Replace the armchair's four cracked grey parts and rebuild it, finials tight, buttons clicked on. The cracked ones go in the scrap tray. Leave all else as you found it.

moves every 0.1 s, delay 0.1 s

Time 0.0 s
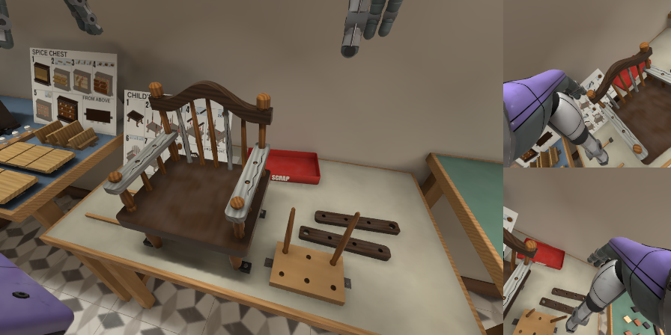C540 R531510320500600500544500590096t515488623i521606624m504606625r487607622e577487255 L432512339500600500456500410096t515512623i521394624m504394625r487393622e386515277 E526540

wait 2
Li501500500r500511501
Li502500500m501500500r500542494
Lm502500500r502564467
Li502500500r503552448
Lr503525455
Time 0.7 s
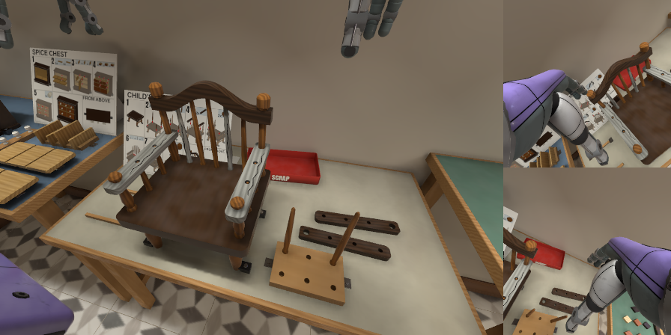C540 R531510320500600500544500590096t515488623i521606624m504606625r487607622e577487255 L432512339500600500456500410096t515512623i523395624m505394625r488436614e386515277 E526540

Lr501503475
Lr500500492
Lr500499496
Lr500500498
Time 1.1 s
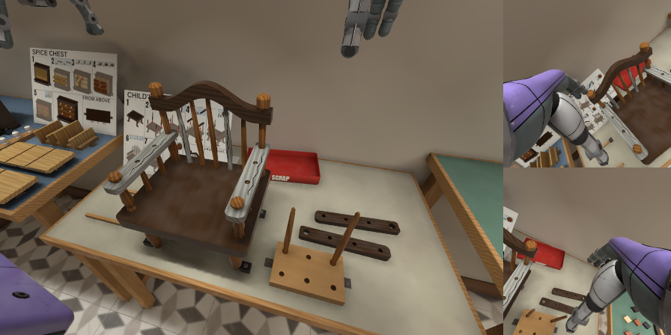C540 R531510320500600500544500590096t515488623i521606624m504606625r487607622e577487255 L432512339500600500456500410096t515512623i524395624m506394625r490460568e386515277 E526540

Ri501500500r500489501
Ri502500500m501500500r500458494
Rm502500500r502436467
Rm502500500r503448447
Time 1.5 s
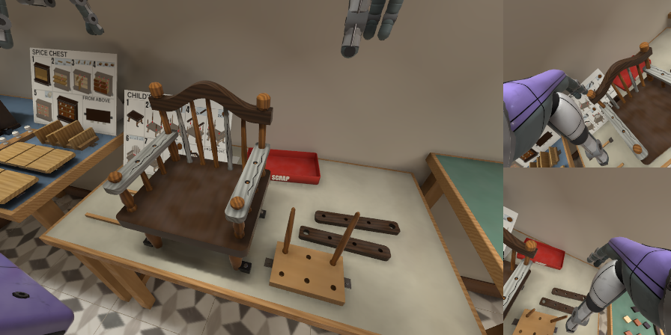C540 R531510320500600500544500590096t515488623i522605624m504606625r487579620e577487255 L432512339500600500456500410096t515512623i524395624m506394625r490460566e386515277 E526540

Ri501500500r502476456
Rr501496478
Rr500499493
Rr500500495
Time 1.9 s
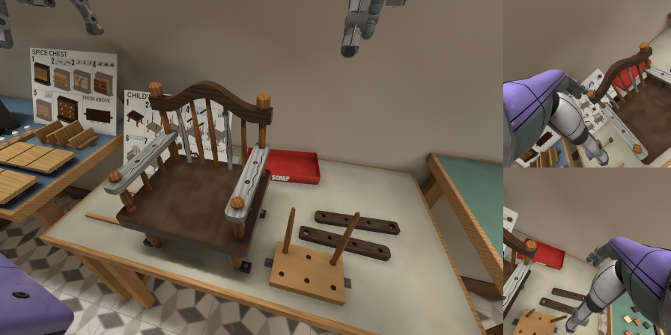C540 R531510320500600500544500590096t515488623i524605624m506606625r490540571e577487255 L432512339500600500456500410096t515512623i524395624m506394625r490460566e386515277 E526540

R500497500r500501496 L500498500
R500491499e499494500 L500492499e499492498
R499484499e499487499 L499484499e499483496
R499478499501500500500e498481498 L499477499501500500500e498475494
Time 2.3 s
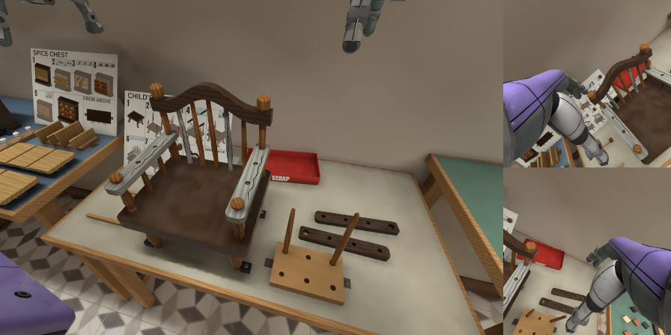C540 R531509320500600500544500590096t515488623i524605624m506606625r490540566e577488255 L432511339500600500456500410096t515512623i524395624m506394625r490460566e386515277 E526540

R499473499e496478497 L500473499e498469492
R500472499e496477496 L500473499e499468491
R500475499501500499500e496478496 L500476499501500499500e498471492
R499478499e497478496 L499479499e498475493
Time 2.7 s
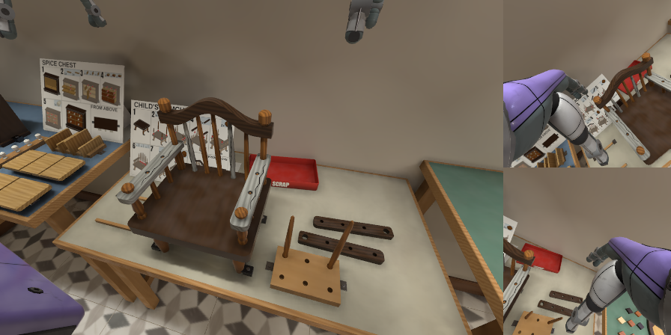C540 R532507322500600501544499590096t515488623i524605624m506606625r490540566e577488257 L433509342500600501456501410096t515512623i524395624m506394625r490460566e387511277 E526540

R499479499e497478495 L499478499e498474494
R500479499e497478494 L500479500e498473494
R500479499e496477493 L500479500e498471492
R500480500e496478493 L500480499e498472491
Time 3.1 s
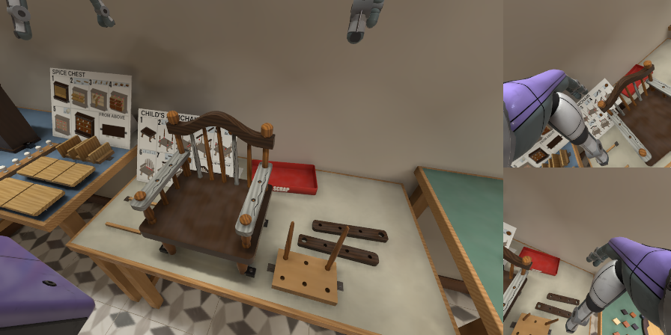C540 R534508326501600502544498590096t515488623i524605624m506606625r490540566e577489258 L435510345501600502456502410096t515512623i524395624m506394625r490460566e388510277 E526540

R500481500e495480493 L500481499e498472491
R500483500e495481493 L500482501e498472491
R500484501e494481492 L500483502e499469491
R501489503e494484492 L501488502e499470491
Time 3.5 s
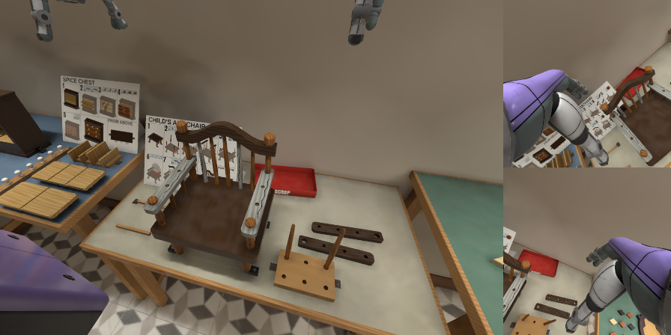C540 R536509331501600502544498590096t515488623i524605624m506606625r490540566e578490261 L437512351501600502456502410096t515512623i524395624m506394625r490460566e390507279 E526540

R502497504499500501500e495490494 L502496503499500501500e499477494
R502504504498500501500 L502502504
L501503503499500500500
hold
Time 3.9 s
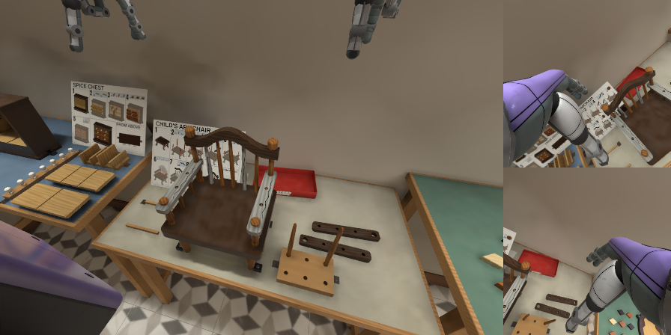C540 R540515338500600500544500590096t515488623i524605624m506606625r490540566e578491264 L441517357500600500456500410096t515512623i524395624m506394625r490460566e392503282 E526540

hold
hold
hold
B503504502
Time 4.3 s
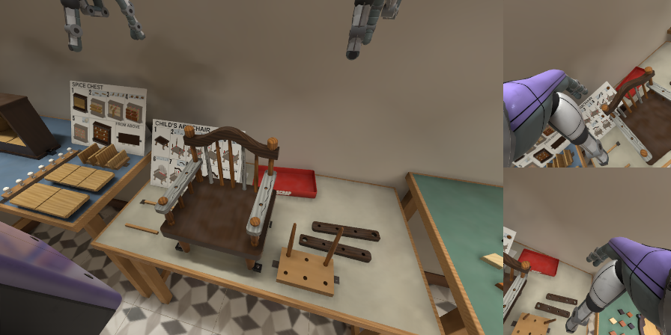C540 R540515338500600500544500590096t515488623i524605624m506606625r490540566e578492264 L440516357500600500456500410096t515512623i524395624m506394625r490460566e393503282 E526540

B506509504
B510513506
B513518507
B516522509
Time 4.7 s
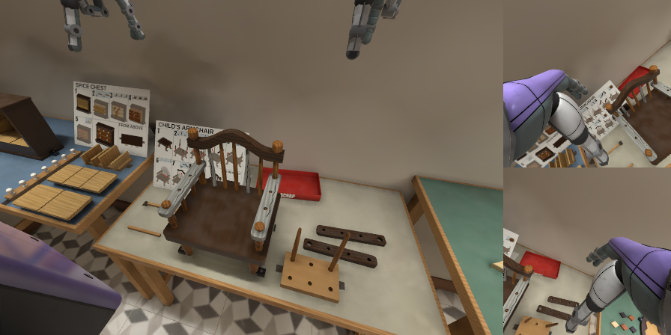C540 R540514338500600500544500590096t515488623i524605624m506606625r490540566e579491263 L440516357500600500456500410096t515512623i524395624m506394625r490460566e393504281 E526540

B519526511
B521529513
B523532514
B525535515
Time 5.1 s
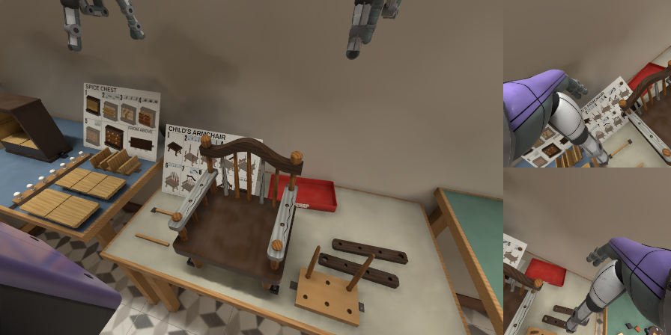C540 R540514338500600500544500590096t515488623i524605624m506606625r490540566e579491261 L440516357500600500456500410096t515512623i524395624m506394625r490460566e394504281 E526540

B526537516
B527538516
B527537516
B527537516
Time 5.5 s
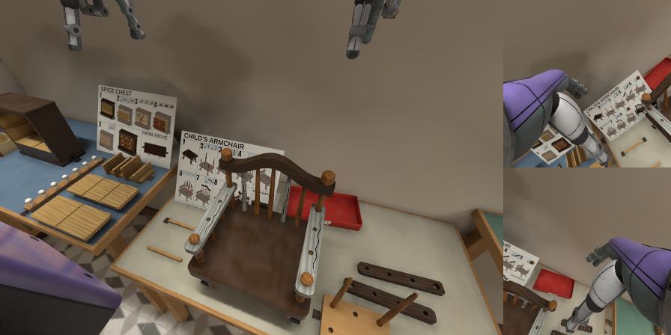C540 R540514338500600500544500590096t515488623i524605624m506606625r490540566e580491261 L440516357500600500456500410096t515512623i524395624m506394625r490460566e394503280 E526540

B526536515
B524533514
B523531514
B520528512
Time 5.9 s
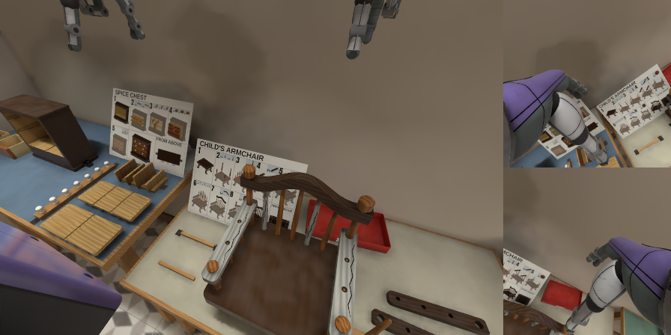C540 R540514338500600500544500590096t515488623i524605624m506606625r490540566e579491261 L440516357500600500456500410096t515512623i524395624m506394625r490460566e394504280 E526540

B518525510
B515521509
B512517508
B508512505
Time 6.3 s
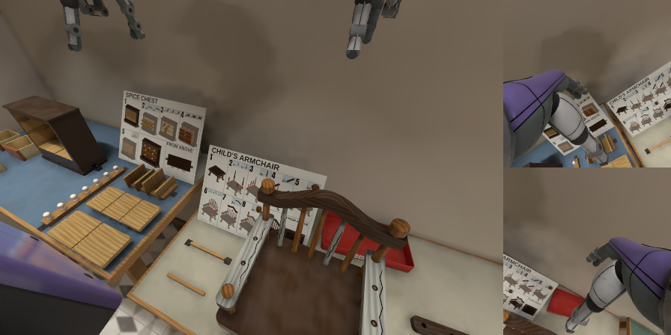C540 R540514338500600500544500590096t515488623i524605624m506606625r490540566e579491262 L440516357500600500456500410096t515512623i524395624m506394625r490460566e393503281 E526540

B505507503
hold
hold
hold
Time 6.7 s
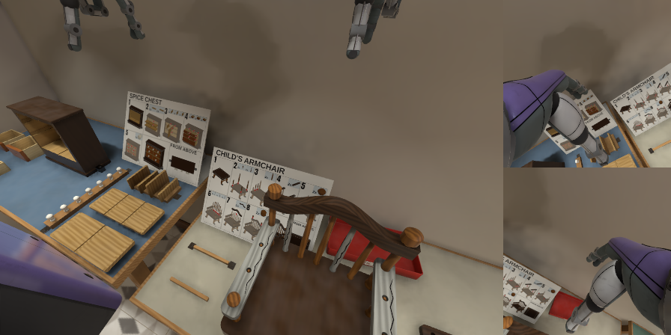C540 R540514338500600500544500590096t515488623i524605624m506606625r490540566e578491263 L440516357500600500456500410096t515512623i524395624m506394625r490460566e393503282 E526540

hold
hold
hold
hold
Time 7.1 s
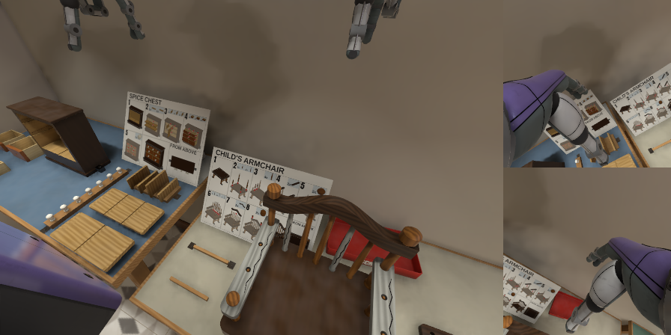C540 R540514338500600500544500590096t515488623i524605624m506606625r490540566e578491263 L440516357500600500456500410096t515512623i524395624m506394625r490460566e392503282 E526540

hold
E496502
E476512
E446528
E419542
E411546
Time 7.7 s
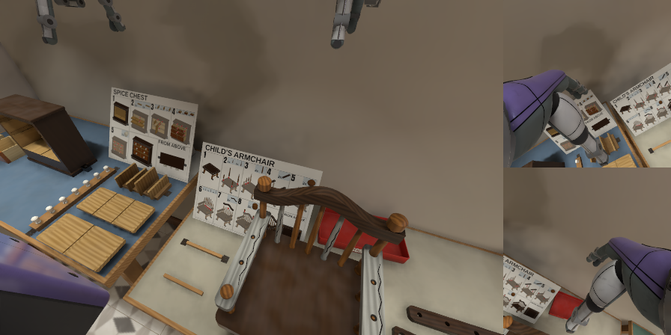C543 R530513341500600500536500593096t515488623i524605624m506606625r490540566e575490271 L429515352500600500464500407096t515512623i524395624m506394625r490460566e388503273 E521543

E426538
hold
hold
hold
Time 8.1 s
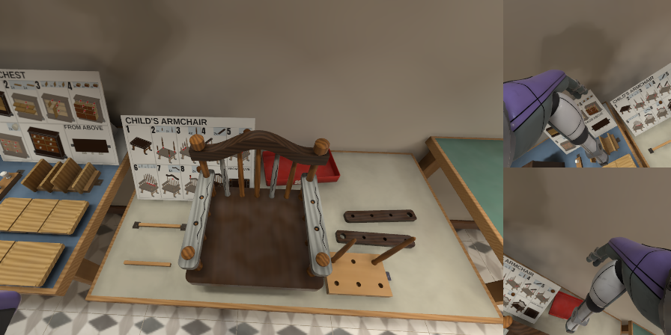C552 R492510347500600500504500600096t515488623i524605624m506606625r490540566e557487294 L394512324500600500496500400096t515512623i524395624m506394625r490460566e380499236 E502552

hold
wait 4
L499501500
L498503499500499499500
L497506498500498497500
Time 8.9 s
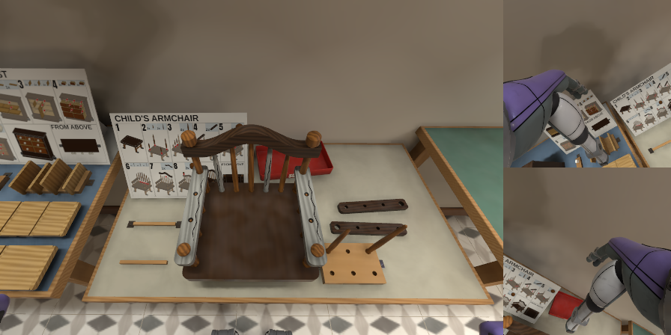C553 R489510346500600500501500600096t515488623i524605624m506606625r490540566e556487296 L391512322500600500498500400096t515512623i524395624m506394625r490460566e380499233 E501553

L496509497500498496500e497509496
L496513497500498496500e496511495
L497514498500497495500e495514496
L499516499500497494500e495516497
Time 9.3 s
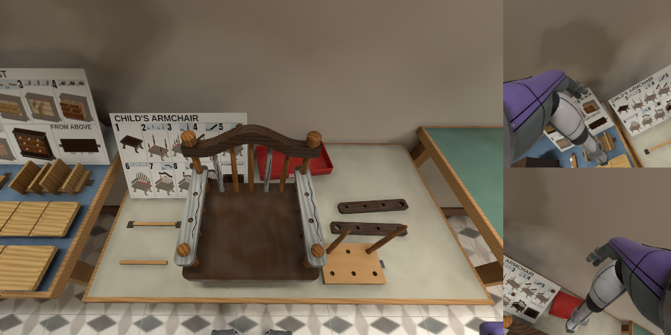C553 R489510346500600500501500600096t515488623i524605624m506606625r490540566e556487296 L390516321505600500501500400096t515512623i524395624m506394625r490460566e378503232 E501553

L501520501500497493500e495520499
L505522503500498492500e495522502
L510522504500499492500e495524504
L515522507499500492500e496524508
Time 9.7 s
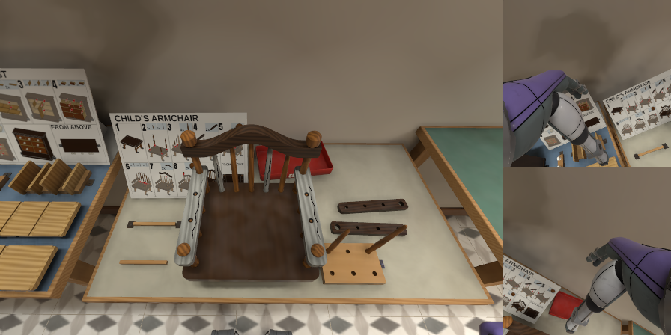C553 R489510346500600500501500600096t515488623i524605624m506606625r490540566e556487296 L391524321516599501505500400096t515512623i524395624m506394625r490460566e376512231 E501553

L522522510499502492500e497525512
L528521512499503492500e498523516
L534516514500504493500e499521520
L540515515500506494500e501518523
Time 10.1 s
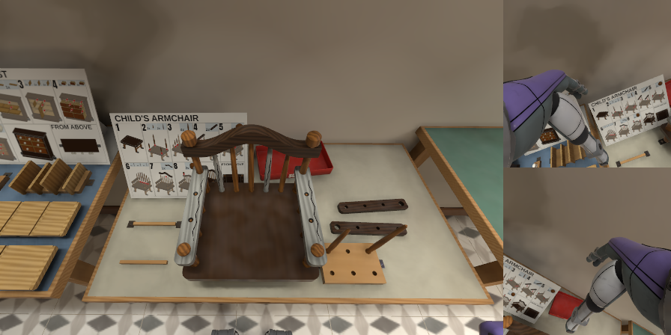C553 R489510346500600500501500600096t515488623i524605624m506606625r490540566e556487296 L401533325528596500503499400096t515512623i524395624m506394625r490460566e375522237 E501553

L545510515500507496500e503513526
L549506514500508498500e505509529
L552503512500509499500e507504531
L552500510501509500500e509497531
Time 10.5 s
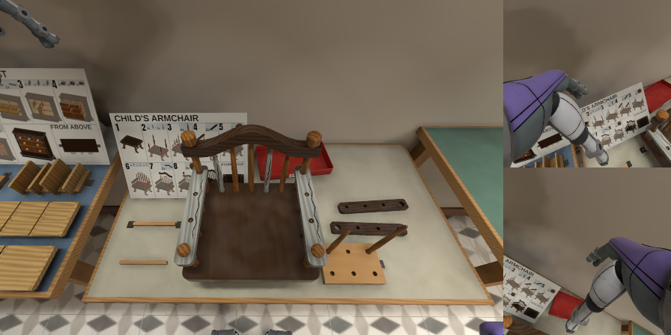C553 R489510346500600500501500600096t515488623i524605624m506606625r490540566e556487296 L420538331534594496493498400096t515512623i524395624m506394625r490460566e376528248 E501553

L553498507501509502500e510494531
L551496503502509504500e511489529
L547497500502508506500e511484525
L542496498503507507500e512481523
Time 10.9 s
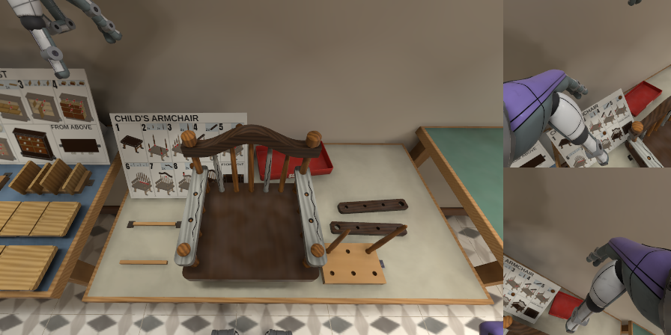C553 R489510346500600500501500600096t515488623i524605624m506606625r490540566e556487296 L443537334530595493479499402096t515512623i524395624m506394625r490460566e381526262 E501553

L537496497503506507500e512480520
L532497496503506508500e512479517
L527497495503505508500e512477513
L522499494503503508500e512477510
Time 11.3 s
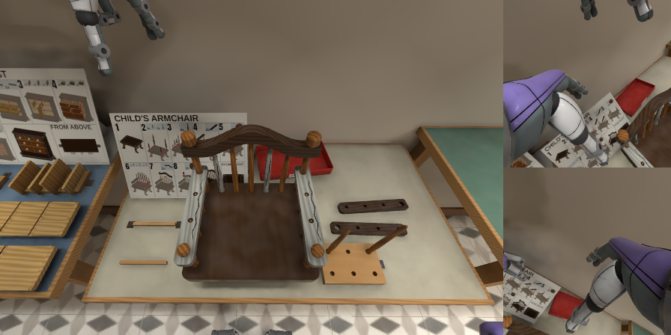C553 R489509346500600500501500600096t515488623i524605624m506606625r490540566e556487296 L459536333517598494469500405096t515512623i524395624m506394625r490460566e386517271 E501553

L517499495503502508500e510481508
L513500496502502507500e509482506
L510500497502502505500e508483503
L507499497502501504500e506488502
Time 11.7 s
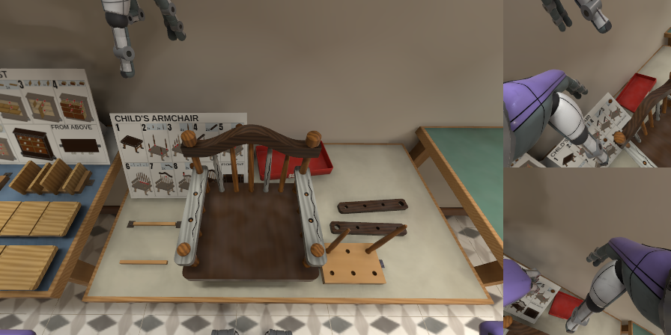C553 R489510346500600500501500600096t515488623i524605624m506606625r490540566e556487296 L467536331505600498466500406096t515512623i524395624m506394625r490460566e391508275 E501553

L505499498501501503500e504491501
L502501499500500502500e502494500
L501500500501500501500
hold
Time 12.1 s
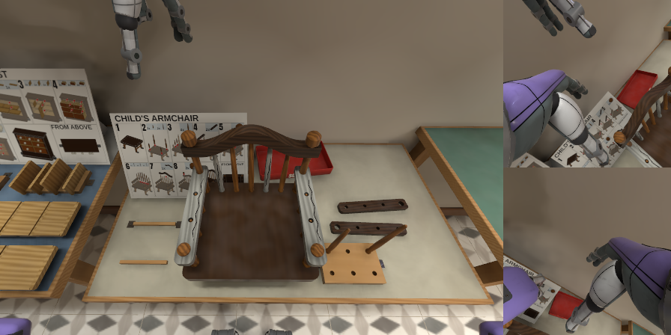C553 R489510346500600500501500600096t515488623i524605624m506606625r490540566e556487296 L469536330500600499465500406096t515512623i524395624m506394625r490460566e393504276 E501553

hold
hold
hold
R498500500500501502500
R494500500500502505500
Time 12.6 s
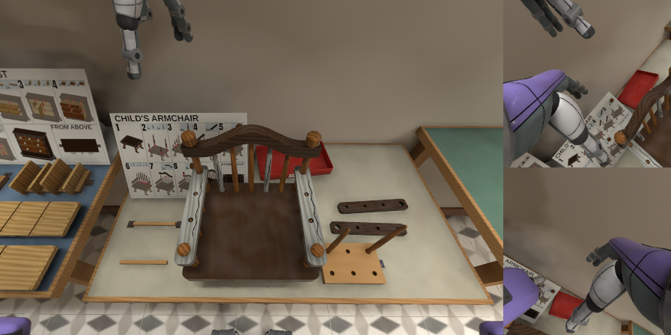C553 R489510346500600500502500600096t515488623i524605624m506606625r490540566e556487296 L469536330500600500465500406096t515512623i524395624m506394625r490460566e393503275 E501553

R491499500500502509500e502498499
R488498499499503512500e505498498
R485496498498505515500e504498498
R482496498497506518500e503497498
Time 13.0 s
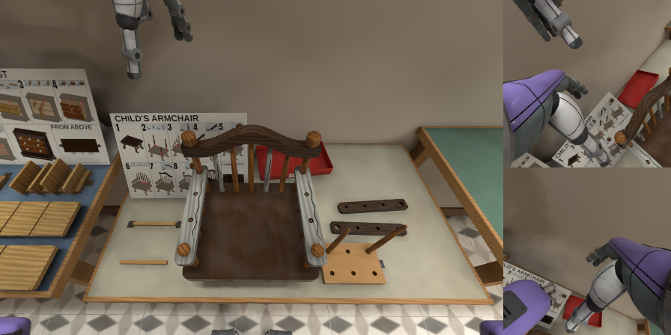C553 R484509346485599499506502600096t515488623i524605624m506606625r490540566e557486295 L469536330500600500465500406096t515512623i524395624m506394625r490460566e393503275 E501553

R479492497497507521500e505495496
R477492496495509524500e506497497
R476489494492510527500e508498497
R475486492489510531500e509497497
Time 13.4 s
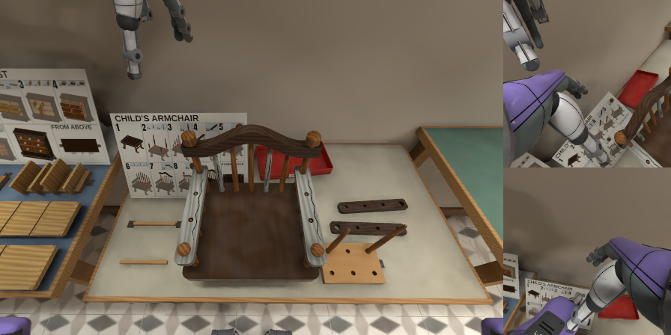C553 R473505345453588497516512598096t515488623i524605624m506606625r490540566e558485295 L469536330500600500465500406096t515512623i524395624m506394625r490460566e393503276 E501553

R474486487483510534500e512499497
R474487481475509538500e516502498
R480486477469507539500e521504498
R486484478463508541500e525507498
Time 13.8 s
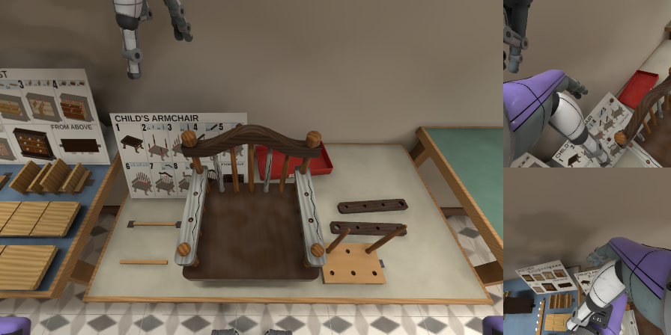C553 R461498337414549486514549586096t515488623i524605624m506606625r490540566e563484293 L469536330500600500465500406096t515512623i524395624m506394625r490460566e393503275 E501553

R493478483459510541500e526508497 L500499500
R500474490454512541500e526510497
R508473501449514542500e525511497
R515470511447516542500e524509495
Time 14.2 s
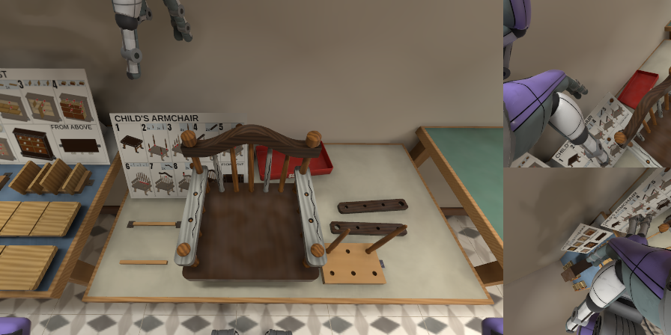C553 R458485331402480493479590539096t515488623i524605624m506606625r490540566e574487292 L469535330500600500465500406096t515512623i524395624m506394625r490460566e393503275 E501553

R520467518442517543500e520507495
R523469524439516544500
R527475528439516544500
R533488531439516544500
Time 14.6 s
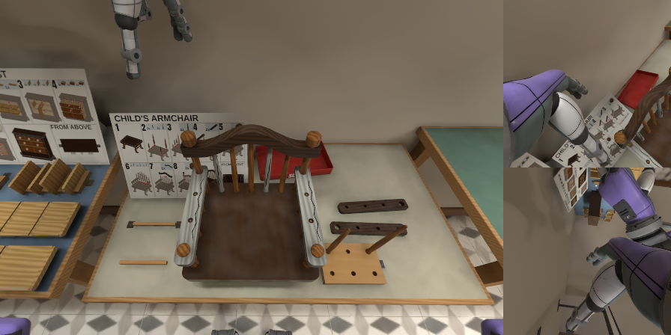C553 R468470342437444554425562477096t515488623i524605624m506606625r490540566e582490290 L469535330500600500465500406096t515512623i524395624m506394625r490460566e393504275 E501553

R538503533439517544500
R540518531440518543500e510502495
R542530526442519542500e509500494
R542539518446522541500e509500494
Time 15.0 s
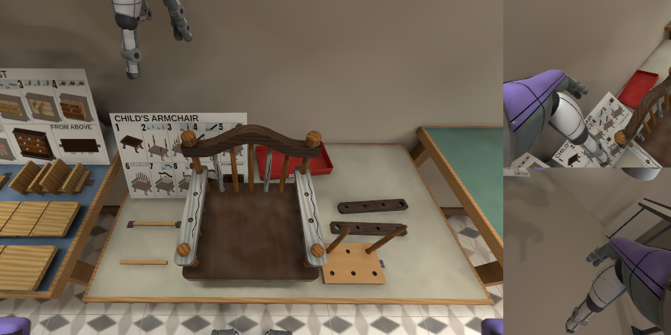C553 R487475358483493598404477482096t515488623i524605624m506606625r490540566e587491288 L469535330500600500465500406096t515512623i524395624m506394625r490460566e393504275 E501553

R541547510450524538500e508501495
R539549501454525534500e508500494
R537552493457527531500e507500495
R535551485461529527500e506499495
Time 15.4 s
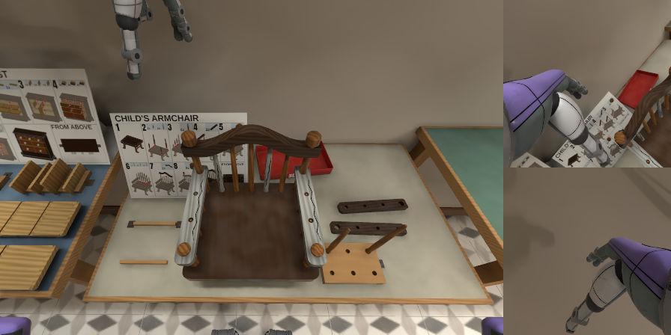C553 R505499361502560580436439547096t515488623i524605624m506606625r490540566e591492285 L469536330500600500465500406096t515512623i524395624m506394625r490460566e393504276 E501553

R534550479464530523500e505500496
R532543474468529518500e505499495
R529537472473527514500e505499495
R526533471476526510500e504500497
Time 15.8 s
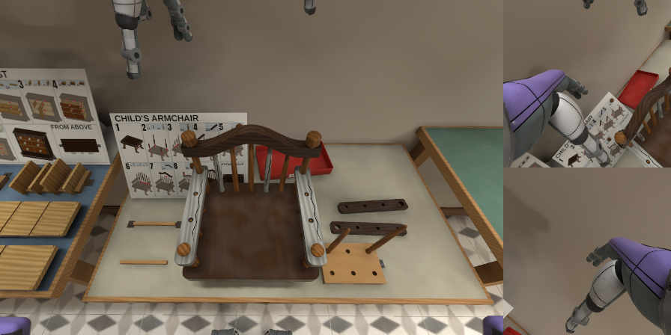C553 R520521349502592539486462591096t515488623i524605624m506606625r490540566e594492283 L469535330500600500465501406096t515512623i524395624m506394625r490460566e393504275 E501553

R523527472480523507500
R520521473483521504500
R517516476486518502500
R513512480489514501500
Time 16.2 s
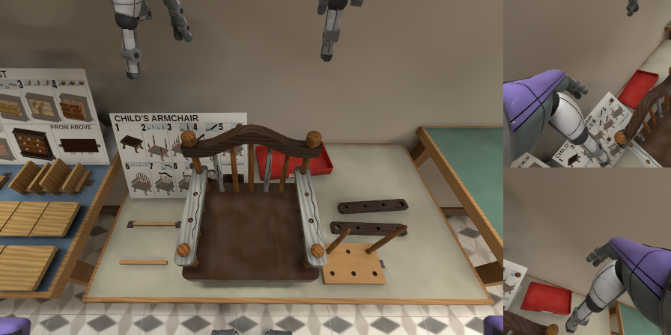C553 R530532335500599511521489597096t515488623i524605624m506606625r490540566e596493281 L469535330500600500465500406096t515512623i524395624m506394625r490460566e393503275 E501553

R510508485492511501500
R507505490495507500500
R504503495497503500500
R501501498499501500500
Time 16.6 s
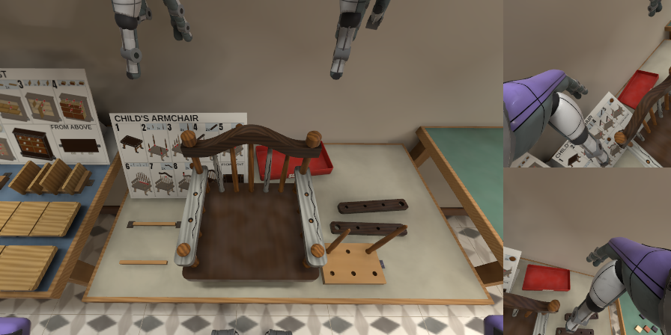C553 R534535329500600500535500594096t515488623i524605624m506606625r490540566e597493281 L469535330500600500465500406096t515512623i524395624m506394625r490460566e393503275 E501553

hold
hold
R500513501500510499500t500501500i500497501m500499500 L500505500500510500500t500499500i500503501m500501500
R500528501500521499500t500506501i500490501m500493500 L500510500500521500500t500494501i500510501m500507500
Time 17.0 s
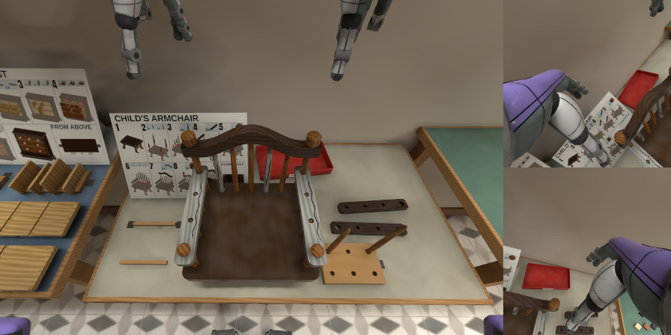C553 R534536329500600500537500593096t515488623i524605624m506606625r490540566e597493281 L469536330500600500463500407096t515512623i524395624m506394625r490460566e393503275 E501553

R499540501500529500500t500512501i500485501m500488500e476501519 L499514500499530500500t500489501i500515501m500512500
R499545501500534500500t500515501i500488500m500488500e470496519 L499515500499535500500t500486501i500512500m500512500
R500548500500537499500t500512500i500490500m500488500e463495520 L499517500500538500500t500487500i500510500m500512500
R501545500500535499500t500512500i500489500m500488500e467503520 L500517500500538500500t500488500i500511500m500512500
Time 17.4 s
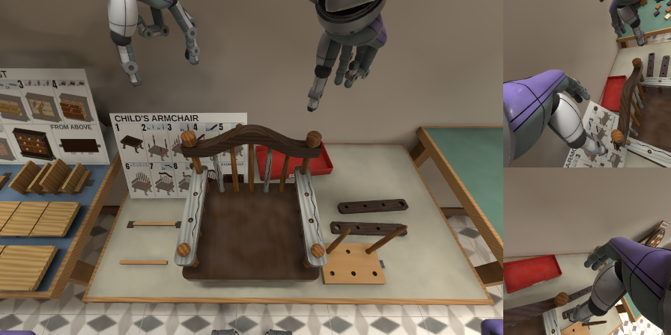C553 R534554329500600500575500567076t515501624i524590625m506594625r490540566e587493288 L469542329500600499425499434077t515499624i524410626m506406625r490460566e390510275 E501553

R501536500501528500500t500513500i500489500m500488500 L500516501500538500500t500487500i500511500m500512500
R501526500501520500500t500506500i500496500m500489500 L500517501500538500500t500494500i500504500m500511500
R500514500500511500500t500504500i500496500m500495500 L500517500500539500500t500496500i500504500m500505500
Rt500503500m500496500 L500517499500539500500t500497500m500504500
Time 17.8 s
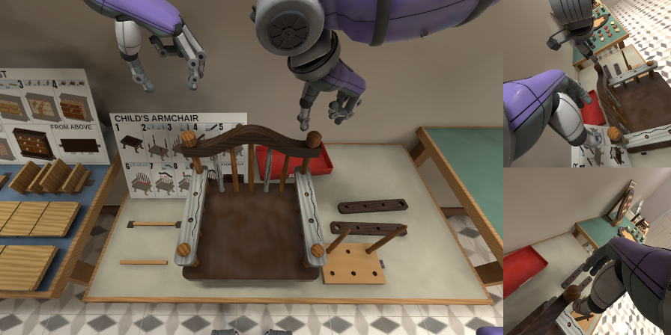C553 R534568329501600500594499534052t515513624i524580626m506580625r490540566e576496296 L469549330500600499401500486052t515487624i524420626m506420625r490460566e392517279 E501553

Rt500499500i500499500m500499500 L500517500501538500500e518508521
Rt500509499i500495499m500494499r500500499 L500517500501538500500t500491499i499505499m500506499r500500499e521506522
Rt500501500i500499500m500499500r500500501 L501517500500538500500t500499500i500501500m501500500r499500500e524507522
Rt500508499i500496499m500496499r500500499 L501517500500538500500r500500501e526507522
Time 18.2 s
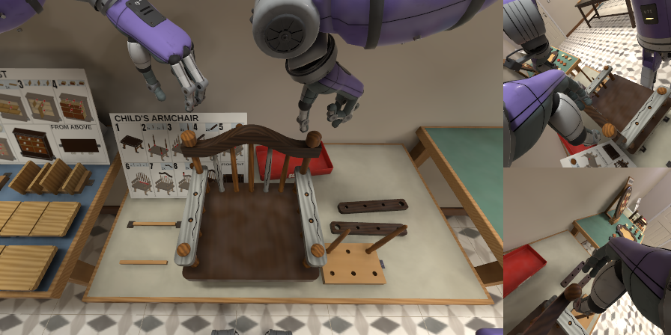C553 R534569329501600500594499533044t515517624i524576625m506576625r490540566e576497296 L469556330500600500409500542042t515482624i523424625m506425625r490460566e400521289 E501553

Rt500498500i500502500m500502500r500500501 L500517500500538500500t500503500r500500501e527507521
L500517500500538501500t500501500i500499500m500499500e527507519
L500516500501538501500e527505517
L500516500500535500500e525501514
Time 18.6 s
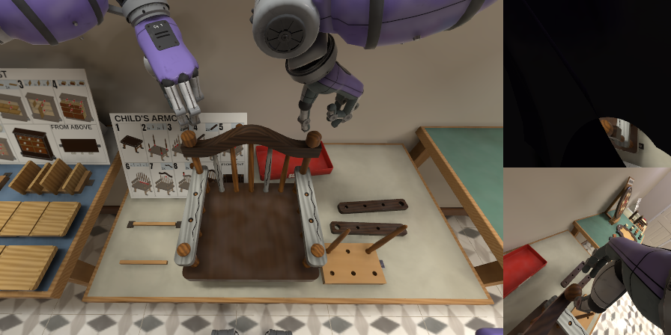C553 R534569329501600500594499533045t515517624i524577625m506577625r490540566e576497296 L469564330500600500447500585046t515484624i524423626m507422625r490460566e411524297 E501553

L500512500500528500500e519494510
L500509500500521500500e514491507
R500500500 L500505500501511500500
hold
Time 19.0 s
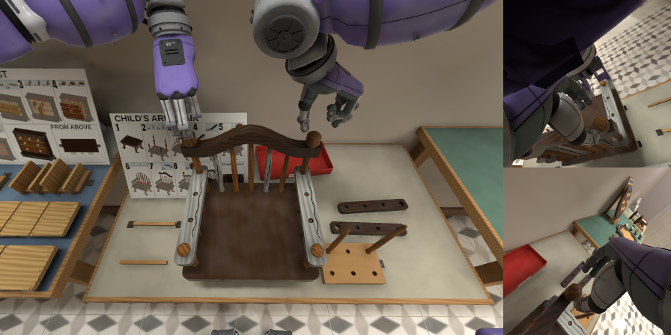C553 R534569329501600500594499533046t515517624i524577625m506577625r490540567e576497296 L469569330500600499483501599046t515484624i524423626m507422625r490460566e420523302 E501553

hold
hold
R500512500501501501500 L500510501500500501500e501500501
R499523500 L500521502e502500501
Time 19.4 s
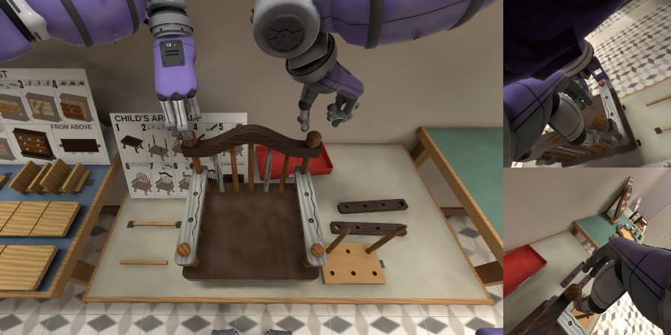C553 R534569329500600500594500533046t515517624i524577625m506577625r490540567e576497296 L469569330500600500484500599046t515484624i524423626m507422625r490460566e420523302 E501553

R499525501 L500524501e501504501
R499521501 L499520501
R499514500 L499513500
L500505500
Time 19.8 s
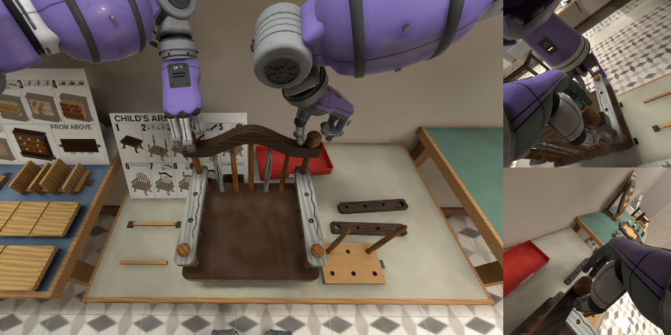C553 R534579329500600500595500533046t515517624i524577625m506577625r490540567e575502299 L469579330499600500484500599046t515484624i524423626m507422625r490460566e421524302 E501553

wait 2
Rt500503500i500498500m500498500 Lt500497500i500503500m500503500
Rt500505500i500496500m500496500 Lt500495500i500505500m500505500
Ri500496500 Li500505500
Rt500504500i500496500m500496500 Lt500496500i500505500m500505500
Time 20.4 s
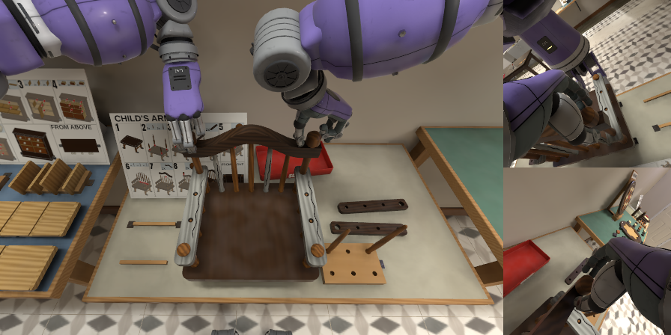C553 R534580329500600501595500533042t515519624i524576625m506575625r490540567e574503299 L469579330499600500484500599042t515482624i524425626m507425625r490460566e420525302 E501553

Rt500503500i500496500m500496500 Lt500496500i500505500m500505500
Rt500503500i500496500m500496500 Li500505500m500505500
Rt500503500i500496500m500496500 Lt500496500i500506500m500505500
Rt500503500i500496500m500496500 Lt500496500i500506500m500505500
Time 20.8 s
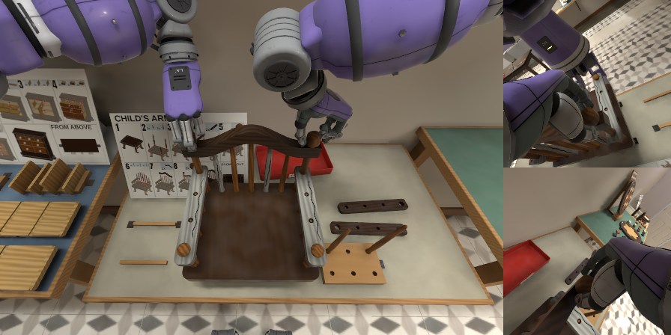C553 R534579329500600501595500533033t515523624i524571625m506570625r490540567e575503299 L469579330499600500484500599031t515477624i524432626m507431625r490460566e420525302 E501553

Rt500503500i500496500m500496500 Lt500496500i500506500m500505500
Rt500503500i500496500m500496500 Lt500501500i500501500m500502500
Rt500504500i500496500m500496500 Lt500491498i499505498m500504498r500500499
Rt500499500i500501500m500499500 Lt501481495i499509497m499507497r500500497
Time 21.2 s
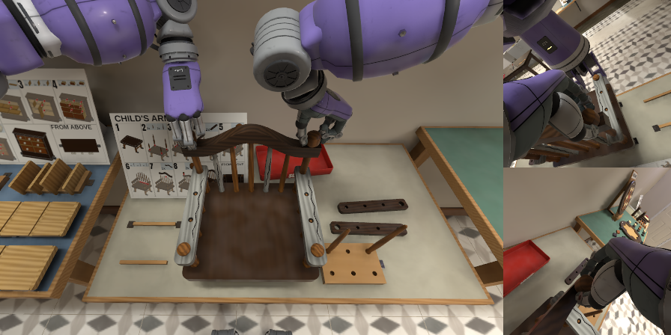C553 R534579329500600501595500533025t515526624i524566625m506565625r490540567e574503299 L469579330499600500484500599025t515476625i524436626m507435626r490460566e420525302 E501553

Rt500508498i499496499m500497499r500500498 Lt502473491i498512495m499511495
Rt501518495i499492498m500493497r500500497 Lt502475492i498512496r500500497
R500500500500497500500t502522493i499489497m500491496 L500500500500498500500t502475492i498514496m500512496r500500497
R500500500500484500500m500491496r500500497 L500500500500485500500m500512495
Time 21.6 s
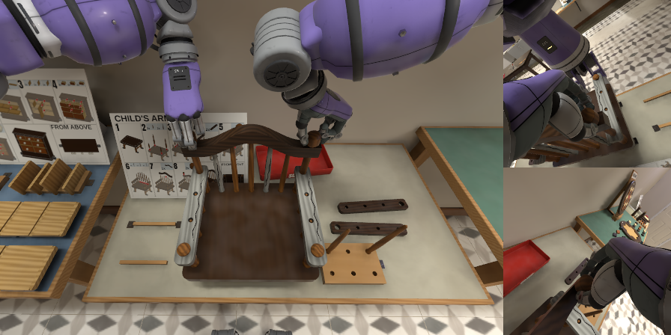C553 R534579329500600501594500533023t515528624i524566625m506565625r490540564e575503299 L469579330499600500483500599021t515473624i524436625m506436625r490460563e420525302 E501553

R501500500500470500500t502521494i498488497m500489496r500500497e518493490 L500500500500469500500r500500497
R500500499500458500500i498488496 L500500499501457500500t504475492r500500497
R500500499500450500500t501521493r500500497 L499500500501450500500e462498476
R500500500500447500500t501524492i498487496m499489495e543501475 L500500500500447499500t505475491r500499497
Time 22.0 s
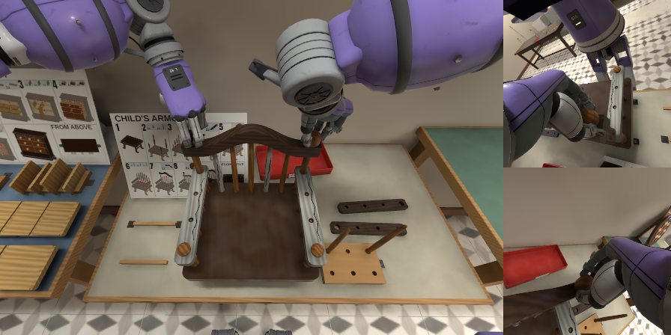C553 R534580329500600500566500575022t516528624i524565625m506564625r490540561e582501296 L469579330499600500438499578021t513473624i525438625m507436625r490460559e412526298 E501553

R500500500500447500500r500501497 L500500500500447499500
R500500499500447500500r500501497 L499500500501447500500
R501500500500448500500e542518467 L499500500501447500500t505475491r500499499e470491467
R501500500500452500500 L500500500501451499500e478485472
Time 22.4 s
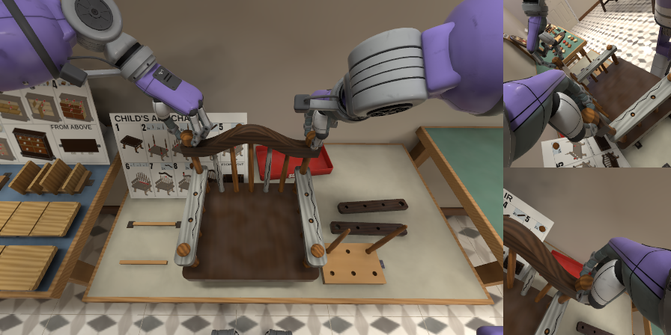C553 R533579329500600500493500600021t516528624i524565625m505564625r490541557e600503283 L469579330498600500401498510021t514473624i525438626m507436625r490459557e396525285 E501553

R501501500500456501500r500501499 L500500500501456499500
R500500501500461501500 L500500500500461500500i497513495r500499499
R501500502500465501500 L500500500500465500500e495488491
R501500502500467500500e505513499 L500500500500467500500
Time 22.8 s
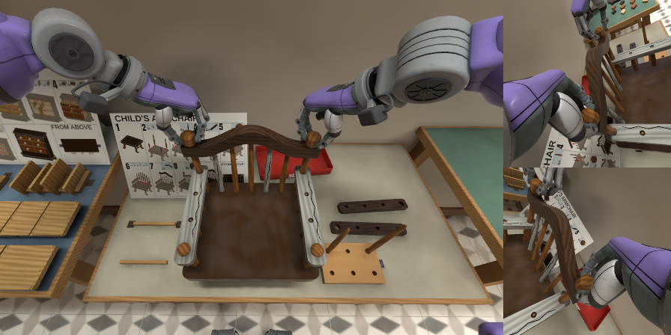C553 R534580329500600500435500576021t516528624i524565625m505564625r490542556e610507274 L469579330499600500414499449021t515473624i524437625m507436625r490458556e389519276 E501553

R500500502500467500500e506527503 L500500499500466500500e499502499
R500500501500464500500e503534507 L500500500500464500500
R500500500501461500500e498532511 L500500501501461500500
R500500500500457500500 L500500501501457500500
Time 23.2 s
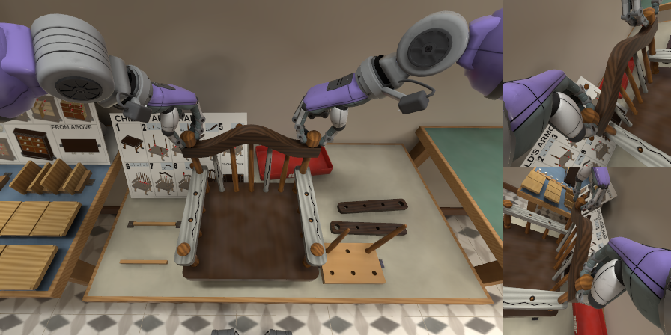C553 R534580330500600500406500533021t516528624i524565625m505564625r490542556e612516275 L468579330499600499451499413021t515473624i524437625m507436625r490457556e389518276 E501553

R500500500500451500500 L500500501500452500500
R499500500500448500500 L500500501500448500500e534495535
R499500500500447500500 L501500501501446500500
R500500500501446500500e462502532 L501500500501446500500e545496536
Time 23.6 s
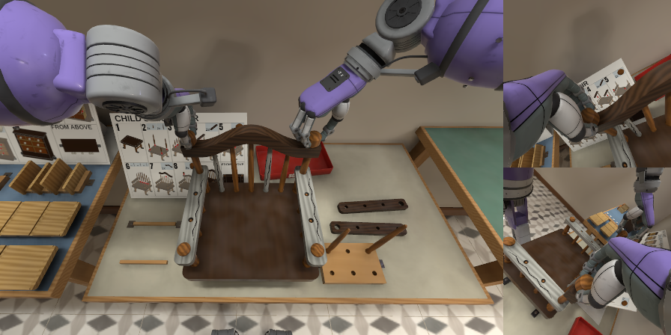C553 R534580329500600500408500461021t516528624i524565625m505564625r490542556e604524285 L468579330500600500523500403021t515473624i524437625m507436625r490457556e399517287 E501553

R500500500501446500500t500523492m501489496r500501499 L500500499499447500500t505475492e546491530
R500500500501449499500e461495525 L500500499499449501500e546478523
R500500500500455498500 L500500500499455501500e543469515
R500500500500467498500 L501499500500467501500e532471507
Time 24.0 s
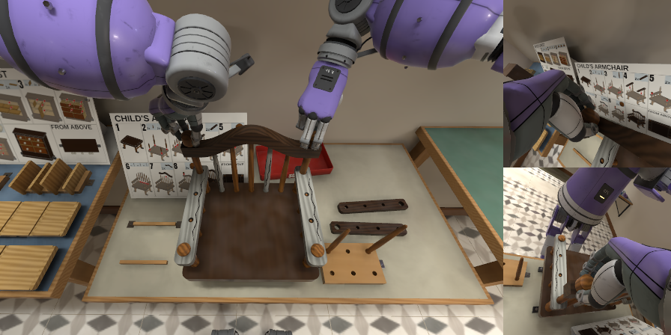C553 R534579329498600500461500408021t516528624i524565625m506564625r490543555e588524297 L469579330500600500584500445021t515473624i524437625m506436625r490457556e418513299 E501553

R500500500501485499500 L500499500500484500500
hold
hold
hold
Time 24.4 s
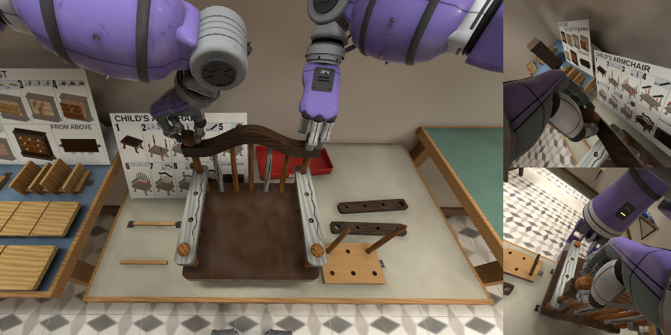C553 R534579329499600500481500402021t516528624i524565625m506564625r490543555e582523301 L469579330500600500594500465021t516473624i524437625m506436625r490457556e426506301 E501553

R500500501500502500500t500513496i499493498m500493497 L500500500500502501500t502486496i498508498m500506498
R500500500500505500500t500501500i500499500m500499500 L500500500500506500500t500499500i500501500m500501500
R500500500500516500500t500499500i500501500m500501500 L500500500500516500500t500501500i500499500m500499500
R500500500500529500500t500499500i500502500m500502500e520499490 L500500499500528500500t500501500i500499500m500498500
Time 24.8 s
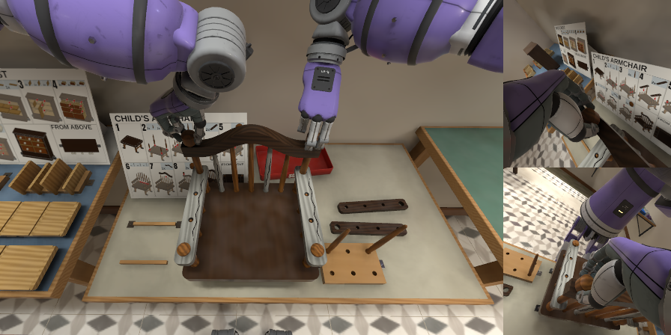C553 R533579329499600500474500403024t515527624i525565625m506565625r490543555e582523300 L469579330500600500591500458023t516474624i524436626m507436625r490457556e425506301 E501553

R501500500500541500500t501499500i500502500m500502500 L501500499500541500500t500501500i500498500m500498500e474494485
R501500500500548500500t501498500i500503500m500503500 L501500500499549500500t499502500i500498500m500497500
R500500499500552501500t501494500i499506500m500507500r500499503 L500500499499552500500t499507500i500492500m500492500r500501503e458500473
R500501499500554501500t500495500r500499505 L499500499500553500500t499505500m500493500r500501505
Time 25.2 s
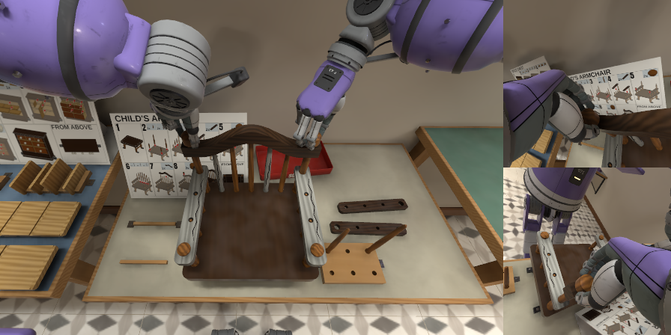C553 R534580330501600501421501438029t516525624i525568625m506568625r490543555e594523294 L469579330499600499547500412028t516476624i524434626m506433625r490457556e414504295 E501553

R500499500500553501500m500504500r500499505e534492468 L500499499500553499500t499503500r500501505e457508466
R500500500500553501500r500499505 L500500500500553499500m500499500r500501506
R500499500500546501500r500499505e520486474 L499500500500546499500t500499500r500501505
R501499500500541501500r500499505 L499499501500541499500r500501504
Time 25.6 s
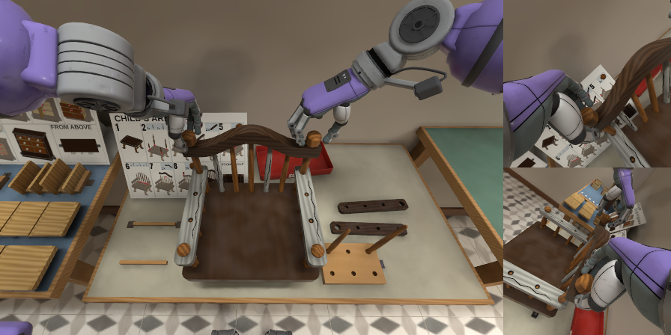C553 R534580329500600500401500512038t516520624i524573625m506574626r490542562e609520280 L469579329499600500472499404039t515481624i524427626m507426625r490459562e396507281 E501553

R501500500500538500500r500499503e507481486 L500500501500538500500r500501503
R500501499500536500500 L500501501499536500500
R499499499500534500500e502496496 L499499501500534500500e495511498
R499500500500534501500e503511500 L499499501500533499500e495524501
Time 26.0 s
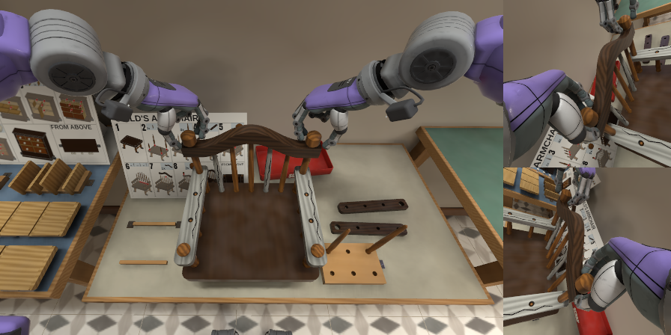C553 R534579329500600500422500563038t516520624i524573625m506574626r490540566e612513273 L469579330499600500425499434038t515480624i524427626m507427625r490460566e391508275 E501553

R500501501500537500500e500520505 L500501500500536500500e498532508
R501500501500540500500 L500500500500540500500e504531513
R500499502500544501500 L500500500500545500500
R499500501500549500500 L500501500500550500500
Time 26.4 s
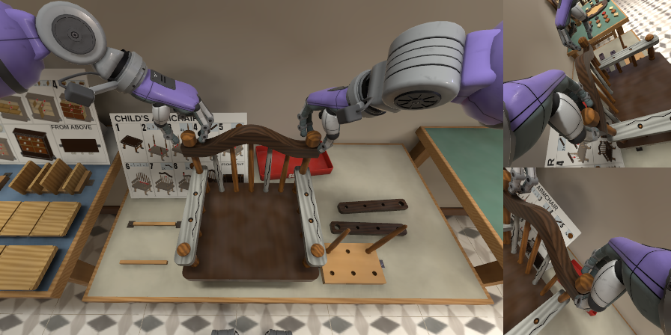C553 R534580329500600500467500595038t516520624i524573625m506574626r490540566e612518276 L468579330499600500401499484038t515480624i524427626m507427625r490460566e391519278 E501553

R500500501500553500500 L501500500500553500500
R500500501500554500500e458494537 L501500500499553500500e534504533
R500500500500554499500 L500500500499553500500
R500500500500553499500e453489530 L500500500500553501500e540499529
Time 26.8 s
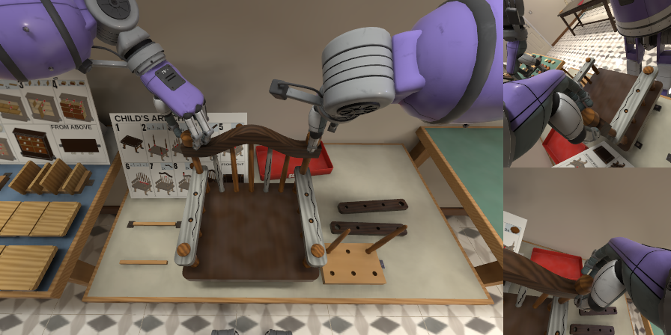C553 R534579329499600500544500590038t516520624i524573625m506574626r490540566e599517289 L469579330500600500419500558038t515480624i524427626m507427625r490460566e402524291 E501553

R499501499499550499500e454476522 L500501500500551501500e539494525
R500499500499544499500e458469513 L500500500501544501500
R500499500499532499500e472479507 L500500500501532501500
R500499500500516500500 L500500500500515501500
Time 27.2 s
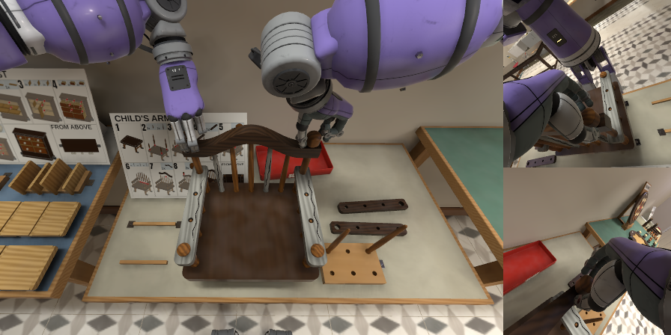C553 R534579330500600501592500540038t516520624i524573625m506574626r490540566e580509299 L469579330501600500476500597038t515480624i524427626m507427625r490460566e418523301 E501553

hold
L500499500501500501500
hold
hold
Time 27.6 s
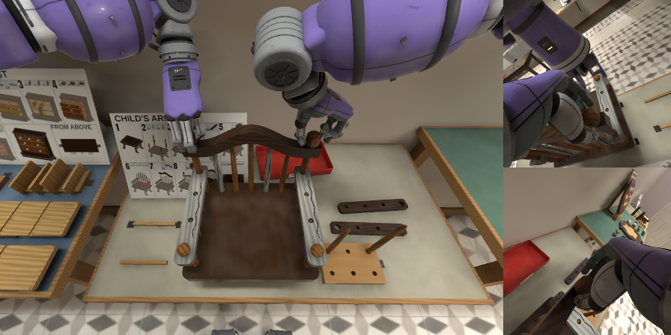C553 R534579329500600501595500532038t516520624i524573625m506574626r490540566e577507300 L469579329500600500484500599038t515480624i524427626m507427625r490460566e420523302 E501553

Rt499505500i500495500m500495500 Lt500495500i499507500m500505500
hold
Ri500495500m500495500 Lt500495500i500507499m500505500
Rt500504500i500495500m500495500 Lt500496500i500507499m500505500
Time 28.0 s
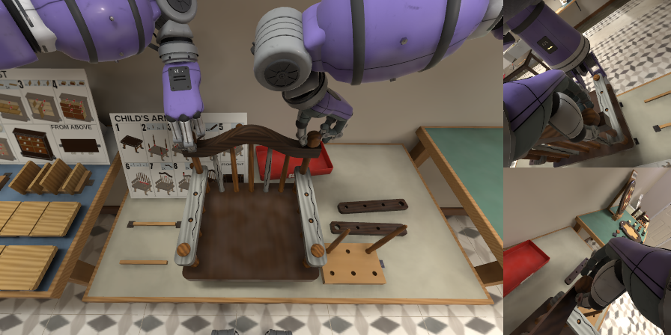C553 R534579329500600501595500532030t515524624i524569625m506569626r490540566e577507300 L469579329500600500484500599029t515476624i523433626m507431625r490460566e420523302 E501553

Rt500504500i500495500m500495500 Lt500496500i500506500m500505500
Rt500499500i500495500m500495500 Lt500501500i499500500m500505500
Rt500502499i500498499m500498499 Li500499500m500505500
Rt501511498i499496499m500496498r500500499 Lt500494499i500504499m500502499
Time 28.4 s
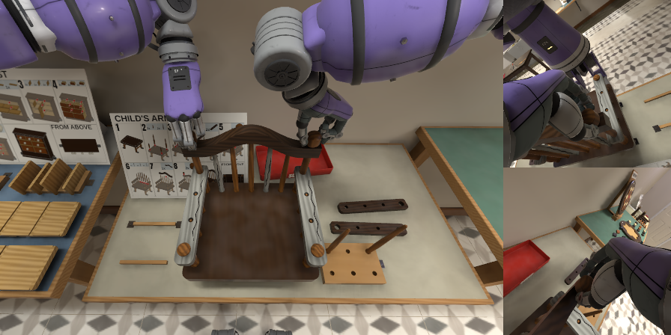C553 R534579329500600501595500533026t515524625i524564626m506565626r490540566e577507300 L469579330500600500484500599026t515476625i523436626m507436626r490460566e420523302 E501553

Rt502521495i499493498m500493497r500500497 Lt501484497i499508498m500504498r500499498
Rt502523493i498491497m500491496 Lt501483496i499509498r500500497
R500500500500493500500t502522493i498489497m500489496r500500497 L500500500500493500500t501484496m499506498
R500500500500478500500r500500497 L500500500500479500500t501484495i499509497m499507497r500500497
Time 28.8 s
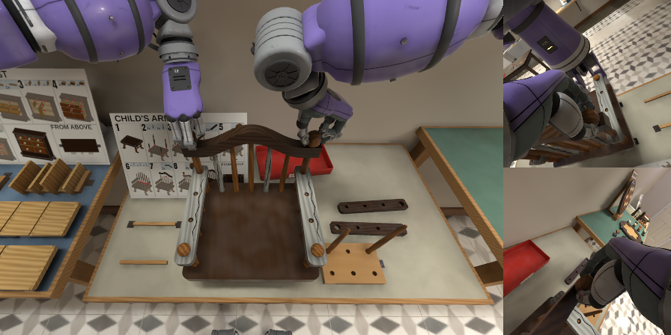C553 R534579329500600500594500534022t515528624i524565625m506565625r490540563e577507300 L469579329500600500482500598023t515474625i524437626m507436625r490460564e420523302 E501553

R500500500500464500500i499488497e521493488 L500500500500464500500t502484496r500500497e475500487
R500500499500454500500r500500497 L500500500500454500500t503483495i498510497
R500500499500449500500 L500500500501449500500t504481495m500508497r500500497e462498474
R501500500500447500500r500501497 L500500500501447499500t504479494i498511497m500509496
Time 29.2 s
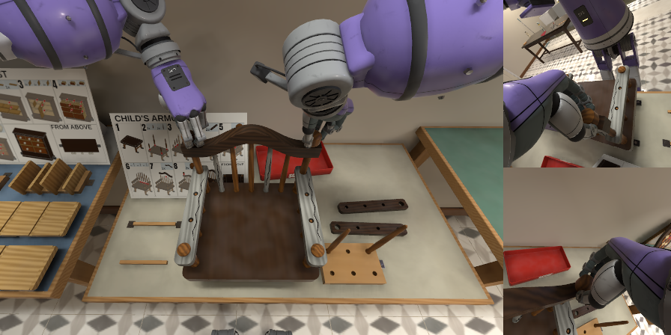C553 R534579329500600500560500580022t515528624i525564626m506565625r490541560e586505295 L469579330499600500432499573022t514474624i524437625m506436625r490460561e411523297 E501553

R501500500500447500500e544504467 L500500500500447499500t504478493i498512496m500510496r500499497e463495467
R501500500500446500500 L499500500500446499500r500499497
R500500499500450500500r500501498e534507468 L500500500501449499500
R501500500500455501500 L500500500501454500500e482483475
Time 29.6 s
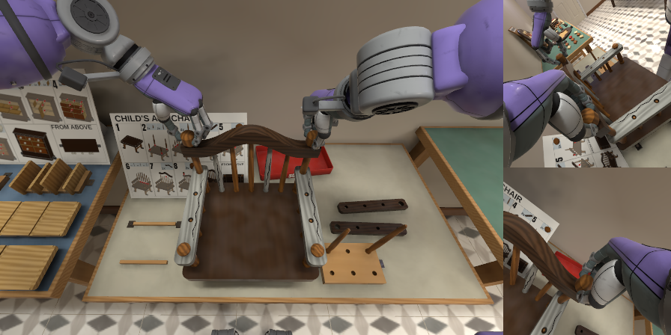C553 R534580329501600500485500599022t515528624i525564626m506564625r490542557e604507282 L469579330499600500400499502021t514473624i524437625m506436625r490459557e395521284 E501553

R501500500500458501500 L500500500501458500500r500499499
R501500501500462501500 L500500500500462500500
R500500501500465500500 L500500499500465499500
R500500502500467500500e503512501 L500500499500466499500e496505496
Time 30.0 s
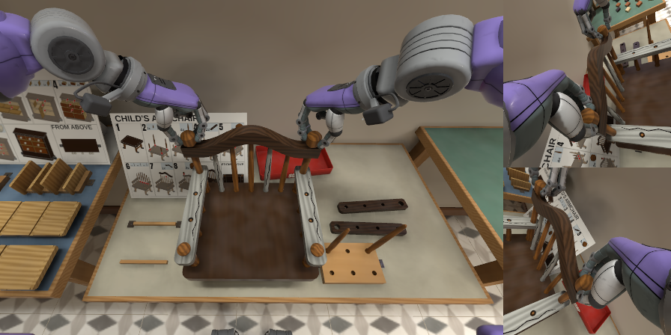C553 R534580329500600500431500573022t515528624i525564626m506564625r490542556e611508274 L469579330499600500417499445021t514473624i524437625m506436625r490458556e390515276 E501553

R500500502500466500500 L500500500500465500500e498516502
R501500501500463500500 L500500501500463500500e502518508
R500500500500461500500 L500500501501461500500
R500500500500456500500 L500500501501456500500
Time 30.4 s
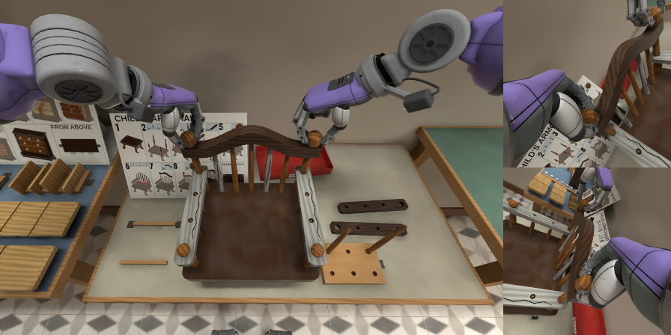C553 R534579329500600500404500529022t515528624i525564626m506564625r490542556e611514275 L469579329500600499456499410021t515473624i524437625m506436625r490458556e389519276 E501553

R500500500500450500500 L500500501500450500500
R500500500500448500500 L500500501500448500500e537495537
R499500500501447500500 L500500500500447500500e542490536
R499500500501446500500 L500500500500446501500e547489534
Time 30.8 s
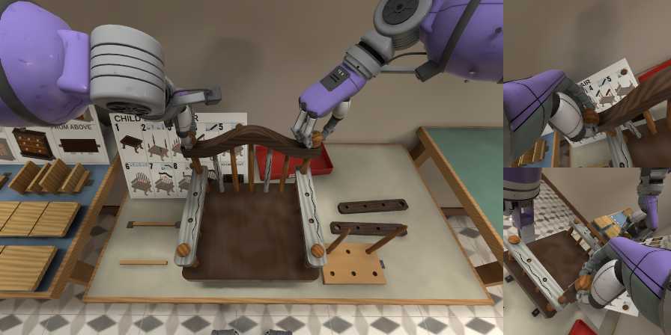C553 R534579329500600500410500456022t515528624i525564626m506564625r490542556e603521286 L469579329500600500528500404021t515473624i524437625m506436625r490458556e400519288 E501553

R500500500500447500500 L501500500499447501500e549479528
R500500500500451499500 L501500499499452501500e547469519
R500500500501459499500 L500500499500459501500e539472512
R500500500501473499500 L500500500500472501500e525482506
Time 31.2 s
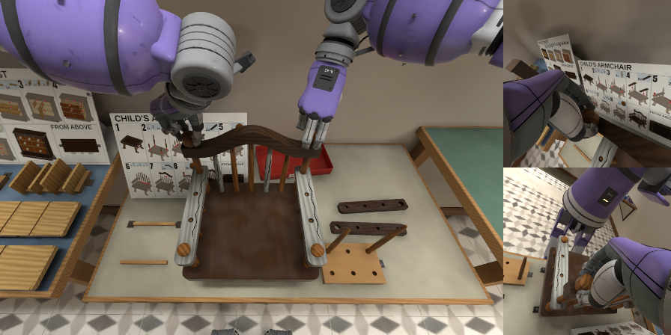C553 R534579329499600500465500406022t515528624i525564626m506565626r490542556e587522298 L469579330500600500586500449021t515473624i524437625m506436625r490458556e419510300 E501553

R501499500500489499500 L500500500500488500500
R501499500 Lt504479494m499509496r500499500
R500500500501500499500 Lt504485496i498509497m500507497
hold
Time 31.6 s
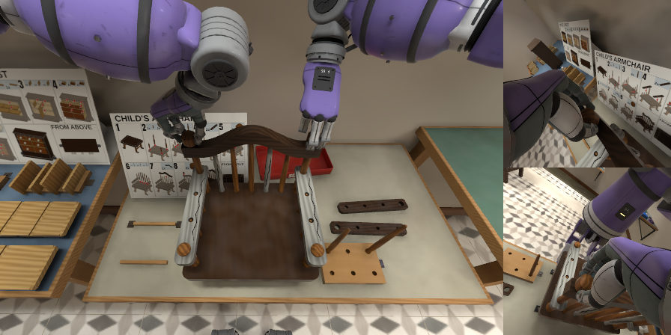C553 R534579329499600500481500402022t515528624i525564626m506564626r490542556e582522301 L469579330500600501594501465021t515473624i524437625m506436625r490457556e426506301 E501553

Lm500506498
Rt501517496i498490497m500491497r500501500 Lt502487497i499508498m500505498
R500500500500502500500t500506499i499496499m500497499 L500500500499502500500t500495499i499503499m500502499
R500500500500505500500t500499500i500501500m500501500r500499500 L500500500499505500500t500501500i500499500m500499500
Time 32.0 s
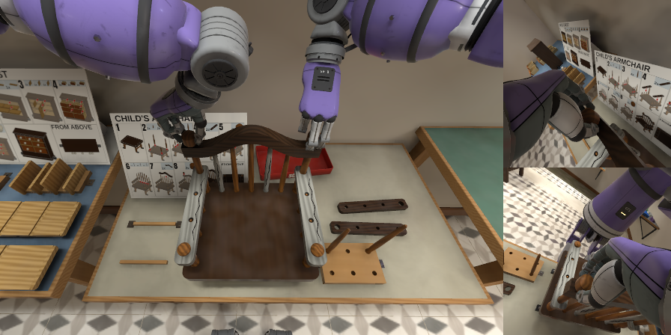C553 R534579329500600501480501402022t515527624i525564626m507564626r490543556e582522301 L469579330500600500594500465022t516474624i524437626m507436625r490457556e426506301 E501553

R500500500500515500500r500499500 L500500500500515500500i500499500m500499500
R500500500500527500500t500499500i500502500m500502500 L500500500500527500500t500502500i500498500m500498500
R501500499500539500500t501498500i500502500m500502500e529498484 L500500499500540500500t499502500i500498500m500498500e474494486
R501500499500548501500t501495500i500506500m500505500r500500501 L500500499500548500500t499505500i500494500m500495500r500501501
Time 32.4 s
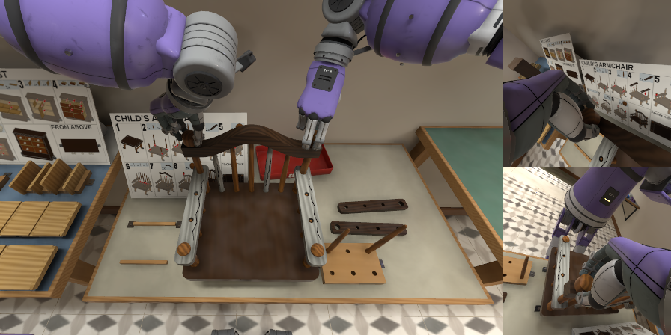C553 R534579329500600501452501412026t515525624i525566626m506567626r490542556e586522298 L469579330500600500578500438027t516476624i524434626m507434625r490457556e422505299 E501553

R500499499500553501500t500494500i499508500m500507500r500499505e540497472 L500499499500552500500t499505500i500492500m500493500r500502505e458500474
R500500500500553501500t500496500i499506500r500499507 L500499500500552500500t500503500i500494500r500501505
R500500500500553501500r500500507e534492467 L500500500500553500500t500501500r500501505e456508465
R500500500500553501500m500500499r500499505 L499500500499554499500r500501505
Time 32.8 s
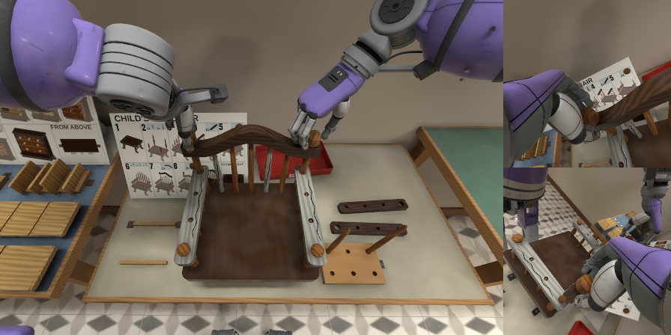C553 R534579329501600500404501472039t515520624i524574626m507574626r490541561e602521287 L469579329499600500512500401038t515480624i524427626m507427625r490458560e405505289 E501553

R500499499500548501500r500499503 L499500500499548499500r500501505
R500501499500542501500r500499502e512480480 L499501500500541499500e482503479
R500500500500538500500i500499499 L499500501500538499500t500499500
R500499500500535500500r500500501e503484491 L499499502500535500500
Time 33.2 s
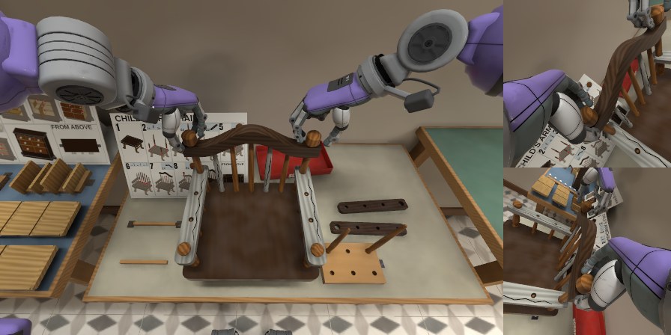C553 R534580329500600500408500539039t515520624i524574626m506573625r490540565e611515276 L469579329499600500445499416039t515480624i524427626m507427625r490460566e392508277 E501553

R500500499500534501500e504500495 L500500502500533500500e495513498
R500500499500534501500e504512498 L500500501500534500500e495525502
R500499501500536500500e500514505 L499500500500536500500e499530507
R500500502500540500500 L500500500500540500500e503530512
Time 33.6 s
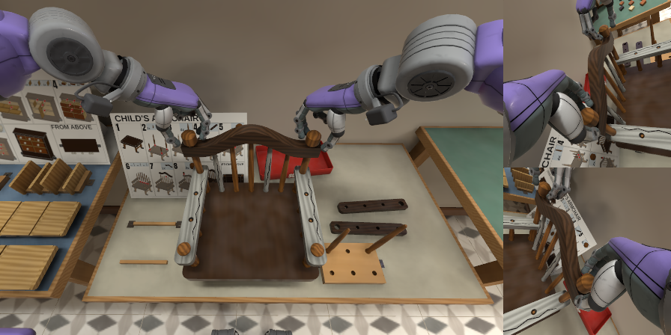C553 R534579329500600500439500579038t515520624i524573625m506573625r490540566e613513273 L469579330499600500411499454038t515480624i524427626m507427625r490459566e390513276 E501553

R500501501500544500500 L500501500499544500500
R500499501500548500500 L500500500500548500500
R500500501500552500500e465493535 L501501500500552500500
R499500501500553500500 L501500500500553500500
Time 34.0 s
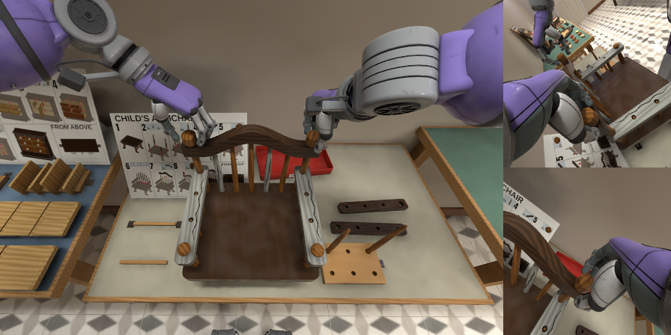C553 R534579329499600500504500600038t515520624i524573625m506573625r490540566e607514281 L469579330499600500402499521038t515480624i524427626m507427625r490459566e395523283 E501553

R500500501500553499500e456496534 L500500501500553500500e537502531
R500501499500554499500e454497530 L500500500500554500500
R499500499499552499500e454485523 L500500500500551501500e540495526
R499500499499546499500e459479516 L500501500500545502500
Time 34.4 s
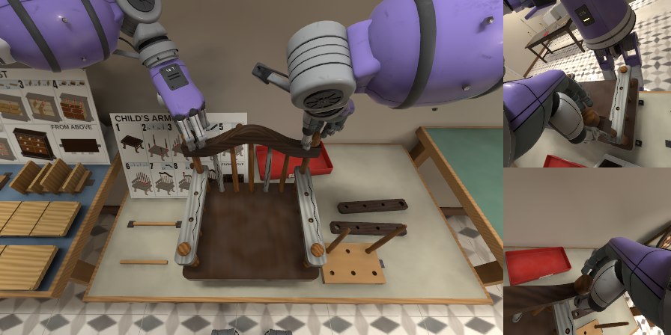C553 R534580329499600501574500568038t515520624i524573625m506573625r490540566e589513295 L469579330501600500446500584038t515480624i524427626m507427625r490459566e410525297 E501553

R500499500500535499500e471484509 L500501500500535502500
R500500500500518500500 L500500500500518501500
R500499500
hold
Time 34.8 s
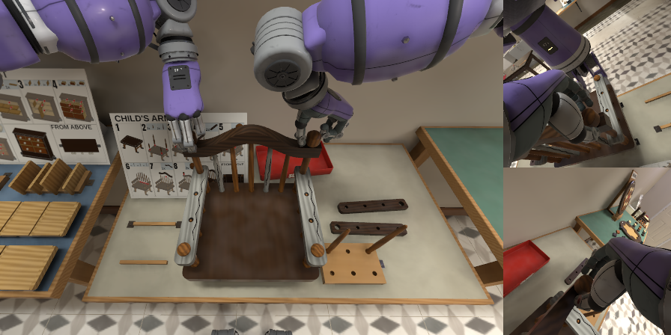C553 R534579329500600501595500532038t515520624i524573625m506573625r490540566e577507300 L469579330500600499484501599038t515480624i524427626m507427625r490459566e420524302 E501553

hold
Rt500505500i500497500m500496500 Lt500495500i500506500m500504500
Ri500496500 Lm500505500
Rt500505500m500496500 Lt500495500i499507500m500505500
Rt500505500i500496500m500496500 Lt500495500i499507500m500505500
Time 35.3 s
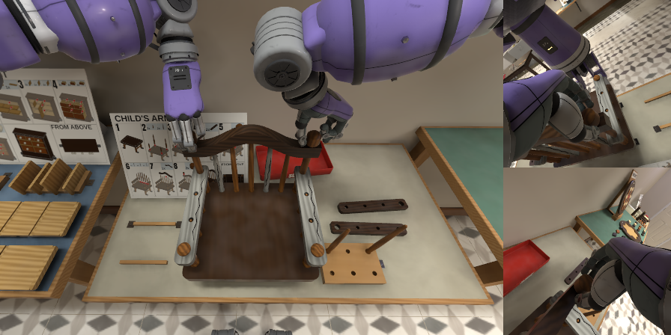C553 R534579329500600501595500532032t515523624i524571625m506570625r490540566e577507300 L469579330500600500484500599031t515476625i524431626m507430625r490459566e421523302 E501553

Rt500504500i500496500m500496500 Li500507500m500505500
Rt500505500m500496500 Lt500501500i500502499m500505500
Rt499500500i500501500m500495500 Lm500505500
Rt500506498i499498499m500498499 Lt500491498i499506498m500502499
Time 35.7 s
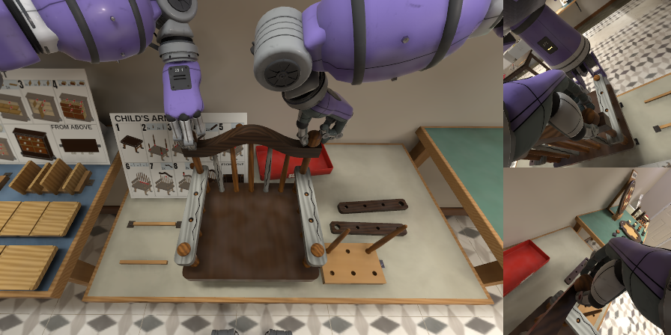C553 R534579329500600501595500533026t515526625i524567625m506566625r490540566e577507300 L469579330500600500484500599025t515475625i524436626m507435626r490459566e421523302 E501553

Rt501515496i499494499m500495498r500500497 Lt501481495i499509498m499504497r500500497
Ri499494499 Lt501480495i499509498m499504497
R500500500500494500500r500500497 L500500500500494500500i499509498m500506498r500500497
R500500500500480500500t501514496i499493498m499494497r500500497 L500500500500480500500t502484496r500500497
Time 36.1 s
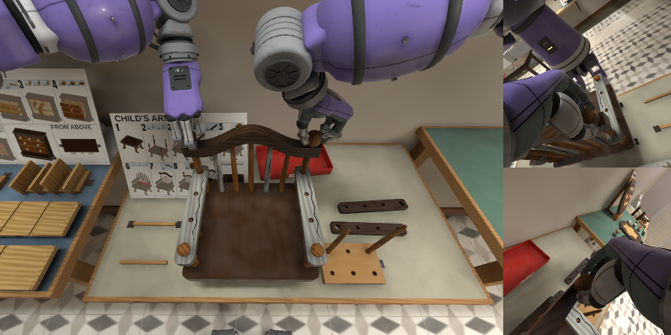C553 R534579329500600501595500533023t515528624i524567625m507566625r490540564e577507300 L469579330500600500484500599022t515473624i524436626m506435625r490459564e421523302 E501553

R501500500500465500500r500500497e520494489 L500500500501466500500m500507498e476498487
R500500500500454500500 L499500500501454500500t503483495i498510497m499508497r500500497
R500500499500450500500t501516495i499492498m500494498r500501497e537497478 L499500500500449500500t504481495i498511497r500500497e462498475
R500500499500447500500t501518495i499490498m500493498 L500500500500447499500t504478493i497512496m499509496
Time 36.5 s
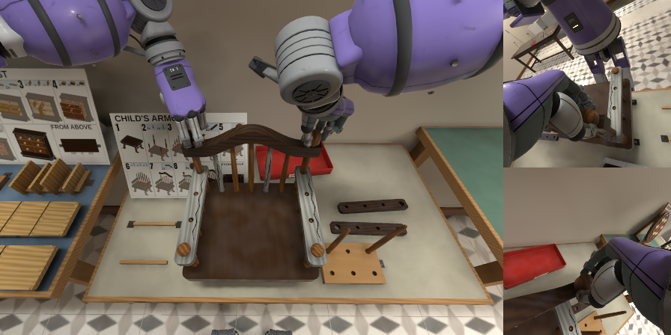C553 R534579329500600500569500572022t516529624i524567625m506565624r490540560e585505295 L469579330499600500441499581022t514473624i525437626m506435625r490459561e411523297 E501553

R500500500500446500500t501519494i499489497m500492497r500501497e545505467 L500500500501446499500t504477493r500499497
R500500500500447500500r500501498 L500500500501446500500
R500500500500449500500r500501498 L500500500501449500500e473490469
R501501499500454500500r500501499e525505474 L500500500500455499500r500499499e482485476
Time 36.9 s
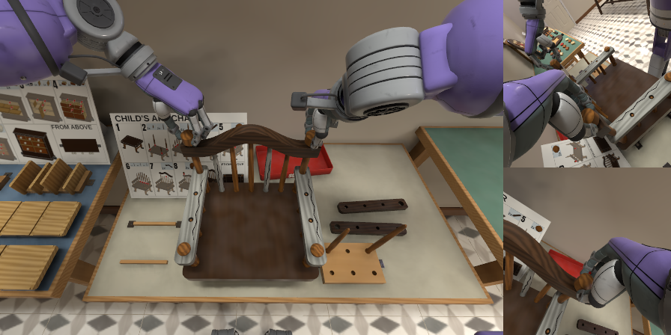C553 R534579329500600500497500600022t516529624i524567625m506565624r490541557e603507282 L469579330499600500401499513022t514473624i524437626m505436625r490459557e395522284 E501553

R500500500500458501500 L500500500500458499500
R500500501500462501500 L499500500500461500500
R500500501500466500500 L500500500500466500500
R500500501501467500500e503510500 L500500500500468500500
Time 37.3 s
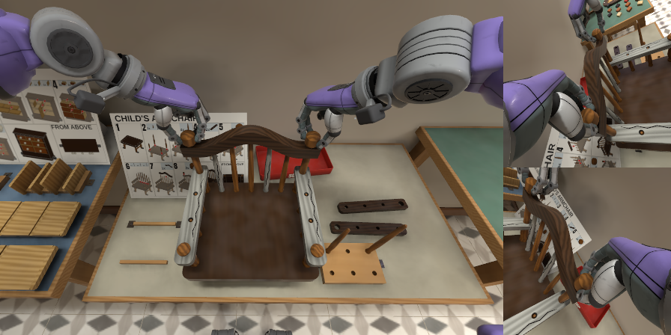C553 R534579329500600500438500578022t516529624i524567625m506564624r490542556e611508274 L469579330499600500413499451022t514473624i524437626m505436625r490458556e389516276 E501553

R500500501501467500500e503521504 L500501500500467500500e499507501
R501500500500464500500 L500500500500464500500
R500500499500462500500 L500500501501462500500
R499500500500457500500t500517495i498490497m500494498r500501499 L500500501501458500500
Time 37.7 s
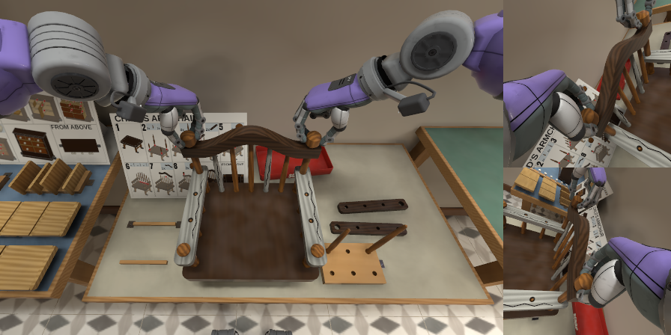C553 R534579329500600500408500538022t516529624i524567625m506564624r490542556e612514275 L469579329499600499447499415022t514473624i524437626m505436625r490458556e389516276 E501553

R499500500500452500500t501519494i498489497m500493498e480512526 L500500501500452500500
R499500500500447500500t500517495i498490497m500494498 L500500501500447500500
R499500500500446500500t501519494i498489497m500493498e466506532 L500500501500445500500e543494538
R500500500500447500500 L500500500500446501500
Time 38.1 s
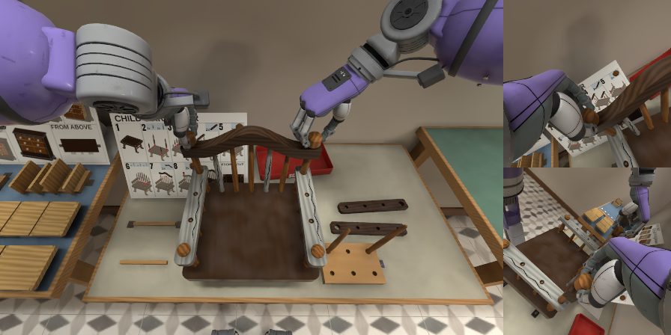C553 R534579329500600500405500469022t516529624i524567625m506565624r490543555e603520286 L469579329500600500514500401022t514473624i524437626m505436625r490458556e400515287 E501553

R500500499501447500500e461502528 L500500499500447501500e547490529
R500500499501450499500 L501500499499450501500e546477521
R500500500501456499500 L500500500499456501500e541474514
R500500500500469499500 L500500500500469501500e528480507
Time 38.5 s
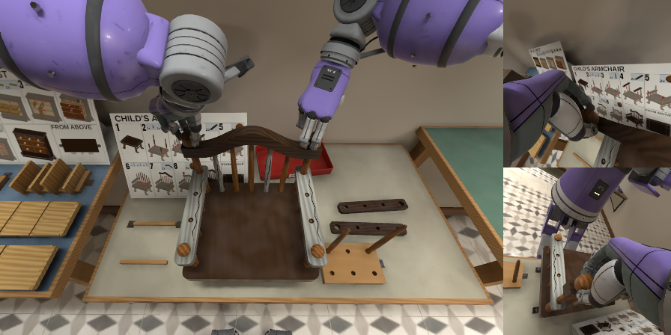C553 R534579329499600500454500411022t516529624i523567625m506565625r490543555e588522297 L469579330500600500580500440022t514473624i524437626m505436625r490458556e419510299 E501553

R500500500500486498500t500516495i499490497m500494497 L500500499500486500500
Rt500513496i499491497m500495498
Ri499492498
Rm501496499
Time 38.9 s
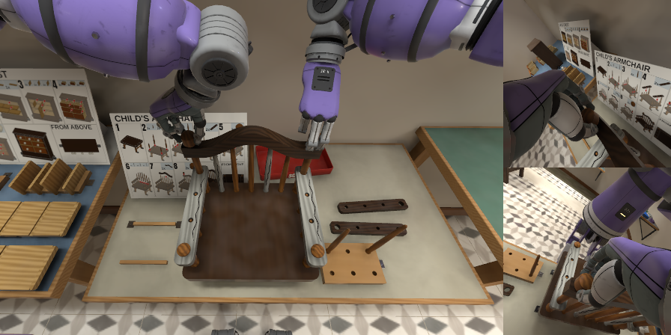C553 R534579329500600500481500402022t515529624i523567625m506565624r490543555e582521301 L469579330500600500594500465022t514473624i524437626m505436625r490458556e426505301 E501553

R501500500500501500500t500507498i500496499m500498499 L500500500500501500500t502488497i499507498m500504498
R500500500500503500500t500501500i500499500m500499500 L500500500500503500500t499500500i500501500m500501500
R500500500500511500500t500499500i500501500m500501500 L500500500500511500500t500501500i500499500m500499500
R500500500500522500500t500499500i500502500m500502500 L500500500500522500500t500501500i500498500m500498500
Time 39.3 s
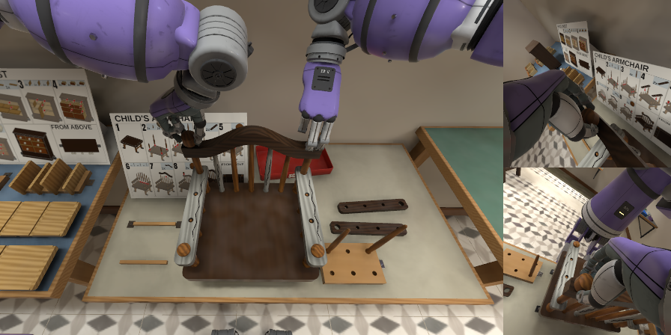C553 R534579329500600500477500403024t515527624i524567625m506565625r490543555e582521300 L469579330500600500592500461024t514475625i524436626m505435625r490458556e426505301 E501553

R501500500500534500500t501498500i500503500m500502500e526499486 L500500500499534500500t500501500i500498500m500497500e479494489
R501500500500545500500t501498500i500503500m500503500 L500500500499545500500t500502500i500497500m500497500
R500500499500552501500t500494500i500505500m500506500r500498504e540497473 L500500500500551500500t500507499i500491499m500493500r500501504e460498476
R500500499501553501500i500503500r500497506 L500500499500552500500t500505499i500493499r500502506
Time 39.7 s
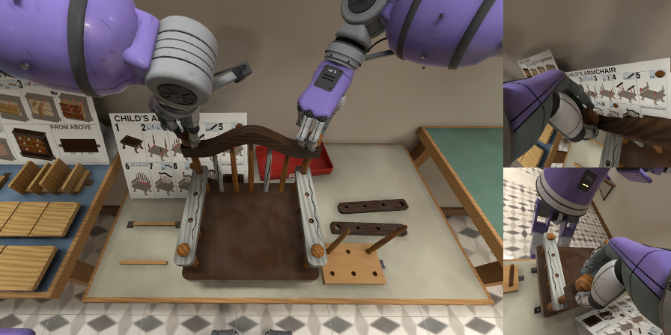C553 R534579329501600500428500430030t515525624i524571625m506568625r490543555e592521295 L469579329499600499557500418029t514477625i524433626m505432625r490458556e416503296 E501553

R500499500500554501500r500498508 L500499499500554500500t501502500r500502506e454507466
R500500500500554501500 L500500500500555499500m501499500r500501506
R500499500500550501500r500500504e524486471 L500500500500550499500e466509467
R500500500500544501500r500500503 L499500500500543499500r500500503
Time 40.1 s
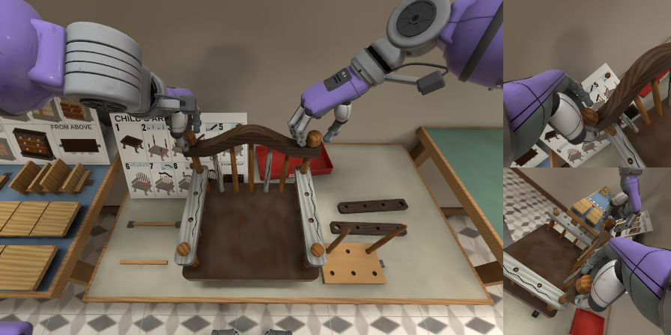C553 R534579329501600500400501503038t515520624i524573625m506573625r490541564e607519281 L469579329499600500480499402038t515480624i524427625m506427625r490460564e398506283 E501553

R500500500501540500500e507477484 L499499501499539499500
R500500500500537500500 L499500501499537500500
R500499499500534501500e503492493 L500500502500534500500e496506496
R500500499500533501500e504509497 L500500502500533499500e495519501
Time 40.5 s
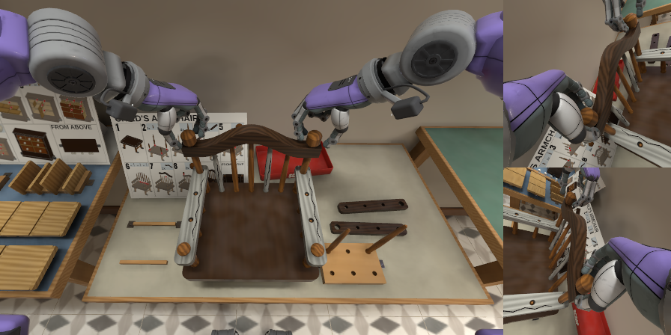C553 R534579329500600500418500557038t515520624i524573625m506573625r490541566e611510274 L469579329499600499429499429038t515480625i524427625m506427625r490460566e392507275 E501553

R500501500500536500500e503518503 L500500501500535500500e496529505
R500501501500539500500e498523510 L500501500500539500500e500533510
R500498502501541500500 L499499500500541499500
R500499502500545500500 L500500500500546500500
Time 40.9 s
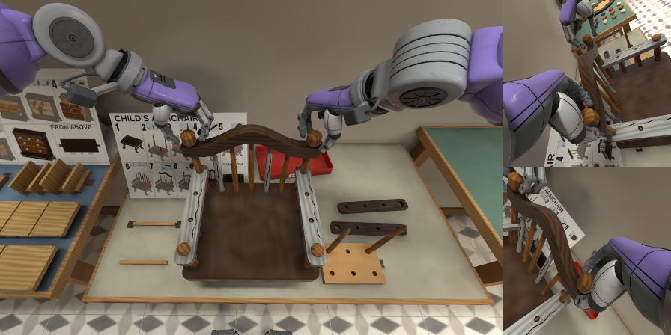C553 R534579328500600500461500592038t515520624i524573625m506573625r490541566e612516275 L469578330499600500403499477038t515480625i524427625m506427625r490460566e390518278 E501553

R500500501500550500500 L501501500500551500500
R499500501500553500500e461495537 L501501500500553500500
R499501501500555500500e455491537 L500500500500554500500
R500500500500554500500e454492532 L500500500500554500500
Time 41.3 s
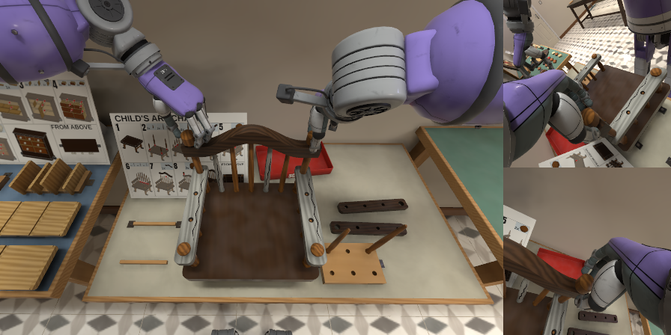C553 R534579329499600500534500594038t515520624i524573625m506573625r490541566e601517287 L469579330500600500413500550038t515480625i524427625m506427625r490460566e400524289 E501553

R500501499499553499500e454484526 L500502500500553501500e541498528
R500500500499547499500e455472517 L500500501500547501500
R500499500500540499500e463473510 L500499501500540502500
R500500500500525500500e478485505 L500501500500525502500
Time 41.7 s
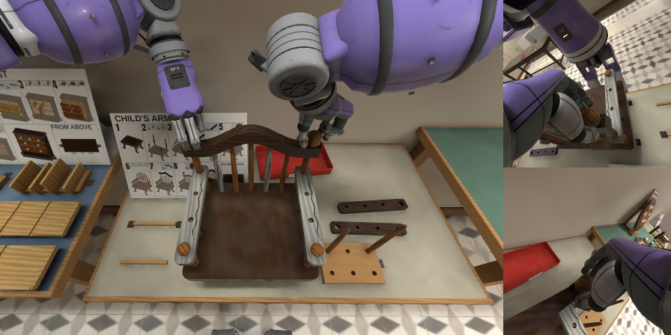C553 R534579329499600501589500546038t515520624i524573625m506573625r490541566e582509298 L469579330501600499470501595038t515480625i524427625m506427625r490460566e416524300 E501553

R500500500499509500500 L500500500501509501500
hold
R500500500500500500500
R500500500
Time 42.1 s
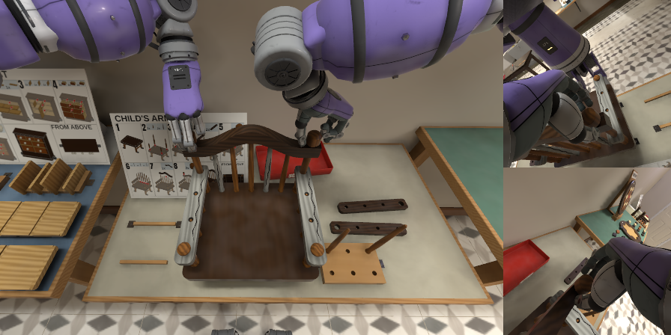C553 R534579329500600500595500533038t515520624i524573625m506573625r490541566e576505300 L469579330500600500484500599038t515480625i524427625m506427625r490460566e421523303 E501553

Rt500502500i500498500m500499500 Lt500497500i500501501m500501501
Rt500505500i500495500m500496500 Lt500494500i500504501m500504501
Li500505500m500505500
Rt500504500i500495500m500496500 Lt500495500i500507500m500506500
Rt500504500i500495500m500496500 Lt500495500i500507500m500506500
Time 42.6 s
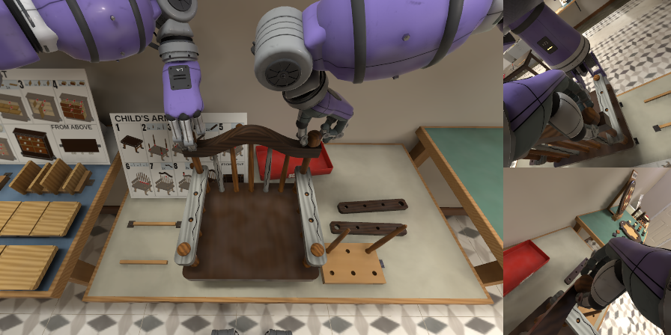C553 R534579329500600501595500533030t515525624i524569625m506570625r490541566e576505300 L469579330500600500484500599029t515475625i524431626m506431625r490460566e421523302 E501553

Rt500504500i500495500m501496500 Lt500495500i500506500m500505500
Rt500499500i500499500m501496500 Lt500499499i500503499m500501499
Rm500496500 Lt501491497i499505498m500503498r500500499
Rt500504499i499497499m500499500 Lt501482495i498508497m500507497r500500497
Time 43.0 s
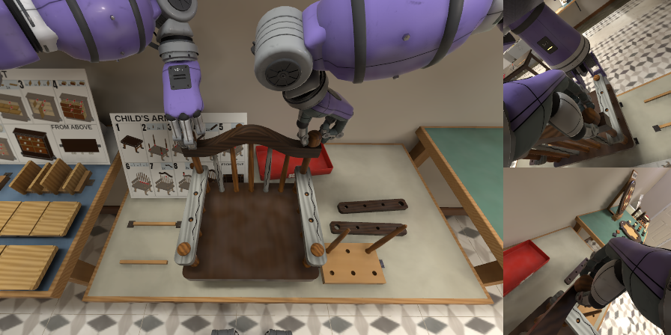C553 R534579329500600501595500533026t515525625i524566626m507566625r490541566e576505300 L469579330500600500484500599025t515475625i524435626m506434625r490460566e421523302 E501553

Rt501514497i499493498m499497498r500500498 Lt502476493i498511497m499510497
Rt502518496i499491498m500495498r500500497 Lr500500497
Li498512496m499509496r500500497
R500500500500498500500r500500497 L500500500500498500500t502479493
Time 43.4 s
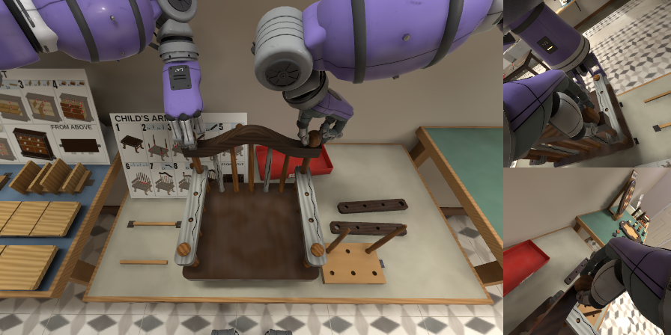C553 R534579329500600501594500533023t515527624i524565625m506565625r490541564e576505300 L469579330500600500484500599022t515472624i524434626m506435625r490460562e421523302 E501553

R500500500500486500500t501514496r500500497 L500500500500486500500r500500497
R500500500500471500500 L500500500500471500500e480499490
R500500500500459500500r500500497 L500500499500459500500t503479493i499512497r500499497
R500500500500450500500t501515495i498490497m499494497e535495480 L500500500501450500500e463498477
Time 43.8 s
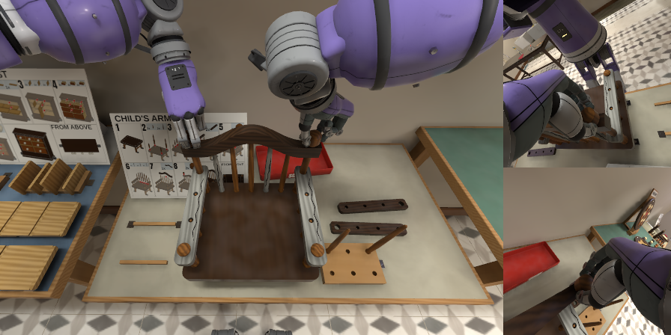C553 R534579329499600500581500559023t515528624i524565626m507565625r490541561e580505298 L469579330499600500456500590022t514472624i524435625m505435625r490460559e417523300 E501553

R500500499500447500500t501518495m499493497r500501497 L500500500501447500500
R500500499500447500500t501520494i498488496m500492497e544504470 L499500500500447499500r500499498e461497468
R501500500500446500500t501521494m500492497r500501498 L499500500500446499500
R501500500500447500500r500501498e539508465 L500500499501447499500e470491467
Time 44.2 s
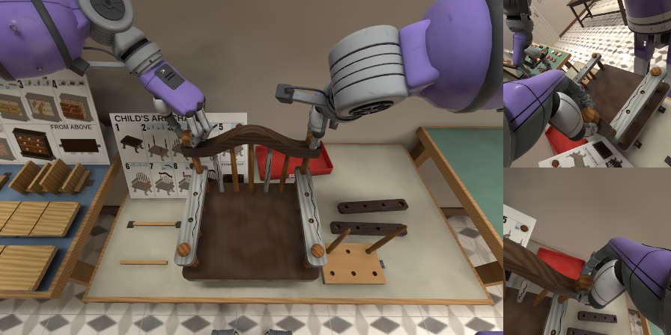C553 R534579329500600500515500599022t515528624i524565625m506564624r490542557e597504287 L469579330499600500405499532022t514472624i525435626m505435625r490458557e400522289 E501553

R501500500501451500500 L500500499501451499500
R500500500500457501500 L500500500501457499500e487482479
R500500500499461501500 L500500500500461500500
R501500501500464501500 L500500500500464500500
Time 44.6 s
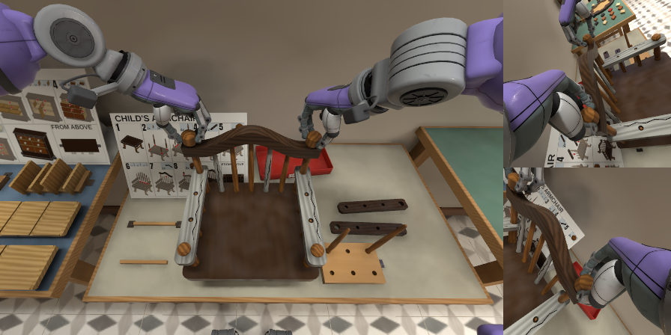C553 R534579329500600500447500585022t515528624i524565625m506564624r490542556e609507275 L469579330499600500407499463021t515472624i525435626m505435625r490458556e391517278 E501553

R501500501501467500500e505510498 L500500499500466500500e497500495
R500500501501468500500e505523502 L500500499500467500500e497511499
R500500501500464500500e503533507 L500500500500464500500
R500500500500460500500e498533512 L500500501500460500500
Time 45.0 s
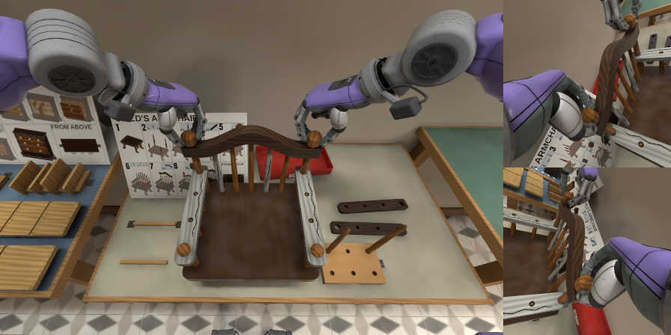C553 R534579329500600500413500549022t515528624i524565625m506564624r490542556e612511274 L469579329499600499437499422021t515472624i525435626m505435625r490458556e389516275 E501553

R500500499500457500500 L501500502501457500500
R500500500500452500500 L500500501501452500500
R499500500500447500500 L500500501500447500500
R499500500500446500500e467506533 L500500501500446500500e542493537
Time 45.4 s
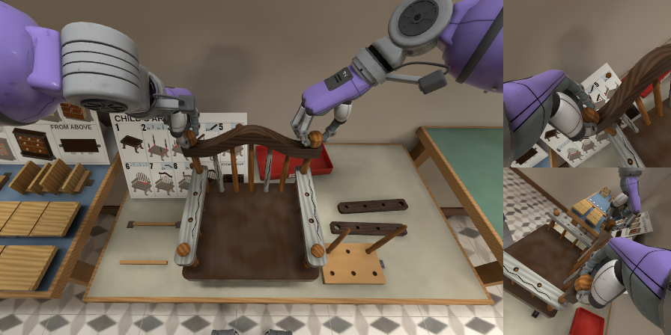C553 R534579329500600500401500484022t515528624i524565625m506564624r490542556e608522281 L469579329500600500499500400021t515472624i525435626m505435625r490458556e395515283 E501553

R500500500500445500500 L500500501500445501500
R500500500501447500500e461500529 L500500500500447501500e545496530
R500500500501448499500e461494525 L501500499500448501500t504479493i497512496m501509497r500499500e546485524
R500500500501456499500 L500500499500455501500e541476515
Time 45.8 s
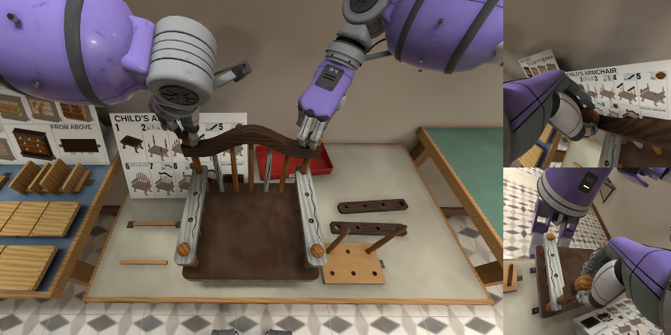C553 R534579329499600500444500417022t515528624i524565625m506564625r490542556e593525294 L469579330500600500572500430021t515472624i525435626m505435625r490458556e413513297 E501553

R500500500500466499500 L500499500499465501500e531478508
R501500500500483499500 L501499500499483500500
L500500500500495500500
R500500499500499499500
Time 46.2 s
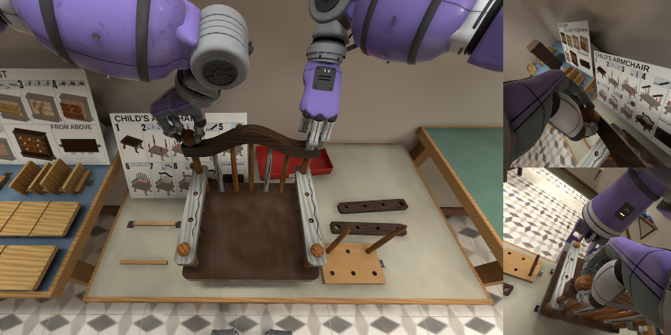C553 R534579329499600500481500402022t515528624i524565625m506564625r490542556e582523300 L469579330500600500593500464022t516472624i524435626m506435625r490457556e426506301 E501553

hold
hold
R501500500500502500500t501512497i499493498m500495498 L500500500500502500500t501487497i498508498m500505499
R501500500500506500500t500502500i500499500m500499500 L500500500500505500500t500498500i500501500m500501500
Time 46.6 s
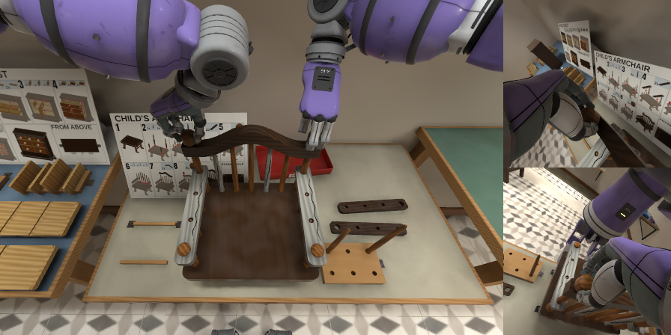C553 R534579329500600500481500402022t515528624i524565625m506564625r490542556e582523301 L469579330499600500593501464022t516472624i524435626m506435625r490457556e426506301 E501553

R500500500500517500500t500499500i500501500m500501500 L500500500500516500500t500501500i500499500m500499500
R500500500500529500500t501499500i500502500m500501500e520499490 L500500500499528500500t500501500i500498500m500498500e483494491
R500500500500540500500t501499500i500502500m500502500 L500500499499541500500t500501500i500498500m500497500
R500500500500549500500t501498500i500503500m500503500e536499477 L500500500500549500500t500502500i500497500m500497500e463497479
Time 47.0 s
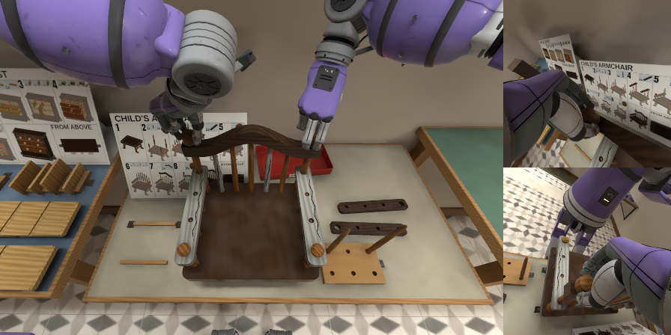C553 R534579329500600500451500413026t514525624i524567625m506566625r490542556e587523298 L469579330499600500578500437026t516474625i524433626m506433625r490457556e422505299 E501553

R500500500500553501500t500494500i500506500m500506500r500499503 L500500500500553500500t499507500i500493500m500493500r500501503
R500499500500553501500t500495500m500506500r500499505e538495468 L500499499500553500500t499506500i499495500r500502506e455505468
R500500500500554501500m500504500r500499506 L500500499500553499500t499504500m500496500r500503507
R500500500500552501500r500499506 L500500500500552499500r500501506e461510465
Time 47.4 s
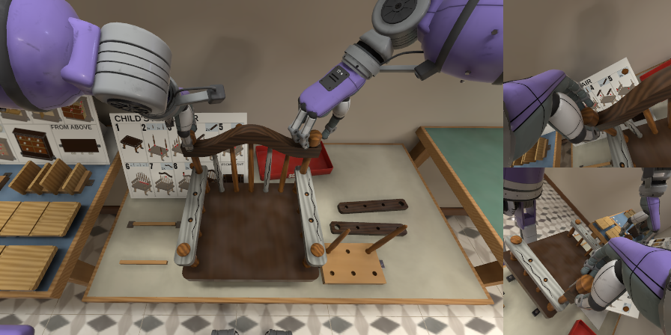C553 R534579329501600500403501474037t514521624i524573626m506572625r490541559e603522287 L469578330499600500509500400038t515480625i524427626m506427625r490459560e404505288 E501553

R500499500501547501500r500499505e521486473 L499500500500547499500r500500504
R500499500501543500500r500499504e513479479 L499499501499543499500r500500503
R500500499500540500500 L499500501499539500500
R500500500500537501500 L499499502500537500500
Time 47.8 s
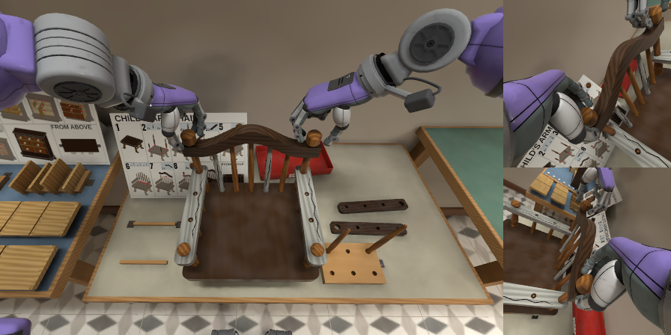C553 R534579329501600501409501542038t514520624i524573626m506573625r490540565e612516276 L469579329499600499443499418039t515480625i524427626m506426625r490460565e392508277 E501553

R500501499499534501500e503501496 L500500501500534500500e495515499
R500500500500536501500e501511501 L500500501500535499500
R500500501500538500500 L499501500500538500500
R500499502500540500500 L500500500500540500500
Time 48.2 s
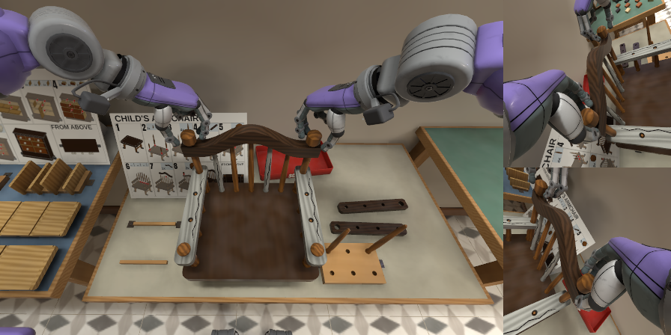C553 R534579329500600500443500582038t514520624i524573626m506573625r490540566e613515273 L469579330499600500410499457039t515480625i524427626m506426625r490460566e390512276 E501553

R500498502501543500500 L501500500500543500500
R500500501500548500500 L500501500499548500500
R499501500500553500500e463493536 L500500500499553500500e529509532
R499500501500554500500 L501500500500554500500
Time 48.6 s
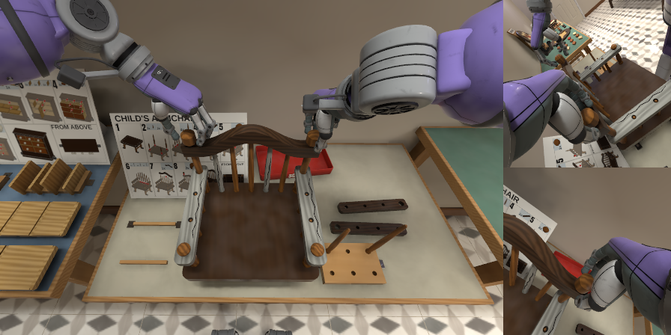C553 R534579329499600500507500600038t515520624i524573626m506573625r490540566e606515282 L469579330499600500403499523039t515480625i524427626m506426625r490460566e396519284 E501553

R500500501500554500500e455496534 L501500500500554500500e538503532
R500501500499554500500e455495529 L500502500500554500500
R500500499499549499500e456483521 L500500501500549501500
R499499499499543499500e460475513 L500499500500543501500
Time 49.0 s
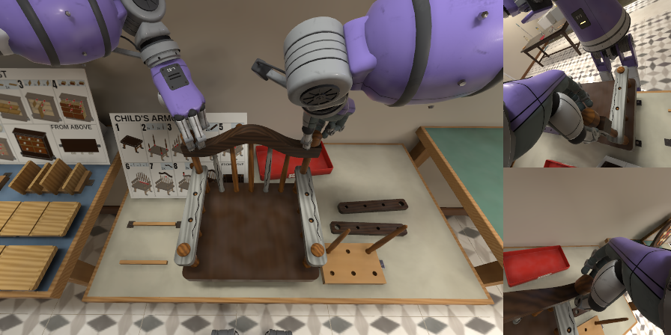C553 R534579329499600501576501565038t515520624i524573626m506573625r490540566e588513296 L469578330501600500449500586039t515480625i524427626m506426625r490460566e411521297 E501553

R500500499500531499500e472481507 L499501500500531501500
R500499500500514500500 L499500500501514501500
R500500500499504500500
hold
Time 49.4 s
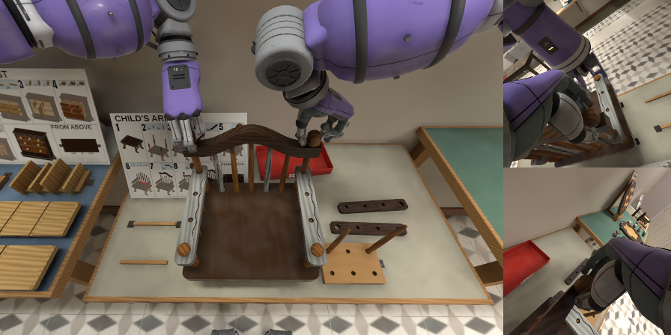C553 R534579329499600501595500533038t515520624i524573626m506573625r490540566e577506299 L469578330500600500484500599039t515480625i524427626m506426625r490460566e421521302 E501553

L500500501500500501500
hold
hold
Rt500506500i500494500m500496500 Lt500494500i500507500m500505500
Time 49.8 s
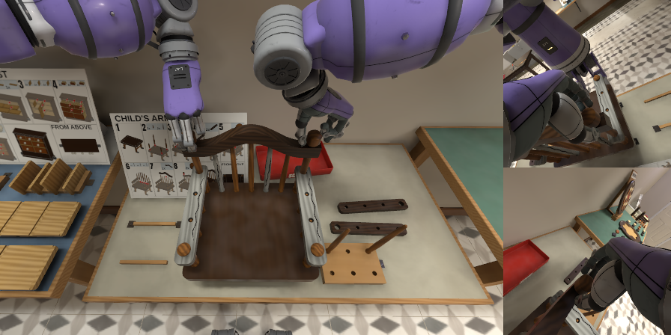C553 R534579329500600500595500532038t515520624i524573626m506573625r490540566e576506300 L469578330499600500484500599039t515480625i524427626m506426625r490460566e421521302 E501553

hold
Ri500494500m500496500 Lt500494500i500507499m500505500
Rt500505500i500494500m500496500 Lt500495500i500508499m500505500
Rt500505500i500494500m500496500 Lt500500499m500505500
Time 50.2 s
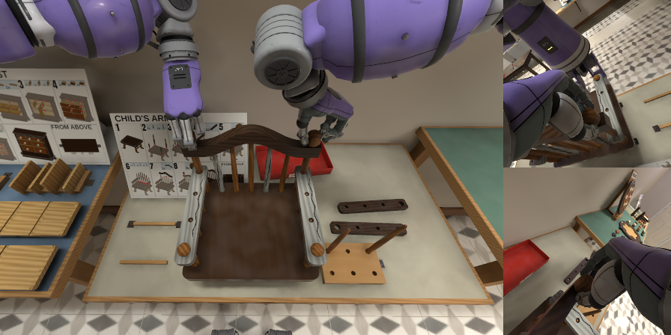C553 R534579329500600500595500532028t515525625i524567626m506569625r490540566e576506300 L469578330499600500484500599027t515475625i524434626m506431625r490460566e421521302 E501553

Rt501500500i499499500m500496501 Li500501500m500505500
Rm500496500 Lm500505500
Ri499500499m500495500 Lt500499500m500505500
Rt500506499i500496499m500498499 Lt500496500i500504499m500502499
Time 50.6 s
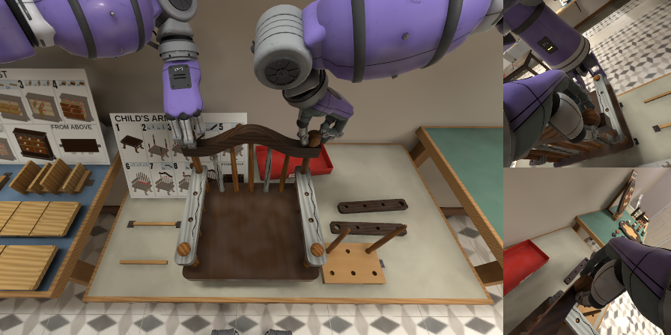C553 R534579329500600500595500532026t515525625i524566626m506565626r490540566e576506300 L469578330499600500484500599026t515477624i524435626m506437626r490460566e421521302 E501553

Rt501514497i500492498m500496498r500500498 Lt501487497i499507498m500505497r500500498
Rt501516496i499492498m500496498r500500497 Lt502479495i498511497m499508496r500500497
Rt501517496i499492498m500494498 Lt502478494i498511497m499509496
R500500500501491500500i498491498r500500497 L500500500500492500500t502478494i498512497m499510496r500500497
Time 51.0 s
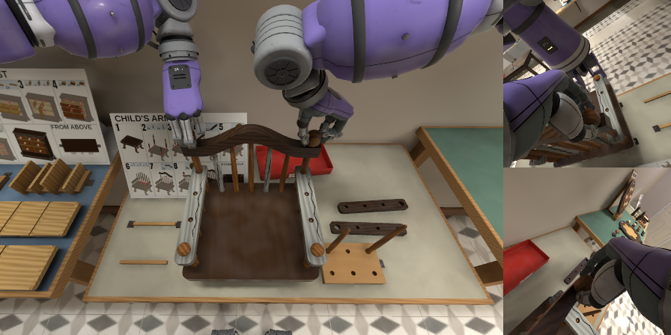C553 R534579329500600500595500532023t515527624i524565625m506564625r490540564e576506300 L469578330499600500484500599023t515475624i524437625m506438625r490460564e421521302 E501553

R500500500501476500500t502516496r500500497 L500500500500477500500r500500497
R500500500500463500500i498490497m500493497e522493488 L500500499500463500500e473500486
R500500500500454500500t502516495r500500497 L500500499501453500500r500500497
R500500499500449500500t501519495i499489497e539498477 L500500500501449500500e462498474
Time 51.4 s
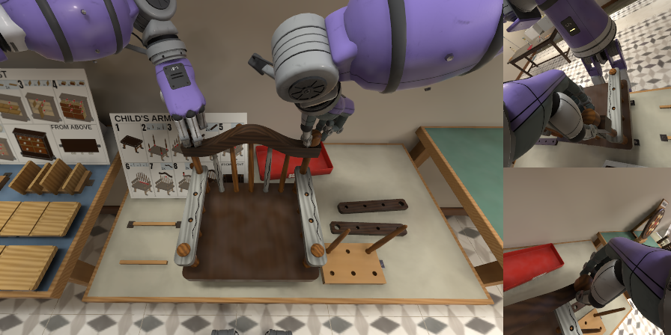C553 R534579329500600500573500568022t515527625i524565626m506564625r490540561e582504297 L469578330499600500446499584022t514475624i523437626m506438625r490460560e415521299 E501553

R500500500500447500500t501521494i499488497m500492497r500501497 L499500500500447499500r500499497
R501500500500447500500t501522493i498487496e545506467 L499500500500446499500e463494466
R501501499500446500500r500501498 L499501500501445500500
R500500499500449500500m499491496r500501499 L500500500501448500500t504478494r500499499e474488469
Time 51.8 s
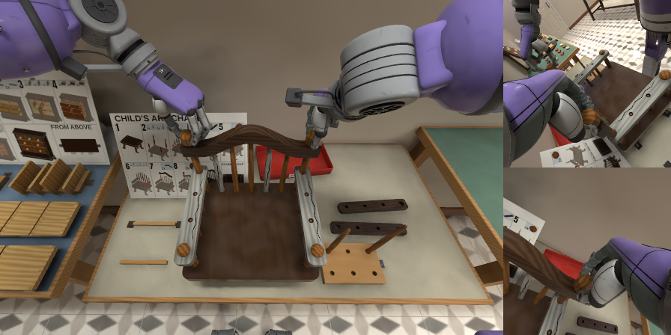C553 R534579329500600500503500600022t515528625i524565626m506564625r490541557e600505285 L469578330499600500402499520022t513475624i523437626m506438625r490459557e399520287 E501553

R500501500500455500500r500501499 L500500500501455499500e484482476
R500501501500459500500 L500501500501459499500
R501500501499463501500r500501499 L500501500500462500500r500499499
R501500501500467501500 L500501499500466500500
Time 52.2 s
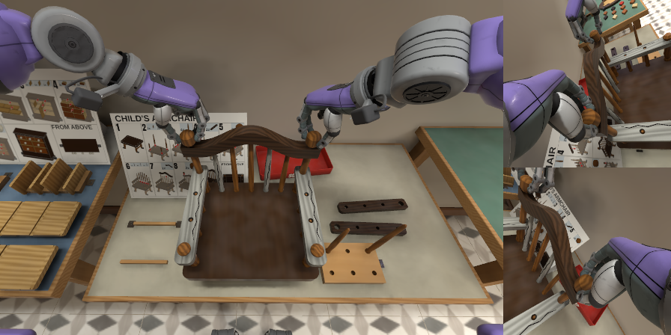C553 R534579329501600500440500580022t515528625i524565626m506563625r490542556e610507275 L469579330499600500411499455022t514475624i523437626m506438625r490458557e391513277 E501553

R501500502501468500500e505517500 L500501499500468500500e497502497
R500500501500465499500e505531505 L500501499500466500500e497516502
R500500500500461500500e501536510 L500501500500462500500
R500500500500459500500 L499500501501459500500
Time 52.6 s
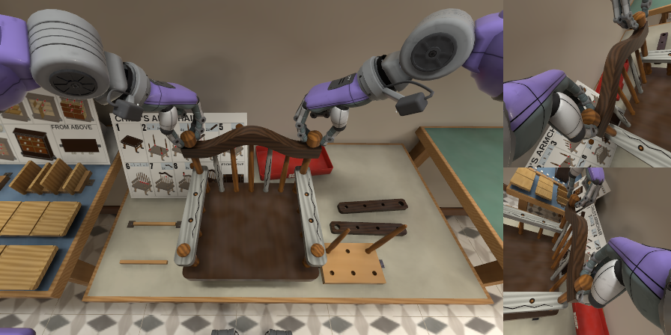C553 R534579329500600500409500541022t515528625i524565626m505563625r490543556e612514274 L469578329500600499444499417022t514475624i523437626m506438625r490457556e390513275 E501553

R500500500500454500500 L500500501500454500500
R500500500500449500500 L500501501500448500500
R500501500500447500500 L500501501500447501500
R499501500501447500500e464504532 L500501501500447501500e545495537
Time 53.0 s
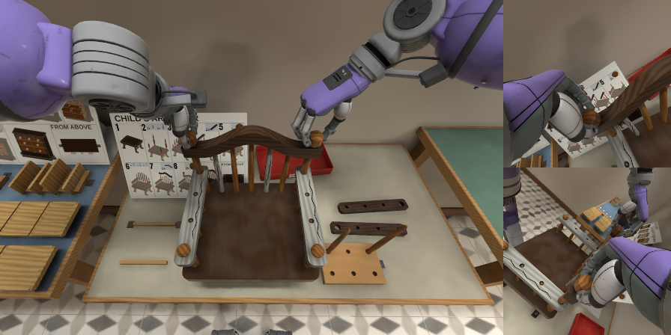C553 R534578329500600500404500471022t515528624i524565626m506563625r490543556e606523283 L469578329501600500512500401022t514474624i523437626m506438625r490457556e398512285 E501553

R499500500501446500500 L500501500500446501500
R500500500501447499500e459496528 L500500499499447501500e545495527
R500501500500453498500m500492497 L500501499499452501500e543483519
R500500501501460498500 L500500499499460501500e537479511
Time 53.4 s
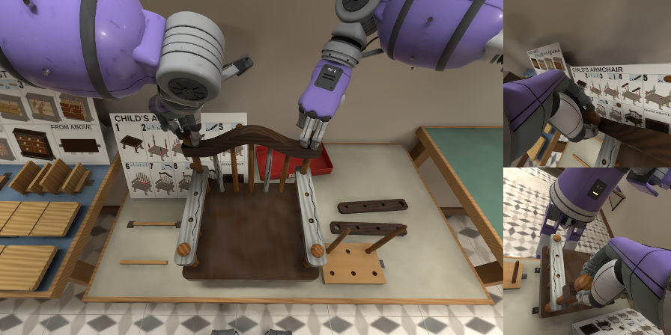C553 R534579329499600500453499412022t515528624i523565626m506563625r490543556e590524296 L469578330501600500579500438022t514474624i523437626m506438625r490457556e416511298 E501553

R500498501501476499500 L501498499499475501500
R500497500500491499500 L500497499
R501498500 L500498499
L500498500500500500500
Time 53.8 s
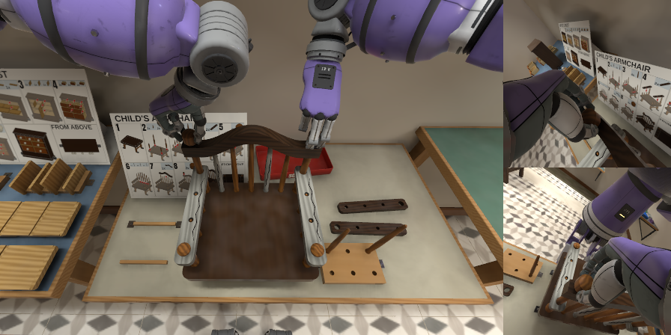C553 R534578329499600500482500402022t515528624i524565626m506563625r490543556e582523301 L469578330500600500594500465022t514474624i523437626m506438625r490457556e426506301 E501553

hold
hold
R498489496501504500500
R494480489501510500500 L501499499
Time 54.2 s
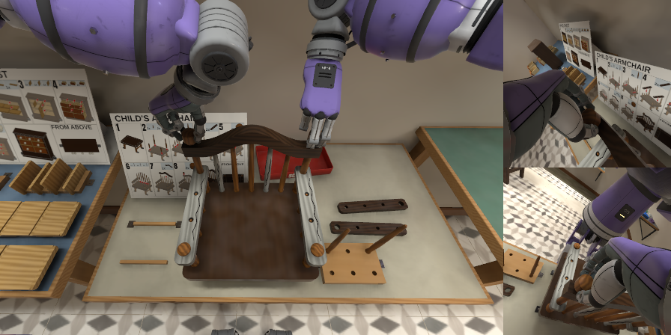C553 R534577329500600500481500402022t515528624i523565626m506563625r490543556e582523301 L469577330500600500594500465022t514474624i523437626m506438625r490457556e426505301 E501553

R488484475501522500500e523488487 L504489496499502499500i498513496m500509497e501487496
R482492463500534499500e534490479 L509480490498506497500e502474491
R480496457500540499500e537494475 L520480478495513493500e499477490
R480500459500540500500e534496474 L530489467491519490500
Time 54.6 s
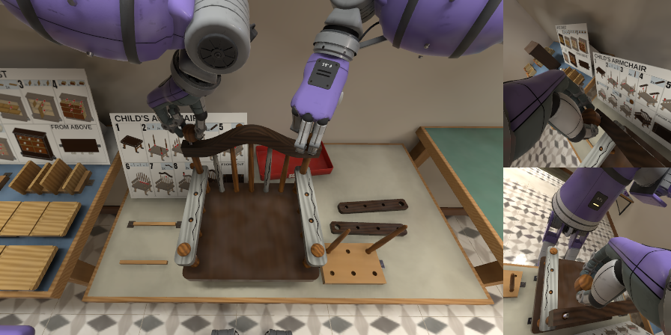C553 R528571317502600502445503417022t515528624i524565626m506563625r490543556e591519295 L472572326503600497591496459022t514474624i523437626m506438626r490457556e426500299 E501553

R483509469500540501500e530498475 L533494464489523490500
R486519479499541501500e525501477 L534498464488526491500
R490529490499541501500 L530511470490531494500
R494536499500540501500 L523524477495535497500
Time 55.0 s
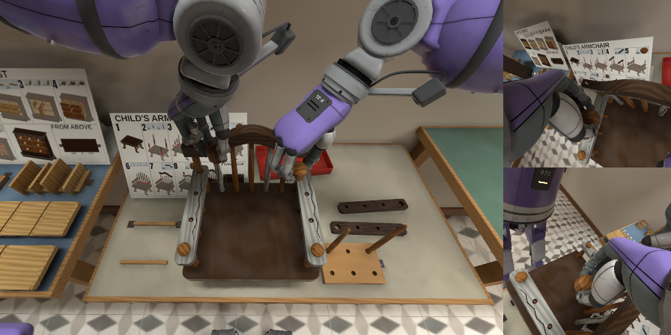C553 R521577305503600501407503463022t515528624i524565626m506563625r490543556e604517285 L487570310512597479568476431022t514474624i523437626m506438626r490457556e426497298 E501553

R496538502500537501500 L511535488501533500500e502525511
R496536503501535501500 L501540497505530501500
R495535502501534501500e503513499 L497543501507528500500
R495533502501533502500e504532497 L496541502508527499500
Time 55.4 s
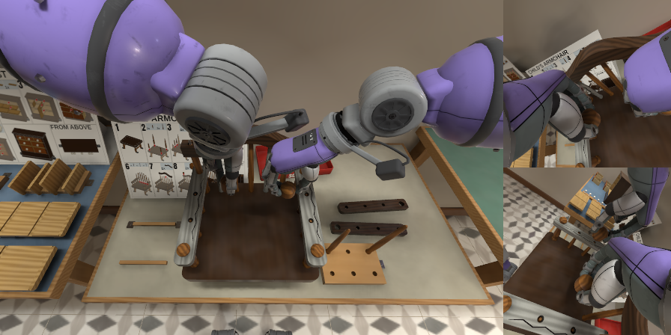C553 R519592306502600499402503518022t515528624i523565626m506563625r490543556e608520280 L490585305500597478528478406022t515474624i523437626m506438626r490457556e427506302 E501553

R496534502501533501500e502546497 L496541502508527499500
R497539503501536500500e496551500 L496547502509531497500
R495541504502539501500e489552503 L495550502509533496500e472542493
R494540504502538501500 L493549502508531495500e463552484
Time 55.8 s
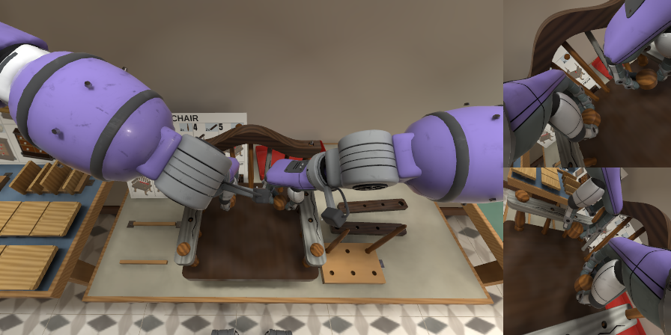C553 R517608307501600499423501564022t515528624i523565626m506563625r490543556e608537280 L488605307496599491483490402022t515474624i523437626m506438626r490457556e422518302 E501553

R495536504502533501500 L493545502507527495500e462551477
R497531502502521500500 L495536501505516497500e474541479
R499526500501509499500 L497527501502506498500e487531486
R501520501t501522493i498486495m501493497 L499520502501501499500e495520493
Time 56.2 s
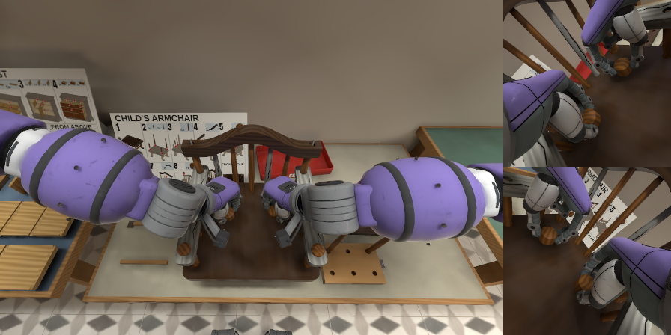C553 R515622308500600501454499589022t515528624i524565626m506563625r490543556e601555282 L487622308499600500453500412022t515474624i523437626m506438626r490457556e409538295 E501553

R501517500500500500500 L499517500
R500509500 L499508501
L500503500
hold
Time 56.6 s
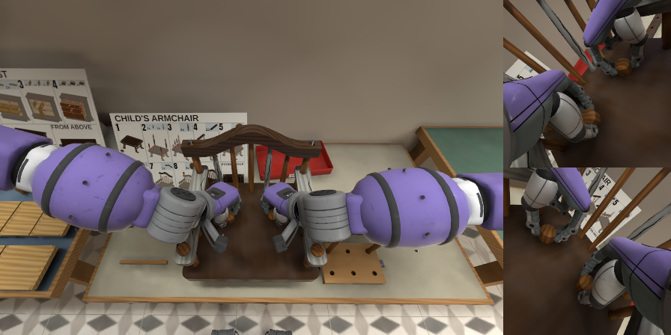C553 R515628308500600501455499589022t513528624i523565625m507564625r490543556e600559281 L487627308500600501452501412022t514475624i523437626m506438626r490457556e408544293 E501553

Rt504521493m499491497
Rt503515496i499491497m499494498 Lt502485496i499509497m500506498
Rt501505499i500497499m500498499 Lt501495499i500503499m500502499
Rt500499500i500501500m500501500 Lt500501500i500499500m500499500
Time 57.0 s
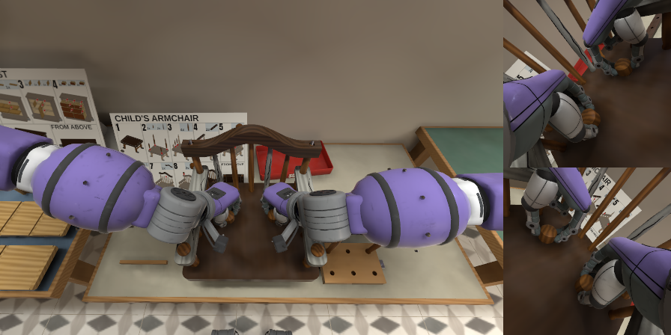C553 R515628308500600501455499589022t513528624i524565625m506564625r490543556e600559281 L487627308500600501452501412022t514475624i523437626m506438626r490457556e408544293 E501553

Rt500499500i500501500m501502500 Lt500501500i500498500m500498500
Rt500498500i499502500m500502500 Lt500501500i500498500m500498500
Rt500498500i500502500m500503500 Lt500502500i500498500m500498500
Rt501494500i500506500m500506500r500499502 Lt500506500i500492500m500492500r500501502
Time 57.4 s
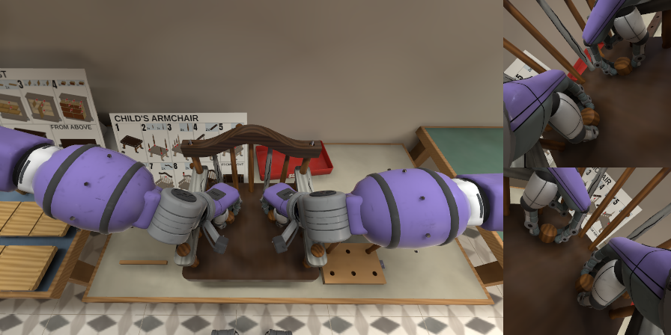C553 R515628308500600501455499589027t512525624i523567625m507567625r490543556e600559281 L487628308500600501452500412027t514477624i524435626m506436626r490457556e408544293 E501553

Rt502492500i500508500m500508500r500499505 Lt501510500i500487500m500487500r500501505
Rt502494500r500498508 Lt501507500r500503506
Rr500498506 Lt501502500r500502506
Rr500499505 Li500499500r500501505
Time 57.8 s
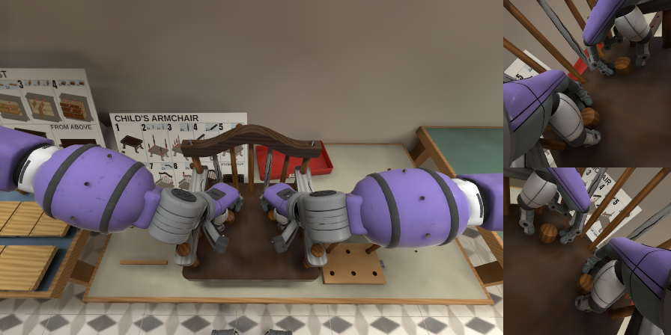C553 R515628308500600501455499589041t514518624i523575625m507574625r490541562e600559281 L487628308500600501452500412047t515485624i524423626m506423626r490460561e408544293 E501553

Lr500500504
Rr500500502
Rm499500500
R500497500
R500485500
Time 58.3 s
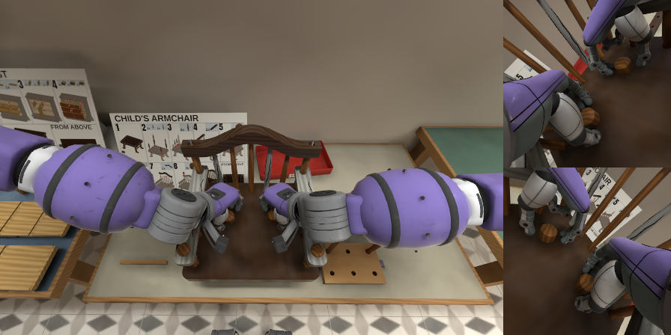C553 R515628308500600501455499589042t514518624i523575625m507575625r490540566e600559281 L487628308500600501452500412046t515484624i524423626m506422626r490460566e408544293 E501553

R500472499499499501500
R502463497495497504500
R504460495491495507500 L500497500
R504461492488492508500e520464492 L500485500
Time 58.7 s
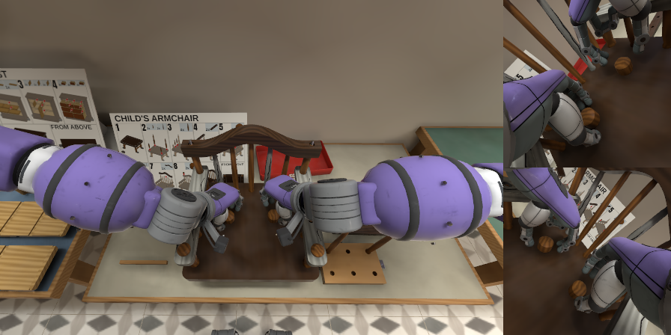C553 R516617307497600498453501588043t514518624i523575625m506575625r490540566e603553281 L487628308500600501452500412046t515484624i524423626m506422626r490460566e408544293 E501553

R504464491486491509500e518465490 L502471500499500500500
R505464492485492510500e517469488 L506461499497498501500
R507465491485492509500e515473487 L512456497495497502500
R514463489486490508500 L517453496493496503500
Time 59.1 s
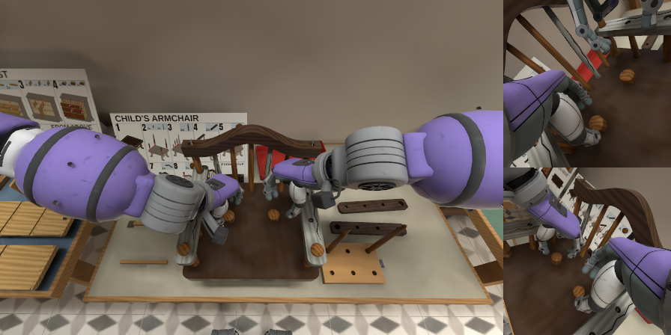C553 R517601303486596478442510581043t514518624i523575625m506575625r490540566e611539276 L488617308500600499453499411046t515484624i524423626m506422626r490460566e408537295 E501553

R522463488489487507500 L519452496492495504500
R533473486495485504500 L520453495491495504500e525461513
R542481486502484501500 L521452495491495504500e525459510
R548490486508484499500 L521452496491494503500e523462505
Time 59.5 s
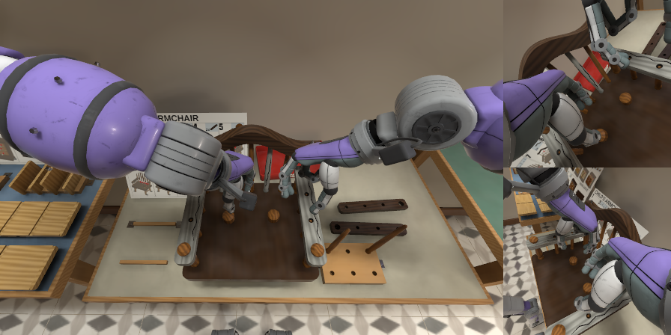C553 R526586297483591461427515567043t514518624i523575625m506575625r490540566e619530265 L495596305495599487460487409046t515484624i524423626m506422626r490460566e416521300 E501553

R549496486511485499500 L519453497491494502500e520466501
R549500487512485499500 L517454502493492502500
R549501487513485499500 L514456511497490501500
R552500487514485500500 L507465527503487499500
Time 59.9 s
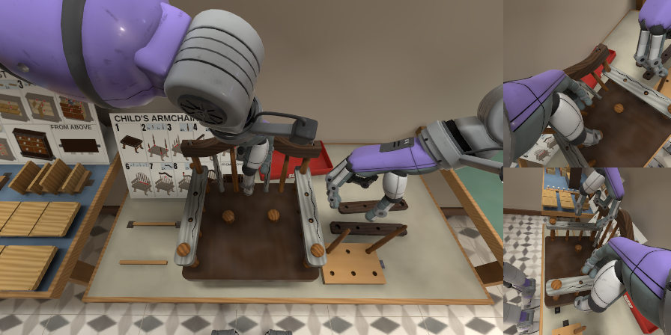C553 R547583291491596473414506550043t514518624i523575625m506575625r490540566e626529243 L503575304493597475470474408046t515484624i524423626m506422626r490460566e425506301 E501553

R551501487514486501500 L499479538509485499500
R549501488513487501500 L492493542514486499500
R545501489512488502500e495502461 L489502541515488499500e499497498
R536501492509490502500 L490505533513491500500
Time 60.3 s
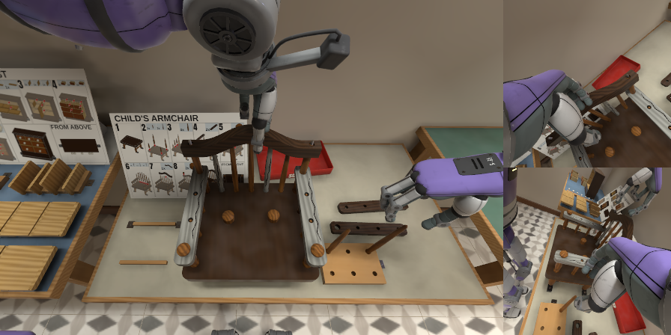C553 R569583286493599492405496532043t514518624i523575625m506575625r490540566e627528219 L504565319499599486489486402046t515484624i524423626m506422626r490460566e427501300 E501553

R527501494507493501500 L493503523510494501500
R514502497503496500500 L496503512505497500500
hold
hold
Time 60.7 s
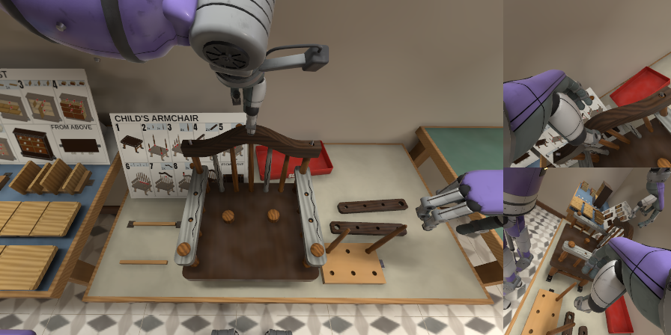C553 R581584284491600502403491521043t514518624i523575625m506575625r490540566e625529210 L501566330500600499499499400046t515484624i524423626m506422626r490460566e427501300 E501553

R500500500
L501502499
L501511498
L500519498
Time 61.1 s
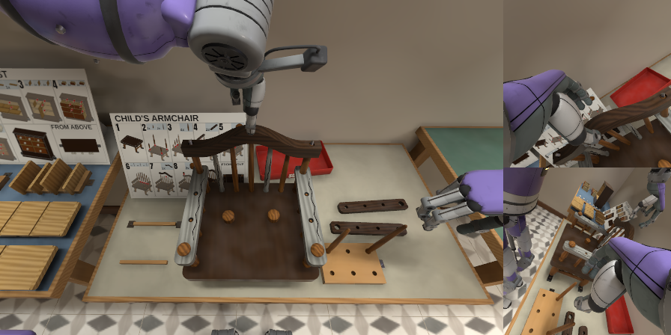C553 R581584284491600502403491521043t514518624i523575625m506575625r490540566e625529211 L501567330500600500499500400046t515484624i524423626m506422626r490460566e427501300 E501553

L500521499
L500518499
L500511499
L500504500501500500500
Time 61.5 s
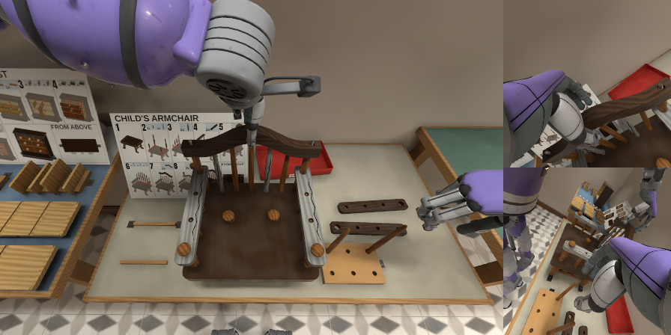C553 R581584284491600501403491521043t514518624i523575625m506575625r490540566e625529211 L501575330500600499499499400046t515484624i524423626m506422626r490460566e428506302 E501553

hold
L499500500
Lt500497500i500505500m500504500
Lt500495500i500507500m500506500
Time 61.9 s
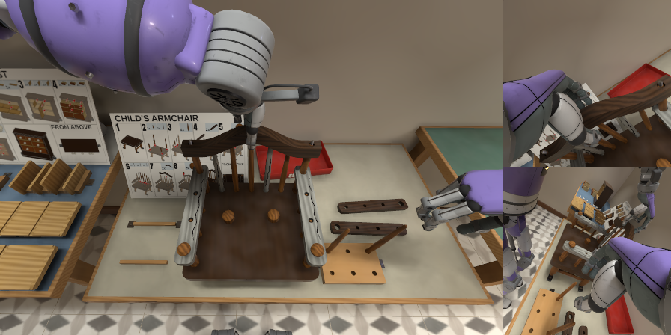C553 R581584284491600501403491521043t514518624i523575625m506575625r490540566e625529211 L501576330500600500499500400046t515484624i524423626m506422626r490460566e428507302 E501553

Lt500495500
Lt500495500i500507500m500506500
Lt500496500i500507500m500506500
Lt500496500i500507500m500506500
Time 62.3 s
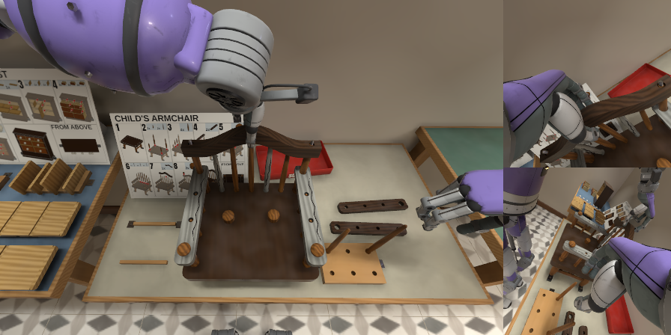C553 R581584284491600501403491521043t514518624i523575625m506575625r490540566e625529211 L501576330500600500499500400034t515479624i524430626m506429626r490460566e428507302 E501553

Lt500496500i500507500m500506500
Lt500495500i500507500m500506500
Lt500495500i500508499m500506500
Lt499500500i500502499m500506500
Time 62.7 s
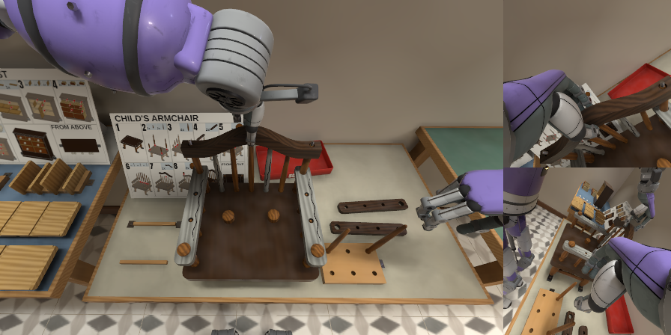C553 R581584284491600501403491521043t514518624i523575625m506575625r490540566e625529211 L501576330500600500499500400023t515475625i524438626m506436626r490460566e428507302 E501553

Lt500497499i500505498m500501499
Lt501486496i499508497m500504497r500500499
Lt502475493i498512497m500508496r500500497
Lt502471491i497515495m500511495
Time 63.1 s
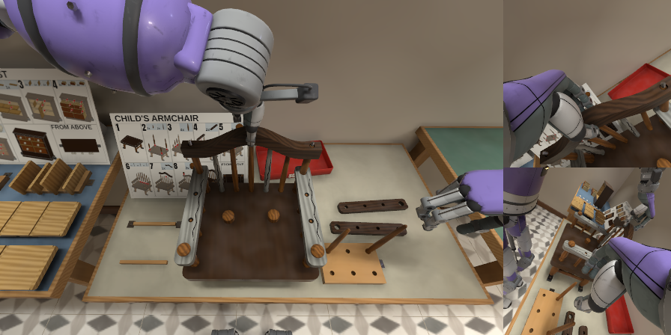C553 R581584284491600501403491521043t514518624i523575625m506575625r490540566e625529211 L501576330500600500499500400020t515475625i525440626m506439625r490460566e428507302 E501553

Lt502473491r500500497
Li496517494m499512495r500500497
L500498500
L500490500r500500497
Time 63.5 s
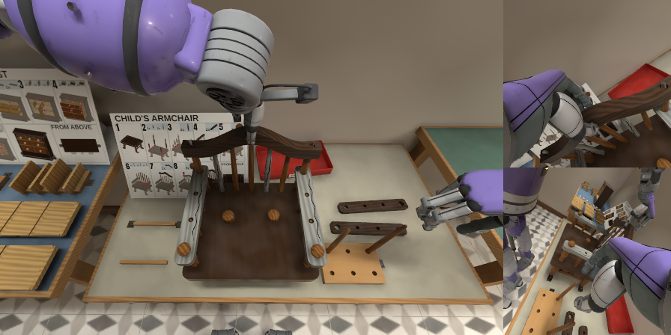C553 R581584284491600501403491521043t514518624i523575625m506575625r490540566e625529211 L501576330500600500499500400018t515473624i525440626m507439625r490460562e428507302 E501553

L500481500
L501476500t503473491r500499497
L501475500e499484494
L500477500
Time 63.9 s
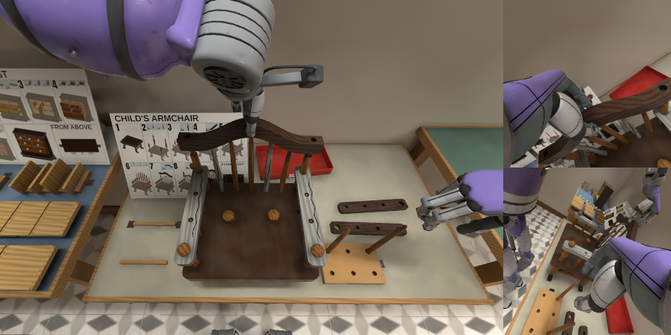C553 R581584284491600501403491521043t514518624i523575625m506575625r490540566e625529211 L501569330500600500499500400018t515473625i524440627m506440625r490460559e427504301 E501553

L500483500r500499499
L500491500
hold
Lr500499499
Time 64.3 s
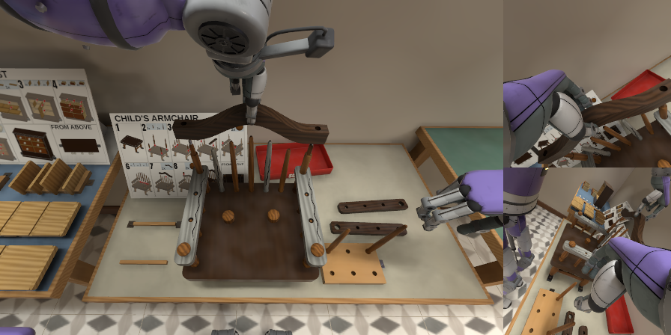C553 R581584284491600501403491521043t514518624i523575625m506575625r490540566e625529211 L501562329500600500499500400018t515473625i524440627m506440625r490458557e426499299 E501553

hold
hold
hold
hold
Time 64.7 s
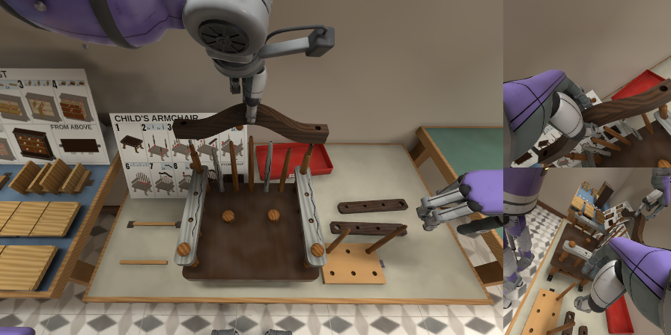C553 R581584284491600501403491521043t514518624i523575625m506575625r490540566e625529211 L501562330500600500499500400018t515473625i524440627m506440625r490457556e426499299 E501553

hold
hold
hold
hold
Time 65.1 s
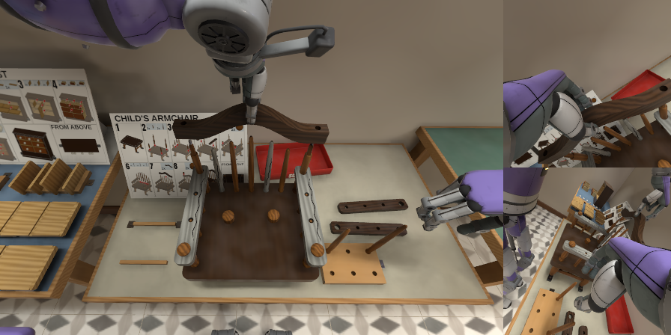C553 R581584284491600501403491521043t514518624i523575625m506575625r490540566e625529211 L501562330500600500499500400018t515473625i524440627m506440625r490457556e426499299 E501553

hold
hold
hold
hold
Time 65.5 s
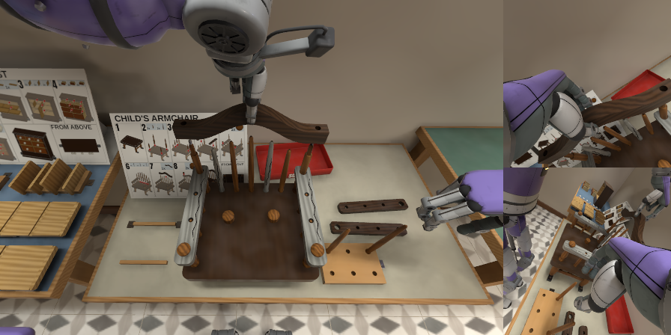C553 R581584284491600501403491521043t514518624i523575625m506575625r490540566e625529211 L501562329500600500499500400018t515473625i524440627m506440625r490457556e426499299 E501553

hold
hold
hold
hold
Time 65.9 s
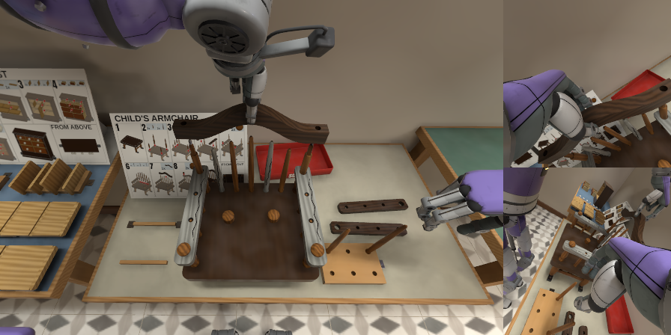C553 R581584284491600501403491521043t514518624i523575625m506575625r490540566e625529211 L501562329500600500499500400018t515473625i524440627m506440625r490457556e426499299 E501553

hold
hold
hold
hold
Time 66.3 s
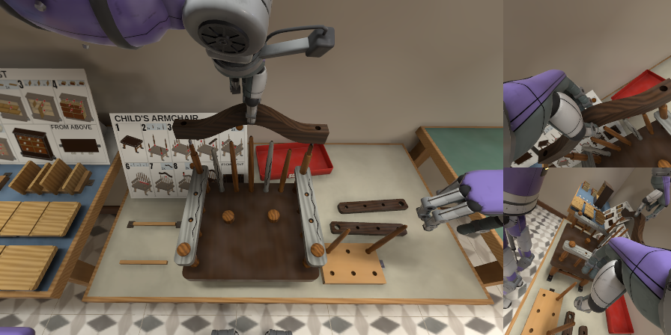C553 R581584284491600501403491521043t514518624i523575625m506575625r490540566e625529211 L501562329500600500499500400018t515473625i524440627m506440625r490457556e426499299 E501553

L497490496499506500500
L494480492498512500500
L492473489498516500500
L492471488498518501500
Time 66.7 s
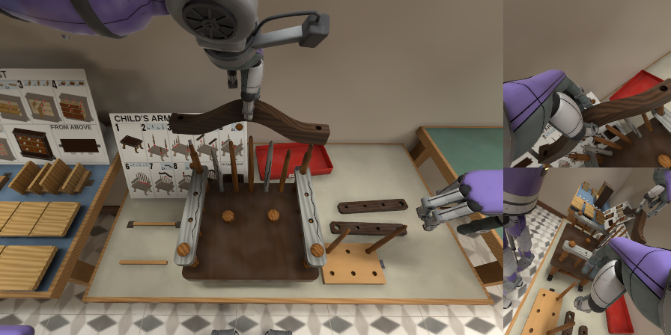C553 R581584284491600501403491521043t514518624i523575625m506575625r490540566e625529210 L500558328500600499490499400018t515473625i524440627m506440625r490457556e422498297 E501553

L493474491498515501500
R500500500 L495482493498511500500e487495489
L498491496499506500500
L499496499
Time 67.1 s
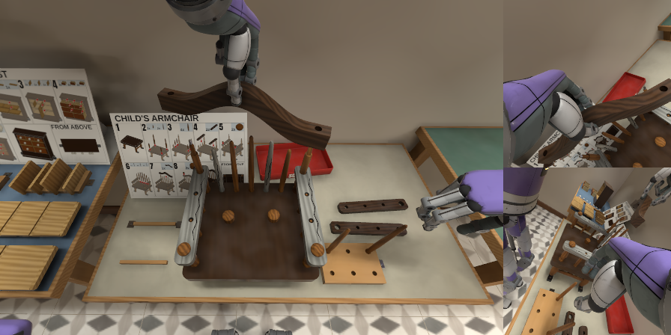C553 R581584284491600501403491521043t514518624i523575625m506575625r490540566e625529211 L497547324499600497469496405018t515473625i524440627m506440625r490457556e414496291 E501553

hold
Lt504473491
B500500501
B498501510
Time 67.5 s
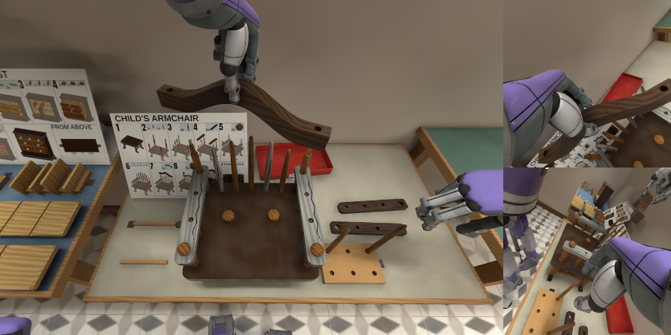C553 R581584284491600501403491521043t514518624i523575625m506575625r490540566e625529211 L497547324499600496467496406018t515473625i524440627m506440625r490457556e414496291 E501553

B494502527
B490503544
B487504556
B486505561
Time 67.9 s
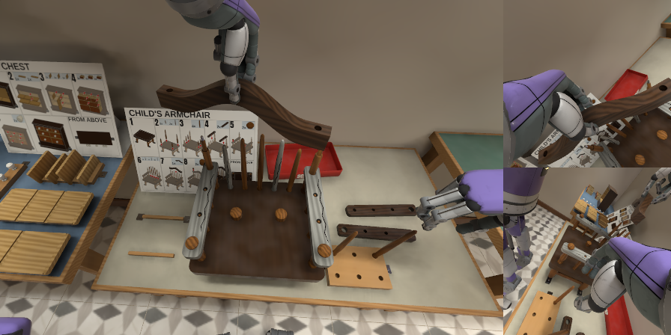C553 R581584284491600501403491521043t514518624i523575625m506575625r490540566e625529211 L497547324498600496467496406018t515473625i524440627m506440625r490457556e414496291 E501553

B488505557
B490504548
B493502531
B497501513
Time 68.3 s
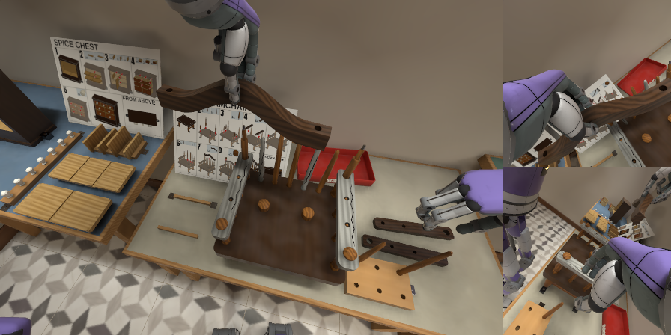C553 R581584284491600501403491521043t514518624i523575625m506575625r490540566e625529211 L497547324499600497467496406018t515473625i524440627m506440625r490457556e414496291 E501553

hold
hold
hold
hold
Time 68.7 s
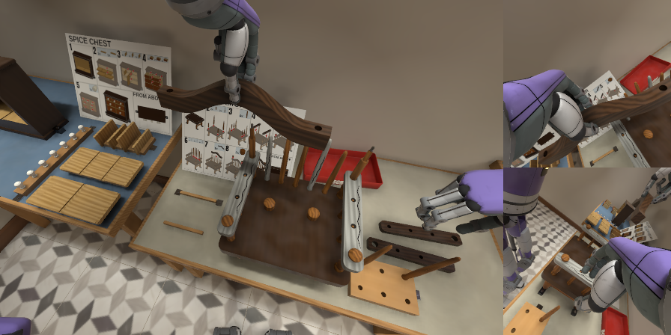C553 R581584284491600501403491521043t514518624i523575625m506575625r490540566e625529211 L497547324499600496467496406018t515473625i524440627m506440625r490457556e414496291 E501553

hold
L493512501498507498500
L485525503497514496500
L477536504495519495500
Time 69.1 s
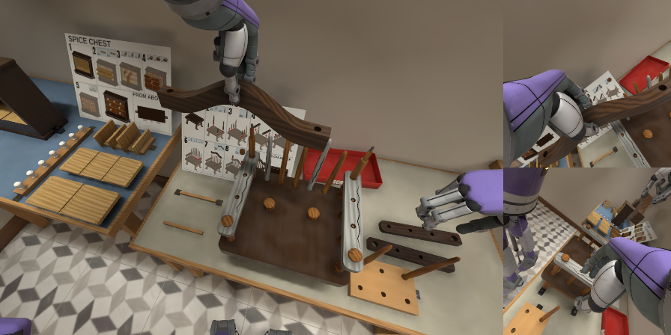C553 R581584284491600502403491521043t514518624i523575625m506575625r490540566e625529211 L496549324499600495463496407018t516473625i524440627m506440625r490457556e412498291 E501553

L474541503494523495500
L473544504493524495500
L473545504492525495500e479533487
L474545505492525496500e488528492
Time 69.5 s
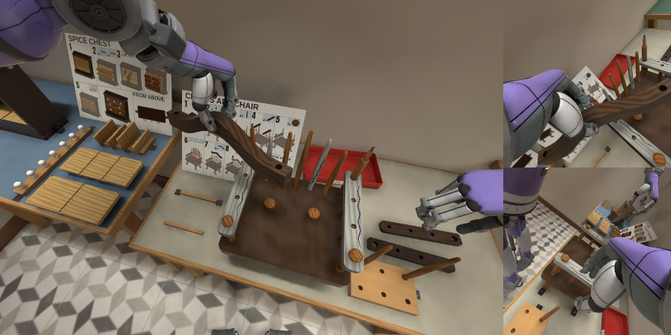C553 R581584284491600501403491521043t514518624i523575625m506575625r490540566e625529211 L486566325504599486435492424018t516473625i524440627m506440625r490457556e398515285 E501553

L475545505492525497500
L475544505492525498500
L475545504492525499500
L476544504494524500500
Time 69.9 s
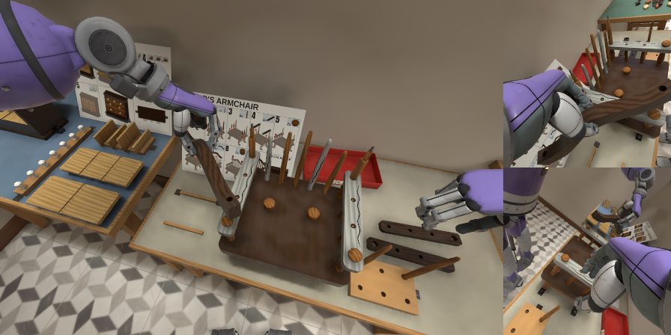C553 R581584284491600502403491521043t514518624i523575625m506575625r490540566e625529211 L474586327501596472412488455018t516473625i524440627m506440625r490457556e395527284 E501553

L478545503496522500500
L479547502500521500500e512521509
L481548502503519499500e510520506
L482548501506517498500e507522502
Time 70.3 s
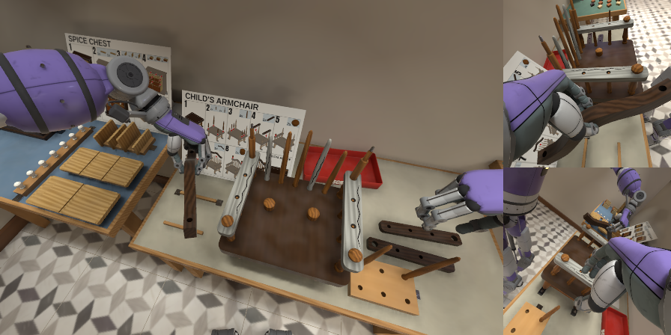C553 R581584284491600501403491521043t514518624i523575625m506575625r490540566e625529211 L464606328492594467402486487018t516473625i524440627m506440625r490457556e400538288 E501553

L483547500508515496500e504523498
L484547501510514495500e503523495
L484549500511514494500e503525494
L485547500511512494500e504525493
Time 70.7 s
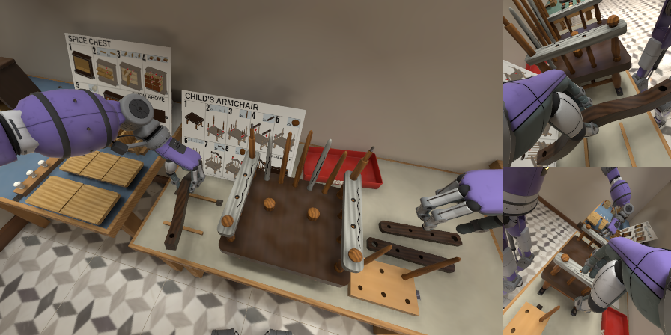C553 R581584284491600502403491521043t514518624i523575625m506575625r490540566e625529211 L456627329491597479401492509018t516473625i524440627m506440625r490457556e402548288 E501553

L486544500510511494500e506525493
L489534501508509495500e507521495
L491526499506507496500e506516496
L496513500e503507498
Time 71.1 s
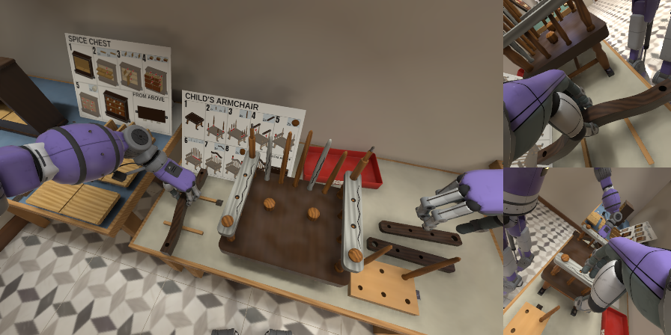C553 R581584284491600501403491521043t514518624i523575625m506575625r490540566e625529211 L451646329498600494403499525018t516473625i524440627m506440625r490457556e405559285 E501553

L499504500
L500500500
hold
hold
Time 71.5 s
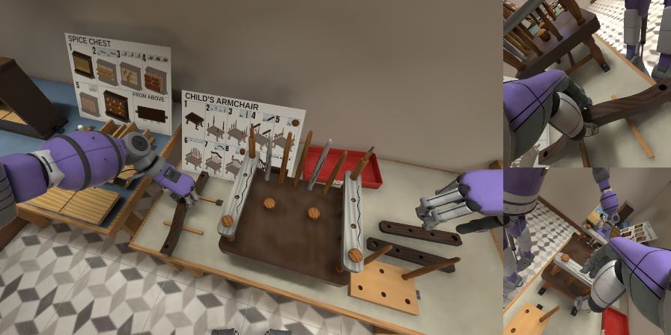C553 R581584284491600501403491521043t514518624i523575625m506575625r490540566e625529211 L450650329499600497404500527018t516473625i524440627m506440625r490457556e406561285 E501553

hold
L500505501500501500500
L500511502500501499500
L500514501500501499500
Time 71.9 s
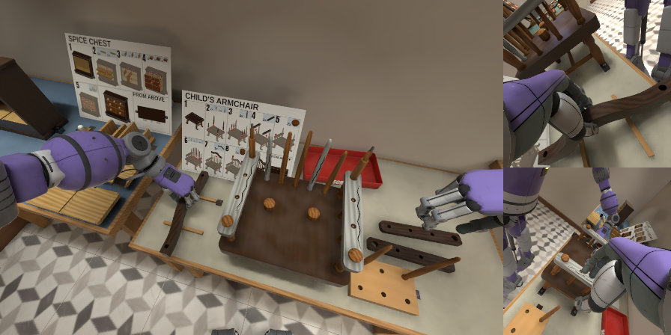C553 R581584284491600501403491521043t514518624i523575625m506575625r490540566e625529211 L450651330499600497404500528018t516473625i524440627m506440625r490457556e407562285 E501553

L500513501
L500507500m499510495
hold
L500500500
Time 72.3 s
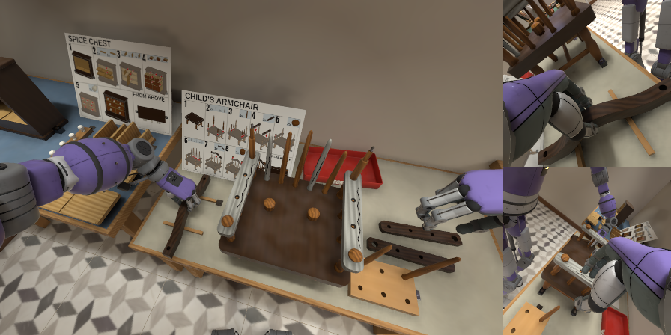C553 R581584284491600501403491521043t514518624i523575625m506575625r490540566e625529211 L450656330500600497404501529018t516473625i524440627m506440625r490457556e410566285 E501553

hold
Rt501497500i500503500m500503500 Lt502479494i498513496m500508497
Rt501493500i500507500m500507500 Lt501493499i499504499m500503499
Lt500501500i500499500m500499500
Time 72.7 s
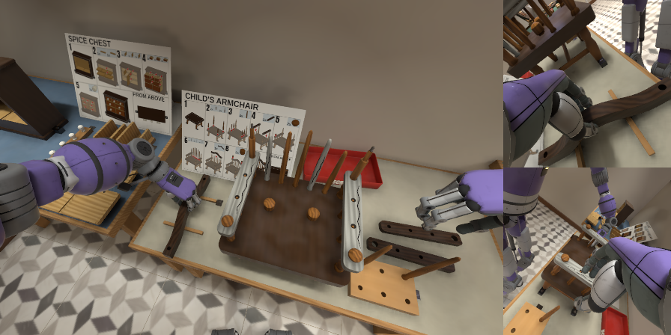C553 R581584284491600501403491521045t515517624i523577625m506576625r490540566e625529211 L450656330500600497404501529019t515473625i524440627m506440626r490457556e410566285 E501553

Rt500496500 Lt500501500i500499500m500499500
Lt500501500i500498500m500498500
Lt500502500i500498500m500498500
Lt500505499i499493499m500494499r500501502
Lt500509499i499487498m500489499r500501505
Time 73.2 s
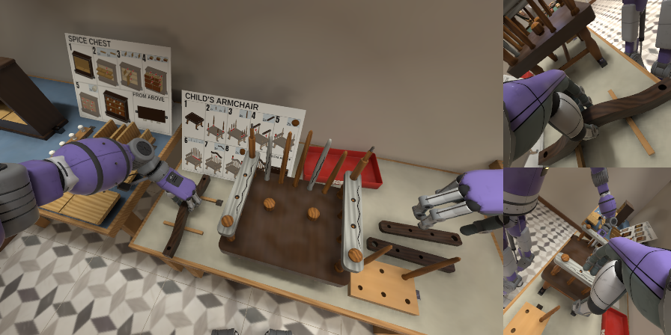C553 R581584284491600501403491521056t515511624i523582625m506582625r490540566e625529211 L450656330500600497404501529025t515476625i524437627m506437626r490457556e410565285 E501553

Lt500507500i500488499m500489500r500502506
Lt500503500m501492500r500502506
Lt500499500r500501505
hold
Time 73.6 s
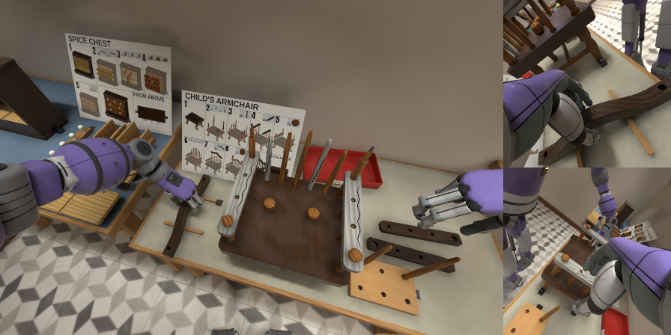C553 R581584284491600501403491521056t515511624i523582625m506582625r490540566e625529211 L450656330500600497404501529044t515483624i524424626m506425625r490460563e410565285 E501553

Lr500500502
hold
R498500501 L500498500i500501500
R487503505 L500485500
R473506510500500499500 L502471499
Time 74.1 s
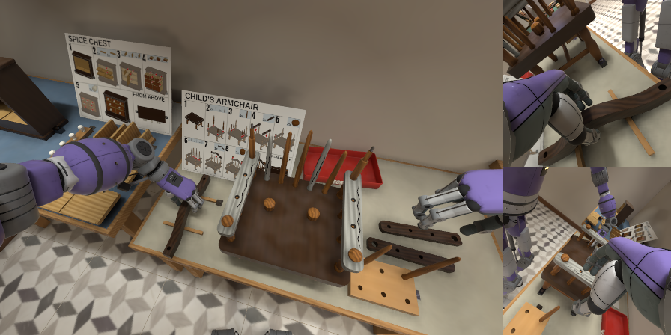C553 R581584284491600501403491521056t515511624i523582625m506582625r490540566e625529211 L450656330500600497404501529043t515482624i524424626m507424625r490460566e410565285 E501553

R461507515500501499500 L508462493499501499500e478476495
R455508518500501499500 L514457486498501497500e477475493
R453510519500501499500 L518456481498501496500e479477490
R451510519500501499500 L521456478499502496500e481480490
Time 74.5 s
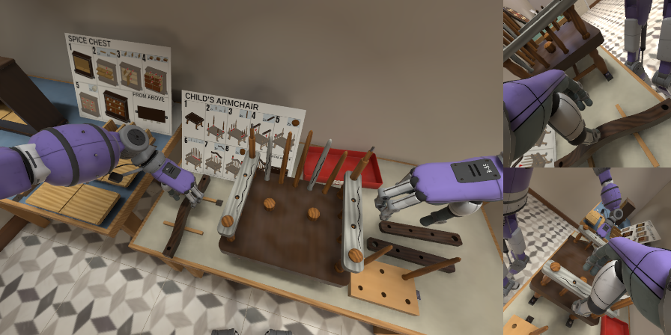C553 R566587290493600501403493522056t515511624i523582625m506582625r490540566e627529224 L453640326502600497405503530042t515482624i524425626m507424625r490460566e401556283 E501553

R451509518500502499500 L522458477498502496500e484482491
R451510519500502499500 L523458477498502495500e487484492
R451509519501501499500 L522456478498502495500
R450510520500501499500 L523456477498501496500
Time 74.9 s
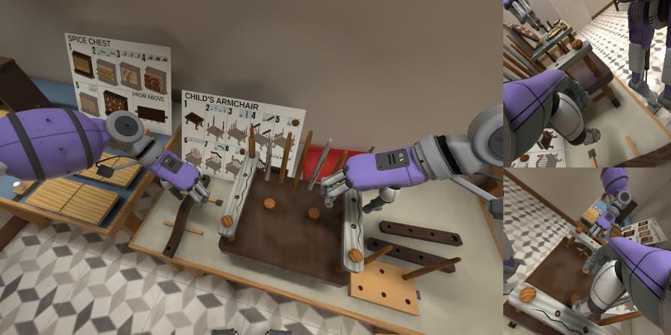C553 R544591298495600500403495524056t515511624i523582625m506582625r490540566e625531247 L463621317507600495406509532042t515482624i524425626m507424625r490460566e394547279 E501553

R450510520500501499500 L526459476499501497500
R451510520500501498500e468504556 L529463475500500498500
R451510519e464504552 L534471473501498501500
R451509520501502499500 L536480473502496504500
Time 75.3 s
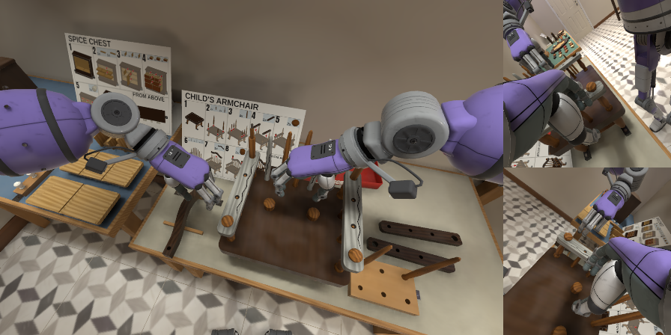C553 R523596307497600500403498525056t515511624i523582625m506582625r490540566e614533273 L474603306511599494406512533042t515482624i524425626m507424625r490460566e391542277 E501553

R451510520501502499500 L532488478503496505500
R453510519 L525494484503496505500e512491516
R461516516500501499500 L514498491
R473521512
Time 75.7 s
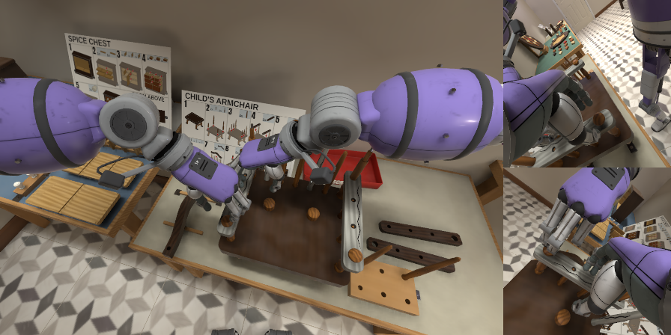C553 R502600315499600500404499526056t515511624i523582625m506582625r490540566e596537291 L487597297504600499404504528042t515482624i524425626m507424625r490460566e394538283 E501553

R487522507
R496521502 L500500500
R501513501
hold
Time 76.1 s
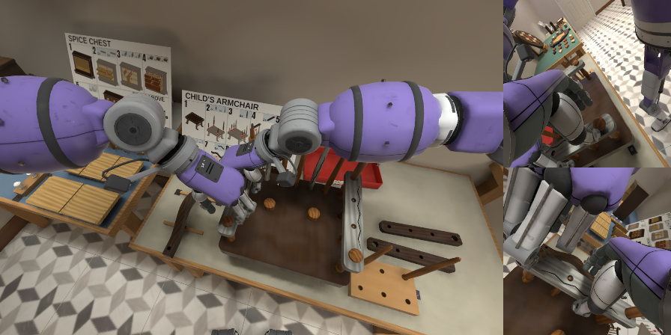C553 R494609318500600499404500527056t515511624i523582625m506582625r490540566e588543296 L488597296504600499404504527042t515482624i524425626m507424625r490460566e395537283 E501553

hold
hold
R500499500501501500500t500504500i500497500m500497500 L500503500
R500499501t500506500i500495500m500495500 L500506500
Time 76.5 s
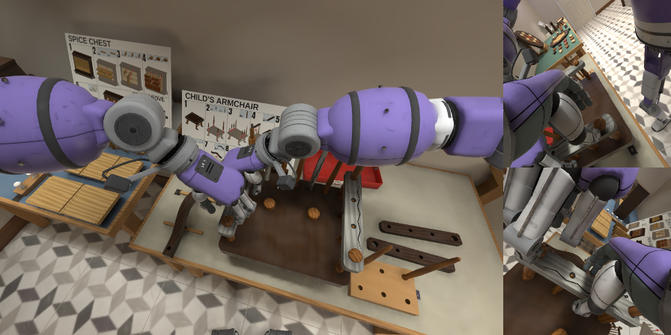C553 R495610318500600500404500527056t515511624i523582625m506582625r490540566e588544296 L488597296504600499404504527042t515482624i524425626m507424625r490460566e395537283 E501553

Rt500506500 L500508500499500501500
R500500501500500499500t500505500i500495500m500495500 L499508500
Rt500504500i500495500m500495500 L499508500
Rt500504500i500495500m500495500 L500508500
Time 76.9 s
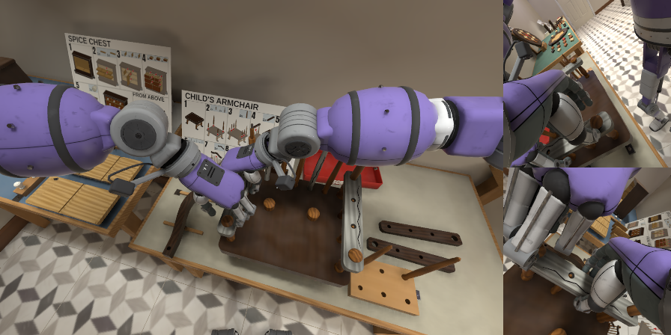C553 R495610319500600500404500528043t515518624i523576625m506576625r490540566e588544296 L488600296503600498404503527042t515482624i524425626m507424625r490460566e396539284 E501553

Rt500504500i500495500m500495500 L501508500
Rt500504500i500495500m500495500 L500508500
R500501500t500499500i500495500m500495500 L500507500
R500503500t500507499i500497500m500497499 L500507500
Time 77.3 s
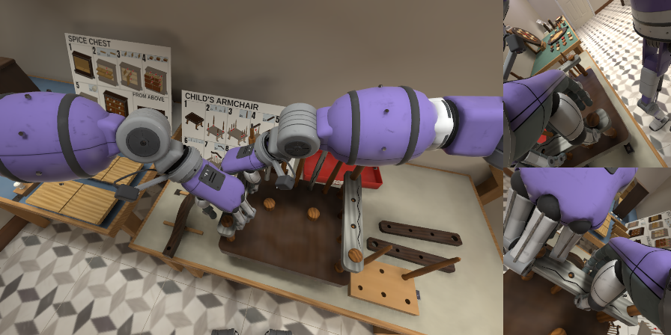C553 R495610319500600500404500528036t515520625i523571625m506571625r490540566e588543296 L488604296503600498404503527042t515482624i524425626m507424625r490460566e396541284 E501553

R500505500t502523494i499491498m500491497r500501498 L500506500
R501507500t504538486i498485495m500486494r500500497 L500505500
R501508500t504541484i498482494m499483493
R501509500t504540484i498480494m499481493r500500497
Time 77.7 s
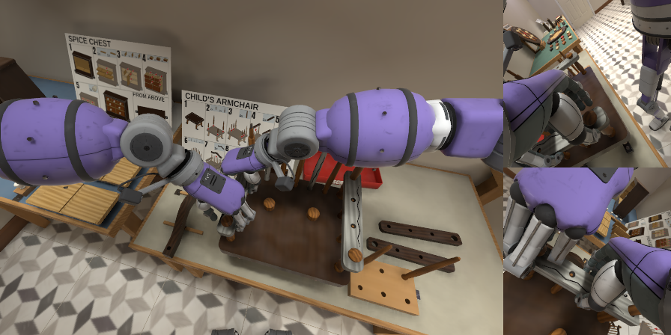C553 R494611319500600501404500528032t515523624i523570625m506570625r490540563e588544296 L488606296503600498404503527042t515482624i524425626m507424625r490460566e396542284 E501553

Ri498480494m499481493r500500497
R500509500
Rr500500497
hold
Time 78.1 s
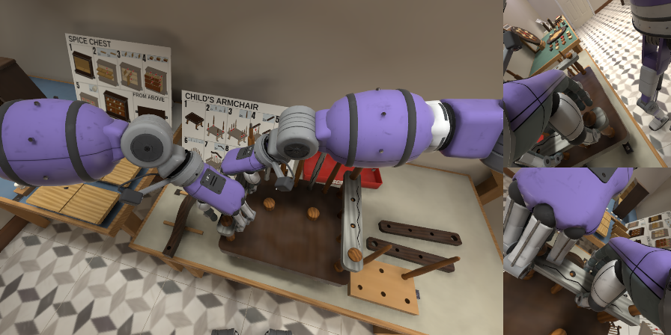C553 R494611319500600501404500528032t515523624i524569625m506569624r490540560e588544296 L488606296503600498404503527042t515482624i524425626m507424625r490460566e396542284 E501553

hold
Rr500501498
hold
L499499502
Rr500501499
hold
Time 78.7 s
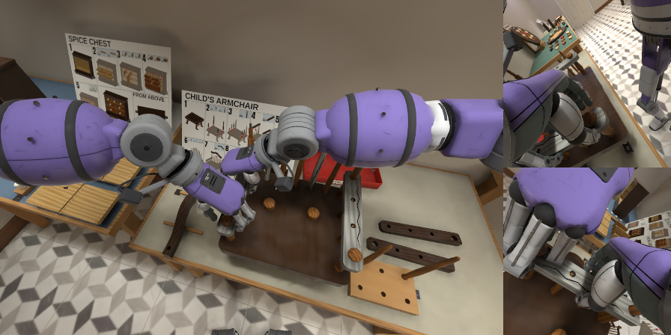C553 R494611319500600501404500528032t515523624i524569625m506569624r490541557e588544296 L488606296503600498404503527042t515482624i524425626m507424625r490460566e396542284 E501553

hold
Lt500495500i500506500m500505500
hold
Li500506500
Lt500496500i500506500m500505500
Li500506500
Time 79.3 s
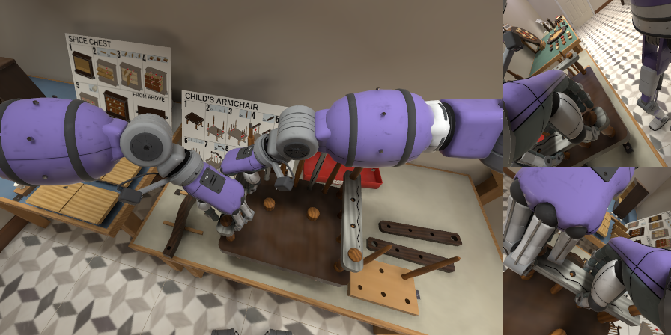C553 R494611319500600501404500528032t515523624i524569625m506569624r490542556e588544296 L488606296503600498404503527033t515478624i524431626m506429625r490460566e396542284 E501553

Lt500496500i500506499m500505500
Lt500496500i500506499m500505500
Lt500496500i500506500m500505500
Lt500501500i500499500m500505500
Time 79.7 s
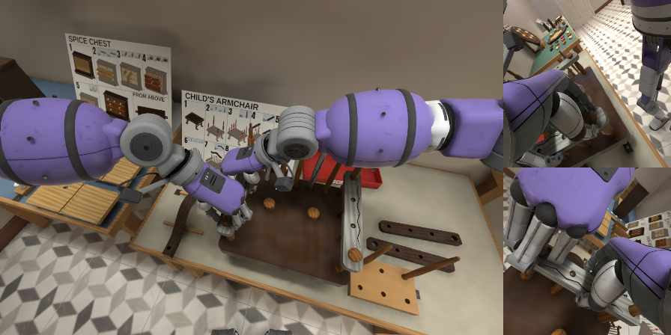C553 R494611319500600501404500528032t515523624i524569625m506569624r490542556e588544296 L488606296503600498404503527023t515474624i524437625m506434625r490460566e396542284 E501553

Li500499500m500505500
Lt500495499i499504499m500501499
Lt501487497i499509498m499504498r500499498
Lt501485497i499509498m499505498r500500497
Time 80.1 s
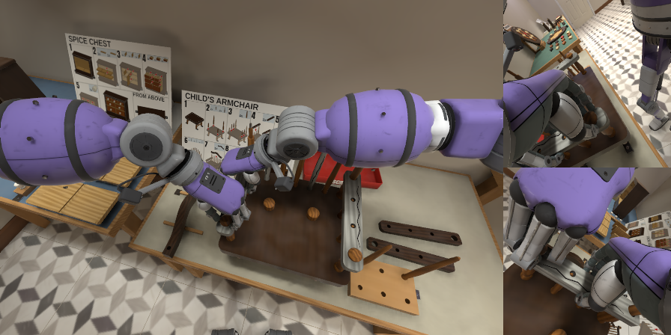C553 R494611319500600501404500528032t515523624i524569625m506569624r490542556e588544296 L488606296503600498404503527022t515474624i524438626m507438626r490460566e396542284 E501553

Lt501485496i499509497m499507497
Lt501484496i498509497m500507497r500500497
Lt501483496i498510497m500508497r500500497
Lt500483495i498510497
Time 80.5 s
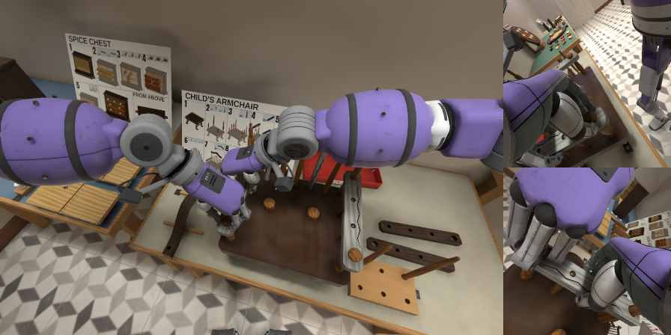C553 R494611319500600501404500528032t515523624i524569625m506569624r490542556e588544296 L488606296503600498404503527018t516472624i524440626m506438625r490460562e396542284 E501553

Li498511497r500500497
Lm500508496
L500498501t500482494i498511496m500509496r500499497
L500497501
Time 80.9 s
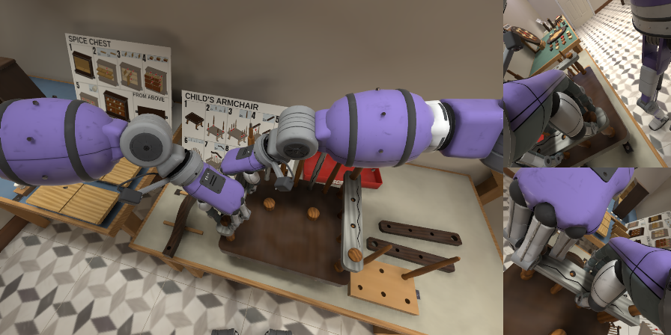C553 R494611319500600501404500528032t515523624i524569625m506569624r490542556e588544296 L488606296503600498404503527017t516472624i524440626m506438625r490460559e396542284 E501553

L500496502t500480494i498511496
R502509499 L500495502t501478493i497512496m499510496r500499499
Re500501500 L500496501t502477493
Lr500499499
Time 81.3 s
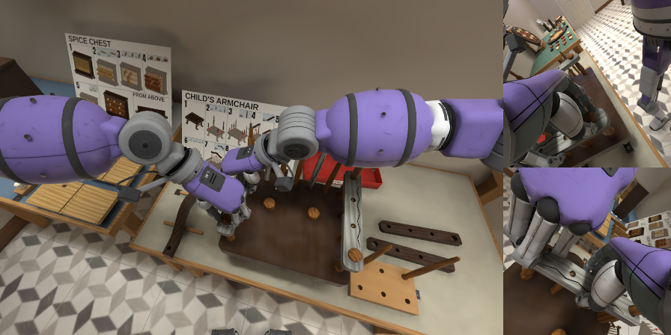C553 R494611319500600501404500528032t515523624i523569625m506569624r490542556e588544296 L488605296503600498404503527017t514471624i524441625m506439625r490459557e396541284 E501553

Lm500510495r500499499
hold
hold
hold
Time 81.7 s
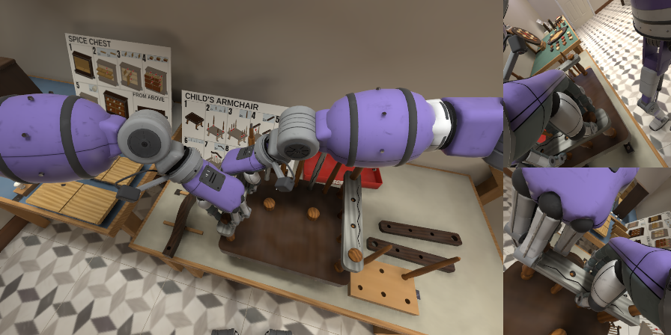C553 R494611319500600501404500528032t515523624i523569625m506569624r490542556e588544296 L488604296503600498404503527017t514471624i523441626m506439625r490457556e396541284 E501553

hold
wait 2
R501506500t503533489i498484496m500485495r500501499 L503490494498499501500t502481494m500509497
R501504500t502528492i499487497m500487496 L508482486495498501500t502483495i499510496m500508497
R501502500t502524494i499489498m500489497 L516488474491496502500t502484495m500507497e509494511
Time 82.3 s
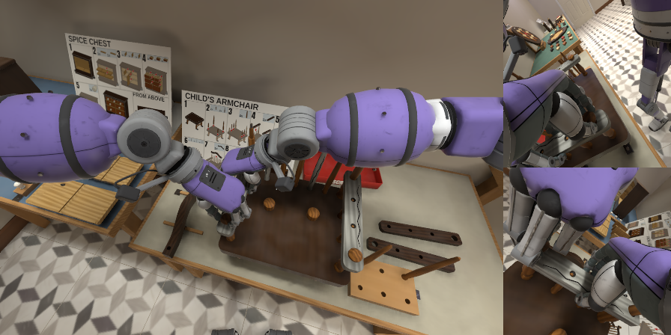C553 R494611319500600501404500528032t515523624i523569625m506570625r490542556e588544296 L489602295502600497404503527017t514471624i523441626m506439625r490457556e396541284 E501553

R501500499t501521495i499490498m500490498 L523499465487492504500t502485496i499509497m500507497e515501515
Rt501519495i499491498m500491498 L524511472490482503500i498508497e513509510
R500500500t501518496i499491498m500492498 L521519489496473501500t502486496m500506498
Rt501516496i499492498 L517525503502468500500
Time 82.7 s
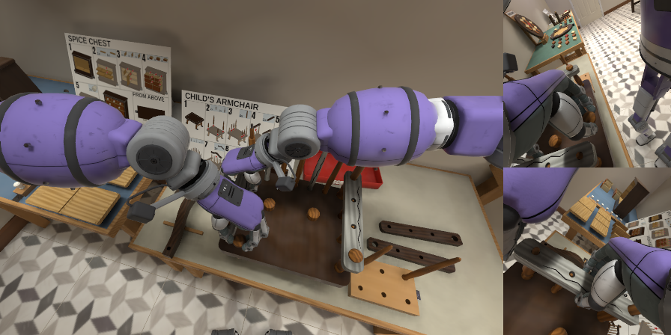C553 R495611318500600501404500528033t515522624i524570626m507570625r490543555e588543296 L497601282500599483401502512017t514472624i524441625m506438625r490457556e401541289 E501553

L514526514506466501500
Rt501515496i499493498 L513526519508465502500
Rt501515497m499493498 L513527521508464502500i498507498
L512527521508466503500m500505498
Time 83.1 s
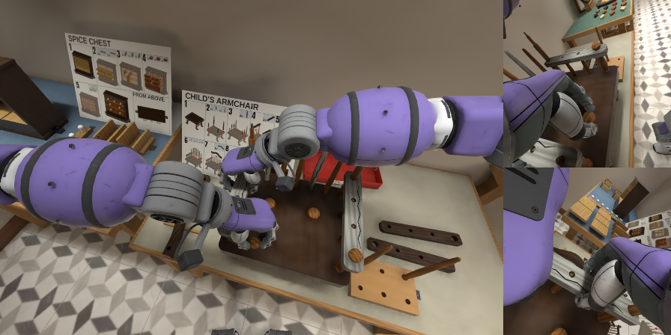C553 R495611319501600501404500528033t515522624i524570625m507570625r490543555e588543296 L504612287504599490407500463017t514472624i524441625m506438625r490457556e405555287 E501553

Rt501514497 L510526518507470504500
L506525511504480503500
L501522505
Ri500494499 L499520502501498501500t502487497
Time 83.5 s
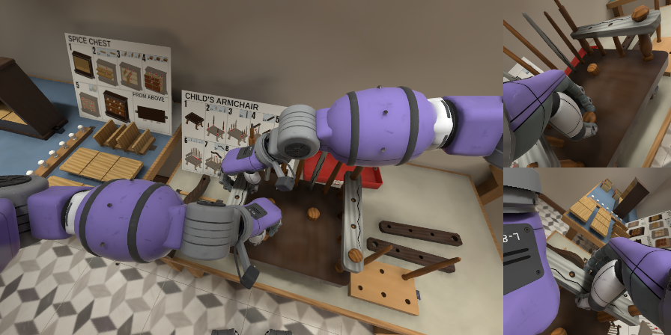C553 R495611319500600501404500528033t515522624i523570625m506570625r490543555e588543296 L508623294502600500430502429018t514472624i523440626m506438625r490457556e414572284 E501553

L499516500
L500510499
hold
hold
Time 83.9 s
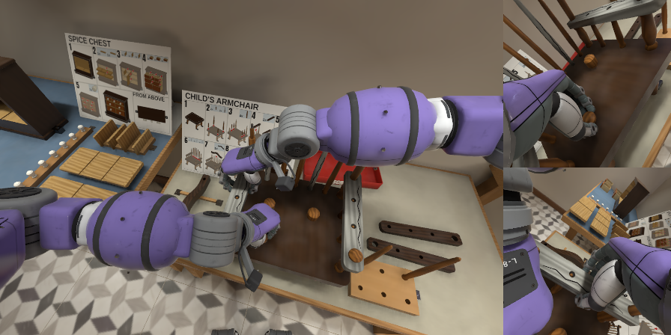C553 R495611319500600501404500528034t515522624i524570625m506570625r490543555e588543296 L508629295502600501431502428018t514472624i523440626m506438625r490457556e415575282 E501553

Lt502493499i500504499m500503499
Lt501500500i500500501m500501500
Lt500501500i500499500m500499500
Lt500502500i499499500m500498500
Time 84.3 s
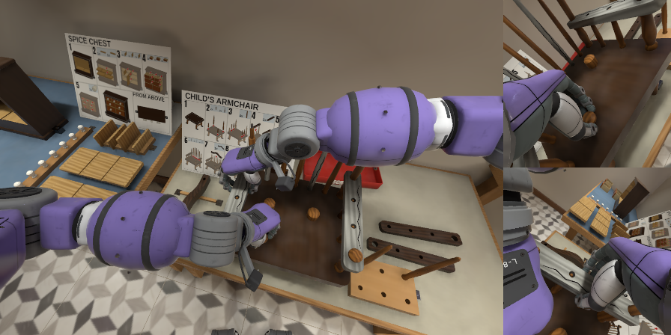C553 R495611319500600500404500528034t515522624i524570625m506570625r490543555e588543296 L509629295502600501431502428019t514473625i524440626m506437626r490457556e415575282 E501553

Lt500502500i499497499m500498500
Lt500503500i500497500m500497500
Lt501509500i500489499m500493500r500501504
Lt501510500r500503506
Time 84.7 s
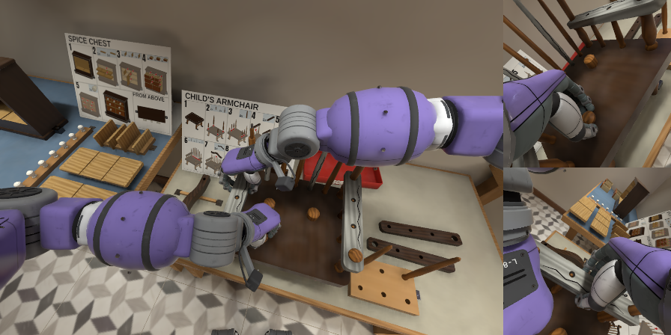C553 R495611319500600500404500528034t515522624i524570625m506570625r490543555e588543296 L509629295502600501431502428023t514473624i523436626m506434626r490457556e415575282 E501553

Lt501510500i500493499r500502508
Lt501508501
Lr500500504
Lt500501501r500500503
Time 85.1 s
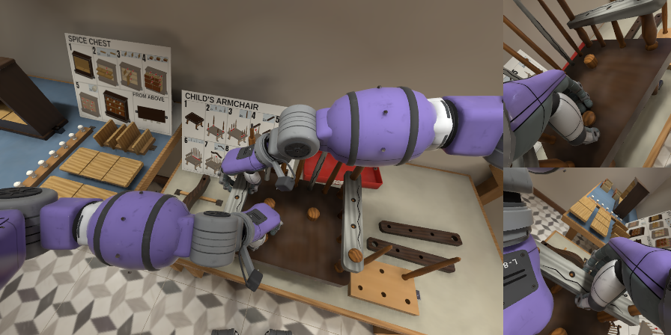C553 R495611319500600500404500528034t515522624i524570625m506570625r490543555e588543296 L509629295502600501431502428037t515480624i523428625m506429626r490460564e415575282 E501553

L498495499t500496500m500502499r500500501e499495504
L498481499t500490499i500503500m500504499r500500498
L494466500496502500500t501486497i500505499m500506498r500500497
L487459498490506500500t500501500i501500500m500498500r500500501
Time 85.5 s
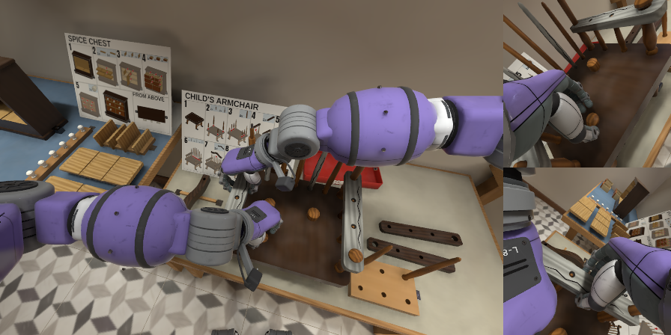C553 R495611318500600500404500528034t515522624i524570625m506570625r490543555e588543296 L508623294501600500431501428030t515475624i523429625m506431625r490460564e415573283 E501553

L481456497486508500500t500505501m500496501
L478456496483509500500i500497501e475454506
R500494500 L476456496481509500500e476453503
R500484500 L477458496481508501500
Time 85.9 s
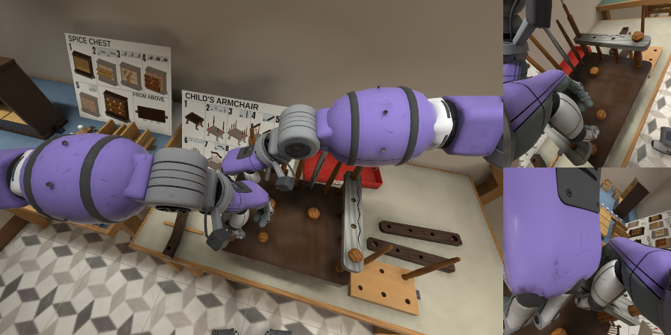C553 R495611319500600500404500528034t515522624i524570625m506570625r490543555e588543296 L499604292500598479423487438033t515477624i524428625m506429625r490460566e406557287 E501553

R500476500t502514497m500493497 L477458495482507502500
R500472500 L475457495483506503500
R500470500 L471457497485505503500
R500471500 L466460498490504502500
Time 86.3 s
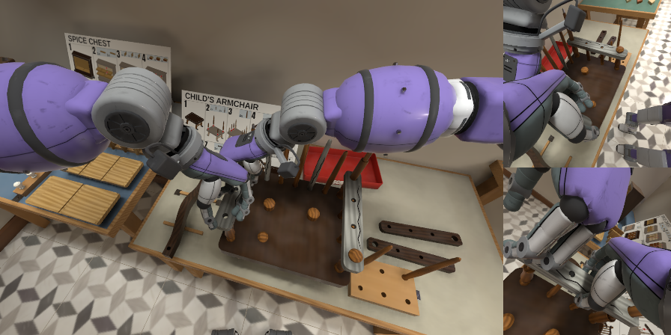C553 R495600319500600501404500528034t516522624i524570625m506570625r490543555e589538296 L488586289494589455418470451034t515477624i523428625m506429625r490460566e398542286 E501553

R500472500e502482500 L460464500495501500500
R500472500e502481500 L456470501501498499500
R500470500 L452474503506496498500
R500472499 L450480505510494498500
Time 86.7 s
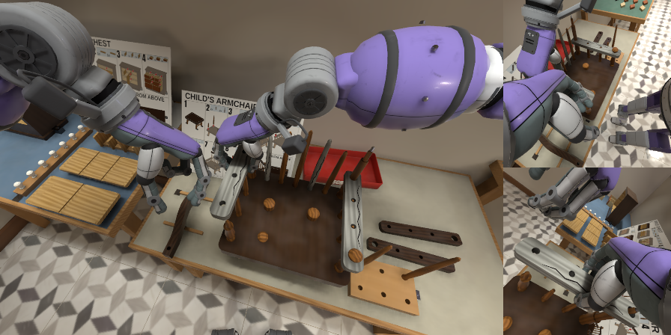C553 R495587319500600501404500528034t516522624i524570625m506570625r490543555e590531296 L471571289494588453418469452034t515477624i523428625m506429625r490460566e387533274 E501553

R500472500 L448482506514492498500
R500477500 L449484506516492498500
R500483500 L448484506516491498500
R500493500 L449485506516490499500
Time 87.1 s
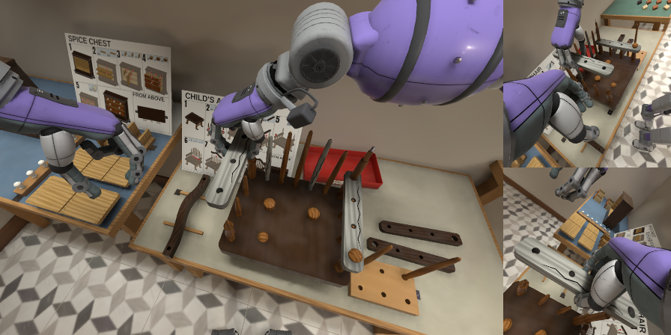C553 R495576319500600501404500528034t516522624i524570625m506570625r490543555e591525296 L448564293503596473424485437034t515477624i523428625m506429625r490460566e376527246 E501553

L451486506516490500500e502492440
L452486506516490501500e506498446
L458488505514490501500
L468491503510492501500
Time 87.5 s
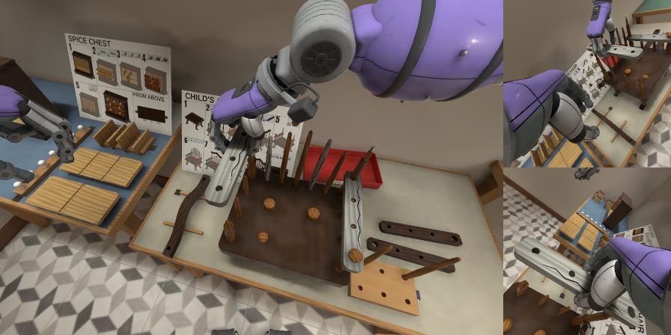C553 R495575318500600500404500528034t516522624i524570625m506570625r490543555e591524296 L427557296505600498434502425034t515477624i523428625m506429625r490460566e376524218 E501553

L479493502506495501500
L492498502
L498500501
hold
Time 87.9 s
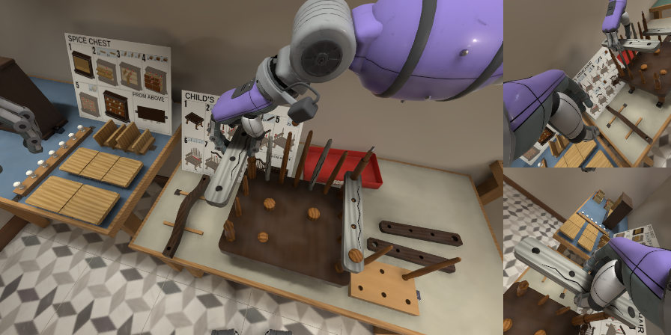C553 R495575318500600500404500528034t516522624i524570625m506570625r490543555e591524296 L420555297505600506439507421034t515477624i523428625m506429625r490460566e378524209 E501553

L500500500
hold
Rt500514497
L501500500
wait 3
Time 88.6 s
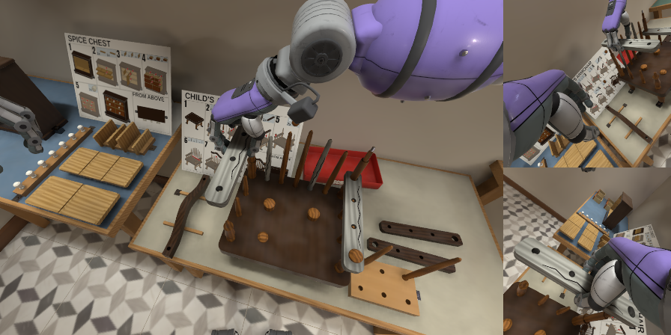C553 R495575318500600500404500528034t516522624i524570625m506570625r490543555e591524296 L420555297504600505439507421034t515477624i523428625m506429625r490460566e378524209 E501553

R508487503501504504500
R516475506502508508500e524492483
R519472506502509509500
R516477504502507507500
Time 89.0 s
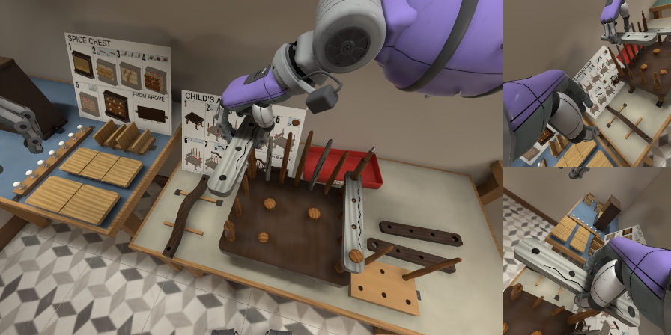C553 R499568320493600503407493535034t516522624i524570625m506570625r490543555e596523292 L420555297505600505439507421034t515477624i523428625m506429625r490460566e378524209 E501553

R508488502501504504500
R502496501
hold
hold
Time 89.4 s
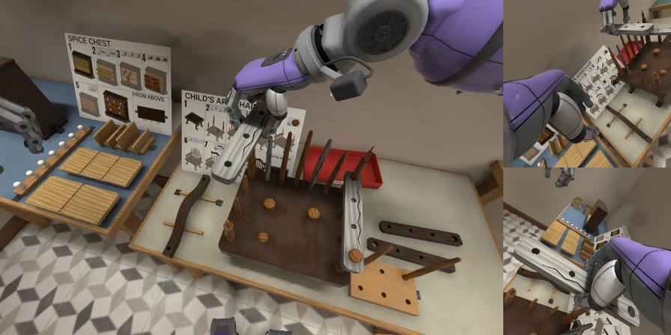C553 R502564321488599504409487540034t516522624i524570625m506570625r490543555e601522288 L420555297505600505439507421034t515477624i523428625m506429625r490460566e378524209 E501553

hold
B499498502
B498495505
B496491508
B494487511
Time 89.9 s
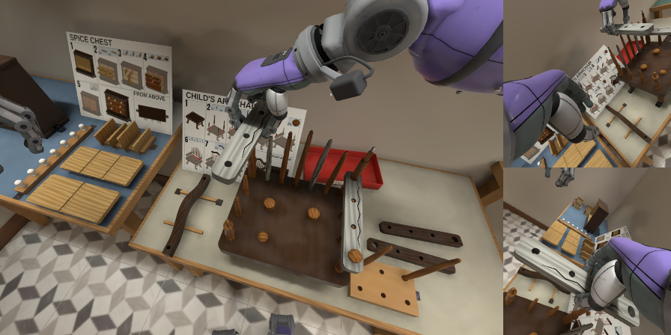C553 R502564321488599504409487540034t516522624i524570625m506570625r490543555e601522288 L420555297505600505439507421034t515477624i523428625m506429625r490460566e378524209 E501553

B492483515
B491479518
B490476520
B489474523
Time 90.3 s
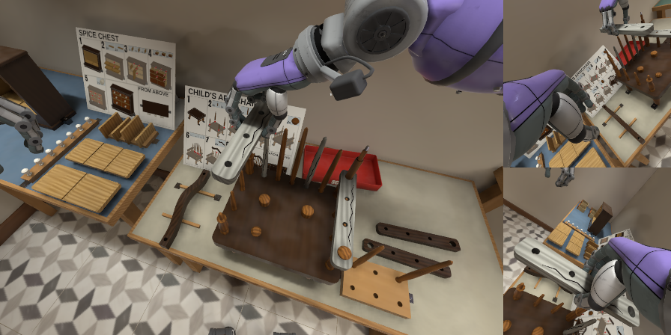C553 R502564321488599504409487540034t516522624i524570625m506570625r490543555e601522288 L420555297505600505439507421034t515477624i523428625m506429625r490460566e377524211 E501553

B487471526
B486468528
B485466530
B485464532
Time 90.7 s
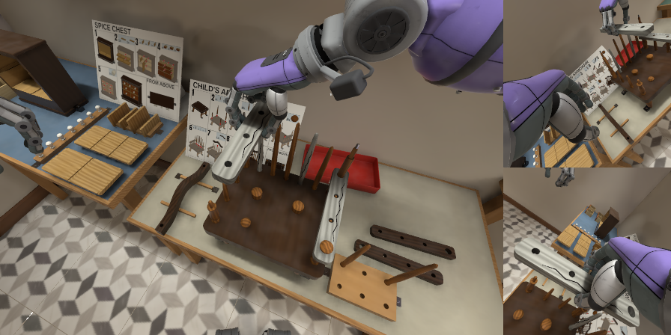C553 R502564321488599504409488540034t516522624i524570625m506570625r490543555e600522288 L420555297505600505439507421034t515477624i523428625m506429625r490460566e376524211 E501553

B485463533
B484462533
B483461534
B484462533
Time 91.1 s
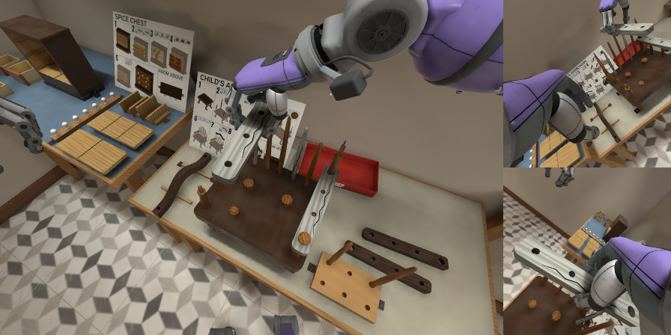C553 R502564321488599504409488540034t516522624i524570625m506570625r490543555e600522287 L420555297505600505439507421034t515477624i523428625m506429625r490460566e376524211 E501553

B484462533
B484462534
B484462534
B484463532
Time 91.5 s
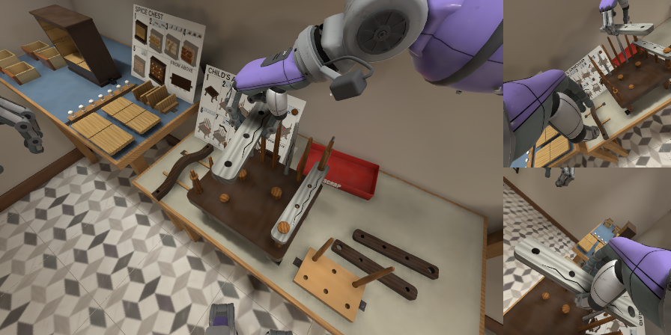C553 R502564321488599504409488540034t516522624i524570625m506570625r490543555e600522287 L420555297505600505439507421034t515477624i523428625m506429625r490460566e376524211 E501553

B485465530
B486467529
B487470527
B488472525
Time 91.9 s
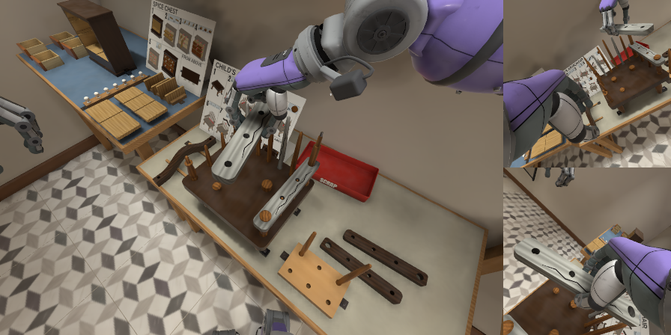C553 R502564321488599504409487540034t516522624i524570625m506570625r490543555e600522288 L420555297504600505439507421034t515477624i523428625m506429625r490460566e376524211 E501553

B489475522
B490478519
B492482516
Rt499514497 B493485514
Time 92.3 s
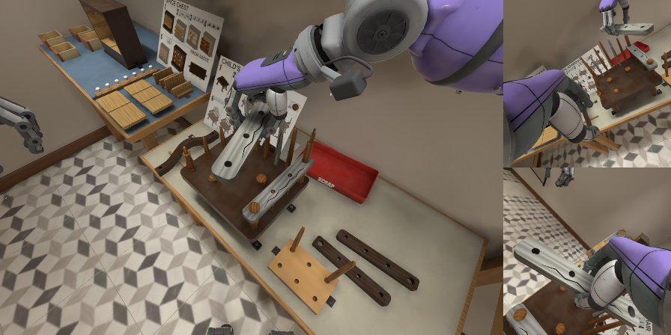C553 R502564321488599504409487540034t516522624i524570625m506570625r490543555e600522288 L420555297504600505439507421034t515477624i523428625m506429625r490460566e376524210 E501553

B495488511
B497492507
B498496503
hold
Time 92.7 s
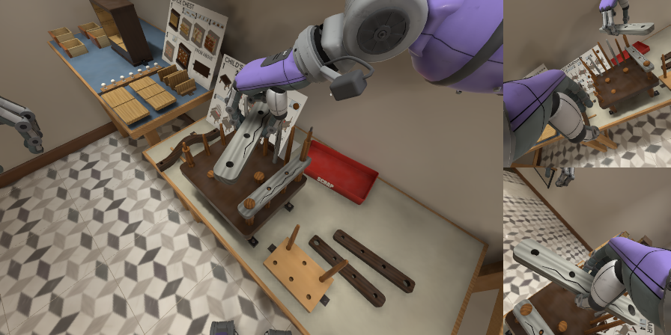C553 R502564321488599505409487540033t515522624i524570625m506570625r490543555e601522288 L420555297504600505439507421034t515477624i523428625m506429625r490460566e377524209 E501553

hold
hold
hold
hold
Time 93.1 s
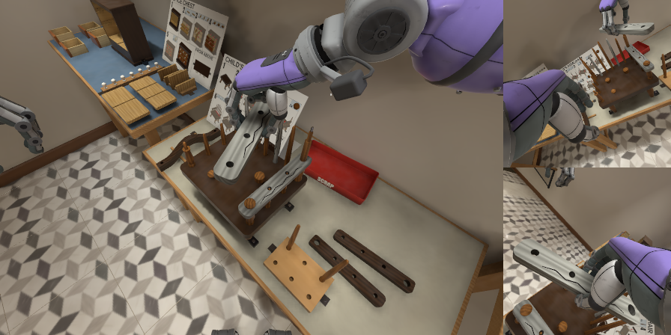C553 R502564321488599504409487540033t515522624i524570625m506570625r490543555e601522288 L420555297504600505439507421034t515477624i523428625m506429625r490460566e378524209 E501553

R500504500499500500500e500513503 L500504500499500500500e501496500
R499514501498500500500t502514497e500538509 L500513501e505490498
R500523501e499557514 L500522502498500500500e509490497
R501525500e498562514 L501524501e512496496
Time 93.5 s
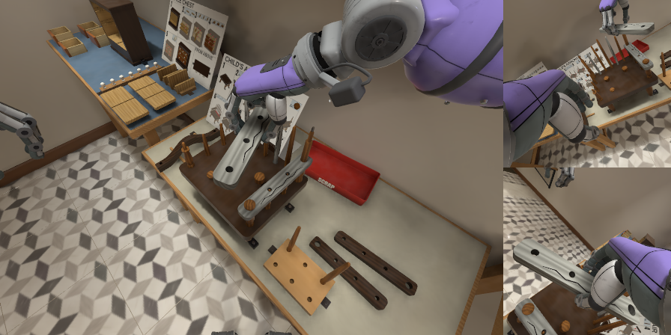C553 R502566319488599502409488540034t515522624i524570625m506570625r490543555e601527287 L420557295504600504439506421034t515477624i523428625m506429625r490460566e379519206 E501553

R500520499e496556513 L500520499501500500500e512504494
R499514499e493549512 L499515498502500500500e511509493
R499506499502500500500e492538509 L500508498502500500500e509508494
R500498499e494520504 L500500499
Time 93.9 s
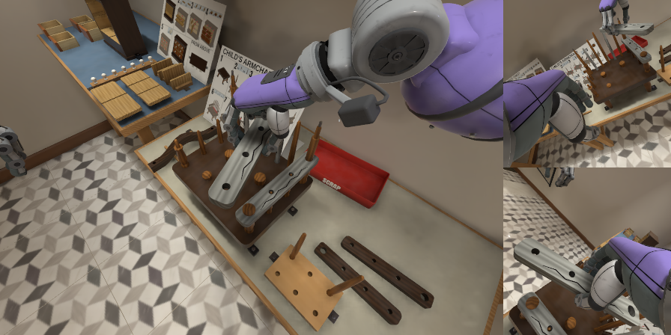C553 R502564311488599503409488540034t516522624i524570625m506570625r490543555e599541285 L420555287504600504439506421034t515477624i523428625m506429625r490460566e383509197 E501553

Re496507501
hold
hold
hold
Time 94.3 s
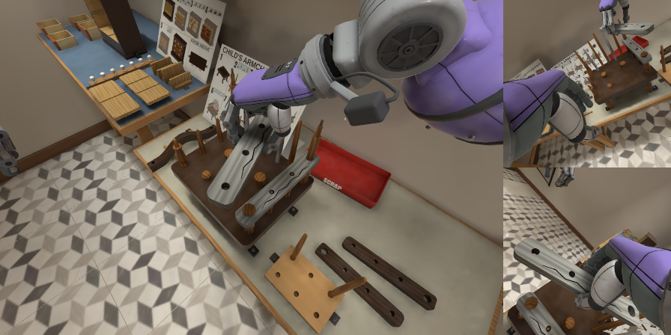C553 R502562310488599504409487540034t516522624i524570625m506570625r490543555e597546286 L420553287504600505439506421034t515477624i523428625m506429625r490460566e384509195 E501553

R511499510498507499500
R523497521495514498500
R533495529492520498500
R538494533491524499500
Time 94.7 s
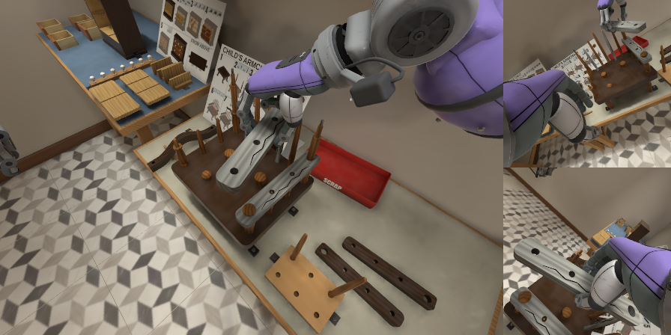C553 R508561316490600501415491553034t516522624i524570625m506570625r490543555e600544284 L420553287504600505439506421034t515477624i523428625m506429625r490460566e384509195 E501553

R541494536491526499500
R542494536491527500500
R541494535491526501500
R541495534491526502500
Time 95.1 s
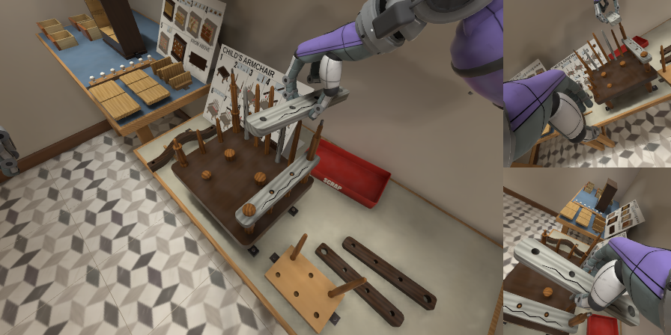C553 R526558331488599490443501582034t516522624i524570625m506570625r490543555e605541280 L420553287504600505439506421034t515477624i523428625m506429625r490460566e384509195 E501553

R542501534492527502500
R542510532493528501500
R536524525495525500500
R532536519496523498500e507507491
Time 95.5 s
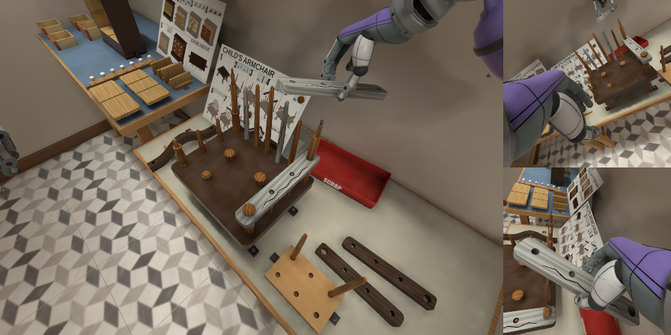C553 R544561345480597485479511597033t516522624i524570625m506570625r490543555e607539278 L420553287504600505439506421034t515477624i523428625m506429625r490460566e384509195 E501553

R526544513498519497500e506510490
R522548509499516496500e504514491
R518549506499514495500e501515493
R517552505499514495500e499516495
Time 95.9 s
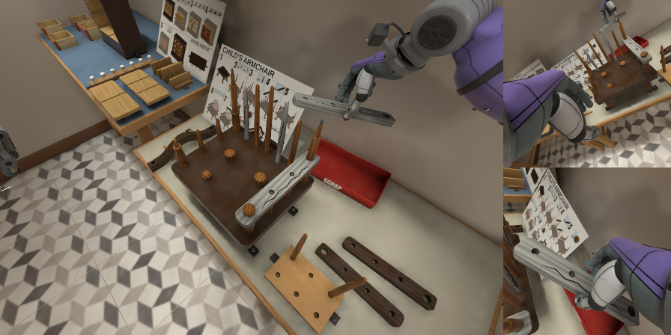C553 R555580350480597487508515599033t516522624i524570625m506570625r490543555e609543274 L420553287504600505439506421034t515477624i523428625m506429625r490460566e384509195 E501553

R517549505499513495500
R517551504498513496500
R517551505498514496500
R517550505498514495500
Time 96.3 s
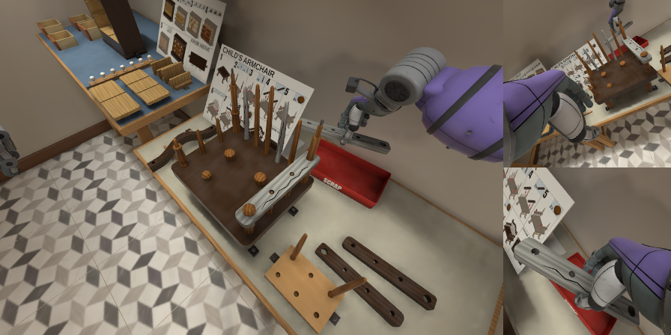C553 R563603352484598487529517594033t516522624i524570625m506570625r490543555e608551273 L420553287504600505439506421034t515477624i523428625m506429625r490460566e384509195 E501553

R517549505498513496500
R518550505498513496500e488517504
R518550505498514496500e485516506
R516547505498513496500
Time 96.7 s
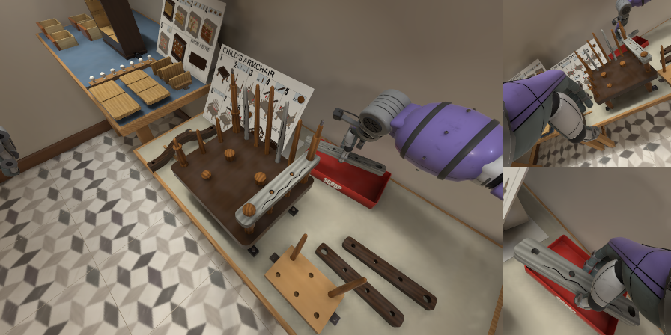C553 R571624355487598487548518586033t516522624i524570625m506570625r490543555e603559274 L420553287504600505439506421034t515477624i523428625m506429625r490460566e384509195 E501553

R513537504498510497500
R509527503498507498500
R505514502
hold
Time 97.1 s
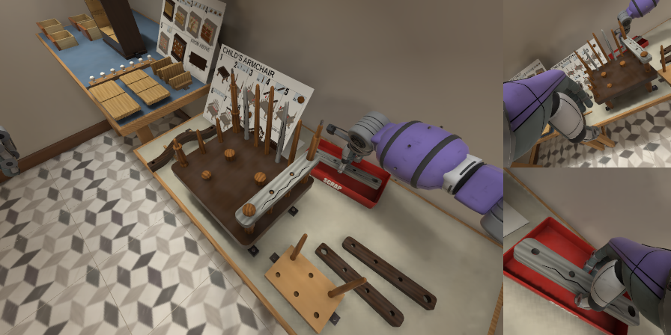C553 R576639356489598485560519578033t516522624i524570625m506570625r490543555e596565277 L420554287504600505439506421034t515477624i523428625m506429625r490460566e384509195 E501553

hold
hold
R500509499501502499500
R500518499502503499500
R500522500
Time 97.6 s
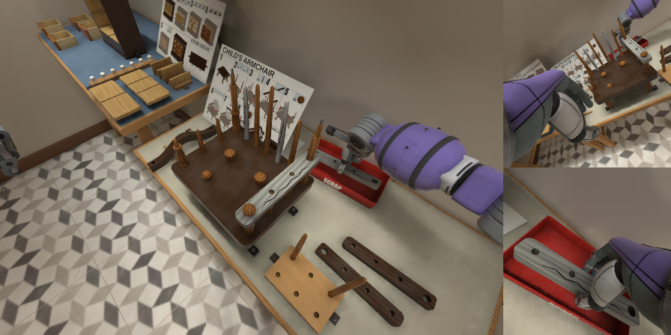C553 R577641356489598486561518577033t516522624i524570625m506570625r490543555e595566277 L420554287504600505439506421034t515477624i523428625m506429625r490460566e384509195 E501553

R500520501
R500519500
R500518499
R500511500
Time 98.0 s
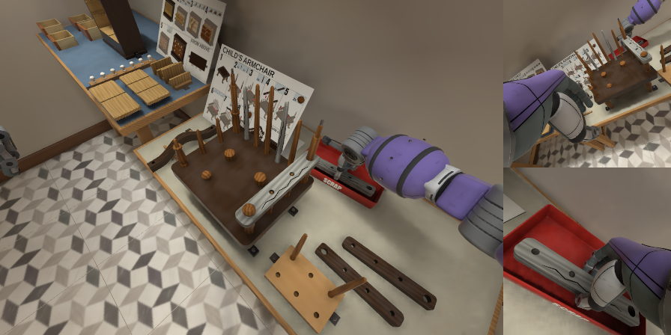C553 R577650356489599487562517576033t516522624i524570625m506570625r490543555e591570277 L420554287504600505439506421034t515477624i523428625m506429625r490460566e384509195 E501553

hold
hold
hold
Rt501507499i499497499m500497499 Lt500504500i500496500m500496500
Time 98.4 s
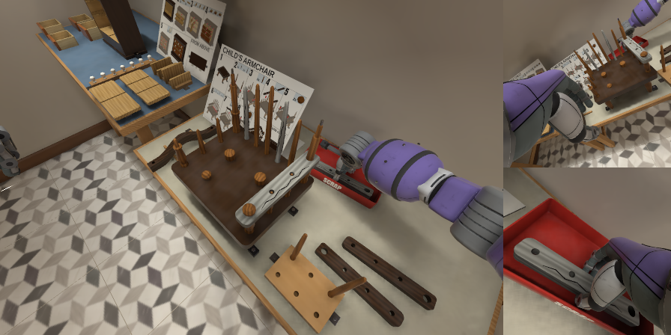C553 R577653356490599487562516577033t516522624i524570625m506570625r490543555e589572277 L420554287504600505439506421034t515477624i523428625m506429625r490460566e384509195 E501553

Rt500499500i500499500m500499500
Ri500501500m500501500
Rt500499500i500502500m500502500 Lt500502500
Rt500499500i500503500m500503500
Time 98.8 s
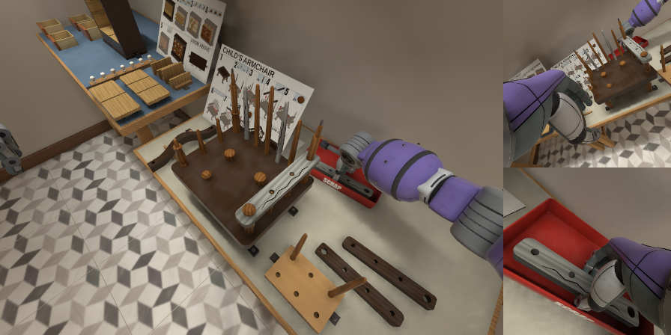C553 R577653356490599487562516577036t516520625i524570625m506571625r490543555e590572277 L420554287504600505439506421041t515481624i523425625m506425625r490460566e384509195 E501553

Rt500498500i500504500m500503500
Rt500497500i500504501
Ri500504501
Rt500497500i501504501
Ri501505500
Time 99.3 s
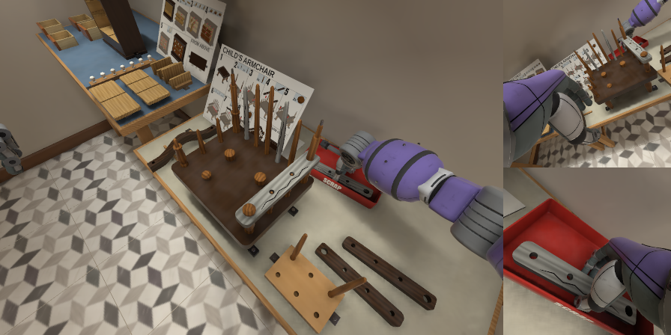C553 R577653356490599487562516577040t516519625i523572625m506574625r490543555e590572277 L420554287504600505439506421042t515482624i523424625m506425625r490460566e384509195 E501553

Rt500497500 L507503502500505499500
L520508506499513498500
R500494500t500497499i500503500 L534514509497521497500
R502480502e510489501 L544519512496527496500
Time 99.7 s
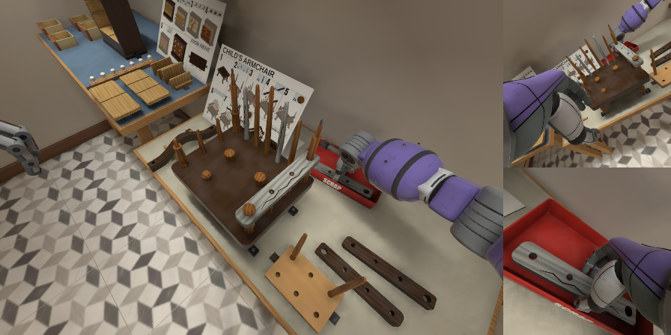C553 R577653356490599487562517576042t516518624i524576625m506574625r490543555e590572278 L426556288507600503429507430042t515482624i523424625m506425625r490460566e382510200 E501553

R501467501500497500500t500499500i500500501r500499502e519484498 L549520513495530496500
R497461494501492501500t500502500i500498500m500501500r500499505e526482491 L550520513495530497500
R492461483502486503500r500499505 L550521513495530498500
R486463473503479504500t499502500r500499505 L551520513495531498500
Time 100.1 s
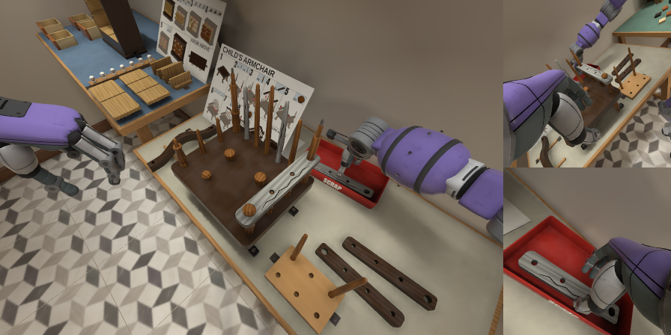C553 R576638354490599488555516582044t516516624i524576626m506575625r490542559e597566275 L447565293510599491406507467042t515482624i523424625m506425625r490460566e375522229 E501553

R482468466502475505500r500499505 L552520512495530499500
R481467464502473505500r500499505 L553520510497529500500
R480466464502472506500 L554519506500528500500e541528566
R480466464501473507500r500499502 L554517501504525500500
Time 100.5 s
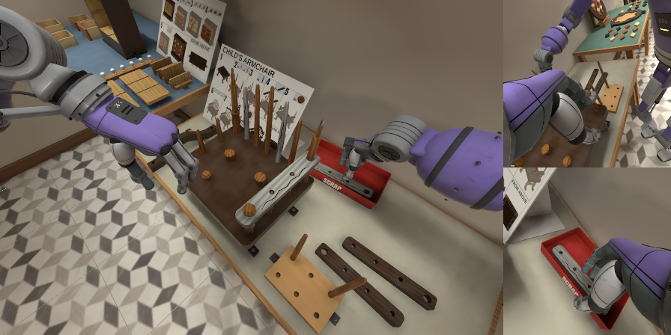C553 R568623340488599488521514597042t515518624i524575625m506575625r490541565e611557263 L469574297505598481401507511042t515482624i523424625m506425625r490460566e385542264 E501553

R480466464501473507500 L554515497508522500500
R480467465500473506500 L551514494510519498500
R480466466499473506500 L545511492510516497500
R480465466499472507500 L535509493509512497500
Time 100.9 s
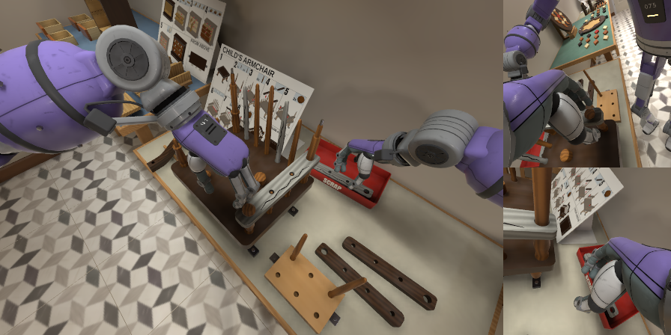C553 R559608324486598484480513597042t515518624i524575625m506575625r490540566e620547253 L492580296501600492410505543042t515482624i523424625m506425625r490460566e403550285 E501553

R480465465498472507500 L523505495506508497500
R479466465498472507500
R476466467498473506500
R472468470499474504500 L499500500
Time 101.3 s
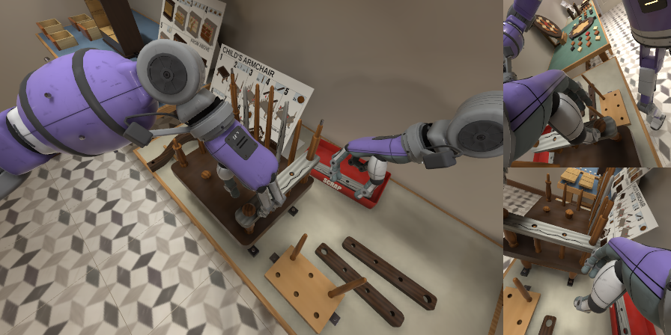C553 R550594309485596476442511580042t515518624i524575625m506575625r490540566e623540248 L500582295503600499415504552042t515482624i523424625m506425625r490460566e412553290 E501553

R464475481502480502500e494501519 L500500500500500500500
R455487497508490498500
R450497509512498495500
R450504516514504493500
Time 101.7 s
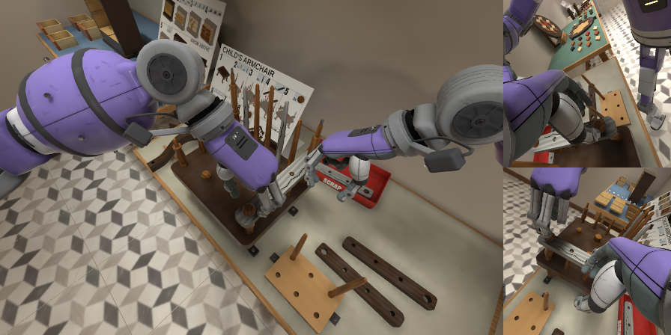C553 R534585304492598481425507565042t515518624i524575625m506575625r490540566e621541255 L500582295503600499415504552042t515482624i523424625m506425625r490460566e412553290 E501553

R456509517514506494500
R466515515512506496500
R480520509507504497500
R493522503
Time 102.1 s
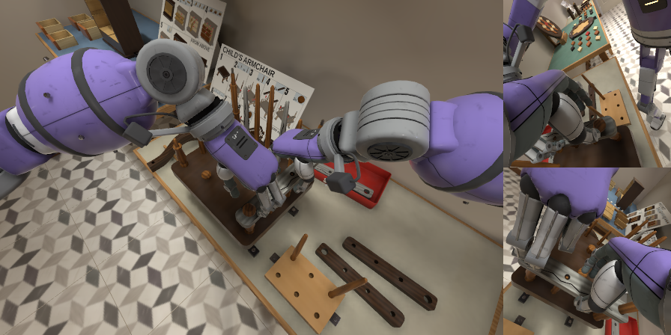C553 R517590311499600499430501572042t515518624i524575625m506575625r490540566e608550273 L500582295503600499415504552042t515482624i523424625m506425625r490460566e412553290 E501553

R499518500
hold
hold
hold
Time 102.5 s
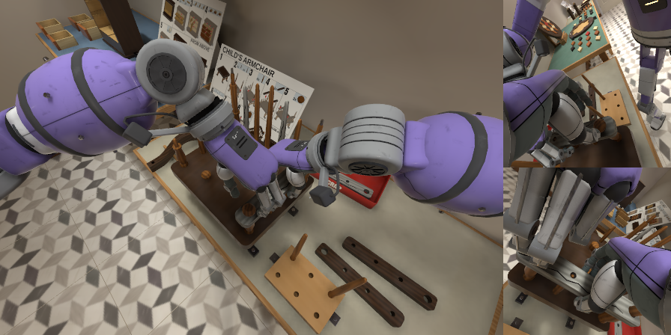C553 R516596311500600500431500572042t515518624i524575625m506575625r490540566e606555273 L500582295504600499415504552042t515482624i523424625m506425625r490460566e412553290 E501553

hold
hold
L499501500
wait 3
R501500501501500500500t500504500i499495500m500496500 L500503500
R501500502 L500506500
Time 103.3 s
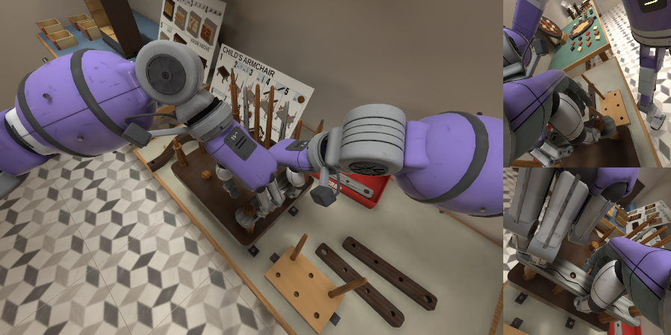C553 R517596311500600500431500572042t515518624i524575625m506575625r490540566e606555273 L500582295504600499415504552042t515482624i523424625m506425625r490460566e412553290 E501553

Rt500504500m500496500 L500507501
R500500501500501500500t500499500i500501500m500496500 L500508501500499501500
R500500500i500501500m500496500 L500508501
Rt501508499i500496499m500497499 L500508500
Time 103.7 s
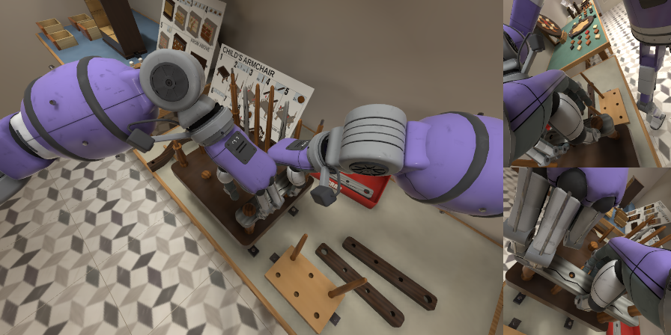C553 R517596312500600501431500573036t515520624i523571625m506571625r490540566e606555273 L500585295503600498414503551042t515482624i523424625m506425625r490460566e412554289 E501553

Rt502525494i499488497m500492497r500500497 L500508500
Rt504538487i498481495m499485494 L500508500
R500501500t504539485i498481494m499482492r500500497 L500508500e499500498
R500502500i498479494m499481492r500500497 L500507500
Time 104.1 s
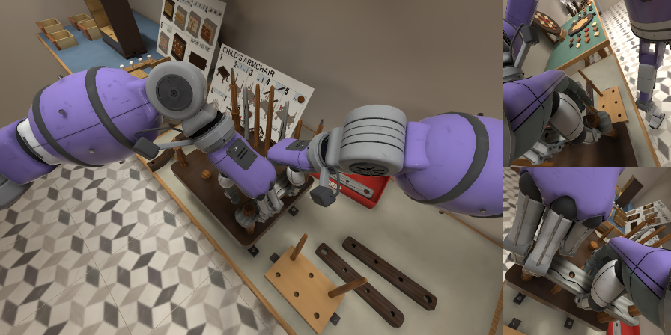C553 R517596312500600501431500573033t515523624i524570625m507570625r490540564e606555273 L500589295503600498414503551042t515482624i523424625m506425625r490460566e412556288 E501553

R500505500t504538485m499480492r500500497 L500506500
R500507500r500500497 L500505500
R500509500m499481493r500500497 L500502501
R500511500 L500501501
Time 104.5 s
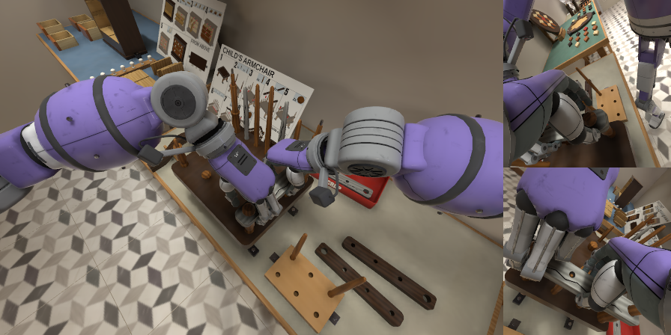C553 R517596312500600501431499573032t515523624i524569625m506570625r490540560e606555273 L500592295503600499414503551042t515482624i523424625m506425625r490460566e411557288 E501553

R501511500r500501497
hold
hold
Rr500501499
hold
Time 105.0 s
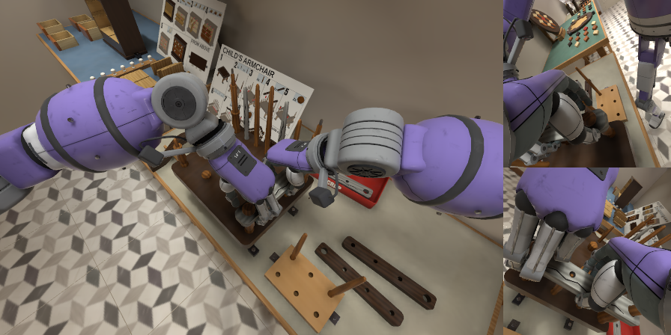C553 R517597312499600501431499573032t515523624i524569625m506569624r490542556e606556273 L500592295503600499414503551042t515482624i523424625m506425625r490460566e411557288 E501553

L500499502
Rr500502499
R501511499499500499500
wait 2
Lt500495500i500505500m500505500
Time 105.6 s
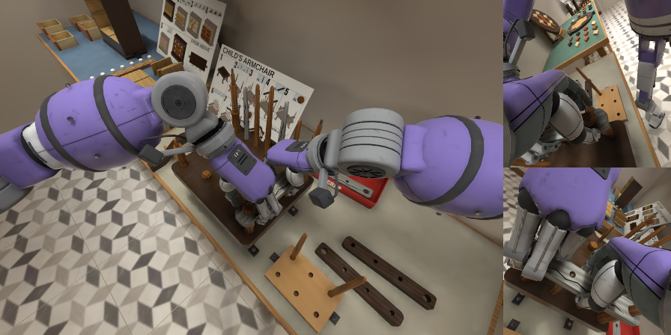C553 R517597312500600502431499573032t515523624i524569625m506569624r490544555e606556273 L500592296503600499414503551042t515482624i523424625m506425625r490460566e411557288 E501553

hold
Lt500495500i500505500m500505500
Lt500496500i500505500m500505500
Lt500496500i500505500m500505500
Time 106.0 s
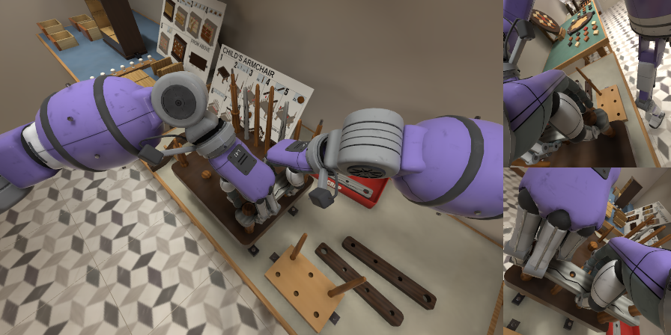C553 R517597312500600502431499573032t515523624i524569625m506569624r490544555e606556273 L500592296503600499414503551032t515477624i523430625m506430625r490460566e411557288 E501553

Lt500496500i500505500m500505500
Lt500496500i500505500m500505500
Lt500496500i500505500m500505500
Lt500495500i500505500m500506500
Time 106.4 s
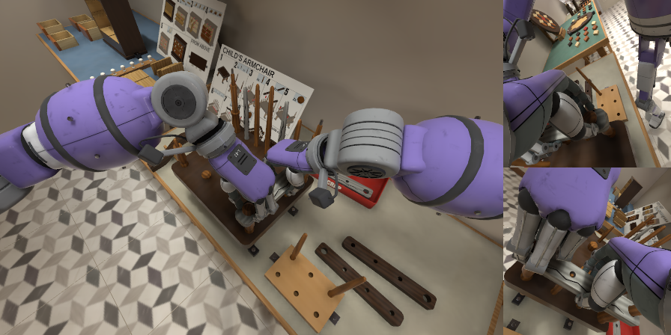C553 R517597312500600502431499573032t515523624i524569625m506569624r490544555e606556273 L500592296503600499414503551022t515473625i523436625m506436626r490460566e411557288 E501553

Lt499500500i500505500m500500499
Lt500492498i500503499m500504498r500500499
Lt501483494i499507497m499508496r500500497
Lt502475491i498510496m499512495
Lt502477492r500500497
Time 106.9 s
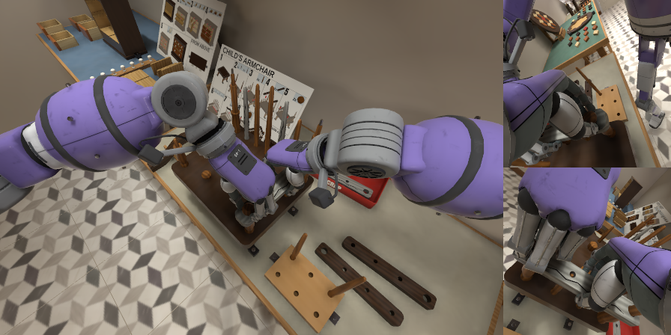C553 R517597312500600502431499573032t515523624i524569625m506569624r490544555e606556273 L500592296503600499414503551019t515471624i524438625m506437625r490460565e411557288 E501553

Li498511496m500512495r500500497
hold
Lr500500497
hold
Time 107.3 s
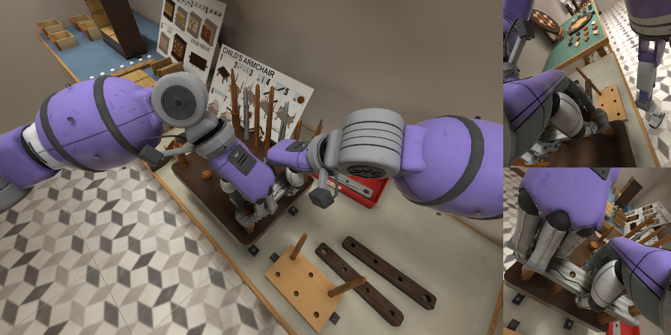C553 R517597312500600502431499573032t515523624i524569625m506569624r490544555e606556273 L500592296503600499414503551017t515470624i524439625m507437625r490460561e411557288 E501553

Lr500499497
L500498501
L500496501
L500495501r500499498
L500495501
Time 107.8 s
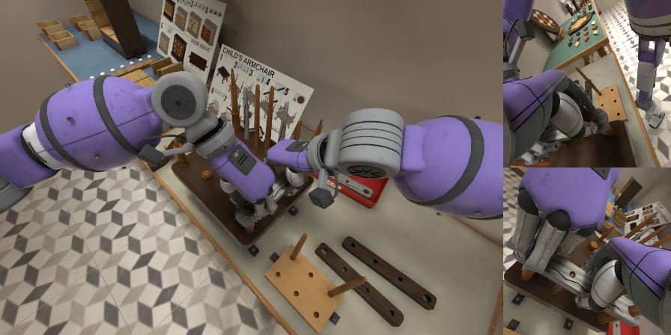C553 R517597312500600502431499573032t515523624i524569625m506569624r490544555e606556273 L500591295503600499414503551017t515470624i524439625m507437625r490459558e411557288 E501553

L500498501
hold
L500500501
hold
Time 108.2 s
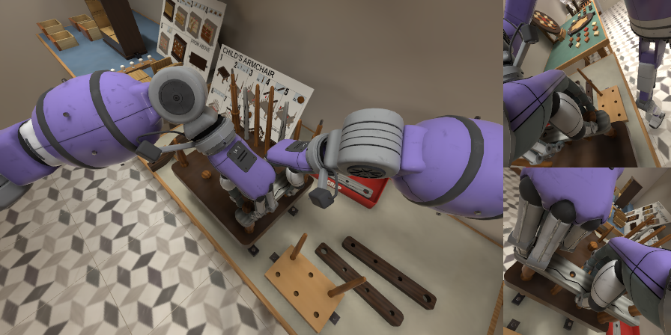C553 R517597312500600502431499573032t515523624i524569625m506569624r490544555e606556273 L500590296503600499414503551017t515470624i524439625m507437625r490458556e411556289 E501553

hold
hold
hold
L500501501
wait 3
R501508500t503532489i498484496m499485495 L495492507499497499500t503480494i498509497m499511496r500499500
R501505500t503527492i498487497m500488496 L489486514497494498500t502482495i499508498m499510497
R501503500t502523494i498489498m500490497 L480496524496489497500t502484495i499507498m499509497
R501501500t502520495i499490498m500491498 L472510533495485496500t501485496m500508497
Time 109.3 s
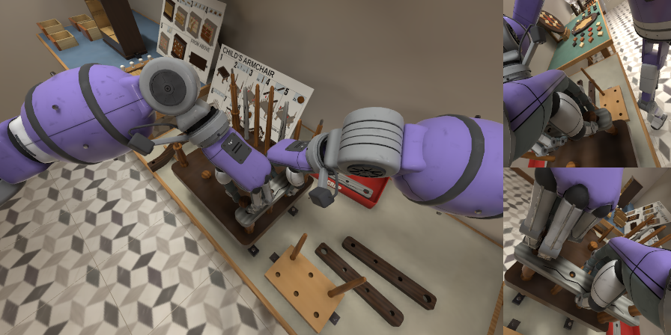C553 R517597312500600501431499573032t515523624i524569625m506569624r490544555e606555273 L498587298504600497412505547017t516470624i523439625m506438625r490457556e409555288 E501553

R500500499t501518496i499491498m499492498 L468515537494483494500
Rt501517496i499492498 L469519536495483495500t501486496i499507498
R500501500t501516497m500493498 L483527523500486500500i499506498
Rt502515497i499493498m500493498 L500534508504491504500t501486496m499507497e499506495
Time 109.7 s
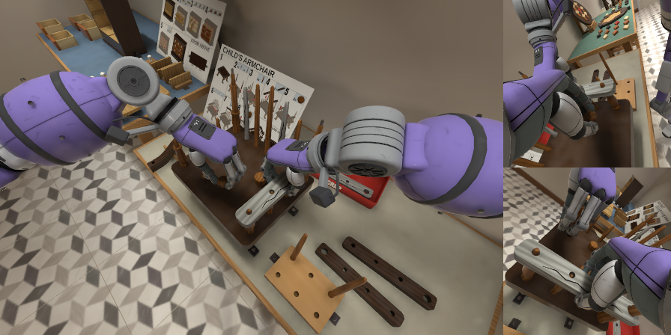C553 R517596312500600501431500573033t515522624i524570625m506570625r490544555e606555273 L485592313513599491404515524017t516471624i524439625m506438626r490457556e401557279 E501553

L513535495506497507500
Rt501514497m500494498 L518533488506501508500t500487496
L513525490504502506500m500507497
Ri500494499 L506520496
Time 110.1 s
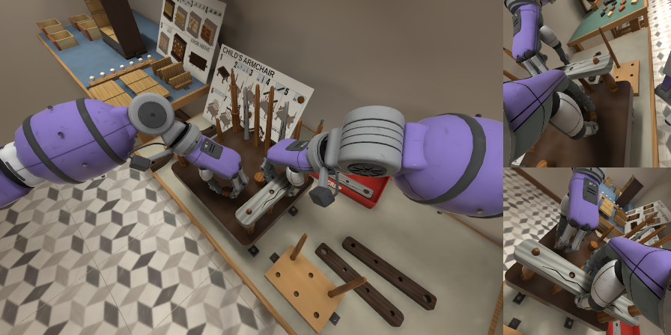C553 R517596312500600501431500573033t515522624i523570625m506570625r490544555e606555273 L488607313505600498402505518017t516470624i524439625m506438626r490457556e403560279 E501553

L502517499
Rt501513497 L500514500
L500508500
L500503499
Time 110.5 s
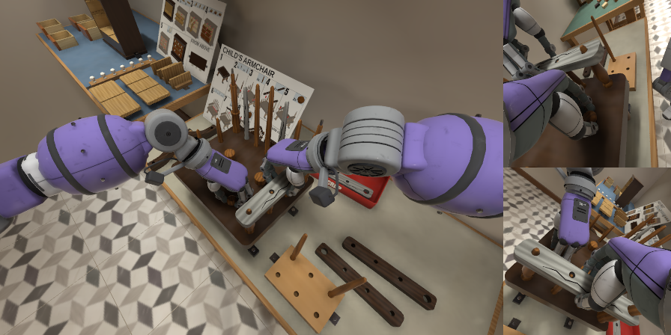C553 R517596312500600501431500573033t515522624i524570625m507570625r490544555e606555273 L490614312503600500402503519018t516471624i524439625m506438626r490457556e405563279 E501553

L500502499
hold
Lt500490498i499504499m500505498
Lt500497499i500501499m500502499
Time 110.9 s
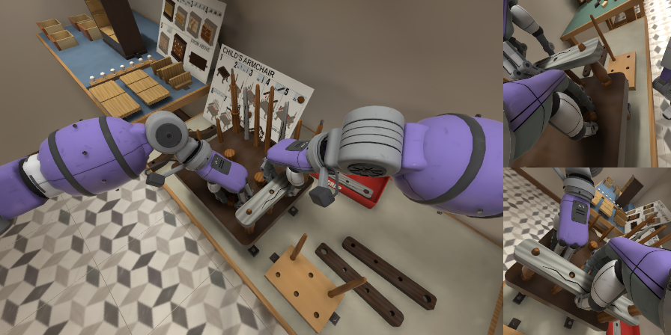C553 R517596312500600501431500573034t515522624i524570625m507570625r490544555e606555273 L490615312503600500402503519018t516471624i524439625m506438626r490457556e405564279 E501553

Lt500501500i500499500m500499500
Lt500501500i500499500m500499500
Lt500502500i500498500m500498500
Lt500503500i500498500m500498500
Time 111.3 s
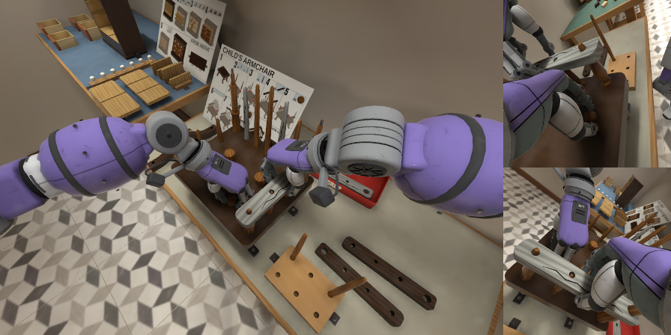C553 R517596312500600501431500573034t515522624i524570625m507570625r490544555e606555273 L490615312503600500402503519020t515472624i524437625m506436626r490457556e405564279 E501553

Lt500507500i500493500m500493499r500501501
Lt500509500i500493500m500493499r500501505
Lt500510501m500495500r500503506
Lt500509501r500502507
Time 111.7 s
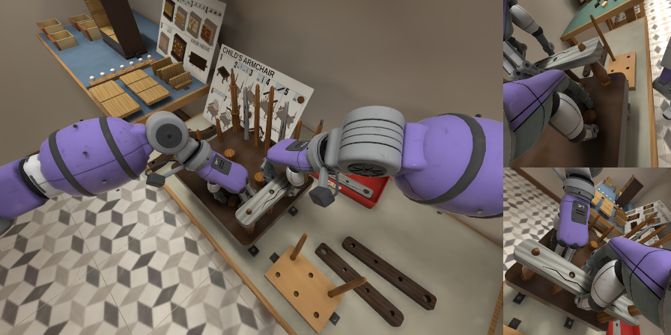C553 R517596312500600501431500573034t515522624i524570625m507570625r490544555e606555273 L490615312503600500402503519031t515476623i524430625m506429625r490458559e405564279 E501553

R500499500 Lt499508501r500501505
R500490500 Lr500500504
R500479500 L498500500
R500472501 L496488500
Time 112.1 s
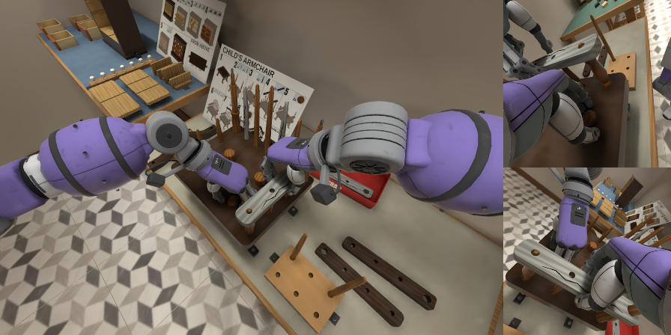C553 R517593312500600500431500573034t515522624i524570625m507570625r490544555e606555273 L490615312503600500402503519037t515480624i524429625m506428626r490460565e405564279 E501553

R499471500e500483508 L492476500500499498500
R499470500 L476476499499495495500t500496500
R500471500 L459484498499492493500t500494500
R499472500 L448491497499490491500
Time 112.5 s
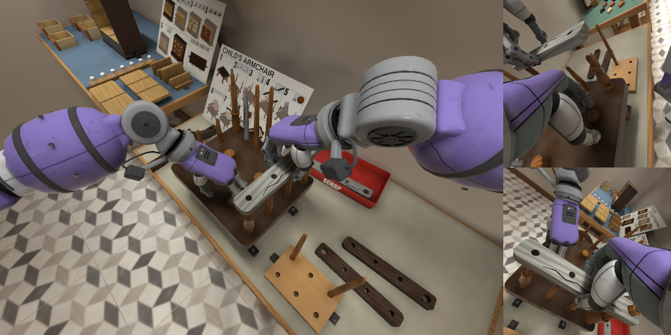C553 R517581312500600501431500573034t515522624i524570625m507570625r490544555e606548277 L482606312507600500401507514039t515482624i524429625m506428626r490460566e399560276 E501553

R499471500 L446495497499490490500
R500471500t502513498m499494498 L446497497499490490500e469477458
R500472500 L446497497500490491500
R500475500 L445497497500490491500
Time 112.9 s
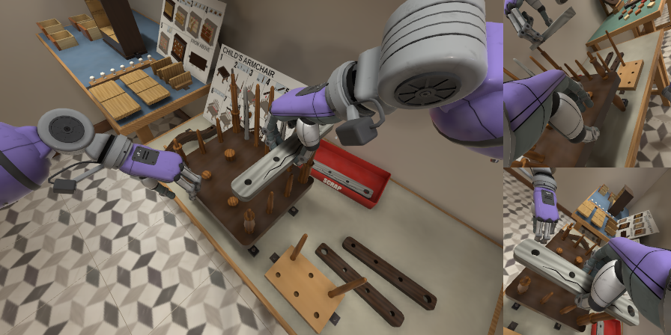C553 R517568312500600501431500573034t515522624i524570625m506570625r490544555e605542280 L459603310522598501402522499035t515478624i524429625m506428626r490460566e384551257 E501553

R500479500 L446496497500490491500
R500489500 L447497496501490491500
R500496500 L450497497501490491500
L460498498501492493500
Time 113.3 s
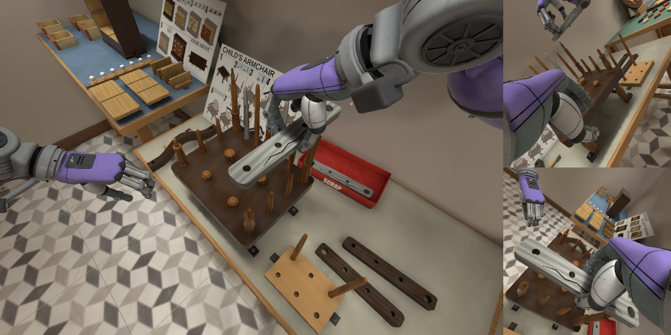C553 R517561312500600501431500573034t516522624i524570625m506570625r490544555e604538282 L436602309534594506408535484035t515478624i524429625m506428626r490460566e377540242 E501553

L471499498501495495500
L485500499501498497500
hold
hold
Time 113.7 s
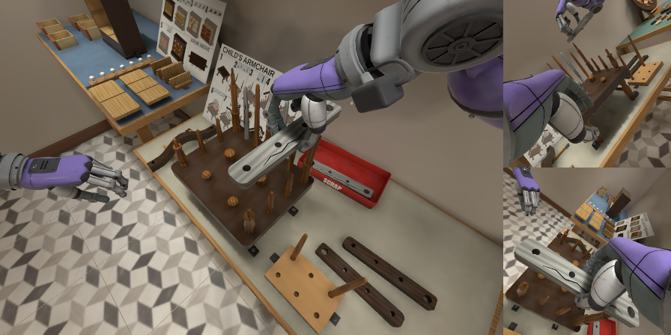C553 R517561312500600501431500573034t516522625i524570625m506570625r490544555e604538282 L426601309540591510412542479035t515478624i524429625m506428626r490460566e375535238 E501553

hold
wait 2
L501500499
L501500498
hold
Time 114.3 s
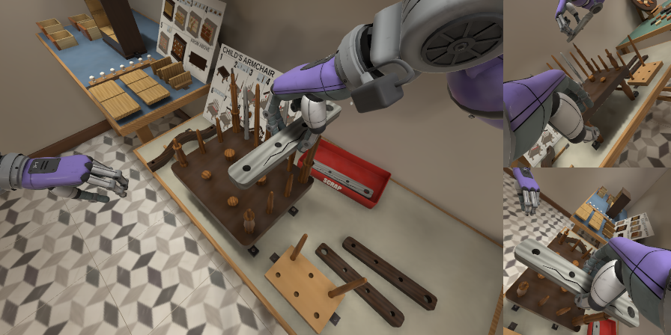C553 R517561312500600501431500573034t516522624i524570625m506570625r490544555e604538282 L426601309540591510411541479035t515478624i524429625m506428626r490460566e375535238 E501553

hold
Rt500513497
R501499502500501500500
R509495510500508499500
R519490520500516497500e503488499
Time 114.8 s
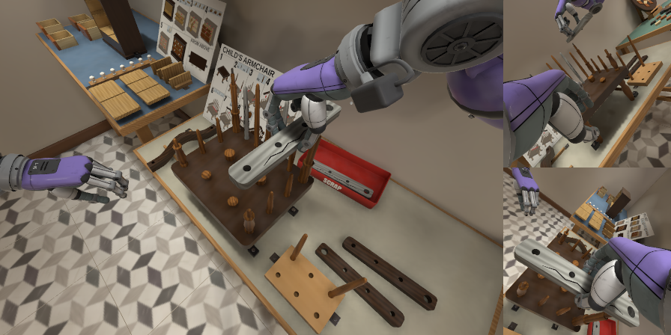C553 R517561312500600501432500573034t515522624i524570625m506570625r490544555e604538282 L426601308540591510411541479035t515478624i524429625m506428626r490460566e375535237 E501553

R528486529500523495500
R533484534499527495500
R535484536499529495500
R535485536499529495500
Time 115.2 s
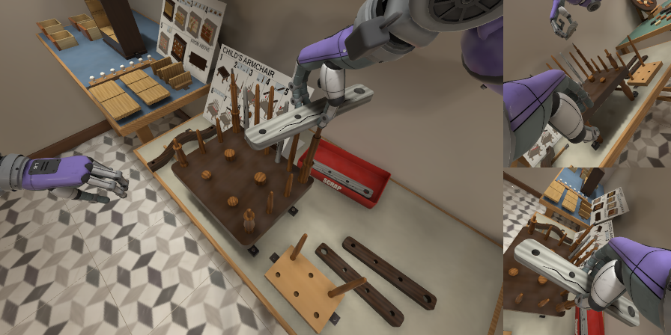C553 R528555323506600499458504591034t515522624i524570625m506570625r490544555e604532282 L426601308540591510411541479035t515478624i524429625m506428626r490460566e375535238 E501553

R536495536499528496500
R537507535499527497500
R534523530499523498500
R530535525500518499500e505512495
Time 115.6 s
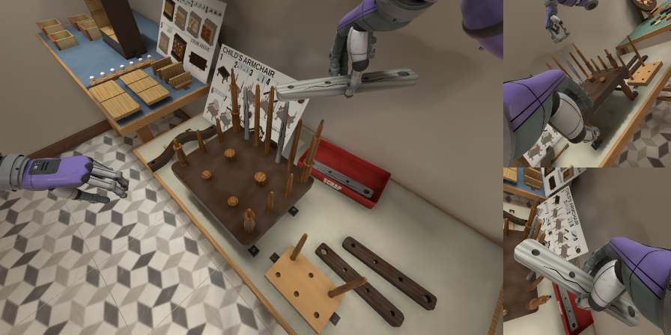C553 R544553338509599493499507600034t515522624i524570625m506570625r490544555e603530284 L426601308540591510411541479035t515478624i524429625m506428626r490460566e375535238 E501553

R526544520502514500500e508516491
R523547515503511501500e508519489
R521549513503509501500e507520489
R520548513503509501500
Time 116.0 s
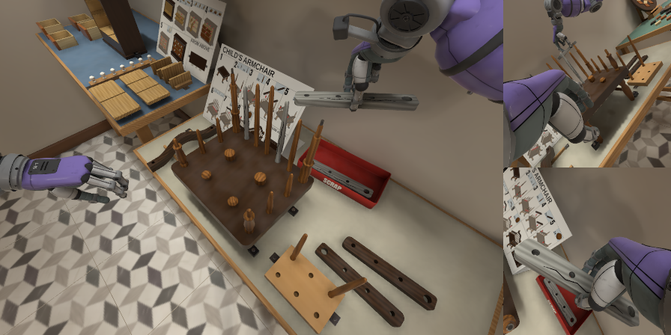C553 R556571347507599492522506597034t515522624i524570625m506570625r490544555e605536281 L426601308540591510411541479035t515478624i524429625m506428626r490460566e375535238 E501553

R520549513502509501500
R520548513503509501500
R520548513503508501500
R520549513503508501500
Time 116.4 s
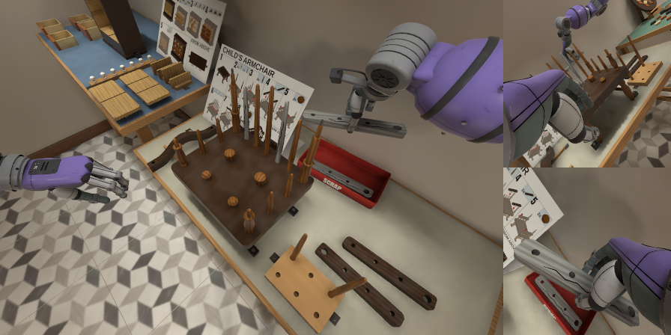C553 R565591353505600495535503594034t515522624i524570625m506570625r490544555e606545277 L426601308540591510411541479035t515478624i524429625m506428626r490460566e375535238 E501553

R520548513503509501500e495516499
R519547513503509501500
R520548513503509501500
R520549513503509500500
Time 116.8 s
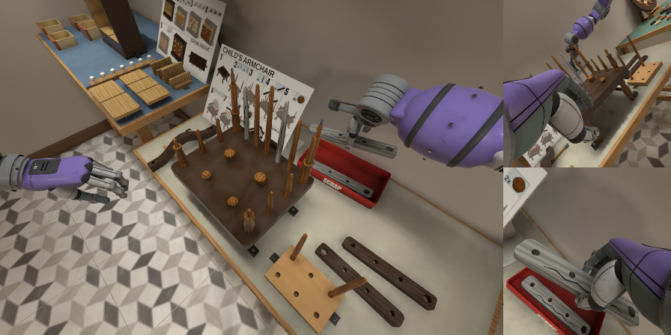C553 R573612359503600498547501588034t515522624i524570625m506570625r490544555e604553277 L426601308540591510411541479035t515478624i524429625m506428626r490460566e375535238 E501553

R519548513503509500500
R517544512503508501500
R514535510503506500500e484513506
R510526507502504500500
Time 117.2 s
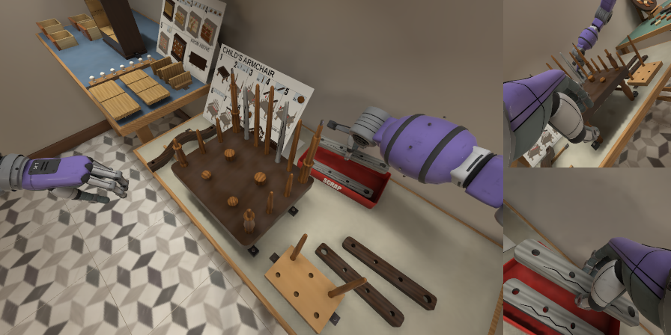C553 R582633365502600501558498581034t515522624i524570625m506570625r490544555e597562278 L426601308540591510411541479035t515478624i524429625m506428626r490460566e375535237 E501553

R505512504501502500500
hold
L500500500
R500500500
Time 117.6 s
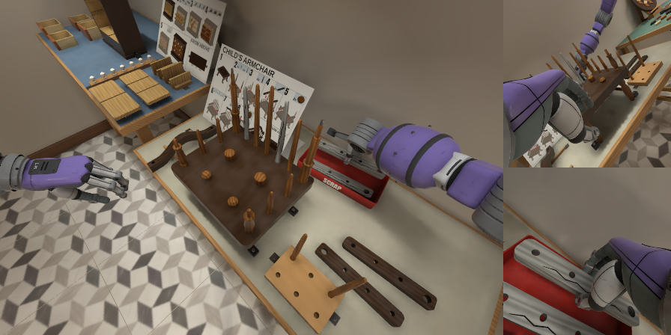C553 R585640367502600503561497579034t515522624i524570625m506570625r490544555e593564280 L426601308540591510411541479035t515478624i524429625m506428626r490460566e375535238 E501553

hold
R500501500
R500509500501501500500
R500517500
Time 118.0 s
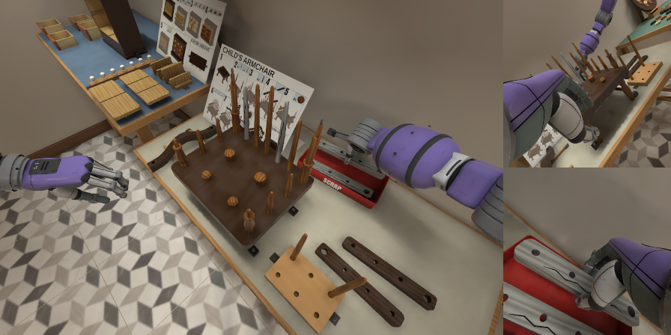C553 R585640367502600503561497579034t515522624i524570625m506570625r490544555e593564280 L426601308540591510411541479035t515478624i524429625m506428626r490460566e375535238 E501553

R500522500500501501500
R500521501
R500521500
R500519500
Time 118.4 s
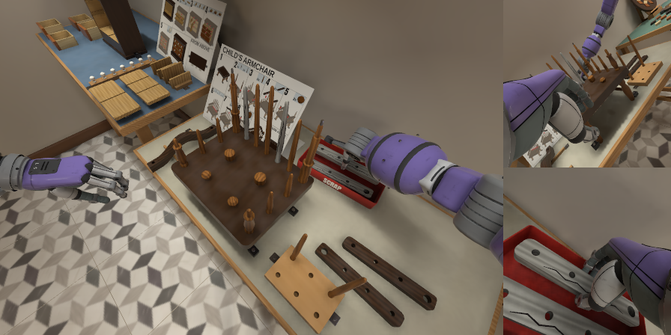C553 R585649367501600503562497578034t515522624i524570625m506570625r490544555e589569281 L426601308540591510411541479035t515478624i524429625m506428626r490460566e375535238 E501553

R500512500
hold
hold
hold
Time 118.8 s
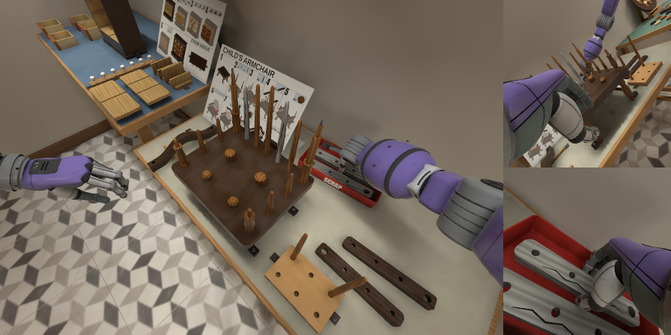C553 R585653367501600504562497578033t515521624i524570625m506570625r490544555e585571281 L426601308540591510411541479035t515478624i524429625m506428626r490460566e375535238 E501553

hold
hold
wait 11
Rt500509499i499496499m500496499
Rt500503500i500499500m500499500
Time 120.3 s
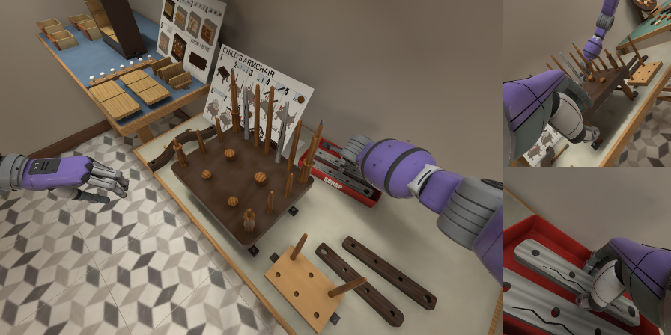C553 R585653367501600503562497578033t515522624i524570625m506570625r490544555e585571281 L426601308540591510411541479035t515478624i524429625m506428626r490460566e375535238 E501553

Rt500499500i500501500m500501500
Rt500498500i500501500m500501500
Rt500497500i500502500m500502500
Rt500497500i500502500m500503500
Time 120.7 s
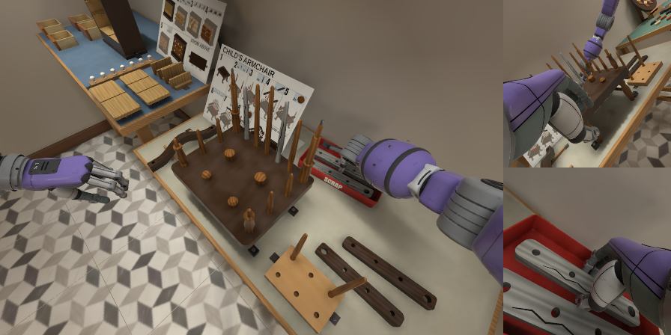C553 R585653367501600503562497578036t515521624i524572625m506571625r490544555e585571281 L426601308540591510411541479035t515478624i524429625m506428626r490460566e375535238 E501553

Rt500496500
Rm500503499
Rt500495500
Rm500503500
Rt500495501
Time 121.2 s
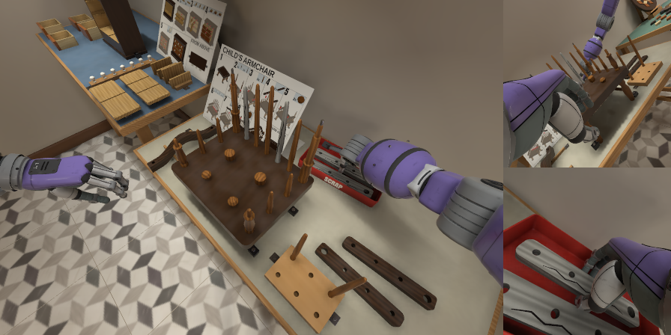C553 R585654367501600503562497578039t515520624i524574626m506573624r490544555e585571281 L426601308540591510411541479035t515478624i524429625m506428626r490460566e375535238 E501553

Rt500495501
R500498499m500503500
R500486498
R499471498500499500500t500499500m500501500
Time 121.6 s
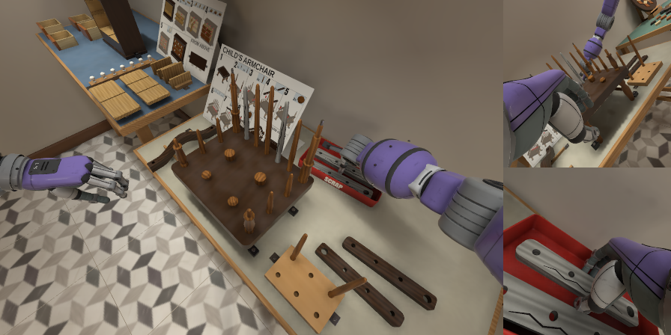C553 R585653367501600503562497578044t515516624i524574626m506575625r490544555e586571281 L426601308540591510411541479035t515478624i524429625m506428626r490460566e375535238 E501553

R495459496499496500500t500503500i500501500m500499500e527479494
R489454493499492501500r500498505e529476493
R481454490498488503500r500497506e527477490
R476453489498485504500m500500501r500499506e525477490
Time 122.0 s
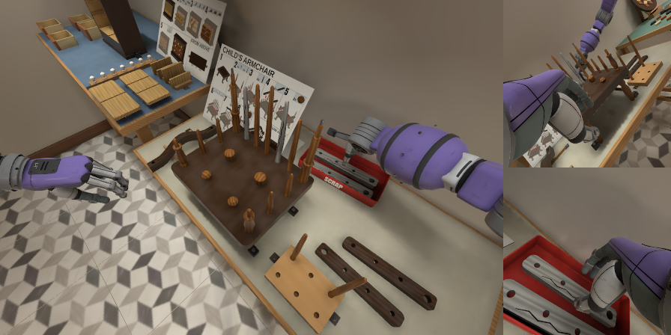C553 R581635365500600503556498583043t515517624i524575626m506575625r490542558e596563278 L426601308540591510411541479035t515478624i524429625m506428626r490460566e375535238 E501553

R474453488498483504500r500499505
R474453488497483504500r500499505
R473451489497483505500
R473453488497483504500
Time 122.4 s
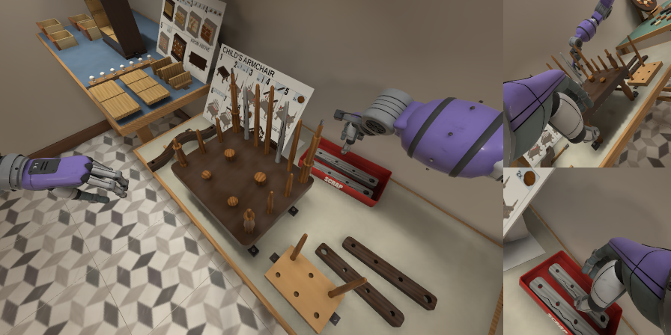C553 R570614359494600499534503594042t515518624i524575626m506575626r490540565e605554274 L426601308540591510411541479035t515478624i524429625m506428626r490460566e375535238 E501553

R474454488497483504500
R473452489497483504500e504479503
R472452489497484503500e501479506
R471455489497487502500e498483508
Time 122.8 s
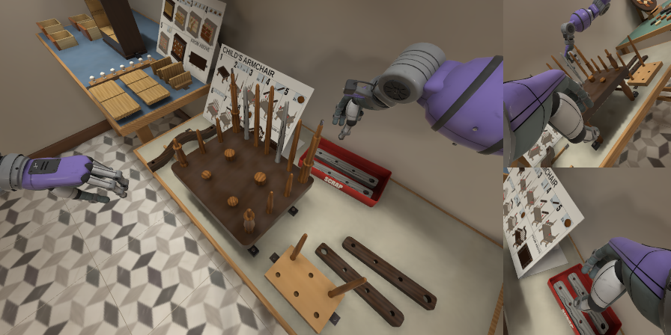C553 R558593354490599494510507599042t515518624i524575626m506575626r490540566e609546274 L426601308540591510411541479035t515478624i524429625m506428626r490460566e375535238 E501553

R468457489498491501500e494486512
R464459489501495500500e490487515
R460463488504501498500e484488519
R457467488506508496500e477488525
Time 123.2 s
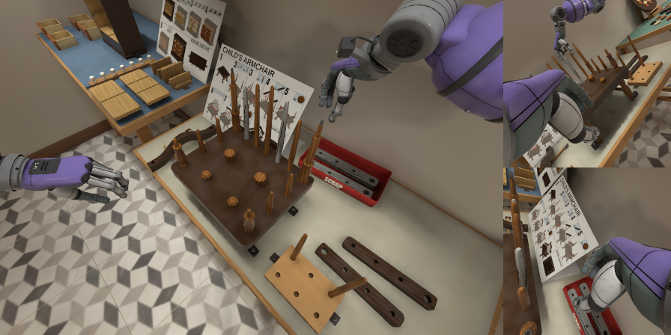C553 R544575349490599493498507600042t515518624i524575626m506575626r490540566e607539279 L426601308540591510411541479035t515478624i524429625m506428626r490460566e375535238 E501553

R454473490507514494500
R454478491508518493500
R463482493507516494500
R474488494505512495500
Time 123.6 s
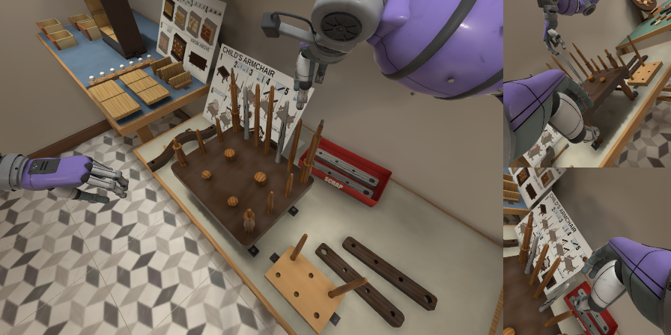C553 R525563345499600505520495598042t515518624i524575626m506575626r490540566e593534292 L426601308540591510411541479035t515478624i524429625m506428626r490460566e375535237 E501553

R487494497
hold
R500500500500500500500
hold
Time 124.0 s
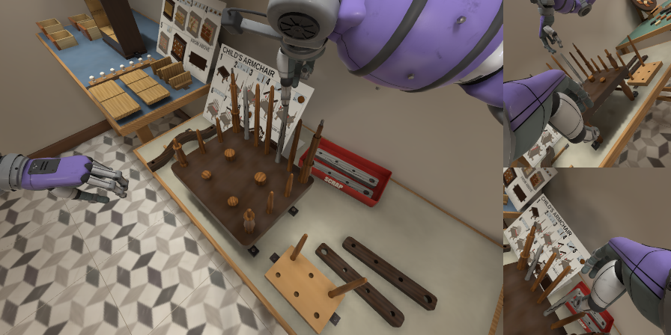C553 R520561344503600508527491596042t515518624i524575626m506575626r490540566e583532297 L426601308540591510411541479035t515478624i524429625m506428626r490460566e375535238 E501553

R500502500t500504500i500496500m500496500
R501510501t500505500m500495500
R502518500t500502500i500498500m500498500
R501521500t500507499i499496499m500497499r500500499
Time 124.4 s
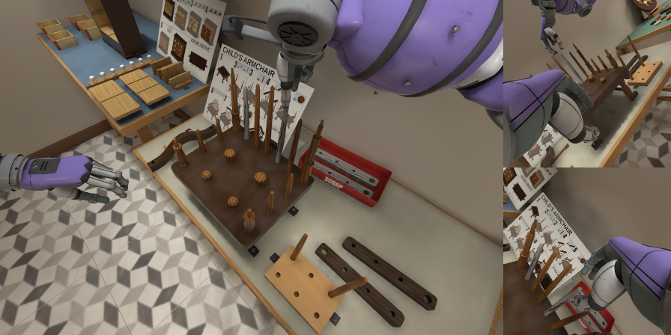C553 R520564344503600508527491596035t515521624i524572626m506571626r490540566e583533297 L426601308540591510411541479035t515478624i524429625m506428626r490460566e375535238 E501553

R500520500t500501500i500498500r500500501e503508497
R500519500t500506499i499496499m500496499r500500499e502506498
R500515500t500499500i500501500m500500501r500500501
R500510500
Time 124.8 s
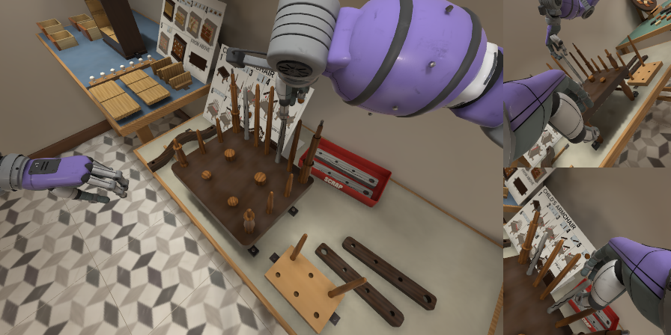C553 R520573344503600508527491596028t515525624i523568625m506569625r490540566e584537296 L426601308540591510411541479035t515478624i524429625m506428626r490460566e375535238 E501553

R500502500
Rm500501500
hold
Rt500502500i500498500m500495499
Rt500504500i500496500
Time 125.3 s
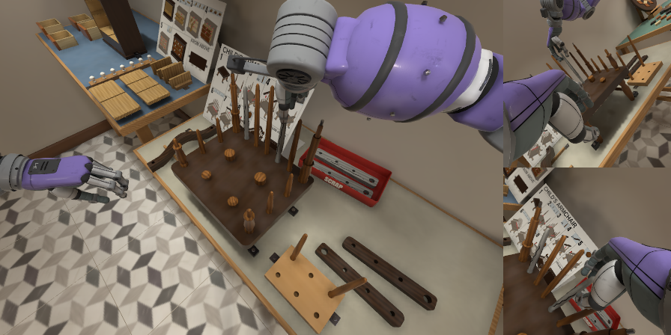C553 R520574344503600508527491596032t515524624i523570625m506570626r490540566e584538296 L426601308540591510411541479035t515478624i524429625m506428626r490460566e375535238 E501553

Rm500495500
Rt500503500i500496500m500495500
Rt500503500i500496500m500496500
Rt500503500m500495500
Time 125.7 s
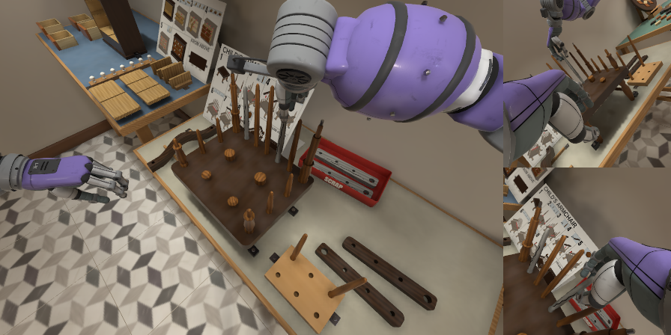C553 R520574344503600508527491596022t515528624i524566625m506563625r490540566e584538296 L426601308540591510411541479035t515478624i524429625m506428626r490460566e375535238 E501553

Rt500503500i500496500m500495500
Rt500503500i500496500m500495500
Rt500503500i500496500m500495500
Rt500504500i500496500m500495500
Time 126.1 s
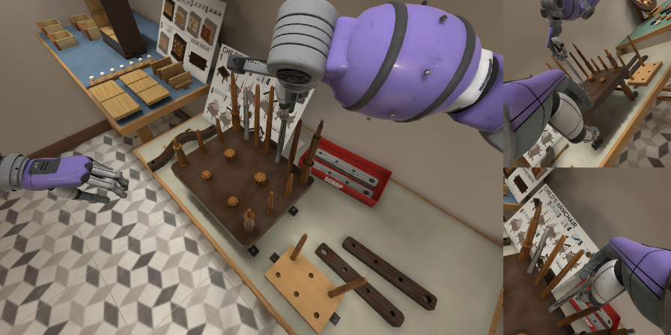C553 R520574344503600508527491596013t515531624i524561625m506557625r490540566e584538296 L426601308540591510411541479035t515478624i524429625m506428626r490460566e375535238 E501553

Ri500496500m500495500
Rt499504500i500496500m500495500
Rt499504500i500496500
Rt499500500i500495500
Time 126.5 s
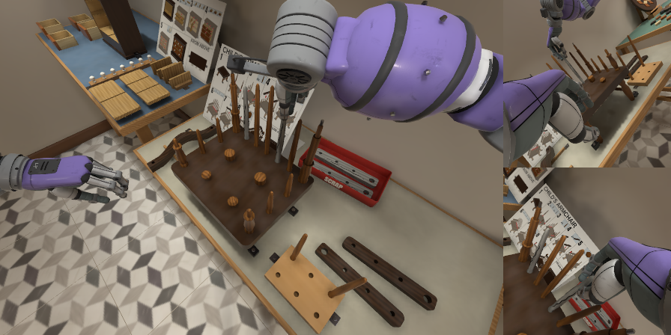C553 R520574344503600508527491596005t515535624i524557625m506552626r490540566e584538296 L426601308540591510411541479035t515478624i524429625m506428626r490460566e375535238 E501553

Rt501503499i500499499m500499499r500500499
Rt501507497i499497498m500497498r500500497
Rt502509497
Rt501508498i499496499m500497499r500500497
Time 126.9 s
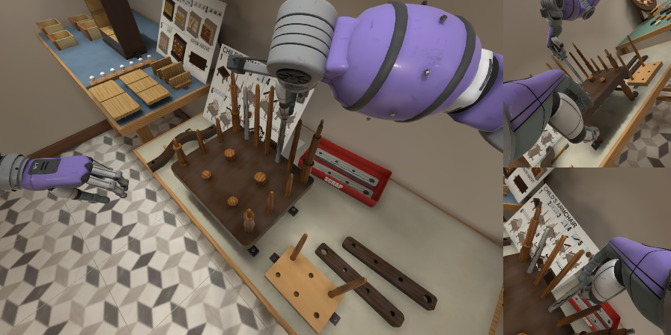C553 R520574344503600508527491596002t515536624i524556625m506550625r490540565e584538296 L426601308540591510411541479035t515478624i524429625m506428626r490460566e375535238 E501553

R500497500i499495498r500500497
R500487500i499494498r500500497
R500477500r500500497
R500474500t501507498r500500497
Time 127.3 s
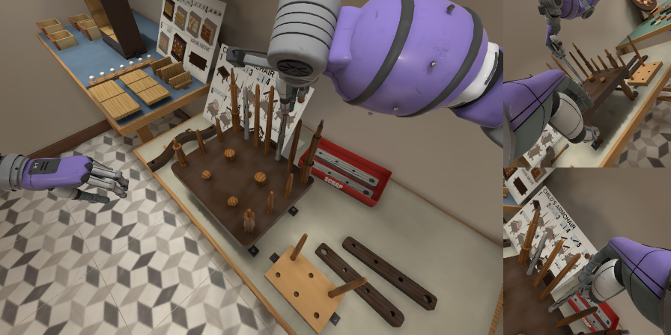C553 R520570344502600508527491596000t515537624i524556625m506549625r490540561e584537296 L426601308540591510411541479035t515478624i524429625m506428626r490460566e375535238 E501553

R500477500
R500487500t501504499i498495499m499500500r500501498
hold
Rr500502499
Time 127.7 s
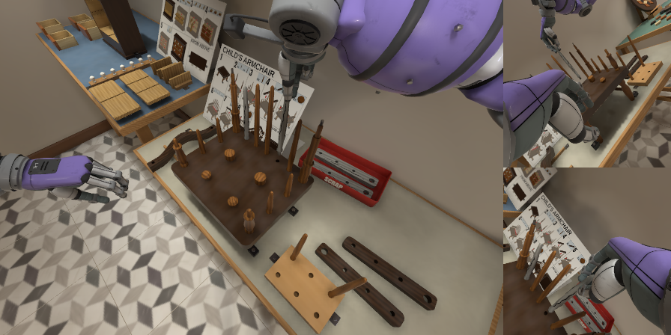C553 R520562344503600508527491596000t515537624i524556626m506549624r490541558e584533297 L426601308540591510411541479035t515478624i524429625m506428626r490460566e375535238 E501553

Rm501500500r500501500
R503502501501501501500
R514507505504502504500
R527512510506504508500e531510481
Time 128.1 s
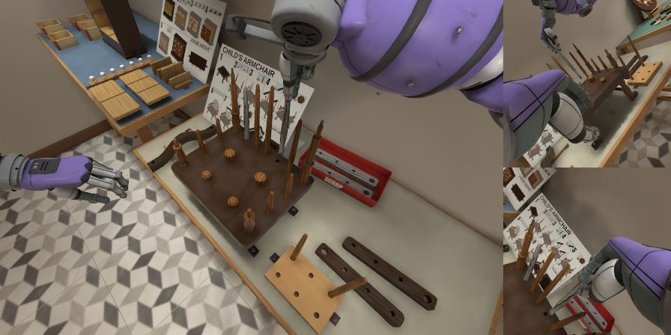C553 R521563345501600510528490595001t516537624i523556626m506548624r490542558e584533297 L426601308540591510411541479035t515478624i524429625m506428626r490460566e375535238 E501553

R540516515508505512500e540513472
R546519517510505513500e544516464
R548522517511505513500e541517461
R547520517511505513500t500506498i499494497e535514460
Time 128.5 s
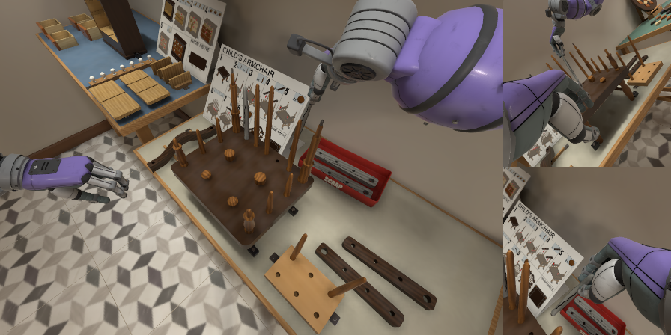C553 R538571352486596523537484591001t516537624i523556626m507548624r490542558e600539285 L426601308540591510411541479035t515478624i524429625m506428626r490460566e375535238 E501553

R548523517511506512500t500507498i499493497e530513461
R547523517510506511500r500501499e523509465
R544528515508506509500e516509472
R543529514506507507500t501507498e511508479
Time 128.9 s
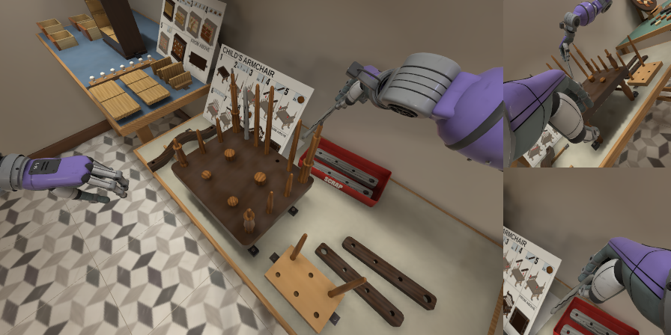C553 R558581360472588538548478585000t515537624i524556625m507548624r490543557e613545269 L426601309540591510411541479035t515478624i524429625m506428626r490460566e375535238 E501553

R539533512503508506500r499500499e506509486
R536533511501508504500
R527527508500507502500
R517520505499505501500
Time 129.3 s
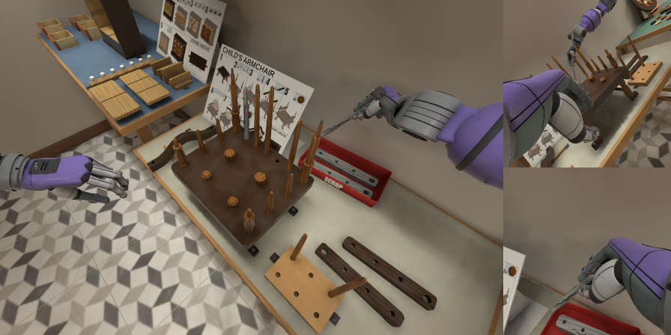C553 R575594365471584545559479578000t515537624i524556625m507549624r489543556e616548262 L426601308540591510411541479035t515478624i524429625m506428626r490460566e375535238 E501553

R508510502499503501500t501506498m500501501
hold
Rr501500501
R500500500t501505499i499494498
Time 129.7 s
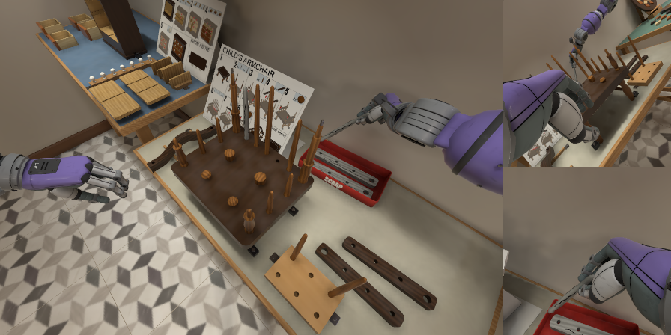C553 R578598366471584545562481576000t515537624i524556625m506549625r489543556e615550262 L426601308540591510411541479035t515478624i524429625m506428626r490460566e375535238 E501553

R501503501r500499502
R502512504
R503522506500499500500
R504529503
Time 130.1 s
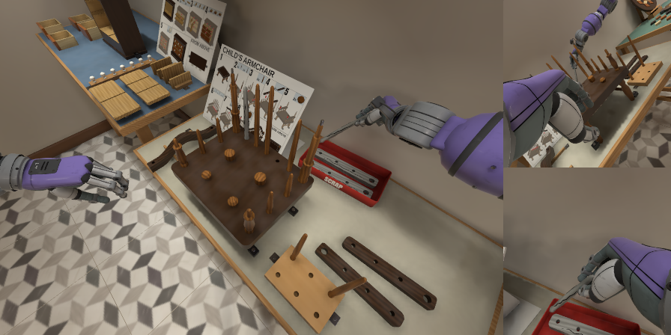C553 R578602367471585545562480576001t515537624i525556625m506549625r490542558e615551262 L426601308540591510411541479035t515478624i524429625m506428626r490460566e375535238 E501553

R507533497502499502500
R518532489505499506500
R527532483508498509500
R530533482509497510500
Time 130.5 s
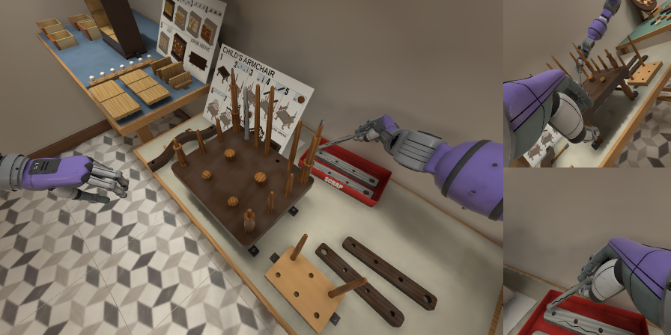C553 R584615365465580548561480576001t515537624i525556625m506549625r489542558e614557259 L426601308540591510411541479035t515478624i524429625m506428626r490460566e375535238 E501553

R527537483508497510500e497526475
R522539486506498507500t502506498i498494498
R518541489505499505500t502508498m500499500r500501499
R516541492t502508497m500499499
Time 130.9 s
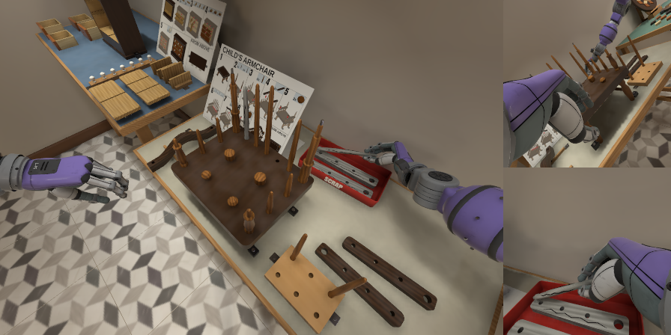C553 R594631358454570555561480577001t515537624i524555625m507550626r489542558e613568248 L426601308540591510411541479035t515478624i524429625m506428626r490460566e375535238 E501553

R513539494501500501500r500501498
R509531497501500500500
R506524498
R503513499
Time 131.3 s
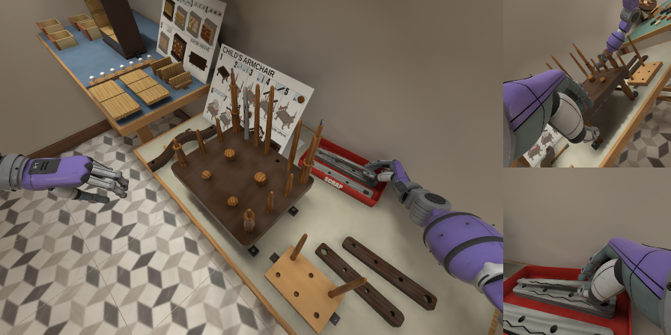C553 R599646356452567556561480577002t517536624i524556625m507550626r489543556e599585245 L426601308540591510411541479035t515478624i524429625m506428626r490460566e375535237 E501553

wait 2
Rt499507498i498494498
Rt499506498i498495498r500500501
Rt499504499i499497499m500499499
Rt500501500i500499500m500499500r500499500
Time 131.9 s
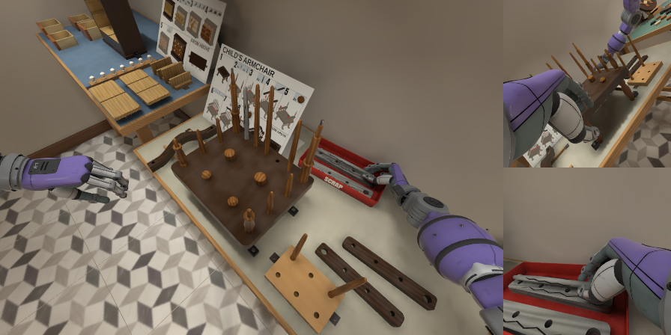C553 R600648356452567556561479577003t516535624i524556625m507551626r489543556e595588246 L426601308540591510411541479035t515478624i524429625m506428626r490460566e375535238 E501553

Rt501500500i501501500m500501500r500500499
Rt501499500i500501500m500501500
Rt500499500i500502500m500502500
Rt500498500i500502500m500503500
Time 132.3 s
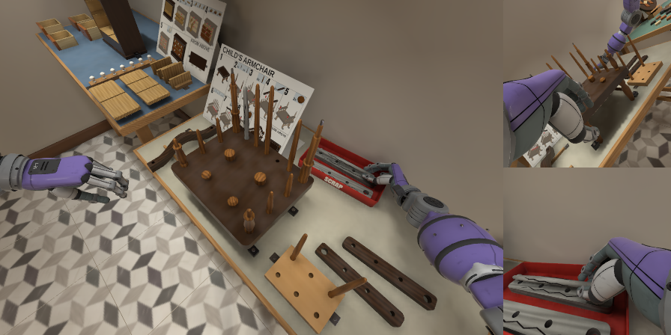C553 R600648356452568556561479577006t517534625i524557626m507552626r489543556e595588246 L426601308540591510411541479035t515478624i524429625m506428626r490460566e375535238 E501553

Rt499494500i500506500m500509500r500499502
Rt499490500i500510500m500516499r500499505
Rt499492500
Rt499497500r500499505
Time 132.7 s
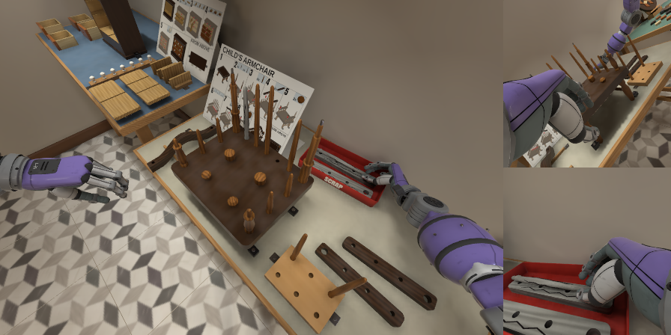C553 R600648356452568556561479577019t516528625i524563626m507561626r489542558e595588246 L426601308540591510411541479035t515478624i524429625m506428626r490460566e375535238 E501553

Rm499502500r501499505
hold
Rr500499503
hold
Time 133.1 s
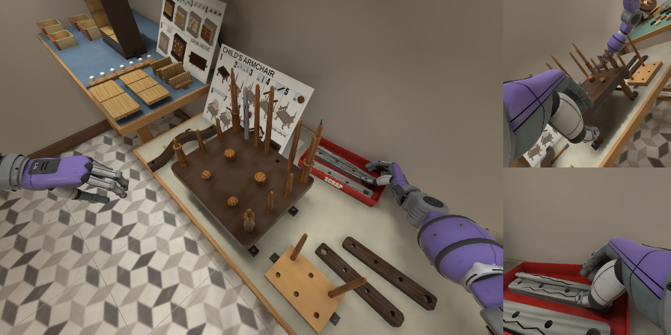C553 R600648356452568556561479577028t515525625i524568626m506569625r490541564e595588246 L426601308540591510411541479035t515478624i524429625m506428626r490460566e375535238 E501553

R500497500
R503485497
R504474493500499500500
R502470487499493499500
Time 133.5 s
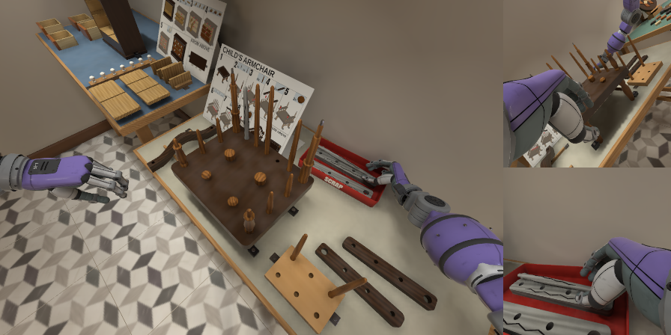C553 R600645355453568556561479577028t515525625i524568626m506568625r490540566e598586244 L426601308540591510411541479035t515478624i524429625m506428626r490460566e375535237 E501553

R499475481497486497500
R494486476495477495500e522475492
R490498474494471494500e510486498
R489503473495468493500e506491503
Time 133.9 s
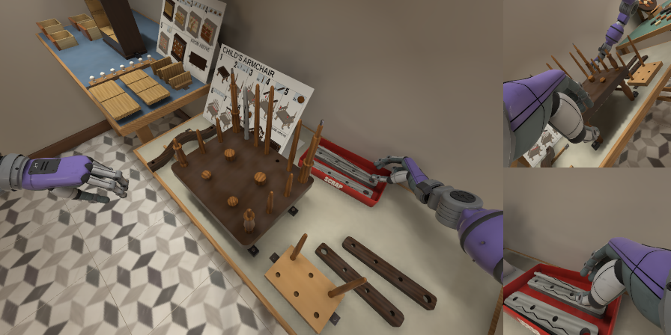C553 R599636347446572543543480588028t515525625i524568626m506568625r490540566e611574239 L426601308540591510411541479035t515478624i524429625m506428626r490460566e375535238 E501553

R488504474496468492500
R487504473497468491500
R487503473498468491500
R486504473499468491500
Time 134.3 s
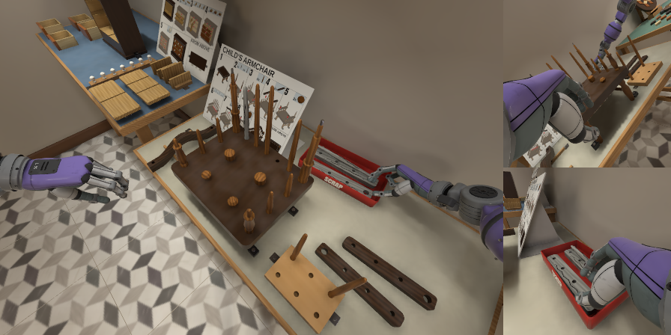C553 R594637334443581511496483599028t515525625i524568626m506568625r490540566e613570241 L426601308540591510411541479035t515478624i524429625m506428626r490460566e375535238 E501553

R486503472501467491500
R486503472502467491500
R486503472502468491500
R485504472503468492500
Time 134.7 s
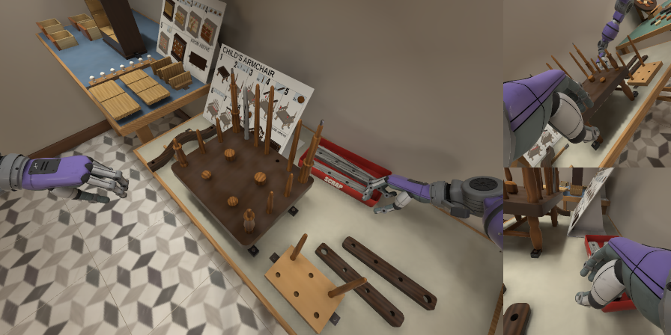C553 R588639321455588487449487585028t515525625i524568626m506568625r490540566e614568244 L426601308540591510411541479035t515478624i524429625m506428626r490460566e375535238 E501553

R484504472505468493500
R484504471506467493500
R485503470506468493500
R485504470507468495500
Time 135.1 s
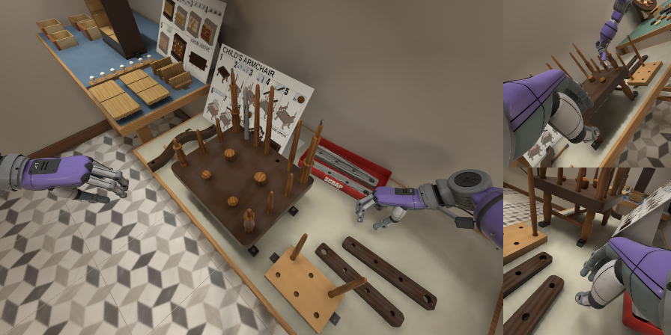C553 R582641308476594476414490550028t515525625i524568626m506568625r490540566e615566245 L426601308540591510411541479035t515478624i524429625m506428626r490460566e375535238 E501553

R486504470508467496500
R485504469508467497500
R486504469508468498500
R486504469509468499500
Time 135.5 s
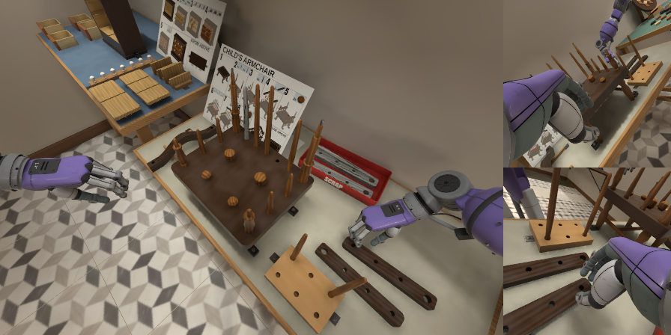C553 R576643295494598481400494502028t515525625i524568626m506568625r490540566e616564244 L426601308540591510411541479035t515478624i524429625m506428626r490460566e375535238 E501553

R487504469509468500500
R488504470508469501500
R488504472508471502500
R490503477506477502500
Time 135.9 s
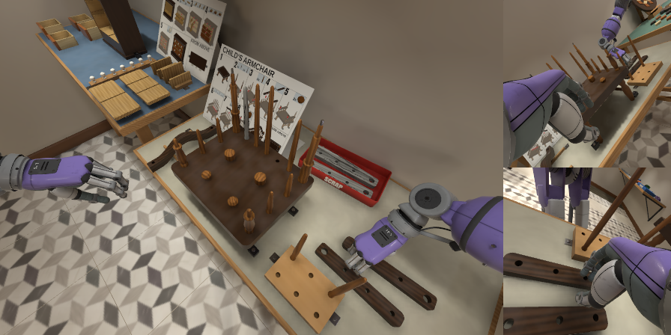C553 R571645282501600494411498455028t515525625i524568626m506568625r490540566e617563242 L426601308540591510411541479035t515478624i524429625m506428626r490460566e375535238 E501553

R494502485504484501500
R497501492502492501500
hold
R500500500499500500500
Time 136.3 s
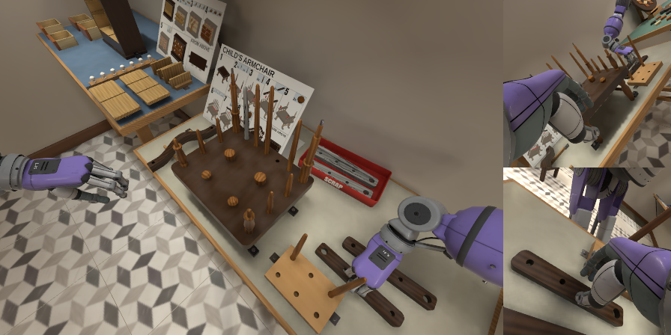C553 R568646275500600501426501433028t515525625i524568626m506568625r490540566e618563240 L426601308540591510411541479035t515478624i524429625m506428626r490460566e375535238 E501553

hold
hold
Rt500497500i499502500m500503500
Rt500492500i499508500m500508500
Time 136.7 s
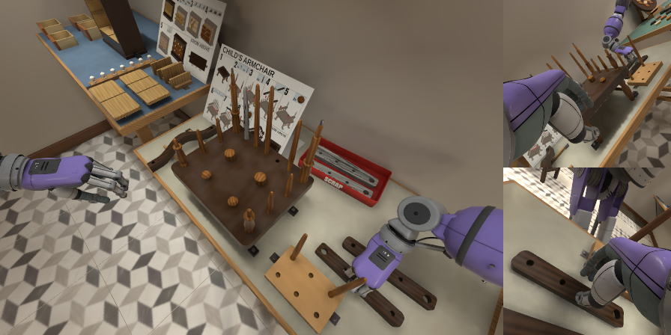C553 R568646275500600500426500433028t515525625i524568626m506568625r490540566e618563240 L426601308540591510411541479035t515478624i524429625m506428626r490460566e375535238 E501553

Rt500487500i500513500m500513500
Rt500489500i500511500m500511500
hold
hold
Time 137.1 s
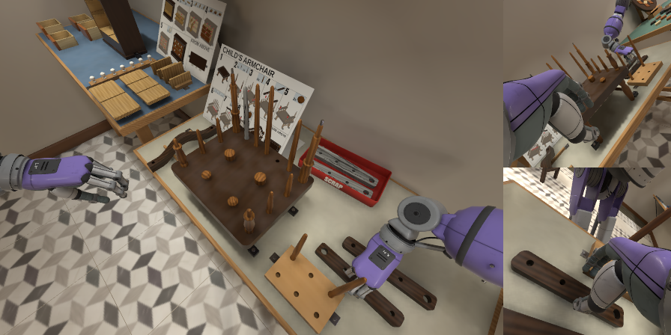C553 R568646275500600500426500433053t515513625i524581626m506581625r490540566e618563240 L426601308540591510411541479035t515478624i524429625m506428626r490460566e375535238 E501553

hold
hold
R500502500
R502510499
R503518499
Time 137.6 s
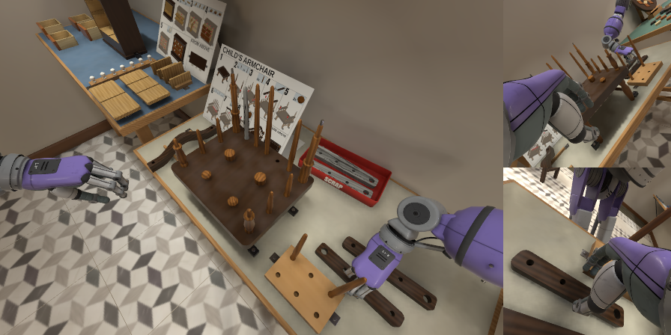C553 R568647275500600500426500433055t515512625i524582626m506582625r490540566e617563240 L426601308540591510411541479035t515478624i524429625m506428626r490460566e375535238 E501553

R501519499
R500517500
R500511500
hold
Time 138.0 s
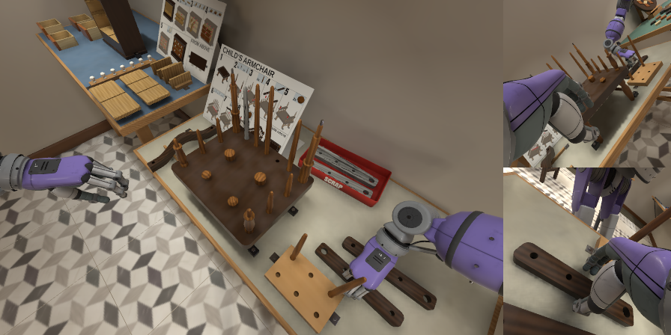C553 R568652275498600499426498433055t515512625i524582626m507582624r490540566e616567241 L426601308540591510411541479035t515478624i524429625m506428626r490460566e375535238 E501553

hold
Rm499501502
R500509499502501496500t500505500i500497500m499498502
Rt500506500i500495500m499496501
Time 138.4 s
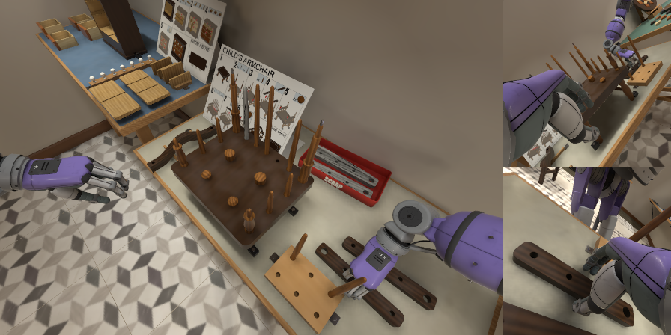C553 R568653275497600498426496433055t515512625i524582626m507582624r490540566e615567241 L426601308540591510411541479035t515478624i524429625m506428626r490460566e375535238 E501553

Rm499496501
Rt500504500i500495500m499496501
Rt500504500i500494500m500496501
Ri500494500m500495500
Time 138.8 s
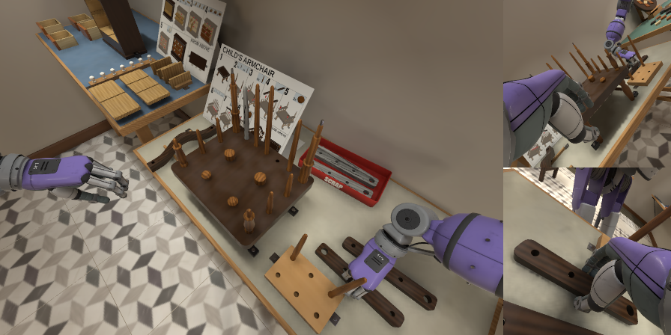C553 R569654275499600500425499434044t516517625i524576626m506576625r490540566e615568241 L426601308540591510411541479035t515478624i524429625m506428626r490460566e375535238 E501553

Rt499505500i500494500m500495500
Rt500506500i500494500m500494500
Rt500507500i500493500m500495500
Rt500502499i500493499m500499499
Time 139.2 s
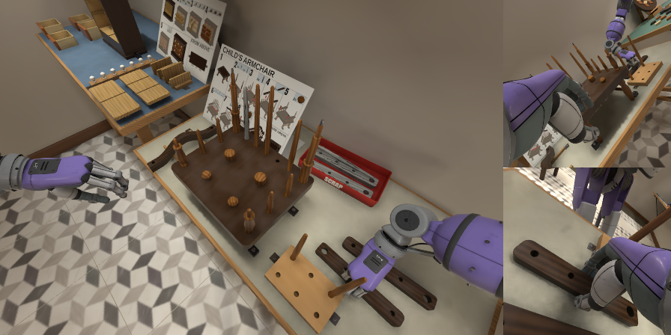C553 R568654275500600500425500434036t515519625i524570626m506570626r490540566e615567241 L426601308540591510411541479035t515478624i524429625m506428626r490460566e375535238 E501553

R501502500t500509498i500496499m500497499
Rt501519495i499492497m500492497r500500498
Rt502529492i498487496m500488496r500500497
Ri498486496m500487495
Rr500500497
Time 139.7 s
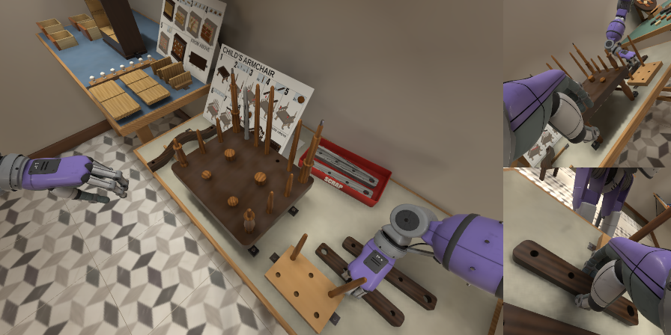C553 R569655275500600500425500434033t515522624i524569625m506569625r490540563e615568241 L426601308540591510411541479035t515478624i524429625m506428626r490460566e375535238 E501553

Rr500500497
R500499500
R501489500t503527492r500501497
R501477501
R503469502500502501500
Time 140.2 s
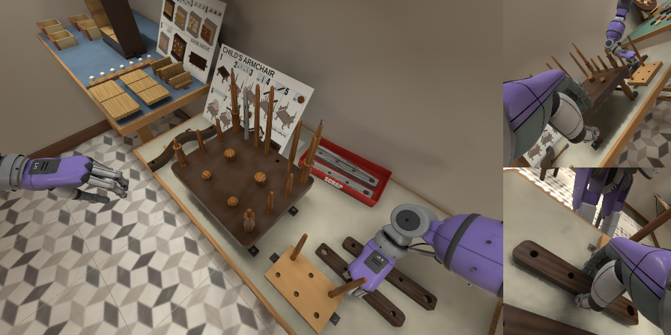C553 R569653274500600500425500434033t515522624i524569625m507569625r490540560e616566240 L426601308540591510411541479035t515478624i524429625m506428626r490460566e375535238 E501553

R507465504499505501500r500501498
R514462508498510502500
R519461512497514504500
R521461513497516505500r500501499
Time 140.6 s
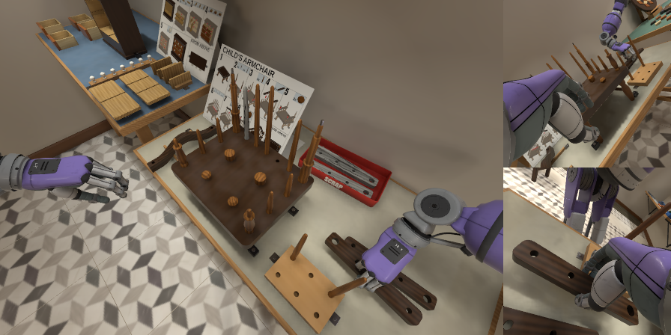C553 R572638276499600499420498440032t515522624i524569625m507569625r490542557e621556238 L426601308540591510411541479035t515478624i524429625m506428626r490460566e375535238 E501553

R523460514497516505500
R523461514497516504500
R523460514498516504500
R521462512499515505500
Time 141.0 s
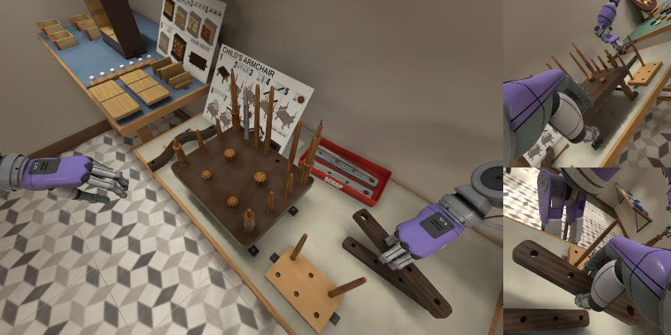C553 R581620282491600496408490461032t515522624i524569625m507569625r490543556e626542235 L426601308540591510411541479035t515478624i524429625m506428626r490460566e375535238 E501553

R520465512499514505500
R515473509499512503500
R510482506499508502500
R505491503
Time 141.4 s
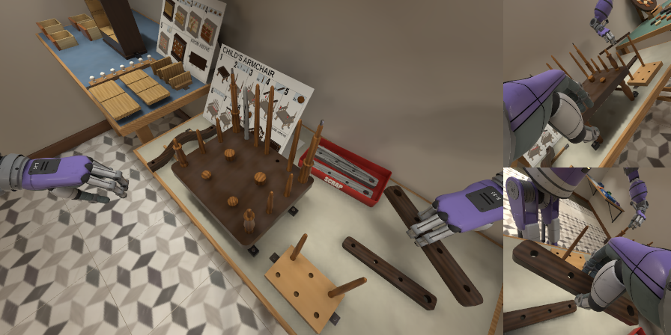C553 R589605287484599497403484482032t515522624i524569625m507569625r490543556e627530232 L426601308540591510411541479035t515478624i524429625m506428626r490460566e375535238 E501553

R502497501500501500500
hold
hold
hold
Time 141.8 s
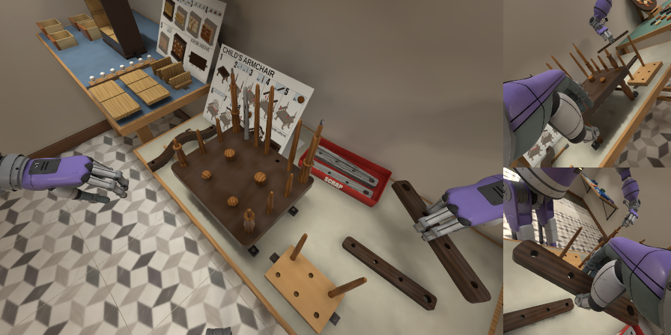C553 R591602288483599497403483485032t515522624i524569625m507569625r490543556e627528231 L426601308540591510411541479035t515478624i524429625m506428626r490460566e375535238 E501553

hold
B502502500
B508508500
R499500501 B515515500
L498502502499500500500 B522521500
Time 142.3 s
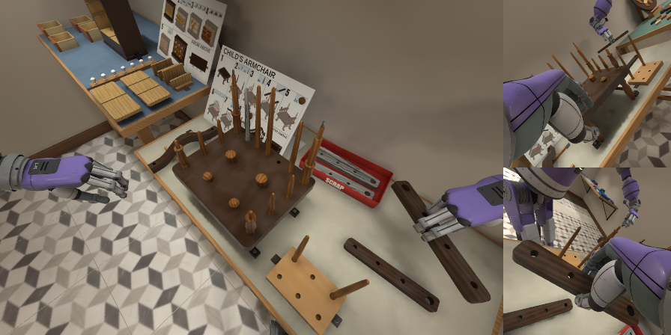C553 R591603288483599498403483485032t515522624i524569625m507569625r490543556e627528231 L426601309540591510411541479035t515478624i524429625m506428626r490460566e375535237 E501553

Rt504527492m499487495 B528527499
B532531499
L499500501 B534533500
B534532500
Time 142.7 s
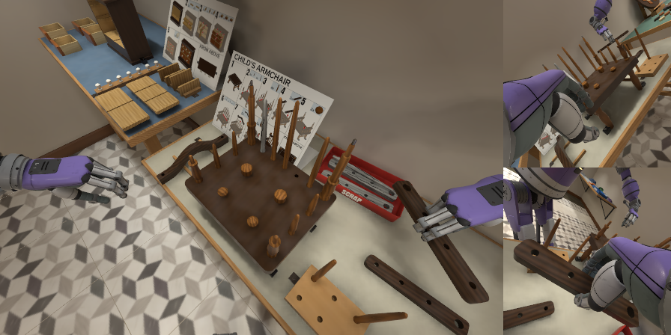C553 R591603288483599498403483485032t516522624i524569625m506569625r490543556e629528230 L426601308540591510411541479035t515478624i524429625m506428626r490460566e377535236 E501553

B532531500
B529529499
B525524500
B519518500
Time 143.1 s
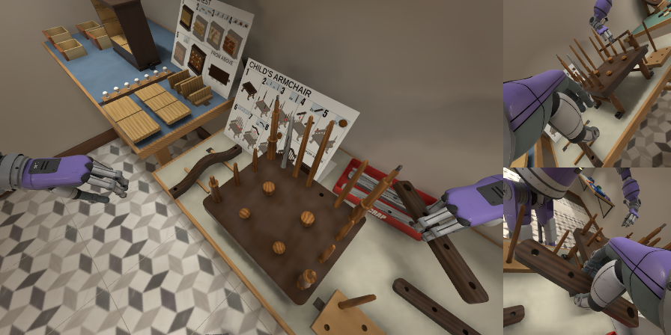C553 R591603288483599497403483485032t516522624i524569625m506569625r490543556e629528230 L426601308540591509411541479035t515478624i524429625m506428626r490460566e377535236 E501553

B512511500
B505505500
hold
hold
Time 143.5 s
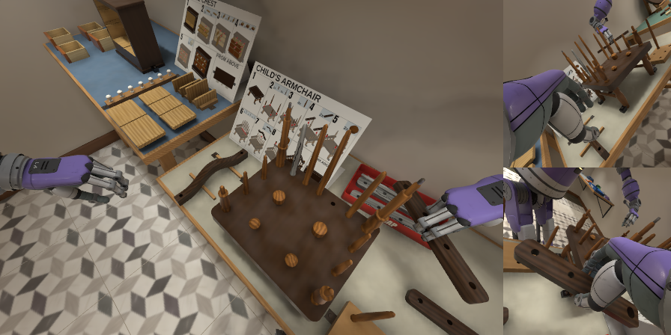C553 R591603288483599497403483485032t516522624i524569625m506569625r490543556e627528231 L426601308540591509411541479035t515478624i524429625m506428626r490460566e375535237 E501553

Rt502527492
hold
hold
hold
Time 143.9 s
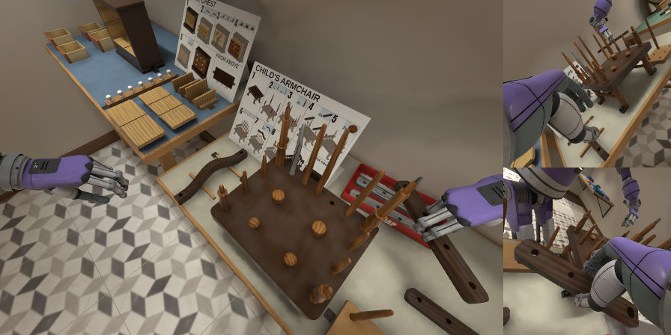C553 R591603288483599497403483485032t516522624i524569625m506569625r490543556e627528231 L426601308540591509411541479035t515478624i524429625m506428626r490460566e375535238 E501553

hold
R501489507503504504500
R503476514506508508500
R505467519508512511500
R504463522509514513500
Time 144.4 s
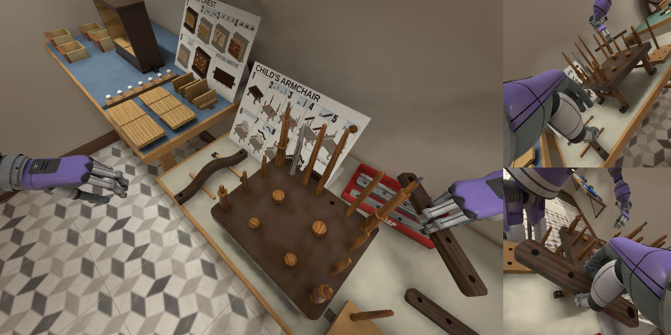C553 R591598291478597503403478490032t516522624i524569625m506569625r490543556e627525230 L426601308540591509411541479035t515478624i524429625m506428626r490460566e375535238 E501553

R504459524511516513500t501527492m499488496
R504459524512517513500
R504460523512517513500
R504459524512517512500
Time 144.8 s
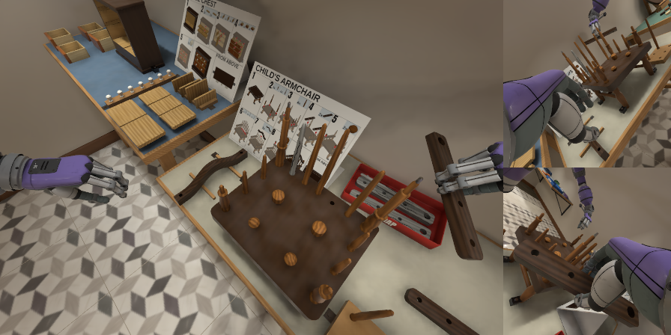C553 R592580302463590524409460507032t515522624i524569625m506569625r490543556e626516227 L426601308540591509411541479035t515478624i524429625m506428626r490460566e375535238 E501553

R503460524512518511500
R502460524512518511500
R502460524513519511500
R501460524513519511500
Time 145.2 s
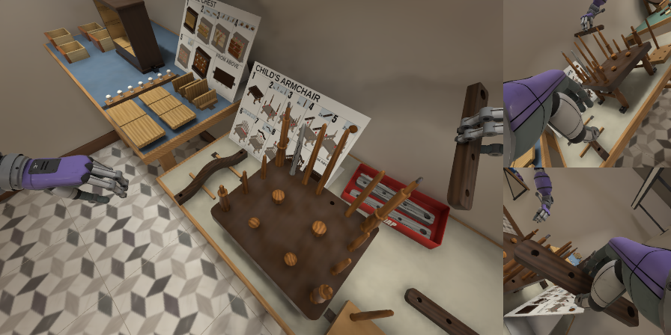C553 R594562314459576550421443521032t515522624i523569625m505569625r490543556e625510221 L426601308540591509411541479035t515478624i524429625m506428626r490460566e375535238 E501553

R501460523513520510500
R500460524513521509500
R496460525513521508500
R490462525512521506500
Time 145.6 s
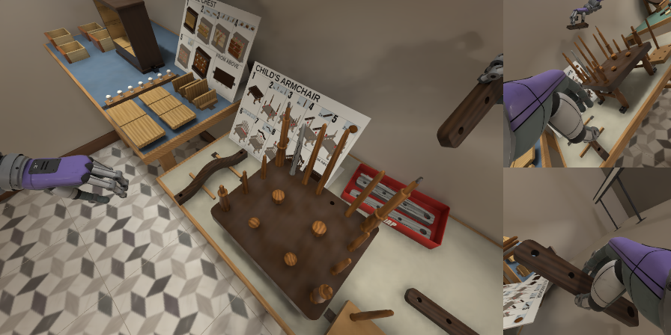C553 R595544325468558575438427530032t515522624i523569625m505569625r490543556e624510215 L426601308540591509411541479035t515478624i524429625m506428626r490460566e375535238 E501553

R480475517505514502500
R472488510499507499500
R469493507497505498500
R464499502494502496500
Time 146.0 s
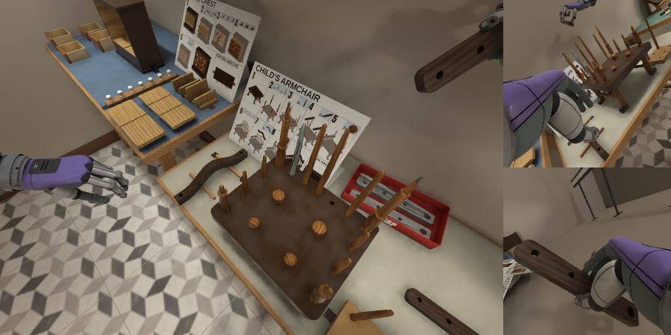C553 R588533333484550585449422536032t515522624i523569625m505569625r490543556e626517214 L426601308540591509411541479035t515478624i524429625m506428626r490460566e375535238 E501553

R458506498490497494500
R456510497488496494500
R454513496486496494500
R452514495485496494500
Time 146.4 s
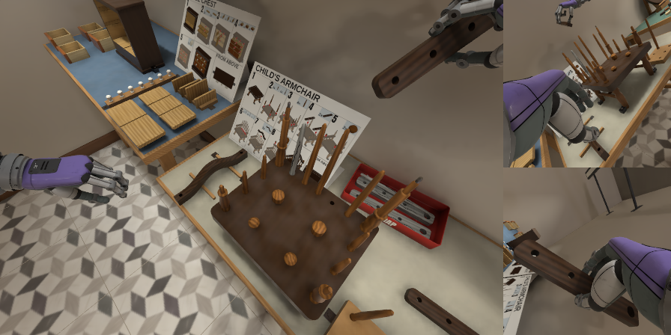C553 R571535333487563577443432546032t515522624i523569625m505569625r490543556e627526221 L426601308540591509411541479035t515478624i524429625m506428626r490460566e375535238 E501553

R452515495484496495500
R452515496483497495500
R452515496483497495500e490496555
R450515496483497495500
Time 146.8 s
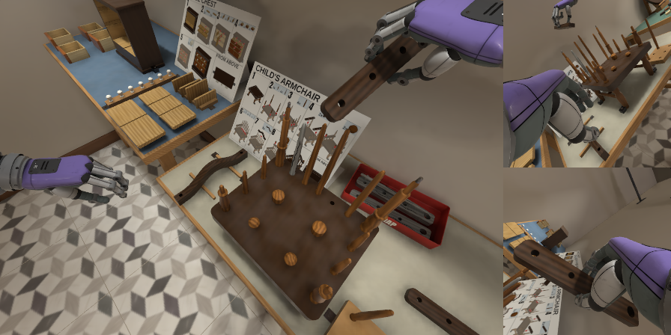C553 R550542331489580559435449557032t515522624i523569625m505569625r490543556e626527240 L426601308540591509411541479035t515478624i524429625m506428626r490460566e375535238 E501553

R451515496483498496500
R452516496482499497500
R452515496482499497500
R451515496483500497500e462491552
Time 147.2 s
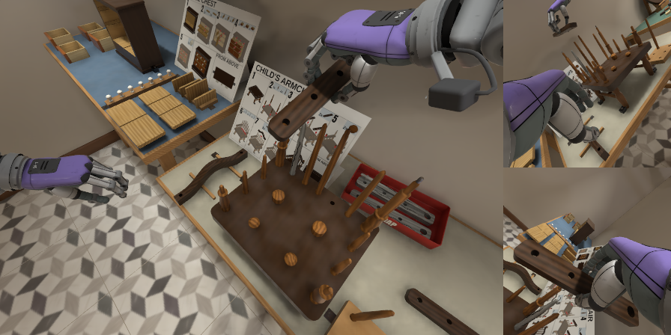C553 R528550328493593535431470566032t515522624i523569625m505569625r490543556e617524265 L426601308540591509411541479035t515478624i524429625m506428626r490460566e375535238 E501553

R452516496483500497500e458491547
R459514497485500497500
R467511497488501498500
R479507498492501499500
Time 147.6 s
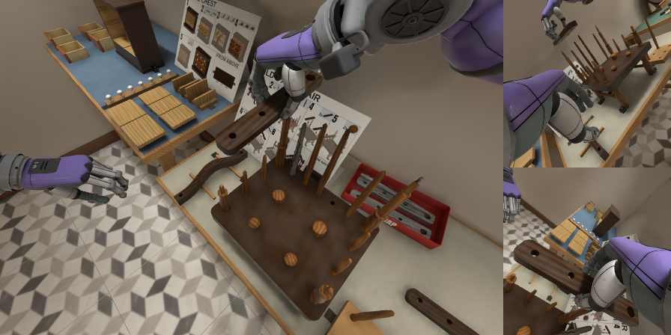C553 R509557325497599510430491570032t515522624i523569625m505569625r490543556e600521286 L426601308540591509411541479035t515478624i524429625m506428626r490460566e375535238 E501553

R491502499
hold
hold
hold
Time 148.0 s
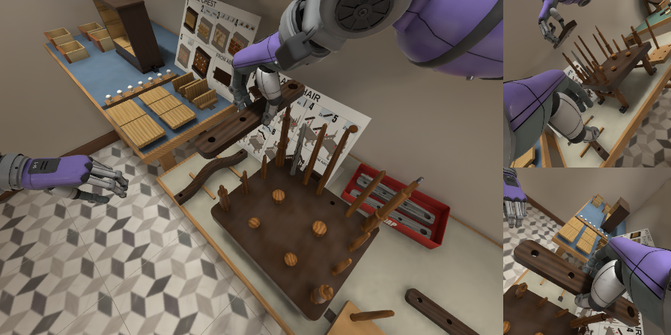C553 R503559325499600503430497572032t515522624i523569625m505569625r490543556e594521290 L426601308540591509411541479035t515478624i524429625m506428626r490460566e375535238 E501553

R500503502499500501500t501526493i499486496
R499506503498500501500
R500512502498501500500
R500518501
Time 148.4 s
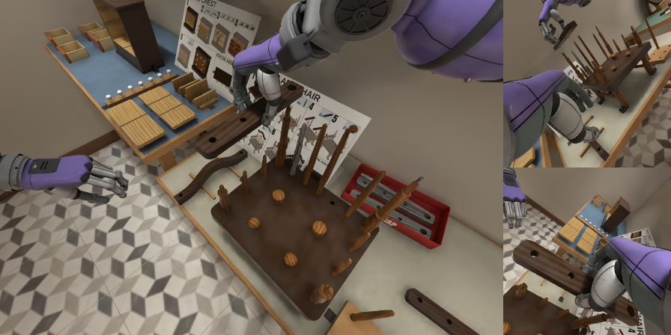C553 R503560325498600502430497572032t514522624i524569625m505569625r490543556e594522290 L426601308540591509411541479035t515478624i524429625m506428626r490460566e375535238 E501553

R500521500
R500521500
R500519500
R500517500e501506499
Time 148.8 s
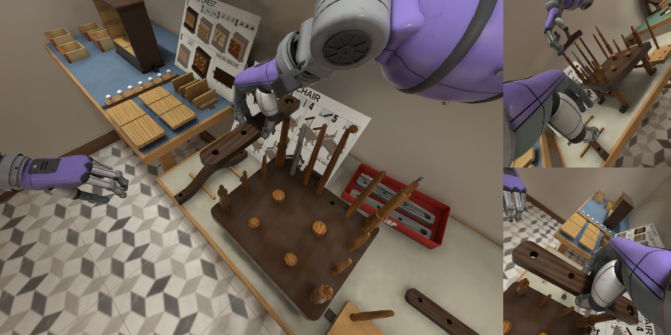C553 R503568325498600501431498572032t514521624i524568625m505569625r490543556e594526291 L426601308540591509411541479035t515478624i524429625m506428626r490460566e375535238 E501553

R500510500
hold
Rt503527492
hold
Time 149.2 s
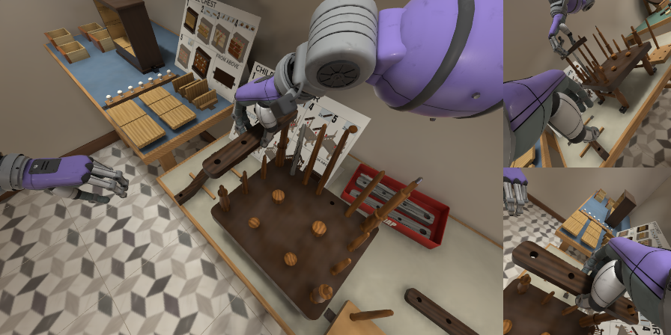C553 R503574326498600501431498572032t514521624i524568625m505569625r490543556e594528291 L426601308540591509411541479035t515478624i524429625m506428626r490460566e375535238 E501553

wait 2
R499503500500501499500
R499507500500502499500
R499511500500501499500
R499514499
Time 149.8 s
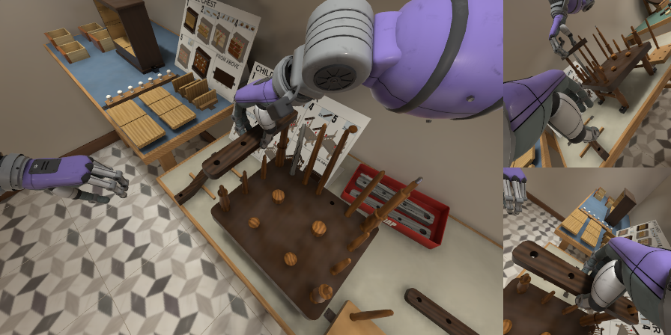C553 R502575326499600501432499573032t514522624i524568625m505569625r490543556e594529291 L426601308540591509411541479035t515478624i524429625m506428626r490460566e375535238 E501553

R500515500
R500515500t504527493i498486496
R501514500
R500514500
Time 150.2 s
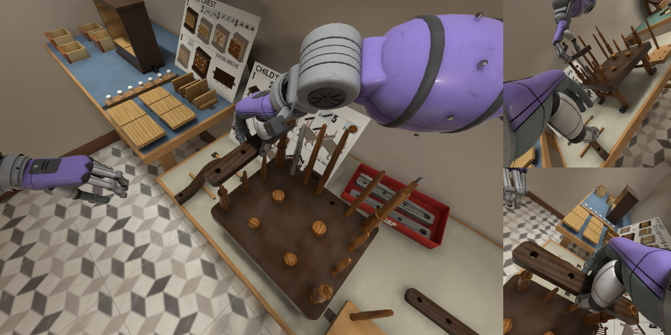C553 R502581326499600501432499573032t514522624i524568625m505569625r490543556e593533291 L426601308540591509411541479035t515478624i524429625m506428626r490460566e375535238 E501553

R500514500
R500513499
R500508499
hold
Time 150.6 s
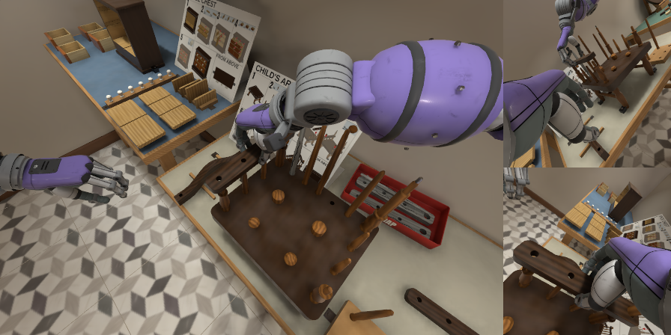C553 R502587326499600501432499573032t515521625i524569625m505569625r490543556e593536291 L426601308540591509411541479035t515478624i524429625m506428626r490460566e375535238 E501553

R500500500
hold
R500499500499500500500
R501500501498500500500
R501502501498499500500
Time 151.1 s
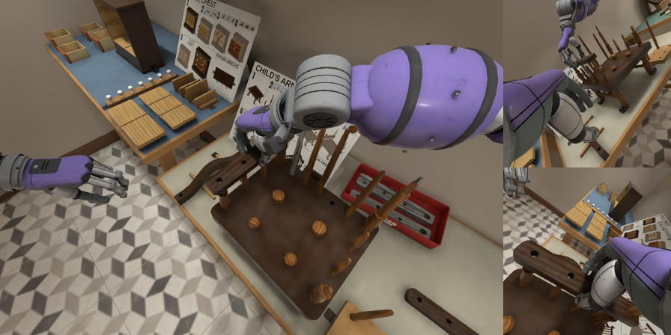C553 R502588325499600500432499573032t515521625i524569625m505569625r490543556e593537291 L426601308540591509411541479035t515478624i524429625m506428626r490460566e375535238 E501553

R501505501
R500507500499499499500
R500508500e499500501
R500508500e499501501
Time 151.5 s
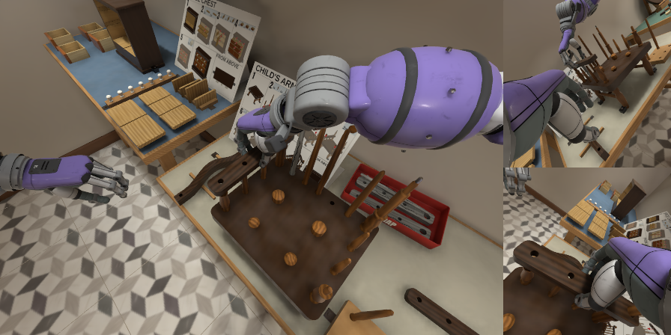C553 R503590326500600498431501572032t515521625i524569625m505569625r490543556e593537291 L426601308540591509411541479035t515478624i524429625m506428626r490460566e375535238 E501553

R500508500e500503500
R500509499
R499508500
R499508500
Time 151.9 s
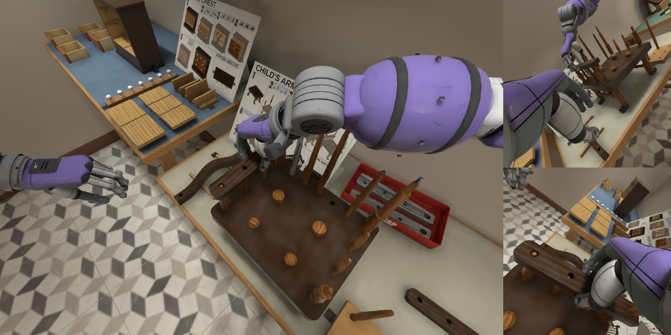C553 R503594326500600498431502572032t515521625i524569625m505569625r490543556e593538291 L426601308540591509411541479035t515478624i524429625m506428626r490460566e375535238 E501553

R500505500
hold
hold
R500501500t502521495i499489497m500491497
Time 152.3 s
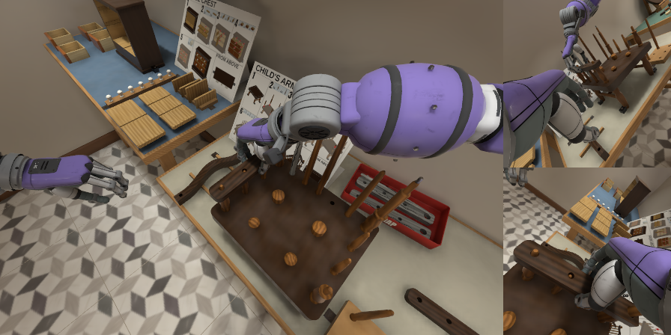C553 R503596326500600498431501572032t515521625i524569625m505569625r490543556e593540291 L426601308540591509411541479035t515478624i524429625m506428626r490460566e375535238 E501553

Rt501507499i499496499m500497499
Rt500499500i500501500m500501500
Rt500499500
Rt500499500i500502500m500502500
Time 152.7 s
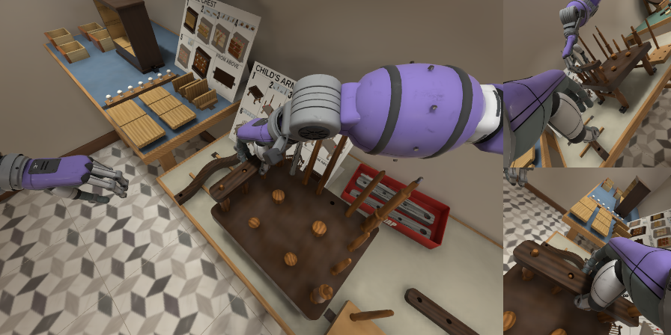C553 R502596326500600498431501572036t515519625i524570625m506570625r490543556e593540291 L426601308540591509411541479035t515478624i524429625m506428626r490460566e375535238 E501553

Rt500498500i500502500m500502500
Rt500495500i500506500m500506500r500499501
Rt500494499i500508500m500508500r500499505
Rt500496500
Rt500499500m501504500r500499505
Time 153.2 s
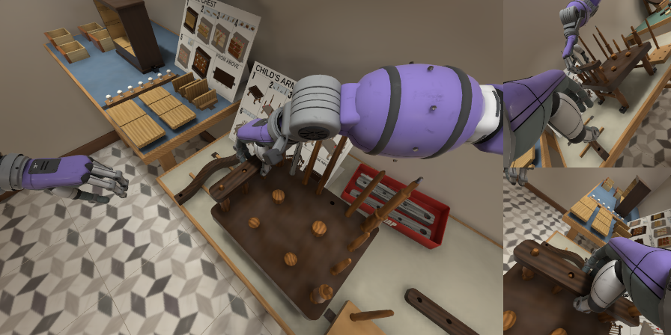C553 R503596325500600498431502572046t515515625i524576625m506576625r490542558e592540291 L426601308540591509411541479035t515478624i524429625m506428626r490460566e375535238 E501553

Rr500499505
hold
R500497500r500499503
R501485500500499500500
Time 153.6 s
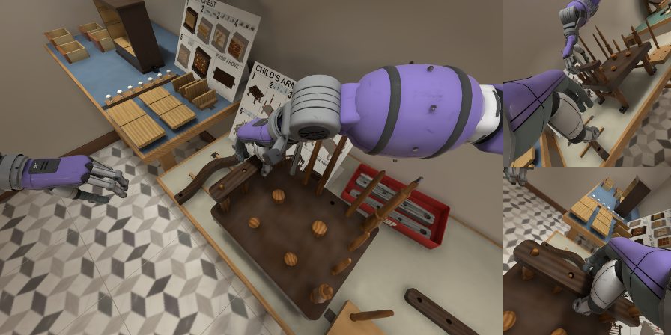C553 R503596325500600498431502572051t515514625i524579625m506580625r490541564e592540291 L426601308540591509411541479035t515478624i524429625m506428626r490460566e375535238 E501553

R503472501500496500500
R509466503500484501500
R516466504500471501500
R521466506500465502500
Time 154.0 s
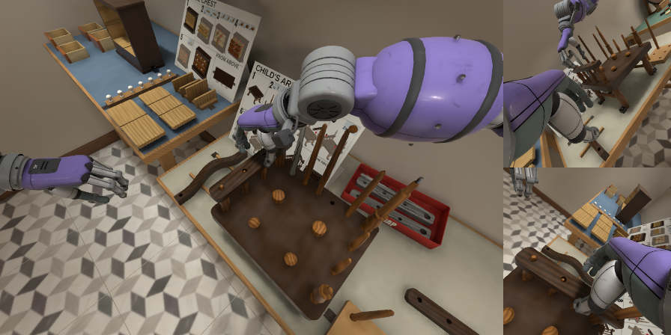C553 R504586326500600498423501564051t515514625i524579625m507580625r490540566e595534290 L426601308540591509411541479035t515478624i524429625m506428626r490460566e375535238 E501553

R521468507500464503500
R521470507500463503500
R522472507500462502500
R522478507500461503500
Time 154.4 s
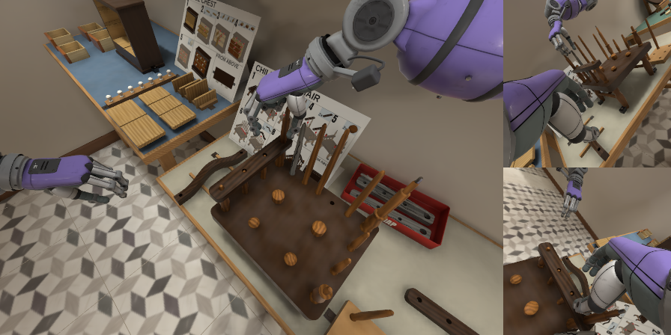C553 R514572329498600498401498515051t515514625i524579625m507580625r490540566e599530287 L426601308540591509411541479035t515478624i524429625m506428626r490460566e375535238 E501553

R523486508500460503500e482500513
R522497509499462502500e478500515
R521503509499464502500e475502516
R517507507499470502500e477503514
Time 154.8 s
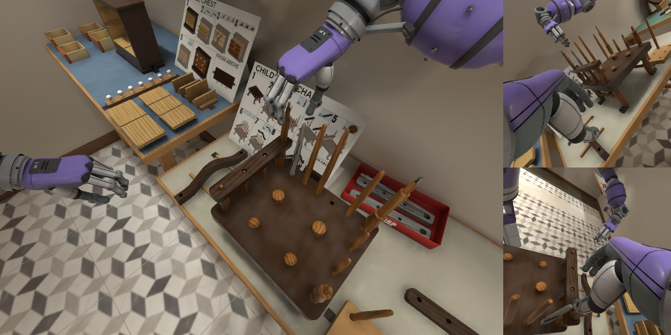C553 R523565332494600497409494459051t515514625i524579625m507580625r490540566e592530292 L426601308540591510411541479035t515478624i524429625m506428626r490460566e375535238 E501553

R513506505499478501500
R508504503499488500500
hold
hold
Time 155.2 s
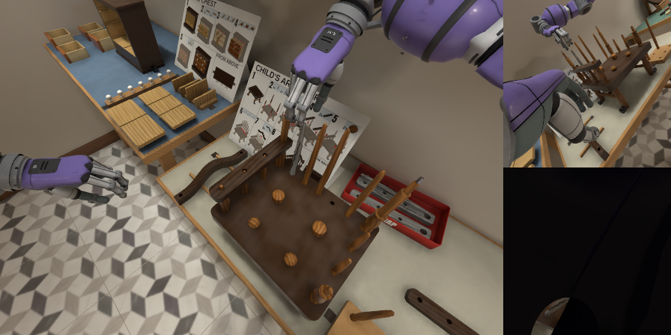C553 R529567334493600493428490431051t515514625i524579625m507580625r490540566e585531296 L426601308540591509411541479035t515478624i524429625m506428626r490460566e375535238 E501553

hold
hold
R500509500501500499500t500505500i500495500m500495500
R500518500
R500522500t500505500i500495500m500495500
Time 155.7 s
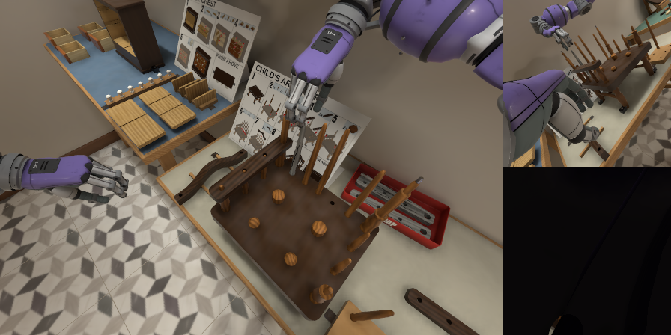C553 R529568334494600494428491431049t515515625i524578625m507579625r490540566e585531296 L426601308540591509411541479035t515478624i524429625m506428626r490460566e375535238 E501553

R500521500t500505500i500495500m500495500
R500520500t500505500i500496500m500496500
R500516501i500498500m500498500
R500510500t501512498i499494499m500494499r500501498
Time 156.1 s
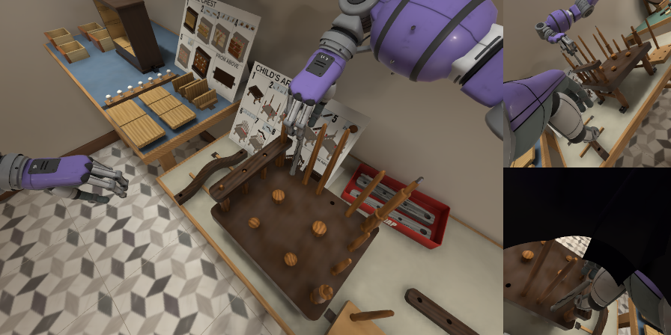C553 R529578334494600494428492431036t515521625i524571625m506572625r490540566e585536296 L426601308540591509411541479035t515478624i524429625m506428626r490460566e375535238 E501553

Rt500501500i500499500m500499500r500500501
hold
hold
Rt500502500i500498500m500497500
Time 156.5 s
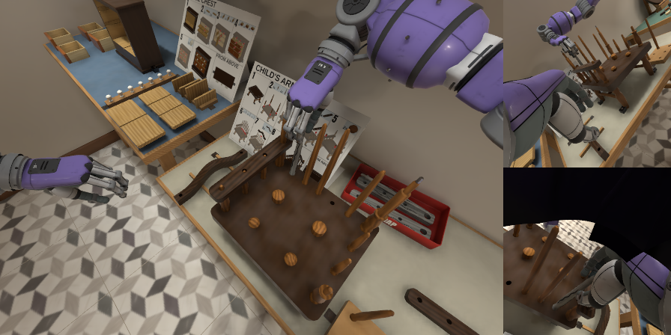C553 R529580334494600494428492431029t515526624i524569625m506569625r490540566e585537296 L426601308540591509411541479035t515478624i524429625m506428626r490460566e375535238 E501553

Rt500505500i500495500m500495500
hold
Rt500505500i500495500m500495500
Rt500505500i500495500m500495500
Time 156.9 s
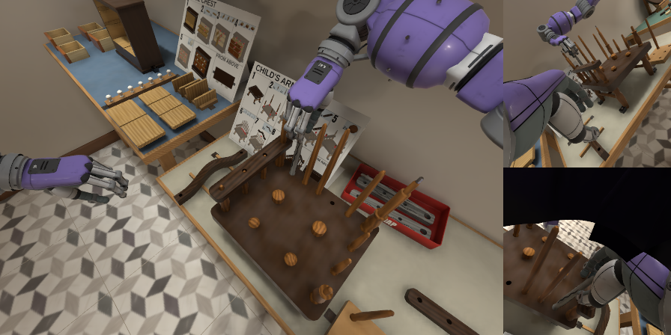C553 R529580334494600494428492431023t515528625i524566625m506566625r490540566e585537296 L426601308540591509411541479035t515478624i524429625m506428626r490460566e375535238 E501553

Ri500495500m500495500
Rt500505500i500495500m500495500
Rt500505500i500495500m500495500
Rt500505500i500495500m500495500
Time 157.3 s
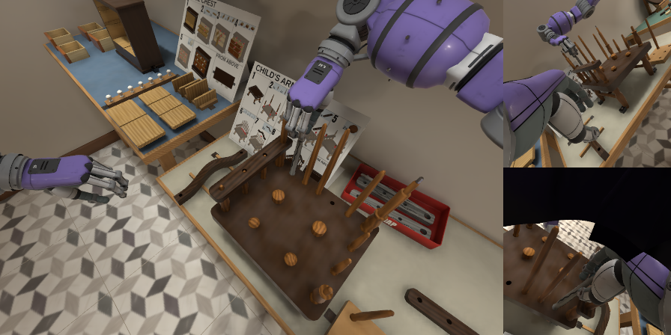C553 R529580334494600494428492431012t515533625i524560625m506560625r490540566e585537296 L426601308540591509411541479035t515478624i524429625m506428626r490460566e375535238 E501553

Rt500505500i500494500m500495500
Rt499500500i500494500m500497500
Rt500504498i499498499r500500499
Rt500509497i499498498m500497498r500500498
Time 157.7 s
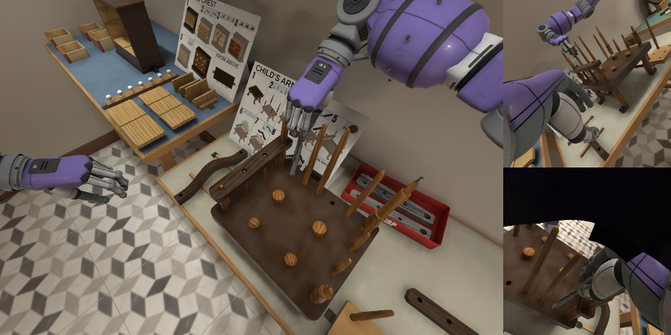C553 R529580334494600494428492431004t515536625i524555626m507556626r490540566e585537296 L426601308540591509411541479035t515478624i524429625m506428626r490460566e375535238 E501553

Rt501512496i499498498r500500497
Rm499496498r500500497
Rt501509498r500500497
R500498500i499496499m499495498r500500497
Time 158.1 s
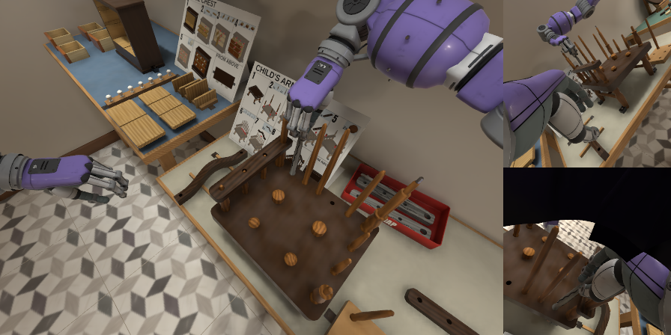C553 R529580334494600494428492431003t515538624i524555625m507556626r490540564e585537296 L426601308540591509411541479035t515478624i524429625m506428626r490460566e375535238 E501553

R500488500r500500497
R500477500e500486501
R500474500t500507497r500501497e499484502
R500478500
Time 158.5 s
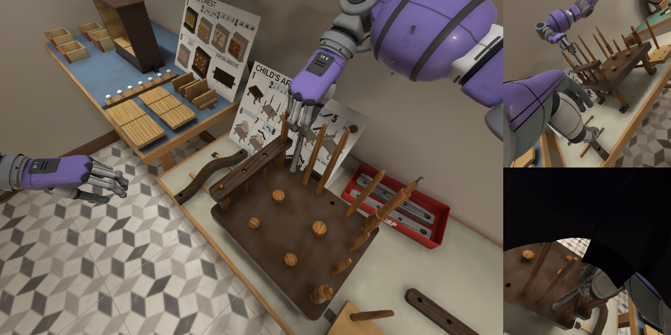C553 R529575334494600494428492431002t516539625i524555626m506556626r490540560e585535296 L426601308540591510411541479035t515478624i524429625m506428626r490460566e375535238 E501553

R499487500
R500495500i499496498r500501498
hold
hold
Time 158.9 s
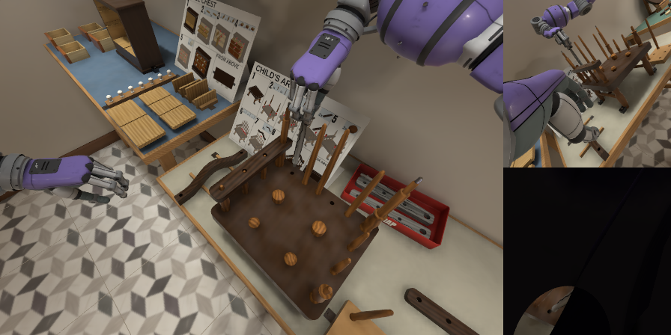C553 R529569334494600494428492431002t516538624i524555625m506555625r490541558e585532296 L426601308540591509411541479035t515478624i524429625m506428626r490460566e375535238 E501553

R509489505500504498500t499508498r500501499
R520477511499509497500
R528468515499513496500
R532464517499515495500
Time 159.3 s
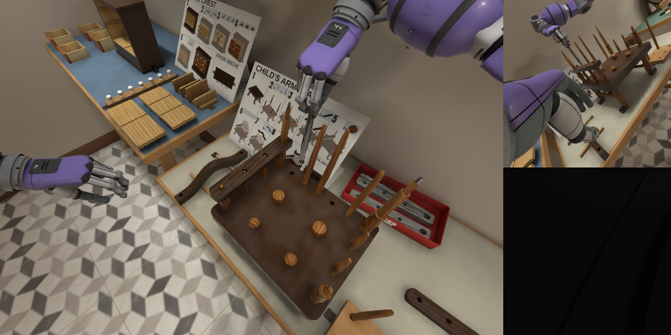C553 R533564337496600494424493436002t516538624i524555625m506555625r490543556e586529296 L426601308540591509411541479035t515478624i524429625m506428626r490460566e375535238 E501553

R534461518498516495500
R534461518497517495500e496472499
R534462517497518494500
R536464516497519494500
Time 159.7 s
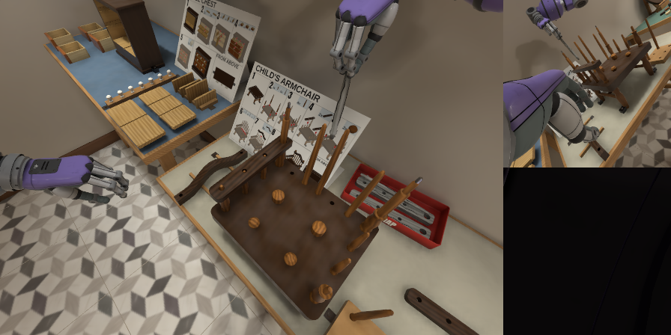C553 R548547344501600491410497457002t516538624i524555625m506555625r490543556e586519295 L426601308540591509411541479035t515478624i524429625m506428626r490460566e375535238 E501553

R539472510494525495500
R540484503492530496500
R536504492491531498500
R529520482491531501500e558521466
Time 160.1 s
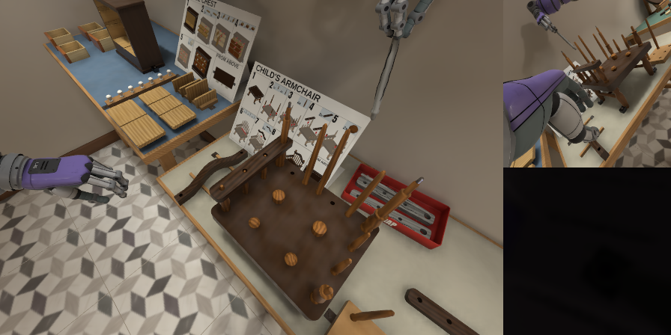C553 R565535348503598481400502492002t516538624i524555625m506555625r490543556e585510294 L426601308540591509411541479035t515478624i524429625m506428626r490460566e375535238 E501553

R526531476491531503500e561525455
R524535473491532505500e556525446
R523537471492533507500
R524536470492533508500
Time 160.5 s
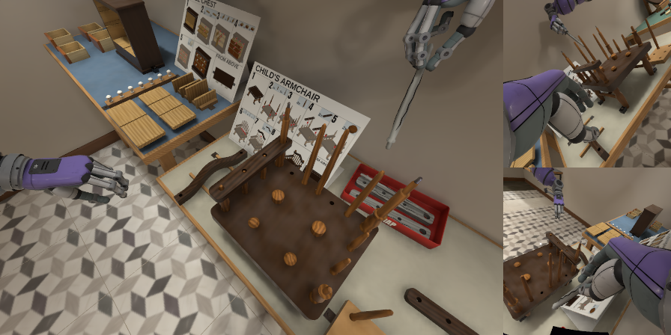C553 R576547338488594469408501539002t516539624i524555625m506555625r490543556e609520276 L426601308540591509411541479035t515478624i524429625m506428626r490460566e375535238 E501553

R526537469493534509500
R526537469494534509500t498506498
R526536470496534509500t498507497i499497499
R526538473497534509500t498505498i499498499m500497498r500500501
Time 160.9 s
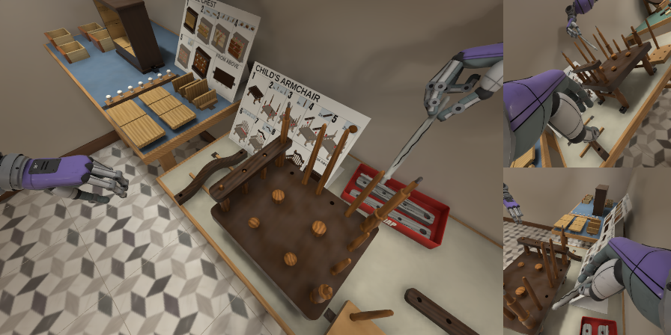C553 R586562325461588473439497579002t515538624i524555625m506555625r490543556e624528248 L426601308540591509411541479035t515478624i524429625m506428626r490460566e375535238 E501553

R524539484497535507500t499505498
R523541498497537503500r500500502
R520539511497536500500t499506498
R517535519496532497500t499507498i499497499m500496498
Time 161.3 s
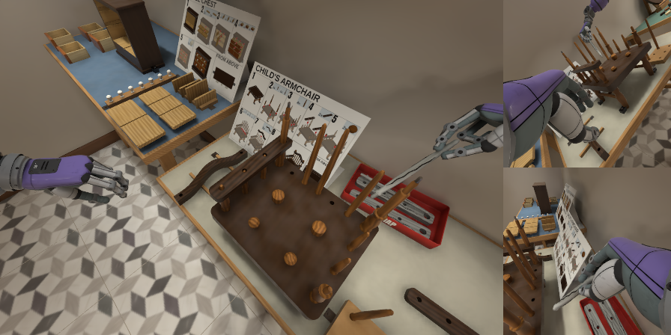C553 R596580319444582495489498599002t515538624i523555625m506555625r490543557e627527225 L426601308540591510411541479035t515478624i524429625m506428626r490460566e375535238 E501553

R515531523495529496500r500500499
R513528523496527497500t500508498
R511527523496526498500
R510524521496523498500r500500499
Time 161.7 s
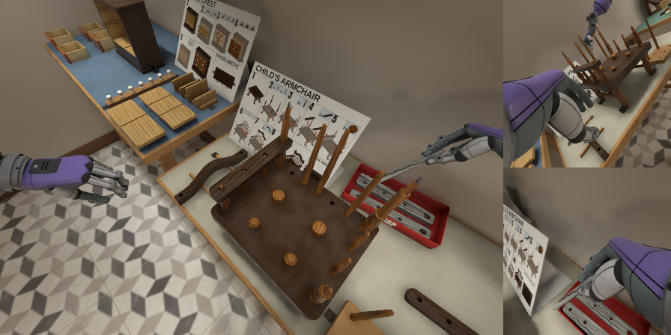C553 R603594328449585514534505594002t515538624i523555625m506556625r490543557e627528228 L426601308540591509411541479035t515478624i524429625m506428626r490460566e375535238 E501553

R510522520497521498500
R508516515498516499500
hold
Rt499505498
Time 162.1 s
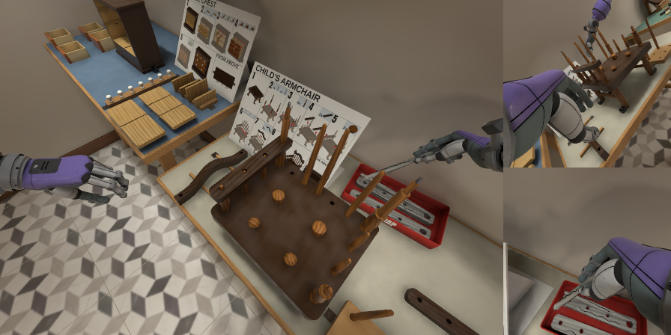C553 R607603336455586524560509579002t515539624i523555625m506556625r490543556e627532235 L426601308540591509411541479035t515478624i524429625m506428626r490460566e375535238 E501553

Rt499504498r500500501
R500500501
Rm501497499r500500502
Ri500498500
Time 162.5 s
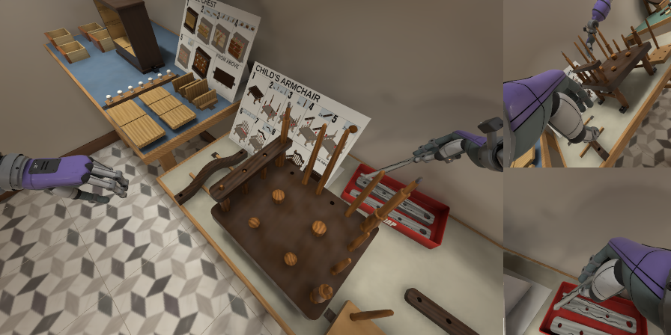C553 R607604336456586525562509578002t515538624i523555625m506555625r490543557e627533236 L426601308540591509411541479035t515478624i524429625m506428626r490460566e375535238 E501553

hold
hold
hold
Re499503499
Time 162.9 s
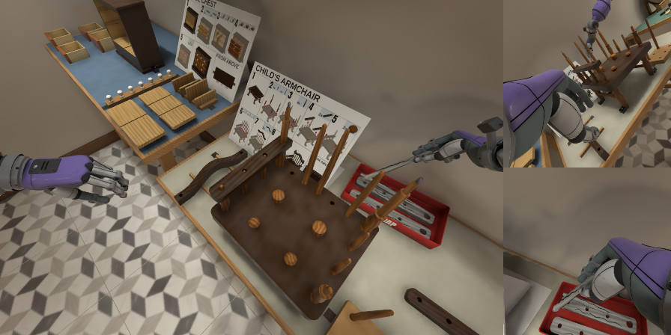C553 R607604336456586525561509578003t515538624i524555626m507556625r490543558e627533236 L426601308540591509411541479035t515478624i524429625m506428626r490460566e375535238 E501553

hold
Re499503499
Re499505498
hold
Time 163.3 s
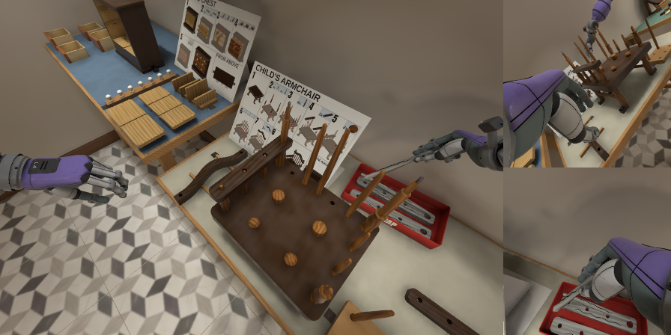C553 R607603337456586525561508578003t515538624i524555626m507556625r490543558e627533236 L426601308540591510411541479035t515478624i524429625m506428626r490460566e375535238 E501553

Re500506496
hold
Re500506496
Re499509497
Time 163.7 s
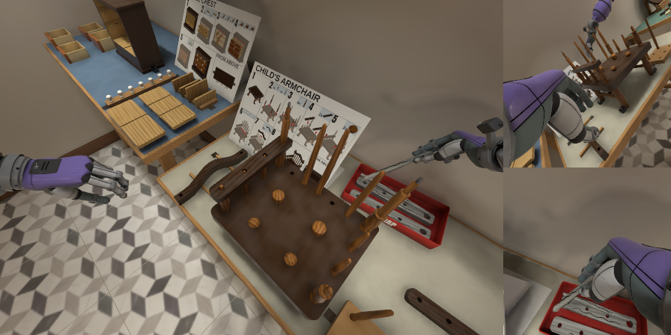C553 R607604336456586525561509578003t515538624i524555626m507556625r490543558e626536235 L426601308540591509411541479035t515478624i524429625m506428626r490460566e375535238 E501553

Rt501505499i499497499m499496498r500499500e499511496
Re499510495
Re498514496
Re497518495
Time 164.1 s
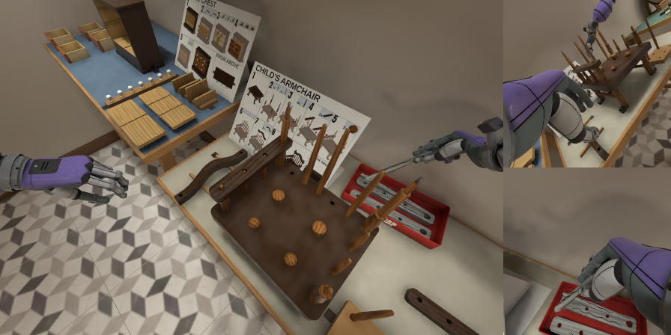C553 R607604336456586525561509578002t515538624i524555625m506555625r490542558e626540233 L426601308540591509411541479035t515478624i524429625m506428626r490460566e375535238 E501553

R499504499e495523494
R496515498500501500500
R496526497
R500532495501501503500t500506498
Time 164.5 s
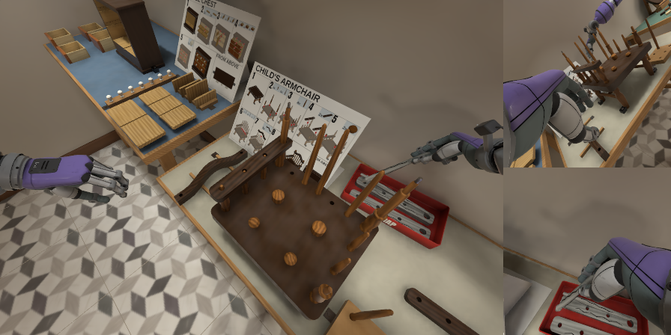C553 R607606336456586525562509578002t515538624i524555625m506555625r490542558e624549231 L426601309540591510411541479035t515478624i524429625m506428626r490460566e375535238 E501553

R507531491501501506500
R515531482502501512500
R521529477502502515500r500501499e501499488
R524532477502503515500t501506498i499496498e494518485
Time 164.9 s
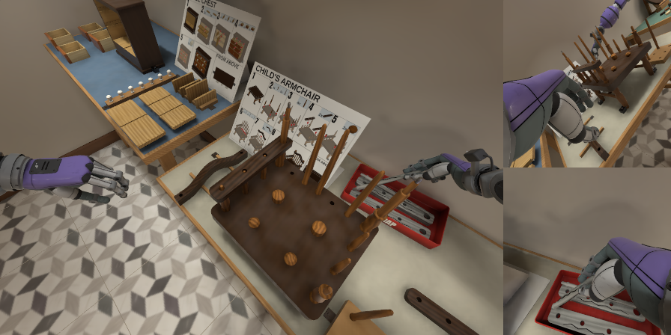C553 R609620332448581527562514578002t515538624i524555625m506555625r490542558e623553228 L426601308540591509411541479035t515478624i524429625m506428626r490460566e375535238 E501553

R521537478501503514500t501507498m500496498
R516539479498502512500r500500499
R510537483496501509500
R506533487496500506500t501508498
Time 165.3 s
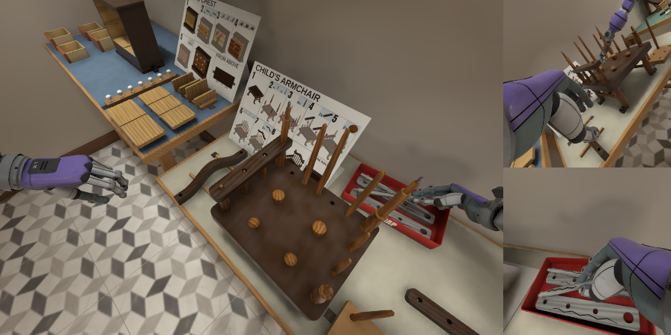C553 R618634322433568530561526575002t515538624i524554625m506555625r490543557e618565223 L426601308540591510411541479035t515478624i524429625m506428626r490460566e375535238 E501553

R504523492496499503500r500501499
R502511496
R500504499
hold
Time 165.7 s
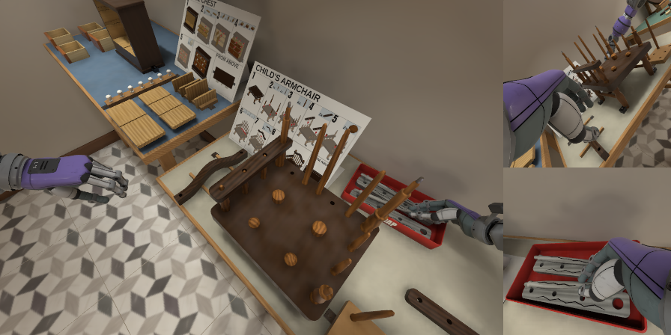C553 R620644317429565526558534574003t515537625i524554625m506556625r490543556e613573225 L426601308540591509411541479035t515478624i524429625m506428626r490460566e375535237 E501553

hold
Rt500506498i499498500m500496498
Rt500501500i500499500m500499500
Rt500499500i500501500m500501500
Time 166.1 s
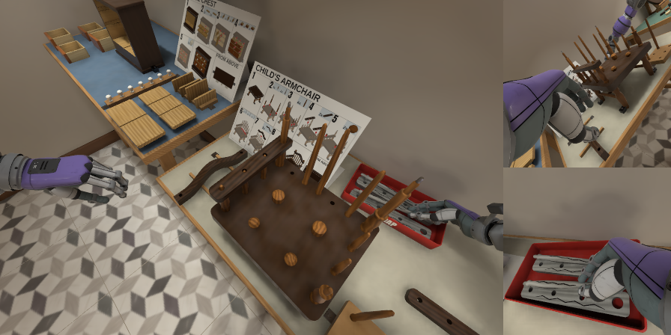C553 R619645317429565526559534574004t515537625i523554625m506557626r490544556e613573225 L426601308540591509411541479035t515478624i524429625m506428626r490460566e375535238 E501553

Rt500499500i500502500m500502500
Rt500498500i500503500
Rt500498500i500503500m500502500
Rt500494500i500507500m500506500r500499502
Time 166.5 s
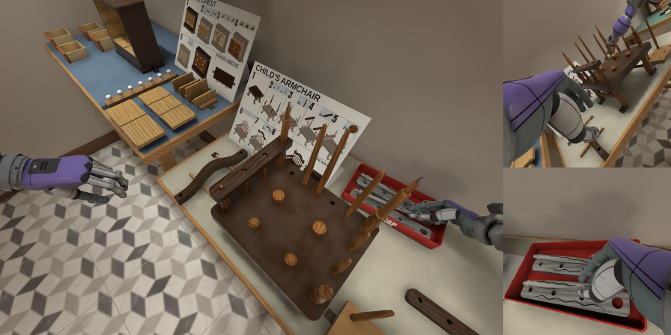C553 R619645317429566526559534574008t515535625i524556625m506559626r490544556e613573225 L426601308540591509411541479035t515478624i524429625m506428626r490460566e375535238 E501553

Rt500492499i500510500m500509499r500499505
Rr500499505
Rm500504500r500499505
Rr500499505
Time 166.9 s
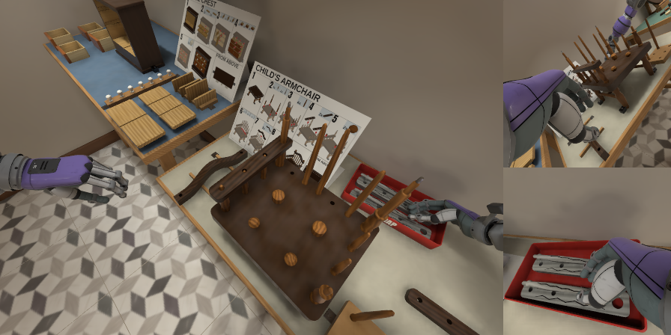C553 R619645317429566526559534574024t515527624i524566625m506567625r490542561e613573225 L426601308540591509411541479035t515478624i524429625m506428626r490460566e375535238 E501553

Rr500499504
Rr500499503 L500497497500501501500
L499490488499503504500
R501496499 L498484481499504506500
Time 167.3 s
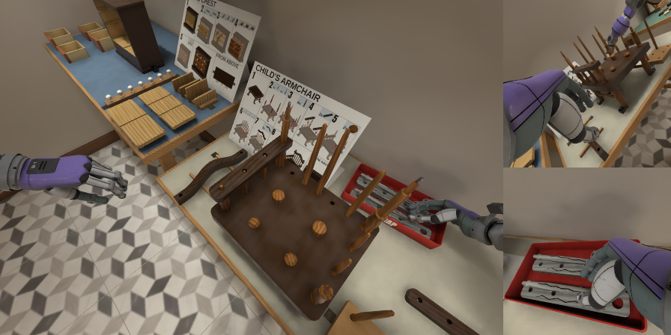C553 R619645317429566526559534574026t515526624i524567625m506568626r490541565e613573225 L426600307539592509411540480035t515478624i524429625m506428626r490460566e375534237 E501553

R505484498 L499483480499504506500
R507471497500500499500 L499486483499504505500
R506462497498498496500 L499492491
R502460498496496492500e523451496
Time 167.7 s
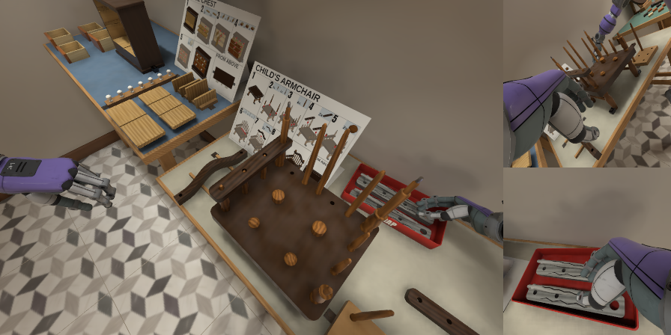C553 R621636316430567526559533574026t515526624i524567625m506568626r490541566e616568223 L425593299531595506406532484035t515478624i524429625m506428626r490460566e375524233 E501553

R496467500494494489500e522446506 L500501500499500500500
R492474501493492486500
R491477502493491485500e512449517
R489476503493491485500e506467511
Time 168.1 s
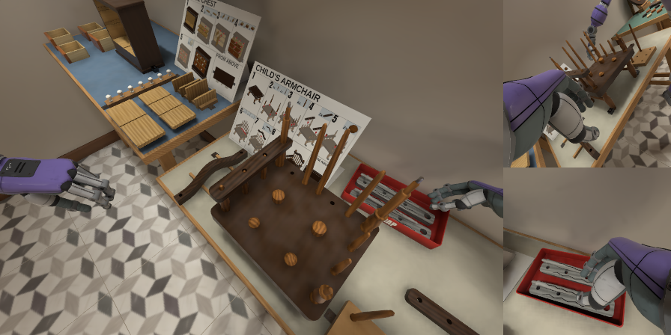C553 R620623316442581513557529577026t515526624i524567625m506568626r490541566e625545224 L425594299531595505406532484035t515478624i524429625m506428626r490460566e375523232 E501553

R489477502493492485500
R491477502494493484500 L500500500
R491476502494493483500
R491477501493493484500
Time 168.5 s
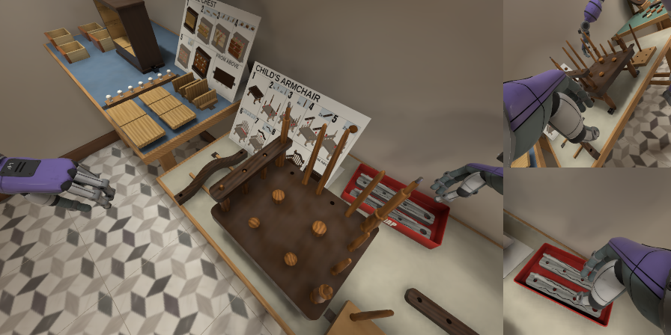C553 R616614316462593498555524580026t515526624i524567625m506568626r490541566e627536227 L425594299531595505406532484035t515478624i524429625m506428626r490460566e375523233 E501553

R491477502494493484500
R491480502495494485500
R493484501495496488500
R495489501497497492500
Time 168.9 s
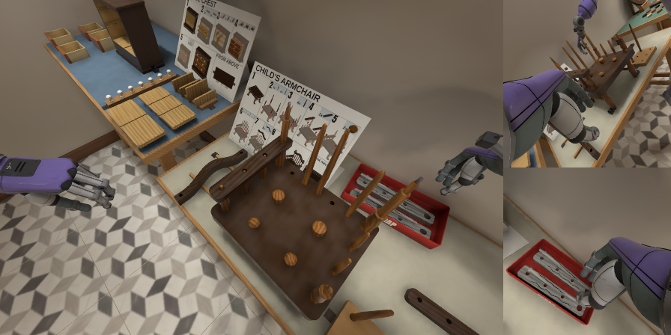C553 R613604317486598488552518584026t515526624i524567625m506568626r490541566e627531231 L425594299531595505406532484035t515478624i524429625m506428626r490460566e375523233 E501553

R498495500499498496500
hold
hold
hold
R500498501 L500498500
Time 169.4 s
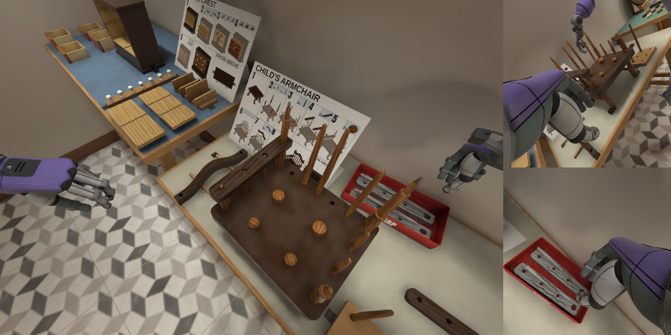C553 R613602317491599486551517584026t515526624i524567625m506568626r490541566e627529233 L425594299531595505406532484035t515478624i524429625m506428626r490460566e375523233 E501553

R499490501e499484502 L500490501501500500500e500494498
R499480501501500500500e498462505 L500480501502500500500e500489495
R500473501e495443509 L499475501e500487494
R501474500501500500500e493439512 L500476500e500489494
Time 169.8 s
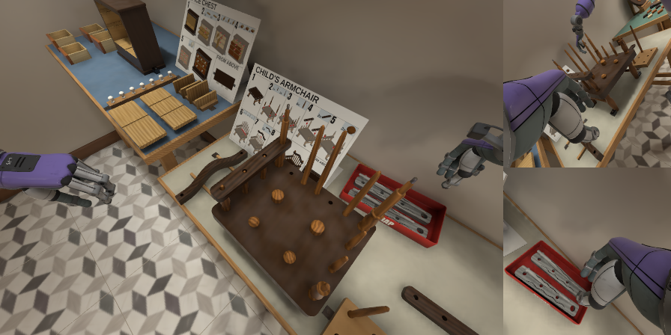C553 R613601320491599487551516585026t515526624i524567625m506568626r490541566e627526237 L425593302531595507406532485035t515478624i524429625m506428626r490460566e375524234 E501553

R501481499500500500500e491448512 L500482499e501494495
R501493498498500500500e492468512 L500491499499500500500e501501497
R500501498498500500500e495486509 L500499499498500500500
R500505498 L501505499
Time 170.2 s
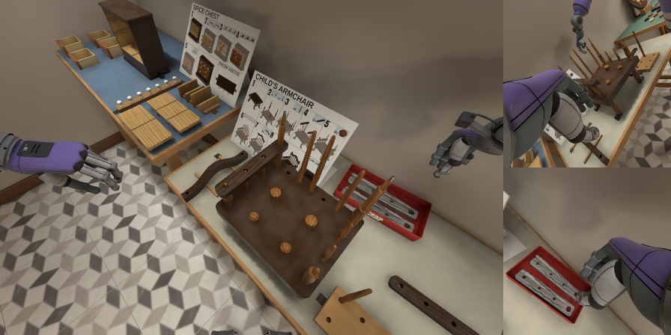C553 R613603328491599487551516585026t515526624i524567625m506568626r490541566e624515250 L425594311531595507407532485035t515478624i524429625m506428626r490460566e375532240 E501553

R500503499 L501502500
hold
hold
B500500499
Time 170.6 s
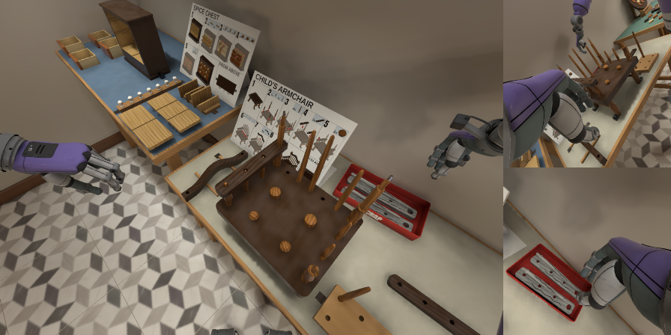C553 R613604327491599485551517584026t515526624i524567625m506568626r490541566e623514251 L425595310531595505406532484035t515478624i524429625m506428626r490460566e375532240 E501553

B499500493
B498500483
B498501472
B497502460
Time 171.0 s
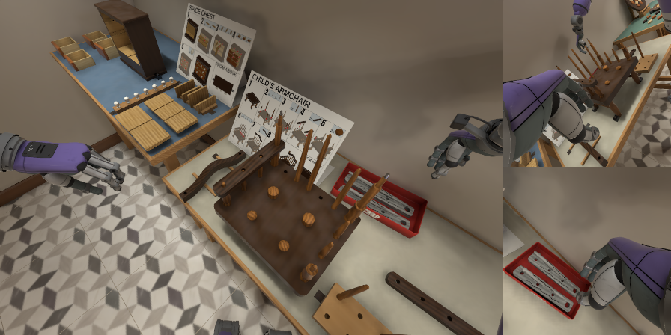C553 R613604327491599485551517584026t515526624i524567625m506568626r490541566e623514251 L425595310531595505406532484035t515478624i524429625m506428626r490460566e375532240 E501553

B496502450
B495502443
B494502435
B494502429
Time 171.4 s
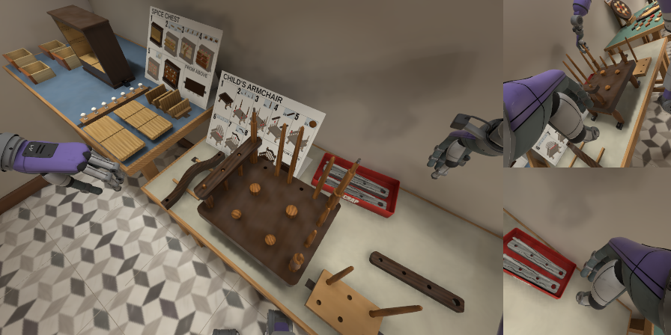C553 R613604327491599486551517584026t515526624i524567625m506568626r490541566e623514251 L425595310531595505406532484035t515478624i524429625m506428626r490460566e375532240 E501553

B493503424
B493503424
B494503423
B494503423
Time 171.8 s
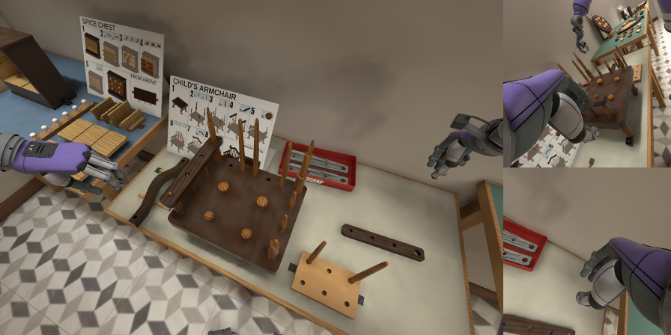C553 R613604327491599486551517584026t515526624i524567625m506568626r490541566e623514251 L425595310531595505406532484035t515478624i524429625m506428626r490460566e375532240 E501553

B494502428
B494502433
B495502439
B495502447
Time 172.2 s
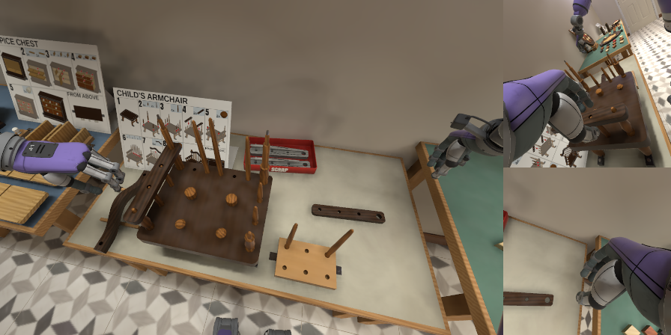C553 R613604327491599486551517584026t515526624i524567625m506568626r490541566e623514251 L425595310531595505406532484035t515478624i524429625m506428626r490460566e375532240 E501553

B496502455
B497501465
B498501476
B499500488
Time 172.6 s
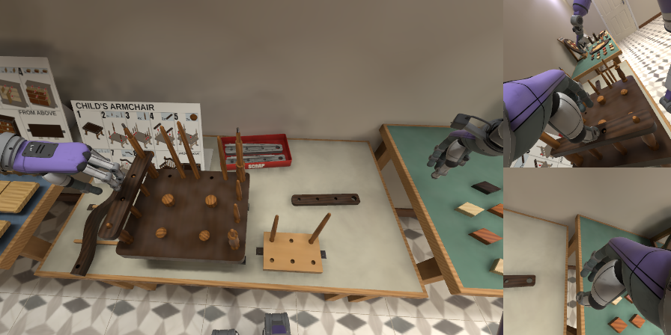C553 R613604327491599486551517585026t515526624i524567625m506568626r490541566e623514251 L425595310531595505406532484035t515478624i524429625m506428626r490460566e375532240 E501553

hold
hold
hold
hold
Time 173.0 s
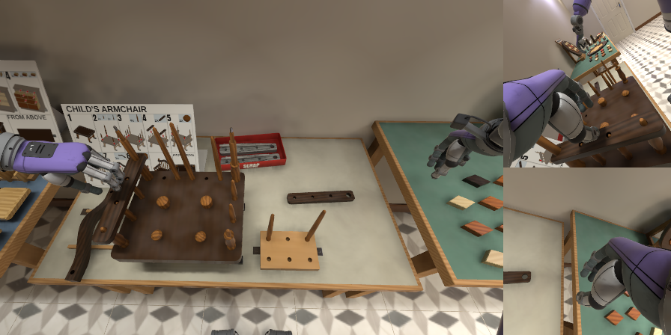C553 R613604327491599486551517584026t515526624i524567625m506568626r490541566e623514251 L425595310531595505406532484035t515478624i524429625m506428626r490460566e375532240 E501553

R499500499t500499501i500502501m500501500
R497503496504501504500t500493501i500507501m500507500
R493507493507502508500t500488500i500513500m500512499
R490511489510502510500t500487500i500513500m500513500
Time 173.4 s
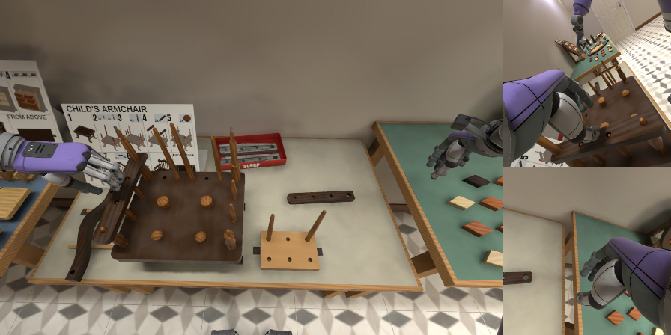C553 R612605327489599488551516585030t515525625i524569626m506569626r490541566e624516248 L425595310531595505406532484035t515478624i524429625m506428626r490460566e375532240 E501553

R486514487512502512500
R481518488513501513500e500568452
R478523491513500512500e494553462
R475529498509496507500e492538485
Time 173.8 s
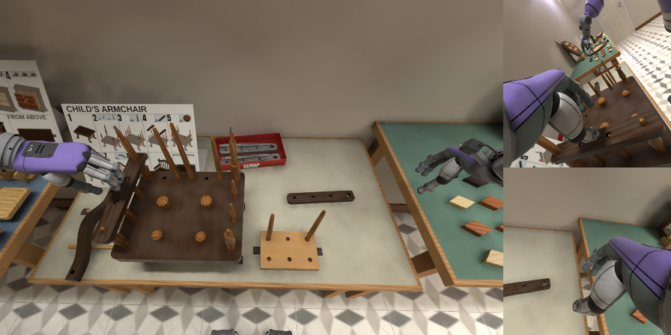C553 R605611323472596505551510585055t515512625i524582626m506582626r490541566e627539230 L425595310531595505406532484035t515478624i524429625m506428626r490460566e375532240 E501553

R470535505506492503500e490538501
R468536514503488498500e485546512
R468539518499487494500
R466538522498485490500
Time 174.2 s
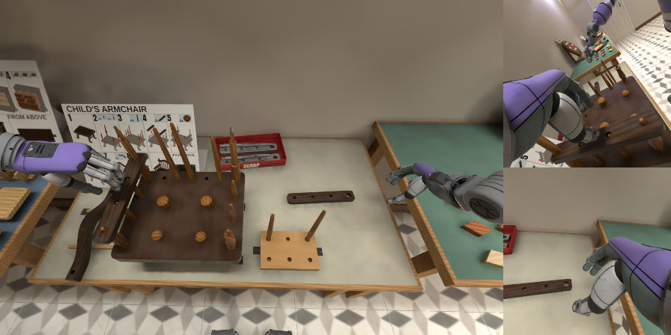C553 R593625324466593511541504591056t515512625i524582626m506582626r490541566e622557228 L425595310531595505406532484035t515478624i524429625m506428626r490460566e375532240 E501553

R466538523498485488500
R467537523499485488500
R466538522500485488500
R468536521500486488500
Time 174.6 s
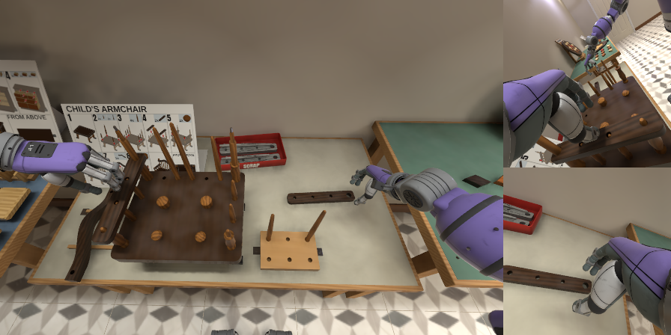C553 R579642334480598501519503598056t515512625i524582626m506582626r490541566e610576241 L425595310531595505406532484035t515478624i524429625m506428626r490460566e375532240 E501553

R469535520501487489500
R474529517501489491500
R481522512501492493500
R490512507501495496500
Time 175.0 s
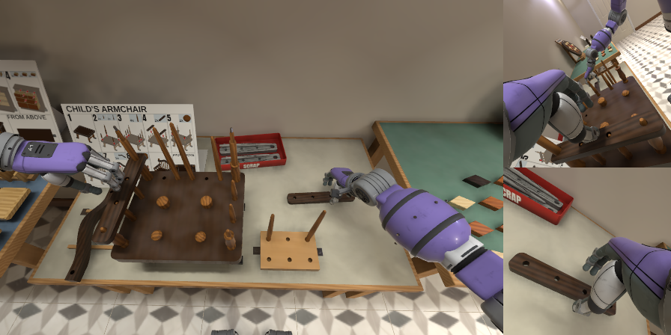C553 R566657343497600499500501600056t515512625i524582626m506582626r490541566e596586252 L425595310531595505406532484035t515478624i524429625m506428626r490460566e375532240 E501553

R497505502
hold
hold
R500509500
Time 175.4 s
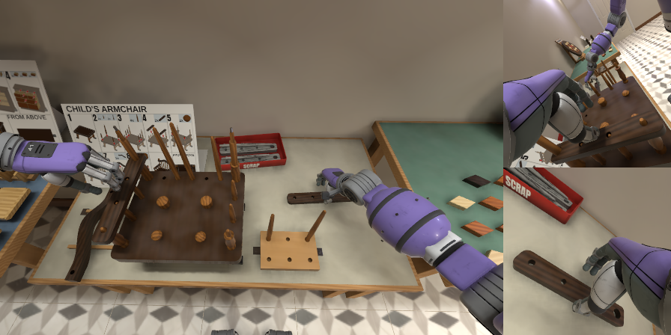C553 R564660344500600500495500600056t515512625i524582626m506582626r490541566e593588255 L425595310531595505406532484035t515478624i524429625m506428626r490460566e375532240 E501553

R499518500500501500500
R499521500
R500518500
R501510500
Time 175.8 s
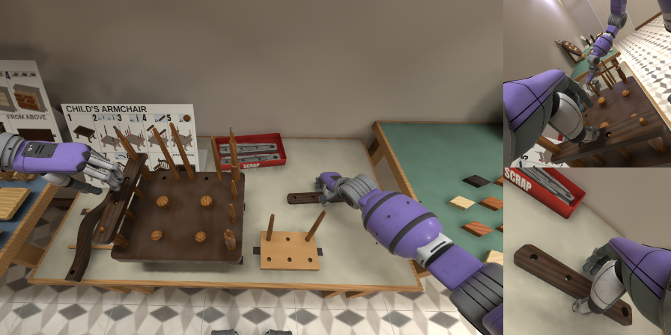C553 R563666344500600500496500600056t515512625i524582626m506582626r490541566e590590255 L425595310531595505406532484035t515478624i524429625m506428626r490460566e375532240 E501553

R500503500
hold
hold
Rt500506500i500495500m500495500
hold
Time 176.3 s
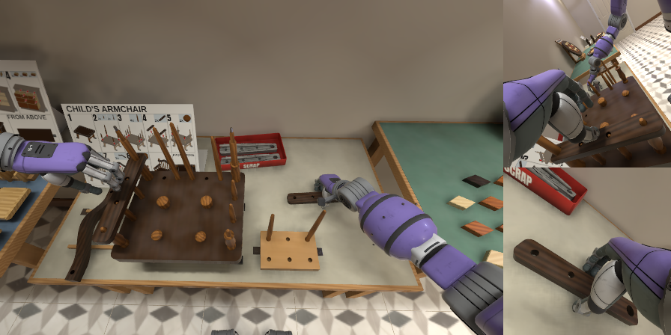C553 R564669345500600500496500600055t515512625i524582626m506582625r490541566e588591256 L425595310531595505406532484035t515478624i524429625m506428626r490460566e375532240 E501553

hold
Rt501505500i500495500m500495500
Rt501505500i500494500m500495500
Rm500495500
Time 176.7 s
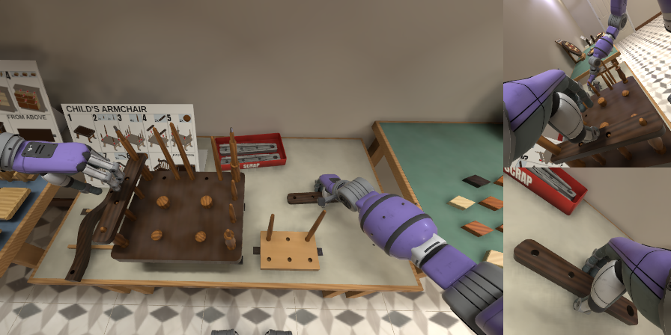C553 R563668345500600500496500600046t515515625i524576626m506575625r490541566e588590256 L425595310531595505406532484035t515478624i524429625m506428626r490460566e375532240 E501553

Rt500505500i500494500m500495500
Rt500505500i500494500m500495500
Rt500506500i500494500m500495500
Rt500507500i500493500m500495500
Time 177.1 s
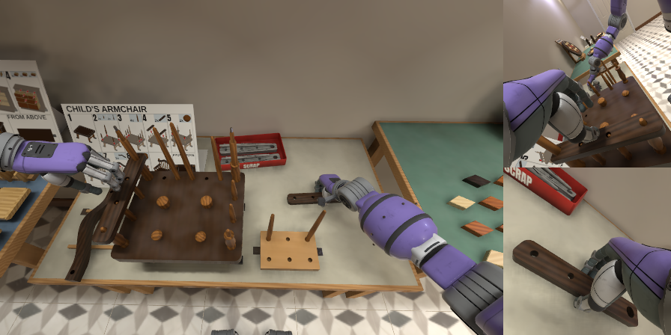C553 R563668345500600500496500600037t515517625i524570626m506570626r490541566e589590256 L425595310531595505406532484035t515478624i524429625m506428626r490460566e375532240 E501553

Rt500503499i500493499m500500499
Rt501509499i499496499m500497499
Rt501519496i499492497m500493497r500500498
R500502499500500500500t502528492i498488496m500488496r500500497
Rt503530492i498487496
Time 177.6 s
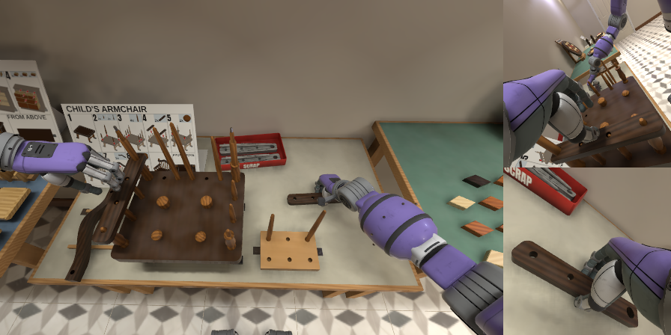C553 R563668345500600500496500600034t514519625i524567625m506568625r490541565e588590256 L425595310531595505406532484035t515478624i524429625m506428626r490460566e375532240 E501553

Ri498487496m500488496r500500497
R501494500r500500497
R501482500
R497469502501498501500m499487495r500501497
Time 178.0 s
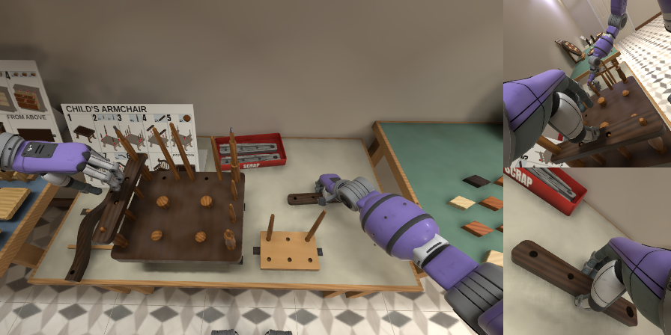C553 R564667344500600500496500600032t514520625i524567625m507568625r490541561e589590255 L425595310531595505406532484035t515478624i524429625m506428626r490460566e375532240 E501553

R492461502501493503500e520483502
R486457503500487505500e523477508
R479454506499481507500r500501497
R475455507499477509500
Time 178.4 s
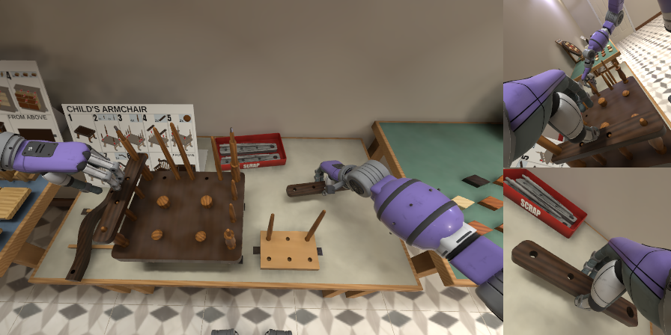C553 R559650346495600501482498598032t514520625i524567625m506567625r490542558e597584256 L425595310531595505406532484035t515478624i524429625m506428626r490460566e375532240 E501553

R473452508499475509500
R473454506498476508500
R473454504498476507500
R472453500499477504500
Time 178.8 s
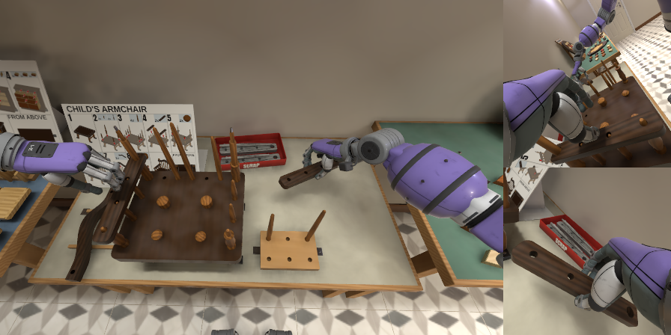C553 R547630348484599495449496586032t514520625i524567625m506567625r490542556e602574265 L425595310531595505406532484035t515478624i524429625m506428626r490460566e375532240 E501553

R470453495500478501500
R469454490502479499500
R469456486504481497500
R470457482505482495500
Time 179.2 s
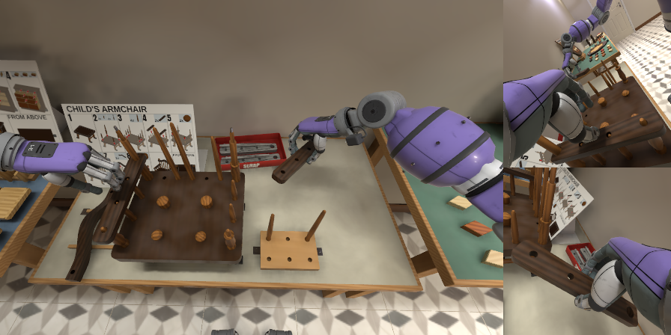C553 R534610345486599492424495565032t514520625i524567625m506567625r490542556e601568273 L425595310531595505406532484035t515478624i524429625m506428626r490460566e375532240 E501553

R470457480507482494500
R470458479508483495500
R471460479508483496500
R470459478509483496500
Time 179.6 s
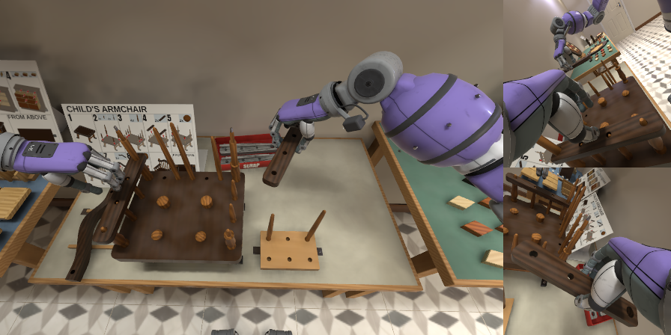C553 R521591337496600501410496543032t514520625i524567625m506567625r490542556e599563279 L425595310531595505406532484035t515478624i524429625m506428626r490460566e375532240 E501553

R472460478509484496500
R469463477507484497500
R464469475504484498500
R461481473500486499500
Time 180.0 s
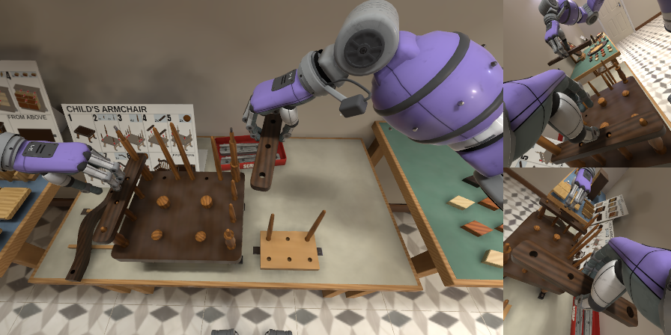C553 R508575327500599513402497518032t514520625i524567625m506567625r490542556e593558287 L425595310531595505406532484035t515478624i524429625m506428626r490460566e375532240 E501553

R460495473494489499500
R465505477491493499500
R473510483491496500500
R483509490494499500500
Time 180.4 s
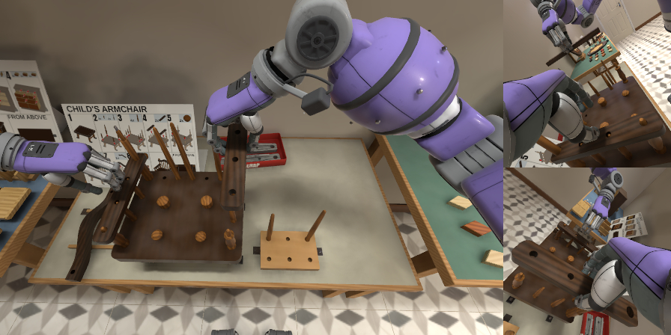C553 R492573316500600504400500504032t514520625i524567625m506567625r490542556e581557295 L425595310531595505406532484035t515478624i524429625m506428626r490460566e375532240 E501553

R493505496
hold
hold
hold
R500500500500500499500
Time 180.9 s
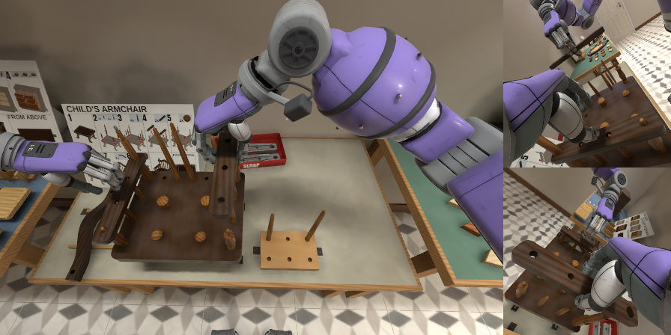C553 R489575314500600501400500504032t514520625i524567625m506567625r490542556e577558296 L425595310531595505406532484035t515478624i524429625m506428626r490460566e375532240 E501553

R500500500500500497500
R499500500500500496500
R499501500500500496500
R499503500500500496500
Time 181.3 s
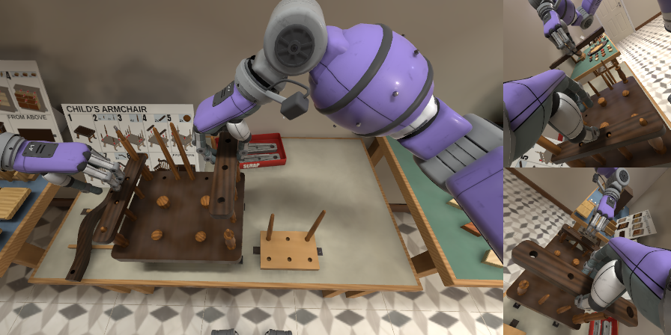C553 R489576315504600501400504504032t514520625i524567625m506567625r490542556e576557297 L425595310531595505406532484035t515478624i524429625m506428626r490460566e375532240 E501553

R499507500500500497500
R500514499
R500520499
R500522500
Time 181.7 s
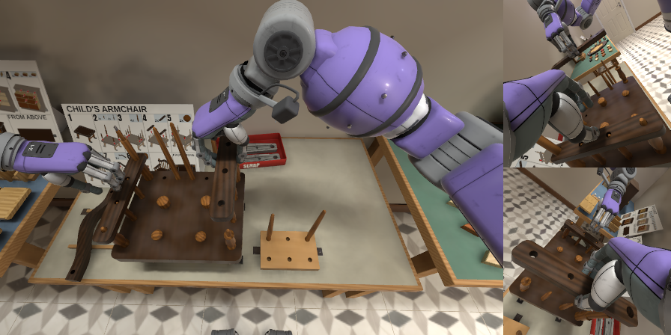C553 R489579314508600501400508504032t514520625i524567625m506567625r490542556e574558298 L425595310531595505406532484035t515478624i524429625m506428626r490460566e375532240 E501553

R500520500
R500513500t504529492r500501500
hold
hold
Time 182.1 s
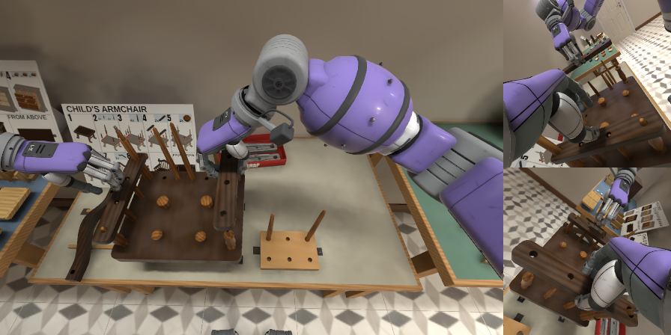C553 R489587314508600500400508504032t515520625i524567625m506567625r490543556e575562295 L425595310531595505406532484035t515478624i524429625m506428626r490460566e375532240 E501553

hold
R500495500
R500490500
R500488500e500491505
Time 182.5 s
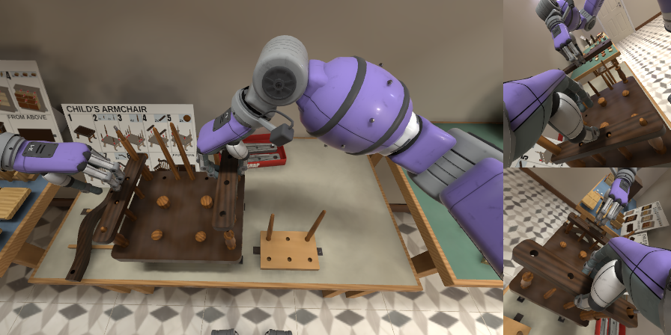C553 R489587314508600501400508504032t515520625i524567625m506567625r490543556e575562295 L425595310531595505406532484035t515478624i524429625m506428626r490460566e375532240 E501553

R500488500
R500489500
R500488500
R500489500
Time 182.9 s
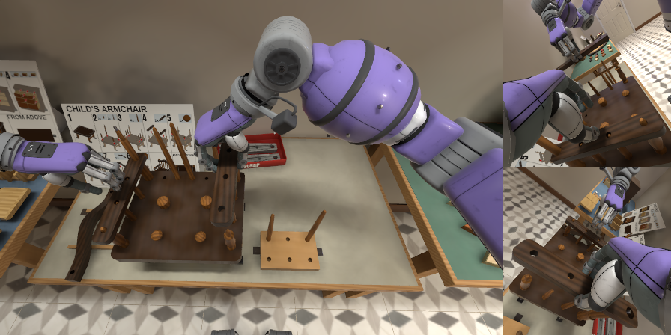C553 R489581314508600501400508504032t515520625i524567625m506567625r490543556e575558297 L425595310531595505406532484035t515478624i524429625m506428626r490460566e375532240 E501553

R500489500
R500489500
R500489500
hold
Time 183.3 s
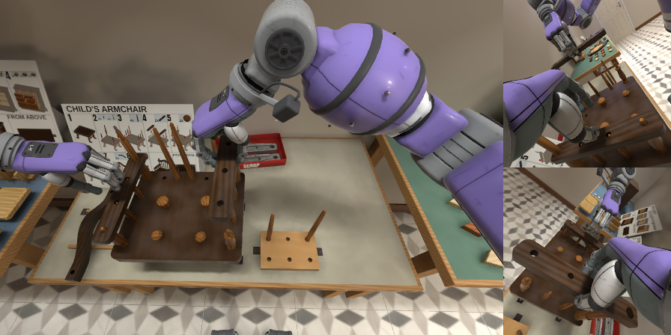C553 R489577314508600501400508504032t515520625i524567625m506567625r490543556e575556298 L425595310531595505406532484035t515478624i524429625m506428626r490460566e375532240 E501553

R500498500
hold
hold
R500500500500500501500
R500501500500499503500
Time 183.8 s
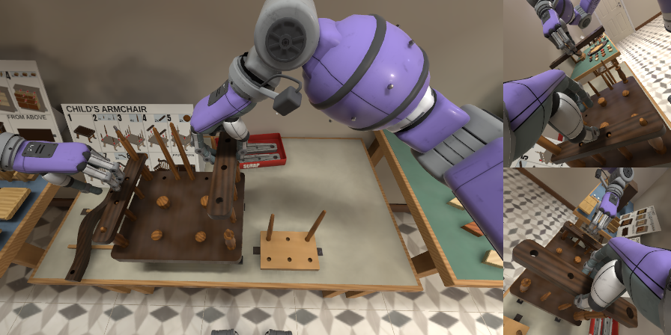C553 R489575314508600501400508504032t515520625i524567625m506567625r490543556e574555299 L425595310531595505406532484035t515478624i524429625m506428626r490460566e375532240 E501553

R501501500500499504500
R501501500500499504500
R500504500500499503500
R500509500500500503500
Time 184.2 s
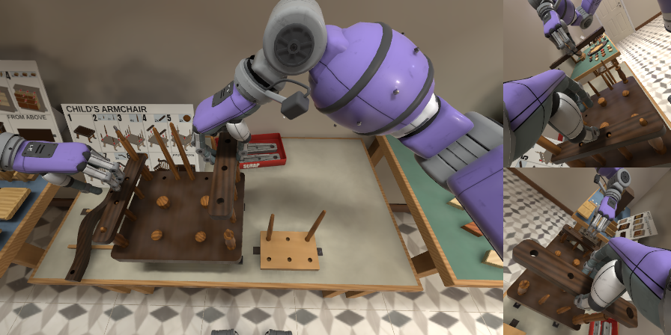C553 R489576314502600501400502502032t515520625i524567625m506567625r490543556e576557297 L425595310531595505406532484035t515478624i524429625m506428626r490460566e375532240 E501553

R500516501
R501521500
R500522500
R500520500
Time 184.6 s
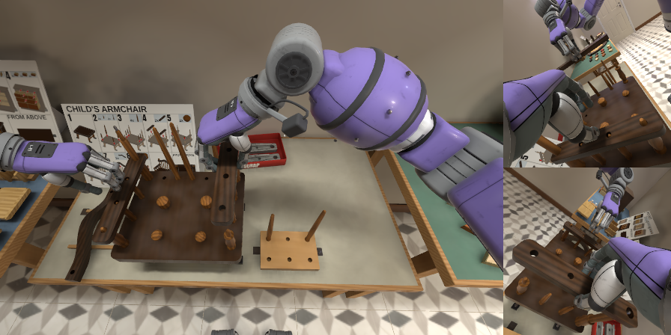C553 R489583314500600501400500502032t515520625i524567625m506567625r490543556e578561295 L425595310531595505406532484035t515478624i524429625m506428626r490460566e375532240 E501553

R500512500t502528492
hold
hold
hold
R500505499
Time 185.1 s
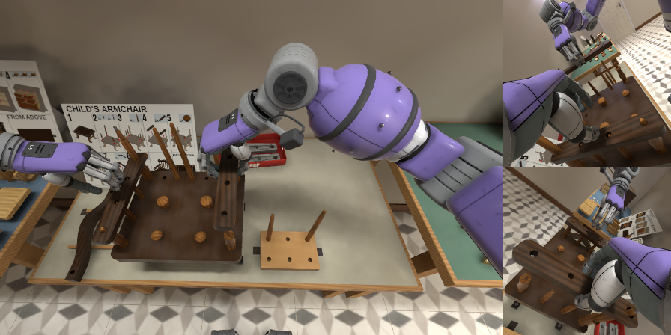C553 R489587314500600501400500502032t515520625i524567625m506567625r490543556e578564293 L425595310531595505406532484035t515478624i524429625m506428626r490460566e375532240 E501553

R500511499500499499500
R500513500
R500513500500500500500
R500513500
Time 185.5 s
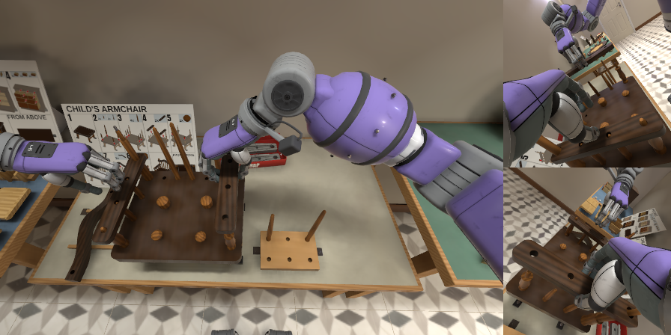C553 R489591314501600501400501501032t515520625i524567625m506567625r490543556e578565292 L425595310531595505406532484035t515478624i524429625m506428626r490460566e375532240 E501553

R500513500
R500514500
R500514500
R500513500
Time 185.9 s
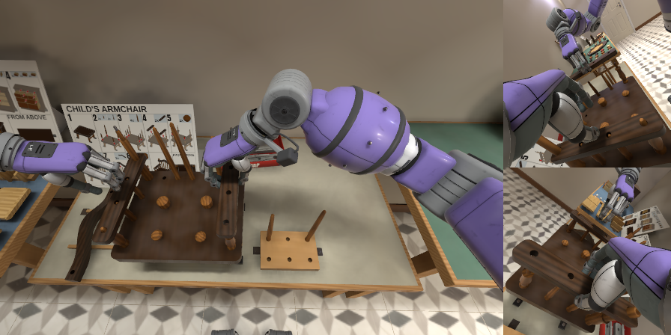C553 R489597314501600501400501502032t515520625i524567625m506567625r490543556e579568290 L425595310531595505406532484035t515478624i524429625m506428626r490460566e375532240 E501553

R500512500
R500507500
hold
hold
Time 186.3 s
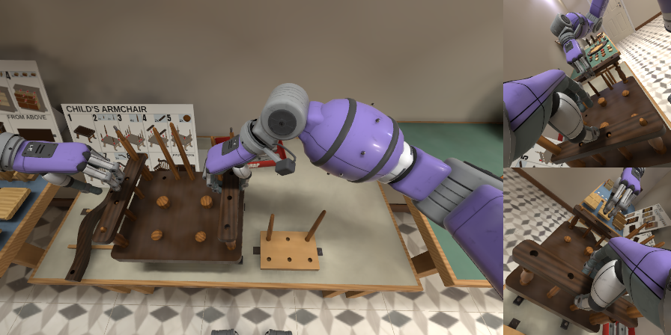C553 R489602314501600501400501502032t515520625i524567625m506567625r490543556e579570289 L425595310531595505406532484035t515478624i524429625m506428626r490460566e375532240 E501553

R500503500
R500507501500501501500
R500509501
R500509500
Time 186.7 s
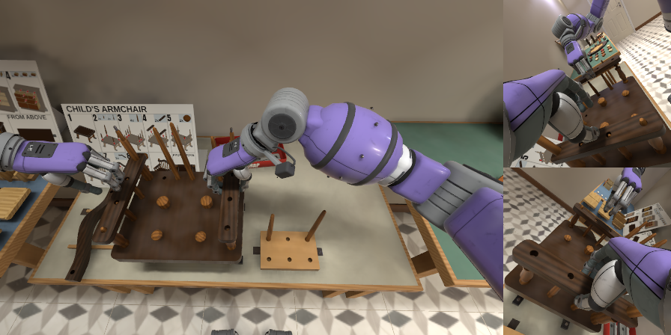C553 R489604314500600501400500503032t515520625i524567625m506567625r490543556e579571288 L425595310531595505406532484035t515478624i524429625m506428626r490460566e375532240 E501553

R500509500
R500509500
R500509500
R500509500
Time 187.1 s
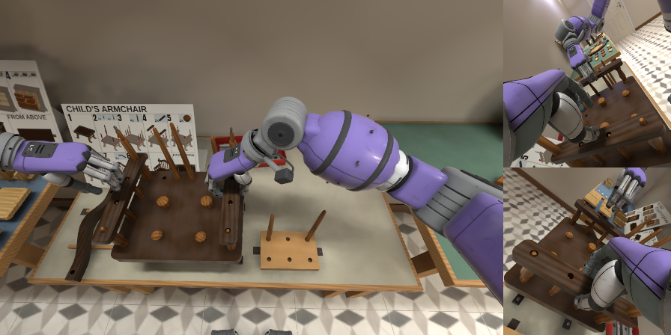C553 R489608314500600501400500503032t515520625i524567625m506567625r490543556e579573287 L425595310531595505406532484035t515478624i524429625m506428626r490460566e375532240 E501553

hold
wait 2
R500501500t501515497i500493498m499494498 Lt501497499i499501500m500502499
Rt501500500i500499500m500499500 Lt501493499i499503500m500504499r500500499
Rt500499500i500501500m500501500 Lt500498500i500501500m500501500r499500500
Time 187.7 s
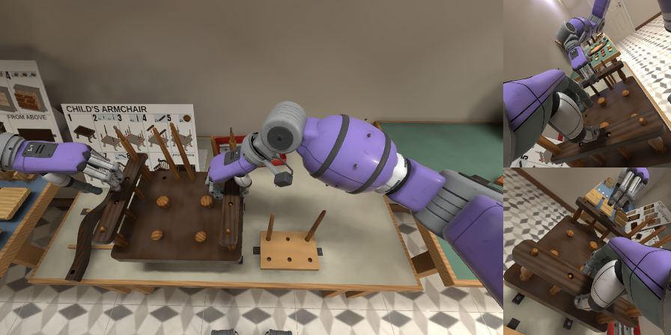C553 R489610315500600501400500503033t515520625i524567625m506568625r490543556e579573286 L425595310531595505406532484033t515477624i524429625m506429625r490460566e375532240 E501553

Rt500499500i499502500m500502500 Lt500495499i500502499m500503499r500500499
Rt500499500i500502500m500502500 Lt500503500i500499500m500499500r500500501
Rt500498500i500503500m500503500
Rt500493500i500509500m500509500r500498504 Lt500504501m500498501
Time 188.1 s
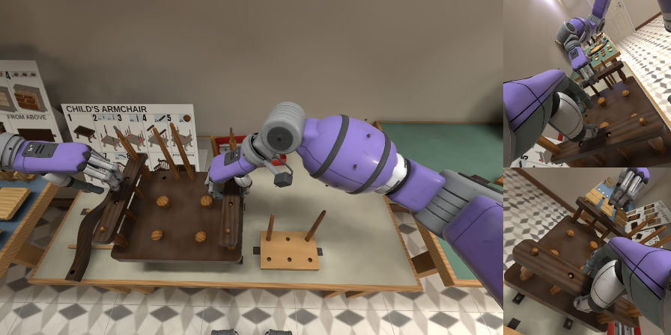C553 R489610314500600501400500503038t515517625i524570626m506570625r490543556e579573286 L425595310531595505406532484028t515474624i523431625m506431625r490460566e375532240 E501553

Rt500495500i500509500m500509500r500497506
Rt500498500r500497507
Rt500501500r500499506
hold
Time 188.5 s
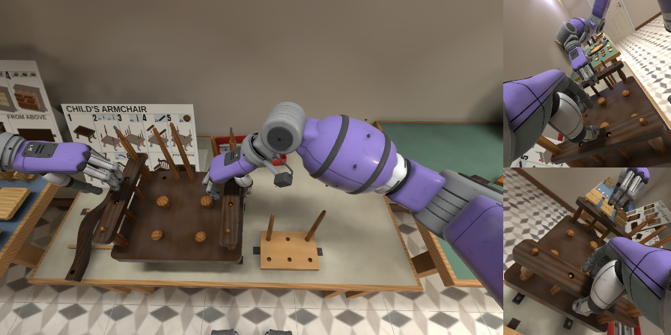C553 R489610314500600501400500503051t515513625i524579626m506579625r490540562e579574286 L425595310531595505406532484032t515477624i523430625m506429625r490460566e375532240 E501553

Rr500500503
Rt500501500 L508500500500499501500
L522501499499499502500
R501493500 L537501498499498504500
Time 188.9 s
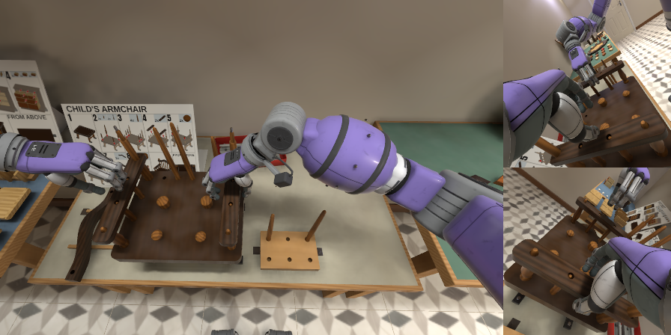C553 R489610314500600501400500503050t515514625i524579626m506579625r490540566e579574286 L428595310530595505406531483032t515477624i523430625m506429625r490460566e375532240 E501553

R503481499 L548501498498497506500
R513474496500499502500 L554501498498496506500
R530479492500498504500 L553501498498496505500
R543486488500498505500 L554501498498496506500
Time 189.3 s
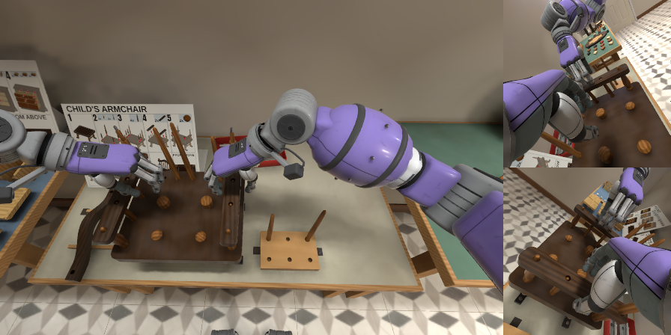C553 R493602313498600501400498502050t515514625i524579626m506579625r490540566e582571286 L449596309522598503405522478032t515477624i523430625m506429625r490460566e376538243 E501553

R548491486500498506500 L555501498498496506500
R549493486499497507500 L555501498497496506500
R548493486499497507500 L553501499497495506500e525531539
R549493486499497506500 L554502499498495505500
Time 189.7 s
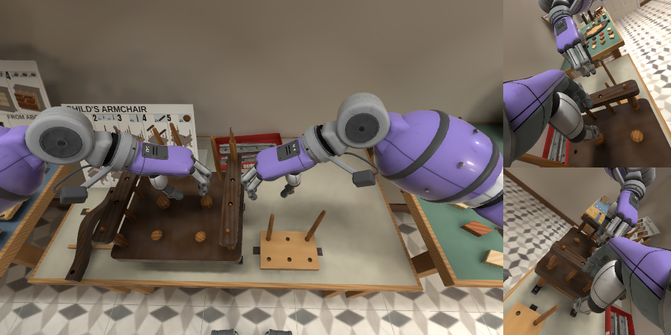C553 R513598307488599501401488498050t515514625i524579626m506579625r490540566e601567273 L472597308513599500405512473032t515477624i523430625m506429625r490460566e382552256 E501553

R550494486499497506500 L554504498498495505500
R549495487499498507500 L552509498498494504500
R550494487499498507500 L552515499500493503500
R549494486499497506500 L547522498501493501500
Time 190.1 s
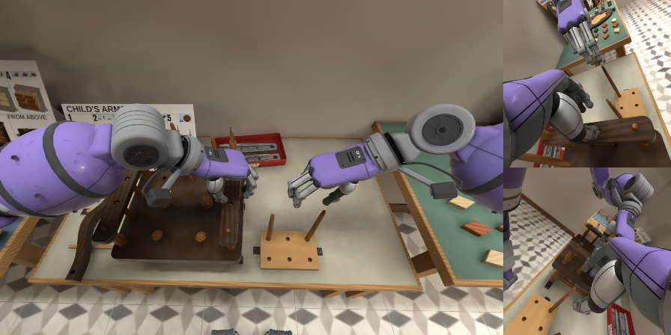C553 R535595301478598500403478495050t515514625i524579626m506579625r490540566e617557255 L495600307506600498407505465032t515477624i523430625m506429625r490460566e399566273 E501553

R548494486499497506500 L540528498502492499500
R549494486499497506500 L533530498503492498500
R549494486499497507500 L523526498504493498500
R549493486499497507500 L513519499503496498500
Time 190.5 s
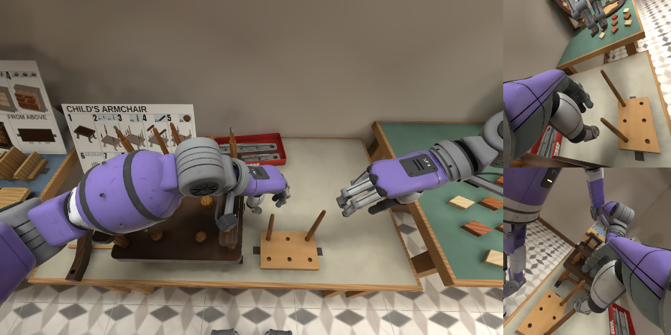C553 R556592295469595498405469491050t515514625i524579626m506579625r490540566e626541240 L512611306507600502411507455032t515477624i523430625m506429625r490460566e415579277 E501553

R547493487499497506500
R540495489499497505500 L500502500
R530497491499498504500
R518498494
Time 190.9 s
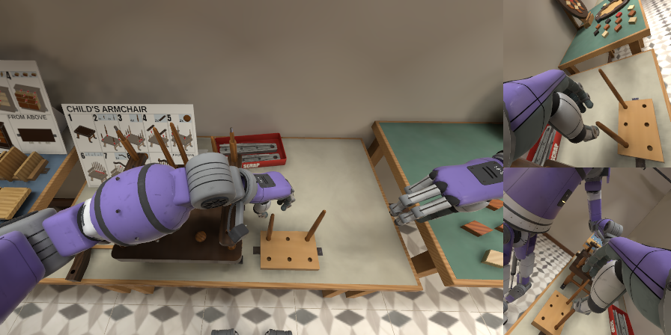C553 R574589289461592496409461488050t515514625i524579626m506579625r490540566e627526234 L514615306508600504412509453032t515477624i523430625m506429625r490460566e418582275 E501553

R508499497500499501500
L500500500500499500500
hold
hold
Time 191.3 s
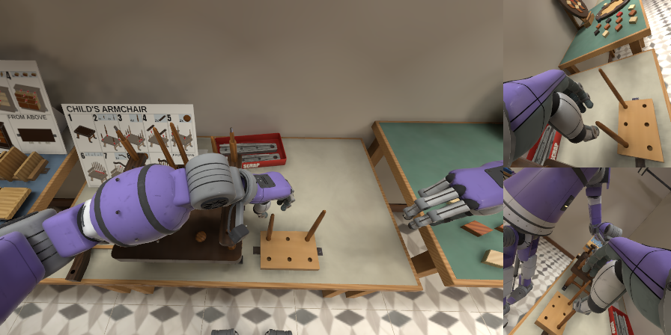C553 R577589288459591495410459487050t515514625i524579626m506579625r490540566e627523233 L514615306508600504413509452032t515477624i523430625m506429625r490460566e418583275 E501553

L500509500
L500518500
L500522500500500501500
L500521501
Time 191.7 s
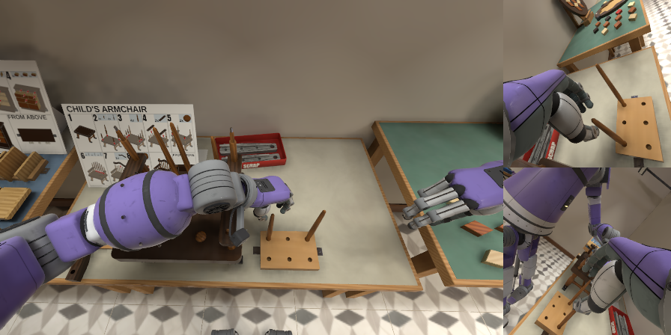C553 R577589288459591495410459487050t515514625i524579626m506579625r490540566e627524233 L514620306508600504413509452032t515477624i523430625m506429625r490460566e418584273 E501553

L500520501
L500518500
L500511499
hold
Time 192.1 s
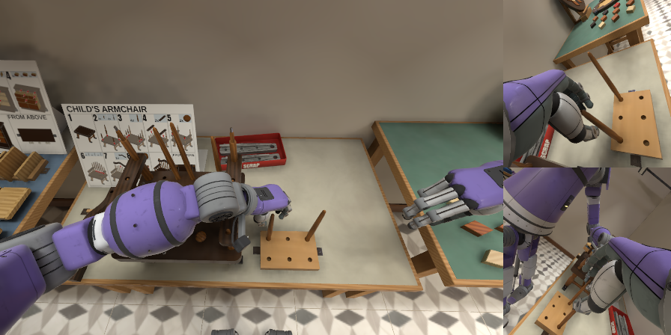C553 R577589288459591495410459487050t515514625i524579626m506579625r490540566e627523233 L514628306507600504413508452032t515477624i523430625m506429625r490460566e418586271 E501553

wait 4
L499499501
hold
hold
hold
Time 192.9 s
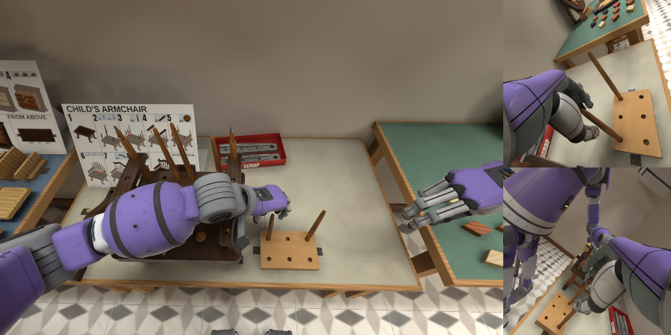C553 R577589288459591495410459487050t515514625i524579626m506579625r490540566e627524233 L514628306507600504413508452032t515477624i523430625m506429625r490460566e418586270 E501553

Lt500494500i500504500m500505500
hold
Li500504500m500505500
Lt500495500i500504500m500505500
Li500504500m500505500
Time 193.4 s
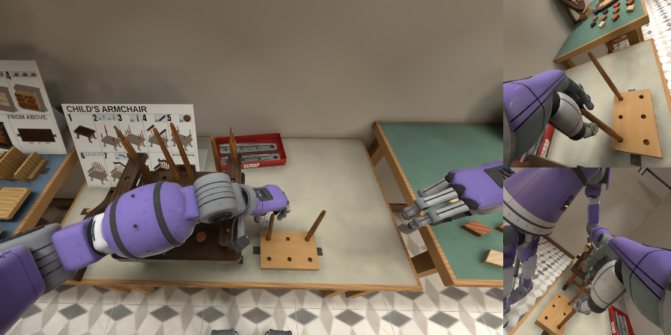C553 R577589288459591495410459487050t515514625i524579626m506579625r490540566e627524233 L514628307507600504413508452022t515471624i523434625m506435625r490460566e418586271 E501553

Lt500496500i500504500m500505500
Lt500496500i500504500m500506500
Lt500496500i500504500m500505500
Lt500496500i500505500m500506500
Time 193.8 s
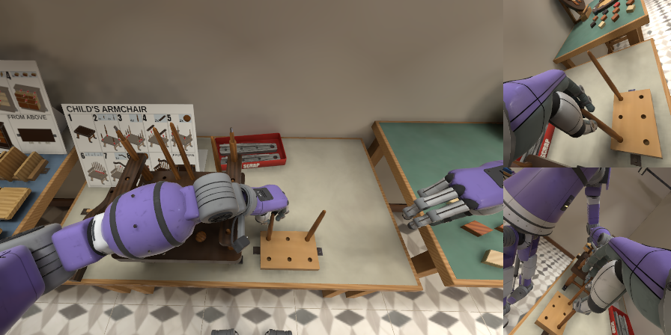C553 R577589288459591495410459487050t515514625i524579626m506579625r490540566e627524233 L514628307507600504413508452011t515466624i523439625m506441626r490460566e418586271 E501553

Lt500495500i500505500m500506500
Lt500495500i500505500m500506500
Lt500499500i500501500m500501500
Lt500495498i499502499m500501498r500500499
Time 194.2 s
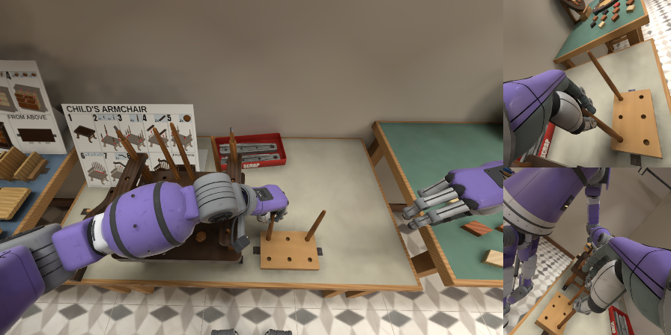C553 R577589288459591495410459487050t515514625i524579626m506579625r490540566e627524233 L514628307507600504413508452003t515463625i524443626m506448626r490460566e418586271 E501553

Lt500491496i499504498m500502497r500500497
Lm500503498
Li499506498m500503499r500500497
L500493500r500500497
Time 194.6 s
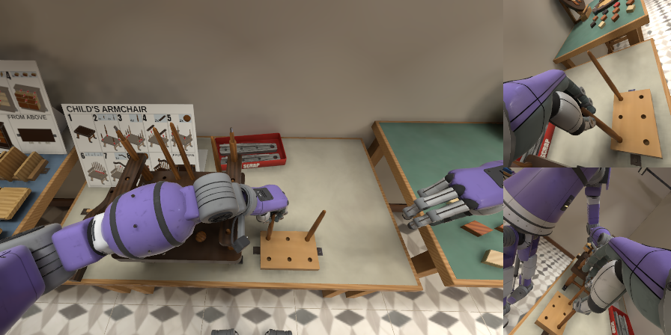C553 R577589288459591495410459487050t515514625i524579626m506579625r490540566e627524233 L514628307507600504413508452001t515462624i524443625m506448624r490460564e418586270 E501553

L500481500
L498469500499501499500t501492498r500500497
L495461499497501499500e493484515
L491456498495502498500i499506498r500499497e489480517
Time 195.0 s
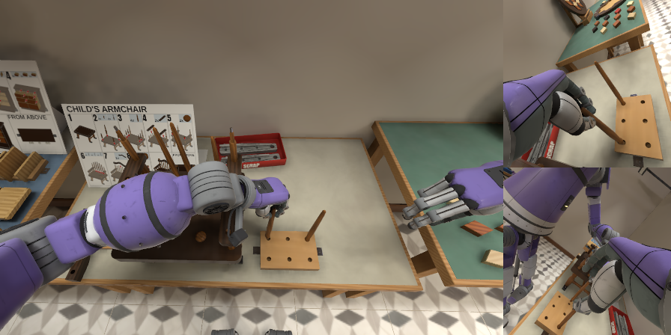C553 R577589288459591495410459487050t515514625i524579626m506579625r490540566e627523233 L513618306508600503412509452001t515462624i524443625m506449624r490460560e417584273 E501553

L486452497492503497500e484476515
L482451496490504496500
L481449496489504496500r500499498
L482449496489504496500
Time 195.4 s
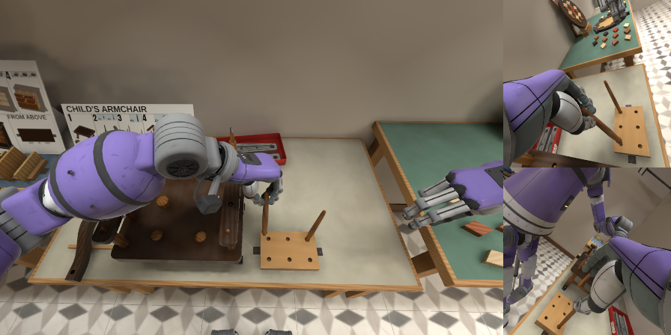C553 R577589288459591495410459487050t515514625i524579626m506579625r490540566e627523233 L507597304513599491411507456001t515461624i524443625m506449624r490459558e411574279 E501553

L482449497489504496500
L482449497489504497500
L482450496489504497500
L481449496489503497500
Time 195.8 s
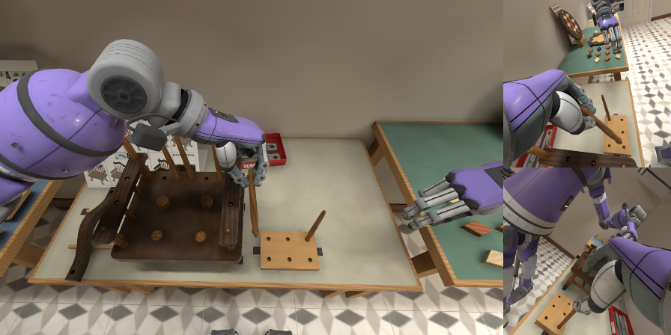C553 R577589288459591495410459487050t515514625i524579626m506579625r490540566e627523233 L499575302517595475409505460001t515461624i524443625m506449624r490458556e405563283 E501553

L481449497488503497500
L481448497488504497500
L481449497489503497500t502492498i498507498m500501500r500499499
L477454500491500497500
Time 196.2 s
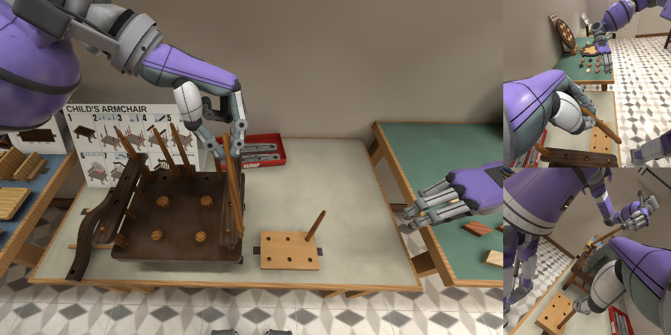C553 R577589288459591495410459487050t515514625i524579626m506579625r490540566e627523233 L491552299519589459407503464001t515461624i524443625m506449624r490458556e403553286 E501553

L470460505492495498500
R500500500 L464477512497489499500
L461502521504482502500
L463522525508478504500
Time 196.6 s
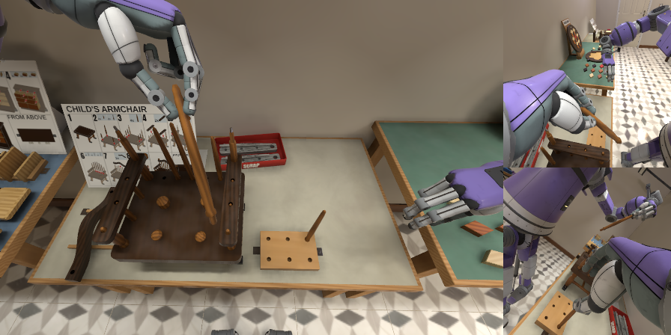C553 R577589288459591495410459487050t515514625i524579626m506579625r490540566e627523233 L478539303526586456412503453001t516461624i524443626m506449625r490457555e397546283 E501553

L467531525510477506500
L469534525510477508500
L470535526509476508500
L470534526509476509500
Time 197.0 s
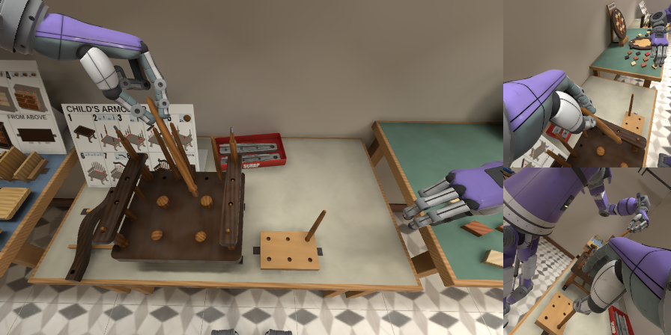C553 R577589288459591495410459487050t515514625i524579626m506579625r490540566e627523233 L463553315530593478433504426001t516461624i524443626m506449625r490457555e385545266 E501553

L470535525509477510500
L470535525507477510500
L471535526506476511500
L471535527506476511500
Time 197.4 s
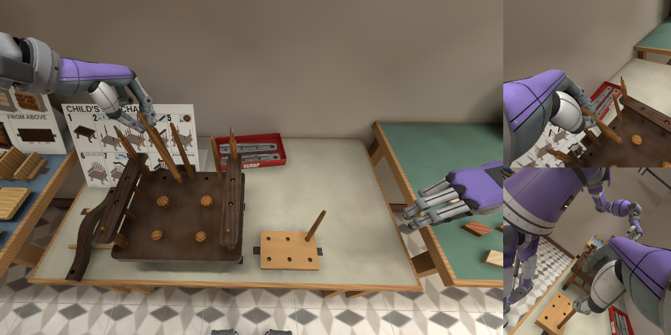C553 R577589288459591495410459487050t515514625i524579626m506579625r490540566e627523233 L450568327520598498462506408001t516461624i524443626m506449625r490457555e380543255 E501553

L473534526505477511500i499508497m500500501
L477529523503480510500
L482523519502484508500
L489515512501489506500
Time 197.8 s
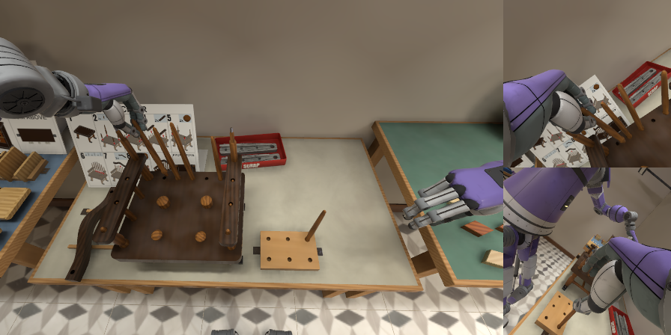C553 R577589288459591495410459487050t515514625i524579626m506579625r490540566e627523233 L438581338504600507491508401001t516461624i524443626m506448626r490457555e381547256 E501553

L495507505
hold
hold
hold
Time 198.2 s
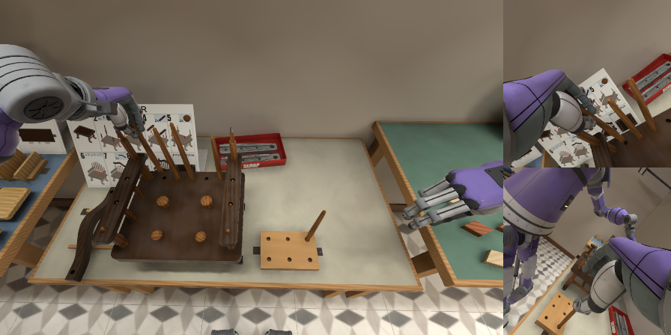C553 R577589288459591495410459487050t515514625i524579626m506579625r490540566e627523233 L436584340500600508498508400001t516462624i525443626m506448626r490457555e383550258 E501553

L501504500501500501500
L501507500
L501509499501500501500
L500507499
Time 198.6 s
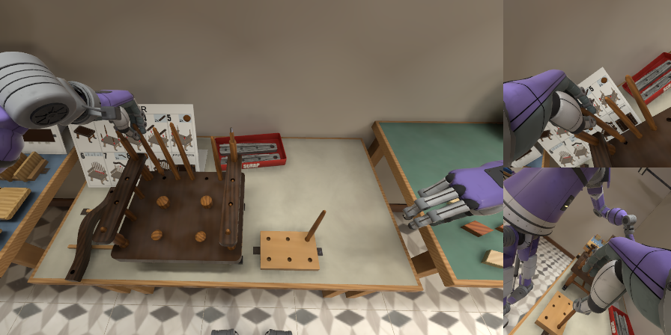C553 R577589288459591495410459487050t515514625i524579626m506579625r490540566e627523233 L436586340499600509498509400001t516462624i525443626m506448626r490457555e383551258 E501553

L500504499
hold
hold
hold
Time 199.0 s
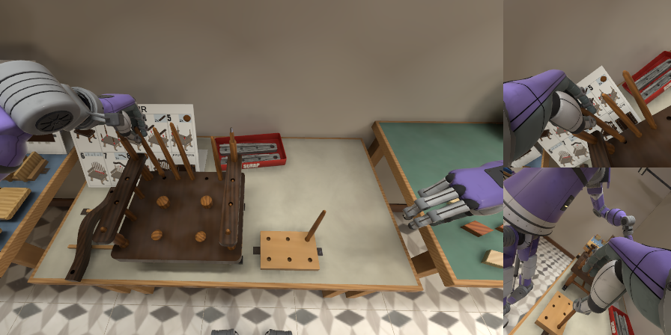C553 R577589288459591495410459487050t515514625i524579626m506579625r490540566e627523233 L436588340498600510498510400001t516462624i525443626m506448626r490457555e383552257 E501553

L500501500
L500503500
L500504500
L500504500
L501505500e500498501
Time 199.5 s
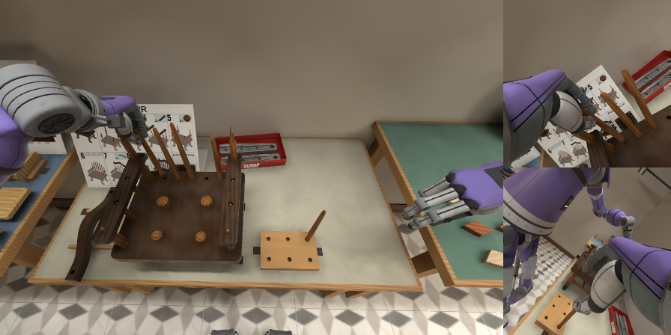C553 R577589288459591495410459487050t515514625i524579626m506579625r490540566e627523233 L436589340498600510498510400001t516462624i525443626m506448626r490457555e383552257 E501553

L501505500
L500503500
hold
hold
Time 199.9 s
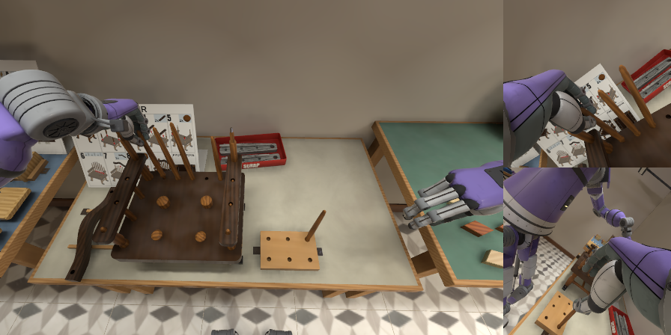C553 R577589288459591495410459487050t515514625i524579626m506579625r490540566e627523233 L436591340498600510498510400001t516462624i525443626m506448626r490457555e383552257 E501553

hold
L500503500
L500506500
L500508500
L500507501
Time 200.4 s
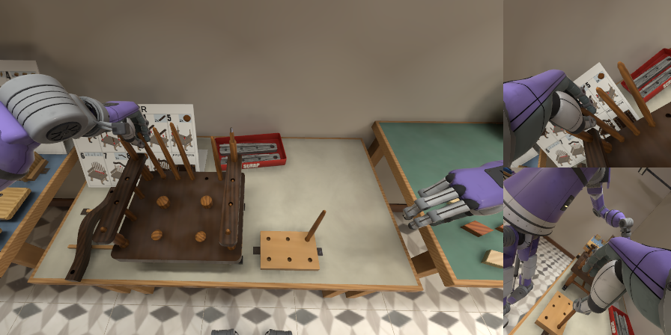C553 R577589288459591495410459487050t515514625i524579626m506579625r490540566e627523233 L436592340498600510498510400001t516462624i525443626m506448626r490457555e383552257 E501553

L500504501
L500501500
hold
hold
Rt500503500i500497500m500497500 Lt502494498i498505498m500501499
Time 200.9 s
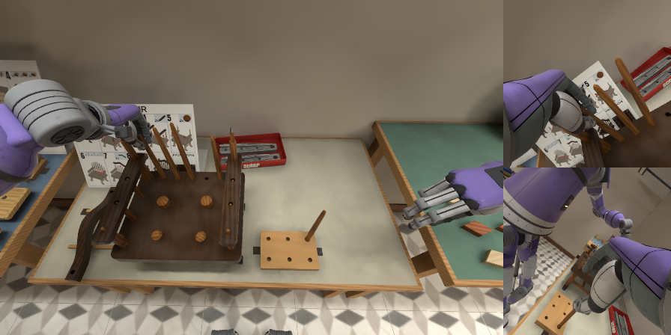C553 R577589288459591495410459487050t515514625i524579626m506579625r490540566e627523233 L436594340498600510498510400001t516462624i525443626m506448626r490457555e383553257 E501553

Rt500505500i500495500m500495500 Lt501498500i499502500m500500499
Ri500495500m500495500 Lt500501500i500499500m500499500
Rt500505500i500494500m500495500 Lt500501500m500498501
Rt500505500m500495500 Lt500502500i500498500m500497501
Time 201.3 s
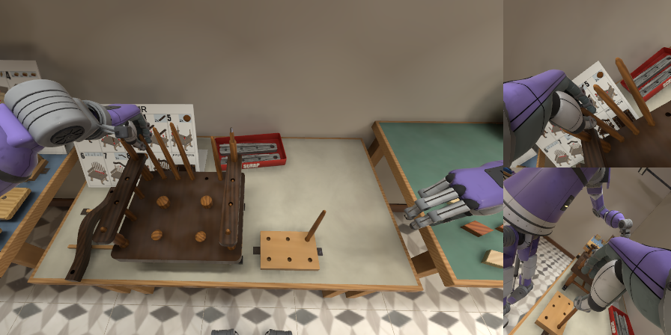C553 R577589288459591495410459487041t515518625i524574626m506574625r490540566e627523233 L436594340498600510498510400003t516463625i524442626m506448625r490457555e383553257 E501553

Rt500504499m500498499 Lt500503500i500498500m500497501
Rt501512498i499494499m500495499r500500498 Lt500506500i500495500m500492500r500501502
Rt500503500i500498500m500499500r501500500 Lt500510499i500490499m500486499r500501505
Rt500508498i500495499m500496499r500500498 Lt500510500i499490500m500486499r500503507
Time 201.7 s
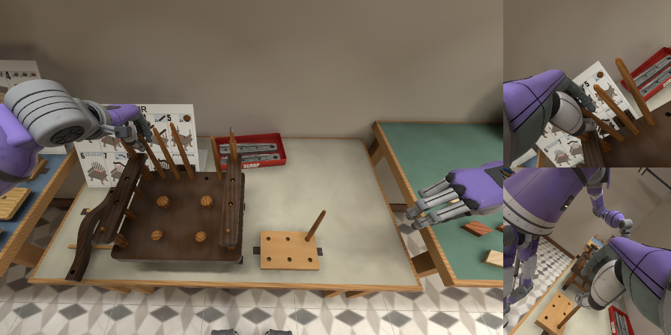C553 R577589288459591495410459487027t516527624i523568625m506569624r490540565e627523233 L436594340498600510498510400012t516467625i524438626m506442626r490457556e383553257 E501553

Rt499495501i500503501m500501501r500500501 Li499494500r500502507
Ri500503500 Lt499504500r500501505
Ri500503500m500502501 Lm500499500r500500503
Lr500500502
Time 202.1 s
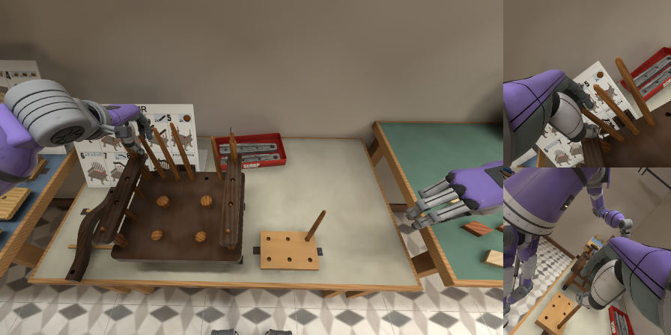C553 R577589288459591495410459487030t515525624i523570625m506570625r490540566e627523233 L436594340498600510498510400030t515475624i524430626m506430625r490460564e383553257 E501553

hold
R498501501
R490506505500502497500
R479512510500503494500 L500498500
R469517514500504491500 L500486500
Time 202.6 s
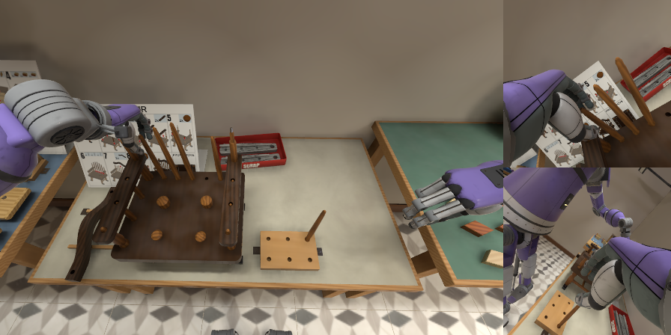C553 R576590289461592495409461488032t515523625i524570625m506570625r490540566e627525233 L436594340498600510498510400031t515476624i524430626m506430625r490460566e383553257 E501553

R464520517501505490500 L498473500
R460522519501505489500e495538517 L492464498503499500500
R461521519501505489500e492538521 L485463496505499499500
R462520519501505490500 L481472494506499498500
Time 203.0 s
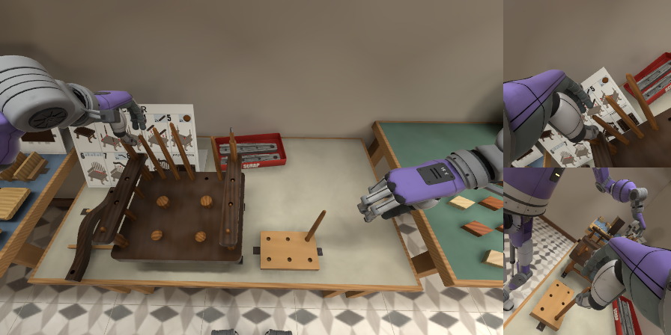C553 R561599296475597497403475494032t515523625i524570625m506570625r490540566e626539239 L434583340498599512499512401031t515476624i524430626m506430625r490460566e381549256 E501553

R463520517501505490500 L481481495506499498500
R471515514501505492500 L489491497504500499500
R481511510501504495500
R491506505500502497500 L500500500
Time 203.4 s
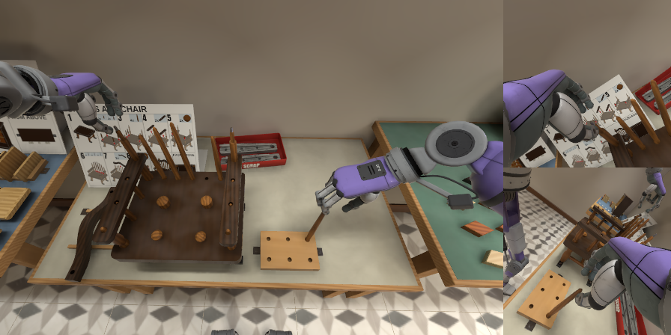C553 R547607304489599500401489501032t515523625i524570625m506570625r490540566e620554249 L428574338500598520500520402031t515476624i524430626m506430625r490460566e377539248 E501553

R497502501
hold
hold
R501509500
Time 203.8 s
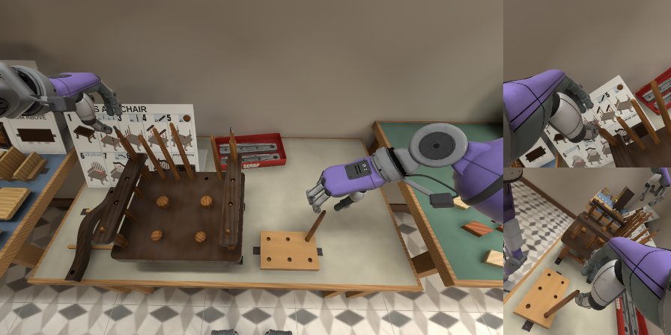C553 R544609305491600500400491503032t515523625i524570625m506570625r490540566e619556251 L428574338500598520500520402031t515476624i524430626m506430625r490460566e377539248 E501553

R502518501501499500500
R501522501
R501522501
R500521500
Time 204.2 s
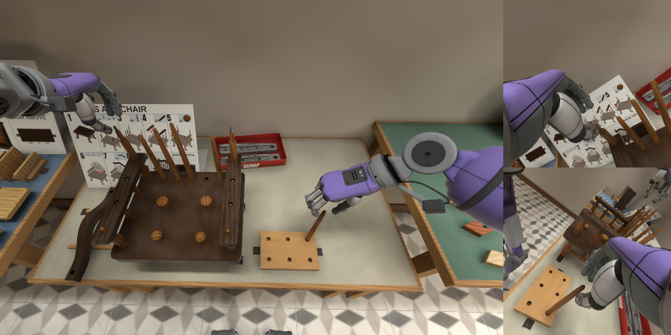C553 R544615305491600501400491502032t515523625i524570625m506570625r490540566e618559251 L428574338500598520500520402031t515476624i524430626m506430625r490460566e377539248 E501553

R500517500
R500510500
hold
hold
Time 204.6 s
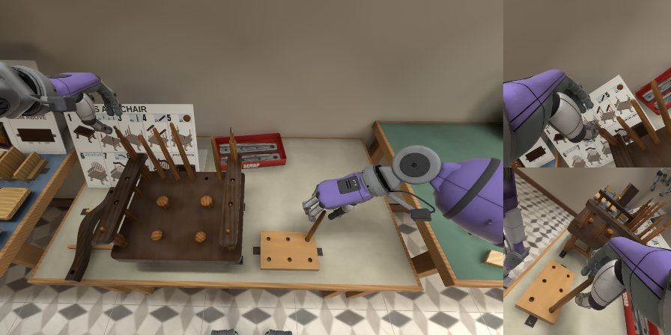C553 R544622305491600501400491502032t515523625i524570625m506570625r490540566e616562251 L428574338500598520500520402031t515476624i524430626m506430625r490460566e377539248 E501553

hold
Rt500507500i500496500m500495500
hold
Ri500496500m500495500
Rt500505500i500496500m500495500
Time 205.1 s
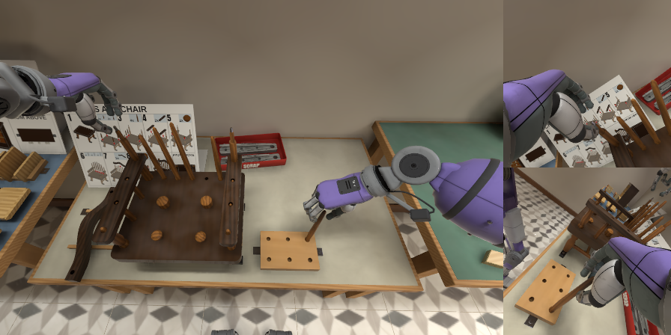C553 R544622305491600501400491502023t515529625i524567625m506566625r490540566e616562251 L428574338500598520500520402031t515476624i524430626m506430625r490460566e377539248 E501553

Rt500505500i500496500m500495500
Rt500505500i500496500m500495500
Rt500505500i500496500m500495500
Rt500505500i500496500m500495500
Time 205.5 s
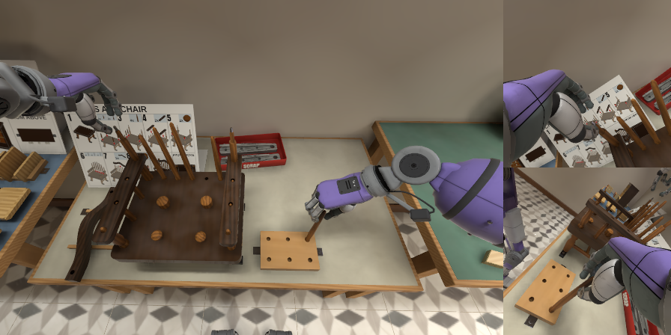C553 R544622305491600501400491502012t515534625i524562625m506560625r490540566e616562251 L428574338500598520500520402031t515476624i524430626m506430625r490460566e377539248 E501553

Rt500505500i500496500m500495500
Rt500505500i500496500m500495500
Rt500501499i500495500m500494499
Rt500505498i500499499m500498499
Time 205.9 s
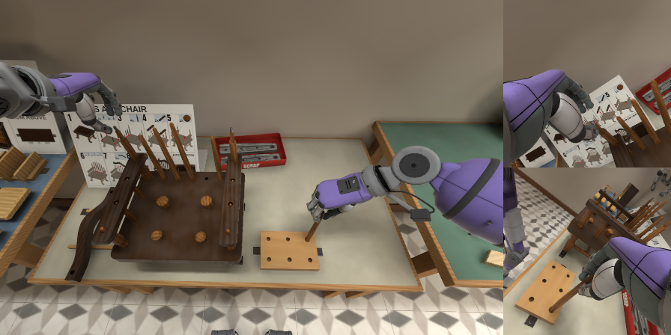C553 R544622305491600501400491502004t515538625i524559626m506555626r490540566e616562251 L428574338500598520500520402031t515476624i524430626m506430625r490460566e377539248 E501553

Rt501510496i499497498m500498498r500500497
Rt501511496
Rt501509497i499496499r500500497
Ri499494498r500500497
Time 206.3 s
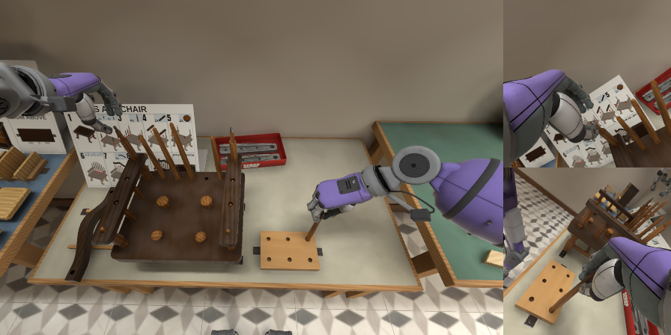C553 R544622305491600501400491502001t515541624i524559625m506554625r490540563e616562251 L428574338500598520500520402031t515476624i524430626m506430625r490460566e377539248 E501553

R500495500
R500486500r500500497
R503478500t500504499i499496499m500499500r500501497
R508475501
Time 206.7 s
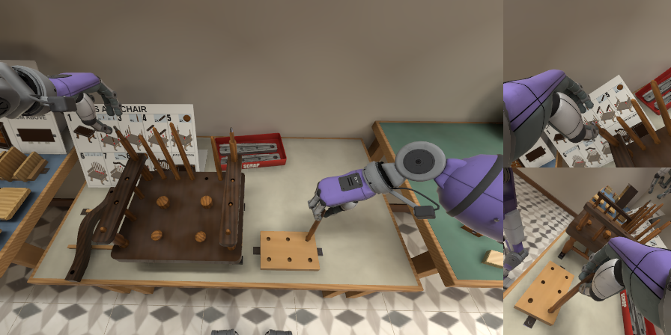C553 R545618305491600501400491502001t515540624i524559625m506553625r490540560e617561251 L428574338500598520500520402031t515476624i524430626m506430625r490460566e377539248 E501553

R516477502500499501500
R526485503500497501500r500501499
R528492504499497501500
R523496504499498501500
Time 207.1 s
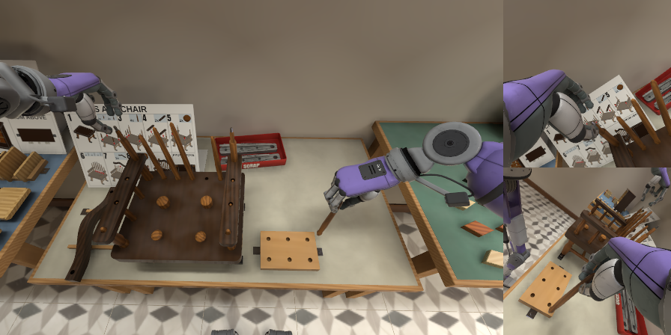C553 R553610306491600501400491499002t515540624i524559625m506553625r490542558e620555249 L428574338500598520500520402031t515476624i524430626m506430625r490460566e377539248 E501553

R515498502500498501500
hold
R501500500
hold
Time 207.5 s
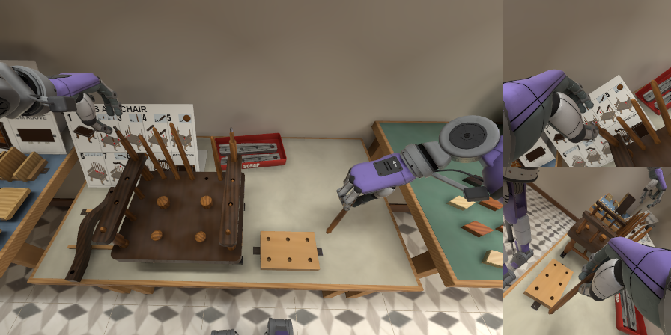C553 R558609307489599500401489497002t515540624i524559625m506553625r490542558e621553247 L428574338500598520500520402031t515476624i524430626m506430625r490460566e377539248 E501553

hold
R500500500 B500501500
B501505500
B503511500
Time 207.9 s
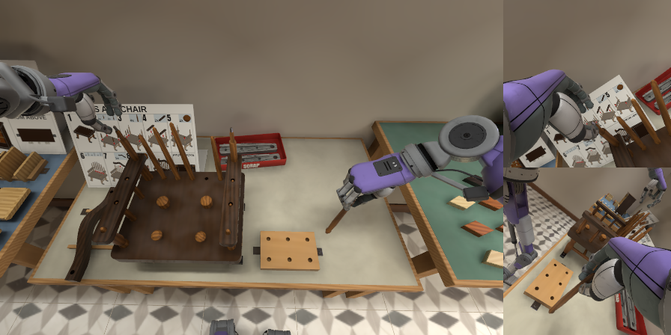C553 R558609307489599500401489497002t515540624i524559625m506553625r490542558e621553248 L428574338500598520500520402031t515476624i524430626m506430625r490460566e377539248 E501553

B504517499
B505522499
B505527499
B506530499
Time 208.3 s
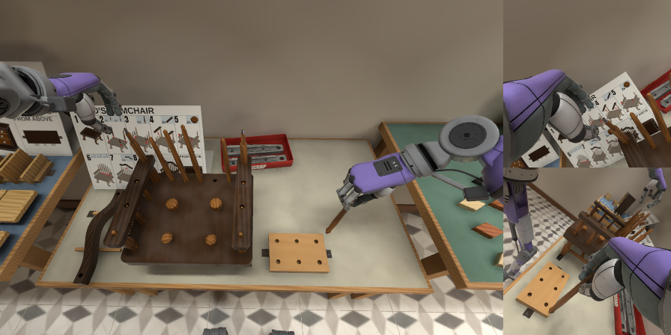C553 R558609307489599500401489497002t515540624i524559625m506553625r490542558e623553247 L428574338500598520500520402031t515476624i524430626m506430625r490460566e378539247 E501553

Rt501505499i499495499m500501500r500500501 B507533499
B507534499
B507535499
B508536499
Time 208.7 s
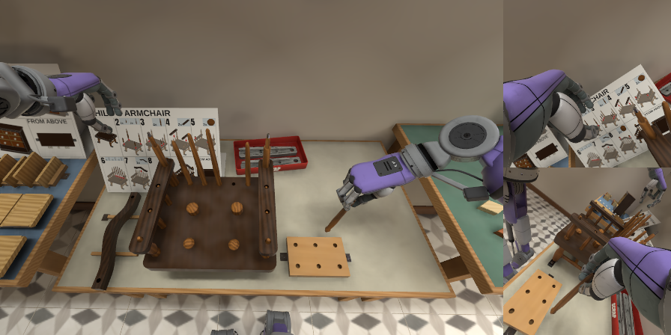C553 R558609307489599500401489497002t515540624i524559626m506554625r490542559e623553247 L428574338500598520500520402031t515476624i524430626m506430625r490460566e379539247 E501553

B507534499
B507533499
B506529499
B505525499
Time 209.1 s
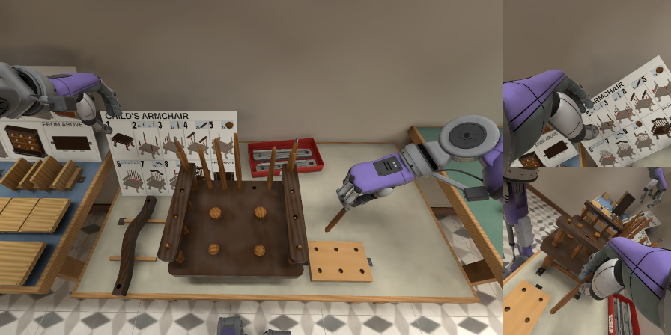C553 R558609307489599500401490497002t515540624i524559626m506554625r490542559e623553247 L428574338500598520500520402031t515476624i524430626m506430625r490460566e379539247 E501553

B504520499
B504516500
B503510500
B501505500
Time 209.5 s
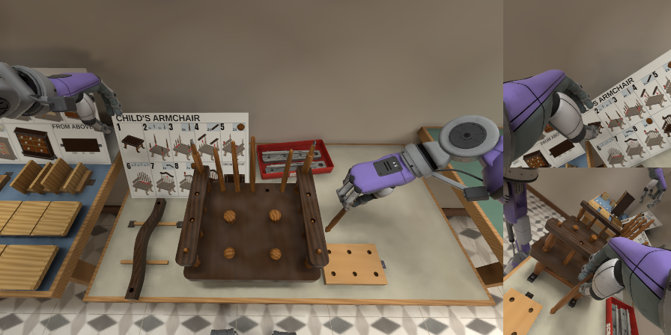C553 R558609307490599500401490497002t515540624i524559626m506554625r490542559e622553247 L428574338500598520500520402031t515476624i524430626m506430625r490460566e378539248 E501553

hold
hold
hold
hold
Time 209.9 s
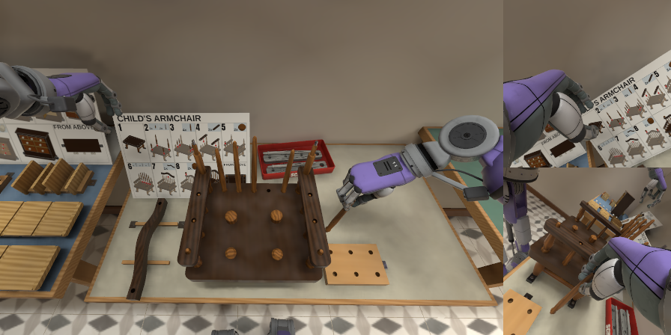C553 R558609307489599500401489497002t515540624i524559626m506554625r490542559e621553248 L428574338500598520500520402031t515476624i524430626m506430625r490460566e377539248 E501553

R497492511501505501500
R494482523503511503500
R492475532504515504500
R491471537505517505500
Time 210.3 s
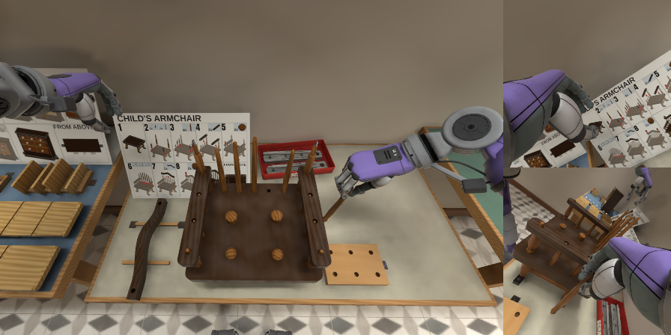C553 R556604314487599504401487507002t515540624i524559626m506554625r490542559e621553249 L428574338500598520500520402031t515476624i524430626m506430625r490460566e377539248 E501553

R490469540506519505500
R489469539506519504500
R489469539506519503500t502506498i498494498m500499500r500500499
R488469540507520503500t502507498
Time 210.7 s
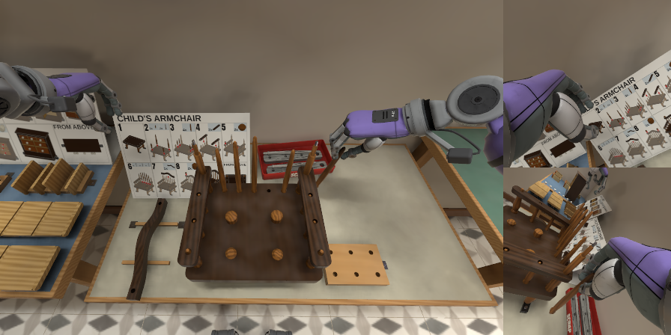C553 R552590331484597516408479533002t515540624i524559626m506554625r490542559e619553254 L428574338500598520500520402031t515476624i524430626m506430625r490460566e377539248 E501553

R485470537506521502500i498493497r500501498
R479472532505522501500
R467477518501523500500r500501498
R456484501496523499500
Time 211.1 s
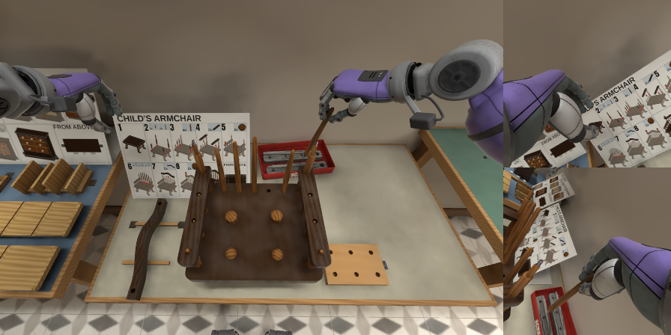C553 R544578347488595528424474559001t515540624i523559625m506554625r490543557e615555263 L428574338500598520500520402031t515476624i524430626m506430625r490460566e377539248 E501553

R454495485493520499500
R458503474491515500500
R461507469490512500500
R464508469490511500500
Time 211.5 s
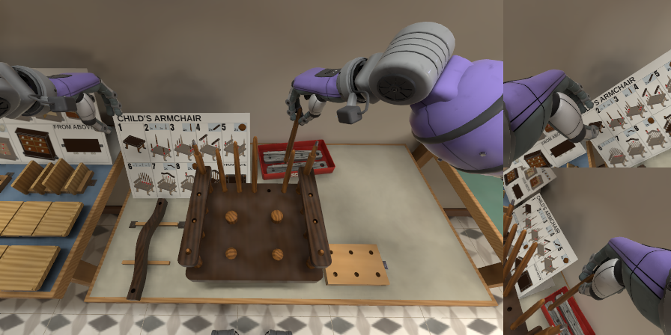C553 R526576339496598519442482579001t515540624i523559625m506554625r490543556e605559275 L428574338500598520500520402031t515476624i524430626m506430625r490460566e377539248 E501553

R470507475492508501500
R479505483494505501500
R489503491496503500500
R497501497t502506498i499494498
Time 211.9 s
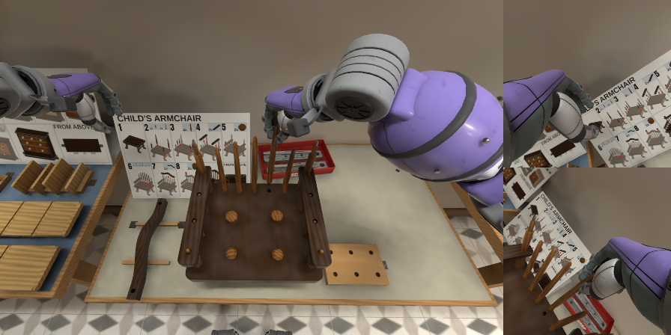C553 R514579329496600508451491587001t515540624i523559625m506554625r490543556e594564283 L428574338500598520500520402031t515476624i524430626m506430625r490460566e377539248 E501553

Rt501505498i499495498m500501500r500500501
Rr500499502
hold
R501503499
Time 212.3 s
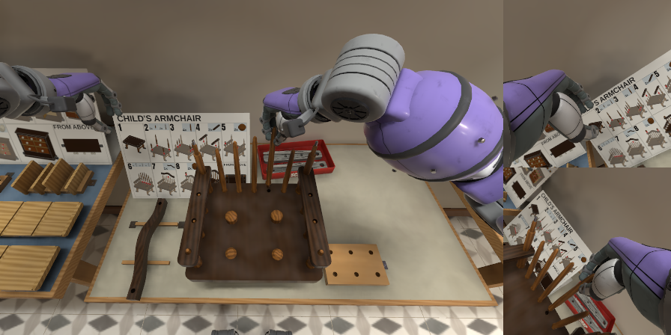C553 R514579329497600508452491587002t515540624i524559625m506554625r490543557e593564283 L428574338500598520500520402031t515476624i524430626m506430625r490460566e377539248 E501553

R502506499499500500500
R502508499
R502507499
R501504499
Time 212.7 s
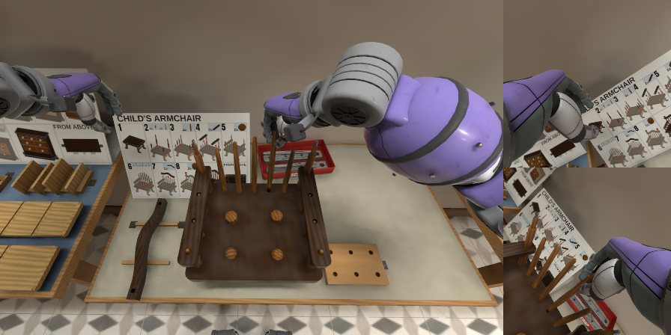C553 R514582329497600507452492587002t515540624i524559625m506554625r490542558e594565282 L428574338500598520500520402031t515476624i524430626m506430625r490460566e377539248 E501553

hold
hold
R500501501
R500503501
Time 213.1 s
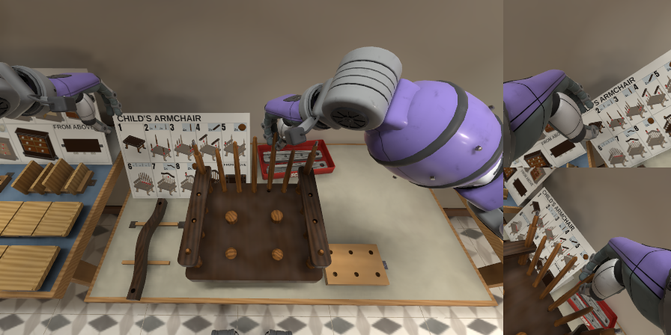C553 R515582328497600507452492587002t515540624i524559625m506554625r490542558e594565282 L428574338500598520500520402031t515476624i524430626m506430625r490460566e377539248 E501553

R500504501
R501504501
R501505500
R500506500
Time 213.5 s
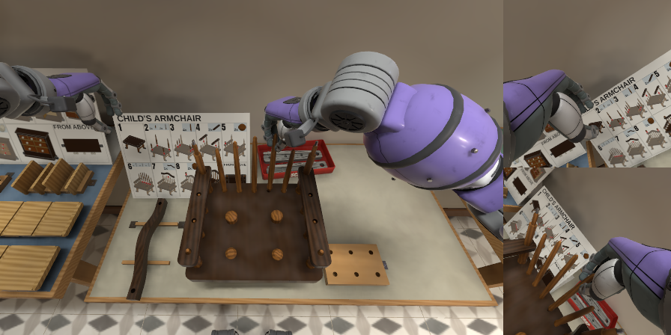C553 R515584329497600507452492587002t515540624i524559625m506554625r490542558e594566281 L428574338500598520500520402031t515476624i524430626m506430625r490460566e377539248 E501553

hold
hold
hold
R500503499
R500507499
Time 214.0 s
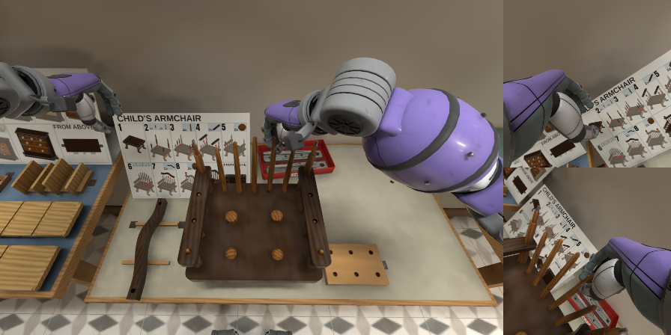C553 R515585329497600507452492587002t515540624i524559625m506554625r490542558e595567280 L428574338500598520500520402031t515476624i524430626m506430625r490460566e377539248 E501553

R500508499
R500507499
hold
hold
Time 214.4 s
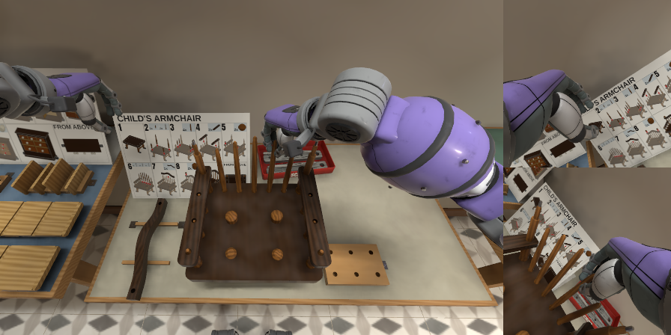C553 R515588328497600507452492587002t515540624i524559625m506554625r490542558e595568279 L428574338500598520500520402031t515476624i524430626m506430625r490460566e377539248 E501553

R500501500
hold
Rt501503499i500496499 Lt500503500i500497500m500497500
Rt500501500i500499500 Lt500508500i500492500m500492500
Rt500499500i500501500 Lm500493500
Rt500499500i499501500m500502500
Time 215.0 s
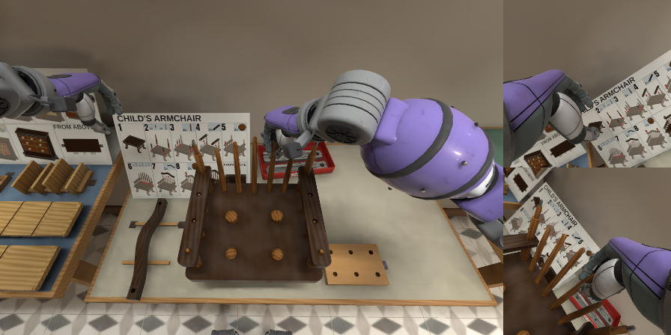C553 R515588328496600507452492587003t515539624i524559625m506554625r490542558e595568279 L428574338500598520500520402040t515480624i524425626m506425625r490460566e377539248 E501553

Rt500498500i500502500m500503500
Rt500497500i500502500m500504500
Rt500493500i500506500m500508500r500500501
Rt500488500i500511500m500512500r500499504
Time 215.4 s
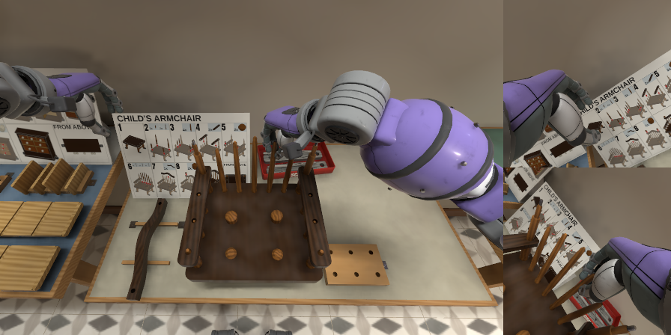C553 R515589328497600507452492587008t515537624i524562625m506558625r490542558e595568279 L428574338500598520500520402046t515484624i524422626m506423625r490460566e377539248 E501553

Rt500489500i500509500r500499505
Ri500504500r500499505
Ri500499500r500499504
Rr500499503
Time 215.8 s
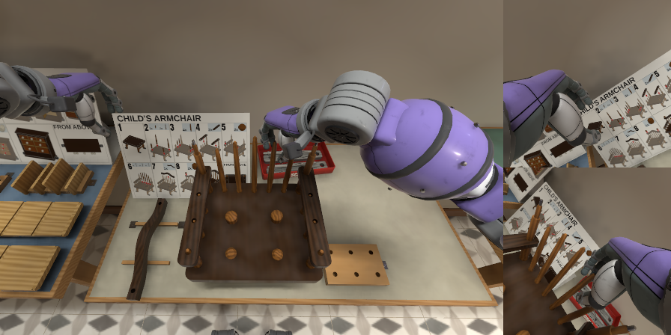C553 R515589328497600507452492587030t515525624i524571625m506569625r490541563e595568279 L428574338500598520500520402046t515484624i524422626m506423625r490460566e377539248 E501553

L500502499500501500500
Rr500500501 L499512494499508500500
R500498500r500500501 L498525488498516500500
R500485500 L497536483497523500500
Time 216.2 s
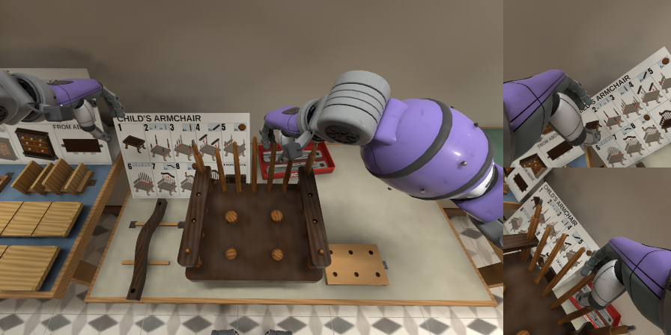C553 R515589328496600507452492587029t515525624i524569625m506569625r490540565e595568279 L427578336501598519491519402046t515484624i524422626m506423625r490460566e376537246 E501553

R501472499500499501500e501484510 L497543480496528501500
R510469494500494501500e513480503 L496543479497529501500
R521472488500488500500e525479490 L496543480497528501500
R533481482500482500500 L497542480497527502500
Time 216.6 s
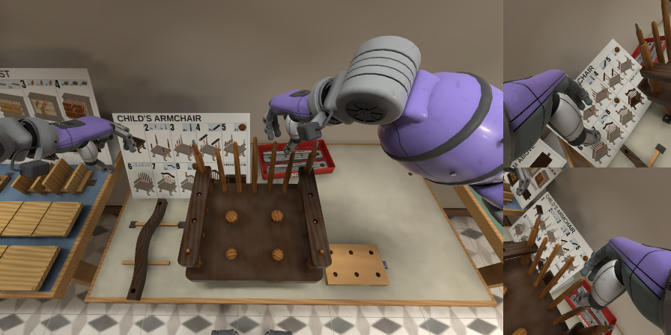C553 R518578326495600507446492584029t515525624i524569625m506569625r490540566e597563280 L426596327506599512453513413046t515484624i524422626m506423625r490460566e375530239 E501553

R540490477500478500500 L498540481498527502500
R544496474499476500500 L498543480498528502500
R546495473499474501500 L498544478498530503500
R547495473500474501500 L499544478498530503500
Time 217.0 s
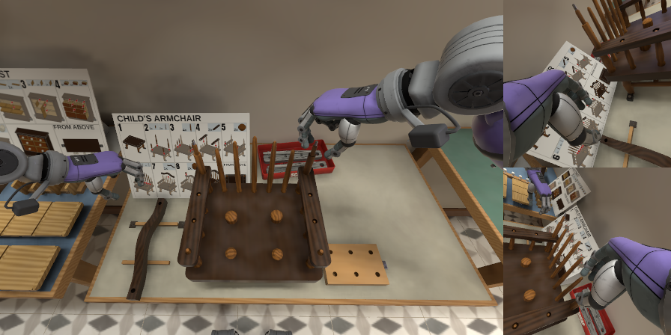C553 R535573316494600505422492561029t515525624i524569625m506569625r490540566e615553265 L425615318507600505422509439046t515484624i524422626m506423625r490460566e375537241 E501553

R548495473500473501500 L498545478498531503500
R549496472499473501500 L498546478499531504500
R548496473499474501500 L498543480499528504500
R547496473500474500500 L498537482499524504500
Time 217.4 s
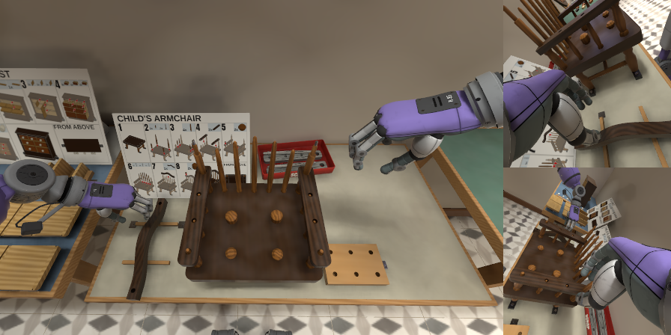C553 R555571304491600502404490526029t515525624i524569625m506569625r490540566e626536242 L424635309504600501402504479046t515484624i524422626m506423625r490460566e379550245 E501553

R546495473500474500500 L499528486500519503500
R540496476499477501500 L499517492500512502500
R532497482499482501500
R519499489499489500500 L500501500
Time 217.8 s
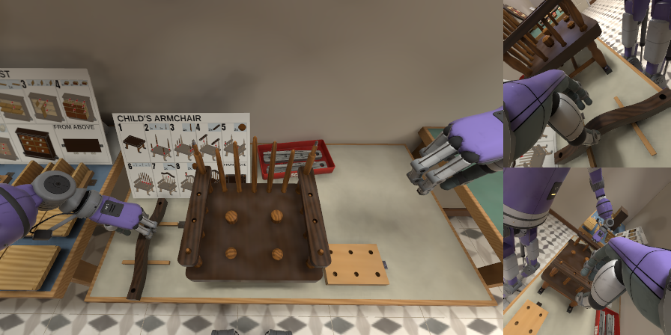C553 R573568293489599500401489491029t515525624i524569625m506569625r490540566e627521231 L423645304501600500400501503046t515484624i524422626m506423625r490460566e383559248 E501553

R508500495
R502501499
hold
hold
hold
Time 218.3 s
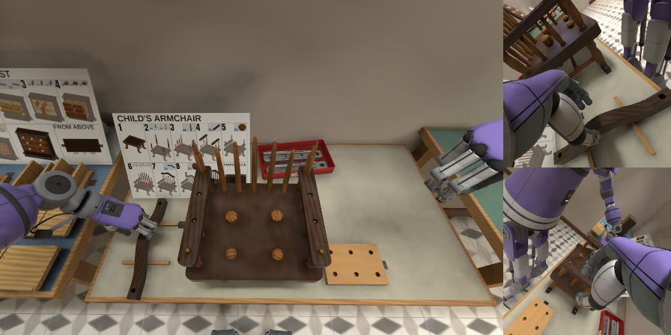C553 R576568291489599498402489485029t515525624i524569625m506569625r490540566e627519230 L423645304500600500400500503046t515484624i524422626m506423625r490460566e383559248 E501553

hold
R501501500
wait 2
L500502500
L499510500
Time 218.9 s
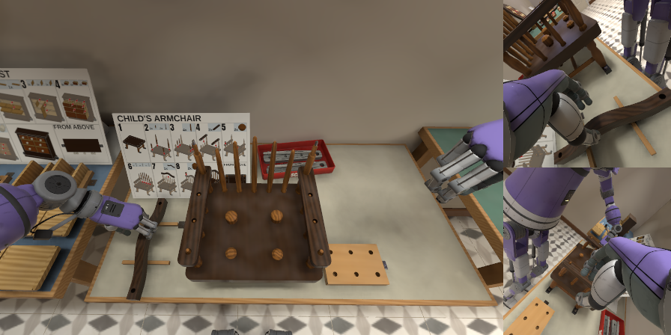C553 R577569291489599498402489485029t515525624i524569625m506569625r490540566e627519230 L423645304500600500400500503046t515484624i524422626m506423625r490460566e383559248 E501553

L499520500
L499523500e507512505
L500522500
L500512500
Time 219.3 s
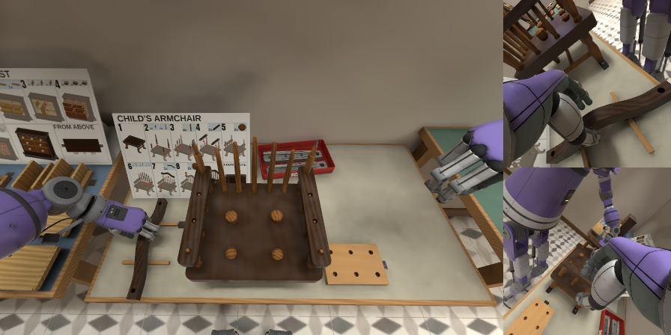C553 R577569291489599498402489485029t515525624i524569625m506569625r490540566e627519230 L423652303500600500400500503046t515484624i524422626m506423625r490460566e385564249 E501553

hold
hold
hold
Lt500497500i500504500m500503500
Lt500495500i500506500m500505500
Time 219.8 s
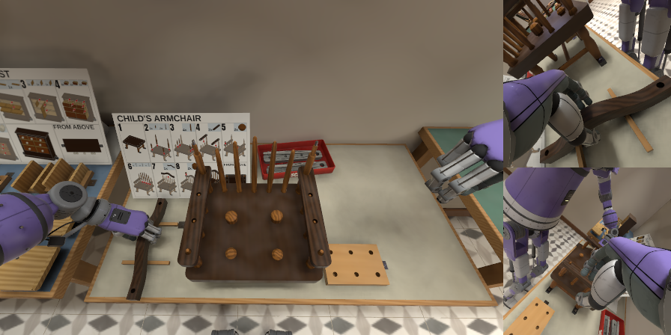C553 R577569291489599498402489485029t515525624i524569625m506569625r490540566e627519230 L423655303500600500400500503046t515484624i524422626m506423625r490460566e386565250 E501553

Lt500495500i500506500m500505500
Lt500496500i500506500m500505500
Lt500496500i500506500m500505500
Li500506500m500505500
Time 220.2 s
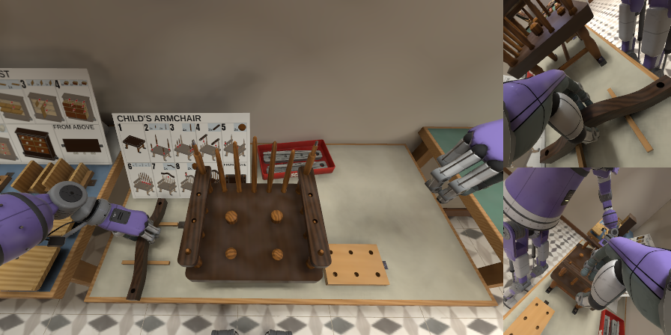C553 R577569291489599498402489485029t515525624i524569625m506569625r490540566e627519230 L423655303500600500400500503035t515479624i524429626m506428625r490460566e386565250 E501553

Lt500496500i500506500m500505500
Lt500496500i500506500m500505500
Lt500496500i500507500m500505500
Lt500496500i500507499m500505500
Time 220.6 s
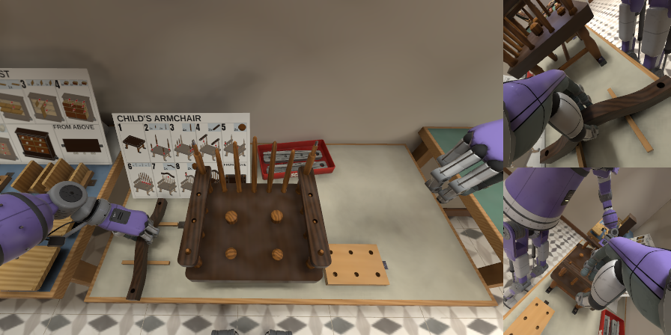C553 R577569291489599498402489485029t515525624i524569625m506569625r490540566e627519230 L423655303500600500400500503024t515475624i524436626m506434625r490460566e386565250 E501553

Lt500501500i500501499m500505500
Lm500506500
Lt501492499i499506499m500502499
Lt502480495i498511497m500505496r500500498
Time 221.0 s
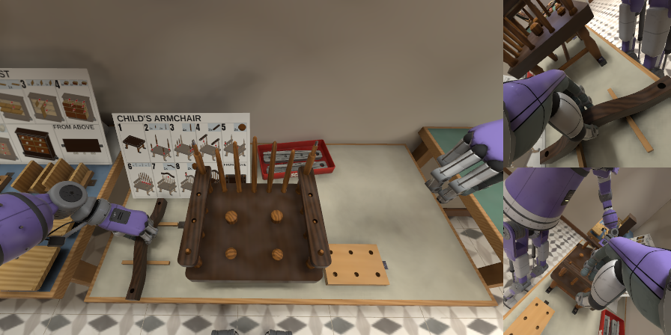C553 R577569291489599498402489485029t515525624i524569625m506569625r490540566e627519230 L423655303500600500400500503022t515476625i524438625m506439626r490460566e386565250 E501553

Lt502472491i498514496m499509495r500500497
Lt502472490i498515494m499511494
Li497516494m499512495r500500497
Lt503474491i497516494r500500497
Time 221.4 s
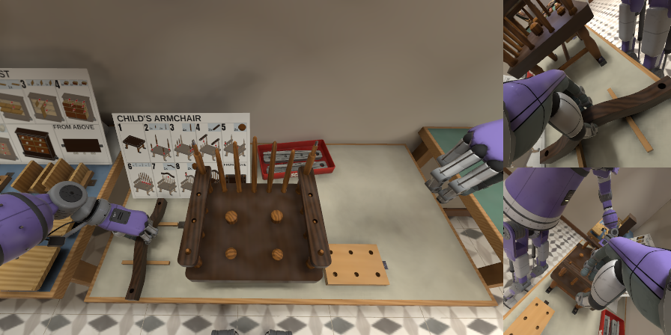C553 R577569291489599498402489485029t515525624i524569625m506569625r490540566e627519230 L423655303500600500400500503018t515473624i524440626m506439625r490460563e386565249 E501553

L500498500
L500487501r500500497
L500474501500499500500
L502465502499499500500
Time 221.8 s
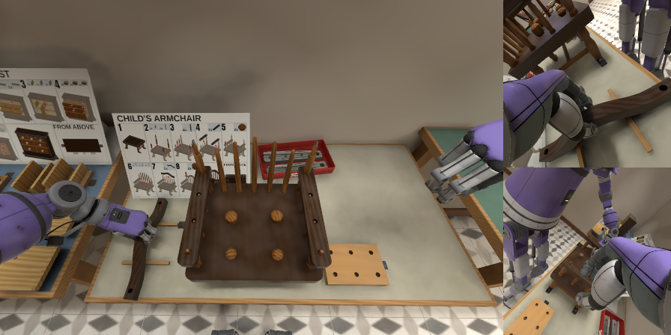C553 R577569291489599498402489485029t515525624i524569625m506569625r490540566e627519230 L423653303500600500400500503018t515473624i524440626m506439625r490460560e386564249 E501553

L505461504497498499500r500499498
L509456510494496497500
L513452515491495496500
L515452517489495496500i497516494r500499499
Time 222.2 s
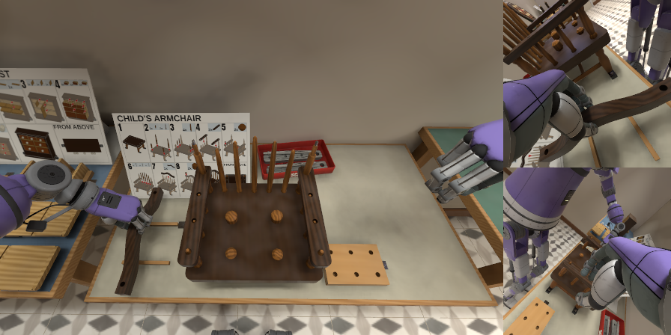C553 R577568291489599498402489485029t515525624i524569625m506569625r490540566e627519230 L425636306502600495400502499018t515473624i524440626m506439625r490459557e382556249 E501553

L516451518489494496500
L517452516490493496500e502492515
L519452515492492497500r500499499
L522452514494490498500
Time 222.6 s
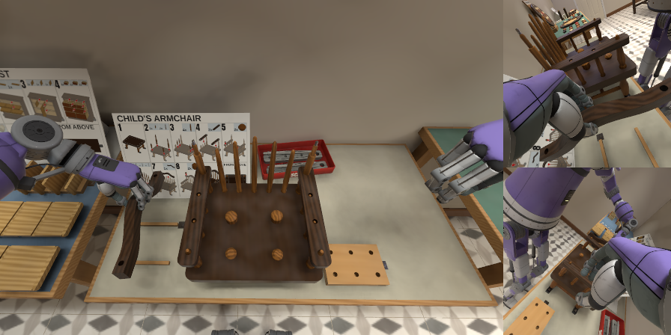C553 R577569291489599498402489485029t515525624i524569625m506569625r490540566e627519230 L432615312509598480401507490018t515473624i525440626m506439625r490458557e383553255 E501553

L525454512495487499500
L529456509497484500500
L533458507500481502500
L536460504501479504500
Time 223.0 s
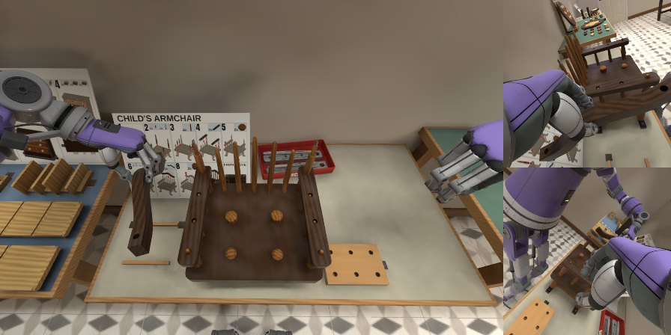C553 R577569291489599498402489485029t515525624i524569625m506569625r490540566e627519230 L443594317514596476405506470018t514473624i525440626m506439625r490457556e383549258 E501553

L539460503502477506500
L540461503502476507500
L540461503501476506500
L539463503500476506500
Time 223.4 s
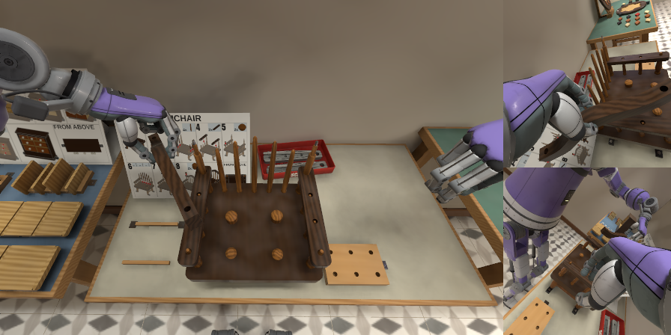C553 R577569291489599498402489485029t515525624i524569625m506569625r490540566e627519230 L460577319511598483419499441018t514473624i525440626m506439625r490457556e383545263 E501553

L540462504500476507500
L540462504499477507500
L541462504499476507500t505473491i496517494e546476555
L542469506500475506500e552471551
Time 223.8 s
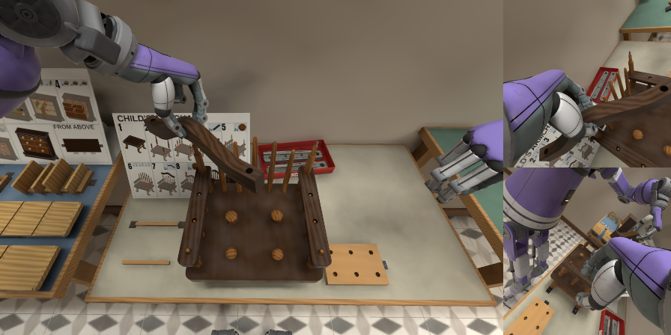C553 R577569291490599498402489485029t515525624i524569625m506569625r490540566e627519230 L477561321506599486445492417018t514473624i525440626m506439625r490457556e396542283 E501553

L545476508501473506500e557465545
L542499512504475504500e548467530
L537517515508477503500e538471518
L525526513508483502500e528483512
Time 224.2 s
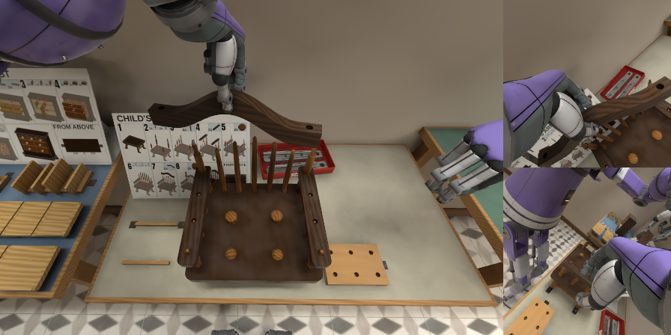C553 R577568291490599498402489485029t515525624i524569625m506569625r490540566e627519230 L495552324502600491481491402018t516473624i523440626m506440625r490457556e418528301 E501553

L514522509507490501500t503473491i498518493m500510496e517495507
L506515504
L502504501501499500500
hold
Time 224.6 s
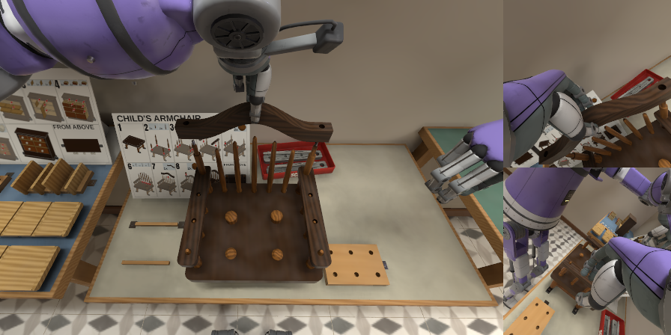C553 R577569291489599498402489485029t515525624i524569625m506569625r490540566e627519230 L503561329500600500499500400018t515473624i525440626m507439626r490457556e427524305 E501553

hold
L500501501499498500500
L500502502498496501500
L500505502498497501500
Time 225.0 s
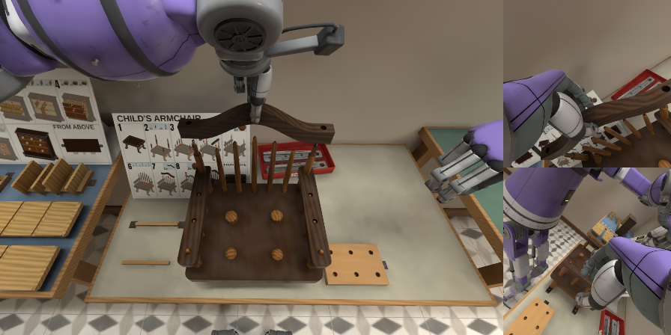C553 R577569291489599498402489485029t515525624i524569625m506569625r490540566e627519230 L503561329500600500500500400018t515473624i525440626m507439626r490457556e428524305 E501553

L500507501
L500509500
L500509500
L500506500
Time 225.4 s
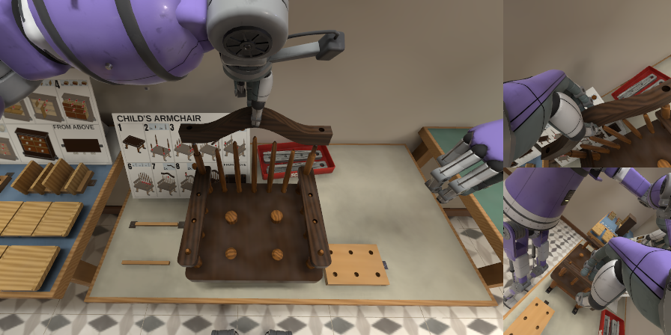C553 R577569291489599498402489485029t515525624i524569625m506569625r490540566e627519230 L503564330499600498503498400018t515473624i525440626m507439626r490457556e429526306 E501553

hold
L500500500
hold
L500500500t505473491m499511495
L500503500500499500500
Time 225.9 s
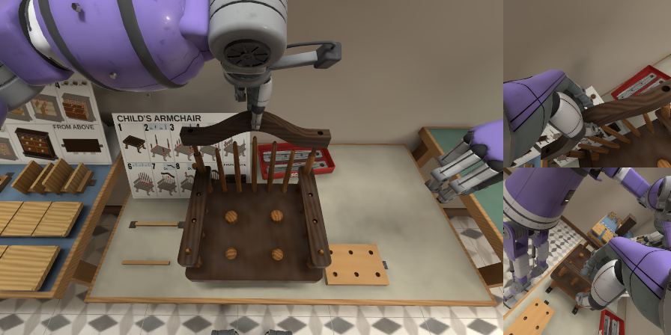C553 R577569291489599498402489485029t515525624i524569625m506569625r490540566e627519230 L503566330499600498503498400018t515473624i525440626m507439626r490457556e429527306 E501553

L500507500500498500500
L500508500
L500507500i495518492
L500507500
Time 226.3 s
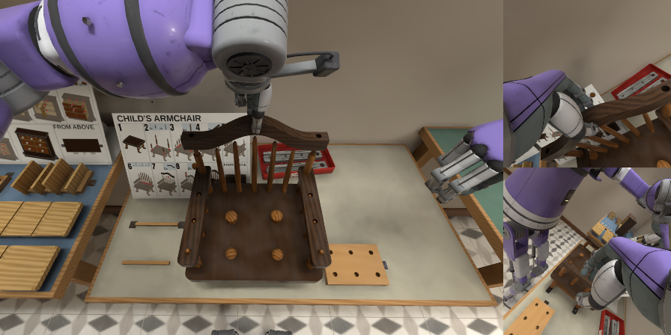C553 R577569291489599498402489485029t515525624i524569625m506569625r490540566e627519230 L503569330499600498504498400018t515473624i525440626m507439626r490457556e429528306 E501553

L500507500
L500505500
hold
hold
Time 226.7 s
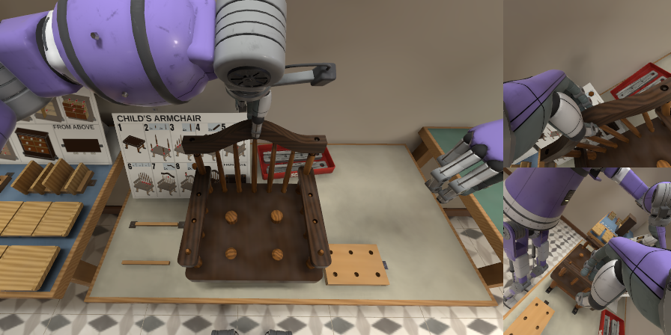C553 R577569291489599498402489485029t515525624i524569625m506569625r490540566e627519230 L503572330499600498504498400018t515473624i523440626m507439626r490457556e429530306 E501553

hold
L500502499499501500500
L500505498499502500500
L500506499
L500505501
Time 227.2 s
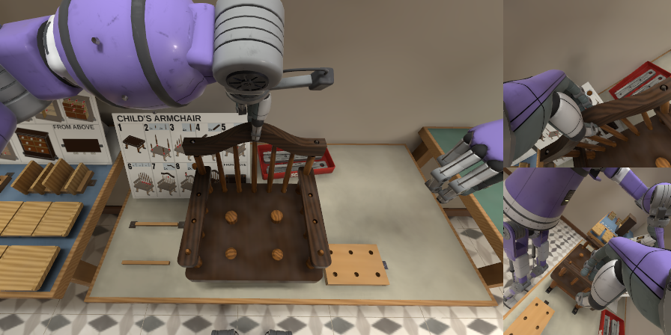C553 R577569291489599498402489485029t515525624i524569625m506569625r490540566e627519230 L503573329499600497502497400018t515473625i523440626m507439626r490457556e429531305 E501553

L500505501
L500506501
hold
hold
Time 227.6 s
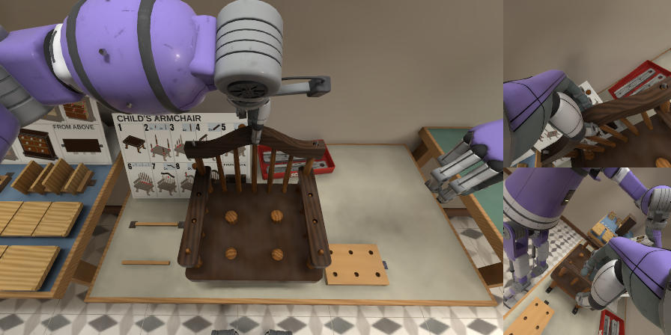C553 R577569291489599498402489485029t515525624i524569625m506569625r490540566e627519230 L503575330499600497502497400018t515473625i523440626m507439626r490457556e428532305 E501553

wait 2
Rt500497500i500503500m500503500 L500501500t504480494i498513495m499508496
Rt500492500i500508500m500508500 Lt501493499i499505499m500503499
Lt500501500i500499500m500499500
Lt500501500
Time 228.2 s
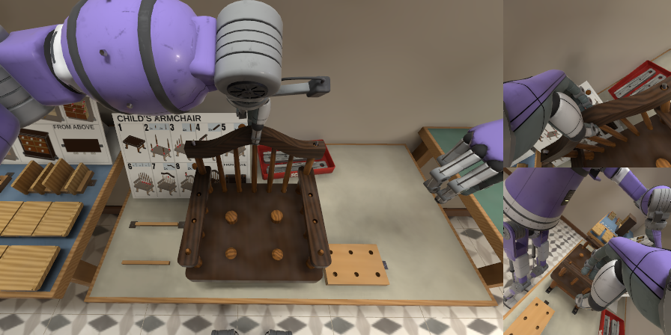C553 R577569291489599498402489485039t515520624i524574625m506574625r490540566e627519230 L503575330499600497502498400020t515474625i524440626m507439626r490457556e428532305 E501553

Lt500501500i500498500m500498500
Lt500502500i500498500m500497500
Lt500505500i500493500m500492500r500501502
Lt500509499i500487499m500488499r500501505
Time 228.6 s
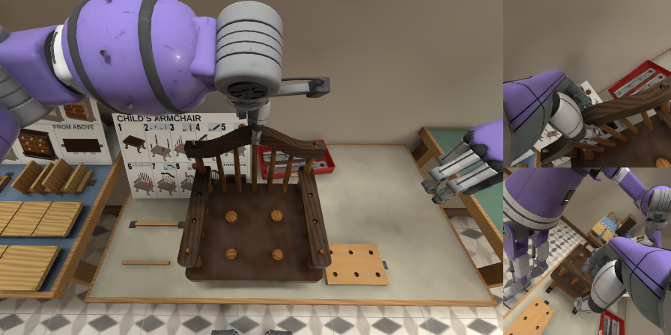C553 R577569291489599498402489485045t514517624i524577625m506577625r490540566e627519230 L503576330499600497503497400025t515476625i524437626m507436626r490457556e428532305 E501553

Lt500509499i500486499m499488499r500501505
Lt500504500m499492500r500501505
Li500496500r500501505
Lr500501505
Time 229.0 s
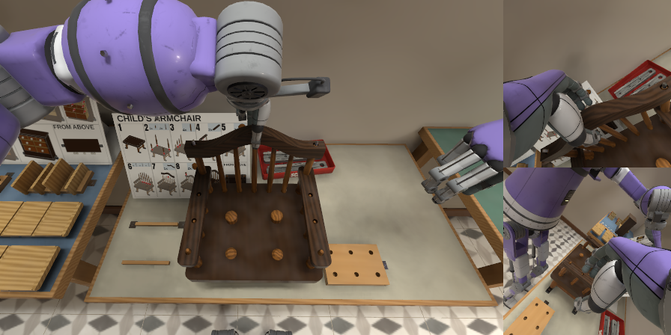C553 R577569291489599498402489485045t514517624i524577625m506577625r490540566e627519230 L503576330499600497503497400047t515485624i524423625m506423625r490459562e428532305 E501553

hold
hold
L500497500
L500485499499500499500
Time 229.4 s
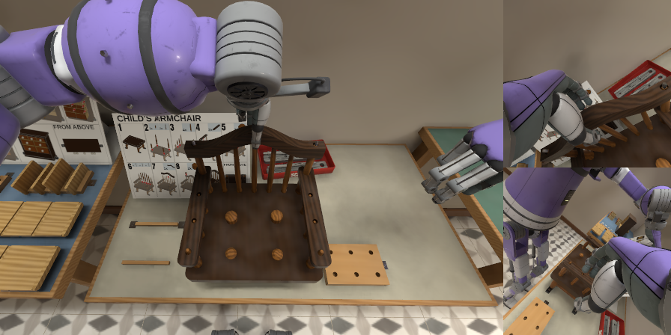C553 R577569291489599498402489485045t514517624i524577625m506577625r490540566e627519230 L503576330499600497503497400046t515484625i524423625m506423625r490459566e428532305 E501553

R498501500 L500474496498501499500e499483500
R488505502499504498500 L501472484493504500500
R475510504498509496500 L502476470488508500500e497480498
R464515507497513494500 L502483460484510499500e496480498
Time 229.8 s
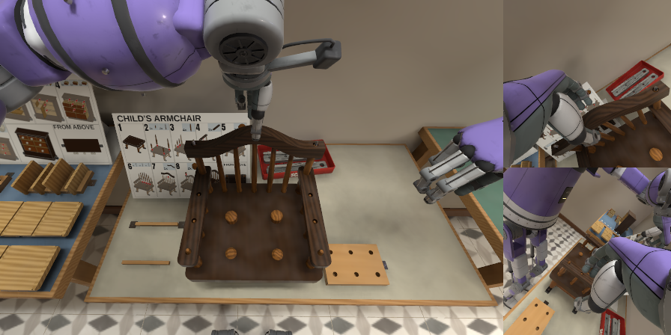C553 R573570292492600497401491489045t514517624i524577625m506577625r490540566e627520231 L504565324500599490498490401046t515484625i524423625m506423625r490459566e428527306 E501553

R458518508496515494500 L501491457483511500500e497489498
R455520508495516494500 L499507458485513501500e496505499
R455519509495517494500 L496521462490514500500e492514498
R454520509495518495500e484543537 L490538475497513500500
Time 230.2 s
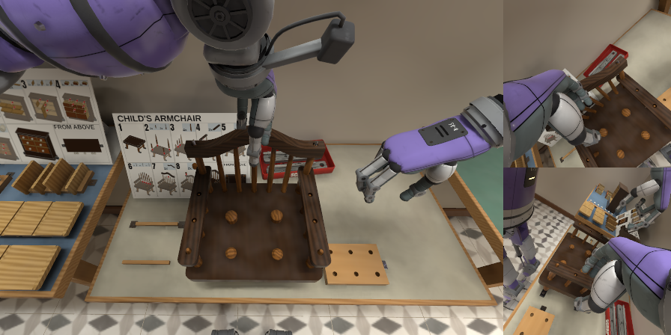C553 R555578295500600491401501512045t514517624i524577625m506577625r490540566e626536241 L503565306496595469481469407046t515484625i524423625m506423625r490459566e426523305 E501553

R454519509495518495500 L486546491504510499500
R455520509495519495500 L485549500508508497500
R456523510495520496500 L485552504510507497500
R460526510497521498500 L486550506511507497500
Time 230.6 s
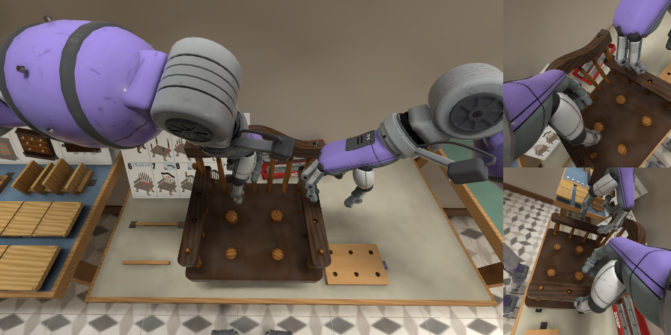C553 R536587299504598483408510538045t514517624i524577625m506577625r490540566e617554258 L498585302494597477466476409046t515484625i524423625m506423625r490459566e418535301 E501553

R464530510499523499500 L486550506510507496500
R472536509504525499500 L485549506510507496500
R481539509508525499500 L486546506510506496500
R488539508511524499500 L489538505508505496500
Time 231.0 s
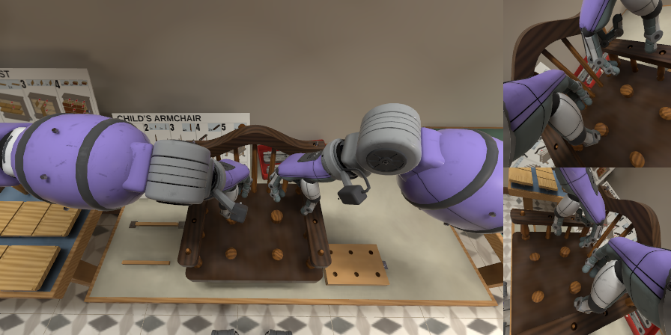C553 R521601303500599483427511567045t515517624i524577625m506577625r490540566e606568265 L492606305497600492456492411046t515484625i524423625m506423625r490459566e407548291 E501553

R493537507512522498500 L492528503506503497500
R497529505509518497500 L496514502
R499521503506513497500
R500511501504507499500 L500500501501500500500
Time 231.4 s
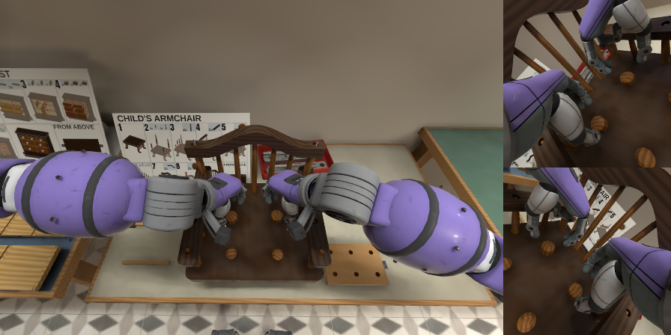C553 R517615307499600498451502587045t515517624i524577625m506577625r490540566e600580260 L489616307500600499452499412046t515484625i524423625m506423625r490459566e402555284 E501553

R500505500
hold
hold
R501511501500500499500 L499510499
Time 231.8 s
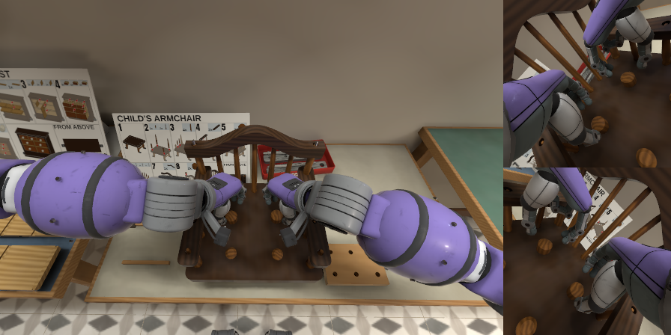C553 R517617307500600500454500589045t515517624i524577625m506577625r490540566e598583258 L489616307500600500452500412046t515484625i524423625m506423625r490459566e402555284 E501553

R501521502 L499520499
R501524501 L499524499
R500520500 L500520500
R500513500 L500513500
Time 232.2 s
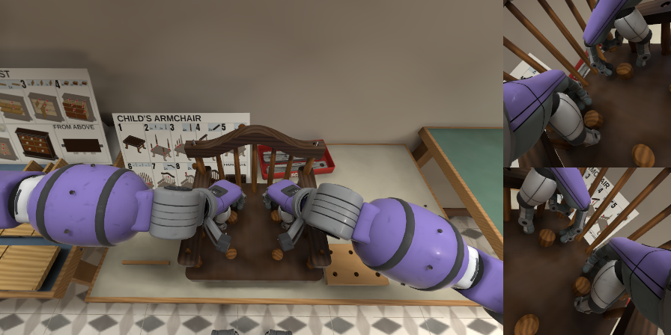C553 R518625307501600500454500589045t515517624i524577625m506577625r490540566e598584255 L488624307500600500452500412046t515484625i524423625m506423625r490459566e402559282 E501553

hold
hold
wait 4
R500499500
hold
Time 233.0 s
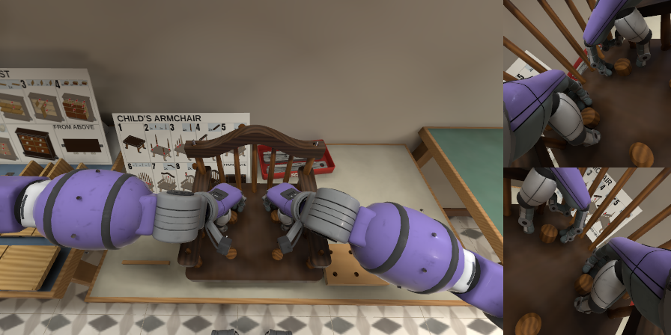C553 R518627307501600500454500589045t515517624i524577625m506577625r490540566e597585254 L488627307500600500452500412046t515484625i524423625m506423625r490459566e402560282 E501553

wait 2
Rt500505500i500495500m500496500 Lt500494500i500505500m500505500
hold
Rt500505500i500495500m500496500 Lt500494500i500505500m500505500
Rt500504500i500495500m500496500 Lt500495500i500505500m500505500
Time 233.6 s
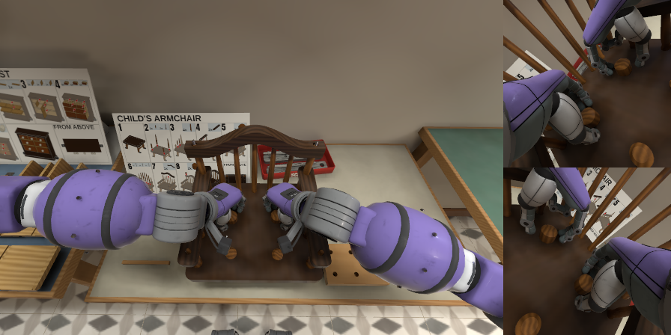C553 R518627307501600500454500589039t515520624i524574625m506574625r490540566e597585254 L488626307500600500452500412039t515480625i524426625m506426625r490459566e402560282 E501553

Rt500504500i500495500m500496500 Lt500495500i500505500m500505500
Rt500504500i500495500m500496500 Lt500495500i500505500m500505500
Rt500504500i500495500m500496500 Lt500495500i500505500m500505500
Rt500504500i500495500m500496500 Lt500494500i500505500m500505500
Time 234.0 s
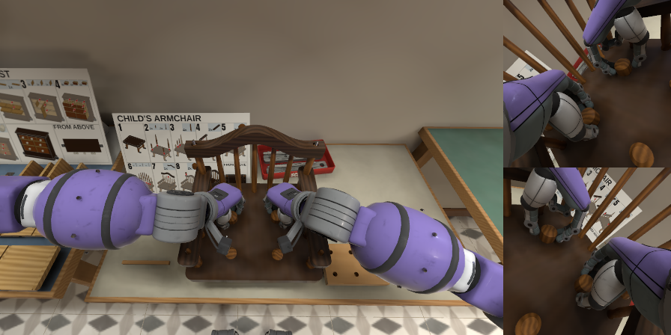C553 R518627307501600500454500589029t515525624i524568625m506569625r490540566e597585254 L488626307500600500452500412028t515475625i524432625m506432625r490459566e402560282 E501553

Rt500499500i500499500m500496500 Lt500498500i500501500m500501500
Rm500496501 Lt501490497i499504498m500503498r500500499
Ri500501500m500496501 Lt502482494i499507497m500507496r500500497
Rt501502500i500499500m501500500 Lt502477492i499511497m500510496
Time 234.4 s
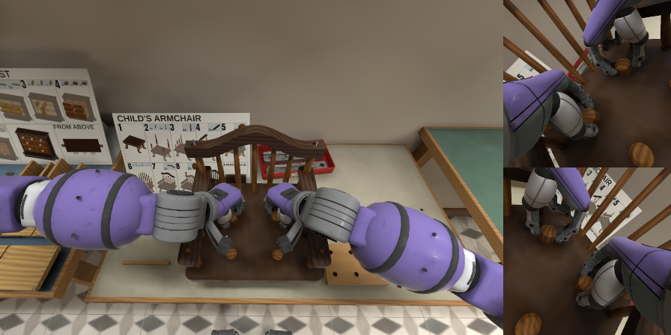C553 R518627307501600500454500589026t514524625i524566626m506565625r490540566e597585254 L488626307500600500452500412025t515473625i524434626m506434626r490459566e402560282 E501553

Rt501509498i499496499m500498498r500500499 Lt502479493r500500497
Rt501513498i499494499m500497498r500500497 Lr500500497
Rt501512497i499494498m500495498 Li498512497m499510496
Rt501512497i499493498m500495498r500500497 Lr500500497
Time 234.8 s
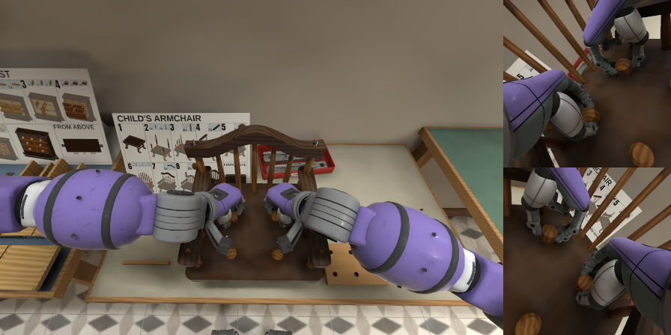C553 R518627307501600500454500589024t515526624i524566626m506564625r490540565e597585254 L488627307500600500452500412022t515471624i525434625m507434625r490459562e402560282 E501553

R500494500t501514496i499491497m500493497r500500497 L500493500
R500482500 L500481500r500499497e498489505
R501471500500498500500t501515496i499491498r500500497 L500469500499497501500e499485509
R503465500500494500500t501516496m499493498r500501497 L499461500498490502500e504486512
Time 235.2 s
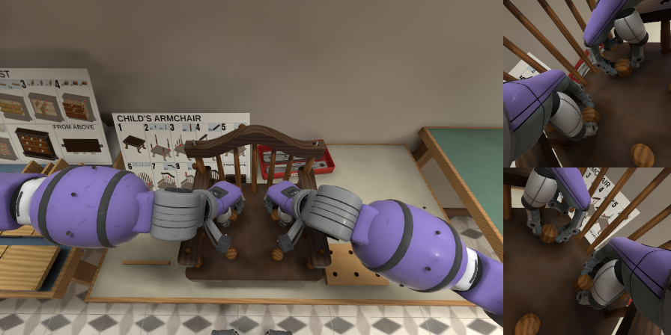C553 R518623307500600501454500589023t515527624i524565625m507564625r490540561e597584255 L488623307500600500452500412022t515471624i524434626m506434625r490459559e402558282 E501553

R506459500501486501500 L499456501497481502500r500499498e513488517
R510454499501478501500t501517495i498491497r500501497 L498452501496472503500e523489524
R513453498501473501500t502518495i498489497m500492497r500501498 L497451500495466504500e532487530
R515451499501471502500t502520494i498488496r500501498 L497449500494464504500e536473533
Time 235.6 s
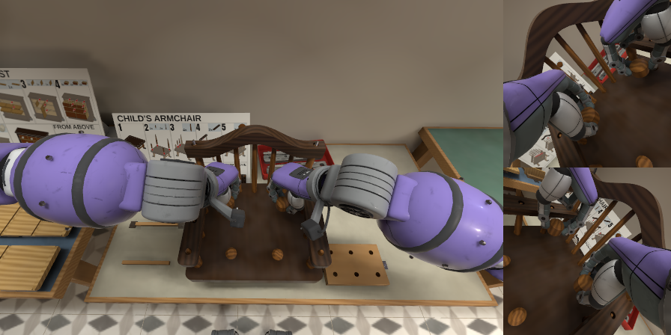C553 R520606307500600502438498578022t514527624i524565626m506563625r490541558e604574261 L488604307498600496477495403022t515471624i524434626m506434625r490458556e407553289 E501553

R514451499501472502500m500491496r500501499 L497449501493464503500e533458531
R514450499501471502500r500501499 L496448502493463503500e528448525
R514452500500471503500 L494450502494463502500e521441516
R514451502500470503500 L493452505495463501500e512439507
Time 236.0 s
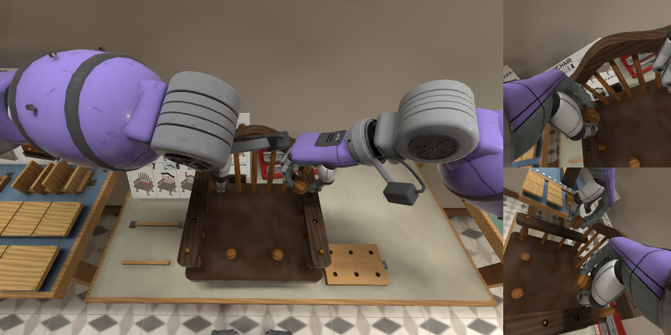C553 R526585306497600503411496545021t514527624i524565625m506563625r490542556e614557263 L486582307499599485531486406022t515471624i524434626m506434625r490458556e420537302 E501553

R514458511500468501500 L488463513498463500500e504445499
R514473526499466499500 L482480525503464501500e499455493
R510491537499469497500 L477497534507468504500e500466493
R507505542500474496500 L476508538509474506500e504472495
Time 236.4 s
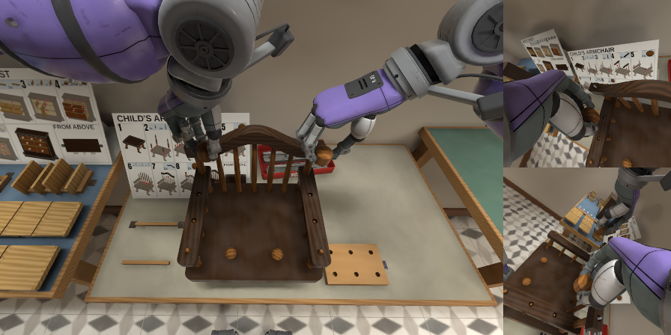C553 R532568312494600501400494499021t514527624i524565625m506563624r490543556e611551272 L481567313507599486575485436022t515471624i524434626m506434625r490458556e422514302 E501553

R505514538500481496500 L478514535508480506500e509480498
R503514529500487496500 L484511527507486505500e509485499
R502510518501493497500 L490506516505492503500e507491499
R501506508 L495503507e504496500
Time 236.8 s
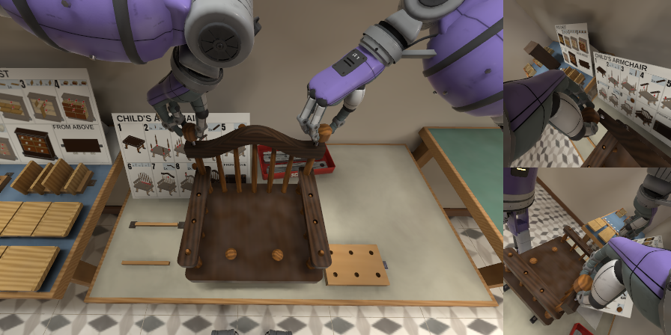C553 R535571326499600500405499469021t514527624i524565625m506563624r490543556e599551285 L472571327502600498592498462022t515471624i524434626m506434625r490458556e425504300 E501553

hold
R500501500500500499500 L501501499500500501500
Lt501481494i498512496r500499500
L500500500
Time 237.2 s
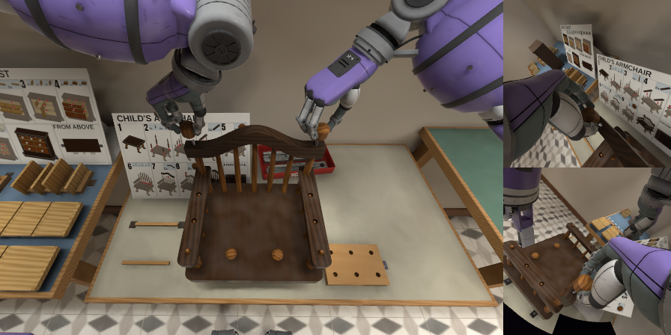C553 R535572329501600500406501467021t514527624i524565625m506563624r490543556e598551286 L470572329500600500594500465022t515471624i524434626m506434625r490458556e426503300 E501553

hold
R500500500500499500500
R500501500500491500500 L500501500
R499502500500482500500 L501503500e503495499
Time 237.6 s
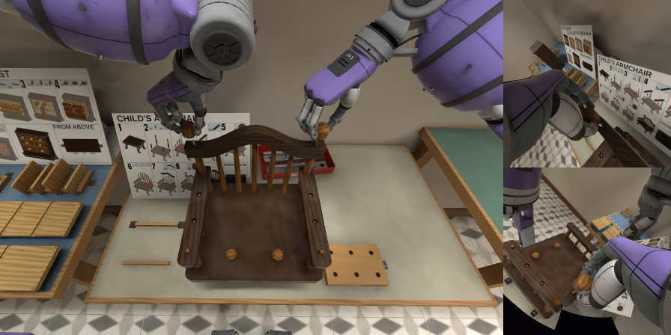C553 R535572329501600500406501466021t514527624i524565625m506563624r490543556e598551287 L470572329500600500594500465022t515471624i524435625m506434625r490457556e426503300 E501553

R499503500500474500500e487489514 L501504500e505492499
R499503500500468500500e487478516 L501503500e505493499
R499503500500466499500e486475517 L500503499501500501500
R499502500501466500500e485474515 L500502500
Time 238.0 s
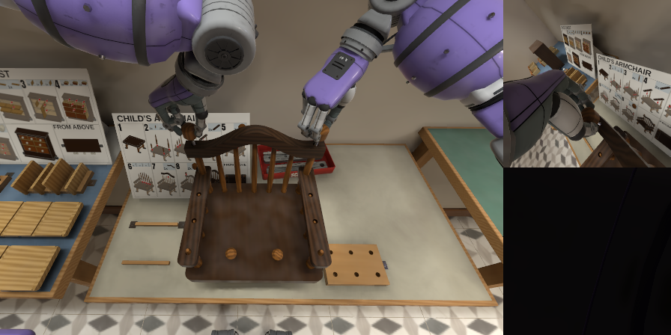C553 R535574329501600501425501434021t514527624i524565625m506563624r490543556e592546292 L471573329500600500594500465022t515471624i524435625m506434625r490457556e427501300 E501553

R499504500501467500500e484475514 L500503500
R499502501501469500500e485475512 L501502500
R500503500500475499500e487481510 L501503499
R500502500500482500500e491486506 L501502500
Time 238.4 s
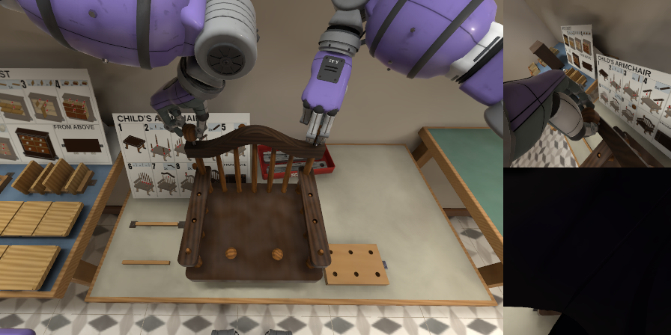C553 R535575329500600502464502407021t514527624i524565625m506563624r490543556e586536298 L471574329499600502594501465022t515471624i524435625m506434625r490457556e428501301 E501553

R500500500500490500500 L500500500
hold
hold
hold
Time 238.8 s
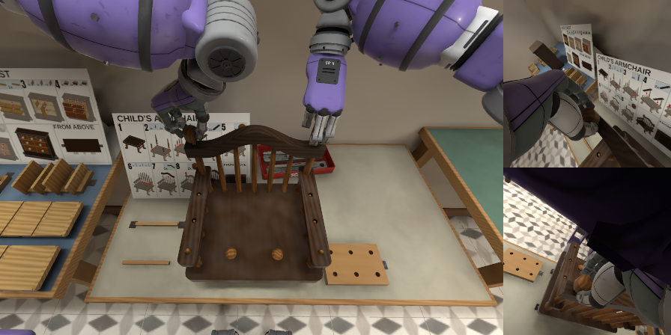C553 R535575329500600502481502402021t514527624i524565625m506563624r490543556e583532300 L471575329499600501594501465022t515471624i524435625m506434625r490457556e428502301 E501553

L501501500500499501500
R501501500500500499500e501494500 L501502500
R501503500e501492500 L501503500500500501500
R500503500m500492497e500494500 L500503501
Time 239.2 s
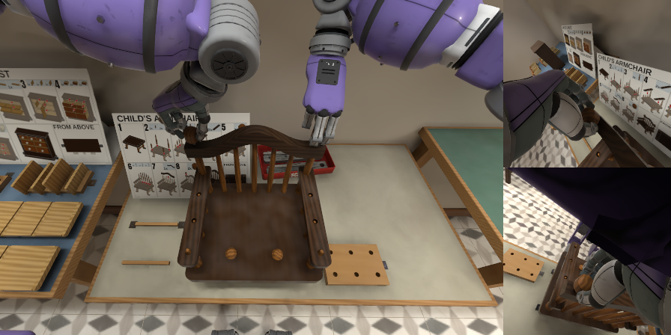C553 R535576329501600502481502402021t514527624i524565625m506563624r490543556e583531300 L471575329498600501594502465022t515471624i524435625m506434625r490457556e429502301 E501553

R500503500e500496500 L500503500
R500504500e500497500 L500503500
hold
hold
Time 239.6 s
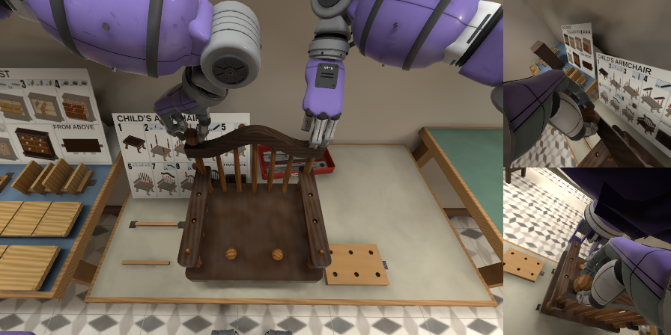C553 R535577329501600502481502402021t514527624i524565625m506563625r490543556e583529300 L471577329498600501594503465022t515471624i524435625m506434625r490457556e430503302 E501553

hold
R500502500 L500503500
R500504500e500497500 L500504500
L500503500
R500501500
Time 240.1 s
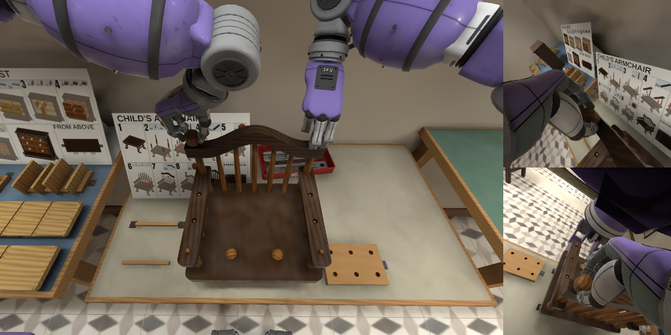C553 R535578329501600501481502402021t514527624i524565625m506563625r490543556e583528300 L471578329498600501594503465022t515471624i524435625m506434625r490457556e430503302 E501553

hold
hold
R500501501501516500500 L500500500500516500500
R500501501501533500500t503521493m500493497 L500500500499533501500
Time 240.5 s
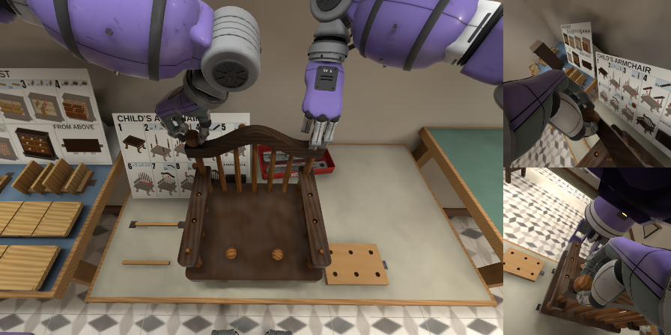C553 R535578329501600502478502402021t514527624i524564625m506563625r490543556e583528300 L471578329498600502593503462022t515471624i524435625m506434625r490457556e430503302 E501553

R501501500501544501500e531501482 L500501499499544501500e473493486
R501501501501551501500 L500501499499550501500
R501501502501555501500 L499501499499553501500t500481494i497512496m501509497e456498475
R501501501501554502500e538498468 L499501499498553501500
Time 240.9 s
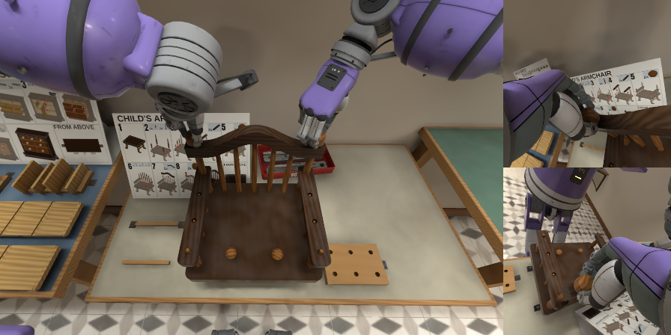C553 R535579329502600502422503438021t514528624i524565625m506563624r490543556e595529293 L471578329497600502548503412021t515471624i524435625m506434625r490457556e418501296 E501553

R501501501501555502500 L499501499498555501500
R501501501501554502500 L499501499499553500500e457510465
R501501500501550502500 L499501500499548500500
R502501500501545502500 L499501500498544500500
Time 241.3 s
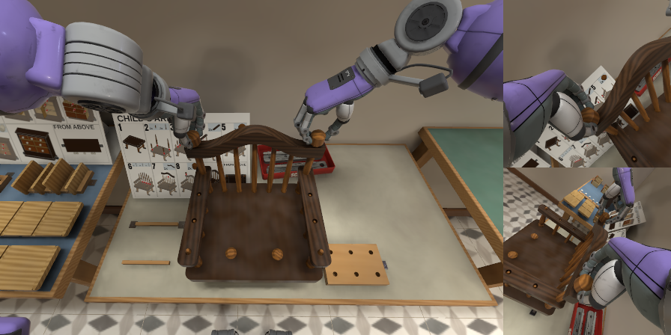C553 R536579330502600502401502513021t514528624i524565625m506563624r490543556e610527279 L471578329497600502470501404022t515471624i523435625m507434625r490457556e399504283 E501553

R502501500501540501500 L499501501498541500500
R501501500501536501500t505520494i498488496m500492497e506492491 L499501502499536500500
R500501500500533501500 L499501502499532500500e494510498
R500501500500532501500e499502501 L499501501499531501500e494524503
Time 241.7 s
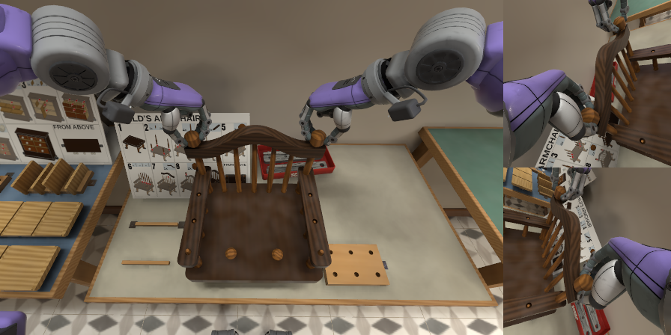C553 R536578329502600502425500566021t514528624i524565625m506563624r490543556e615524272 L471578329497600502422499437022t515472624i523435625m507435625r490457556e393504276 E501553

R500501500501535500500 L499501501499535501500
R501501500501538500500 L499501501499538501500
R501501500501542501500 L499501501499542501500
R500502500501549501500 L500502501498549501500
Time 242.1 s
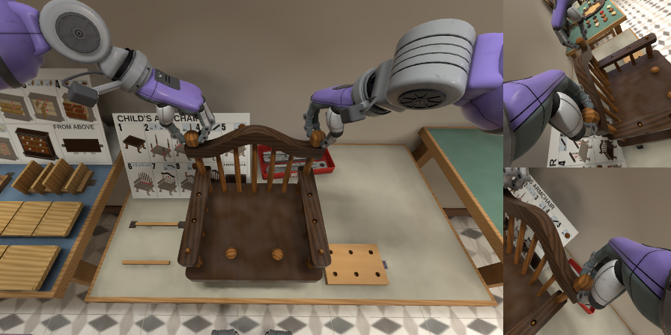C553 R536579329502600501469499595021t515528624i524565625m506563625r490543556e613525274 L470578329497600502401498485022t515472624i523435625m507435625r490457556e393514279 E501553

R500502499501553501500e466498538 L500502501498554501500
R500502500501554500500 L500502501499554501500
R500502500500554500500e455491537 L500501501499554502500e539503532
R499502498500555500500e452475532 L500501501499555502500
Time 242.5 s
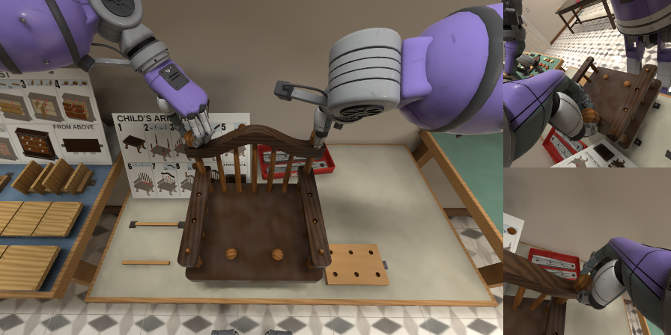C553 R536579329500600502545498589021t515528624i524565625m506563624r490543556e601525288 L471578329499600502419498559022t515472624i523435625m507435625r490457556e403520291 E501553

R500502499500552499500e453466524 L500502501499552502500
R500501499500546499500e458466516 L500501501499546502500
R500501499500536499500e469472509 L500501501499535503500
R501501499500519499500 L500501501500518502500
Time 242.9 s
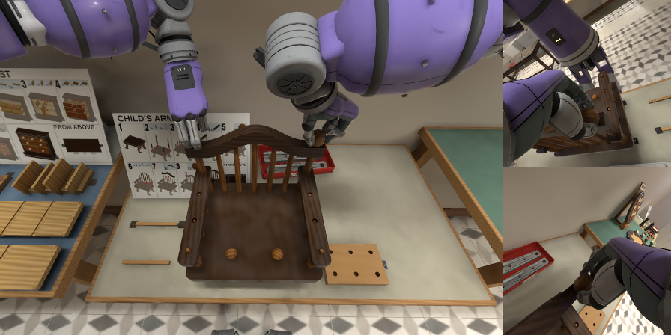C553 R536579329501600502593498537021t515528624i524565625m506563624r490543556e582513299 L471578329499600501479499598022t515472624i523435625m507435625r490457556e420520302 E501553

hold
hold
L500501500
R500501500499499500500t502512497i498492498m500495498 Lt501487496i499507498m500505498
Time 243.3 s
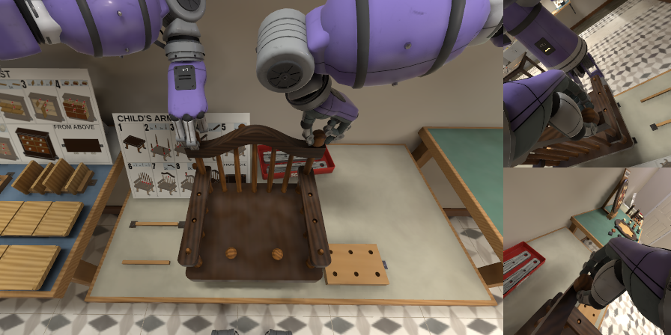C553 R536579329502600503596498527021t515528624i524565625m506563624r490543556e578509300 L471578329498600501488499599022t515472624i523435625m507435625r490457556e423520303 E501553

R500501500499497500500t500502500i500499500m500499500e499494499 L500501501500498501500t500498500i500501500m500501500
R500501500499491500500t500499500i500501500m500501500e499487497 L500501501501491501500t500501500i500499500m500499500
R500501500499480499500t500499500i500501500m500502500e505486494 L500501500501479500500t500501500i500498500m500498500
R500500500499468499500t500498500i500502500m500503500 L499501500501467499500t500501500i500498500m500498500
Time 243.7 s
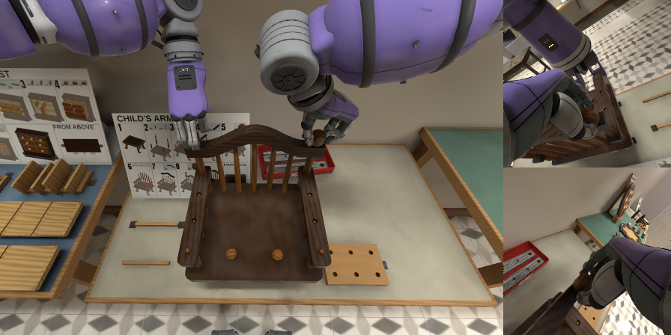C553 R536579328501600502593498537024t515526624i525567626m506564625r490543556e578506299 L471578329497600502479498598026t514474625i524434625m507434625r490457556e422520303 E501553

R500500500499456499500t500498500i500502500m500503500 L499500500501456499500t500502500i500497500m500497500e467499481
R500500499499449499500t500494500i500506500m500508500r500499503 L500500500501449499500t501506500i500494500m500494500r500501503
R500500499499447499500r500498506 L500499500502447499500t501505500r500501505e461495471
R500500500499446500500t500497500i499504500r500497507 L500501500502446499500r500501505
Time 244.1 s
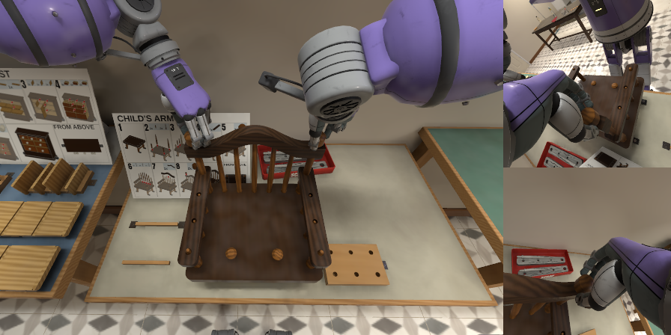C553 R536579328502600501549498587033t515522624i525571626m506570625r490542557e589504292 L471579329497600502422497562034t515478625i524429625m507429625r490457557e409520296 E501553

R500500500499446500500r500499506 L500500500502446499500r500501505e467491468
R501501500499448500500m500501501r500500504 L500500500501448498500r500501505
R501499500500454500500r500500503 L500499500501454498500r500502504e482483476
R501500500499460500500 L499500500501460499500
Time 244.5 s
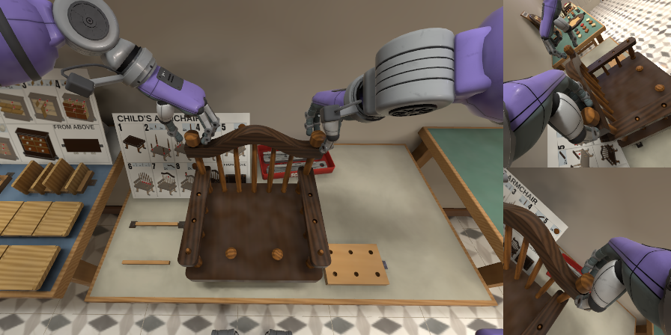C553 R536579328502600501473499596038t515521624i524573626m506573625r490540564e607507278 L471578330497600501401497489038t515480625i524427625m507426625r490459564e395516283 E501553

R500500501499462500500e507497488 L499500500501462499500r500501501
R500499502499466500500 L500500500501466499500e497490492
R501499502500468500500e503507498 L501500500501467499500e497503497
R501501501500467499500e505523503 L501501500500467499500e498515502
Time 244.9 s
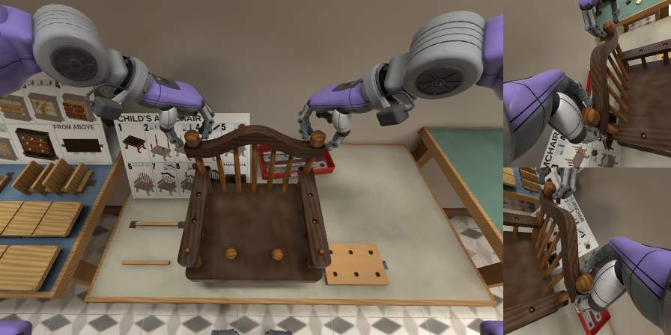C553 R536579328502600501426501568038t515521624i524573626m506574626r490540566e612507272 L471579329497600501421498439038t515480625i524427625m507426625r490460566e392509276 E501553

R501500501500464499500 L500499501501464499500e500520506
R500501500499462500500 L500500502501462500500e505519513
R499500500499458500500 L500499502502458499500
R499500500499451499500 L500500501502452499500
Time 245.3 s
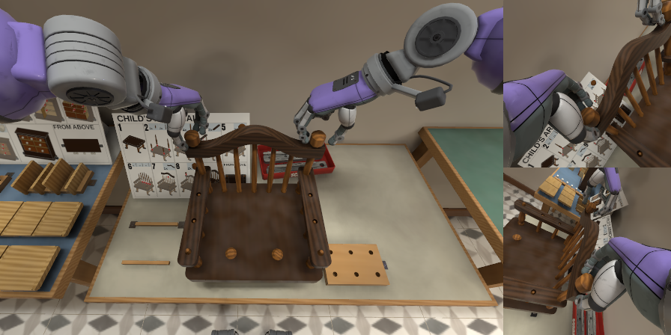C553 R536579329502600502402502519038t515521624i524573626m506574626r490540566e612515275 L471578329497600501465500406038t515480625i524427625m507426625r490460566e392516279 E501553

R499500500499448499500 L500500501501448499500e537494535
R499500500499445499500 L501501500501445500500e546488538
R500500500499446499500 L501500500501446500500e548490534
R500501500499446499500 L500500500501447500500e549484527
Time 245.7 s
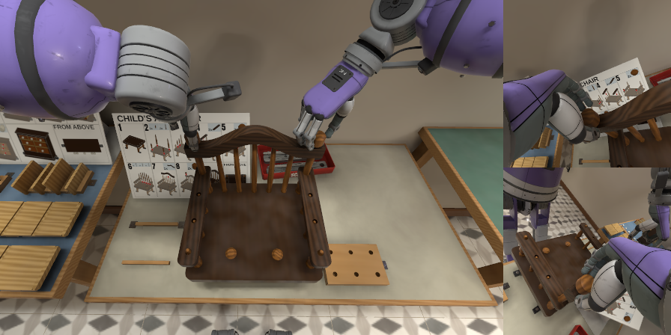C553 R536579329501600502417502444038t515521624i524573626m506574626r490540566e601520287 L471578330498600502541502409038t515480625i524427625m507426625r490460566e406515293 E501553

R499501500499449499500 L500501500500450500500e549473519
R499499500500455498500 L500500500500455500500e543472512
R501501500500468498500 L500499500501467500500
R501501500500484499500 L500499500500484501500e513495503
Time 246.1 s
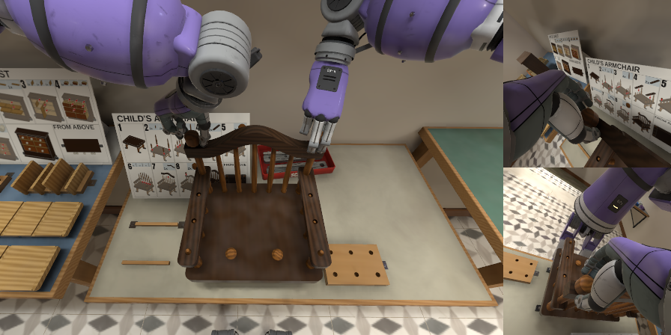C553 R536579328501600501474501403038t515521624i524573626m506574626r490540566e586521298 L471578329498600502590502457038t515480625i524427625m507426625r490460566e426506301 E501553

R500500500501496499500
R500500500 L500500500500499500500
R500501500
hold
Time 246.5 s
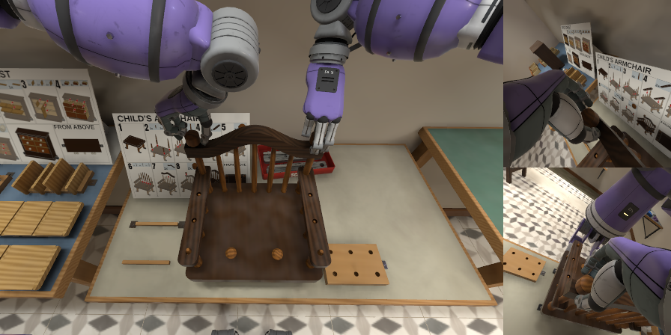C553 R536579329501600502482502402038t515521624i524573626m506574626r490540566e583521300 L471578330497600502594503465038t515480625i524427625m507426625r490460566e429505302 E501553

Rt500504501i500494500m500494500 Lt500494500i500504500m500505500
hold
Rt500505500i500494500m500494500 Li500504500
Rt500506500i500494500m500494500 Lt500495500i500504500m500505500
Rt500506500i500494500m500494500 Lt500495500i500504500
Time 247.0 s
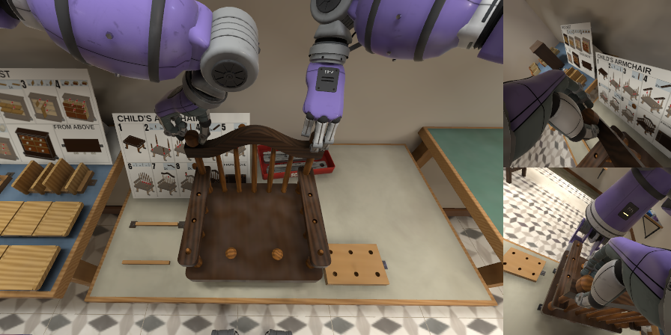C553 R536579329502600502481502402029t515524625i524568626m506568626r490540566e583521300 L471578330498600502594503465029t515475625i524431625m507431625r490460566e429505302 E501553

Rt500501500i500494500m500499500 Lt500500499i500504500m500505500
Rt501506498i500497499m500497498 Lt500501499i500504500m500499500
Rt501515496i499495498m500494497r500501498 Li500504500
Rt502522493i498492497m499490496r500500497 Li500502500
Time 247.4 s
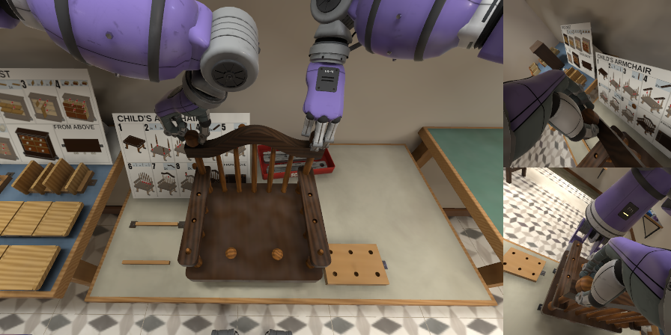C553 R536579329502600502481502402025t515525625i524563626m506565626r490540566e583521300 L471578330497600502594503465026t515475624i524435625m507434626r490460566e429505302 E501553

Rt501517495i499493497m499492497 Lt501492499m499505499
Ri499492498r500500497 Lt501487498i499504499m499508498r500500497
Rm500491497r500500497 Lt501490498i499503499m500506498
R500500500500507500500 L500500500500508500500t501489497i499505498m500506498r500500497
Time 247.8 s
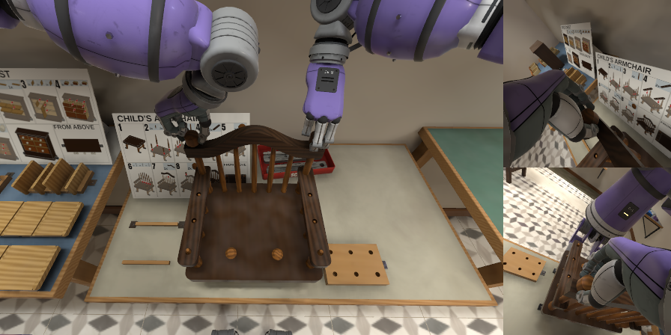C553 R536579329502600502481502402022t515528624i524563625m506565625r490540563e583521300 L471578330498600502594503465024t515473624i524436625m506434625r490460565e429505302 E501553

R500500500500522500500r500501497 L500500500499522500500t501487497i499506498m500507498r500500497
R500500500501537501500e526500486 L500500500499536501500i499507498
R500500500501547501500t502517496r500501497 L500500499499547501500t499486496m500508497r500500497e467492483
R501500500501552501500t502519494i498492497m500490496 L500500499499553500500t499485496i499508498r500499497
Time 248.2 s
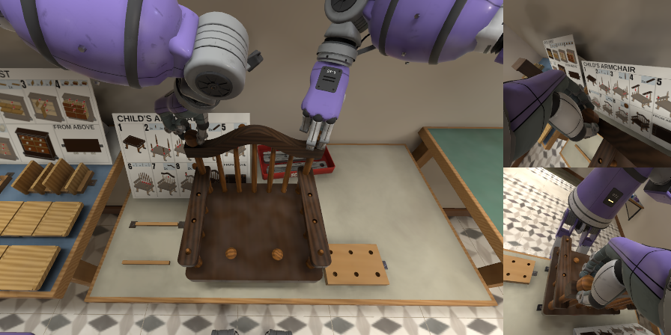C553 R536579329502600502453503412022t514527624i524563626m506565625r490541559e589521297 L471578330497600501579503439022t517473624i524436625m506435625r490460561e424504300 E501553

R500500500501554501500t502521494i498491497m500489496r500501498e540497468 L499501499499555500500t499482495m500509497e453501472
R500500500501554501500t503522493m500488496 L499501500499553501500t499480494i499509497m500510496r500499498
R500500500501555502500r500501499e532491465 L499500500498554501500r500499498
R500500500502551502500r500501499 L499500500499551500500
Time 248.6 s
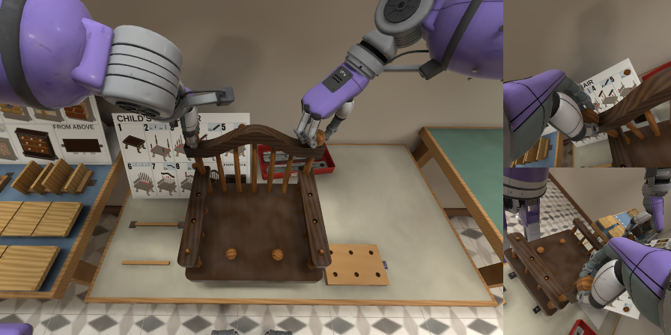C553 R536579328503600501404503473021t514528624i524562625m507565625r490542556e605519284 L471578329497600502511502401022t516473624i524436625m506435625r490459558e405503288 E501553

R500500500502545501500e516483476 L499501500499545500500r500499499
R500500500501540501500 L499501500498540500500e485500483
R501500500500536501500 L499501501498535500500
R501500500500534501500e503492492 L499501502499534500500
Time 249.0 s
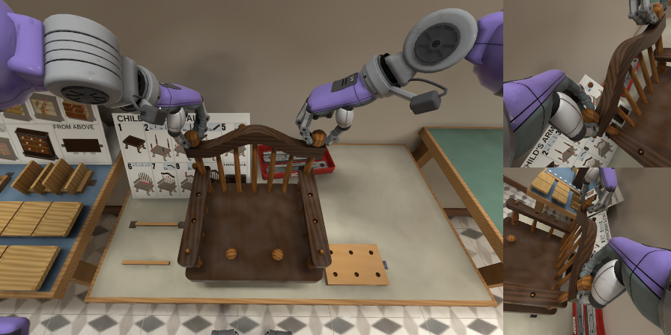C553 R536579328502600502408501540021t515528624i524563625m507565626r490543556e612513274 L471578329497600501444499417022t516473624i524437625m507435625r490458556e394505278 E501553

R500500500501532500500e503506497 L499501502499532500500e495515500
R500501500501534500500e503515502 L499501502499533500500e493532503
R500501501501538501500 L499501501498537501500e497537509
R501500501501541501500 L499501500498540501500
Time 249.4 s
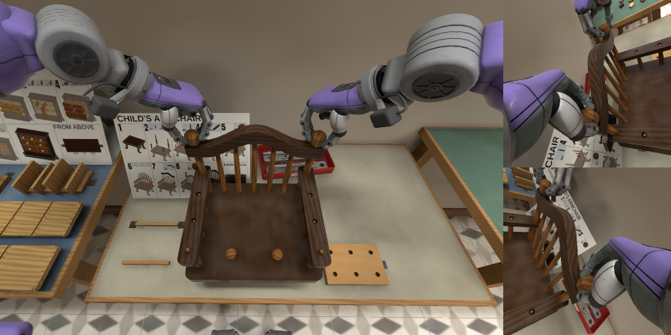C553 R536579328502600502439500579021t515528624i524563625m507566626r490543556e613514272 L471578330497600502411499454022t516473624i524437625m507435625r490458556e392511277 E501553

R501500501501545501500 L499501500498544500500
R501500501501551501500 L499501500497550501500
R500500501501553501500 L500501500497553501500
R500500501501555500500e456496539 L500501501497555501500
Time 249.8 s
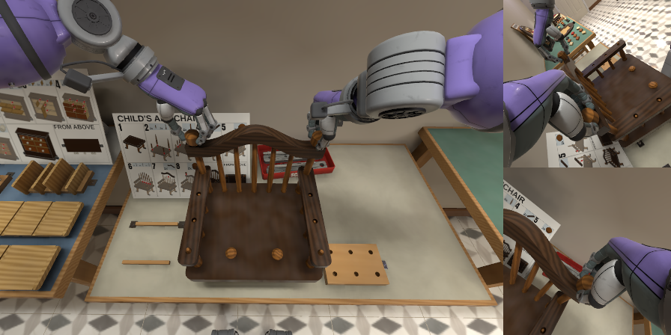C553 R536579329501600502502498600021t516528624i524563626m507565626r490543556e606515282 L471579330497600503402497519022t516472624i524436625m507435625r490458556e397521286 E501553

R501500501500555500500 L500501500498555502500
R501500500500554501500e455491527 L500501500498554502500t498481494r500499499e542499528
R500500499501549500500e456476518 L501501500498549502500e539493523
R500500500501543500500e460471511 L501501500498543502500
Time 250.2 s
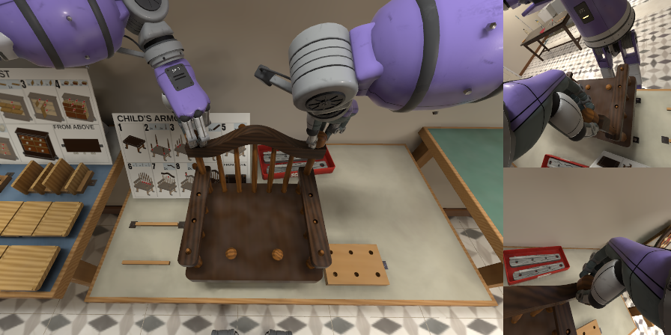C553 R536579329501600501574499567021t516528624i524563625m507565626r490543556e587513296 L471578330498600502447497585022t516472624i524437625m507435625r490458556e413523298 E501553

R500500500501529500500 L500501500499529502500
R500499500501513500500e490494502 L500501500499513501500
R500500500500503500500 Lt498484495i499507498m499508497
Rt501521494i498490497m499487495 L501500499t499482494m499509497
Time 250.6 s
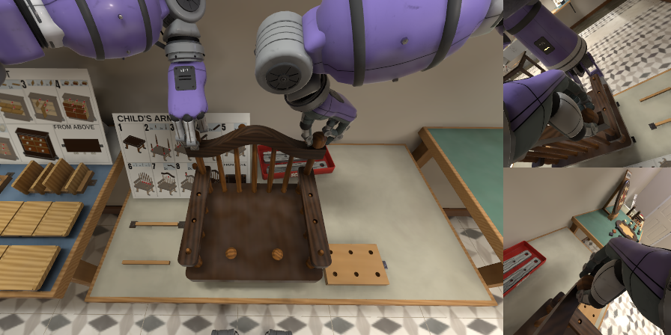C553 R536579329502600502596498528021t515528624i524563625m507565626r490543556e576505300 L470579330498600501489498599022t515472624i524437625m507435625r490457555e423522303 E501553

Rt501520494m499488495 Li498508498
R500499500500499500500t500509498i499495499m500494498 L501501500500499500500t500491498i499504499m500504499
R500499500500497500500t501500500i500501500m501500500 L500501500501497500500t501500500i500499500m501500500
R500500500500488500500t500499500i500501500m500501500 L500500500501488500500t500501500m501499500
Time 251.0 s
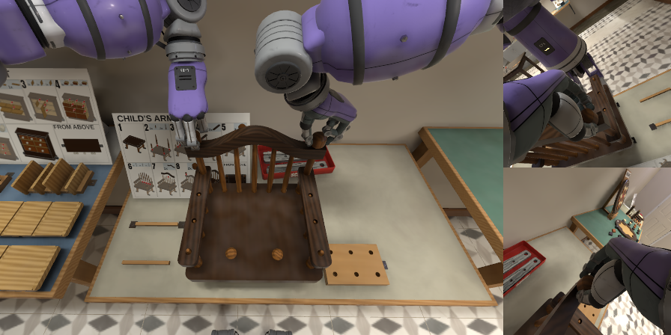C553 R536579329502600502596498528021t515528624i523563626m506565626r490543556e576505299 L471579330498600501489499599022t515473624i524437625m506435625r490457555e423522303 E501553

R500500500500476500500t500499500i500502500m500502500 L500501500501476500500t500501500i500498500m500498500
R500500500499464500500t500499500i500502500m500502500e522493488 L500501500501464500500t500501500i500498500m500498500e475499487
R501500500499453499500t500497500i500503500m500503500 L500500499501453499500t501503500i500496500m500497500
R501499500499448499500t499492500i500508500m500507500r500498504e539497476 L500499499501448499500t500505500i500493500m500495500r500502504e460498474
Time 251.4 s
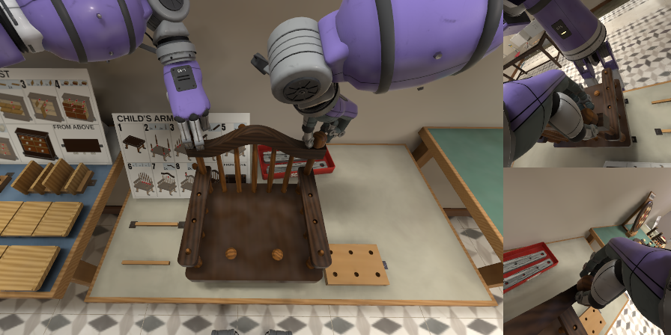C553 R536579329501600502581498559026t516526625i524565626m507568626r490543556e582503296 L471579330497600502456497590027t515475624i524434625m506432625r490457555e416522300 E501553

R500500499499446499500m500505499r500497506 L500499500501445498500m500495500r500503506
R500500499499447500500t499496500r500498508e545505466 L500499500501446498500m500497500r500503507e463494468
R500500500499446500500t500501500 L500500500501445499500r500501506
R500500500499450500500t500502500r500500504e535508467 L500499500502450499500r500500505
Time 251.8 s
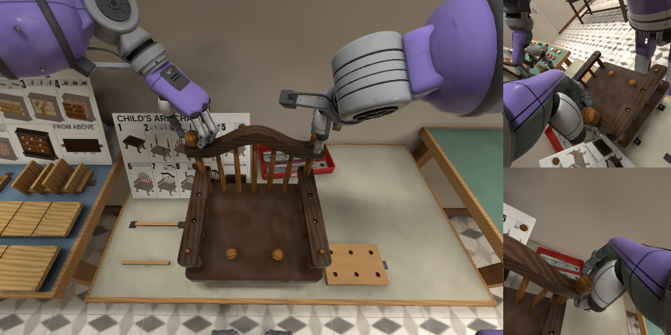C553 R536579329502600501514499599039t515519625i524573626m507573625r490540561e600504284 L471579330497600501405497531037t515479624i524428625m507427625r490460561e400520288 E501553

R501501500499455500500t500501500 L500500500502455498500e483483477
R501500501499460500500r500500502 L500500499501460498500i500499500
R501500501499463500500e507497489 L500499499501463499500
R500499501500466500500e504502494 L500499499501466499500e497493493
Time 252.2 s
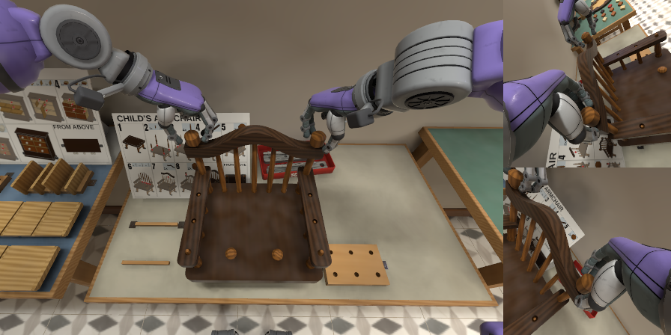C553 R536579328503600501448501585038t515520625i524573626m507573625r490540565e610506273 L471579329497600502407498463038t515480624i524427625m507427625r490460566e392514278 E501553

R500499502500468500500e506515499 L501500500501468499500e497506498
R501501501499467500500e506526504 L500501500500466499500e498517502
R501501500499464499500 L500500501501463499500e502519508
R500499500500461500500 L500498502502462499500
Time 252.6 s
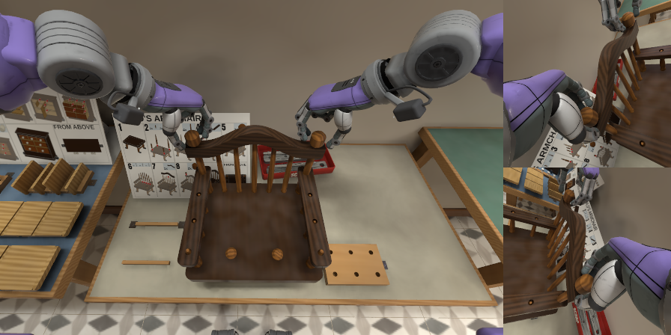C553 R536579329502600501413501549038t515520625i524573626m507573625r490541566e612511273 L471579329497600501437499423038t515480624i524427625m507427625r490460566e390515277 E501553

R499500500499456500500 L500500501501457499500
R499500500499450499500 L501500501501450499500
R499501500499447499500e472509532 L501501501501447500500e540495538
R500501500499446499500 L500500500501446500500e547490537
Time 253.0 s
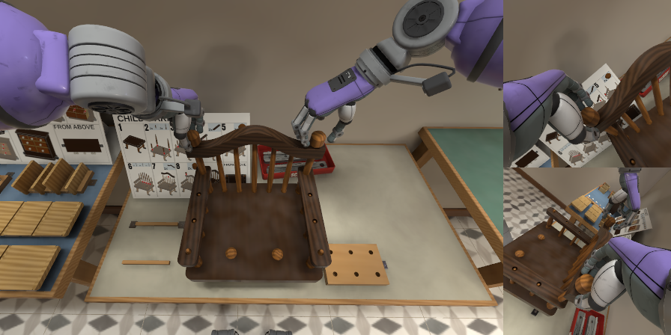C553 R536579329502600502401502486038t515520625i524573626m507573625r490541566e607518282 L471578329498600501497501400038t515480624i524427625m507427625r490460566e398518286 E501553

R500500500499445499500 L500500500501445500500e549490533
R500500500500446499500 L500500500501446500500e550481526
R499500500500451499500 L500500499500451500500e548470517
R500500500500457498500 L500499499500457500500e543466509
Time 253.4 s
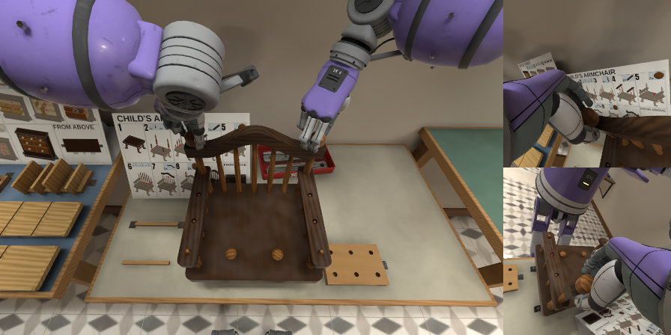C553 R536579328501600502442502419038t515520625i524573626m507573625r490541566e592520295 L471579329499600502570502428038t515480624i524427625m507427625r490460566e417513299 E501553

R500499500500472498500 L500499500501471500500e530477504
R500500500500489499500 L500500500500488501500
R500500500500497499500
hold
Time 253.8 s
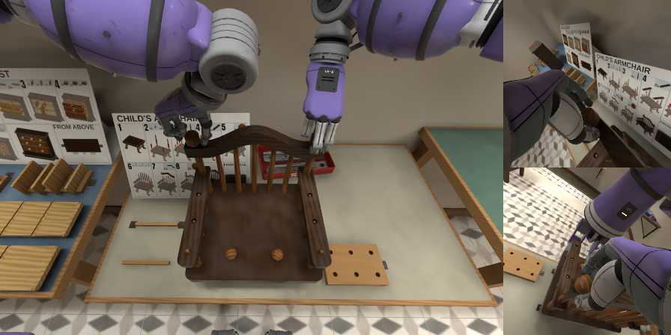C553 R535579328501600501481501402038t515520625i524573626m507573625r490541566e583520300 L471578329498600502594503465038t515480624i524427625m507427625r490460566e430503302 E501553

Rt500502500i500497500m499499500 Lt500499500m500501500
Rt500506500i500494500m499495500 Lt500495500i500504500m500505500
Ri500494500m500495500
Rt500505500i500493500m500495500 Lt500495500m500505500
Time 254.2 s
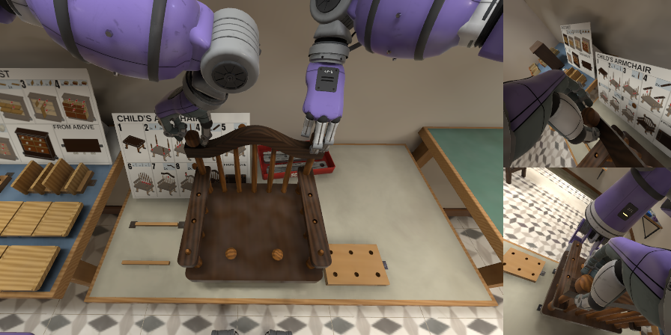C553 R536579328502600501481502402034t515522625i524571626m506572625r490541566e583520300 L471578329497600501593503465036t515479624i524427625m507428625r490460566e430503302 E501553

Rt500505500i500493500m500495500 Lt500496500i500503500m500505500
Rt500500499i500496500m500495500 Lt500496500i500503500m500505500
Ri500499499m500495500 Lt500496500i500503500m500505500
Rt500505499i499495499m500499500 Lt500501500i500503501m500499500
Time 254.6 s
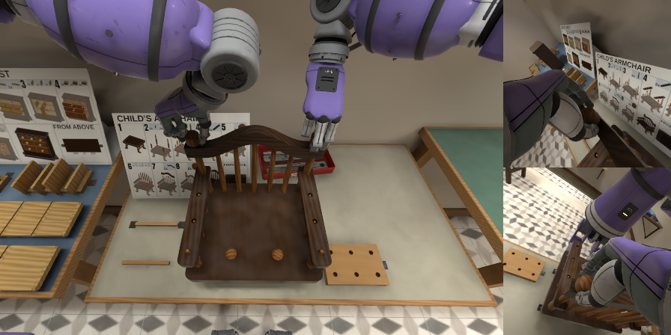C553 R536579329502600501481502402025t515525625i524565626m506566625r490541566e583520300 L471578329497600501593503465026t515474624i524432625m507434625r490460566e430503302 E501553

Rt501515497i499492498m500497498r500500498 Li500504501
Rt502523494i498489497m500494497r500500497 Li500505500
Rt502524493i498487496m500491496 Lt500492499i499502499m500505499
R500500500r500500497 Lt501485497i499504498m499508498r500500497
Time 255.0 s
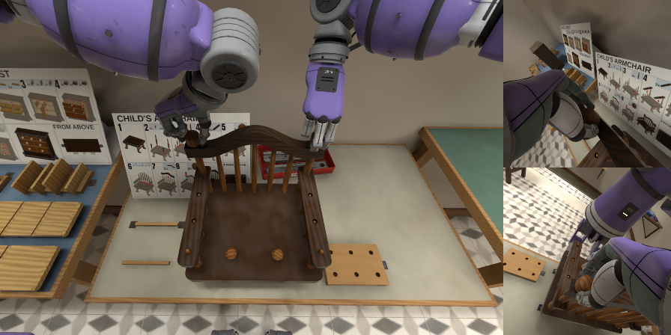C553 R536579328502600501481502402023t515527624i524564626m506565625r490541564e583520300 L471578329497600501593503465026t515475625i524435626m507433625r490460566e430503302 E501553

R500500500500501500500r500500497
R500500500500511500500 L500500500500511500500t501486496i499506498m499507497r500500497
R500500500501527501500t503522493r500500497 L500500500500527500500t501485496i499507498m500508497r500500497
R500500499501541501500e529499483 L500500500499541500500r500500497e475492487
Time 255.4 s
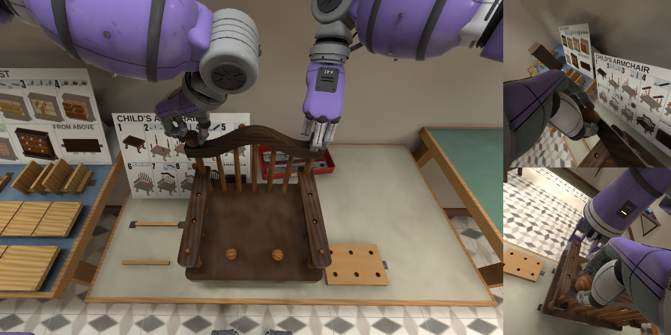C553 R536579329502600502475502403022t514528624i524563626m507565625r490541561e584520299 L471578329497600501591503459022t515472624i524435625m506435625r490460563e429503301 E501553

R500500499501548501500 L500500500499548501500t501485496
R500500500501553501500t505522493m499490496r500501497e538497472 L500500499499553501500t501482495i499508498m500509497r500499497e459497476
R500500500501554502500 L500500499498554501500t501480494i498509497m500510496
R501500500501555502500e535493466 L500500499498555501500t501479493i498510497r500499497e452507467
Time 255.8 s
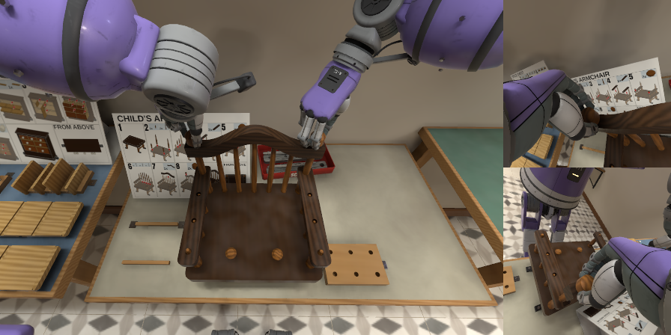C553 R536579329503600502419503441022t514528624i524563626m507565625r490541558e598520290 L471579330497600502544503410022t515472624i524435625m506435625r490460560e415501294 E501553

R501500500501553502500r500501499 L499501500499553500500
R500500500501549502500 L499500500499549500500r500499498e467507470
R500501500501543501500e513481479 L499501500498543500500
R500501500501539501500 L500501501498538500500
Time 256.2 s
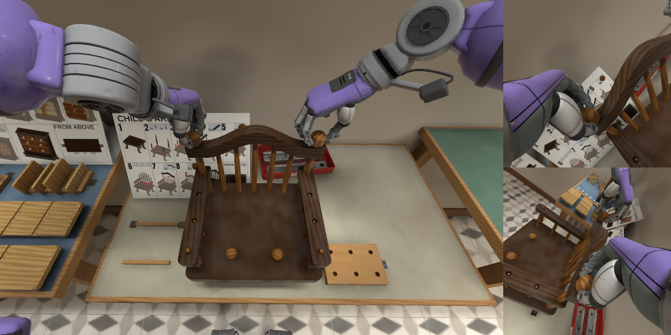C553 R536579329502600502401502516022t514528624i524563626m506565625r490542556e611516277 L471579329497600502467501406022t515472624i523435625m506435625r490458557e397504281 E501553

R500501500500536501500 L499501501499535500500
R500501499500533501500e503496494 L499500501499533500500e496504496
R500501500500532501500e504510498 L500500501499532501500e494517501
R500501501501534501500e503517503 L500501501500534501500e495528505
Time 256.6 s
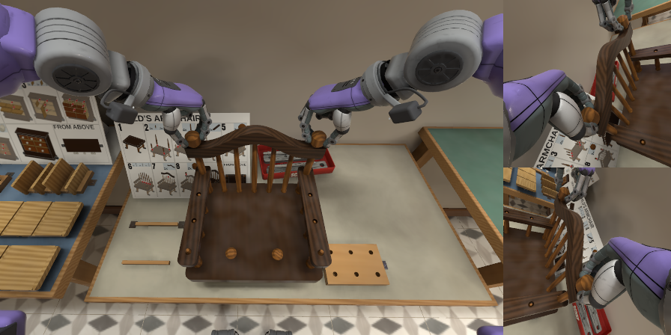C553 R536579328502600501423501564022t514528624i524563626m506565625r490542556e612510272 L471579329498600501424499435022t516472624i523435625m506435625r490458556e394504277 E501553

R500501501501537500500 L499501500499537501500
R501500501501540501500 L499500500499540501500
R500500501501545501500 L501501500499545501500
R500500501501550501500 L501501500499550501500t499479493r500499500
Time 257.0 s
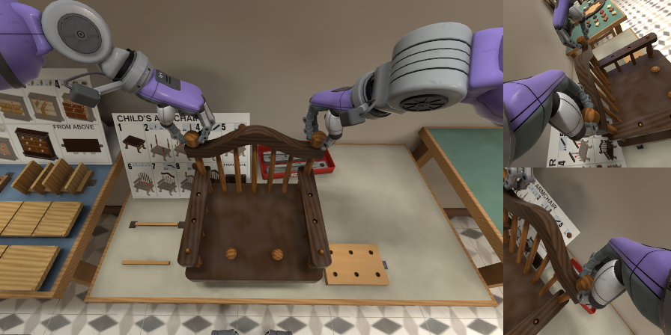C553 R536579328502600501468499595021t514528624i524563626m506565625r490542556e611514275 L471578329497600502401498485022t516472624i523435625m506436625r490458556e393515280 E501553

R500500501501554500500t505521494r500501500e460494538 L500501500498554501500e531509532
R500500501501555500500 L500501500498555501500
R500500501501554500500e455498533 L500501500499554502500e540502531
R499501500501554500500e453488527 L500501500500554502500
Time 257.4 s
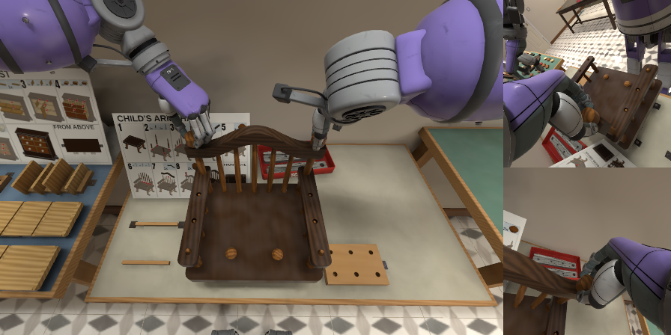C553 R536579329501600501544498590021t515528624i524563626m506565625r490543556e596513290 L471579329499600501419498559022t515472624i523435625m506435625r490457556e406520293 E501553

R500500500501549500500e456479518 L500501500500549502500
R500500500501543500500e464479511 L500501500499543502500
R500500500500528500500 L500501501500528502500
R500499500500511500500e491495502 L500500501501511502500
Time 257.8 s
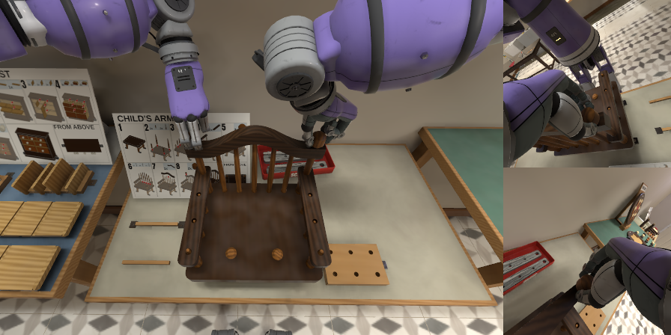C553 R536580329501600502593498537021t516528624i524563626m506565625r490543556e578506299 L471579329499600501479499598022t515472624i523435625m506435625r490457556e421520302 E501553

hold
Lt500483495i500507498m499509497
Rt502519494i498489496m500491496 Lt499487496i500505499m500507498
R500500500500499500500t501509498i499495499m500496499 L500501500500499500500t500494498i500502499m500503499
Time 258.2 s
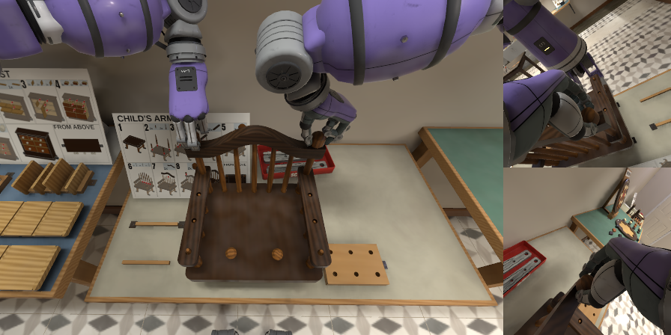C553 R536580329501600502596498528021t516528624i524563626m506565625r490543556e576505300 L471579329498600501489498599022t515472624i524435625m506435625r490457556e423520303 E501553

R500500500500497500500t500499500i500501500m500501500 L500501500500497500500t501500500i499500500m501500500
R500499500500487499500 L500500500501487500500t500501500i499499500m500499500
R500500500499475499500t500499500i500502500m500502500 L500500500501475500500t500501500i499498500m500498500
R500500500499462500500t500499500i500502500m500502500 L499500500501463499500t500501500i500497500m500498500e472500486
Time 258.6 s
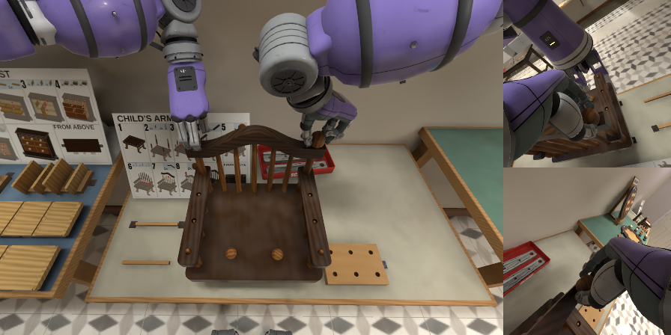C553 R536579329502600502591498541025t516526625i524565626m506566625r490543556e577505299 L471579329497600502475498597026t514475625i523434625m507434625r490457556e422520302 E501553

R500500499499452500500t500497500i500504500m500504500e533494481 L499500500501452499500t500503500i500496500m500496500
R500500499499448499500t499493500i500509500m500507500r500498504 L500500500502448499500t501506500i500494500m500494500r500502504
R500500499499447499500t499494500i500507499m500505500r500499505e543501470 L500500500502446499500t501505500i500496500r500501505e460495470
R500500499499446500500t499497500r500499505 L500500500501446499500r500501505
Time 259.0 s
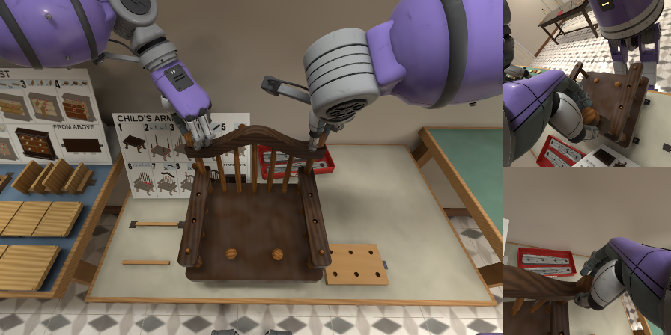C553 R536580329502600501541498591035t516521625i524571626m506572625r490542558e590503291 L471579330497600502418496556035t515478625i523428625m507429625r490458558e408520295 E501553

R500500500499447500500r500499505e542507464 L500499500501447498500r500501505e468490468
R501500500500450500500r500499505 L500499500502450498500r500501505
R501499500500457500500r500499504 L500499500502457499500r500501504e485481478
R501500500499461500500 L500499500501461499500
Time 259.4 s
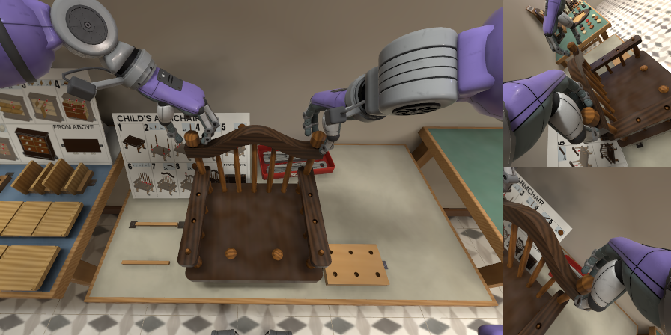C553 R536579328502600502466499594039t515520625i524574625m506573625r490541564e607506277 L471579330497600502401497483038t515480624i523427625m507427625r490459565e394515282 E501553

R501500501499465500500e505495490 L500500500501465499500t500499500
R500500502500467500500 L500500499501467499500e497493493
R500499502500469500500e503510500 L500500499501469499500e495508497
R500501501499468499500e507527504 L499501500500467499500e496518501
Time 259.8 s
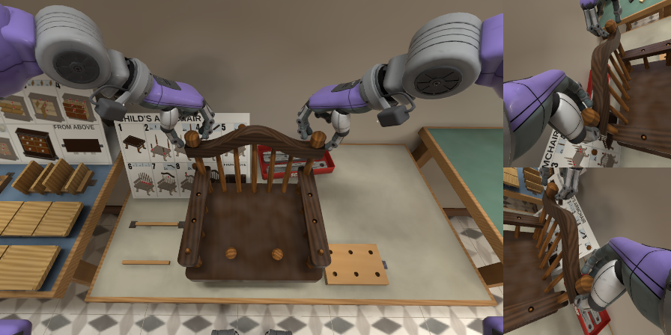C553 R536579329502600502424500565039t515520625i524574625m506573625r490541566e610504272 L471579329497600501422499437037t515480624i523427625m507427625r490460566e392508277 E501553

R500500500499464499500e504534507 L500499502501464499500e500521507
R500500500499462500500e499532512 L500499502502462499500e507517513
R500501500499456500500 L500500501502456499500
R500500499500450499500 L500500501501451499500
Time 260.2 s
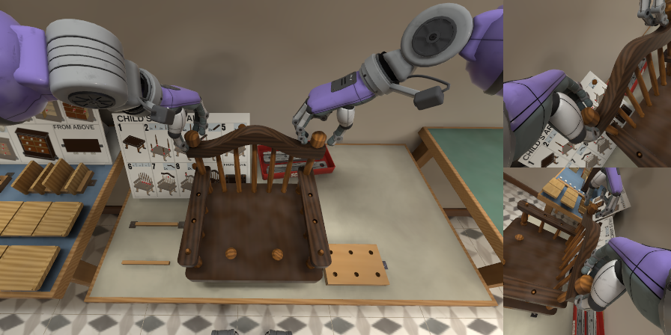C553 R536579329502600501401502517039t515520625i524574625m506573625r490541566e612517275 L470579329498600501467501406037t515479624i523427625m507427625r490460566e392516279 E501553

R500499500500447499500 L500500501501447499500e539494536
R499500500499445499500 L500500501501445500500e547489537
R499501500499446499500 L500500501501446500500e549491533
R500501500499447499500 L500501500501447500500e548488527
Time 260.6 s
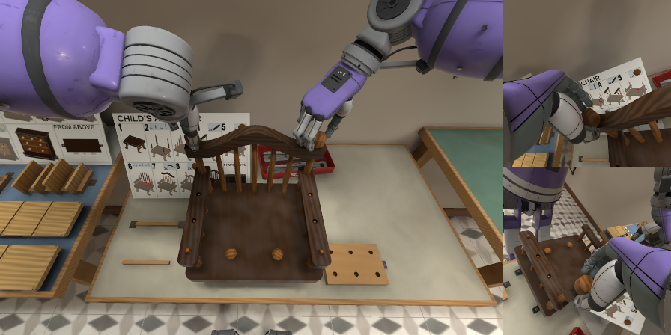C553 R535579329501600502419502442039t515520625i524574625m506573625r490541566e601522288 L470579330498600502543502410037t515479624i523427625m507427625r490460566e407515293 E501553

R500500500499449498500e461496526 L500501499500449500500e548476520
R500500500500456498500 L500499500500455500500e542472511
R500500501500470498500 L500498500501470500500e528481505
R500500500500487499500 L500499499500488501500
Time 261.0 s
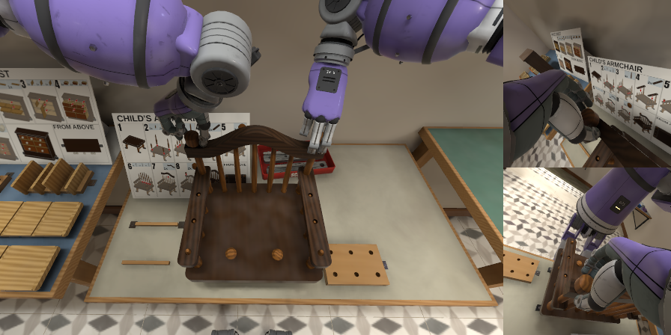C553 R535579328501600501475501403039t515520625i524574625m506573625r490541566e586522299 L471578330498600502591503459037t515479624i523427625m507427625r490460566e426506301 E501553

R500501500
L500500500500500500500
hold
hold
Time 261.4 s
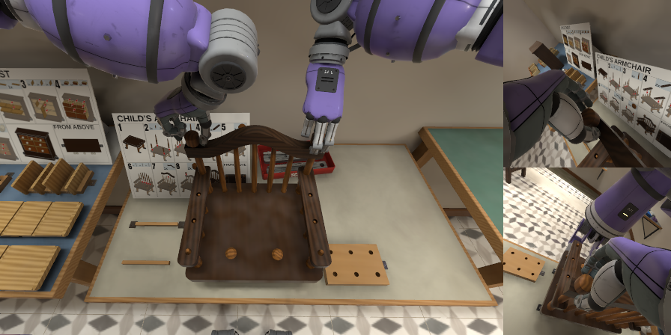C553 R536579329501600501481502402039t515520625i524574625m506573625r490541566e583521300 L470579330497600502593503464037t515479624i523427625m507427625r490460566e429505302 E501553

hold
Rt500504500i500497500m500497500 Lt500496500i500502500m500503500
Rt500506500i500496500m500495500 Lt500495500i500504500m500505500
Ri500496500m500495500 Lt500495500
Rt500505500i500496500m500495500 Lt500495500i500504500m500505500
Rt500505500i500496500m500495500 Lt500495500i500504500m500505500
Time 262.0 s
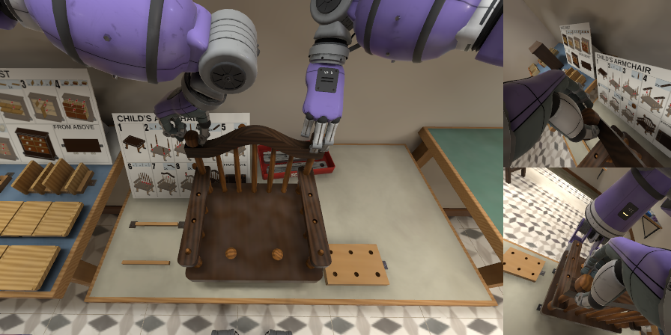C553 R536579329501600501481502402030t515525625i524570625m506569625r490541566e583521300 L470579330497600502593503464029t515475625i523431625m507431625r490460566e429505302 E501553

Rt500505500i500496500m500495500 Lt500501500i500504500m500505500
Rt499500500i500496500m500500499 Li500504500m499500500
Rt500502499i499500500m500499499 Li500504500
Rt500511497i499497499m500495498r500500499 Li500504500
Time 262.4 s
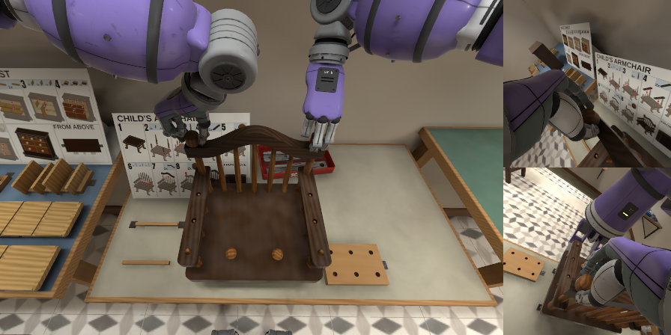C553 R536579329501600501481502402025t515527625i524566625m506566626r490541566e583521300 L470579330497600502593503464026t515476625i523435625m506435626r490460566e429505302 E501553

Rt501519494i499494498m500491497r500500497 Lt500493499i500501500m500504499
Rt502520494i499492498m500490497 Lt501487497i500503499m500506498r500500497
Ri499492498r500500497
R500499500500504500500i499491498r500500497 L500500500500503500500i499505498m500505498r500500497
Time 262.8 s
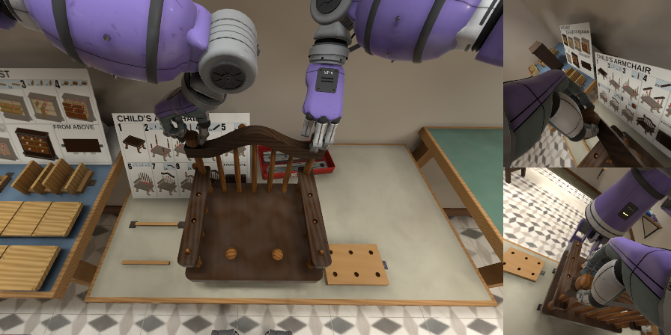C553 R536579329501600501481502402022t515529624i524566625m507566625r490541563e583521300 L470579330498600502593503464023t515474624i524436626m506435625r490460564e429505302 E501553

R500500500501517500500t502519494m499490496 L500500500500517500500t501488497i499506498m500506498r500500497
R500500499501532500500r500500497e523499488 L500500500499533500500t501486496i499507497m500508497
R500500499501544501500t502521493i498491497m499490496r500501497 L500500500499544501500i499507498r500500497e471493485
R500500500501551501500 L500500500499551501500t500485496r500500497
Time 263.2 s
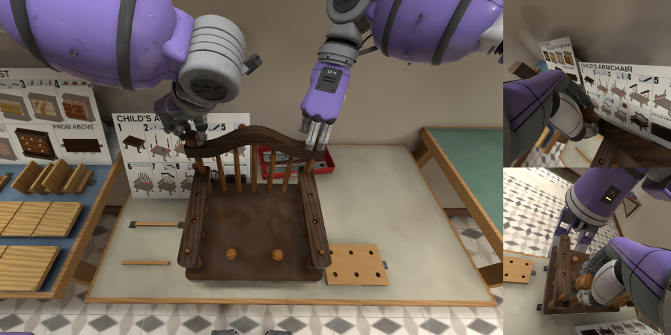C553 R535579328502600502450503414021t515529624i524566625m506565625r490541560e588521297 L471579329498600501576502435022t516473624i524436625m506436625r490459561e424504300 E501553

R501500500501554501500r500501497e539497470 L500500500499554501500t500483495i498508498m500508497e456498473
R500500500501553502500r500501498 L499500500499553501500t500481494i498509497m500509496r500499497
R500500500501553502500e533493466 L499500499499553501500t500480494i498510497m500510496e455507466
R500500500501552502500 L499500500498553500500i499510497
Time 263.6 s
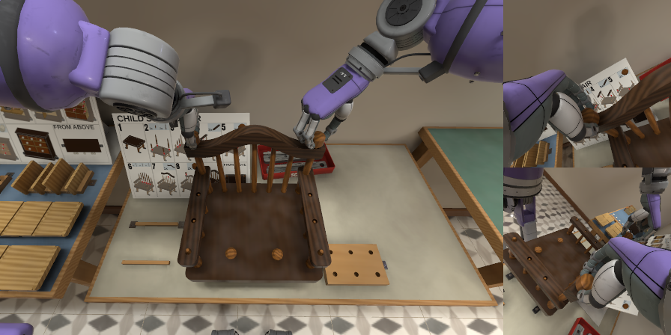C553 R536580329502600502403503476021t514529624i524566625m506565625r490542556e604520285 L471579330497600501506502400022t516473624i523436625m506436625r490459557e407503290 E501553

R500500500501547501500e519485474 L499500500498548500500r500499499
R500500500501541501500 L499501500499541500500e483501481
R500500500501538501500t504520494i498490497r500501499 L499501501499538500500
R500500499501535501500 L499501501499535500500
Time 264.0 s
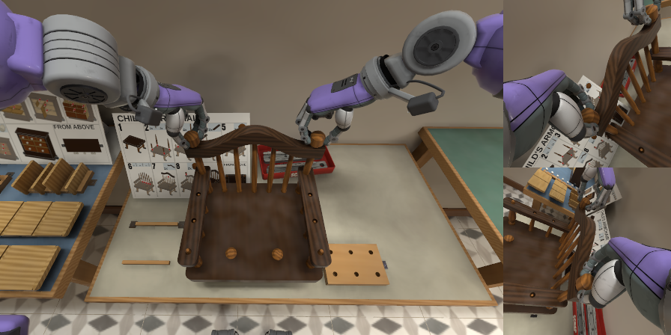C553 R536580329502600502409501542021t514529624i524566625m506565625r490543556e612514274 L471579329497600501441499419022t516473624i524436625m506436625r490458556e394505278 E501553

R499500499500534501500e504503496 L499500502499533500500e495513499
R499500500500533501500e504517500 L500500502499533500500e494527504
R500500501501536501500 L500501501499536501500t499483495i498508498m500508497r500499500e497534508
R500500502501540501500e492507513 L499501500499540501500t499481494i498509497m500509497e503532513
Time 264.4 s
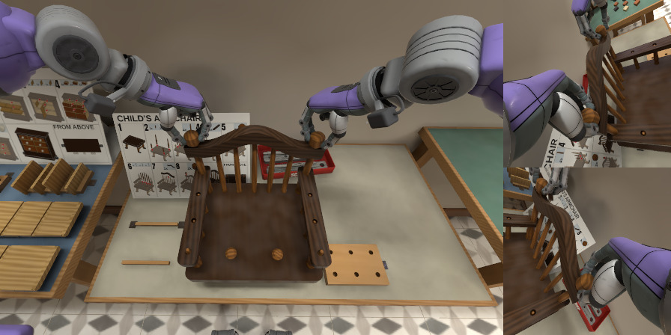C553 R536580328502600501441500581021t515529624i523566625m506565625r490543555e614515272 L471579330497600501409498458022t516473624i524436625m506436625r490458556e392510277 E501553

R500500502501544501500 L499501500499545500500t500480494
R500500501501549500500 L500501500499550500500
R500500501501554500500e463494538 L500501501499554501500
R500500502501555500500 L500501501499555502500
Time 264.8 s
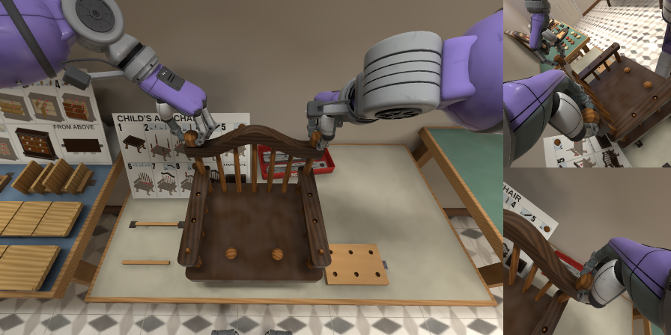C553 R536580328501600501506499600021t515529624i523566625m506565625r490543555e607517281 L470579330498600502403498526022t516473624i523436625m506436625r490457556e396521285 E501553

R500500501501554500500e455498536 L500501501499554502500e540502532
R500500500501555500500e454493531 L500501500499555502500
R500500500501551500500e454480523 L500501500499551502500e540494524
R500500500500544499500e458471514 L500501501499544502500
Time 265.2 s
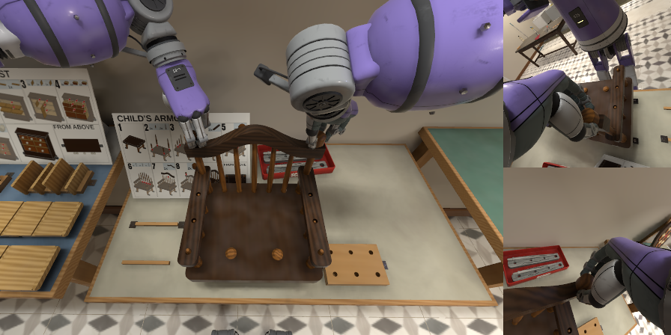C553 R535580329500600502576499564021t515529624i523566625m506565625r490543555e589514295 L471579329499600501453498588022t516473624i523436625m506436625r490457556e413523298 E501553

R500500500500533499500e471479508 L500501501500532502500
R500499500500516500500 L500501500501516501500
R500499500500504500500 Lt499482495i499508498
Lt499480494i499509497
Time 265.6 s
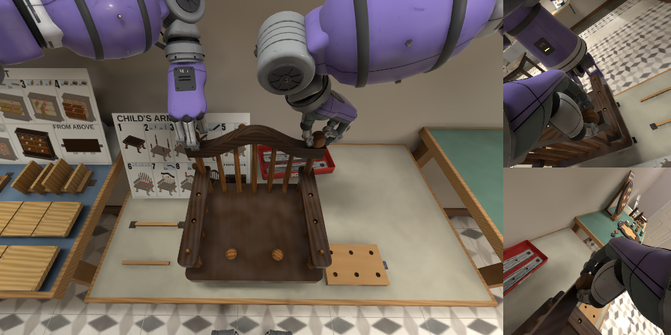C553 R536579328501600501595499531021t515529624i523566625m506565625r490543555e577506299 L471579329499600501489499599022t516473624i523436625m506436625r490457556e423521303 E501553

R500500500
R500500500500499499500t502511497i499494498m500494498 L499501501500499501500t500489497i499505498m500505498
R500500500500497500500t500501500i500499500m500499500 L500501501500498501500t501499500i499500500m500501500
R500500500500490500500t500499500i500501500m500501500 L500501500500491500500t501501500i500499500m500499500
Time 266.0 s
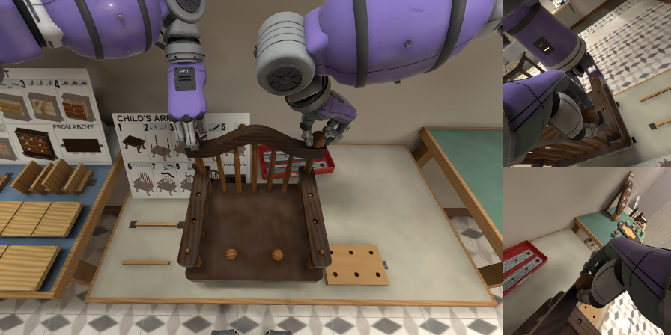C553 R536580328502600502595498532022t515529624i524566625m506565625r490543555e577506299 L470579329498600501488498599022t515473624i524436625m506435625r490457556e423521303 E501553

R500500500500479499500t500499500i500501500m500502500 L500500500501478500500t501501500i500498500m500499500
R500500500499467499500t500499500i500502500m500503500 L500500500501466500500t501501500i500498500m500498500e476499488
R500499500499456499500t500498500i500503500m500503500e529494483 L499500500501456499500t501502500i500497500m500498500
R501499500499449499500t500493500i500507500m500506500r500498503e540493475 L500500500502448499500t500506500i500494500m500493500r500501503
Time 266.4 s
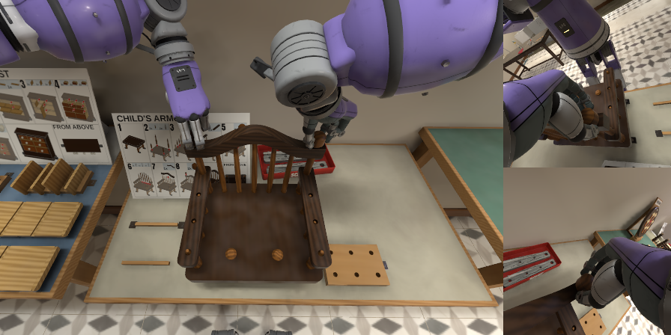C553 R536580328502600501576498565027t515527624i524569625m505568625r490543555e582505297 L471579329497600501452497588027t516475624i524434625m506433625r490457556e417522300 E501553

R501500500499447500500i500505500r500499505 L500500500502446499500t499505500m500492500r500502506
R500500499499446500500i500502500m501504500r500499505e545506466 L500500500502446498500t499503500i500495501m500495500r500503507
R500500499499447500500r500499506 L500500500502446498500r500502506e465492467
R501500500499450500500r500499505 L500499500501449498500r500501504
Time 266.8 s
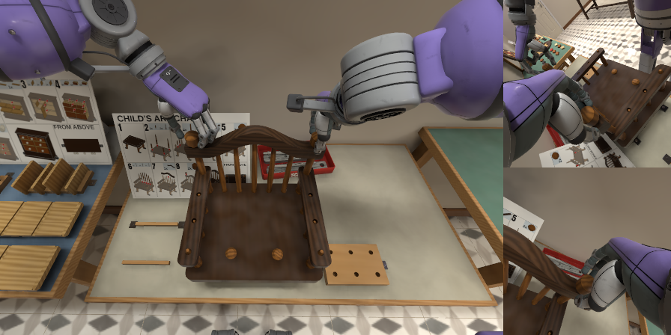C553 R535580328502600501505499600038t515520624i524574625m506573625r490542560e600505285 L470579330496600502403496525039t515480624i524427625m506426625r490459562e400521289 E501553

R501500500499455500500r500499504e523504474 L500499500501455498500e482484476
R501500501500458500500r500499503 L500499500502458499500r500500502
R501500501500463500500 L500499500501462499500
R501500501499467500500 L500500499500466499500
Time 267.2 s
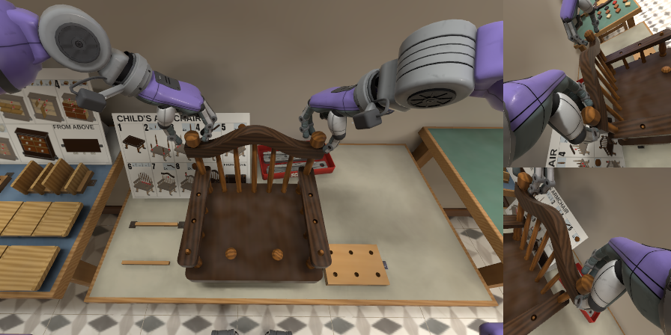C553 R536580328502600502442500582038t515520624i524573625m506574625r490540566e611507273 L470579330497600502409498459039t515480624i524427626m506426625r490460566e392514278 E501553

R500499502499468500500e502507500 L500500499500468499500e497502496
R500500502500467499500e504522504 L500500500501467499500e497515500
R500501501500463499500e503533508 L500501501501463499500e501520507
R500501499499461500500e498533512 L500500502501461499500
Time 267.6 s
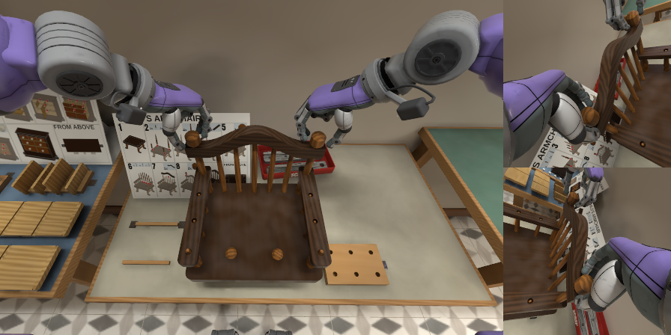C553 R536580329503600502410501545038t515520624i524573625m506574625r490540566e612511273 L470579329497600501439499421039t515480624i524427626m506426625r490460566e390514277 E501553

R500500499499456500500 L500499502502455500500
R500499500499450499500 L501499501502450500500
R500501501499448499500 L501501500501447499500
R499500501499446500500e466505534 L500500501501445499500e545494538
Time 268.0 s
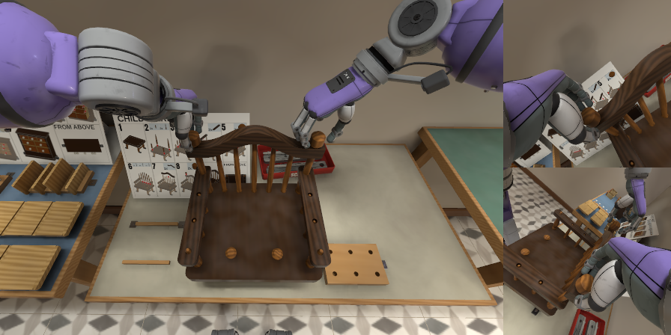C553 R536580329502600501403502478038t515520624i524573625m506574625r490540566e608522281 L470579330498600501504501400039t515480624i524427626m506426625r490460566e397517286 E501553

R500500500499445499500 L500500501501445500500e548492534
R500500500500445498500 L500500500501445500500e551482527
R500499500500450498500e462495524 L501499499501450500500e549470518
R500500500500456498500 L500500499501456500500e542471511
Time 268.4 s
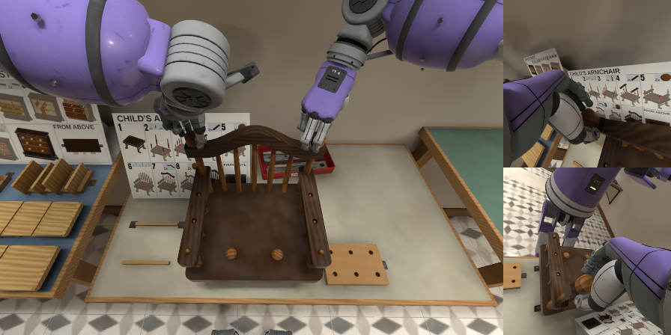C553 R536579329500600501449502414038t515520624i524573625m506574625r490540566e593523295 L471579330499600502575502434039t515480624i524427626m506426625r490460566e417513299 E501553

R501500500500471498500 L499500500500470500500e527481505
R500500500500488499500 L500499500500487500500
R500500500500497499500
hold
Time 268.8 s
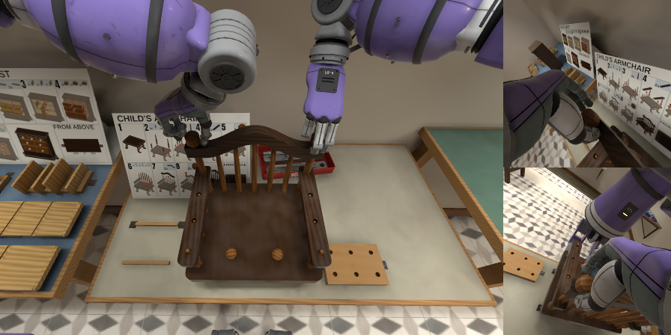C553 R536579329501600501481501402038t515520624i524573625m506574625r490540566e583522300 L470579330498600502593503465039t515480624i524427626m506426625r490460566e429504302 E501553

Rm500499500 Li500502500
Rt500505500i500496500m500495500 Lt500495500i500506500m500505500
Li500506500
Ri500496500m500495500 Lt500495500i500507500m500505500
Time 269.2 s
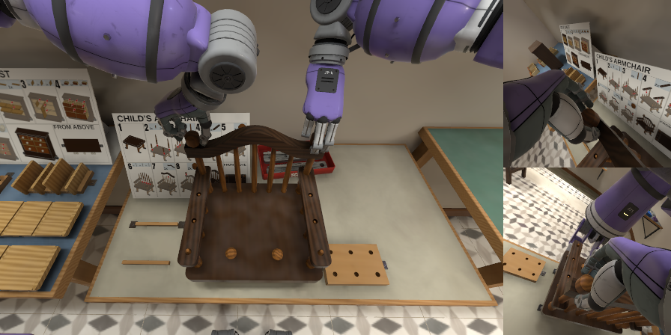C553 R536579329502600501481502402034t515522624i524571625m506571625r490540566e583522300 L471579330498600502593503464034t515478624i524430626m506429625r490460566e429504302 E501553

Rt500504500i500496500m500495500 Lt500496500i500507500m500505500
Rt500504500i500496500m500495500 Lt500496500i500507500m500505500
Rt500504500i500496500m500494500 Lt500501500i500502499m500505500
Rt500499500i500496500m500500499 Lm500505500
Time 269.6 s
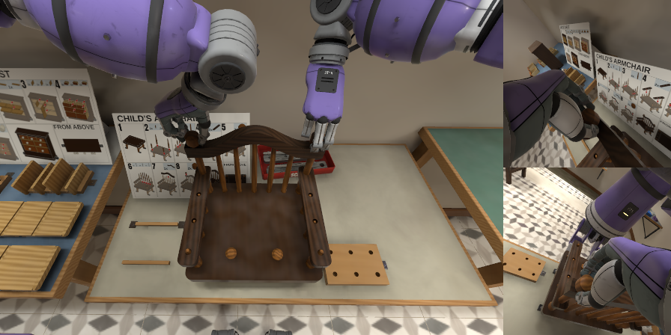C553 R536579329502600501481502402026t515526625i524566625m506566626r490540566e583522300 L471579330498600502593503464025t515475625i524436626m506434625r490460566e429504302 E501553

Rt500506499i500498500m500497499 Lt500493498i499506498m500502499
Rt501517495i499494498m499492496r500500498 Lt501481495i499510497m500505497r500500497
Rt502526492i498491497m499488496r500500497 Lt502477494i498512497m500506497
R500500500501508500500t501519494i499492497m499490496 L500500500500507501500m500507497r500500497
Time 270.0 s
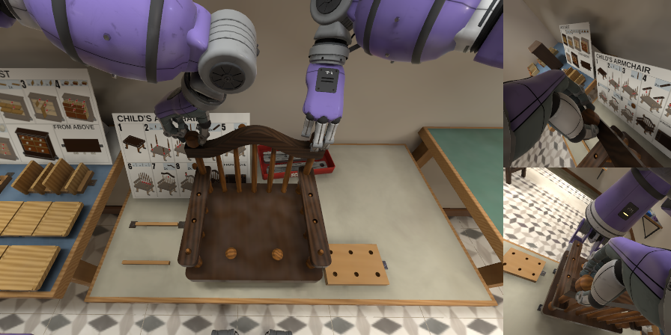C553 R536579329502600501481502402023t515527624i524565625m506565625r490540565e583522300 L471579330498600502593502464022t515474624i524438625m506436625r490460565e429504302 E501553

R500500500501520501500i499491497r500500497 L500500500499519501500t502480495r500500497
R500500500500530501500r500500497e521499489 L500500500499531500500r500500497
R500500500500537501500t502518495 L499500500499538500500i498512496r500500497
R500500500501540501500t503519494m500489496r500500497 L499500500499540501500t502479494i498513496m499508497r500500497e471495484
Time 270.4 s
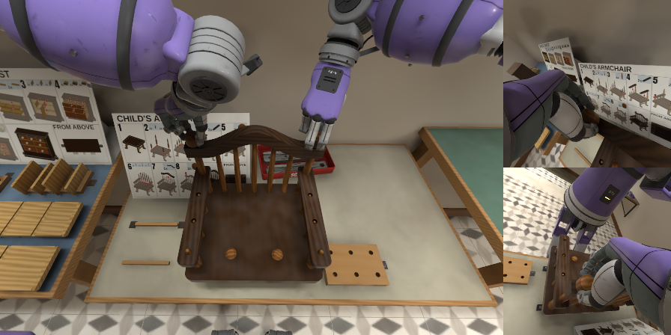C553 R536579329502600502450502413022t514528624i524565625m505565625r490540561e588522297 L470579330498600501576503435022t515473624i524438626m506436625r490460561e424503300 E501553

R500500500501542501500t503522493i498490497m500488495 L500500500499542501500t502477492i498514495m499509496
R500500500501542501500t503525492i498488497m500487495r500501497 L500500500499542500500t503474492i498516495m499511496r500499497
R500500500501542501500t503526491e529496474 L499500500499542500500t503473490i497516494m500511495e463503475
R500500500501541501500i497488496m500487495r500501498 L499500500499541500500t503473491
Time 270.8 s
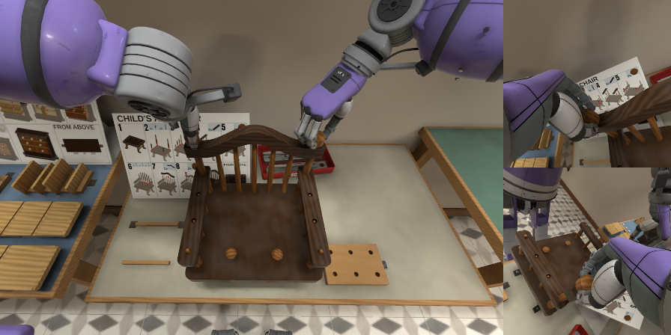C553 R536579329502600502408503460021t515529624i524565625m505565625r490541558e601522288 L470579330498600501523502403021t515473624i525438626m505437625r490459558e410503292 E501553

R501500500501541501500t503522493i497489497m500488496r500501498 L500500500499541500500r500499499
R501500500501542501500t503524492i497488496m500487495e519490475 L500500500499542500500e469516474
R500500500500542501500t504526491i498487496m500486494r500501499 L499501500499542501500
R500500500500540501500r500501500 L498501500499539501500m500510496r499498499
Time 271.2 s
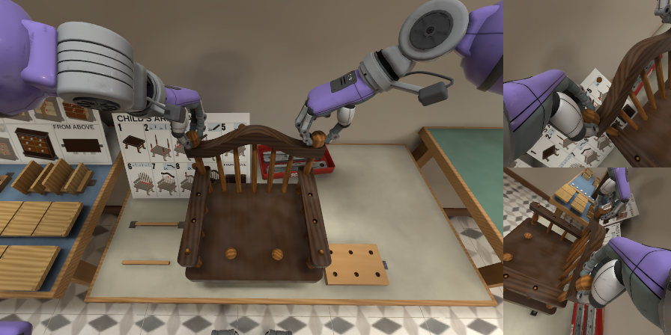C553 R536579329502600502402502522021t515529624i524565625m506565626r490542556e611519277 L471579329497600502461500408021t516473624i524438626m506437624r490458556e396507281 E501553

R500501500501537501500 L498501501498536500500
R500501500501536501500 L499500502498535500500
R500501500500535501500e502506498 L499500502499534500500e496515501
R501501501500534500500 L499500501499533500500e497525505
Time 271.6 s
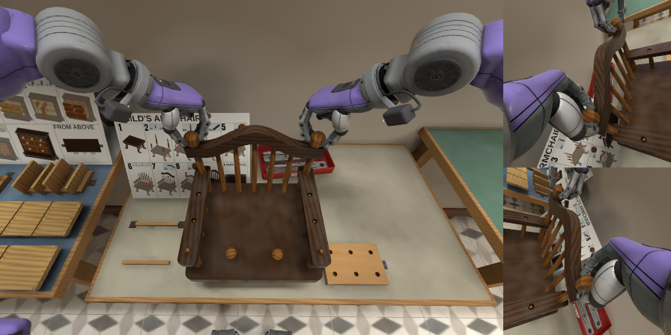C553 R536580329502600501428500570021t515529624i524565625m506565626r490543556e614514272 L471579330497600502419499442021t517473625i524438626m506437625r489456555e392508277 E501553

R501500501501536500500 L499500501498535501500t500473490i497517494
R500500501501540500500 L499501501498539501500
R500500502501542501500t503524491 L499501501498542501500
R500501501501543501500t502517495i498490497m500490496r500501499 L499500501498543501500
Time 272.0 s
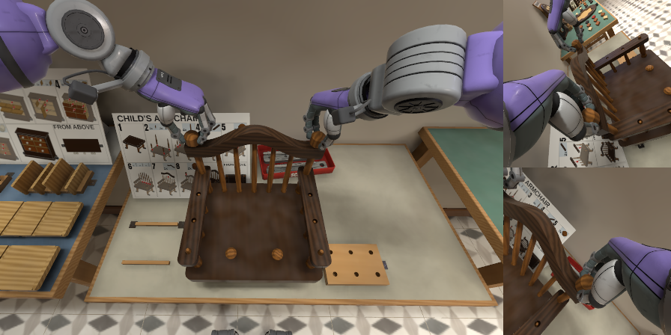C553 R536579329502600501476500597021t515529624i524565625m506565626r490543556e611516276 L471579330497600503400497493021t517473624i524437626m506437625r489456555e393517281 E501553

R501500501501539500500 L499500500498538501500e521506523
R501500501501533500500t504518495 L499500500498533501500t498474491
R500500500501522500500t505521493i498489496m500488495 L499500500498522501500
Rt506524492i498488496m499487495 L499500500499509501500
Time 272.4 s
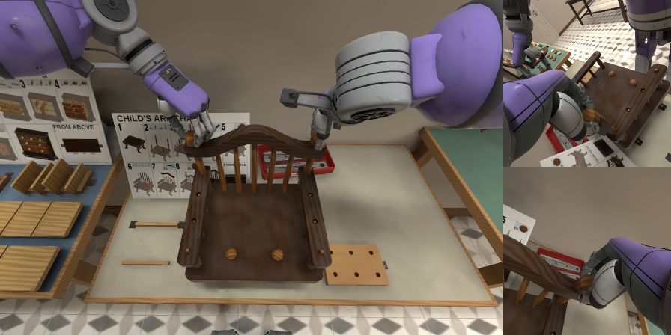C553 R536579329501600502528498596021t513528624i524565625m506565626r490544555e602516286 L471579329498600502411497545021t518473624i524437626m506437625r489456555e401520289 E501553

R501500500t507526491i498487496m499486494
Rt508526491
hold
R500500501500505500500 L499500500499504501500t496474491m500509497
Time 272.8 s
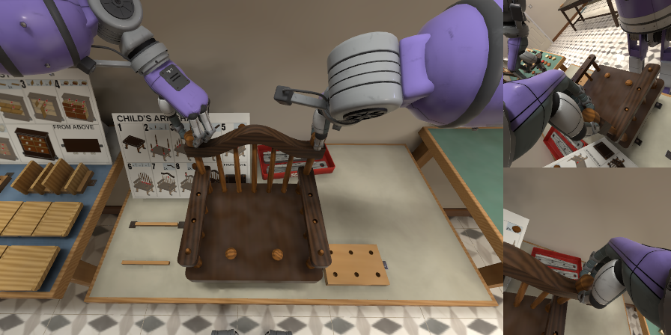C553 R536579329501600502532498595021t513529624i525564625m506565626r490544555e600516288 L471579330498600502412497548021t518473624i524437626m506437625r489456555e402521291 E501553

R500500500500510500500 L499500500499509501500
R500500500500513500500 L499500501499511501500
R501500501501514500500e488497508 L499500500499511501500
R501500500501511499500t509525491i497487495 L499500500500509501500
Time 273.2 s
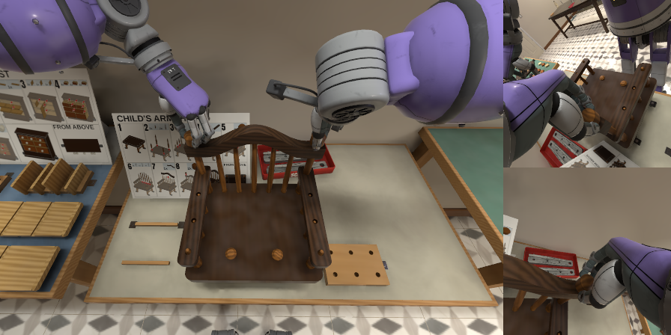C553 R536579329501600502545498589021t512529624i525564625m506565626r490544555e597516290 L471579330498600502419497558021t518473625i523437626m505437625r489456555e405521293 E501553

R501500500500505499500 Lt495474490
hold
Rt511526491
hold
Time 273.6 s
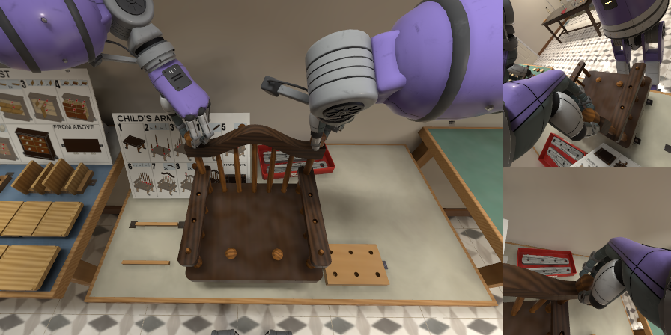C553 R536580329501600502551498586021t512529624i525564625m506565626r490544555e594516292 L471579330498600502422497563021t518473625i523437626m505437625r489456555e406521294 E501553

R501499500500504500500 L499500501499504501500t494474490
R501499500500509500500 L499500500499508501500
R501500501500511500500 L499500500499511501500
R500500501501512500500t512526490i496486495 L499500500500512501500e510497507
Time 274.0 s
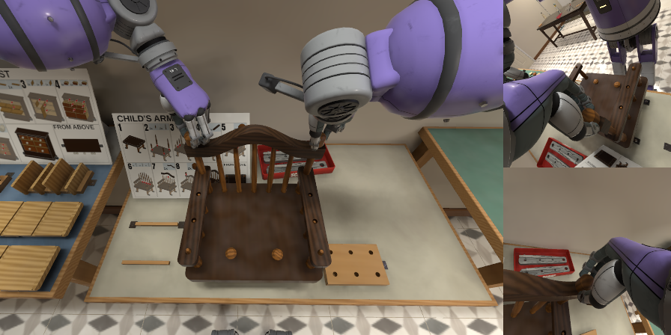C553 R536579329501600501558498582021t513529624i525564625m506565626r490544555e593516293 L471579330498600502427497568021t517473624i523437626m505437625r489456555e407522295 E501553

R501500500501509500500 L499500500500509501500t493475490
hold
hold
R500499500500506499500 L499500500499505501500
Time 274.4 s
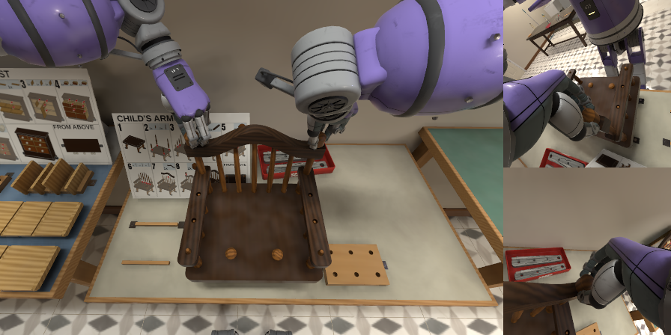C553 R536580329501600502565498576021t513529624i524564625m506564626r490544555e591516295 L471579330498600502434497575021t517473624i523437626m505437625r489456555e410521296 E501553

R500499500500511500500e490493505 L500500500499510501500t492475491m501508497
R501500501500512500500e488487504 L500500501500512501500
R501499500500511500500e488486503 L499500500500512501500
R501499500500508500500 L499500500500508501500t491474490
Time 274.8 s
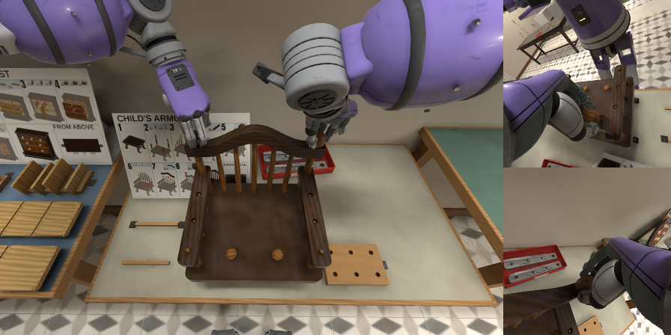C553 R536580329501600502574498567021t513529624i524564625m506564626r490544555e588514296 L471579330498600502444497583021t517473624i523437626m506437625r489456555e412521298 E501553

Rt513527490
R499499500
hold
L502500500499502500500
L502500500499505500500
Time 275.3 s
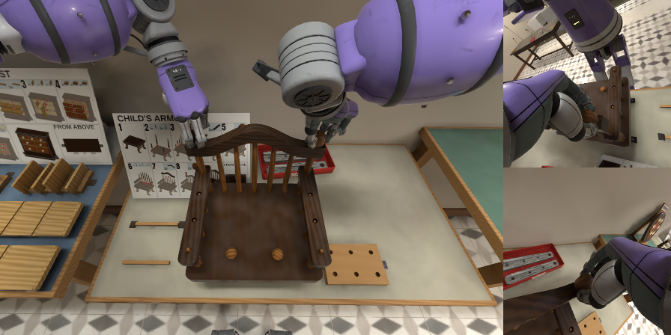C553 R536580329501600501577498563020t515529624i523566625m506563625r490544555e586512297 L470579330498600502448497585021t514473624i523439626m506435625r489456555e414521299 E501553

L502500501500509500500
Rt511525491 L502500501500512500500
L503500500500512500500
L503499500500508500500
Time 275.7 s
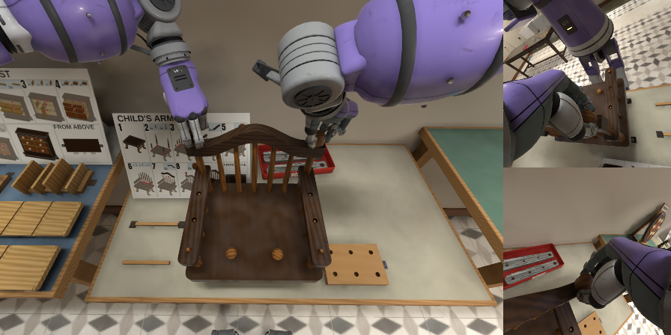C553 R536580329501600501577498564020t515529624i523566625m506564625r490544555e586512297 L470579330498600502458497591020t515473624i523439625m506435625r489456555e416522300 E501553

Lt493475491i498514495m500511496
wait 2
Rt506513497i499492498m500493498 Lt495487496i499507498m500506498
Rt499500500i500499500m500499500 Lt499500500i499500500m500501500
Rt500499500i500501500m500501500 Lt500501500i499499500m500499500
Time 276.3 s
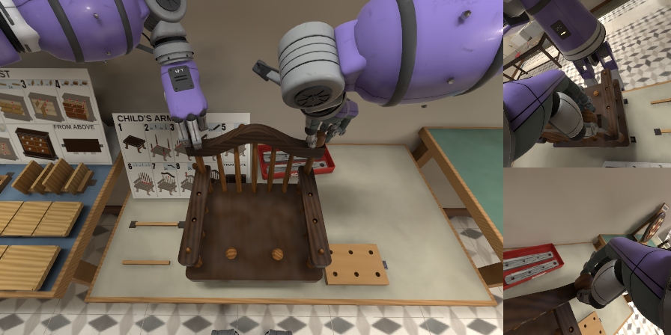C553 R536580329501600501577498564021t515529624i523566625m506564626r490544555e586512297 L470579330498600502464497593020t516473624i524440625m506435625r489456555e417522301 E501553

Rt501499500i500501500m500501500 Lt499501500i499498500m500498500
Rt501498499i499502499m500502499 Lt498501500i500498500m500497500
Rt501497500i499502500m500502499 Lt498502500i500498500m500497500
Rt501491500i500509500m500510499r500498504 Lt498507499i500489499m500492499r500502504
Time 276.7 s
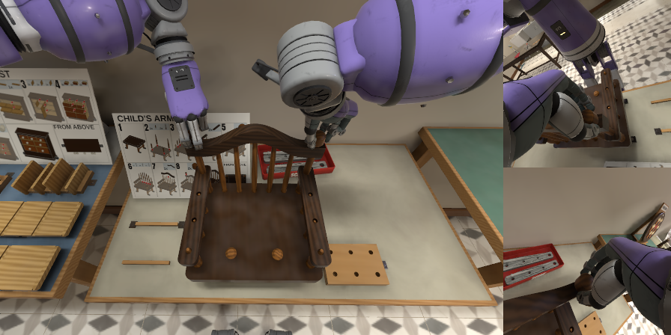C553 R536580329501600502577498563026t514527624i524569626m506566626r490544555e586512297 L470579330498600502464497593026t517475625i524437626m506433626r489456555e417522301 E501553

Rt501490501i500510500m500513499r500499505 L501500500t499512499i500483499m500490500r500501505
Ri501506500m500509500r500499505 Lt499508500i499486499m500492500r500501505
Rm500503500r500499506 Lt500503500i500494500r501501505
Rt500499500 Li500501500r501501505
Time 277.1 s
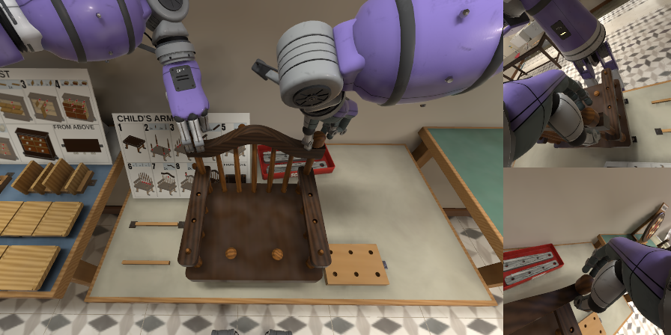C553 R536580329501600502578498563046t515518624i523578625m506578625r490542560e586512297 L470579330498600502464497593048t515485624i524422625m506423625r489458560e418522301 E501553

Rr500499504 Lt500498500r501501504
Rr500499503 Lr500501503
hold
R500492500e499489498 L500492500
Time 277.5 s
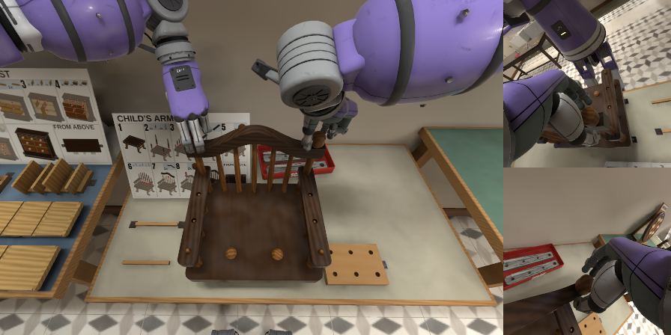C553 R536580329501600502578498563046t515517624i524577626m506578625r490541565e586512297 L470579330498600502464497593047t515484624i524422625m506422625r490459565e418522301 E501553

R500478499e498475494 L500477500500499500500
R496466496500494500500e502471490 L500469499500491500500
R490461493499483500500e507475487 L501472496499477500500e485485489
R487466491499477500500 L502480494499467500500e476488483
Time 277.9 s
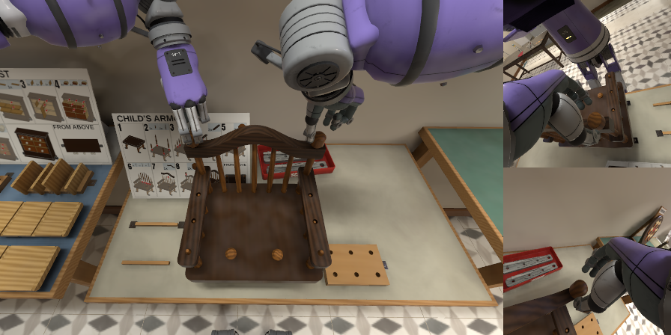C553 R535571328501600502575498566046t515517624i524577626m506578625r490540566e586504294 L471571330498600502459497591046t515484624i524423625m506422625r490460566e416518300 E501553

R486472492499478500500 L502484494500462500500e470490478
R490485495499485500500 L502489493500461499500e469494476
L502489493500461499500e469493473
R499498500 L501490494500466499500
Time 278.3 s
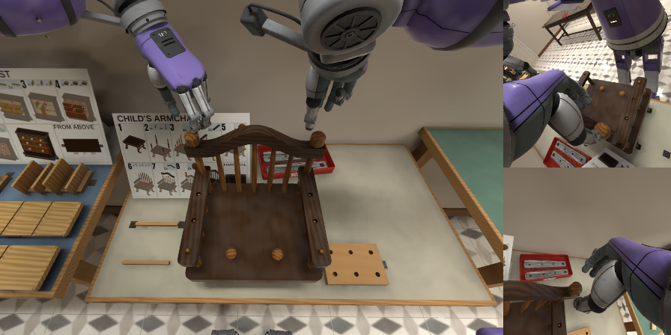C553 R530559325501600501552499585046t515517624i524577626m506578625r490540566e589498290 L471564327497600500418498557046t515484624i524423625m506422625r490460566e405514291 E501553

L501493496500474499500
L501495498500484499500
hold
L500500500500499500500
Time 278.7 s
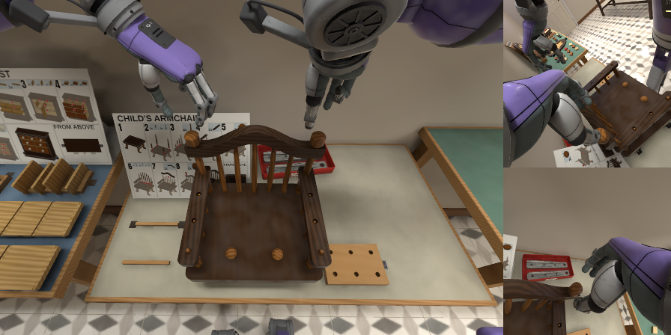C553 R530559325501600501552499586046t515517624i524577626m506578625r490540566e589498290 L472560325498600500402498520046t515484624i524423625m506422625r490460566e397512283 E501553

L500500500
hold
B495499500
B483499500
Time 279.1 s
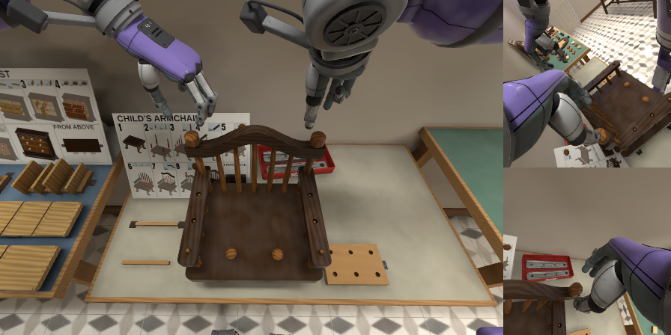C553 R530559325501600501552499586046t515517624i524577626m506578625r490540566e589498290 L472560325498600499402498519046t515484624i524423625m506422625r490460566e396512283 E501553

B469498499
B461498499
B461498499
B474498500
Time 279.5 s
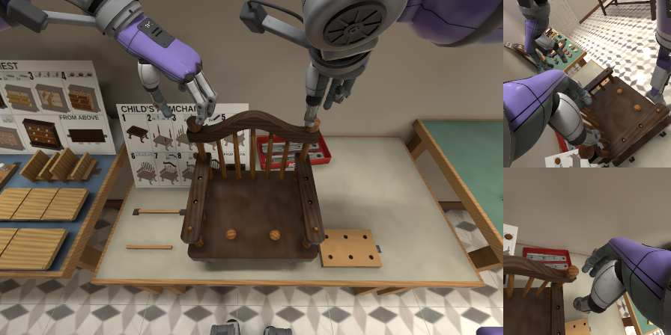C553 R530559325501600501552499586046t515517624i524577626m506578625r490540566e589498293 L472560325498600500402498519046t515484624i524423625m506422625r490460566e396512286 E501553

R500502505 B489499500
hold
hold
hold
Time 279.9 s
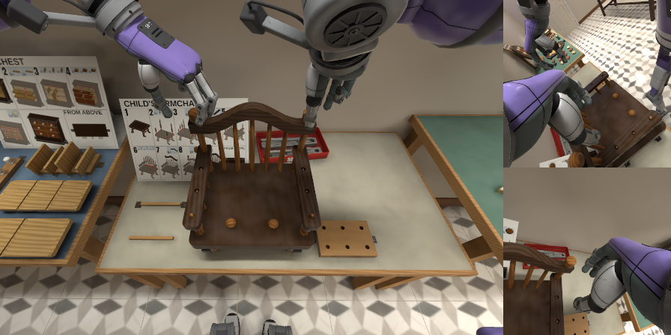C553 R530559325501600501552499586046t515517624i524577626m506578625r490540566e589498289 L472560325498600499402498519046t515484624i524423625m506422625r490460566e396512282 E501553

hold
hold
hold
hold
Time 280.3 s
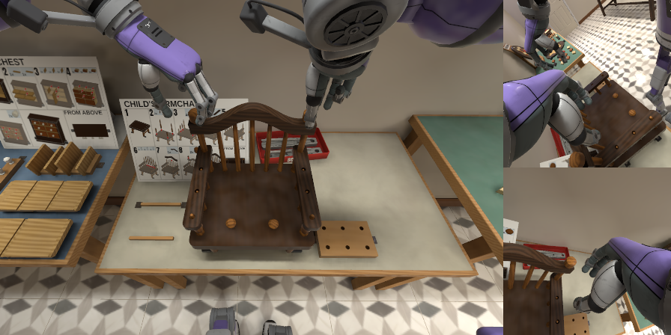C553 R530559325501600501552499586046t515517624i524577626m506578625r490540566e589498290 L472560325498600500402498519046t515484624i524423625m506422625r490460566e396512283 E501553

L500500500
hold
R499504499500498500500i500499500 L501503498500498500500m500501500
R496515496499492500500t500507499i499496499m500497499r500500499 L504514495500491500500t500492499i500503500m500504499r500500499
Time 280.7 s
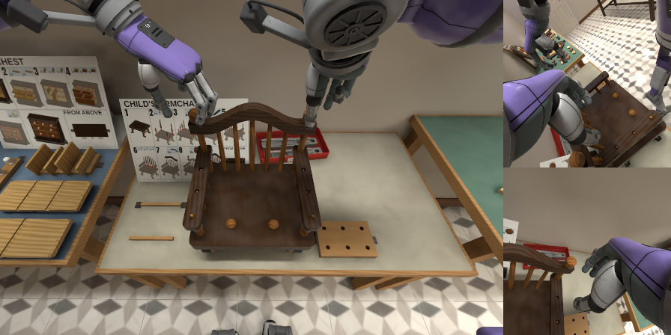C553 R529559325501600501551499586046t515517624i524577626m506578625r490540566e589498290 L472560325498600500402498519046t515484624i524423625m506422625r490460566e396512283 E501553

R493528493498485501500t500502500i500498500m500498500r499500500 L507527491500484499500t500498500i500502500m500502500r500500501
R490538491497479501500t500508499i500496499m500496499r500500499 L509537487500478499500t501491499i500505500m500505499r500500499
R488544489496476500500t500498501i500501501m500500501r500500501e507523504 L511541485501475499500t500502500i500501500m500500501r500500501e491504490
R488545488496475500500i500501500e505523504 L511543484501474499500m500499500
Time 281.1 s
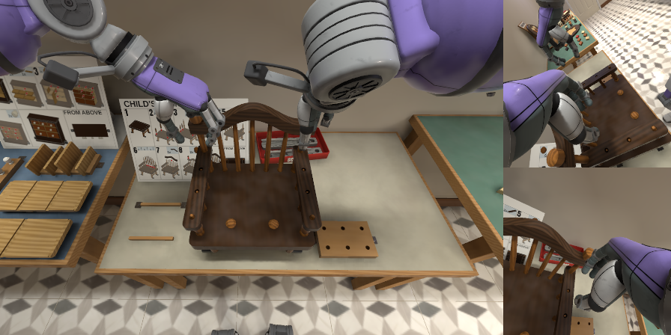C553 R526573322501600497528502596037t515522624i524574625m506575625r490540566e592504291 L475573320499600499400499492036t515478624i524426625m506426625r490460566e393515280 E501553

R488545489496475500500e505524504 L511542484501474499500t500505501i500498500
R488543489497476500500t500498500e503525504 L511540483500475499500e500512504
R489539490497478500500e502522504 L511536484500477498500e499529505
R490539488498479500500e500523504 L511538485501476499500e500545505
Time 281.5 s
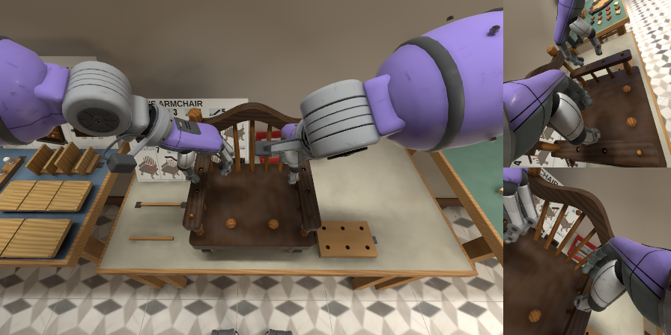C553 R521591317503600493492508599042t515518625i524575625m506576626r490540567e593515293 L480591313500600499410500456042t515482624i524425625m506424625r490460567e392517279 E501553

R489543484500479501500e500528504 L511543485502473499500e505553508
R491542480504482503500e501532501 L512541486502473499500e512551509
R493543474506484504500e503538498 L512543485502473499500e518553510
R495532477506489505500e504534495 L510534488502478499500
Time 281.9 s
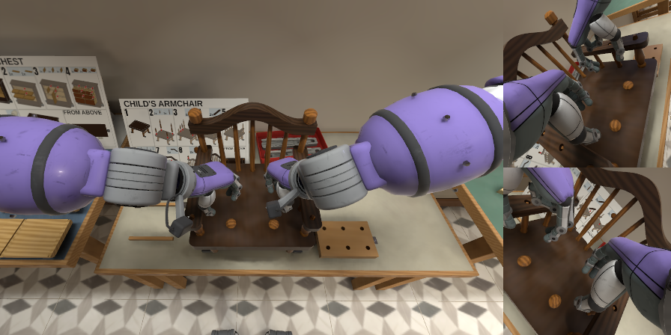C553 R517610309504600496463505593043t515518625i524575625m506576626r490540567e593527295 L485609306501600501433501425043t515482625i524425625m506424625r490460567e395538282 E501553

R496525481505493504500e506532492 L508527490501483499500
R497515488504496503500e506524492 L505517494501489500500
hold
R501502499
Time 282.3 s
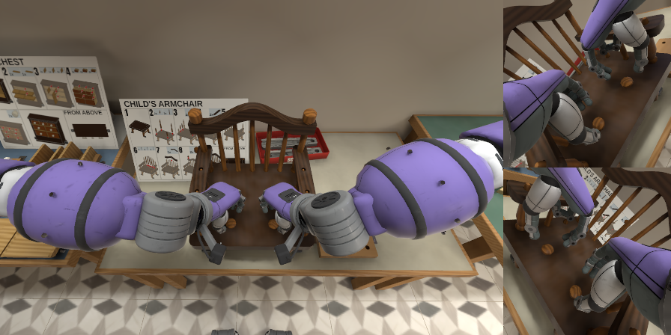C553 R515619302499600503454497589043t515518625i524575625m506576626r490540567e595540292 L488619303502600503452503413043t515482625i524425625m506424625r490460567e401552285 E501553

hold
R500500500 L500501500500500500500
R500506501 L500506501
R500515503e504517493 L499515503
R501520502e504522491 L499520504500499500500
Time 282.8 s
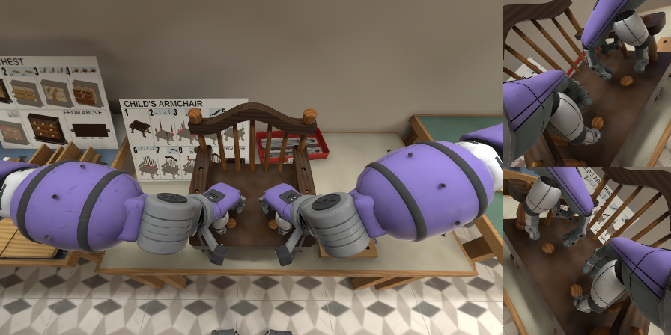C553 R515620302499600503454497589043t515518625i524575625m506576626r490540567e595541292 L488620303502600503452503412043t515482625i524425625m506424625r490460567e402554285 E501553

R501521501e501518495 L500520502
R500514500e499510498 L500514500
R500506500e500504499 L500506500501500500500
L500501500
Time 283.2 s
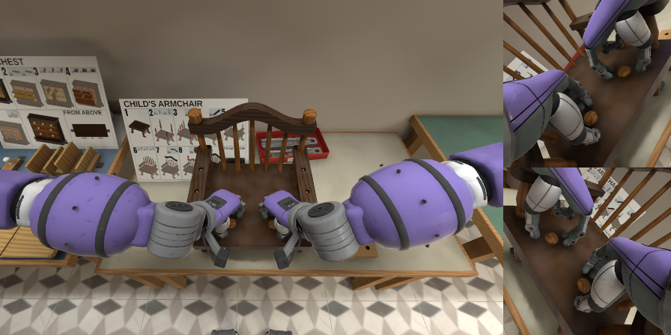C553 R515628303499600503454497589043t515518625i524575625m506576626r490540567e595549289 L488628304502600503453503412043t515482625i524425625m506424625r490460567e403557284 E501553

hold
Rt500501500m500499500 Lt500498500
Rt500506500i500496500m500494500 Lt500494500i500504500m500505500
hold
Ri500496500m500494500 Lt500494500i500504500m500505500
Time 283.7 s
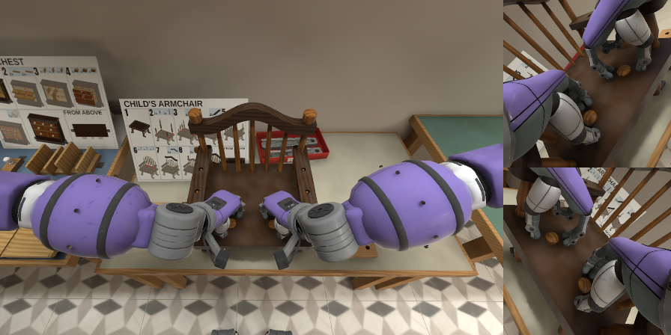C553 R515628303499600503454497589040t515519625i524575625m506574626r490540567e595549289 L488628304502600503452504412040t515480625i524425625m506425625r490460567e403558284 E501553

Rt500505500i500496500m500494500 Lt500495500i500504500m500505500
Rt500504500i500496500m500494500 Lt500496500i500504500m500505500
Rt500505500i500496500m500494500 Lt500496500i500504500m500505500
Rt500505500i500496501m500494500 Lt500495500i500504500m500505500
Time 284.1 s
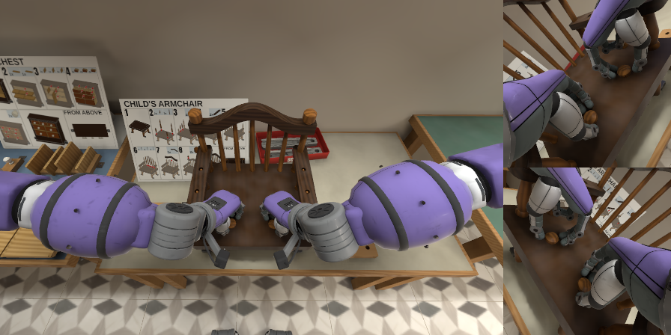C553 R515628303499600503454497589027t515526625i524569625m506566626r490540567e595549289 L488628304502600503452504412027t515474625i524431625m506432625r490460567e403558284 E501553

Rt500505500i500496501m500494500 Lt499495500i500504500m500505500
Rt500500499i500495500m500499500 Lt499498500i500504500m500505500
Rt500500499i500493499m500500499 Lt500501499i500502500m500500499
Lt500493498m500502499r500500499
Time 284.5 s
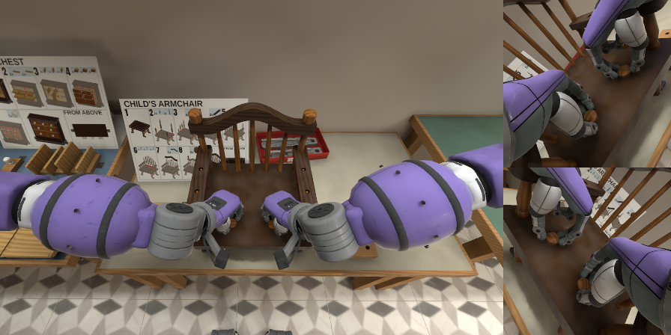C553 R515628303499600503454497589020t515528625i524564626m506562627r490540567e595549289 L488628304502600504452504412021t515471625i524435625m506436626r490460567e403558284 E501553

Rt500508498i500498499m500495498r500500499 L500500500t501487497i499502499m500504498r500500497
Rt501514497i499497499m500493498r500500497 Lt501484496i499504499m500506498
Rt501510498i499499499m500495499 Li499506498m500507497r500500497
Rt501510499i499496499r500500497 Lt501488496m500508497r500500497
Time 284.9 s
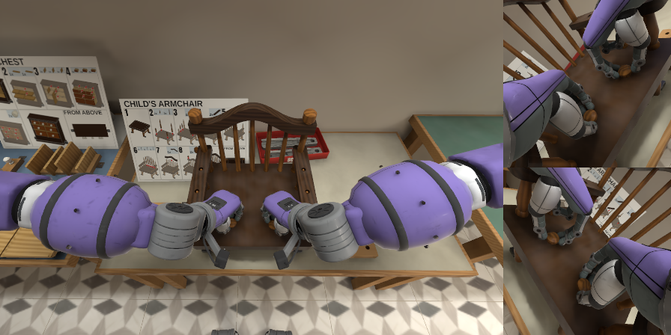C553 R515628303499600503454497589019t515528624i524562626m506561625r490540566e595549289 L488628304502600503452504412019t515469624i524435625m506436625r490460564e403558284 E501553

Rt501510498m500494498r500500497 Lr500500497
R500492500t501511498i499494499r500500497 Lr500500497
R500480501500499500500r500500497
R501470504497497500500i499494498r500500497e506471503 L500491500r500499497
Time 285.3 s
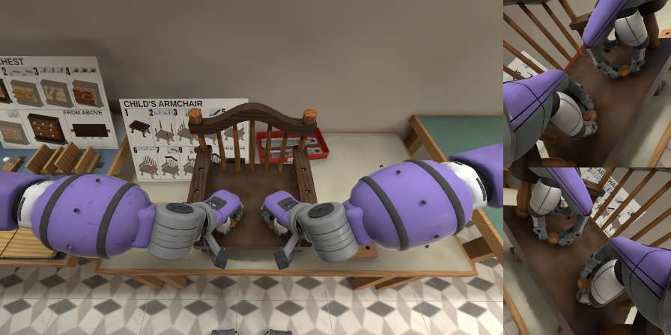C553 R515627303499600503454497589018t516529625i524563626m506561626r490540562e596548289 L488628304502600503452504412018t515469624i524435625m506436625r490460561e403558284 E501553

R502463508492494499500t500512497m500494497e507456504 L500479501499501500500
R503458512488491498500t500513496m500493497r500501497e505445503 L500468505498508500500
R503456514485489497500t500514496 L500462510495518499500r500499498
R506456513486487497500t501515496i499494498 L500461512493525499500
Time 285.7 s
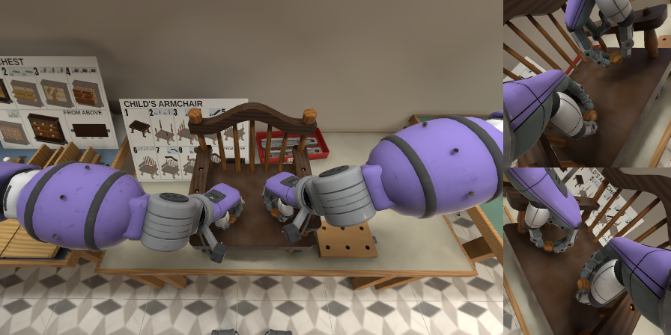C553 R516612306500600493447506584018t516529625i524562625m506560625r490541558e598531290 L488620305502600502448503415018t515469624i524435625m506436625r490459558e401552285 E501553

R511457509489484497500r500501499e506455488 L499462514492529499500
R517460501493480498500m499493497e515471480 L496462510493528499500
R526465490498476500500r500501499 L487458502494524498500
R531474482503473503500 L477458491495521497500
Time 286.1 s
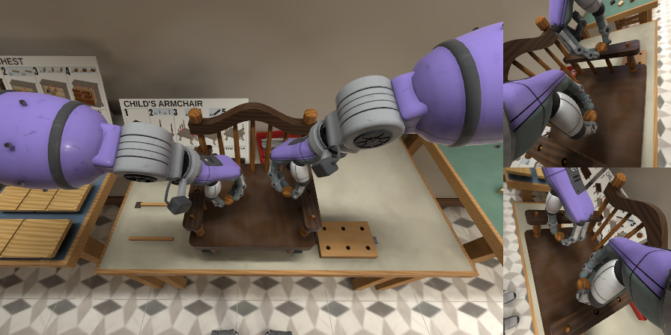C553 R521593308508597478429521567018t516529625i524563625m506560625r490542556e602511285 L487604309502600491419496441018t515469624i524435625m506436625r490458556e397530286 E501553

R531488478506472506500e539520455 L470463482498517496500
R525505480508476508500 L468480478501514497500
R515525485509483509500 L471508481506512498500
R505535491508489508500 L477528487509510499500
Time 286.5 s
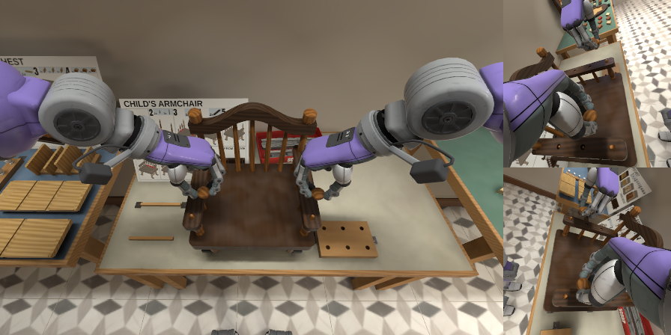C553 R533588301506599490408510537018t516529625i524563625m506560625r490542556e617517267 L476589303503599488407499464018t515469624i524436625m506436625r490458556e386521272 E501553

R499532495506494506500e506524492 L485531492509507500500
R498523498504497504500 L492523496506504501500
R499511499502499502500 L497511498
hold
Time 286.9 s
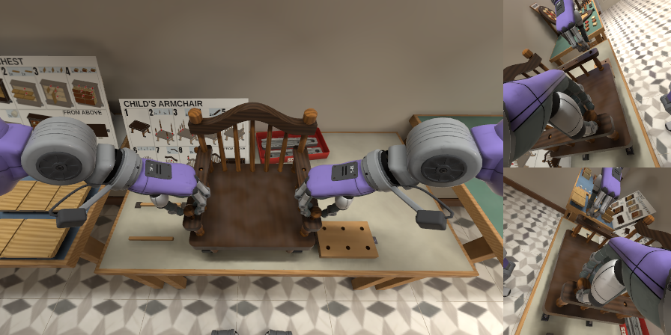C553 R534601298497600500404497527018t516529625i524563625m506560625r490542556e620527262 L469600299504600500403504475018t515469624i524435625m506436625r490458556e382527263 E501553

hold
hold
hold
L500500500501500500500
R500500501
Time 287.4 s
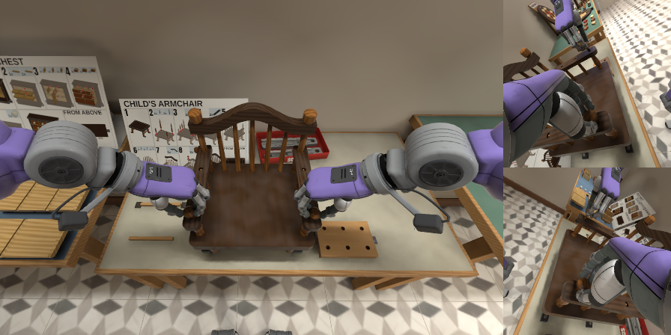C553 R534601298497600501404497527018t516529625i524563625m506560625r490542556e620527262 L468601299503600501403503475018t515469624i524435625m506436625r490458556e381527263 E501553

hold
hold
R501503501 L500503501499500499500
R501506501501500501500 L500507501
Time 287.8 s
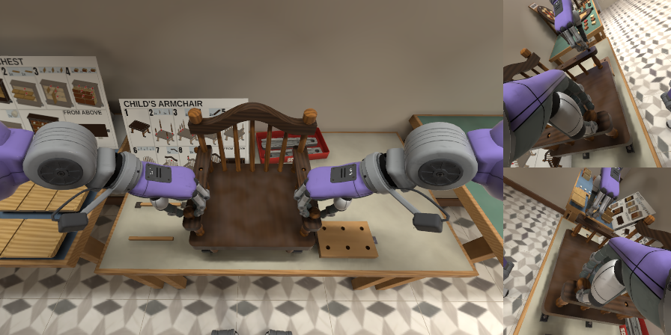C553 R534601299497600501404497527018t516529625i524563625m506560625r490542556e620527262 L468601299503600501403504475018t515469624i524435625m506436625r490458556e381527263 E501553

R501507501 L500508501
R501506501 L500507501t502488497r500499499
R500506500 L500505500
R500506499 L500505500
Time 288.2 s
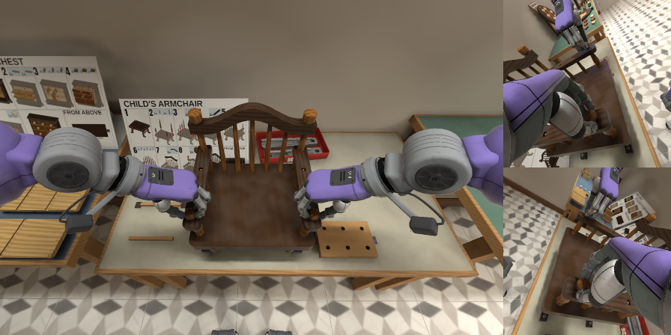C553 R534604299496600501404496527018t516529625i524563625m506560625r490542556e620528262 L468604299504600500403504475018t516469624i524435625m506436625r490457556e382528264 E501553

L500503500
hold
hold
Rt500507498i500497499m500496498 Lt500494499i500503500m500504499
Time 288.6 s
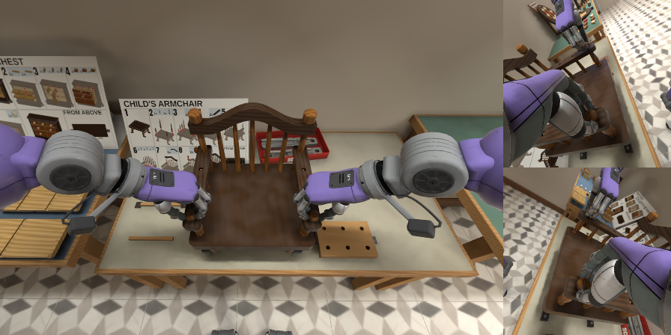C553 R534605299496600501404496527018t516529625i524563625m506560625r490542556e620529263 L469605299504600500403504475018t516470624i524436625m506437625r490457555e382529265 E501553

Rt500501500i500499500m500499500 Lt500499500i500501500m500501500
Rt500499500i500501500m500501500 Lt500501500i500499500m500499500
Rt500499500i500502500m500502500 Lt500501500i500498500m500498500
Rt500498500i500503500m500502500 Lt500502500i500497500m500497500
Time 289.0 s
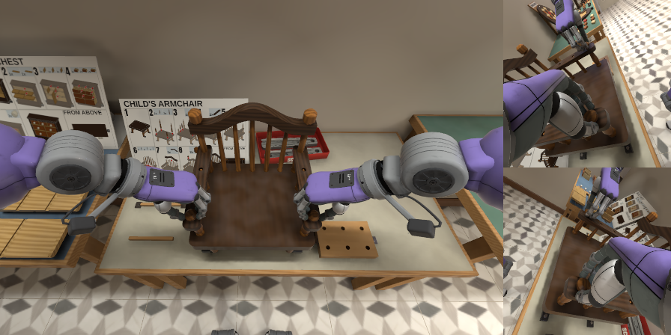C553 R534605299496600501404496527021t516527625i524564626m506562626r490542556e620529263 L469605299504600500403504475021t516471625i524435625m506436626r490457555e382529264 E501553

Rt500498500i500503500m500503500 Lt500502500i500497500m500497500
Rt500496500i500503500m500504500 Li500498500
Rt500498500m500505500r500499504 Lt500502500i499500500r500502504
Rr500498506 Lt499501500i500501500m500499500r500501505
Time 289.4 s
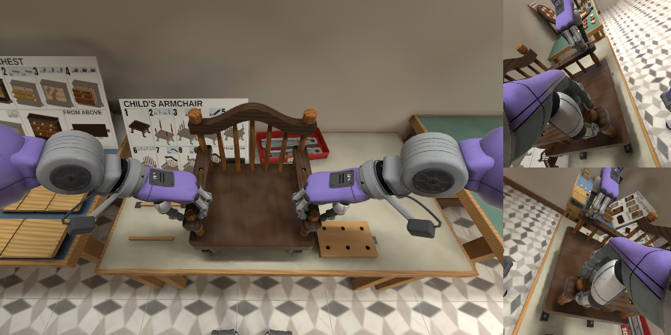C553 R534605299496600501404496527027t515525625i524567625m506566626r490542556e620529263 L469605299504600500403504475026t516473625i524432625m506432625r490457555e382529264 E501553

Rt500501500r500498508 Lt499501500r500500507
R500498500 L500498500i500499500r500501506
R500493500r500500504 L501493500i500499500r500501505
R500489499 L501489500r500502503
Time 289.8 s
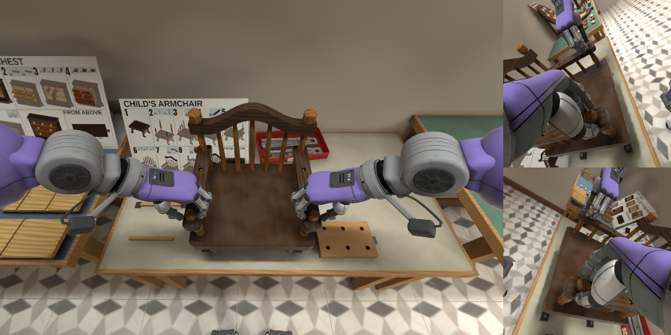C553 R534605299496600501404496527028t515525625i524568625m506568626r490540564e620529262 L469604299504600500403504475027t515474625i524432625m507432626r490459563e382529264 E501553

R500489499500500499500 L501488500r500501502
R500492500r500500501 L501491499
hold
hold
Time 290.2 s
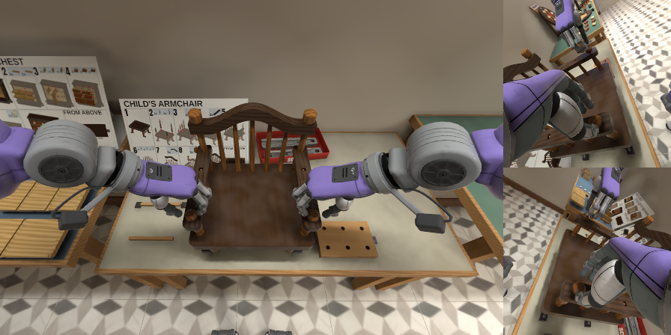C553 R534601299497600502404497527028t515525625i524568625m506568626r490540566e621527261 L469600299504600500403504475028t515474625i524431625m507432626r490460566e381528263 E501553

hold
Rt500507500i500495500m500494500 Lt500494500i500505500m500506500
hold
Ri500494500m501494500 Lt500494500i500505500m500506500
Rt499506500i500494500m501494500 Lt500495500i500505500m500506500
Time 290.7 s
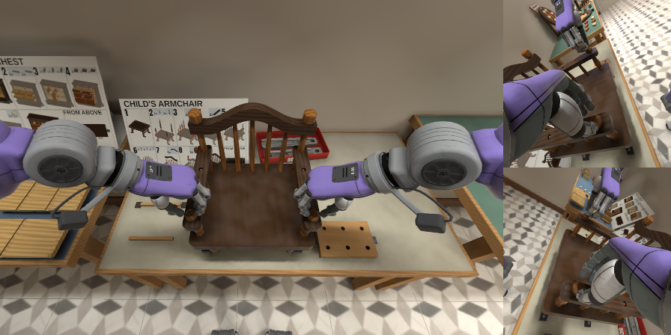C553 R534601299497600501404497527018t516531625i524564626m506563626r490540566e621527261 L469600299504600500403504475018t515469625i524436625m507437626r490460566e381528263 E501553

Rt499506500i500494500m500494500 Lt500495500i500505500m500506500
Rt500506500i499494500m500494500 Lt500495500i500505500m500506500
Rt500506500i499494500m500494500 Lt500495500i500505500m500506500
Rt500506500i500494500m500494500 Lt499495500i500505500m500506500
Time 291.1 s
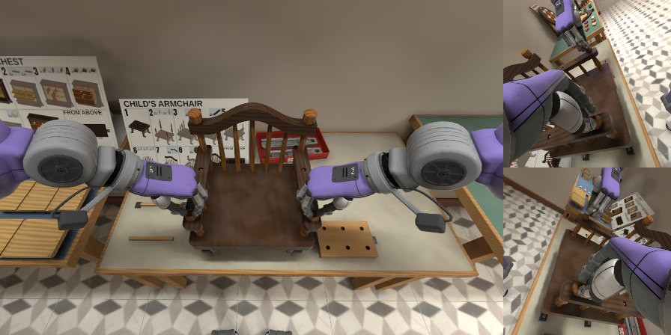C553 R534601299497600501404497527005t515537625i524557626m506556626r490540566e621527261 L469600299504600500403504475006t516464625i524441625m507444626r490460566e381528263 E501553

Rt500503499i500497499m500498499 Lt499494500i500506500m500505500
Rt500507498i499496499m500496498r500500499 Li500506500
Rt501511496i499495498m499494497r500500497 Lt500495498i499502499m500503498
Rt501515495i498493498m499492497 Lt501491497i499503498m499505497r500500498
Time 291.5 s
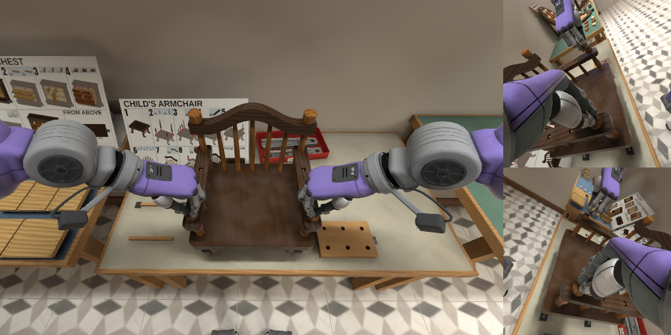C553 R534601298497600501404497527000t515542624i523552625m507552625r490540566e621527261 L469600299504600500403504475000t515459625i524448626m507448626r490460566e381528263 E501553

Rt501506498i500497499m500497499r500500497 Lt501492498i499502499m499504498r500500497
Rt500503499i500498499m500499499r500500497 Lt501495499i500502500m500503499r500500497
Ri500498499 Lm500503499r500500497
Rm500498499r500501498 Lr500499498
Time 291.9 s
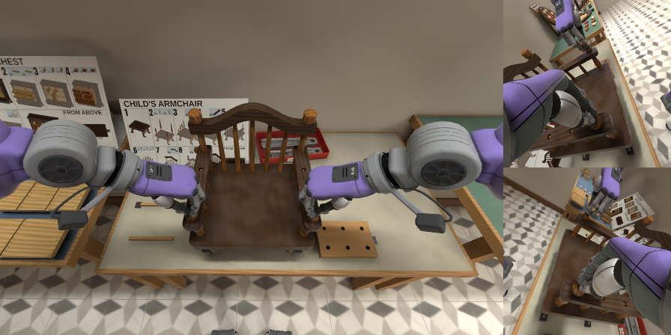C553 R534601299497600501404497527000t515543624i524551625m506551625r490540562e621527261 L469600299504600500403504475000t515457625i524448626m506449626r490460563e381528263 E501553

Lt500496498i499501499
Lm500502499
hold
Lt500495499m500503499
Li500502500
Lr500500499
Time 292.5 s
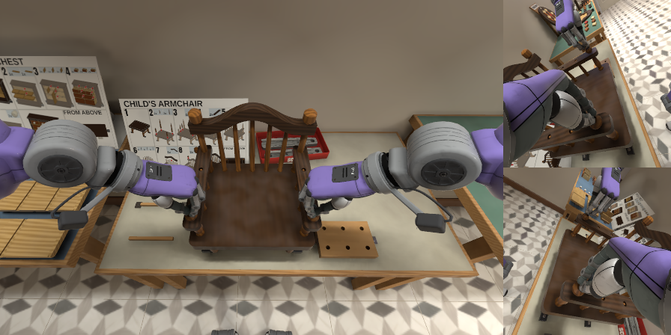C553 R534601299497600501404497527000t515543624i524551625m507551625r490541560e621527261 L469600299504600500403504475000t515457624i523448625m507449626r490459561e381528263 E501553

hold
Lt500496498i500501499m499502498r499500500
Lr500500501
Li500501499r500500502
Lt500495499i499502500m500503499r500500501
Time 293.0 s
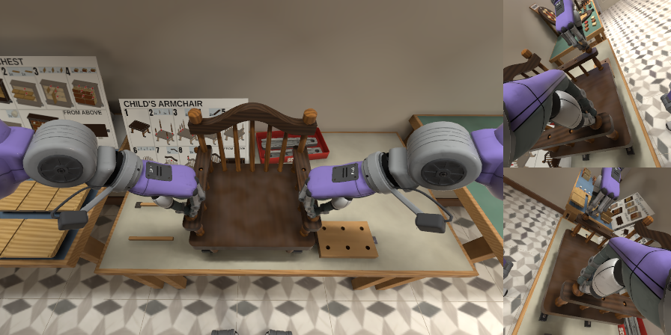C553 R534601299497600501404497527000t515543624i524551625m507551625r490541560e621527261 L469600299504600500403504475000t515457624i524448625m506449625r490459561e381528263 E501553

Lr500500499
hold
Li500502499
Lt500496499
Li500501499r500500501
hold
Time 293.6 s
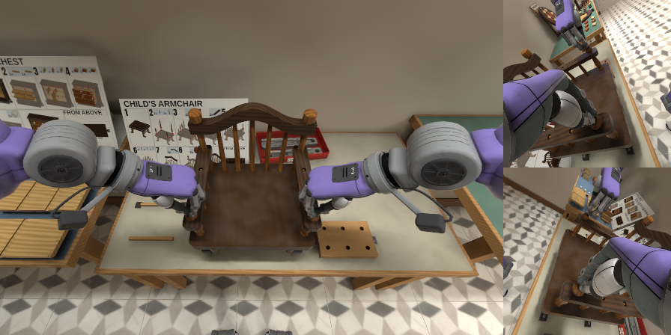C553 R534601299497600501404497527000t515543624i524551625m507551625r490541560e621527261 L469600299504600500403504475000t515457625i524448625m507449626r490459561e381528263 E501553

hold
Lt500496498
hold
hold
Lt500495499i499502500r500500499
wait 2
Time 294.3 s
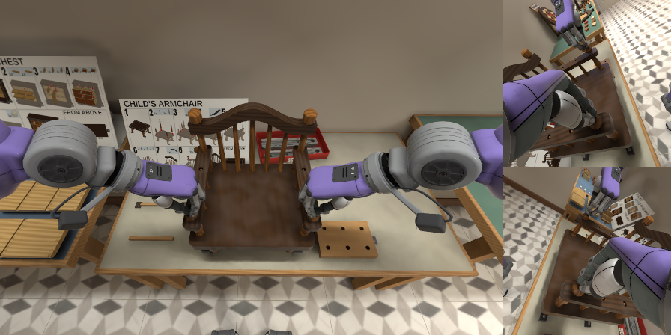C553 R534601299497600501404497527000t515543624i524551625m507551625r490541560e621527261 L469600299504600500403504475000t515457624i524448625m507449626r490459562e381528263 E501553

Lt500496499
Lt500497499i500501499m500502499r500500501
hold
Lr500500502
Lt500496498i500502499r500500501
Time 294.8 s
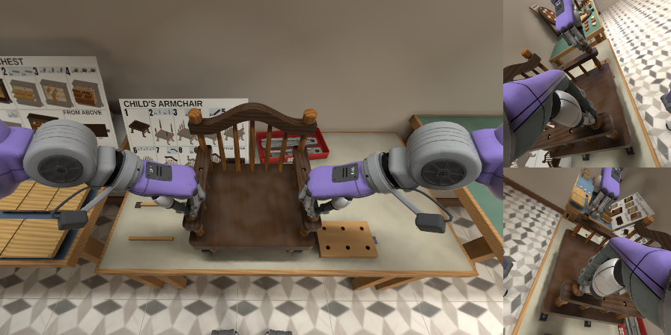C553 R534601299497600501404497527000t515543624i524551625m507551625r490541560e621527261 L469600299504600500403504475000t515457625i523448625m507449626r490459561e381528263 E501553

Lm499503498
Lt500495498r500500499
hold
Lm500503499
Lr500500499
R500501500 L500501500
R500504500 L500504500
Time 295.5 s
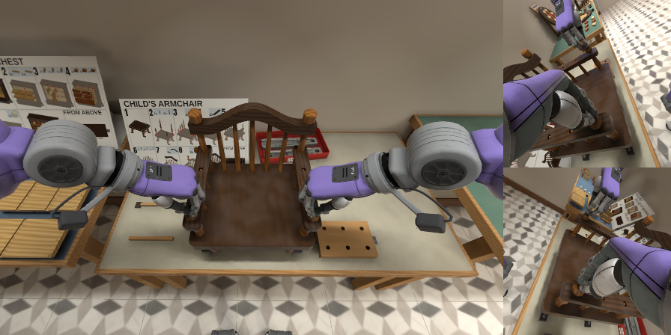C553 R534601299497600501404497527000t515543624i524551625m507551625r490541560e621527261 L469600299504600500403504475000t515457624i524448625m506449626r490459561e381528263 E501553

R500506500 L500506500
R500506500t501506498i499497499m499497499r500500501 L500506500
R500508500t501507498 L500508500t501490497i499504499m499505498
R501510500 L500509500m499506498r500499498
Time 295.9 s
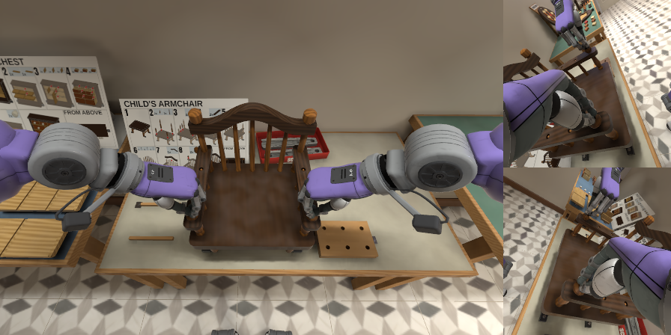C553 R534602299496600502404496527000t515542624i524551625m506551624r490541561e620528262 L469602299504600501403504475000t515458624i524448625m506450625r490459561e382528264 E501553

R501511500 L499509500t501492497i499503499m500504499r500499499
Rr500500499
hold
L499509501
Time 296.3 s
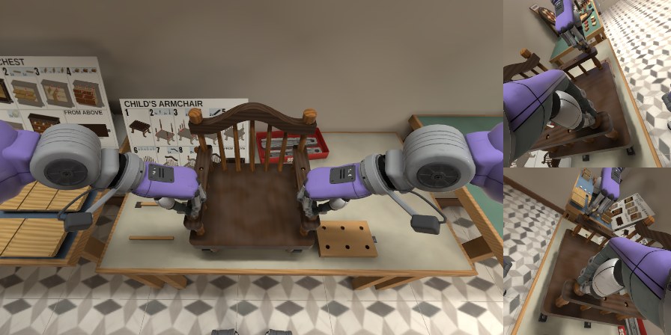C553 R533602299497600502404496526000t514542624i524551625m506550624r490541561e620528263 L469602300504600501403505475000t515458624i524449625m506451624r490458560e382528265 E501553

hold
R502509501t501505498i499499499m501500500r500500501 L499507500t501494498i499500500m500501500r500501501
R502505501t501495500i501507501m501509502r500499503 L499503500t500504500i501492501m500491501r500501503
R501501500t501483500i501516500m501517501r500499505 L499500501t500516500i501484501m501481501r500501505
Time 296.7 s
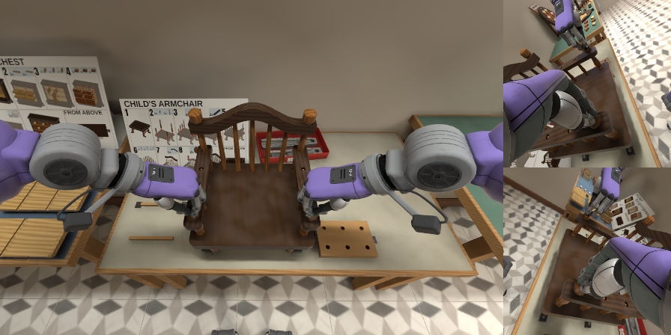C553 R534602299497600502404496526000t515542624i524552625m506550624r490541561e620528262 L469602299504600501403504475000t515458624i523449625m506451624r490459560e382528264 E501553

R501498500t500479501i501516501m501520502r500499505 L499497501t500520501i502482501r500501505
R500496500t500478500i499514499m500520501 L500495500t500521500i500486500m500481501
Rt500490500i499507500m499509500 Lm499491500
R500499500t500498500m499503500 L500499500t500503499m499496500
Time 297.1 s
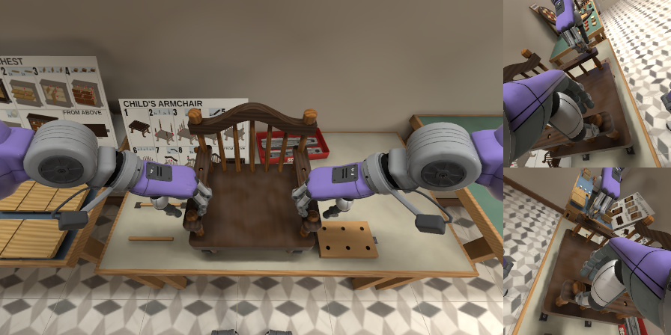C553 R534601298497600502404497527034t515522624i524569625m507572625r490540566e621528261 L469600299504600501403504475033t515478624i525430626m507430625r490460566e381528263 E501553

Rm500499500 Lt500499500
R500502501 L500502500
R500504500 L500504499
R500506499 L500506499
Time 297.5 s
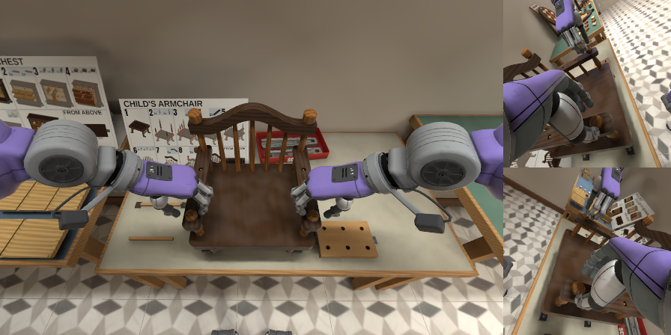C553 R534601299497600502404496527035t515522625i524571626m506572625r490540566e621527261 L469601299504600500403504475036t515479624i524428626m506428625r490460566e381528263 E501553

R500507500 L500507500
R500509500 L500508500
R500510500 L500510500
R500507500e499499503 L500508500
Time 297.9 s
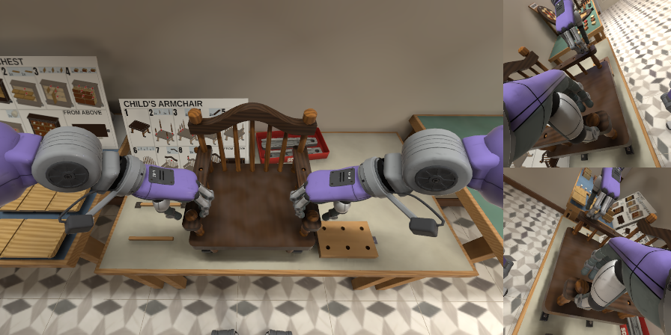C553 R534604298497600501404497527035t515522625i524571626m507572625r490540566e620529262 L469604299504600500403504475035t515479624i524428626m506428625r490460566e382529264 E501553

hold
R500501500
hold
hold
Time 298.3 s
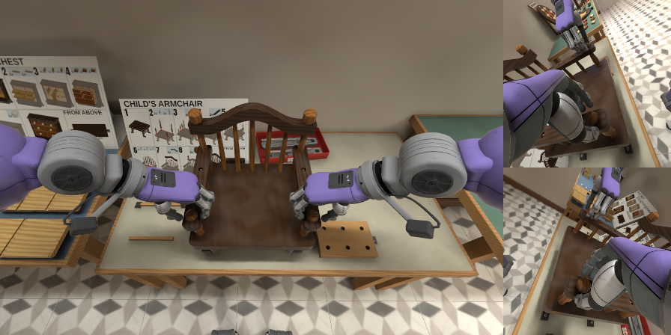C553 R534606299497600502404497527035t515522625i524571626m507572625r490540566e620528263 L469605299504600500403504475035t515479624i524428626m506428625r490460566e382530265 E501553

Rt500505500i500494500m500495500 Lt500495500i500506500m500505500
hold
Rt500505500i500494500m500495500 Li500506500m500505500
Rt500505500i500494500m500495500 Lt500496500i500506500m500505500
Rt500505500i500494500m500495500 Li500506500m500505500
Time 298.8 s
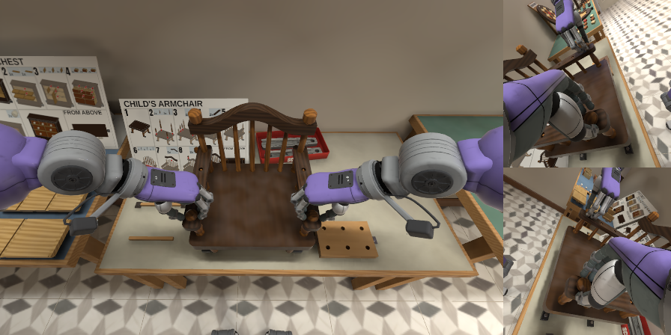C553 R534606299497600502404497527025t515526625i524566626m506567625r490540566e620528263 L469605299504600500403504475026t515474624i524434626m506433625r490460566e382530265 E501553

Rt500505500i500496500m500495500 Lt500496500i500506500m500505500
Rt500500499i500499499m500495500 Lt500501500i499501499m500505500
Rt500503499i499496499m500499500 Lt500498500i499503499m500501500
Rt500508498i499494499m500498499r500500499 Lt500493499i499505499m500502499r500500499
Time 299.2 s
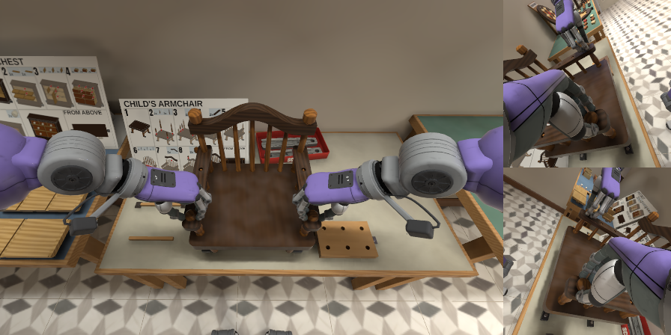C553 R534606299497600502404496527020t515528625i524563626m507563626r490540566e620528263 L469605299504600500403504475021t515474625i524438626m506438626r490460566e382530265 E501553

Rt501514497i499492498m500497498r500500497 Lt501487497i499506499m500503498r500500497
Rt501516496i499492498m499495498 Lt501489497m500503498
Rt502515496i499491497r500500497 Lt501488497i499507498m500505498r500500497
R500498500r500500497 L500499500r500500497
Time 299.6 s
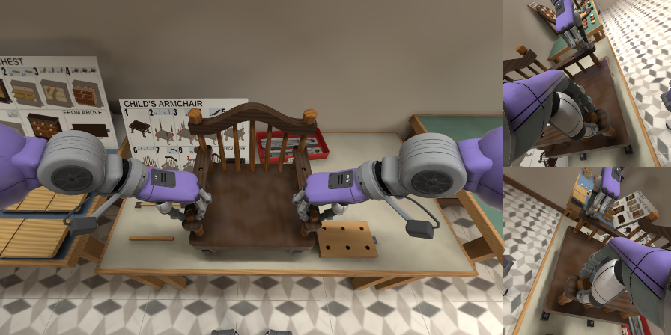C553 R534606299497600501404497527018t514529624i524562626m507562625r490540564e620529263 L469605299504600500403504475019t515472624i524439626m506438625r490460563e382530265 E501553

R500495500i498491497 L500496500i499508498
R500495500r500500497 L500495500r500500497
R500497500 Lt501488497r500499497
Rm500495497r500501497
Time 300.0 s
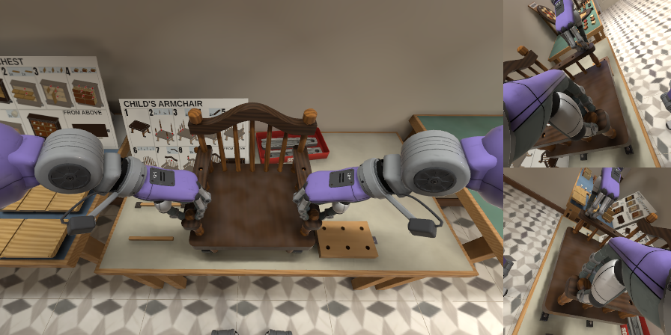C553 R534604299497600502404496527018t514529624i524562626m506562625r490540561e620528263 L469604299504600500403504475019t515472624i524439626m506438625r490460560e382529264 E501553

L500499501t502487497r500499498
Lt502485496i498508497m500506498r500499498
Rm500495498r500501498
Lr500499499
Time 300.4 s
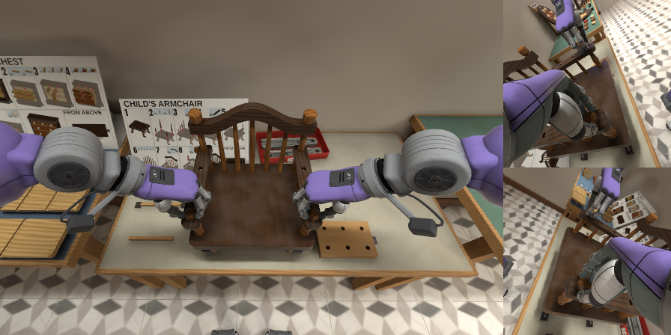C553 R534604299497600501404496527018t514529624i524562626m506562625r490541558e620528263 L469604299504600500403504475018t515472624i524439626m506438625r490459557e382529264 E501553

Lr500499499
Rt503514496r500501499
R500502500 L500503499e501497502
R500505500 L500506499
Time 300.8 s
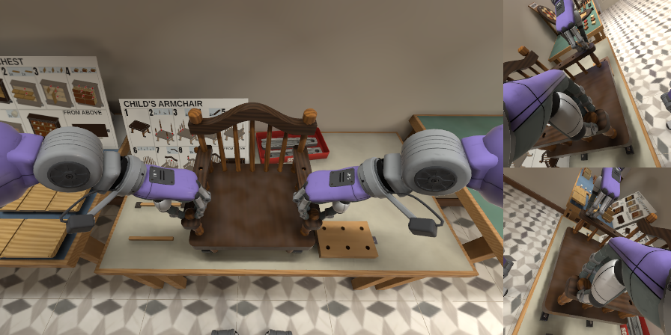C553 R534604299497600501404497527018t514529624i524562626m506562625r490542556e620528263 L469604299504600500403504475018t515472624i524439626m507438625r490457556e382529264 E501553

R500505500 L500505500
R500503500
hold
hold
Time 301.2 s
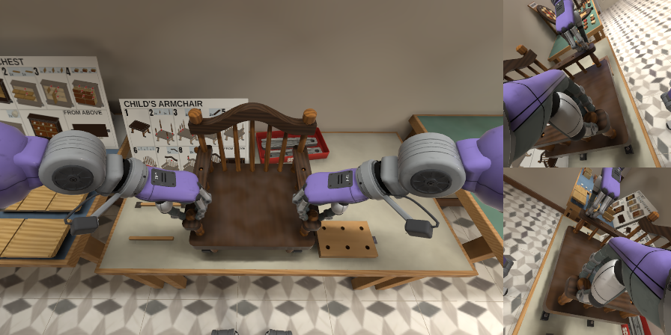C553 R534606299497600501404497527018t515529624i524562626m506562625r490543556e620529263 L469605299504600500403504475018t515472624i524439626m507438625r490457556e382529265 E501553

Rt502509498i499494498m500497499 Lt502490498i499505499m499504499
Rt500502500i500499500m500499500 Lt500498500i500501500m500501500
Rt500499500i500501500m500501500 Lt500501500i500499500m500499500
Rt500499500i500501500m500502500 L500501500t500501500i500499500m500499500
Rt500498500i500502500m500502500 Lt500502500i500498500m500498500
Rt500498500i500503500m500503500 Lt500502500i500497500m500497500
Rt500494500i500508500m500507500r500499502 Lt500506499i500491499m500492499r500501502
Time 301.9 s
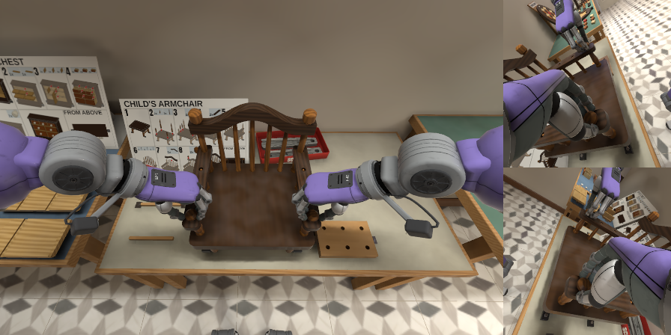C553 R534606299497600501404497527023t515527625i524564626m506564625r490543556e620529263 L469606299504600500403504475023t515474625i524437626m506436626r490457556e382529265 E501553

Rt500489499i499512499m500512500r500499505 Lt500511499i500487499m500488499r500501505
Ri499511499m500511500r500499505 Lt500509500i500488500m500489500r500501506
Rr500499505 Lt500505500r500501506
Rt500498500i500502500r500499505 Lr500501505
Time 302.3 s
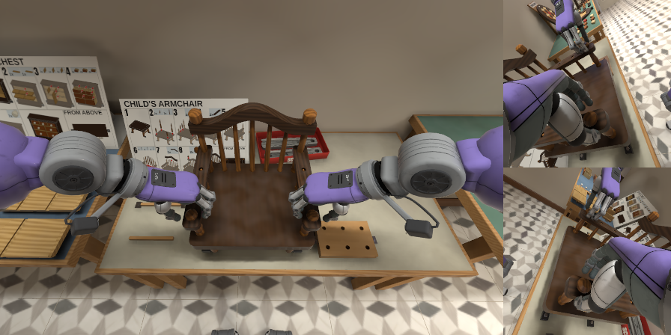C553 R534606299497600501404497527044t515517624i523576625m506576625r490542560e620529263 L469606299504600500403504475045t514484624i524424626m506424625r490459561e382529265 E501553

Rr500499505 Lr500501504
hold
hold
R500496500 L500496500
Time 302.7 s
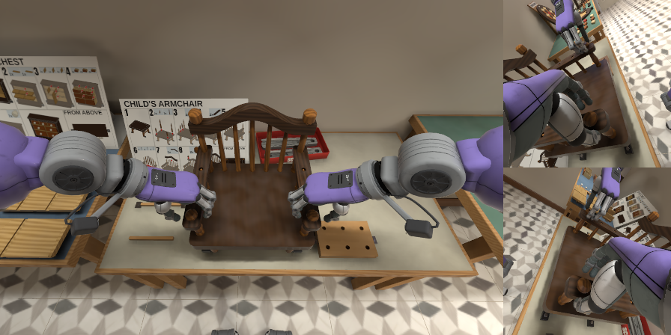C553 R534606299497600501404497527047t515516624i524577625m506577625r490540566e620529263 L469606299504600500403504475047t514484624i524423626m506423625r490460566e382529265 E501553

R501484500 L499484501500499500500
R503471502500502500500 L497471503
R507462507500504500500 L492461507500497501500
R512458511499505499500 L488458511500494501500
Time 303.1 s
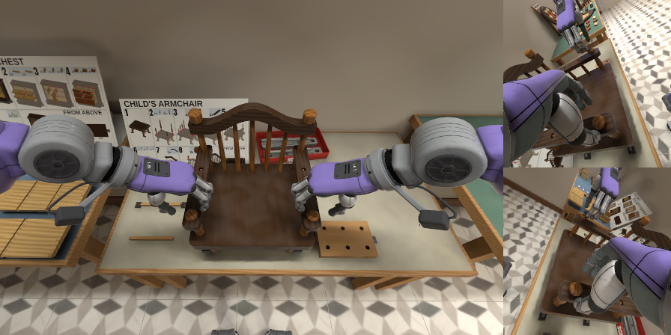C553 R535597300497600502404496529047t515516624i524577625m506577625r490540566e621527260 L468597300504600501404504474047t515484624i524423626m506423625r490460566e381527263 E501553

R516457514499507499500 L484457516499493501500
R519456517500508499500 L481456518499492501500
R519457517500508499500 L481458518499492501500
R519456517499508499500 L481458518500491501500
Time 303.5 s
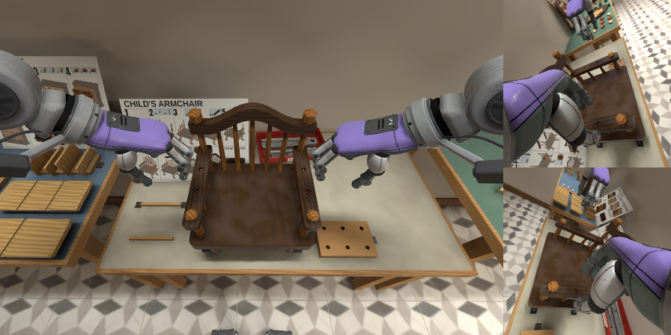C553 R542578306498600502408498538047t515516624i524577625m506577625r490540566e624523253 L461578307502600500407502463047t515484624i524423626m506423625r490460566e378523256 E501553

R518458517499508499500e500488496 L482458518500492501500
R516462515499507499500e499488498 L484462517499493501500e500487499
R513470512499506499500e499492499 L487470513499494501500e501488501
R509479509500504499500 L491479509500496501500
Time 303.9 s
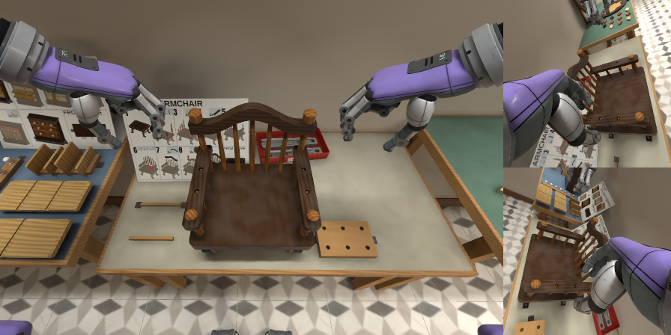C553 R550560312499600501413499549047t515516624i524577625m506577625r490540566e624519250 L453560314501600500412501453047t515484624i524423626m506423625r490460566e378520253 E501553

R504491504 L496491504
R501498501
hold
hold
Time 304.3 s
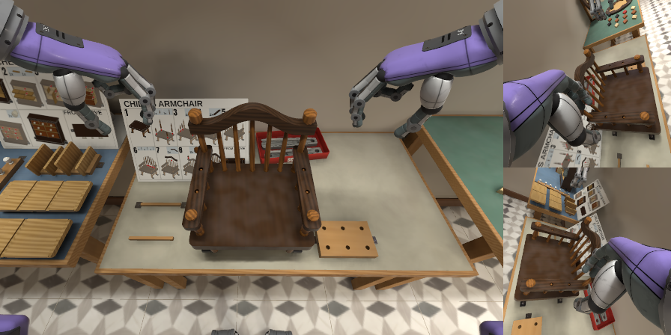C553 R552556314500600500414500551047t515516624i524577625m506577625r490540566e624517250 L452556316501600500413500451047t515484624i524423626m506423625r490460566e378518253 E501553

hold
hold
hold
hold
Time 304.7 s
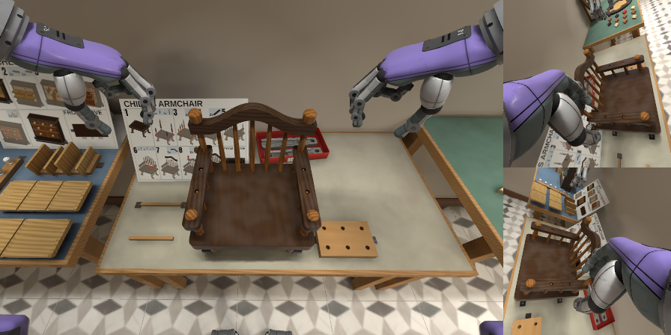C553 R552556314500600500414500551047t515516624i524577625m506577625r490540566e624517250 L452556316501600500413500451047t515484624i524423626m506423625r490460566e378518253 E501553

hold
hold
hold
hold
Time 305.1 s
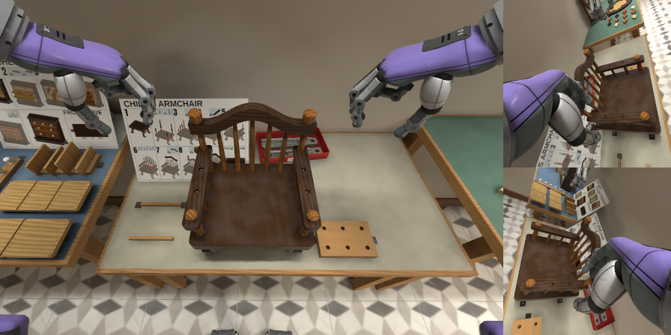C553 R552556314500600500414500551047t515516624i524577625m506577625r490540566e624517250 L452556316501600500413500451047t515484624i524423626m506423625r490460566e378518253 E501553

done
